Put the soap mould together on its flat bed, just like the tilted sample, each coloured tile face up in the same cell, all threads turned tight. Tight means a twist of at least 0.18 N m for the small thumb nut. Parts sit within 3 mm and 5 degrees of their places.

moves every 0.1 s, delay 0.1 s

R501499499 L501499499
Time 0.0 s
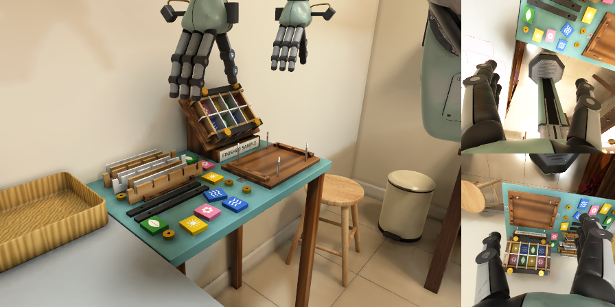C523 R542526472501600500449500414126t500425645i523574647m500574647r477574647e612437496 L492527396500600499550501586126t500576645i523426647m500426647r477426647e501437324

R501497499 L501497499
R501492499e498493500 L501492499e499493502
R501485499e498485500 L501485499e499485502
R501479499e498480500 L501478499e499480502
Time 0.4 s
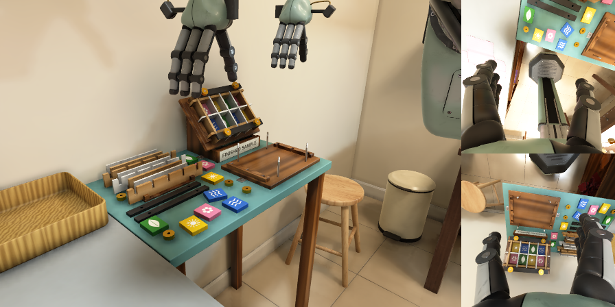C523 R542523472501600500449500414126t500425645i523574647m500574647r477574647e612434496 L492523396500600499550501586126t500576645i523426647m500426647r477426647e501434324

R501474499e499478499 L501474499e501478501
R501474499e499478499 L501474500e501478501
R501477499e498479499 L501477499e500479502
R501479499e498480500 L501479499e499480502
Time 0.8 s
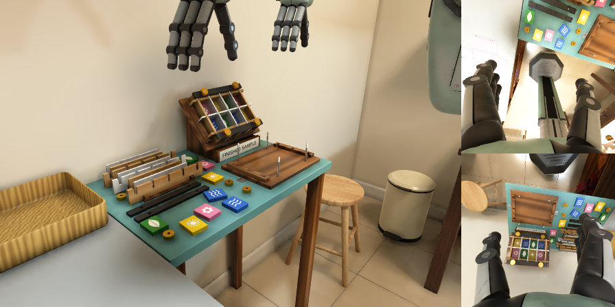C523 R542512472501600500449500414126t500425645i523574647m500574647r477574647e613424496 L492513396500600499550501586126t500576645i523426647m500426647r477426647e502424324

R501480499e498480500 L501480499e499480502
R501479499e498479500 L501479500e499480502
R501478499e498479500 L501479499e499479502
R501478499e498479500 L501478499e499479502
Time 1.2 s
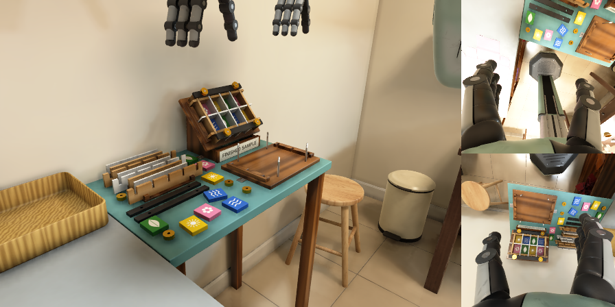C523 R542503472501600500449500414126t500425645i523574647m500574647r477574647e613415496 L492504396500600499550501586126t500576645i523426647m500426647r477426647e502415324

R501478499e498479500 L501478499e500479502
R501480499e498480500 L501480499e499480502
R501486500e496482502 L501486499e497483503
R501494500 L501494499
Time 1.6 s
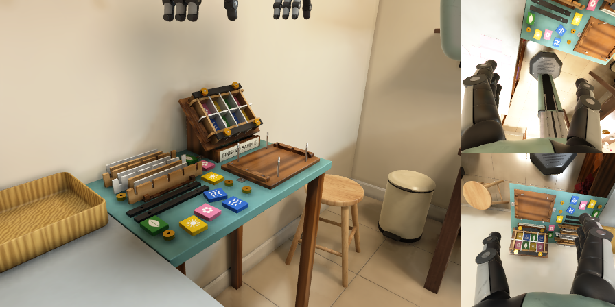C523 R542495472501600500449500414126t500425645i523574647m500574647r477574647e612407496 L492496396500600499550501586126t500576645i523426647m500426647r477426647e501406324

hold
hold
R501498499
hold
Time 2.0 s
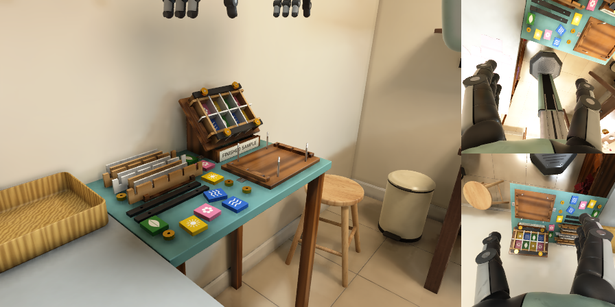C523 R542495472501600500449500414126t500425645i523574647m500574647r477574647e612406496 L492496396500600499550501586126t500576645i523426647m500426647r477426647e501406324

hold
B502499493
B507496480
B513492465
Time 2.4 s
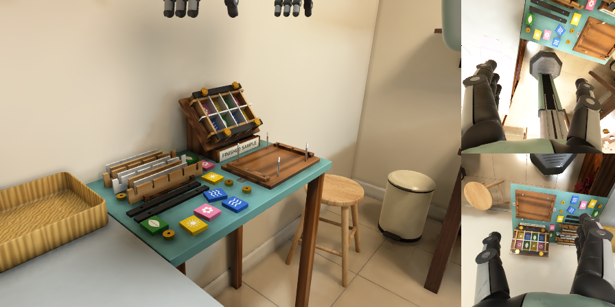C523 R544495474501600500447501415126t500425645i523574647m500574647r477574647e615406498 L492496400500600500553500585126t500576645i523426647m500426647r477426647e499406328

B518489451
B521486440
B524484433
B525484430
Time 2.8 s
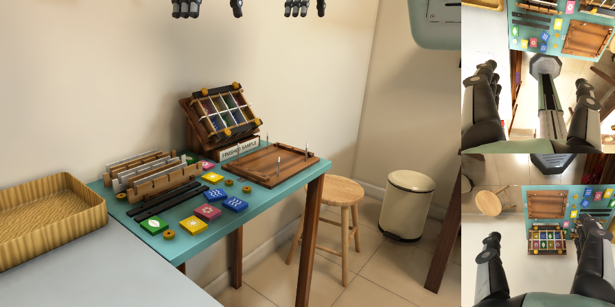C523 R557495494501600500433500426126t500425645i523574647m500574647r477574647e632406505 L493496431500600499566500575126t500576645i523426647m500426647r477426647e489406358

B524484429
B523485432
L502498496 B521486438
B517489450
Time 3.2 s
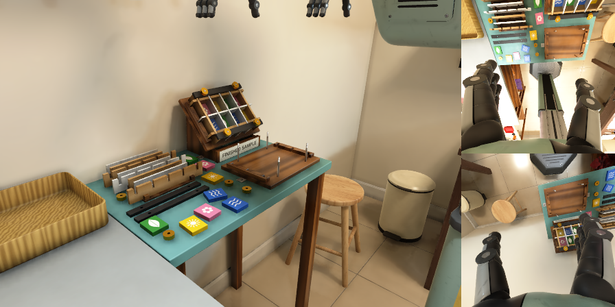C523 R579495513500600500420500440126t500425645i523574647m500574647r477574647e653406509 L503496464500600499580501560126t500576645i523426647m500426647r477426647e483406393

B514491460
B509495476
hold
hold
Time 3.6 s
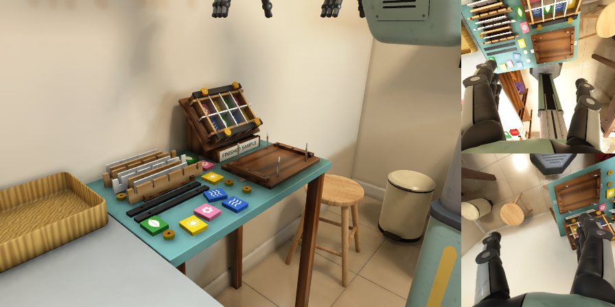C523 R589495521500600499415500447126t500425645i523574647m500574647r477574647e662406509 L509496477500600499585501553126t500576645i523426647m500426647r477426647e483406408

L498501495500499500500 B500500500
L498509492500495500500t500496500i500504500m500504500r500504500
L497520490500490500500t500493500i500507500m500507500r500507500
L494532484500483500500t500490500i500510500m500510500r500510500
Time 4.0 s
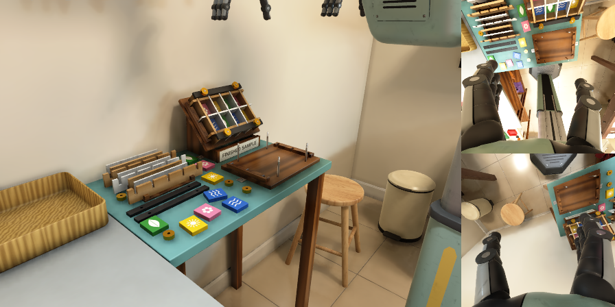C523 R588495519500600500415500447126t500425645i523574647m500574647r477574647e662406509 L508500474500600499580501559124t500572645i523430647m500430647r477430647e481408407

L491541477500478500500t500489500i500510500m500510500r500510500
L489547471501475499500t500491500i500510500m500510500r500510500e477527489
L489550468501473499500t500493500i500510500m500510500r500510500e478529488
L489551468500472500500t500494500i500511500m500511500r500511500e476535489
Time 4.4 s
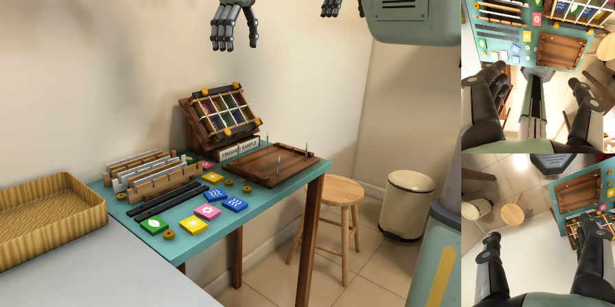C523 R588495520500600500415500447126t500425645i523574647m500574647r477574647e662406509 L503520463501600499554500584100t500561646i523443647m500443647r477443647e471419402

L489551469500472500500t500494500i500511500m500511500r500511500e475544489
L489551471500472500500t500493500i500511500m500511500r500511500e478543487
L489551471500472500500t500492499i500511500m500511500r500511500e480547483
L490550470500473500500t500491499i500505500m500505500r500505500e483549480
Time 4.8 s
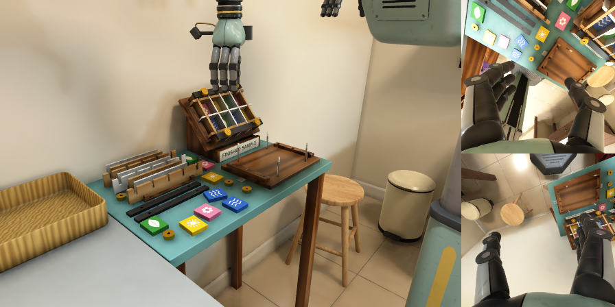C523 R588495520501600500415500447126t500425645i523574647m500574647r477574647e662406509 L499543450501600499515500599079t500554646i523457647m500457647r477457647e461439396

L489551469500473501500t500491500i500505500m500505500r500505500e485548476
L489550470501473501500t500490500i500504500m500504500r500504500e490547473
L490550470501472500500t500495500i500500499m500500499r500500499e495544473
L490550471500473500500t500495499i500504499m500504499r500504499e497539471
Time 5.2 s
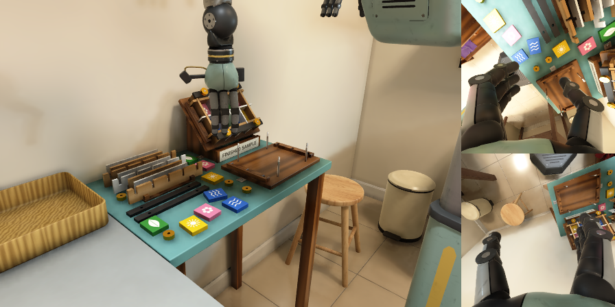C523 R588495520501600500415500447126t500425645i523574647m500574647r477574647e662406509 L494565437501600500474500597065t500544645i523461647m500461647r477461647e457459384

L489550471500473500500t500500499i500501500m500501500r500501500e500533472
L489548472500474501500t500497500e502529474
L491545473500475501500t500495500i500502500m500502500r500502500
L492539476500478501500t500486498i500507499m500507499r500507499
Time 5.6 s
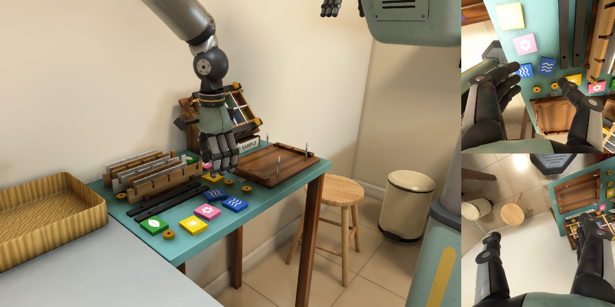C523 R588495520501600500415500447126t500425645i523574647m500574647r477574647e662406509 L490587425501600499438501579061t500541645i523462646m500462646r477462646e458472373

L494530482501484500500t500498500i500500501m500500501r500500501
R502500500 L496521487501489500500i500498500m500498500r500498500
L498513492501492500500
L500506496
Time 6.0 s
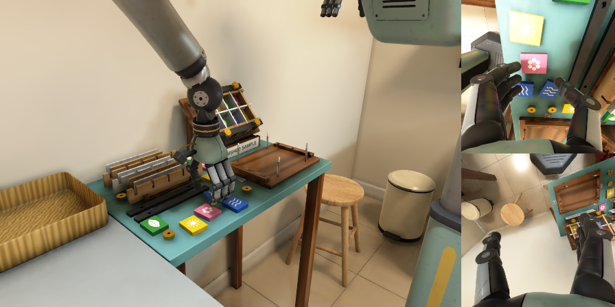C523 R588495520501600500415500447126t500425645i523574647m500574647r477574647e662406509 L487597419500600500425500566057t500538645i523463646m500463646r477463646e459476369

Li500499500m500499500r500499500
hold
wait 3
L502498499
hold
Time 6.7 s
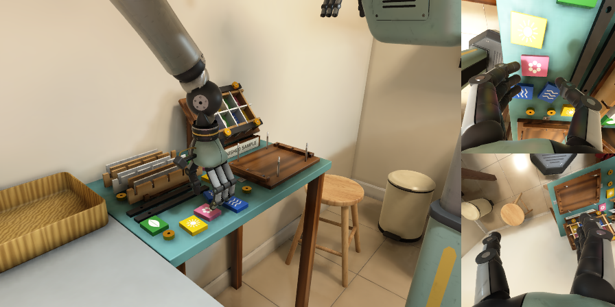C523 R588495520501600500415500447126t500425645i523574647m500574647r477574647e662406509 L487597419501600501424500565059t500539645i523463646m500463646r477463646e459476369

hold
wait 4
L500505494499499501500
L500510489499498501500e502508496
L500512490499498501500
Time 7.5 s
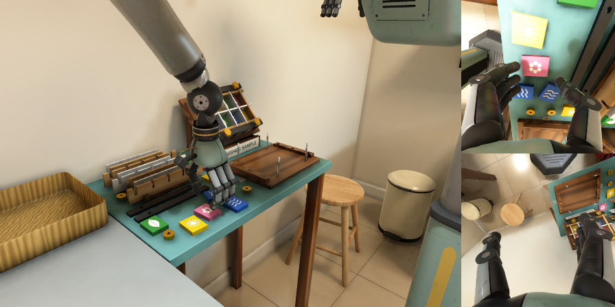C523 R588495520501600500415500447126t500425645i523574647m500574647r477574647e662406509 L487599417500600500423500564059t500539645i523462646m500463646r477463646e459477368

L500510496
L501509500
L501508500
L502506500
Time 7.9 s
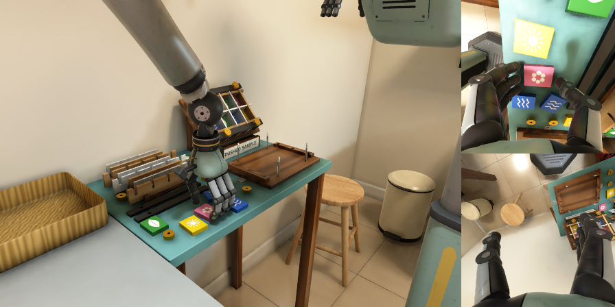C523 R588495520501600500415500447126t500425645i523574647m500574647r477574647e662406509 L487604415499600499423500563059t500539645i523462646m500463646r477463646e460480370

L501504500
L501502499
hold
L501500499
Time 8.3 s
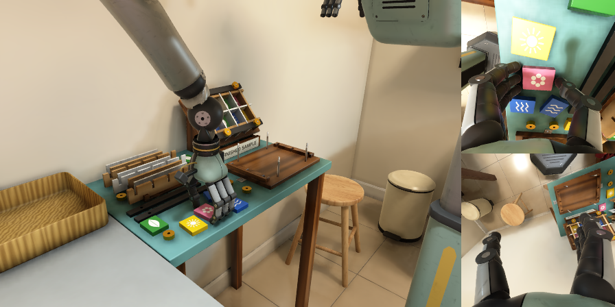C523 R588495520501600500415500447126t500425645i523574647m500574647r477574647e662406509 L487605416499600499423500563059t500539645i523462646m500463646r477463646e460480370

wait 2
Lt500497500i500503500m500503500r500503500
Lt500495500i500505500m500505500r500505500
hold
Lt500495500i500505500m500505500r500505500
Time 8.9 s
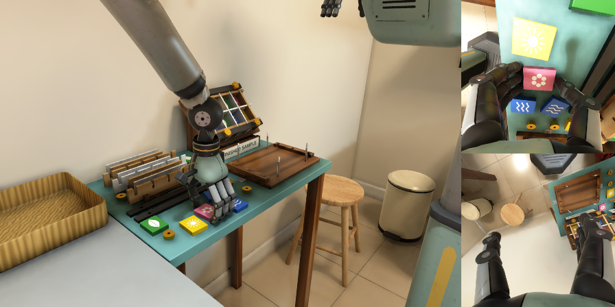C523 R588495520501600500415500447126t500425645i523574647m500574647r477574647e662406509 L487605415500600499423500563054t500536645i523465646m500465646r477465646e460480370

Lt500495500i500505500m500505500r500505500
Lt500501500i500499500m500505500
Lt500498500i500501500m500501500r500501500
Lt500493499i500503500m500502500r500502500
Lt500488497i500505499m500504499r500503499
Lt500488497i500506499m500505499r500504499
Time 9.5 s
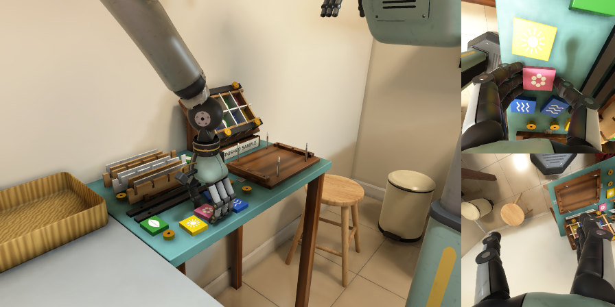C523 R588495520501600500415500447126t500425645i523574647m500574647r477574647e662406509 L487605415500600499423500563049t500534645i523467647m500467647r477467646e460480370

Lt500488498i500507499m500506499r500506499
Lt500489498m500507499
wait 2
L501498500
L501495500
L501492500
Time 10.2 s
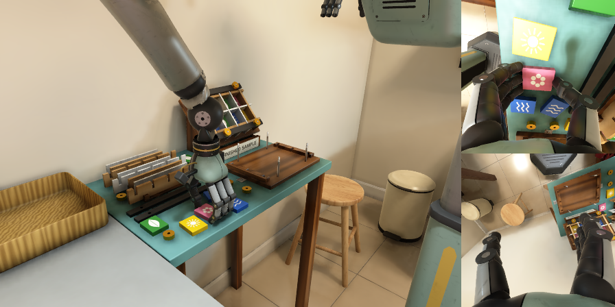C523 R588495520501600500415500447126t500425645i523574647m500574647r477574647e662406509 L487605415499600499423500563048t500533645i523467647m500467646r477467646e460480370

L502490500
L508486503
L515480507
L523472514500501500500
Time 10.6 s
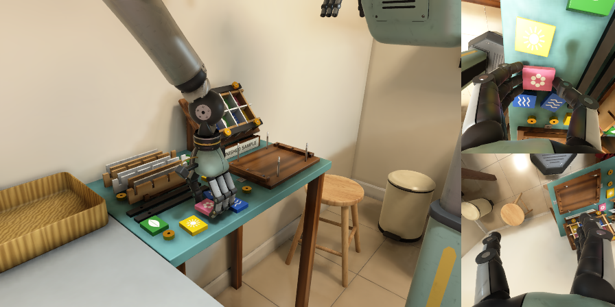C523 R588495520501600500415500447126t500425645i523574647m500574647r477574647e662406509 L489600416499600499423500563048t500533645i523467647m500467646r477467646e459478369

L530467520
L533472530500501500500
L533480539500501500500e498501558
L532489548500502500500
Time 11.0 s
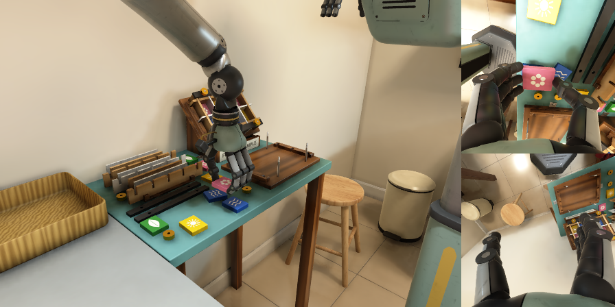C523 R588495520501600500415500447126t500425645i523574647m500574647r477574647e661406509 L501588427499600500424500564048t500533645i523467647m500467646r477467646e458478385

L530496553
L530499555500502499500
L530499555500502499500
L529499554500502500500
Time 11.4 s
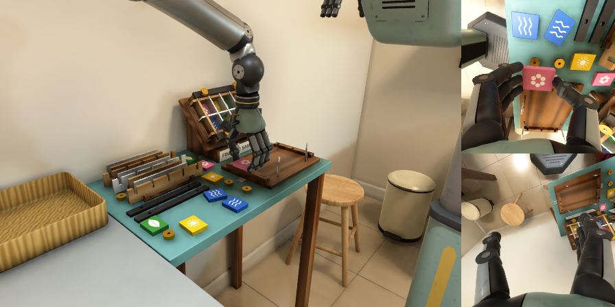C523 R588495520501600500415500447126t500425645i523574647m500574647r477574647e662406509 L513587451500600500425500567048t500533645i523467647m500467646r477467646e464482413

L528500553500502500500e527504554
L521506549e526504544
L511513542501501500500
L499520529
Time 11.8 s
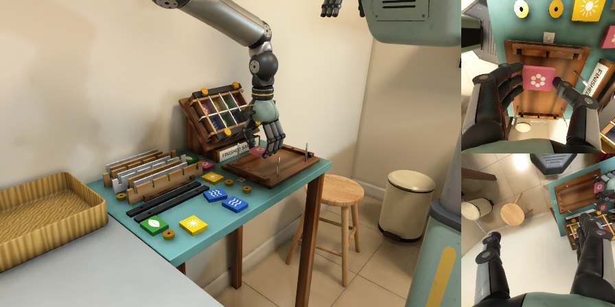C523 R588495520501600500415500447126t500425645i523574647m500574647r477574647e662406509 L523589473500600499427500568048t500533645i523467647m500467646r477467646e474484433

L491523518
L489519510
L492513505
L496506502
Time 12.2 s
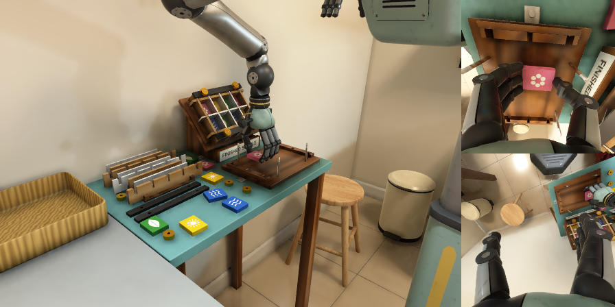C523 R588495520501600500415500447126t500425645i523574647m500574647r477574647e662406509 L519598481500600500427500569048t500533645i523467647m500467646r477467646e477488435

hold
hold
hold
hold
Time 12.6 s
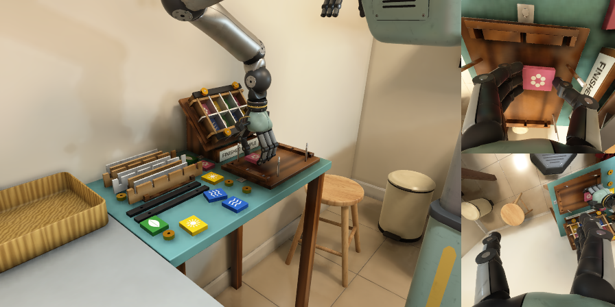C523 R588495520501600500415500447126t500425645i523574647m500574647r477574647e662406509 L519599482500600500427500569048t500533645i523467647m500467646r477467646e477489435

hold
hold
L500499499
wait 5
L497502500500499501500
L496504501
L497505501500499501500
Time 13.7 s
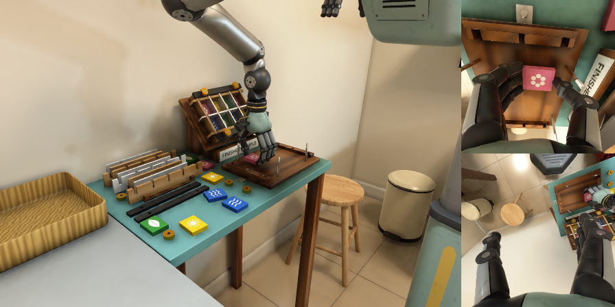C523 R588495520501600500415500447126t500425645i523574647m500574647r477574647e662406509 L518600482499600500427499568048t500533645i523467647m500467646r477467646e478489435

L499505500
L500505499
L500503498500500500500
hold
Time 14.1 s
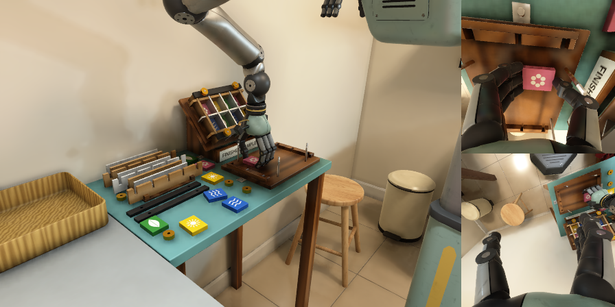C523 R588495520501600500415500447126t500425645i523574647m500574647r477574647e662406509 L518602482498600500426499568048t500533645i523467647m500467646r477467646e478490435

L500500499
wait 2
Lt500495500i500503500m500503500r500503500
Lt500499500i500501500m500500501r500501500
L500500499t500501500i500499500m500499500r500499500
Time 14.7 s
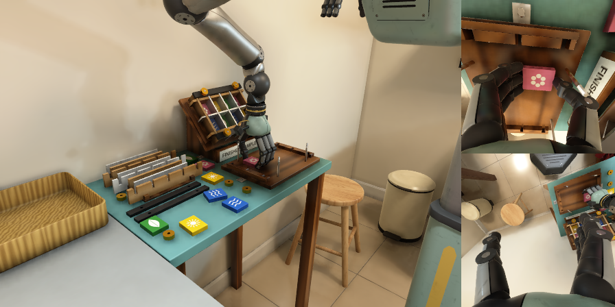C523 R588495520501600500415500447126t500425645i523574647m500574647r477574647e662406509 L517602482498600499426499568050t500535645i523467647m500467647r477467646e478490435

Li500499500
Li500498500m500498500r500498500
Lt500501500m500498500r500498500
Lt500503500i500496500m500496500r500496500
Li500495500m500495500r500496500
Lr500496500
Lt500501500i500496500m500496500
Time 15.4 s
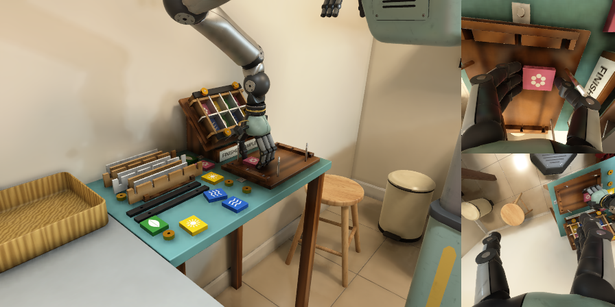C523 R588495520501600500415500447126t500425645i523574647m500574647r477574647e662406509 L517602482498600499426499568057t500538645i523463646m500463646r477463646e478490435

L501496498
L503488496500500500500m500498500
L508485491500497500500i500501500m500501500r500501500
L516490484500493500500i500502500m500502500
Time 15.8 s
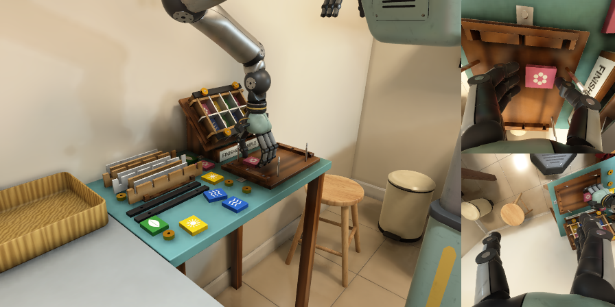C523 R588495520501600500415500447126t500425645i523574647m500574647r477574647e662406509 L519598480499600499425499566060t500538645i523461646m500461646r477462646e477489434

L515497484500484501500
L506499494500472502500m500502500e503505502
L497498502500464503500
L495498505500462503500
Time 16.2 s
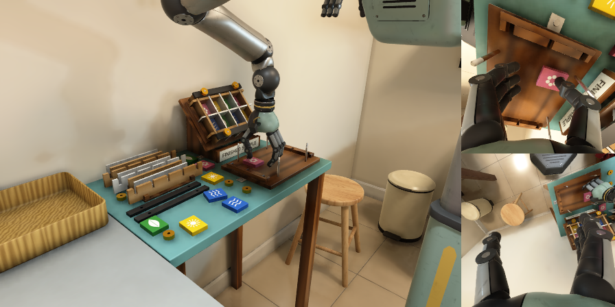C523 R588495520500600500415500447126t500425645i523574647m500574647r477574647e662406509 L522597477496600499406497534058t500538645i523462646m500463646r477462646e478491434

L495499504500461503500t500501500
L495499504500461503500
L495498504500461503500e506497509
L495498504500461503500e506489513
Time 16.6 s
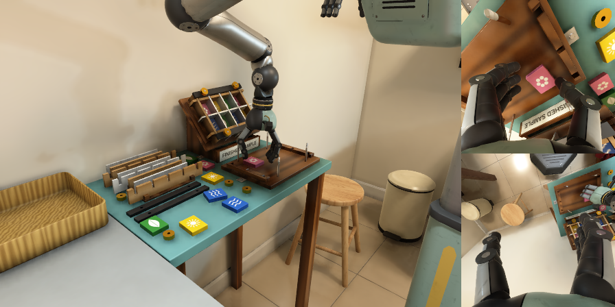C523 R588495520501600500415500447126t500425645i523574647m500574647r477574647e662406509 L520597479493600495403492476058t500538645i523462646m500463646r477463646e480493436

L495498504501463503500e505490511
L495499504501465503500e504495507
L497501503499473504500e510496513
L499505502495484506500e520496522
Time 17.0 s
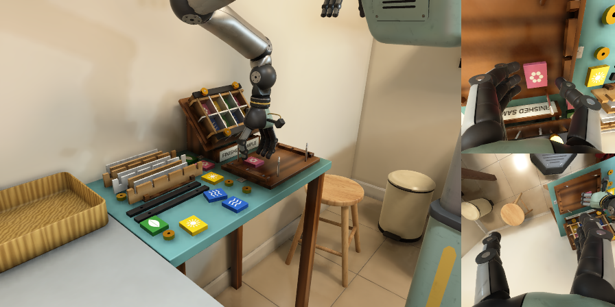C523 R588495520501600500415500447126t500425645i523574647m500574647r477574647e662406509 L518597481491599492427487433058t500538645i523462646m500463646r477463646e482490440

L500506501494492507500e524495525
L501505500495497506500e521497520
L499503498497500504500e512499511
L495502493
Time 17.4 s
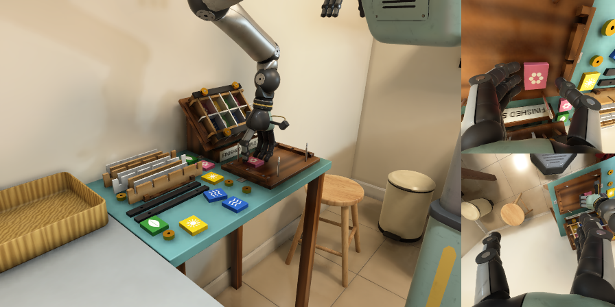C523 R588495520501600500415500447126t500425645i523574647m500574647r477574647e662406509 L517599482483597483433476429058t500538645i523462646m500463646r477463646e490488448

L493500491500500500500
L492500491
L494500493
L497499495
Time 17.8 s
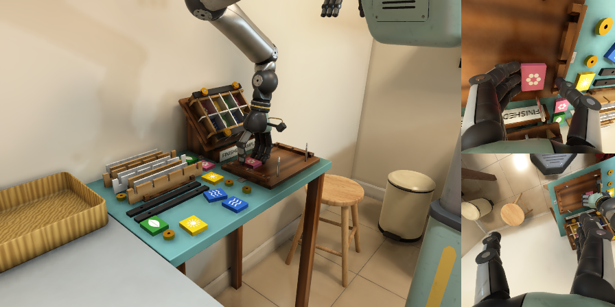C523 R588495520501600500415500447126t500425645i523574647m500574647r477574647e662406509 L514600479483597483433476429058t500538645i523463646m500463646r477463646e487488446

hold
hold
L500500499
hold
hold
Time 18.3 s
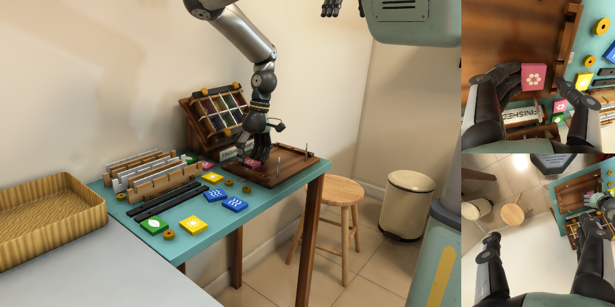C523 R588495520501600500415500447126t500425645i523574647m500574647r477574647e662406509 L514600478483597483433476429058t500538645i523463646m500463646r477463646e487488446

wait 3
L499499497
L498499496500499500500i500501500
L498499496
L499499497500499500500
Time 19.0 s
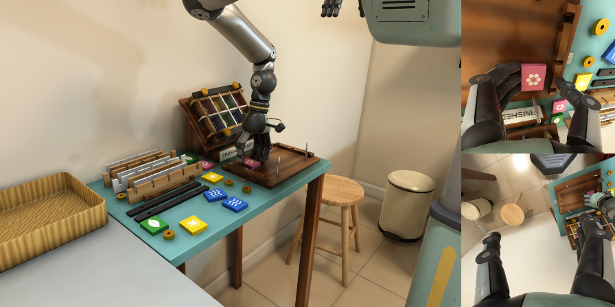C523 R588495520501600500415500447126t500425645i523574647m500574647r477574647e662406509 L513600478483597483434476429058t500538645i523463646m500463646r477463646e486488445

L499500497
hold
hold
L500499499
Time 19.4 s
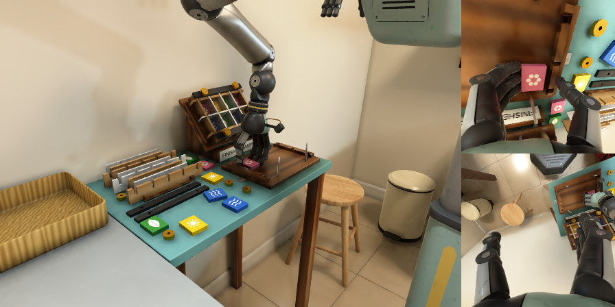C523 R588495520501600500415500447126t500425645i523574647m500574647r477574647e662406509 L513600477483597483434476428058t500538645i523463646m500463646r477463646e486488445

L501498499
L501496500
L501492500e501492504
L501489498e499488503
L498490489502500498500e489489493
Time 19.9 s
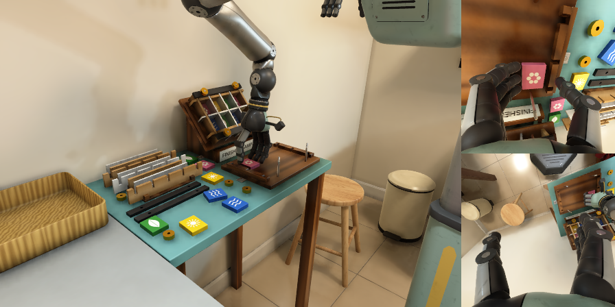C523 R588495520501600500415500447126t500425645i523574647m500574647r477574647e662406509 L513597477483597483434476428058t500538645i523463646m500463646r477463646e485485445

L494491478504499496500e476492478
L484491467507498494500
L475492463509498491500
L465499470509498491500
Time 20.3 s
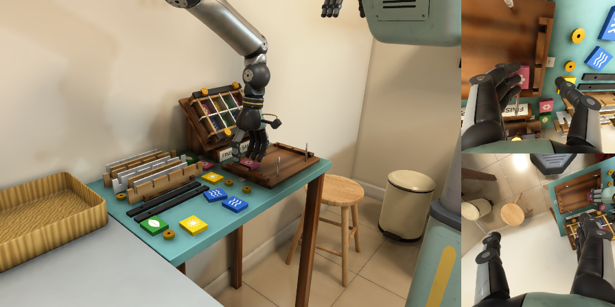C523 R588495520500600499415500447126t500425645i523574647m500574647r477574647e662406509 L508594465492599492434489425058t500538645i523463646m500463646r477463646e471481428

L457506480508498492500
L460510491
L467511499e494498485
L478509502500500500500
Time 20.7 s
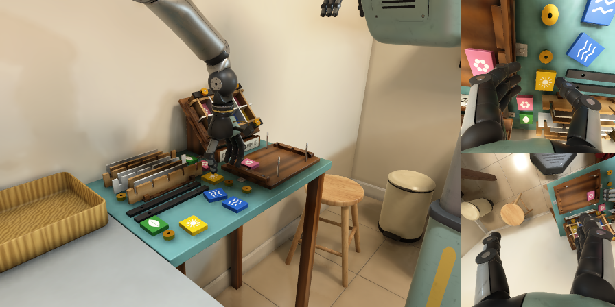C523 R588495519501600500415500447126t500425645i523574647m500574647r477574647e662406509 L491598460500600499435499424058t500539645i523463646m500463646r477463646e462480410

L486505501
L493502499
hold
hold
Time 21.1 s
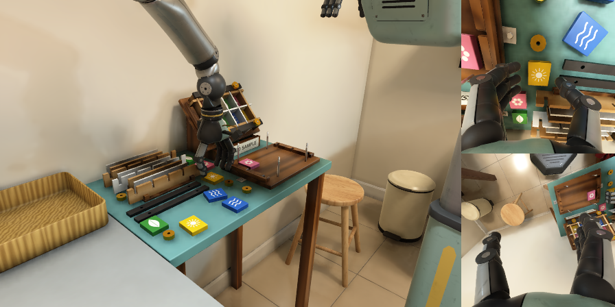C523 R588495520501600500415500447126t500425645i523574647m500574647r477574647e662406509 L487599460500600499435499424058t500539645i523463646m500463646r477463646e462480409

hold
hold
hold
L502500500
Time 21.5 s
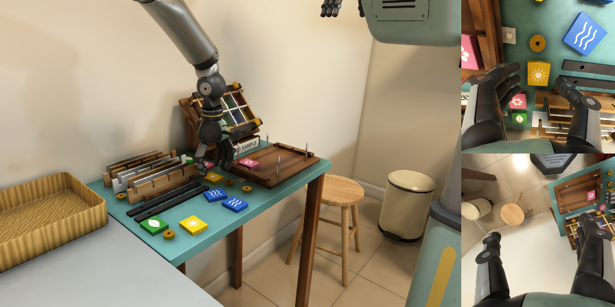C523 R588495520501600500415500447126t500425645i523574647m500574647r477574647e662406509 L487599460500600499435499424058t500539645i523463646m500463646r477463646e462480409

L502500500
L501499500
hold
L501499500
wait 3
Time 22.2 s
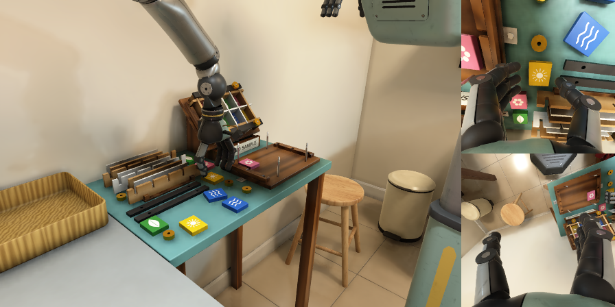C523 R588495520501600500415500447126t500425645i523574647m500574647r477574647e662406509 L488599461500600499435499424058t500539645i523463646m500463646r477463646e462481410

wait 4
L500499498
hold
hold
hold
L499504499t500497500i500503500m500503500r500503500
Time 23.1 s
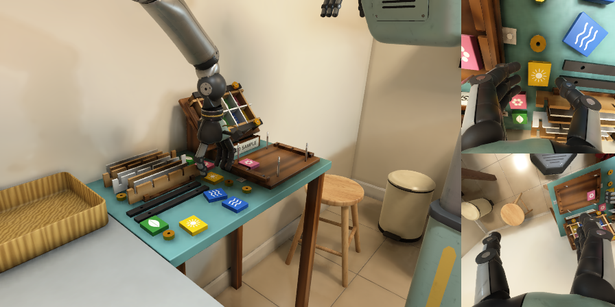C523 R588495520501600500415500447126t500425645i523574647m500574647r477574647e662406509 L488599460500600499435499424058t500539645i523463646m500463646r477463646e462481409

L497509499i500501500m500501500r500501500
L497510499t500494499i500503500m500503500r500503500
L499509499t500498500
L501507499t500497500
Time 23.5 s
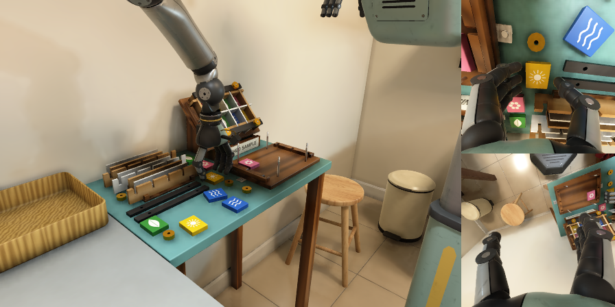C523 R588495520501600500415500447126t500425645i523574647m500574647r477574647e662406509 L486604460500600499435499424051t500535645i523466646m500465646r477465646e463483410

L501505499t500501500
Lt500501500r500501500
L500501499
hold
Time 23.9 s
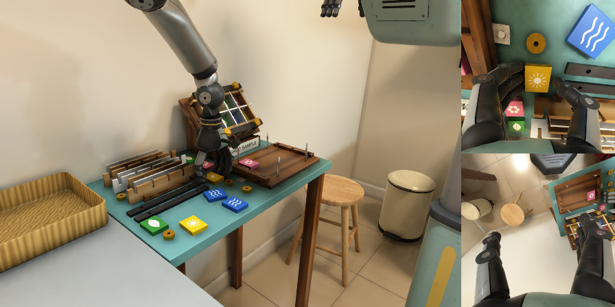C523 R588495520501600500415500447126t500425645i523574647m500574647r477574647e662406509 L486605460500600499435499424051t500535645i523467646m500466646r477466646e463484410

hold
hold
L501500499
hold
L501500499
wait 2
Lt500497500i500503500m500503500r500503500
Lt500495500i500505500m500505500r500505500
hold
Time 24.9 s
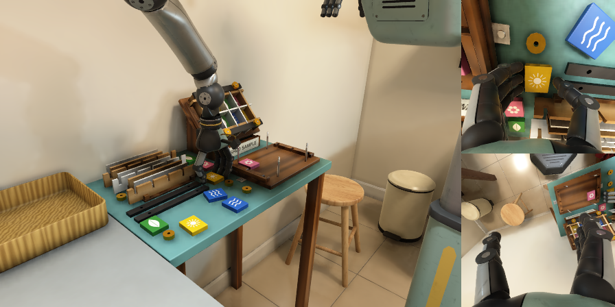C523 R588495520501600500415500447126t500425645i523574647m500574647r477574647e662406509 L487605460500600499435499424047t500533645i523469646m500468646r477468646e463484410

Lt500495500i500505500m500505500r500505500
Lt500495500i500505500m500505500r500505500
Lt500495500
Lt500499500i500500501m500499500r500499500
Lt500495499i500502500m500501500r500501500
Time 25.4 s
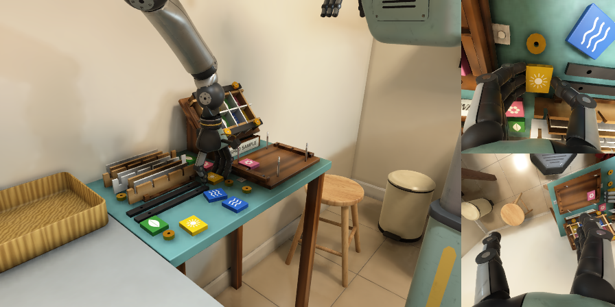C523 R588495520501600500415500447126t500425645i523574647m500574647r477574647e662406509 L487605460500600499435499424040t500529645i523472647m500472647r477471647e463484410

Lt500491498i500504499m500504499r500504499
Lt500489497i500506499m500506499r500506499
hold
Lt500489497i500507499m500507499r500507499
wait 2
L500499499
L500496499
L500493500
L502490500
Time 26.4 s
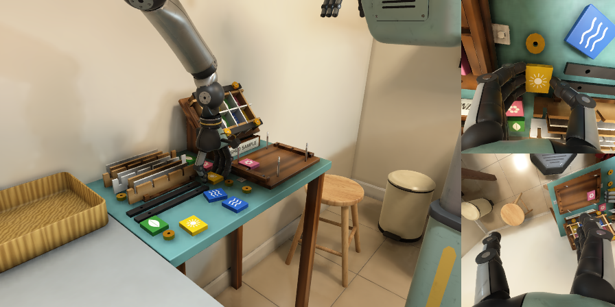C523 R588495520501600500415500447126t500425645i523574647m500574647r477574647e662406509 L486604460500600499435499424038t500528645i523473647m500472647r477472647e463483410

L509488498
L518486498
L529483500e502494510
L537481503500501500500e505494518
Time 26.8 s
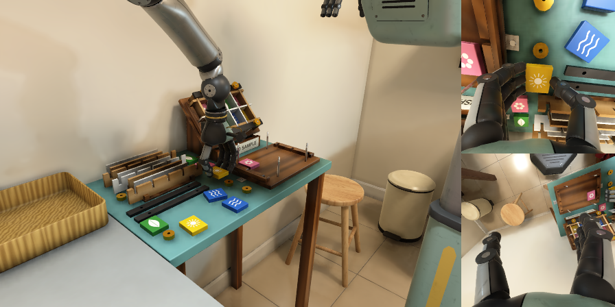C523 R588495520501600500415500447126t500425645i523574647m500574647r477574647e662406509 L493599460500600499435499424038t500528645i523473647m500472647r477472647e463481411

L543486513e512500530
L545493524500502500500
L546497530
L544499532499502500500
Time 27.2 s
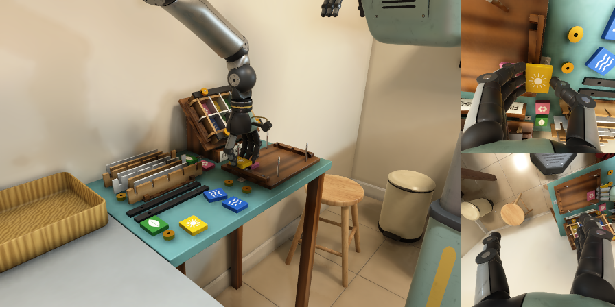C523 R588495520501600500415500447126t500425645i523574647m500574647r477574647e662406509 L512595469499600499434499425038t500528645i523473647m500472647r477472647e469483425

L540501532500502500500
L533502532500502500500e529506536
L519504529e525504528
L508505527501501500500e519502520
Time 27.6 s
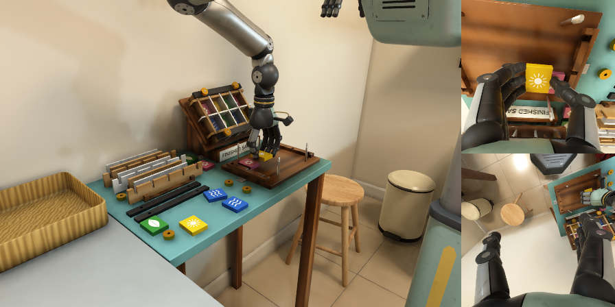C523 R588495520501600500415500447126t500425645i523574647m500574647r477574647e662406509 L525596484499600498432498427038t500528645i523473647m500472647r477472647e481486441

L501505521e513503512
L499503514
L499501506
L500500500
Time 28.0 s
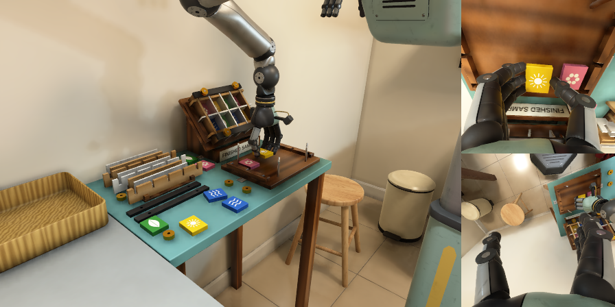C523 R588495520501600500415500447126t500425645i523574647m500574647r477574647e662406509 L525598491499600499431499427038t500528645i523473647m500472647r477472647e485487444

hold
hold
hold
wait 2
L499500499
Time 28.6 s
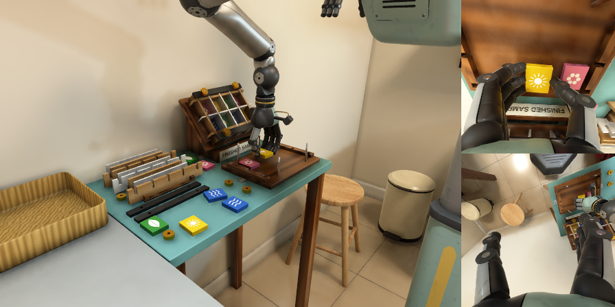C523 R588495520500600500415500447126t500425645i523574647m500574647r477574647e662406509 L525598491499600499431499427038t500528645i523473647m500472647r477472647e485487444

hold
hold
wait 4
L500502498500499500500
L500506498
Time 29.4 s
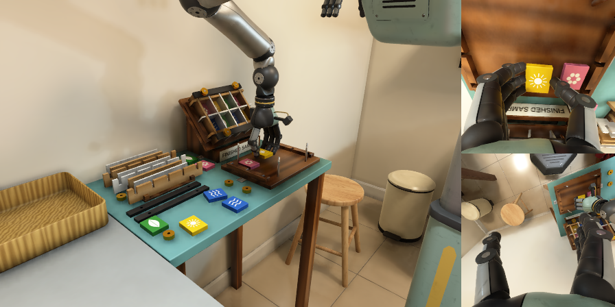C523 R588495520501600500415500447126t500425645i523574647m500574647r477574647e662406509 L525599490499600499432499427038t500528645i523473647m500472647r477472647e485487444

L500507498500499500500
L500506499
L500504499
L500502499
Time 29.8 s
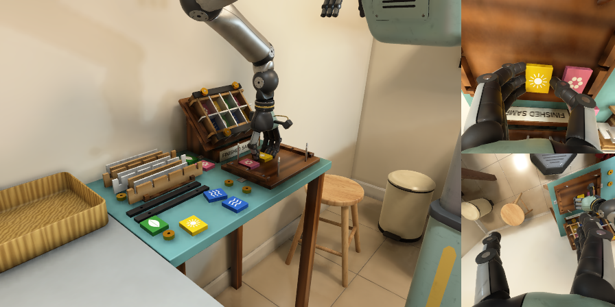C523 R588495520501600500415500447126t500425645i523574647m500574647r477574647e662406509 L525602490499600499432499426038t500528645i523473647m500472647r477472647e486489444

L500501499
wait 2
Lt500492498i500505499m500505499r500505499
Lt500497500i500502500m500502500r500502500
Lt500501500i500499500m500499500r500499500
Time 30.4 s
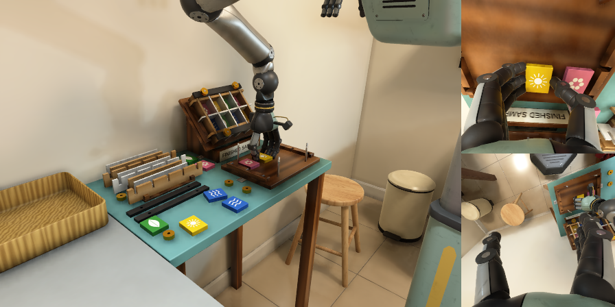C523 R588495520501600500415500447126t500425645i523574647m500574647r477574647e662406509 L525602490499600499432499426039t500529645i523473647m500472647r477472647e486489444

hold
L501501499i500499500m500499500r500499500
Lt500500499i500498500m500498500r500498500
Lt500502500i500496500m500496500r500496500
Lt500503500i500495500m500495500r500495500
L500500499i500495500m500495500r500495500
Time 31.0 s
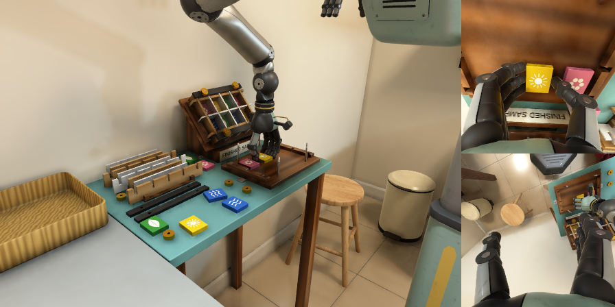C523 R588495520501600500415500447126t500425645i523574647m500574647r477574647e662406509 L525602490499600499432499426044t500532645i523471646m500470646r477470646e486489444

Li500495500m500496500r500496500
L500500499499500501500m500497500r500497500
L501498500495501505500
L502496501491502509500i500499501
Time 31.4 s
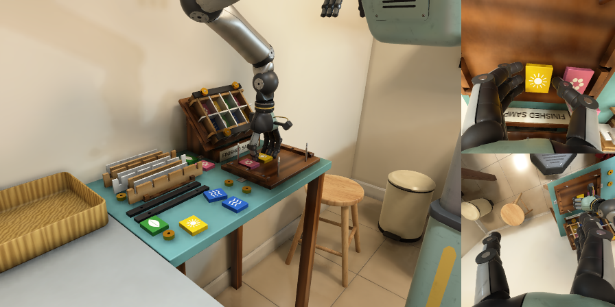C523 R588495520501600500415500447126t500425645i523574647m500574647r477574647e662406509 L525602490498600498432497426049t500533645i523466646m500466646r477466646e488489446

L503496501489501510500r500500501
L502496500490500510500m500501501
L497498495494500507500i500501501r500502501
L493499491m500502500r500502500
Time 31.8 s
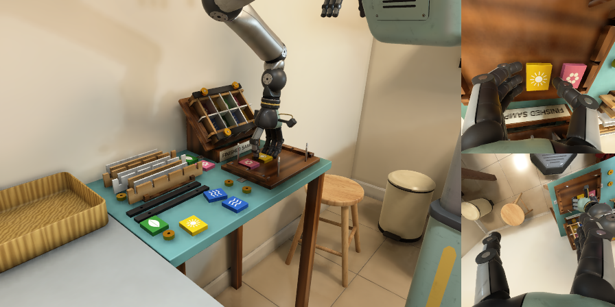C523 R588495520500600500415500447126t500425645i523574647m500574647r477574647e662406509 L525600491485598484433478429050t500533645i523466647m500466647r477466647e499489455

L492500491499500501500r500502500
Li500502500
L498500497
hold
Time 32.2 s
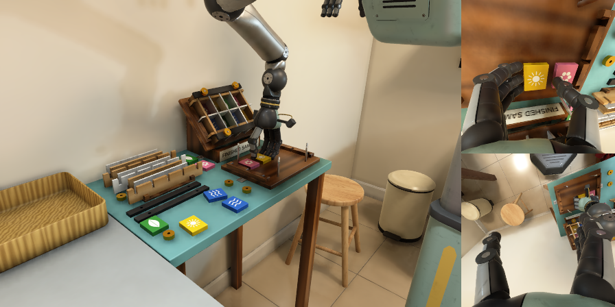C523 R588495520501600500415500447126t500425645i523574647m500574647r477574647e662406509 L523600489484597483433477429048t500533645i523467647m500467647r477468647e498489454

hold
hold
hold
hold
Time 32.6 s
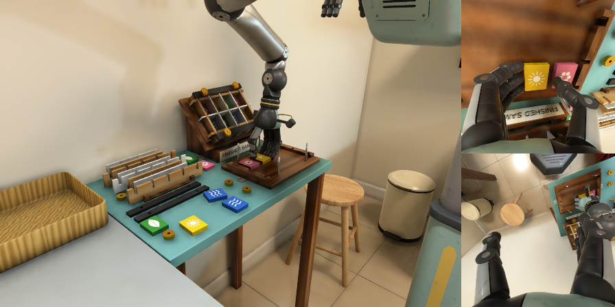C523 R588495520500600500415500447126t500425645i523574647m500574647r477574647e662406509 L523600489484597483433476429048t500533645i523468647m500467647r477468647e498489454

Li500501499
hold
hold
Li500499500
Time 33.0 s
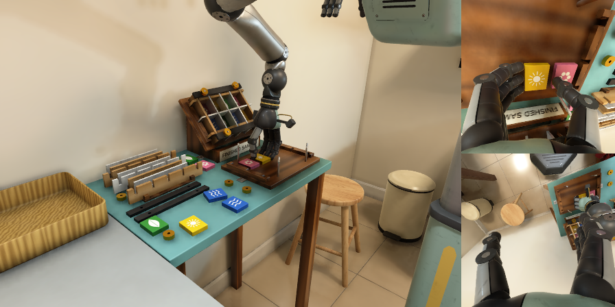C523 R588495520500600500415500447126t500425645i523574647m500574647r477574647e662406509 L523600488483597483433476429048t500533645i523469646m500467647r477468647e498489454

hold
L499500497
L498500496r500500499
hold
L498499498
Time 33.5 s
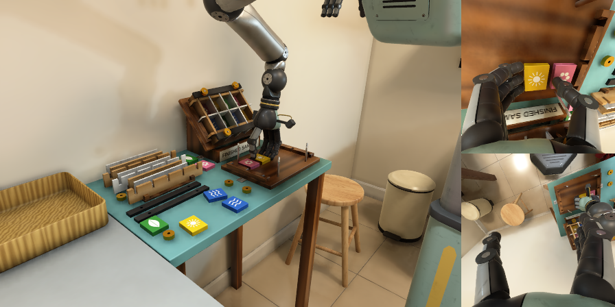C523 R588495520500600500415500447126t500425645i523574647m500574647r477574647e662406509 L523600488484597483433476429048t500533645i523468646m500468647r477468646e497489453

L499499498500501500500
hold
Lr500500501
hold
L500498499
L501495500
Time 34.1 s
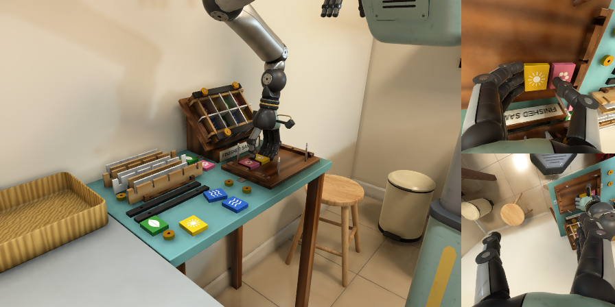C523 R588495520500600500415500447126t500425645i523574647m500574647r477574647e662406509 L522600488483597483433476430048t500533645i523468646m500468647r477468647e497489453

L501490500
L501490499
hold
hold
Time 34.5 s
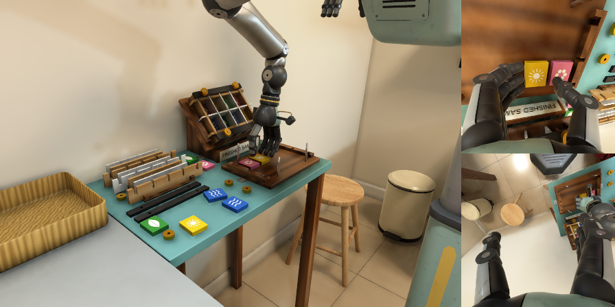C523 R588495520500600500415500447126t500425645i523574647m500574647r477574647e662406509 L523597488483597483433476430048t500533645i523468646m500468647r477468647e496487453

hold
L495496496501507499500t500504500i500497500m500497500r500497500
L490492493501515498500t500507500i500493500m500493500r500493500e485488493
L483488489502523496500t500510500i500490500m500490500r500490500e476481488
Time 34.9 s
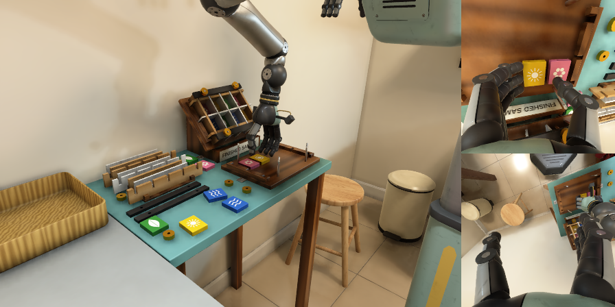C523 R588495520500600500415500447126t500425645i523574647m500574647r477574647e662406509 L521595487483597485425478437053t500536645i523465646m500465647r477465647e493485452

L479487485503530495500t500511500i500489500m500489500r500489500
L476487484503534494500t500512500i500488500m500489500r500488500
L475488483502536494500t500513500i500488500m500489500r500488500
L475492483502537494500t500513500i500488500m500489500r500488500
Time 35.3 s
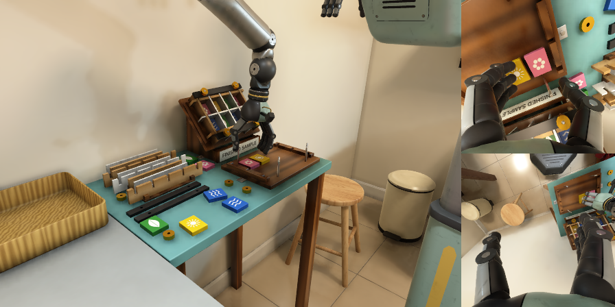C523 R588495520500600500415500447126t500425645i523574647m500574647r477574647e662406509 L511590480487599496403487480080t500549645i523451647m500452647r477451647e479476441

L475497484501538493500t500513500i500489500m500488500r500489500e474485470
L475502484499537493500t500512500i500489500m500488500r500489500e478495470
L474504485498537494500t500512500i500489500m500488500r500489500e481500471
L475509485497536495500t500510500i500490500m500489500r500489499e486505476
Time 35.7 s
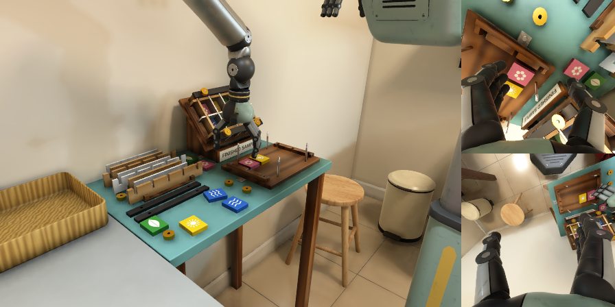C523 R588495520501600500415500447126t500425645i523574647m500574647r477574647e662406509 L501591474497600500406497535109t500563645i523437647m500437647r477437647e469472428

L477511486497534495500t500513499i500490500m500490500r500489499e491508482
L482512488497529496500t500509500i500493500m500493500e495509488
L484509491498524497500i500496500e497510491
L490506493498517498500t500502500e499507496
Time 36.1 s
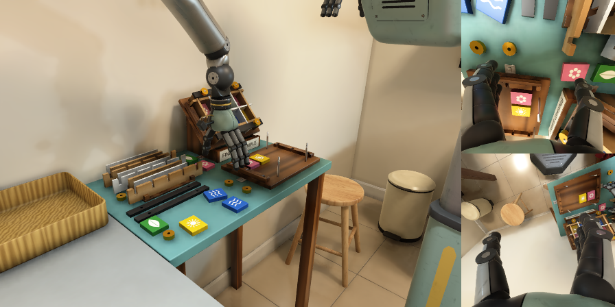C523 R588495520501600500415500447126t500425645i523574647m500574647r477574647e662406509 L492596469503600495430505571126t500575645i523426647m500426647r477426646e466476421

L493504495499510499500e500504499
L498502497500505500500
hold
L501499499
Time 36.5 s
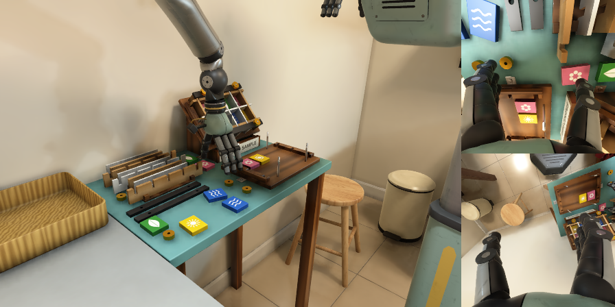C523 R588495520501600500415500447126t500425645i523574647m500574647r477574647e662406509 L490597467503600494438506578126t500576645i523426647m500426647r477426646e466476420

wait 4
L501499500
hold
L501499499
L501499499
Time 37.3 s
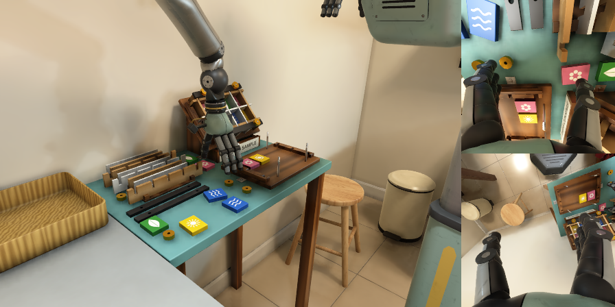C523 R588495520501600500415500447126t500425645i523574647m500574647r477574647e662406509 L491597468503600494438506578126t500576645i523426647m500426647r477426646e466476420

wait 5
L501504499
L501509500501500499500
L500510499
L500508499
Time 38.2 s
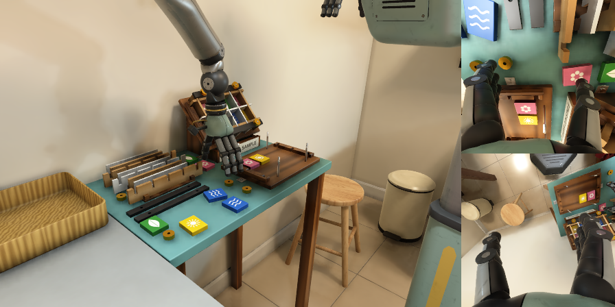C523 R588495520501600500415500447126t500425645i523574647m500574647r477574647e662406509 L491600468504600495438506578126t500576645i523426647m500426647r477426646e466478420

L501506499
L501504499
hold
hold
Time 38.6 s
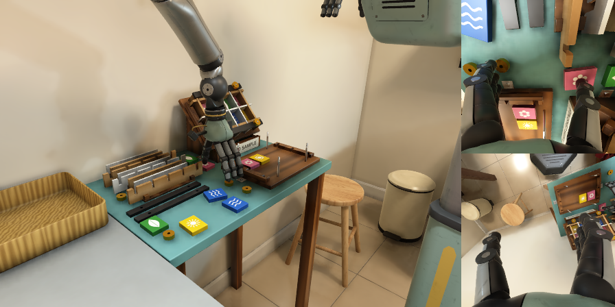C523 R588495520501600500415500447126t500425645i523574647m500574647r477574647e662406509 L491602468504600495438506578126t500576645i523426647m500426647r477426646e466480421

L500500500
hold
Lt500499500
hold
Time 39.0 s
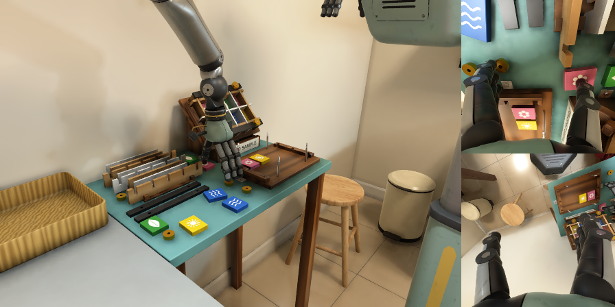C523 R588495520501600500415500447126t500425645i523574647m500574647r477574647e662406509 L491602468504600495438506578126t500576645i523426647m500426647r477426646e466480421

L501500498
L501500494
L501501489
L501501485
L502500484
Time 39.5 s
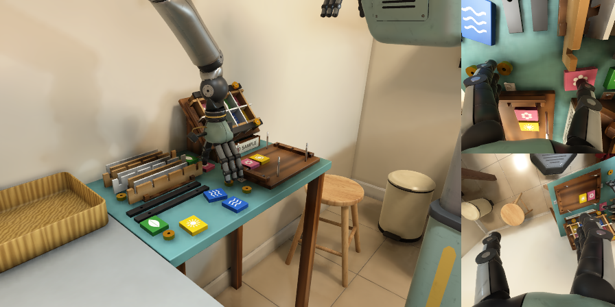C523 R588495520501600500415500447126t500425645i523574647m500574647r477574647e662406509 L491602464504600496438506578126t500577644i523426647m500426647r477426646e465480418

L502500486t500498501
L501500491
L500498496
L500495500t500497502
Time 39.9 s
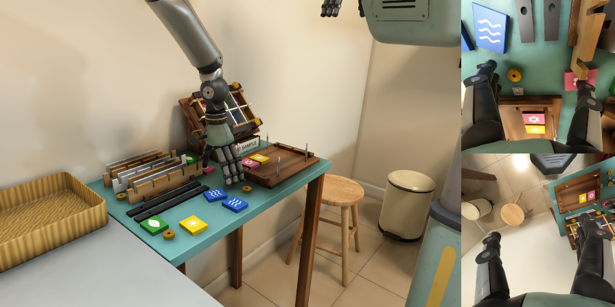C523 R588495520501600500415500447126t500425645i523574647m500574647r477574647e662406509 L491602460504600496438506578126t500576644i523426647m500426647r477426646e464479415

L501491501
L501488500t500499501
L501491499t500501500
Lt500501499
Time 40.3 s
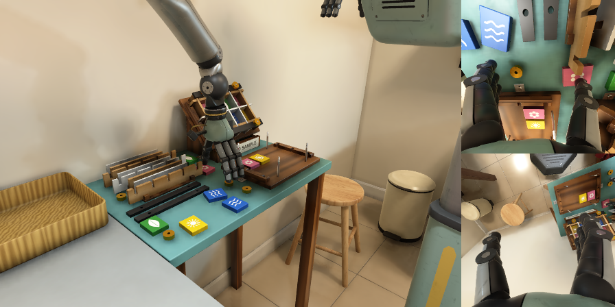C523 R588495520501600500415500447126t500425645i523574647m500574647r477574647e662406509 L491599461504600495438506578126t500575646i523426647m500426647r477426646e463477414

hold
hold
L497497504t500497500i500503500m500504500r500504500
L494494508t500494500i500507500m500507500r500508500
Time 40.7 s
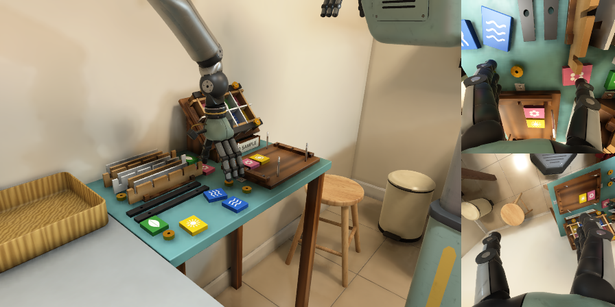C523 R588495520501600500415500447126t500425645i523574647m500574647r477574647e662406509 L491598461504600495438506578126t500574645i523427647m500427647r477427647e463477415

L492493511501498501500t500491500i500509500m500510500r500510500
L490494512501495501500t500490499i500510499m500510499r500510500
L488495514501492502500t500491499i500510499m500510499r500510500
L487496516501490502500t500492500i500510500m500510500r500510500
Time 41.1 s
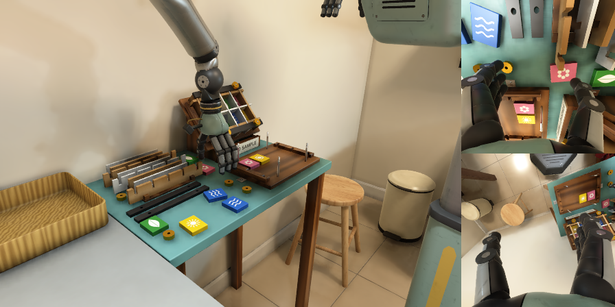C523 R588495520501600500415500447126t500425645i523574647m500574647r477574647e662406509 L486596467503600497432504573105t500563645i523440647m500440647r477440647e464476416

L489501515502490502500t500493500i500510500m500510500r500511500e504501509
L491505512502492502500t500493500i500511500m500511500r500511500
L493505509501494502500t500493500i500512500m500511500r500511500
L494505508501494501500t500492500i500512500m500511500r500511500
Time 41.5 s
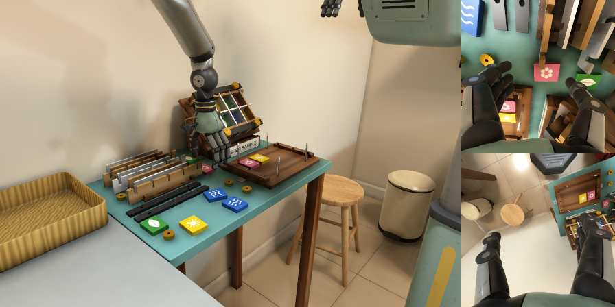C523 R588495520501600500415500447126t500425645i523574647m500574647r477574647e662406509 L481597473500600499423501564085t500555645i523453647m500453647r477454647e465477419

L495504506501496501500t500491500i500505500m500505500r500505500
L497503504501497501500t500491500i500505500m500505500r500505500
L499501502t500490500i500504500m500504500r500504500
Lt500495500i500501500m500501500r500501500
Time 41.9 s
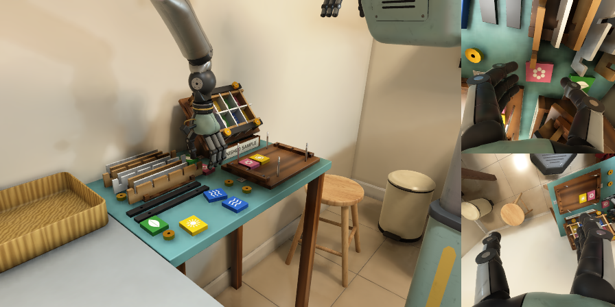C523 R588495520501600500415500447126t500425645i523574647m500574647r477574647e662406509 L480599475499600500420500560068t500546645i523461647m500460647r477461647e466479421

Lt500499500i500502500m500502500r500502500
Lt500500499r500501500
Lt500496499
hold
Lt500499500i500501500m500501500r500501500
Lt500495500i500503500m500504500r500504500
Lt500499500i500501500m500501500r500501500
Lt500498500i500499500r500499500
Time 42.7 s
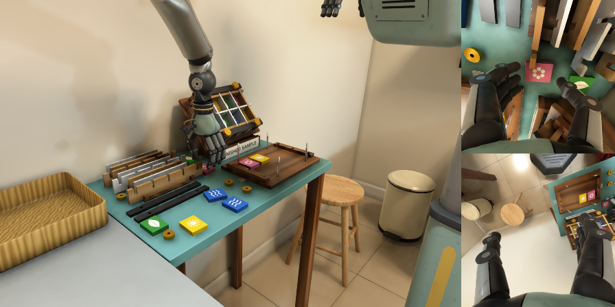C523 R588495520501600500415500447126t500425645i523574647m500574647r477574647e662406509 L480599475499600500420499561059t500540645i523463647m500463647r477463647e466479420

Li500499500
Lm500499500r500499500
hold
L500500499t500501500i500498500m500498500r500498500
L501505498t500503500i500497500m500496500r500497500
L502511497499499500500i500497500m500497500
L502513498
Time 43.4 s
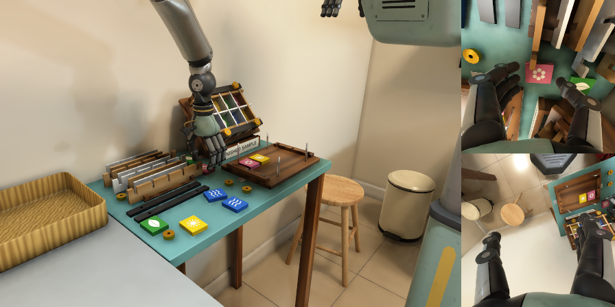C523 R588495520501600500415500447126t500425645i523574647m500574647r477574647e662406509 L480602475499600499420500560063t500541645i523461647m500460647r477461647e467480421

L501510499
L501507499
L500504499
L501502499
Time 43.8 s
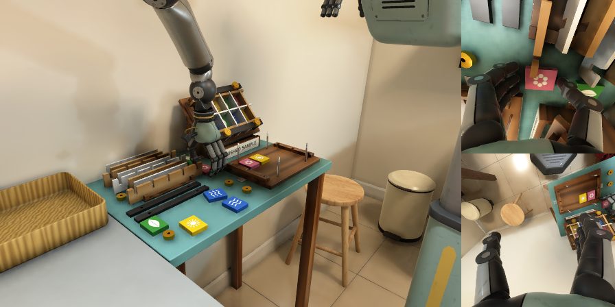C523 R588495520501600500415500447126t500425645i523574647m500574647r477574647e662406509 L480605475499600499420500560064t500542645i523460647m500460647r477460647e468483422

L501501499
hold
Lm500499500r500499500
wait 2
Lt500496500i500504500m500503500r500503500
Lt500495500i500505500m500505500r500505500
Lt500495500i500505500
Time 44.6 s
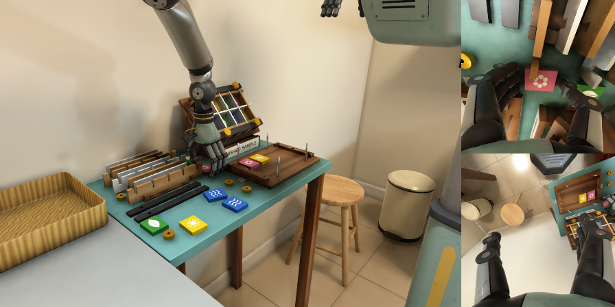C523 R588495520501600500415500447126t500425645i523574647m500574647r477574647e662406509 L480605475500600499420500560062t500541645i523461647m500461647r477461646e468483422

Lt500495500i500505500m500505500r500505500
Lt500495500i500505500m500505500r500505500
Lt500495500i500505500m500505500r500505500
Lt500495500i500505500m500505500r500505500
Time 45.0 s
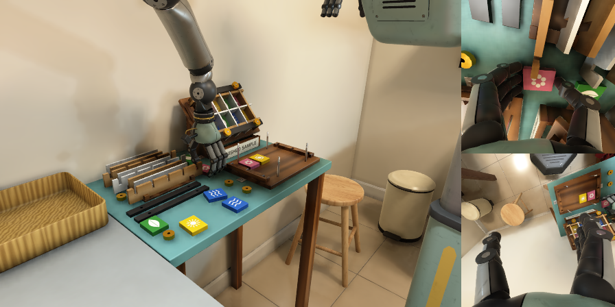C523 R588495520501600500415500447126t500425645i523574647m500574647r477574647e662406509 L480605475500600499420501560053t500536645i523466647m500465647r477465646e468483422

Lt500501500i500501500m500505500r500505500
Lt500498500m500501500r500501500
Lt500493499i500503500m500502500r500502500
Lt500488498i500505499m500503499r500503499
Lt500488497i500506499m500505499r500505499
Lt500488498i500507499m500506499r500506499
Li500508499m500507499r500507499
Lt500489498
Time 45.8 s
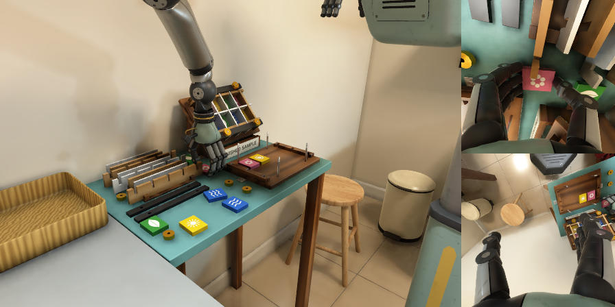C523 R588495520501600500415500447126t500425645i523574647m500574647r477574647e662406509 L480605475500600499420500560049t500533645i523467647m500467646r477467646e468483422

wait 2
L500498499
L500496499
L500493500
L502490500
L509485500
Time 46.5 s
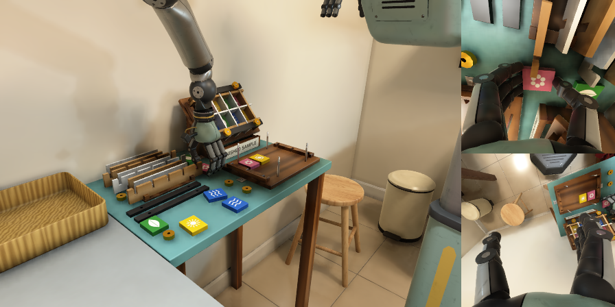C523 R588495520501600500415500447126t500425645i523574647m500574647r477574647e662406509 L480604475499600499420500560048t500533645i523468647m500467647r477467646e467481421

L518480501
L529472502
L538465504e502482510
L544461504
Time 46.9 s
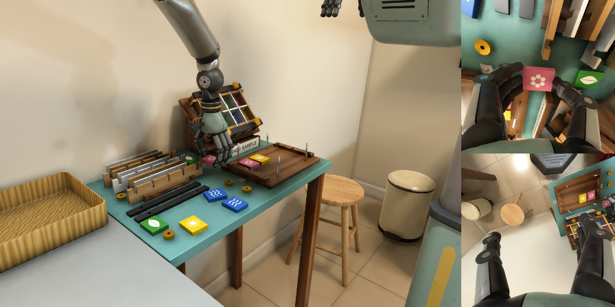C523 R588495520501600500415500447126t500425645i523574647m500574647r477574647e662406509 L489594476499600499420500560048t500533645i523468647m500467647r477467646e467476423

L547461506500501500500
L551472512500502500500
L554485518499504500500
L553499523499505499500
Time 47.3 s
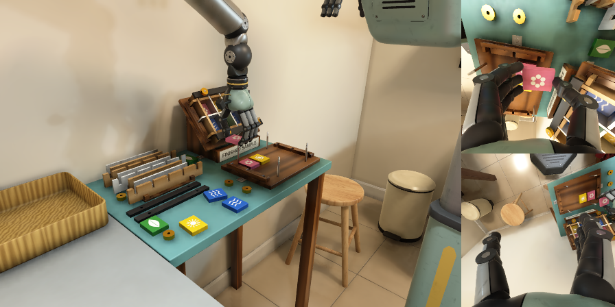C523 R588495520501600500415500447126t500425645i523574647m500574647r477574647e662406509 L510580481499600500421499562048t500533645i523468647m500467647r477467646e473472434

L550508527499505499500e536510541
L541522529500504500500e539516538
L532532529500503500500
L523532525500502500500
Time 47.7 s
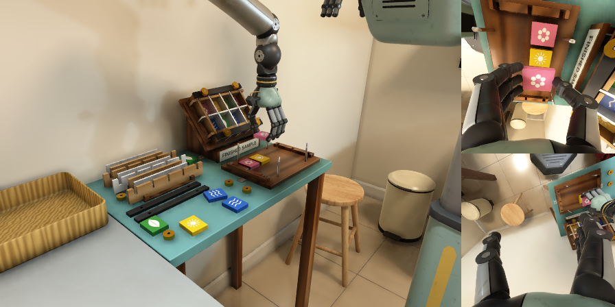C523 R588495520501600500415500447126t500425645i523574647m500574647r477574647e662406509 L529587493499600498425500567048t500533645i523468647m500467647r477467646e489479450

L517524520501502500500
L512517513
L507511508501501500500
L503505503
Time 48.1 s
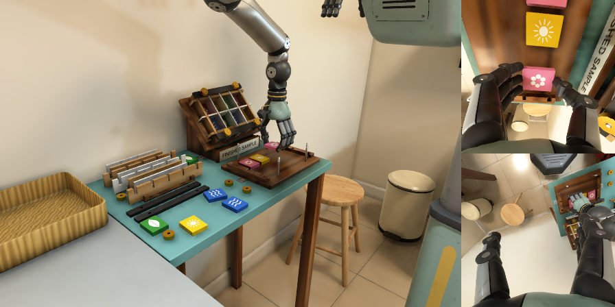C523 R588495520501600500415500447126t500425645i523574647m500574647r477574647e662406509 L536597502499600498427500568048t500533645i523468647m500467647r477467646e498485455

hold
hold
hold
hold
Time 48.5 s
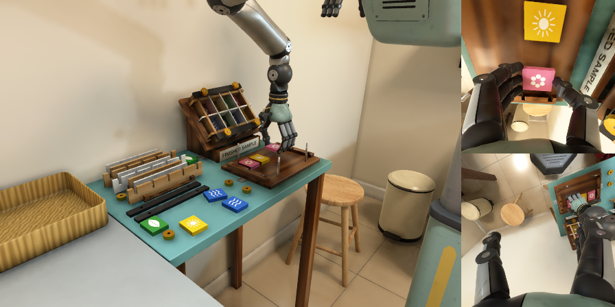C523 R588495520500600500415500447126t500425645i523574647m500574647r477574647e662406509 L536598502499600499427500569048t500533645i523468647m500467647r477467646e498485455

hold
L499499499
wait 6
L499503499501499500500
L499507499501498500500
L499508498
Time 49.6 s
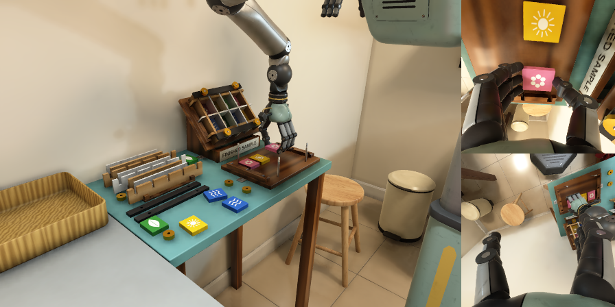C523 R588495520500600500415500447126t500425645i523574647m500574647r477574647e662406509 L536599502499600499427499568048t500533645i523468647m500467647r477467646e498487455

L500506499
L500504499
L500502499
hold
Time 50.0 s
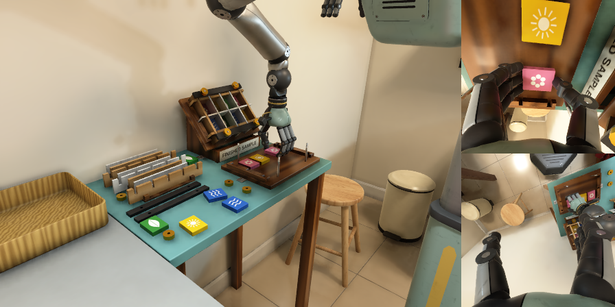C523 R588495520500600500415500447126t500425645i523574647m500574647r477574647e662406509 L536602502499600499426499568048t500533645i523468647m500467647r477467646e499488455

L500500499
hold
L500500498
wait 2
Lt500492498i500505499m500505499r500505499
Lt500497500i500502500m500502500r500501500
Lt500501500i500499500m500499500r500499500
hold
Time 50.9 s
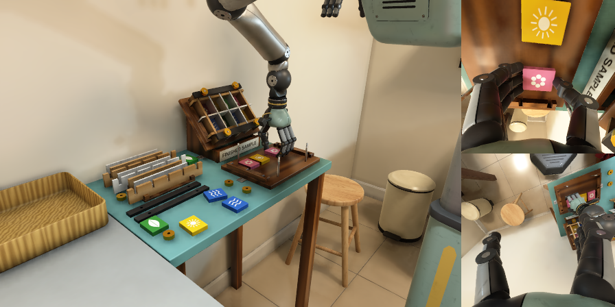C523 R588495520500600500415500447126t500425645i523574647m500574647r477574647e662406509 L536602502499600499426500568050t500535645i523468647m500467646r477467646e499488455

Li500498500m500498500r500499500
Lt500500499i500498500m500498500r500498500
Lt500502500i500496500m500496500r500496500
Lt500503500i500495500m500495500r500495500
Lr500495500
Li500496500m500496500
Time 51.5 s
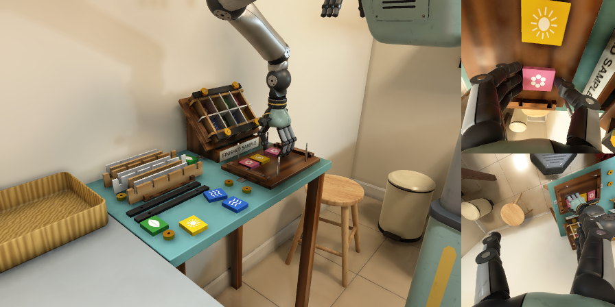C523 R588495520500600500415500447126t500425645i523574647m500574647r477574647e662406509 L536602502499600499426500568057t500538645i523463646m500463646r477463646e499488455

L501498499
L502492497
L505485494500501501500i500501500m500501500r500501500
L512487488501505501500m500502500r500502500
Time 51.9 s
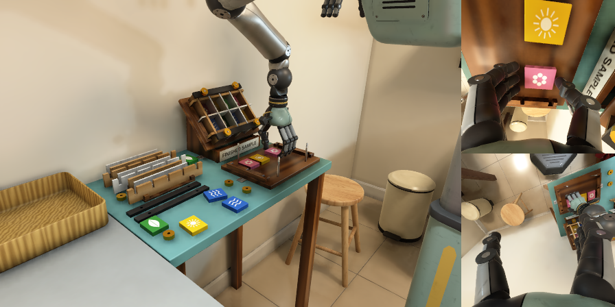C523 R588495520501600500415500447126t500425645i523574647m500574647r477574647e662406509 L537599501498600499427499568060t500538645i523461646m500460646r477461646e498486455

L517493483501511500500
L510498488501523500500i500501500m500502500
L501499498502534500500e501487504
L496498504503538500500
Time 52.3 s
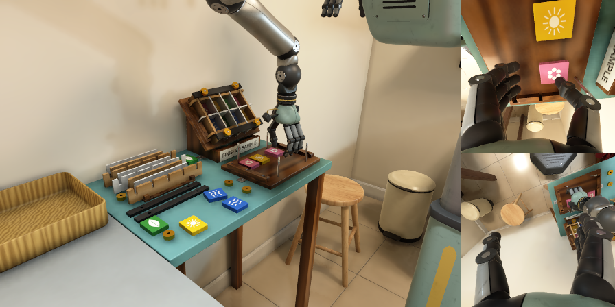C523 R588495520500600500415500447126t500425645i523574647m500574647r477574647e662406509 L541598498498600502453498588058t500538645i523462646m500463646r477462646e498483456

L495498505503539500500
L494498505502539500500
L494498504502540500500e496491499
L495498504503539499500e495495498
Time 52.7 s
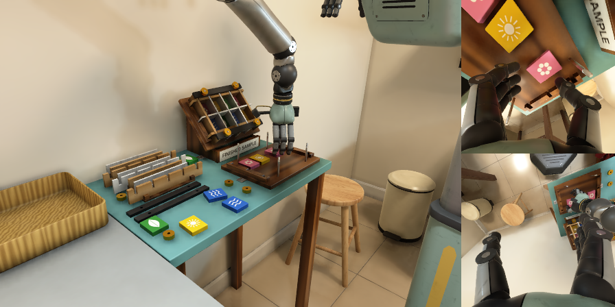C523 R588495520500600500415500447126t500425645i523574647m500574647r477574647e662406509 L539597500501600505509495599058t500538645i523462646m500463646r477462646e497478457

L495499504503539499500e494499496
L495498504503536500500e495500497
L495499503503533500500e493502495
L495502501505523498500e487508489
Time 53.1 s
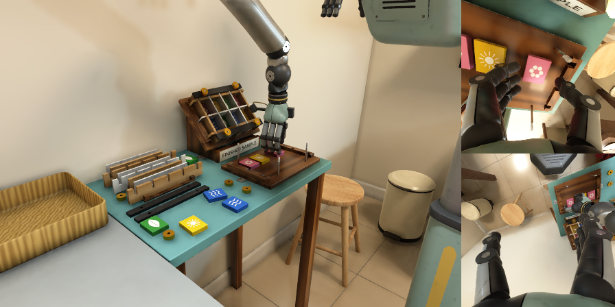C523 R588495520501600500415500447126t500425645i523574647m500574647r477574647e662407509 L537597502505600507560491580058t500538645i523462646m500463646r477462646e494477455

L497505500507512495500
L497506498507505494500
L499505498506502495500
L503502502
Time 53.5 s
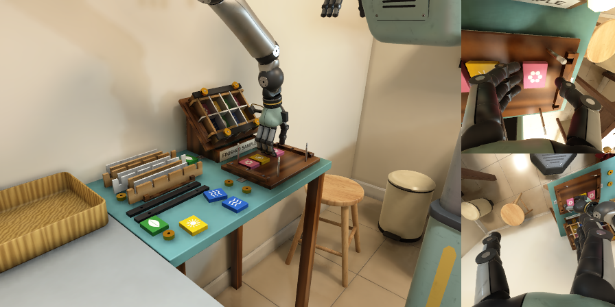C523 R588495520501600500415500447126t500425645i523574647m500574647r477574647e662406509 L536599503513598515568480571058t500538645i523462646m500463646r477462646e488480449

L507501505
L508500507
L508500506
L505499504
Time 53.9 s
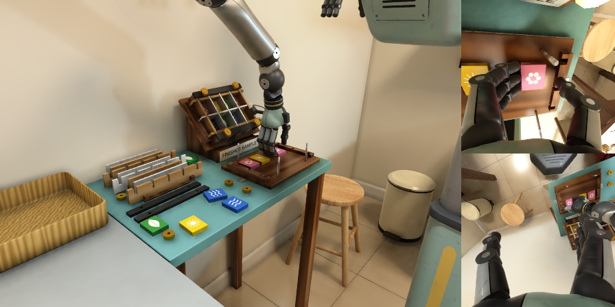C523 R588495520500600500415500447126t500425645i523574647m500574647r477574647e662406509 L539600506514598516568479571058t500538645i523462646m500463646r477462646e491481451

hold
L500499499
hold
hold
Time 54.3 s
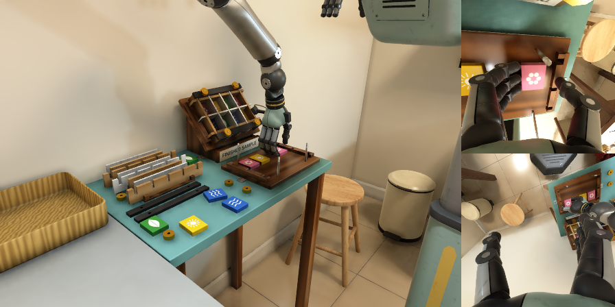C523 R588495520500600500415500447126t500425645i523574647m500574647r477574647e662406509 L540600506514598516567479571058t500538645i523462646m500463646r477462646e491482451

hold
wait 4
L501499501
L502499502
L502499501
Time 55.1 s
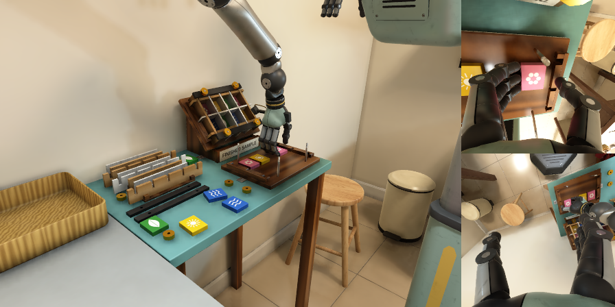C523 R588495520501600500415500447126t500425645i523574647m500574647r477574647e662406509 L540600507514598516567479571058t500538645i523462646m500463646r477462646e492482452

L502500501
L501500501500499500500
hold
hold
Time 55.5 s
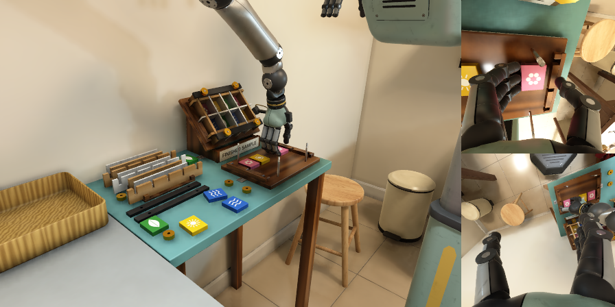C523 R588495520500600500415500447126t500425645i523574647m500574647r477574647e662406509 L541600508513598516567479571058t500538645i523462646m500463646r477462646e492482452

hold
L499498498
L499496498
L499492498
L499489497500499500500
L496487491500493500500
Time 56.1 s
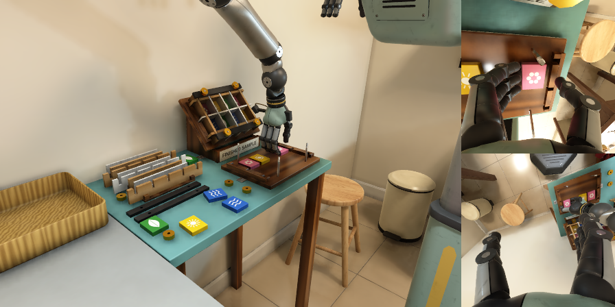C523 R588495520500600500415500447126t500425645i523574647m500574647r477574647e662406509 L540598507513598516567479572058t500538645i523462646m500463646r477462646e491480452

L493487484499485500500
L489483475498475500500
L486479469497467500500
L484476464497462500500
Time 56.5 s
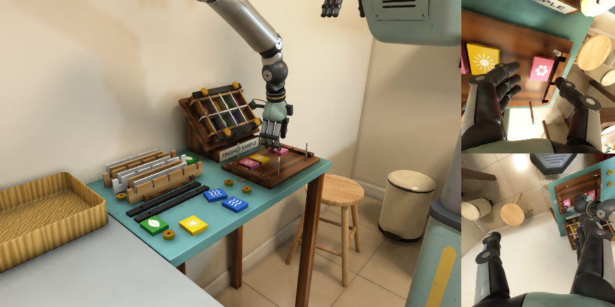C523 R588495520500600500415500447126t500425645i523574647m500574647r477574647e662406509 L537591499508598517544481588058t500538645i523462646m500463646r477462646e483478445

L483475462497459500500e482493482
L483477461497458500500e484490484
L483480461497458500500e487493485
L483486462496459500500
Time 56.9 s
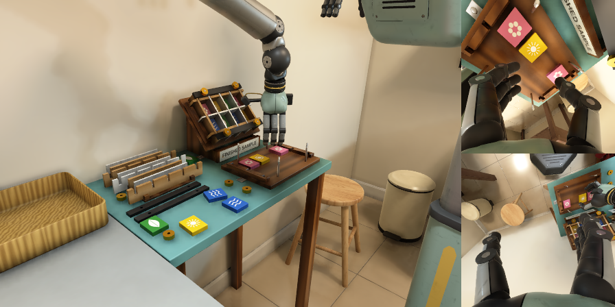C523 R588495520501600500415500447126t500425645i523574647m500574647r477574647e662406509 L530581483498599516486484598058t500538645i523462646m500463646r477462646e475474437

L482492462496458499500
L483497462497459498500
L482500461497458498500
L482501462497458498500
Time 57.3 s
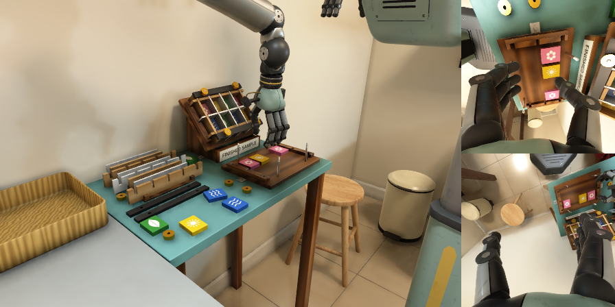C523 R588495520500600500415500447126t500425645i523574647m500574647r477574647e662406509 L522578467492599509431488571058t500538645i523462646m500463646r477462646e469476427

L483502463498459498500e486503473
L483507463499459498500e485503469
L482514462499458497500e486508462
L482520461500458497500e487512456
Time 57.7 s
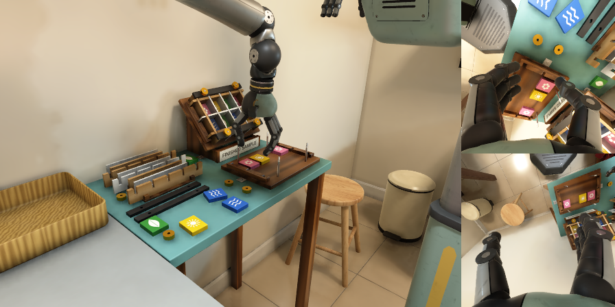C523 R588495520500600500415500447126t500425645i523574647m500574647r477574647e662406509 L514581450493600502402492517058t500538645i523462646m500463646r477462646e463479412

L482524462500460497500e489512454
L483526464501461497500e492511453
L484525466501463498500
L486521470500469498500
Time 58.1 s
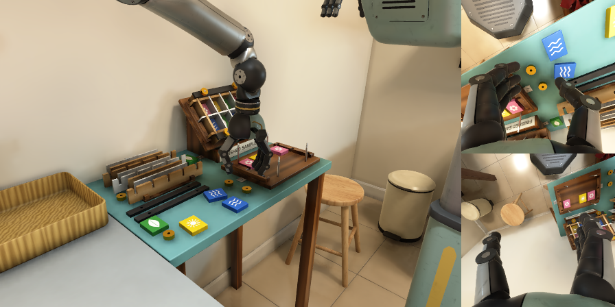C523 R588495520501600500415500447126t500425645i523574647m500574647r477574647e662406509 L507591434497600499410497458058t500538645i523462646m500463646r477462646e459483392

L489516477501475498500
L492511484501482499500
L495507489500489500500
L499503495500495500500
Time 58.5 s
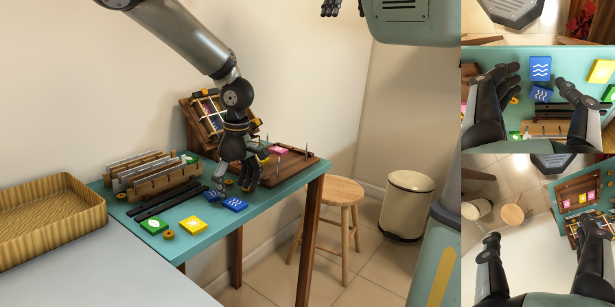C523 R588495520501600500415500447126t500425645i523574647m500574647r477574647e662406509 L503598425499600499429499430058t500538645i523462646m500463646r477462646e459485381

L500501498
hold
L501499499
hold
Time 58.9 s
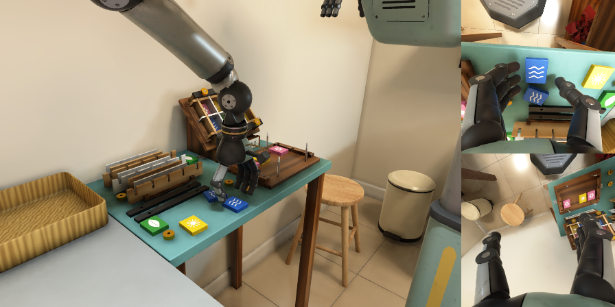C523 R588495520501600500415500447126t500425645i523574647m500574647r477574647e662406509 L502599424499600499431499428058t500538645i523462646m500463646r477462646e459485381

hold
L502499500
hold
hold
L501499500
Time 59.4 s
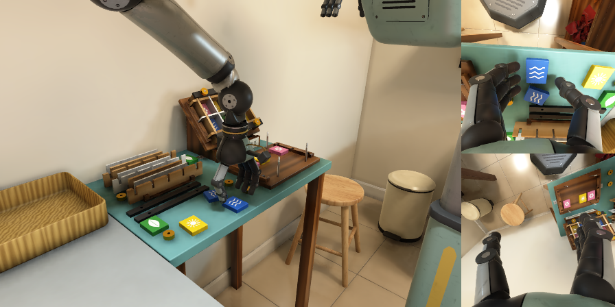C523 R588495520501600500415500447126t500425645i523574647m500574647r477574647e662406509 L503599424499600499431499428058t500538645i523462646m500463646r477462646e459485381

hold
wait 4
L502506500500499500500t500497500i500503500m500503500r500503500
L503513500i500501500m500501500r500501500
L503513500t500494499i500503500m500503500r500503500
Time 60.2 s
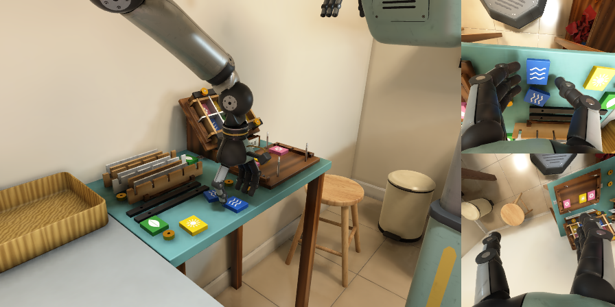C523 R588495520501600500415500447126t500425645i523574647m500574647r477574647e662406509 L503601425499600499431499427055t500537645i523464646m500464646r477464646e460486382

L501510500500500499500t500498500
L501507500t500497500
L501505499500500500500t500501500i500502500
L501503499i500501500r500501500
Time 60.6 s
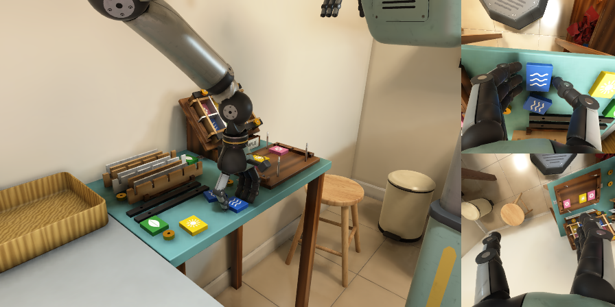C523 R588495520501600500415500447126t500425645i523574647m500574647r477574647e662406509 L503605425500600499431499427050t500534645i523466647m500466646r477466646e460488383

hold
hold
Lt500498500i500502500m500502500r500501500
Lt500495500i500505500m500505500r500505500
hold
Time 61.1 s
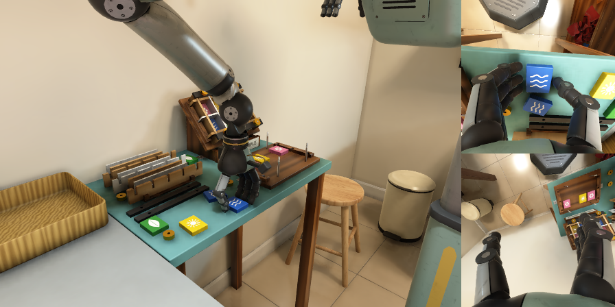C523 R588495520501600500415500447126t500425645i523574647m500574647r477574647e662406509 L504605425500600499431499428048t500534645i523467646m500468646r477467646e460488383

Lt500495500i500505500m500505500
Lt500495500i500505500m500505500r500505500
Lt500495500i500505500m500505500
Lt500501500i500500501m500499500r500505500
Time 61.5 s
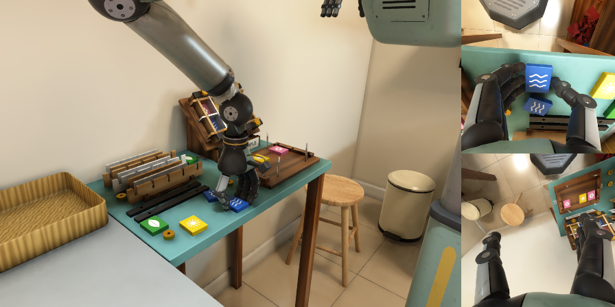C523 R588495520501600500415500447126t500425645i523574647m500574647r477574647e662406509 L504605425500600499431499427041t500530645i523472647m500472647r477472647e460488383

Lt500498500i500501500m500501500r500501500
Lt500493498i500503499m500503499r500502499
Lt500488497i500505499m500505499r500503499
Lt500488497i500506499m500506499r500504499
Lr500505499
hold
Li500506499
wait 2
L501498499
L501496499
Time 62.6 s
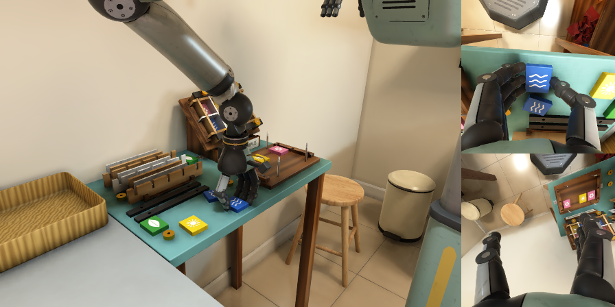C523 R588495520501600500415500447126t500425645i523574647m500574647r477574647e662406509 L503605425500600499431499427039t500528645i523472647m500472646r477472646e460488383

L500493500
L501490501e498493503
L502484503
L504475506
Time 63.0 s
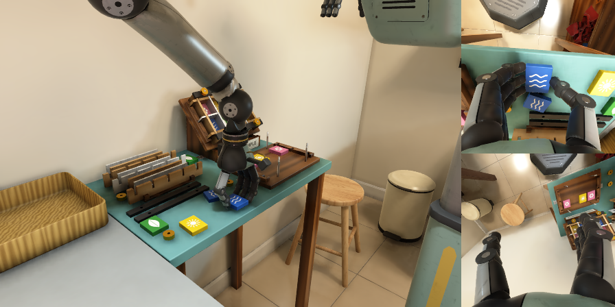C523 R588495520501600500415500447126t500425645i523574647m500574647r477574647e662406509 L503602425500600499431499428039t500528645i523472647m500472647r477472646e460486383

L507463510
L510455514
L514459522
L518469531e502491543
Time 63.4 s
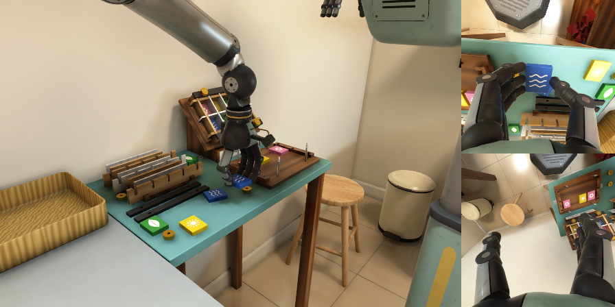C523 R588495520501600500415500447126t500425645i523574647m500574647r477574647e662406509 L506586430500600499431499427039t500528645i523472647m500472647r477472646e459480388

L523482542500500500500e508496557
L527493550e514502563
L530500551e520503564
L529504548e524498561
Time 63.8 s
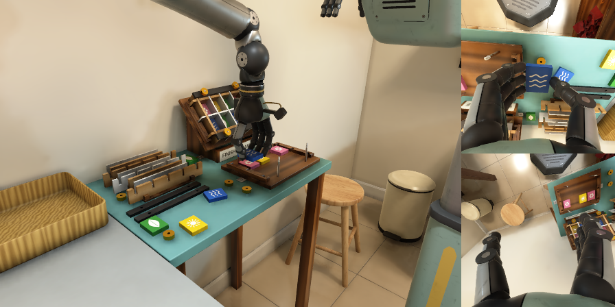C523 R588495520501600500415500447126t500425645i523574647m500574647r477574647e662406509 L516580450499600499431499427039t500528645i523472647m500472647r477472646e464480414

L523516540e523504547
L517527530501500500500e522515532
L512532520e518521520
L507531512
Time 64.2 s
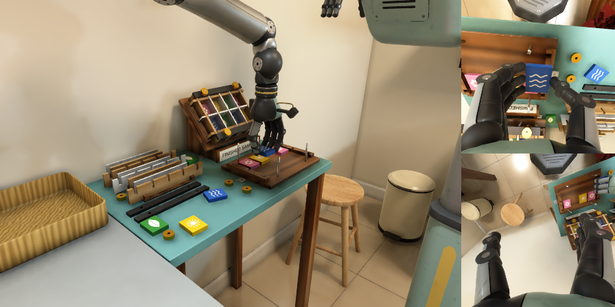C523 R588495520501600500415500447126t500425645i523574647m500574647r477574647e662406509 L525588466499600499431499427039t500528645i523472647m500472647r477472646e473485430

L504524506
L503515504e506515500
L502506502
hold
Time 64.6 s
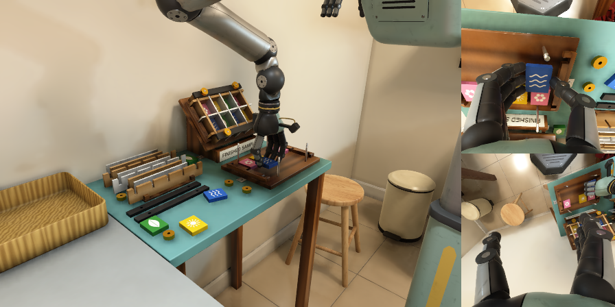C523 R588495520501600500415500447126t500425645i523574647m500574647r477574647e662406509 L526598470499600499431499427039t500528645i523472647m500472647r477472646e476491431

hold
hold
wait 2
L499500499
hold
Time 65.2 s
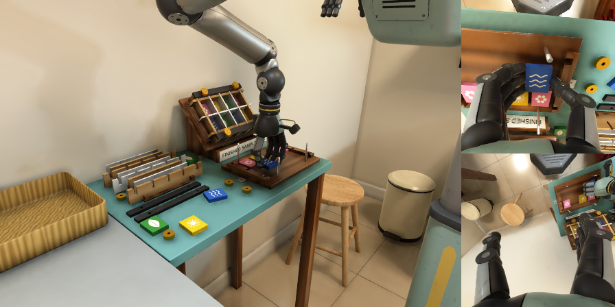C523 R588495520501600500415500447126t500425645i523574647m500574647r477574647e662406509 L526598470499600500431499427039t500528645i523472647m500472647r477472646e476491431

hold
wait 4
L500503498500499500500
L501507498499499500500
L501507499
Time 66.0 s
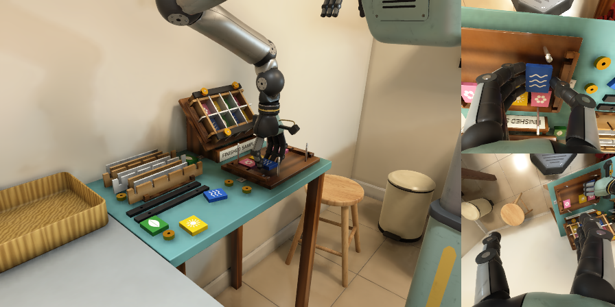C523 R588495520501600500415500447126t500425645i523574647m500574647r477574647e662406509 L526599469499600499432499427039t500528645i523472647m500472647r477472646e476492431

L500506500
L500504499
L500503498
hold
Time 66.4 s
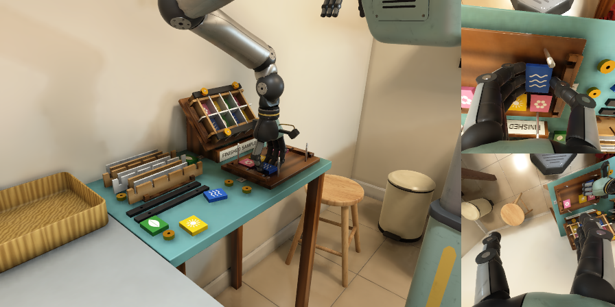C523 R588495520501600500415500447126t500425645i523574647m500574647r477574647e662406509 L526602470499600499432499427039t500528645i523472647m500472647r477472646e477493431

L500501499
hold
hold
L500499499
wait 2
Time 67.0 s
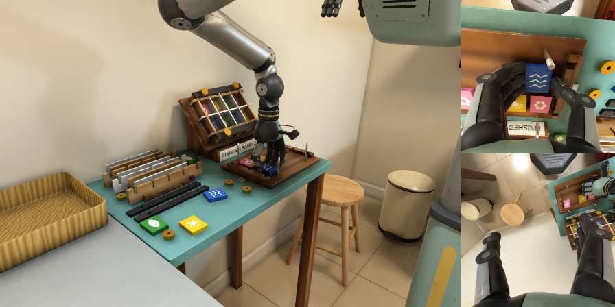C523 R588495520501600500415500447126t500425645i523574647m500574647r477574647e662406509 L526602469499600499432499427039t500528645i523472647m500472646r477472646e477493431

hold
Lt500494498i500504499m500504499r500503499
Lt500499500i500501500m500501500r500501500
Lt500501500i500499500m500499500r500499500
hold
Lt500501500i500499500m500499500r500499500
Li500498500m500498500r500498500
Lt500503500i500496500m500496500r500497500
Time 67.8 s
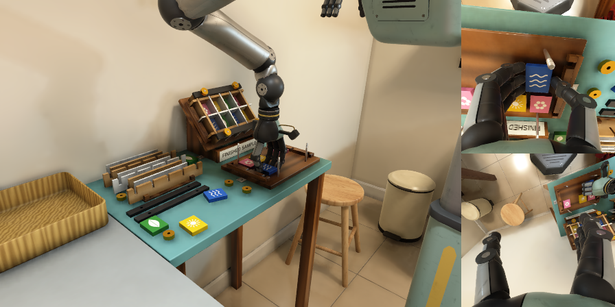C523 R588495520501600500415500447126t500425645i523574647m500574647r477574647e662406509 L526602469499600499432499427043t500531645i523471647m500471647r477470646e477493431

Li500497500m500497500
Lm500499500r500499500
hold
L501499499498500502500t500502500
L502498500494501506500
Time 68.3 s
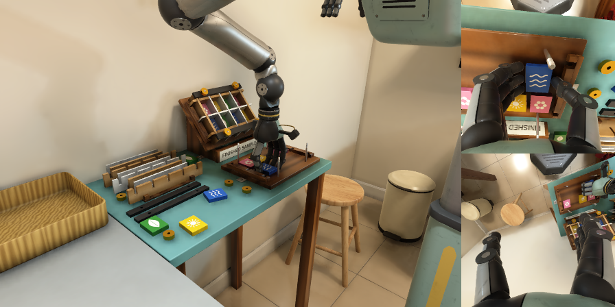C523 R588495520501600500415500447126t500425645i523574647m500574647r477574647e662406509 L526602470499600498432498427046t500532645i523468647m500468647r477468646e477493432

L503497501491501509500
L503496501489501510500e532492538
L501497500491500509500e529488534
L498498498495500506500
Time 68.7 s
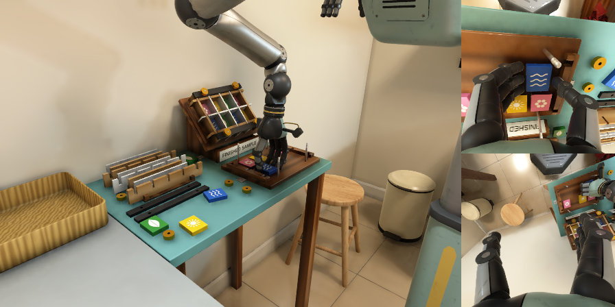C523 R588495520501600500415500447126t500425645i523574647m500574647r477574647e662406509 L527600470487598485432480429047t500534645i523468647m500469646r477468646e488490446

L496499495e505493507
L496499495e501492504
Le501494503
L500500498
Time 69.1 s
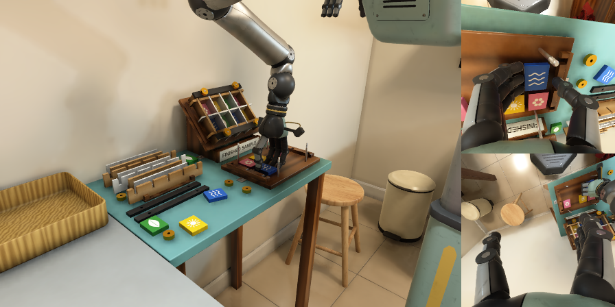C523 R588495520501600500415500447126t500425645i523574647m500574647r477574647e662406509 L525600469484597483433476430048t500534645i523468647m500468647r477468646e489487448

hold
hold
hold
Lm500499500
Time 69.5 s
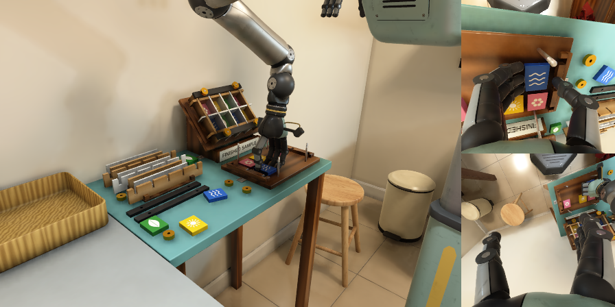C523 R588495520501600500415500447126t500425645i523574647m500574647r477574647e662406509 L526600469484597483433476430047t500534645i523468647m500469647r477468646e489487448

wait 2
L499499498
L499499497500501500500
L498500497
L499500497
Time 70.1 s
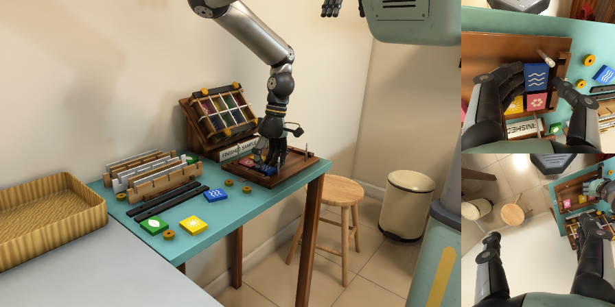C523 R588495520500600500415500447126t500425645i523574647m500574647r477574647e662406509 L525600468484597483432476430048t500534645i523468647m500468646r477468646e489487448

hold
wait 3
L500499499
L500497499
L501492500
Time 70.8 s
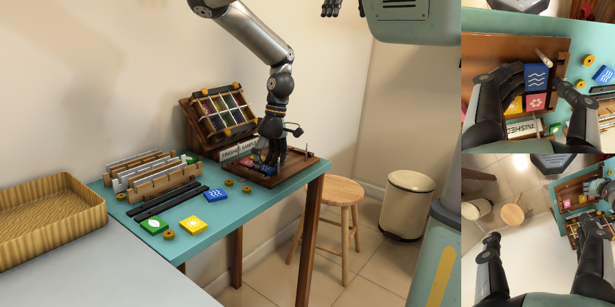C523 R588495520501600500415500447126t500425645i523574647m500574647r477574647e662406509 L525600468484597483432476430048t500534645i523468647m500468646r477468646e489487447

L501489500
L500492499
hold
hold
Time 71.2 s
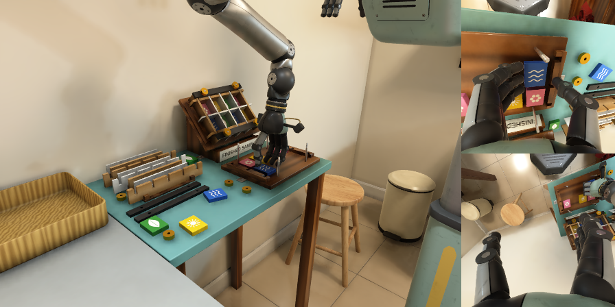C523 R588495520501600500415500447126t500425645i523574647m500574647r477574647e662406509 L525597468484597483432476430048t500534645i523468647m500468646r477468646e488485447

hold
L493493500501507499500t500504500i500497500m500496500r500496500
L485486502502515498500t500507500i500493500m500493500r500492500
L476483505502524497500t500510500i500490500m500490500r500490500
L470484506502530495500t500512500i500489500m500489500r500489500e476473483
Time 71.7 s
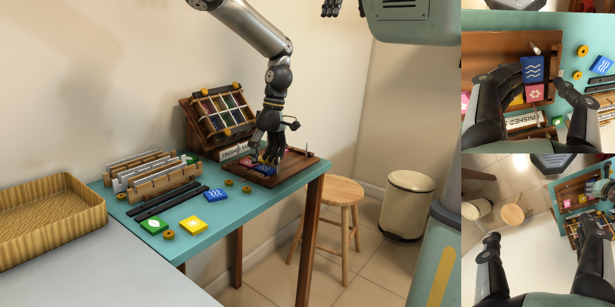C523 R588495520500600500415500447126t500425645i523574647m500574647r477574647e662406509 L521593469483598487422479441057t500538645i523463647m500463647r477464646e483480444

L465489507503534494500t500512500i500489500m500489500r500488500
L463495507502536494500t500512500i500488500m500488500r500488500
L463499507501537494500t500512500i500488500m500488500r500488500
L462499509500538493500t500513500i500488500m500488500r500489500e479494471
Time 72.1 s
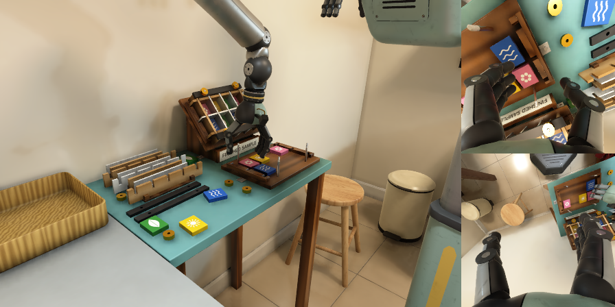C523 R588495520501600500415500447126t500425645i523574647m500574647r477574647e662406509 L506590473488599497402488487084t500551645i523449647m500449647r477449647e472471434

L463499509499537493500t500512500i500489500m500489500r500489500e484501475
L463500508499537494500t500512500i500489500m500489500r500489500e488504479
L465502508499537495500t500512500i500489500m500490500r500490500
L466505508498535495500t500513500i500489500m500490500r500489500
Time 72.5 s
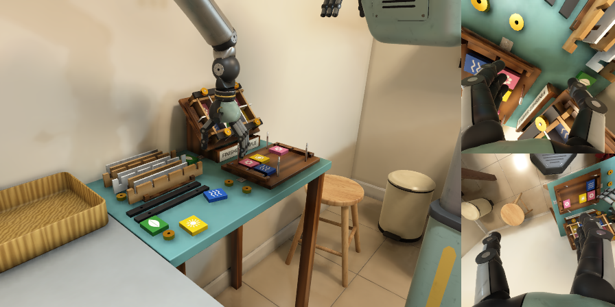C523 R588495520501600500415500447126t500425645i523574647m500574647r477574647e662406509 L490590476498600499409498541112t500565645i523435647m500435647r477435647e467471425

L472511507498529496500t500508500m500493500r500493500
L478515506498523497500t500505500r500496500
L486514504498516498500e507514509
L491509502499511499500e505512506
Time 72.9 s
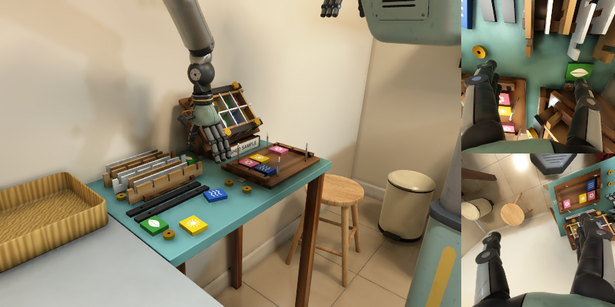C523 R588495520501600500415500447126t500425645i523574647m500574647r477574647e662406509 L479595479503600495432506573126t500576645i523426647m500426647r477426647e469474428

L496504499e503505504
Le501503501
hold
hold
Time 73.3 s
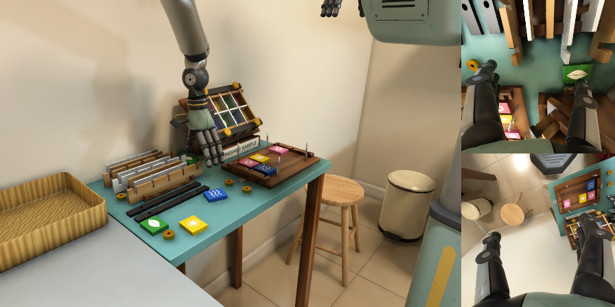C523 R588495520501600500415500447126t500425645i523574647m500574647r477574647e662406509 L477597479504600494437507578126t500576645i523426647m500426647r477426647e469476428

hold
hold
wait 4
L501500499
hold
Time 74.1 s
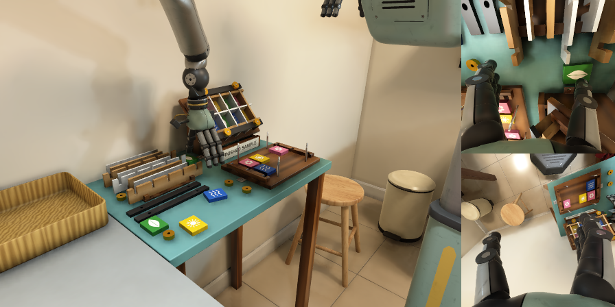C523 R588495520501600500415500447126t500425645i523574647m500574647r477574647e662406509 L477598479504600494437507578126t500576645i523426647m500426647r477426647e469476428

hold
hold
L499503498
L498507498501501500500
L499508498
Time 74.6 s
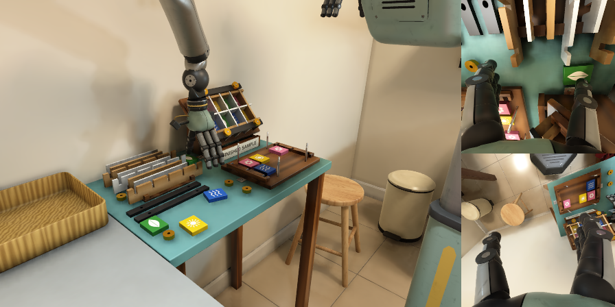C523 R588495520501600500415500447126t500425645i523574647m500574647r477574647e662406509 L477599479504600495438506578126t500576645i523426647m500426647r477426647e469477428

L500507499
L501506499
L501504499
L500501499
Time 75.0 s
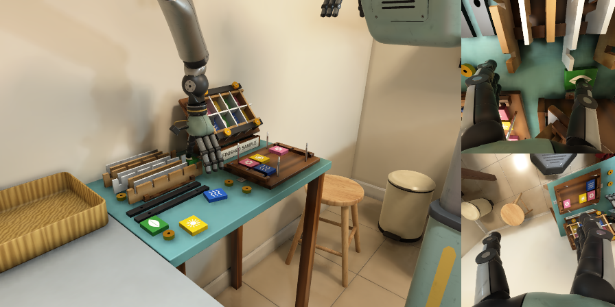C523 R588495520501600500415500447126t500425645i523574647m500574647r477574647e662406509 L476602479503600495438506578126t500576645i523426647m500426647r477426647e470478428

Lt500499500
L500501499
Lt500499499
hold
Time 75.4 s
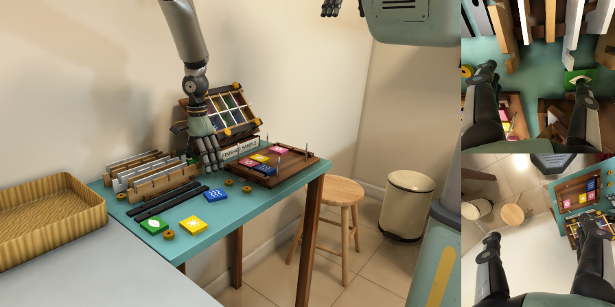C523 R588495520501600500415500447126t500425645i523574647m500574647r477574647e662406509 L476602479503600496438505578126t500576645i523426647m500426647r477426647e470479428

hold
L504500494t500498500
L508500490
L511500485t500498501
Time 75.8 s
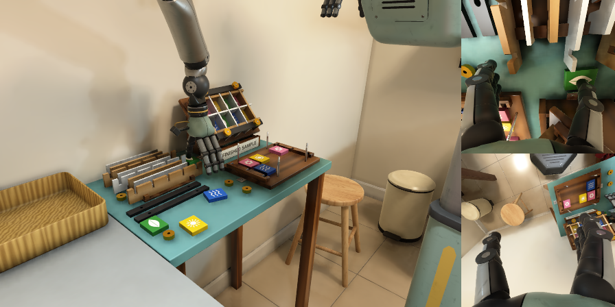C523 R588495520501600500415500447126t500425645i523574647m500574647r477574647e662406509 L478602477503600495438506578126t500576644i523426647m500426647r477426647e469479427

L514500482
L517500478t500498502e493504484
L518500476t500497502e493507483
L517500477
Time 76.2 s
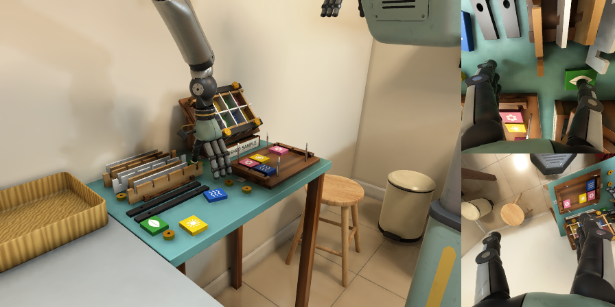C523 R588495520501600500415500447126t500425645i523574647m500574647r477574647e662406509 L485602469503600496438505578126t500577644i523426647m500426647r477426647e466480420

L516500480t500496502
L514500483
L512500486
L509500490
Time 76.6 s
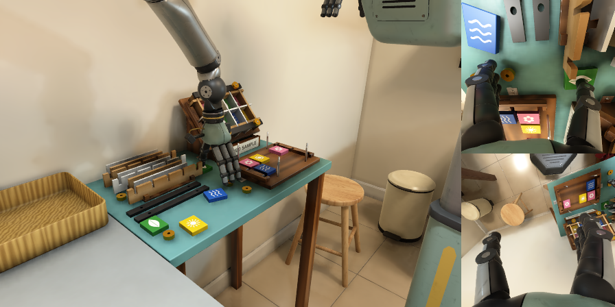C523 R588495520501600500415500447126t500425645i523574647m500574647r477574647e662406509 L490602462503600496438505578126t500576645i523426647m500426647r477426647e464480416

L505500493
L502499496
L500496499
L500492500
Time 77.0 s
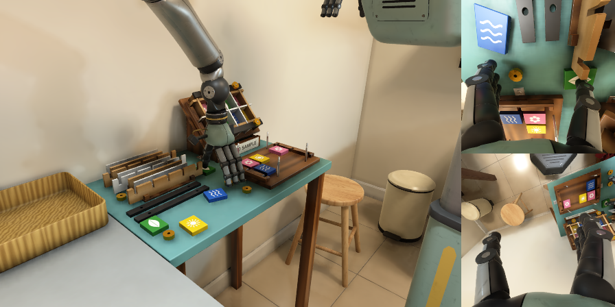C523 R588495520501600500415500447126t500425645i523574647m500574647r477574647e662406509 L492602460503600495438506578126t500575645i523426647m500426647r477426647e464480415

L500488500
L500491500t500501500
L501496500t500502499
hold
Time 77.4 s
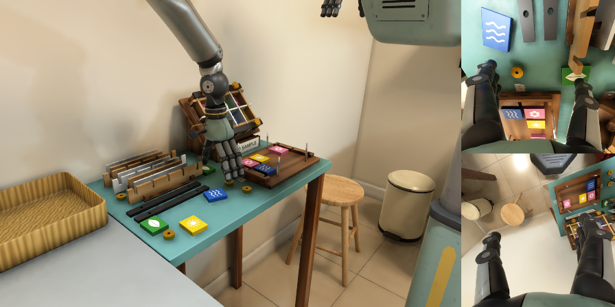C523 R588495520501600500415500447126t500425645i523574647m500574647r477574647e662406509 L491599460504600495438506578126t500575645i523426647m500426647r477426647e463478414

hold
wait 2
L498497503t500497500i500504500m500503500r500504500
L494494507500499500500t500493500i500507500m500507500r500507500
L491493511501497500500t500490500i500509500m500510500r500510500
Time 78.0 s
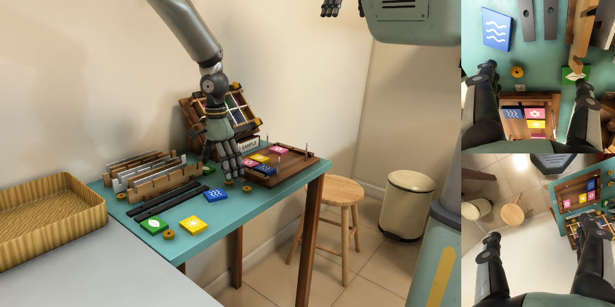C523 R588495520501600500415500447126t500425645i523574647m500574647r477574647e662406509 L491598462504600495438506578126t500574645i523429647m500428647r477429647e463477415

L490494513501496501500t500489499i500510499m500510499r500510499
L488495515502493502500t500491499i500510499m500510499r500510499
L487496517502491502500t500493500i500510500m500510500r500510500
L489501514502492502500t500494500i500509500m500510500r500510500
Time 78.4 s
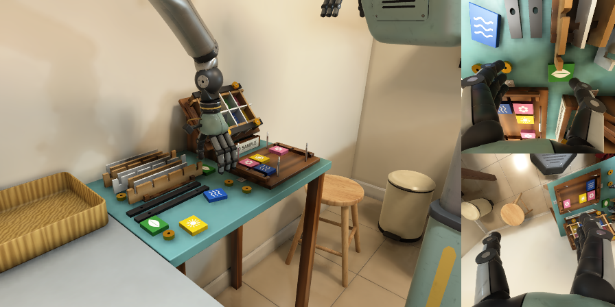C523 R588495520501600500415500447126t500425645i523574647m500574647r477574647e662406509 L486596468502600497431504573102t500561645i523442647m500442647r477442646e464477416

L491505511501494502500t500494500i500510500m500511500r500511500
L493506509501495502500t500493500i500511500m500511500r500511500
L495505508501496502500t500492500i500511500m500511500r500511500
L496504505501497501500t500491500i500510500m500505500r500505500
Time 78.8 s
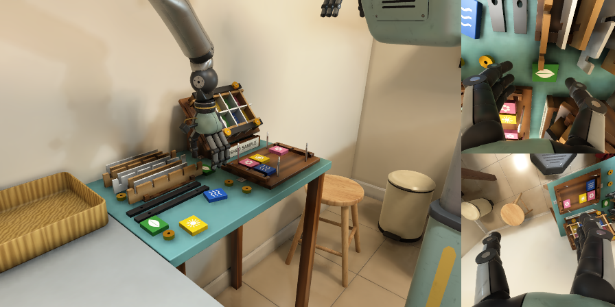C523 R588495520501600500415500447126t500425645i523574647m500574647r477574647e662406509 L482598473500600499425501566083t500555645i523454647m500455647r477455646e465479419

L497503503501497501500t500491500i500505500m500505500r500505500
L498501501t500490500i500504500m500504500r500504500
Lt500490500
Lt500499500i500503500
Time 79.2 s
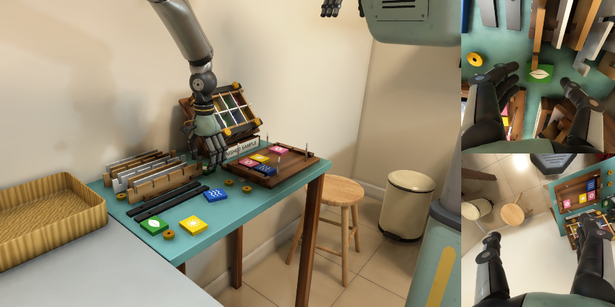C523 R588495520501600500415500447126t500425645i523574647m500574647r477574647e662406509 L480599474499600500423499564066t500545645i523461647m500461647r477461646e466480419

Lt500500499i500501500
Lt500498500
Lt500497500i500501500m500501500r500501500
Lt500493500i500503500m500504500r500504500
Lt500498500i500500499m500501500r500501500
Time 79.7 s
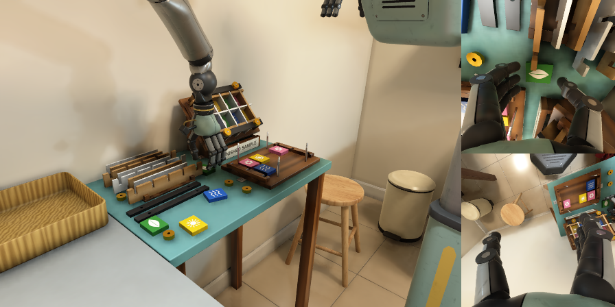C523 R588495520501600500415500447126t500425645i523574647m500574647r477574647e662406509 L480599474499600500423499564061t500541645i523463647m500462647r477462646e466480419

Lt500499500i500499500
Li500498500
Lm500499500r500499500
L501500499
L501505500500501500500
L501511500
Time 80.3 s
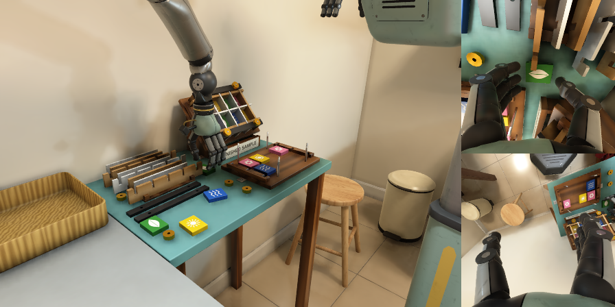C523 R588495520501600500415500447126t500425645i523574647m500574647r477574647e662406509 L480600474499600500423499564058t500539645i523463647m500463647r477463646e466480420

L501512500e505506508
L500510499
L500506500500500500500
L500504499
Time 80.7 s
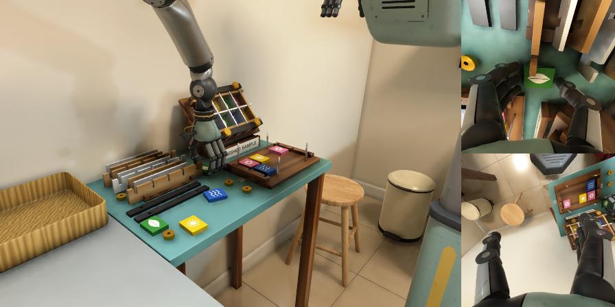C523 R588495520501600500415500447126t500425645i523574647m500574647r477574647e662406509 L480605474499600499424500565058t500539645i523463647m500463647r477463646e467483421

L501502499
L501501499
L501501499
Lm500499500
hold
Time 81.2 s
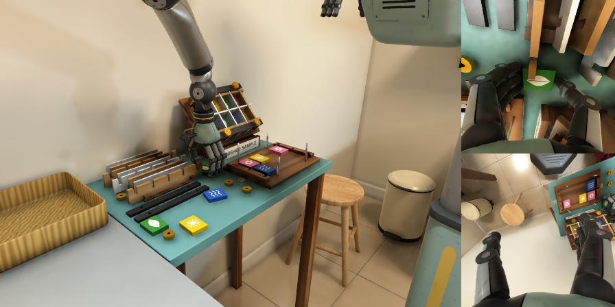C523 R588495520501600500415500447126t500425645i523574647m500574647r477574647e662406509 L480605475499600499424500565058t500539645i523463647m500463646r477463646e468483422

Lr500499500
Lt500498500i500502500m500501500r500501500
Lt500495500i500505500m500505500r500505500
hold
Lt500495500i500505500m500505500r500505500
Lt500495500i500505500m500505500r500505500
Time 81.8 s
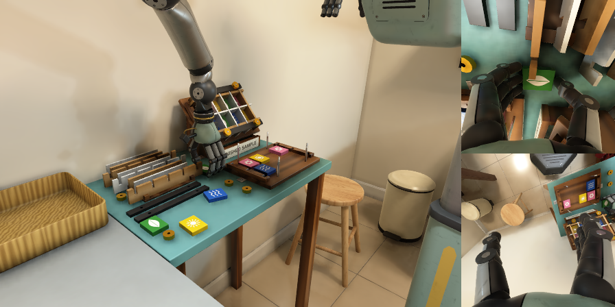C523 R588495520501600500415500447126t500425645i523574647m500574647r477574647e662406509 L480605475499600499424500565050t500535645i523467647m500467647r477467646e468483422

Lt500499500i500505500m500501500r500505500
Li500501500r500500501
Lt500494499i500502500m500502500r500501500
Lt500489497i500503499m500504499r500503499
Lt500487497i500505499m500506499r500505499
Li500506499r500506499
Li500507499m500507499r500507499
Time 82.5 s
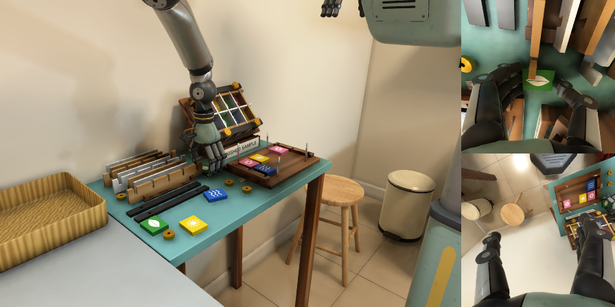C523 R588495520501600500415500447126t500425645i523574647m500574647r477574647e662406509 L480605475499600499424500565049t500533645i523467646m500467646r477467646e468483422

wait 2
L500498499
L500496499
L501493499
L502490499
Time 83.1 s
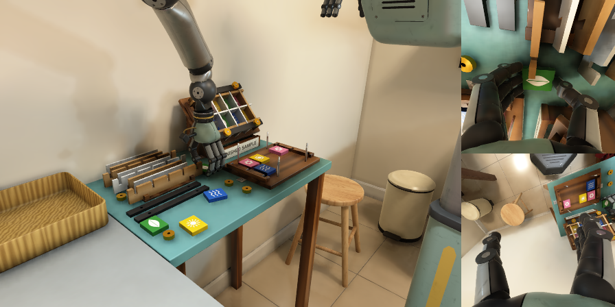C523 R588495520501600500415500447126t500425645i523574647m500574647r477574647e662406509 L480604474499600499424500565048t500533645i523467646m500467646r477467646e467482421

L508486500
L517481500500501500500
L527473500
L534466501
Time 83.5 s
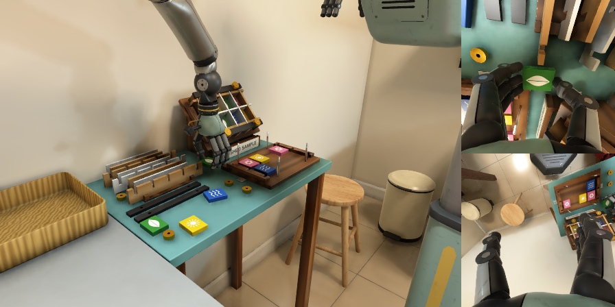C523 R588495520501600500415500447126t500425645i523574647m500574647r477574647e662406509 L487596475499600499424500565048t500533645i523467646m500467646r477467646e466478421

L539462501500501500500
L542462502e506482516
L546472507499501500500
L550485514499502500500
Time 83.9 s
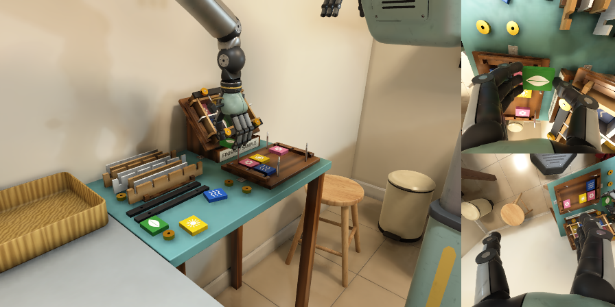C523 R588495520501600500415500447126t500425645i523574647m500574647r477574647e662406509 L505581477499600500425499566048t500533645i523467646m500467646r477467646e468472427

L550498519
L547509523
L537522525500501499500
L528531525500502499500
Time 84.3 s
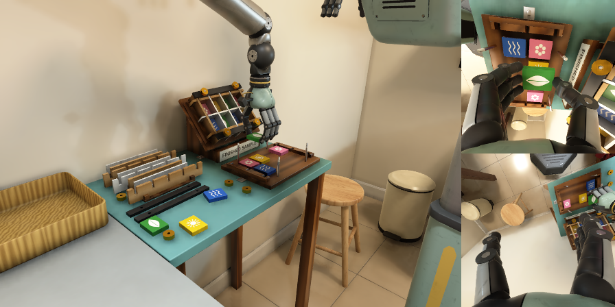C523 R588495520501600500415500447126t500425645i523574647m500574647r477574647e662406509 L524585487499600499426500567048t500533645i523467646m500467646r477467646e480477442

L520531522
L515526517
L511518511
L507511507
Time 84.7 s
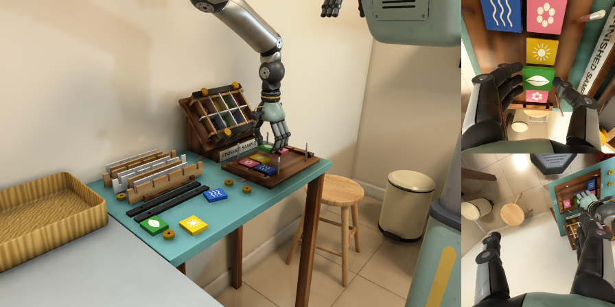C523 R588495520501600500415500447126t500425645i523574647m500574647r477574647e662406509 L531597496499600498427501568048t500533645i523467646m500467646r477467646e491485450

L503504503
hold
L500499499
hold
hold
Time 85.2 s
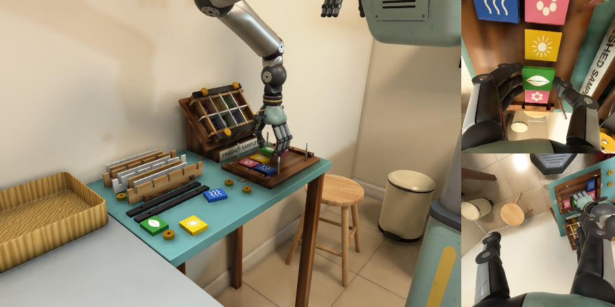C523 R588495520500600500415500447126t500425645i523574647m500574647r477574647e662406509 L532598497499600499427500568048t500533645i523467646m500467646r477467646e492486451

hold
L499499499
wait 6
L499502499500500501500
L499505499501500501500
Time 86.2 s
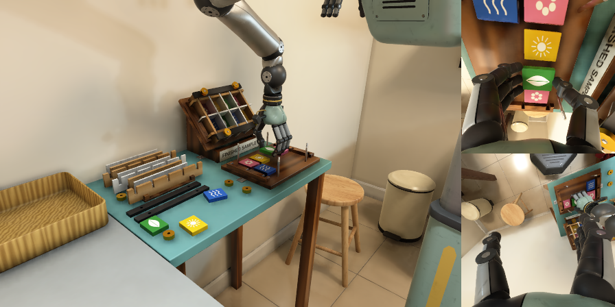C523 R588495520501600500415500447126t500425645i523574647m500574647r477574647e662406509 L531599497499600499427500568048t500533645i523467646m500467646r477467646e492487451

L500507499e504502502
L499506499
L500504499
L500503498
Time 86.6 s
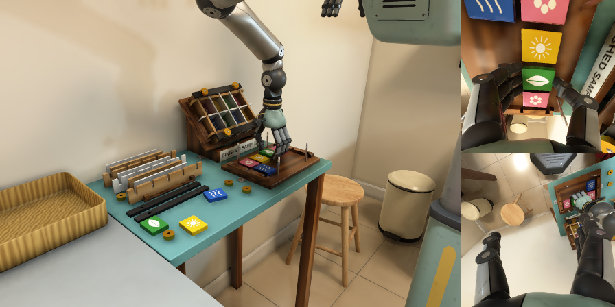C523 R588495520501600500415500447126t500425645i523574647m500574647r477574647e662406509 L531601497498600500427499568048t500533645i523467646m500467646r477467646e493487451

hold
L500500499
L500500499
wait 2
Lt500495500i500503500m500503500r500503500
Lt500499500i500500501m500500501r500500501
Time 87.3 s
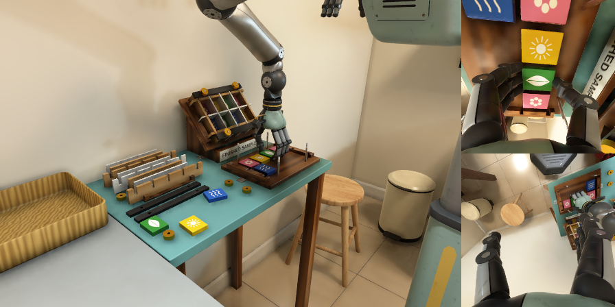C523 R588495520500600500415500447126t500425645i523574647m500574647r477574647e662406509 L531602497498600500427499568049t500533645i523467646m500467646r477467646e493488451

Lt500501500i500499500m500499500r500499500
hold
Li500498500m500498500r500498500
Lt500501500i500498500m500498500r500498500
Lt500503500i500496500m500496500r500496500
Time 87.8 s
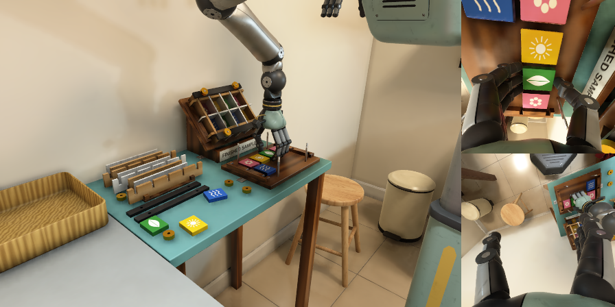C523 R588495520500600500415500447126t500425645i523574647m500574647r477574647e662406509 L531602497498600500427499568052t500535645i523466647m500466646r477466646e493488451

Li500495500m500495500r500495500
hold
Lt500501500
L500499498i500498500m500498500r500498500
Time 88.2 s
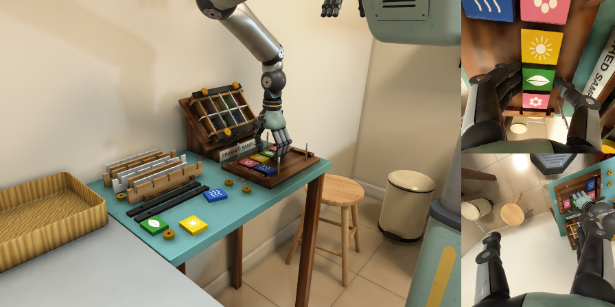C523 R588495520501600500415500447126t500425645i523574647m500574647r477574647e662406509 L531602497498600500427499568058t500538645i523462646m500462646r477463646e493488451

L500498498i500498500m500498500r500498500
L499494499i500499500m500499500r500499500
L500489500i500502500m500502500r500501500
L498487494500498500500t500501500r500502500
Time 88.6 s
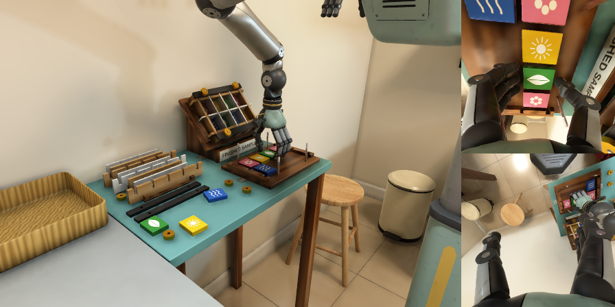C523 R588495520501600500415500447126t500425645i523574647m500574647r477574647e662406509 L531600497498600500427499568059t500538645i523461646m500461646r477461646e493486451

L493488486500494500500
L487486475500490500500
L481482464500486500500
L478478456500484500500
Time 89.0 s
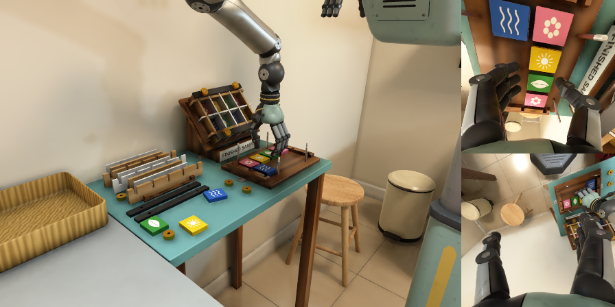C523 R588495520500600500415500447126t500425645i523574647m500574647r477574647e662406509 L526593487498600500418499557058t500538645i523463646m500463646r477463646e483483443

L476476452500482500500e464487462
L475476452500481500500e466485459
L474477450500480500500e467484454
L472481451500480500500
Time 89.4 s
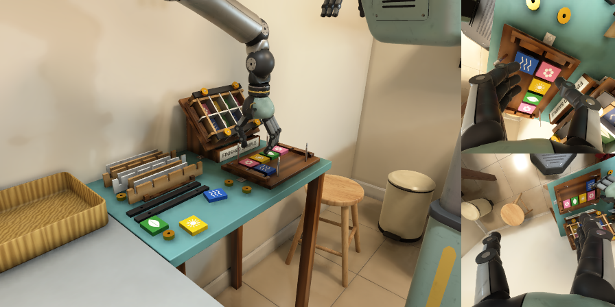C523 R588495520500600500415500447126t500425645i523574647m500574647r477574647e662406509 L516583466498600500405498532058t500538645i523463646m500463646r477463646e468477424

L469488451499479500500
L466493453499479500500
L464497453500479500500
L462500452500478500500
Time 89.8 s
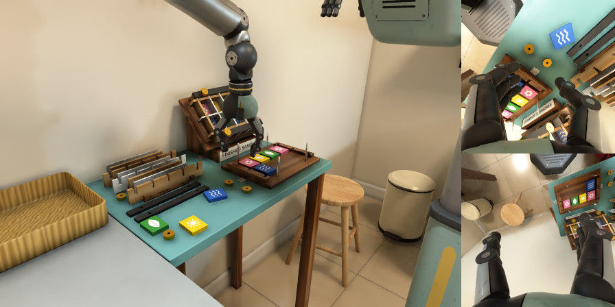C523 R588495520500600500415500447126t500425645i523574647m500574647r477574647e662406509 L502580446499600500400499501058t500538645i523463646m500463646r477463646e459474398

L462501453500477500500
L462504455500478500500e499491437
L461510458500479500500
L459515462500479500500
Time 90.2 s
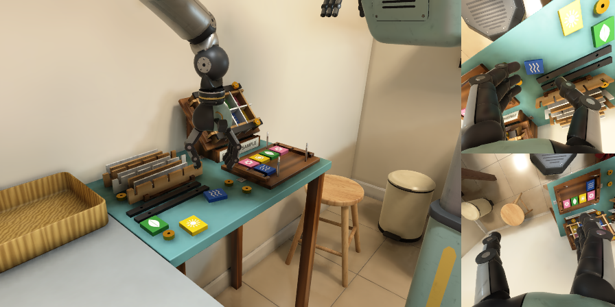C523 R588495520501600500415500447126t500425645i523574647m500574647r477574647e662406509 L485582426499600500405499468058t500538645i523463646m500463646r477463646e458472370

L458521463500479500500
L459523466500481500500
L460523467500481501500
L465519472500483501500
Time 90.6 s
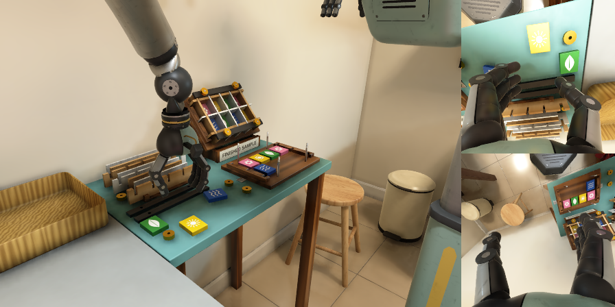C523 R588495520501600500415500447126t500425645i523574647m500574647r477574647e662406509 L468592411499600499419499441058t500538645i523463646m500463646r477463646e462472355

L471516476500486500500
L479512482500490500500
L486507487500493501500
L492503493500496501500
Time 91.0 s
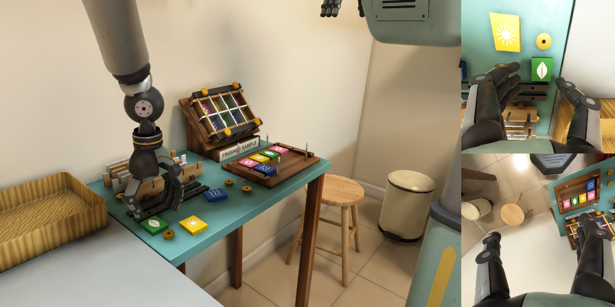C523 R588495520501600500415500447126t500425645i523574647m500574647r477574647e662406509 L458598402500600499430499429058t500538645i523463646m500463646r477463646e464472351

hold
hold
L502499500
hold
hold
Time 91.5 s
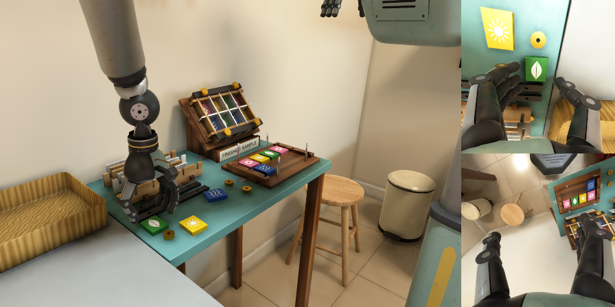C523 R588495520501600500415500447126t500425645i523574647m500574647r477574647e662406509 L457598402499600499431499428058t500538645i523463646m500463646r477463646e464472351

hold
L502499500
hold
L502499500
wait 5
L504506500t500497500i500503500m500503500r500503500
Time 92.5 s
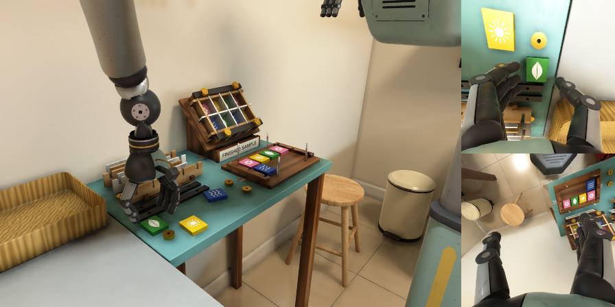C523 R588495520501600500415500447126t500425645i523574647m500574647r477574647e661406509 L457598402499600499431499428058t500538645i523463646m500463646r477463646e464472351

L505513500500499499500i500501500m500501500r500501500
L504514500t500493499i500503500m500503500r500503500
L502510500t500498500
L502507499t500497500
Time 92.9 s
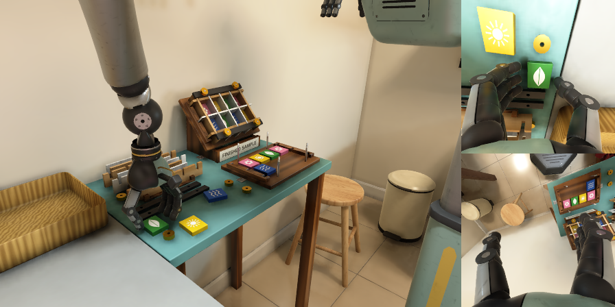C523 R588495520501600500415500447126t500425645i523574647m500574647r477574647e662406509 L458604402500600499431499427051t500534645i523465647m500465646r477465646e463474355

L502504500t500501500
L501502500
L501501499
hold
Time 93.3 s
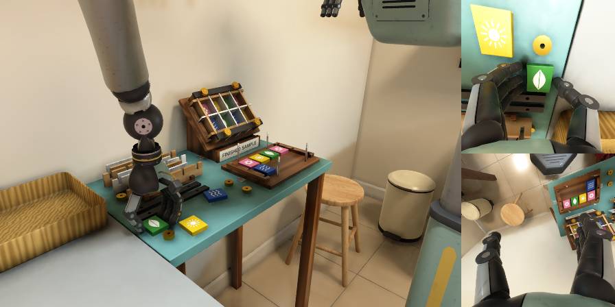C523 R588495520501600500415500447126t500425645i523574647m500574647r477574647e662406509 L458605402500600499431499427051t500535645i523466646m500466646r477466646e462475356

hold
Lt500497500i500503500m500503500r500503500
Lt500495500i500505500m500505500r500505500
hold
Lt500495500i500505500m500505500r500505500
Lt500495500i500505500m500505500r500504500
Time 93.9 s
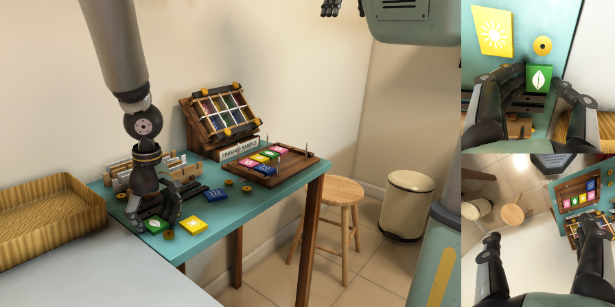C523 R588495520501600500415500447126t500425645i523574647m500574647r477574647e662406509 L458605402500600499431500427042t500530645i523471646m500471646r477471646e462475356

Lt500495500i500505500m500505500r500504500
Lt500499500i500501500m500500501r500500501
Lt500495499i500502500m500501500r500502500
Lt500491497i500504499m500504499r500504499
Lt500488497i500505499m500505499r500505499
hold
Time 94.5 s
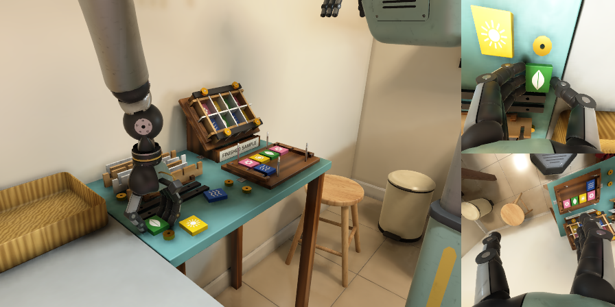C523 R588495520501600500415500447126t500425645i523574647m500574647r477574647e661406509 L458605402500600499431500427039t500528645i523472647m500472647r477472647e462475356

Li500506499m500506499r500506499
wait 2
L501498500
L501496500
L501493500
L502490501
L508486507
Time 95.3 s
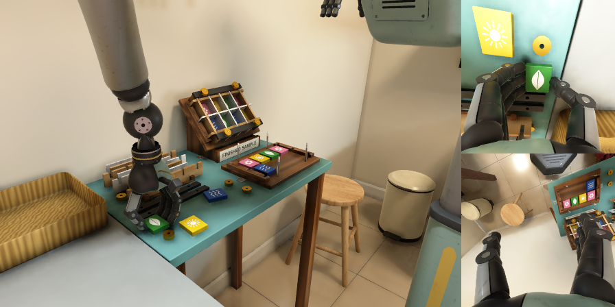C523 R588495520501600500415500447126t500425645i523574647m500574647r477574647e661406509 L458604402500600499431499427039t500528645i523472647m500472647r477472647e463474354

L514483513
L522479521e496495509
L530476528
L536478534
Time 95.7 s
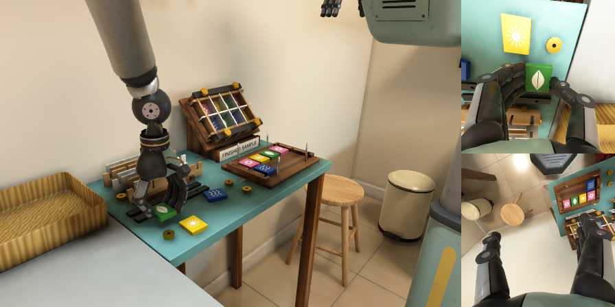C523 R588495520501600500415500447126t500425645i523574647m500574647r477574647e662406509 L465596409500600499431499427039t500528645i523472647m500472647r477472647e462472357

L540485536
L543492539
L544497540
L545499541e496511558
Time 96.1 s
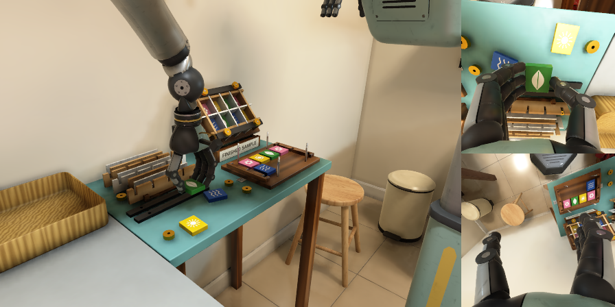C523 R588495520501600500415500447126t500425645i523574647m500574647r477574647e661406509 L482591425500600499431499427039t500528645i523472647m500472647r477472647e458476374

L545499542e501511563
L544499540e506513561
L544499540501500500500e511512560
L544499540
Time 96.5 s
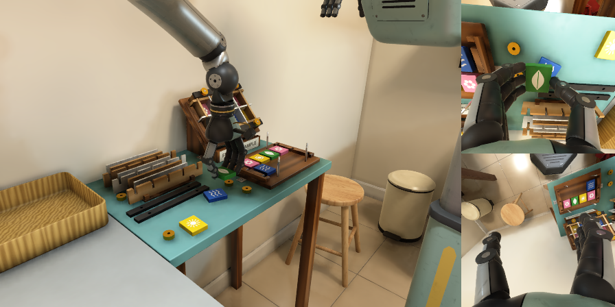C523 R588495520501600500415500447126t500425645i523574647m500574647r477574647e662406509 L500591444499600499431499427039t500528645i523472647m500472647r477472647e460481400

L543499540
L544500540
L543501539
L541505537e532510550
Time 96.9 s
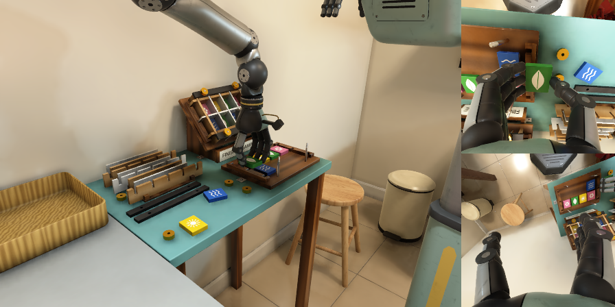C523 R588495520501600500415500447126t500425645i523574647m500574647r477574647e662406509 L518591462499600499431499427039t500528645i523472647m500472647r477472647e470486424

L537509534
L532511529
L525511522
L517509515
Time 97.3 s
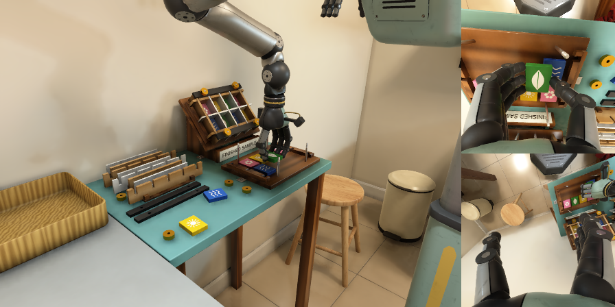C523 R588495520501600500415500447126t500425645i523574647m500574647r477574647e662406509 L533595476499600499431498427039t500528645i523472647m500472647r477472647e482491439

L511505509
L505502504
hold
hold
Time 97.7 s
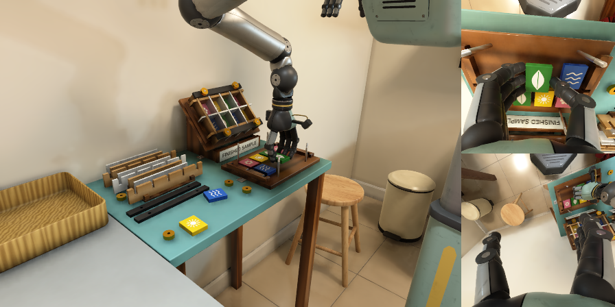C523 R588495520501600500415500447126t500425645i523574647m500574647r477574647e662406509 L537598481499600499431499427039t500528645i523472647m500472647r477472647e485493442

hold
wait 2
L499500498
L498500498
hold
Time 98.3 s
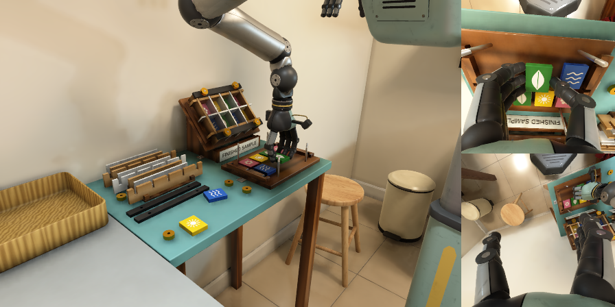C523 R588495520500600500415500447126t500425645i523574647m500574647r477574647e662406509 L536598480499600500431499427039t500528645i523472647m500472647r477472647e485493442

hold
L500499499500500501500
hold
hold
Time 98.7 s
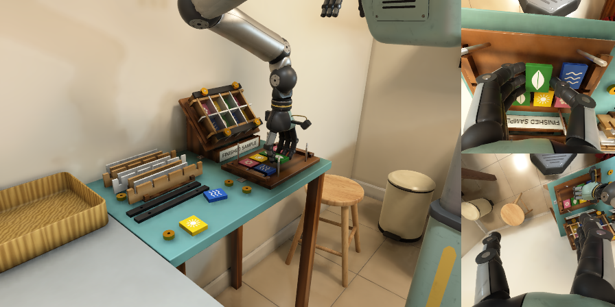C523 R588495520501600500415500447126t500425645i523574647m500574647r477574647e662406509 L536598480498600499431498428039t500528645i523472647m500472647r477472647e485493442

hold
hold
L500503499
L499507499
L499508498
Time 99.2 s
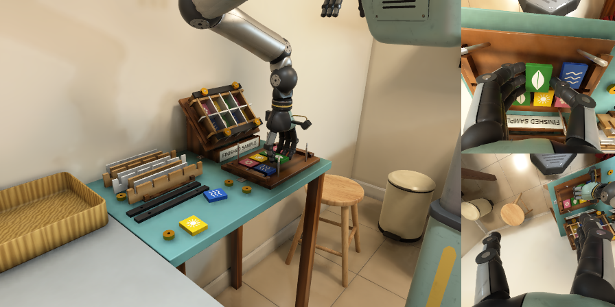C523 R588495520501600500415500447126t500425645i523574647m500574647r477574647e662406509 L536599480498600499431498427039t500528645i523472647m500472647r477472647e486494442

L500506498
L500504498
L500502499
L500501499
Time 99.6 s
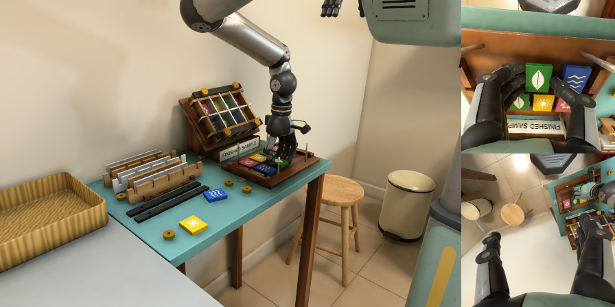C523 R588495520501600500415500447126t500425645i523574647m500574647r477574647e662406509 L536602480498600499431498428039t500528645i523472647m500472647r477472647e486495442

L500501499
hold
hold
Lt500495499i500503499m500503499r500503499
Lt500500499i500501500m500501500r500501500
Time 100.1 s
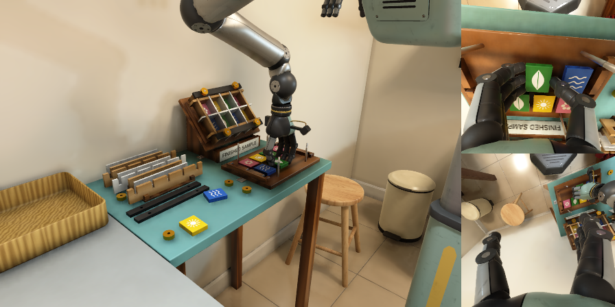C523 R588495520500600500415500447126t500425645i523574647m500574647r477574647e662406509 L536602480498600499431498428039t500528645i523472647m500472647r477472647e486495441

Lt500501500i500499500m500499500r500499500
hold
Lt500501500i500498500m500498500r500498500
Li500498500m500498500r500498500
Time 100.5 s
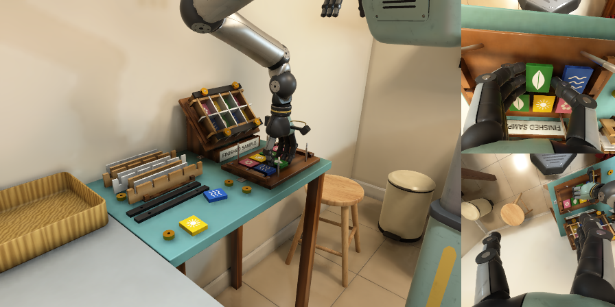C523 R588495520501600500415500447126t500425645i523574647m500574647r477574647e662406509 L536602480498600499431498428042t500530645i523471646m500471647r477471647e486495441

Lt500503500i500496500m500496500r500497500
Lt500502500i500495500m500495500
hold
Li500496500m500497500
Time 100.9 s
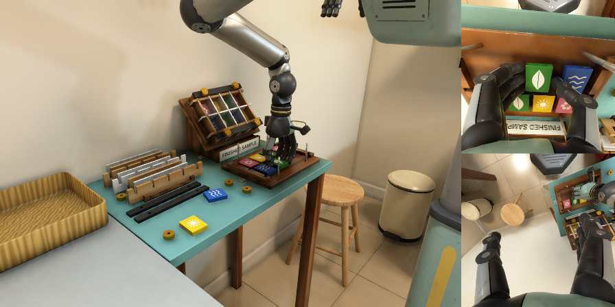C523 R588495520501600500415500447126t500425645i523574647m500574647r477574647e662406509 L536602480498600499431498428047t500532645i523468646m500468646r477469647e486495441

L501499499497500502500r500499500
L503497500493500506500
L504496501490500510500i500501500r500499500e533493530
L504496500488500511500i500502500m500501500e540490534
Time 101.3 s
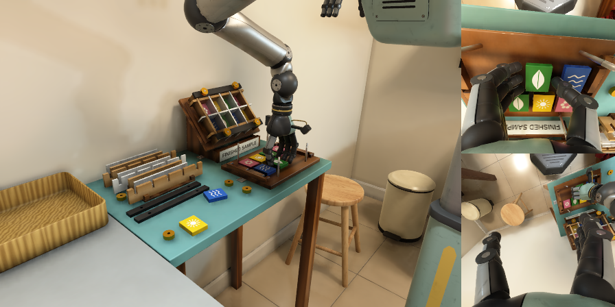C523 R588495520501600500415500447126t500425645i523574647m500574647r477574647e662406509 L536601480493599493432490428049t500533645i523465646m500466646r477468647e493494449

L500496498491500509500i500503501e530488525
L495498493m500501501e510491510
L492499492e499491503
L494500493i500501500m500501500r500501500e497492501
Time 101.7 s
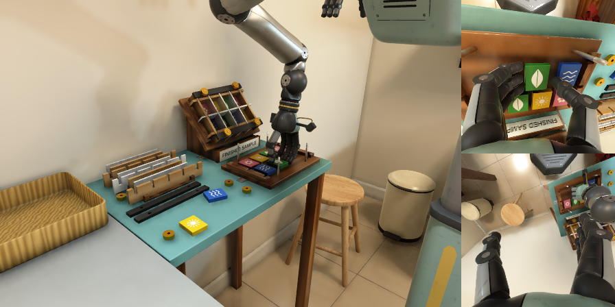C523 R589495520500600499415500447126t500425645i523574647m500574647r477574647e662406509 L535600479483597483433476430048t500533645i523468647m500467647r477467647e500489455

hold
Lm500501500
hold
hold
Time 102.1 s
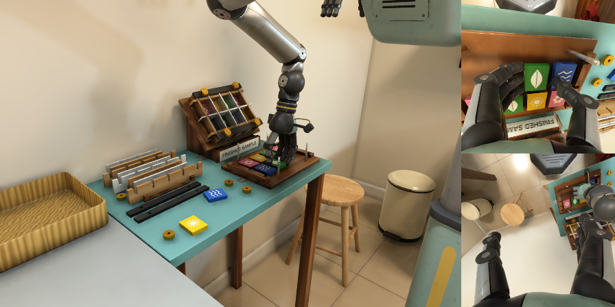C523 R588495520501600500415500447126t500425645i523574647m500574647r477574647e662406509 L534600478483597483433476429047t500533645i523469647m500468647r477468647e499488455

hold
Li500499499
hold
Li500499500
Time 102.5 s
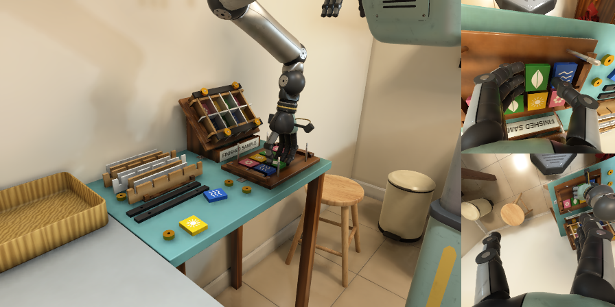C523 R588495520500600500415500447126t500425645i523574647m500574647r477574647e662406509 L534600478483597483433476429047t500533645i523469646m500468647r477468647e499488455

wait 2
L499499498
L499499496
L498499496t500501500
hold
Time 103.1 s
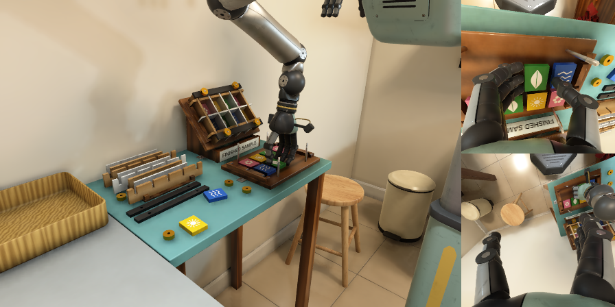C523 R588495520500600500415500447126t500425645i523574647m500574647r477574647e662406509 L534600478483597483433476430047t500533645i523468647m500468647r477468647e499488455

L499500498
hold
L500499498
hold
L500498499
L501497500
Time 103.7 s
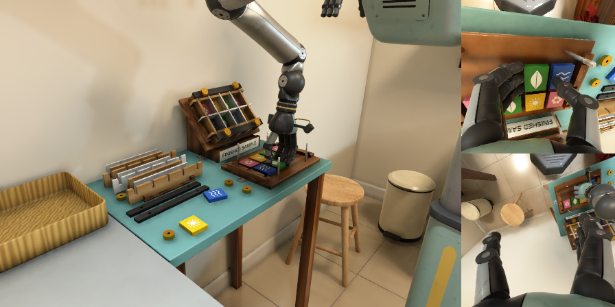C523 R588495520500600500415500447126t500425645i523574647m500574647r477574647e662406509 L534600477483597483433476430048t500533645i523468647m500468647r477468647e498488455

L501493500
L500489498500501500500
L499485489500507499500
L498483479500515499500e489479499
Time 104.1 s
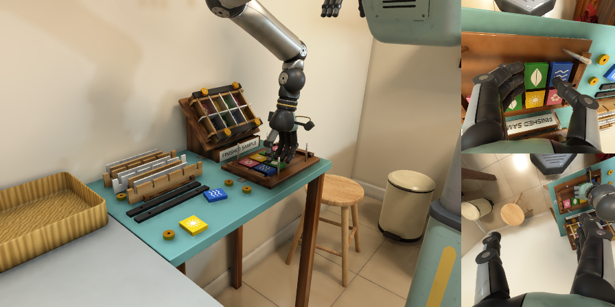C523 R588495520500600500415500447126t500425645i523574647m500574647r477574647e662406509 L534597477483597483432476431048t500533645i523468647m500468647r477468647e497485454

L497478466501525498500e487468499
L496471456501533498500
L494467448501538497500
L494467446501540497500
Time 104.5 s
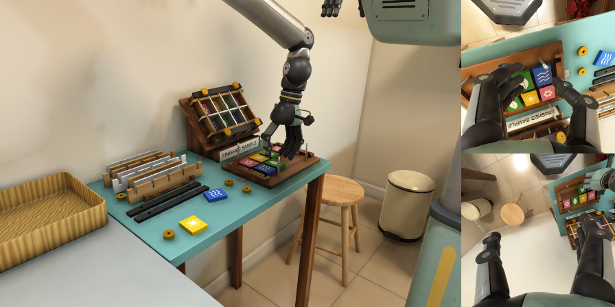C523 R588495520500600500415500447126t500425645i523574647m500574647r477574647e662406509 L533586462480598492409479464048t500533645i523468647m500468647r477468647e488472451

L492468446501541497500
L491472451500539497500e477477480
L492482465500529498500e482484482
L494492480499518499500e485496485
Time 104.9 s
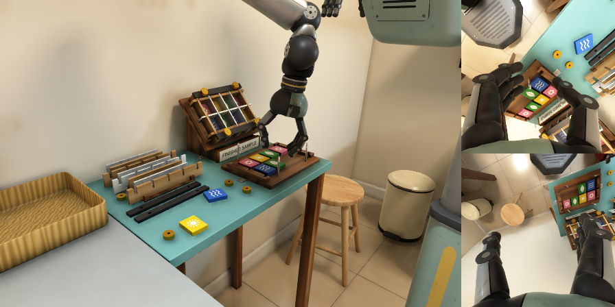C523 R588495520501600500415500447126t500425645i523574647m500574647r477574647e662406509 L530573441484599504403484520048t500533645i523468647m500468647r477468647e479463443

L496497489499512500500e486506485
Re499501501 L495498490499510500500e487505484
L498498491500510499500e482519476
L497499491500508499500e475547457
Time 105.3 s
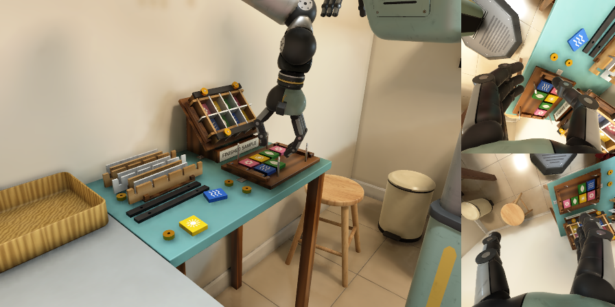C523 R588495520501600499415500447126t500425645i523574647m500574647r477574647e662406510 L528572436486599506409485538048t500533645i523468647m500468647r477468647e473468435

L495498494500504500500e482542462
Le493518483
hold
hold
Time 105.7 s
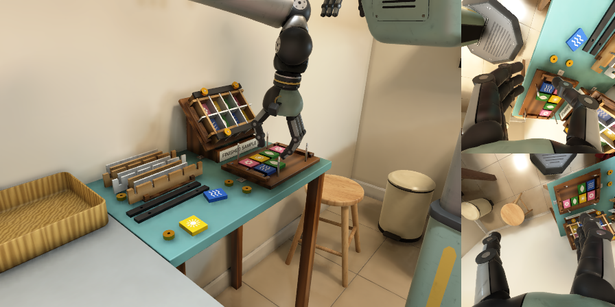C523 R588495519501600500415500447126t500425645i523574647m500574647r477574647e662406509 L526572434488599506411486544048t500533645i523468647m500468647r477468647e468478425

hold
hold
hold
hold
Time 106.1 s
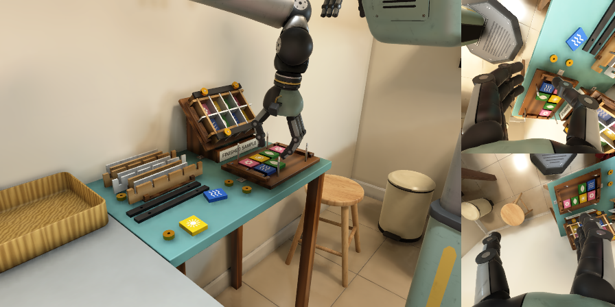C523 R588495520501600500415500447126t500425645i523574647m500574647r477574647e662406509 L527572434487599506411486544048t500533645i523468647m500468647r477468647e469478425

hold
L501500499
hold
hold
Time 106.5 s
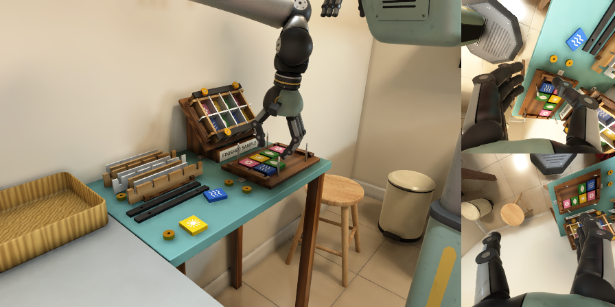C523 R588495520501600500415500447126t500425645i523574647m500574647r477574647e662406509 L527572434487599506411486544048t500533645i523468647m500468647r477468647e469479425

hold
L493503494500508500500
L486507490500516499500
L481510486499522499500
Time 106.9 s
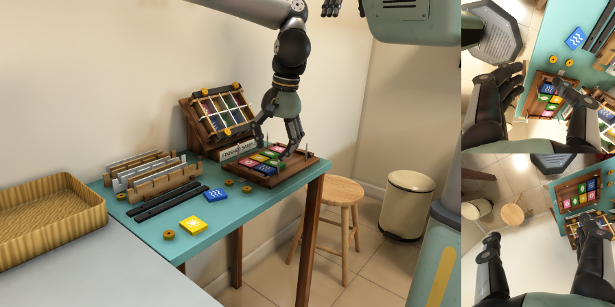C523 R588495520500600499415500447126t500425645i523574647m500574647r477574647e662406509 L524573432489599507417487554048t500533645i523468647m500468647r477468647e465479417

L477512484499526499500
L475513483499528499500
L475512484499528499500
L476512484499529499500
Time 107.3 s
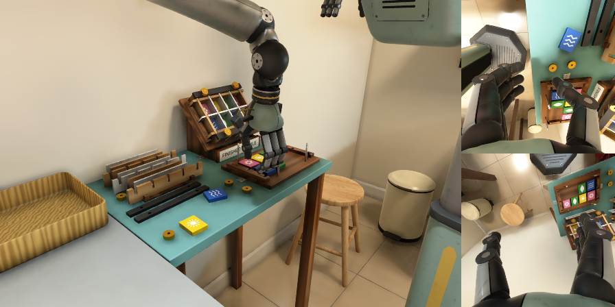C523 R588495520501600500415500447126t500425645i523574647m500574647r477574647e662406509 L514579425494599508444490582048t500533645i523468647m500468647r477468647e458479388

L475514483499531499500
L473515482498533499500
L470515481498535500500
L468517478497539500500
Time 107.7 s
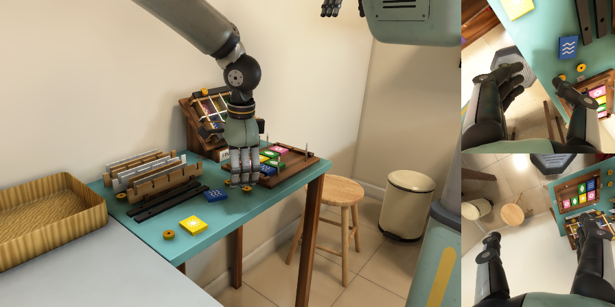C523 R588495520501600500415500447126t500425645i523574647m500574647r477574647e662406509 L502586417499600506488494599048t500533645i523468647m500468647r477468647e460475364

L466519477497541500500
L466519477497541501500
L468518478497540502500
L473516481498535502500
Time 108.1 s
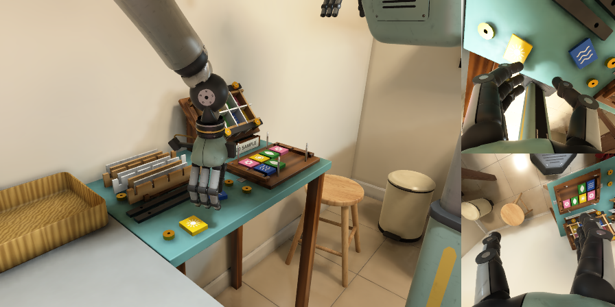C523 R588495520501600500415500447126t500425645i523574647m500574647r477574647e662406510 L488594407501600501546498589048t500533645i523468647m500468647r477468647e463474354

L478512485498528501500
L485508489499520501500
L491505493499513501500
L496502496499507501500
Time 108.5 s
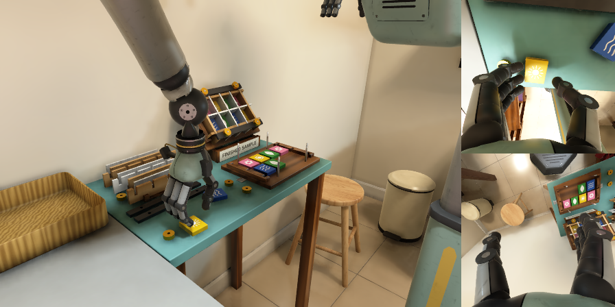C523 R588495520501600500415500447126t500425645i523574647m500574647r477574647e661406510 L480599402500600499571501570048t500533645i523468647m500468647r477468647e464473352

hold
L501499500
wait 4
L502499501
hold
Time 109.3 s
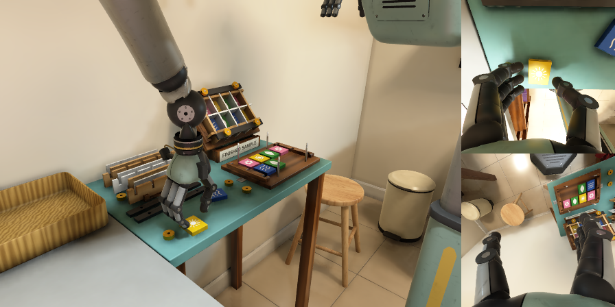C523 R588495520501600500415500447126t500425645i523574647m500574647r477574647e661406510 L480599402500600498573501568048t500533645i523468647m500468647r477468647e463473352

hold
L501499500
hold
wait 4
L501505499501500500500t500501500r500499500
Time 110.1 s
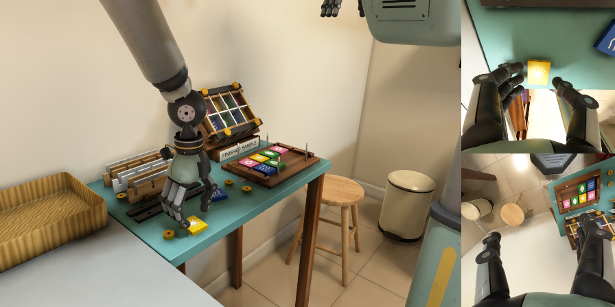C523 R588495520501600500415500447126t500425645i523574647m500574647r477574647e661406510 L480599402500600498573501568048t500533645i523468647m500468647r477468647e463473353

L501510498
L501511497501500500500
L501510498
L502507500
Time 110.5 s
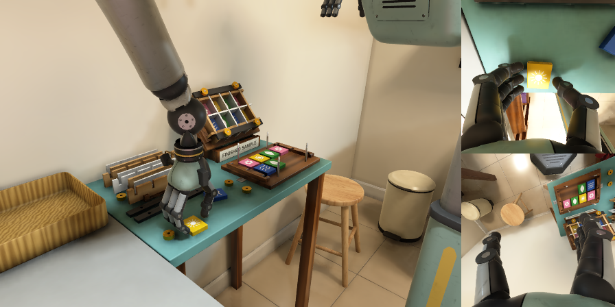C523 R588495520501600500415500447126t500425645i523574647m500574647r477574647e661406510 L480604402500600500573500568048t500534645i523468647m500468647r477468647e463475354

L502505500
L501502500
hold
L501500499
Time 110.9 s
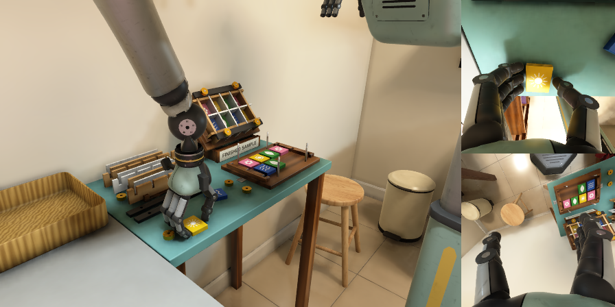C523 R588495520501600500415500447126t500425645i523574647m500574647r477574647e661406510 L480605402500600500573500568048t500534645i523468647m500468647r477468647e463476355

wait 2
L501499500m500499500
hold
Lt500497500i500503500m500504500r500503500
Lt500495500i500505500m500505500r500505500
Li500505500m500505500
Lt500495500i500505500m500505500r500505500
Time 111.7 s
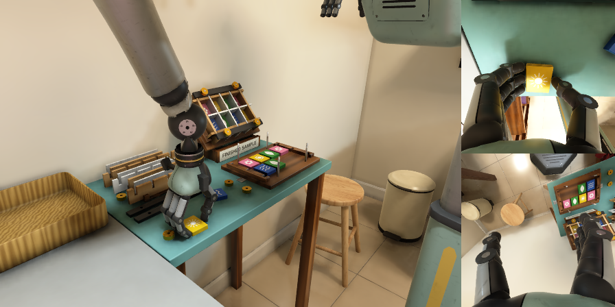C523 R588495520501600500415500447126t500425645i523574647m500574647r477574647e661406510 L480605402500600500573500568042t500531645i523471647m500472647r477471647e463476355

Lt500501500i500505500m500505500r500505500
Lt500499500i500501500m500501500r500501500
Lt500494498i500501499m500502499r500501499
Lt500489498i500502499m500503499r500502499
Lt500487497i500505499m500505499r500504499
Lr500505499
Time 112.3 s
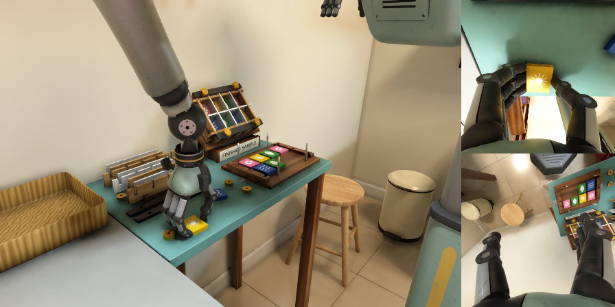C523 R588495520501600500415500447126t500425645i523574647m500574647r477574647e661406510 L480605402500600500573500568039t500529645i523473647m500473647r477473646e463476355

Li500506499m500506499r500506499
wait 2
L501498499
L501495499
L501492500
L502490501
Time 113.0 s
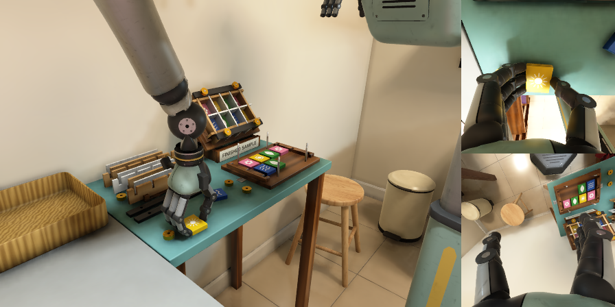C523 R588495520501600500415500447126t500425645i523574647m500574647r477574647e661406510 L480604402500600500573500568039t500529645i523473647m500473647r477473646e463475354

L507487507
L512483514
L519476524
L525469531
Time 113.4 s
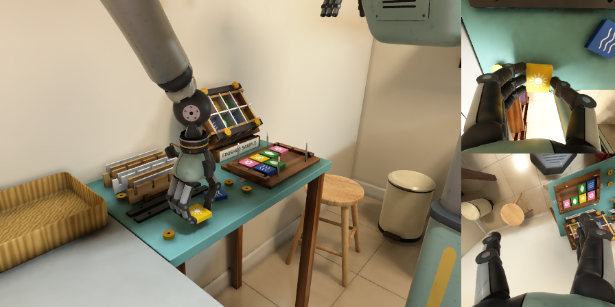C523 R588495520501600500415500447126t500425645i523574647m500574647r477574647e661406510 L484597408500600500573500568039t500529645i523473647m500473647r477473646e462474356

L530463536500499500500
L531462536e490497540
L531463537499499500500
L532465539
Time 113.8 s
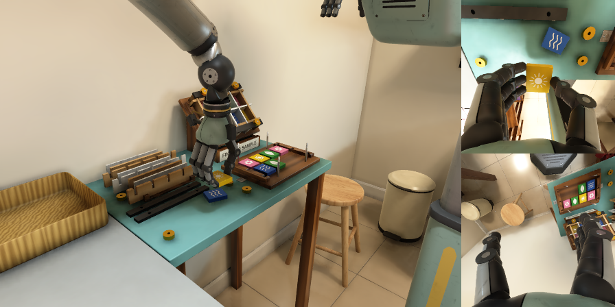C523 R588495520501600500415500447126t500425645i523574647m500574647r477574647e661406510 L496581424500600500572500569039t500529645i523473647m500473647r477473646e458474372

L534473541
L536481544500499500500
L538491545e509493577
L539497546499499500500e516493578
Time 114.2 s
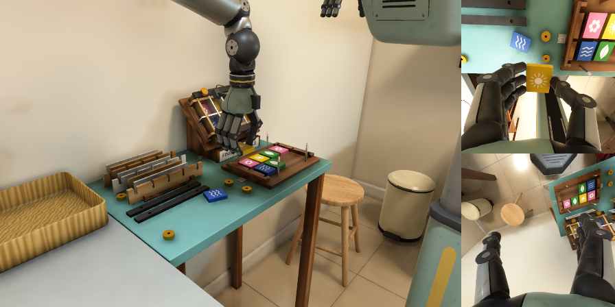C523 R588495520501600500415500447126t500425645i523574647m500574647r477574647e661406509 L511572443500600500571500570039t500529645i523473647m500473647r477473646e459473401

L538499548499499500500e523494573
L540502548500499499500e531493569
L537510545501499500500e534500560
L535518543501499500500
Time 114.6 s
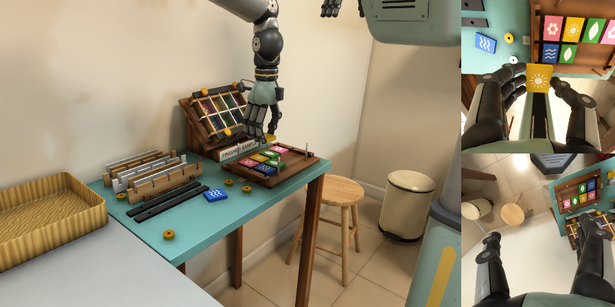C523 R588495520501600500415500447126t500425645i523574647m500574647r477574647e662406509 L526574464499600499570501571039t500529645i523473647m500473647r477473646e471471431

L533526540
L531531539500499500500
L529532536
L528530535501499500500
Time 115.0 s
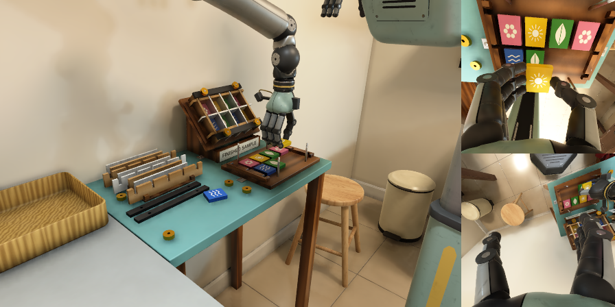C523 R588495520501600500415500447126t500425645i523574647m500574647r477574647e662406509 L539587482499600498569502572039t500529645i523473647m500473647r477473646e487481448

L525526530
L520520524e527519513
L513514515
L508509509
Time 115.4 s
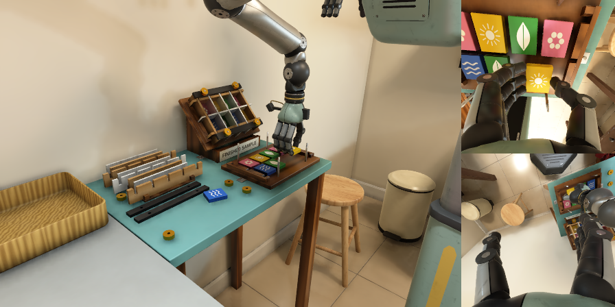C523 R588495520500600500415500447126t500425645i523574647m500574647r477574647e662406509 L548597493499600499569502572039t500529645i523473647m500473647r477473646e499489455

L503503504
L500500501
hold
hold
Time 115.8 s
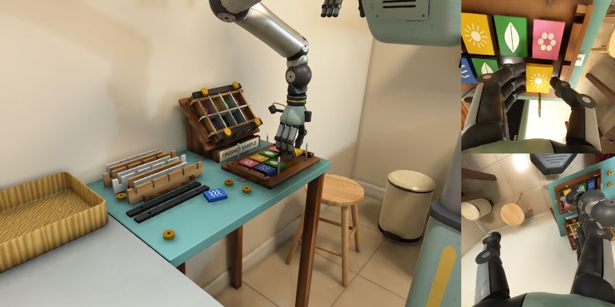C523 R588495520500600500415500447126t500425645i523574647m500574647r477574647e662406509 L549598495499600499569501572039t500529645i523473647m500473647r477473646e501489455

hold
hold
L499499498
L498499497
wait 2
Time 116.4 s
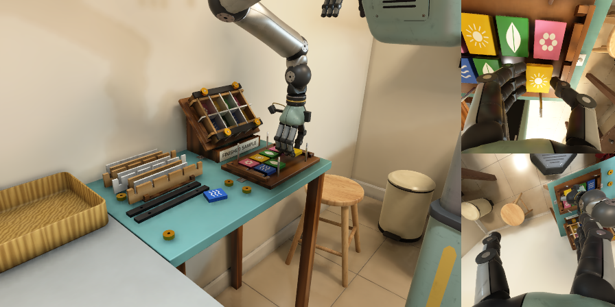C523 R588495520500600500415500447126t500425645i523574647m500574647r477574647e662406509 L549598494499600499569501572039t500529645i523473647m500473647r477473646e500489455

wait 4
L501504499500499500500
L501508499501499500500
L501508498
L500506498
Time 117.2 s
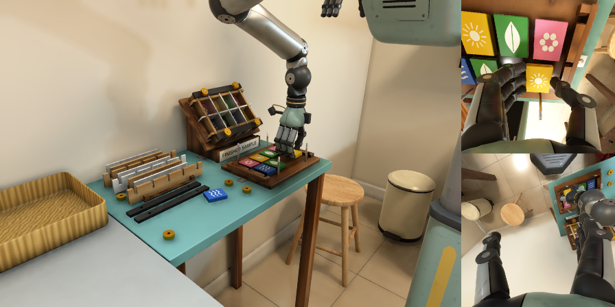C523 R588495520500600500415500447126t500425645i523574647m500574647r477574647e662406509 L549600494499600500568501573039t500529645i523473647m500473647r477473646e501491455

L500504498
L500503499
L500501499
hold
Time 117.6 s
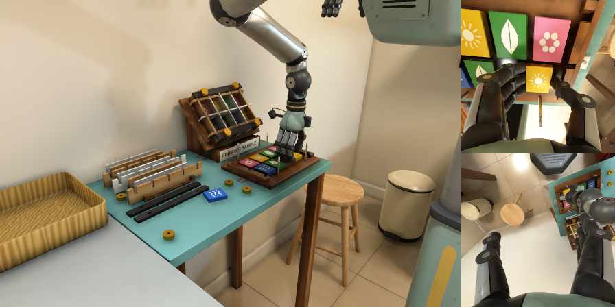C523 R588495520500600500415500447126t500425645i523574647m500574647r477574647e662406509 L549602494499600500568501573039t500529645i523473647m500473647r477473646e501492455

L500501498
hold
hold
L500499499
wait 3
Lt500494499i500504499m500504499r500503499
Lt500499500i500501500m500501500r500501500
Lt500501500i500499500m500499500r500499500
hold
Lt500501500i500499500m500499500r500499500
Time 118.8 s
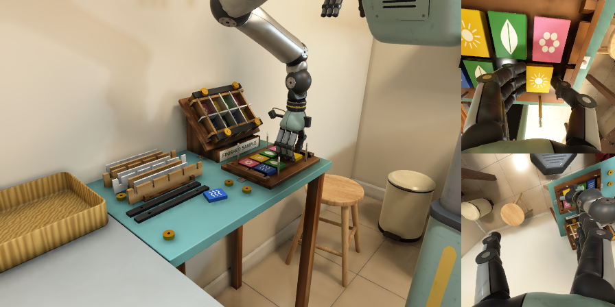C523 R588495520500600500415500447126t500425645i523574647m500574647r477574647e662406509 L549602494499600500568501573042t500531645i523471647m500472647r477471647e501492455

Li500498500m500498500r500498500
Lt500503500i500497500m500496500r500497500
Lm500496500
Lt500502500
Lm500498500
L499499499502500498500
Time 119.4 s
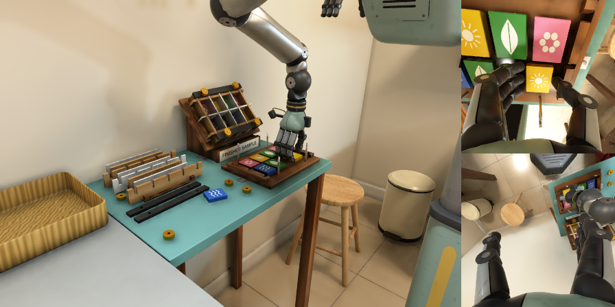C523 R588495520500600500415500447126t500425645i523574647m500574647r477574647e662406509 L549602494499600500568501573047t500532645i523469647m500468647r477469647e501492455

L498497498506500494500
L497496497509501491500
L497496496511501490500i500499500
L499496498510500491500
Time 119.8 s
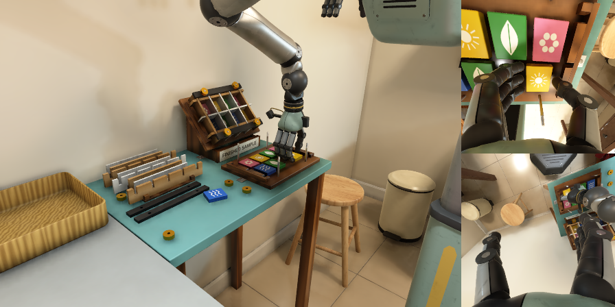C523 R588495520500600500415500447126t500425645i523574647m500574647r477574647e662406509 L549601494508599509569488572048t500533645i523469647m500467647r477469647e490492447

L502497501
L504498503502500498500
L504499502m500501500r500499500
L502500500
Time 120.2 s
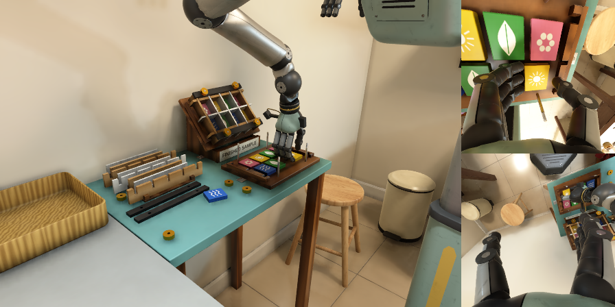C523 R588495520501600500415500447126t500425645i523574647m500574647r477574647e662406509 L550600495514598517567478571048t500533645i523468647m500467647r477469647e488493444

hold
hold
hold
hold
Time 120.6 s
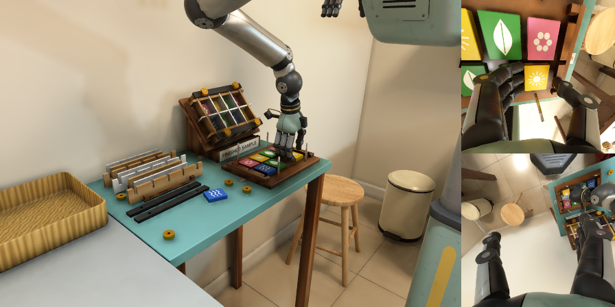C523 R588495520501600500415500447126t500425645i523574647m500574647r477574647e662406509 L550600495514598517567478571048t500533645i523468647m500468647r477468647e488493444

hold
L501499500
L502499501
L502499501
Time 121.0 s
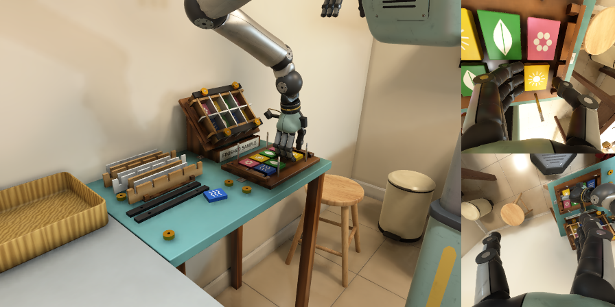C523 R588495520500600500415500447126t500425645i523574647m500574647r477574647e662406509 L550600495514598517567478571048t500533645i523468647m500468647r477468647e488493445

L501499501
hold
hold
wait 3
L500497498
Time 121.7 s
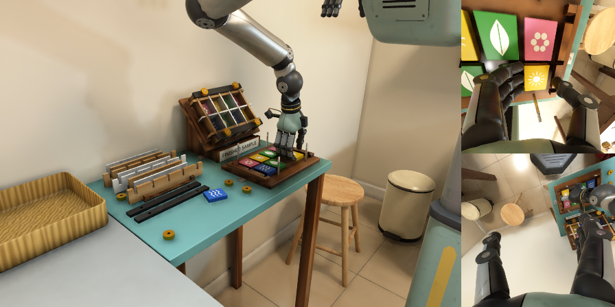C523 R588495520501600500415500447126t500425645i523574647m500574647r477574647e662406509 L551600496514598517567478571048t500533645i523468647m500468647r477468647e489493445

L499492498
L498488497500499500500
L494487493499492500500
L488486487498484500500
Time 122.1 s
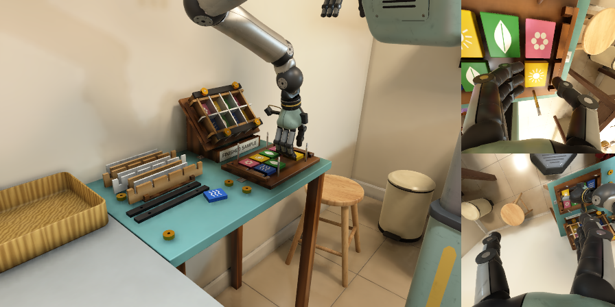C523 R588495520500600500415500447126t500425645i523574647m500574647r477574647e662406509 L549596495513598517564479574048t500533645i523468647m500468647r477468647e486491444

L481482480498475500500
L475477474497468501500
L472474471497463501500
L471473470497461501500
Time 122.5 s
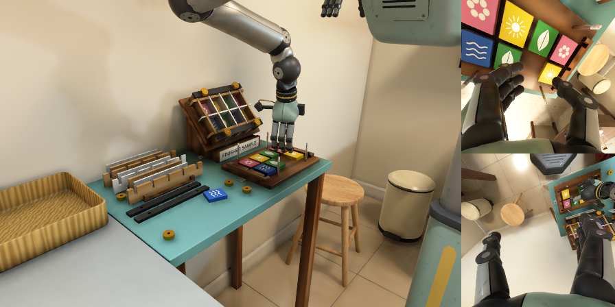C523 R588495520500600500415500447126t500425645i523574647m500574647r477574647e662406509 L540587485505598518525482595048t500533645i523468647m500468647r477468647e478488436

L470476469496459501500e484488484
L470482470496459500500e486481488
L470489470496459499500e486479487
L470495470496460499500e487479487
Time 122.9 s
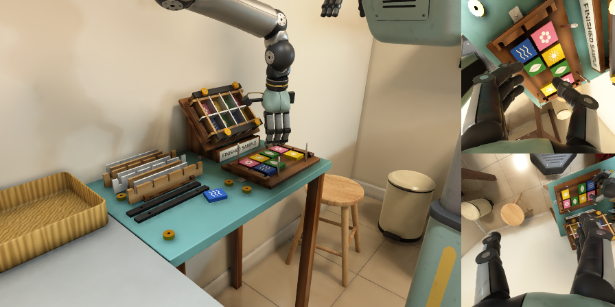C523 R588495520501600500415500447126t500425645i523574647m500574647r477574647e662406509 L527579472496599513466486593048t500533645i523468647m500468647r477468647e471481429

L469498469496459499500e486484482
L469500469496459498500
L470505470497460497500
L469510469498459497500
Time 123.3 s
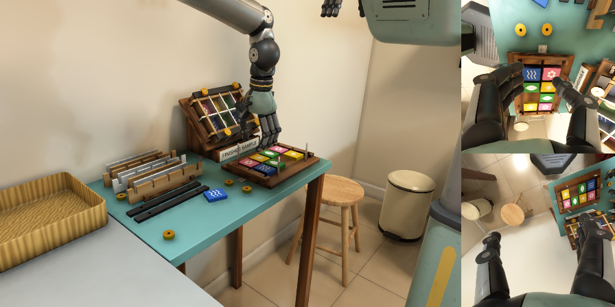C523 R588495520500600500415500447126t500425645i523574647m500574647r477574647e662406509 L514580458493600504418492557048t500533645i523468647m500468647r477468647e464478417

L469518469499459497500
L469525469499460497500
L470528471500461497500
L472527473500464497500
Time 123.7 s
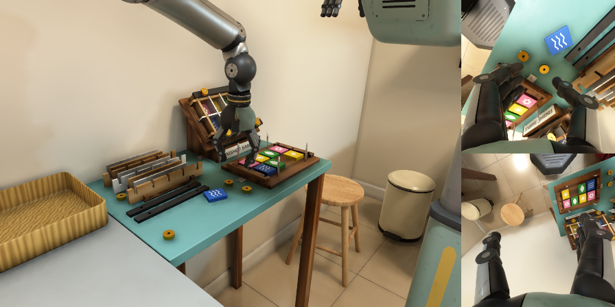C523 R588495520501600500415500447126t500425645i523574647m500574647r477574647e662406509 L500590445497600500400497500048t500533645i523468647m500468647r477468647e460482397

L476523476500469497500
L481518480500475498500
L487512487500483499500
L492508492500489499500
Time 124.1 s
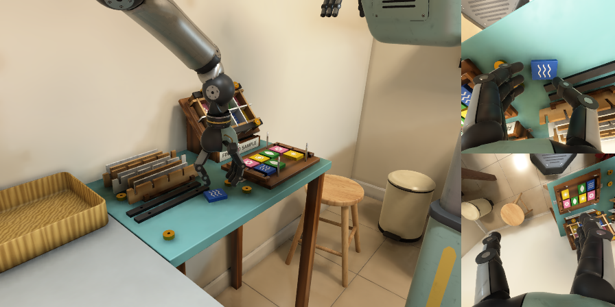C523 R588495520501600500415500447126t500425645i523574647m500574647r477574647e662406509 L492598436500600499407500463048t500533645i523468647m500468647r477468647e459484385

hold
L500500499501498500500
hold
hold
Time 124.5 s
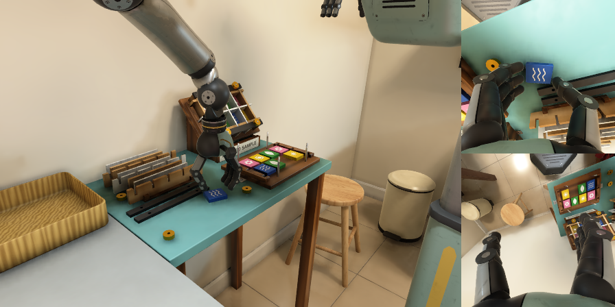C523 R588495520501600500415500447126t500425645i523574647m500574647r477574647e662406510 L491599436500600500410500457048t500533645i523468647m500468647r477468647e459485383

hold
hold
hold
L502499500
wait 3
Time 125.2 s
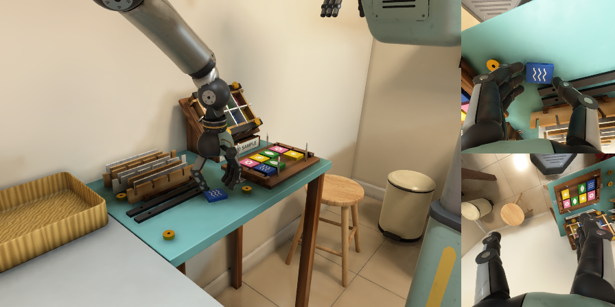C523 R588495520501600500415500447126t500425645i523574647m500574647r477574647e662406509 L491599436500600500409500458048t500533645i523468647m500468647r477468647e459485383

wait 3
L500505500t500504500i500497500m500497500r500497500
L499511501499500501500t500506500i500495500m500494500r500494500
L499512501i500495500m500495500r500495500
L500510501
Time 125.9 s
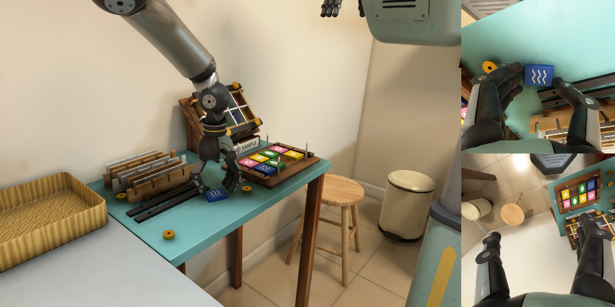C523 R588495520501600500415500447126t500425645i523574647m500574647r477574647e662406509 L491603436500600499409499458056t500538645i523464647m500464647r477464647e460487385

L501507500
L501505499
hold
L501501499
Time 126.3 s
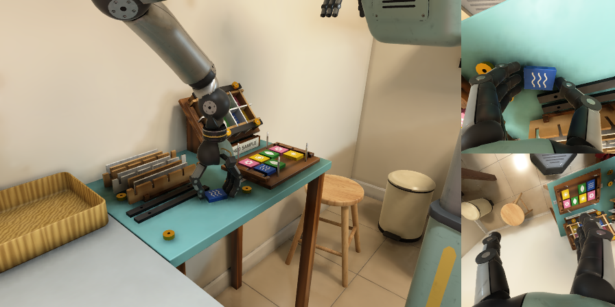C523 R588495520501600500415500447126t500425645i523574647m500574647r477574647e662406509 L491605436500600499409499458058t500539645i523463647m500463647r477463647e460488386

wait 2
Lt500498500i500502500m500502500r500502500
Lt500495500i500505500m500505500r500505500
hold
Lt500495500i500505500m500505500r500505500
Lt500495500i500505500m500505500r500505500
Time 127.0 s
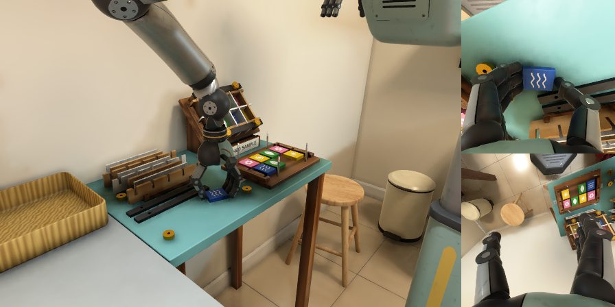C523 R588495520501600500415500447126t500425645i523574647m500574647r477574647e662406510 L491605436500600499409500458051t500535645i523467647m500466647r477467647e460488386

Lt500501500i500501500m500501500r500501500
Lt500496500i500502500m500502500r500501500
Lt500491498i500504499m500504499r500503499
Lt500487497i500505499m500505499r500505499
Li500506499
Li500507499m500507499r500506499
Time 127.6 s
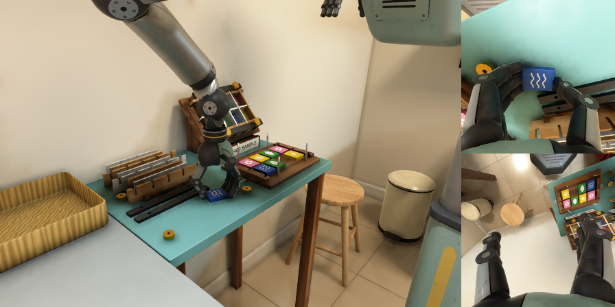C523 R588495520501600500415500447126t500425645i523574647m500574647r477574647e662406509 L491605436500600499409499458049t500533645i523467647m500467647r477468646e460488386

Lr500507499
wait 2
L500498499
L500496499
L501493500
L502490501500501500500
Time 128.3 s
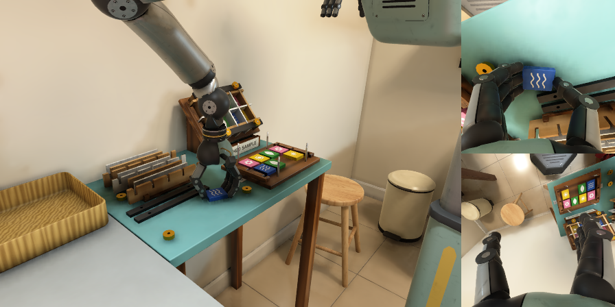C523 R588495520501600500415500447126t500425645i523574647m500574647r477574647e662406509 L491604436500600499409499458048t500534645i523468647m500467647r477468646e460487386

L507486504500504500500
L514482510500507500500
L521475517500512500500e500493523
L527467521500516500500
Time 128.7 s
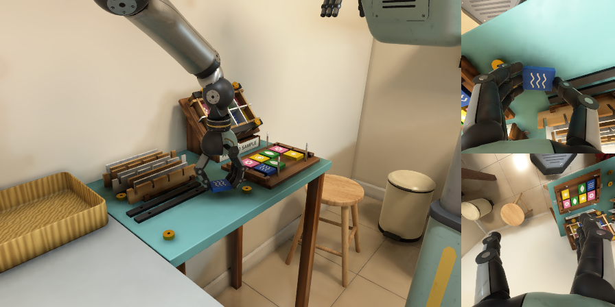C523 R588495520501600500415500447126t500425645i523574647m500574647r477574647e662406509 L495597440500600499405500468048t500534645i523468647m500468647r477468646e460485390

L531462524500519500500
L533463526500520501500
L537472529500521501500
L541482532499523500500e515491558
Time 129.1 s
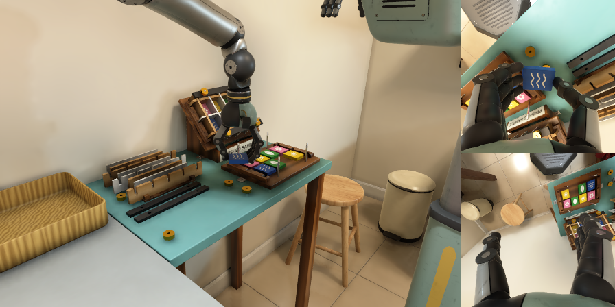C523 R588495520501600500415500447126t500425645i523574647m500574647r477574647e662406510 L509582452499600500400499497048t500534645i523468647m500468647r477468646e462482406

L544491534499526500500e522487565
L544499535500527500500e528494560
L542510533500525500500
L540519531500524500500
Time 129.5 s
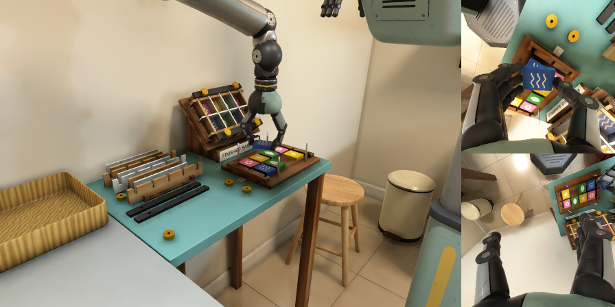C523 R588495520501600500415500447126t500425645i523574647m500574647r477574647e662406509 L527582468499600499406499535048t500534645i523468647m500468647r477468646e473480432

L537526528500522499500
L533528526501520499500
L526525521501516500500
L521521516501513500500
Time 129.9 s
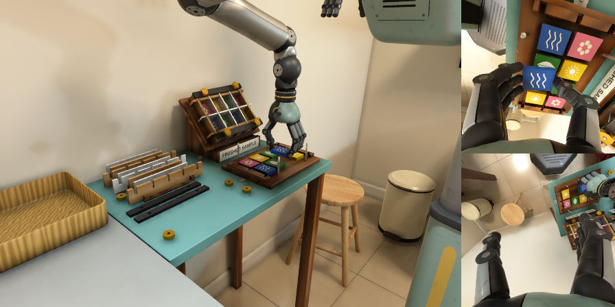C523 R588495520501600500415500447126t500425645i523574647m500574647r477574647e662406509 L541593480499600499421500561048t500534645i523468647m500468647r477468646e487488445

L516515511501509500500
L510509507501506500500
L505503503
hold
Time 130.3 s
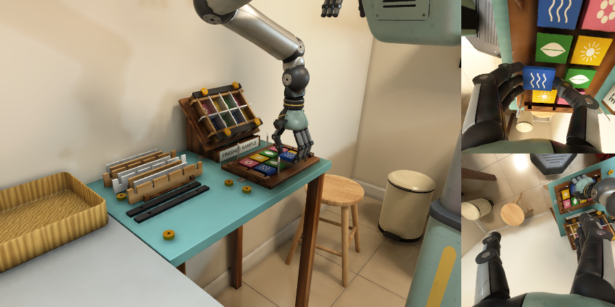C523 R588495520500600500415500447126t500425645i523574647m500574647r477574647e662406509 L546598484499600499427500569048t500534645i523468647m500468647r477468646e493491449

hold
hold
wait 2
L499500498
L498500498
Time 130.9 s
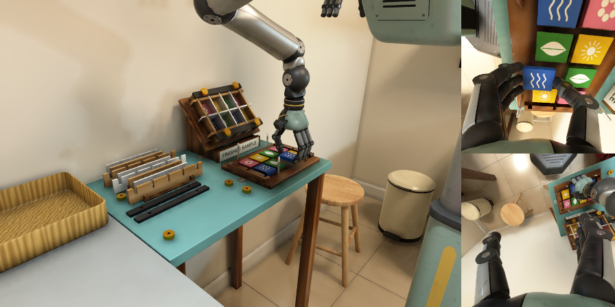C523 R588495520500600500415500447126t500425645i523574647m500574647r477574647e662406509 L546598484499600500427499568048t500534645i523468647m500468647r477468646e492491449

hold
hold
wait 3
L500499499
hold
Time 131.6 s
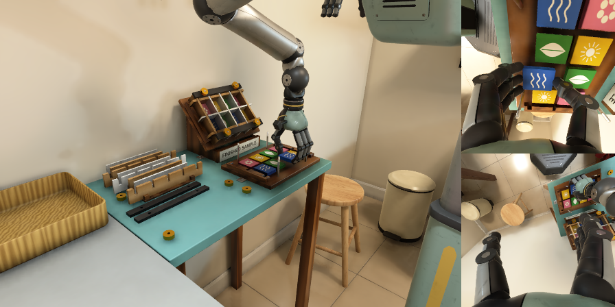C523 R588495520500600500415500447126t500425645i523574647m500574647r477574647e662406510 L545598483499600500427499568048t500534645i523468647m500468647r477468646e492491449

hold
L500502500
L500505501
L500507501
L500506500
L500504499
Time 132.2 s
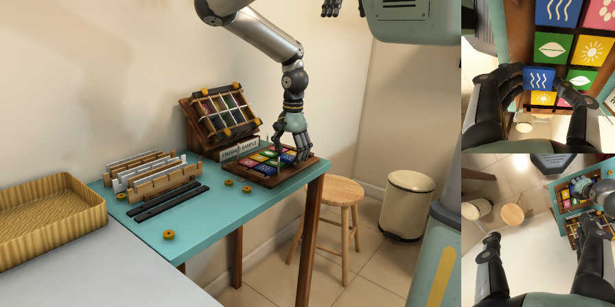C523 R588495520500600500415500447126t500425645i523574647m500574647r477574647e662406510 L545601484499600500427499568048t500534645i523468647m500468647r477468646e493492449

L500503498
hold
hold
L500500499
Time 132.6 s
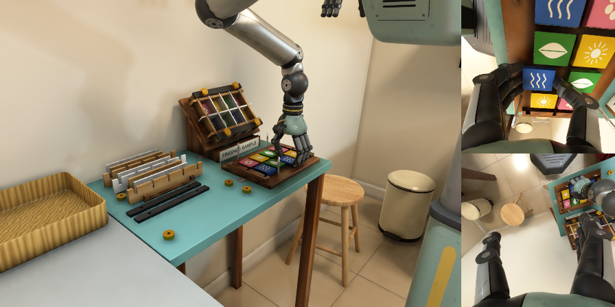C523 R588495520500600500415500447126t500425645i523574647m500574647r477574647e662406509 L545602484499600500427500568048t500534645i523468647m500468647r477468646e493493449

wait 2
Lt500495499i500503499m500503499r500503499
Lt500499500i500500501m500501500r500501500
Lt500501500i500499500m500499500r500499500
Li500499500m500499500r500499500
Lt500501500i500498500m500498500r500498500
Li500498500
Lt500503500i500496500m500496500r500496500
Li500495500m500496500
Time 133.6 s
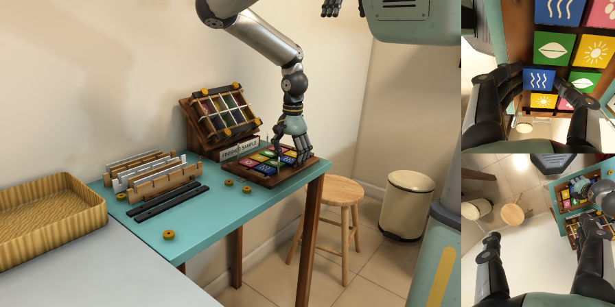C523 R588495520501600500415500447126t500425645i523574647m500574647r477574647e662406509 L545602484499600500427500568054t500537645i523466646m500465646r477465646e493493449

Lt500502500i500495500m500496500r500498500
Lm500497500
L500498498502500503500
L501496497506500507500r500499500e507496507
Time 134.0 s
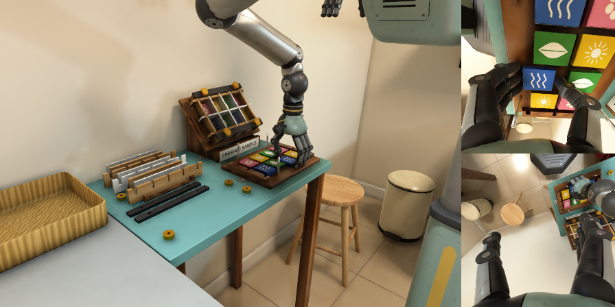C523 R588495520501600500415500447126t500425645i523574647m500574647r477574647e662406510 L545602484497600501427498568059t500538645i523462646m500462646r477464646e494493449

L502494497509500510500i500501500m500501500
L502494497511500511500
L500495500509500509500
L495497504i500501500
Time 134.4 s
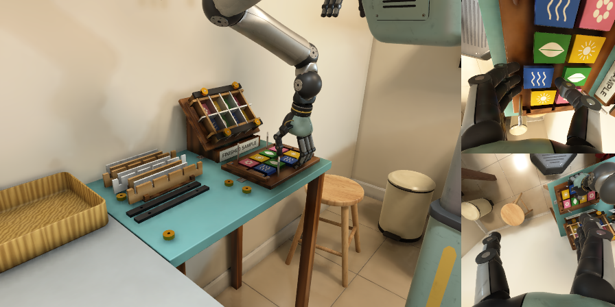C523 R588495520500600500415500447126t500425645i523574647m500574647r477574647e662406509 L545600484483598514429478567058t500538645i523462646m500462646r477463646e498492453

L492499506
hold
L498500500
hold
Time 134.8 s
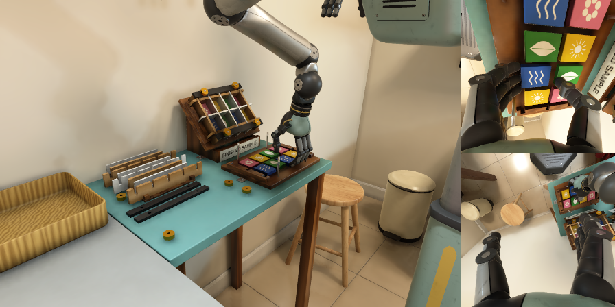C523 R588495520501600500415500447126t500425645i523574647m500574647r477574647e662406509 L543600486482597514429477567058t500538645i523462646m500462646r477463646e498491453

hold
hold
hold
hold
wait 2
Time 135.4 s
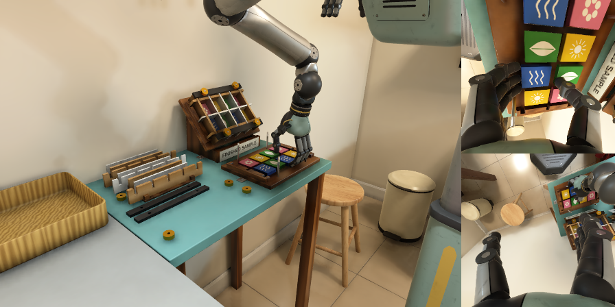C523 R588495520500600500415500447126t500425645i523574647m500574647r477574647e662406509 L543600486482597514429477567058t500538645i523462646m500462646r477463646e498491453

L499499500
L498499501
L498499501
L498499501
hold
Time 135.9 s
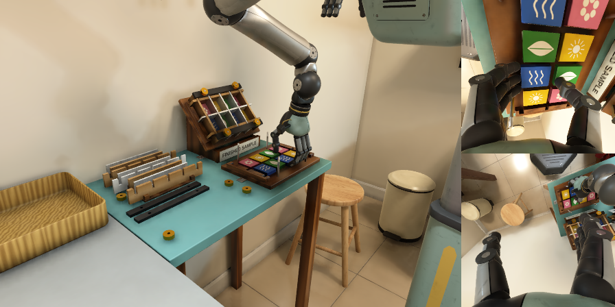C523 R588495520500600500415500447126t500425645i523574647m500574647r477574647e662406509 L543600487482597514429477567058t500538645i523462646m500462646r477463646e497491453

L499499500
hold
hold
L500498498
L501497498
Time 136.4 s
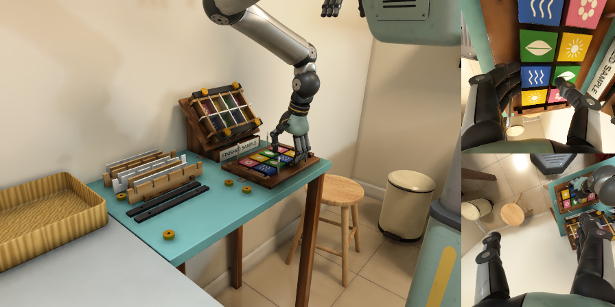C523 R588495520500600500415500447126t500425645i523574647m500574647r477574647e662406509 L542600487482597514429477567058t500538645i523462646m500462646r477463646e497491453

L501493498
L500490496500501500500
L497492487
L494497476
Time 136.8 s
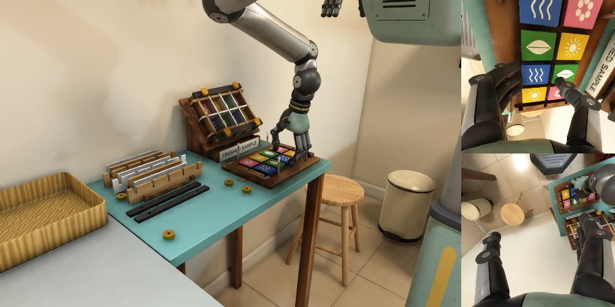C523 R588495520500600500415500447126t500425645i523574647m500574647r477574647e662406509 L542597486482597515430477567058t500538645i523462646m500462646r477463646e496489452

L489500462
L485501451
L482501444e475501478
L480502442e473501474
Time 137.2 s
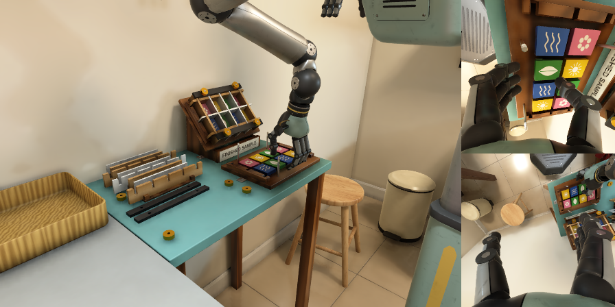C523 R588495520500600500415500447126t500425645i523574647m500574647r477574647e662406509 L538597469483597515430477567058t500538645i523462646m500462646r477463646e486490444

L474501446498500498500e464496463
L466501450495500495500e455489448
L457501456492500492500e452481435
L452501461491500491500e456479426
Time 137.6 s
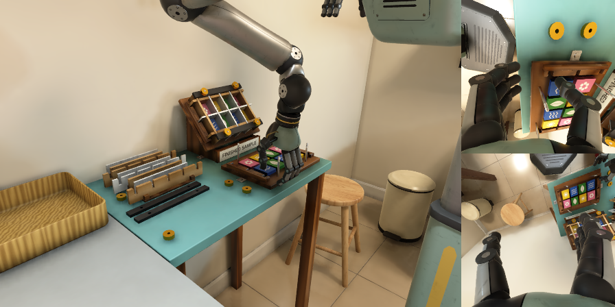C523 R588495520500600500415500447126t500425645i523574647m500574647r477574647e662406509 L525598445488599510429484568058t500538645i523462646m500462646r477463646e469486423

L451501466491500490500e465487415
L448501469491500491500e477492418
L442501476492500493500
L441500485494500494500
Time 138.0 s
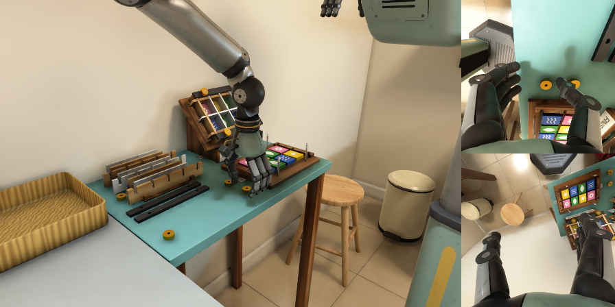C523 R588495520501600500415500447126t500425645i523574647m500574647r477574647e662406509 L504598430502600496428504569058t500538645i523462646m500463646r477463646e459481390

L442500490495500494500
L444500491495500495500
L453500493496500496500
L462500493497500497500
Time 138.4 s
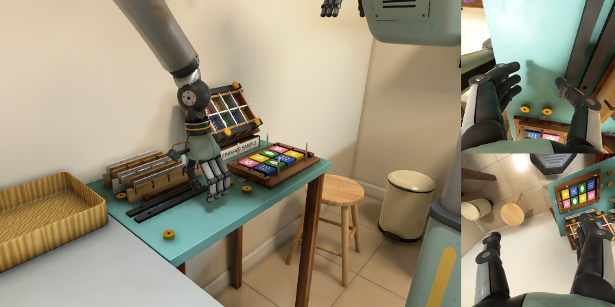C523 R588495520501600500415500447126t500425645i523574647m500574647r477574647e662406510 L479599425511599489428515568058t500538645i523462646m500463646r477463646e458476381

L475499495498500499500
L485499497498500499500
L493499499
hold
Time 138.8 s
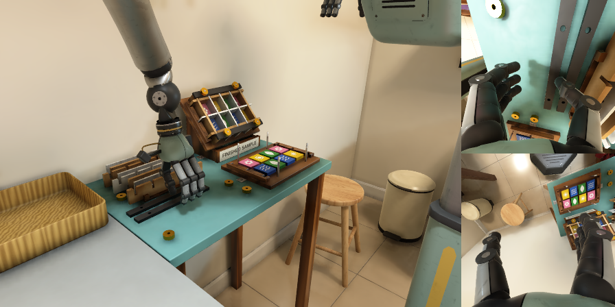C523 R588495520501600500415500447126t500425645i523574647m500574647r477574647e662406509 L469599423514598486429520567058t500538645i523462646m500463646r477463646e458476381

hold
L501499499
hold
hold
hold
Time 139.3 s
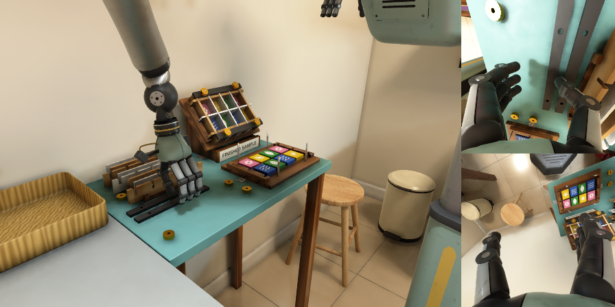C523 R588495520501600500415500447126t500425645i523574647m500574647r477574647e662406509 L469599423514598486429520567058t500538645i523462646m500463646r477463646e458476381

L502499500
Le500499504
hold
hold
hold
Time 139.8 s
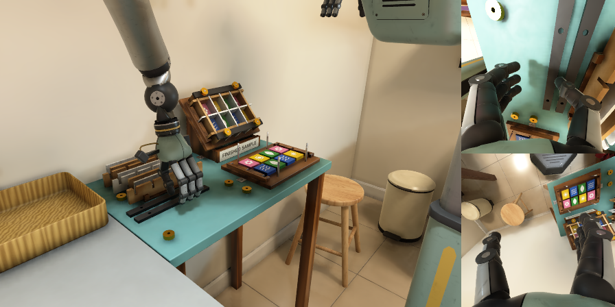C523 R588495520501600500415500447126t500425645i523574647m500574647r477574647e662406510 L469599424514598486429520567058t500538645i523462646m500463646r477463646e458476381

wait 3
L502503499
L502507498
L502508498
L502506499
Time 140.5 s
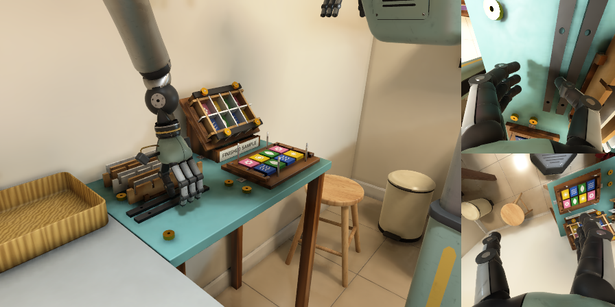C523 R588495520501600500415500447126t500425645i523574647m500574647r477574647e662406510 L469601423514598486429520567058t500538645i523462646m500463646r477463646e458477382

L502504499
L501502500
L501501499
L501501499
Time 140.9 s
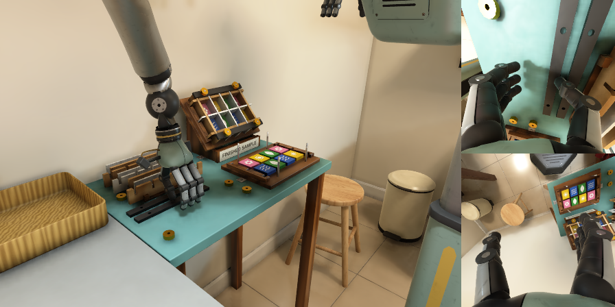C523 R588495520501600500415500447126t500425645i523574647m500574647r477574647e662406510 L470602423513598486429519567057t500538645i523462646m500463646r477463646e458477382

L501501499500500500500
Lt500502500
Lt500502501
hold
L502501498t500503501
L505500495
L509500491
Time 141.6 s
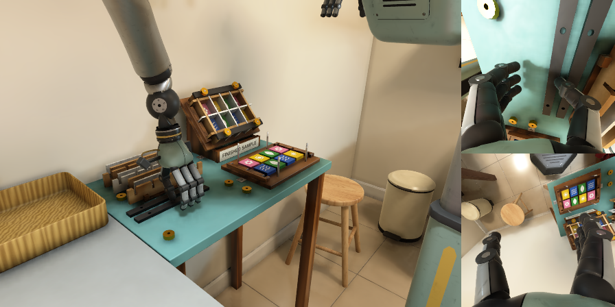C523 R588495520501600500415500447126t500425645i523574647m500574647r477574647e662406510 L470602423513598487429519567058t500538645i523462646m500463646r477463646e458477381

L515501485
L519501481
L519502481
L515502484t500498500
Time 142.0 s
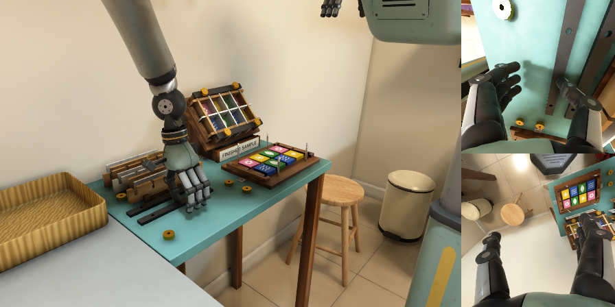C523 R588495520501600500415500447126t500425645i523574647m500574647r477574647e662406510 L476602418513598487429518568061t500541645i523462646m500463646r477463646e458477376

L512501488e501504493
L509501491t500497500
L504499495
L502496497
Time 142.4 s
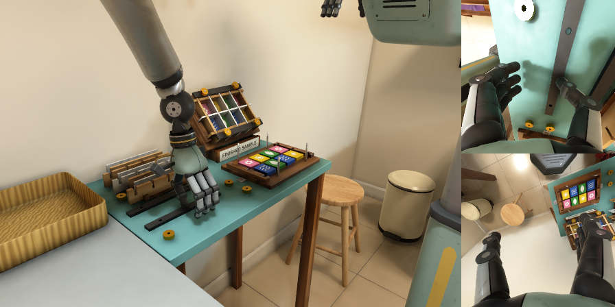C523 R588495520501600500415500447126t500425645i523574647m500574647r477574647e662406510 L480602414513598487429518568060t500540645i523462646m500463646r477463646e459478373

L501492499t500498500
L501489500
L501492500
L501496500t500501500
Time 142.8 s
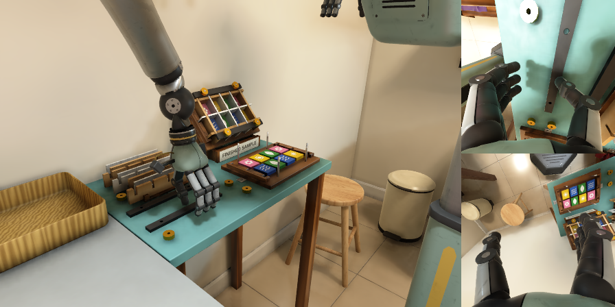C523 R588495520501600500415500447126t500425645i523574647m500574647r477574647e662406509 L480599414513598486429519567058t500538645i523462646m500463646r477463646e459476372

Lt500501500
hold
hold
hold
L495494506t500496500i500503500m500503500r500503500
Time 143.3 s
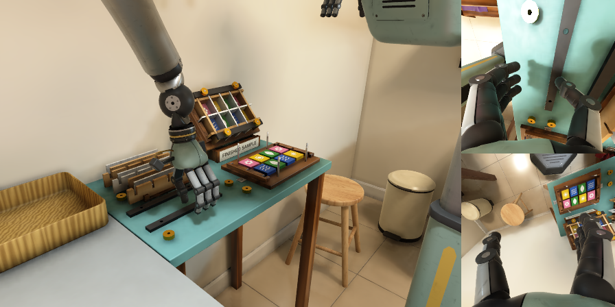C523 R588495520501600500415500447126t500425645i523574647m500574647r477574647e662406510 L480599414514598486429519567059t500539645i523462646m500463646r477463646e459476372

L488489514501500501500t500493500i500507500m500507500r500507500
L481483524t500490500i500510500m500510500r500510500
L476480530501500501500t500488500i500511500m500511500r500511500
L472481536502500502500t500488500i500512500m500512500r500512500
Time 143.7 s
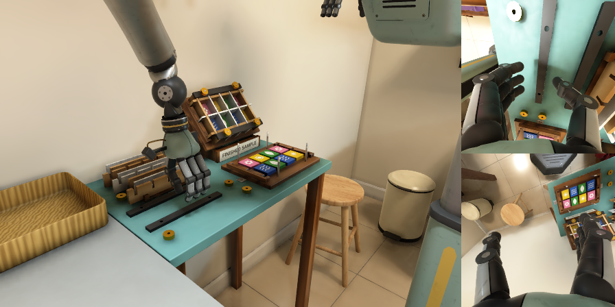C523 R588495520501600500415500447126t500425645i523574647m500574647r477574647e662406510 L471592423513598488428518568041t500530645i523472647m500472646r477472646e458474375

L470487537502500502500t500488500i500512500m500512500r500512500
L467493540t500488500i500512500m500512500r500512500e500498534
L467498541502500502500t500497499i500501500m500501500r500501500e501499539
L468502541t500493498i500503499m500503499r500503499
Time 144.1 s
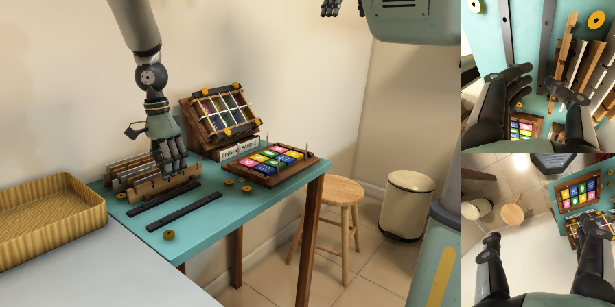C523 R588495520501600500415500447126t500425645i523574647m500574647r477574647e662406510 L457589440510599490428514568017t500518645i523484647m500484647r477484647e458473389

L470505537502500502500t500497500i500503500m500502500r500502500
L475505531t500499500i500501500m500501500r500501500
L481504523501500502500t500496499i500502500m500502500r500502500
L487503516t500498500i500502500m500502500r500502500
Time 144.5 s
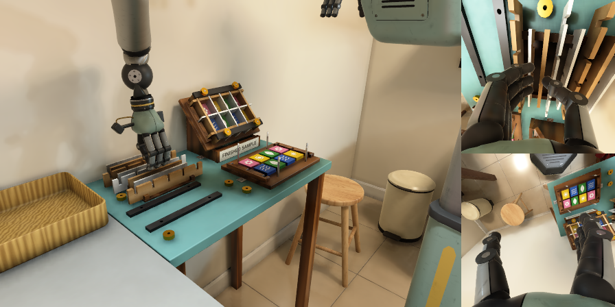C523 R588495520501600500415500447126t500425645i523574647m500574647r477574647e662406509 L445592454509599492428512568013t500515644i523485646m500485646r477485646e460477403

L492501510501500501500t500499500i500501500m500501500r500501500
L497500505t500496498i500503499m500503499r500502499
L499499501t500501500i500499500m500499500r500499500
Lt500498500i500502500m500501500r500501500
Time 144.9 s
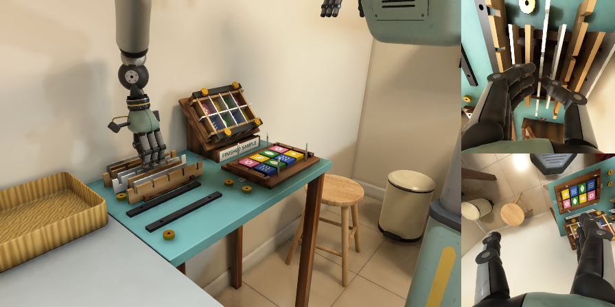C523 R588495520501600500415500447126t500425645i523574647m500574647r477574647e662406509 L442592457508599493428511568008t500513643i523487646m500487646r477487646e461478407

Lt500495498i500503499m500503499r500503499
Lt500492497i500505499m500505499r500505499
Lt500502502i500500501m500500501r500500501
Lt500503502i500499501m500499501r500498501
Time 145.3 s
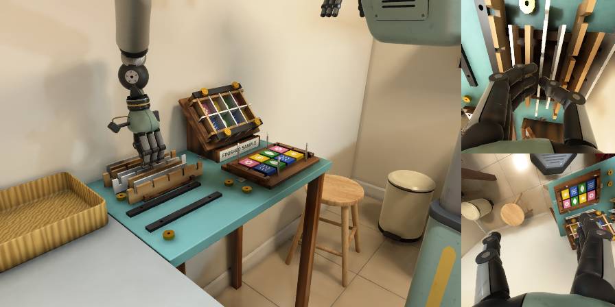C523 R588495520501600500415500447126t500425645i523574647m500574647r477574647e662406509 L442592457508599493428511568002t500509642i523490646m500489646r477490646e461478406

Lt500505503i500498501m500498501r500498501
Lt500503501
Li500499500
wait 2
L500503499
L499507499
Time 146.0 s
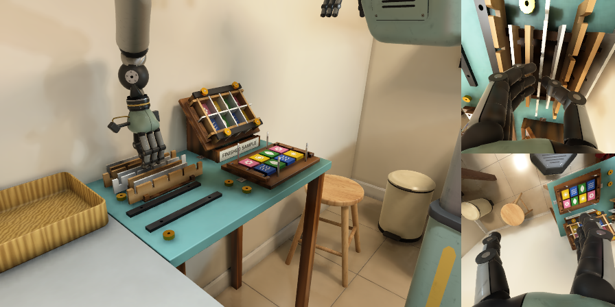C523 R588495520501600500415500447126t500425645i523574647m500574647r477574647e662406509 L442592457508599493428511568008t500514645i523488647m500488647r477488647e461478407

L500509499
L501509500
L501508500
L501506499
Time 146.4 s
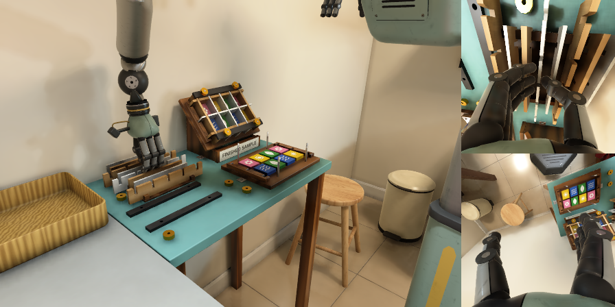C523 R588495520501600500415500447126t500425645i523574647m500574647r477574647e662406509 L441597457508599493428511568008t500514645i523488646m500488647r477488647e462481408

hold
hold
hold
Lt500500501i500501500m500501500r500501500
Lt500496500i500504500m500504500r500504500
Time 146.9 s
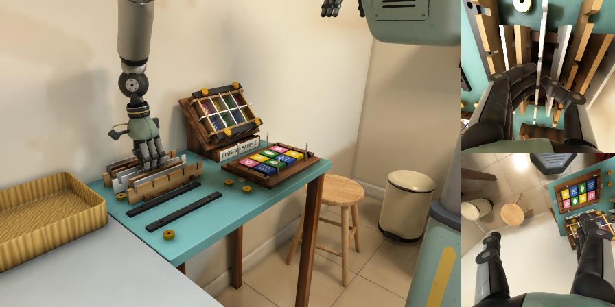C523 R588495520501600500415500447126t500425645i523574647m500574647r477574647e662406510 L441597457508599493428511568006t500513644i523489646m500489646r477489646e462481409

Lr500504500
Lt500496500i500504500m500504500r500504500
Lt500499500i500499500m500499500r500499500
Lt500496498i500501499m500501499r500501499
Lt500492496i500503498m500504498r500504498
Lt500490495i500505498m500505498r500506498
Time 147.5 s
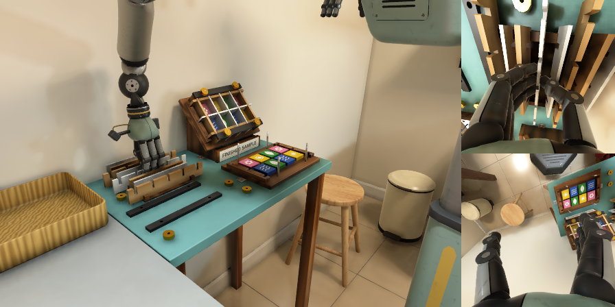C523 R588495520501600500415500447126t500425645i523574647m500574647r477574647e662406509 L441598457508599493428511568001t500510644i523491646m500491646r477491646e462481409

Lm500505498
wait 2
L503499497
L506499494
L510499491
L512499489
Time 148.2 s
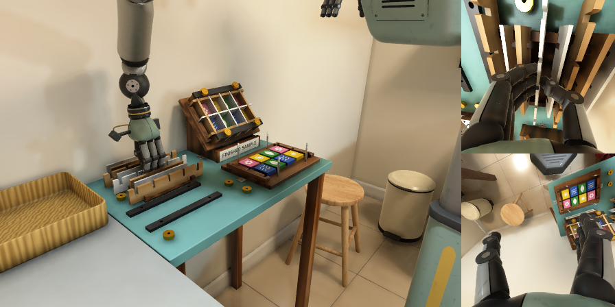C523 R588495520501600500415500447126t500425645i523574647m500574647r477574647e662406509 L443598456508599493428511568001t500510644i523492646m500492646r477492646e461480406

L513499488
L512499488
L510499490
L508499492
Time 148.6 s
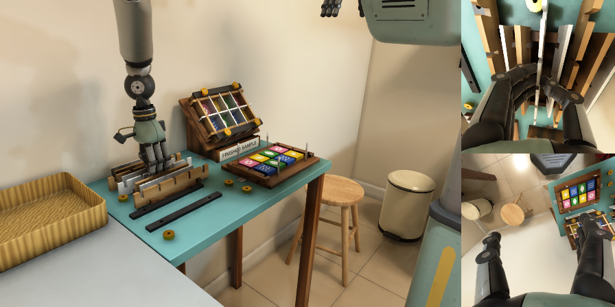C523 R588495520501600500415500447126t500425645i523574647m500574647r477574647e662406509 L448598451508599493428511568001t500510644i523492646m500492646r477492646e460480400

L506499495
L505499496
L502499499
L500499501
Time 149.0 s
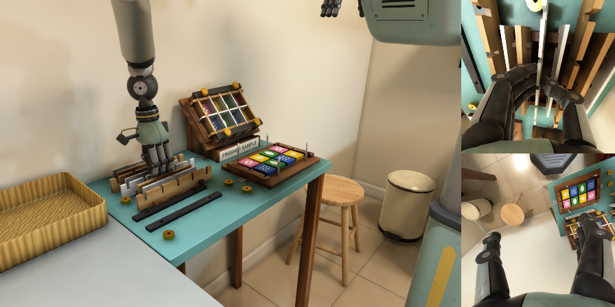C523 R588495520501600500415500447126t500425645i523574647m500574647r477574647e662406509 L449598449508599493428511568001t500510644i523492646m500492646r477492646e459479399

L499499501
hold
hold
hold
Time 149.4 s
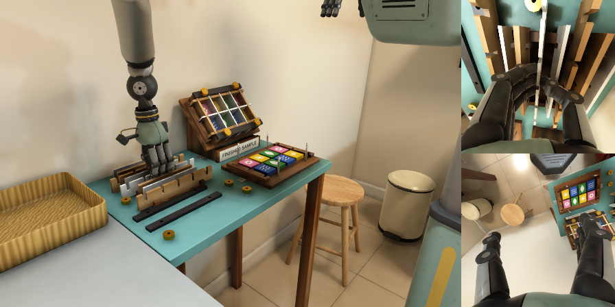C523 R588495520501600500415500447126t500425645i523574647m500574647r477574647e662406509 L449598450508599493428511568001t500510644i523491646m500492646r477492646e460480399

hold
L501498500
L501498501
hold
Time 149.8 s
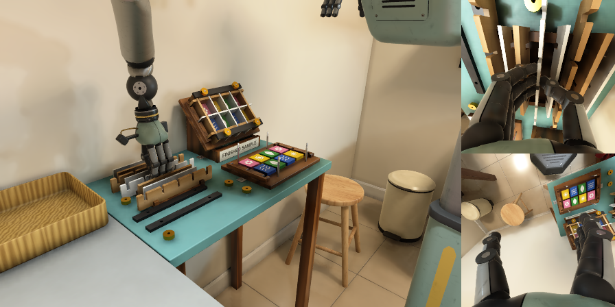C523 R588495520501600500415500447126t500425645i523574647m500574647r477574647e662406509 L449598450508599493428511568001t500510644i523491646m500492646r477492646e460480399

L501498500
hold
hold
L501488500
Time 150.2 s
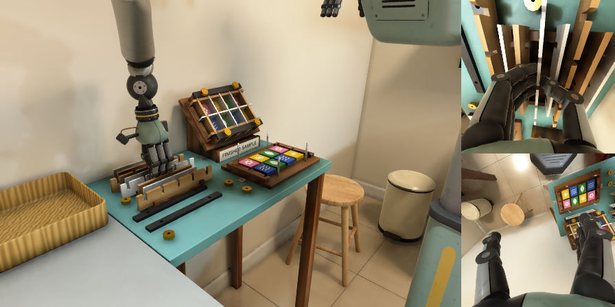C523 R588495520501600500415500447126t500425645i523574647m500574647r477574647e662406509 L449598450508599493428511568001t500510644i523491646m500492646r477492646e460479399

L503475500
L512465504
L522460508e497480497
L532461512e498480504
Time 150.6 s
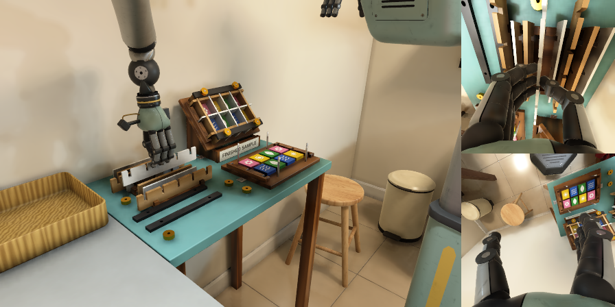C523 R588495520501600500415500447126t500425645i523574647m500574647r477574647e662406509 L453585452508599493428510568001t500510644i523491646m500492646r477492646e458473396

L539466515e500487507
L544478517e502495515
L548488519
L551495520
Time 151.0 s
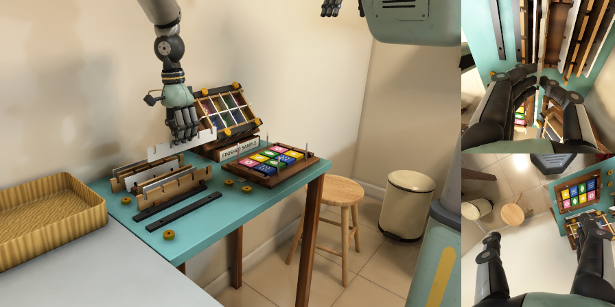C523 R588495520501600500415500447126t500425645i523574647m500574647r477574647e662406509 L471574460507599493428510568001t500510644i523491646m500492646r477492646e458469401

L552498520499500500500
L553500520
L552499520
L552499520e515505536
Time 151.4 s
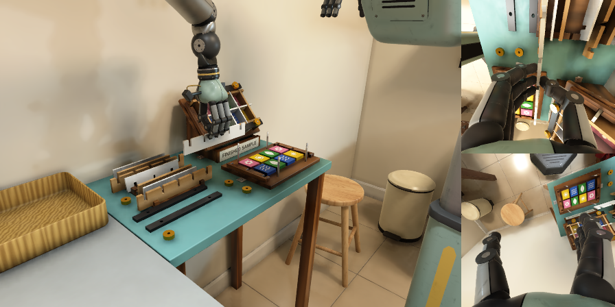C523 R588495520501600500415500447126t500425645i523574647m500574647r477574647e662406509 L493574470507599492428511568001t500510644i523491646m500492646r477492646e463472414

L552499520e518504538
L552501520e522505541
L550505520e524510538
L545514518e526516535
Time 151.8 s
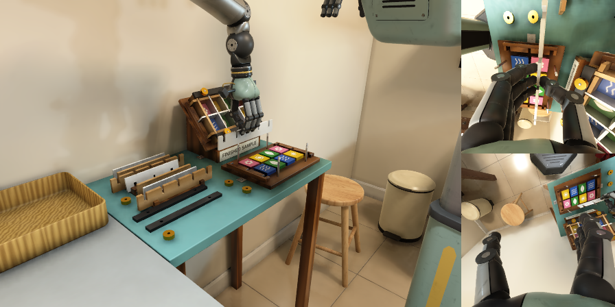C523 R588495520501600500415500447126t500425645i523574647m500574647r477574647e662406509 L515575479507599492428510568001t500510644i523491646m500492646r477492646e471475431

L541523515500500499500
L532526511
L524523509
L512518504
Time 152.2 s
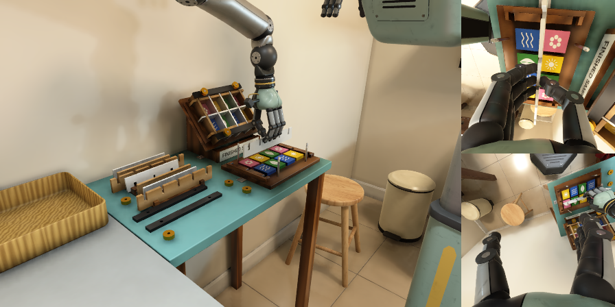C523 R588495520501600500415500447126t500425645i523574647m500574647r477574647e662406509 L530586485507599491428511568001t500510644i523491646m500492646r477492646e481483442

L504513500
L500507499
hold
hold
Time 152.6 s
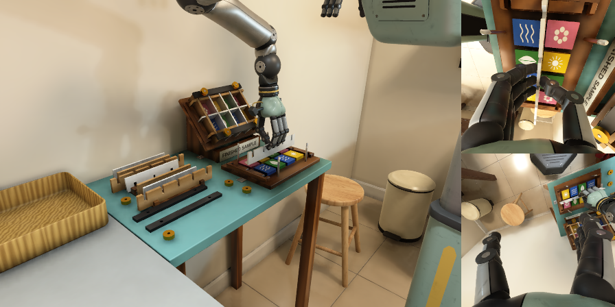C523 R588495520501600500415500447126t500425645i523574647m500574647r477574647e662406509 L531590486507599492428511568001t500510644i523491646m500492646r477492646e483485443

hold
hold
L500499498
hold
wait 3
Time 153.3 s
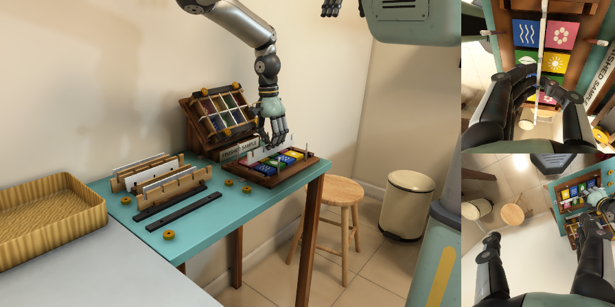C523 R588495520501600500415500447126t500425645i523574647m500574647r477574647e662406509 L531590486507599492428511568001t500510644i523491646m500492646r477492646e483485442

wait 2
L499501497499500502500
L498504496498501503500
L498506497
L499506498
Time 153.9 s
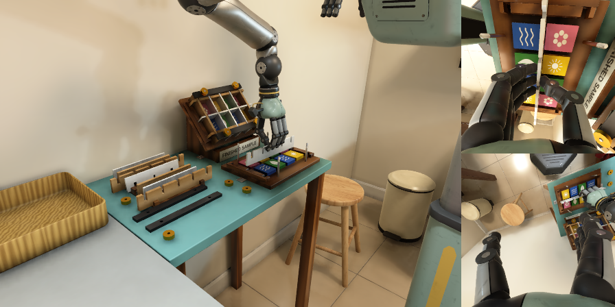C523 R588495520501600500415500447126t500425645i523574647m500574647r477574647e662406509 L530592485505599490428510569001t500510644i523491646m500492646r477492646e484486444

L502504500
L503502501
L502502500502500499500
L500503498503500497500
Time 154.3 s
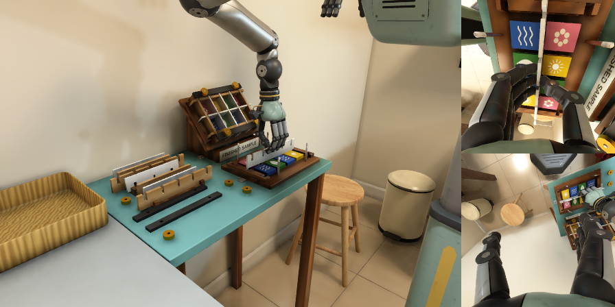C523 R588495520501600500415500447126t500425645i523574647m500574647r477574647e662406509 L530593485505599491428510569001t500510644i523491646m500492646r477492646e484487444

L499504498503500498500
L498505498
L499505498
L500503498
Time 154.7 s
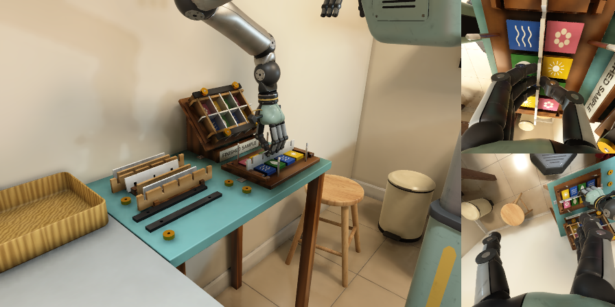C523 R588495520501600500415500447126t500425645i523574647m500574647r477574647e662406509 L530596485507600493428510569001t500510644i523491646m500492646r477492646e483488442

L500501498
hold
L500500499
hold
Lt500494497m500503499r500504498
L500499499t500498499i500501499m500501499r500501499
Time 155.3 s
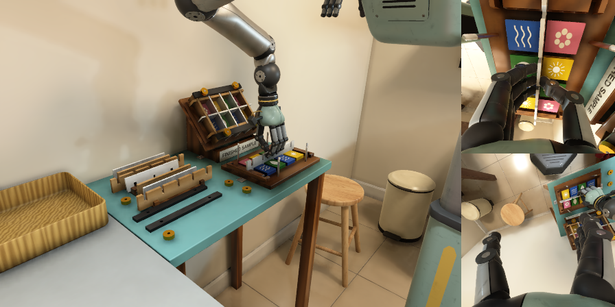C523 R588495520500600500415500447126t500425645i523574647m500574647r477574647e662406509 L530596485507600493428510569002t500511644i523491646m500491646r477492646e483489442

Lt500501500i500499500m500499500r500499500
L500498499
L500497499t500501500i500499500m500499500r500499500
L500495499t500501500i500499500m500499500r500499500
L500492499t500503500i500497500m500497500r500497500
L500489499
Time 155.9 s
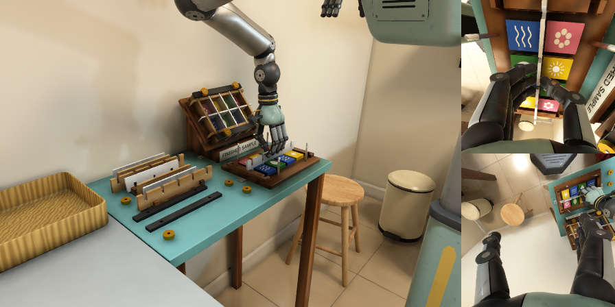C523 R588495520501600500415500447126t500425645i523574647m500574647r477574647e662406509 L530595485507600493428510569005t500512645i523489646m500490646r477490646e483488441

L499487498r500497500
L491488492m500498500
L480491485t500501500i500499500r500498500
L467492477e476488475
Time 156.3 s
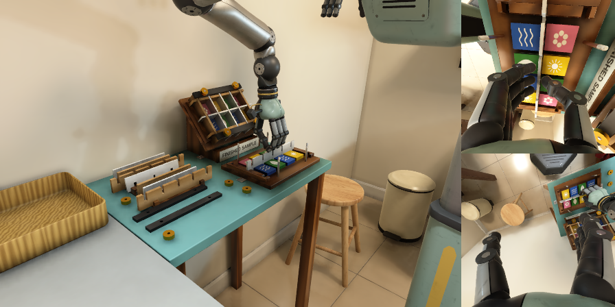C523 R588495520500600500415500447126t500425645i523574647m500574647r477574647e662406509 L527590483507600493428510569010t500515645i523487646m500487646r477487646e478485437

L458493470
L452495466500499500500
L449498464
L448499463
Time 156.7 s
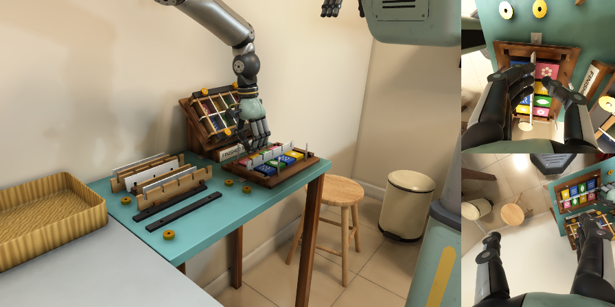C523 R588495520500600500415500447126t500425645i523574647m500574647r477574647e662406509 L509588470507600493428510568011t500515645i523487646m500486646r477486646e466480419

L448500463
L448500464e485489457
L448500464
L451500466
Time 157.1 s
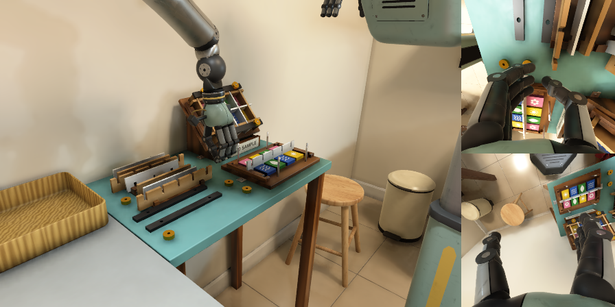C523 R588495520501600500415500447126t500425645i523574647m500574647r477574647e662406509 L487588454507599493428510568011t500515645i523487646m500486646r477486646e459475399

L453503466
L461506472
L469508477
L479507485
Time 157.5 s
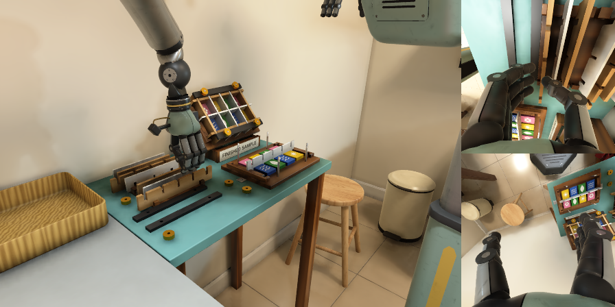C523 R588495520501600500415500447126t500425645i523574647m500574647r477574647e662406509 L468590440508599493428510568011t500515645i523487646m500486646r477486646e458474385

L487505491500499501500
L494502495
hold
hold
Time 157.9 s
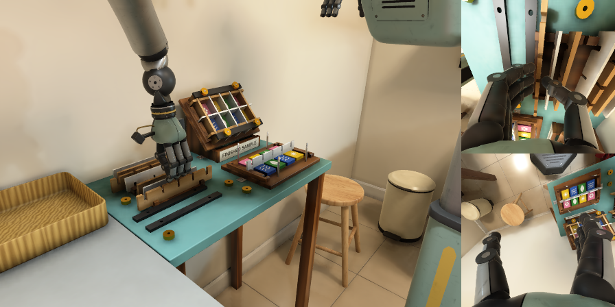C523 R588495520501600500415500447126t500425645i523574647m500574647r477574647e662406509 L463592437508599493427510568011t500515645i523487646m500486646r477486646e458475383

hold
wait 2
L502499501
hold
hold
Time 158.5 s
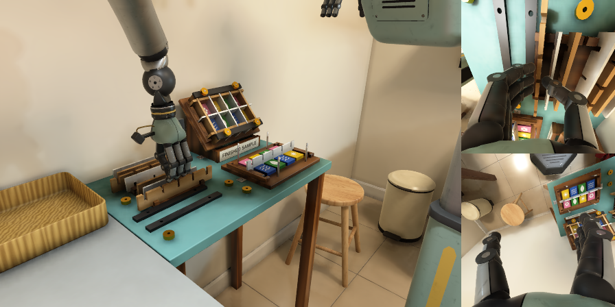C523 R588495520501600500415500447126t500425645i523574647m500574647r477574647e662406509 L463592437507600493427510568011t500515645i523487646m500486646r477486646e458475383

hold
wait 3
L502504499
L503509499
L503511499
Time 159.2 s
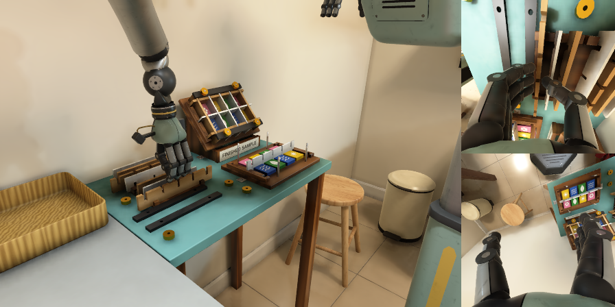C523 R588495520501600500415500447126t500425645i523574647m500574647r477574647e662406509 L463593437507599493427510568011t500515645i523487646m500486646r477486646e458476384

L501510499500500500500
L501508499e501503507
L501505500e500500509
L501502500e500500506
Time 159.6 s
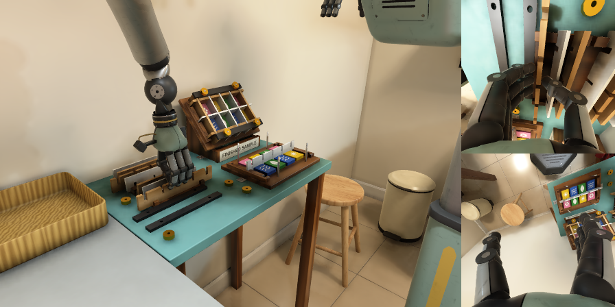C523 R588495520501600500415500447126t500425645i523574647m500574647r477574647e662406510 L464598437508599493427510568010t500514644i523487646m500486646r477486646e458477386

Lt500503501e500501504
hold
hold
Lt500501501i500501500m500501500r500501500
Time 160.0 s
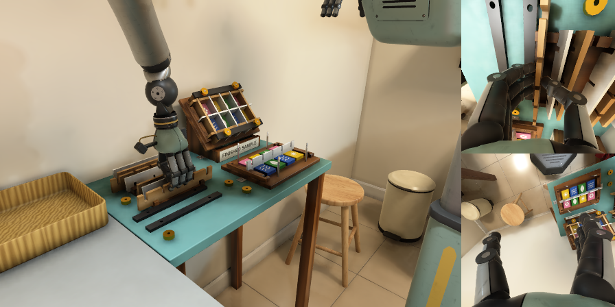C523 R588495520501600500415500447126t500425645i523574647m500574647r477574647e662406509 L464598437507599493427510568010t500514644i523487646m500486646r477486646e458477386

Lt500497501i500504500m500504500r500504500
hold
Lt500496500i500504500m500504500r500505500
Lt500501500i500499500m500499500r500505500
Lt500497499i500501500m500501500r500501500
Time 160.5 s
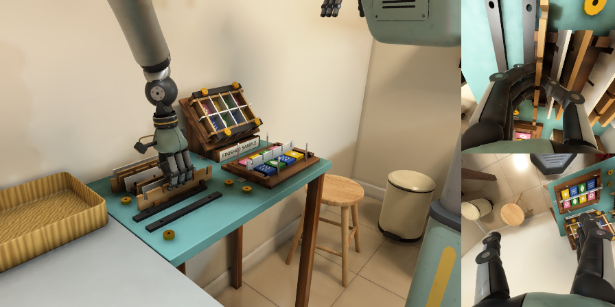C523 R588495520501600500415500447126t500425645i523574647m500574647r477574647e662406509 L464598437507599493427510568005t500512645i523489647m500489647r477489647e458477387

Lt500493497i500503499m500503499r500502499
Lt500489495i500506498m500505498r500504497
Lm500505498r500505497
Lt500490496m500505498r500506498
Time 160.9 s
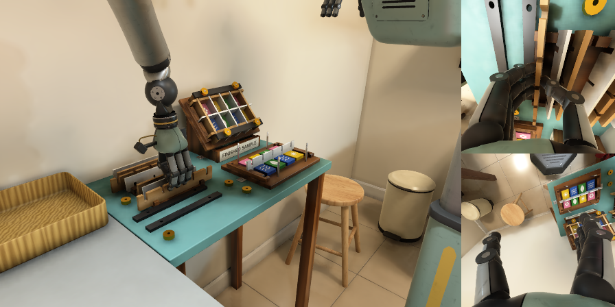C523 R588495520501600500415500447126t500425645i523574647m500574647r477574647e662406509 L464598437507599493427510568004t500511644i523489647m500489646r477490647e458477387

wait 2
L501488500
L503477501
L516472506
L531472513
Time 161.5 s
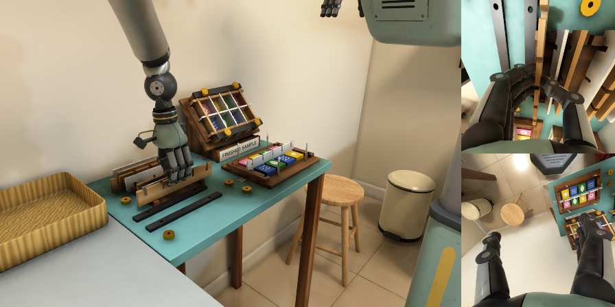C523 R588495520501600500415500447126t500425645i523574647m500574647r477574647e662406509 L465592437507599493427510568004t500511645i523489647m500489646r477490647e457474384

L541476518499501500500
L548479522
L551483523
L552486523
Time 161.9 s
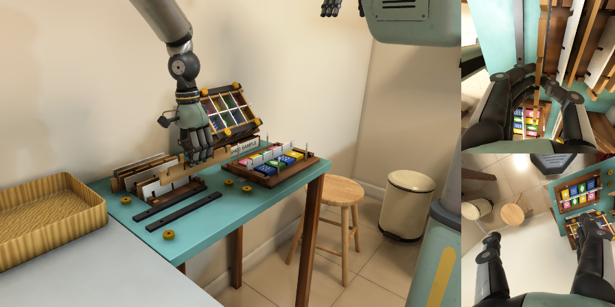C523 R588495520501600500415500447126t500425645i523574647m500574647r477574647e662406509 L482583446507599493428510568004t500511645i523489647m500489646r477490647e458473394

L551492522e508503541
L551496522e511505544
L553499522e515507547
L553501522499500499500
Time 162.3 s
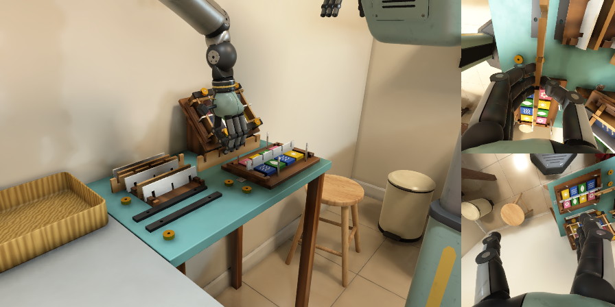C523 R588495520501600500415500447126t500425645i523574647m500574647r477574647e662406509 L504580456507599492428510568004t500511645i523489647m500489646r477490647e462475412

L552504523
L550507522
L551511521
L549511521
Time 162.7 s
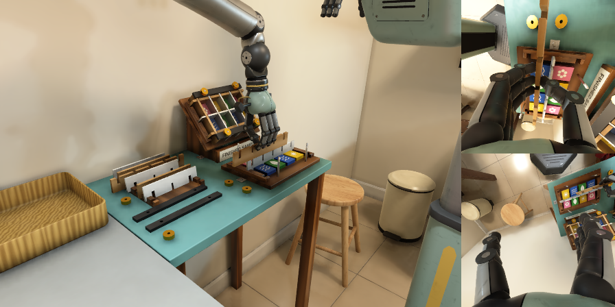C523 R588495520501600500415500447126t500425645i523574647m500574647r477574647e662406509 L526582467507599491428511568004t500511645i523489647m500489646r477490647e473481432

L541511517
L530510512
L516511506e515505514
L505511502e507503506
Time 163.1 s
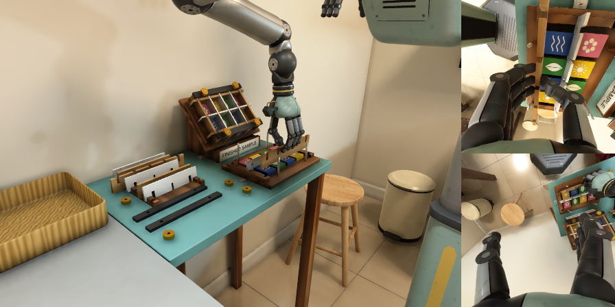C523 R588495520501600500415500447126t500425645i523574647m500574647r477574647e662406509 L542588474507599491428511568004t500511645i523489647m500489646r477490647e483486442

L500507499e502505500
hold
hold
hold
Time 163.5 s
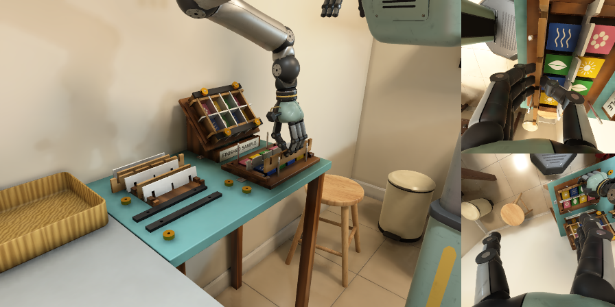C523 R588495520501600500415500447126t500425645i523574647m500574647r477574647e662406509 L542590474507599492428511568004t500511645i523489647m500489646r477490647e483487442

hold
hold
L499499499
Li500506498r500506497
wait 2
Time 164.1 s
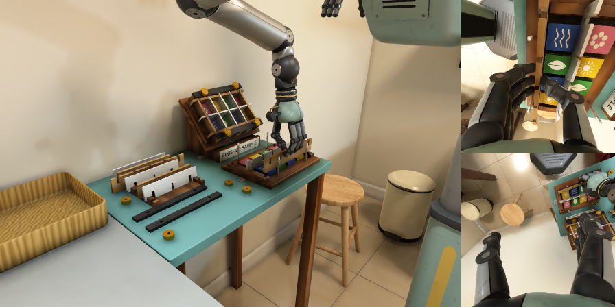C523 R588495520501600500415500447126t500425645i523574647m500574647r477574647e662406509 L542590474507599492428511568004t500511645i523489647m500489646r477490646e483487442

hold
hold
hold
L499501498497501501500
L498503498495501502500
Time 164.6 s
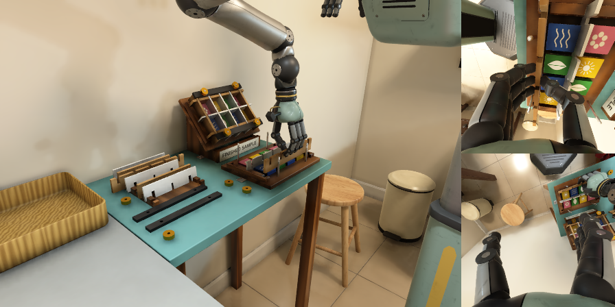C523 R588495520501600500415500447126t500425645i523574647m500574647r477574647e662406509 L542591474507599490428512568004t500511645i523489647m500489646r477490646e484487443

L498505499497500502500
L500506499
L501504500
L502501501
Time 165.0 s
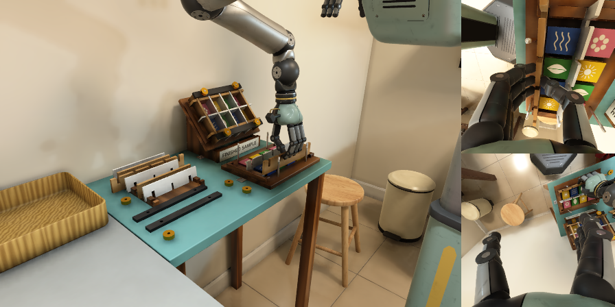C523 R588495520501600500415500447126t500425645i523574647m500574647r477574647e662406509 L541593474505599487428513568004t500511645i523489647m500489646r477490646e486488445

L502502500502500498500
L500503499503500497500
L498504498503500498500
L498505498
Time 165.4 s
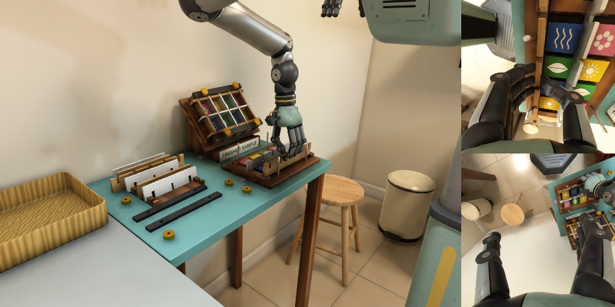C523 R588495520500600500415500447126t500425645i523574647m500574647r477574647e662406509 L541594475508599490428512568004t500511645i523489647m500489646r477490646e484489442

L499505498
L500504498
L500502498
hold
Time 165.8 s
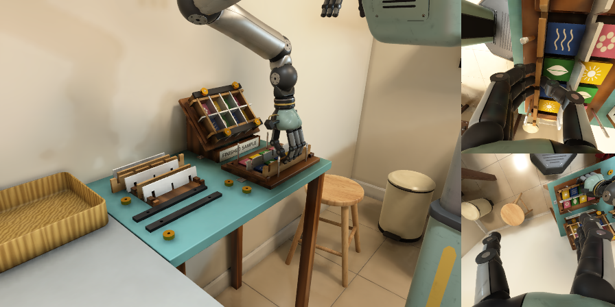C523 R588495520500600500415500447126t500425645i523574647m500574647r477574647e662406509 L541596475508599491428512569004t500511645i523489647m500489646r477490646e484491442

hold
Lt500495498i500503499m500502499r500503499
L499498499t500499500i500501500m500501500r500501500
Lt500501500i500499500m500499500r500499500
L500497499
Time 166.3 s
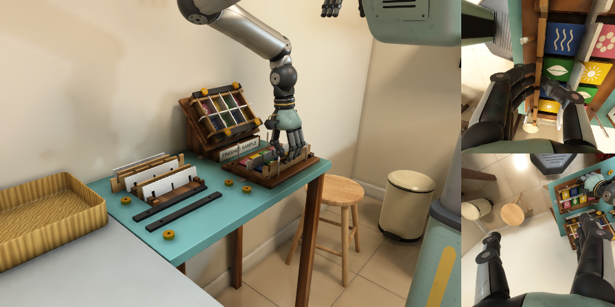C523 R588495520500600500415500447126t500425645i523574647m500574647r477574647e662406509 L541596475508599491428512568006t500512645i523488647m500489647r477489647e484490442

L500495498t500501500i500499500m500499500r500499500
L500492499i500499500m500498500r500499500
L500489499t500502500i500498500r500498500
L498487499
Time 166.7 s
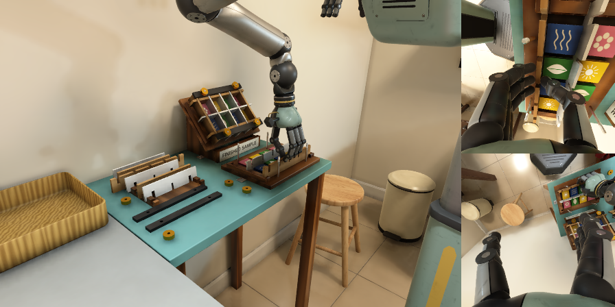C523 R588495520501600500415500447126t500425645i523574647m500574647r477574647e662406509 L541593474508599491428512569009t500513645i523487647m500487647r477488647e484489442

L490487497
L479487496t500502500
L466486494
L454484492
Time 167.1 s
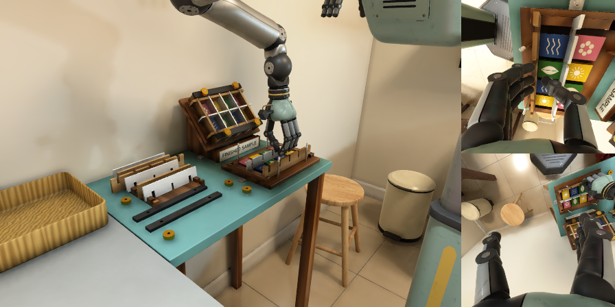C523 R588495520500600500415500447126t500425645i523574647m500574647r477574647e662406509 L533587473508599491428512568011t500515645i523486647m500486647r477486647e477484437

L446488492e474481471
L442494491
L441497491
L441499491501500501500
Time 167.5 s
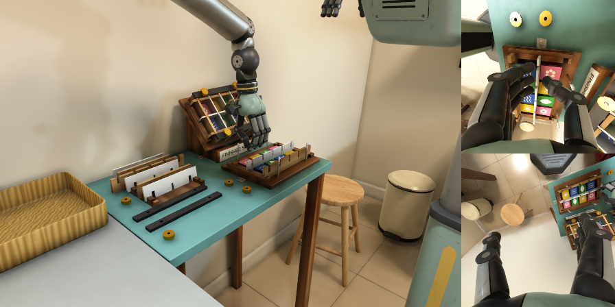C523 R588495520501600500415500447126t500425645i523574647m500574647r477574647e662406509 L508584469508599491428512568012t500516645i523486647m500486647r477486647e467477422

L441500491
L440499490
L440499491e491491478
L440499491501499500500e493492483
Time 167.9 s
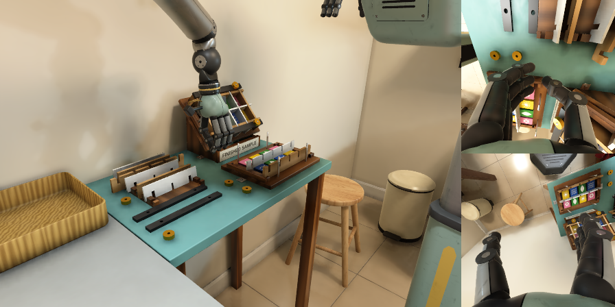C523 R588495520501600500415500447126t500425645i523574647m500574647r477574647e662406509 L482584465508599491428512568012t500516645i523486647m500486647r477486647e461474410

L440500491e495495487
L441501490e497498493
L445506491e500502498
L449510492e502505505
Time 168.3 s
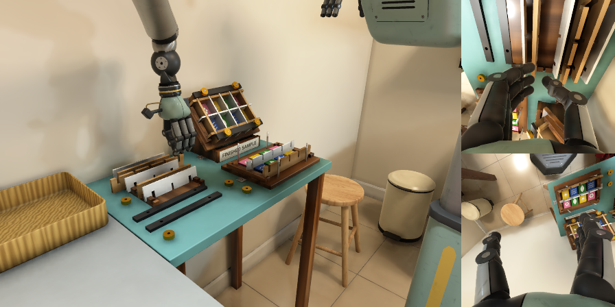C523 R588495520501600500415500447126t500425645i523574647m500574647r477574647e662406509 L457585461509599492427512568012t500516645i523486647m500486647r477486647e460473405

L459514493
L468514495501500502500
L478511496
L487506498
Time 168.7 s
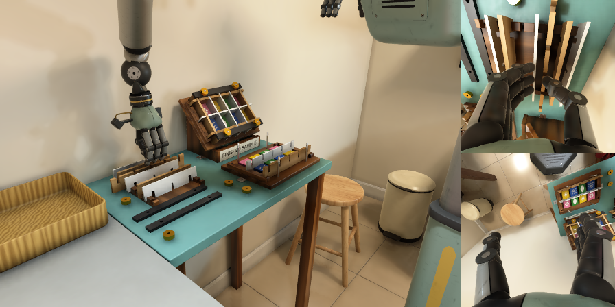C523 R588495520501600500415500447126t500425645i523574647m500574647r477574647e662406509 L442591458508599493427511568012t500516645i523486647m500486647r477486647e461476408

L494502499
hold
hold
L501499499
hold
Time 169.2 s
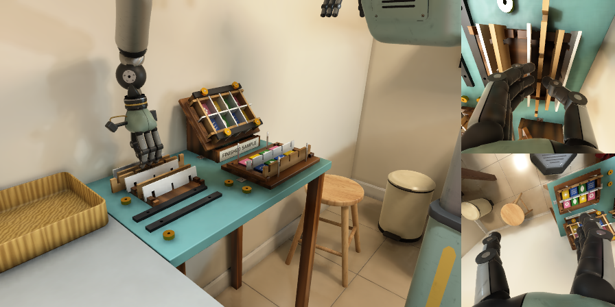C523 R588495520501600500415500447126t500425645i523574647m500574647r477574647e662406509 L440592458507599493427510568012t500516645i523486647m500486647r477486647e461477409

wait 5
L502499499
hold
L502499500
hold
hold
L501503499
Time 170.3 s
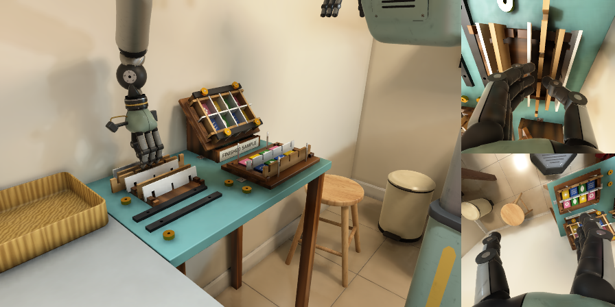C523 R588495520501600500415500447126t500425645i523574647m500574647r477574647e662406509 L440592458507599493427510568012t500516645i523486647m500486647r477486647e461477409

L501507500
L501510500
L501510500
L502508499
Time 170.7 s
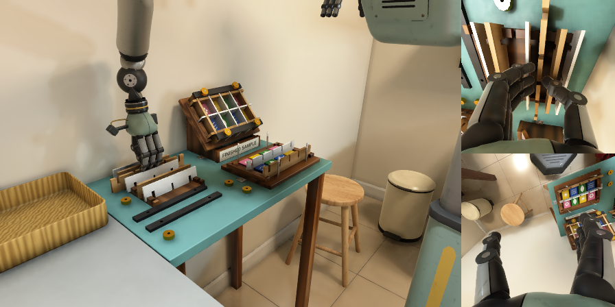C523 R588495520501600500415500447126t500425645i523574647m500574647r477574647e662406509 L440596459507599493427510568012t500516645i523486647m500486647r477486647e462480411

L501505499
L501504499
Lt500503501i500499500r500499500
Lt500504501
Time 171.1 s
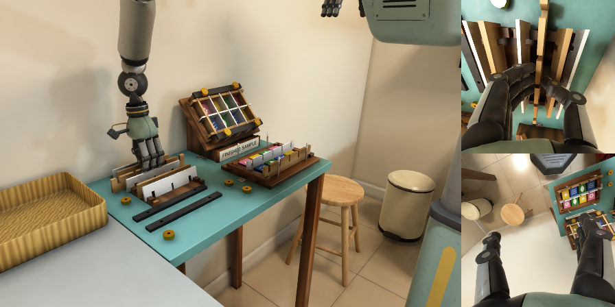C523 R588495520500600500415500447126t500425645i523574647m500574647r477574647e662406509 L440597459507600493427510568008t500513644i523487646m500487646r477487646e463480411

Lt500505501i500498500m500498501r500498501
Lr500497501
Lt500502502i500500501m500500501r500500501
Lt500498502i500503501m500504501r500504501
Lt500498501i500504500m500504500
Lt500503501i500502500m500503500r500505500
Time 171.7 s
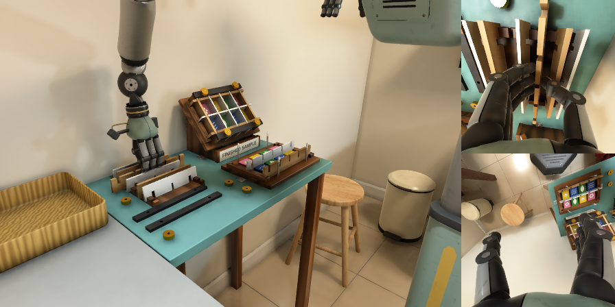C523 R588495520501600500415500447126t500425645i523574647m500574647r477574647e662406509 L440598459507599493427510568005t500512645i523489647m500489647r477489647e463480411

Lt500497499i500502499m500502499r500502499
Lt500493497i500503499m500504498r500503498
Lt500489495i500504498m500505497r500504497
Lm500505498
Lt500491496i500505498r500505498
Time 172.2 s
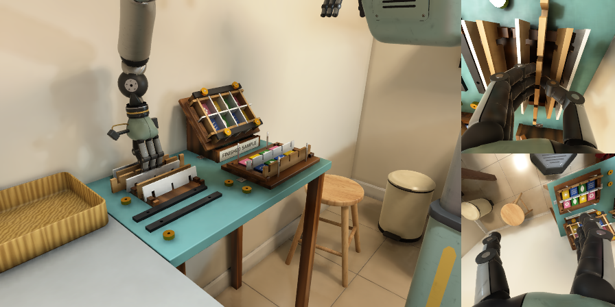C523 R588495520501600500415500447126t500425645i523574647m500574647r477574647e662406509 L440598459507599493427510568003t500511644i523489646m500490647r477490646e463480411

hold
hold
L501489499
L502476498
L506460494
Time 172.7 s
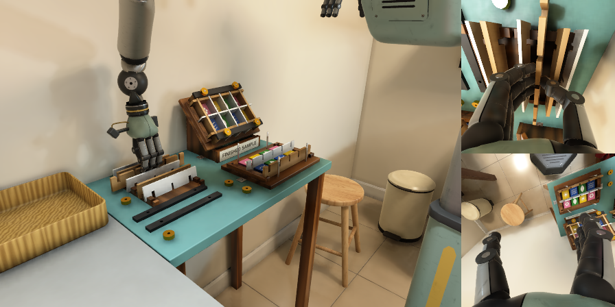C523 R588495520501600500415500447126t500425645i523574647m500574647r477574647e662406509 L440594459507599493427510568003t500511644i523489646m500490647r477490647e462478409

L511450490
L517451489
L524457492
L534468501e497484493
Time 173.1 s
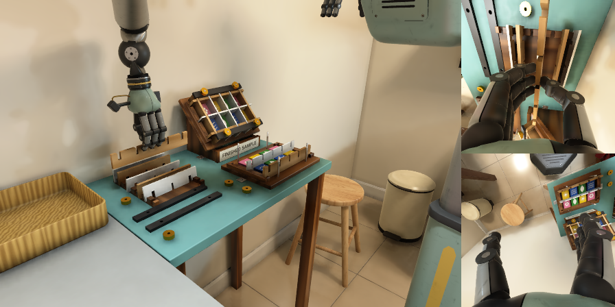C523 R588495519501600500415500447126t500425645i523574647m500574647r477574647e662406509 L447574455507600494427509568003t500511644i523489646m500490647r477490647e458467397

L542481511499500499500e501490508
L548491518
L553497522
L555499522
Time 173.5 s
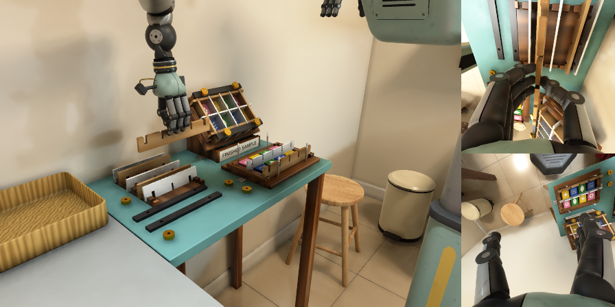C523 R588495520501600500415500447126t500425645i523574647m500574647r477574647e662406510 L467569462507599493427510568003t500511644i523489646m500490647r477490647e459465402

L554498523
L554499522
L554500522e513502538
L554500523499500500500e518500542
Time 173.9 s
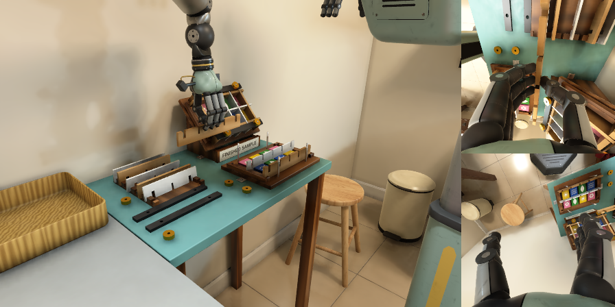C523 R588495520501600500415500447126t500425645i523574647m500574647r477574647e662406510 L490569473507599492427510568003t500511644i523489646m500490647r477490647e463466416

Re498501501 L553501524e521497544
L548508525500501499500e523502542
L542516524e525511540
L535525527e528517537
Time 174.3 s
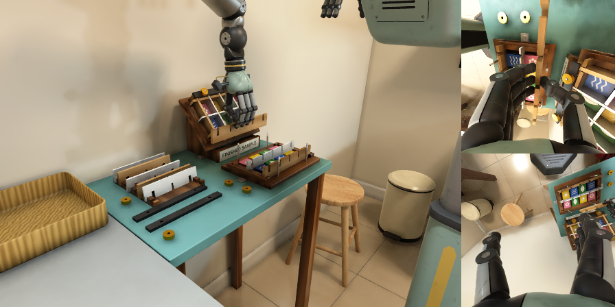C523 R588495520501600500415500447126t500425645i523574647m500574647r477574647e662407509 L510573484507599491428511568003t500511644i523489646m500490647r477490647e472468434

L528533527
L521534523500500500500
L515528518
L508520509
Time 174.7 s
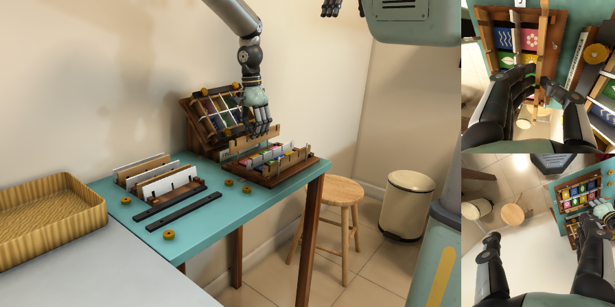C523 R588495520501600500415500447126t500425645i523574647m500574647r477574647e662406509 L519586495507599491428512568003t500511644i523489646m500490647r477490647e484477446

L502514502
L499507499
hold
hold
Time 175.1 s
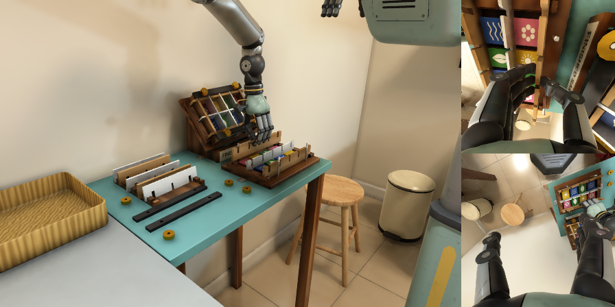C523 R588495520501600500415500447126t500425645i523574647m500574647r477574647e662406509 L520591496507599491428511568003t500511644i523489646m500490647r477490647e485480447

hold
L501499499
hold
hold
hold
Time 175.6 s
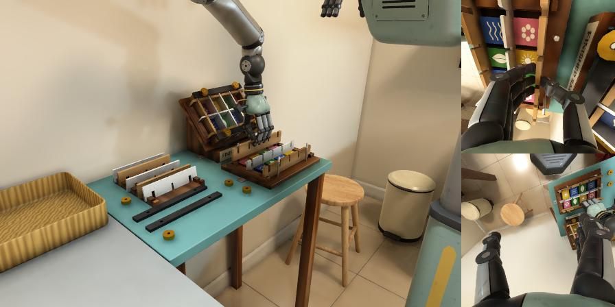C523 R588495520501600500415500447126t500425645i523574647m500574647r477574647e662406509 L520591496507599491428511568003t500511644i523489646m500490647r477490647e485480447

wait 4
L499500499
hold
hold
hold
L498500499498500501500
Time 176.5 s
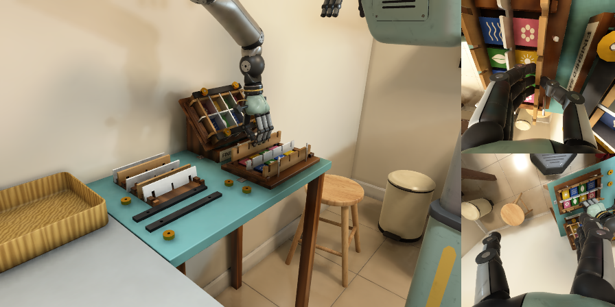C523 R588495520501600500415500447126t500425645i523574647m500574647r477574647e662406509 L520591496507599491428511568003t500511644i523489646m500490647r477490647e485480447

L496502500495500502500
L497504501
L500505500
L501504500
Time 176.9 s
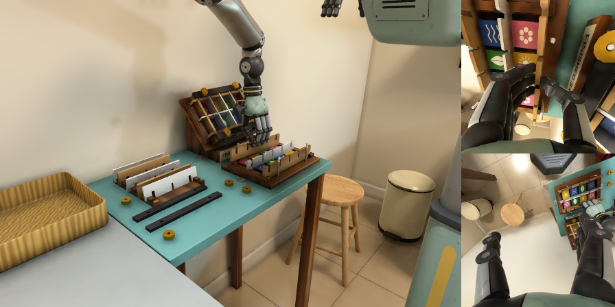C523 R588495520500600500415500447126t500425645i523574647m500574647r477574647e662406509 L519593496506599487428513568003t500511644i523489646m500490647r477490647e489481449

L502502501
L501502500502500498500
L500503499503500497500
L499504498503500498500
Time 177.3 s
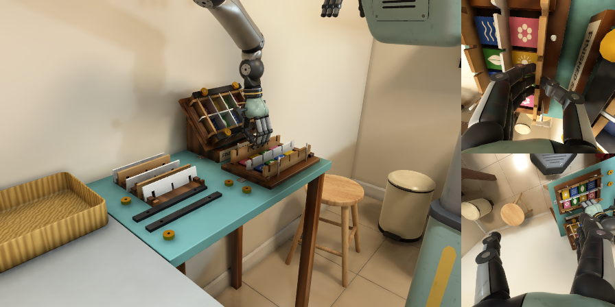C523 R588495520500600500415500447126t500425645i523574647m500574647r477574647e662406509 L519594497508599489428513568003t500511644i523489646m500490647r477490647e488482449

L499504497
L499505497
L499506497
hold
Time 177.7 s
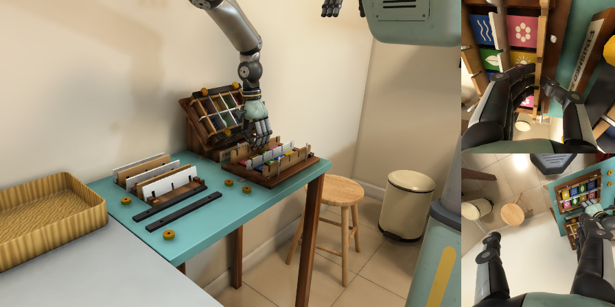C523 R588495520500600500415500447126t500425645i523574647m500574647r477574647e662406509 L519595496508599490428513568003t500510644i523489646m500489647r477489647e487483448

hold
L500502498
hold
hold
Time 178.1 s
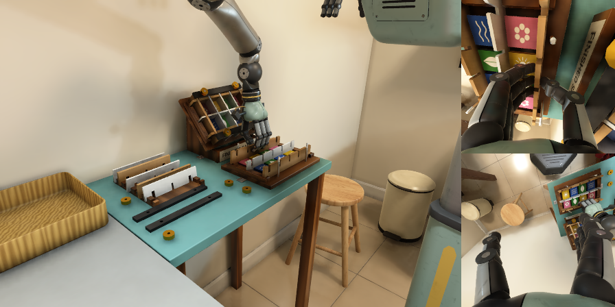C523 R588495520501600500415500447126t500425645i523574647m500574647r477574647e662406509 L519596496508599490428513568003t500510644i523489646m500489647r477489647e487483448

hold
Lt500492497r500506497
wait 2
L500493498
L500486498
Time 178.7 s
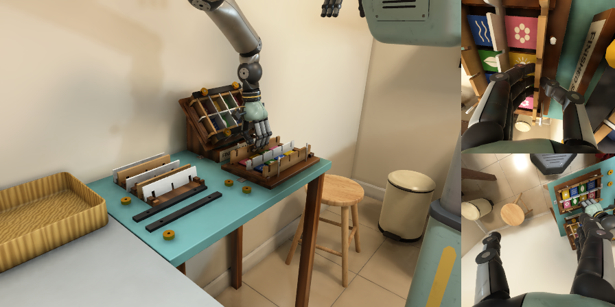C523 R588495520500600500415500447126t500425645i523574647m500574647r477574647e662406509 L519596496508599490428513568003t500510644i523489646m500489647r477489646e487483448

L500485499
L501489498
L500493498
L500497499
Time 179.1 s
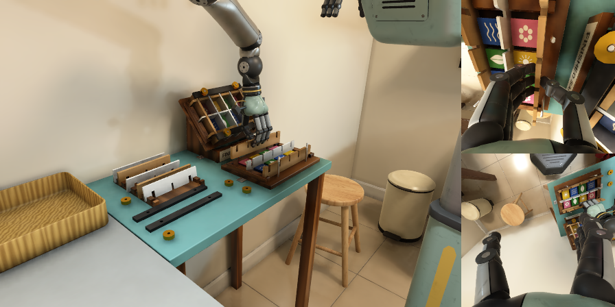C523 R588495520501600500415500447126t500425645i523574647m500574647r477574647e662406509 L519591496508599490428513568003t500511644i523489646m500489647r477490646e485480447

hold
hold
hold
hold
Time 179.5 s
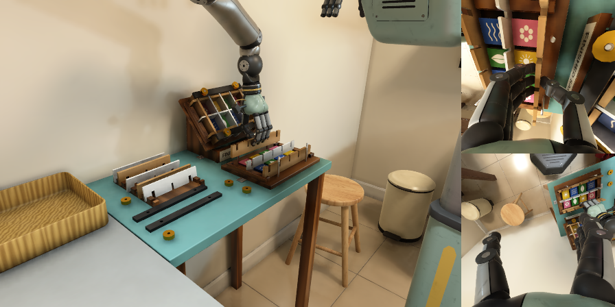C523 R588495520501600500415500447126t500425645i523574647m500574647r477574647e662406509 L519591496508599490428513568003t500511644i523489646m500489647r477490646e486480447

hold
L500500498502500499500
L500501498504499499500
L500502498504499500500
L500501498503500500500
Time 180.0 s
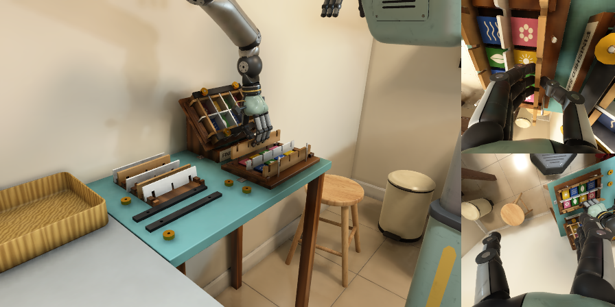C523 R588495520501600500415500447126t500425645i523574647m500574647r477574647e662406509 L519591496509599494428511568003t500511644i523489646m500489647r477490646e483481445

hold
hold
hold
hold
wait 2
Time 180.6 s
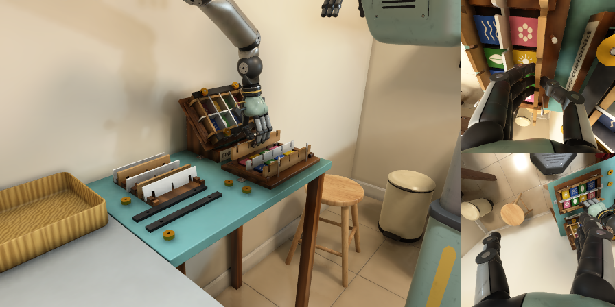C523 R588495520501600500415500447126t500425645i523574647m500574647r477574647e662406509 L519592496509599495428510569003t500511644i523489646m500489647r477490646e483481444

L499501499498500502500
L499503498497500504500
L500505498
L500506499
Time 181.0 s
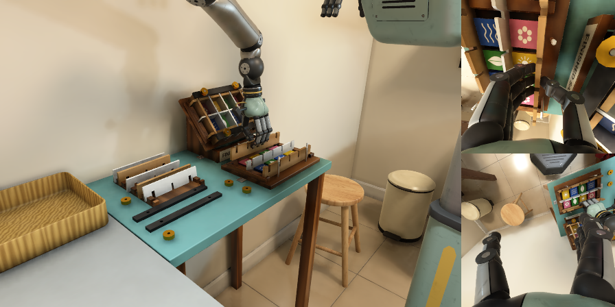C523 R588495520501600500415500447126t500425645i523574647m500574647r477574647e662406509 L519593495506600492428509568003t500511644i523489646m500489647r477490646e485481446

L501504501m500506497
L503502501
L502502500502500499500
L500503499503500497500
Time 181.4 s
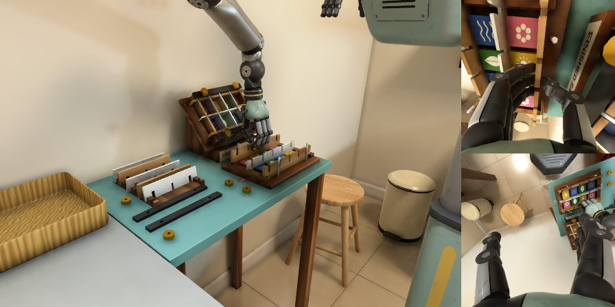C523 R588495520501600500415500447126t500425645i523574647m500574647r477574647e662406509 L519595496506600493428509568003t500511644i523489646m500490646r477490646e486483447

L499504498
L500505497501500499500
L500505498
L500503498
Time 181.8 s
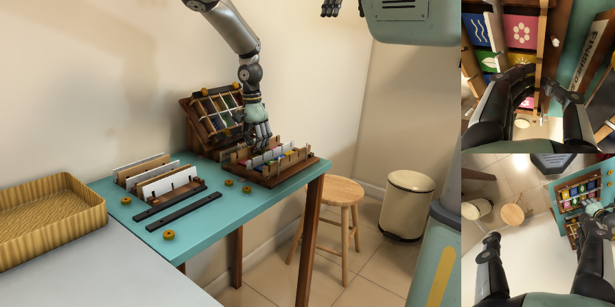C523 R588495520501600500415500447126t500425645i523574647m500574647r477574647e662406509 L519597496508600495428510569003t500511644i523489646m500490646r477490646e485484445

L500501499
hold
hold
Lt500494498i500504499m500504499r500504499
L500499498t500498499i500501499m500502499r500501499
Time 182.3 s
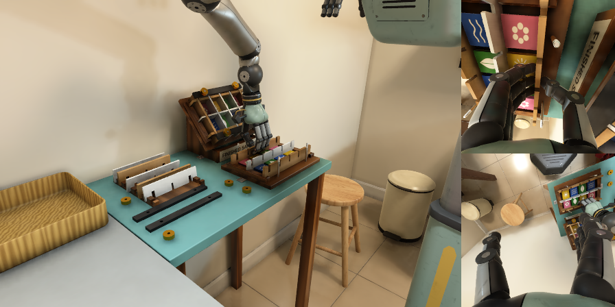C523 R588495520500600500415500447126t500425645i523574647m500574647r477574647e662406509 L519598496508600495428509569003t500511644i523489646m500490646r477490646e485484445

L500498498t500501500i500499500m500499500r500499500
L500497499
L500495499t500501500i500499500m500499500r500499500
L500492499t500501500i500499500m500499500r500499500
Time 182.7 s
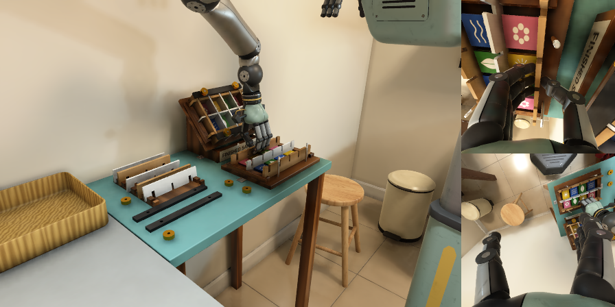C523 R588495520501600500415500447126t500425645i523574647m500574647r477574647e662406509 L519597496508600495428509569007t500512645i523488647m500488647r477488646e484484445

L500489499t500501500i500499500m500499500r500499500
L499486498i500499500r500499500
L498486489t500501500m500499500
L496487479t500502500i500499500r500499500
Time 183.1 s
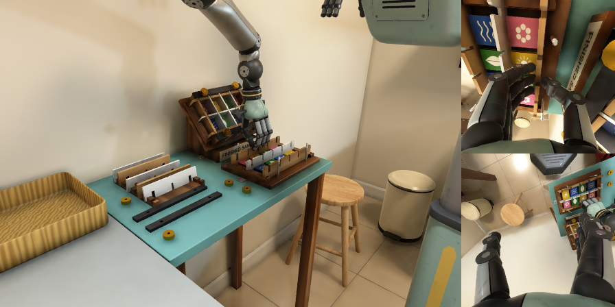C523 R588495520501600500415500447126t500425645i523574647m500574647r477574647e662406509 L519592495508600495428509569008t500513645i523487647m500487647r477487646e482481443

L490486468e479487480
L483483460
L473487456
L464494458499500500500
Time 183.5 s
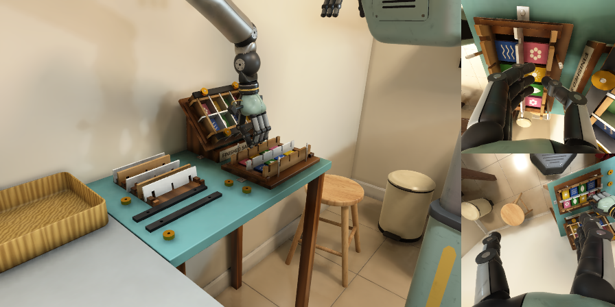C523 R588495520500600500415500447126t500425645i523574647m500574647r477574647e662406509 L514586481508600495428509569011t500515645i523486647m500487647r477487646e471475430

L458498460
L456499461499499500500
L455500461e482491457
L455500461499500501500
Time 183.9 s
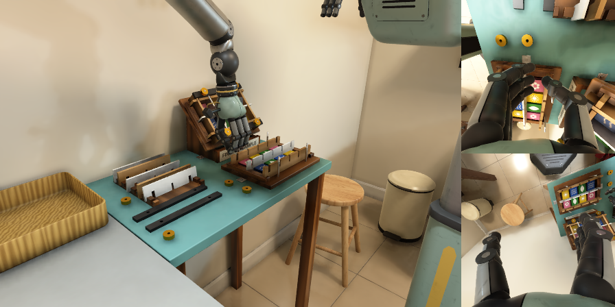C523 R588495520501600500415500447126t500425645i523574647m500574647r477574647e662406509 L496585463508599494427510568011t500515645i523486647m500487647r477486646e461472410

L455499462
L455501462
L455505470
L456509478
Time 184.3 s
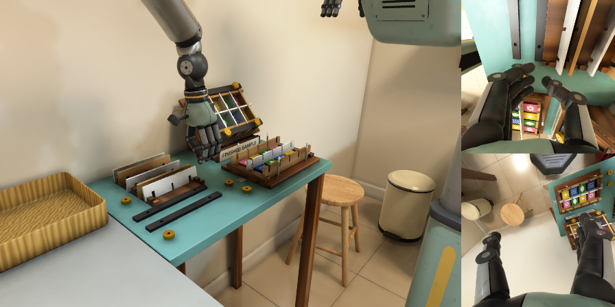C523 R588495520501600500415500447126t500425645i523574647m500574647r477574647e662406509 L476586447508599494427510568011t500515645i523486647m500487647r477486646e457470392

L462512487
L468513493499499501500e501501502
L478509497
L487505499
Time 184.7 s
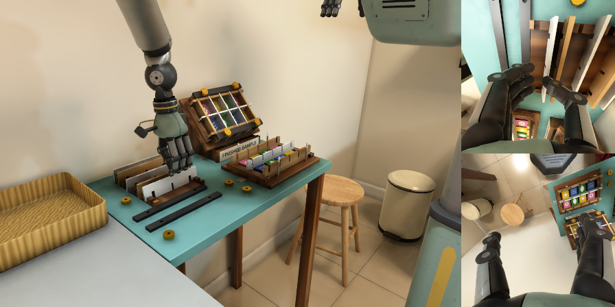C523 R588495520501600500415500447126t500425645i523574647m500574647r477574647e662406510 L461591442508599493427511567011t500515645i523486647m500487647r477486646e457471391

L494502499
L499500499
hold
hold
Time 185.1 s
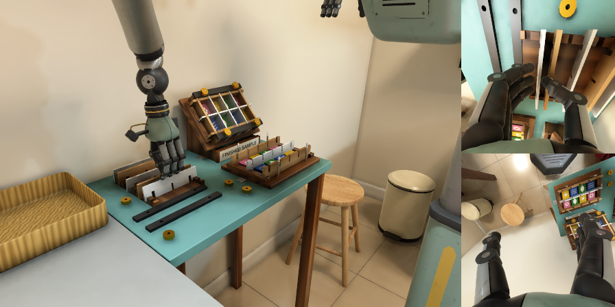C523 R588495520501600500415500447126t500425645i523574647m500574647r477574647e662406510 L458592441508599493427510567011t500515645i523486647m500487647r477486646e458471391

hold
hold
L502499500
L502499501
hold
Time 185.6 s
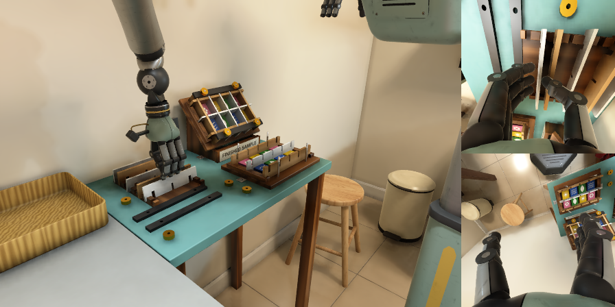C523 R588495520501600500415500447126t500425645i523574647m500574647r477574647e662406510 L458593442508599493427510567011t500515645i523486647m500487647r477486646e458471391

hold
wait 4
L501502499
L501506499500501500500
L501509500
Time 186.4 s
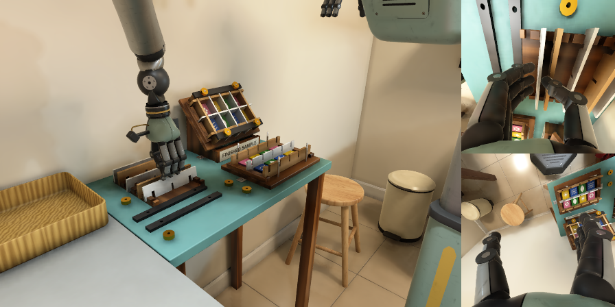C523 R588495520501600500415500447126t500425645i523574647m500574647r477574647e662406510 L458594442508599493427510568011t500515645i523486647m500487647r477486646e458472392

L501509500
L501507499
L501505499t500503501
L502504498t500504502
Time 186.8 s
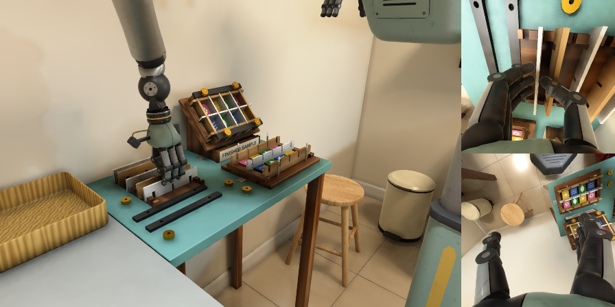C523 R588495520501600500415500447126t500425645i523574647m500574647r477574647e662406510 L459597442507599493427510568008t500512643i523486647m500487647r477486646e458474393

L503503497t500505502
L502502497t500505502
Lt500505502
Lt500505502
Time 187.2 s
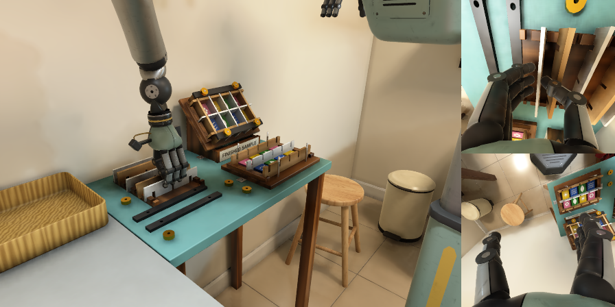C523 R588495520501600500415500447126t500425645i523574647m500574647r477574647e662406510 L459598441507599493427510568010t500514645i523486647m500487647r477486646e458474392

Lt500505502
Lt500501501i500502500m500502500r500501500
Lt500496500i500505500m500505500r500505500
Lt500495500i500505500m500505500
Lt500495500i500506500m500505500r500505500
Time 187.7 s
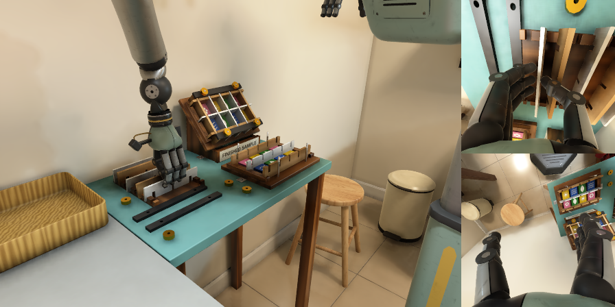C523 R588495520501600500415500447126t500425645i523574647m500574647r477574647e662406510 L459598441507599493427510568004t500512645i523490647m500490647r477490647e458474392

Lt500498500i500506500m500506500r500505500
Lt500499500i500501500m500501500r500501500
Lt500495498i500502499m500502499r500501499
Lt500490495i500504497m500504497r500503498
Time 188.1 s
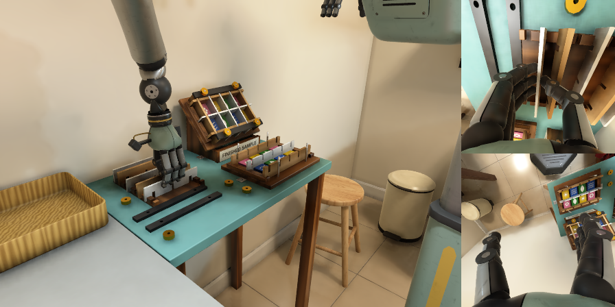C523 R588495520501600500415500447126t500425645i523574647m500574647r477574647e662406510 L459598441507599493427510568002t500511645i523491647m500491647r477491647e458474393

Lt500488495i500506497m500506497r500505498
Lt500489495
hold
Lr500505498
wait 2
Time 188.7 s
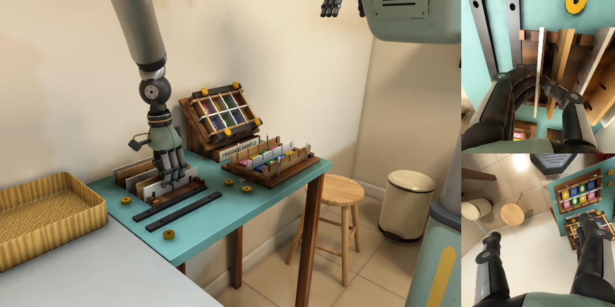C523 R588495520501600500415500447126t500425645i523574647m500574647r477574647e662406510 L459598441508599493427510568000t500510645i523492647m500492647r477492646e458474393

hold
L501487499
L504475500500499500500
L517469505500493500500
L532469509500487500500
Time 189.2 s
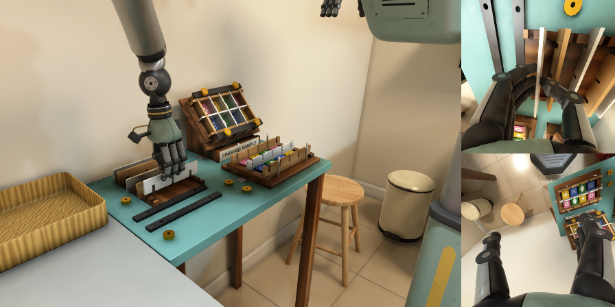C523 R588495520501600500415500447126t500425645i523574647m500574647r477574647e662406510 L462590442508599493424510565000t500510645i523492647m500492647r477492646e457471389

L543471513500482500500
L548474515500480499500e500494509
L551475516500479499500e501495516
L551476516500478499500e502497519
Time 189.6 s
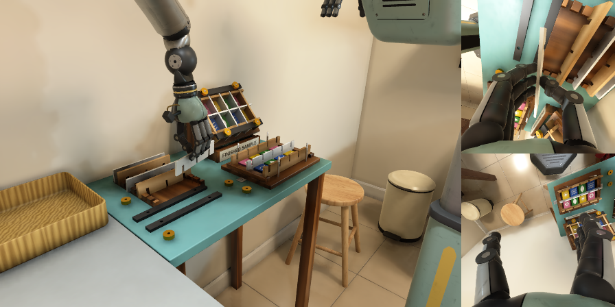C523 R588495520501600500415500447126t500425645i523574647m500574647r477574647e662406510 L481578448509599496409510541000t500510645i523492647m500492647r477492646e457468391

L551481518500477499500e503500524
L551486521500476499500e505501532
L551492526500474499500
L550496529500474499500
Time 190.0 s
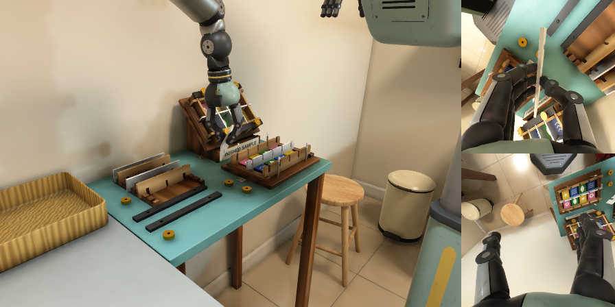C523 R588495520501600500415500447126t500425645i523574647m500574647r477574647e662406509 L502572458510599500401510506000t500510645i523492647m500492647r477492646e459468403

L551501529499474499500
L548502530500474500500
L546507532500474500500
L543512535501474499500e527516545
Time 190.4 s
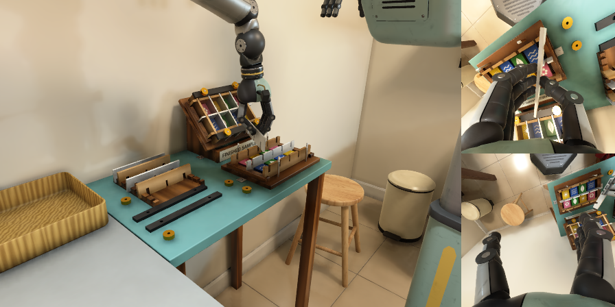C523 R588495520501600500415500447126t500425645i523574647m500574647r477574647e662406509 L523574473509600503406510468000t500510645i523492647m500492647r477492646e467475424

L538516536501475499500
L537518536500475499500
L532516531500479500500
L525512525501483500500
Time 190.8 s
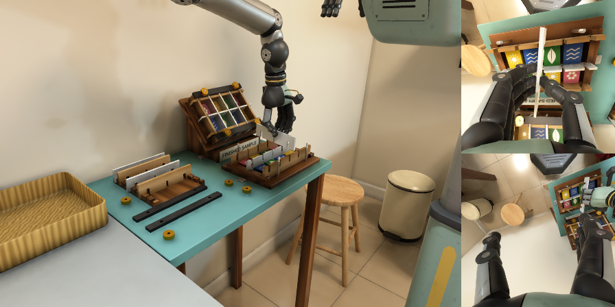C523 R588495520501600500415500447126t500425645i523574647m500574647r477574647e662406509 L538582488508600506423510437000t500510645i523492647m500492647r477492646e480483441

L517508517501488500500
L511505509501492500500
L505502504
hold
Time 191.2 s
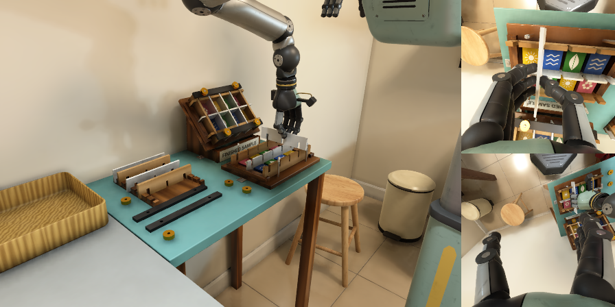C523 R588495520500600500415500447126t500425645i523574647m500574647r477574647e662406509 L544585494507599508432510428000t500510645i523492647m500492647r477492646e486486445

hold
hold
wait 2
L499499498
hold
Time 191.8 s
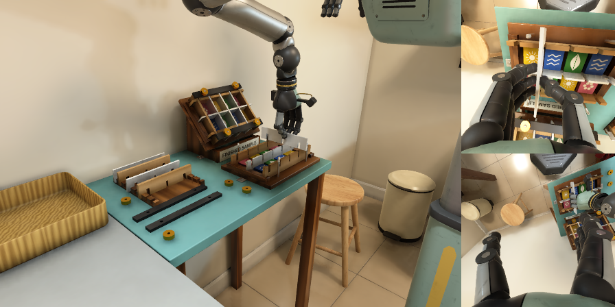C523 R588495520500600500415500447126t500425645i523574647m500574647r477574647e662406509 L543585494507599508431511428000t500510645i523492647m500492647r477492646e486486445

L499499498
hold
hold
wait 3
L499500498502500498500
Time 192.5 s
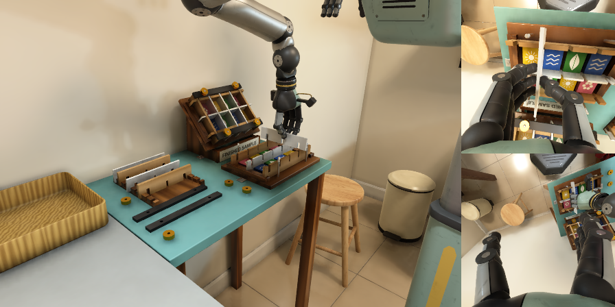C523 R588495520501600500415500447126t500425645i523574647m500574647r477574647e662406509 L543585494507599508431511428000t500510645i523492647m500492647r477492646e486486445

L497502498505500496500
L496504498506499495500
L497504498504499496500
L499504498e497501496
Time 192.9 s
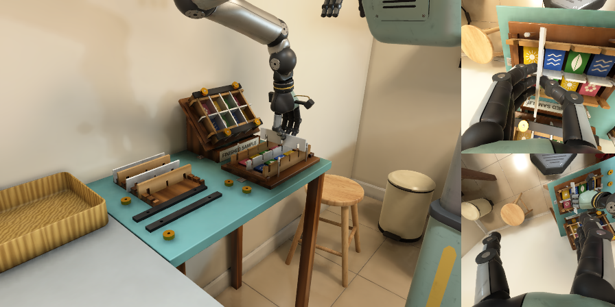C523 R588495520500600500415500447126t500425645i523574647m500574647r477574647e662406509 L542586494512598514433519428000t500510645i523492647m500492647r477492646e481488439

L501505499
L501505500
L501505499
L500505499
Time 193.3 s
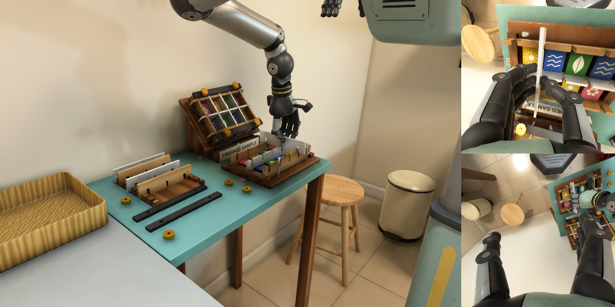C523 R588495520500600500415500447126t500425645i523574647m500574647r477574647e662406510 L542588494513598515433519428000t500510645i523492647m500492647r477492646e481489439

L500505499
L500504499
L500504499
L500505499
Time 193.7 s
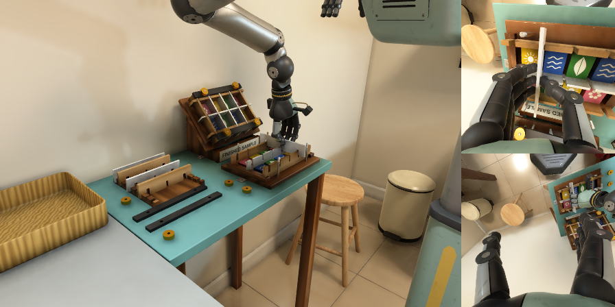C523 R588495520501600500415500447126t500425645i523574647m500574647r477574647e662406510 L542591494513598515433520429000t500510645i523492647m500492647r477492646e482490439

L500505499
L500505499
L500505499
L500505499500500501500
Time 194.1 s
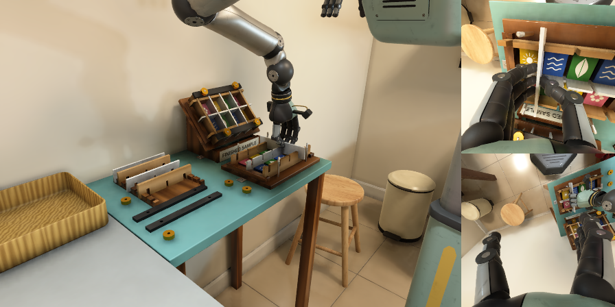C523 R588495520500600500415500447126t500425645i523574647m500574647r477574647e662406510 L542593494513598515433520429000t500510645i523492647m500492647r477492646e482492439

L500504499499500502500
L500504499498500503500
L501504499497500503500
L500503499
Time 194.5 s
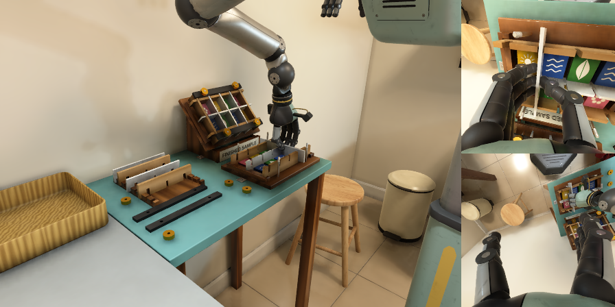C523 R588495520500600500415500447126t500425645i523574647m500574647r477574647e662406510 L543595494510599513432516428000t500510645i523492647m500492647r477492646e485493442

hold
hold
Lt500491496i500505498
L500500498t500496498i500502499m500502499r500502499
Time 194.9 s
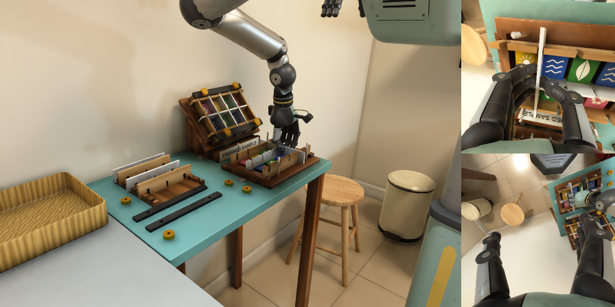C523 R588495520501600500415500447126t500425645i523574647m500574647r477574647e662406510 L542596494509599511432514428000t500510645i523492647m500492647r477492646e486493442

Lt500501500i500499500m500499500r500499500
L500498499
L500495499t500501500
L500492499t500501500i500499500m500499500r500499500
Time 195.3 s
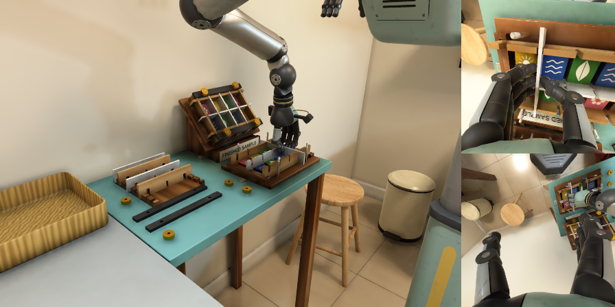C523 R588495520500600500415500447126t500425645i523574647m500574647r477574647e662406510 L542596494509599511432514428003t500511645i523490647m500490647r477490647e486493442

L500488499t500502500i500498500m500498500r500498500
L498485498500501500500t500504500i500496500m500496500r500496500
L491486494500505500500
L482487489500509500500e484485490
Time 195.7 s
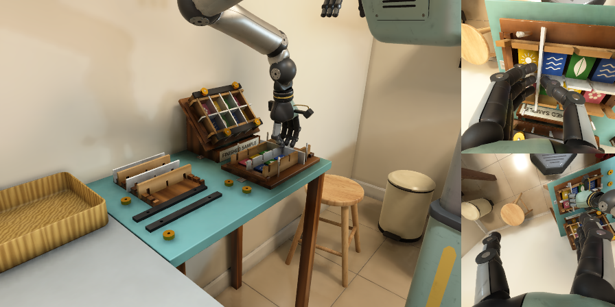C523 R588495520500600500415500447126t500425645i523574647m500574647r477574647e662406510 L542591494509599511431515429009t500514645i523488647m500488647r477488647e483490441

L469485483500515500500
L459484478500520500500
L452488474500524501500
L448494472499526501500
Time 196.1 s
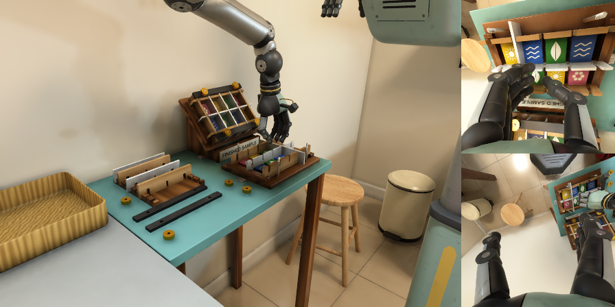C523 R588495520500600500415500447126t500425645i523574647m500574647r477574647e662406509 L528585486511599509416514448012t500516645i523486647m500486647r477486647e471481429

L448498472499526501500e478483467
L447499472499526501500e481482468
L447499472500527501500e484484469
L446499471500527501500e487486472
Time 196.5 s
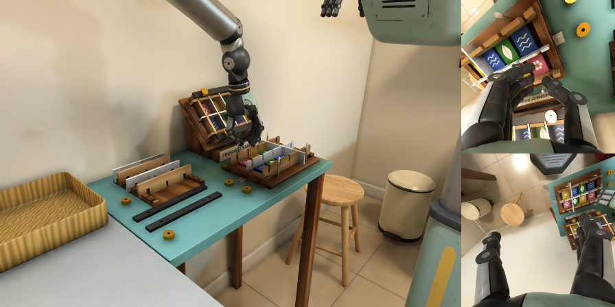C523 R588495520501600500415500447126t500425645i523574647m500574647r477574647e662406510 L505584473513599503402513484012t500516645i523486647m500486647r477486647e463474415

L447500471500527502500
L448500472500527502500
L449500472500527501500
L448500472500527501500
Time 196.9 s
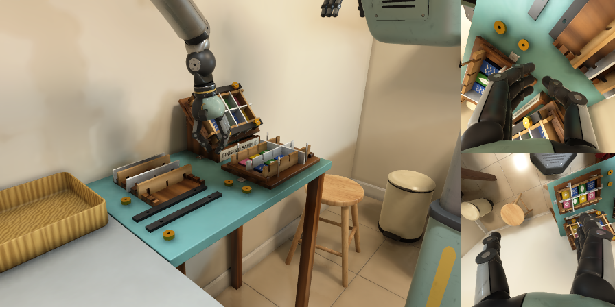C523 R588495520501600500415500447126t500425645i523574647m500574647r477574647e662406510 L482584461512599498404512524012t500516645i523486647m500486647r477486647e459469402

L451505474500525502500
L455511476500523502500
L463514479500520501500
L471514483500516501500e500508496
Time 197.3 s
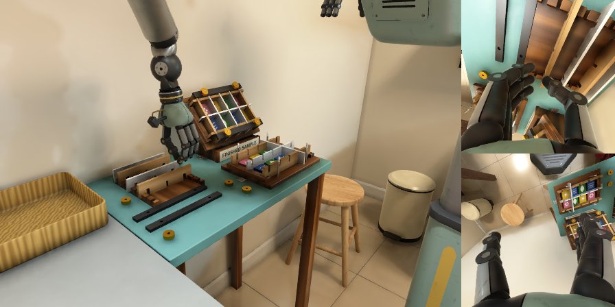C523 R588495520501600500415500447126t500425645i523574647m500574647r477574647e662406510 L462588449510599494418511556012t500516645i523486647m500486647r477486647e458469396

L481510489500510501500e500510499
L488507492500506501500e500508500
L494502497500503501500
L499500498
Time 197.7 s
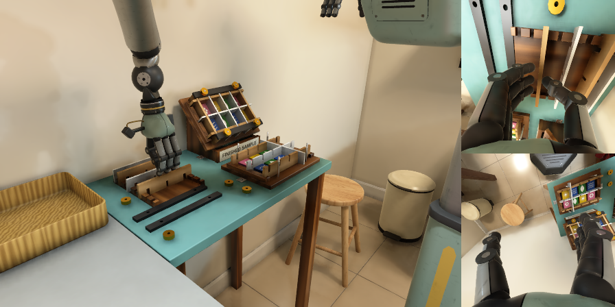C523 R588495520501600500415500447126t500425645i523574647m500574647r477574647e662407509 L454592445508599493427511567012t500516645i523486647m500486647r477486647e458471395

hold
hold
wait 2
L503499500
hold
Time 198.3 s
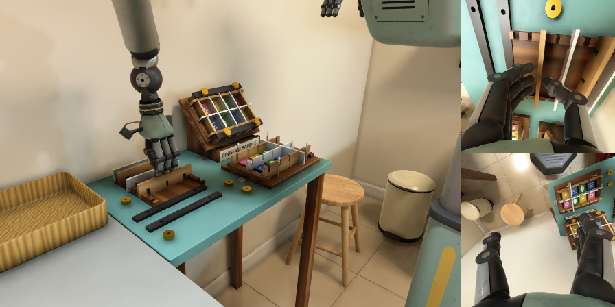C523 R588495520501600500415500447126t500425645i523574647m500574647r477574647e662406509 L454592445508599493427511567012t500516645i523486647m500486647r477486647e458471395

L502499500
hold
hold
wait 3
L501503500
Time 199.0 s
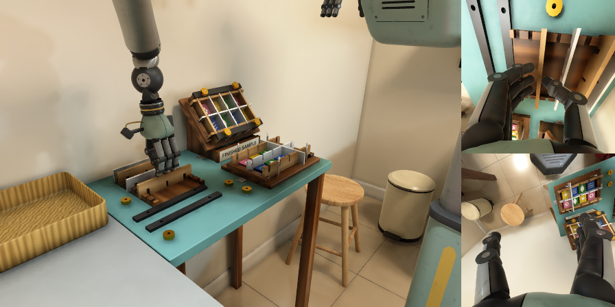C523 R588495520501600500415500447126t500425645i523574647m500574647r477574647e662406509 L454592445508599493427511567012t500516645i523486647m500486647r477486647e458471395

L501507500
L501510500
L501510500
L501508500
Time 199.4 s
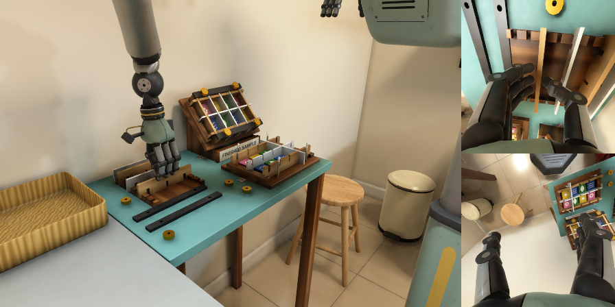C523 R588495520501600500415500447126t500425645i523574647m500574647r477574647e662406509 L454596445508599493427511567012t500516645i523486647m500486647r477486647e458474397

L501505500
L501502500
hold
hold
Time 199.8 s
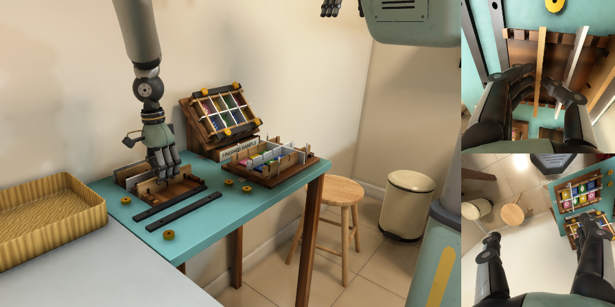C523 R588495520501600500415500447126t500425645i523574647m500574647r477574647e662406509 L454598445508599493427511567012t500516645i523486647m500486647r477486647e458475397

Lt500498500i500503500m500503500r500502500
Lt500495500i500506500m500506500r500505500
Lt500495500r500505500
Lt500495500i500506500m500506500r500506500
Lt500500499i500501499m500501499r500506499
Lt500496498i500503498m500503498r500502499
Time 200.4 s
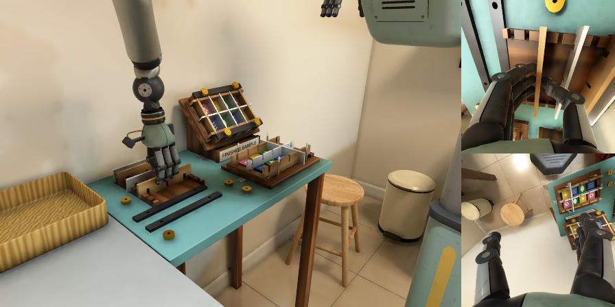C523 R588495520501600500415500447126t500425645i523574647m500574647r477574647e662406509 L454598445508599493427511567005t500513646i523491648m500491648r477491647e458475397

Lt500491496i500504498m500505498r500502498
Lt500487495i500506498m500506498r500503498
Lt500487495r500505498
hold
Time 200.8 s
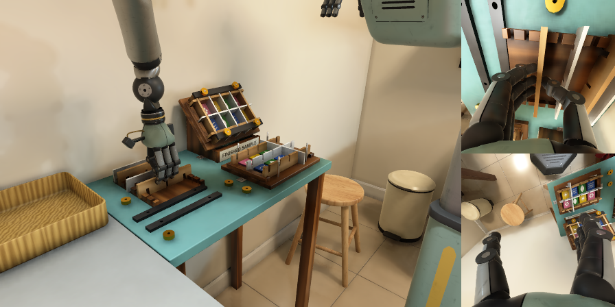C523 R588495520501600500415500447126t500425645i523574647m500574647r477574647e662406509 L454598445508599493427511567003t500512645i523491647m500491647r477491647e458475397

Lt500489495m500507497
Li500507497
hold
L501497499
L501487499
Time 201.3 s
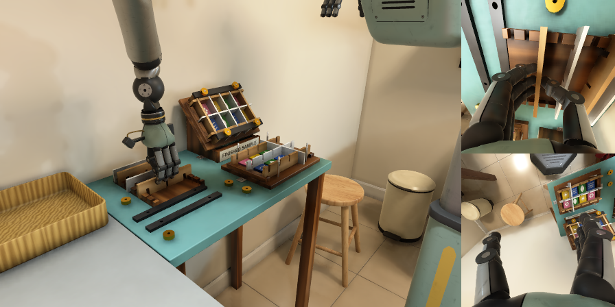C523 R588495520501600500415500447126t500425645i523574647m500574647r477574647e662406509 L454598445508599493427511567003t500512645i523491647m500491647r477491647e458475397

L503475500
L517468503500495500500
L533466505500489500500
L544466508500485500500
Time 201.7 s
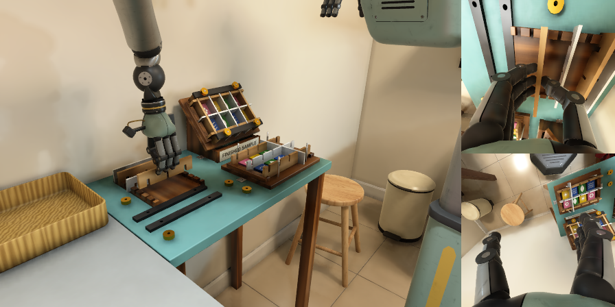C523 R588495520501600500415500447126t500425645i523574647m500574647r477574647e662406509 L459588446508599493423511563003t500512645i523491647m500491647r477491647e457469392

L548468510500483500500
L551473514500482500500e501491510
L552480517500481500500
L553488522500479499500
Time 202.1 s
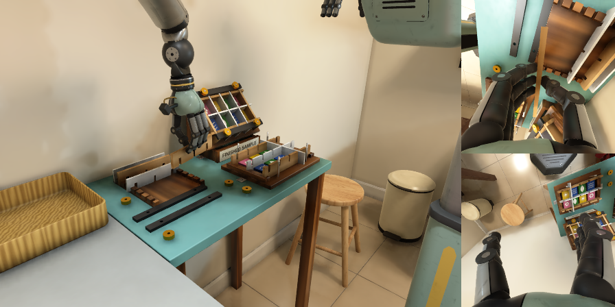C523 R588495520501600500415500447126t500425645i523574647m500574647r477574647e661406510 L479575452508600496410509542003t500512645i523491647m500491647r477491647e458466395

L553495525499477499500
L553497528499476499500
L552498528500477499500e513508543
L553499528500477499500e516506545
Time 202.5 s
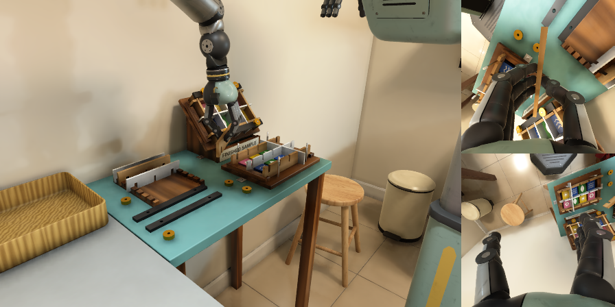C523 R588495520501600500415500447126t500425645i523574647m500574647r477574647e662406510 L501573464510600498401510510003t500512645i523491647m500491647r477491647e461470411

L554499529500476500500i500505498r500506497
L554498529500476500500
L552499528500476499500
L551499528500477500500
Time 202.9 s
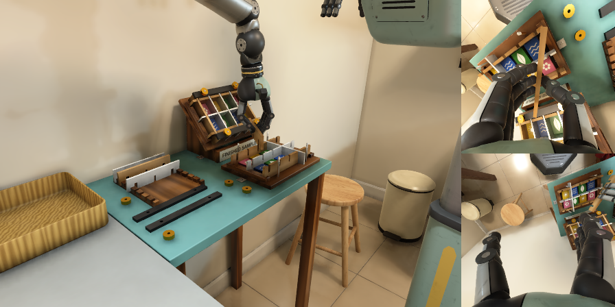C523 R588495520501600500415500447126t500425645i523574647m500574647r477574647e662406509 L524573477509600502404509475003t500512645i523491647m500491647r477491646e471474430

L552499528500476500500
L553499528500476500500e538508541
L551500528500477500500
L542505527501480500500
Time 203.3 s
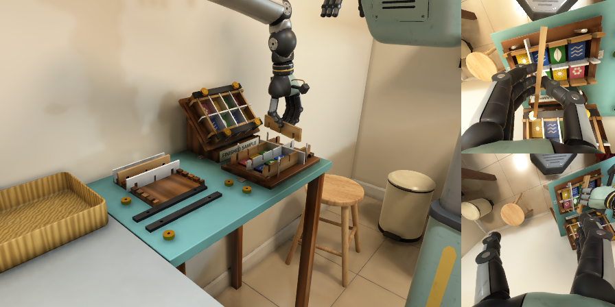C523 R588495520501600500415500447126t500425645i523574647m500574647r477574647e662406509 L546573490508600504418509443003t500512645i523491647m500491647r477491646e487478449

L529513525501484500500
L509520521501490500500
L494523516
L489520510
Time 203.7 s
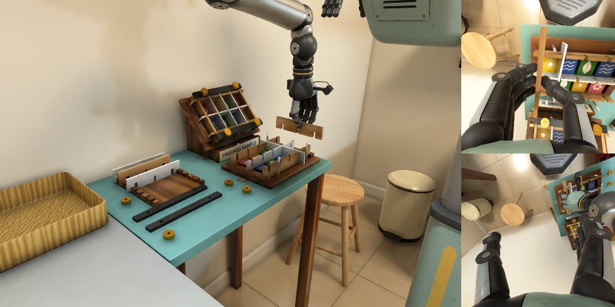C523 R589495520500600500415500447126t500425645i523574647m500574647r477574647e662406509 L555580501506600506431509428003t500512645i523491647m500491647r477491646e497485454

L492514505
L496506502
hold
hold
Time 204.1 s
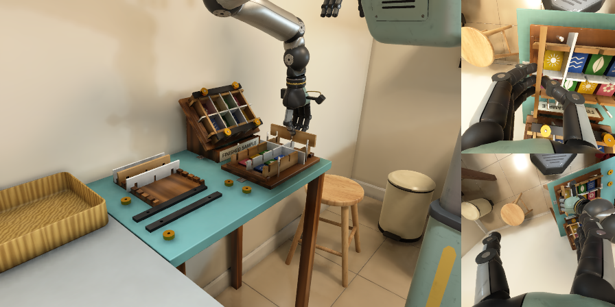C523 R588495520501600500415500447126t500425645i523574647m500574647r477574647e662406509 L552585504506600507431509428003t500512645i523491647m500491647r477491646e497486454

L499499499500499500500
L499499499
hold
L500499498
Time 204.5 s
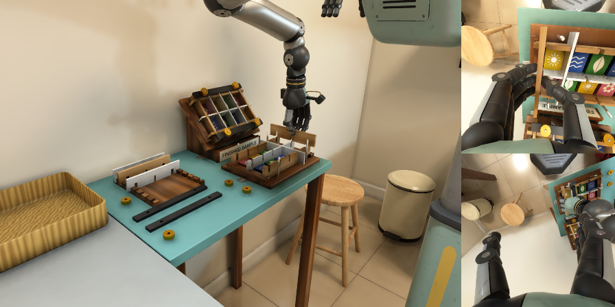C523 R588495520500600500415500447126t500425645i523574647m500574647r477574647e662406509 L552585504506600507432509428003t500512645i523491647m500491647r477491646e497486454

hold
L499499498
L498499497
hold
hold
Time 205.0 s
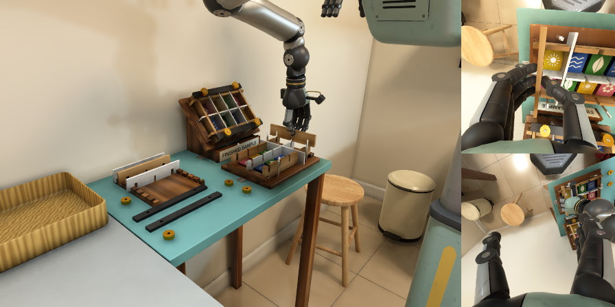C523 R588495520500600500415500447126t500425645i523574647m500574647r477574647e662406509 L552585504506600507432509428003t500512645i523491647m500491647r477491646e496486454

L500499499
hold
hold
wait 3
L499499498502500499500
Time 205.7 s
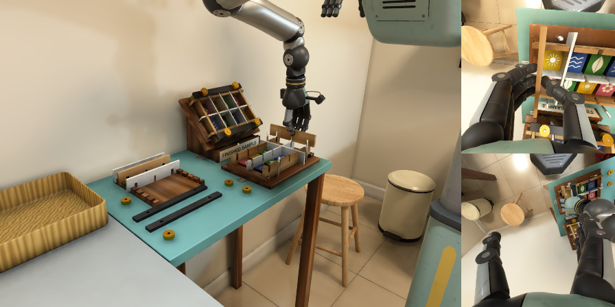C523 R588495520500600500415500447126t500425645i523574647m500574647r477574647e662406509 L552585504506600507432509428003t500512645i523491647m500491647r477491646e496486454

L496500497505499496500
L495502496506499495500
L497503497
L499504499501500498500
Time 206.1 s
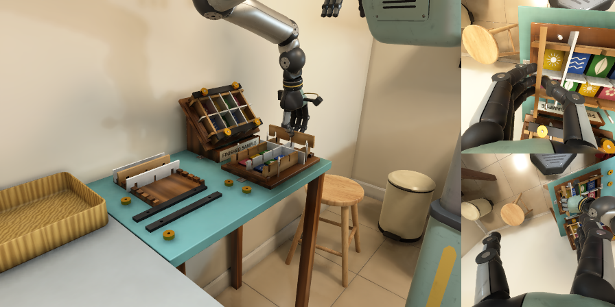C523 R588495520501600500415500447126t500425645i523574647m500574647r477574647e662406509 L551586503511599513433517428003t500512645i523491647m500491647r477491646e491488449

L501505500500500499500
L501506500
L501505499
L500505498
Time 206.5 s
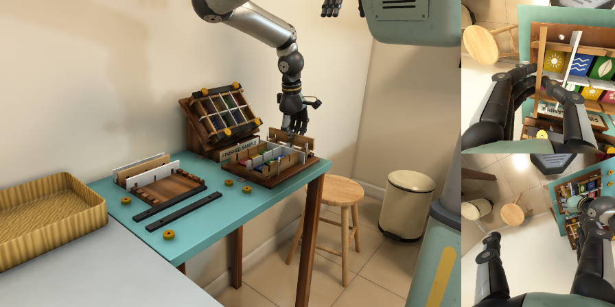C523 R588495520500600500415500447126t500425645i523574647m500574647r477574647e662406509 L551589503512599513433517428003t500512645i523491647m500491647r477491646e492490449

L500505499
L500504499e503500502
L500504499e502498502
L500504499e502501501
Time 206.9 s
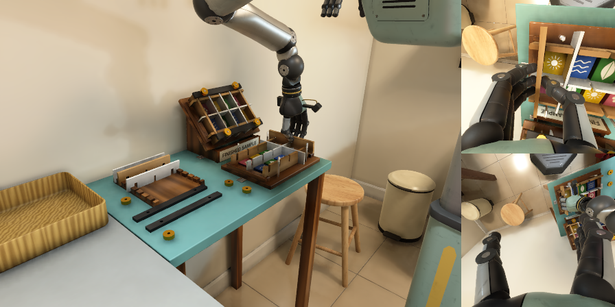C523 R588495520500600500415500447126t500425645i523574647m500574647r477574647e662406509 L551591503512598513433517428003t500512645i523491647m500491647r477491646e492490449

L500505499
L500505499
L500505499
L501505499498500502500
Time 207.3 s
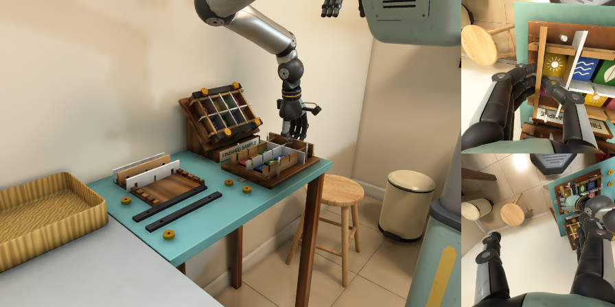C523 R588495520500600500415500447126t500425645i523574647m500574647r477574647e662406509 L551594504512598513433517428003t500512645i523491647m500491647r477491646e493492449

L500499499500500500500
hold
hold
hold
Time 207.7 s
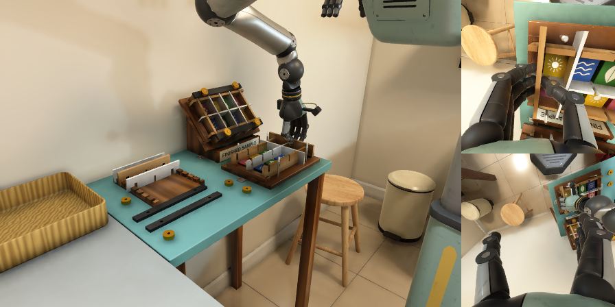C523 R588495520500600500415500447126t500425645i523574647m500574647r477574647e662406510 L551594504512599513433517428003t500512645i523491647m500491647r477491646e493492449

hold
hold
L500495498
L499491498
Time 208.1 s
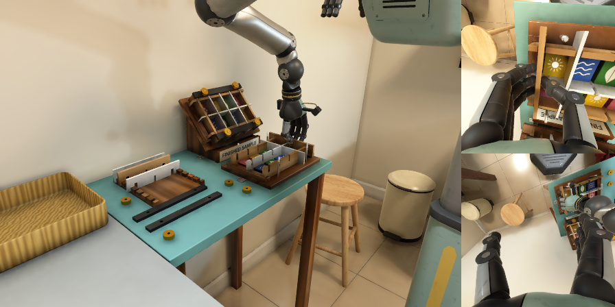C523 R588495520500600500415500447126t500425645i523574647m500574647r477574647e662406509 L551593504512599513433517428003t500512645i523491647m500491647r477491646e493491449

L499492499
hold
L500499499
hold
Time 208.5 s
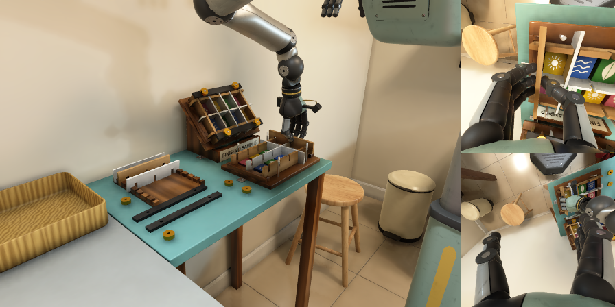C523 R588495520500600500415500447126t500425645i523574647m500574647r477574647e662406509 L551591504512598513433517428003t500512645i523491647m500491647r477491646e492491449

hold
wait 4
L500499499500500499500
L500500499500500498500
L499502499499501498500
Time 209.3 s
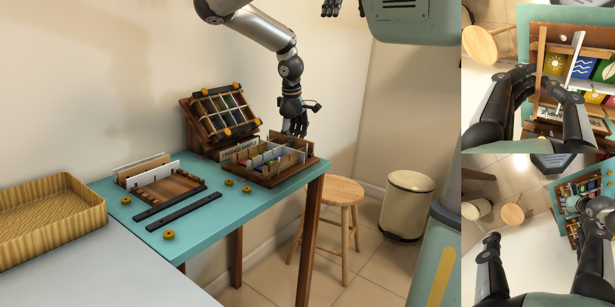C523 R588495520500600500415500447126t500425645i523574647m500574647r477574647e662406509 L551591504513598512433518428003t500512645i523491647m500491647r477491646e492491449

L500504499
L500505499
L500505499
L501505499499500501500
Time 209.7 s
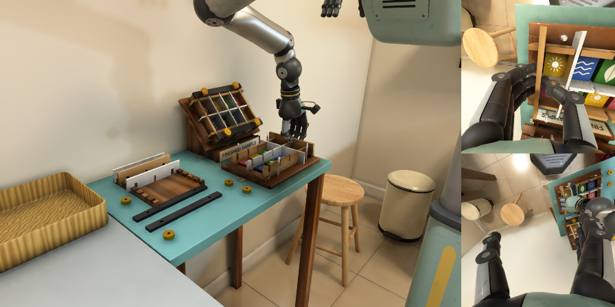C523 R588495520500600500415500447126t500425645i523574647m500574647r477574647e662406509 L551593504514598511433518428003t500512645i523491647m500491647r477491646e493492449

L501505500497500504500
L501504500496500505500
L501503499496500504500
L500502499497500502500
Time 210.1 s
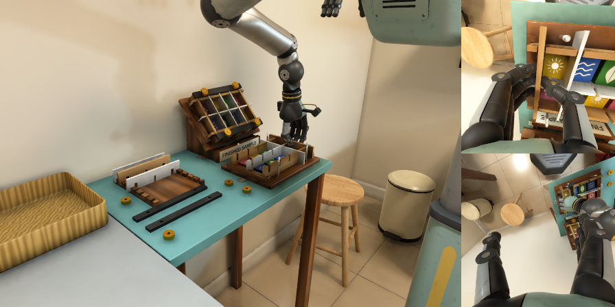C523 R588495520501600500415500447126t500425645i523574647m500574647r477574647e662406509 L551596504509599507432511428003t500512645i523491647m500491647r477491646e498492453

hold
hold
hold
hold
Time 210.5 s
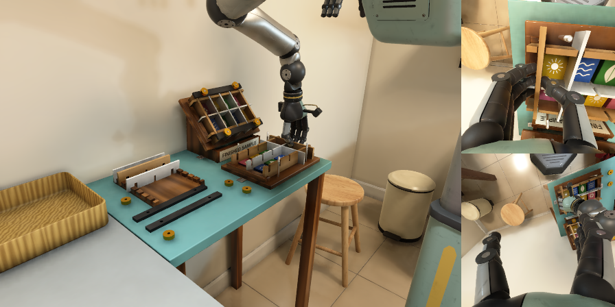C523 R588495520500600500415500447126t500425645i523574647m500574647r477574647e662406509 L551596504508600505432509427003t500512645i523491647m500491647r477491646e499492453

L500500499i500507497r500505498
L500501499
hold
hold
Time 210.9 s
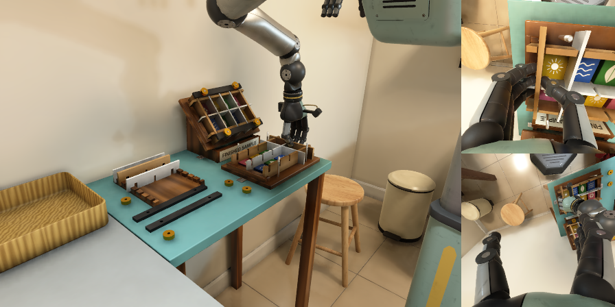C523 R588495520500600500415500447126t500425645i523574647m500574647r477574647e662406509 L551596504508600505432509427003t500512645i523491647m500491647r477491646e499493453

L499500499t500491496
Lt500496498i500503499m500503499r500502499
Lt500501500i500499500m500499500r500499500
L499498499
L499496499i500499500m500499500r500499500
L500492499t500501500i500499500m500499500r500499500
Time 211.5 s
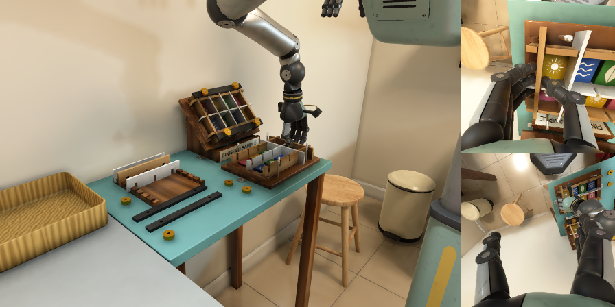C523 R588495520500600500415500447126t500425645i523574647m500574647r477574647e662406509 L551596504508600505432509427006t500513645i523489647m500489647r477489647e499492453

L500488499t500502500i500498500m500498500r500498500
L498486498t500503500i500498500m500498500r500498500
L490487494500504500500
L479489489500509500500t500501500i500498500m500498500r500499500
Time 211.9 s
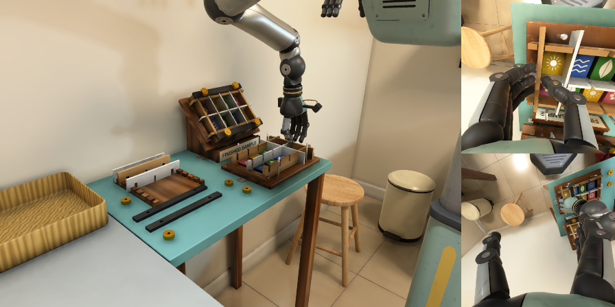C523 R588495520500600500415500447126t500425645i523574647m500574647r477574647e662406509 L550591503508600505430509429011t500516645i523487647m500487647r477487647e496490452

L466488483501514500500r500499500e472483485
L456485478501518500500m500499499
L449482476501521500500
L447482474500522501500
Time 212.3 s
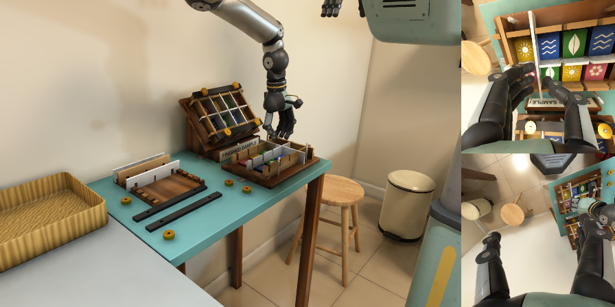C523 R588495520500600500415500447126t500425645i523574647m500574647r477574647e662406510 L532585495509600504415510449012t500516645i523486647m500486647r477486647e482481443

L444484473500523501500i500500499
L445488473500523500500e471477467
L444492474500524500500
L444496474500524500500
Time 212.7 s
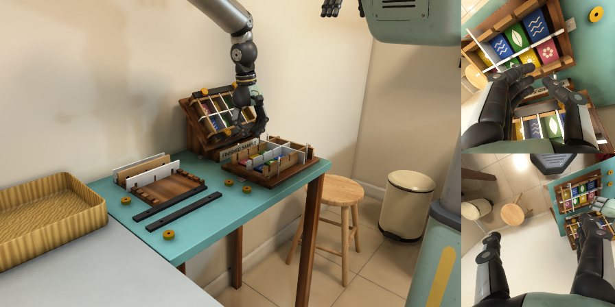C523 R588495520500600500415500447126t500425645i523574647m500574647r477574647e662406509 L508580483510600501402510481012t500516645i523486646m500486646r477486647e469472427

L444499473500524500500
L443500473501524500500
L444503474501523501500
L444506473500523501500e492491480
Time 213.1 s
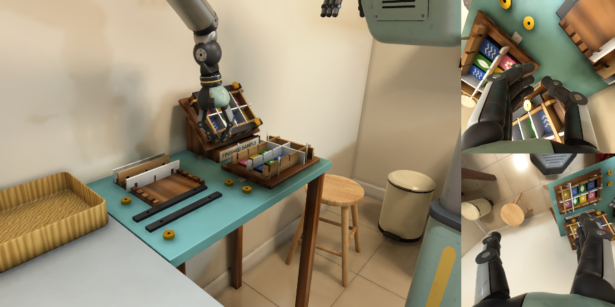C523 R588495520501600500415500447126t500425645i523574647m500574647r477574647e662406509 L484580471510600498402510516012t500516645i523486646m500486646r477486647e462468412

L447511474500523500500
L446515475500523500500
L450517476500522500500e497512489
L453516477501521501500
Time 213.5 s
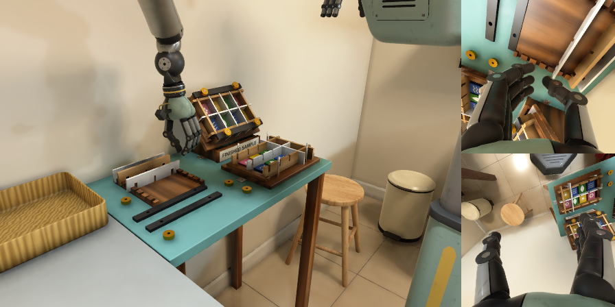C523 R588495520501600500415500447126t500425645i523574647m500574647r477574647e662406509 L461586461510599495413511547012t500516645i523486646m500486646r477486647e460468406

L459515479501518501500
L469511485500514501500e501511499
L478508488500510501500
L486505492500506500500
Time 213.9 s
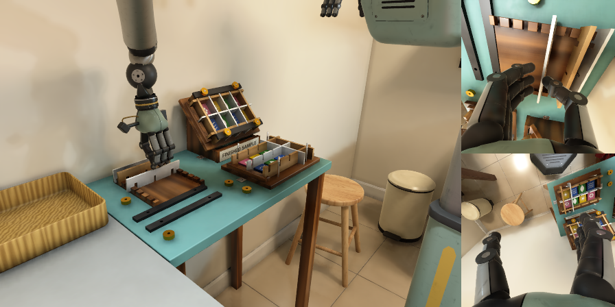C523 R588495520501600500415500447126t500425645i523574647m500574647r477574647e662406509 L446592453508599493425511565012t500516645i523486646m500486646r477486647e459472403

L494501496500503500500
hold
hold
hold
L501499500
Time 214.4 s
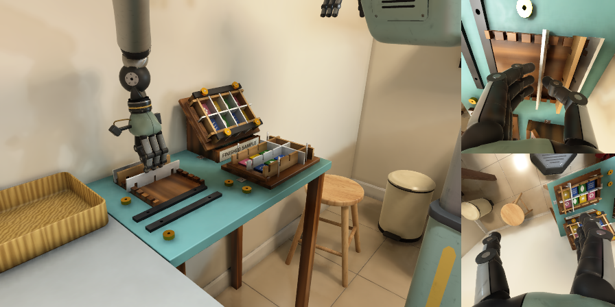C523 R588495520501600500415500447126t500425645i523574647m500574647r477574647e662406509 L444593452508599493427511567012t500516645i523486646m500486646r477486647e459473403

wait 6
L502498500
L503498500
L502498500
hold
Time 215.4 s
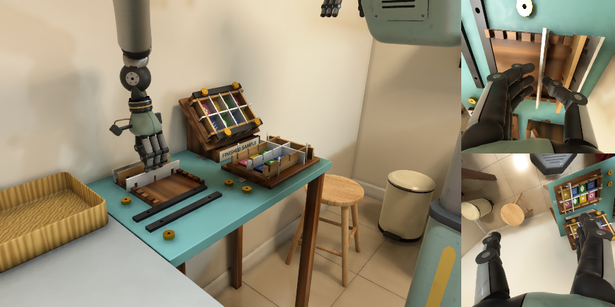C523 R588495520501600500415500447126t500425645i523574647m500574647r477574647e662406509 L445592452508599493427511567012t500516645i523486646m500486646r477486647e459473403

hold
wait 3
L501502499
L501506499500501501500
L501509499
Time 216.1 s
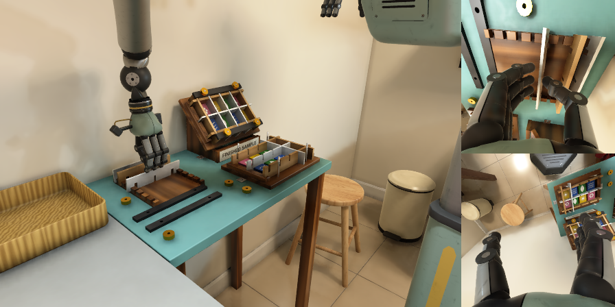C523 R588495520501600500415500447126t500425645i523574647m500574647r477574647e662406509 L445594452508599493427510568012t500516645i523486646m500486646r477486647e460473404

L501510499
L501507499
L501504500
L500502501
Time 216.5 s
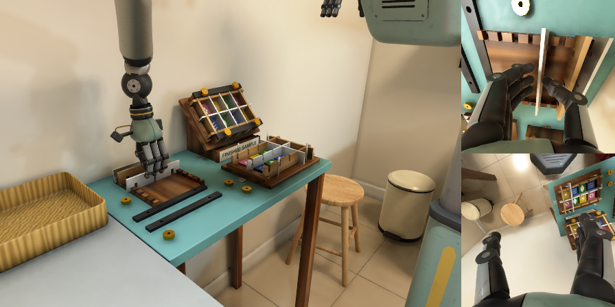C523 R588495520501600500415500447126t500425645i523574647m500574647r477574647e662406509 L445597452507599493427510568012t500516645i523486646m500486646r477486647e460476405

L498501502
L498500502
hold
hold
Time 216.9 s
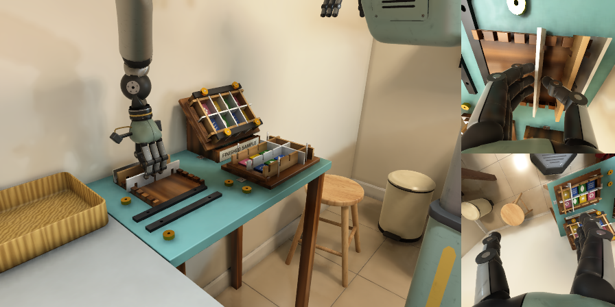C523 R588495520501600500415500447126t500425645i523574647m500574647r477574647e662406509 L444598453507599493427510568012t500516645i523486646m500486646r477486647e461476406

hold
Lt500496500i500503500m500503500r500504500
Lt500495500i500504500m500504500r500505500
Lt500495500i500504500m500504500r500505500
Lt500495500i500504500m500505500r500505500
Lt500495500i500504500m500505500r500505500
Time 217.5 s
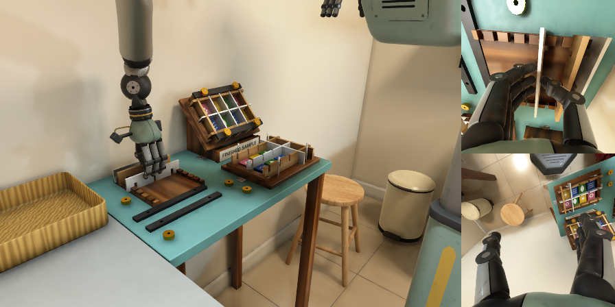C523 R588495520501600500415500447126t500425645i523574647m500574647r477574647e662406509 L444598453507599493427510568004t500512645i523490646m500490646r477491647e461476406

Lt500500499i500505500m500505500r500501500
Lt500496498i500501499m500501499r500502498
Lt500492496i500502498m500502498r500504498
Lt500487495i500503498m500503498r500505498
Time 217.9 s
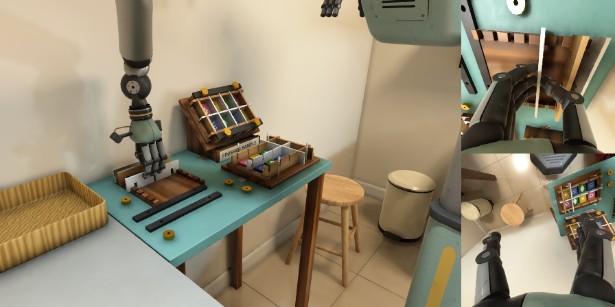C523 R588495520501600500415500447126t500425645i523574647m500574647r477574647e662406509 L444598453507599493427510568002t500512645i523492646m500492647r477492647e461476406

Lt500488495m500504498
Li500505498m500505498r500506498
hold
hold
L501488499
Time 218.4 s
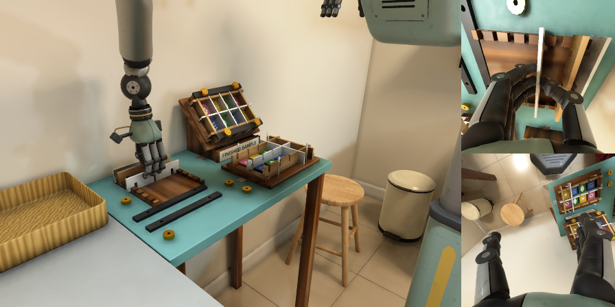C523 R588495520501600500415500447126t500425645i523574647m500574647r477574647e662406509 L444598453507599493427510568001t500510645i523491646m500492646r477492647e461476406

L503476499500499500500
L516468498500494500500
L531467497500488500500
L542469497500483500500
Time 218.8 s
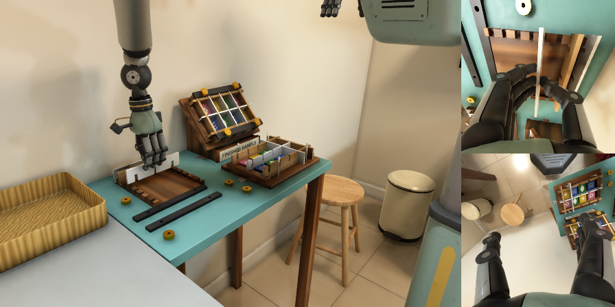C523 R588495520501600500415500447126t500425645i523574647m500574647r477574647e662406509 L448588453508600493423510564001t500510645i523491646m500492646r477492647e458470399

L549473498500480499500
L553479500500478499500e498494492
L553486504499475499500
L554492509500473499500
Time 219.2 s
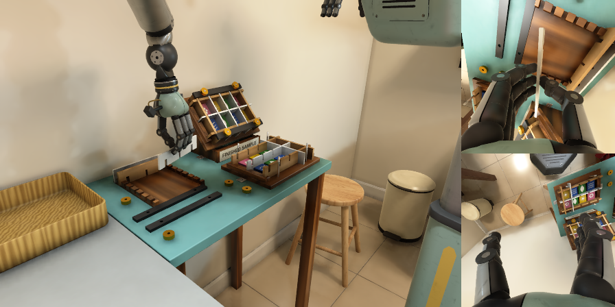C523 R588495520501600500415500447126t500425645i523574647m500574647r477574647e662406510 L469578453509600497408510537001t500510645i523491646m500492646r477492647e457467394

L555497512500471499500
L555498513500470499500
L557499514500470499500e506509527
L557499513500470499500e508509531
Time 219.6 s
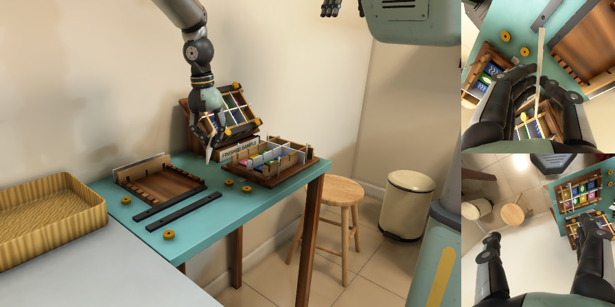C523 R588495520501600500415500447126t500425645i523574647m500574647r477574647e662406510 L492577459510600501401510495001t500510645i523491646m500492646r477492647e459471401

L557499513500469499500
L556499513500469499500
L555499514500470499500
L550501514500472499500
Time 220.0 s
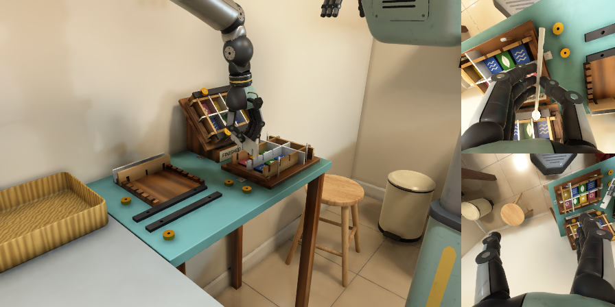C523 R588495520501600500415500447126t500425645i523574647m500574647r477574647e662406509 L516577466509599505413510452001t500510645i523491646m500492646r477492647e464477416

L541504514500475499500e521511537
L519510516500484499500e515510523
L500515516500493500500e508510510
L490513512e503507502
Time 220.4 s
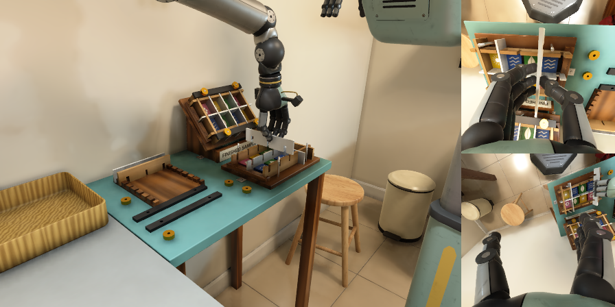C523 R588495520500600500415500447126t500425645i523574647m500574647r477574647e662406510 L529580473507599507431510429001t500510645i523491646m500492646r477492647e470482427

L490509508e501504500
L495504503e500501500
L499501500
hold
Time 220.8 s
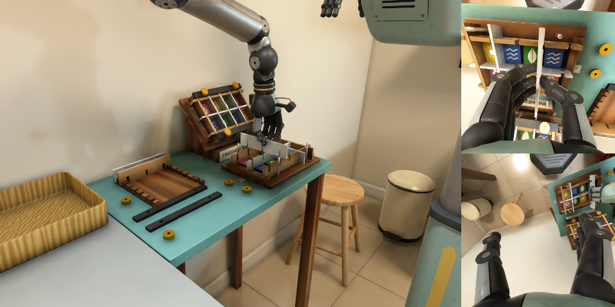C523 R588495520501600500415500447126t500425645i523574647m500574647r477574647e662406509 L526584476507599507431510428001t500510645i523491646m500492646r477492647e470483427

hold
L500499499500499500500
hold
hold
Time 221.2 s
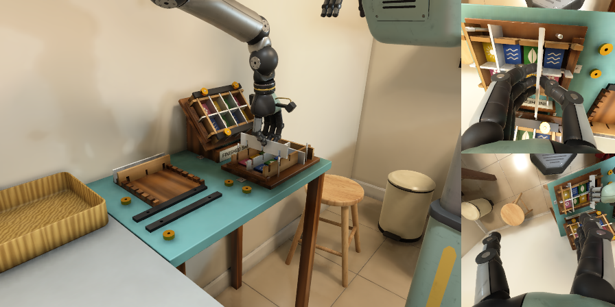C523 R588495520500600500415500447126t500425645i523574647m500574647r477574647e662406509 L526584476507599507432510428001t500510645i523491646m500492646r477492647e470483427

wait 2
L501500499
L501502498500501501500
L502504498
L502505498500501502500
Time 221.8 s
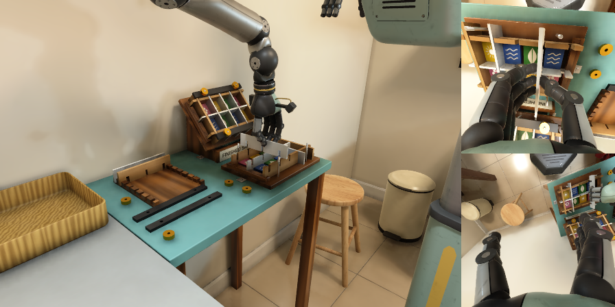C523 R588495520501600500415500447126t500425645i523574647m500574647r477574647e662406509 L526585476506600507431510428001t500510645i523491646m500492646r477492647e471483427

L501505499
L500504499
L499505499
L499505498
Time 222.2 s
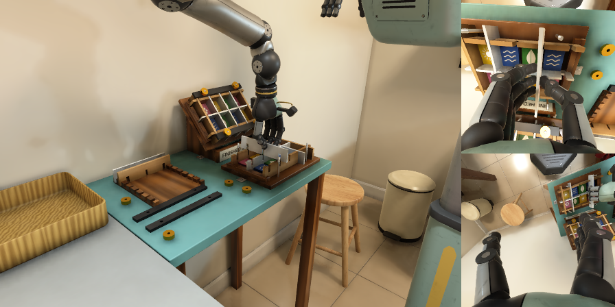C523 R588495520501600500415500447126t500425645i523574647m500574647r477574647e662406509 L526587476505600507431509429001t500510645i523491646m500492646r477492647e472485428

L500505498
L500505499
L501505499
L501505499501500500500
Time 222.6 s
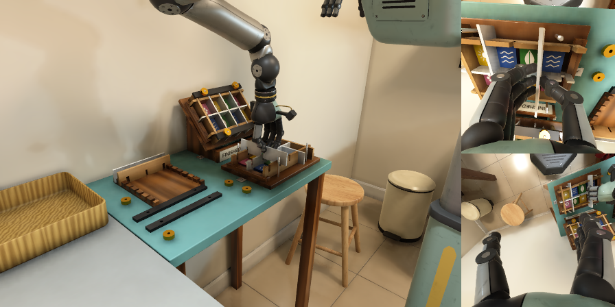C523 R588495520501600500415500447126t500425645i523574647m500574647r477574647e662406509 L526590476505600507431508429001t500510645i523491646m500492646r477492647e472486428

L500504499
L499504499
L500505499
L501505499
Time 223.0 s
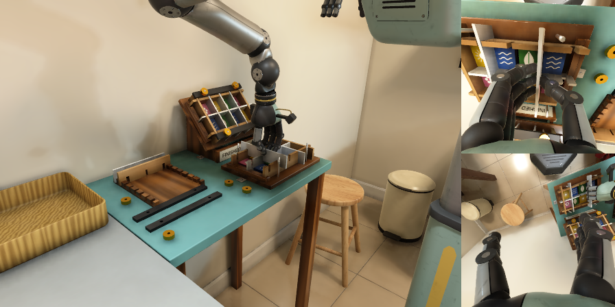C523 R588495520501600500415500447126t500425645i523574647m500574647r477574647e662406509 L526592476505600508430509429001t500510645i523491646m500492646r477492647e472488428

L500505498
L500505498501500499500t500491496r500507497
L500504499
L500504499502500499500
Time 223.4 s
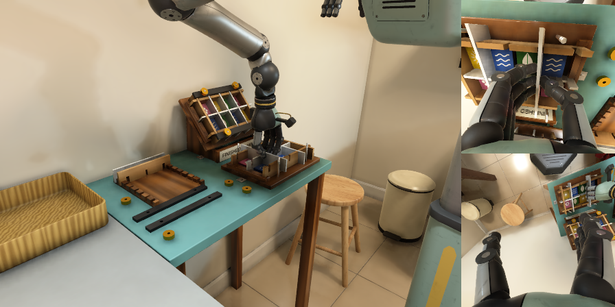C523 R588495520501600500415500447126t500425645i523574647m500574647r477574647e662406509 L526594476506599508431510429001t500510645i523491646m500492646r477492647e472489427

L500504499502500498500
hold
L500501499
L500500499
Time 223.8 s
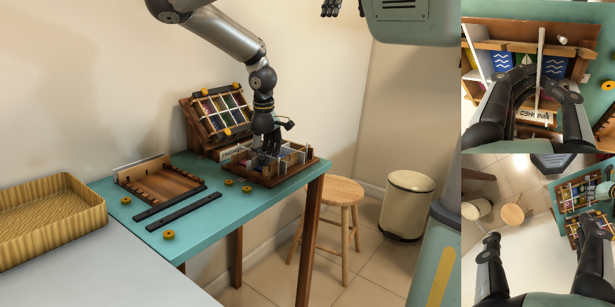C523 R588495520501600500415500447126t500425645i523574647m500574647r477574647e662406509 L526596476508599510431512429001t500510645i523491646m500492646r477492647e471490425

hold
hold
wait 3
L499499499
hold
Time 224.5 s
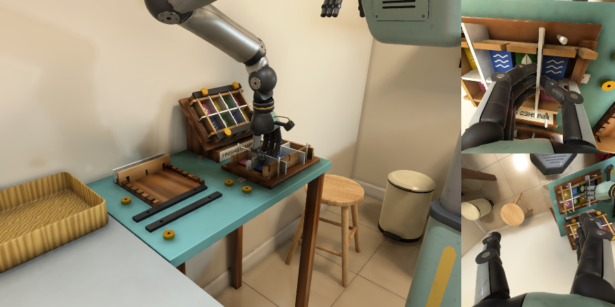C523 R588495520501600500415500447126t500425645i523574647m500574647r477574647e662406509 L526596476508599510431512429001t500510645i523491646m500492646r477492647e471490425

hold
L500500499t500492496i500504498r500506497
L500501499t500497499i500502499m500502499r500502499
L500500499t500501500i500499500m500499500r500499500
L500498499
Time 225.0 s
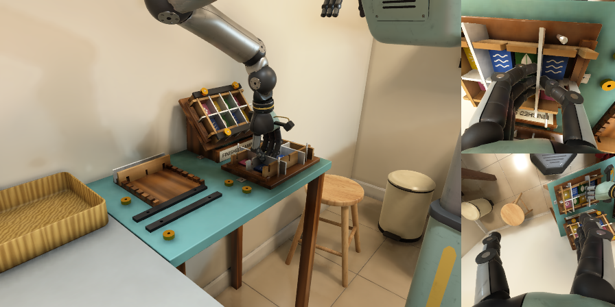C523 R588495520501600500415500447126t500425645i523574647m500574647r477574647e662406509 L526596476508599510431512429001t500510645i523491646m500491646r477492647e471490425

L500495499t500501500i500499500m500499500
L500492499t500501500i500499500m500499500r500499500
L501488499t500502500i500498500m500498500r500498500
L500485498t500504500i500497500m500497500r500496500
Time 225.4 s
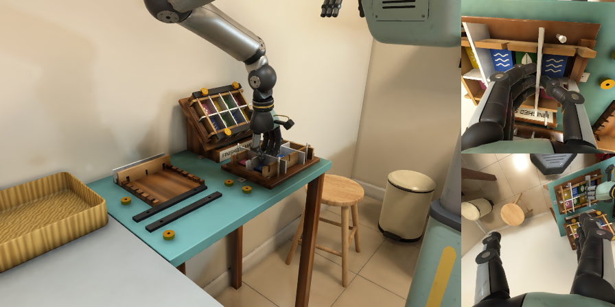C523 R588495520501600500415500447126t500425645i523574647m500574647r477574647e662406509 L526594476508599510431512429005t500512645i523489646m500489647r477490647e471489424

L495484498500503500500
L487486498500506501500m500498500r500497500e493484496
L470491495499515501500
L453496493499523501500
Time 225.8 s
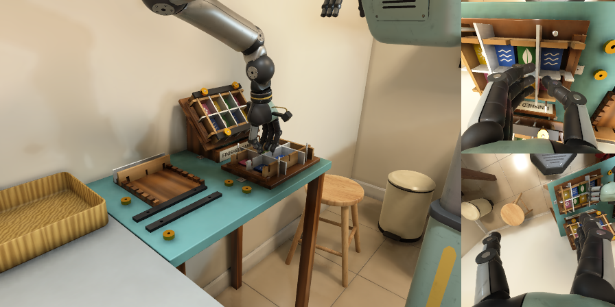C523 R588495520500600500415500447126t500425645i523574647m500574647r477574647e662406510 L522588475508599509426512434011t500515645i523486646m500487647r477486647e467483421

L442499492499528501500
L439500492499530502500
L439499492500530502500
L438499492500531502500e493484487
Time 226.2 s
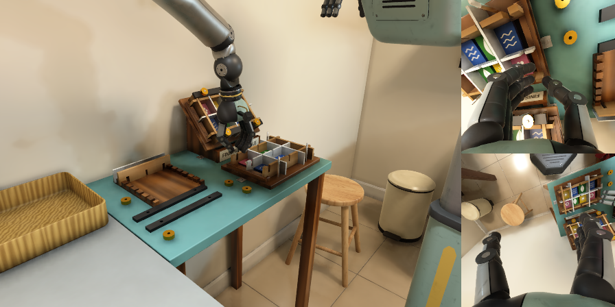C523 R588495520501600500415500447126t500425645i523574647m500574647r477574647e662406510 L497588471509600504405510470012t500516645i523486646m500486647r477486647e462476411

L440499492500531502500e496485495
L439499492500531503500
L439500491500530503500
L440500492500530503500
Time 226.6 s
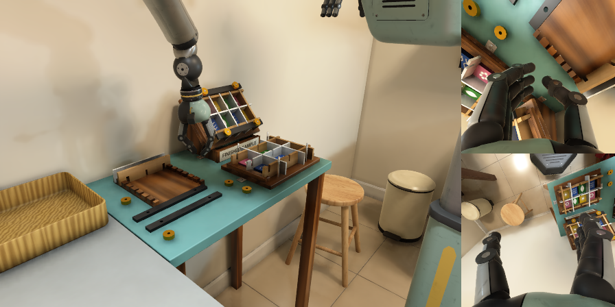C523 R588495520501600500415500447126t500425645i523574647m500574647r477574647e662406510 L470588467508600500401508515012t500516645i523486646m500486647r477486647e460471408

L442503492500530503500
L447505493500528502500
L455506494500523502500e504510508
L463506495501519502500e503515505
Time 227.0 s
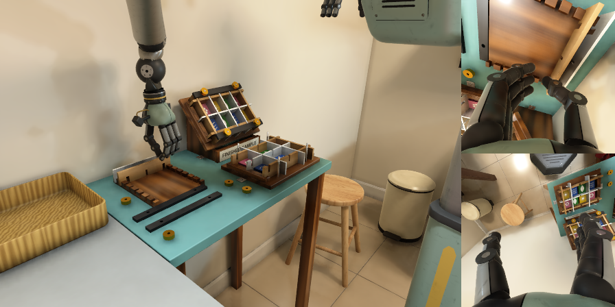C523 R588495520501600500415500447126t500425645i523574647m500574647r477574647e662406510 L445590464505600497416506554012t500516645i523486646m500486647r477486647e461472410

L475506495501513502500
L485503497500508501500
L493501498500504501500
hold
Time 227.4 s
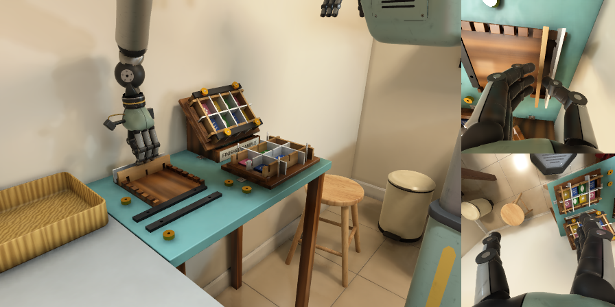C523 R588495520501600500415500447126t500425645i523574647m500574647r477574647e662406509 L435592462503600497426504568012t500516645i523486646m500486647r477486647e462474412

hold
hold
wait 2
L502499500
hold
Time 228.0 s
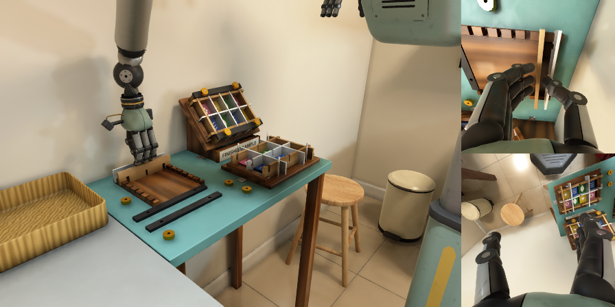C523 R588495520501600500415500447126t500425645i523574647m500574647r477574647e662406509 L435592462503600497427504568012t500516645i523486646m500486647r477486647e462474411

hold
L502499499
hold
hold
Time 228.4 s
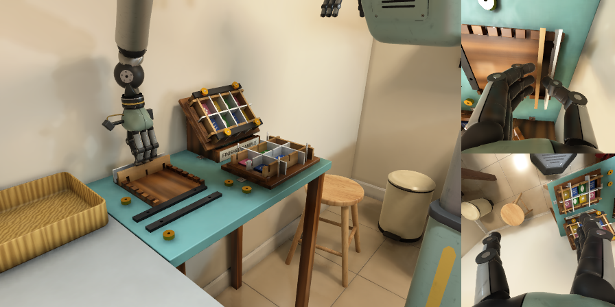C523 R588495520501600500415500447126t500425645i523574647m500574647r477574647e662406509 L435592463503600497427504568012t500516645i523486646m500486647r477486647e462474411

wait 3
L501502499
L501506499
L501509500
L501510500
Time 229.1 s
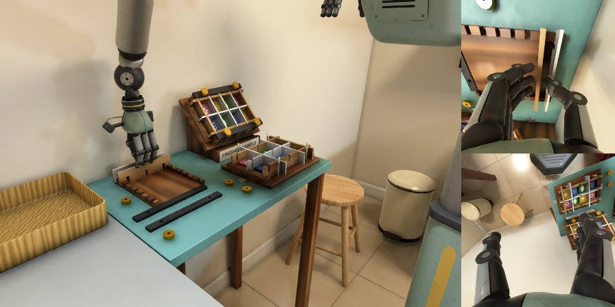C523 R588495520501600500415500447126t500425645i523574647m500574647r477574647e662406509 L435595463503600497427504568012t500516645i523486646m500486647r477486647e462476412

L501508499
L501505499
L501502499
hold
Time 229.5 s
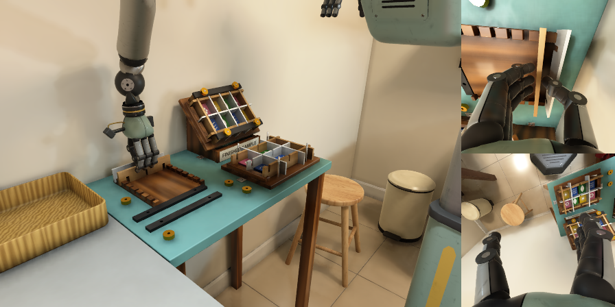C523 R588495520501600500415500447126t500425645i523574647m500574647r477574647e662406509 L435598463503600497427504568011t500515645i523486646m500486647r477486647e463478413

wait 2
Lt500497500i500503500m500504500r500505500
Lt500495500i500505500m500505500r500506500
Lm500505500r500506499
Lt500501500i500505500m500506500
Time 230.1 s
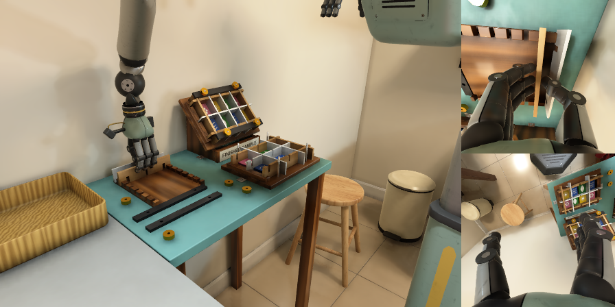C523 R588495520501600500415500447126t500425645i523574647m500574647r477574647e662406510 L435598463503600498427504568006t500513645i523489647m500489647r477490647e463478413

Lt500497499i500501500m500502499
Lt500493497i500502499m500503499r500504499
Lt500488495i500503498m500503498r500505498
Lt500488495i500504498m500505498
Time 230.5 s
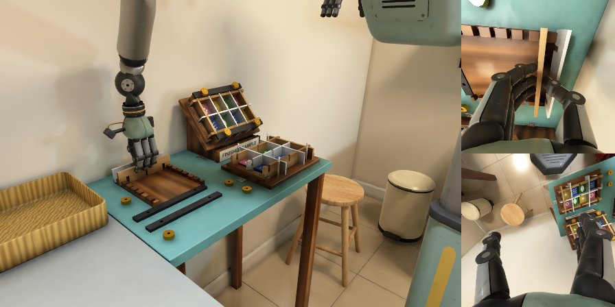C523 R588495520501600500415500447126t500425645i523574647m500574647r477574647e662406509 L435598463503600497427504568004t500513645i523490647m500491647r477491647e463478413

Li500505498m500506497r500506498
hold
hold
L501488499
L503477499500499500500
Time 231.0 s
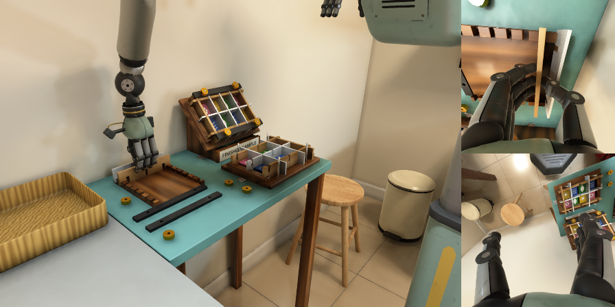C523 R588495520501600500415500447126t500425645i523574647m500574647r477574647e662406509 L435596462503600497427504568003t500512645i523490647m500491647r477491647e463477412

L515472498500494500500
L529473495499488500500
L541475493499482499500
L547478492500479499500
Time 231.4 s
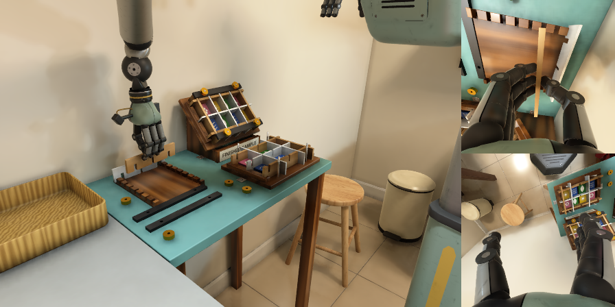C523 R588495520501600500415500447126t500425645i523574647m500574647r477574647e662406509 L446585461503600498416504555003t500512645i523490647m500491647r477491647e459470404

L550481491500479499500
L551482492500478499500
L551485494499476499500e499497494
L551490496499475498500e500499501
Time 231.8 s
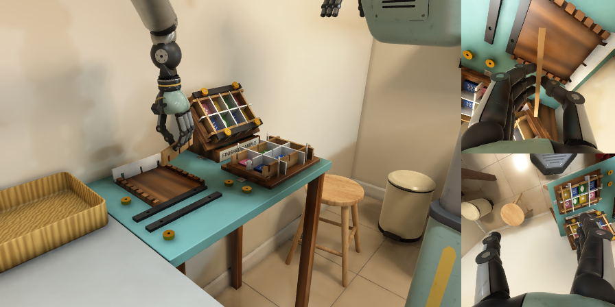C523 R588495520501600500415500447126t500425645i523574647m500574647r477574647e662406510 L468578458504600499403504524003t500512645i523490647m500491647r477491647e458469396

L552494499500473498500
L554498501500471498500
L554501503500470498500
L553504504500469498500
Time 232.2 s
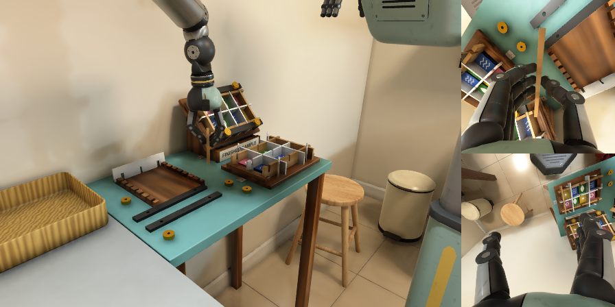C523 R588495520501600500415500447126t500425645i523574647m500574647r477574647e662406509 L490577459506600501402506483003t500512645i523490647m500491647r477491647e458472399

L552507508500468499500e507514526
L548511511500468499500e510515531
L541511512500472498500e511516528
L534510510500477498500e511515524
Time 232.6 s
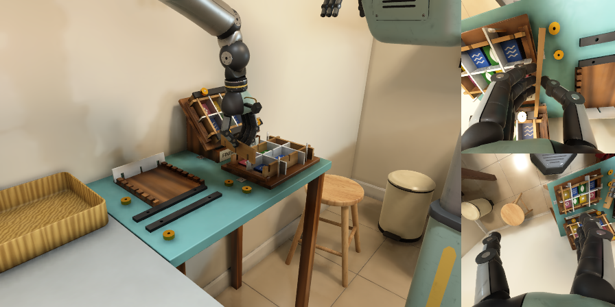C523 R588495520501600500415500447126t500425645i523574647m500574647r477574647e662406510 L510581464506600504420507441003t500512645i523490647m500491647r477491647e462479411

L523507506500484499500
L515504503501489500500
L507501501
L502499500
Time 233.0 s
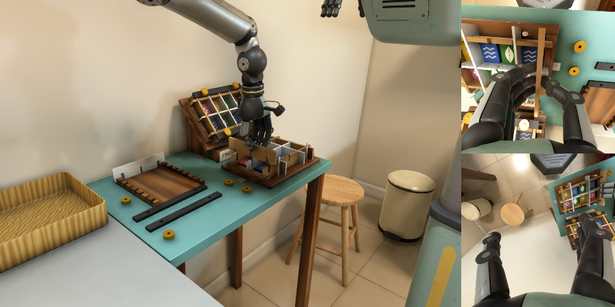C523 R588495520501600500415500447126t500425645i523574647m500574647r477574647e662406510 L517584467505600506431508428003t500512645i523490647m500491647r477491647e465482416

hold
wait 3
L499500499
hold
hold
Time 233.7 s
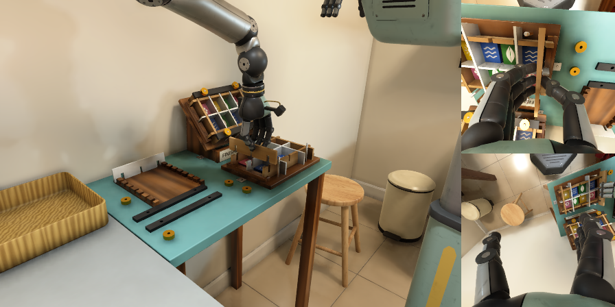C523 R588495520501600500415500447126t500425645i523574647m500574647r477574647e662406510 L517584467505600506431508428003t500512645i523490647m500491647r477491647e465482416

L500499499500499500500
hold
L501499499500500500500
hold
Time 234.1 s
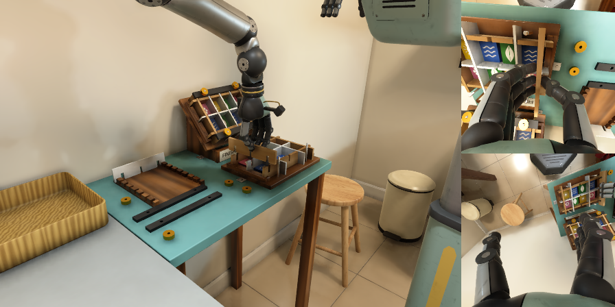C523 R588495520501600500415500447126t500425645i523574647m500574647r477574647e662406510 L517584467506600506431508428003t500512645i523490647m500491647r477491647e465482416

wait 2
L501500500499500502500
L503502500496501505500
L505504501494501507500
L504504501495501506500
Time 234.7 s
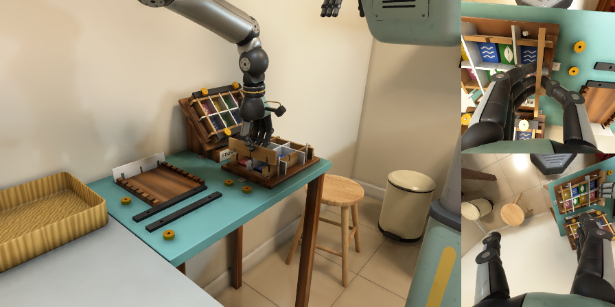C523 R588495520501600500415500447126t500425645i523574647m500574647r477574647e662406509 L517585467501600502431502428003t500512645i523490647m500491647r477491647e468483423

L502504500
L500505498
L499506497
L499505498
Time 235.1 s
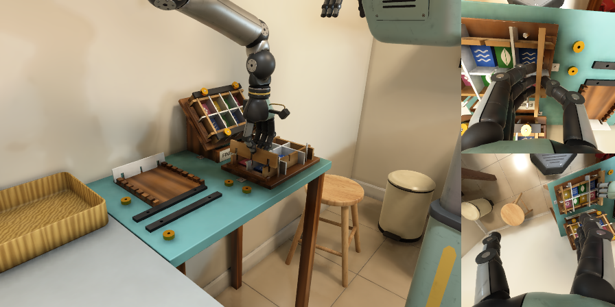C523 R588495520501600500415500447126t500425645i523574647m500574647r477574647e662406510 L518587467497600499430497428003t500512645i523490647m500491647r477491647e470484425

L500505499
L501505499
L501505499
L500504499
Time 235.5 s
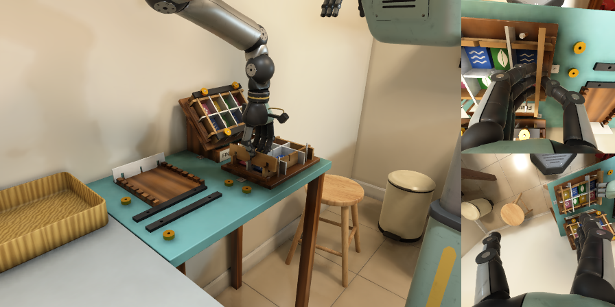C523 R588495520501600500415500447126t500425645i523574647m500574647r477574647e662406510 L518590467497600499430497428003t500512645i523490647m500491647r477491647e470486425

L500504499
L500504498
L500505498i500506498
L500505499
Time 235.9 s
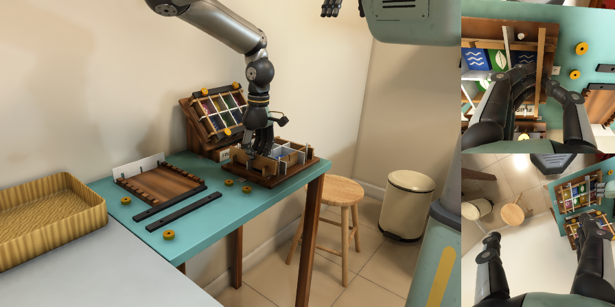C523 R588495520501600500415500447126t500425645i523574647m500574647r477574647e662406510 L518592467497600499430497429003t500512645i523490647m500491647r477491647e470487425

L500505499
L499505498502500498500
L499504498504500496500
L499504498505500496500
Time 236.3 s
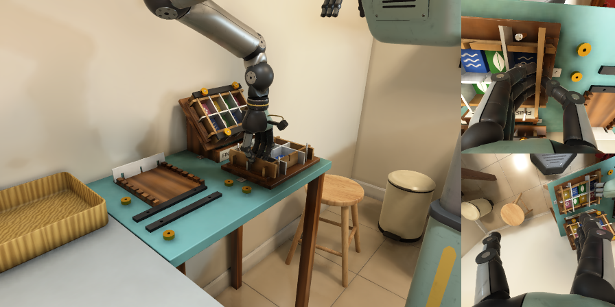C523 R588495520500600500415500447126t500425645i523574647m500574647r477574647e662406510 L517594466499600500430500428003t500512645i523490647m500491647r477491647e469488422

L499504498504500497500
L500502499503500498500
L500500499
L500499499500500500500
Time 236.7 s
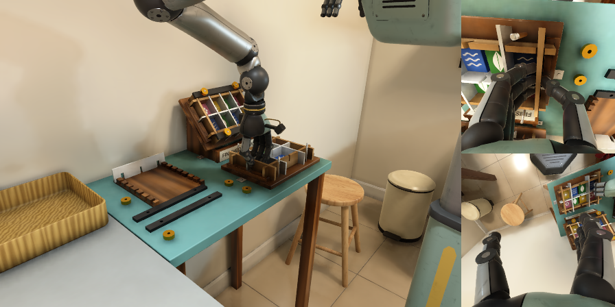C523 R588495520501600500415500447126t500425645i523574647m500574647r477574647e662406510 L517596466503600506430506429003t500512645i523490647m500491647r477491647e468489418

hold
hold
L500500499t500492497i500505498m500504498r500504498
Lt500497499i500502499m500502499r500501499
Lt500501500i500499500m500499500r500499500
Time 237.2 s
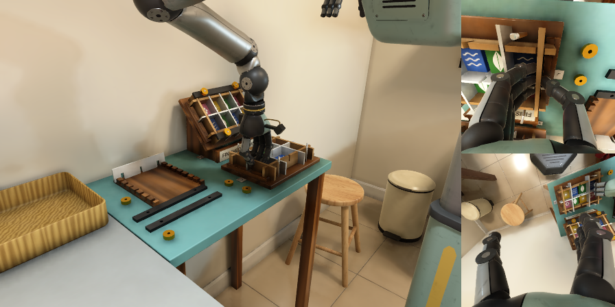C523 R588495520501600500415500447126t500425645i523574647m500574647r477574647e662406510 L517596466503600505430506429005t500512645i523489647m500490647r477490647e468489418

L501498499
L501495499t500501500i500499500m500499500
L501492499t500501500r500499500
L500488499t500503500i500497500m500497500r500497500
L499486499500501500500e497489501
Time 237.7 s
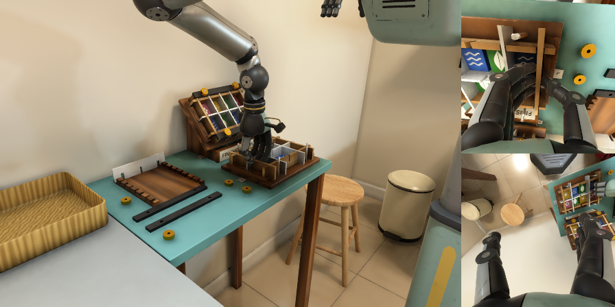C523 R588495520501600500415500447126t500425645i523574647m500574647r477574647e662406510 L517594466503600505430506429008t500514645i523488647m500488647r477489647e467488418

L491488497500507501500i500498500r500497500
L479490495499514502500
L466489490498522502500
L456486489498528503500
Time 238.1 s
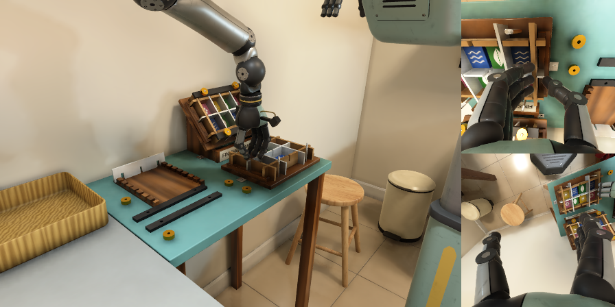C523 R588495520501600500415500447126t500425645i523574647m500574647r477574647e662406510 L511589465502600504420504440012t500516645i523486647m500486647r477486647e464481413

L448487490498532503500
L445489492498533504500
L442494495499532504500e493482483
L443498499500531504500
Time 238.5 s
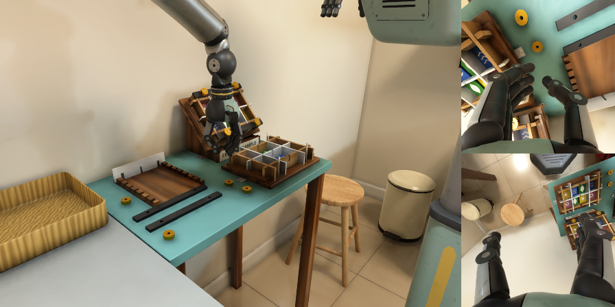C523 R588495520501600500415500447126t500425645i523574647m500574647r477574647e662406510 L488584460499600501402499482013t500516645i523486647m500486647r477486647e460473403

L441500502500531504500
L443502503500529504500
L443505505501527504500
L444509507501526504500
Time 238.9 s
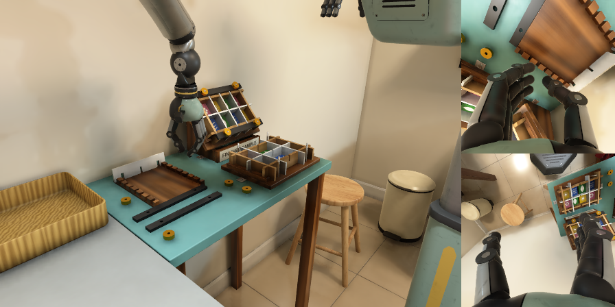C523 R588495520501600500415500447126t500425645i523574647m500574647r477574647e662406510 L463585461495600502404495526013t500516645i523486647m500486647r477486647e458470400

L447510509501524504500
L450510509502522503500e503501515
L459508507502518502500e503503515
L466506506501515503500
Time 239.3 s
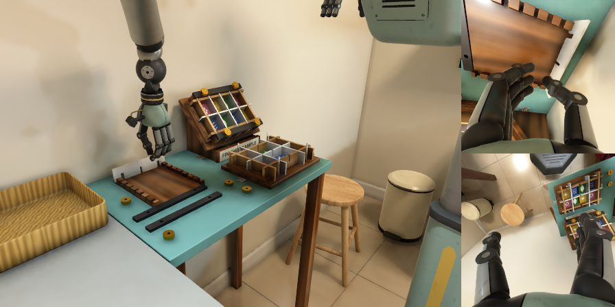C523 R588495520501600500415500447126t500425645i523574647m500574647r477574647e662406510 L440590465493600506418491556013t500516645i523486647m500486647r477486647e459471404

L477504504501511502500
L486502503501507501500
L493500500
hold
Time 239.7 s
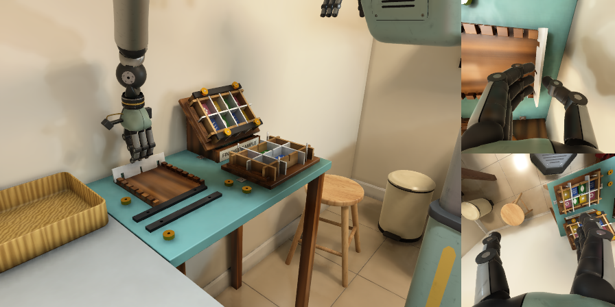C523 R588495520501600500415500447126t500425645i523574647m500574647r477574647e662406510 L430592467492599508427489568013t500516645i523486647m500486647r477486647e460473407

L502499499500500501500
hold
L501499500
hold
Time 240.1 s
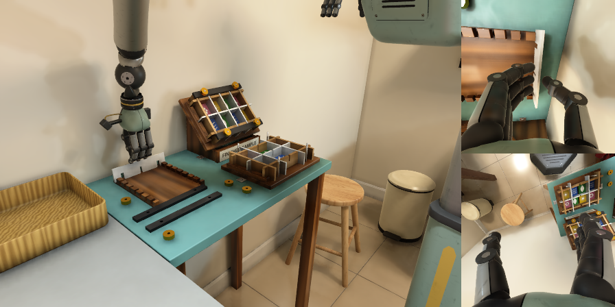C523 R588495520501600500415500447126t500425645i523574647m500574647r477574647e662406510 L430592466491599508427488568013t500516645i523486647m500486647r477486647e460473407

hold
hold
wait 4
L502499499
hold
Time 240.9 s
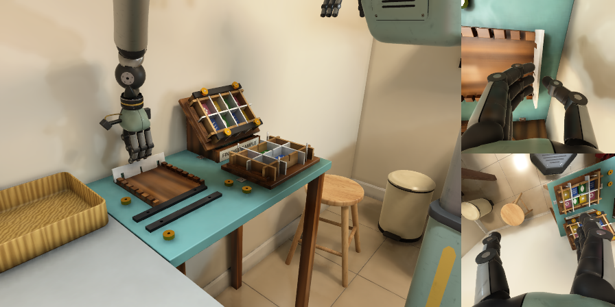C523 R588495520501600500415500447126t500425645i523574647m500574647r477574647e662406510 L430592467491599508427488568013t500516645i523486647m500486647r477486647e460473407

hold
hold
L501504501
L501509502
L502512501
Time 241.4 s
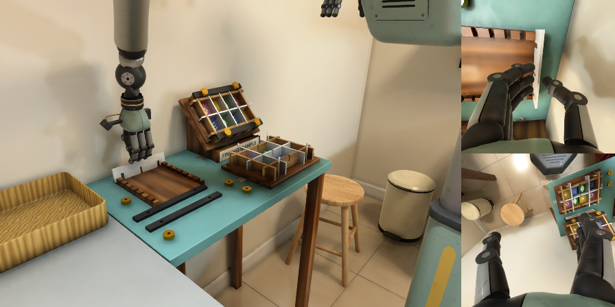C523 R588495520501600500415500447126t500425645i523574647m500574647r477574647e662406510 L430593467491599508427488568013t500516645i523486647m500486647r477486647e461474408

L501511500
L501507499
L501503499
L503502497
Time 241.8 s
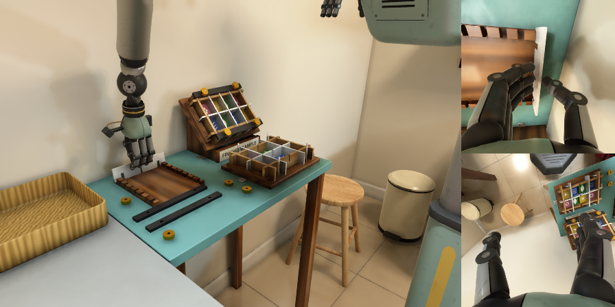C523 R588495520501600500415500447126t500425645i523574647m500574647r477574647e662406510 L430598467491599508427488568013t500516645i523486647m500486647r477486647e462477410

L505501496
hold
hold
L501499499
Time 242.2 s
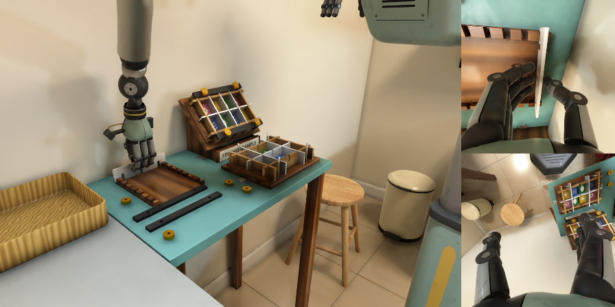C523 R588495520501600500415500447126t500425645i523574647m500574647r477574647e662406510 L431598466491599508427488568013t500516645i523486647m500486647r477486647e461477409

hold
hold
hold
Lt500498500i500503500m500503500r500504500
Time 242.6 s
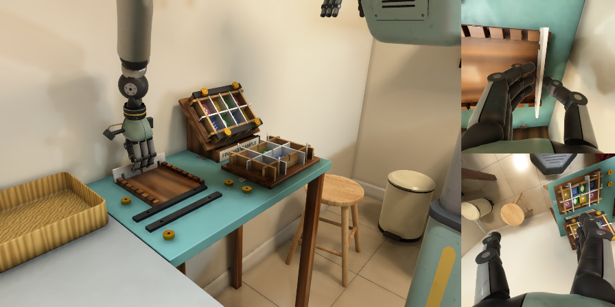C523 R588495520501600500415500447126t500425645i523574647m500574647r477574647e662406510 L431598466491599508427488568013t500516645i523486647m500486647r477486647e461477409

Lt500494500i500506500m500506500r500507500
hold
Lt500494499i500506499m500506499r500507499
Lt500494499i500506499m500506499r500505499
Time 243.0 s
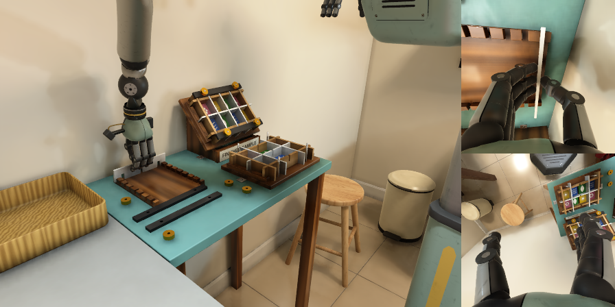C523 R588495520501600500415500447126t500425645i523574647m500574647r477574647e662406510 L431598466491599508427488568003t500512645i523491647m500491647r477492648e461477409

Lt500496498i500502499m500502499r500503498
Lt500492496i500503498m500503498r500504497
Lt500488494i500505497m500505497r500506497
Lt500489495
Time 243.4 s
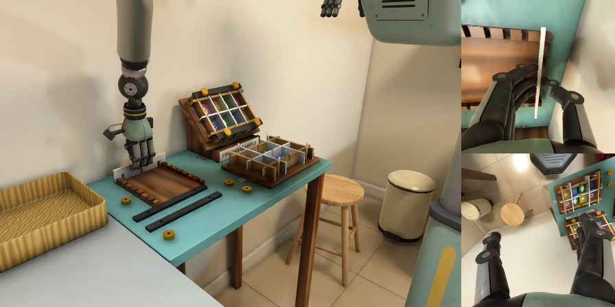C523 R588495520501600500415500447126t500425645i523574647m500574647r477574647e662406510 L431598466491599508427488568001t500511645i523492646m500492646r477492647e461477409

L501497499
L501487499
L503475500
L517468500
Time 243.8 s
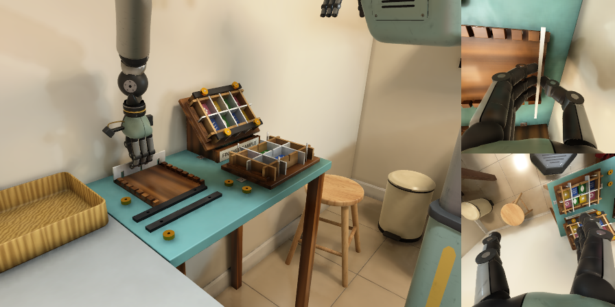C523 R588495520501600500415500447126t500425645i523574647m500574647r477574647e662406510 L432594466491599508427488568000t500510645i523492646m500492646r477492647e460474406

L533466499
L545466499
L550467499
L553469499
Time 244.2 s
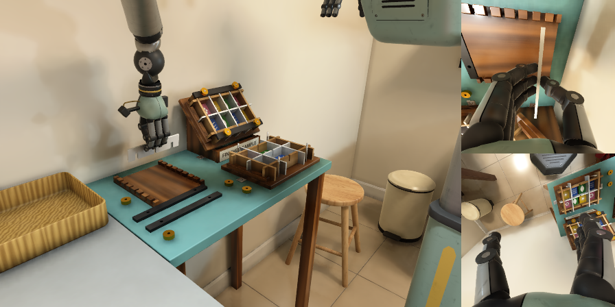C523 R588495520501600500415500447126t500425645i523574647m500574647r477574647e662406510 L449580466491599508427488568000t500510645i523492646m500492646r477492647e458466399

L553470499500499499500
L552473500499496499500
L551477501499491499500
L553484504499481498500
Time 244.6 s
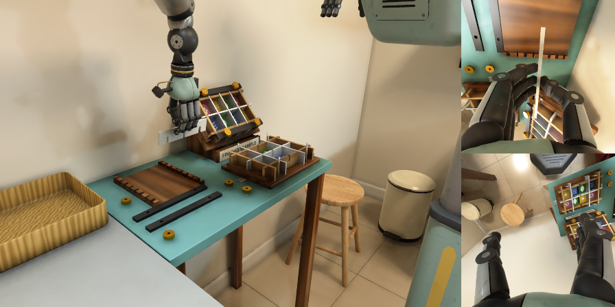C523 R588495520501600500415500447126t500425645i523574647m500574647r477574647e662406510 L471568467491599507423488563000t500510645i523492646m500492646r477492647e458462400

Re498501501 L552493506498471497500e508499533
L553497507498465496500e512502540
L553499508498462496500e512507538
L552502508499461496500e514511536
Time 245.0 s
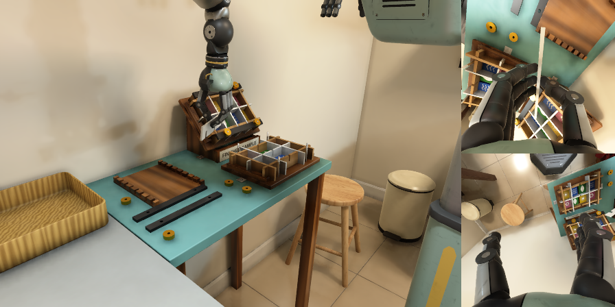C523 R588495520501600500415500447126t500425645i523574647m500574647r477574647e662406510 L493566470493600501402493519000t500510645i523492646m500492646r477493647e462463414

L552505509500462496500e516514535
L550511512500464496500e517517533
L549519515500466496500e521521535
L547525517501469496500
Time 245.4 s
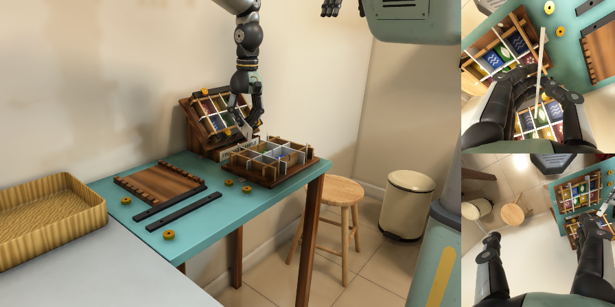C523 R588495520501600500415500447126t500425645i523574647m500574647r477574647e662406510 L515571476498600499406498467000t500510645i523492646m500492646r477493647e470470430

L546527518501470497500
L538523515501475498500
L530519511501480498500
L522513507501486498500
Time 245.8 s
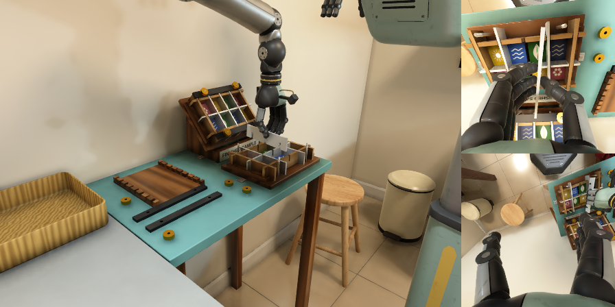C523 R588495520501600500415500447126t500425645i523574647m500574647r477574647e662406509 L532582484501600500425501434000t500510645i523492646m500492646r477493647e480481441

L513508504501491499500
L507504502
L502500500501499500500
L500499499
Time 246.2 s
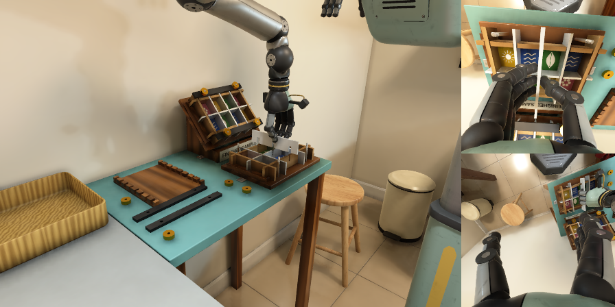C523 R588495520500600500415500447126t500425645i523574647m500574647r477574647e662406509 L535585485502600501431502428000t500510645i523492646m500492646r477493647e482484442

hold
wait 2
L499499498
hold
hold
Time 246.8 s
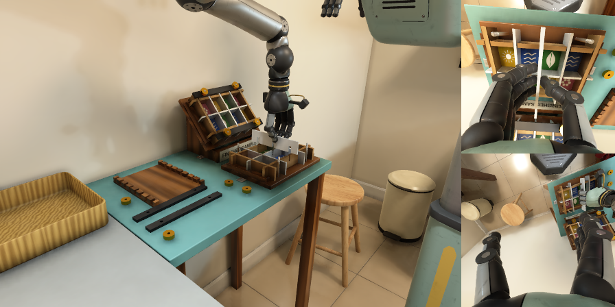C523 R588495520501600500415500447126t500425645i523574647m500574647r477574647e662407509 L535585485502600501431502428000t500510645i523492646m500492646r477493647e482484442

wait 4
L499501499
L498503498502500499500
L498504498503500499500
L499504498
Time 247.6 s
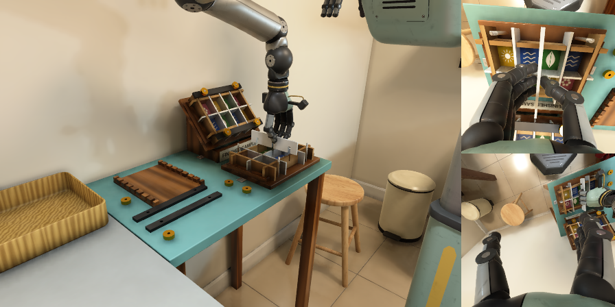C523 R588495520500600500415500447126t500425645i523574647m500574647r477574647e662407509 L534586485503600503431504428000t500510645i523492646m500492646r477493647e480485440

L500505499
L500505500
L500505500
L500505499
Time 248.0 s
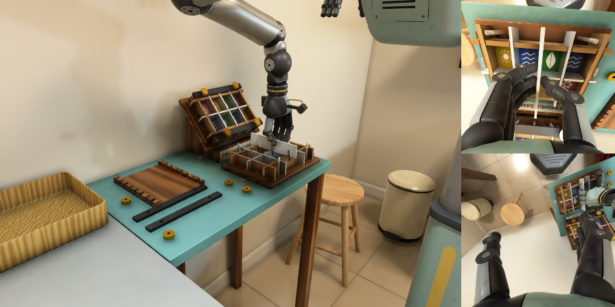C523 R588495520501600500415500447126t500425645i523574647m500574647r477574647e662406509 L534588485503600504431505428000t500510645i523492646m500492646r477493647e481486440

L500505498
L500505498
L500505499
L500505500
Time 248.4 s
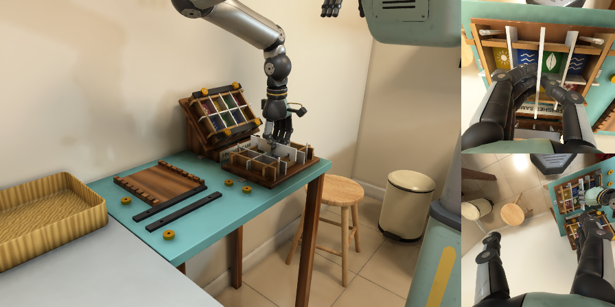C523 R588495520501600500415500447126t500425645i523574647m500574647r477574647e662406509 L534591485503600504431504428000t500510645i523492646m500492646r477493647e481488440

L500504499
L501504499
L500505499
L500505498
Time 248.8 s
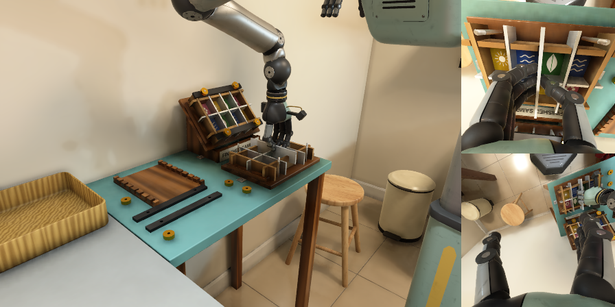C523 R588495520501600500415500447126t500425645i523574647m500574647r477574647e662406509 L534593485503600504431505428000t500510645i523492646m500492646r477493647e482489440

L500505498
L500505499500500501500
L500505499499500501500e506499506
L500504499499500501500e506499506
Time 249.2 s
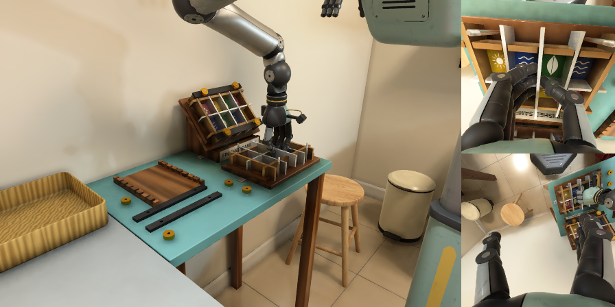C523 R588495520501600500415500447126t500425645i523574647m500574647r477574647e662406510 L534595485502600503431504428000t500510645i523492646m500492646r477492647e483490441

L500503499
hold
hold
hold
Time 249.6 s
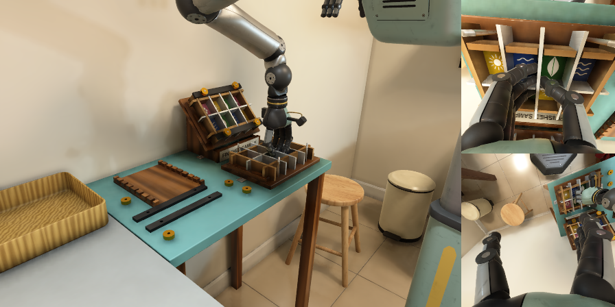C523 R588495520501600500415500447126t500425645i523574647m500574647r477574647e662406510 L534597485501600503431503428000t500510645i523492646m500492646r477492647e484490441

Lt500495498i500503499m500503499r500503499
L500500499t500501500i500501500m500501500r500501500
Li500499500m500499500r500499500
L500498499
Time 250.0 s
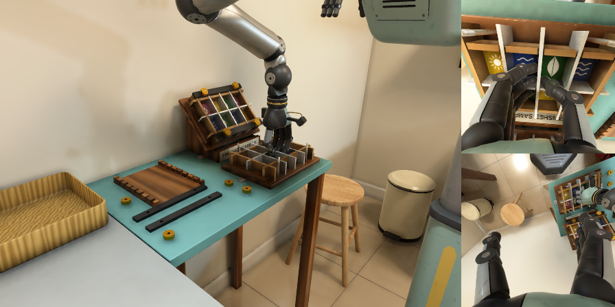C523 R588495520500600500415500447126t500425645i523574647m500574647r477574647e662406510 L534597485501600503431503428003t500512645i523491647m500491647r477492647e484490441

L500495498t500501500i500499500m500499500r500499500
L500492499i500498500m500498500r500499500
L500488499t500504500i500496500m500496500r500496500
L500486499t500503500
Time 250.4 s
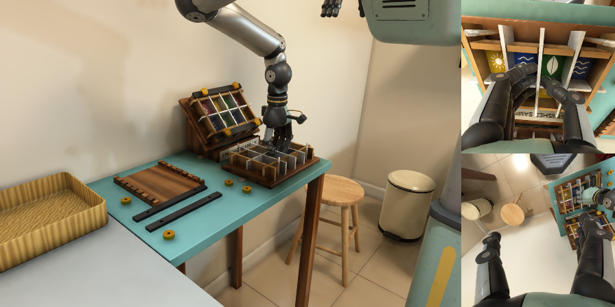C523 R588495520501600500415500447126t500425645i523574647m500574647r477574647e662406510 L534594485501600503431503428006t500513645i523489647m500489647r477490647e483489441

L500486499r500496500
L500488499
L500492499m500499500
hold
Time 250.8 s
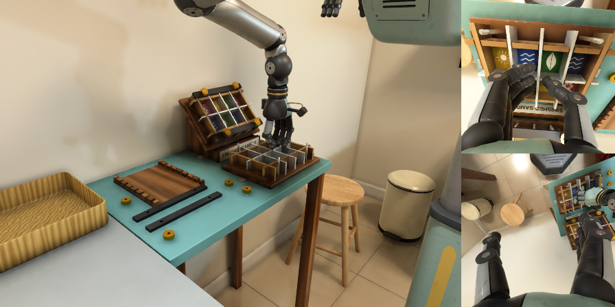C523 R588495520500600500415500447126t500425645i523574647m500574647r477574647e662406510 L534589485501600503431503428011t500515645i523486647m500487647r477486647e482486441

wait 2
Lt500503501i500495501m500497501r500495501
Lt500518505i500475505m500483504r500476505
Lt500538506i500451503m500461505r500451502
Lt500548501i500432490m500452500r500432490
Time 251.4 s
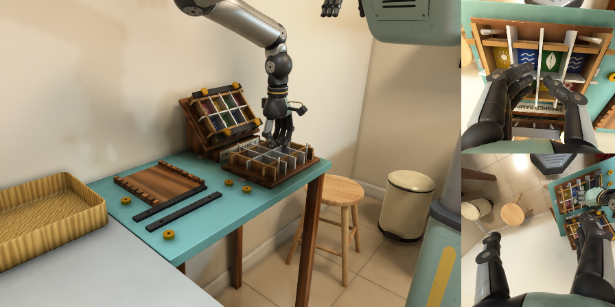C523 R588495520501600500415500447126t500425645i523574647m500574647r477574647e662406510 L534589485501600503431503428030t500524648i523472651m500476650r477472651e482486441

Lt500543496i500444484m500457495r500444484
hold
Lt500517495r500485491
Lt500510497i500487490r500487490
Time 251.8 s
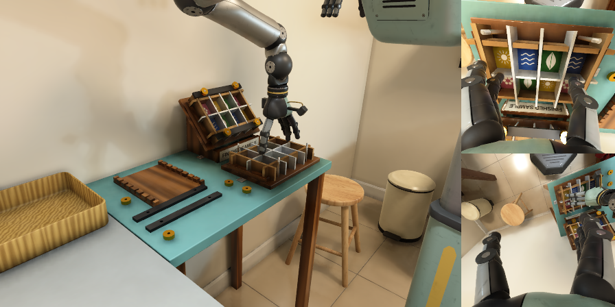C523 R588495520501600500415500447126t500425645i523574647m500574647r477574647e662406510 L534589485501600503431503428123t500569647i523409638m500428647r477409638e482486441

Lt500505498
L497499495500502501500t500498499m500503500
L490498488500507501500t500493500m500507500
L481496479500514500500t500491500m500510500
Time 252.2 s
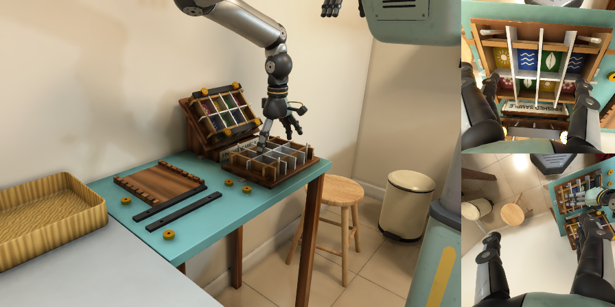C523 R588495520500600500415500447126t500425645i523574647m500574647r477574647e662406510 L533589484501600502429502430126t500573645i523398630m500429647r477398630e480485440

L473495471500519499500t500490499m500510499
L466495464500523500500t500491499m500510499e472485467
L463495461500526500500t500492500m500510500e472483463
L463495460500527500500t500494500m500510500e474484459
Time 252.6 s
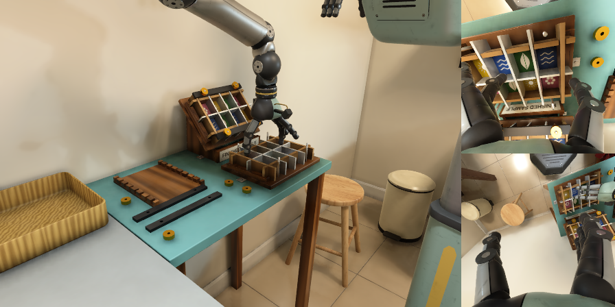C523 R588495520500600500415500447126t500425645i523574647m500574647r477574647e662406510 L521587471502600502411502454102t500562645i523398629m500442646r477398629e469480426

L462496459499528500500t500494500m500511501
L462497460499528500500t500493500m500511498
L461500459500528500500t500492499m500512493
L462503460500528500500t500492500m500511489
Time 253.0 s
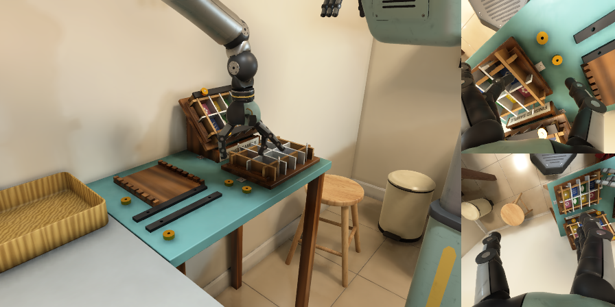C523 R588495520501600500415500447126t500425645i523574647m500574647r477574647e662406510 L505586453503600500400503494081t500555645i523398629m500456646r477398629e460474404

L463507460500528501500t500491499m500510487
L464512462500527501500t500491496m500510491
L467518464499525501500t500491492m500510495
L468521465499523501500t500491489m500509498
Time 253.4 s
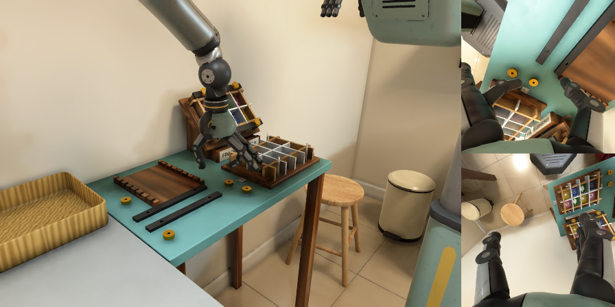C523 R588495520501600500415500447126t500425645i523574647m500574647r477574647e662406510 L489590436503600499406503534057t500544643i523398629m500470632r477398629e457473385

L470523468500522501500t500491487e502509468
L475521472500519500500t500491491e503510473
L480517477500516500500t500492495m500502500e503507482
L484512483500512501500t500493499
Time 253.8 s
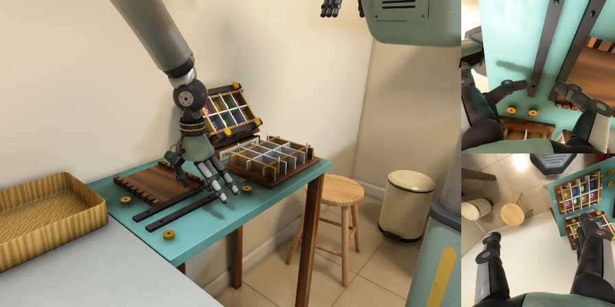C523 R588495520501600500415500447126t500425645i523574647m500574647r477574647e662406510 L477600423502600497421504561037t500532629i523398629m500477631r477398629e459476373

L490509488500508501500t500494500
L494505492500505501500t500495500
Lt500494499i500502502m500504498r500502502
Lt500499500i500499500m500500499r500499500
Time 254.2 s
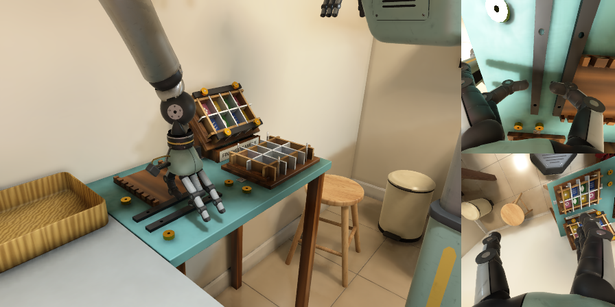C523 R588495520501600500415500447126t500425645i523574647m500574647r477574647e662406510 L473603418501600497428503569030t500526629i523398629m500478631r477398629e459477371

L501499500500500500500t500501500m500501500
Lt500500501m500498501
Lt500499500
hold
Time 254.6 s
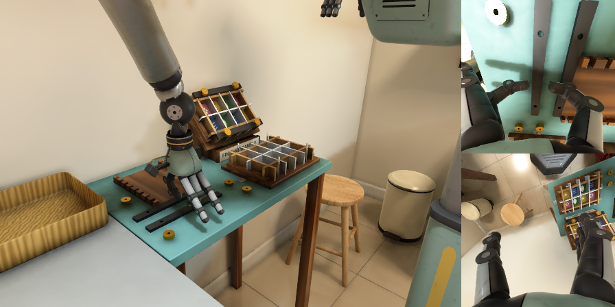C523 R588495520501600500415500447126t500425645i523574647m500574647r477574647e662406510 L473603418502600497428503569028t500524629i523399630m500478630r477399630e459477371

hold
L502499501i500498498
hold
L502499501
hold
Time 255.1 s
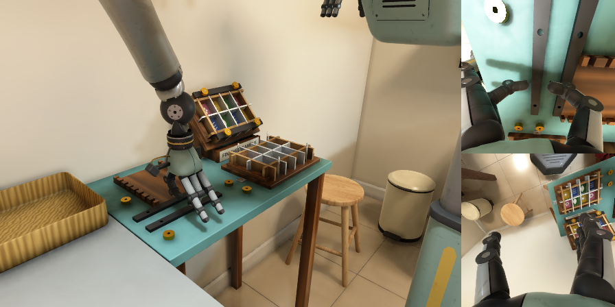C523 R588495520501600500415500447126t500425645i523574647m500574647r477574647e662406510 L473603419501600497428503569028t500524629i523399631m500478630r477399630e459477371

hold
L501499499
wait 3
L503505499
L505510499
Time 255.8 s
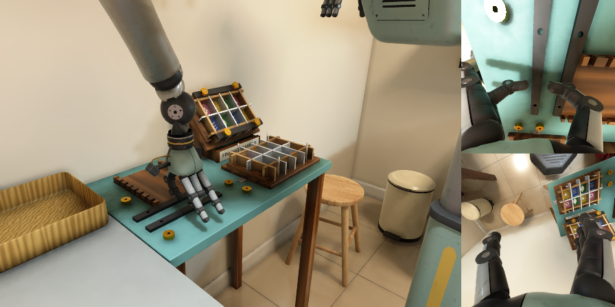C523 R588495520501600500415500447126t500425645i523574647m500574647r477574647e662406510 L474604419501600497428503569028t500524629i523399631m500478630r477399630e459477372

L505511499
L502510499
L501507500
L501504499
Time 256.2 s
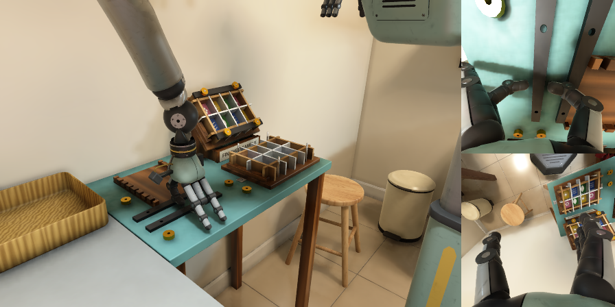C523 R588495520501600500415500447126t500425645i523574647m500574647r477574647e662406510 L474609418501600497428503569028t500524629i523399631m500478630r477399630e459480374

hold
hold
L501501499
hold
Lt500501501
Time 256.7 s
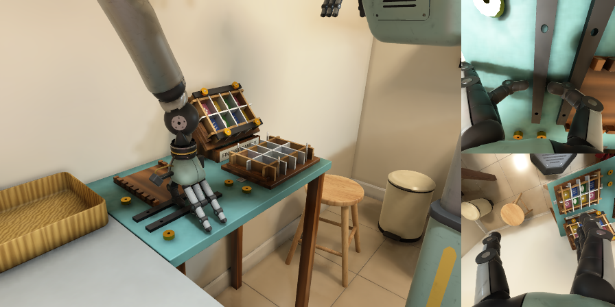C523 R588495520501600500415500447126t500425645i523574647m500574647r477574647e662406510 L475609418501600497428503569028t500523629i523399631m500478630r477399630e459480374

hold
Lt500499501i500498498m500502500
Lt500495500m500505500
hold
Lt500496500m500505500
Lt500502500m500505500
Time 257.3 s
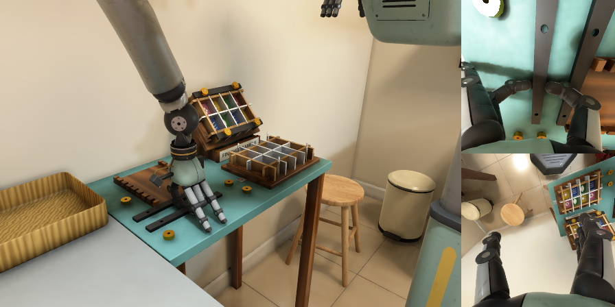C523 R588495520501600500415500447126t500425645i523574647m500574647r477574647e662406510 L474610418501600497428503569019t500519629i523400631m500483630r477399630e459480374

Lm500505500
Lt500500499i500498498m500502499
Lt500495497i500501500m500506496r500501501
Lt500491496i500503503m500511493r500504504
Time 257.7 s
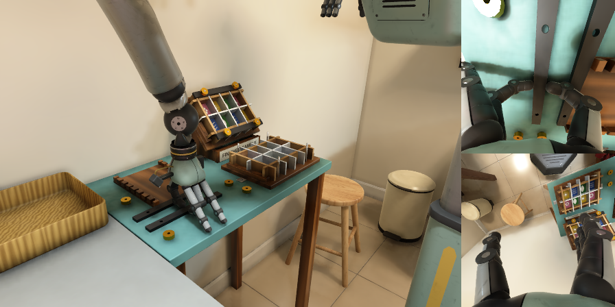C523 R588495520501600500415500447126t500425645i523574647m500574647r477574647e662406510 L475609418501600497428503569016t500520628i523401632m500486630r477399631e459480374

Lt500491496i500505504m500512493r500507506
Lt500490496i500505504m500513494r500507506
Li500506504r500506505
Li500506504r500506504
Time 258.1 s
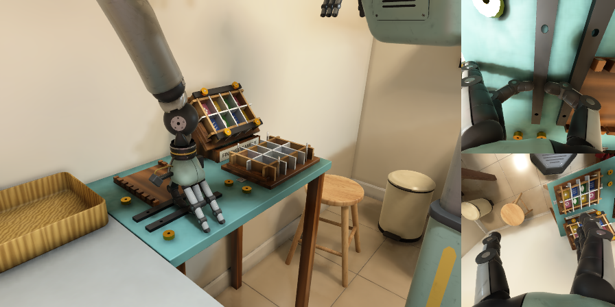C523 R588495520501600500415500447126t500425645i523574647m500574647r477574647e662406510 L475609418502600497428503569014t500518628i523406637m500487630r477405636e459480374

L501500500m500514493
Li500507504m500514492r500504503
Li500494496r500495497
Li500491493r500493495
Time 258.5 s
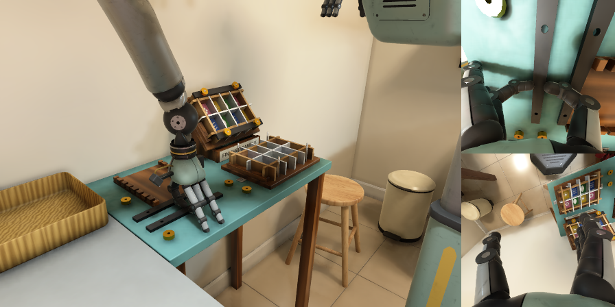C523 R588495520501600500415500447126t500425645i523574647m500574647r477574647e662406510 L475609418502600496428504569014t500518628i523408638m500486630r477408638e459480374

Lr500492494
Li500495496r500492493
Li500497497r500497497
Li500497497r500499499
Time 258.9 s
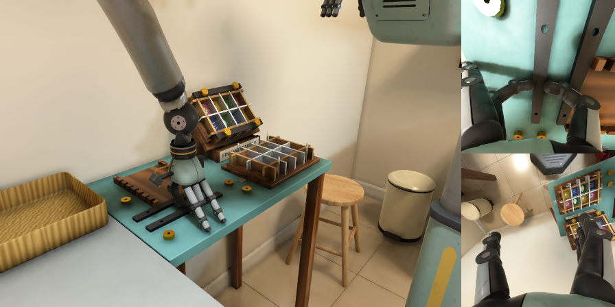C523 R588495520501600500415500447126t500425645i523574647m500574647r477574647e662406510 L475609418502600497428503569014t500518628i523402633m500486630r477402633e459480374

Li500497497
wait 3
L500498500
L500496500
L501494499
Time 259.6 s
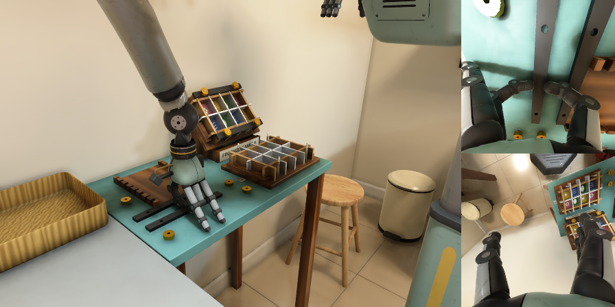C523 R588495520501600500415500447126t500425645i523574647m500574647r477574647e662406510 L474609419502600497428503569014t500518629i523403634m500486630r477403634e459480374

L501492499
L501490499
L503488501
L506487508501500501500
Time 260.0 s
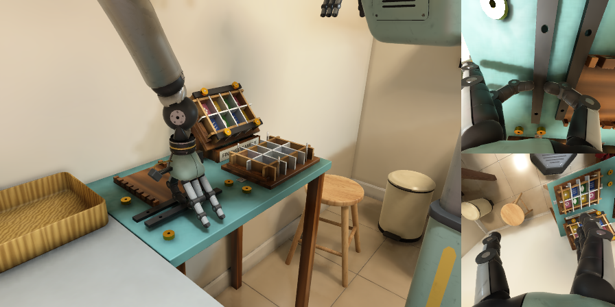C523 R588495520501600500415500447126t500425645i523574647m500574647r477574647e662406510 L475605419502600497428503569014t500518629i523403634m500487630r477403634e459478372

L510486517502500502500
L517483528503499503500
L523480538503499503500e497498530
L526482543502500503500e498500541
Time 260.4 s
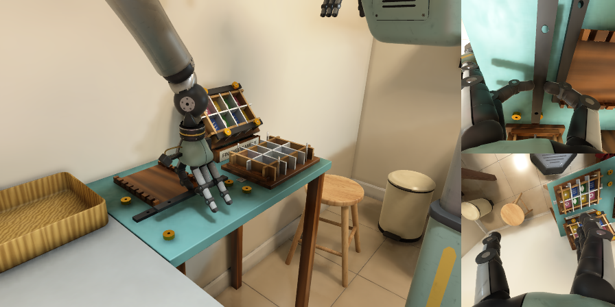C523 R588495520501600500415500447126t500425645i523574647m500574647r477574647e662406510 L481598430498600501427498569014t500518629i523403634m500487630r477403634e458477379

L526486545501500502500e501503547
L527488546501500502500e504504550
L528489547502500502500e508504552
L528489547e511504551
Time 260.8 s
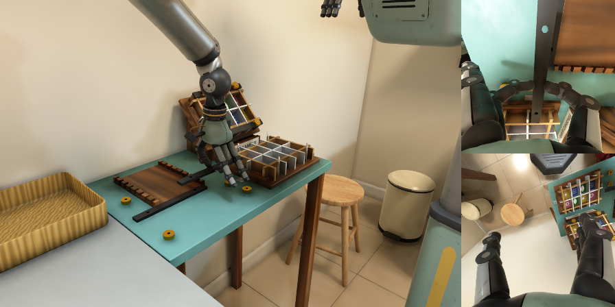C523 R588495520501600500415500447126t500425645i523574647m500574647r477574647e662406510 L491593451494600503428494569014t500518629i523403634m500487630r477403634e459479399

L527489546502500501500e514502549
L527489546502500502500e517501549
L527489547e520500549
L528489547501500502500
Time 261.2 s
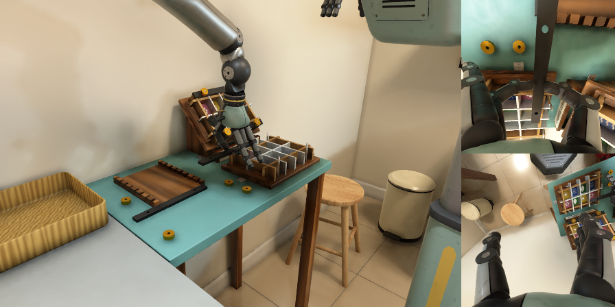C523 R588495520501600500415500447126t500425645i523574647m500574647r477574647e662406510 L502589471492600505428491568014t500518629i523403634m500487630r477403634e466479420

L528490547502500502500
L527493547
L525498543
L522502538
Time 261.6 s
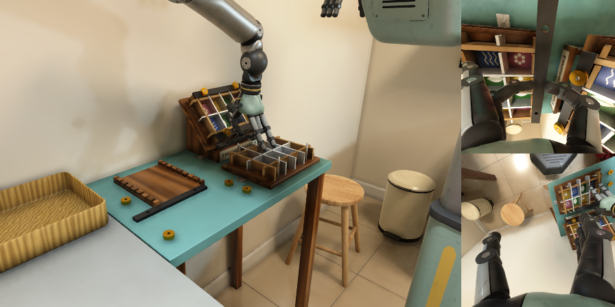C523 R588495520501600500415500447126t500425645i523574647m500574647r477574647e662406510 L513586492490599507428488568014t500518629i523403634m500487630r477403634e478480438

L517505529
L510507517
L504508506
L500505500
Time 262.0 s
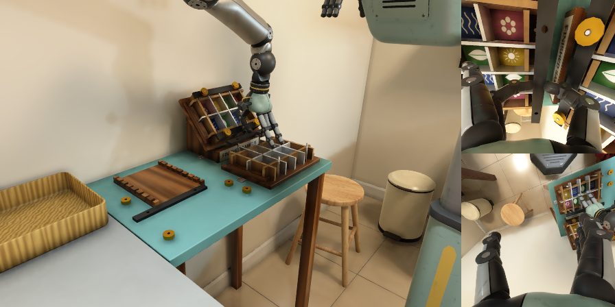C523 R588495520501600500415500447126t500425645i523574647m500574647r477574647e662406510 L518590501490599506428489568014t500518629i523403634m500487630r477403634e485483445

L499501498501500500500
hold
hold
L500501499
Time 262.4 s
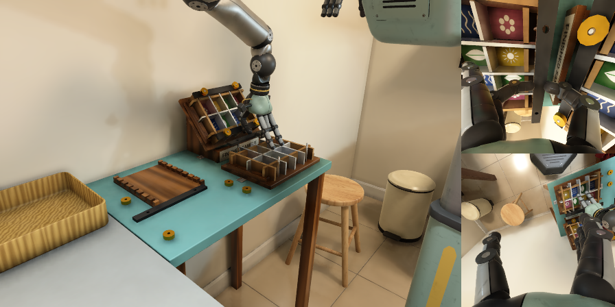C523 R588495520500600500415500447126t500425645i523574647m500574647r477574647e662406510 L518590501490599507428488568014t500519629i523403634m500487629r477403634e485483445

hold
hold
L502498497504500504500
L504497495507500506500
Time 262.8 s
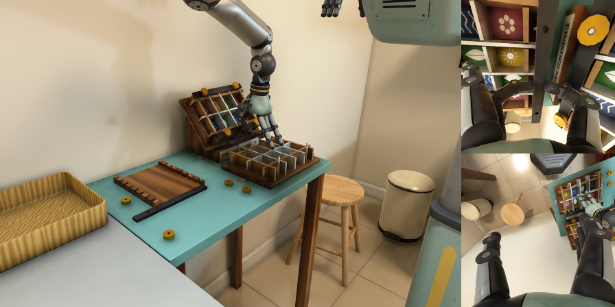C523 R588495520501600500415500447126t500425645i523574647m500574647r477574647e662406510 L518590501488599509428485568014t500519629i523403634m500487629r477403634e485483445

L504498496505500505500
L501500497
L501501498
L500502499
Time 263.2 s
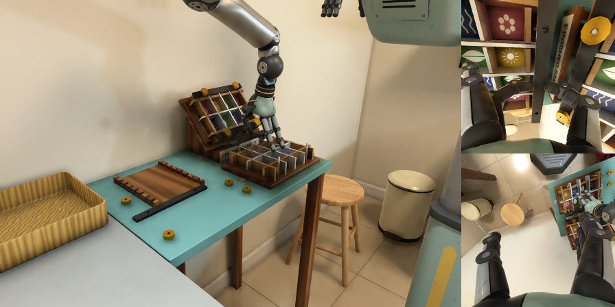C523 R588495520500600500415500447126t500425645i523574647m500574647r477574647e662406510 L519590500483598513429479567014t500519629i523403634m500487629r477403634e485484445

L500503499
L500503499
L500502499
hold
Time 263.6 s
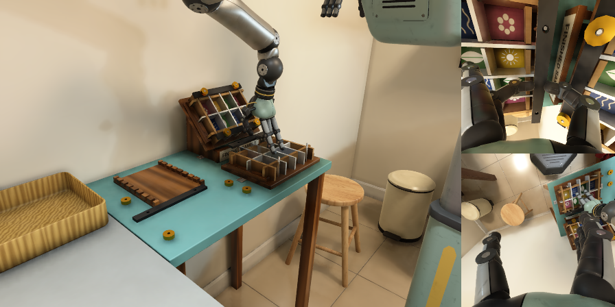C523 R588495520501600500415500447126t500425645i523574647m500574647r477574647e662406510 L519591500484598513429479567014t500519629i523403634m500487629r477403634e485485445

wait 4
L499498498
Le500497501
L500499498
hold
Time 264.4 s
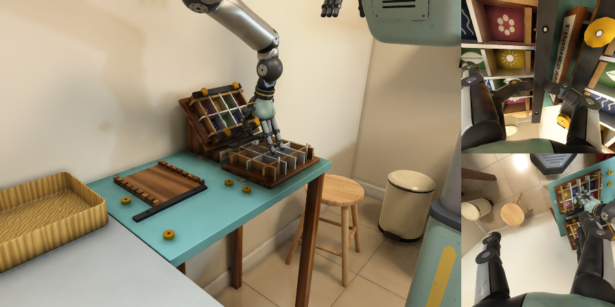C523 R588495520501600500415500447126t500425645i523574647m500574647r477574647e662406510 L518591500483598513429479567014t500519629i523403634m500487630r477403634e485484445

hold
L500500499t500493496i500497498m500510495r500499499
Lt500498499i500499499m500504499
L500500498t500501500i500501500m500499500r500499500
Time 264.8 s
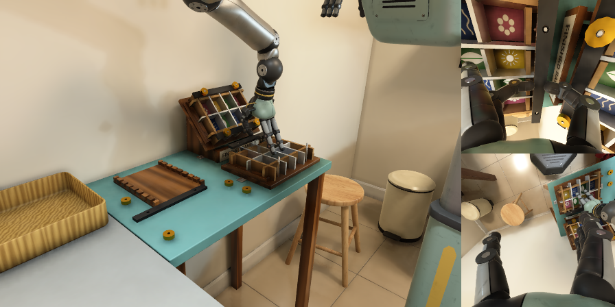C523 R588495520501600500415500447126t500425645i523574647m500574647r477574647e662406510 L518592500484598513429479567014t500519629i523402633m500487630r477404635e485484446

Li500501501r500499499
L500498499t500502500
L500496499t500503500i500498498m500495500r500497498
L500491499t500505500i500497497m500492501r500496497
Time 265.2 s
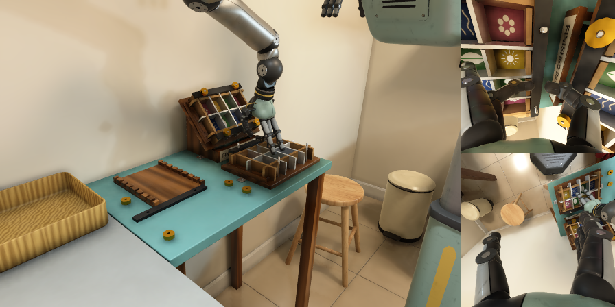C523 R588495520501600500415500447126t500425645i523574647m500574647r477574647e662406510 L519591500484598513429479567017t500520629i523402633m500485630r477402633e485484445

L499487497i500496497r500496496
L496488489500500499500i500496497
L492491479499499499500t500501500i500496496m500498500r500498498
L486492467498500498500i500497497
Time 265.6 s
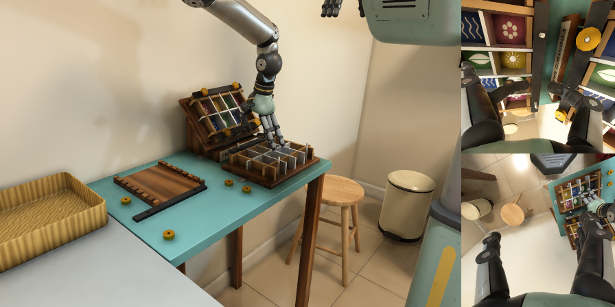C523 R588495520500600500415500447126t500425645i523574647m500574647r477574647e662406510 L517587496484598513429480567027t500524629i523400632m500479630r477402633e481481442

L482490457498500497500i500497497
L479488451498500497500i500497498e470488463
L477488448497500497500r500496496
L474491449497500497500i500497497
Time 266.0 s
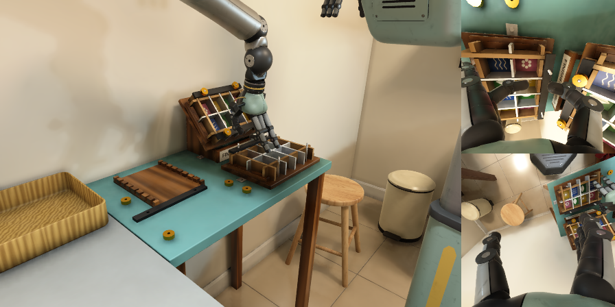C523 R588495520501600500415500447126t500425645i523574647m500574647r477574647e662406510 L509582476489599510428485568028t500524629i523399631m500478630r477400631e468477426

L470494450496500497500i500498498
L467497454496500497500r500498498
L465500455497500497500
L464505457497500497500e488495446
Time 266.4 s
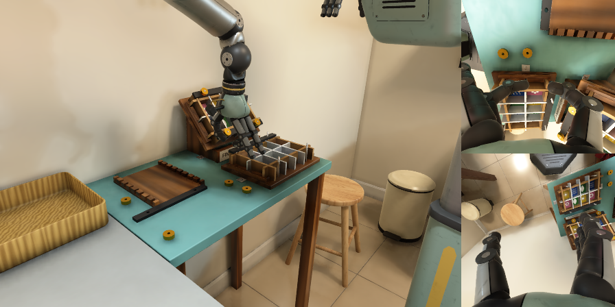C523 R588495520500600500415500447126t500425645i523574647m500574647r477574647e662406510 L495581455493600505427492568028t500524629i523398629m500478630r477400632e459474401

L464511460497500497500e493495453
L464519467497500498500
L463528471497499498500
L464532473498499498500
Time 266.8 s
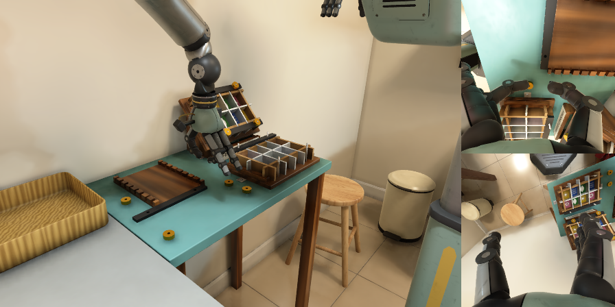C523 R588495520501600500415500447126t500425645i523574647m500574647r477574647e662406510 L480589439498600500427498568028t500524629i523397629m500478630r477401632e457474384

L466530476498500498500
L472525480498500498500
L478520484
L485514488
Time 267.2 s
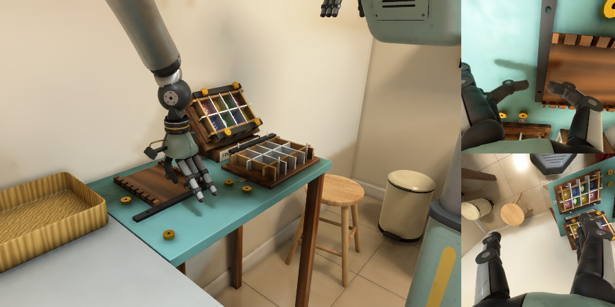C523 R588495520501600500415500447126t500425645i523574647m500574647r477574647e662406510 L467601430501600498427503568028t500524629i523397629m500478630r477401632e458477378

L491508492500500500500
L496503496
L499500499500500500500
L501499500
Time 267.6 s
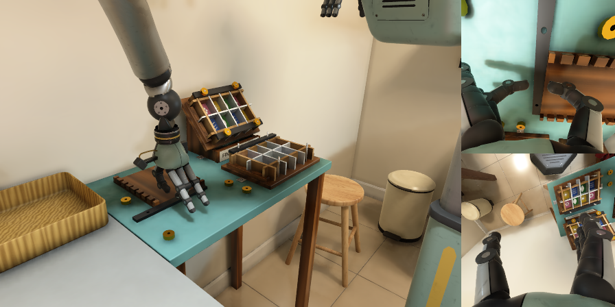C523 R588495520501600500415500447126t500425645i523574647m500574647r477574647e662406510 L464604428502600497427503568028t500524629i523397629m500478630r477401632e458478378

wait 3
L502499500
hold
L502499500
hold
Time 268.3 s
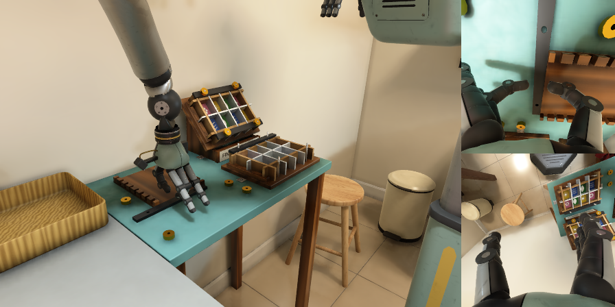C523 R588495520501600500415500447126t500425645i523574647m500574647r477574647e662406510 L464604428502600497427503568028t500524629i523397629m500478630r477401632e458478378

hold
L501499500
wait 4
L501504499
L501509498
L501510498
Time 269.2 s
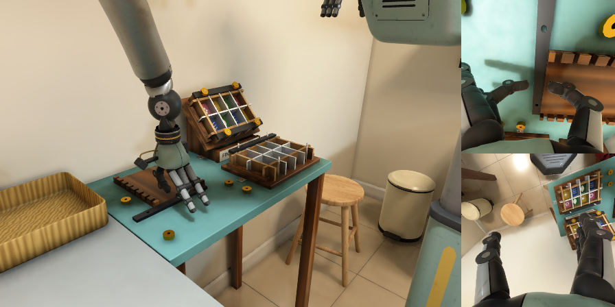C523 R588495520501600500415500447126t500425645i523574647m500574647r477574647e662406510 L464605428502600497427503568028t500524629i523397629m500478630r477401632e458479379

L501508499
L502504500
L502500498
L505499495
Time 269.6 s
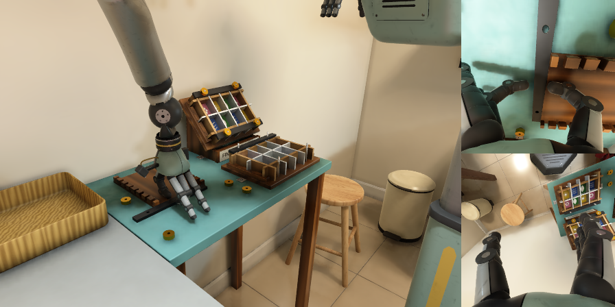C523 R588495520501600500415500447126t500425645i523574647m500574647r477574647e662406510 L465608428502600497427503568028t500524629i523397629m500478630r477401632e459480379

L508499493
L509500492
L509502492e500500500
L509502492e500500500
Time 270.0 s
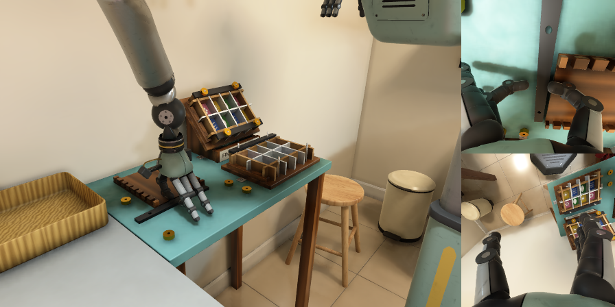C523 R588495520501600500415500447126t500425645i523574647m500574647r477574647e662406510 L467608425502600497427503568028t500524629i523397629m500478630r477401632e459480377

L509501492e500500498
L509501491500499500500
L508500492
L504499496
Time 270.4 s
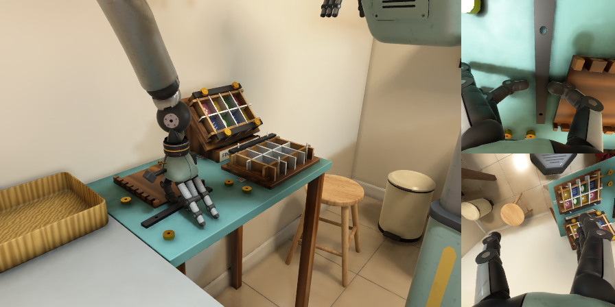C523 R588495520501600500415500447126t500425645i523574647m500574647r477574647e662406510 L471609422502600498426503567028t500524629i523397629m500478630r477401632e459480376

L500499501
hold
L500499501
hold
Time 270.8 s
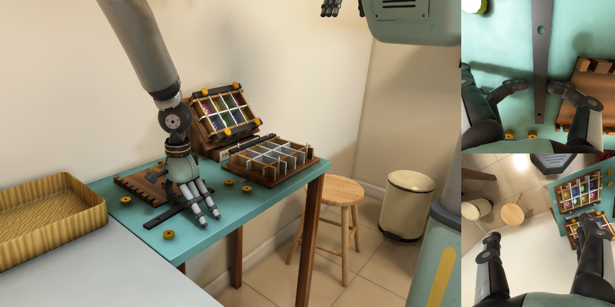C523 R588495520501600500415500447126t500425645i523574647m500574647r477574647e662406510 L471609422502600497426503567028t500524629i523397629m500478630r477401632e459480376

hold
hold
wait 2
L501499500500496500500
L501499501500493500500
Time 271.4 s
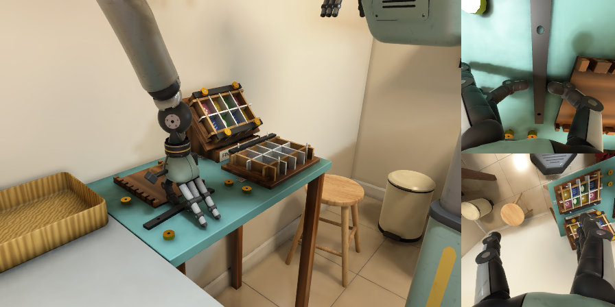C523 R588495520501600500415500447126t500425645i523574647m500574647r477574647e662406510 L471609422502600498425503566028t500524629i523397629m500478630r477401632e459480376

L501499500500495500500
hold
hold
L501500500
hold
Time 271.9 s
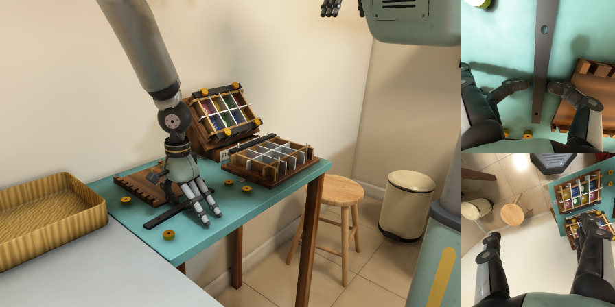C523 R588495520501600500415500447126t500425645i523574647m500574647r477574647e662406510 L471609422502600498422503562028t500524629i523397629m500478630r477401632e459480376

L501500500
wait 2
Lt500498500m500501500
Lt500495500m500505500
hold
Lt500496500m500505500
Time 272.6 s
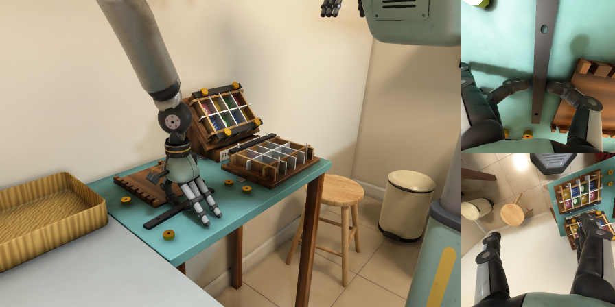C523 R588495520501600500415500447126t500425645i523574647m500574647r477574647e662406510 L471610422502600498422503562023t500521629i523397629m500481630r477401632e459480376

Lt500497500m500505500
Lt500497500m500505500
Lt500500499m500502499
Lt500497497i500504504m500507495r500499499
Lt500493495i500506505m500513492r500503502
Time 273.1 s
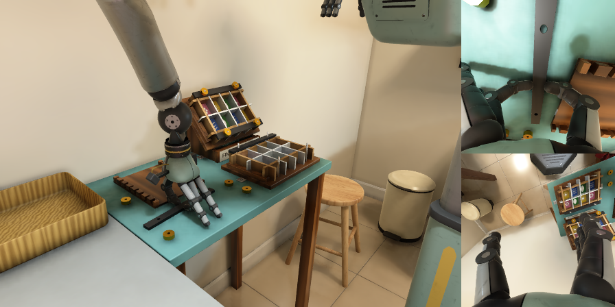C523 R588495520501600500415500447126t500425645i523574647m500574647r477574647e662406510 L471609422502600498422503562017t500519629i523397629m500485631r477401632e459480376

Lt500492495i500506505m500513492r500505504
Lt500491496i500506505m500513494r500505504
Li500506505r500505504
Li500507505m500514494
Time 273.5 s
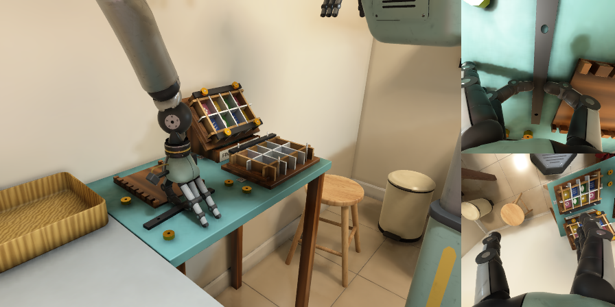C523 R588495520501600500415500447126t500425645i523574647m500574647r477574647e662406510 L471609422502600497422503562014t500518628i523404635m500486630r477405636e459480376

Lt500490495m500514492r500505503
L500500500
Li500506504r500504503
L500499500i500507504r500507504
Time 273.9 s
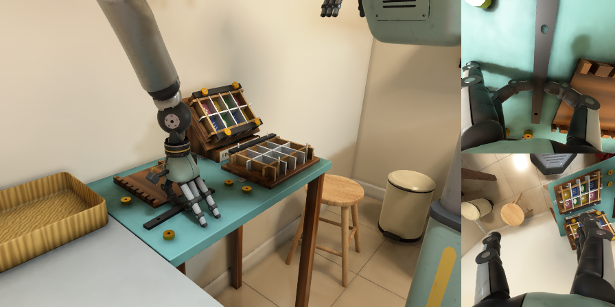C523 R588495520501600500415500447126t500425645i523574647m500574647r477574647e662406510 L471609422503600497422504562014t500518629i523407637m500486630r477407637e459480376

L500497500
L501495500i500507504r500505503
L501494500i500507504m500515492r500507504
L501491500i500507504r500507504
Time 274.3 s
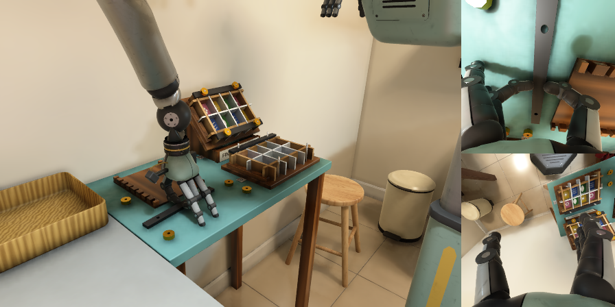C523 R588495520501600500415500447126t500425645i523574647m500574647r477574647e662406510 L471608422502600497422504562014t500518629i523413641m500486630r477412640e459480375

L502488500
L509486504i500504502r500504502
L518485510
L529483518
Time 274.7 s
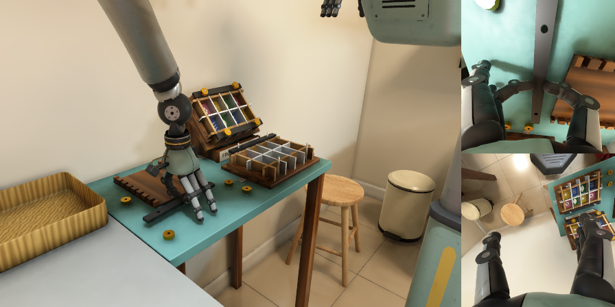C523 R588495520501600500415500447126t500425645i523574647m500574647r477574647e662406510 L473603424502600498422503562014t500518629i523420644m500486630r477419644e459478375

L536480523500501501500i500502501r500502501e498499524
L542481527500502501500e499501533
L544485528e501504540
L546488528500501500500e504506545
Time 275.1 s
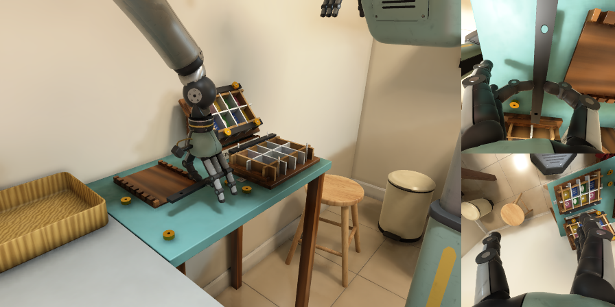C523 R588495520501600500415500447126t500425645i523574647m500574647r477574647e662406510 L488596434501600498423502564014t500518629i523421645m500486630r477421645e458479387

L545489529501502500500e507506547
L546489530
L546489529500501500500
L546489528500502501500
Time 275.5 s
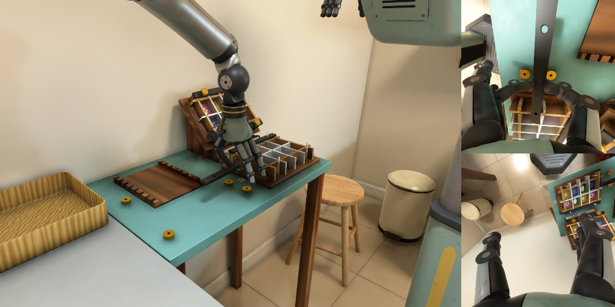C523 R588495520501600500415500447126t500425645i523574647m500574647r477574647e662406510 L507591447500600499424501565014t500518629i523421645m500486631r477421645e462482408

L546489528
L546489528500501500500e525502551
L545490528500501500500
L544493528500502500500
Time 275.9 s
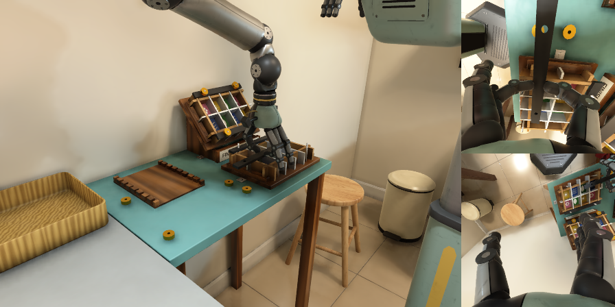C523 R588495520501600500415500447126t500425645i523574647m500574647r477574647e662406510 L526587460499600499426500567014t500518629i523421645m500486631r477421645e472483430

L544497527500502500500
L538501523
L529505518501501501500
L516508510
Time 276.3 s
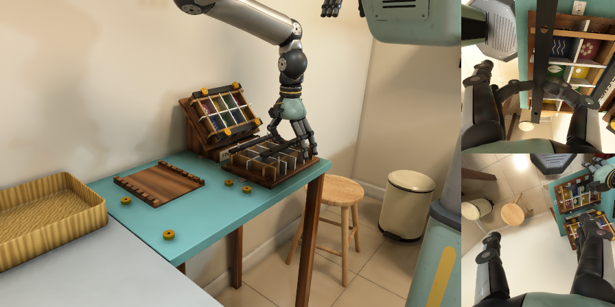C523 R588495520501600500415500447126t500425645i523574647m500574647r477574647e662406510 L543587472499600499427500568014t500518629i523422645m500486631r477421645e486487445

L506509503
hold
L499501498
hold
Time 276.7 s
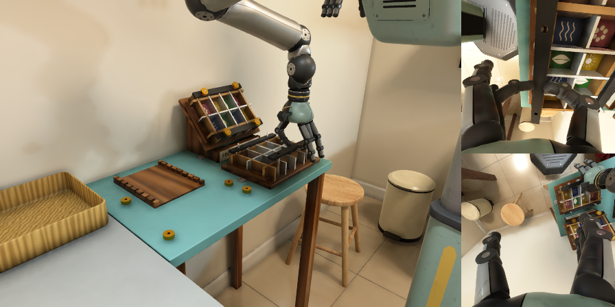C523 R588495520501600500415500447126t500425645i523574647m500574647r477574647e662406510 L546590474498600499427499569014t500518629i523422645m500486631r477421645e488489446

hold
hold
hold
hold
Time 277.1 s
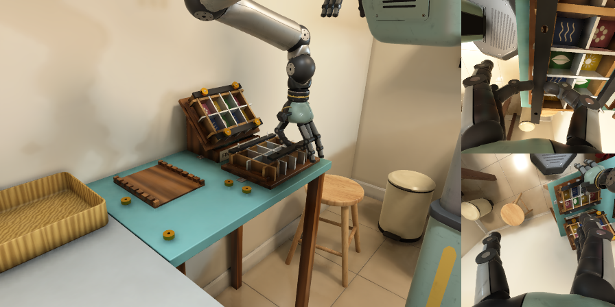C523 R588495520500600500415500447126t500425645i523574647m500574647r477574647e662406510 L546590474498600499427499569014t500518629i523422645m500486631r477421645e488489446

L499500498
hold
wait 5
L501499498
L502498497501500500500
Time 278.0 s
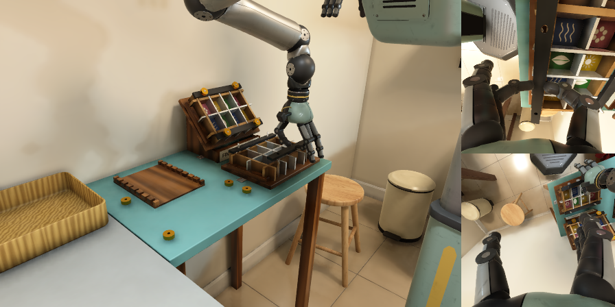C523 R588495520500600500415500447126t500425645i523574647m500574647r477574647e662406510 L546590474498600499427499569014t500518629i523422645m500486631r477421645e487489446

hold
L501500498
L500502499
L500503499
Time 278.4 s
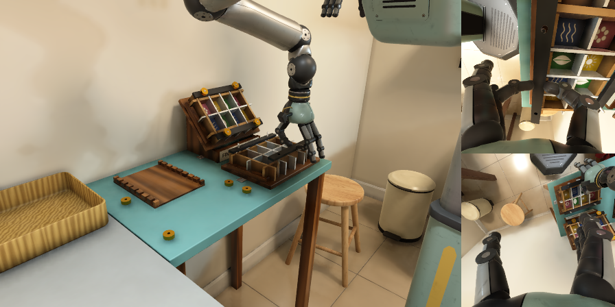C523 R588495520501600500415500447126t500425645i523574647m500574647r477574647e662406510 L547590473498600500427499569014t500518629i523422645m500486631r477421645e487489446

L500503499
L500504499
hold
hold
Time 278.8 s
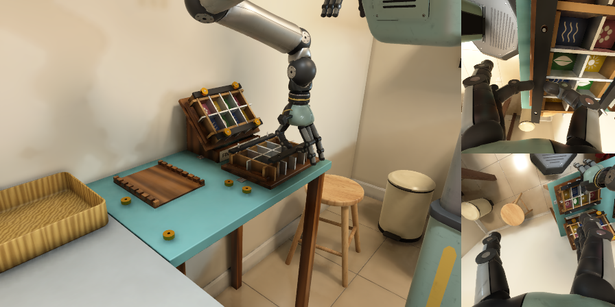C523 R588495520500600500415500447126t500425645i523574647m500574647r477574647e662406510 L547592473498600500427499569014t500518629i523422645m500486631r477421645e488490446

hold
L500504499
L500509499
L500510499
L499507499
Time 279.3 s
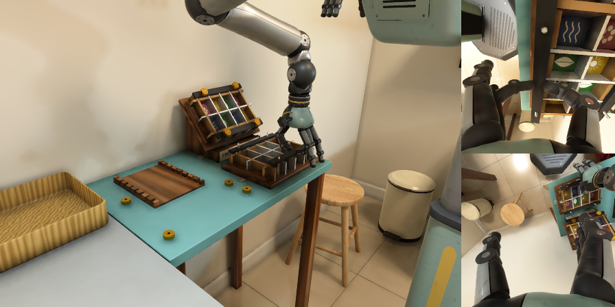C523 R588495520500600500415500447126t500425645i523574647m500574647r477574647e662406510 L547594473498600500427499569014t500518629i523422645m500486631r477421645e488492445

L500505499
L500503498
L499503498
hold
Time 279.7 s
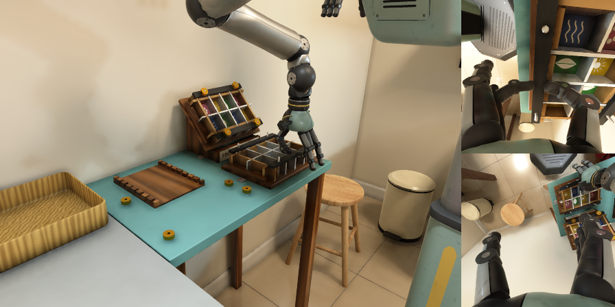C523 R588495520500600500415500447126t500425645i523574647m500574647r477574647e662406510 L547596473498600500427498569014t500518629i523422645m500487630r477421645e489492445

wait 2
L500502499t500495498m500508497
Lt500500499m500501500
L500501499t500501500m500499500
Lt500501500
L500499498t500501500m500499500
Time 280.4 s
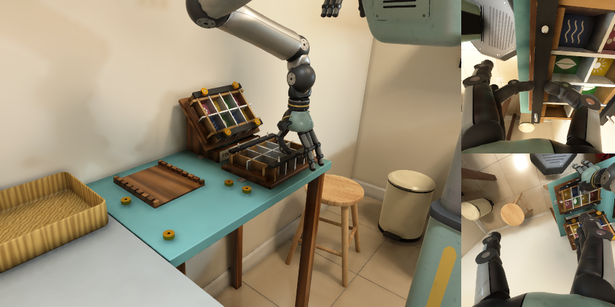C523 R588495520501600500415500447126t500425645i523574647m500574647r477574647e662406510 L547596474498600500427498569016t500519629i523422645m500486629r477421645e489492445

L500496498t500502500m500499500
L500492498t500506500i500498499m500494500r500498499
L500488499i500488493m500493501r500488493e498490503
L500485499t500503500i500483490r500486492
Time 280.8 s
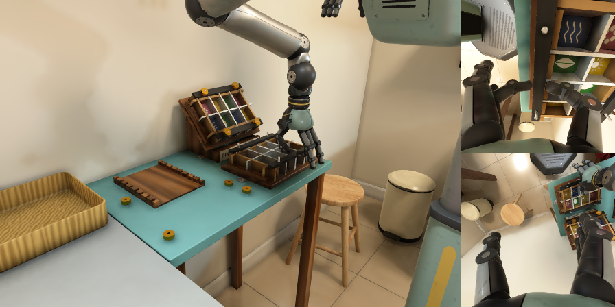C523 R588495520501600500415500447126t500425645i523574647m500574647r477574647e662406510 L547593473498600500427499569025t500523629i523418643m500481630r477418643e488490446

L500485499i500482488r500487492
L500490499i500488491r500488491
Li500492494r500490492
Lt500499500
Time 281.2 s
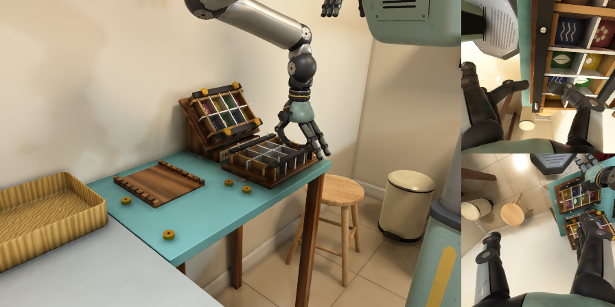C523 R588495520500600500415500447126t500425645i523574647m500574647r477574647e662406509 L547589474498600500427498569028t500524629i523400632m500478630r477402633e487488446

Li500497498
Lt500500501
Lt500506507m500494506r500499499
Lt500520515m500478515
Lt500539516m500460516
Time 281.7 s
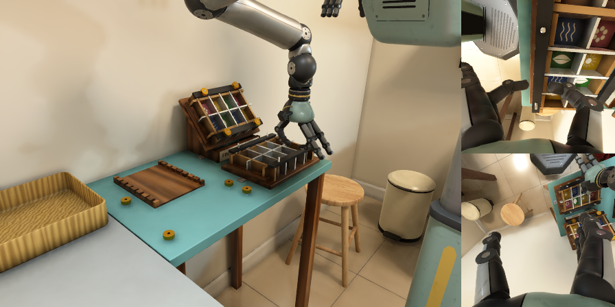C523 R588495520500600500415500447126t500425645i523574647m500574647r477574647e662406510 L547589474498600500427498569035t500527633i523399630m500475634r477398630e487488446

Lt500541510i500498498m500456509
Lt500532502
Lm500486498
Lt500509498
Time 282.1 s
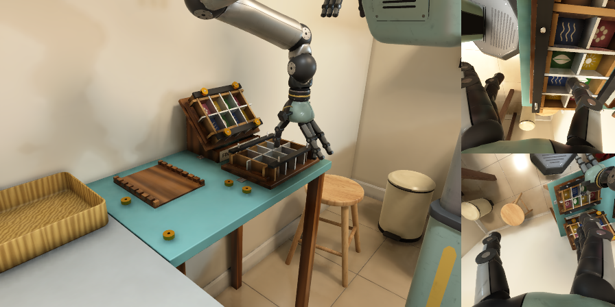C523 R588495520501600500415500447126t500425645i523574647m500574647r477574647e662406510 L547589474498600500427498569124t500570646i523399631m500428647r477398629e487488446

Lt500504499
L499499497500499500500t500499500i500498498m500501500
L492498491500496500500t500494500m500505500
L484498483500493500500t500491500m500508500
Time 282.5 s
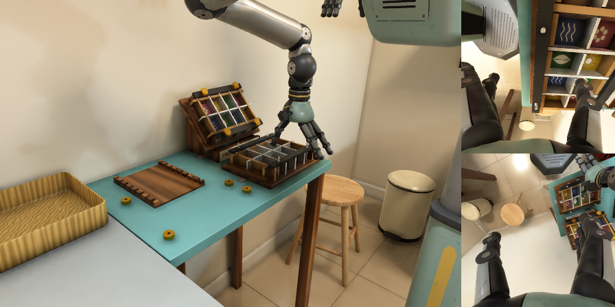C523 R588495520500600500415500447126t500425645i523574647m500574647r477574647e662406510 L546589473498600500427499568126t500574645i523399631m500427647r477398629e486488445

L474497473500489500500t500490500i500498498m500510500
L466495465500485500500t500491500m500510500
L461495460500483499500t500492500m500510500
L459495458500482499500t500494499m500511499e464491448
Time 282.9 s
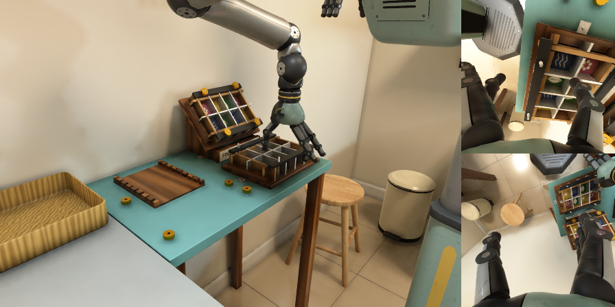C523 R588495520500600500415500447126t500425645i523574647m500574647r477574647e662406510 L534587461498600500415499553105t500562646i523400631m500440647r477398629e473487430

L458495457500482500500t500494499m500511500e467490443
L458496459500483500500t500494499m500511500e472488440
L459498458500482500500t500493499m500511500
L459499458500482500500t500492500m500511500
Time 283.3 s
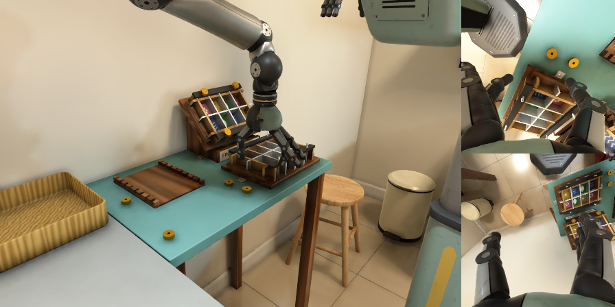C523 R588495520501600500415500447126t500425645i523574647m500574647r477574647e662406510 L516586442499600500404499529084t500555645i523400632m500453647r477398629e461482403

L458500457500482500500t500492500m500512500
L459500458500482500500t500491500m500512500
L458503458500482500500t500491500m500512500
L459507459500482500500t500491500m500506500
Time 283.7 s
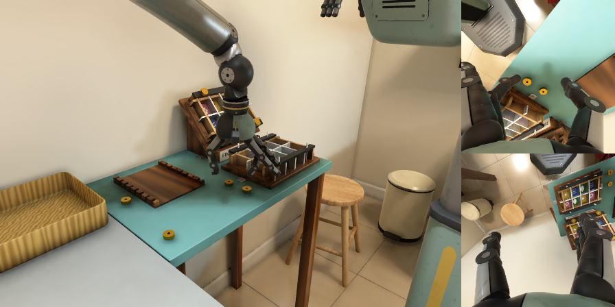C523 R588495520501600500415500447126t500425645i523574647m500574647r477574647e662406510 L499586424500600500400500501062t500546645i523400632m500467647r477398629e459476371

L460512459500483500500t500491500m500505500
L461515461500483500500t500490500m500504500
L462517461500483501500t500489500
L465517463500485501500t500495500m500501500
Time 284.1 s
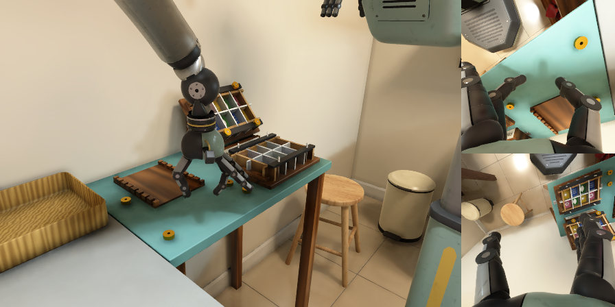C523 R588495520501600500415500447126t500425645i523574647m500574647r477574647e662406510 L482592406500600500403500475045t500536645i523400632m500474647r477398629e464472350

L471514470501488500500t500496499i500498498m500508498r500501501
L476511475501489500500t500499500m500501500r500499500
L484508482500492500500t500496500
L491504489500495500500t500498500i500497497
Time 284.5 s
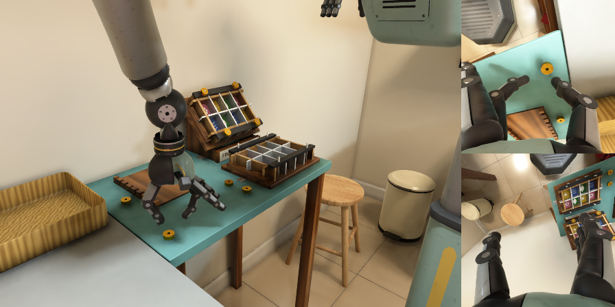C523 R588495520501600500415500447126t500425645i523574647m500574647r477574647e661406510 L470598393500600500409500458036t500531645i523401632m500478646r477397629e467470343

L496502495t500494499i500498498m500508498r500502501
L500500498t500499500i500497497m500499500r500500499
Lt500499500m500499500
Lt500499500m500495501r500498498
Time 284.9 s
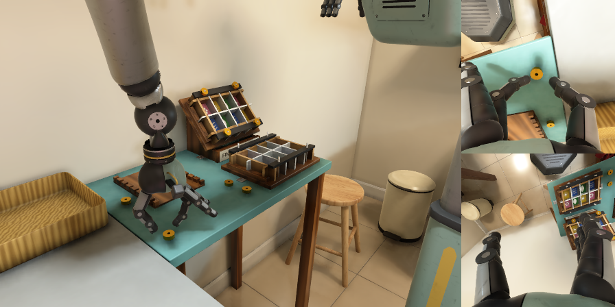C523 R588495520501600500415500447126t500425645i523574647m500574647r477574647e661406510 L468599391500600500411501455031t500528644i523402633m500479646r477401633e468469342

Lr500498498
hold
L502499501r500495496
hold
L502498501r500494494
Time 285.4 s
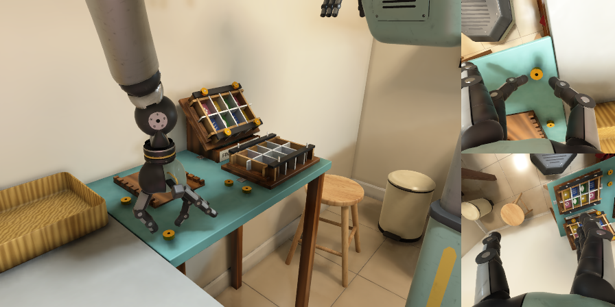C523 R588495520501600500415500447126t500425645i523574647m500574647r477574647e661406510 L468599392500600500411500455034t500527645i523402633m500475646r477401633e468470343

Lr500497497
Lr500497497
hold
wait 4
L502507501
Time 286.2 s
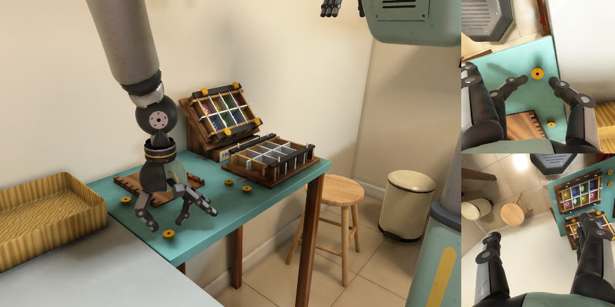C523 R588495520501600500415500447126t500425645i523574647m500574647r477574647e661406510 L468599392500600500411500455034t500527645i523402633m500475646r477399631e468469343

L503513501
L503513501
L502510501
L501507499
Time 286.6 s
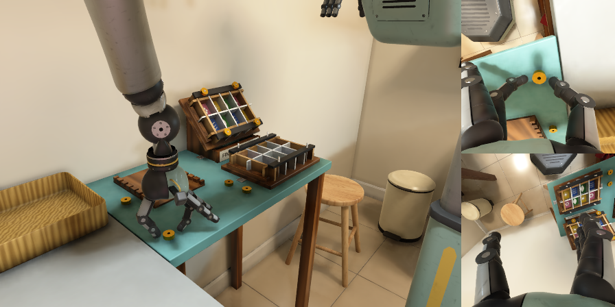C523 R588495520501600500415500447126t500425645i523574647m500574647r477574647e661406510 L469604393500600500411500455034t500527645i523402633m500475646r477399631e466472347

L501504499
hold
hold
L501500500
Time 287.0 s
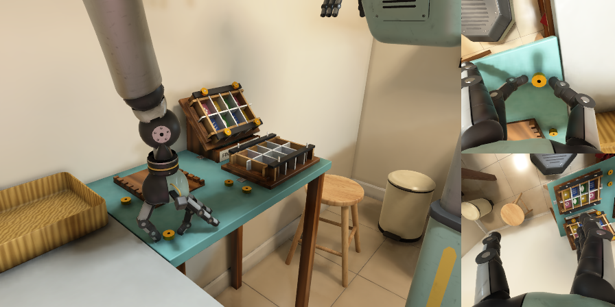C523 R588495520501600500415500447126t500425645i523574647m500574647r477574647e662406510 L469605392500600500411500455034t500527645i523402633m500475646r477399631e466473347

hold
Lt500499501
hold
Lm500501500r500498498
Lt500496500m500505500
Lt500495500i500496496
L502501500500500500500t500494500m500505500
Lm500505500
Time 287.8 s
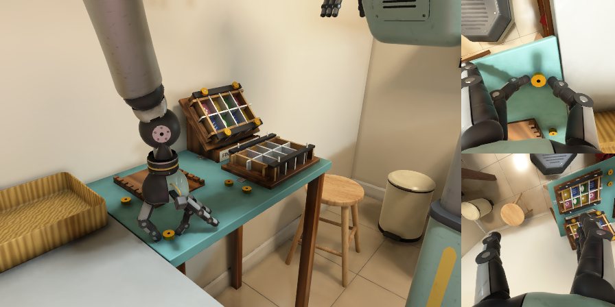C523 R588495520501600500415500447126t500425645i523574647m500574647r477574647e661406510 L468605392499600500411499455027t500524645i523402633m500480646r477400632e466473347

Lt500494500m500505500
Lt500494500m500505500
L502501500t500498499m500501499
Lt500493498i500497497m500508497r500499499
Lt500488496i500501500m500515494r500502501
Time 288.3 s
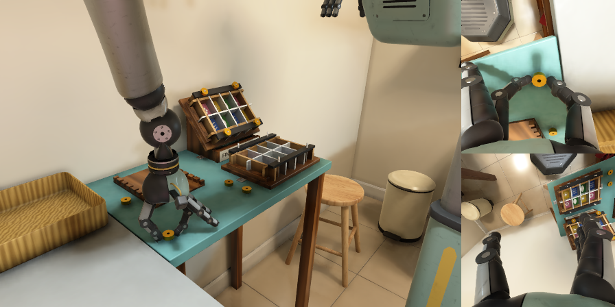C523 R588495520501600500415500447126t500425645i523574647m500574647r477574647e661406510 L468605392499600500411499455023t500523646i523402633m500482647r477400632e466473347

Lt500486495i500503503m500519492r500505504
Li500504503r500506504
Lt500486495i500504503r500504503
Li500504503r500502502
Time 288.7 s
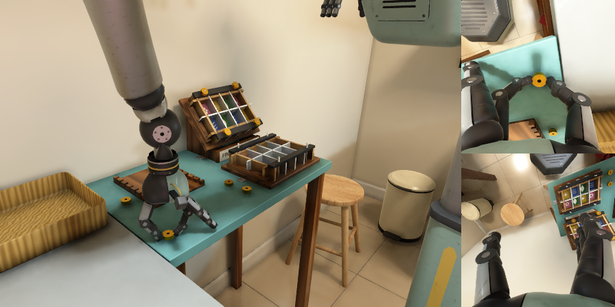C523 R588495520501600500415500447126t500425645i523574647m500574647r477574647e661406510 L468606392499600500411499455020t500521645i523407637m500484646r477409639e466473347

Li500504503
hold
L502498500m500518493r500501500
L502494500r500502501
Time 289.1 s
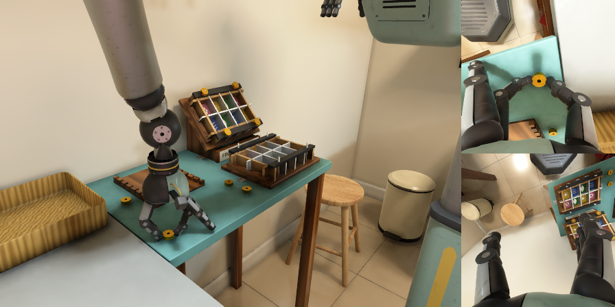C523 R588495520501600500415500447126t500425645i523574647m500574647r477574647e661406510 L468605392500600500411499455019t500521645i523411640m500484646r477411640e466473347

L501490499t500489496m500515494r500504502
L502487501t500493498m500510497r500505503
L506488510500499500500t500494498m500508497
L512490521500498500500i500499499r500503502
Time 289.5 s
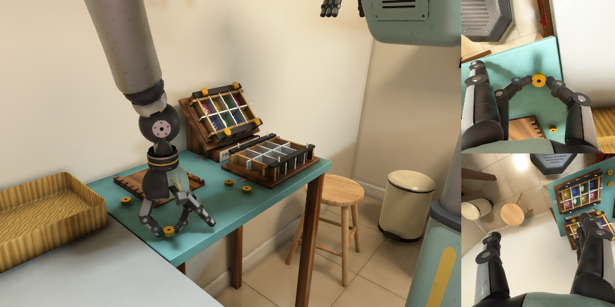C523 R588495520501600500415500447126t500425645i523574647m500574647r477574647e662406510 L469602393500600500411500455020t500521645i523411640m500483646r477415642e466471346

L519489534500497500500e490506524
L525487545500495500500t500495499r500500499e487507534
L528485551500495501500e486508544
L532484553500495500500e488511550
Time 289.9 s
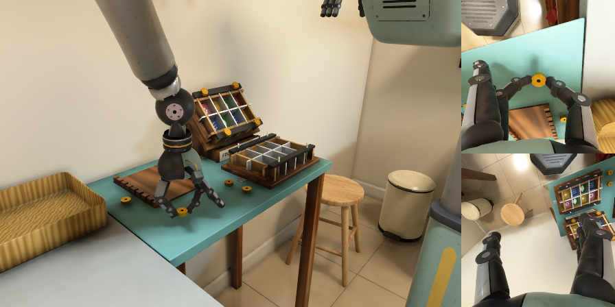C523 R588495520501600500415500447126t500425645i523574647m500574647r477574647e661406510 L477597409500600500413500450021t500521645i523414642m500483646r477418643e461474359

L531484553500495500500t500493498m500511496r500503501e490510554
L532485554500494500500t500494498m500509497
L532486556500494500500
L531489554500494500500r500501501
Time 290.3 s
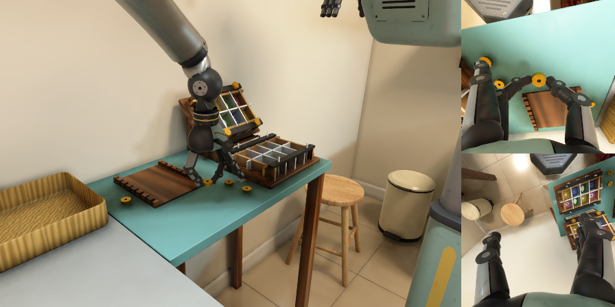C523 R588495520501600500415500447126t500425645i523574647m500574647r477574647e662406510 L490591433499600500418499443021t500522645i523414642m500483646r477420643e458478383

L532490556500495500500
L531491554500495500500e513505564
L532490555500494500500e517502563
L532490555500494500500e522502561
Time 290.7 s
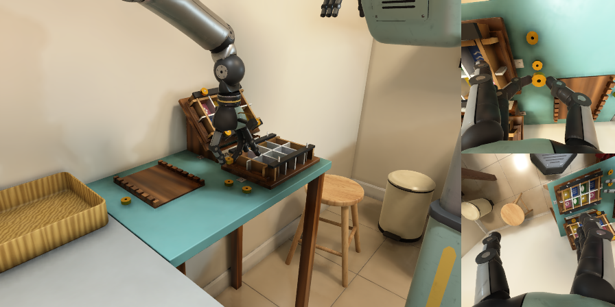C523 R588495520501600500415500447126t500425645i523574647m500574647r477574647e662406510 L502587457499600500423499437021t500521645i523414642m500483646r477420644e463481411

L531492555500495500500e526504556
L531494555500495500500e530503554
L531496554500494500500
L531496554501494500500
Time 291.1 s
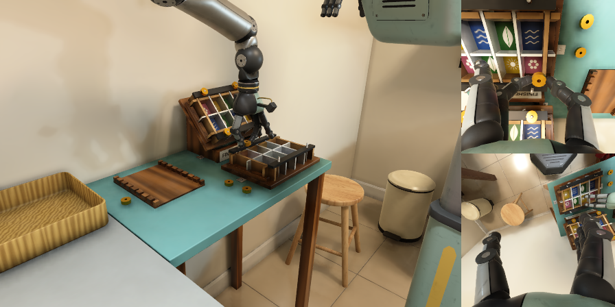C523 R588495520501600500415500447126t500425645i523574647m500574647r477574647e662406509 L515584482499600499428499430021t500521645i523414642m500483646r477420644e475482435

L529497552501495500500
L528498549500495500500t500493498m500510497
L524498542500496500500t500492497m500512496r500501500
L519498532501497500500t500491497m500514495
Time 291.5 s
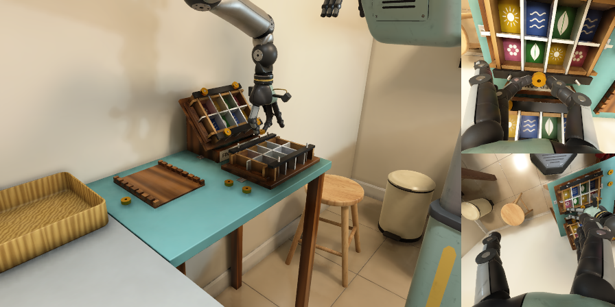C523 R588495520501600500415500447126t500425645i523574647m500574647r477574647e662406509 L527583505499600499434498425021t500521645i523414642m500483646r477420644e492484451

L513498523501498500500t500492498i500497498m500512496r500502501
L507498514t500494498m500509497r500501500
L503498506501499500500i500496497r500499500
hold
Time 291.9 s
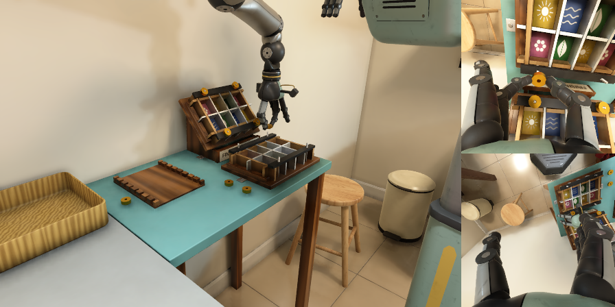C523 R588495520500600500415500447126t500425645i523574647m500574647r477574647e662406509 L532583515499600499436498423020t500521645i523415642m500483646r477422645e499484456

hold
hold
hold
L499500498
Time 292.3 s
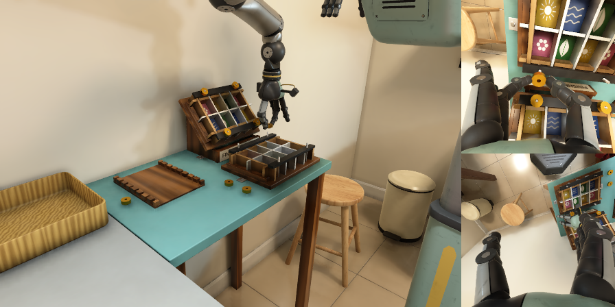C523 R588495520500600500415500447126t500425645i523574647m500574647r477574647e662406509 L532583515499600500437499423020t500521645i523415643m500483646r477420644e499484456

hold
L499499497
hold
hold
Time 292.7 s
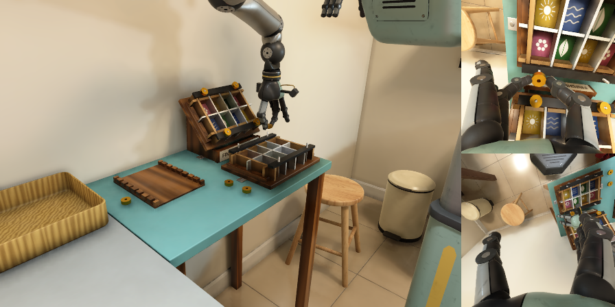C523 R588495520500600500415500447126t500425645i523574647m500574647r477574647e662406509 L531583514499600500437499423020t500521645i523415643m500483646r477420644e498484456

L500499499
hold
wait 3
L498501499
L498503500499500500500
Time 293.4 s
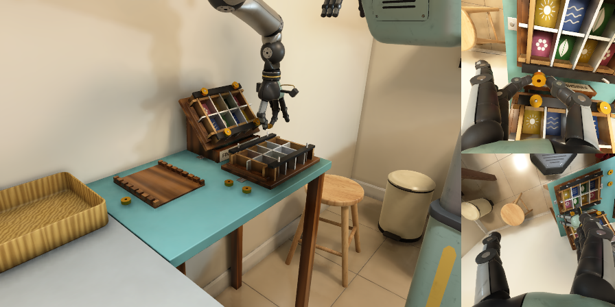C523 R588495520500600500415500447126t500425645i523574647m500574647r477574647e662406509 L531583515499600500437499423020t500521645i523415643m500483646r477420644e499484456

L498505499
L499506499
L499505498
L500503498
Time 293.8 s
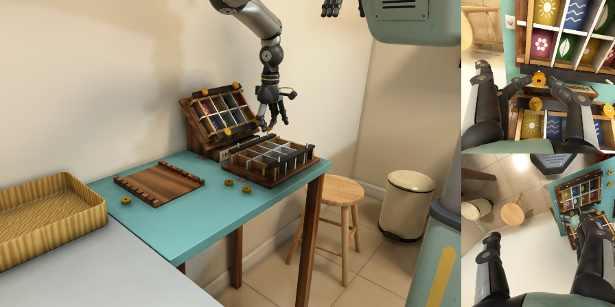C523 R588495520500600500415500447126t500425645i523574647m500574647r477574647e662406509 L531586515499600499437498423020t500521645i523415643m500483646r477420644e500485456

L500503498
L500503498
L499502498
hold
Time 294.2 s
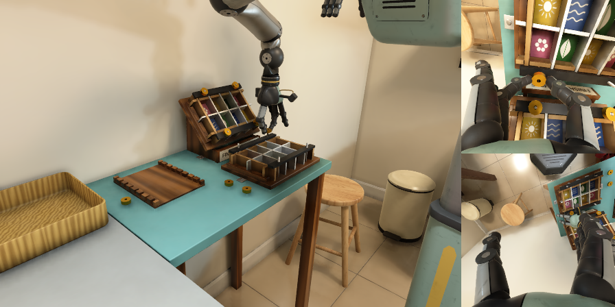C523 R588495520500600500415500447126t500425645i523574647m500574647r477574647e662406509 L531587515499600499437498423020t500521645i523415643m500483646r477420644e500486456

hold
hold
L500501499
L500503499
L500504498
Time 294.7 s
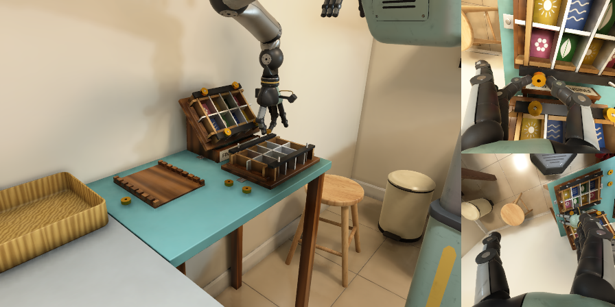C523 R588495520500600500415500447126t500425645i523574647m500574647r477574647e662406509 L531588515499600499437498423020t500521645i523415643m500483646r477420644e501487456

L500503498
L500502499e503497502
Le503498502
Lt500493498m500511496
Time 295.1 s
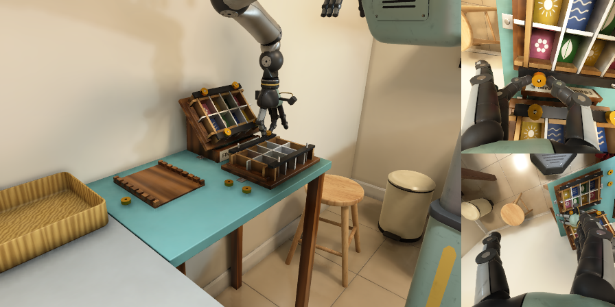C523 R588495520500600500415500447126t500425645i523574647m500574647r477574647e662406510 L531589515499600499437498423020t500521645i523415643m500483646r477420644e501486457

Lt500494499m500509497
Lt500495499i500496497m500507498
Lt500498499i500499499m500502499
Lt500500499i500499500m500499500
Lt500501500
Lt500501500m500499500
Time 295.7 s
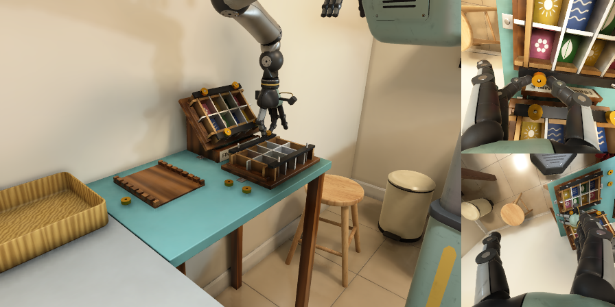C523 R588495520500600500415500447126t500425645i523574647m500574647r477574647e662406510 L531589515499600499437498423023t500522645i523417644m500482646r477420644e501487457

Lt500501500m500499500
Lt500503500i500496498m500496500r500496498
Lt500507500i500492495m500492500r500490494
Lt500506500i500489492r500486492
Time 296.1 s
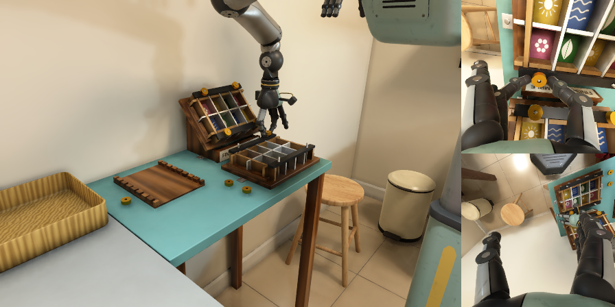C523 R588495520500600500415500447126t500425645i523574647m500574647r477574647e662406510 L531589515499600499437498423030t500526645i523412641m500478646r477416642e501487457

Lt500503500i500492494r500485490
L499498499501501499500i500495496r500488491
L496496504502506498500t500499500i500491492r500492493
L495495511504510497500r500495496
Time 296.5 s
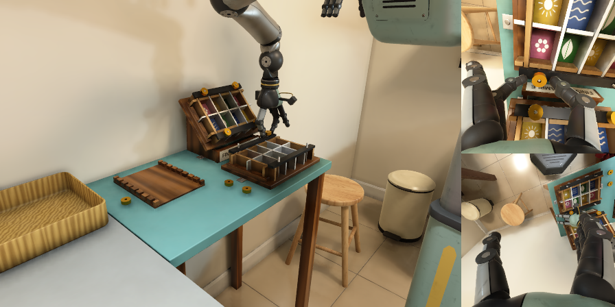C523 R588495520500600500415500447126t500425645i523574647m500574647r477574647e662406510 L530589516500600500434500425037t500529645i523406637m500474646r477401632e500486456

L511497522503507497500
L529499527i500494495r500498499
L535499511i500494495
L529499486
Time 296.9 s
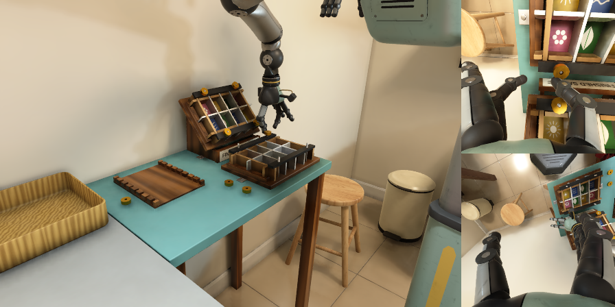C523 R588495520501600500415500447126t500425645i523574647m500574647r477574647e662406510 L538588524503600502429504430037t500529645i523400632m500474646r477398630e509486461

L499499468r500499499
L473498466e461497480
L463499485
L468501511t500508502
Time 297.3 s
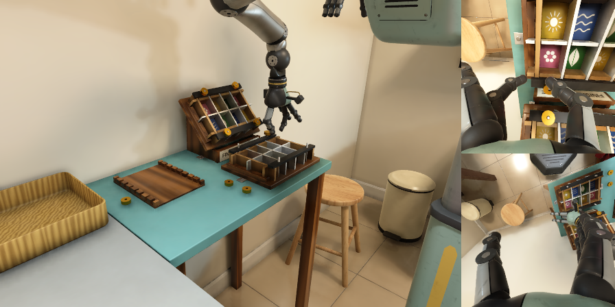C523 R589495519500600500415500447126t500425645i523574647m500574647r477574647e662406510 L534588514502600503429504430033t500524644i523398629m500474646r477399630e498486455

L500502530t500506501
L528501532t500502500
L535499511
L530498486t500496499
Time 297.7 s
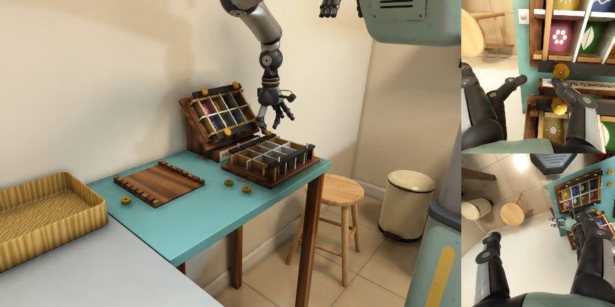C523 R588495521501600499415500447126t500425645i523574647m500574647r477574647e662406510 L538589525503600502429503430039t500530645i523398629m500474646r477399630e509486461

L499498467
L472497465501500500500t500499500
L463499486
L469501512t500506502
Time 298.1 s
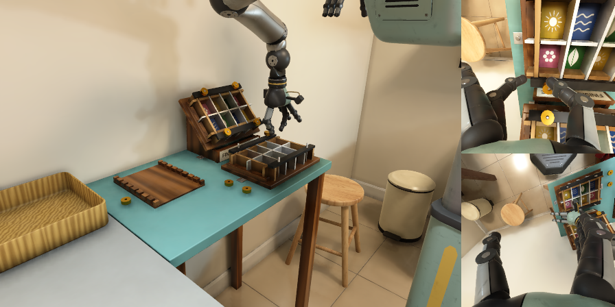C523 R588495519500600500415500447126t500425645i523574647m500574647r477574647e662406510 L533588514502600503429504430034t500526644i523398629m500474646r477399630e497487454

L501502530t500504501
L529500532t500501500
L536498511e530500515
L529498485e502500501
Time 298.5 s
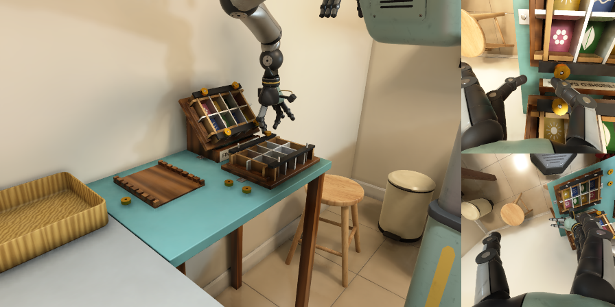C523 R588495521501600499415500447126t500425645i523574647m500574647r477574647e662406510 L539589525503600502429503430038t500529645i523398629m500474646r477399630e509487461

L497498468e473500487
L471498466
L463499486
L469501512t500507502
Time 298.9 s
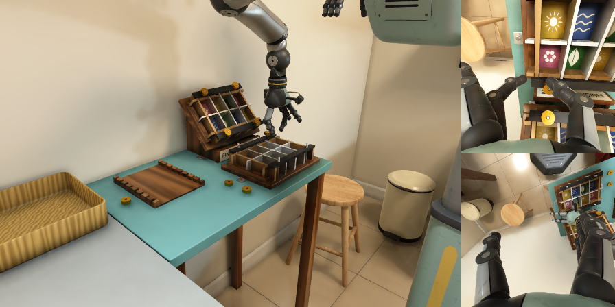C523 R588495519500600500415500447126t500425645i523574647m500574647r477574647e662406510 L533588514502600503429504430034t500525644i523398629m500474646r477399630e497486454

L501502530
L528500532t500502500
L535499510
L529498485t500497499
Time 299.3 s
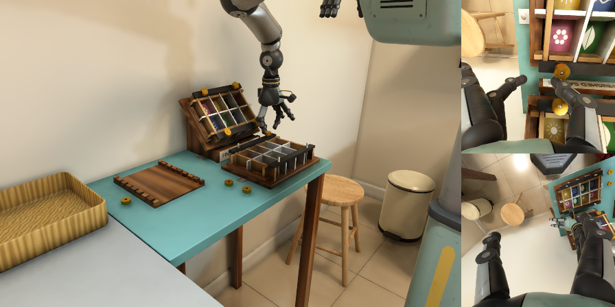C523 R588495521501600499415500447126t500425645i523574647m500574647r477574647e662406510 L539589525503600502429503430038t500530645i523398629m500474646r477399630e510487461

L497498468t500498500
L471498466e460498479
L463500486e476494488
L469501512t500507502
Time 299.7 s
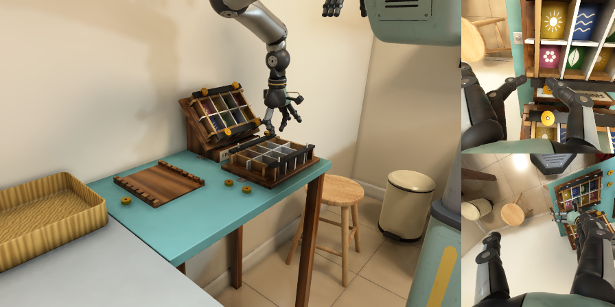C523 R588495519500600500415500447126t500425645i523574647m500574647r477574647e662406510 L533588514502600503429504430034t500525644i523398629m500474646r477399630e498486455

L501501530t500505501
L528501531t500502500
L535499511
L528498485t500497500
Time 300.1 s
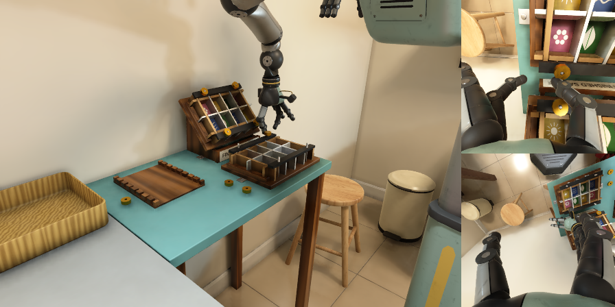C523 R588495521501600499415500447126t500425645i523574647m500574647r477574647e662406510 L539589525503600502429503430039t500530645i523398629m500474646r477399630e510487461

L497498468t500498500
L472498465
L462499485
L466501509t500507502
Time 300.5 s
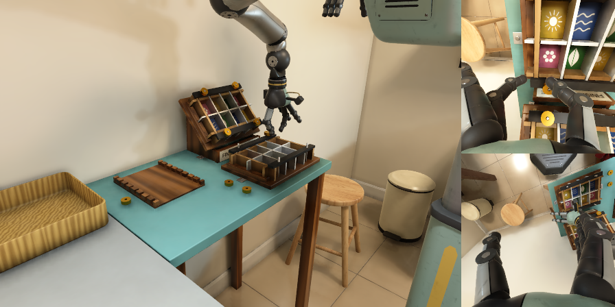C523 R588495519500600500415500447126t500425645i523574647m500574647r477574647e662406510 L533589514502600503429504430034t500525644i523398629m500474646r477399630e497487454

L483500515t500505501
Lt500502500
hold
hold
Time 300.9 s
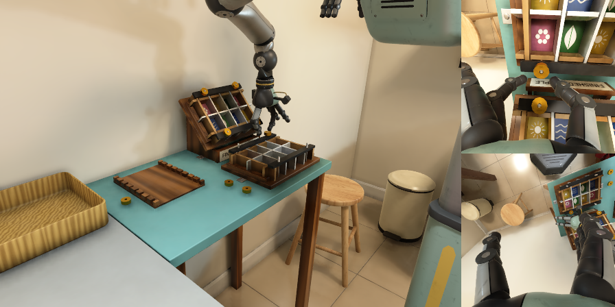C523 R588495521500600499415500447126t500425645i523574647m500574647r477574647e662406510 L529589518503600502429503430037t500529645i523398629m500474646r477399630e498487455

hold
hold
L498501499
L499501499
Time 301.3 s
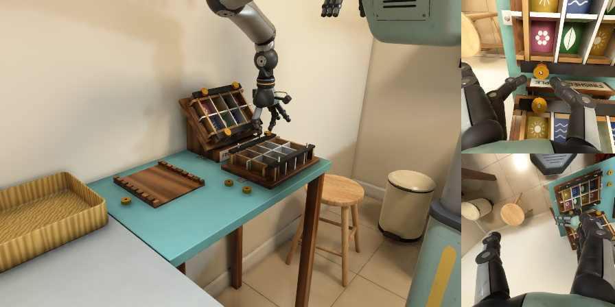C523 R588495520501600500415500447126t500425645i523574647m500574647r477574647e662406510 L529589517503600503429504430037t500529645i523398629m500474646r477399630e499487455

hold
hold
hold
hold
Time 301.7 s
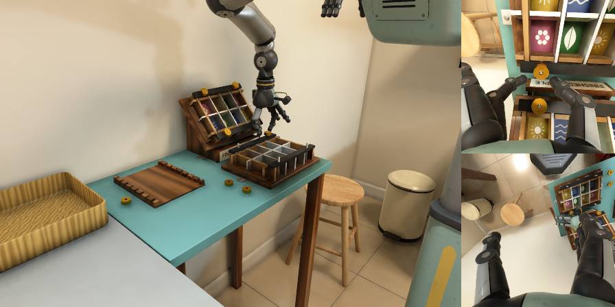C523 R588495520500600500415500447126t500425645i523574647m500574647r477574647e662406510 L529589517502600503429504430037t500529645i523398629m500474646r477399630e498487455

L516499514
L532499526
L535499511
L529499487t500495499e503501501
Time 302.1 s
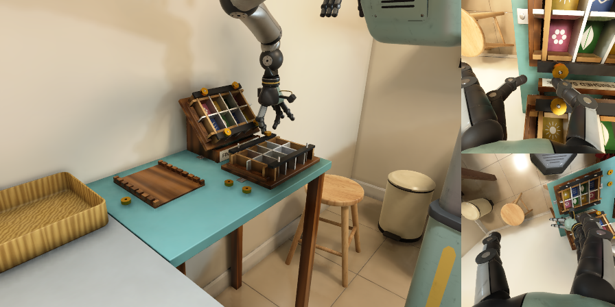C523 R588495520501600500415500447126t500425645i523574647m500574647r477574647e662406510 L537589525502600503429504430038t500529645i523398629m500474646r477399630e509487461

L501499467t500498500e474500487
L473498464e460499479
L462500484
L466501510t500510503
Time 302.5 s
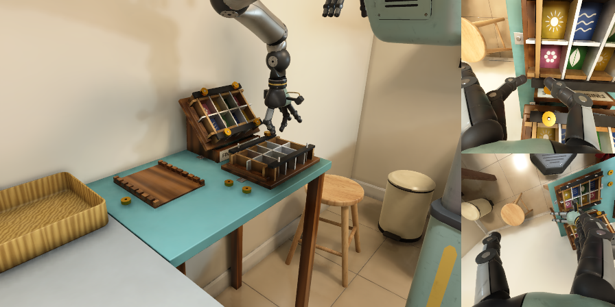C523 R589495519500600500415500447126t500425645i523574647m500574647r477574647e662406510 L534588513502600503429504430031t500522643i523398629m500474646r477399630e497487454

L498502531t500509502
L528502533t500504501
L535499511t500501500
L528497485
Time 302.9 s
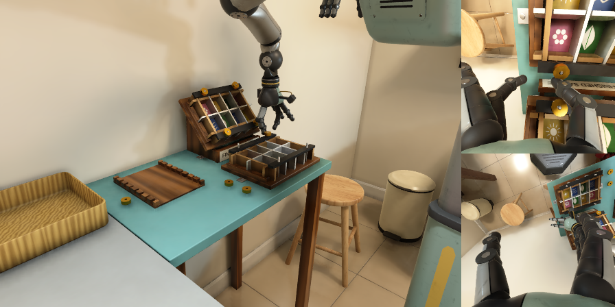C523 R588495521501600499415500447126t500425645i523574647m500574647r477574647e662406510 L538590525503600502429503430039t500530645i523398629m500474646r477399630e509487461

L498497467t500498500
L472498465e460498479
L462500484
L467501512t500508502
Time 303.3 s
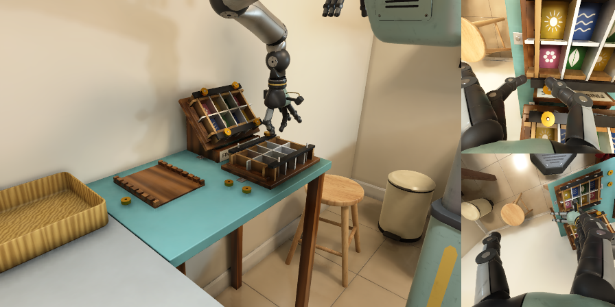C523 R589495519500600500415500447126t500425645i523574647m500574647r477574647e662406509 L533589513502600503429504430033t500524644i523398629m500474646r477399630e497487454

L499499531t500506501
L529497532t500502500
L537496511
L527497485
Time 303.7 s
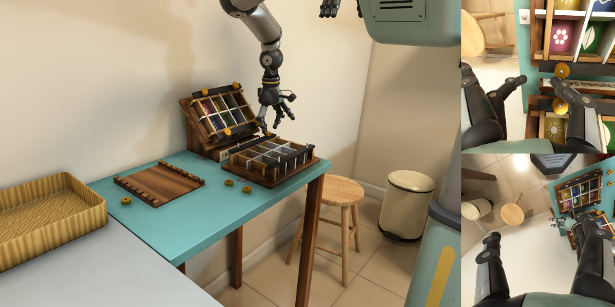C523 R588495521501600499415500447126t500425645i523574647m500574647r477574647e662406509 L538589525503600502429503430038t500529645i523398629m500474646r477399630e509487461

L496497467
L469498464e459498478
L461500485
L472502512
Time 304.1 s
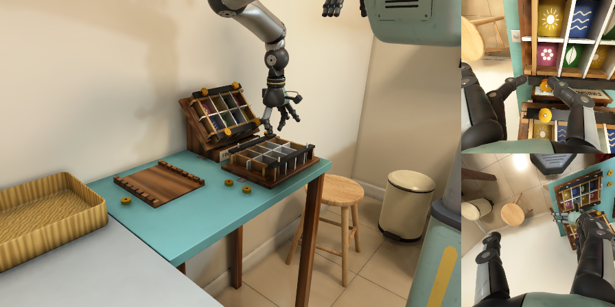C523 R588495519501600500415500447126t500425645i523574647m500574647r477574647e661406510 L532588514502600503429504430035t500527644i523398629m500474646r477399630e497486454

L504501529
L530499533
L536498511
L528498485t500498500
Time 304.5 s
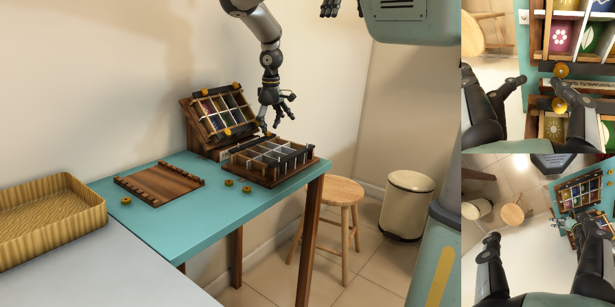C523 R588495521500600499415500447126t500425645i523574647m500574647r477574647e662406510 L539588525503600502429503430038t500529645i523398629m500474646r477399630e509487461

L496498468
L469498466e460498479
L461499485e475496487
L469501511t500506501e499496500
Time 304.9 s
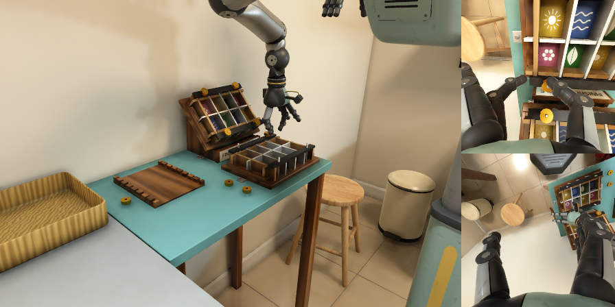C523 R588495519501600500415500447126t500425645i523574647m500574647r477574647e661406510 L532588514502600503429504430035t500526645i523398629m500474646r477399630e497487454

L504501529e530499518
L531500532t500501500e547501525
L537499512
L527499485
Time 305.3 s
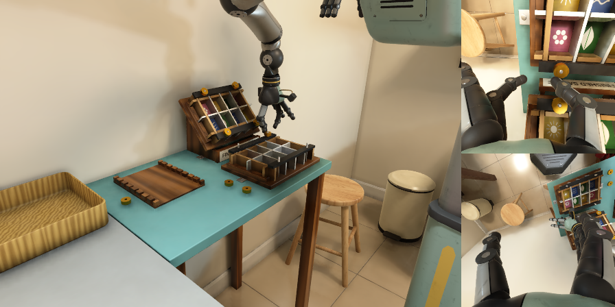C523 R588495521501600499415500447126t500425645i523574647m500574647r477574647e662406510 L538588525502600502429503430038t500529645i523398629m500474646r477399630e509487461

L496498467
L469497465
L461499485
L469501510t500504501
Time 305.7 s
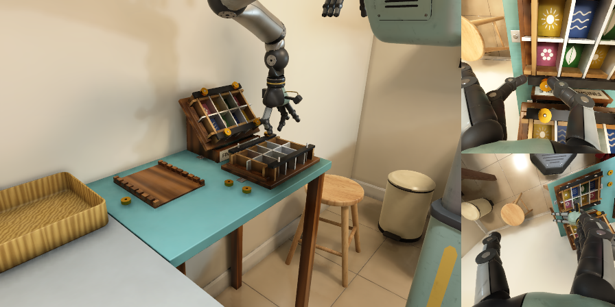C523 R588495519501600500415500447126t500425645i523574647m500574647r477574647e661406510 L532588513502600503429504430035t500527644i523398629m500474646r477399630e497487453

L486500514
hold
hold
hold
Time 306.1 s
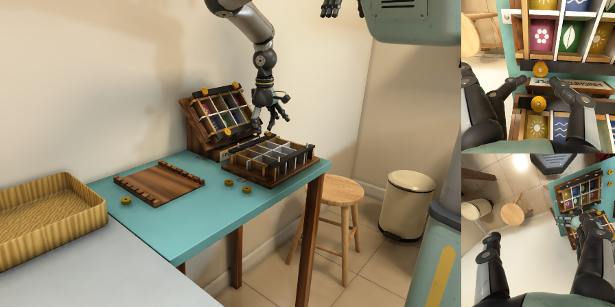C523 R589495520500600499415500447126t500425645i523574647m500574647r477574647e662406510 L529588518503600502429503430037t500528645i523398629m500474646r477399630e498487455

hold
hold
L517500515
L534500528
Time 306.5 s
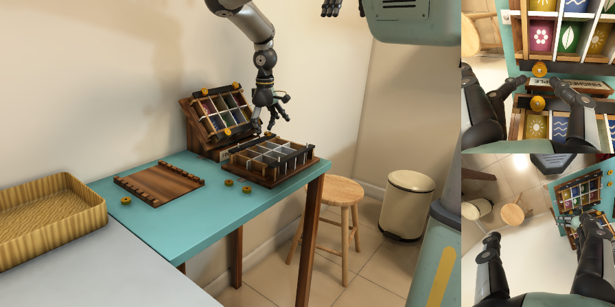C523 R588495520501600500415500447126t500425645i523574647m500574647r477574647e662406510 L530588520503600503429504430037t500528645i523398629m500474646r477399630e501487457

L537499513
L528500487t500498500e503501501
L499499467t500498500
L471498464t500499500
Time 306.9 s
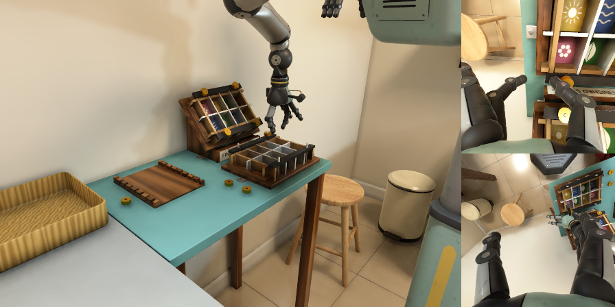C523 R589495521500600499415500447126t500425645i523574647m500574647r477574647e662406510 L541588519502600503429504430034t500525644i523398629m500474646r477399630e504487458

L461499483
L467502508t500513504
L501503528t500511503
L530501533t500504501
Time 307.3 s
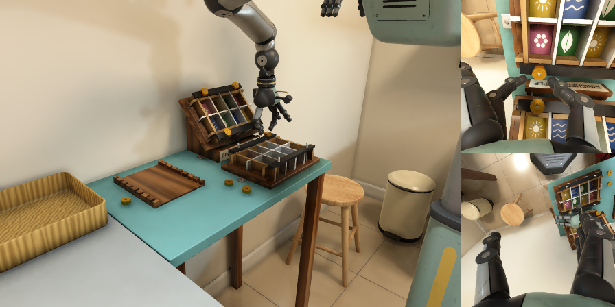C523 R587495520501600500415501447126t500425645i523574647m500574647r477574647e661406510 L530588520503600503429504430037t500528645i523398629m500474646r477399630e502487457

L537499513t500501500
L528498485t500497499
L497497467
L469497465e459497479
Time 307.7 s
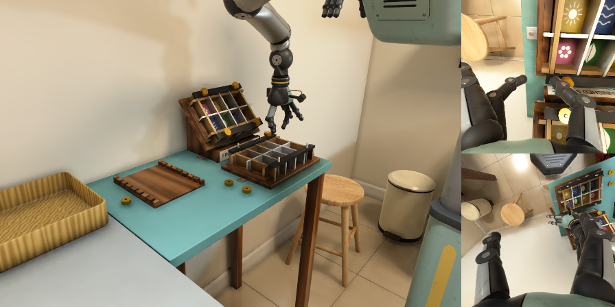C523 R589495520500600499415500447126t500425645i523574647m500574647r477574647e662406510 L541588519502600503429503430036t500527644i523398629m500474646r477399630e504488458

L461500484
L467502510t500510503
L503501530
L530500533t500502500
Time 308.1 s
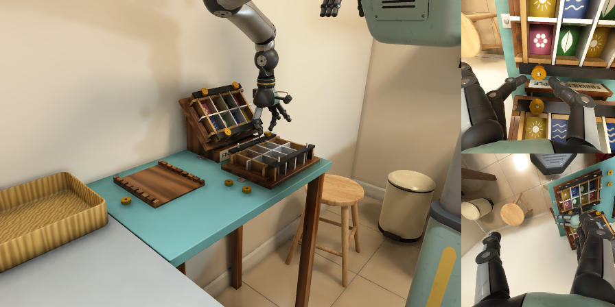C523 R587495520501600500415501447126t500425645i523574647m500574647r477574647e662406510 L530588520503600503429504430037t500528645i523398629m500474646r477399630e502487457

L537499512
L527498485t500498500
L496498467
L471498464
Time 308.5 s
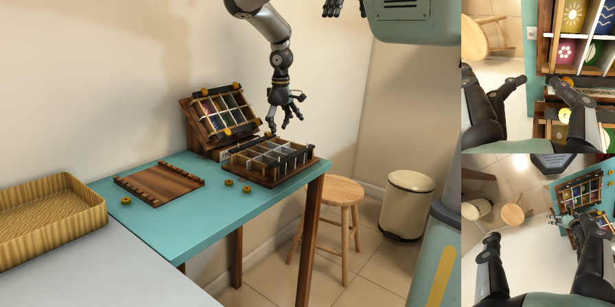C523 R589495520500600500415500447126t500425645i523574647m500574647r477574647e662406509 L541588518502600503429503430035t500527644i523398629m500474646r477399630e504488458

L471499475e471497484
L485501491500499500500t500504501
L495502504499493501500
L493503508497486502500t500501500
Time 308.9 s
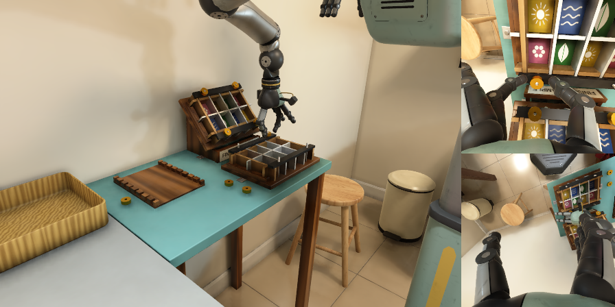C523 R587495520501600500415500447126t500425645i523574647m500574647r477574647e662406510 L532589513502600503432503427037t500528645i523398629m500474646r477399630e496488453

L495501506498489501500
hold
hold
hold
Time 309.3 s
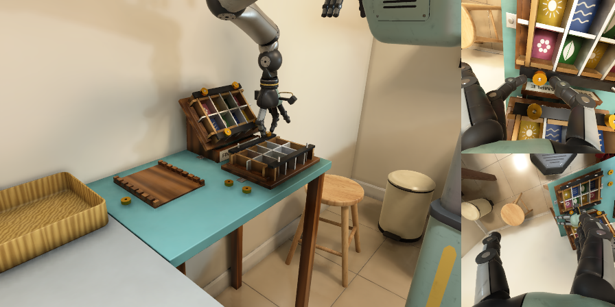C523 R589495520500600500415500447126t500425645i523574647m500574647r477574647e662406509 L531589515501600501440501420037t500528645i523398629m500474646r477399630e498488455

L499502498t500498500m500501500
L500503499t500495500m500504500
L501502499
Lt500495500m500504500
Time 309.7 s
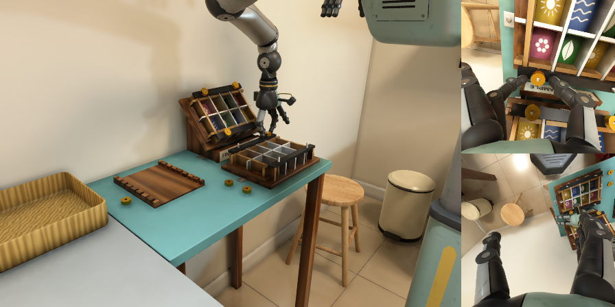C523 R588495520500600500415500447126t500425645i523574647m500574647r477574647e662406509 L530590515501600501440501420031t500525645i523398629m500476646r477399630e499489455

Lt500495500m500504500
Lt500495500m500504500
Lt500495500m500504500
Lt500495500m500504500
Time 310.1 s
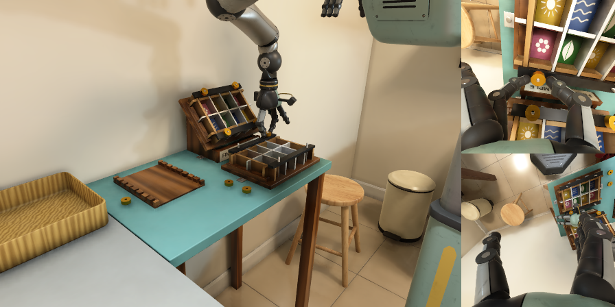C523 R588495520500600500415500447126t500425645i523574647m500574647r477574647e662406510 L530590514501600501440501420023t500521645i523398629m500480647r477399630e499489455

Lt500499500m500501500r500499499
Lt500491497i500502501m500515495r500501500
Lt500482492i500504504m500528487r500503503
Lt500475488i500506505m500535480r500505504
Li500506505m500533481r500506504
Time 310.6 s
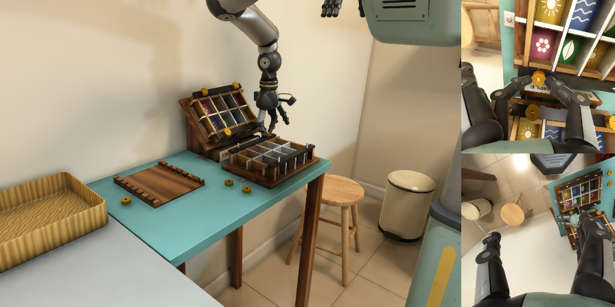C523 R588495520501600500415500447126t500425645i523574647m500574647r477574647e662406510 L530590515500600501440501420018t500519644i523401632m500484646r477403634e499489455

Lt500476489i500506505m500534482r500506505
Li500506505r500507504
Li500507505r500507504
Li500504503r500507504
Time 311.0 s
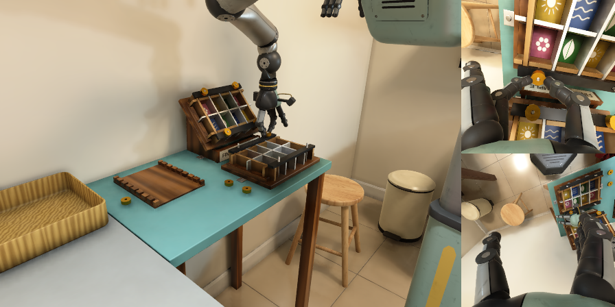C523 R588495520501600500415500447126t500425645i523574647m500574647r477574647e662406509 L530590515500600501440501420016t500518644i523409638m500484645r477412640e499489455

L502500497500501500500i500503502r500507504
L502500497500504500500r500507504
L502499497500507500500
L502499497500508500500
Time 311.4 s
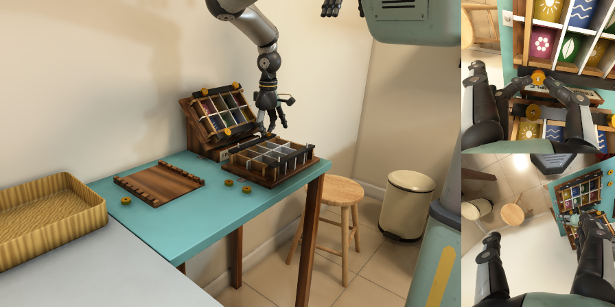C523 R588495520501600500415500447126t500425645i523574647m500574647r477574647e662406509 L530590515500600501436501423016t500517644i523412640m500484646r477419644e499488455

L502500497500509499500
L503499497500509499500
L503499496500509500500
L503500496500509500500
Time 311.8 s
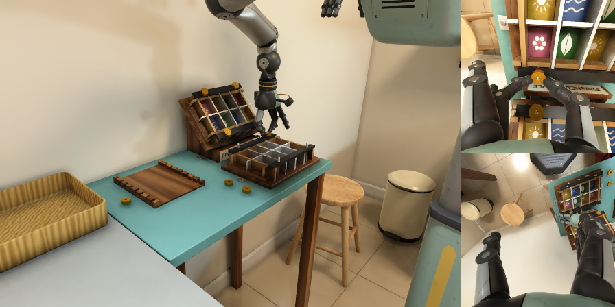C523 R588495520501600500415500447126t500425645i523574647m500574647r477574647e662406509 L530590515501600501427501432015t500517644i523412640m500484646r477420645e499488455

L503500496499509500500
L503499496499510500500
L503500495500510500500
L503500495500507499500
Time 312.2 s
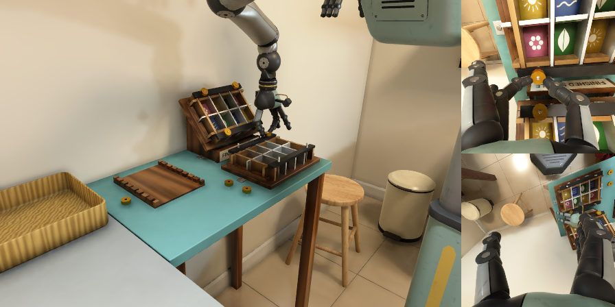C523 R588495520501600500415500447126t500425645i523574647m500574647r477574647e662406509 L530590515500600501419501441015t500517644i523412640m500484645r477420645e499487455

L503499495499505499500
L503500495499504500500
L503500495500504500500
L503499494500504500500
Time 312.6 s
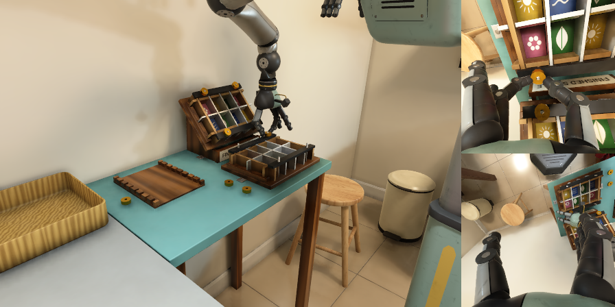C523 R588495520501600500415500447126t500425645i523574647m500574647r477574647e662406509 L530590515501600501416501445015t500517644i523412640m500484645r477420645e499486455

L503500494499504500500
L503500495499506500500
L503499494499508499500
L502499494500507499500
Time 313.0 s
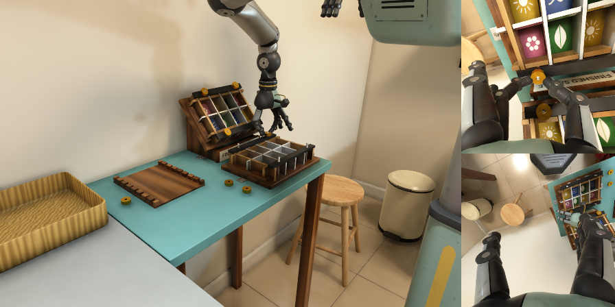C523 R588495520501600500415500447126t500425645i523574647m500574647r477574647e662406509 L530590515501600501413501452015t500517644i523412640m500484646r477420645e499486456

L502500494500505500500
L502500494499504500500
L502500494499504500500
L502500494499504500500
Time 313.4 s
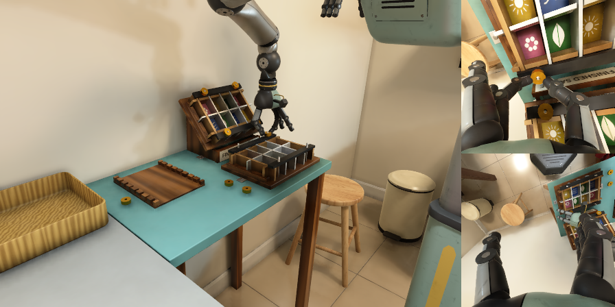C523 R588495520501600500415500447126t500425645i523574647m500574647r477574647e662406509 L530590516501600501410501456015t500517644i523412640m500484646r477420645e499486456

L502500494499504500500
L502500494499505500500
hold
L502500494500504500500
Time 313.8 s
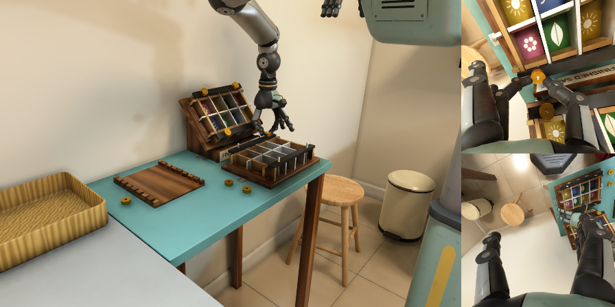C523 R588495520500600500415500447126t500425645i523574647m500574647r477574647e662406509 L530590516501600500408501460015t500517644i523412640m500484646r477420645e500485456

L502500494500504500500
L502500493499504500500
L502500493499504500500
L502500493499505500500
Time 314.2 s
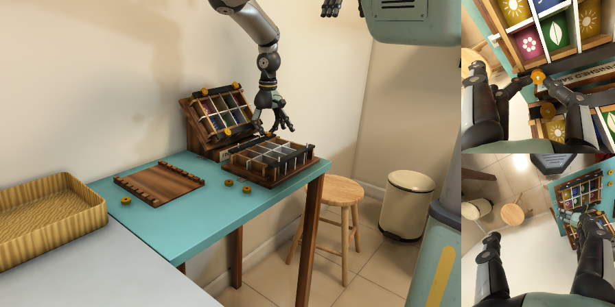C523 R588495520501600500415500447126t500425645i523574647m500574647r477574647e662406509 L530590516501600501407501464015t500517644i523412640m500484646r477420645e499485456

L502500493499505499500
L502500493499504499500
L502500493499504500500
L502500493499504500500
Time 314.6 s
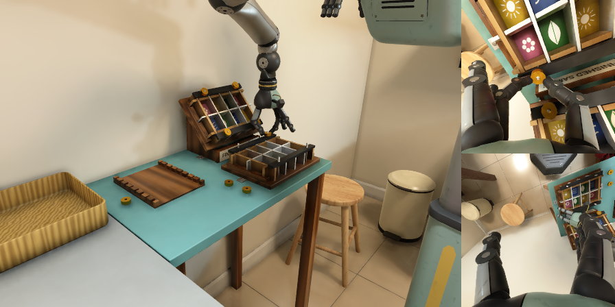C523 R588495520501600500415500447126t500425645i523574647m500574647r477574647e662406509 L530590516501600500405501468015t500517644i523412640m500484646r477420645e500485456

L502500493499504500500
L502500493499506500500
L502500493499509500500
L501500493499510500500
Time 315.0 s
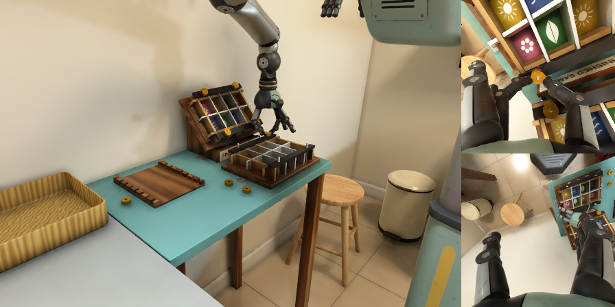C523 R588495520501600500415500447126t500425645i523574647m500574647r477574647e662406509 L530590516501600500403501475015t500517644i523412640m500484646r477420645e500484457

L501500493499510500500i500501500m500534481r500501500e503496502
L501500493500510500500e501495501
L501500493499509500500t500479490i500502501r500501500
L501500493499507500500i500505502r500501500
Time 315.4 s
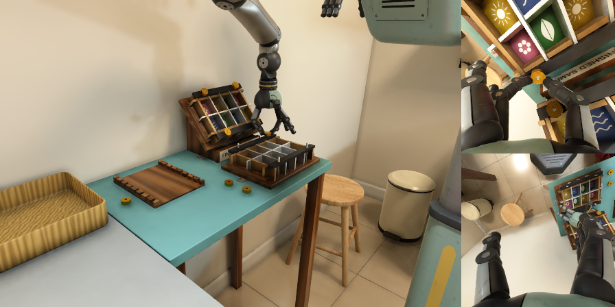C523 R588495520500600500415500447126t500425645i523574647m500574647r477574647e662406509 L530590516501600500401501487015t500517644i523413641m500484646r477422645e500482457

L501500493499506500500
L501500492499505500500i500505502
L500500492499504500500i500505502
L500500493499504500500
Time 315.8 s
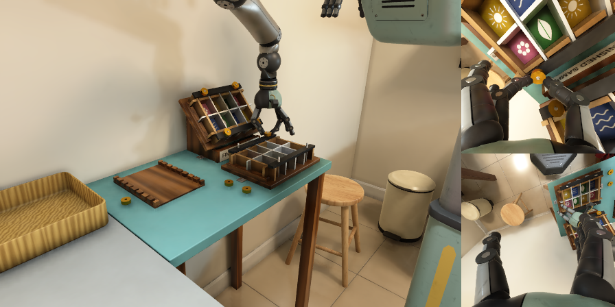C523 R588495520501600499415500447126t500425645i523574647m500574647r477574647e662406509 L530590516502600500400502492015t500517644i523420644m500484646r477422645e500482458

L500500492499504500500
L500500492499506500500
L500500492499508500500
L500500492499507500500
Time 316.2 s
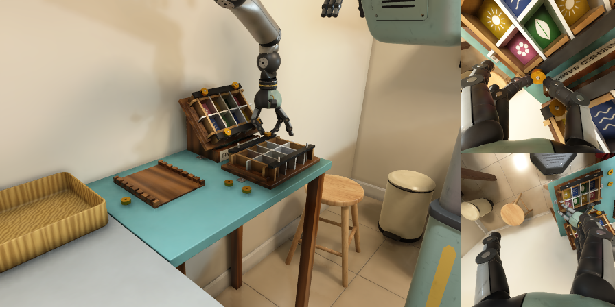C523 R588495520500600500415500447126t500425645i523574647m500574647r477574647e662406509 L531590516502600500400502499015t500517644i523422645m500484646r477422645e501481458

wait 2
L500499492t500484493m500527487
Lt500494498m500510497
Lt500501500m500500501
L499499493m500499500
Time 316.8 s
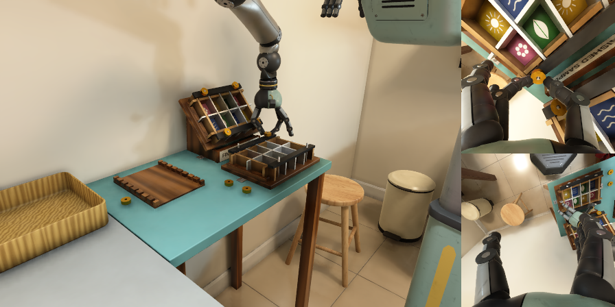C523 R588495520501600500415500447126t500425645i523574647m500574647r477574647e662406509 L531590516502600500400502502018t500518644i523422645m500483646r477422645e500481458

hold
L499498497t500500499m500501499
L500495499t500502500i500498499m500499499r500498499
L500491500t500506500i500491496m500495499r500491495
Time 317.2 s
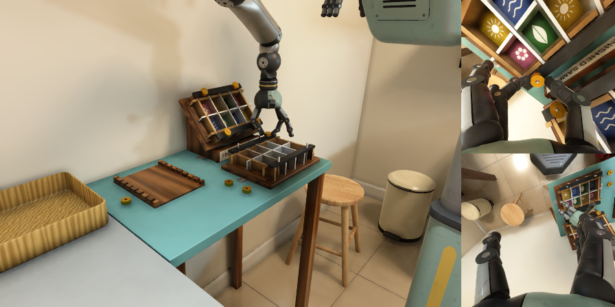C523 R588495520500600500415500447126t500425645i523574647m500574647r477574647e662406510 L530590514502600499400502502022t500520644i523422645m500480647r477422645e500481458

L500487499t500508500i500487493m500494499r500483491
L499484497t500505500i500486492m500495500r500485491
L496488487500501500500t500502501i500487491m500498501r500488492
L493492476500503500500i500489492r500491493
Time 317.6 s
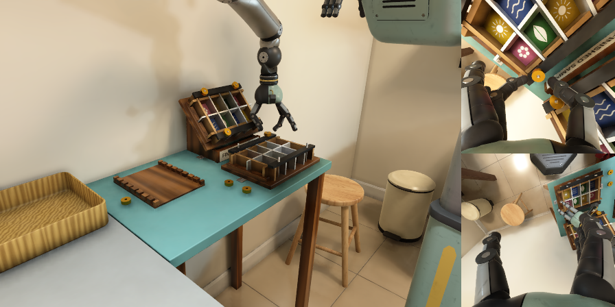C523 R588495520500600500415500447126t500425645i523574647m500574647r477574647e662406510 L530584514502600499400502503034t500526644i523408637m500475646r477407636e497478456

L490494463501506500500i500492494r500493494
L486493451501508501500i500495496r500495496
L484494443500508501500e464490470
L484495440500509500500
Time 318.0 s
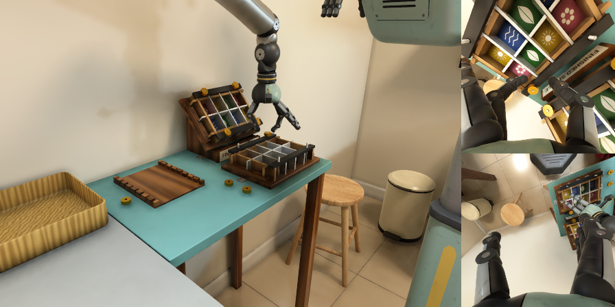C523 R588495520500600500415500447126t500425645i523574647m500574647r477574647e662406510 L526582496500600500401501512034t500526645i523398630m500475647r477398629e482474445

L483497439500509500500i500499499
L484500440500509500500
L484509442500509500500
L485519446500508500500i500498498
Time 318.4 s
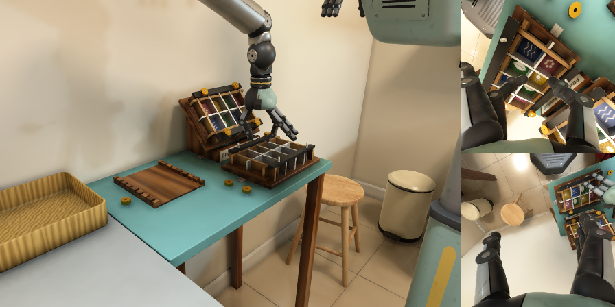C523 R588495520500600500415500447126t500425645i523574647m500574647r477574647e662406510 L519581470501600500403500525034t500526645i523399631m500475647r477397629e469473427

L487527451499507501500e486512471
L488530456500507501500e489512473
L490528463500506500500
L492523470500504500500
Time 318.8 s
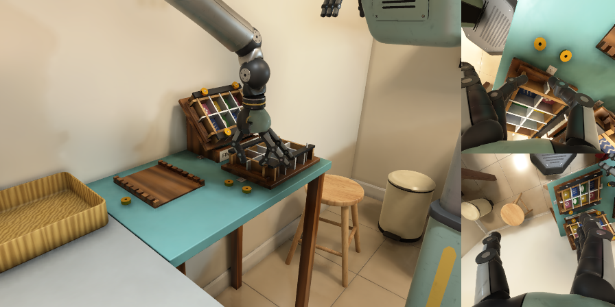C523 R588495520501600500415500447126t500425645i523574647m500574647r477574647e662406510 L514593450500600500407500536034t500526645i523399631m500475647r477397629e464479414

L495516479500503500500e496514480
L497510486e497514481
L498504493e499508489
hold
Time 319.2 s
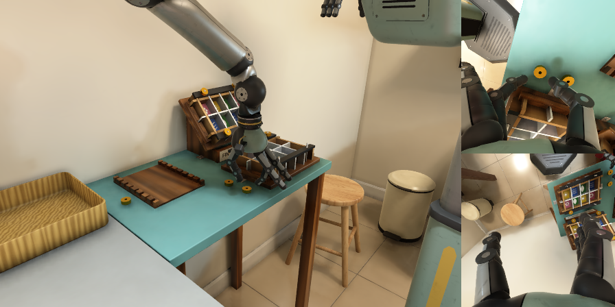C523 R588495520501600500415500447126t500425645i523574647m500574647r477574647e662406510 L512600442500600500408501539034t500526645i523399631m500475647r477397629e462484407

hold
hold
hold
hold
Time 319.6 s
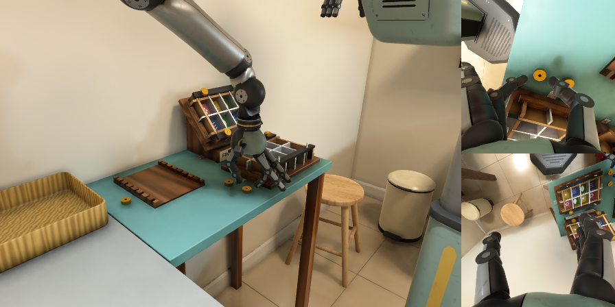C523 R588495520501600500415500447126t500425645i523574647m500574647r477574647e662406510 L512600442500600500408500539034t500526645i523399631m500475647r477397629e462484407

L502499500
L503499500
hold
hold
L501499500
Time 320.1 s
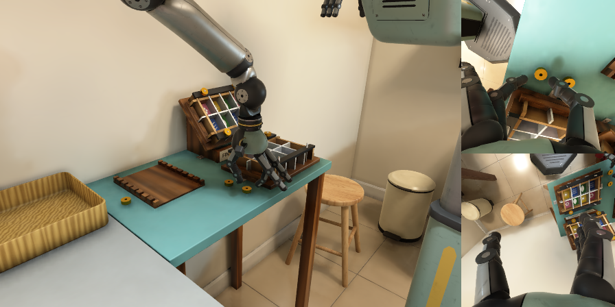C523 R588495520501600500415500447126t500425645i523574647m500574647r477574647e662406510 L512600442500600500408500539034t500526645i523399631m500475647r477397629e462484407

hold
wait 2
L499504500
L497509501
L498511500
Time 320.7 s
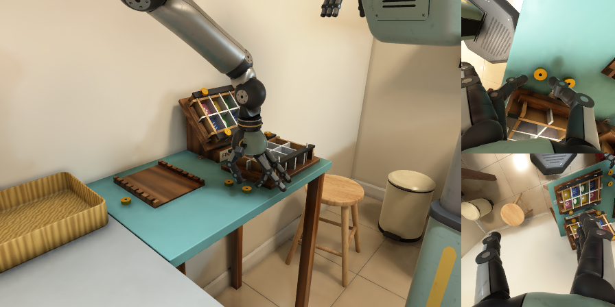C523 R588495520501600500415500447126t500425645i523574647m500574647r477574647e662406510 L512602443500600500408500539034t500526645i523399631m500475647r477397629e463485408

L500510500
L501507499
L500504499
hold
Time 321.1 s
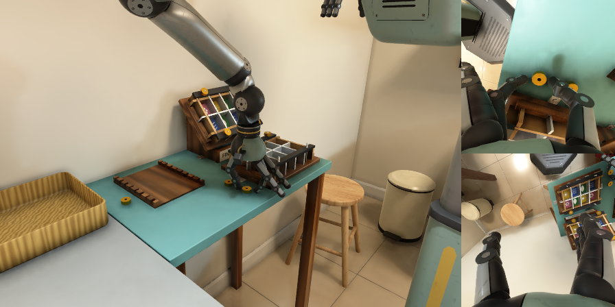C523 R588495520501600500415500447126t500425645i523574647m500574647r477574647e662406510 L511605443500600500408500539034t500526645i523399631m500475647r477397629e463487408

hold
L501500500
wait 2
Lt500498500i500498498m500502500
Lt500495500m500505500
Lt500495500m500505500
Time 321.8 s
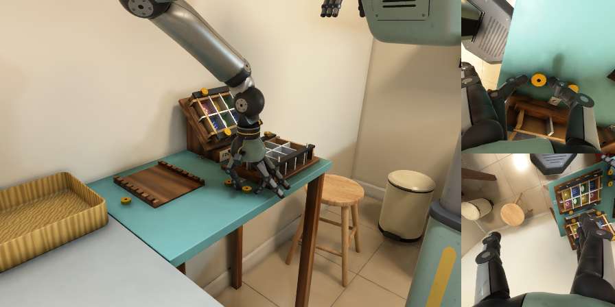C523 R588495520501600500415500447126t500425645i523574647m500574647r477574647e662406510 L511605443500600500408500539031t500525645i523400631m500477647r477397629e464487408

Lt500495500m500505500
Lt500495500m500505500
Lt500495500m500505500
Lt500499500m500501500
Lt500495498i500499499m500508497r500501501
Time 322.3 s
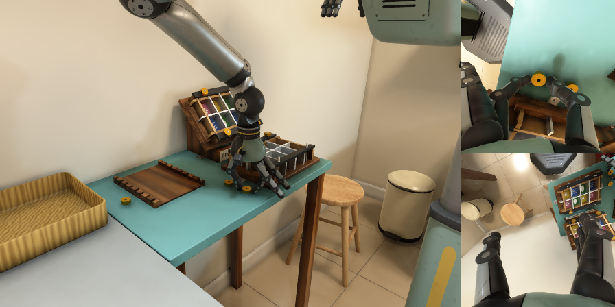C523 R588495520501600500415500447126t500425645i523574647m500574647r477574647e662406510 L511605443500600500408500539022t500521646i523400631m500482647r477397629e464487408

Lt500490496i500502501m500515494r500504504
Lt500486495i500505504m500520492r500507506
Lt500487495i500506505r500507506
Li500505503m500519492r500506505
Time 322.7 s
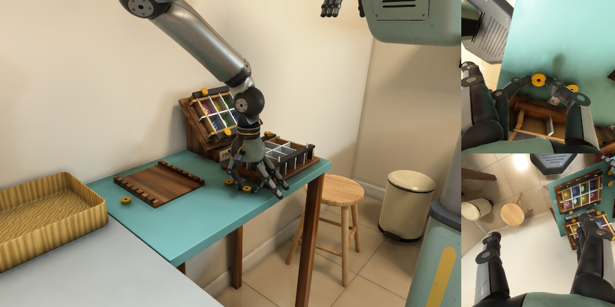C523 R588495520501600500415500447126t500425645i523574647m500574647r477574647e662406510 L511605443500600500408500539019t500520645i523406636m500483646r477402633e464487408

Lt500487495i500503502r500507505
Li500503502r500506504
Li500506503
L500499499i500505503r500504503
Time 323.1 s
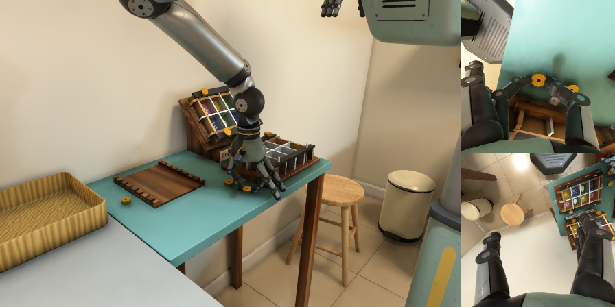C523 R588495520501600500415500447126t500425645i523574647m500574647r477574647e662406510 L512605443500600500408500539019t500519645i523410639m500483646r477410639e464487408

L500497499i500504502r500505503
L501494499i500505502r500503502
L501490499
L501487500i500504502r500501500
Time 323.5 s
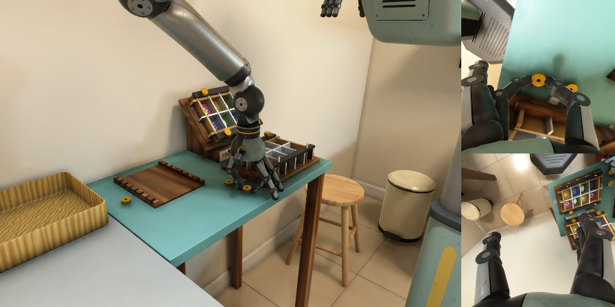C523 R588495520501600500415500447126t500425645i523574647m500574647r477574647e662406510 L512604442500600500408501539018t500519645i523418643m500483646r477414642e463486407

L502481504500495501500i500504502r500501500
L505475508500489501500
L508465513500482500500r500503501
L509456517500476500500r500504502e500478515
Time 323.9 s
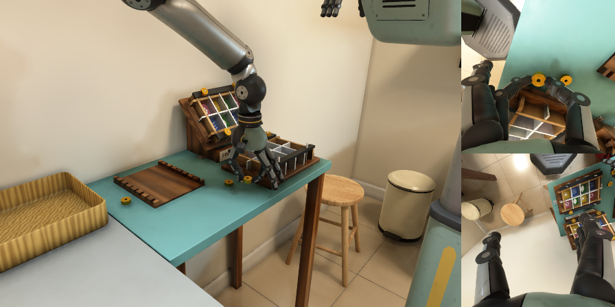C523 R588495520501600500415500447126t500425645i523574647m500574647r477574647e662406510 L513595445500600500404500529018t500519645i523422645m500483646r477415642e462482409

L508458524500470500500r500505502
L505467531499466500500
L500482539499463500500r500503501
L494494547500461500500
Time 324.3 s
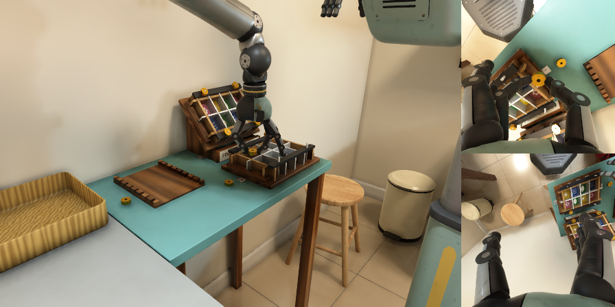C523 R588495520501600500415500447126t500425645i523574647m500574647r477574647e662406510 L515579457499600500402499483018t500519645i523422645m500483646r477421644e464475418

L489503549499464500500
L485505549500468500500e514504525
L485505541500475500500e513502522
L488504532500481501500
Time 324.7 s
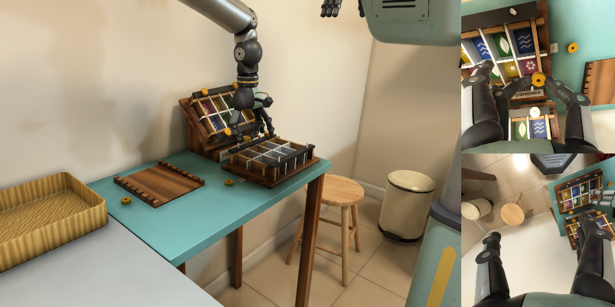C523 R588495520501600500415500447126t500425645i523574647m500574647r477574647e662406510 L509580478499600499423499436018t500519645i523422645m500483646r477422645e470477428

L491502523501486501500
L495501514501491500500
L497500506501495500500
hold
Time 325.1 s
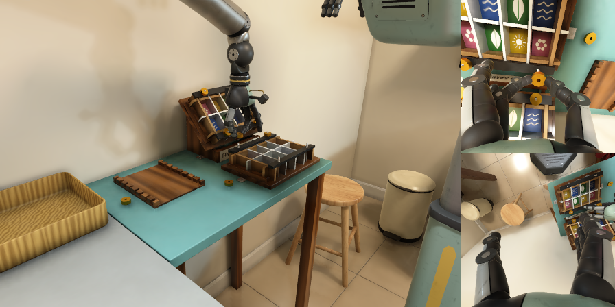C523 R588495520501600500415500447126t500425645i523574647m500574647r477574647e662406510 L506582488499600499436498423018t500519645i523422645m500483646r477422645e472478432

hold
hold
hold
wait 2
L500504498
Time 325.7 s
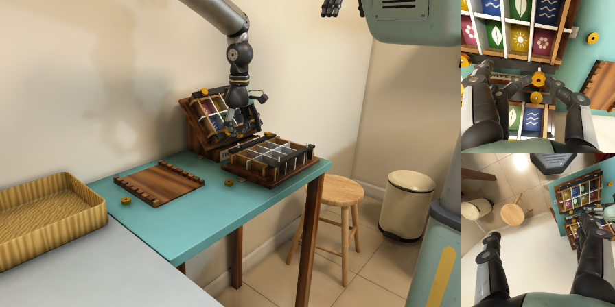C523 R588495520501600500415500447126t500425645i523574647m500574647r477574647e662406510 L505582487499600499437499423018t500519645i523422645m500483646r477422645e472478432

L500508497
L500508497
L500506499
L500505499
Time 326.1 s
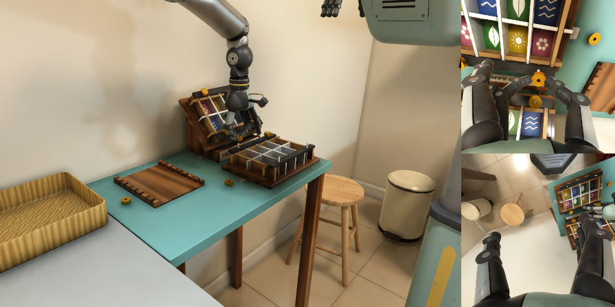C523 R588495520501600500415500447126t500425645i523574647m500574647r477574647e662406510 L505585487499600499437499423018t500519645i523422645m500483646r477422645e473480432

L500504499
L501503499
L501503499
hold
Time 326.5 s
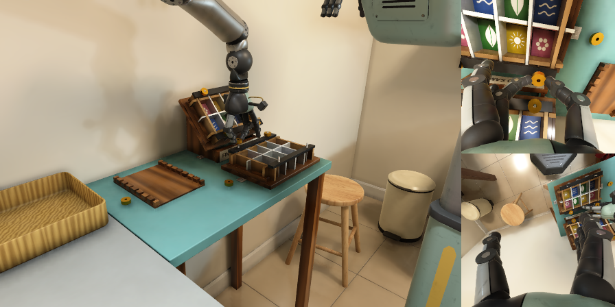C523 R588495520501600500415500447126t500425645i523574647m500574647r477574647e662406510 L505587487499600499437498423018t500519644i523422645m500483646r477422645e473481432

hold
hold
L500501499
L500504499
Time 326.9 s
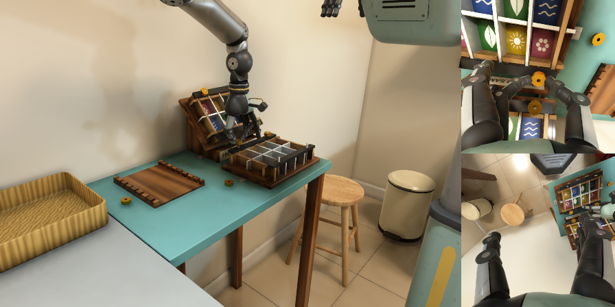C523 R588495520501600500415500447126t500425645i523574647m500574647r477574647e662406510 L505587487499600499437499423018t500519644i523422645m500483646r477422645e473482432

L501505499
L500503499
L500501499
hold
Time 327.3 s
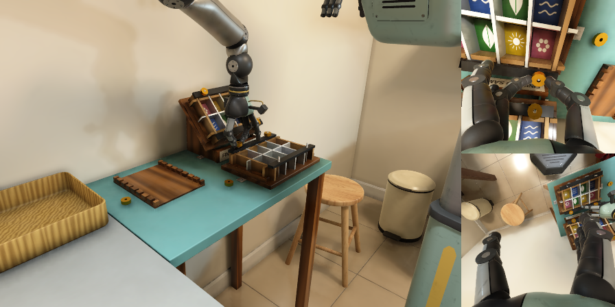C523 R588495520501600500415500447126t500425645i523574647m500574647r477574647e662406510 L505589487499600499436499423018t500519645i523422645m500483646r477422645e473482432

hold
Lt500494498m500510497
Lt500499500m500501500
Lt500501500m500499500
hold
Lt500501500m500499500
Lt500501500
Lt500505500i500498499m500495500r500498499
Lt500508500i500487493m500492500r500488494
Lt500506500i500486492m500494500r500483491
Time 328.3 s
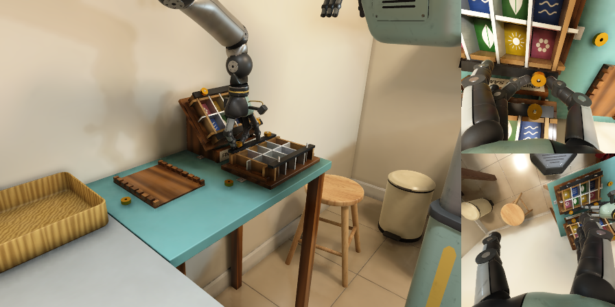C523 R588495520501600500415500447126t500425645i523574647m500574647r477574647e662406510 L505589487499600499437499423027t500524645i523421645m500479647r477421644e473483432

Lt500503500i500486492r500484490
Li500487491r500489492
Li500490492r500493494
L498498502501503499500r500492493
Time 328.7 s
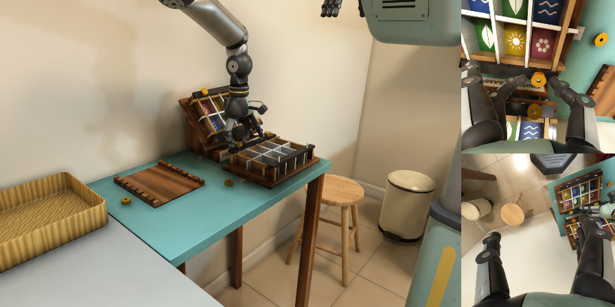C523 R588495520501600500415500447126t500425645i523574647m500574647r477574647e662406510 L505589487499600499437499423036t500528645i523402634m500474647r477404635e473483432

L495496507503509497500i500496496r500496497
L504496517504510496500i500497498r500496496
L522498528r500498498
L533499522i500496497
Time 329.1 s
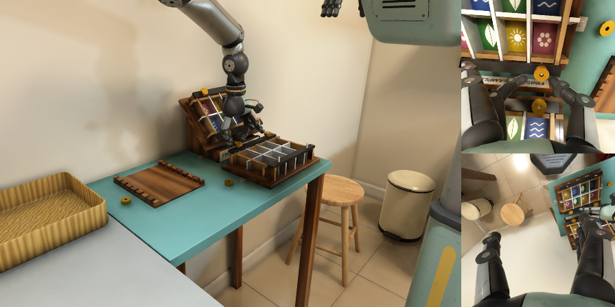C523 R588495520501600500415500447126t500425645i523574647m500574647r477574647e662406510 L506589492503600503429504430037t500529645i523400632m500474647r477399630e475483435

L536499499e511502513
L520499477t500496499r500495496
L487499463t500498500r500496497
L468499472t500501500
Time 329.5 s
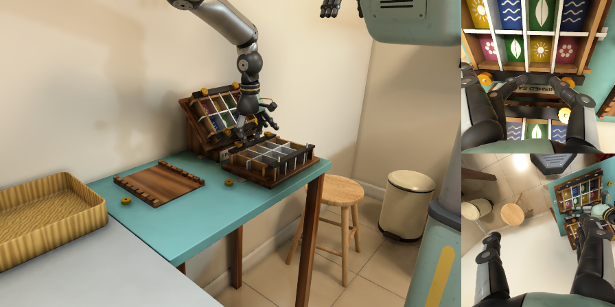C523 R589495521500600499415500447126t500425645i523574647m500574647r477574647e662406509 L515588492503600503428504431033t500524644i523399630m500474647r477399630e474483433

L463501495t500507502
L477502521t500514504
L509504538500500500500t500513503
L531503527t500508502
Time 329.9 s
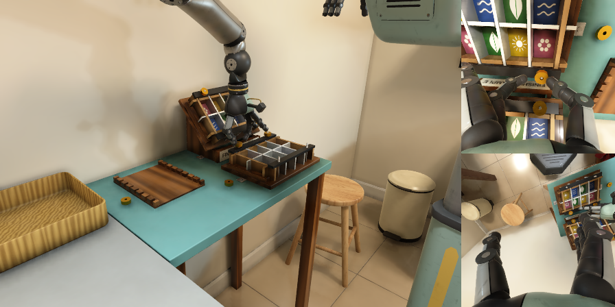C523 R588495519501600500415500447126t500425645i523574647m500574647r477574647e661406510 L506588491503600503429504430038t500529645i523399630m500474647r477398630e476483435

L536499501e510502512
L520497476t500497500r500492493
L494498457t500497500r500494494
L469499468t500502500r500498498
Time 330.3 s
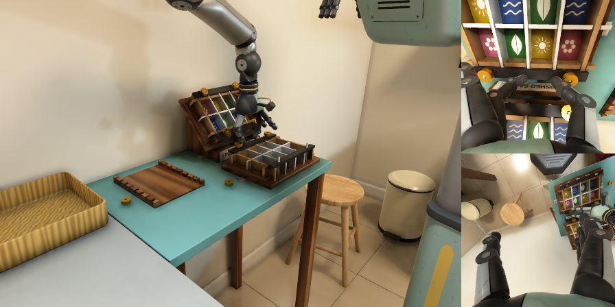C523 R589495521500600499415500447126t500425645i523574647m500574647r477574647e662406509 L515588493503600503427504431034t500526645i523399630m500474647r477398629e474483433

L462501493t500509502
L477503521t500513503
L511505536t500509502
L532501526t500502500
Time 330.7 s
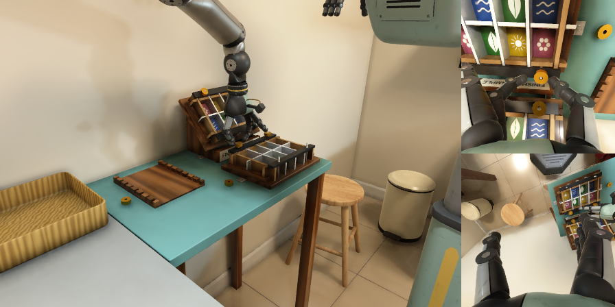C523 R587495519501600500415501447126t500425645i523574647m500574647r477574647e661407510 L506589492503600503429504430039t500530646i523399630m500474647r477397629e476483435

L536497499t500497499e510501512
L520496475t500494499r500495496
L489497459t500497499r500496496
L467499471r500499499
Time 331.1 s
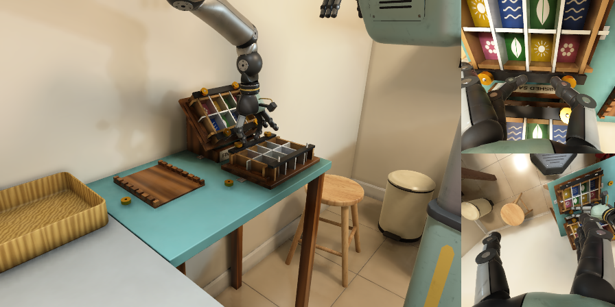C523 R589495521500600499415500447126t500425645i523574647m500574647r477574647e662406509 L515588492503600503428504431034t500526644i523399630m500474647r477398630e474483433

L462501496t500505501
L480503522t500508503
L514503535t500506502
L533500524t500502501
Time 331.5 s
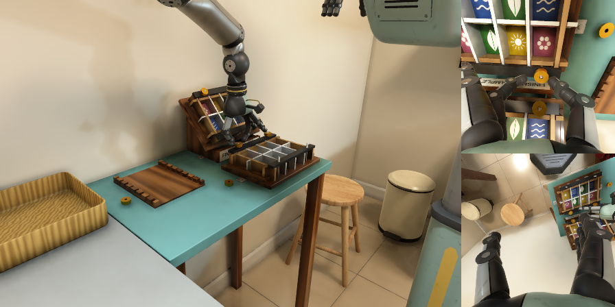C523 R587495519501600500415501447126t500425645i523574647m500574647r477574647e661406510 L506589492503600503429504430037t500529645i523399630m500474647r477397629e476483435

L536497498e509502510
L517496475r500495496e493500491
L484498462t500498499r500497498e478497472
L467500473r500499499e480495474
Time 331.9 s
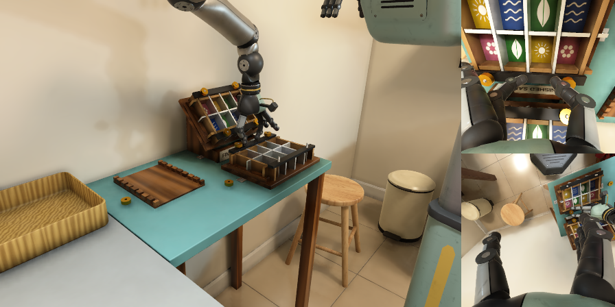C523 R589495520500600500415500447126t500425645i523574647m500574647r477574647e662406509 L515588492503600503428504430035t500527645i523399630m500474647r477398630e474483433

L462501497
L482502523t500508502r500499499
L515502535t500505501
L533499523t500502501
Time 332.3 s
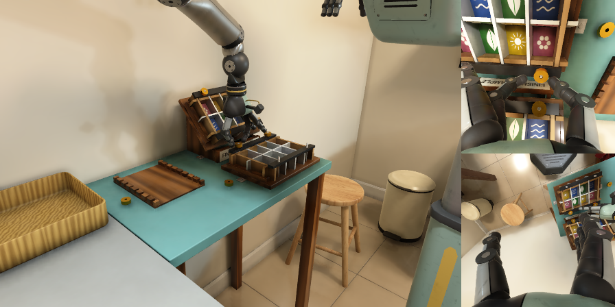C523 R587495520501600500415501447126t500425645i523574647m500574647r477574647e661406510 L506589492503600503429504430037t500529645i523399630m500474647r477399631e476483435

L535497498
L518497475t500497500
L484498462t500498500e478496473
L466499474
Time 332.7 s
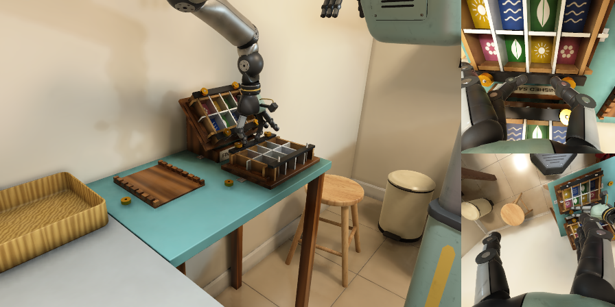C523 R589495520500600500415500447126t500425645i523574647m500574647r477574647e662406509 L515589491503600503428504430035t500527645i523399630m500474647r477399631e474483433

L463501499
L473501515t500506501
hold
L499499502t500501500
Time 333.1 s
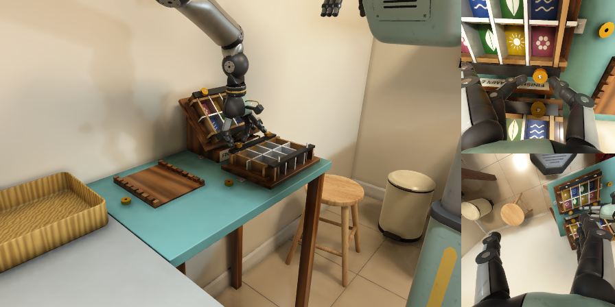C523 R587495520501600500415500447126t500425645i523574647m500574647r477574647e661406510 L503589490503600503429504430036t500528645i523399630m500474647r477399630e472482430

L502498498
hold
hold
hold
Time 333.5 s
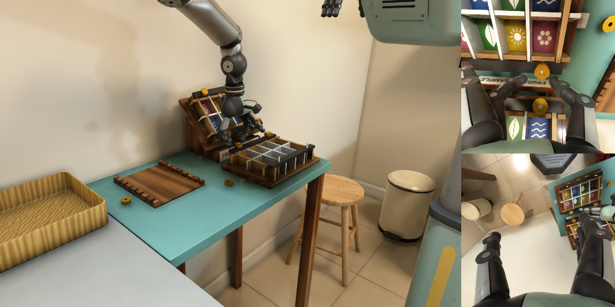C523 R589495520500600500415500447126t500425645i523574647m500574647r477574647e662406510 L504589490503600503429504430037t500529645i523399630m500474647r477399630e472482430

L498500499
L499500499
hold
hold
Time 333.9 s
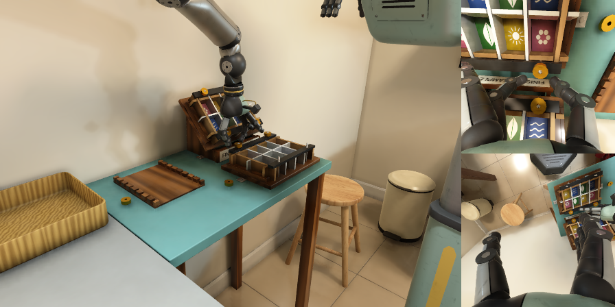C523 R588495520501600500415500447126t500425645i523574647m500574647r477574647e662406510 L503589490503600503429504430037t500529645i523399630m500474647r477399630e472482430

hold
L517498515
L533497527
L536497513
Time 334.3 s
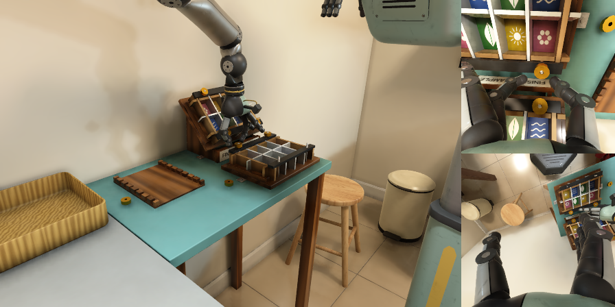C523 R588495519501600500415500447126t500425645i523574647m500574647r477574647e662406510 L507589494502600503429504430040t500531646i523399630m500474647r477399630e477483436

L530498487t500495499r500498498
L506498466t500496499e486497483
L474497463r500496496
L463499482t500504501r500496496
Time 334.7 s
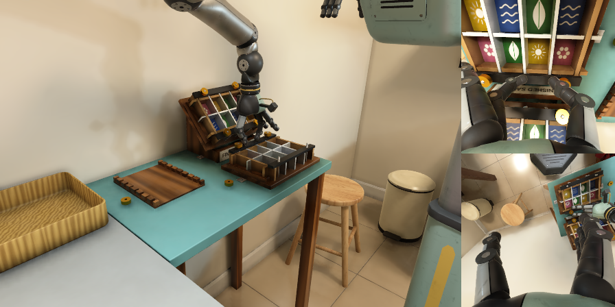C523 R589495520500600499415500447126t500425645i523574647m500574647r477574647e662406509 L514588490503600503428504431028t500520643i523399630m500474647r477401633e473482431

L467502508t500512503
L499502531
L527501534t500503501
L537499513
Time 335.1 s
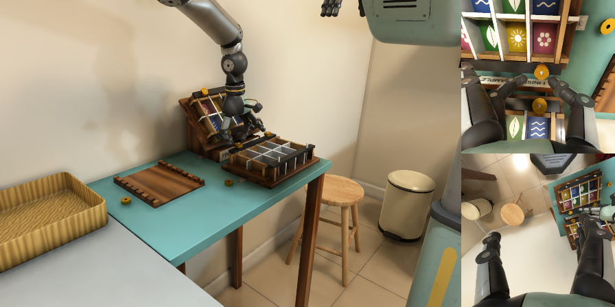C523 R587495520501600500415501447126t500425645i523574647m500574647r477574647e661406510 L506589494503600503429504430038t500529645i523399630m500474647r477401632e477483436

L530498486r500498498
L500498466r500496496
L472498464e476494469
L462500485e485492481
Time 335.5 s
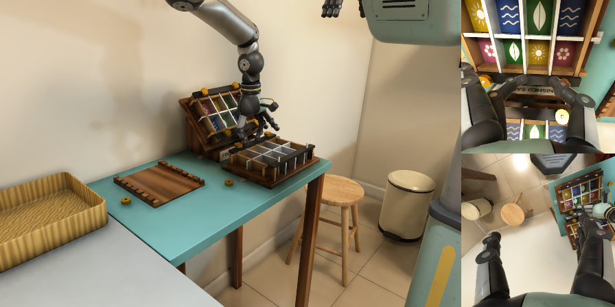C523 R589495520500600500415500447126t500425645i523574647m500574647r477574647e662406509 L514588489503600503428504430031t500523644i523399630m500474647r477403634e473483430

L470501511t500506501
L502501530
L529500534t500501500r500496496
L536498512
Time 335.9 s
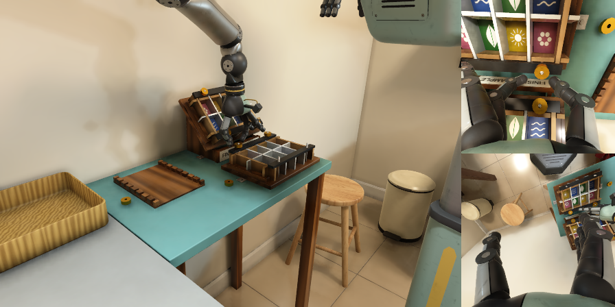C523 R587495520501600500415501447126t500425645i523574647m500574647r477574647e661406510 L507589494503600502429504430039t500530645i523399630m500474647r477403634e477483436

L529498485
L499499466r500495496e484498480
L471499465r500496497
L462500484r500496497
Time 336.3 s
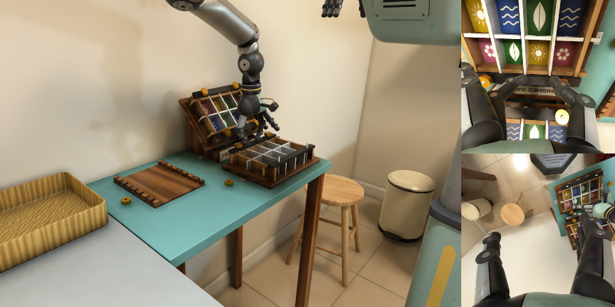C523 R589495520500600500415500447126t500425645i523574647m500574647r477574647e662406509 L514588489503600503428504430030t500521643i523399630m500474647r477403634e473482431

L468503507t500513504r500496496
L501502530t500506502
L529500533r500496496
L536498512r500496496
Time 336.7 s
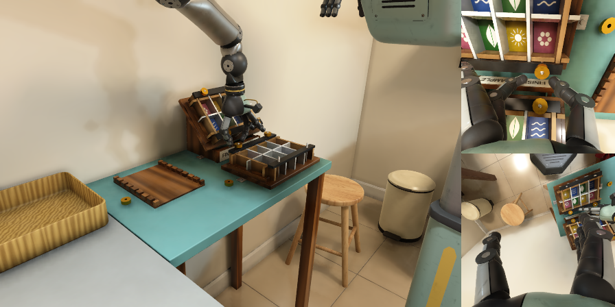C523 R587495520501600500415501447126t500425645i523574647m500574647r477574647e661406510 L507589494503600503429504430038t500530645i523399631m500474647r477401633e477483436

L530498486t500497499r500498498e503502503
L505498465r500495496e485498481
L482498454t500496499r500496496e476497468
L465499478e484495479
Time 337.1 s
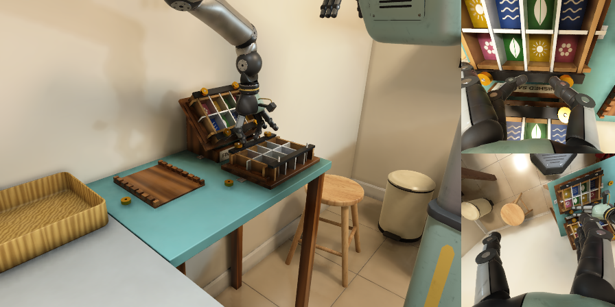C523 R589495521500600499415500447126t500425645i523574647m500574647r477574647e662406509 L513588491503600504428505431027t500519642i523399631m500474647r477402633e472482431

L472503507t500510503r500496496
L499504529t500509502r500496496
L526501534t500504501r500493494
L535499513t500501500
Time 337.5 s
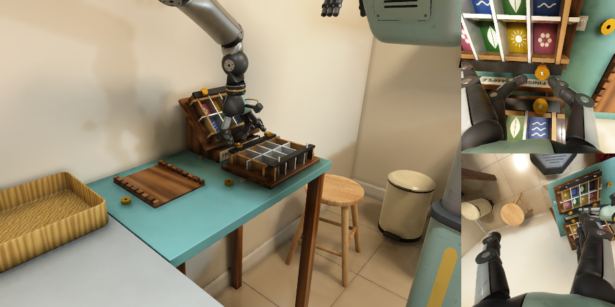C523 R587495520501600500415501447126t500425645i523574647m500574647r477574647e661406510 L506589493503600502429503430040t500532645i523399631m500474647r477402633e477483436

L530498486t500495499r500498498
L508497465t500494499r500496496
L491498451t500491499r500497497
L492498453t500496499r500496496
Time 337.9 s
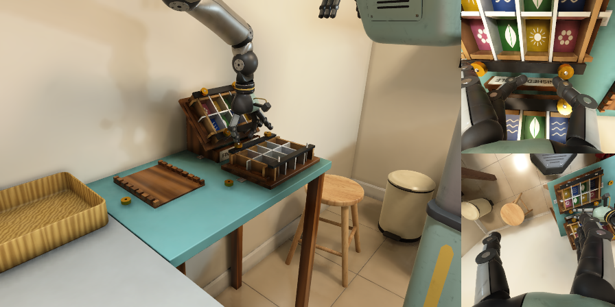C523 R587496522501600499415500447126t500425645i523574647m500574647r477574647e663406509 L509589495501600506426505432032t500523644i523399631m500474647r477401632e472482431

L501498463495495499500r500496497e494499491
L504502474493490499500t500516504
L502504479492485500500t500521504
L502503480493488500500t500525505r500501501
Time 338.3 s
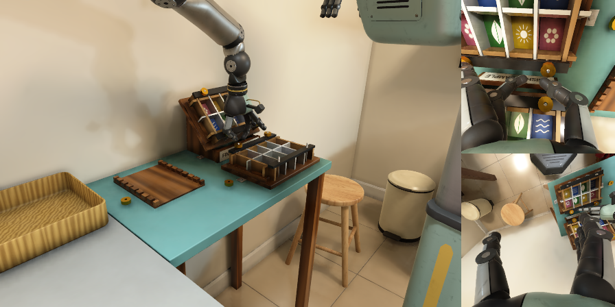C523 R588495521501600499415500447126t500425645i523574647m500574647r477574647e663406509 L505588492501600506433505426019t500510640i523399631m500474647r477396628e472482429

Lt500529506
Lt500532506
Lt500532505
Lt500506501
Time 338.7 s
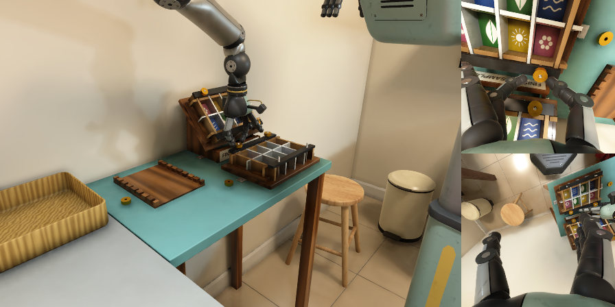C523 R588495519500600500415500447126t500425645i523574647m500574647r477574647e662406509 L505589486500600502439502421043t500534646i523399631m500474647r477397629e472483429

L499501501t500496499m500502500
L499503502t500496499m500505500
L500504500t500495499m500505500
Lt500495500m500505500
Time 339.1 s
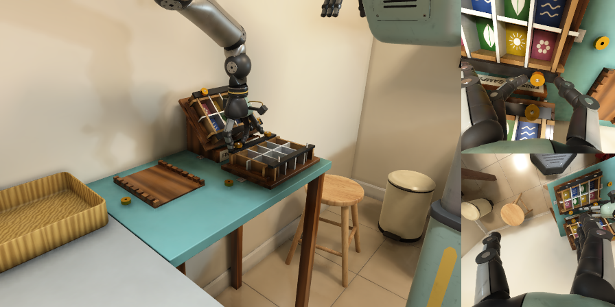C523 R588495520501600499415500447126t500425645i523574647m500574647r477574647e662406510 L505590487501600501439501421042t500536645i523399631m500477647r477397629e472484430

L500500497500500500500t500495500m500505500
Lt500499500m500505500
Lm500505500
Lt500498499m500501499
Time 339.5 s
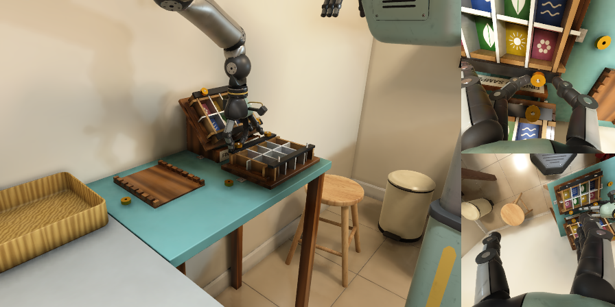C523 R588495520500600500415500447126t500425645i523574647m500574647r477574647e662406510 L505590487501600501439502421035t500534645i523399631m500481647r477397629e472484430

Lt500488497i500501500m500514494r500502501
Lt500478494i500503503m500527487r500505504
Lt500472491i500506505m500535481r500506505
Lt500479494m500527487r500504503
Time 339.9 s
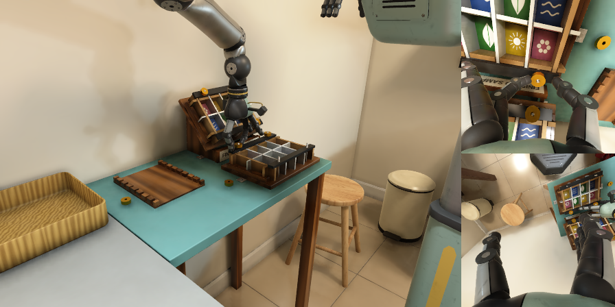C523 R588495520501600500415500447126t500425645i523574647m500574647r477574647e662406510 L505590487501600501439501421032t500533645i523402633m500483646r477401632e472484430

Lt500493499i500499500m500509497r500499499
Lt500501500i500497497m500499500r500496497
Lm500499500
hold
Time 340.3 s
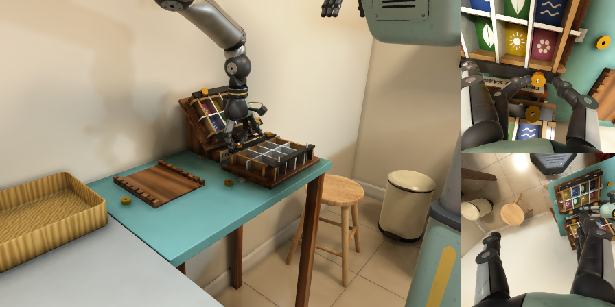C523 R588495520501600500415500447126t500425645i523574647m500574647r477574647e662406510 L505590487501600501439501421034t500534645i523404635m500482646r477400631e472484430

hold
L500494499
L500489499r500500499
L500489499i500495496
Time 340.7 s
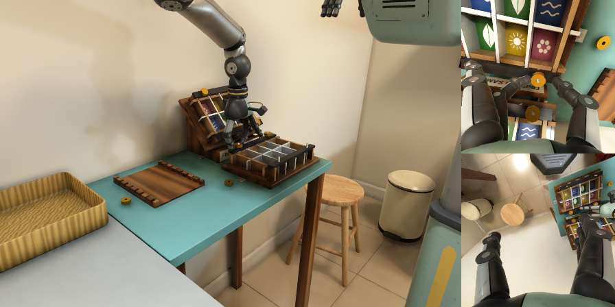C523 R588495520501600500415500447126t500425645i523574647m500574647r477574647e662406510 L505589487501600501439501421035t500534645i523406636m500481646r477399631e472483429

L501492499t500499500m500499500
Lt500498500i500495496m500495500r500498498
Lt500497500i500495496m500493501r500495496
Lt500497500i500496496m500494501
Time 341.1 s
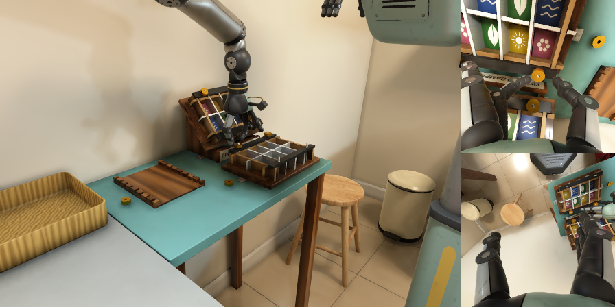C523 R588495520501600500415500447126t500425645i523574647m500574647r477574647e662406510 L505586487501600501439501421037t500533645i523402633m500479646r477403634e471482429

Lt500497500i500496497r500497497
Lt500497500i500497497m500498500r500497497
Lt500497500r500497497
L501499499r500497498
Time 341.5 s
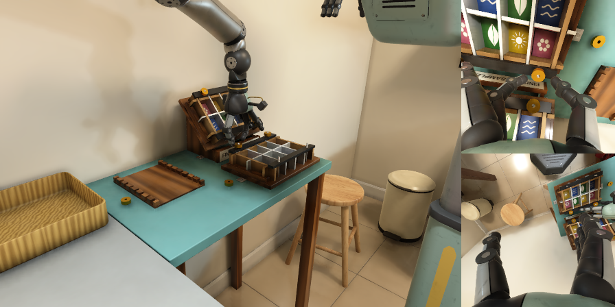C523 R588495520501600500415500447126t500425645i523574647m500574647r477574647e662406510 L505586487501600501439501421038t500530645i523399630m500474647r477401632e471482429

hold
Lr500497497
L501499499r500498498
hold
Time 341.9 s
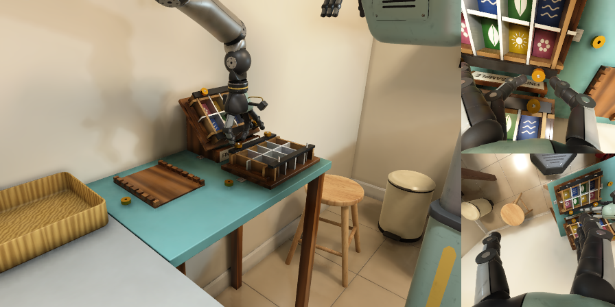C523 R588495520501600500415500447126t500425645i523574647m500574647r477574647e662406510 L505586487501600501439501421037t500528645i523397629m500474647r477398630e472482429

hold
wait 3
L500505500
L500509500
L500507499
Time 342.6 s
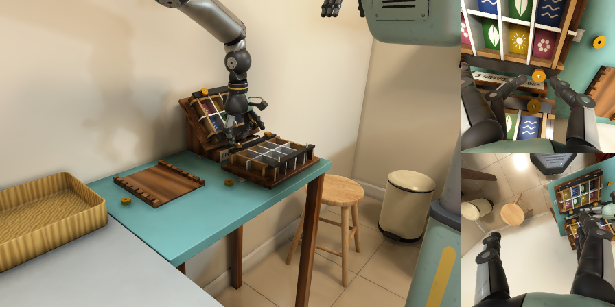C523 R588495520501600500415500447126t500425645i523574647m500574647r477574647e662406510 L505588487501600501439501421037t500528645i523397629m500474647r477397629e472483430

hold
hold
L501499499
Lt500498500m500502500
L501501499t500495500m500505500
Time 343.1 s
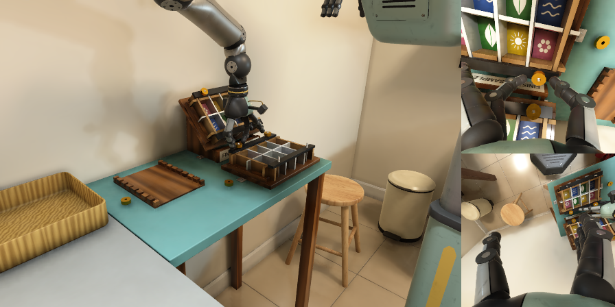C523 R588495520501600500415500447126t500425645i523574647m500574647r477574647e662406510 L505589487501600501439501421036t500528645i523397629m500474647r477397629e472484430

L500503499t500495500
Lt500495500m500505500
Lt500495500m500505500
Lt500495500m500505500
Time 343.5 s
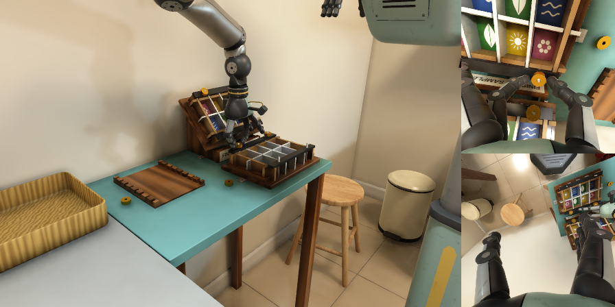C523 R588495520501600500415500447126t500425645i523574647m500574647r477574647e662406510 L505590487501600501439501421025t500523645i523397629m500480647r477397629e472484430

Lt500495500m500505500
Lt500499500m500505500
Lt500491497i500502502m500513495r500502502
Lt500482492i500506505m500526487r500506505
Lt500475488i500506505m500535479
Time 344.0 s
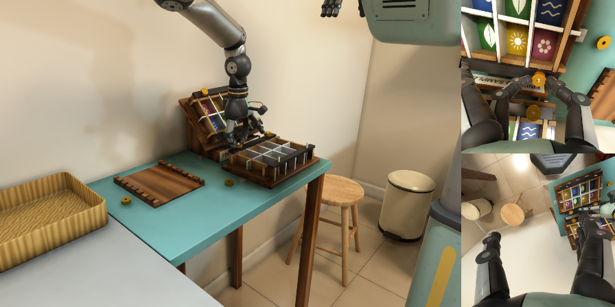C523 R588495520501600500415500447126t500425645i523574647m500574647r477574647e662406510 L505590487501600501439501421019t500520645i523399631m500484646r477399631e472484430

Li500506505m500534481r500506505
L501500499500504500500t500475489i500506505m500534481r500506505
L501500499500507500500t500476489i500507505r500507505
L501500499500508500500i500507505r500507505
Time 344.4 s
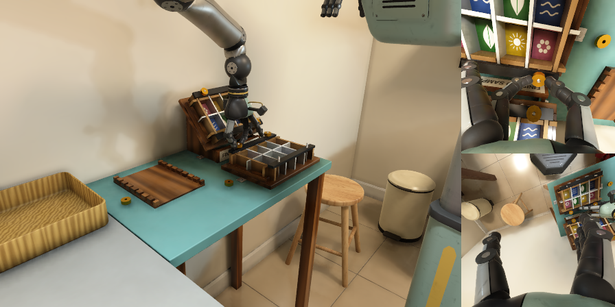C523 R588495520501600500415500447126t500425645i523574647m500574647r477574647e662406510 L505590487501600501435501424018t500519644i523407637m500484646r477407637e473484430

L501500499500508500500i500507504
L501500499500507500500i500507504r500505503
L501500499500505500500
L501500499500504500500i500506503
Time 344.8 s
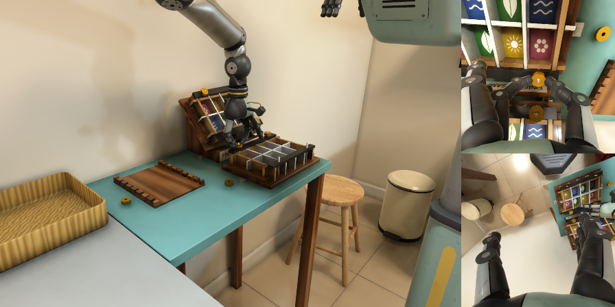C523 R588495520501600500415500447126t500425645i523574647m500574647r477574647e662406510 L505590487501600500429501429018t500520644i523415642m500484646r477414641e473483431

L501500499500504499500r500503502
L501500499500504499500i500504502r500503502
L502500498500504500500i500504502
L502500498500503500500r500500499
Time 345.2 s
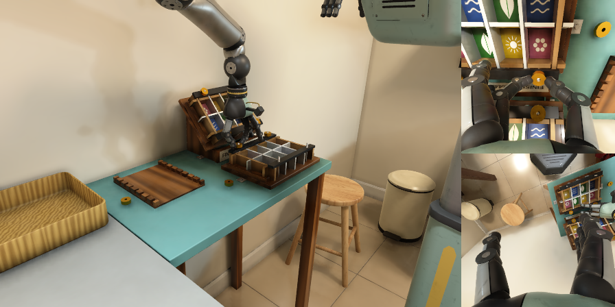C523 R588495520501600500415500447126t500425645i523574647m500574647r477574647e662406510 L505590487501600500426501433017t500519644i523420644m500484646r477417643e473483431

L502500498500503500500
L502500497500503500500r500501500
L503499497500503500500r500504502
L503499497500503499500r500506503e501497503
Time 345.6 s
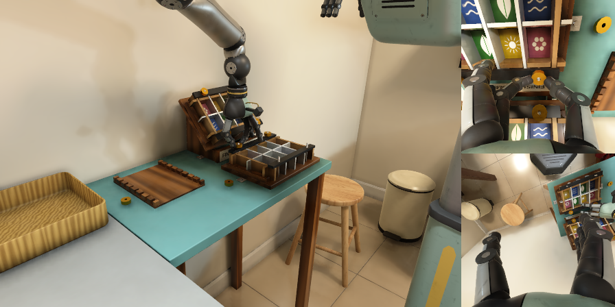C523 R588495520501600500415500447126t500425645i523574647m500574647r477574647e662406510 L505590488501600501423501436016t500519644i523422645m500485646r477418643e473483431

L503500497500504499500
L503500496500506500500
L503499496500507500500
L503500496499508500500
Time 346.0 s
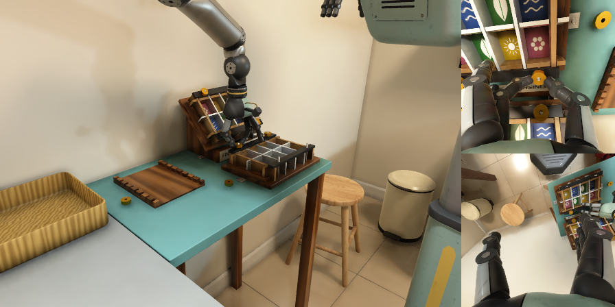C523 R588495520501600500415500447126t500425645i523574647m500574647r477574647e662406509 L505590488501600501419502442016t500518644i523422645m500485646r477422645e473481431

L503500496499509500500
L503499496499509500500
L503499495499509499500
L503500495500509499500
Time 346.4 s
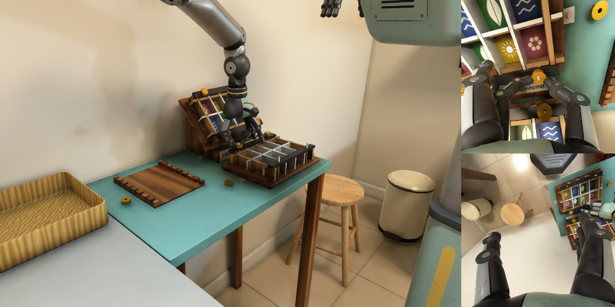C523 R588495520501600500415500447126t500425645i523574647m500574647r477574647e662406509 L505590488501600500412501452015t500518644i523422645m500485646r477422645e473481432

L503500495500509500500
L503500494499509500500
L503500494499509500500
L503500494499507500500
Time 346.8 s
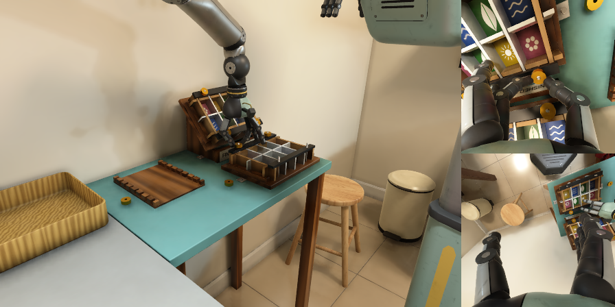C523 R588495520501600500415500447126t500425645i523574647m500574647r477574647e662406509 L505590488501600501407502463015t500518644i523422645m500485646r477422645e473480432

L503500494499505500500
L503500494499505500500
L503500494499504499500
L503500493499504499500
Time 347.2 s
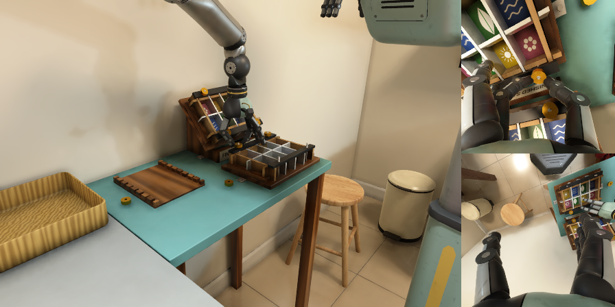C523 R588495520501600500415500447126t500425645i523574647m500574647r477574647e662406509 L505590488502600501405502468015t500518644i523422645m500486646r477422645e473480432

L503500493499504500500
L503500493499504500500
L503500493499504500500
L503500492499504500500
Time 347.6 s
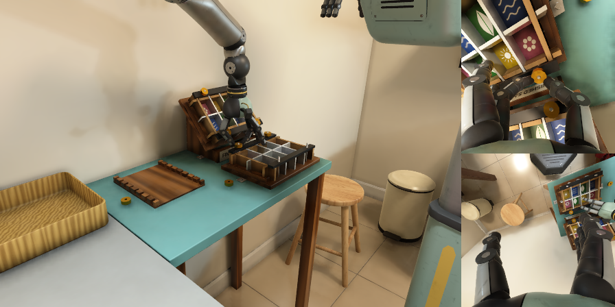C523 R588495520501600500415500447126t500425645i523574647m500574647r477574647e662406509 L505590489502600501404502473013t500518644i523422645m500487645r477422645e473480433

L502500492499504500500
L502500491498504500500
L502500489498504500500
L502500489498505500500
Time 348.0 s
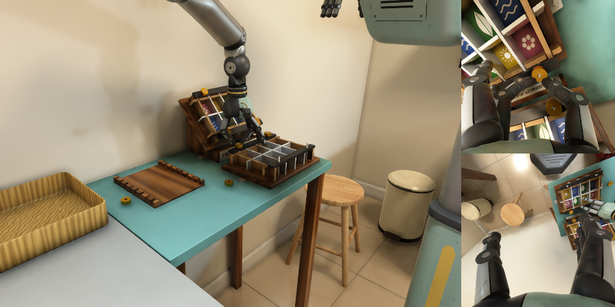C523 R588495521501600499415500447126t500425645i523574647m500574647r477574647e662406509 L505590490501600501403502478007t500515643i523422645m500490644r477422645e473479433

L502500489498507500500
L502500488499508500500
L502500488499509499500
L501500488498509499500
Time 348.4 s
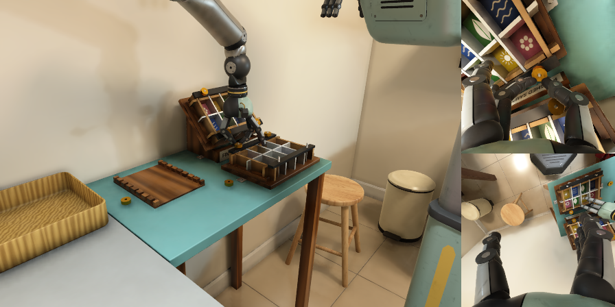C523 R588495521501600499415500447126t500425645i523574647m500574647r477574647e662406509 L505590490502600501401502489006t500515643i523422645m500491644r477422645e473479433

L501500488498509500500
L501500487498509500500
L501500487498508500500e502496504
L501500487498506500500
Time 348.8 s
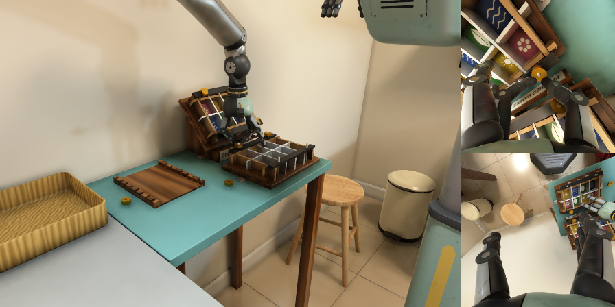C523 R588495520500600499415500447126t500425645i523574647m500574647r477574647e662406509 L505590490502600501400502499006t500514643i523422645m500491644r477422645e474477434

L500499498500499500500
hold
hold
hold
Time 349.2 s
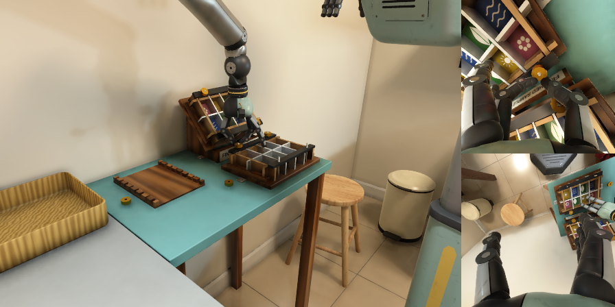C523 R588495520500600500415500447126t500425645i523574647m500574647r477574647e662406509 L505590490502600503400502497004t500513642i523422645m500492644r477422645e474477434

hold
L500499499500500500500
hold
L500499499t500483492m500525485
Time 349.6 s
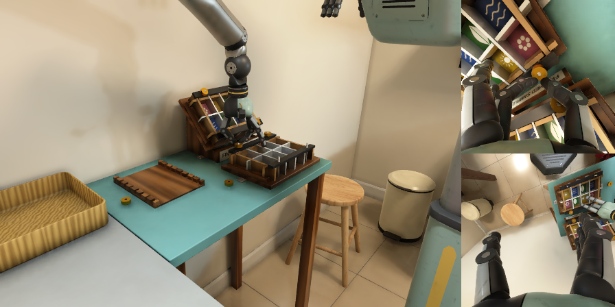C523 R588495520501600500415500447126t500425645i523574647m500574647r477574647e662406509 L505590490501600504400501495002t500513642i523422645m500493643r477422645e474478434

hold
Lt500487494m500519489
Lt500496498m500507497
Lt500501500m500499500
hold
Lt500500499
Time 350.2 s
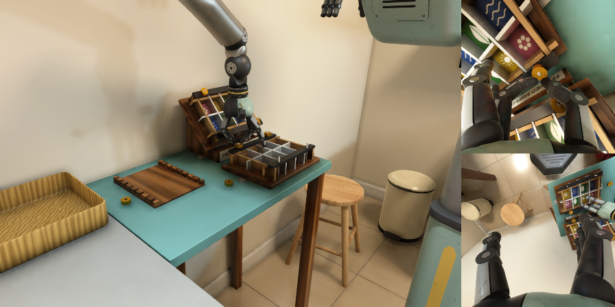C523 R588495520501600500415500447126t500425645i523574647m500574647r477574647e662406510 L506590490501600503400501496006t500515643i523422645m500491644r477422645e474478434

Lt500500499m500500499
Lt500502500m500498500
Lt500509501i500492496m500489501r500492496
Lt500515501i500486492m500482502r500486492
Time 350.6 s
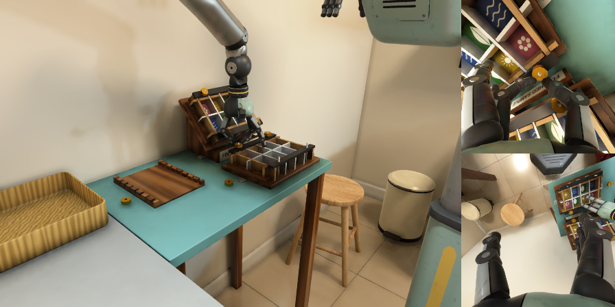C523 R588495520500600500415500447126t500425645i523574647m500574647r477574647e662406510 L506590490501600503400501496012t500517643i523420645m500487644r477421645e474478434

Lt500518502i500481488m500482502r500484491
Lt500516501i500487491m500491501r500485490
Lt500512501i500489492m500498501r500489491
Lt500506501r500495495
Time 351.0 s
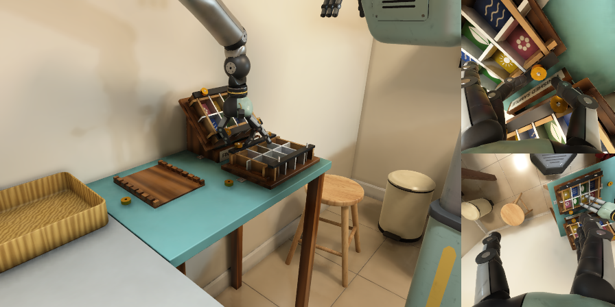C523 R588495520501600500415500447126t500425645i523574647m500574647r477574647e662406510 L505590490502600503400502497044t500534644i523402633m500472646r477403634e474478434

Lt500503501i500496496r500496496
Lt500501500r500493494
Lt500499500i500499499
Lt500498500i500496496r500496496
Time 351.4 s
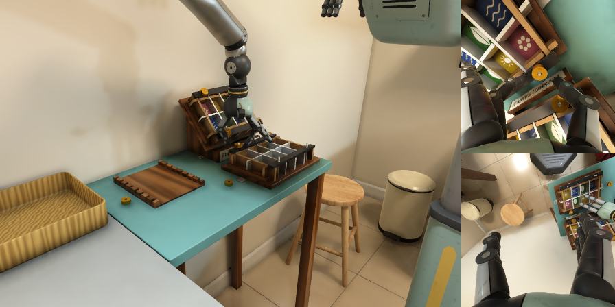C523 R588495520500600500415500447126t500425645i523574647m500574647r477574647e662406510 L505590490502600503400502497044t500535645i523401632m500473647r477399631e474477434

Lt500498500i500496496r500499499
Lt500497500
Lt500497500i500498498r500499499
Lt500497500
Lt500497500
Li500498498
Lt500498500
Lt500498500
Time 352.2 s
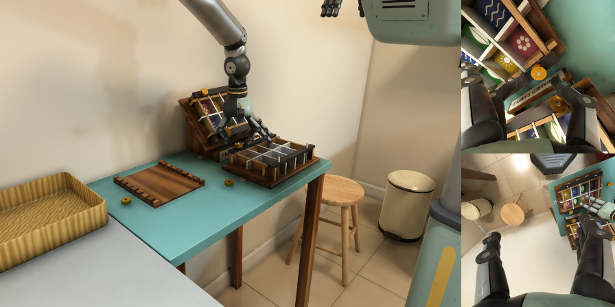C523 R588495520501600500415500447126t500425645i523574647m500574647r477574647e662406510 L505590490502600503400502497040t500530645i523403634m500473647r477397629e474477434

Li500495496
hold
Li500496496
Li500497497
L501498499i500497497
L501491498499500500500
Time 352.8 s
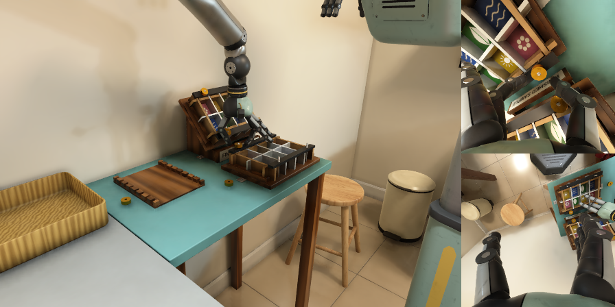C523 R588495520501600500415500447126t500425645i523574647m500574647r477574647e662406510 L505590490502600503400502497039t500530645i523401632m500473647r477397629e474477434

L500485497498498500500
L500489497499488500500
L500496496499478500500i500496496
L500499494498470500500
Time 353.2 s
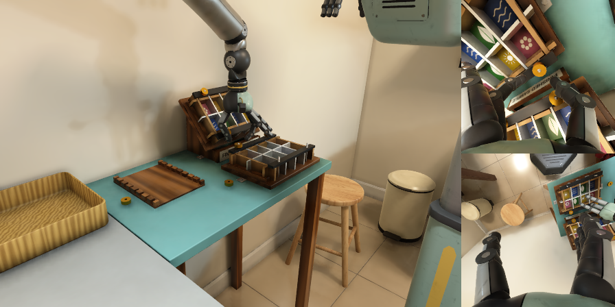C523 R588495520501600500415500447126t500425645i523574647m500574647r477574647e662406510 L506586489502600501401502484038t500529645i523400632m500473647r477397629e473477433

L500499494498466500500t500499500
L500500495499468500500e499505497
L500500496499472500500
L500499497499477500500
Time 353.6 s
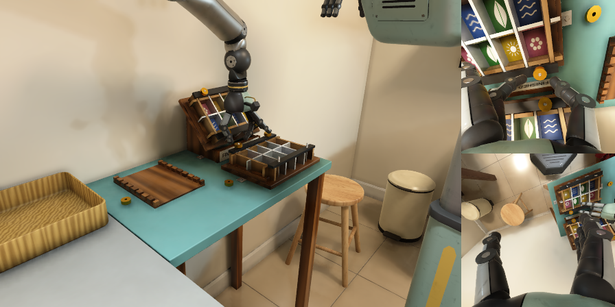C523 R588495520501600500415500447126t500425645i523574647m500574647r477574647e662406510 L505586487501600500419501441038t500529645i523400631m500473647r477397629e472479431

L500499496499482500500
L500500497500487500500
L500500498500492500500
hold
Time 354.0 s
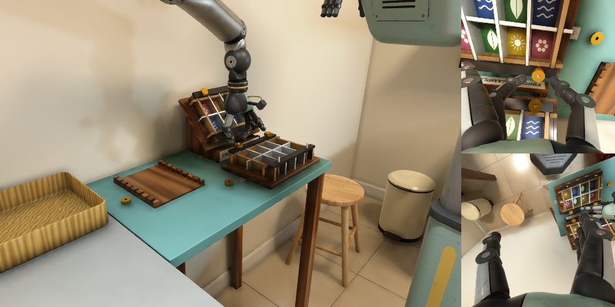C523 R588495520501600500415500447126t500425645i523574647m500574647r477574647e662406510 L505586487501600500436501423038t500529645i523400631m500473647r477397629e472481430

hold
hold
hold
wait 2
L501505500501499500500
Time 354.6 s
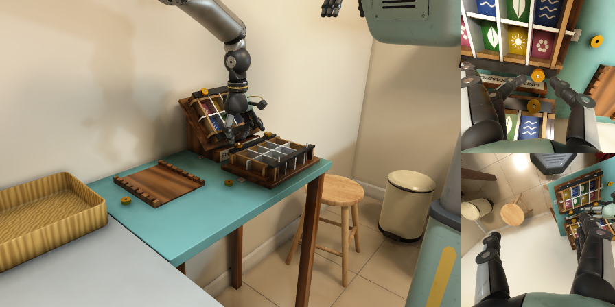C523 R588495520501600500415500447126t500425645i523574647m500574647r477574647e662406510 L505586486501600499438500422038t500529645i523400631m500473647r477397629e472481430

L501510500502498500500
hold
L500502499
hold
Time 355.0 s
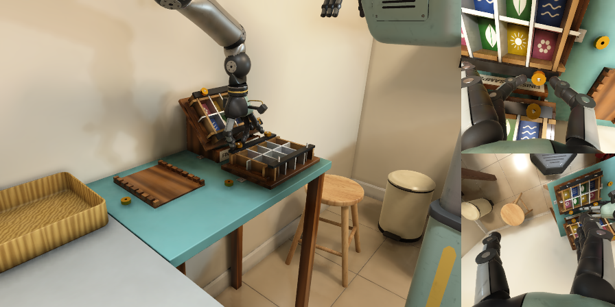C523 R588495520501600500415500447126t500425645i523574647m500574647r477574647e662406509 L505589487501600501439502421038t500529645i523400631m500473647r477397629e472483430

hold
L501501499t500498500i500497498m500502500
L501503499t500495500m500505500
Lt500495500m500505500
Lt500495500m500505500
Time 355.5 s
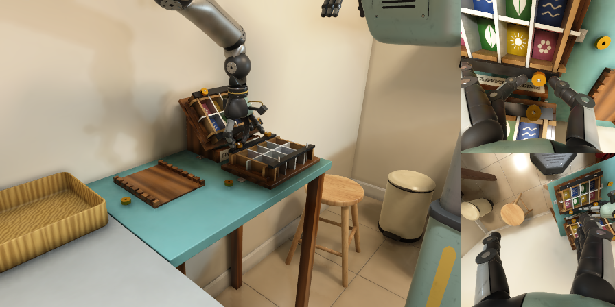C523 R588495520501600500415500447126t500425645i523574647m500574647r477574647e662406510 L505590487501600501439502421033t500527645i523398630m500476647r477397629e472483430

Lt500495500m500505500
Lt500495500m500505500
Lt500495500m500505500
Lt500495500m500505500
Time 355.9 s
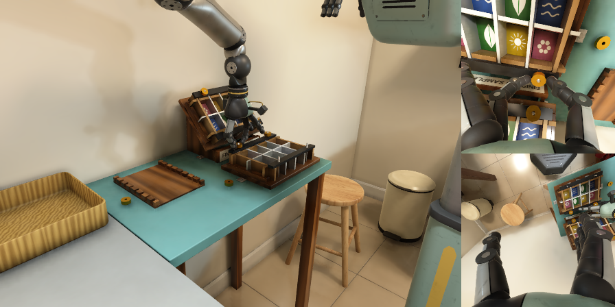C523 R588495520501600500415500447126t500425645i523574647m500574647r477574647e662406510 L505590487501600501439501421022t500522645i523398629m500482647r477397629e472483430

Lt500496499m500507498r500501501
Lt500486495i500505504m500520491r500505504
Lt500478490i500506505m500532482r500506505
Lt500475488i500506505m500535480r500506505
Lt500475488i500506505m500535480r500506505
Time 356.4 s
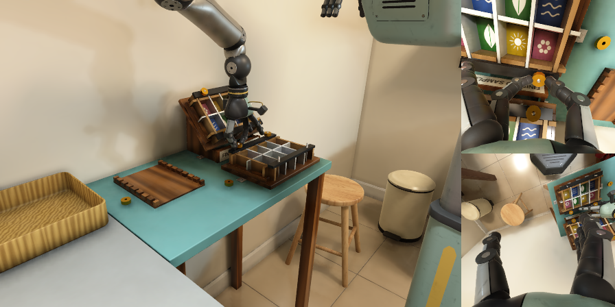C523 R588495520501600500415500447126t500425645i523574647m500574647r477574647e662406510 L505590487501600501439501421017t500519644i523403633m500484646r477403633e472483430

Li500506505r500506505
Lt500476489i500507505r500507505
Li500507504r500507504
Li500505503r500506504
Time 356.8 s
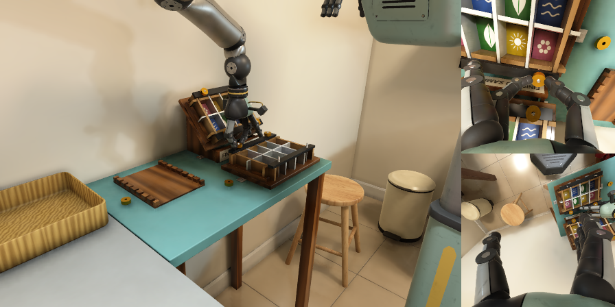C523 R588495520501600500415500447126t500425645i523574647m500574647r477574647e662406510 L505590487501600501439501421017t500519644i523411640m500484646r477411639e472483430

Li500506503r500506504
L501499499500503500500i500507504r500506503
L501499499500507500500r500503501
L500499499500509500500i500505502r500501500
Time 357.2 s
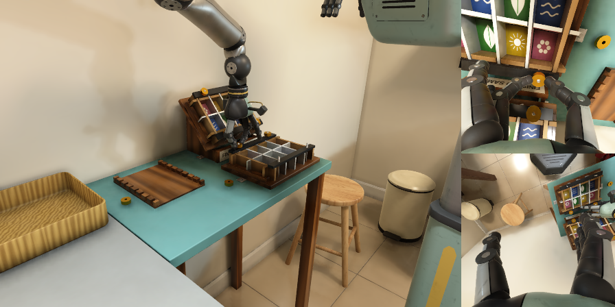C523 R588495520501600500415500447126t500425645i523574647m500574647r477574647e662406510 L505590487501600501436501424017t500519644i523418643m500484646r477418643e472483430

L500499499500509500500r500503501
L501500499500509500500
L501500499500509500500i500502501r500504502
L500499499500499500500
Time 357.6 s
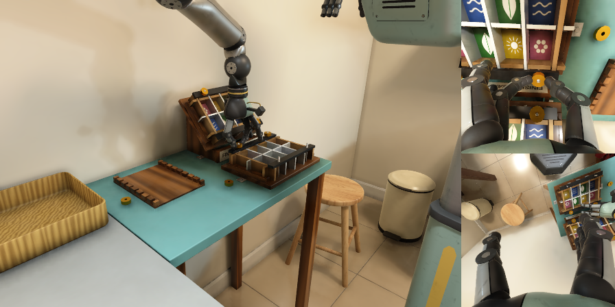C523 R588495520501600500415500447126t500425645i523574647m500574647r477574647e662406509 L505590487501600500427501432018t500519644i523421645m500484646r477420644e473483431

hold
hold
hold
hold
L501500499500505500500
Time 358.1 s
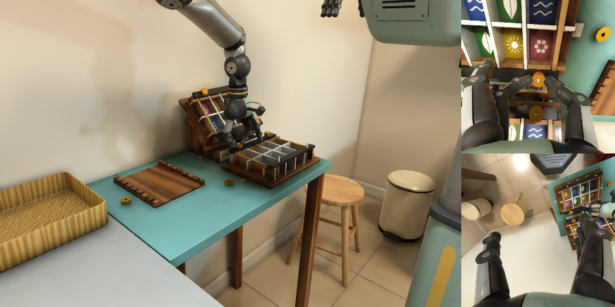C523 R588495520501600500415500447126t500425645i523574647m500574647r477574647e662406510 L505590487501600500430501429017t500519644i523423645m500484646r477422645e472483430

L501500499501508500500
L501500499501509500500
L501500499500509500500
L500499499500497500500
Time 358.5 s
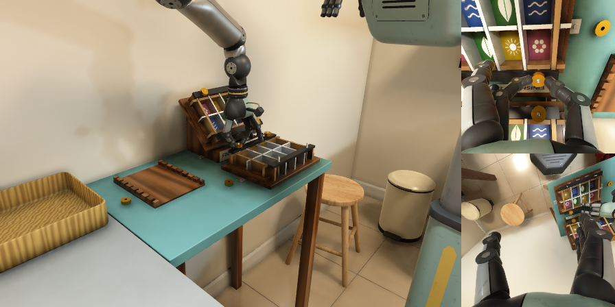C523 R588495520501600500415500447126t500425645i523574647m500574647r477574647e662406510 L505590487501600501422502437018t500519644i523423645m500484646r477422645e472482430

hold
hold
hold
hold
L501500499500504500500
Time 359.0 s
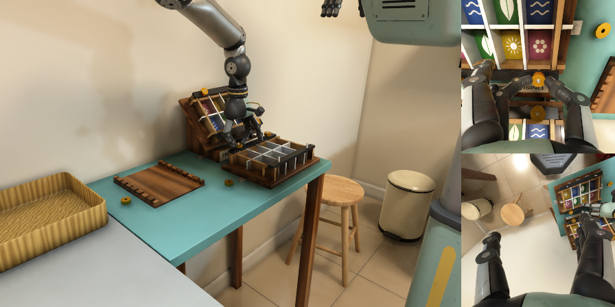C523 R588495520501600500415500447126t500425645i523574647m500574647r477574647e662406509 L505590487501600501426502432017t500519644i523423645m500484646r477422645e472483430

L501500499499508500500
L501500499500509500500
L501500499500509500500
L500499499500499500500
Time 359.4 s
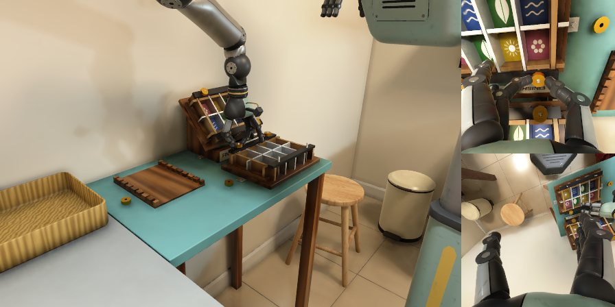C523 R588495520501600500415500447126t500425645i523574647m500574647r477574647e662406510 L505590487501600500420501441018t500519644i523423645m500484646r477422645e473482431

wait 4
Lt500482492m500528486
L501498499t500494498m500510497
Lt500501500m500500501
Lm500499500
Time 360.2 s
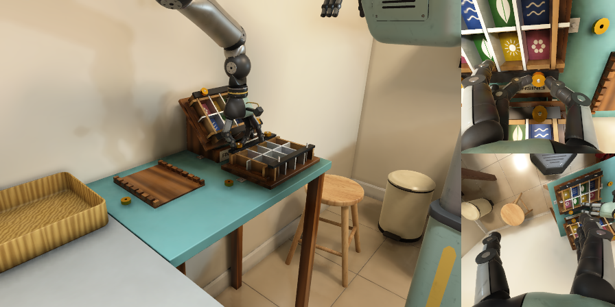C523 R588495520501600500415500447126t500425645i523574647m500574647r477574647e662406510 L505590487501600500422501437021t500521645i523423645m500482647r477422645e472483430

L500498499
L500498499t500500499m500500499
L500495499t500502499m500498499
L501492499t500507500i500492496m500493499r500492496
L501487499t500508501i500486492m500492500r500486492
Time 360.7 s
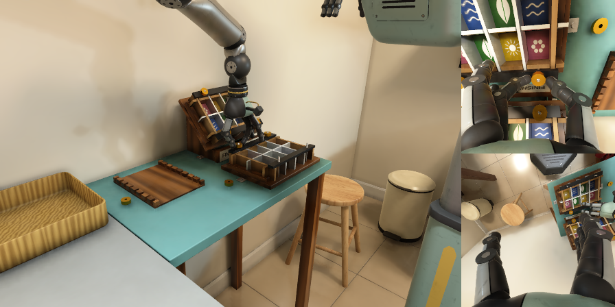C523 R588495520501600500415500447126t500425645i523574647m500574647r477574647e662406510 L505589487501600500422501438025t500523644i523422645m500480646r477422645e472482430

L501484500t500505501i500484490r500482489
L507484507500498500500t500502500i500487491m500498500r500487491
L516487514500496500500i500490493r500490492
L527491525500494500500r500493495
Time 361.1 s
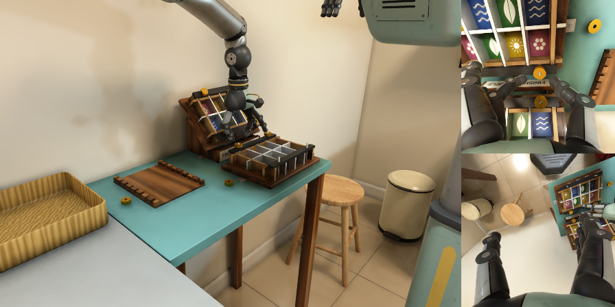C523 R588495520501600500415500447126t500425645i523574647m500574647r477574647e662406509 L507583489501600501423501436037t500528645i523406635m500474646r477404634e473479433

L536495534500492500500i500495497
L541498538500490500500i500496497r500497498e538503541
L539500537500490500500
L532506530500492501500
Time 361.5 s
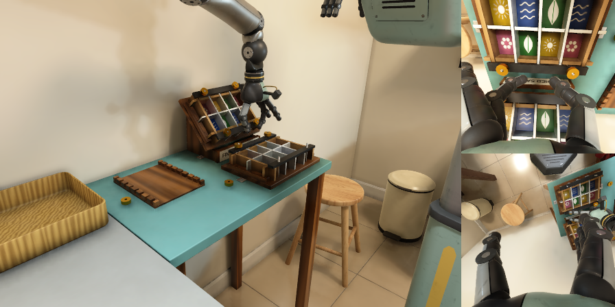C523 R588495520501600500415500447126t500425645i523574647m500574647r477574647e662406509 L522581504501600501432501427037t500528645i523399630m500474646r477397629e488481449

L523512520500494500500i500499499
L514513512
L508510507501498500500
L503506502
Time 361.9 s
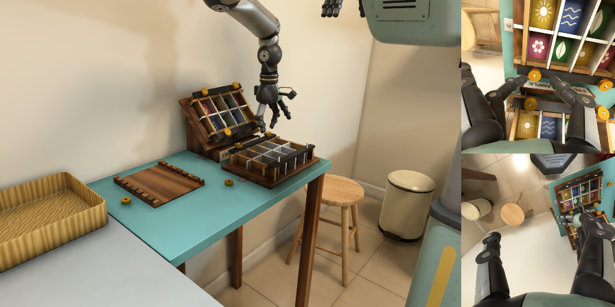C523 R588495520500600500415500447126t500425645i523574647m500574647r477574647e662406509 L531586513501600500438501422037t500528645i523398629m500474646r477397629e498485455

L501501500
hold
hold
hold
hold
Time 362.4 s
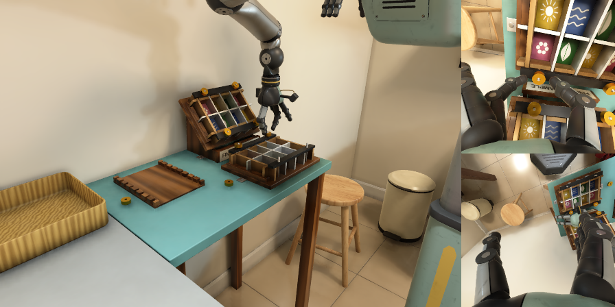C523 R588495520500600500415500447126t500425645i523574647m500574647r477574647e662406509 L532587514501600501438501421037t500528645i523398629m500474646r477397629e498485455

L499499499
hold
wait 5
L498503499500499500500
L497507500
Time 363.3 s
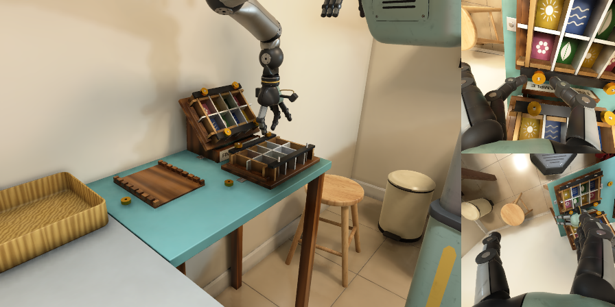C523 R588495520500600500415500447126t500425645i523574647m500574647r477574647e662406509 L531587514501600501439501421037t500528645i523398629m500474646r477397629e498486455

L498506500
hold
L500499499501500500500
hold
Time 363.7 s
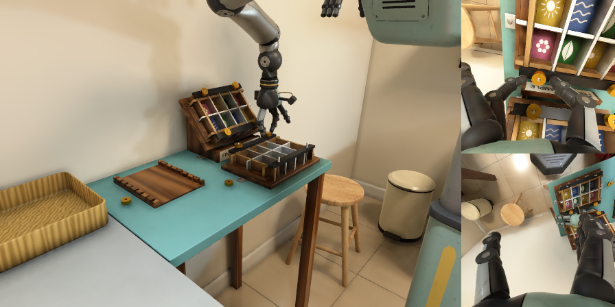C523 R588495520500600500415500447126t500425645i523574647m500574647r477574647e662406509 L531589515501600501439501421037t500528645i523398629m500474646r477397629e498486455

hold
L499501498t500499500m500501500
L499503498t500496500m500504500
L500503498
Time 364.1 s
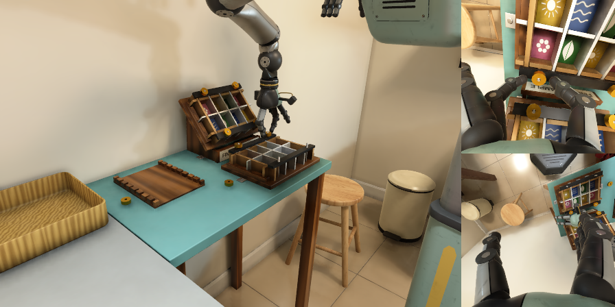C523 R588495520500600500415500447126t500425645i523574647m500574647r477574647e662406509 L531590514501600501439501421035t500527645i523398629m500475646r477397629e498487455

Lt500496500m500504500
Lt500496500m500504500
Lt500496500m500504500
Lt500496500m500504500
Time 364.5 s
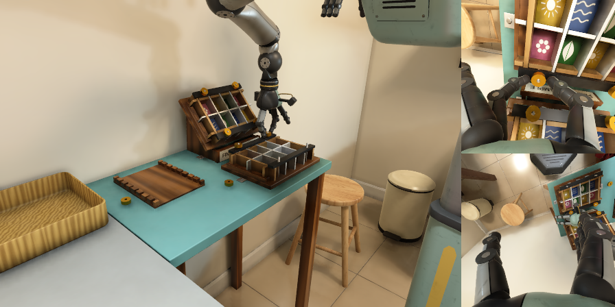C523 R588495520500600500415500447126t500425645i523574647m500574647r477574647e662406509 L531590514501600501439501421026t500523645i523398629m500480646r477397629e499487455

Lt500496500m500504500
Lt500496500m500499500
Lt500497499m500505498
Lt500488496i500504504m500520492r500503502
Lt500480491i500506505m500532484r500506505
Lt500477489i500506505m500535481r500506505
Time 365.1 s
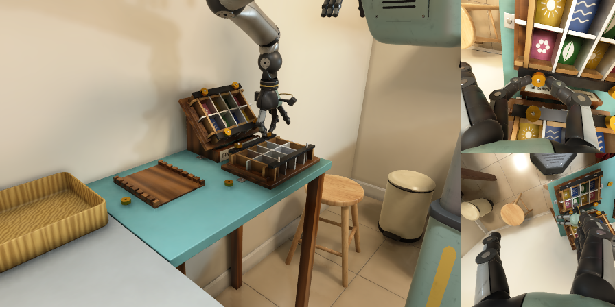C523 R588495520500600500415500447126t500425645i523574647m500574647r477574647e662406509 L531590514501600501439501421019t500520644i523400632m500483645r477400632e499487455

Lt500476489i500506505r500506505
Li500506505r500506505
Lt500477490i500507505r500507505
Lr500507505
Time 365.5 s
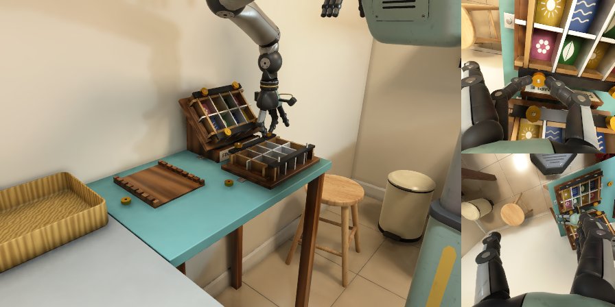C523 R588495520501600500415500447126t500425645i523574647m500574647r477574647e662406509 L531590514501600501439501421018t500519644i523408638m500484645r477407638e499487455

hold
L500499499500503500500i500504502r500504502
L500499499500506500500i500504503r500501501
L500499499500508500500i500505503r500501501
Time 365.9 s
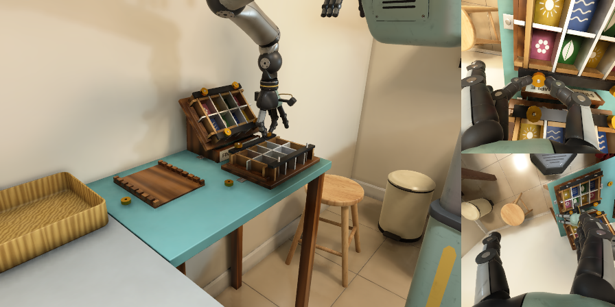C523 R588495520500600500415500447126t500425645i523574647m500574647r477574647e662406509 L531590514501600501435501424018t500519644i523413641m500484645r477413641e499487455

L500499499500508500500i500503502r500502501
L500499499500508500500i500499499r500500499
L500499499500508500500i500499499r500498499
L500499499500508500500
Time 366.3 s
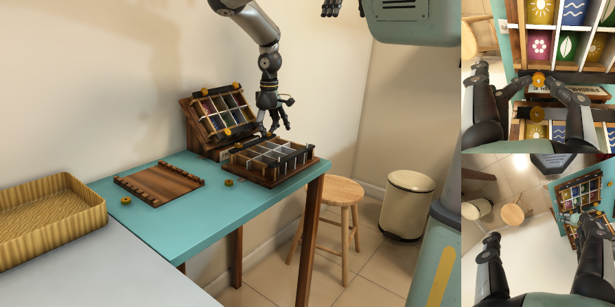C523 R588495520500600500415500447126t500425645i523574647m500574647r477574647e662406509 L531590514501600500426501432017t500519644i523415642m500484645r477416643e499486456

L500499499500509500500i500502501
L500499498501509500500i500503502
L500499498501509500500
L500499499500508500500
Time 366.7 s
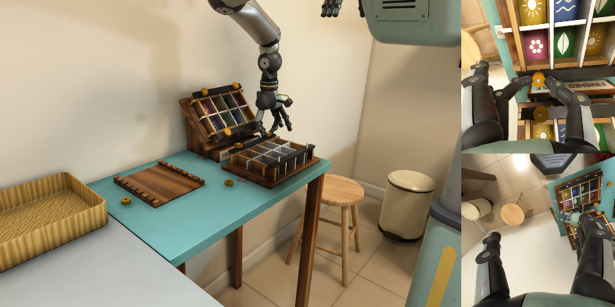C523 R588495520500600500415500447126t500425645i523574647m500574647r477574647e662406509 L531590514501600501418501442017t500519644i523417643m500484645r477413641e499485456

L500499499500508500500i500500499
L500499499500509500500
L500499498500509500500i500501500
L500499498500507500500i500504502
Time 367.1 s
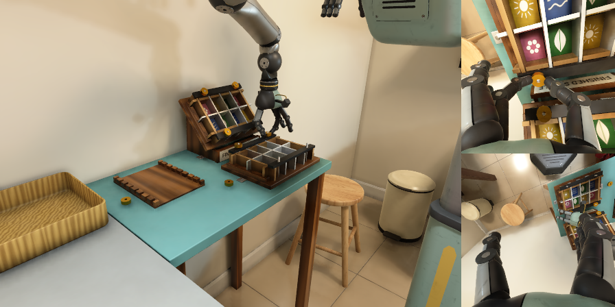C523 R588495520500600500415500447126t500425645i523574647m500574647r477574647e662406509 L531590514501600500412501452017t500519644i523418643m500484645r477413641e499484456

L500499498500505499500
L500499498500504500500
L500499499500504500500
L500499499500503500500
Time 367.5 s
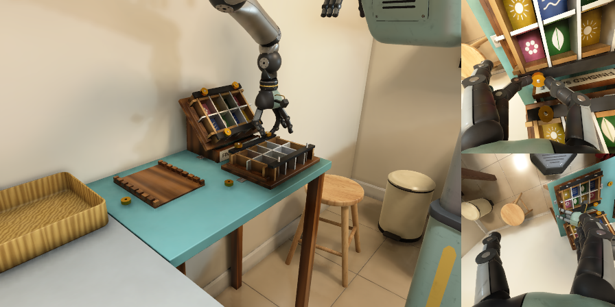C523 R588495520501600500415500447126t500425645i523574647m500574647r477574647e662406509 L531590514501600500410501457017t500519644i523421645m500484645r477413641e499484457

L500499499500503500500
L500499499500504500500
L500499499500504500500
L500499499500504500500
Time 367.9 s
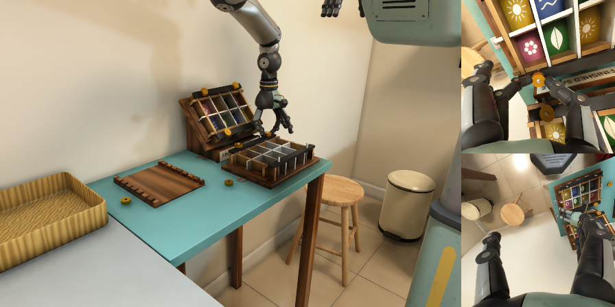C523 R588495520500600500415500447126t500425645i523574647m500574647r477574647e662406509 L531590514502600500408501460018t500519644i523422645m500484645r477413641e500484457

L500499498500504500500e502496502
L500499498501504500500
L500499499500504500500
L500499499500504500500
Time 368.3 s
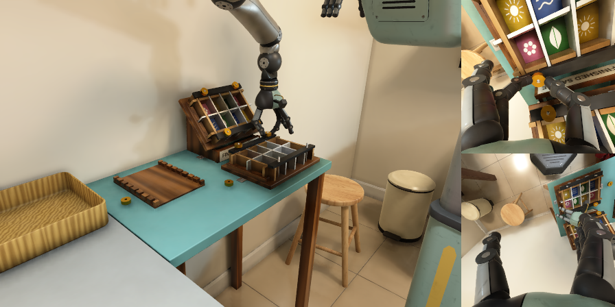C523 R588495520501600500415500447126t500425645i523574647m500574647r477574647e662407509 L531590514501600500407501464018t500519644i523422645m500484645r477413641e500482457

L500499499500504500500
L500499499500504500500
L500499499500504500500
L500499499500504500500
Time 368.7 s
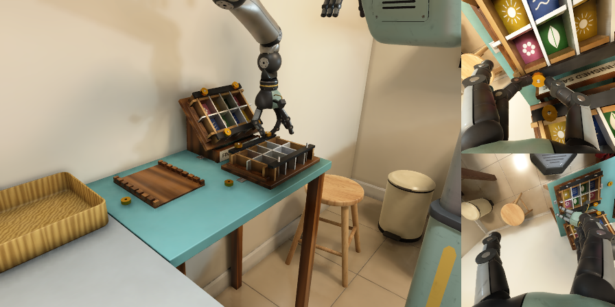C523 R588495520500600500415500447126t500425645i523574647m500574647r477574647e662407509 L531590514501600499405501468018t500519644i523422645m500484645r477413641e500482457

L500499499500504500500
L500499499501506500500
L500499498501508500500
L500499498500510500500
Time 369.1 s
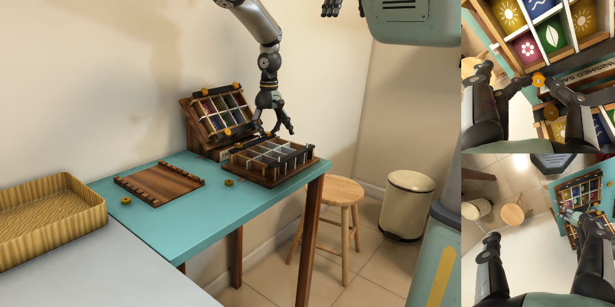C523 R588495520500600500415500447126t500425645i523574647m500574647r477574647e662407509 L531590514501600500403501475018t500519644i523422645m500484645r477413641e500482457

L500499499500500500500
hold
hold
hold
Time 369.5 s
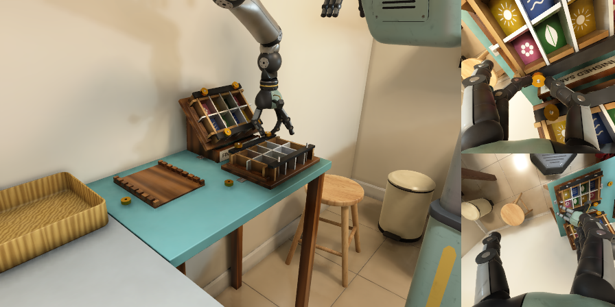C523 R588495520500600500415500447126t500425645i523574647m500574647r477574647e662407509 L531590514501600500403501474018t500519644i523422645m500484645r477413641e500482457

hold
Lt500478490i500501500m500532483
Lt500489496m500516494r500499500
L500498499t500501500i500499500m500501500
Li500499500m500499500
Lr500500501
Lt500500499r500502501
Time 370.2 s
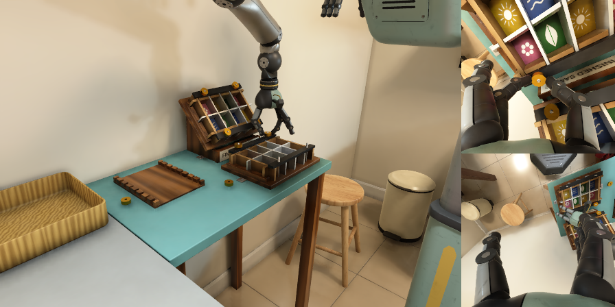C523 R588495520500600500415500447126t500425645i523574647m500574647r477574647e662407509 L531590514501600500403501475022t500522644i523421645m500482646r477412641e500482457

L500498498t500501500m500499500r500501500
L500495498t500504500i500497498m500495500r500498499
L499491498t500505500i500487493m500493500r500494496
L499487499t500505500i500486492m500495500r500488492
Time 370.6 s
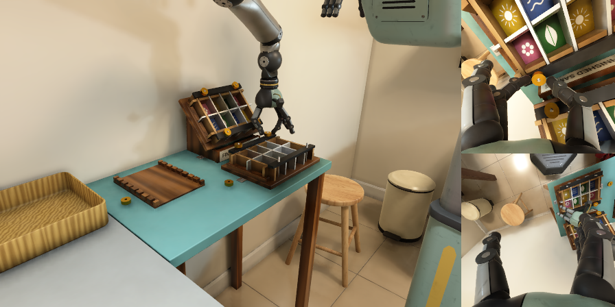C523 R588495520500600500415500447126t500425645i523574647m500574647r477574647e662407509 L531588514501600500403501475029t500525644i523417643m500478646r477414642e499481457

L499485497500501500500t500502500i500487491r500485488
L498488487500504500500i500490492r500487490
L496493476500508500500i500490492
L493494462500513500500r500493494
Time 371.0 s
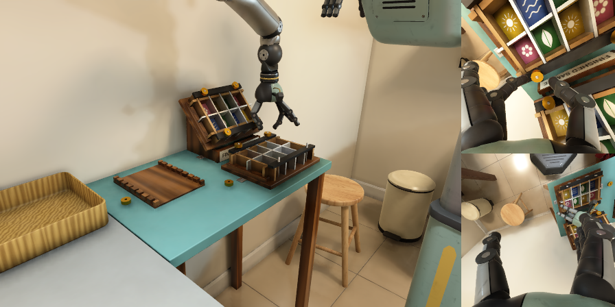C523 R588495520500600500415500447126t500425645i523574647m500574647r477574647e662407509 L530583510501600500402501481034t500527644i523402633m500475646r477403634e494477454

L491493451500518500500r500496496
L488494445501522501500i500498498r500496496e467488473
L484495442500525501500r500496496e468486471
L479496444500530500500r500498498e469485468
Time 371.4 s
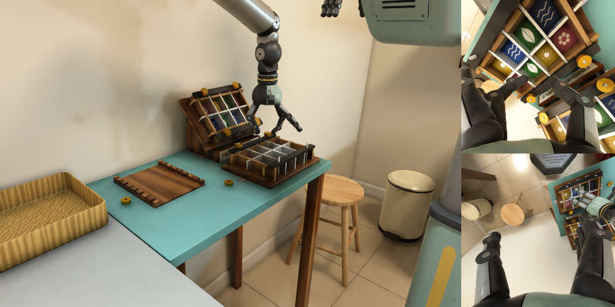C523 R588495520500600500415500447126t500425645i523574647m500574647r477574647e662406510 L525581487500600500401500513034t500527644i523398629m500475646r477401633e480472442

L474499446500533501500
L470507450500530501500
L468516455500523500500
L467525463500512500500r500498498
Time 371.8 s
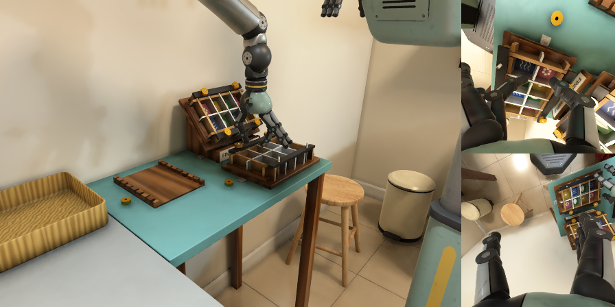C523 R588495520500600500415500447126t500425645i523574647m500574647r477574647e662406510 L513584465500600501415500553034t500527644i523398629m500475646r477403634e467470426

L469530471
L472528477e489521469
L477523481r500496497
L484516486
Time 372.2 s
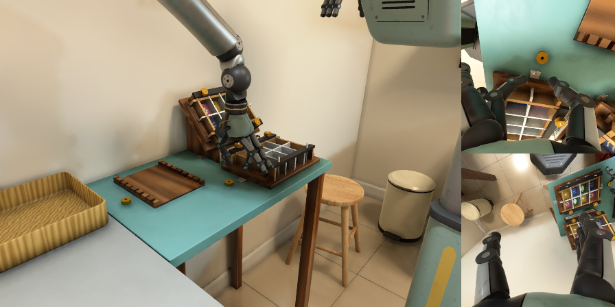C523 R588495520501600500415500447126t500425645i523574647m500574647r477574647e662407509 L501596455500600500417500556034t500527644i523398629m500475646r477404635e462477412

L491510491r500495496
L496504496r500496496
Lr500496496
hold
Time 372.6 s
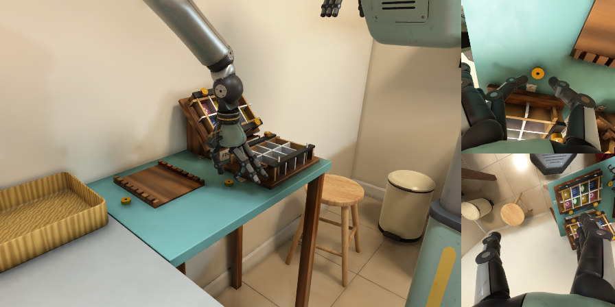C523 R588495520501600500415500447126t500425645i523574647m500574647r477574647e662407509 L499599452500600500417500555034t500527644i523398629m500475646r477401632e462478409

Lr500498498
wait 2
L502500500
Lr500497498
hold
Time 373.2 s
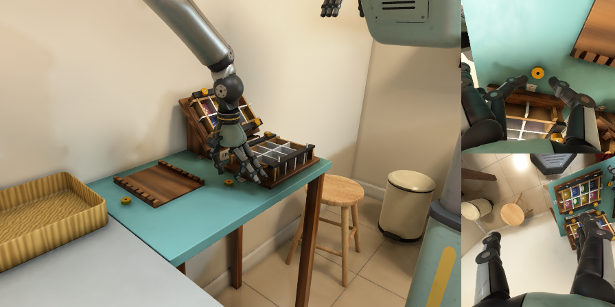C523 R588495520501600500415500447126t500425645i523574647m500574647r477574647e662407509 L499599453500600500417500555034t500527644i523398629m500475646r477402634e462478410

Lr500496496
Lr500496497
hold
hold
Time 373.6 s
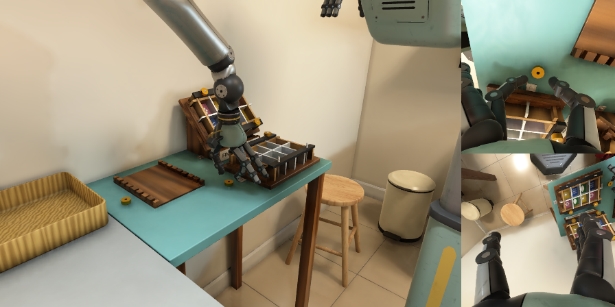C523 R588495520501600500415500447126t500425645i523574647m500574647r477574647e662407509 L499599453500600500417500555034t500527644i523398629m500475646r477398629e462478410

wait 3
L501505498
L501511497
L501512497
L500509499e503511500
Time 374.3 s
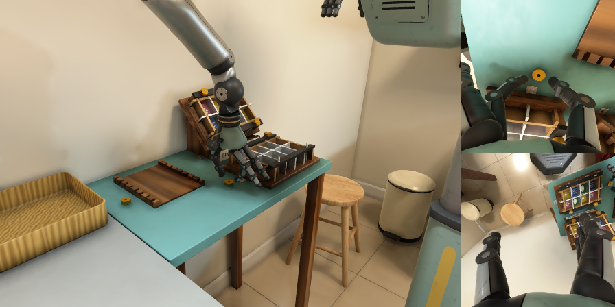C523 R588495520501600500415500447126t500425645i523574647m500574647r477574647e662407509 L499602452500600500417500555034t500527644i523398629m500475646r477398629e462481410

L501507499e502511498
L500504499e502509498
L501502499e501505499
Le501502501
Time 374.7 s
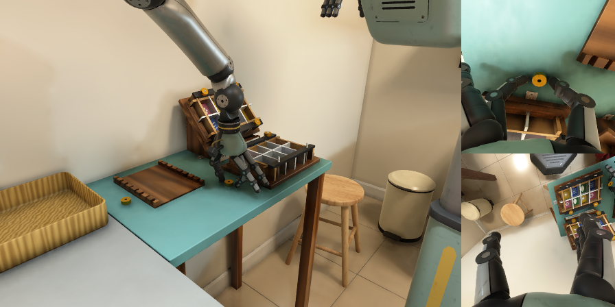C523 R588495520501600500415500447126t500425645i523574647m500574647r477574647e662407509 L499605452500600500417500555034t500527644i523398629m500475646r477398629e463484409

hold
hold
L500500499
hold
hold
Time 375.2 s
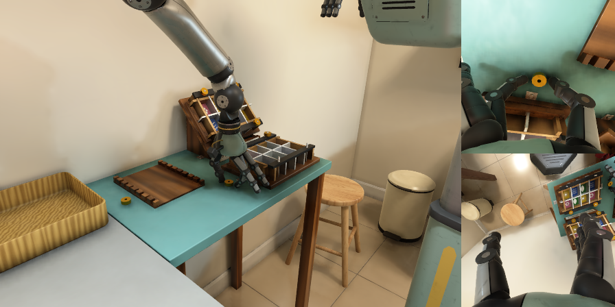C523 R588495520501600500415500447126t500425645i523574647m500574647r477574647e662407509 L499606452500600500417500555034t500527644i523398629m500475646r477398629e463484409

hold
L501500500
L501501500
hold
Lt500498500i500500501m500503500
Lt500495499i500502502m500508498r500505504
Lt500494499i500506505m500510498r500506505
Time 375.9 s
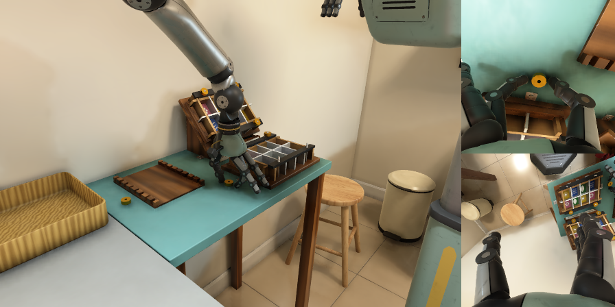C523 R588495520501600500415500447126t500425645i523574647m500574647r477574647e662407509 L499606452500600500417500555032t500527644i523397629m500476646r477398629e463484409

Lt500493499i500506505m500509498r500506505
Lt500489497i500506505m500512496r500506505
Lt500489497i500506505m500513495r500506505
Lt500488497i500507505m500514495r500507505
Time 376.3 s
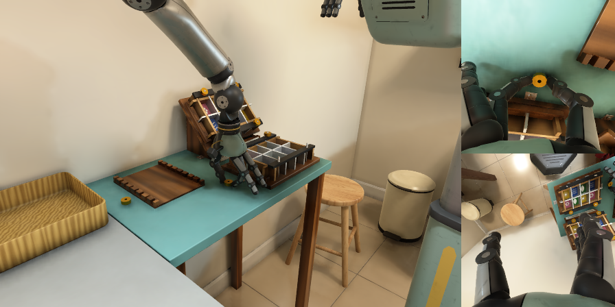C523 R588495520501600500415500447126t500425645i523574647m500574647r477574647e662407509 L499606452500600500417500555020t500522644i523404635m500484644r477405636e463484409

Li500507504m500515495r500506504
Li500507504
Li500507504r500504502
Li500507504m500516494r500504502
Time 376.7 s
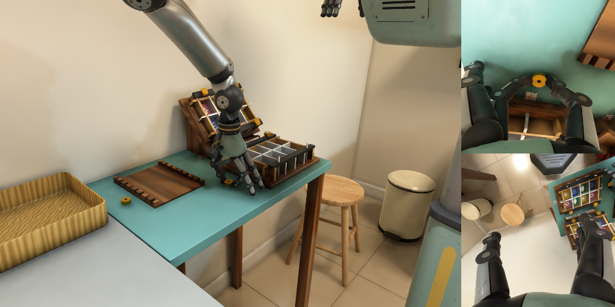C523 R588495520501600500415500447126t500425645i523574647m500574647r477574647e662407509 L499606452500600500417500556019t500521644i523413640m500484645r477412640e463484409

L500498498t500488496i500507504r500504502
L500495498i500506503r500505502
L501490500
L502486500500499500500i500503501r500505502
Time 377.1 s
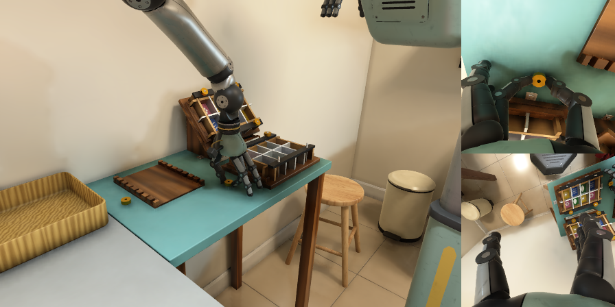C523 R588495520501600500415500447126t500425645i523574647m500574647r477574647e662407509 L499605452500600500417500555019t500521644i523420644m500484645r477418643e462483408

L506482499500497500500
L513478499500495500500
L521469499499492500500
L528462499499489500500
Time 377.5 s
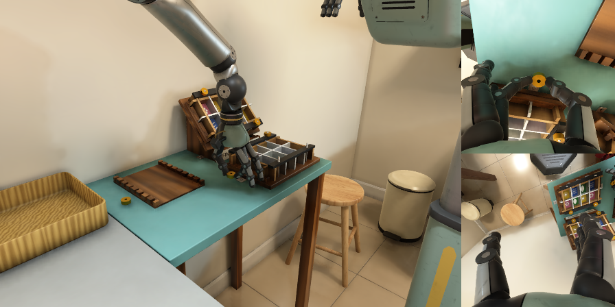C523 R588495520501600500415500447126t500425645i523574647m500574647r477574647e662407509 L503596452500600500414500551019t500521644i523423645m500484645r477421644e462479408

L534462501500485500500
L538466506500481500500
L542477513499476500500e517497541
L547487520499471500500e525501551
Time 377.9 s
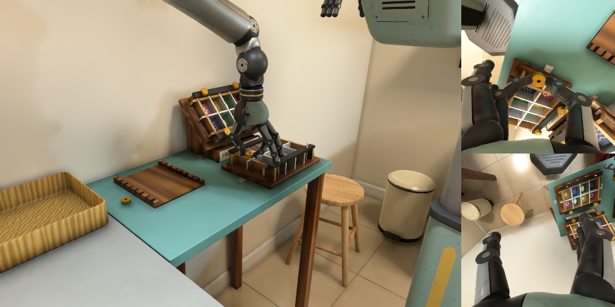C523 R588495520501600500415500447126t500425645i523574647m500574647r477574647e662407509 L517581454500600500404500528019t500520644i523423645m500484645r477421644e465476419

L550494525499467500500e533504555
L551498527499465500500e538501555
L553499528500464500500e543498553
L551499527500465500500e545496547
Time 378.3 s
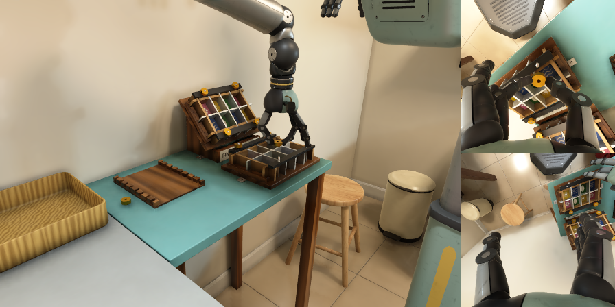C523 R588495520501600500415500447126t500425645i523574647m500574647r477574647e662407509 L538579466499600499402499479019t500520644i523423645m500484645r477421644e481477443

L546500528500466500500e544502538
L539502529499469500500e538502529
L526504529500475499500e530497521
L514506528500481500500
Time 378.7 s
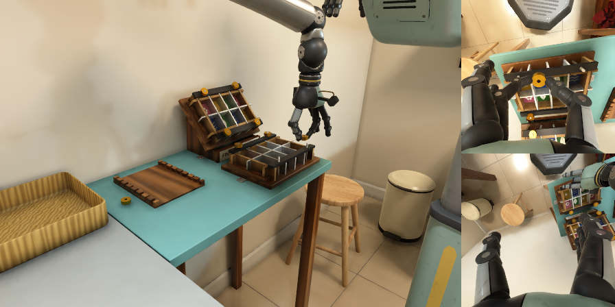C523 R588495520500600500415500447126t500425645i523574647m500574647r477574647e662406509 L557580479499600498423498436019t500520644i523423645m500484645r477421644e498476457

L506506521500487500500
L503503513501491499500
L501501505
L500500500501499500500
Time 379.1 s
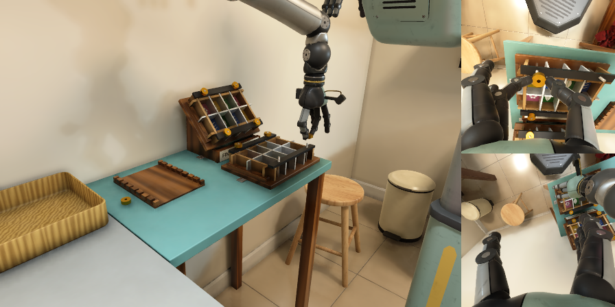C523 R588495520501600500415500447126t500425645i523574647m500574647r477574647e662406509 L560582488499600498436498423019t500520644i523423645m500484645r477421644e502478459

hold
hold
hold
L499499499
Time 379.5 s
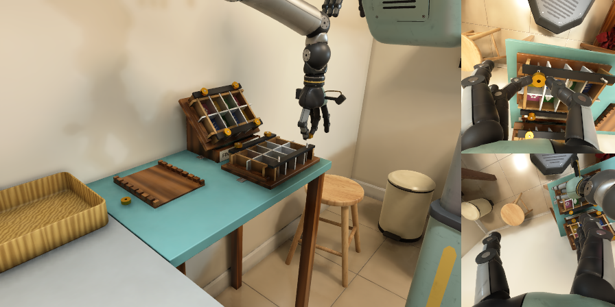C523 R588495520500600500415500447126t500425645i523574647m500574647r477574647e662407509 L560582488499600499436499423019t500520644i523423645m500484645r477421644e502478459

L498499499
L498499499
hold
L499499498t500490497m500517493r500501501
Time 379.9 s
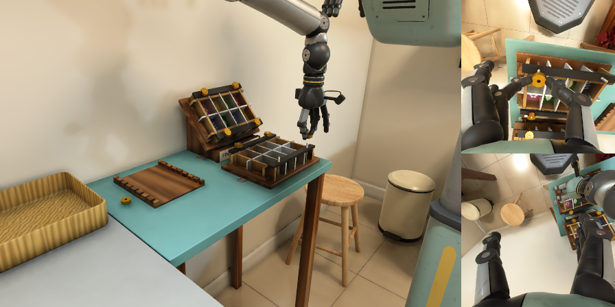C523 R588495520500600500415500447126t500425645i523574647m500574647r477574647e662407509 L559582488499600499436499423019t500520644i523423645m500484645r477421644e502478459

hold
hold
hold
hold
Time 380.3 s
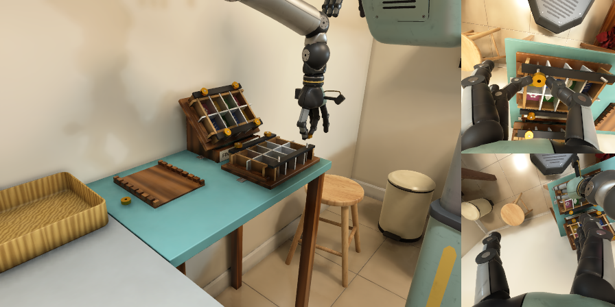C523 R588495520500600500415500447126t500425645i523574647m500574647r477574647e662407509 L559582488499600499436499423019t500521644i523423645m500484645r477422645e502478459

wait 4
L501499498
hold
hold
hold
L500503499
L500506500
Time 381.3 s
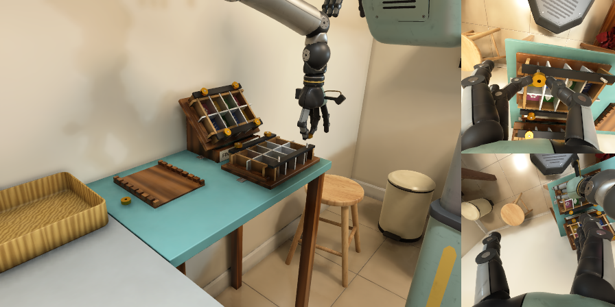C523 R588495520500600500415500447126t500425645i523574647m500574647r477574647e662407509 L560582488499600499436499423019t500521644i523423645m500484645r477422645e502478459

L499507500
L500506499
L500505498
L500504499
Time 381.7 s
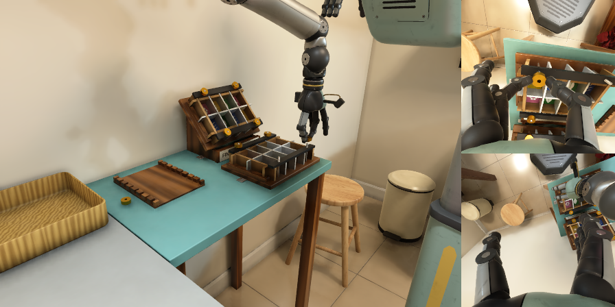C523 R588495520500600500415500447126t500425645i523574647m500574647r477574647e662407509 L559586488499600499436498423019t500521644i523423645m500484645r477422645e502480459

L500503499
L500503499
hold
hold
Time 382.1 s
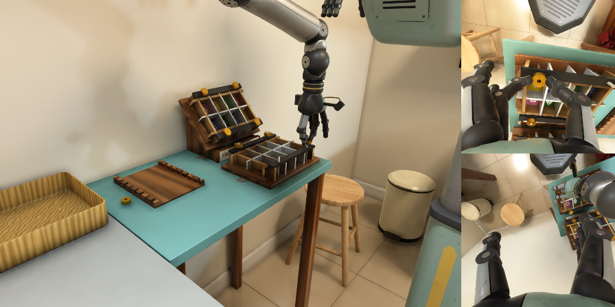C523 R588495520500600500415500447126t500425645i523574647m500574647r477574647e662407509 L559587488499600499436499423019t500521644i523423645m500484645r477422645e503481459

hold
L500502498
L500504498
L500504498
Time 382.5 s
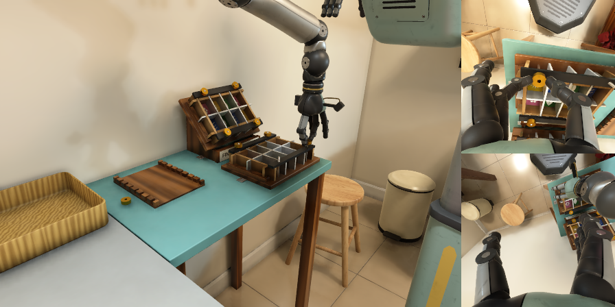C523 R588495520500600500415500447126t500425645i523574647m500574647r477574647e662407509 L559588488499600499436499423019t500521644i523423645m500484645r477422645e503482459

L500503498
L500502498
Lt500488496
hold
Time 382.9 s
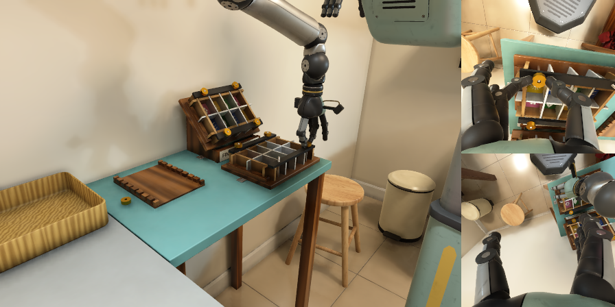C523 R588495520500600500415500447126t500425645i523574647m500574647r477574647e662406509 L559589488499600499436499423019t500521644i523423645m500484645r477422645e503483459

hold
Lt500494498m500509497
Lt500501500m500501500
Lm500499500
Lt500501500
Lt500501500
Lt500501500m500499500
Lt500505500i500498499m500495500r500498499
Lt500505500i500488494m500492500r500487493
Li500483491m500493501r500484491
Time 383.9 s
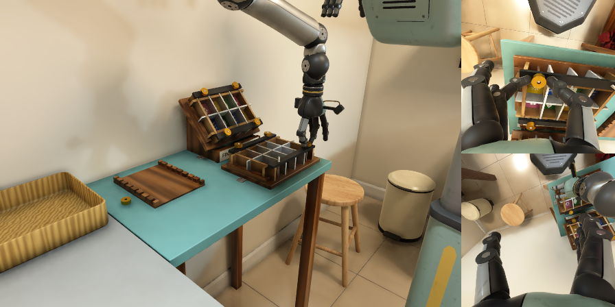C523 R588495520500600500415500447126t500425645i523574647m500574647r477574647e662407509 L560589488499600499436499423028t500525645i523422645m500479645r477421645e503483459

Li500484490r500485491
L497498502501503499500i500488491r500488491
L493496508503508498500i500491493r500492493
L502496517504509497500e501494502
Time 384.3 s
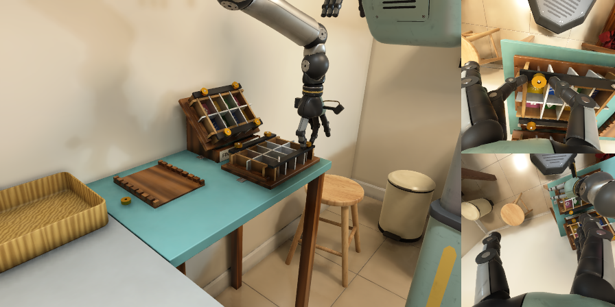C523 R588495520500600500415500447126t500425645i523574647m500574647r477574647e662407509 L559589489500600500434500425036t500528645i523403634m500474646r477403634e502482458

L520498528i500497497r500498498e524497513
L532499521i500499499
L535499498t500496500i500499499
L518499474t500496500r500496497
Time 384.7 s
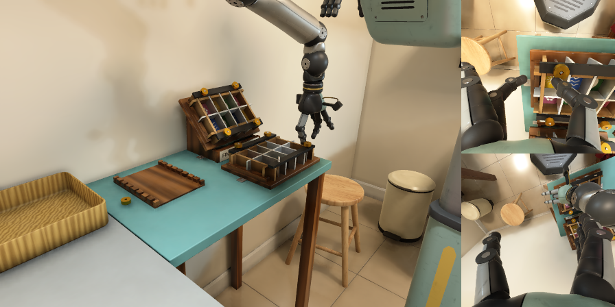C523 R588495520501600500415500447126t500425645i523574647m500574647r477574647e662407509 L566589498502600503429503430038t500529645i523400632m500474646r477405635e511482463

L485498464i500497497
L467499475r500495496
L463501499t500505501i500497497r500496496
L483501522t500506501r500496496
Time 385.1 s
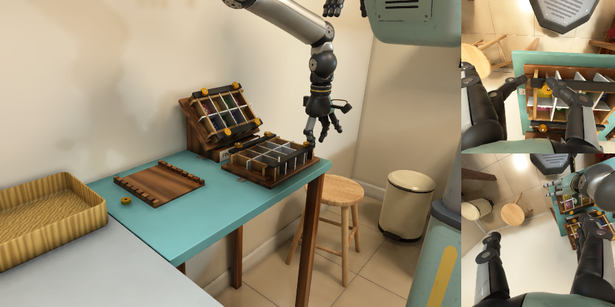C523 R589495519500600500415500447126t500425645i523574647m500574647r477574647e661406509 L562588487502600503429504430033t500525644i523400631m500474646r477401632e500482458

L515501534e528498515
L534500523t500501500r500498498
L536498499
L517498474
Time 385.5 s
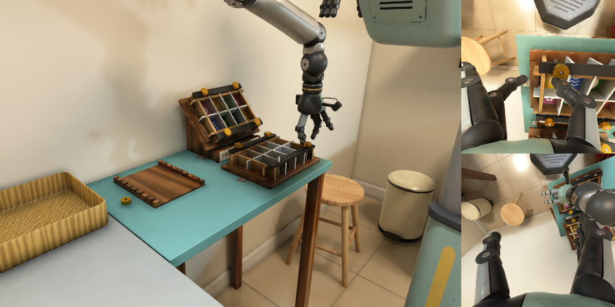C523 R588495521501600499415500447126t500425645i523574647m500574647r477574647e662407509 L566589498502600502429503430038t500530645i523400631m500474646r477402633e511482463

L484498464
L466499474r500495495
L463501499
L485501523t500504501e502495502
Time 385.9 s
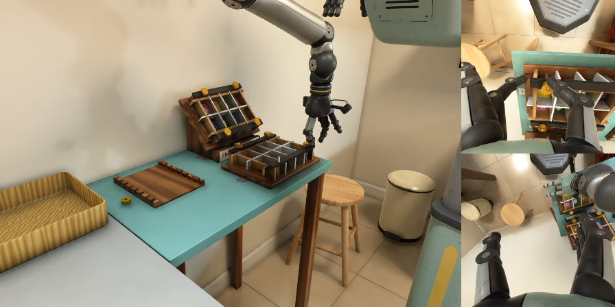C523 R588495519500600500415500447126t500425645i523574647m500574647r477574647e661406509 L561588487502600503429504430034t500526644i523400631m500474646r477403634e500482457

L517501534e530498516
L534500523
L536498498t500498500
L515498474t500497500
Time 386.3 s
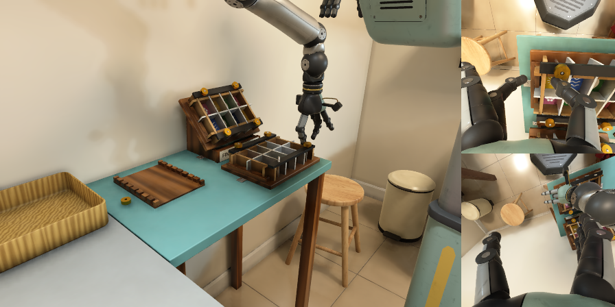C523 R588495521501600499415500447126t500425645i523574647m500574647r477574647e662407509 L567589498502600502429503430038t500530645i523400631m500474646r477402633e511482463

L482498464t500499500
L465499473
L463501499
L486501523t500505501e502496502
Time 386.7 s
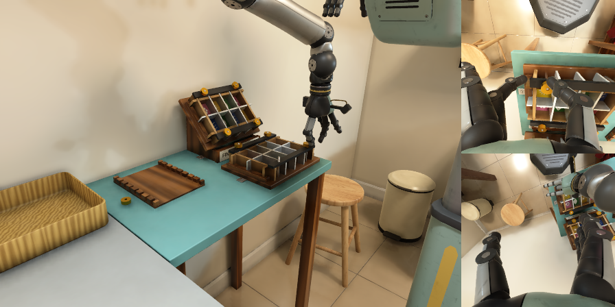C523 R588495519500600500415500447126t500425645i523574647m500574647r477574647e661406509 L561588487502600503429504430034t500526645i523400631m500474646r477402633e500482457

L518501534t500502500e528497515
L534500523
L536498498t500496499
L516498473
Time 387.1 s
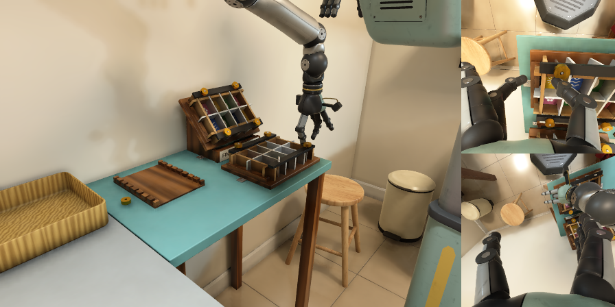C523 R588495521501600499415500447126t500425645i523574647m500574647r477574647e662407509 L567589498502600502429503430038t500530645i523400631m500474646r477402633e511482463

L483498464
L466499474
L463501499t500504501
L485501523t500505501
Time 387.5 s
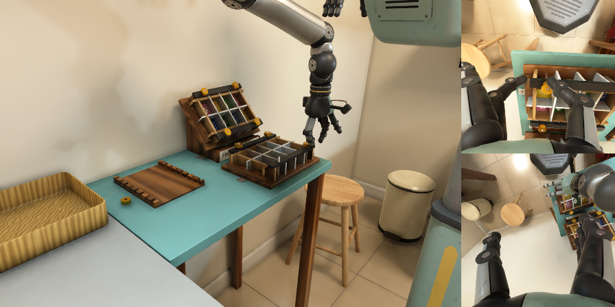C523 R588495519500600500415500447126t500425645i523574647m500574647r477574647e661406509 L561589487502600503429504430034t500526644i523400631m500474646r477402633e500482457

L517501534t500502501e529500515
L535500523e536502517
L535498497e522503509
L515499473t500497499e499503499
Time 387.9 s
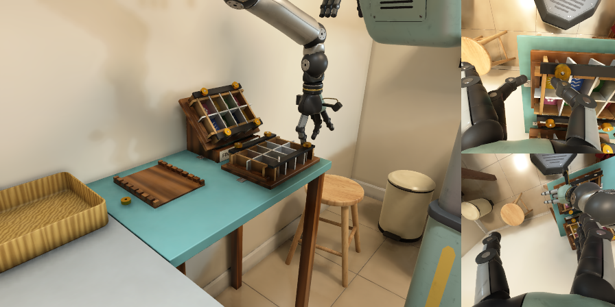C523 R588495521501600499415500447126t500425645i523574647m500574647r477574647e662406509 L567589498502600502429503430038t500529645i523400631m500474646r477402633e511482463

L483499463t500499500
L465499474
L463500500t500504501
L476500515
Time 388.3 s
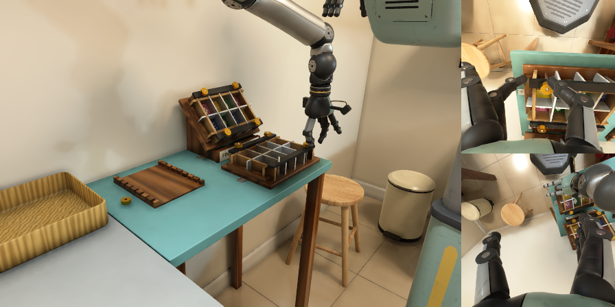C523 R588495519500600500415500447126t500425645i523574647m500574647r477574647e661406509 L561589487502600503429504430035t500527645i523399631m500474646r477402633e500482458

hold
hold
L502498498
hold
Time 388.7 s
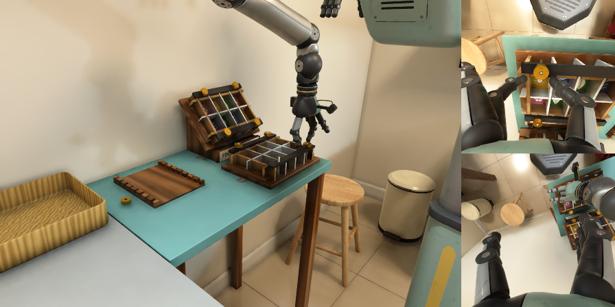C523 R588495520500600499415500447126t500425645i523574647m500574647r477574647e662407509 L557589491502600502429503430036t500528645i523399631m500474646r477402633e500481458

hold
L498500499
L498500499
hold
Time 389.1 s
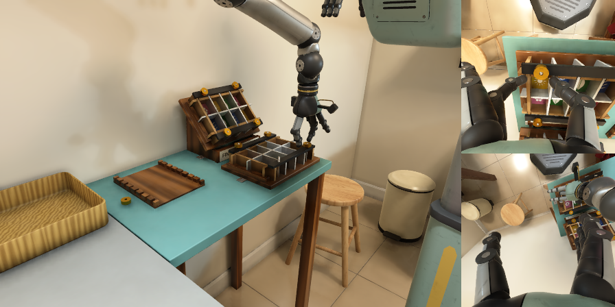C523 R588495520501600500415500447126t500425645i523574647m500574647r477574647e662407509 L557589491502600503429503430037t500528645i523399631m500474646r477402633e500481457

hold
hold
hold
L516500515
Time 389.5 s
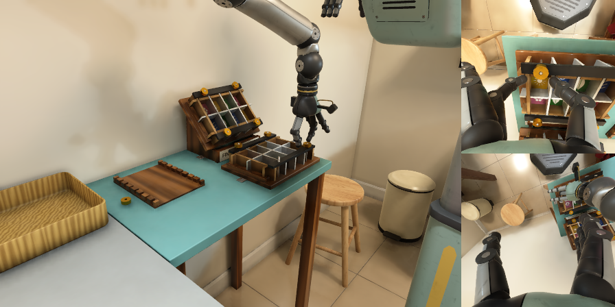C523 R588495520500600500415500447126t500425645i523574647m500574647r477574647e662407509 L557589491502600503429503430037t500528645i523399631m500474646r477402633e500481457

L532500527e537502518
L535500512
L528499486t500496499
L500500466t500498499
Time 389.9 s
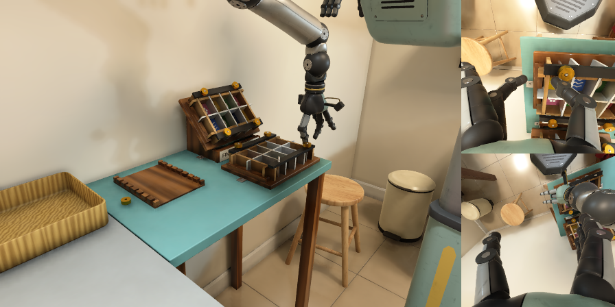C523 R588495521501600499415500447126t500425645i523574647m500574647r477574647e662406510 L568589497502600502429503430037t500528645i523399631m500474646r477402633e510483463

L474499464t500499500
L463500485t500503501
L468500511t500508502e485492494
L499499530t500506501e514494509
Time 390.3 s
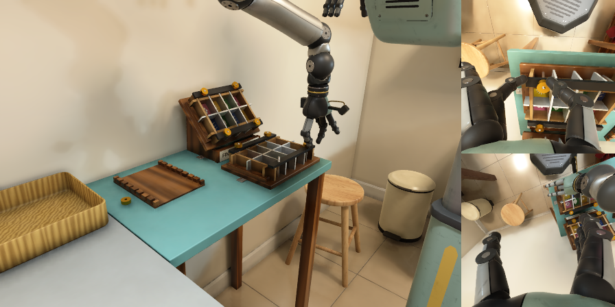C523 R588495519500600500415500447126t500425645i523574647m500574647r477574647e661406509 L560589488502600503429504430034t500526644i523399631m500474646r477402633e500482458

L527497533t500502500
L536497513
L529497486
L499498466t500497500
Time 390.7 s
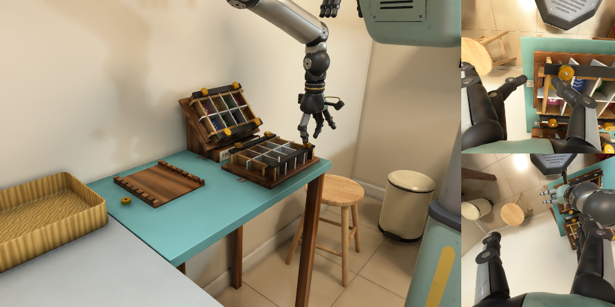C523 R588495521501600499415500447126t500425645i523574647m500574647r477574647e662406509 L568589497502600502429503430038t500530645i523399631m500474646r477402633e510482463

L471498464t500499500e465497484
L461500484e468494485
L471502511e487495494
L502501530e516499509
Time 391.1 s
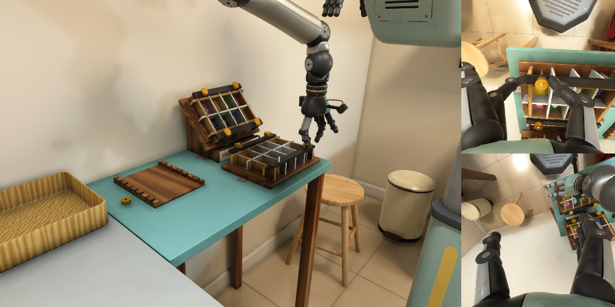C523 R588495519501600500415500447126t500425645i523574647m500574647r477574647e661406509 L559588488503600503429504430035t500527644i523399631m500474646r477402633e500481457

L530500533e536501518
L537499511e530504513
L529498486
L496498468
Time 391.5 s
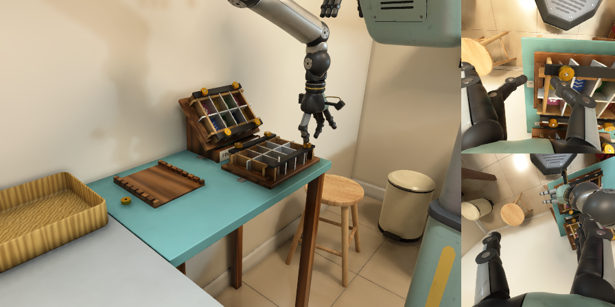C523 R589495521500600499415500447126t500425645i523574647m500574647r477574647e662406509 L568589497502600502429503430038t500529645i523399631m500474646r477402633e510482463

L470498465
L461500484
L472501512
L503501529e517497510
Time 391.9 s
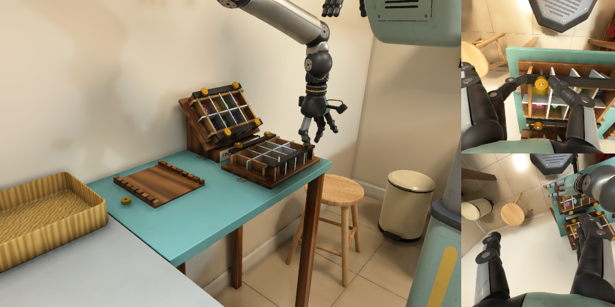C523 R588495519501600500415500447126t500425645i523574647m500574647r477574647e661406509 L559588488502600503429504430035t500527644i523399631m500474646r477402633e500482457

L530500533
L536499512
L529499486
L496499468
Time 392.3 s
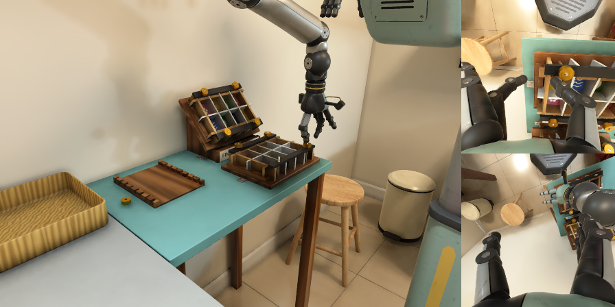C523 R589495521500600499415500447126t500425645i523574647m500574647r477574647e662407509 L568589497502600502429503430038t500529645i523399631m500474646r477402633e510483463

L470498465e465497484
L461499484e470493486
L471501511t500505502
L503500530t500502501
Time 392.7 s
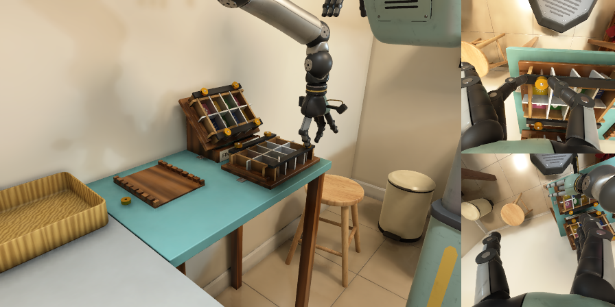C523 R588495519501600500415500447126t500425645i523574647m500574647r477574647e661406510 L559588488503600503429504430035t500527644i523399631m500474646r477402633e500481457

L530499533
L536499512
L527500484
L497499467e484500493
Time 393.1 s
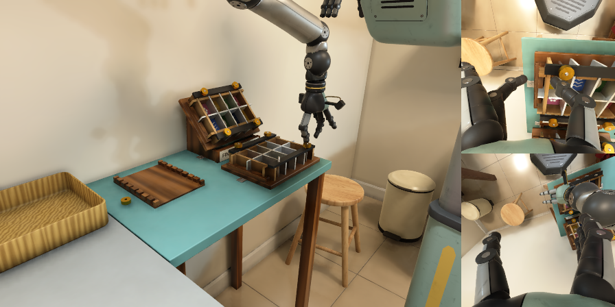C523 R589495521500600499415500447126t500425645i523574647m500574647r477574647e662406510 L568589497502600502429503430038t500529645i523399631m500474646r477402633e510483462

L472498463e466495485
L471499475
L485501491500499500500
L493502504499493501500
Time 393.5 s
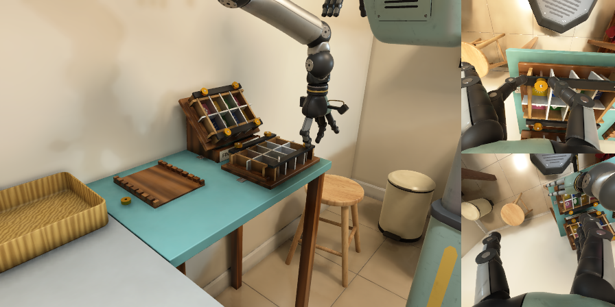C523 R588495519501600500415500447126t500425645i523574647m500574647r477574647e661406510 L561588485503600503429504429036t500527645i523399631m500474646r477402633e501482458

L493503509498487502500
L495501505498490501500
L498500500499496501500
hold
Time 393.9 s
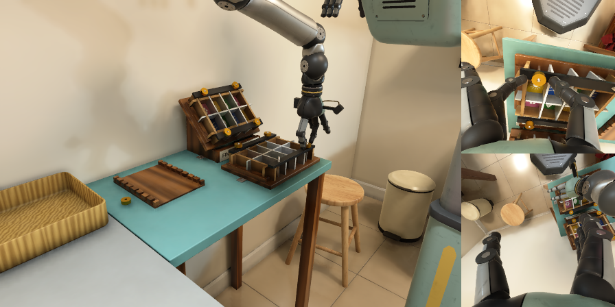C523 R589495520500600499415500447126t500425645i523574647m500574647r477574647e662406510 L559589488501600501439501421036t500528645i523399631m500474646r477402633e501483458

hold
L499501499t500498500i500498498m500501500
L500503499t500494500m500505500
hold
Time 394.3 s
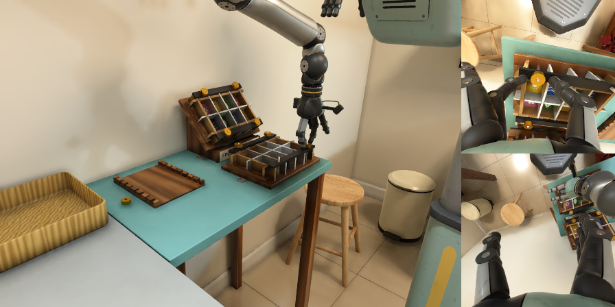C523 R588495520501600500415500447126t500425645i523574647m500574647r477574647e662406510 L559590488500600501439501421035t500527645i523399631m500474646r477402633e502484458

L500501499t500495500m500505500
Lt500494500m500505500
Lm500505500
Lt500494500m500501500
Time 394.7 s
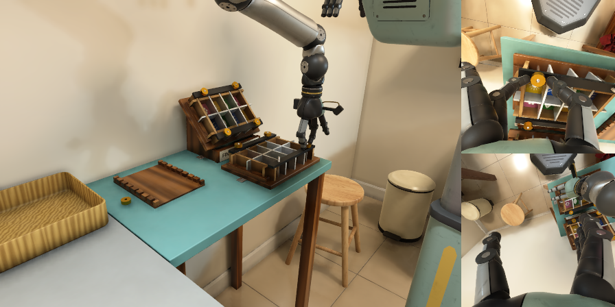C523 R588495520500600500415500447126t500425645i523574647m500574647r477574647e662406510 L559590488500600501439500421024t500522645i523400631m500480647r477402633e502483458

Lt500499500m500501500
Lt500490497i500499499m500515495r500497497
L500501499t500482492i500502502m500529487r500499500
Lt500475488i500505504m500537480r500503502
L500501498501503499500i500506505m500535480r500505504
L500500498501507499500t500476488i500507505m500535480r500506505
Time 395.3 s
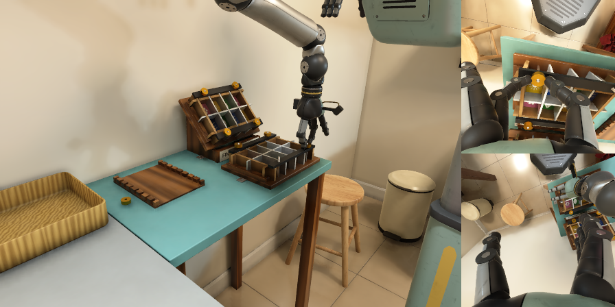C523 R588495520500600500415500447126t500425645i523574647m500574647r477574647e662406510 L559590488500600501439500421018t500519644i523404635m500483646r477404635e501483458

L501500498500509500500t500476489i500506504r500507505
L502500497500509500500i500505503r500504503
L502499497500509499500i500505503r500503502
L502499496500509499500i500506503r500502501
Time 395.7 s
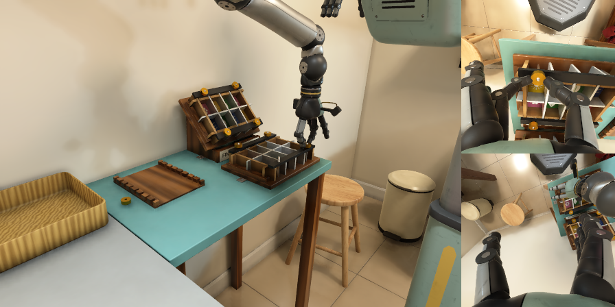C523 R588495520501600500415500447126t500425645i523574647m500574647r477574647e662406509 L558590488500600501430501429016t500517644i523411640m500484646r477410639e501482458

L503500496500509500500
L503500496499509500500t500478490i500505503m500535481r500502501
L503499496499509499500i500505503r500503502
L503499496500509499500
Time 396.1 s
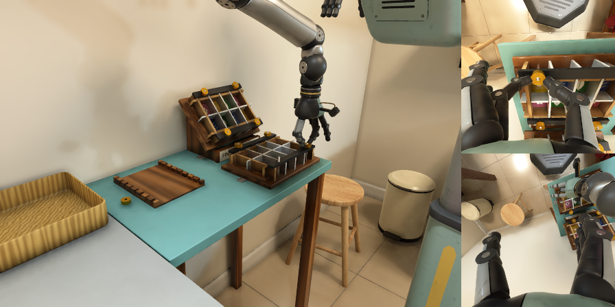C523 R588495520501600500415500447126t500425645i523574647m500574647r477574647e662406509 L558590489500600501422501438016t500517644i523417643m500484646r477413641e502482459

L502500495500509500500
L502500495500509500500e503495503
L502500495499507499500
L502500495499505499500i500500499r500499499
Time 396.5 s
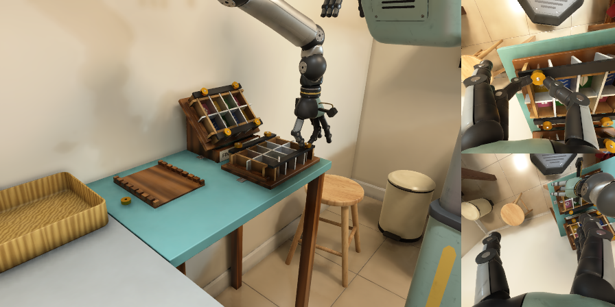C523 R588495520500600500415500447126t500425645i523574647m500574647r477574647e662407509 L558590489500600501415501447016t500517644i523420645m500484646r477415643e502480459

L502500495500504500500
L502500495500504500500i500501500r500500499
L502500495499504500500r500502501
L502500495499504499500r500504502
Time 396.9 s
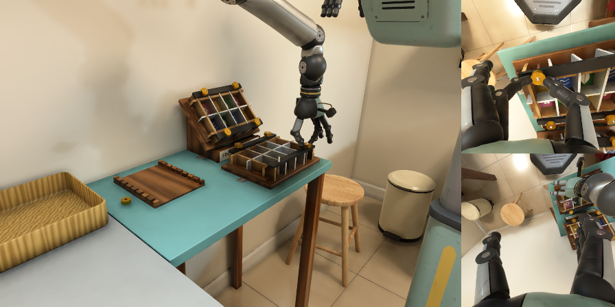C523 R588495520500600500415500447126t500425645i523574647m500574647r477574647e662407509 L558590489501600501413501451016t500517644i523421645m500484646r477416642e503479460

L502500495500504499500r500505502
L502500494500504500500
L502500494499504500500i500501500r500503501
L502500495499504500500
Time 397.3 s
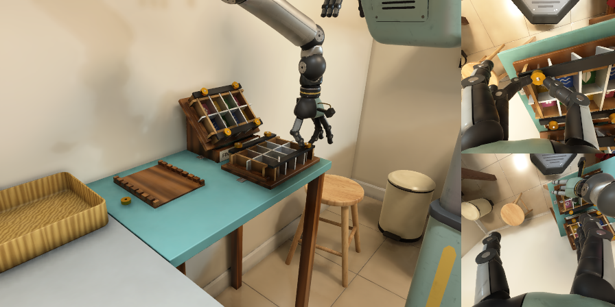C523 R588495520501600500415500447126t500425645i523574647m500574647r477574647e662407509 L558590489501600501411501455016t500517644i523422645m500484646r477421644e503479460

L502500495500504500500
L502500494500504499500
L502500494499506499500
L502500494499508500500
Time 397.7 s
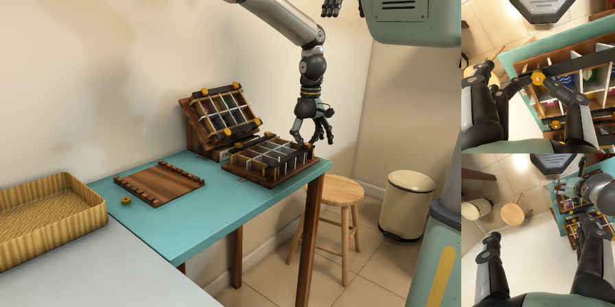C523 R588495520500600500415500447126t500425645i523574647m500574647r477574647e662407509 L558590489501600501409501459016t500517644i523423645m500483646r477421645e503479460

L502500494499509500500
L502500494499509499500
L502500494500508499500
L501500494500506500500
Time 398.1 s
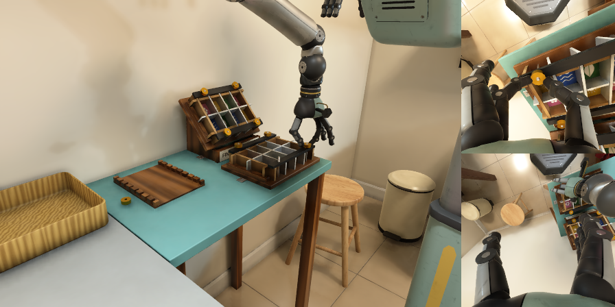C523 R588495520500600500415500447126t500425645i523574647m500574647r477574647e662407509 L559590489501600500405501470016t500517644i523423645m500484646r477421645e503478460

L501500494499504500500
L501500494499504500500
L501500494499504500500
L501500493499504500500
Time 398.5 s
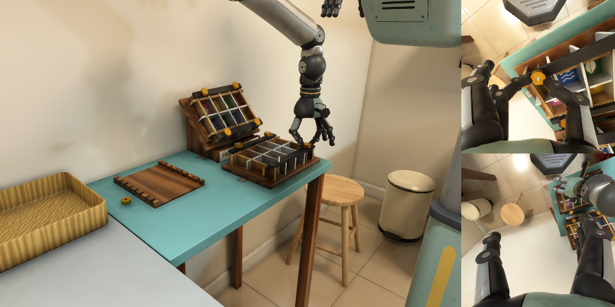C523 R588495520500600500415500447126t500425645i523574647m500574647r477574647e662407509 L559590489501600500403501475016t500517644i523423645m500484646r477421645e503477460

L501500493500504500500
L501500493500504500500
L501500493499504500500
L501500493499504500500
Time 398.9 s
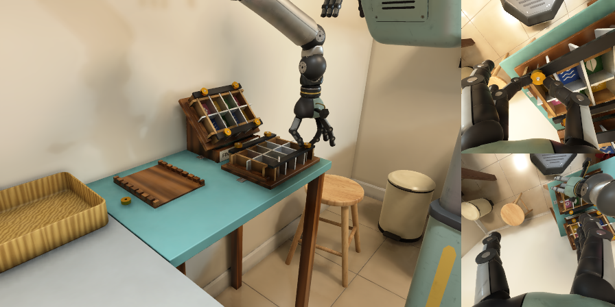C523 R588495520500600500415500447126t500425645i523574647m500574647r477574647e662407509 L559590489501600501402501479016t500517644i523423645m500484646r477421645e504477461

L501500493499504500500
L501500493499504499500
L501500493499506499500
L501500493499509500500
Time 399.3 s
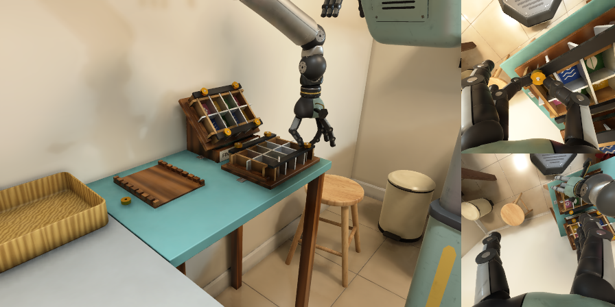C523 R588495520500600500415500447126t500425645i523574647m500574647r477574647e662407509 L559590489501600500401501483016t500517644i523423645m500484646r477421645e503477460

L501500493499510500500
L501500493499509500500
L501500493499507500500
L500500493499505500500
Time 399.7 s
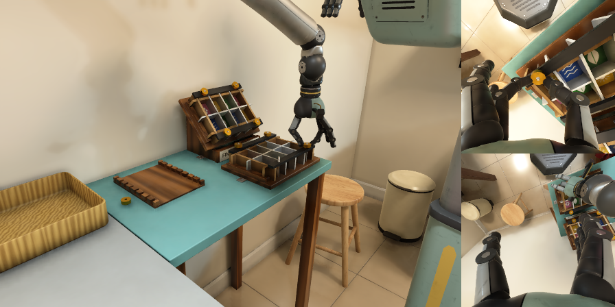C523 R588495520500600500415500447126t500425645i523574647m500574647r477574647e662407509 L559590489501600500400501494016t500517644i523423645m500484646r477421645e504476461

L500500493499505500500
L500500492499505500500
L500500492499504500500
L500500492499504500500
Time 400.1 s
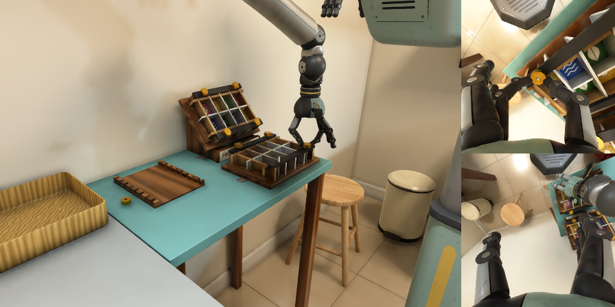C523 R588495520500600500415500447126t500425645i523574647m500574647r477574647e662407509 L559590489501600500400501499016t500517644i523423645m500484646r477421645e504476461

L500500492499504500500
L500500492499504500500e503497502
L500500493499504500500
L500500493499505500500
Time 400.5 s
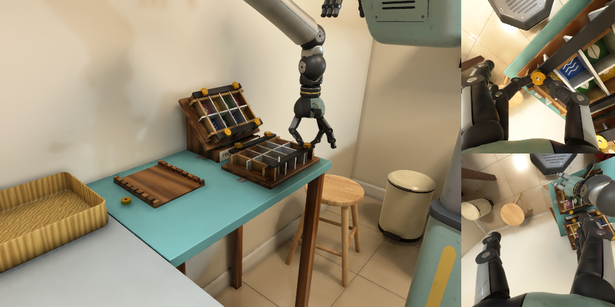C523 R588495520501600500415500447126t500425645i523574647m500574647r477574647e662407509 L559590489502600500400502503016t500517644i523423645m500483646r477421645e505474462

hold
L500500493499504500500
L500500493499507500500
L500500493500509500500
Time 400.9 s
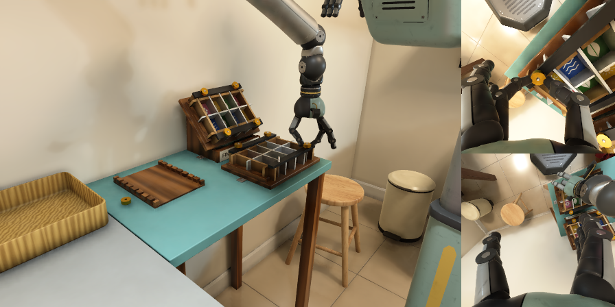C523 R588495520500600500415500447126t500425645i523574647m500574647r477574647e662407509 L559590489502600499400502508017t500518644i523423645m500483646r477421645e505474462

L500500495500509500500t500478490m500536479r500501501
L500500495499509500500
L500500495499509500500
L500500495500509500500
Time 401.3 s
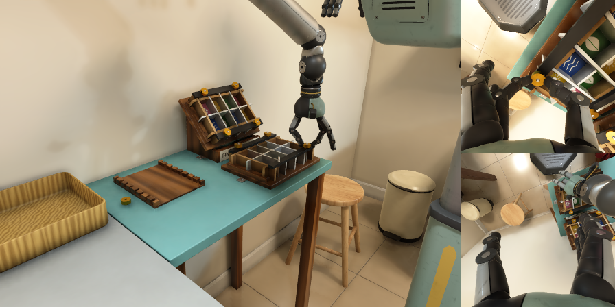C523 R588495520500600500415500447126t500425645i523574647m500574647r477574647e662407509 L559590488501600499402502521017t500518644i523423645m500483646r477422645e506473462

L500500495500507500500
L500500496499505500500
L500500496499504500500
L500500496500504500500
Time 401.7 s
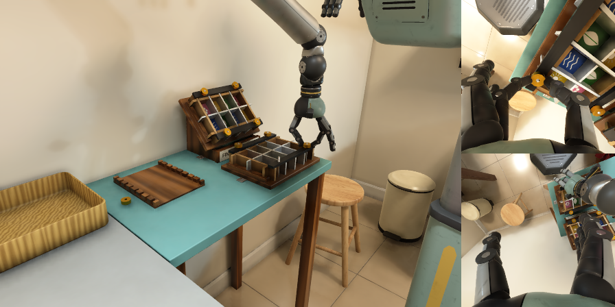C523 R588495520500600500415500447126t500425645i523574647m500574647r477574647e662407509 L559590488501600498404502528017t500518644i523423645m500483646r477422645e506472463

L500500496500504500500
L500500496500504500500
L500500496499504500500
L500500496499504500500
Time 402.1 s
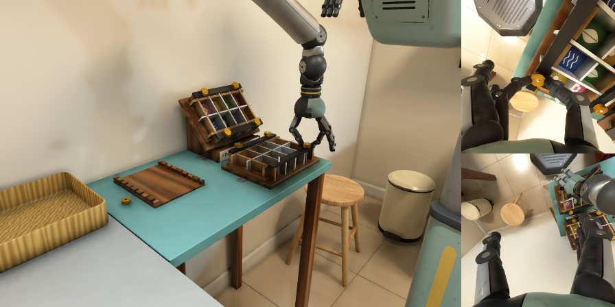C523 R588495520500600500415500447126t500425645i523574647m500574647r477574647e662407509 L559590488501600499405502532017t500518644i523423645m500483646r477422645e507472463

L500500496500504500500
L500500496500504500500
L500500496500504500500
L500500496500504500500
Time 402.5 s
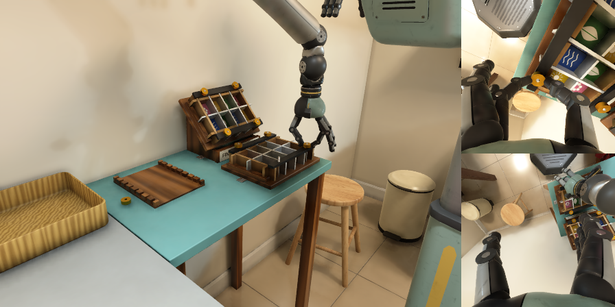C523 R588495520500600500415500447126t500425645i523574647m500574647r477574647e662407509 L559590488501600498407502536017t500518644i523423645m500483646r477422645e507472463

L500500496499506500500
L500500495499509500500
L499500495500510500500
L499500495500510500500
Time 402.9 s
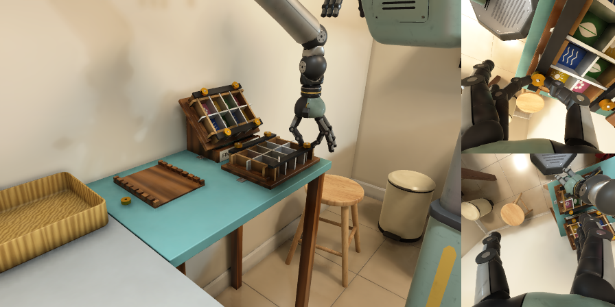C523 R588495520500600500415500447126t500425645i523574647m500574647r477574647e662407509 L559590488501600498410502544018t500519644i523423645m500483646r477422645e507471463

L499500495499510500500
L499500495499509500500
hold
Lm500533481
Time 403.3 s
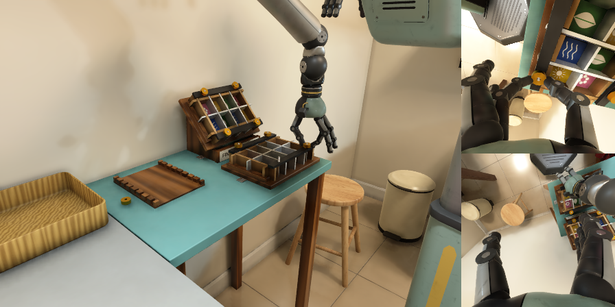C523 R589495520500600499415500447126t500425645i523574647m500574647r477574647e662407509 L560590489501600498416502555016t500518644i523423645m500485645r477422645e508470464

hold
hold
L499499498500500500500
hold
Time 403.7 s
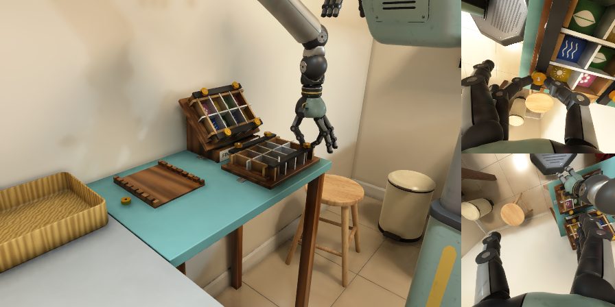C523 R588495520500600500415500447126t500425645i523574647m500574647r477574647e662407509 L560590489501600498416502555016t500518644i523423645m500485645r477422645e508470464

L499499497
hold
L500499499500500500500
hold
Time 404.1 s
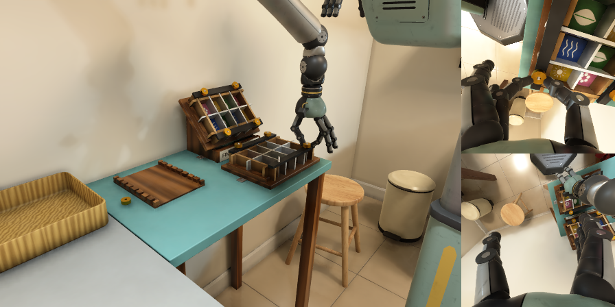C523 R588495520500600500415500447126t500425645i523574647m500574647r477574647e662407509 L560590489502600499416502555015t500518644i523423645m500485645r477422645e509470464

hold
L498499496
Lm500530483
Lt500490496m500515493
Lt500501500m500501500
Lm500499500
hold
Lt500500499
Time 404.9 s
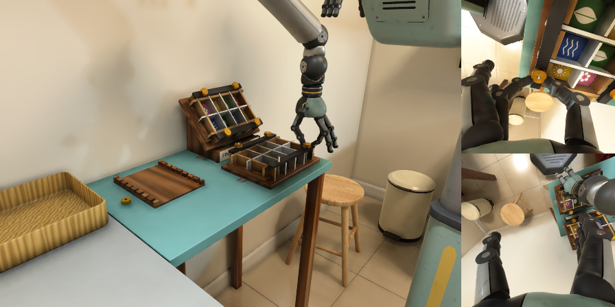C523 R588495520500600500415500447126t500425645i523574647m500574647r477574647e662407509 L560590489502600499416502555017t500519644i523423645m500484646r477422645e509470464

Lt500501500i500498499m500499500r500498499
Lt500505500i500495498m500495500r500495498
Lt500510500i500488494m500490500r500486492
Lt500511500i500486492m500490500r500486492
Lt500506501i500487492m500494501r500487492
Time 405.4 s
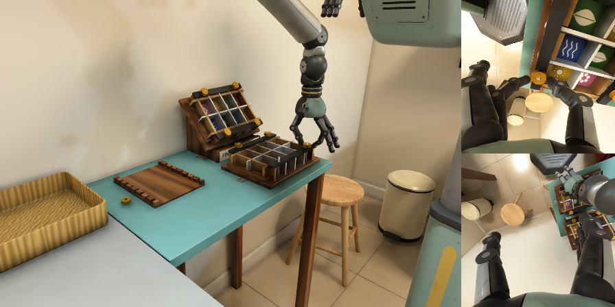C523 R588495520500600500415500447126t500425645i523574647m500574647r477574647e662407509 L560590489502600499416502555033t500527644i523412640m500476646r477411639e508470464

Lt500501501i500489492m500498501r500489492
Li500491494
Lt500499500i500493495
Li500496496r500496496
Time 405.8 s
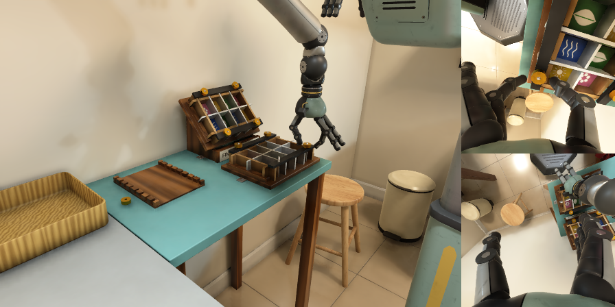C523 R588495520500600500415500447126t500425645i523574647m500574647r477574647e662407509 L560590489502600498416502555037t500528645i523399631m500473647r477401632e509470464

hold
Li500499498r500497497
Li500498498
Li500498498
hold
L501499499499501501500r500496496
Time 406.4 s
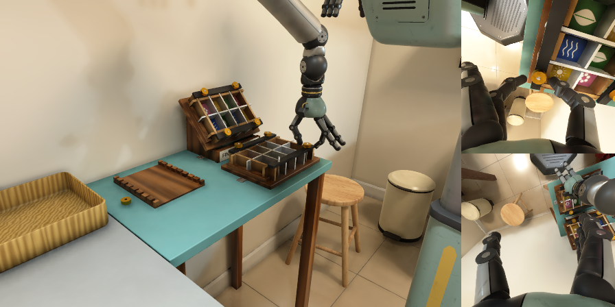C523 R588495520500600500415500447126t500425645i523574647m500574647r477574647e662407509 L560590489502600499416502555037t500528645i523402633m500473647r477400632e509470464

Li500495495
hold
hold
hold
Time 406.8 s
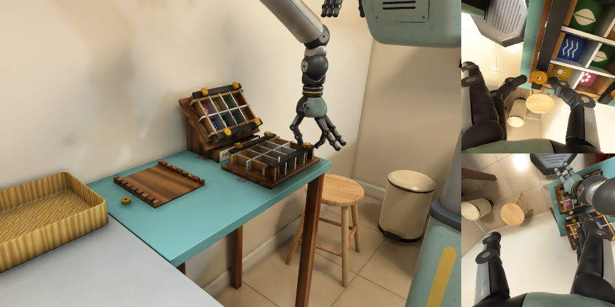C523 R588495520500600500415500447126t500425645i523574647m500574647r477574647e662407509 L560590489501600497417502555037t500528645i523402633m500473647r477400632e510470464

L498492496500499500500
L496486493500496500500
L497489495500487500500
L499495497500477500500
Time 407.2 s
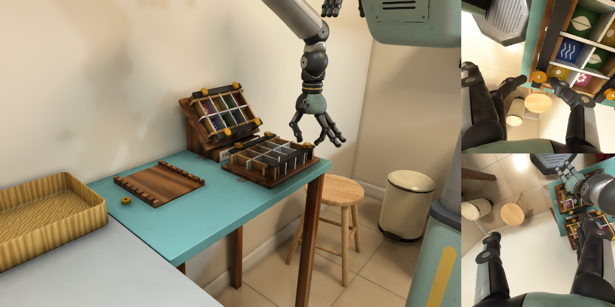C523 R588495520500600500415500447126t500425645i523574647m500574647r477574647e662407509 L559586488501600498412502548037t500528645i523402633m500473647r477400632e507469463

L500499499500468500500
L500499499501462500500e493510496
L499500499501460500500
L499499499500461500500
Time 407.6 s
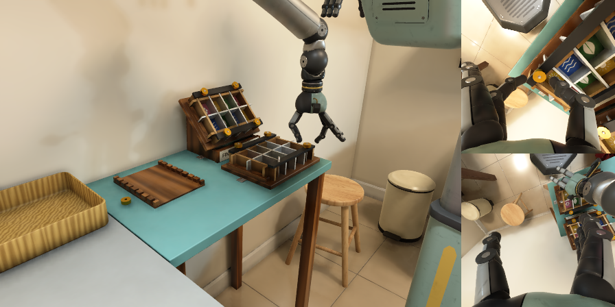C523 R588495520500600500415500447126t500425645i523574647m500574647r477574647e662407509 L559586488501600499400501497037t500528645i523402633m500473647r477400632e504473461

L500499499500461500500
L499499499500462501500
L500500499500466500500e498510497
L500500499500470500500
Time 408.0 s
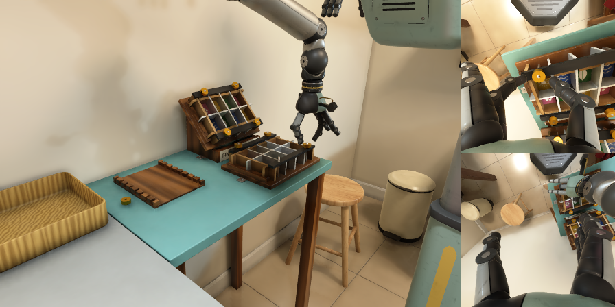C523 R588495520500600500415500447126t500425645i523574647m500574647r477574647e662407509 L559586488501600500417501444037t500528645i523402633m500473647r477400632e502478459

L500500499500476500500
L499499499500481500500
L499499499500487500500
L500499498501492500500
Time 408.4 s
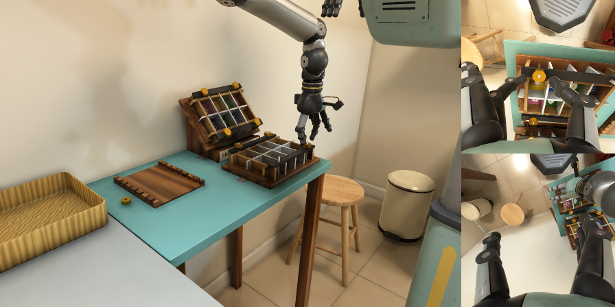C523 R588495520500600500415500447126t500425645i523574647m500574647r477574647e662407509 L559586488501600501437501423037t500528645i523402633m500473647r477400632e501481458

hold
L500499499500499500500
hold
hold
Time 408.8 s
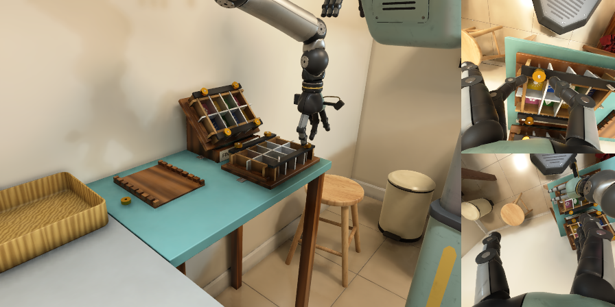C523 R588495520500600500415500447126t500425645i523574647m500574647r477574647e662407509 L559586488501600501440501420037t500528645i523402633m500473647r477400632e501482458

hold
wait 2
L499505498
L499510498
L499507498
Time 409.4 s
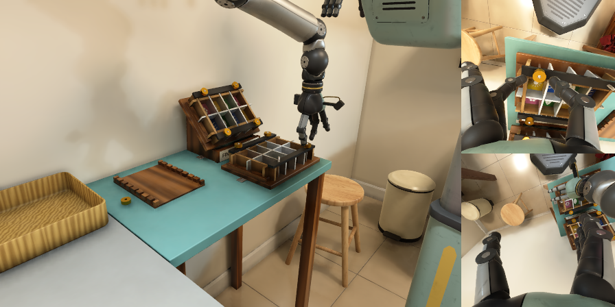C523 R588495520500600500415500447126t500425645i523574647m500574647r477574647e662407509 L559588488501600501439501420037t500528645i523402633m500473647r477400632e501483458

hold
L500500499
hold
Lt500498500m500502500r500497497
L499501499t500495500m500505500
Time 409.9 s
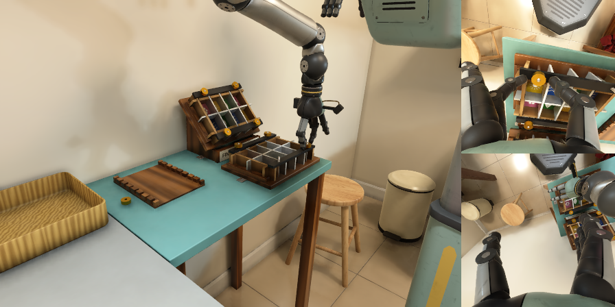C523 R588495520500600500415500447126t500425645i523574647m500574647r477574647e662407509 L559589488501600501439501421037t500528645i523402633m500474647r477400632e501484458

L499503499m500505500
Lt500495500m500505500
Lt500495500m500505500
Lt500495500m500505500
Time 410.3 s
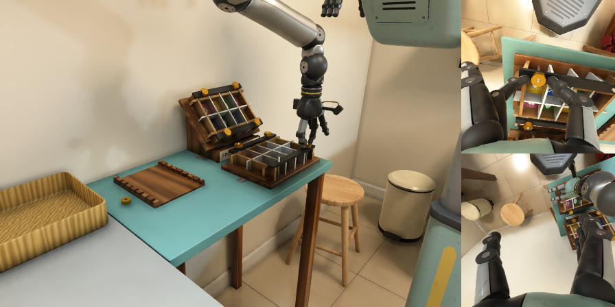C523 R588495520500600500415500447126t500425645i523574647m500574647r477574647e662407509 L559590488500600501439501421027t500523645i523402633m500479647r477401632e501484458

Lt500495500m500505500
Lt500499500m500502500
Lt500491497i500497497m500515494r500498498
Lt500482492i500499500m500528486r500501501
Lt500475488i500503502m500536479r500504503
L500500498501501500500t500478490i500505504m500532483r500506504
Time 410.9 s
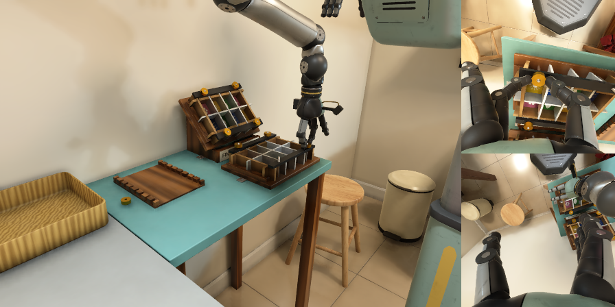C523 R588495520500600500415500447126t500425645i523574647m500574647r477574647e662407509 L559590488500600501439501421019t500520644i523403634m500483646r477402634e501484458

L501500498501504500500t500482493i500506505m500527488r500506505
L501499498500507500500t500480492i500507505m500530485r500507504
L501499498500508500500t500478490i500505503m500534482r500507504
L500500498500508500500t500477489i500503502m500535480r500507504e502495502
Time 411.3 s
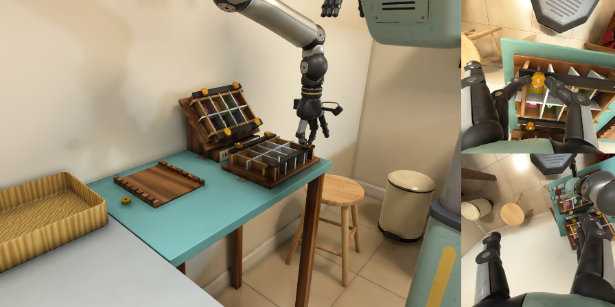C523 R588495520501600500415500447126t500425645i523574647m500574647r477574647e662407509 L559590488500600501434501425018t500519644i523410639m500483646r477411639e502483458

L500500498500508500500t500480492i500504502m500530485r500507504
L500499499500509500500i500504503m500531484r500507504
L500499499500509500500t500479491m500532483
L500499499500508500500t500477490m500534481
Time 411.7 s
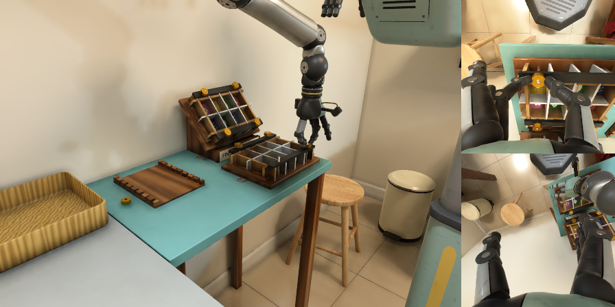C523 R588495520500600500415500447126t500425645i523574647m500574647r477574647e662407509 L559590488500600501425501434018t500519644i523414642m500484646r477419644e502482459

L499499499500508500500i500497498
L499499499500508500500r500501500
L500499499500509500500
L500499499500509500500
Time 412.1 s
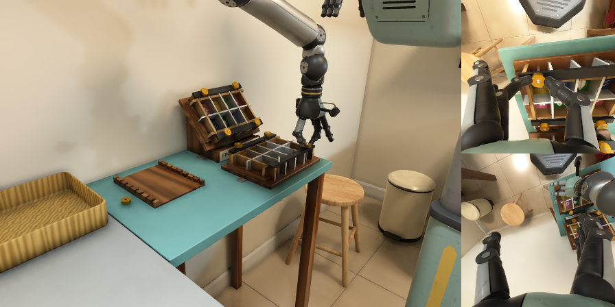C523 R588495520500600500415500447126t500425645i523574647m500574647r477574647e662407509 L559590488500600500417500443017t500519644i523414642m500484646r477421645e503481459

L500500499501509500500r500501500
L500500499501508499500
L500499499500506499500
L500500499500504500500
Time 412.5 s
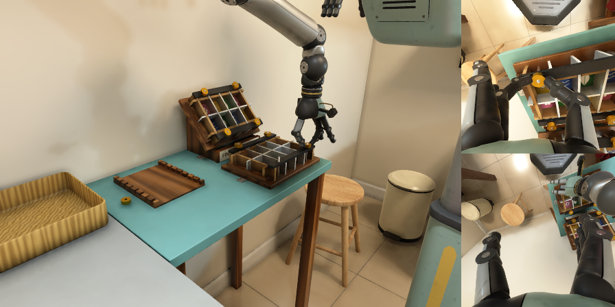C523 R588495520500600500415500447126t500425645i523574647m500574647r477574647e662407509 L559590488501600501411501454017t500519644i523414642m500484646r477422645e502480459

L500500499500504500500
L500500499500504500500
L500500499500503500500
L500500499500503500500
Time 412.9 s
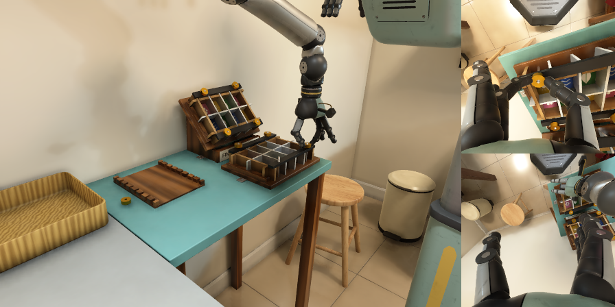C523 R588495520500600500415500447126t500425645i523574647m500574647r477574647e662407509 L559590488501600500409501458017t500519644i523413642m500484646r477422645e503480459

L500500499500504500500
L500500499500504500500
L500500499500504500500
L500500499500504500500
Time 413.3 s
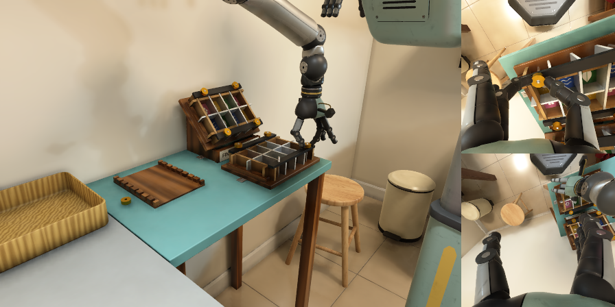C523 R588495520500600500415500447126t500425645i523574647m500574647r477574647e662407509 L559590488501600500408501461017t500519644i523413642m500484646r477422645e503479460

L500500499500504500500
L500499499500499500500
hold
hold
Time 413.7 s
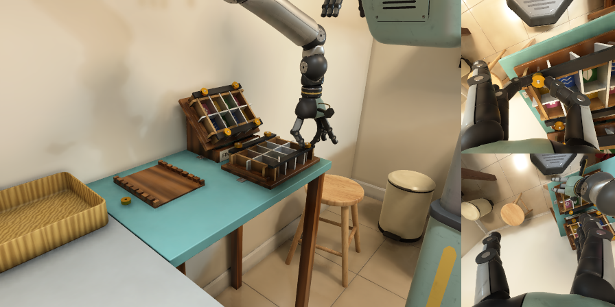C523 R588495520500600500415500447126t500425645i523574647m500574647r477574647e662407509 L559590488501600500408501461017t500519644i523413642m500484646r477422645e503479460

hold
hold
L500500499501504500500
L500500500501508500500
L500500500500509499500
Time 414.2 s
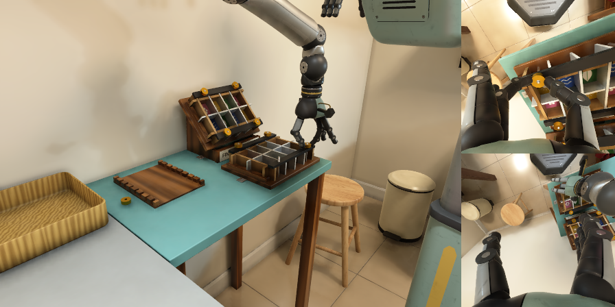C523 R588495520500600500415500447126t500425645i523574647m500574647r477574647e662407509 L559590488501600500407501465017t500519644i523413642m500484646r477422645e503479460

L500500500500509499500
L500500500500507500500
L500500500500505500500
L500499499500499500500
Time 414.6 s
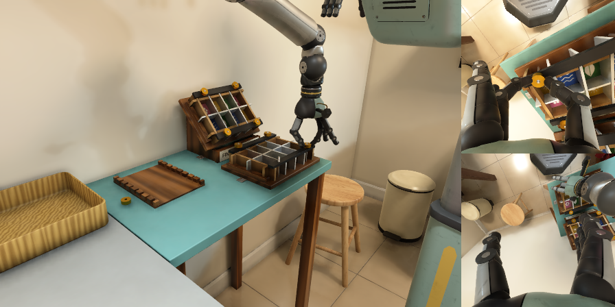C523 R588495520500600500415500447126t500425645i523574647m500574647r477574647e662407509 L559590488501600499403501474018t500519644i523413641m500484646r477422645e503478460

hold
hold
hold
hold
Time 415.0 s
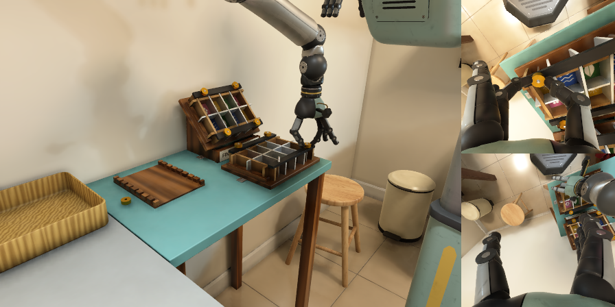C523 R588495520500600500415500447126t500425645i523574647m500574647r477574647e662407509 L559590488501600499404501472018t500519644i523413641m500484646r477422645e503479460

Lt500484494i500499499m500524490
L500498499t500496499i500499500m500506498
Lt500501500m500499500
Li500499499
Lt500500499
L500498499t500500499i500501501m500500499
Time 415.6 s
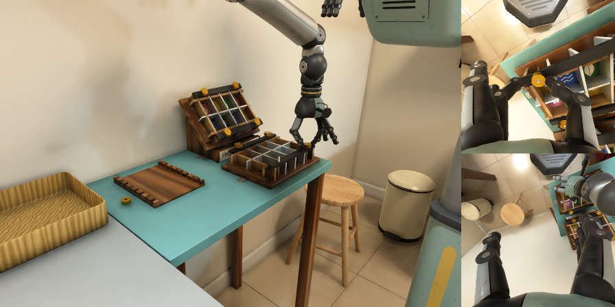C523 R588495520500600500415500447126t500425645i523574647m500574647r477574647e662407509 L559590488501600499404501472022t500521645i523414641m500481646r477422645e503478460

L500495498t500503500i500502502m500497500
L500492498t500506500i500493496m500493500r500490495
L499488498t500506500i500488492m500494500r500486492
L497485498t500503500i500488491r500486492
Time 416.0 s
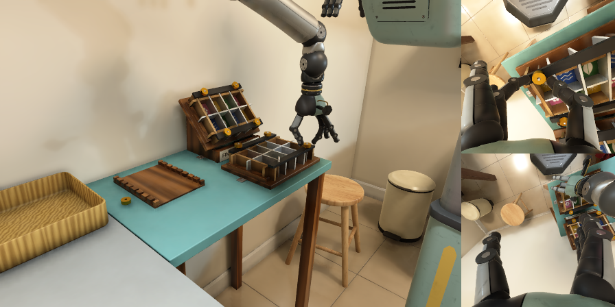C523 R588495520500600500415500447126t500425645i523574647m500574647r477574647e662407509 L559587488501600500404501473032t500526645i523408638m500476646r477415641e502477460

L489488494500503500500m500499500r500488492
L479495489500506500500i500496497r500491494
L466497484501509500500r500492494
L456496479501512500500r500494495e465487477
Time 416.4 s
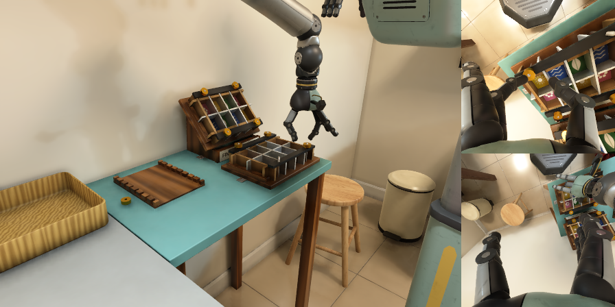C523 R588495520500600500415500447126t500425645i523574647m500574647r477574647e662407509 L551584484501600500402501481034t500527645i523403634m500475646r477402633e494473455

L449496476500514500500i500496497e464484473
L446496475500515500500i500496496e463483468
L446496475500515500500i500496496r500499499
L446496475500515501500e463492458
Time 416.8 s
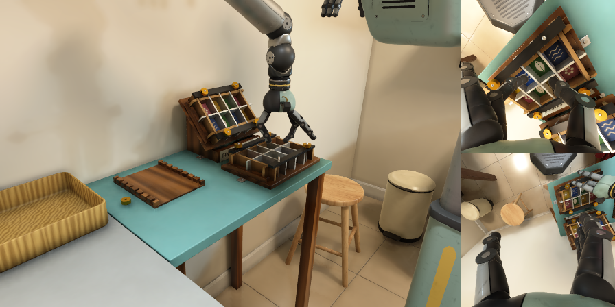C523 R588495520500600500415500447126t500425645i523574647m500574647r477574647e662406510 L528582473501600500400501502034t500527645i523399631m500475646r477398629e478466441

L445497475500515501500e463499451
L445498475500515501500e465506445
L446499475501514501500
L445500474500515501500e477502447
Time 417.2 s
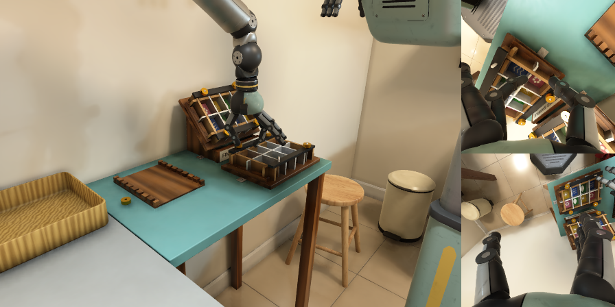C523 R588495520501600500415500447126t500425645i523574647m500574647r477574647e662407510 L505581462501600500403501524034t500527645i523397629m500475646r477398629e464466418

L446499476500515501500e482501449
L446501475500515501500e487501452
L447502476500515501500e490504452
L447505475500515501500e494503459
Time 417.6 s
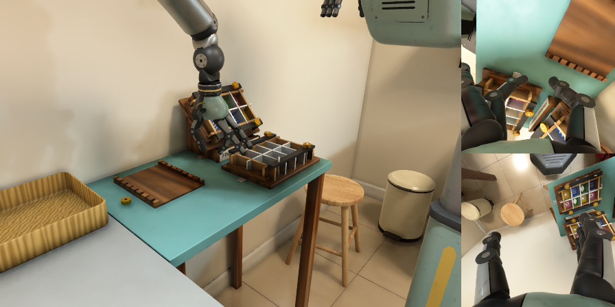C523 R588495520500600500415500447126t500425645i523574647m500574647r477574647e662407509 L482582451501600500411501545034t500527645i523397629m500475646r477398629e458467396

L448510475500515501500e497505465
L449514477501514501500e499508470
L450517477500514500500e500508479
L450519477500514501500
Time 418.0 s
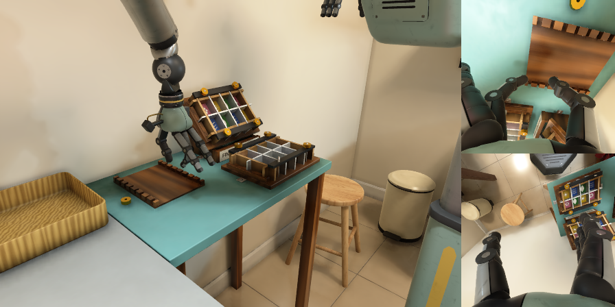C523 R588495520501600500415500447126t500425645i523574647m500574647r477574647e662407509 L459588440501600500423501563034t500527645i523397629m500475646r477398629e457470382

L452519478501514501500
L455518478501513501500e501511493
L462515481500511501500
L470511486500509501500
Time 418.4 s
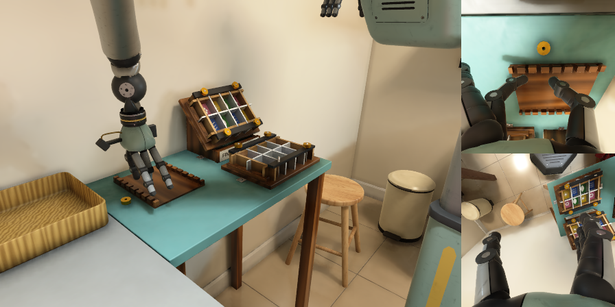C523 R588495520501600500415500447126t500425645i523574647m500574647r477574647e662407509 L440596431501600500436500577034t500527645i523397629m500475646r477398629e458473379

L479507491500506501500
L488504494500504501500
L495501496
hold
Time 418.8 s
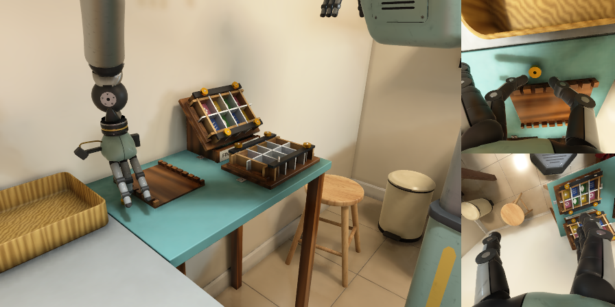C523 R588495520501600500415500447126t500425645i523574647m500574647r477574647e662407509 L433599428500600500442500581034t500527645i523397629m500475646r477398629e458475379

hold
hold
L501499500
hold
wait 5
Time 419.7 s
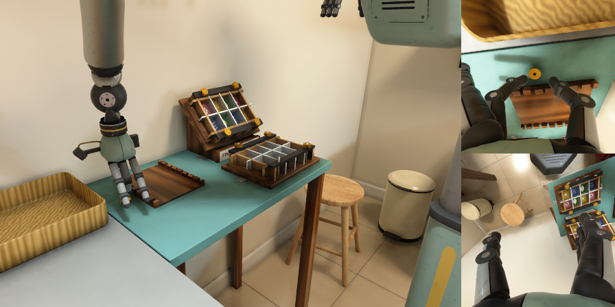C523 R588495520501600500415500447126t500425645i523574647m500574647r477574647e662407509 L433599428500600500441500581034t500527645i523397629m500475646r477398629e458475379

L503499501
hold
hold
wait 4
L503492498
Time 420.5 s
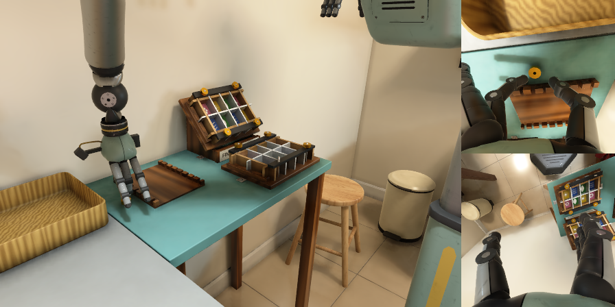C523 R588495520501600500415500447126t500425645i523574647m500574647r477574647e662407509 L433599428500600500441500581034t500527645i523397629m500475646r477398629e458475380

L505485495
L508477493
L509473492
L508474492
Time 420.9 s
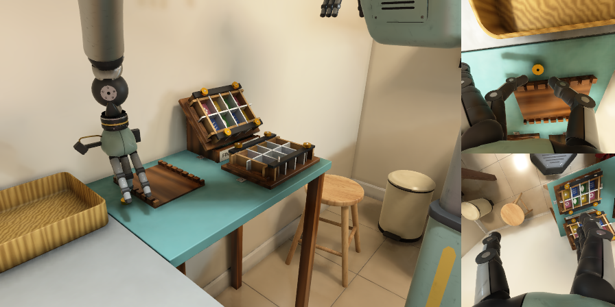C523 R588495520501600500415500447126t500425645i523574647m500574647r477574647e662407509 L435592426500600500441500581034t500527645i523397629m500475646r477398629e458471372

L507479494
L505486496
L504490497
hold
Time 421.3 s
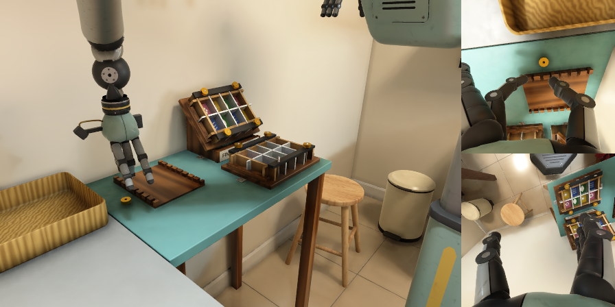C523 R588495520501600500415500447126t500425645i523574647m500574647r477574647e662407509 L437584424500600500441500581034t500527645i523397629m500475646r477398629e459469367

hold
hold
hold
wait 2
L499509502
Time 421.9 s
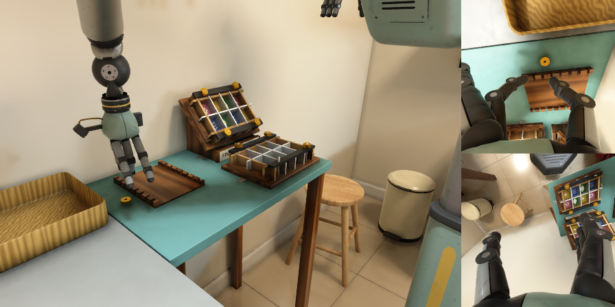C523 R588495520501600500415500447126t500425645i523574647m500574647r477574647e662407509 L438584424500600500441500581034t500527645i523397629m500475646r477398629e459469367

L497520503
L496528505
L495529505500499500500
L496523504
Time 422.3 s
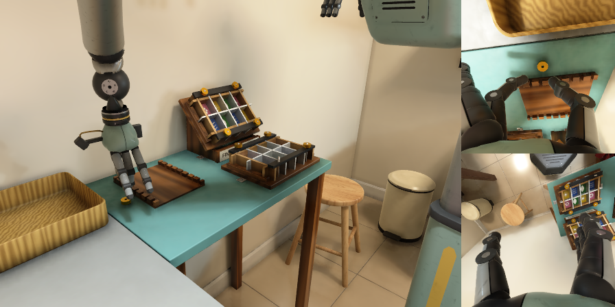C523 R588495520501600500415500447126t500425645i523574647m500574647r477574647e662407509 L435595426501600500441501581034t500527645i523397629m500475646r477398629e458473375

L498514502
L500506500
hold
hold
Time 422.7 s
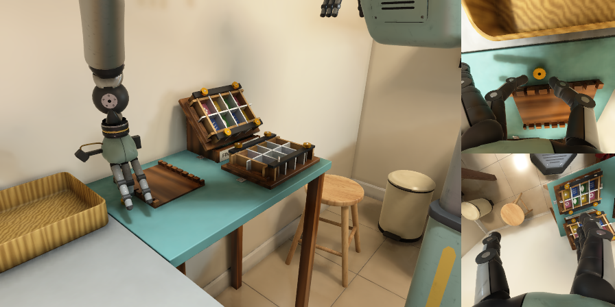C523 R588495520501600500415500447126t500425645i523574647m500574647r477574647e662407509 L434599426500600500441500580034t500527645i523397629m500475646r477398629e458475377

L502499500
hold
hold
hold
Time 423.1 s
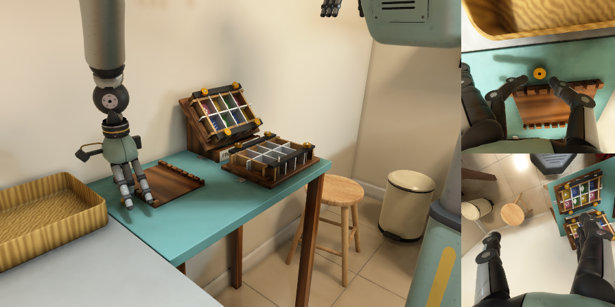C523 R588495520501600500415500447126t500425645i523574647m500574647r477574647e662407509 L435599427500600500441500580034t500527645i523397629m500475646r477398629e458475377

hold
L501505500
L501512501
L501513501e501505511
L500509500e500503511
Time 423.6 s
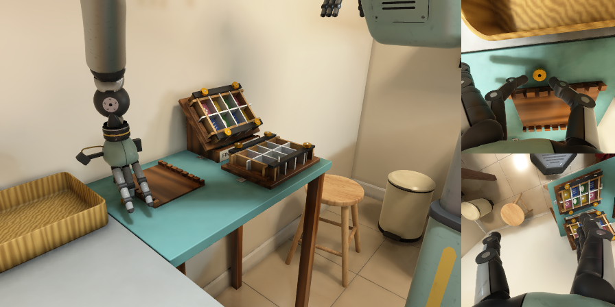C523 R588495520501600500415500447126t500425645i523574647m500574647r477574647e662407509 L435603427500600500441500580034t500527645i523397629m500475646r477398629e458477380

L501506500
L501503499
L502501500
L502500500
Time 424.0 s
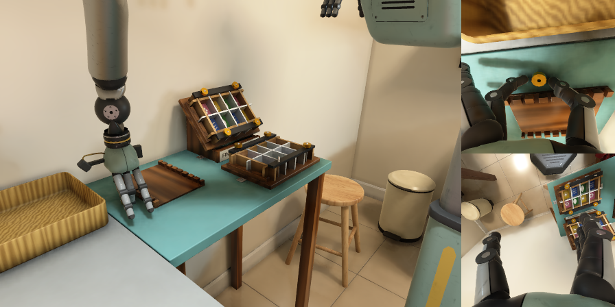C523 R588495520501600500415500447126t500425645i523574647m500574647r477574647e662407509 L434605427500600500441500580034t500527645i523397629m500475646r477398629e458478382

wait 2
L501500500m500499501
L501501500
Lm500500501
Lt500497499i500502502m500506499r500502502
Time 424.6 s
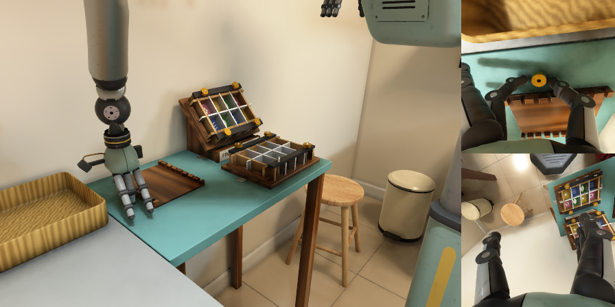C523 R588495520501600500415500447126t500425645i523574647m500574647r477574647e662407509 L434605427500600500441500580034t500527644i523397629m500475646r477398629e458478382

Lt500494499i500506505m500509498r500505504
Li500506505r500506505
Lt500495499i500506505m500506498r500506505
Lt500491498i500506505m500511497r500506505
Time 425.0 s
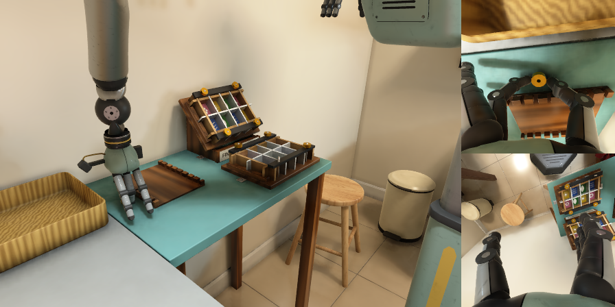C523 R588495520501600500415500447126t500425645i523574647m500574647r477574647e662407510 L434606427500600500441500580023t500523644i523402633m500482645r477403633e458478382

L502500498t500488497i500507505m500514495r500507505
Lt500489497i500507504r500507504
Lt500489497i500507504m500514495r500507504
Lt500489497i500507504r500507504
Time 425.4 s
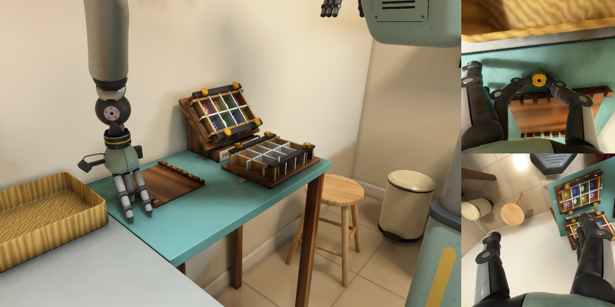C523 R588495520501600500415500447126t500425645i523574647m500574647r477574647e662407509 L434606427500600500441500580019t500521644i523411639m500484644r477411639e458478382

Li500507504r500507504
Li500507504m500515495r500507504
L502498498t500489497i500507503r500506503
L502495498
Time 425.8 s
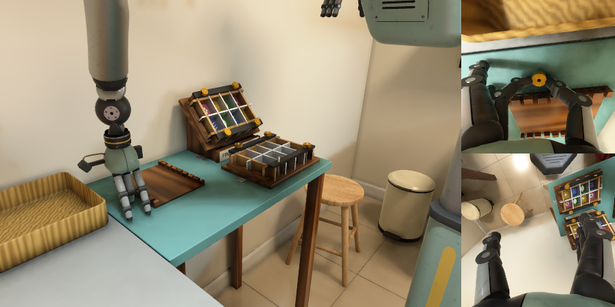C523 R588495520501600500415500447126t500425645i523574647m500574647r477574647e662407509 L434606427500600500441500581019t500521644i523419643m500484645r477419643e458478381

L501490499t500491497m500513495r500503501
L501485500t500495499i500501501m500508498r500502501
L503480501500499500500t500496499i500499500m500506498r500501500
L508478503500496500500r500499500
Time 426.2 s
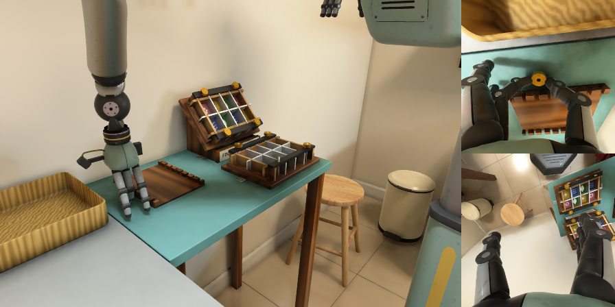C523 R588495520501600500415500447126t500425645i523574647m500574647r477574647e662407509 L435601427500600500441500580020t500521644i523422645m500483646r477422645e458475379

L526480508500487500500t500496499i500498499r500498499
L544485513500477500500
L556487517500471500500m500508497
L560487519500469500500t500494498i500501500m500510497
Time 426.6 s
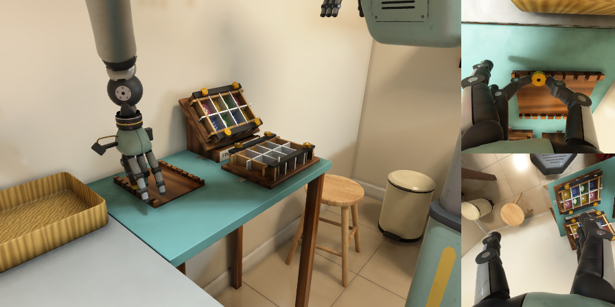C523 R588495520501600500415500447126t500425645i523574647m500574647r477574647e662407509 L448594431500600500423500563020t500521644i523421644m500483646r477421644e458474375

L561487519500469500500t500492498m500511496r500501501e499501515
L561487519500469499500t500491497m500513495e499501522
L560487519500469499500t500490496m500515494
L561487519500468499500t500489496m500516493
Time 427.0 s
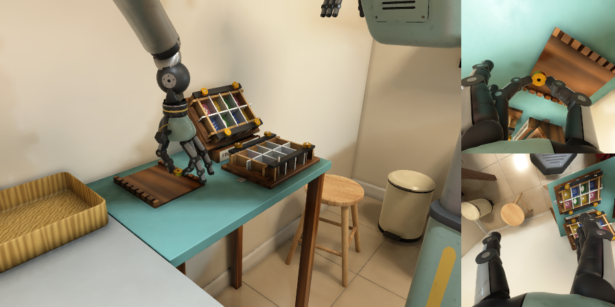C523 R588495520501600500415500447126t500425645i523574647m500574647r477574647e662407509 L473589440499600501403499523019t500521644i523422645m500484645r477421645e457475383

L562487519500468500500r500501500
L561488519500468500500t500490497m500511496
L560489518500468499500t500493498i500500501m500505499e511508551
L560489518500469499500t500506504i500475485m500489507r500475484
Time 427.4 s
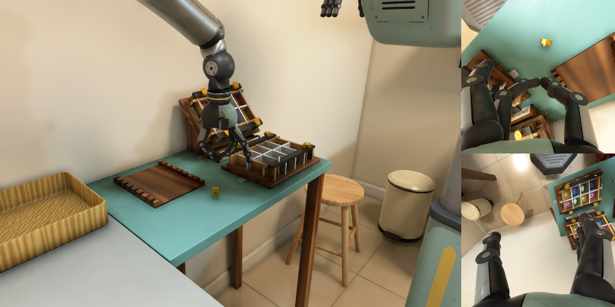C523 R588495520501600500415500447126t500425645i523574647m500574647r477574647e662407509 L499584449499600500403499476000t500511641i523422645m500497640r477423645e460479401

L538493511499480500500t500504504m500492506
Lt500501503m500496505
Lt500497501m500502501
Lt500495500m500505500
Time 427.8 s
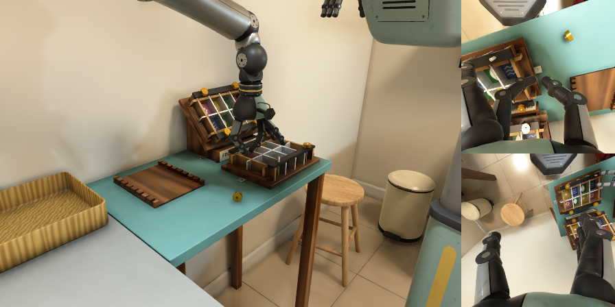C523 R588495520501600500415500447126t500425645i523574647m500574647r477574647e662407509 L512581454498600499411498454007t500514645i523399630m500490647r477399630e462480410

Lt500495500m500505500
Lt500495500m500504500
Lt500497500m500501500
Lt500494498i500501501m500509496r500501501
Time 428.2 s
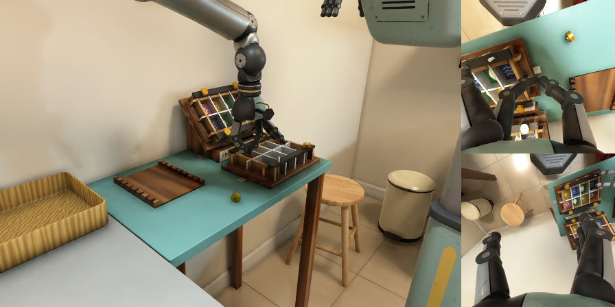C523 R588495520501600500415500447126t500425645i523574647m500574647r477574647e662407509 L511582453499600499411499454000t500509645i523398629m500494647r477398630e462480410

L500500497500502500500t500494497i500503503m500510495r500503502
L498504489500508500500t500502499i500502502m500501498r500502502
L496508480500515500500t500514500i500500499m500486500r500499499
L493513471500522500500t500519500i500498498m500479500r500498498
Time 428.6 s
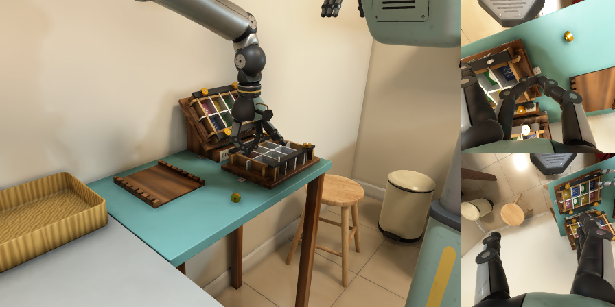C523 R588495520501600500415500447126t500425645i523574647m500574647r477574647e662407509 L511583451499600499408499462000t500510645i523399631m500494646r477399631e461481406

L492516464500528500500t500517500m500481501r500498498
L491518461500531500500i500497498
L491517463500530500500i500496496
L493514468500526500500i500498498
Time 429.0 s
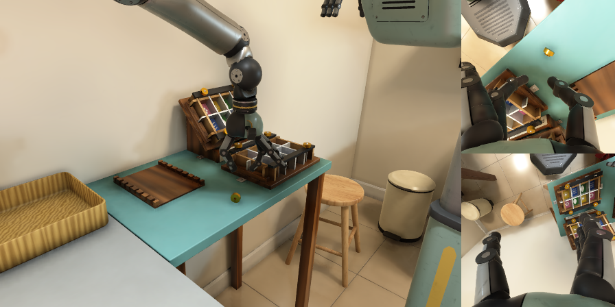C523 R588495520501600500415500447126t500425645i523574647m500574647r477574647e662407509 L507590435499600499400499503035t500527645i523399631m500474647r477398629e459483392

L495511476500520500500e498498480
L497508483500514500500
L498504489500509500500
L500501494
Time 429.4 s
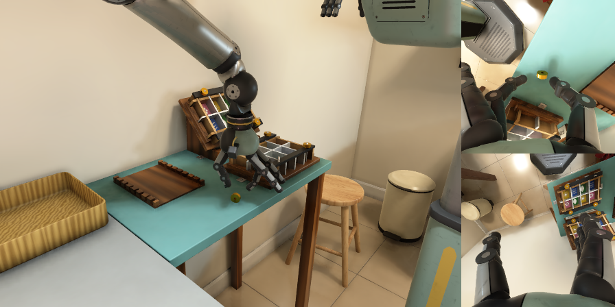C523 R588495520501600500415500447126t500425645i523574647m500574647r477574647e662407510 L505595426499600499404499530037t500528645i523397629m500474647r477397629e459482384

L500500498500501500500
hold
hold
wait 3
L505505497
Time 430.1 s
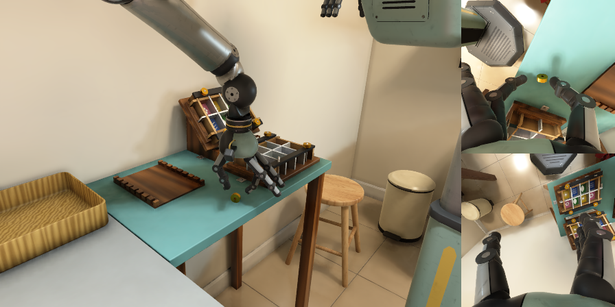C523 R588495520501600500415500447126t500425645i523574647m500574647r477574647e662407509 L505595425499600499405500532037t500528645i523397629m500474647r477397629e459482384

L509511495
L510515495
L508515497
L506512499
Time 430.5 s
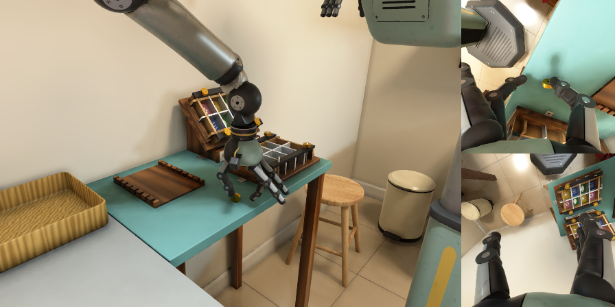C523 R588495520501600500415500447126t500425645i523574647m500574647r477574647e662407509 L508601424499600499405500532037t500529645i523398629m500474647r477397629e460486386

L504509500
L503504503
L503501504
L503499506
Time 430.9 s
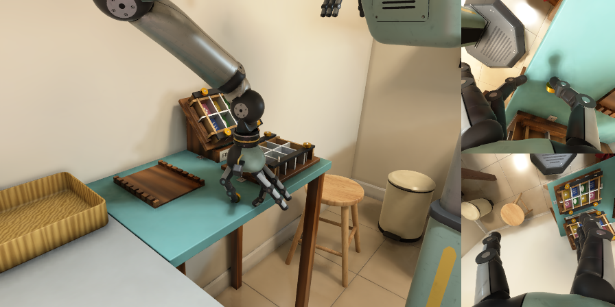C523 R588495520501600500415500447126t500425645i523574647m500574647r477574647e662407509 L510604425499600499405500532037t500529645i523398629m500474647r477397629e460488388

L503499506
L503499506
L503499506
L503498506
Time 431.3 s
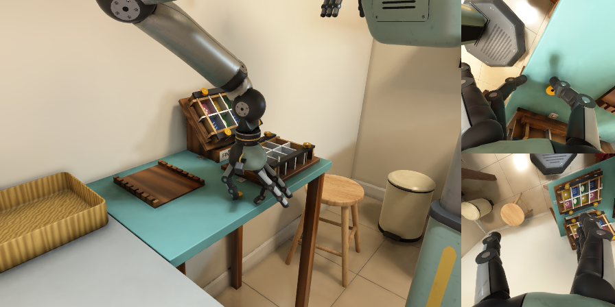C523 R588495520501600500415500447126t500425645i523574647m500574647r477574647e662407509 L511604428499600499405500532037t500528645i523398629m500474647r477397629e461489391

L502498505
L502498504
L502498503
L502494502
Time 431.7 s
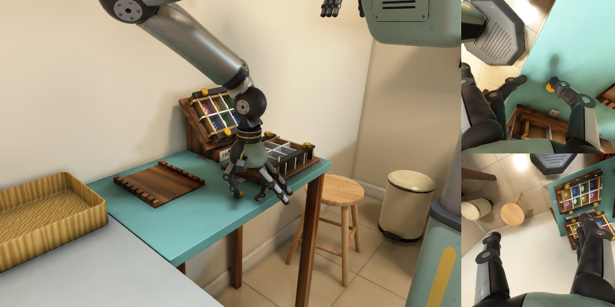C523 R588495520501600500415500447126t500425645i523574647m500574647r477574647e662407509 L511603430499600499405500532037t500528645i523398629m500474647r477397629e461489393

L502490501
L501487501
L500487503
L495489506
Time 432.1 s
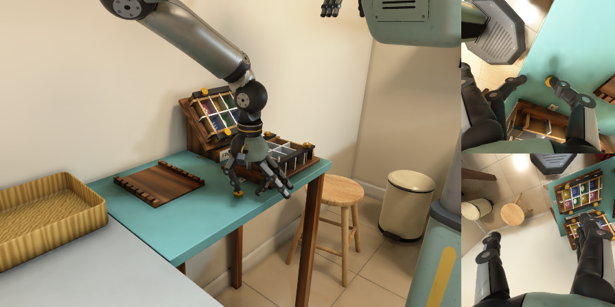C523 R588495520501600500415500447126t500425645i523574647m500574647r477574647e662407509 L511598431499600499405500532037t500528645i523398629m500474647r477397629e460487394

L490492508
L492495505
L497498501
hold
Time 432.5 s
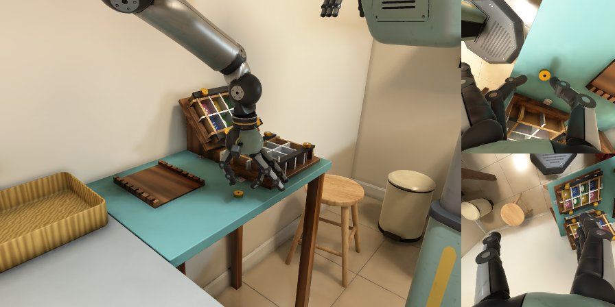C523 R588495520501600500415500447126t500425645i523574647m500574647r477574647e662407509 L508596433499600499405500532037t500528645i523398629m500474647r477397629e460485393

hold
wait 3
L500500499
Le500497504
hold
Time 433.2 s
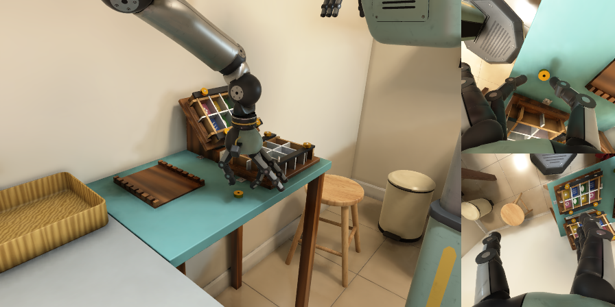C523 R588495520501600500415500447126t500425645i523574647m500574647r477574647e662407509 L508596433499600499405500532037t500528645i523398629m500474647r477397629e460485393

hold
hold
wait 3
L497505506
L494512512501500499500
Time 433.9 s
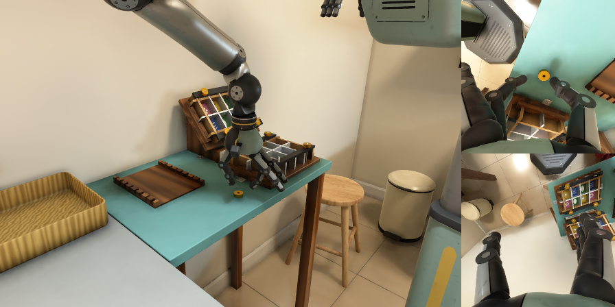C523 R588495520501600500415500447126t500425645i523574647m500574647r477574647e662407509 L508596433499600499405500532037t500528645i523397629m500474647r477397629e460485394

L495515509
L498514502
L500512499
L501510499
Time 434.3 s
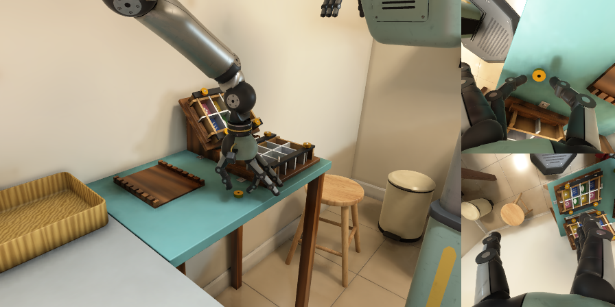C523 R588495520501600500415500447126t500425645i523574647m500574647r477574647e662407509 L506603436500600500405500532037t500528645i523398629m500474647r477397629e461488395

L501506500
L501504499
hold
L500501499m500499500
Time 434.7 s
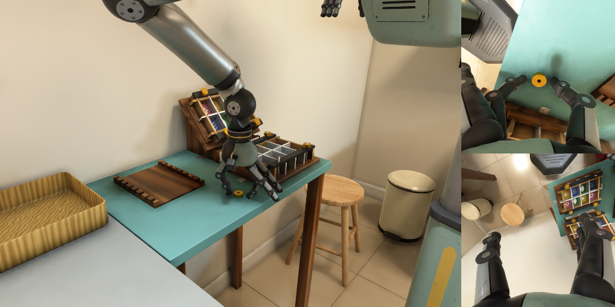C523 R588495520501600500415500447126t500425645i523574647m500574647r477574647e662407509 L506605436500600500405500532037t500529645i523398629m500474646r477397629e461489396

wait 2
Lt500497500m500503500
Lt500496500m500504500
hold
L501501499t500496500m500504500
Lt500496500m500504500
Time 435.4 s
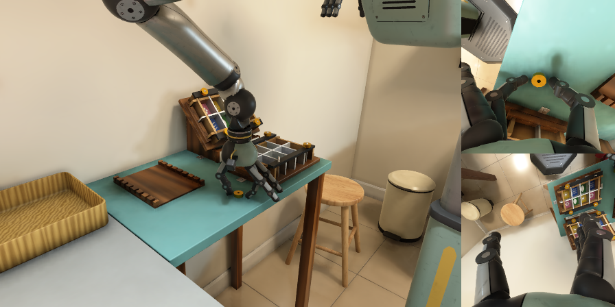C523 R588495520501600500415500447126t500425645i523574647m500574647r477574647e662407509 L506606436500600500405500532032t500526645i523398629m500476646r477397629e461489396

Lt500496500m500504500
Lt500496500m500504500
Lt500496500m500504500
Lt500495500m500504500
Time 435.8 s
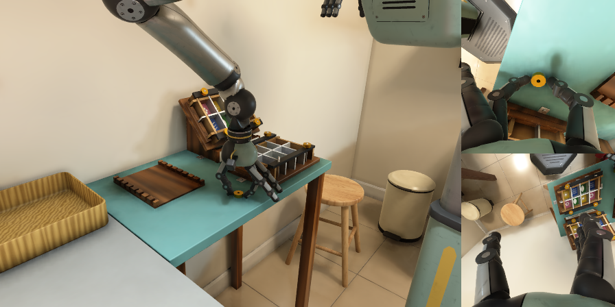C523 R588495520501600500415500447126t500425645i523574647m500574647r477574647e662407509 L506606436500600500405499532026t500524645i523398629m500480646r477397629e461489396

Lm500504500
Lt500495500m500504500
Lt500495500m500499500
Lt500495498i500501501m500507497r500501501
Lt500489496i500506505m500515494r500505505
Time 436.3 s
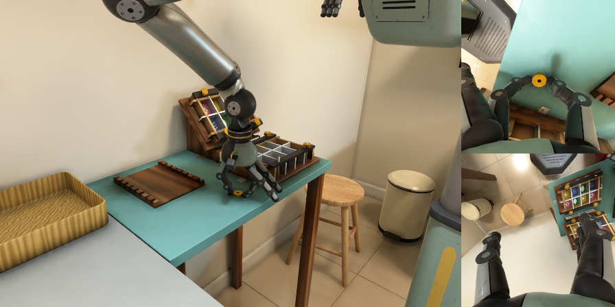C523 R588495520501600500415500447126t500425645i523574647m500574647r477574647e662407509 L506605437499600500405499532022t500522645i523398629m500483647r477397629e461489396

Lt500485494m500522490r500506505
Li500506505m500521491r500506505
Li500506505r500506505
Li500507505r500506505
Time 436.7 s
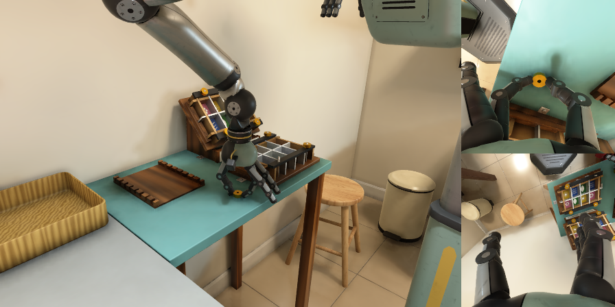C523 R588495520501600500415500447126t500425645i523574647m500574647r477574647e662407509 L506606436499600500405499532018t500521644i523404634m500485645r477403634e461489396

Li500507505r500507505
Li500506504
Li500506504
L502499499r500503502
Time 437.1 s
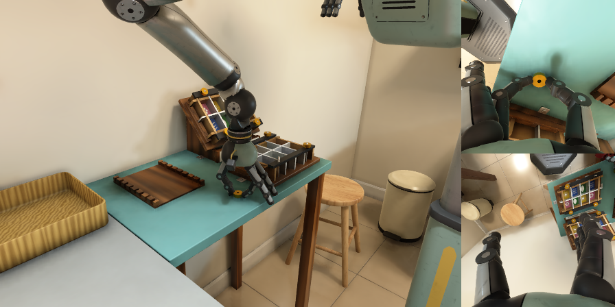C523 R588495520501600500415500447126t500425645i523574647m500574647r477574647e662407509 L506606436499600500405499532018t500521644i523412640m500485645r477411640e461489396

L502497499r500504502
L501493499
L500491499
L501490499r500504502
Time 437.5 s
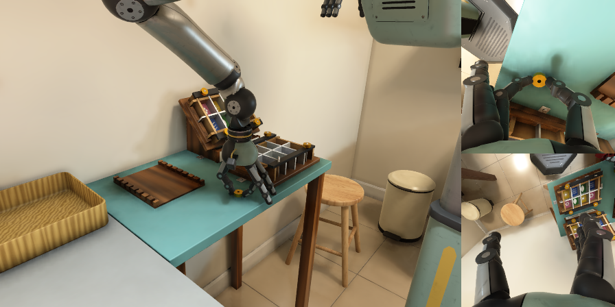C523 R588495520501600500415500447126t500425645i523574647m500574647r477574647e662407509 L506604436500600500405500532018t500521644i523415642m500485646r477415642e461488395

L501491499
L500494500
L500497500r500503501
hold
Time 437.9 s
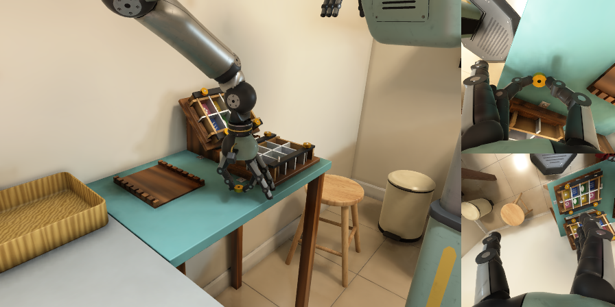C523 R588495520501600500415500447126t500425645i523574647m500574647r477574647e662407509 L506601436500600500405500532018t500521644i523415642m500485646r477418644e460487395

Lr500503501
hold
L506496499500497500500
L514490500500490500500
L526482502500482500500
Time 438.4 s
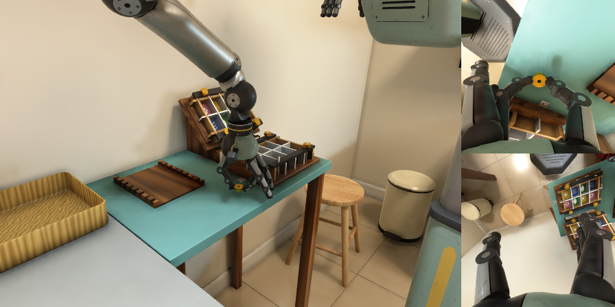C523 R588495520501600500415500447126t500425645i523574647m500574647r477574647e662407509 L507600436500600500404500528018t500521644i523415642m500485646r477422645e461487396

L537474504500474500500e507502529
L542472509500468501500e510503541
L541473517499462500500e515503548
L536478524499460500500e519496554
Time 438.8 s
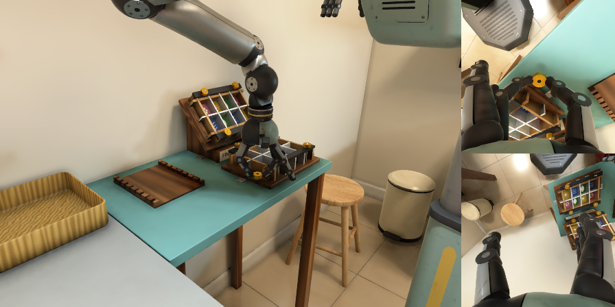C523 R588495520501600500415500447126t500425645i523574647m500574647r477574647e662407509 L523589440499600500401500487018t500521644i523415642m500485646r477422645e465488411

L528484531499461500500e520484555
L519490532499465500500e518481545
L512494530499470500500e515490530
L507497523500478500500e510497517
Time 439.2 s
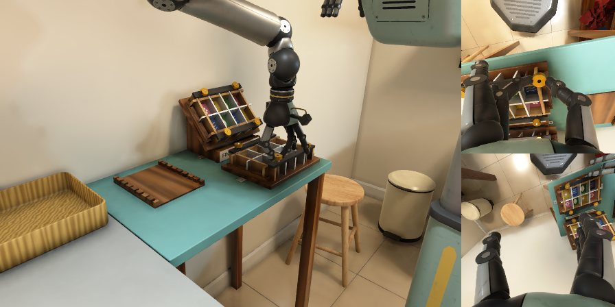C523 R588495520501600500415500447126t500425645i523574647m500574647r477574647e662407509 L533584454499600499422499437018t500521644i523415642m500485646r477422645e472483430

L504498516500485500500
L502498509500491500500
L501499503
hold
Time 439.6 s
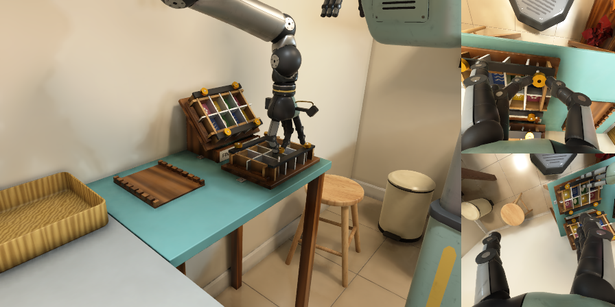C523 R588495520501600500415500447126t500425645i523574647m500574647r477574647e662407509 L534583460499600498436498423018t500521644i523415642m500485646r477422645e474482434

hold
L500499499501500500500
hold
hold
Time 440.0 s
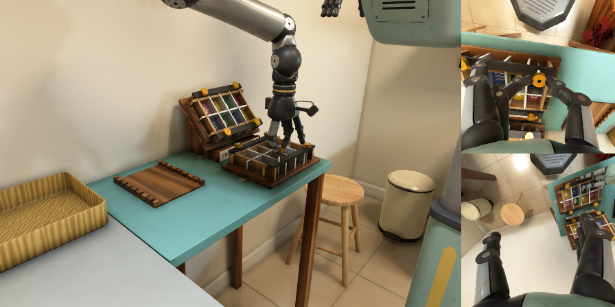C523 R588495520501600500415500447126t500425645i523574647m500574647r477574647e662407509 L534583460499600499436499423018t500521644i523415642m500485646r477422645e474483433

hold
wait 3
L500502500
L499504500
L499505500
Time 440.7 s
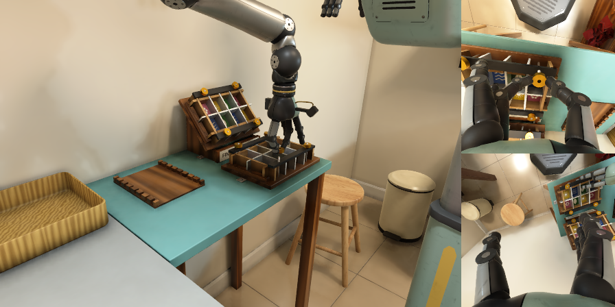C523 R588495520501600500415500447126t500425645i523574647m500574647r477574647e662407509 L534584460499600499436499423018t500521644i523415642m500485646r477422645e474483433

L500506499
L500505499
L500504499
L500504499
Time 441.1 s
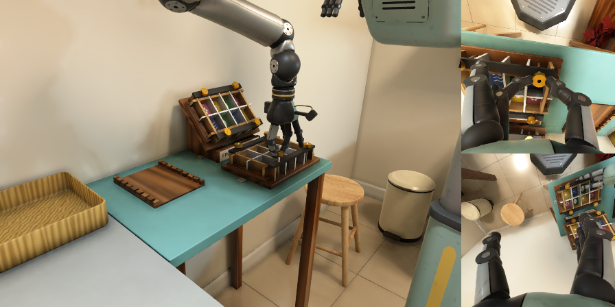C523 R588495520501600500415500447126t500425645i523574647m500574647r477574647e662407509 L534586461499600499436499423018t500521644i523415642m500485646r477422645e475485433

L501504499
hold
hold
hold
L500501499
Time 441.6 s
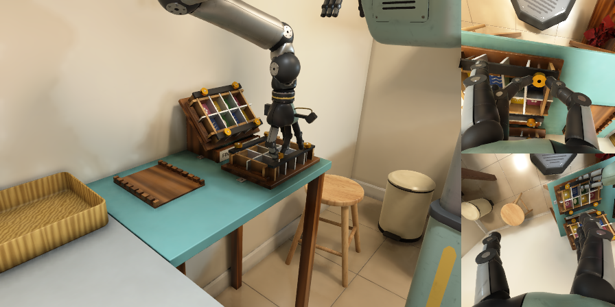C523 R588495520501600500415500447126t500425645i523574647m500574647r477574647e662407509 L534588461499600499436499423018t500521644i523415642m500485646r477422645e475485433

L500504499
L500505498
L500503499
L500501499
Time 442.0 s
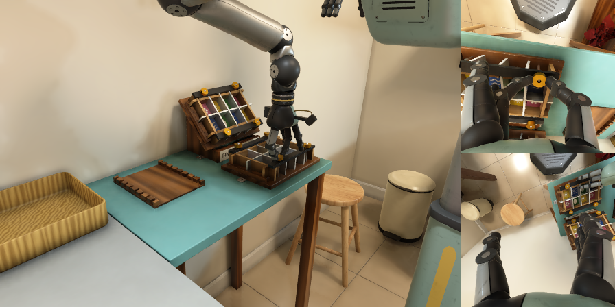C523 R588495520501600500415500447126t500425645i523574647m500574647r477574647e662407509 L534589461499600499436499423018t500521644i523415642m500485645r477422645e475487433

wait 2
Lt500493498m500510497
Lt500501500m500501500
Lm500499500
L500501499
Lt500501500
Lm500499500
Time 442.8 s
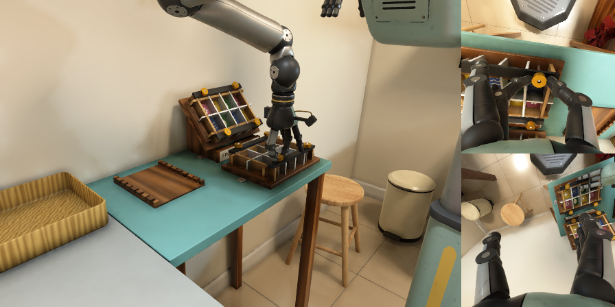C523 R588495520501600500415500447126t500425645i523574647m500574647r477574647e662407509 L534590460499600499436499423022t500523645i523415642m500483646r477422645e475487433

Lt500505500i500499499m500495500r500498499
Lt500507500i500491494m500490500r500488494
Li500490493m500492500r500483490
Lt500502500i500489492r500484490
Li500490492r500488491
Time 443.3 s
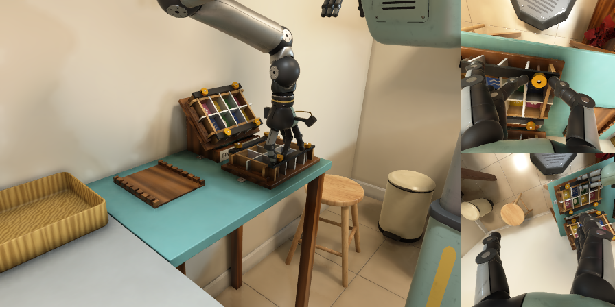C523 R588495520501600500415500447126t500425645i523574647m500574647r477574647e662407509 L534590460499600499436499423036t500528645i523407637m500474646r477409638e475487433

Li500492494r500492493
L498498502501503499500r500495496
L494495508503508497500i500498498r500497497
L502495517503509496500r500498499
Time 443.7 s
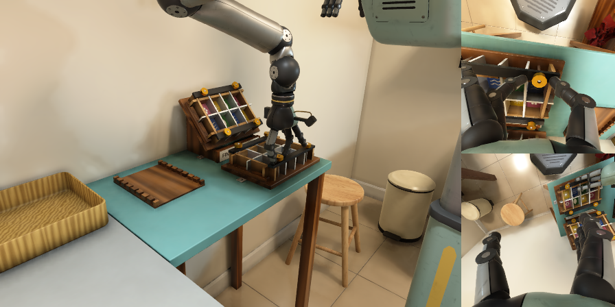C523 R588495520500600500415500447126t500425645i523574647m500574647r477574647e662407509 L533589461500600500434500425037t500528645i523399630m500474646r477398630e474486431

L521497527502505498500i500498498
L533499521i500496497e525504530
L535499500e519505521
L516500475t500497500i500498498
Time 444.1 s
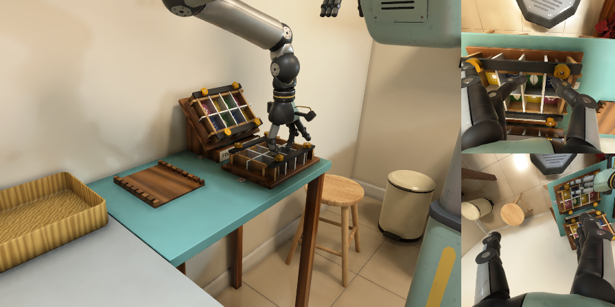C523 R587495520501600500415500447126t500425645i523574647m500574647r477574647e662406509 L541588470503600503429504430038t500529645i523398630m500473646r477397629e480487439

L485499464
L468499474
L463501497t500508502
L480502523t500512503
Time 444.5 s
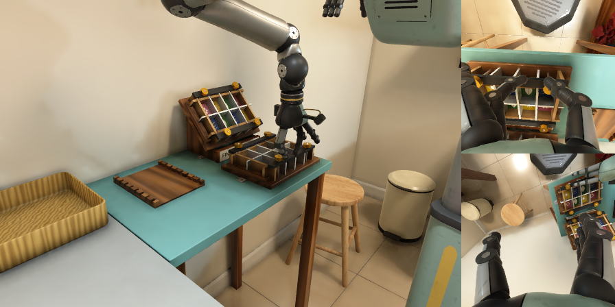C523 R589495519500600500415500447126t500425645i523574647m500574647r477574647e662406509 L537588459503600503429504430030t500521643i523397629m500473646r477397629e473486430

L513503536t500509502e520501527
L532501525t500503501e526504532
L536498500e518505520
L517498474t500495499
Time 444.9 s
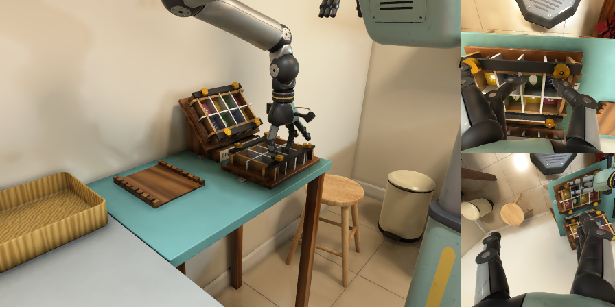C523 R587495521501600499415500447126t500425645i523574647m500574647r477574647e662407510 L541589471503600503429504430041t500532646i523397629m500473646r477397629e480487440

L485498462t500497499
L466499473
L462501498
L482502523t500508502
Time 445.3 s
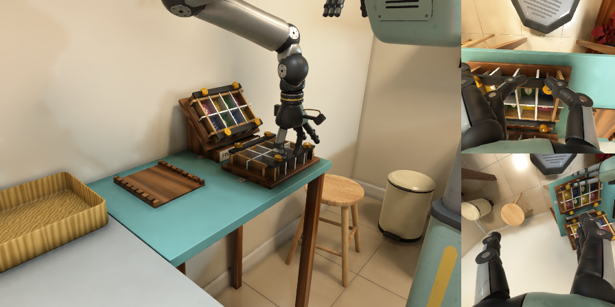C523 R589495519500600500415500447126t500425645i523574647m500574647r477574647e662406509 L537588459503600503429504430032t500524644i523397629m500473646r477397629e473486429

L515502535e519500527
L533500524t500502500e525503532
L536498499t500497500
L516498475500500500500
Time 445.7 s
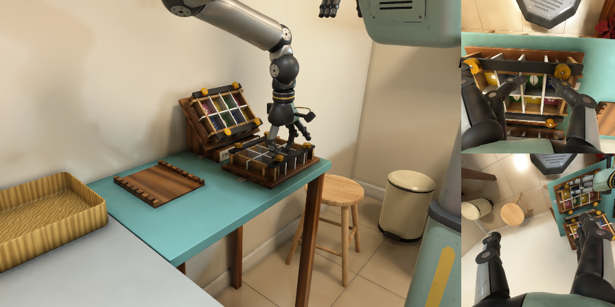C523 R587495521501600499415500447126t500425645i523574647m500574647r477574647e662407509 L541589471503600502429504430039t500530645i523397629m500473646r477397629e480487440

L484498463t500498500
L466499474
L462501498t500506501
L483501524t500508502
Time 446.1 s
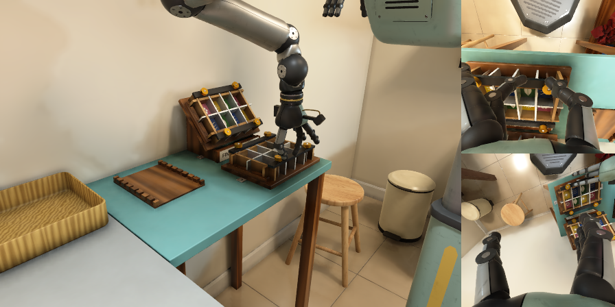C523 R589495519500600500415500447126t500425645i523574647m500574647r477574647e662407509 L537588459503600502429504430033t500524644i523397629m500473646r477397629e473486429

L515501535e520499528
L534500524t500501500
L536498499
L515499475t500496499
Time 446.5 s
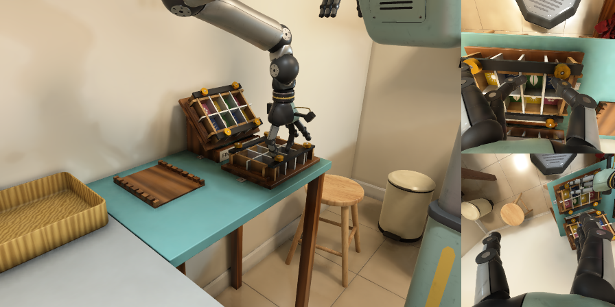C523 R588495521501600499415500447126t500425645i523574647m500574647r477574647e662407509 L541589471503600502429504430039t500530645i523397629m500473646r477397629e480487439

L484499463t500498500
L466499474
L463501498t500507502e482489480
L483501524t500508502
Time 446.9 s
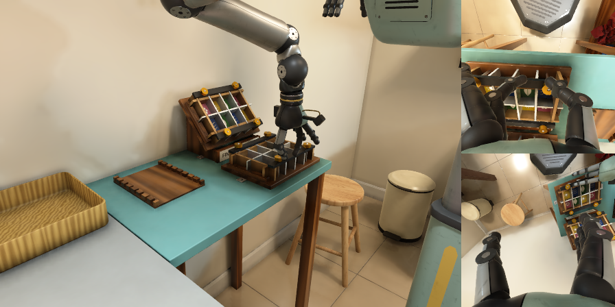C523 R589495519500600500415500447126t500425645i523574647m500574647r477574647e662407509 L536589459503600502429504430033t500524644i523397629m500473646r477397629e473486430

L516501535
L533499525t500501500
L535498499
L515499474t500496499
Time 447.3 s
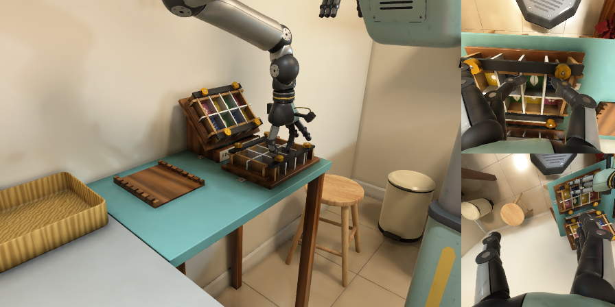C523 R588495521501600499415500447126t500425645i523574647m500574647r477574647e662407509 L541589471503600502429504430039t500530645i523397629m500473646r477397629e481488439

L484499463t500498500
L466499474e473493468
L463501498t500507502e482489480
L474501516t500508502
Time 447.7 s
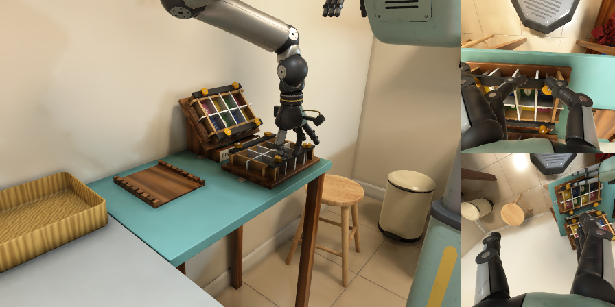C523 R589495519500600500415500447126t500425645i523574647m500574647r477574647e662407509 L536589459503600502429504430033t500524644i523397629m500473646r477397629e473486430

L490501511t500504500
L499499503t500501500
hold
hold
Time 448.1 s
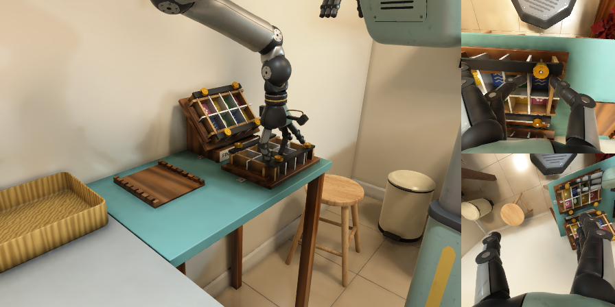C523 R588495520501600499415500447126t500425645i523574647m500574647r477574647e662407509 L532589464503600502429504430038t500529645i523397629m500473646r477397629e472485429

hold
Lt500499500
L498500499
hold
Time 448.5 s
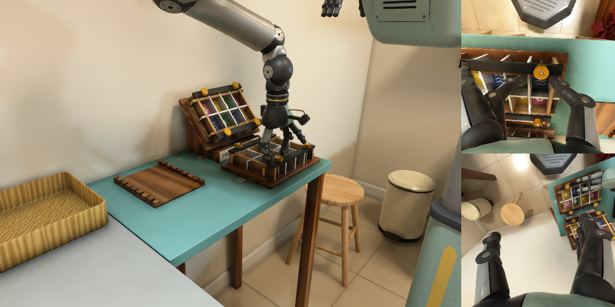C523 R588495520501600500415500447126t500425645i523574647m500574647r477574647e662407509 L532589463503600502429504430037t500529645i523397629m500473646r477397629e472485429

hold
hold
L518498515
L533497527
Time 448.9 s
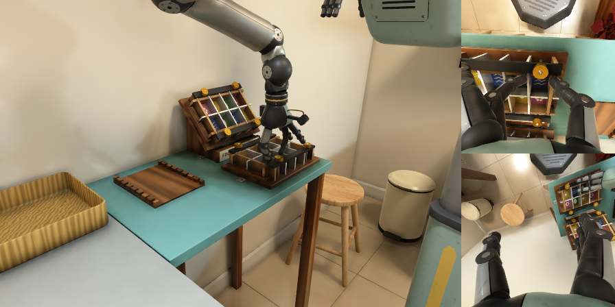C523 R588495520501600500415500447126t500425645i523574647m500574647r477574647e662407509 L532589464503600502429504430037t500528645i523397629m500473646r477397629e474485432

L535497513
L529498487
L500499467t500498499e489500487
L473499464e472493468
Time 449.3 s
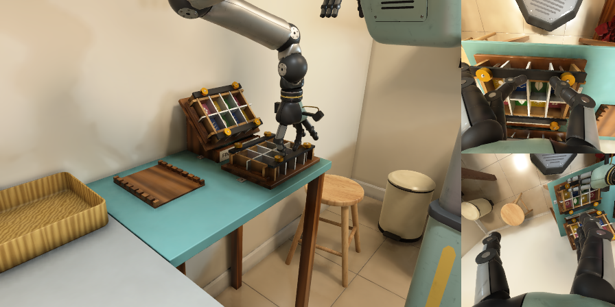C523 R588495521501600499415500447126t500425645i523574647m500574647r477574647e662407509 L544588466503600502429504430037t500528645i523397629m500473646r477397629e478487437

L462500484t500504501
L468501511t500510503
L500501530t500505501
L528500534t500502500
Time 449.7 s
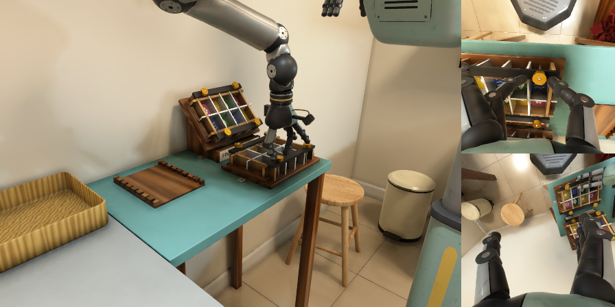C523 R587495519501600500415501447126t500425645i523574647m500574647r477574647e661407509 L532588463503600503429504430036t500528645i523397629m500473646r477397629e474485432

L537499513
L529498486t500497500
L498498467e489499487
L471499465t500499500e473494468
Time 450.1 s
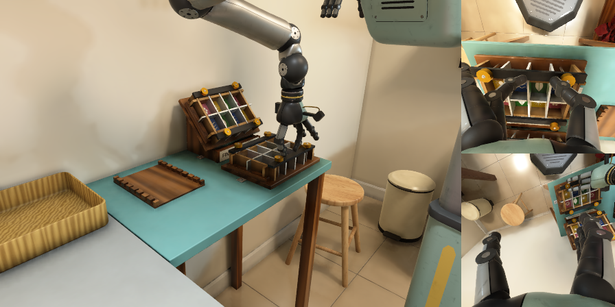C523 R589495521500600499415500447126t500425645i523574647m500574647r477574647e662407509 L544588466503600502429503430038t500529645i523397629m500473646r477397629e478487437

L462500485e475492470
L470501511t500507502e489492488
L501501530e511499516
L529500534t500501500e526505533
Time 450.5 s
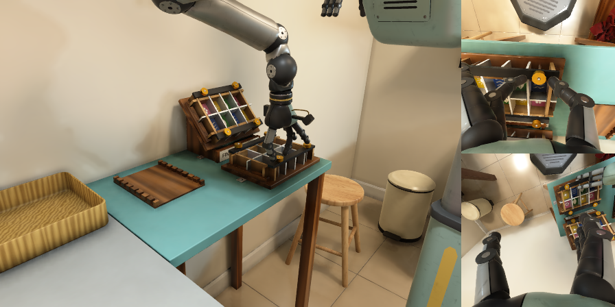C523 R587495519501600500415501447126t500425645i523574647m500574647r477574647e661407509 L532588463503600503429504430036t500528645i523397629m500473646r477397629e474485432

L537499513e524506528
L528498485
L497498467
L471499464
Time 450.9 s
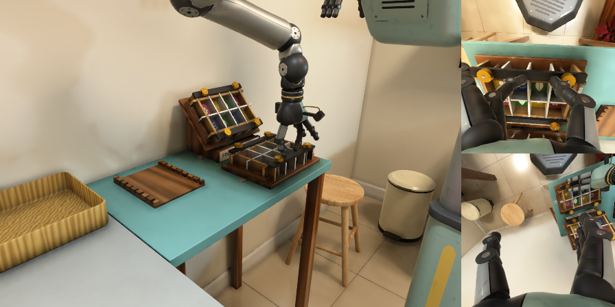C523 R589495521500600499415500447126t500425645i523574647m500574647r477574647e662406509 L544588466503600502429503430037t500529645i523397629m500473646r477397629e478487437

L462501484
L470502512t500508502
L502500530e510496517
L529500533t500502500e526501535
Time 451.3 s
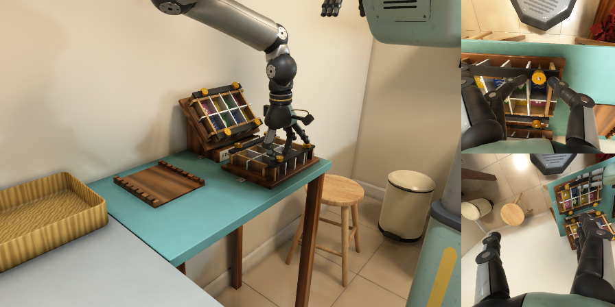C523 R587495519501600500415501447126t500425645i523574647m500574647r477574647e661407510 L532588463503600503429504430036t500527645i523397629m500473646r477397629e474485432

L536499513
L528499486t500496500
L498498467t500498500
L471499465
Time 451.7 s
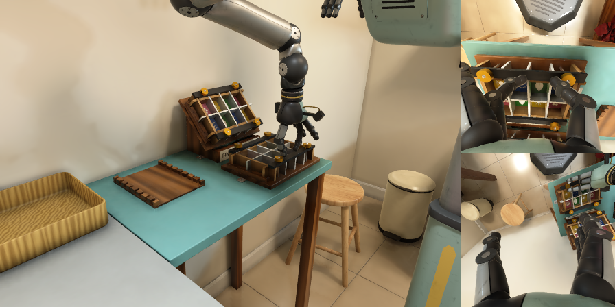C523 R589495521500600499415500447126t500425645i523574647m500574647r477574647e662406509 L544588466503600502429503430037t500529645i523397629m500473646r477397629e478487437

L462500484
L469502511t500510503
L501501530t500504501e510496517
L529500534e526502535
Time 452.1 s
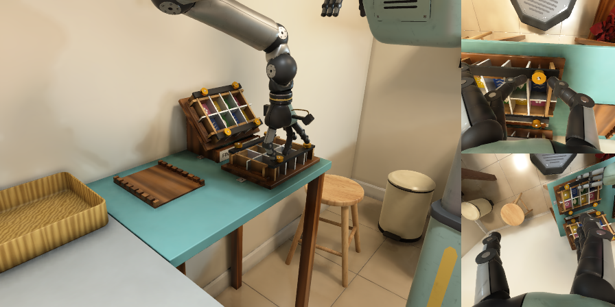C523 R587495519501600500415501447126t500425645i523574647m500574647r477574647e661407509 L532588463503600503429504430036t500527645i523397629m500473646r477397629e474485432

L536498513e524505528
L529498486t500497499e510506510
L498499467e489502486
L472499463
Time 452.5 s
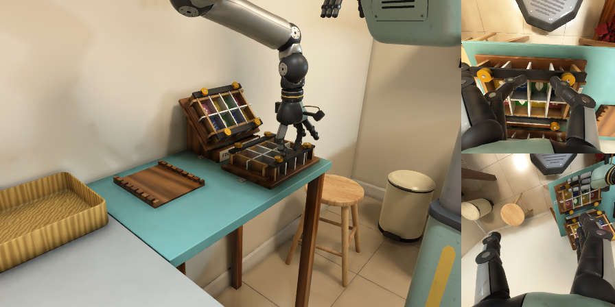C523 R589495521500600499415500447126t500425645i523574647m500574647r477574647e662407509 L544588466503600502429504430038t500529645i523397629m500473646r477397629e478487437

L472500474
L485502491500499500500t500506502
L493503504499493501500
L492503509498487502500
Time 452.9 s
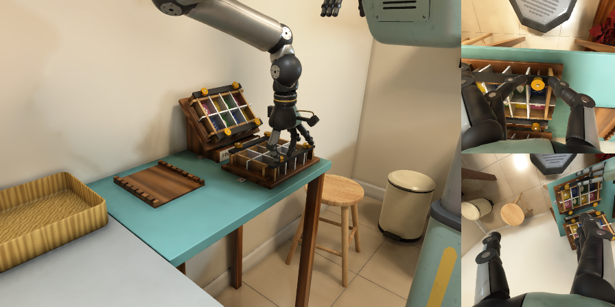C523 R587495519501600500415501447126t500425645i523574647m500574647r477574647e661407509 L535589458503600503430504428036t500527645i523397629m500473646r477397629e473486430

L495501506498490502500
hold
L500499499500499500500
hold
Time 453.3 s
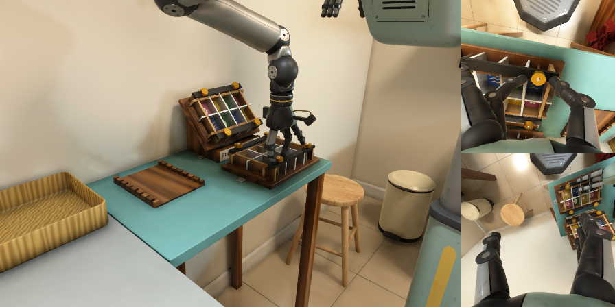C523 R588495520500600500415500447126t500425645i523574647m500574647r477574647e662407509 L534589460501600500439501421037t500528645i523397629m500473646r477397629e474487431

Lt500498500m500501501
L500502499t500495500m500504501
L500503499t500495500
L500502499t500495500m500505500
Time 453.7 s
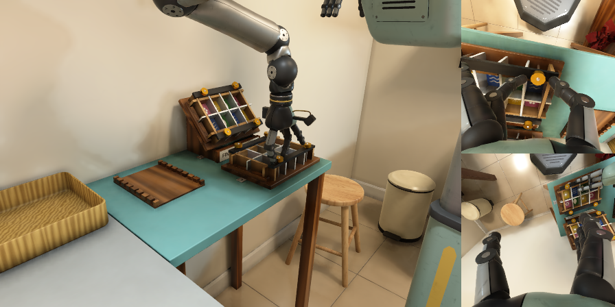C523 R588495520501600500415500447126t500425645i523574647m500574647r477574647e662407509 L533590460501600500439501421033t500526645i523397629m500475647r477397629e474487430

Lt500495500m500506500
L501501499t500495500m500506500
Lt500495500m500506500
Lt500495500m500501499
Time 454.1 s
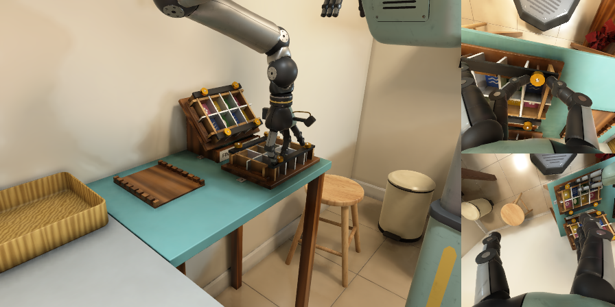C523 R588495520501600500415500447126t500425645i523574647m500574647r477574647e662407509 L533590460501600500439501421024t500522645i523397629m500480647r477397629e474487431

Lt500497500
Lt500491497i500502502m500516494r500502502
Lt500482492i500506505m500530486r500505504
L501501500501501500500t500476488m500539479r500506505
L501501499501504500500i500506505r500506505
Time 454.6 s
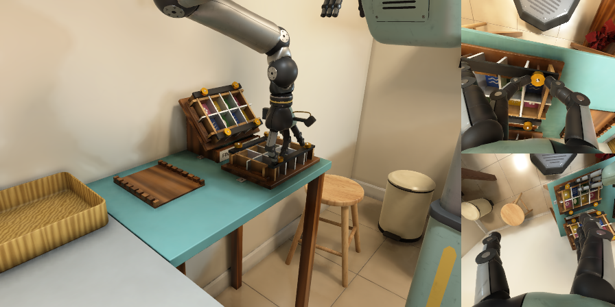C523 R588495520501600500415500447126t500425645i523574647m500574647r477574647e662407509 L533590460500600500439501421018t500519644i523401632m500483646r477401632e474487431

L501500499501507499500i500506505m500536480r500506505
L501500498500508499500i500506505r500506505
L501500498500508500500i500507505r500506505
L502500497500509500500
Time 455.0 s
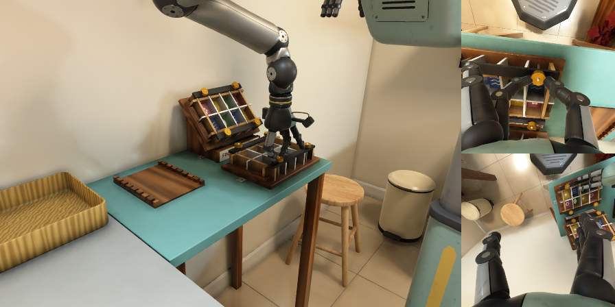C523 R588495520501600500415500447126t500425645i523574647m500574647r477574647e662407509 L533590461501600501432501427016t500518644i523407638m500484646r477408638e474487430

L503500497500509500500
L503500496500509500500
L502500496499509499500i500502501e501496503
L502500496499509499500
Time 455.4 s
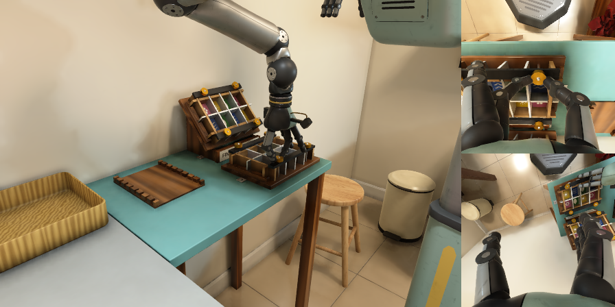C523 R588495520501600500415500447126t500425645i523574647m500574647r477574647e662407509 L533590461501600501423501436016t500517644i523411640m500484646r477412641e474486431

L502500496500509500500i500502501r500499499
L502500496500509500500i500503502
L502500495499509500500
L502500495499509500500
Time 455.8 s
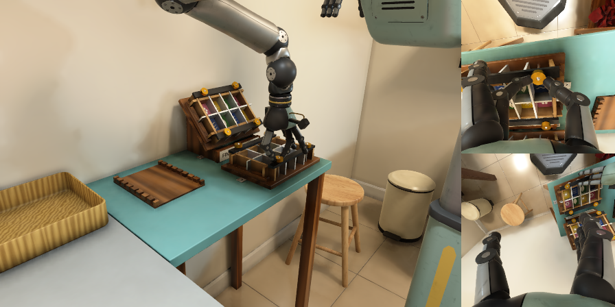C523 R588495520501600500415500447126t500425645i523574647m500574647r477574647e662407509 L533590461501600501416502446015t500517643i523414642m500484646r477415643e474485432

L502500495499509500500
L502500495499509500500i500499499
L502500495500509500500
L502500494500509500500
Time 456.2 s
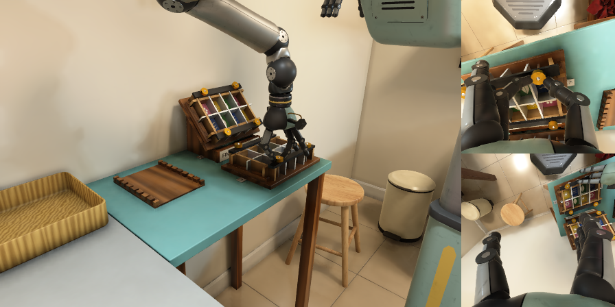C523 R588495520501600500415500447126t500425645i523574647m500574647r477574647e662407509 L533590461501600501410501457015t500517643i523416643m500484646r477416643e474484432

L502500494499509499500i500502501
L502500494499507499500
L502500494499505500500
L502500493499504500500i500502501
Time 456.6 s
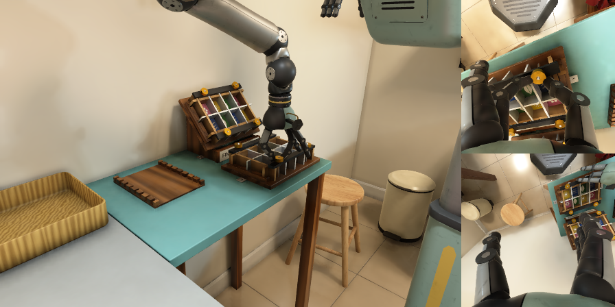C523 R588495520501600500415500447126t500425645i523574647m500574647r477574647e662407509 L533590462502600501406502465015t500517643i523417643m500485646r477416643e474484432

L502500493499504500500
L502500493499504500500
L502500493499505500500
L500499498500500500500i500502501
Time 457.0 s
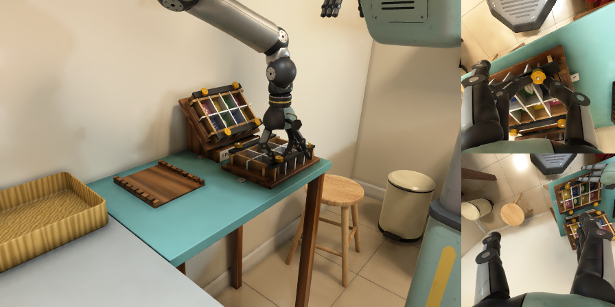C523 R588495520501600500415500447126t500425645i523574647m500574647r477574647e662407509 L533590462501600501405502469015t500517643i523418644m500485646r477416643e474484432

hold
hold
Lt500482492m500528484
hold
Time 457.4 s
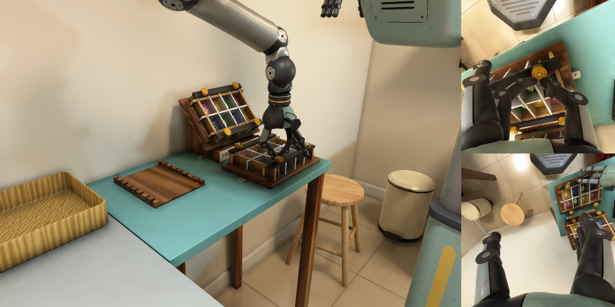C523 R588495520501600499415500447126t500425645i523574647m500574647r477574647e662407509 L533590464501600502405502468000t500511641i523419644m500493643r477416643e474483433

L500499498500500500500
Lt500487495m500520489
L501500497t500491497i500499499m500515493r500494496
Lt500493498i500498499m500512495r500493495
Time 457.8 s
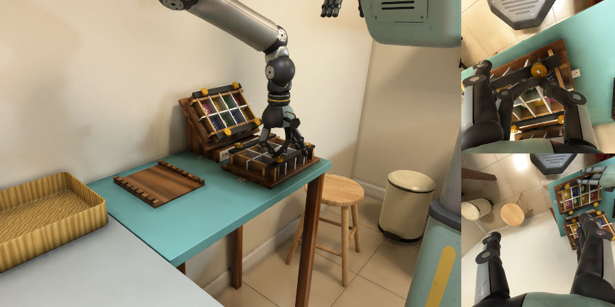C523 R588495520500600500415500447126t500425645i523574647m500574647r477574647e662407509 L532589464501600503405502468000t500509641i523420644m500497642r477416643e474483433

Lt500495499i500496498m500509497r500492495
L500500500500500500500t500494498i500495497m500509496r500492495
Lt500493498i500495497r500493495
Lt500492497m500511495
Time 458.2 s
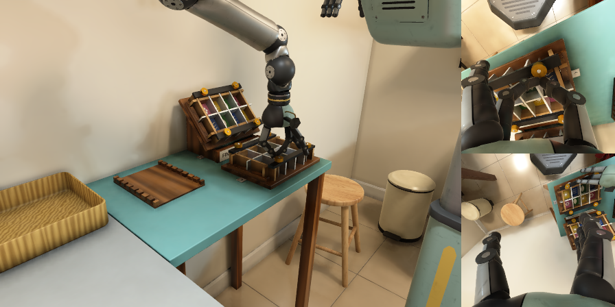C523 R588495520501600500415500447126t500425645i523574647m500574647r477574647e662407509 L532589464501600502405502468000t500510643i523415642m500497643r477409639e474483433

L500499498t500492496m500512493
Lt500491496m500513493r500501500
Lt500492496
Lt500500498i500495497m500503497r500498499
Lt500513501i500489492m500486502r500492494
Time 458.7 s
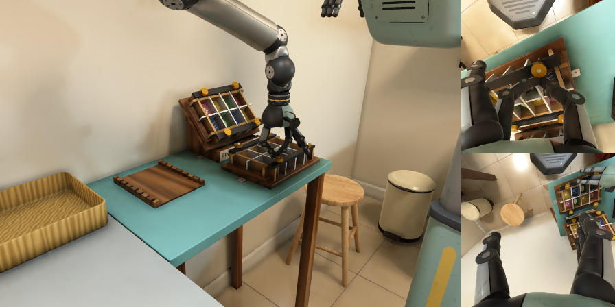C523 R588495520501600500415500447126t500425645i523574647m500574647r477574647e662407509 L532589464501600502405502468000t500510642i523412640m500497643r477407637e474483433

Lt500520502i500487491m500475503r500491492
Li500489491m500475504r500495496
Li500494495m500485502r500495495
Lm500495501r500497497
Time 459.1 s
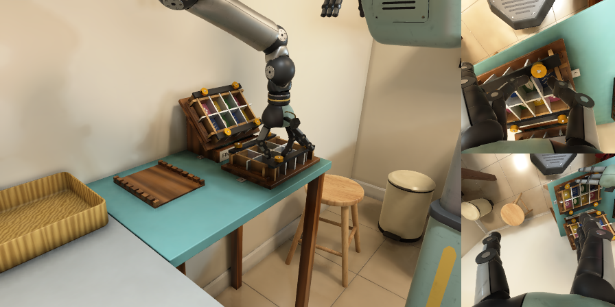C523 R588495520501600500415500447126t500425645i523574647m500574647r477574647e662407509 L532589464501600502405502468037t500527644i523399630m500473647r477401633e474483433

Lr500496496
Lt500500501m500501500r500496496
Lr500496496
Lt500499500
Lt500499500m500501500
Lr500493494
hold
Lr500496496
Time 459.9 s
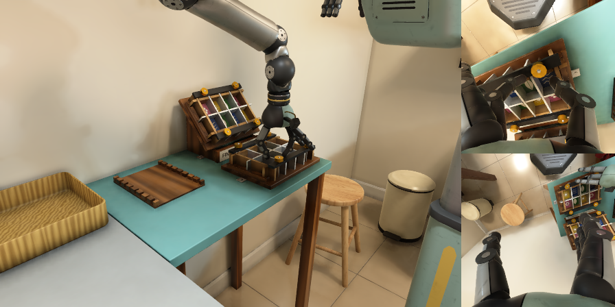C523 R588495520501600500415500447126t500425645i523574647m500574647r477574647e662407509 L532589464501600502405502468038t500528645i523398629m500473647r477400631e474483433

L501499499499501500500r500499499
hold
L501499500499500499500r500497497
Lr500497498
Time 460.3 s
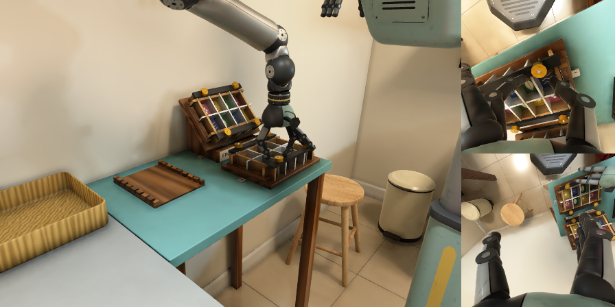C523 R588495520501600500415500447126t500425645i523574647m500574647r477574647e662407509 L532589464501600501405501469038t500528645i523398629m500473647r477399631e474483433

L500500499500500500500
Lr500499499
L502495496
L503489491500498500500
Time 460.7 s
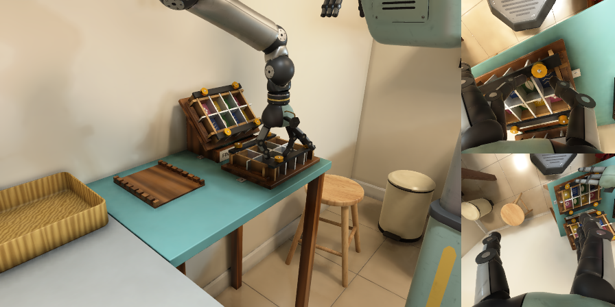C523 R588495520501600500415500447126t500425645i523574647m500574647r477574647e662407509 L533589464502600501405502469038t500528645i523398629m500473647r477397629e474483433

L503490489500491500500
L502495490499481500500
L502499493499475500500
L502500494499474500500
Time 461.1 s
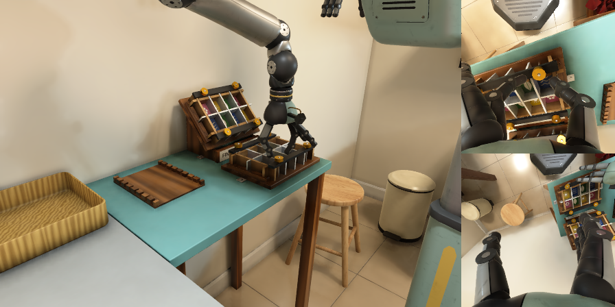C523 R588495520501600500415500447126t500425645i523574647m500574647r477574647e662407509 L534586460501600501413502451038t500528645i523398629m500473647r477397629e473484431

L502500494499477500500
L502500495499480500500e500501500
L501499496500486500500
L501499497500490500500
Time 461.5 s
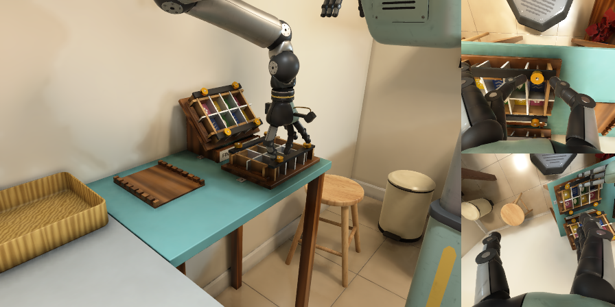C523 R588495520501600500415500447126t500425645i523574647m500574647r477574647e662407509 L534586459501600500434501425038t500528645i523398629m500473647r477397629e473485431

hold
L500500499500498500500
hold
hold
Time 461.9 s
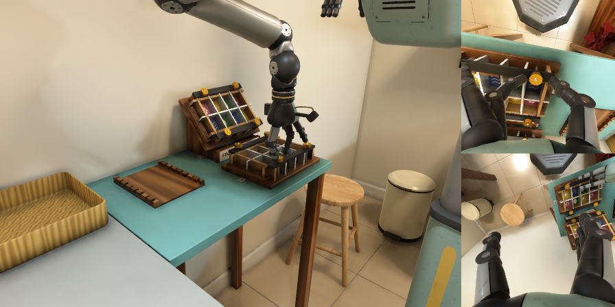C523 R588495520501600500415500447126t500425645i523574647m500574647r477574647e662407509 L535586458501600500439501421038t500528645i523398629m500473647r477397629e473485430

hold
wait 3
L499504503
L498509507501500501500
L499507504
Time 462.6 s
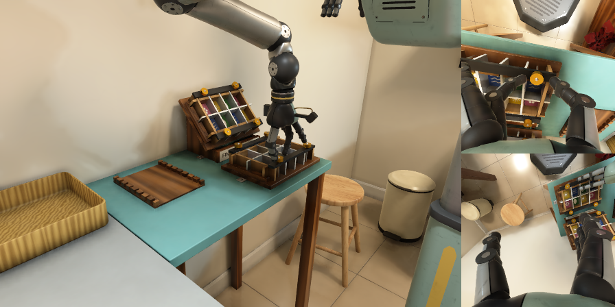C523 R588495520501600500415500447126t500425645i523574647m500574647r477574647e662407509 L534589460501600500439501421038t500528645i523398629m500473647r477397629e474486431

L500502501
hold
hold
L501501498t500498500m500503500
L501503499t500495500m500506500
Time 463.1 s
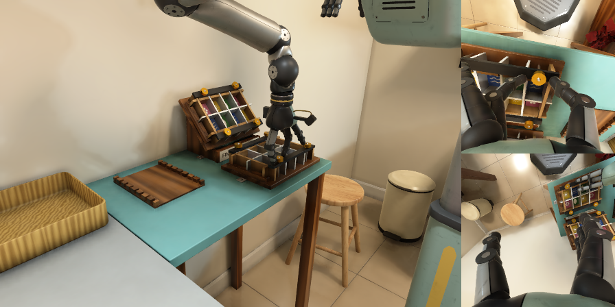C523 R588495520501600500415500447126t500425645i523574647m500574647r477574647e662407509 L534589460500600501439501421038t500528645i523398629m500473647r477397629e474487431

Lt500495500
Lt500495500m500506500
Lt500495500m500506500
L500500499t500495500m500506500
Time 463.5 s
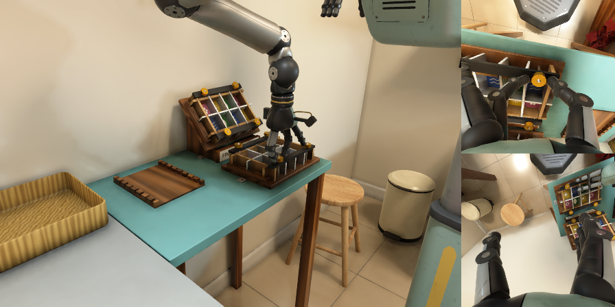C523 R588495520501600500415500447126t500425645i523574647m500574647r477574647e662407509 L534590460500600501439501421026t500524645i523398629m500480647r477397629e474487431

Lt500495500m500506500
Lt500499500m500502499
Lt500491497i500502502m500516494r500503502
Lt500482492i500506505m500529485r500506505
Lt500475488m500537478r500506505
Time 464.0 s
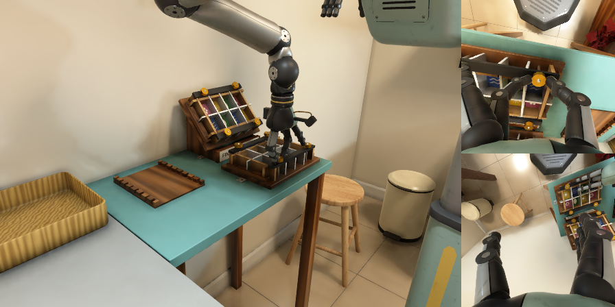C523 R588495520501600500415500447126t500425645i523574647m500574647r477574647e662407509 L534590460500600501439501421019t500521645i523398630m500484647r477399631e474487431

L500500499500504500500i500506505m500535479r500506505
L500500499500507500500i500506505m500536479r500506505
L500500499501508500500i500507505r500507505
L500500499501509500500i500507505r500507504
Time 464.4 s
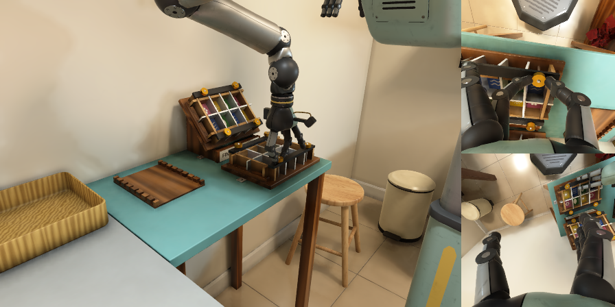C523 R588495520501600500415500447126t500425645i523574647m500574647r477574647e662407509 L534590460500600501434501425017t500520644i523406636m500485646r477406636e474487431

L500500499500509500500r500506504
L500500499500508500500i500505503r500507504
L500499499500499500500i500503502r500507504
Lr500504502
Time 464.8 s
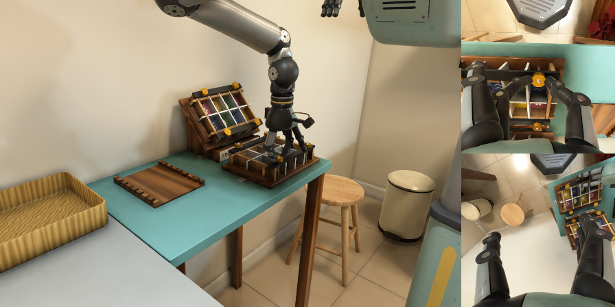C523 R588495520501600500415500447126t500425645i523574647m500574647r477574647e662407509 L534590460501600501427501432018t500520644i523413641m500484646r477415642e474487431

Li500502501r500503502
Li500501500r500503501
hold
Lt500483493i500501500m500527487r500500499
Lt500495498i500500501m500508497r500498499
Lt500501500m500500501
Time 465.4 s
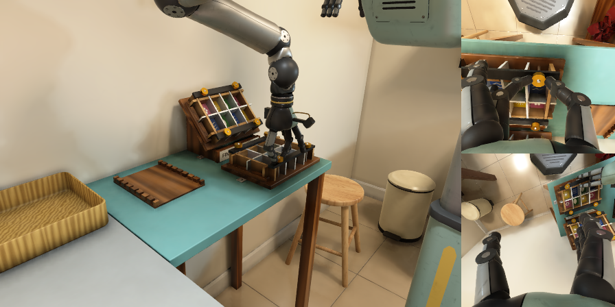C523 R588495520501600500415500447126t500425645i523574647m500574647r477574647e662407509 L534590460501600501430501429018t500520644i523415642m500484647r477420644e474487431

L500498499m500499500
Lt500501500
Lm500500499
L501498499t500503500m500498499
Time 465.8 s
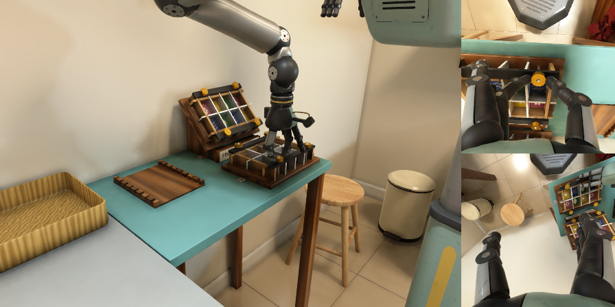C523 R588495520501600500415500447126t500425645i523574647m500574647r477574647e662407509 L534590460501600501429501429023t500522644i523415643m500481647r477418643e474487431

L501495499t500508500i500494496m500492499r500492496
L501492499t500511500m500488499r500487492
L500487499t500512500i500488491m500487500r500487491
L501483498t500512500i500492494m500488500r500489492
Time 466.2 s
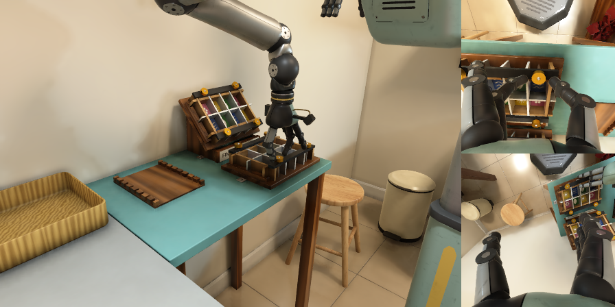C523 R588495520501600500415500447126t500425645i523574647m500574647r477574647e662407509 L534587460501600501429501429043t500531645i523408638m500471646r477407637e473485431

L504479496t500513500i500492493m500489500r500491493e499486504
L508474492t500513500i500493494m500489500r500494495e503476511
L513464488499500501500t500513500m500489500e506459520
L515457485t500513500i500496497m500488500r500498498e509454520
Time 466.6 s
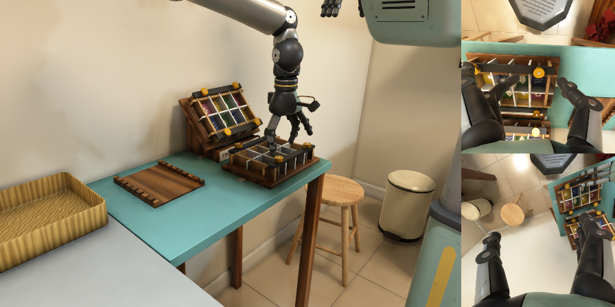C523 R588495520501600500415500447126t500425645i523574647m500574647r477574647e662407509 L537575457500600501429501429070t500546645i523399631m500458646r477399630e474474436

L514459486t500513500m500488500e510457516
L512467488499500501500t500513500m500488500e509462512
L508477491t500512500m500489500e507471508
L505485494499500500500t500511500m500489500
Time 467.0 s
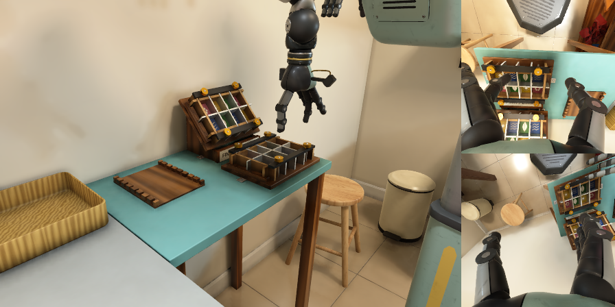C523 R588495520500600500415500447126t500425645i523574647m500574647r477574647e662407509 L542560453499600500429499429099t500560645i523397629m500443647r477398629e478458441

Lt500512500m500489500
L501498498t500512500m500489500
Lt500507501m500490500
hold
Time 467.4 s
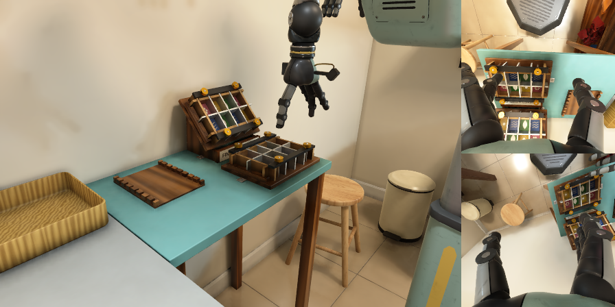C523 R588495520501600500415500447126t500425645i523574647m500574647r477574647e662407509 L543559452499600500430499429126t500573645i523397629m500428647r477398629e479456442

L500499499t500502500
hold
hold
hold
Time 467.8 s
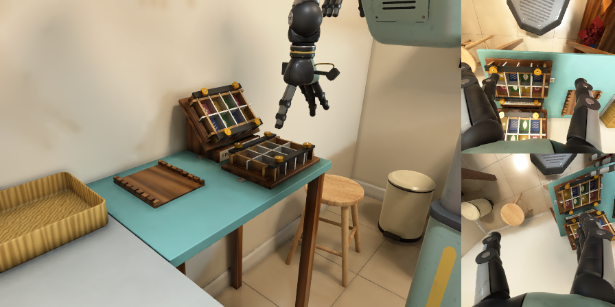C523 R588495520501600500415500447126t500425645i523574647m500574647r477574647e662407509 L543559452499600500429499429126t500575645i523397629m500426647r477398629e479456442

hold
hold
hold
hold
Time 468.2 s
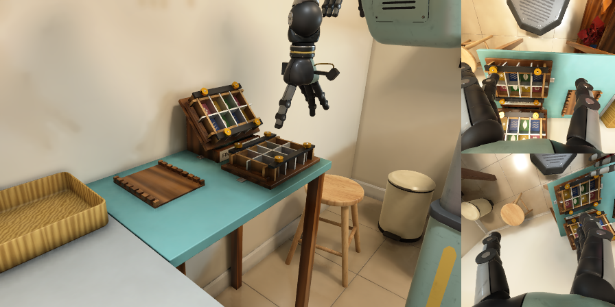C523 R588495520501600500415500447126t500425645i523574647m500574647r477574647e662407509 L542559452499600500429499429126t500576645i523397629m500426647r477398629e479456442

done
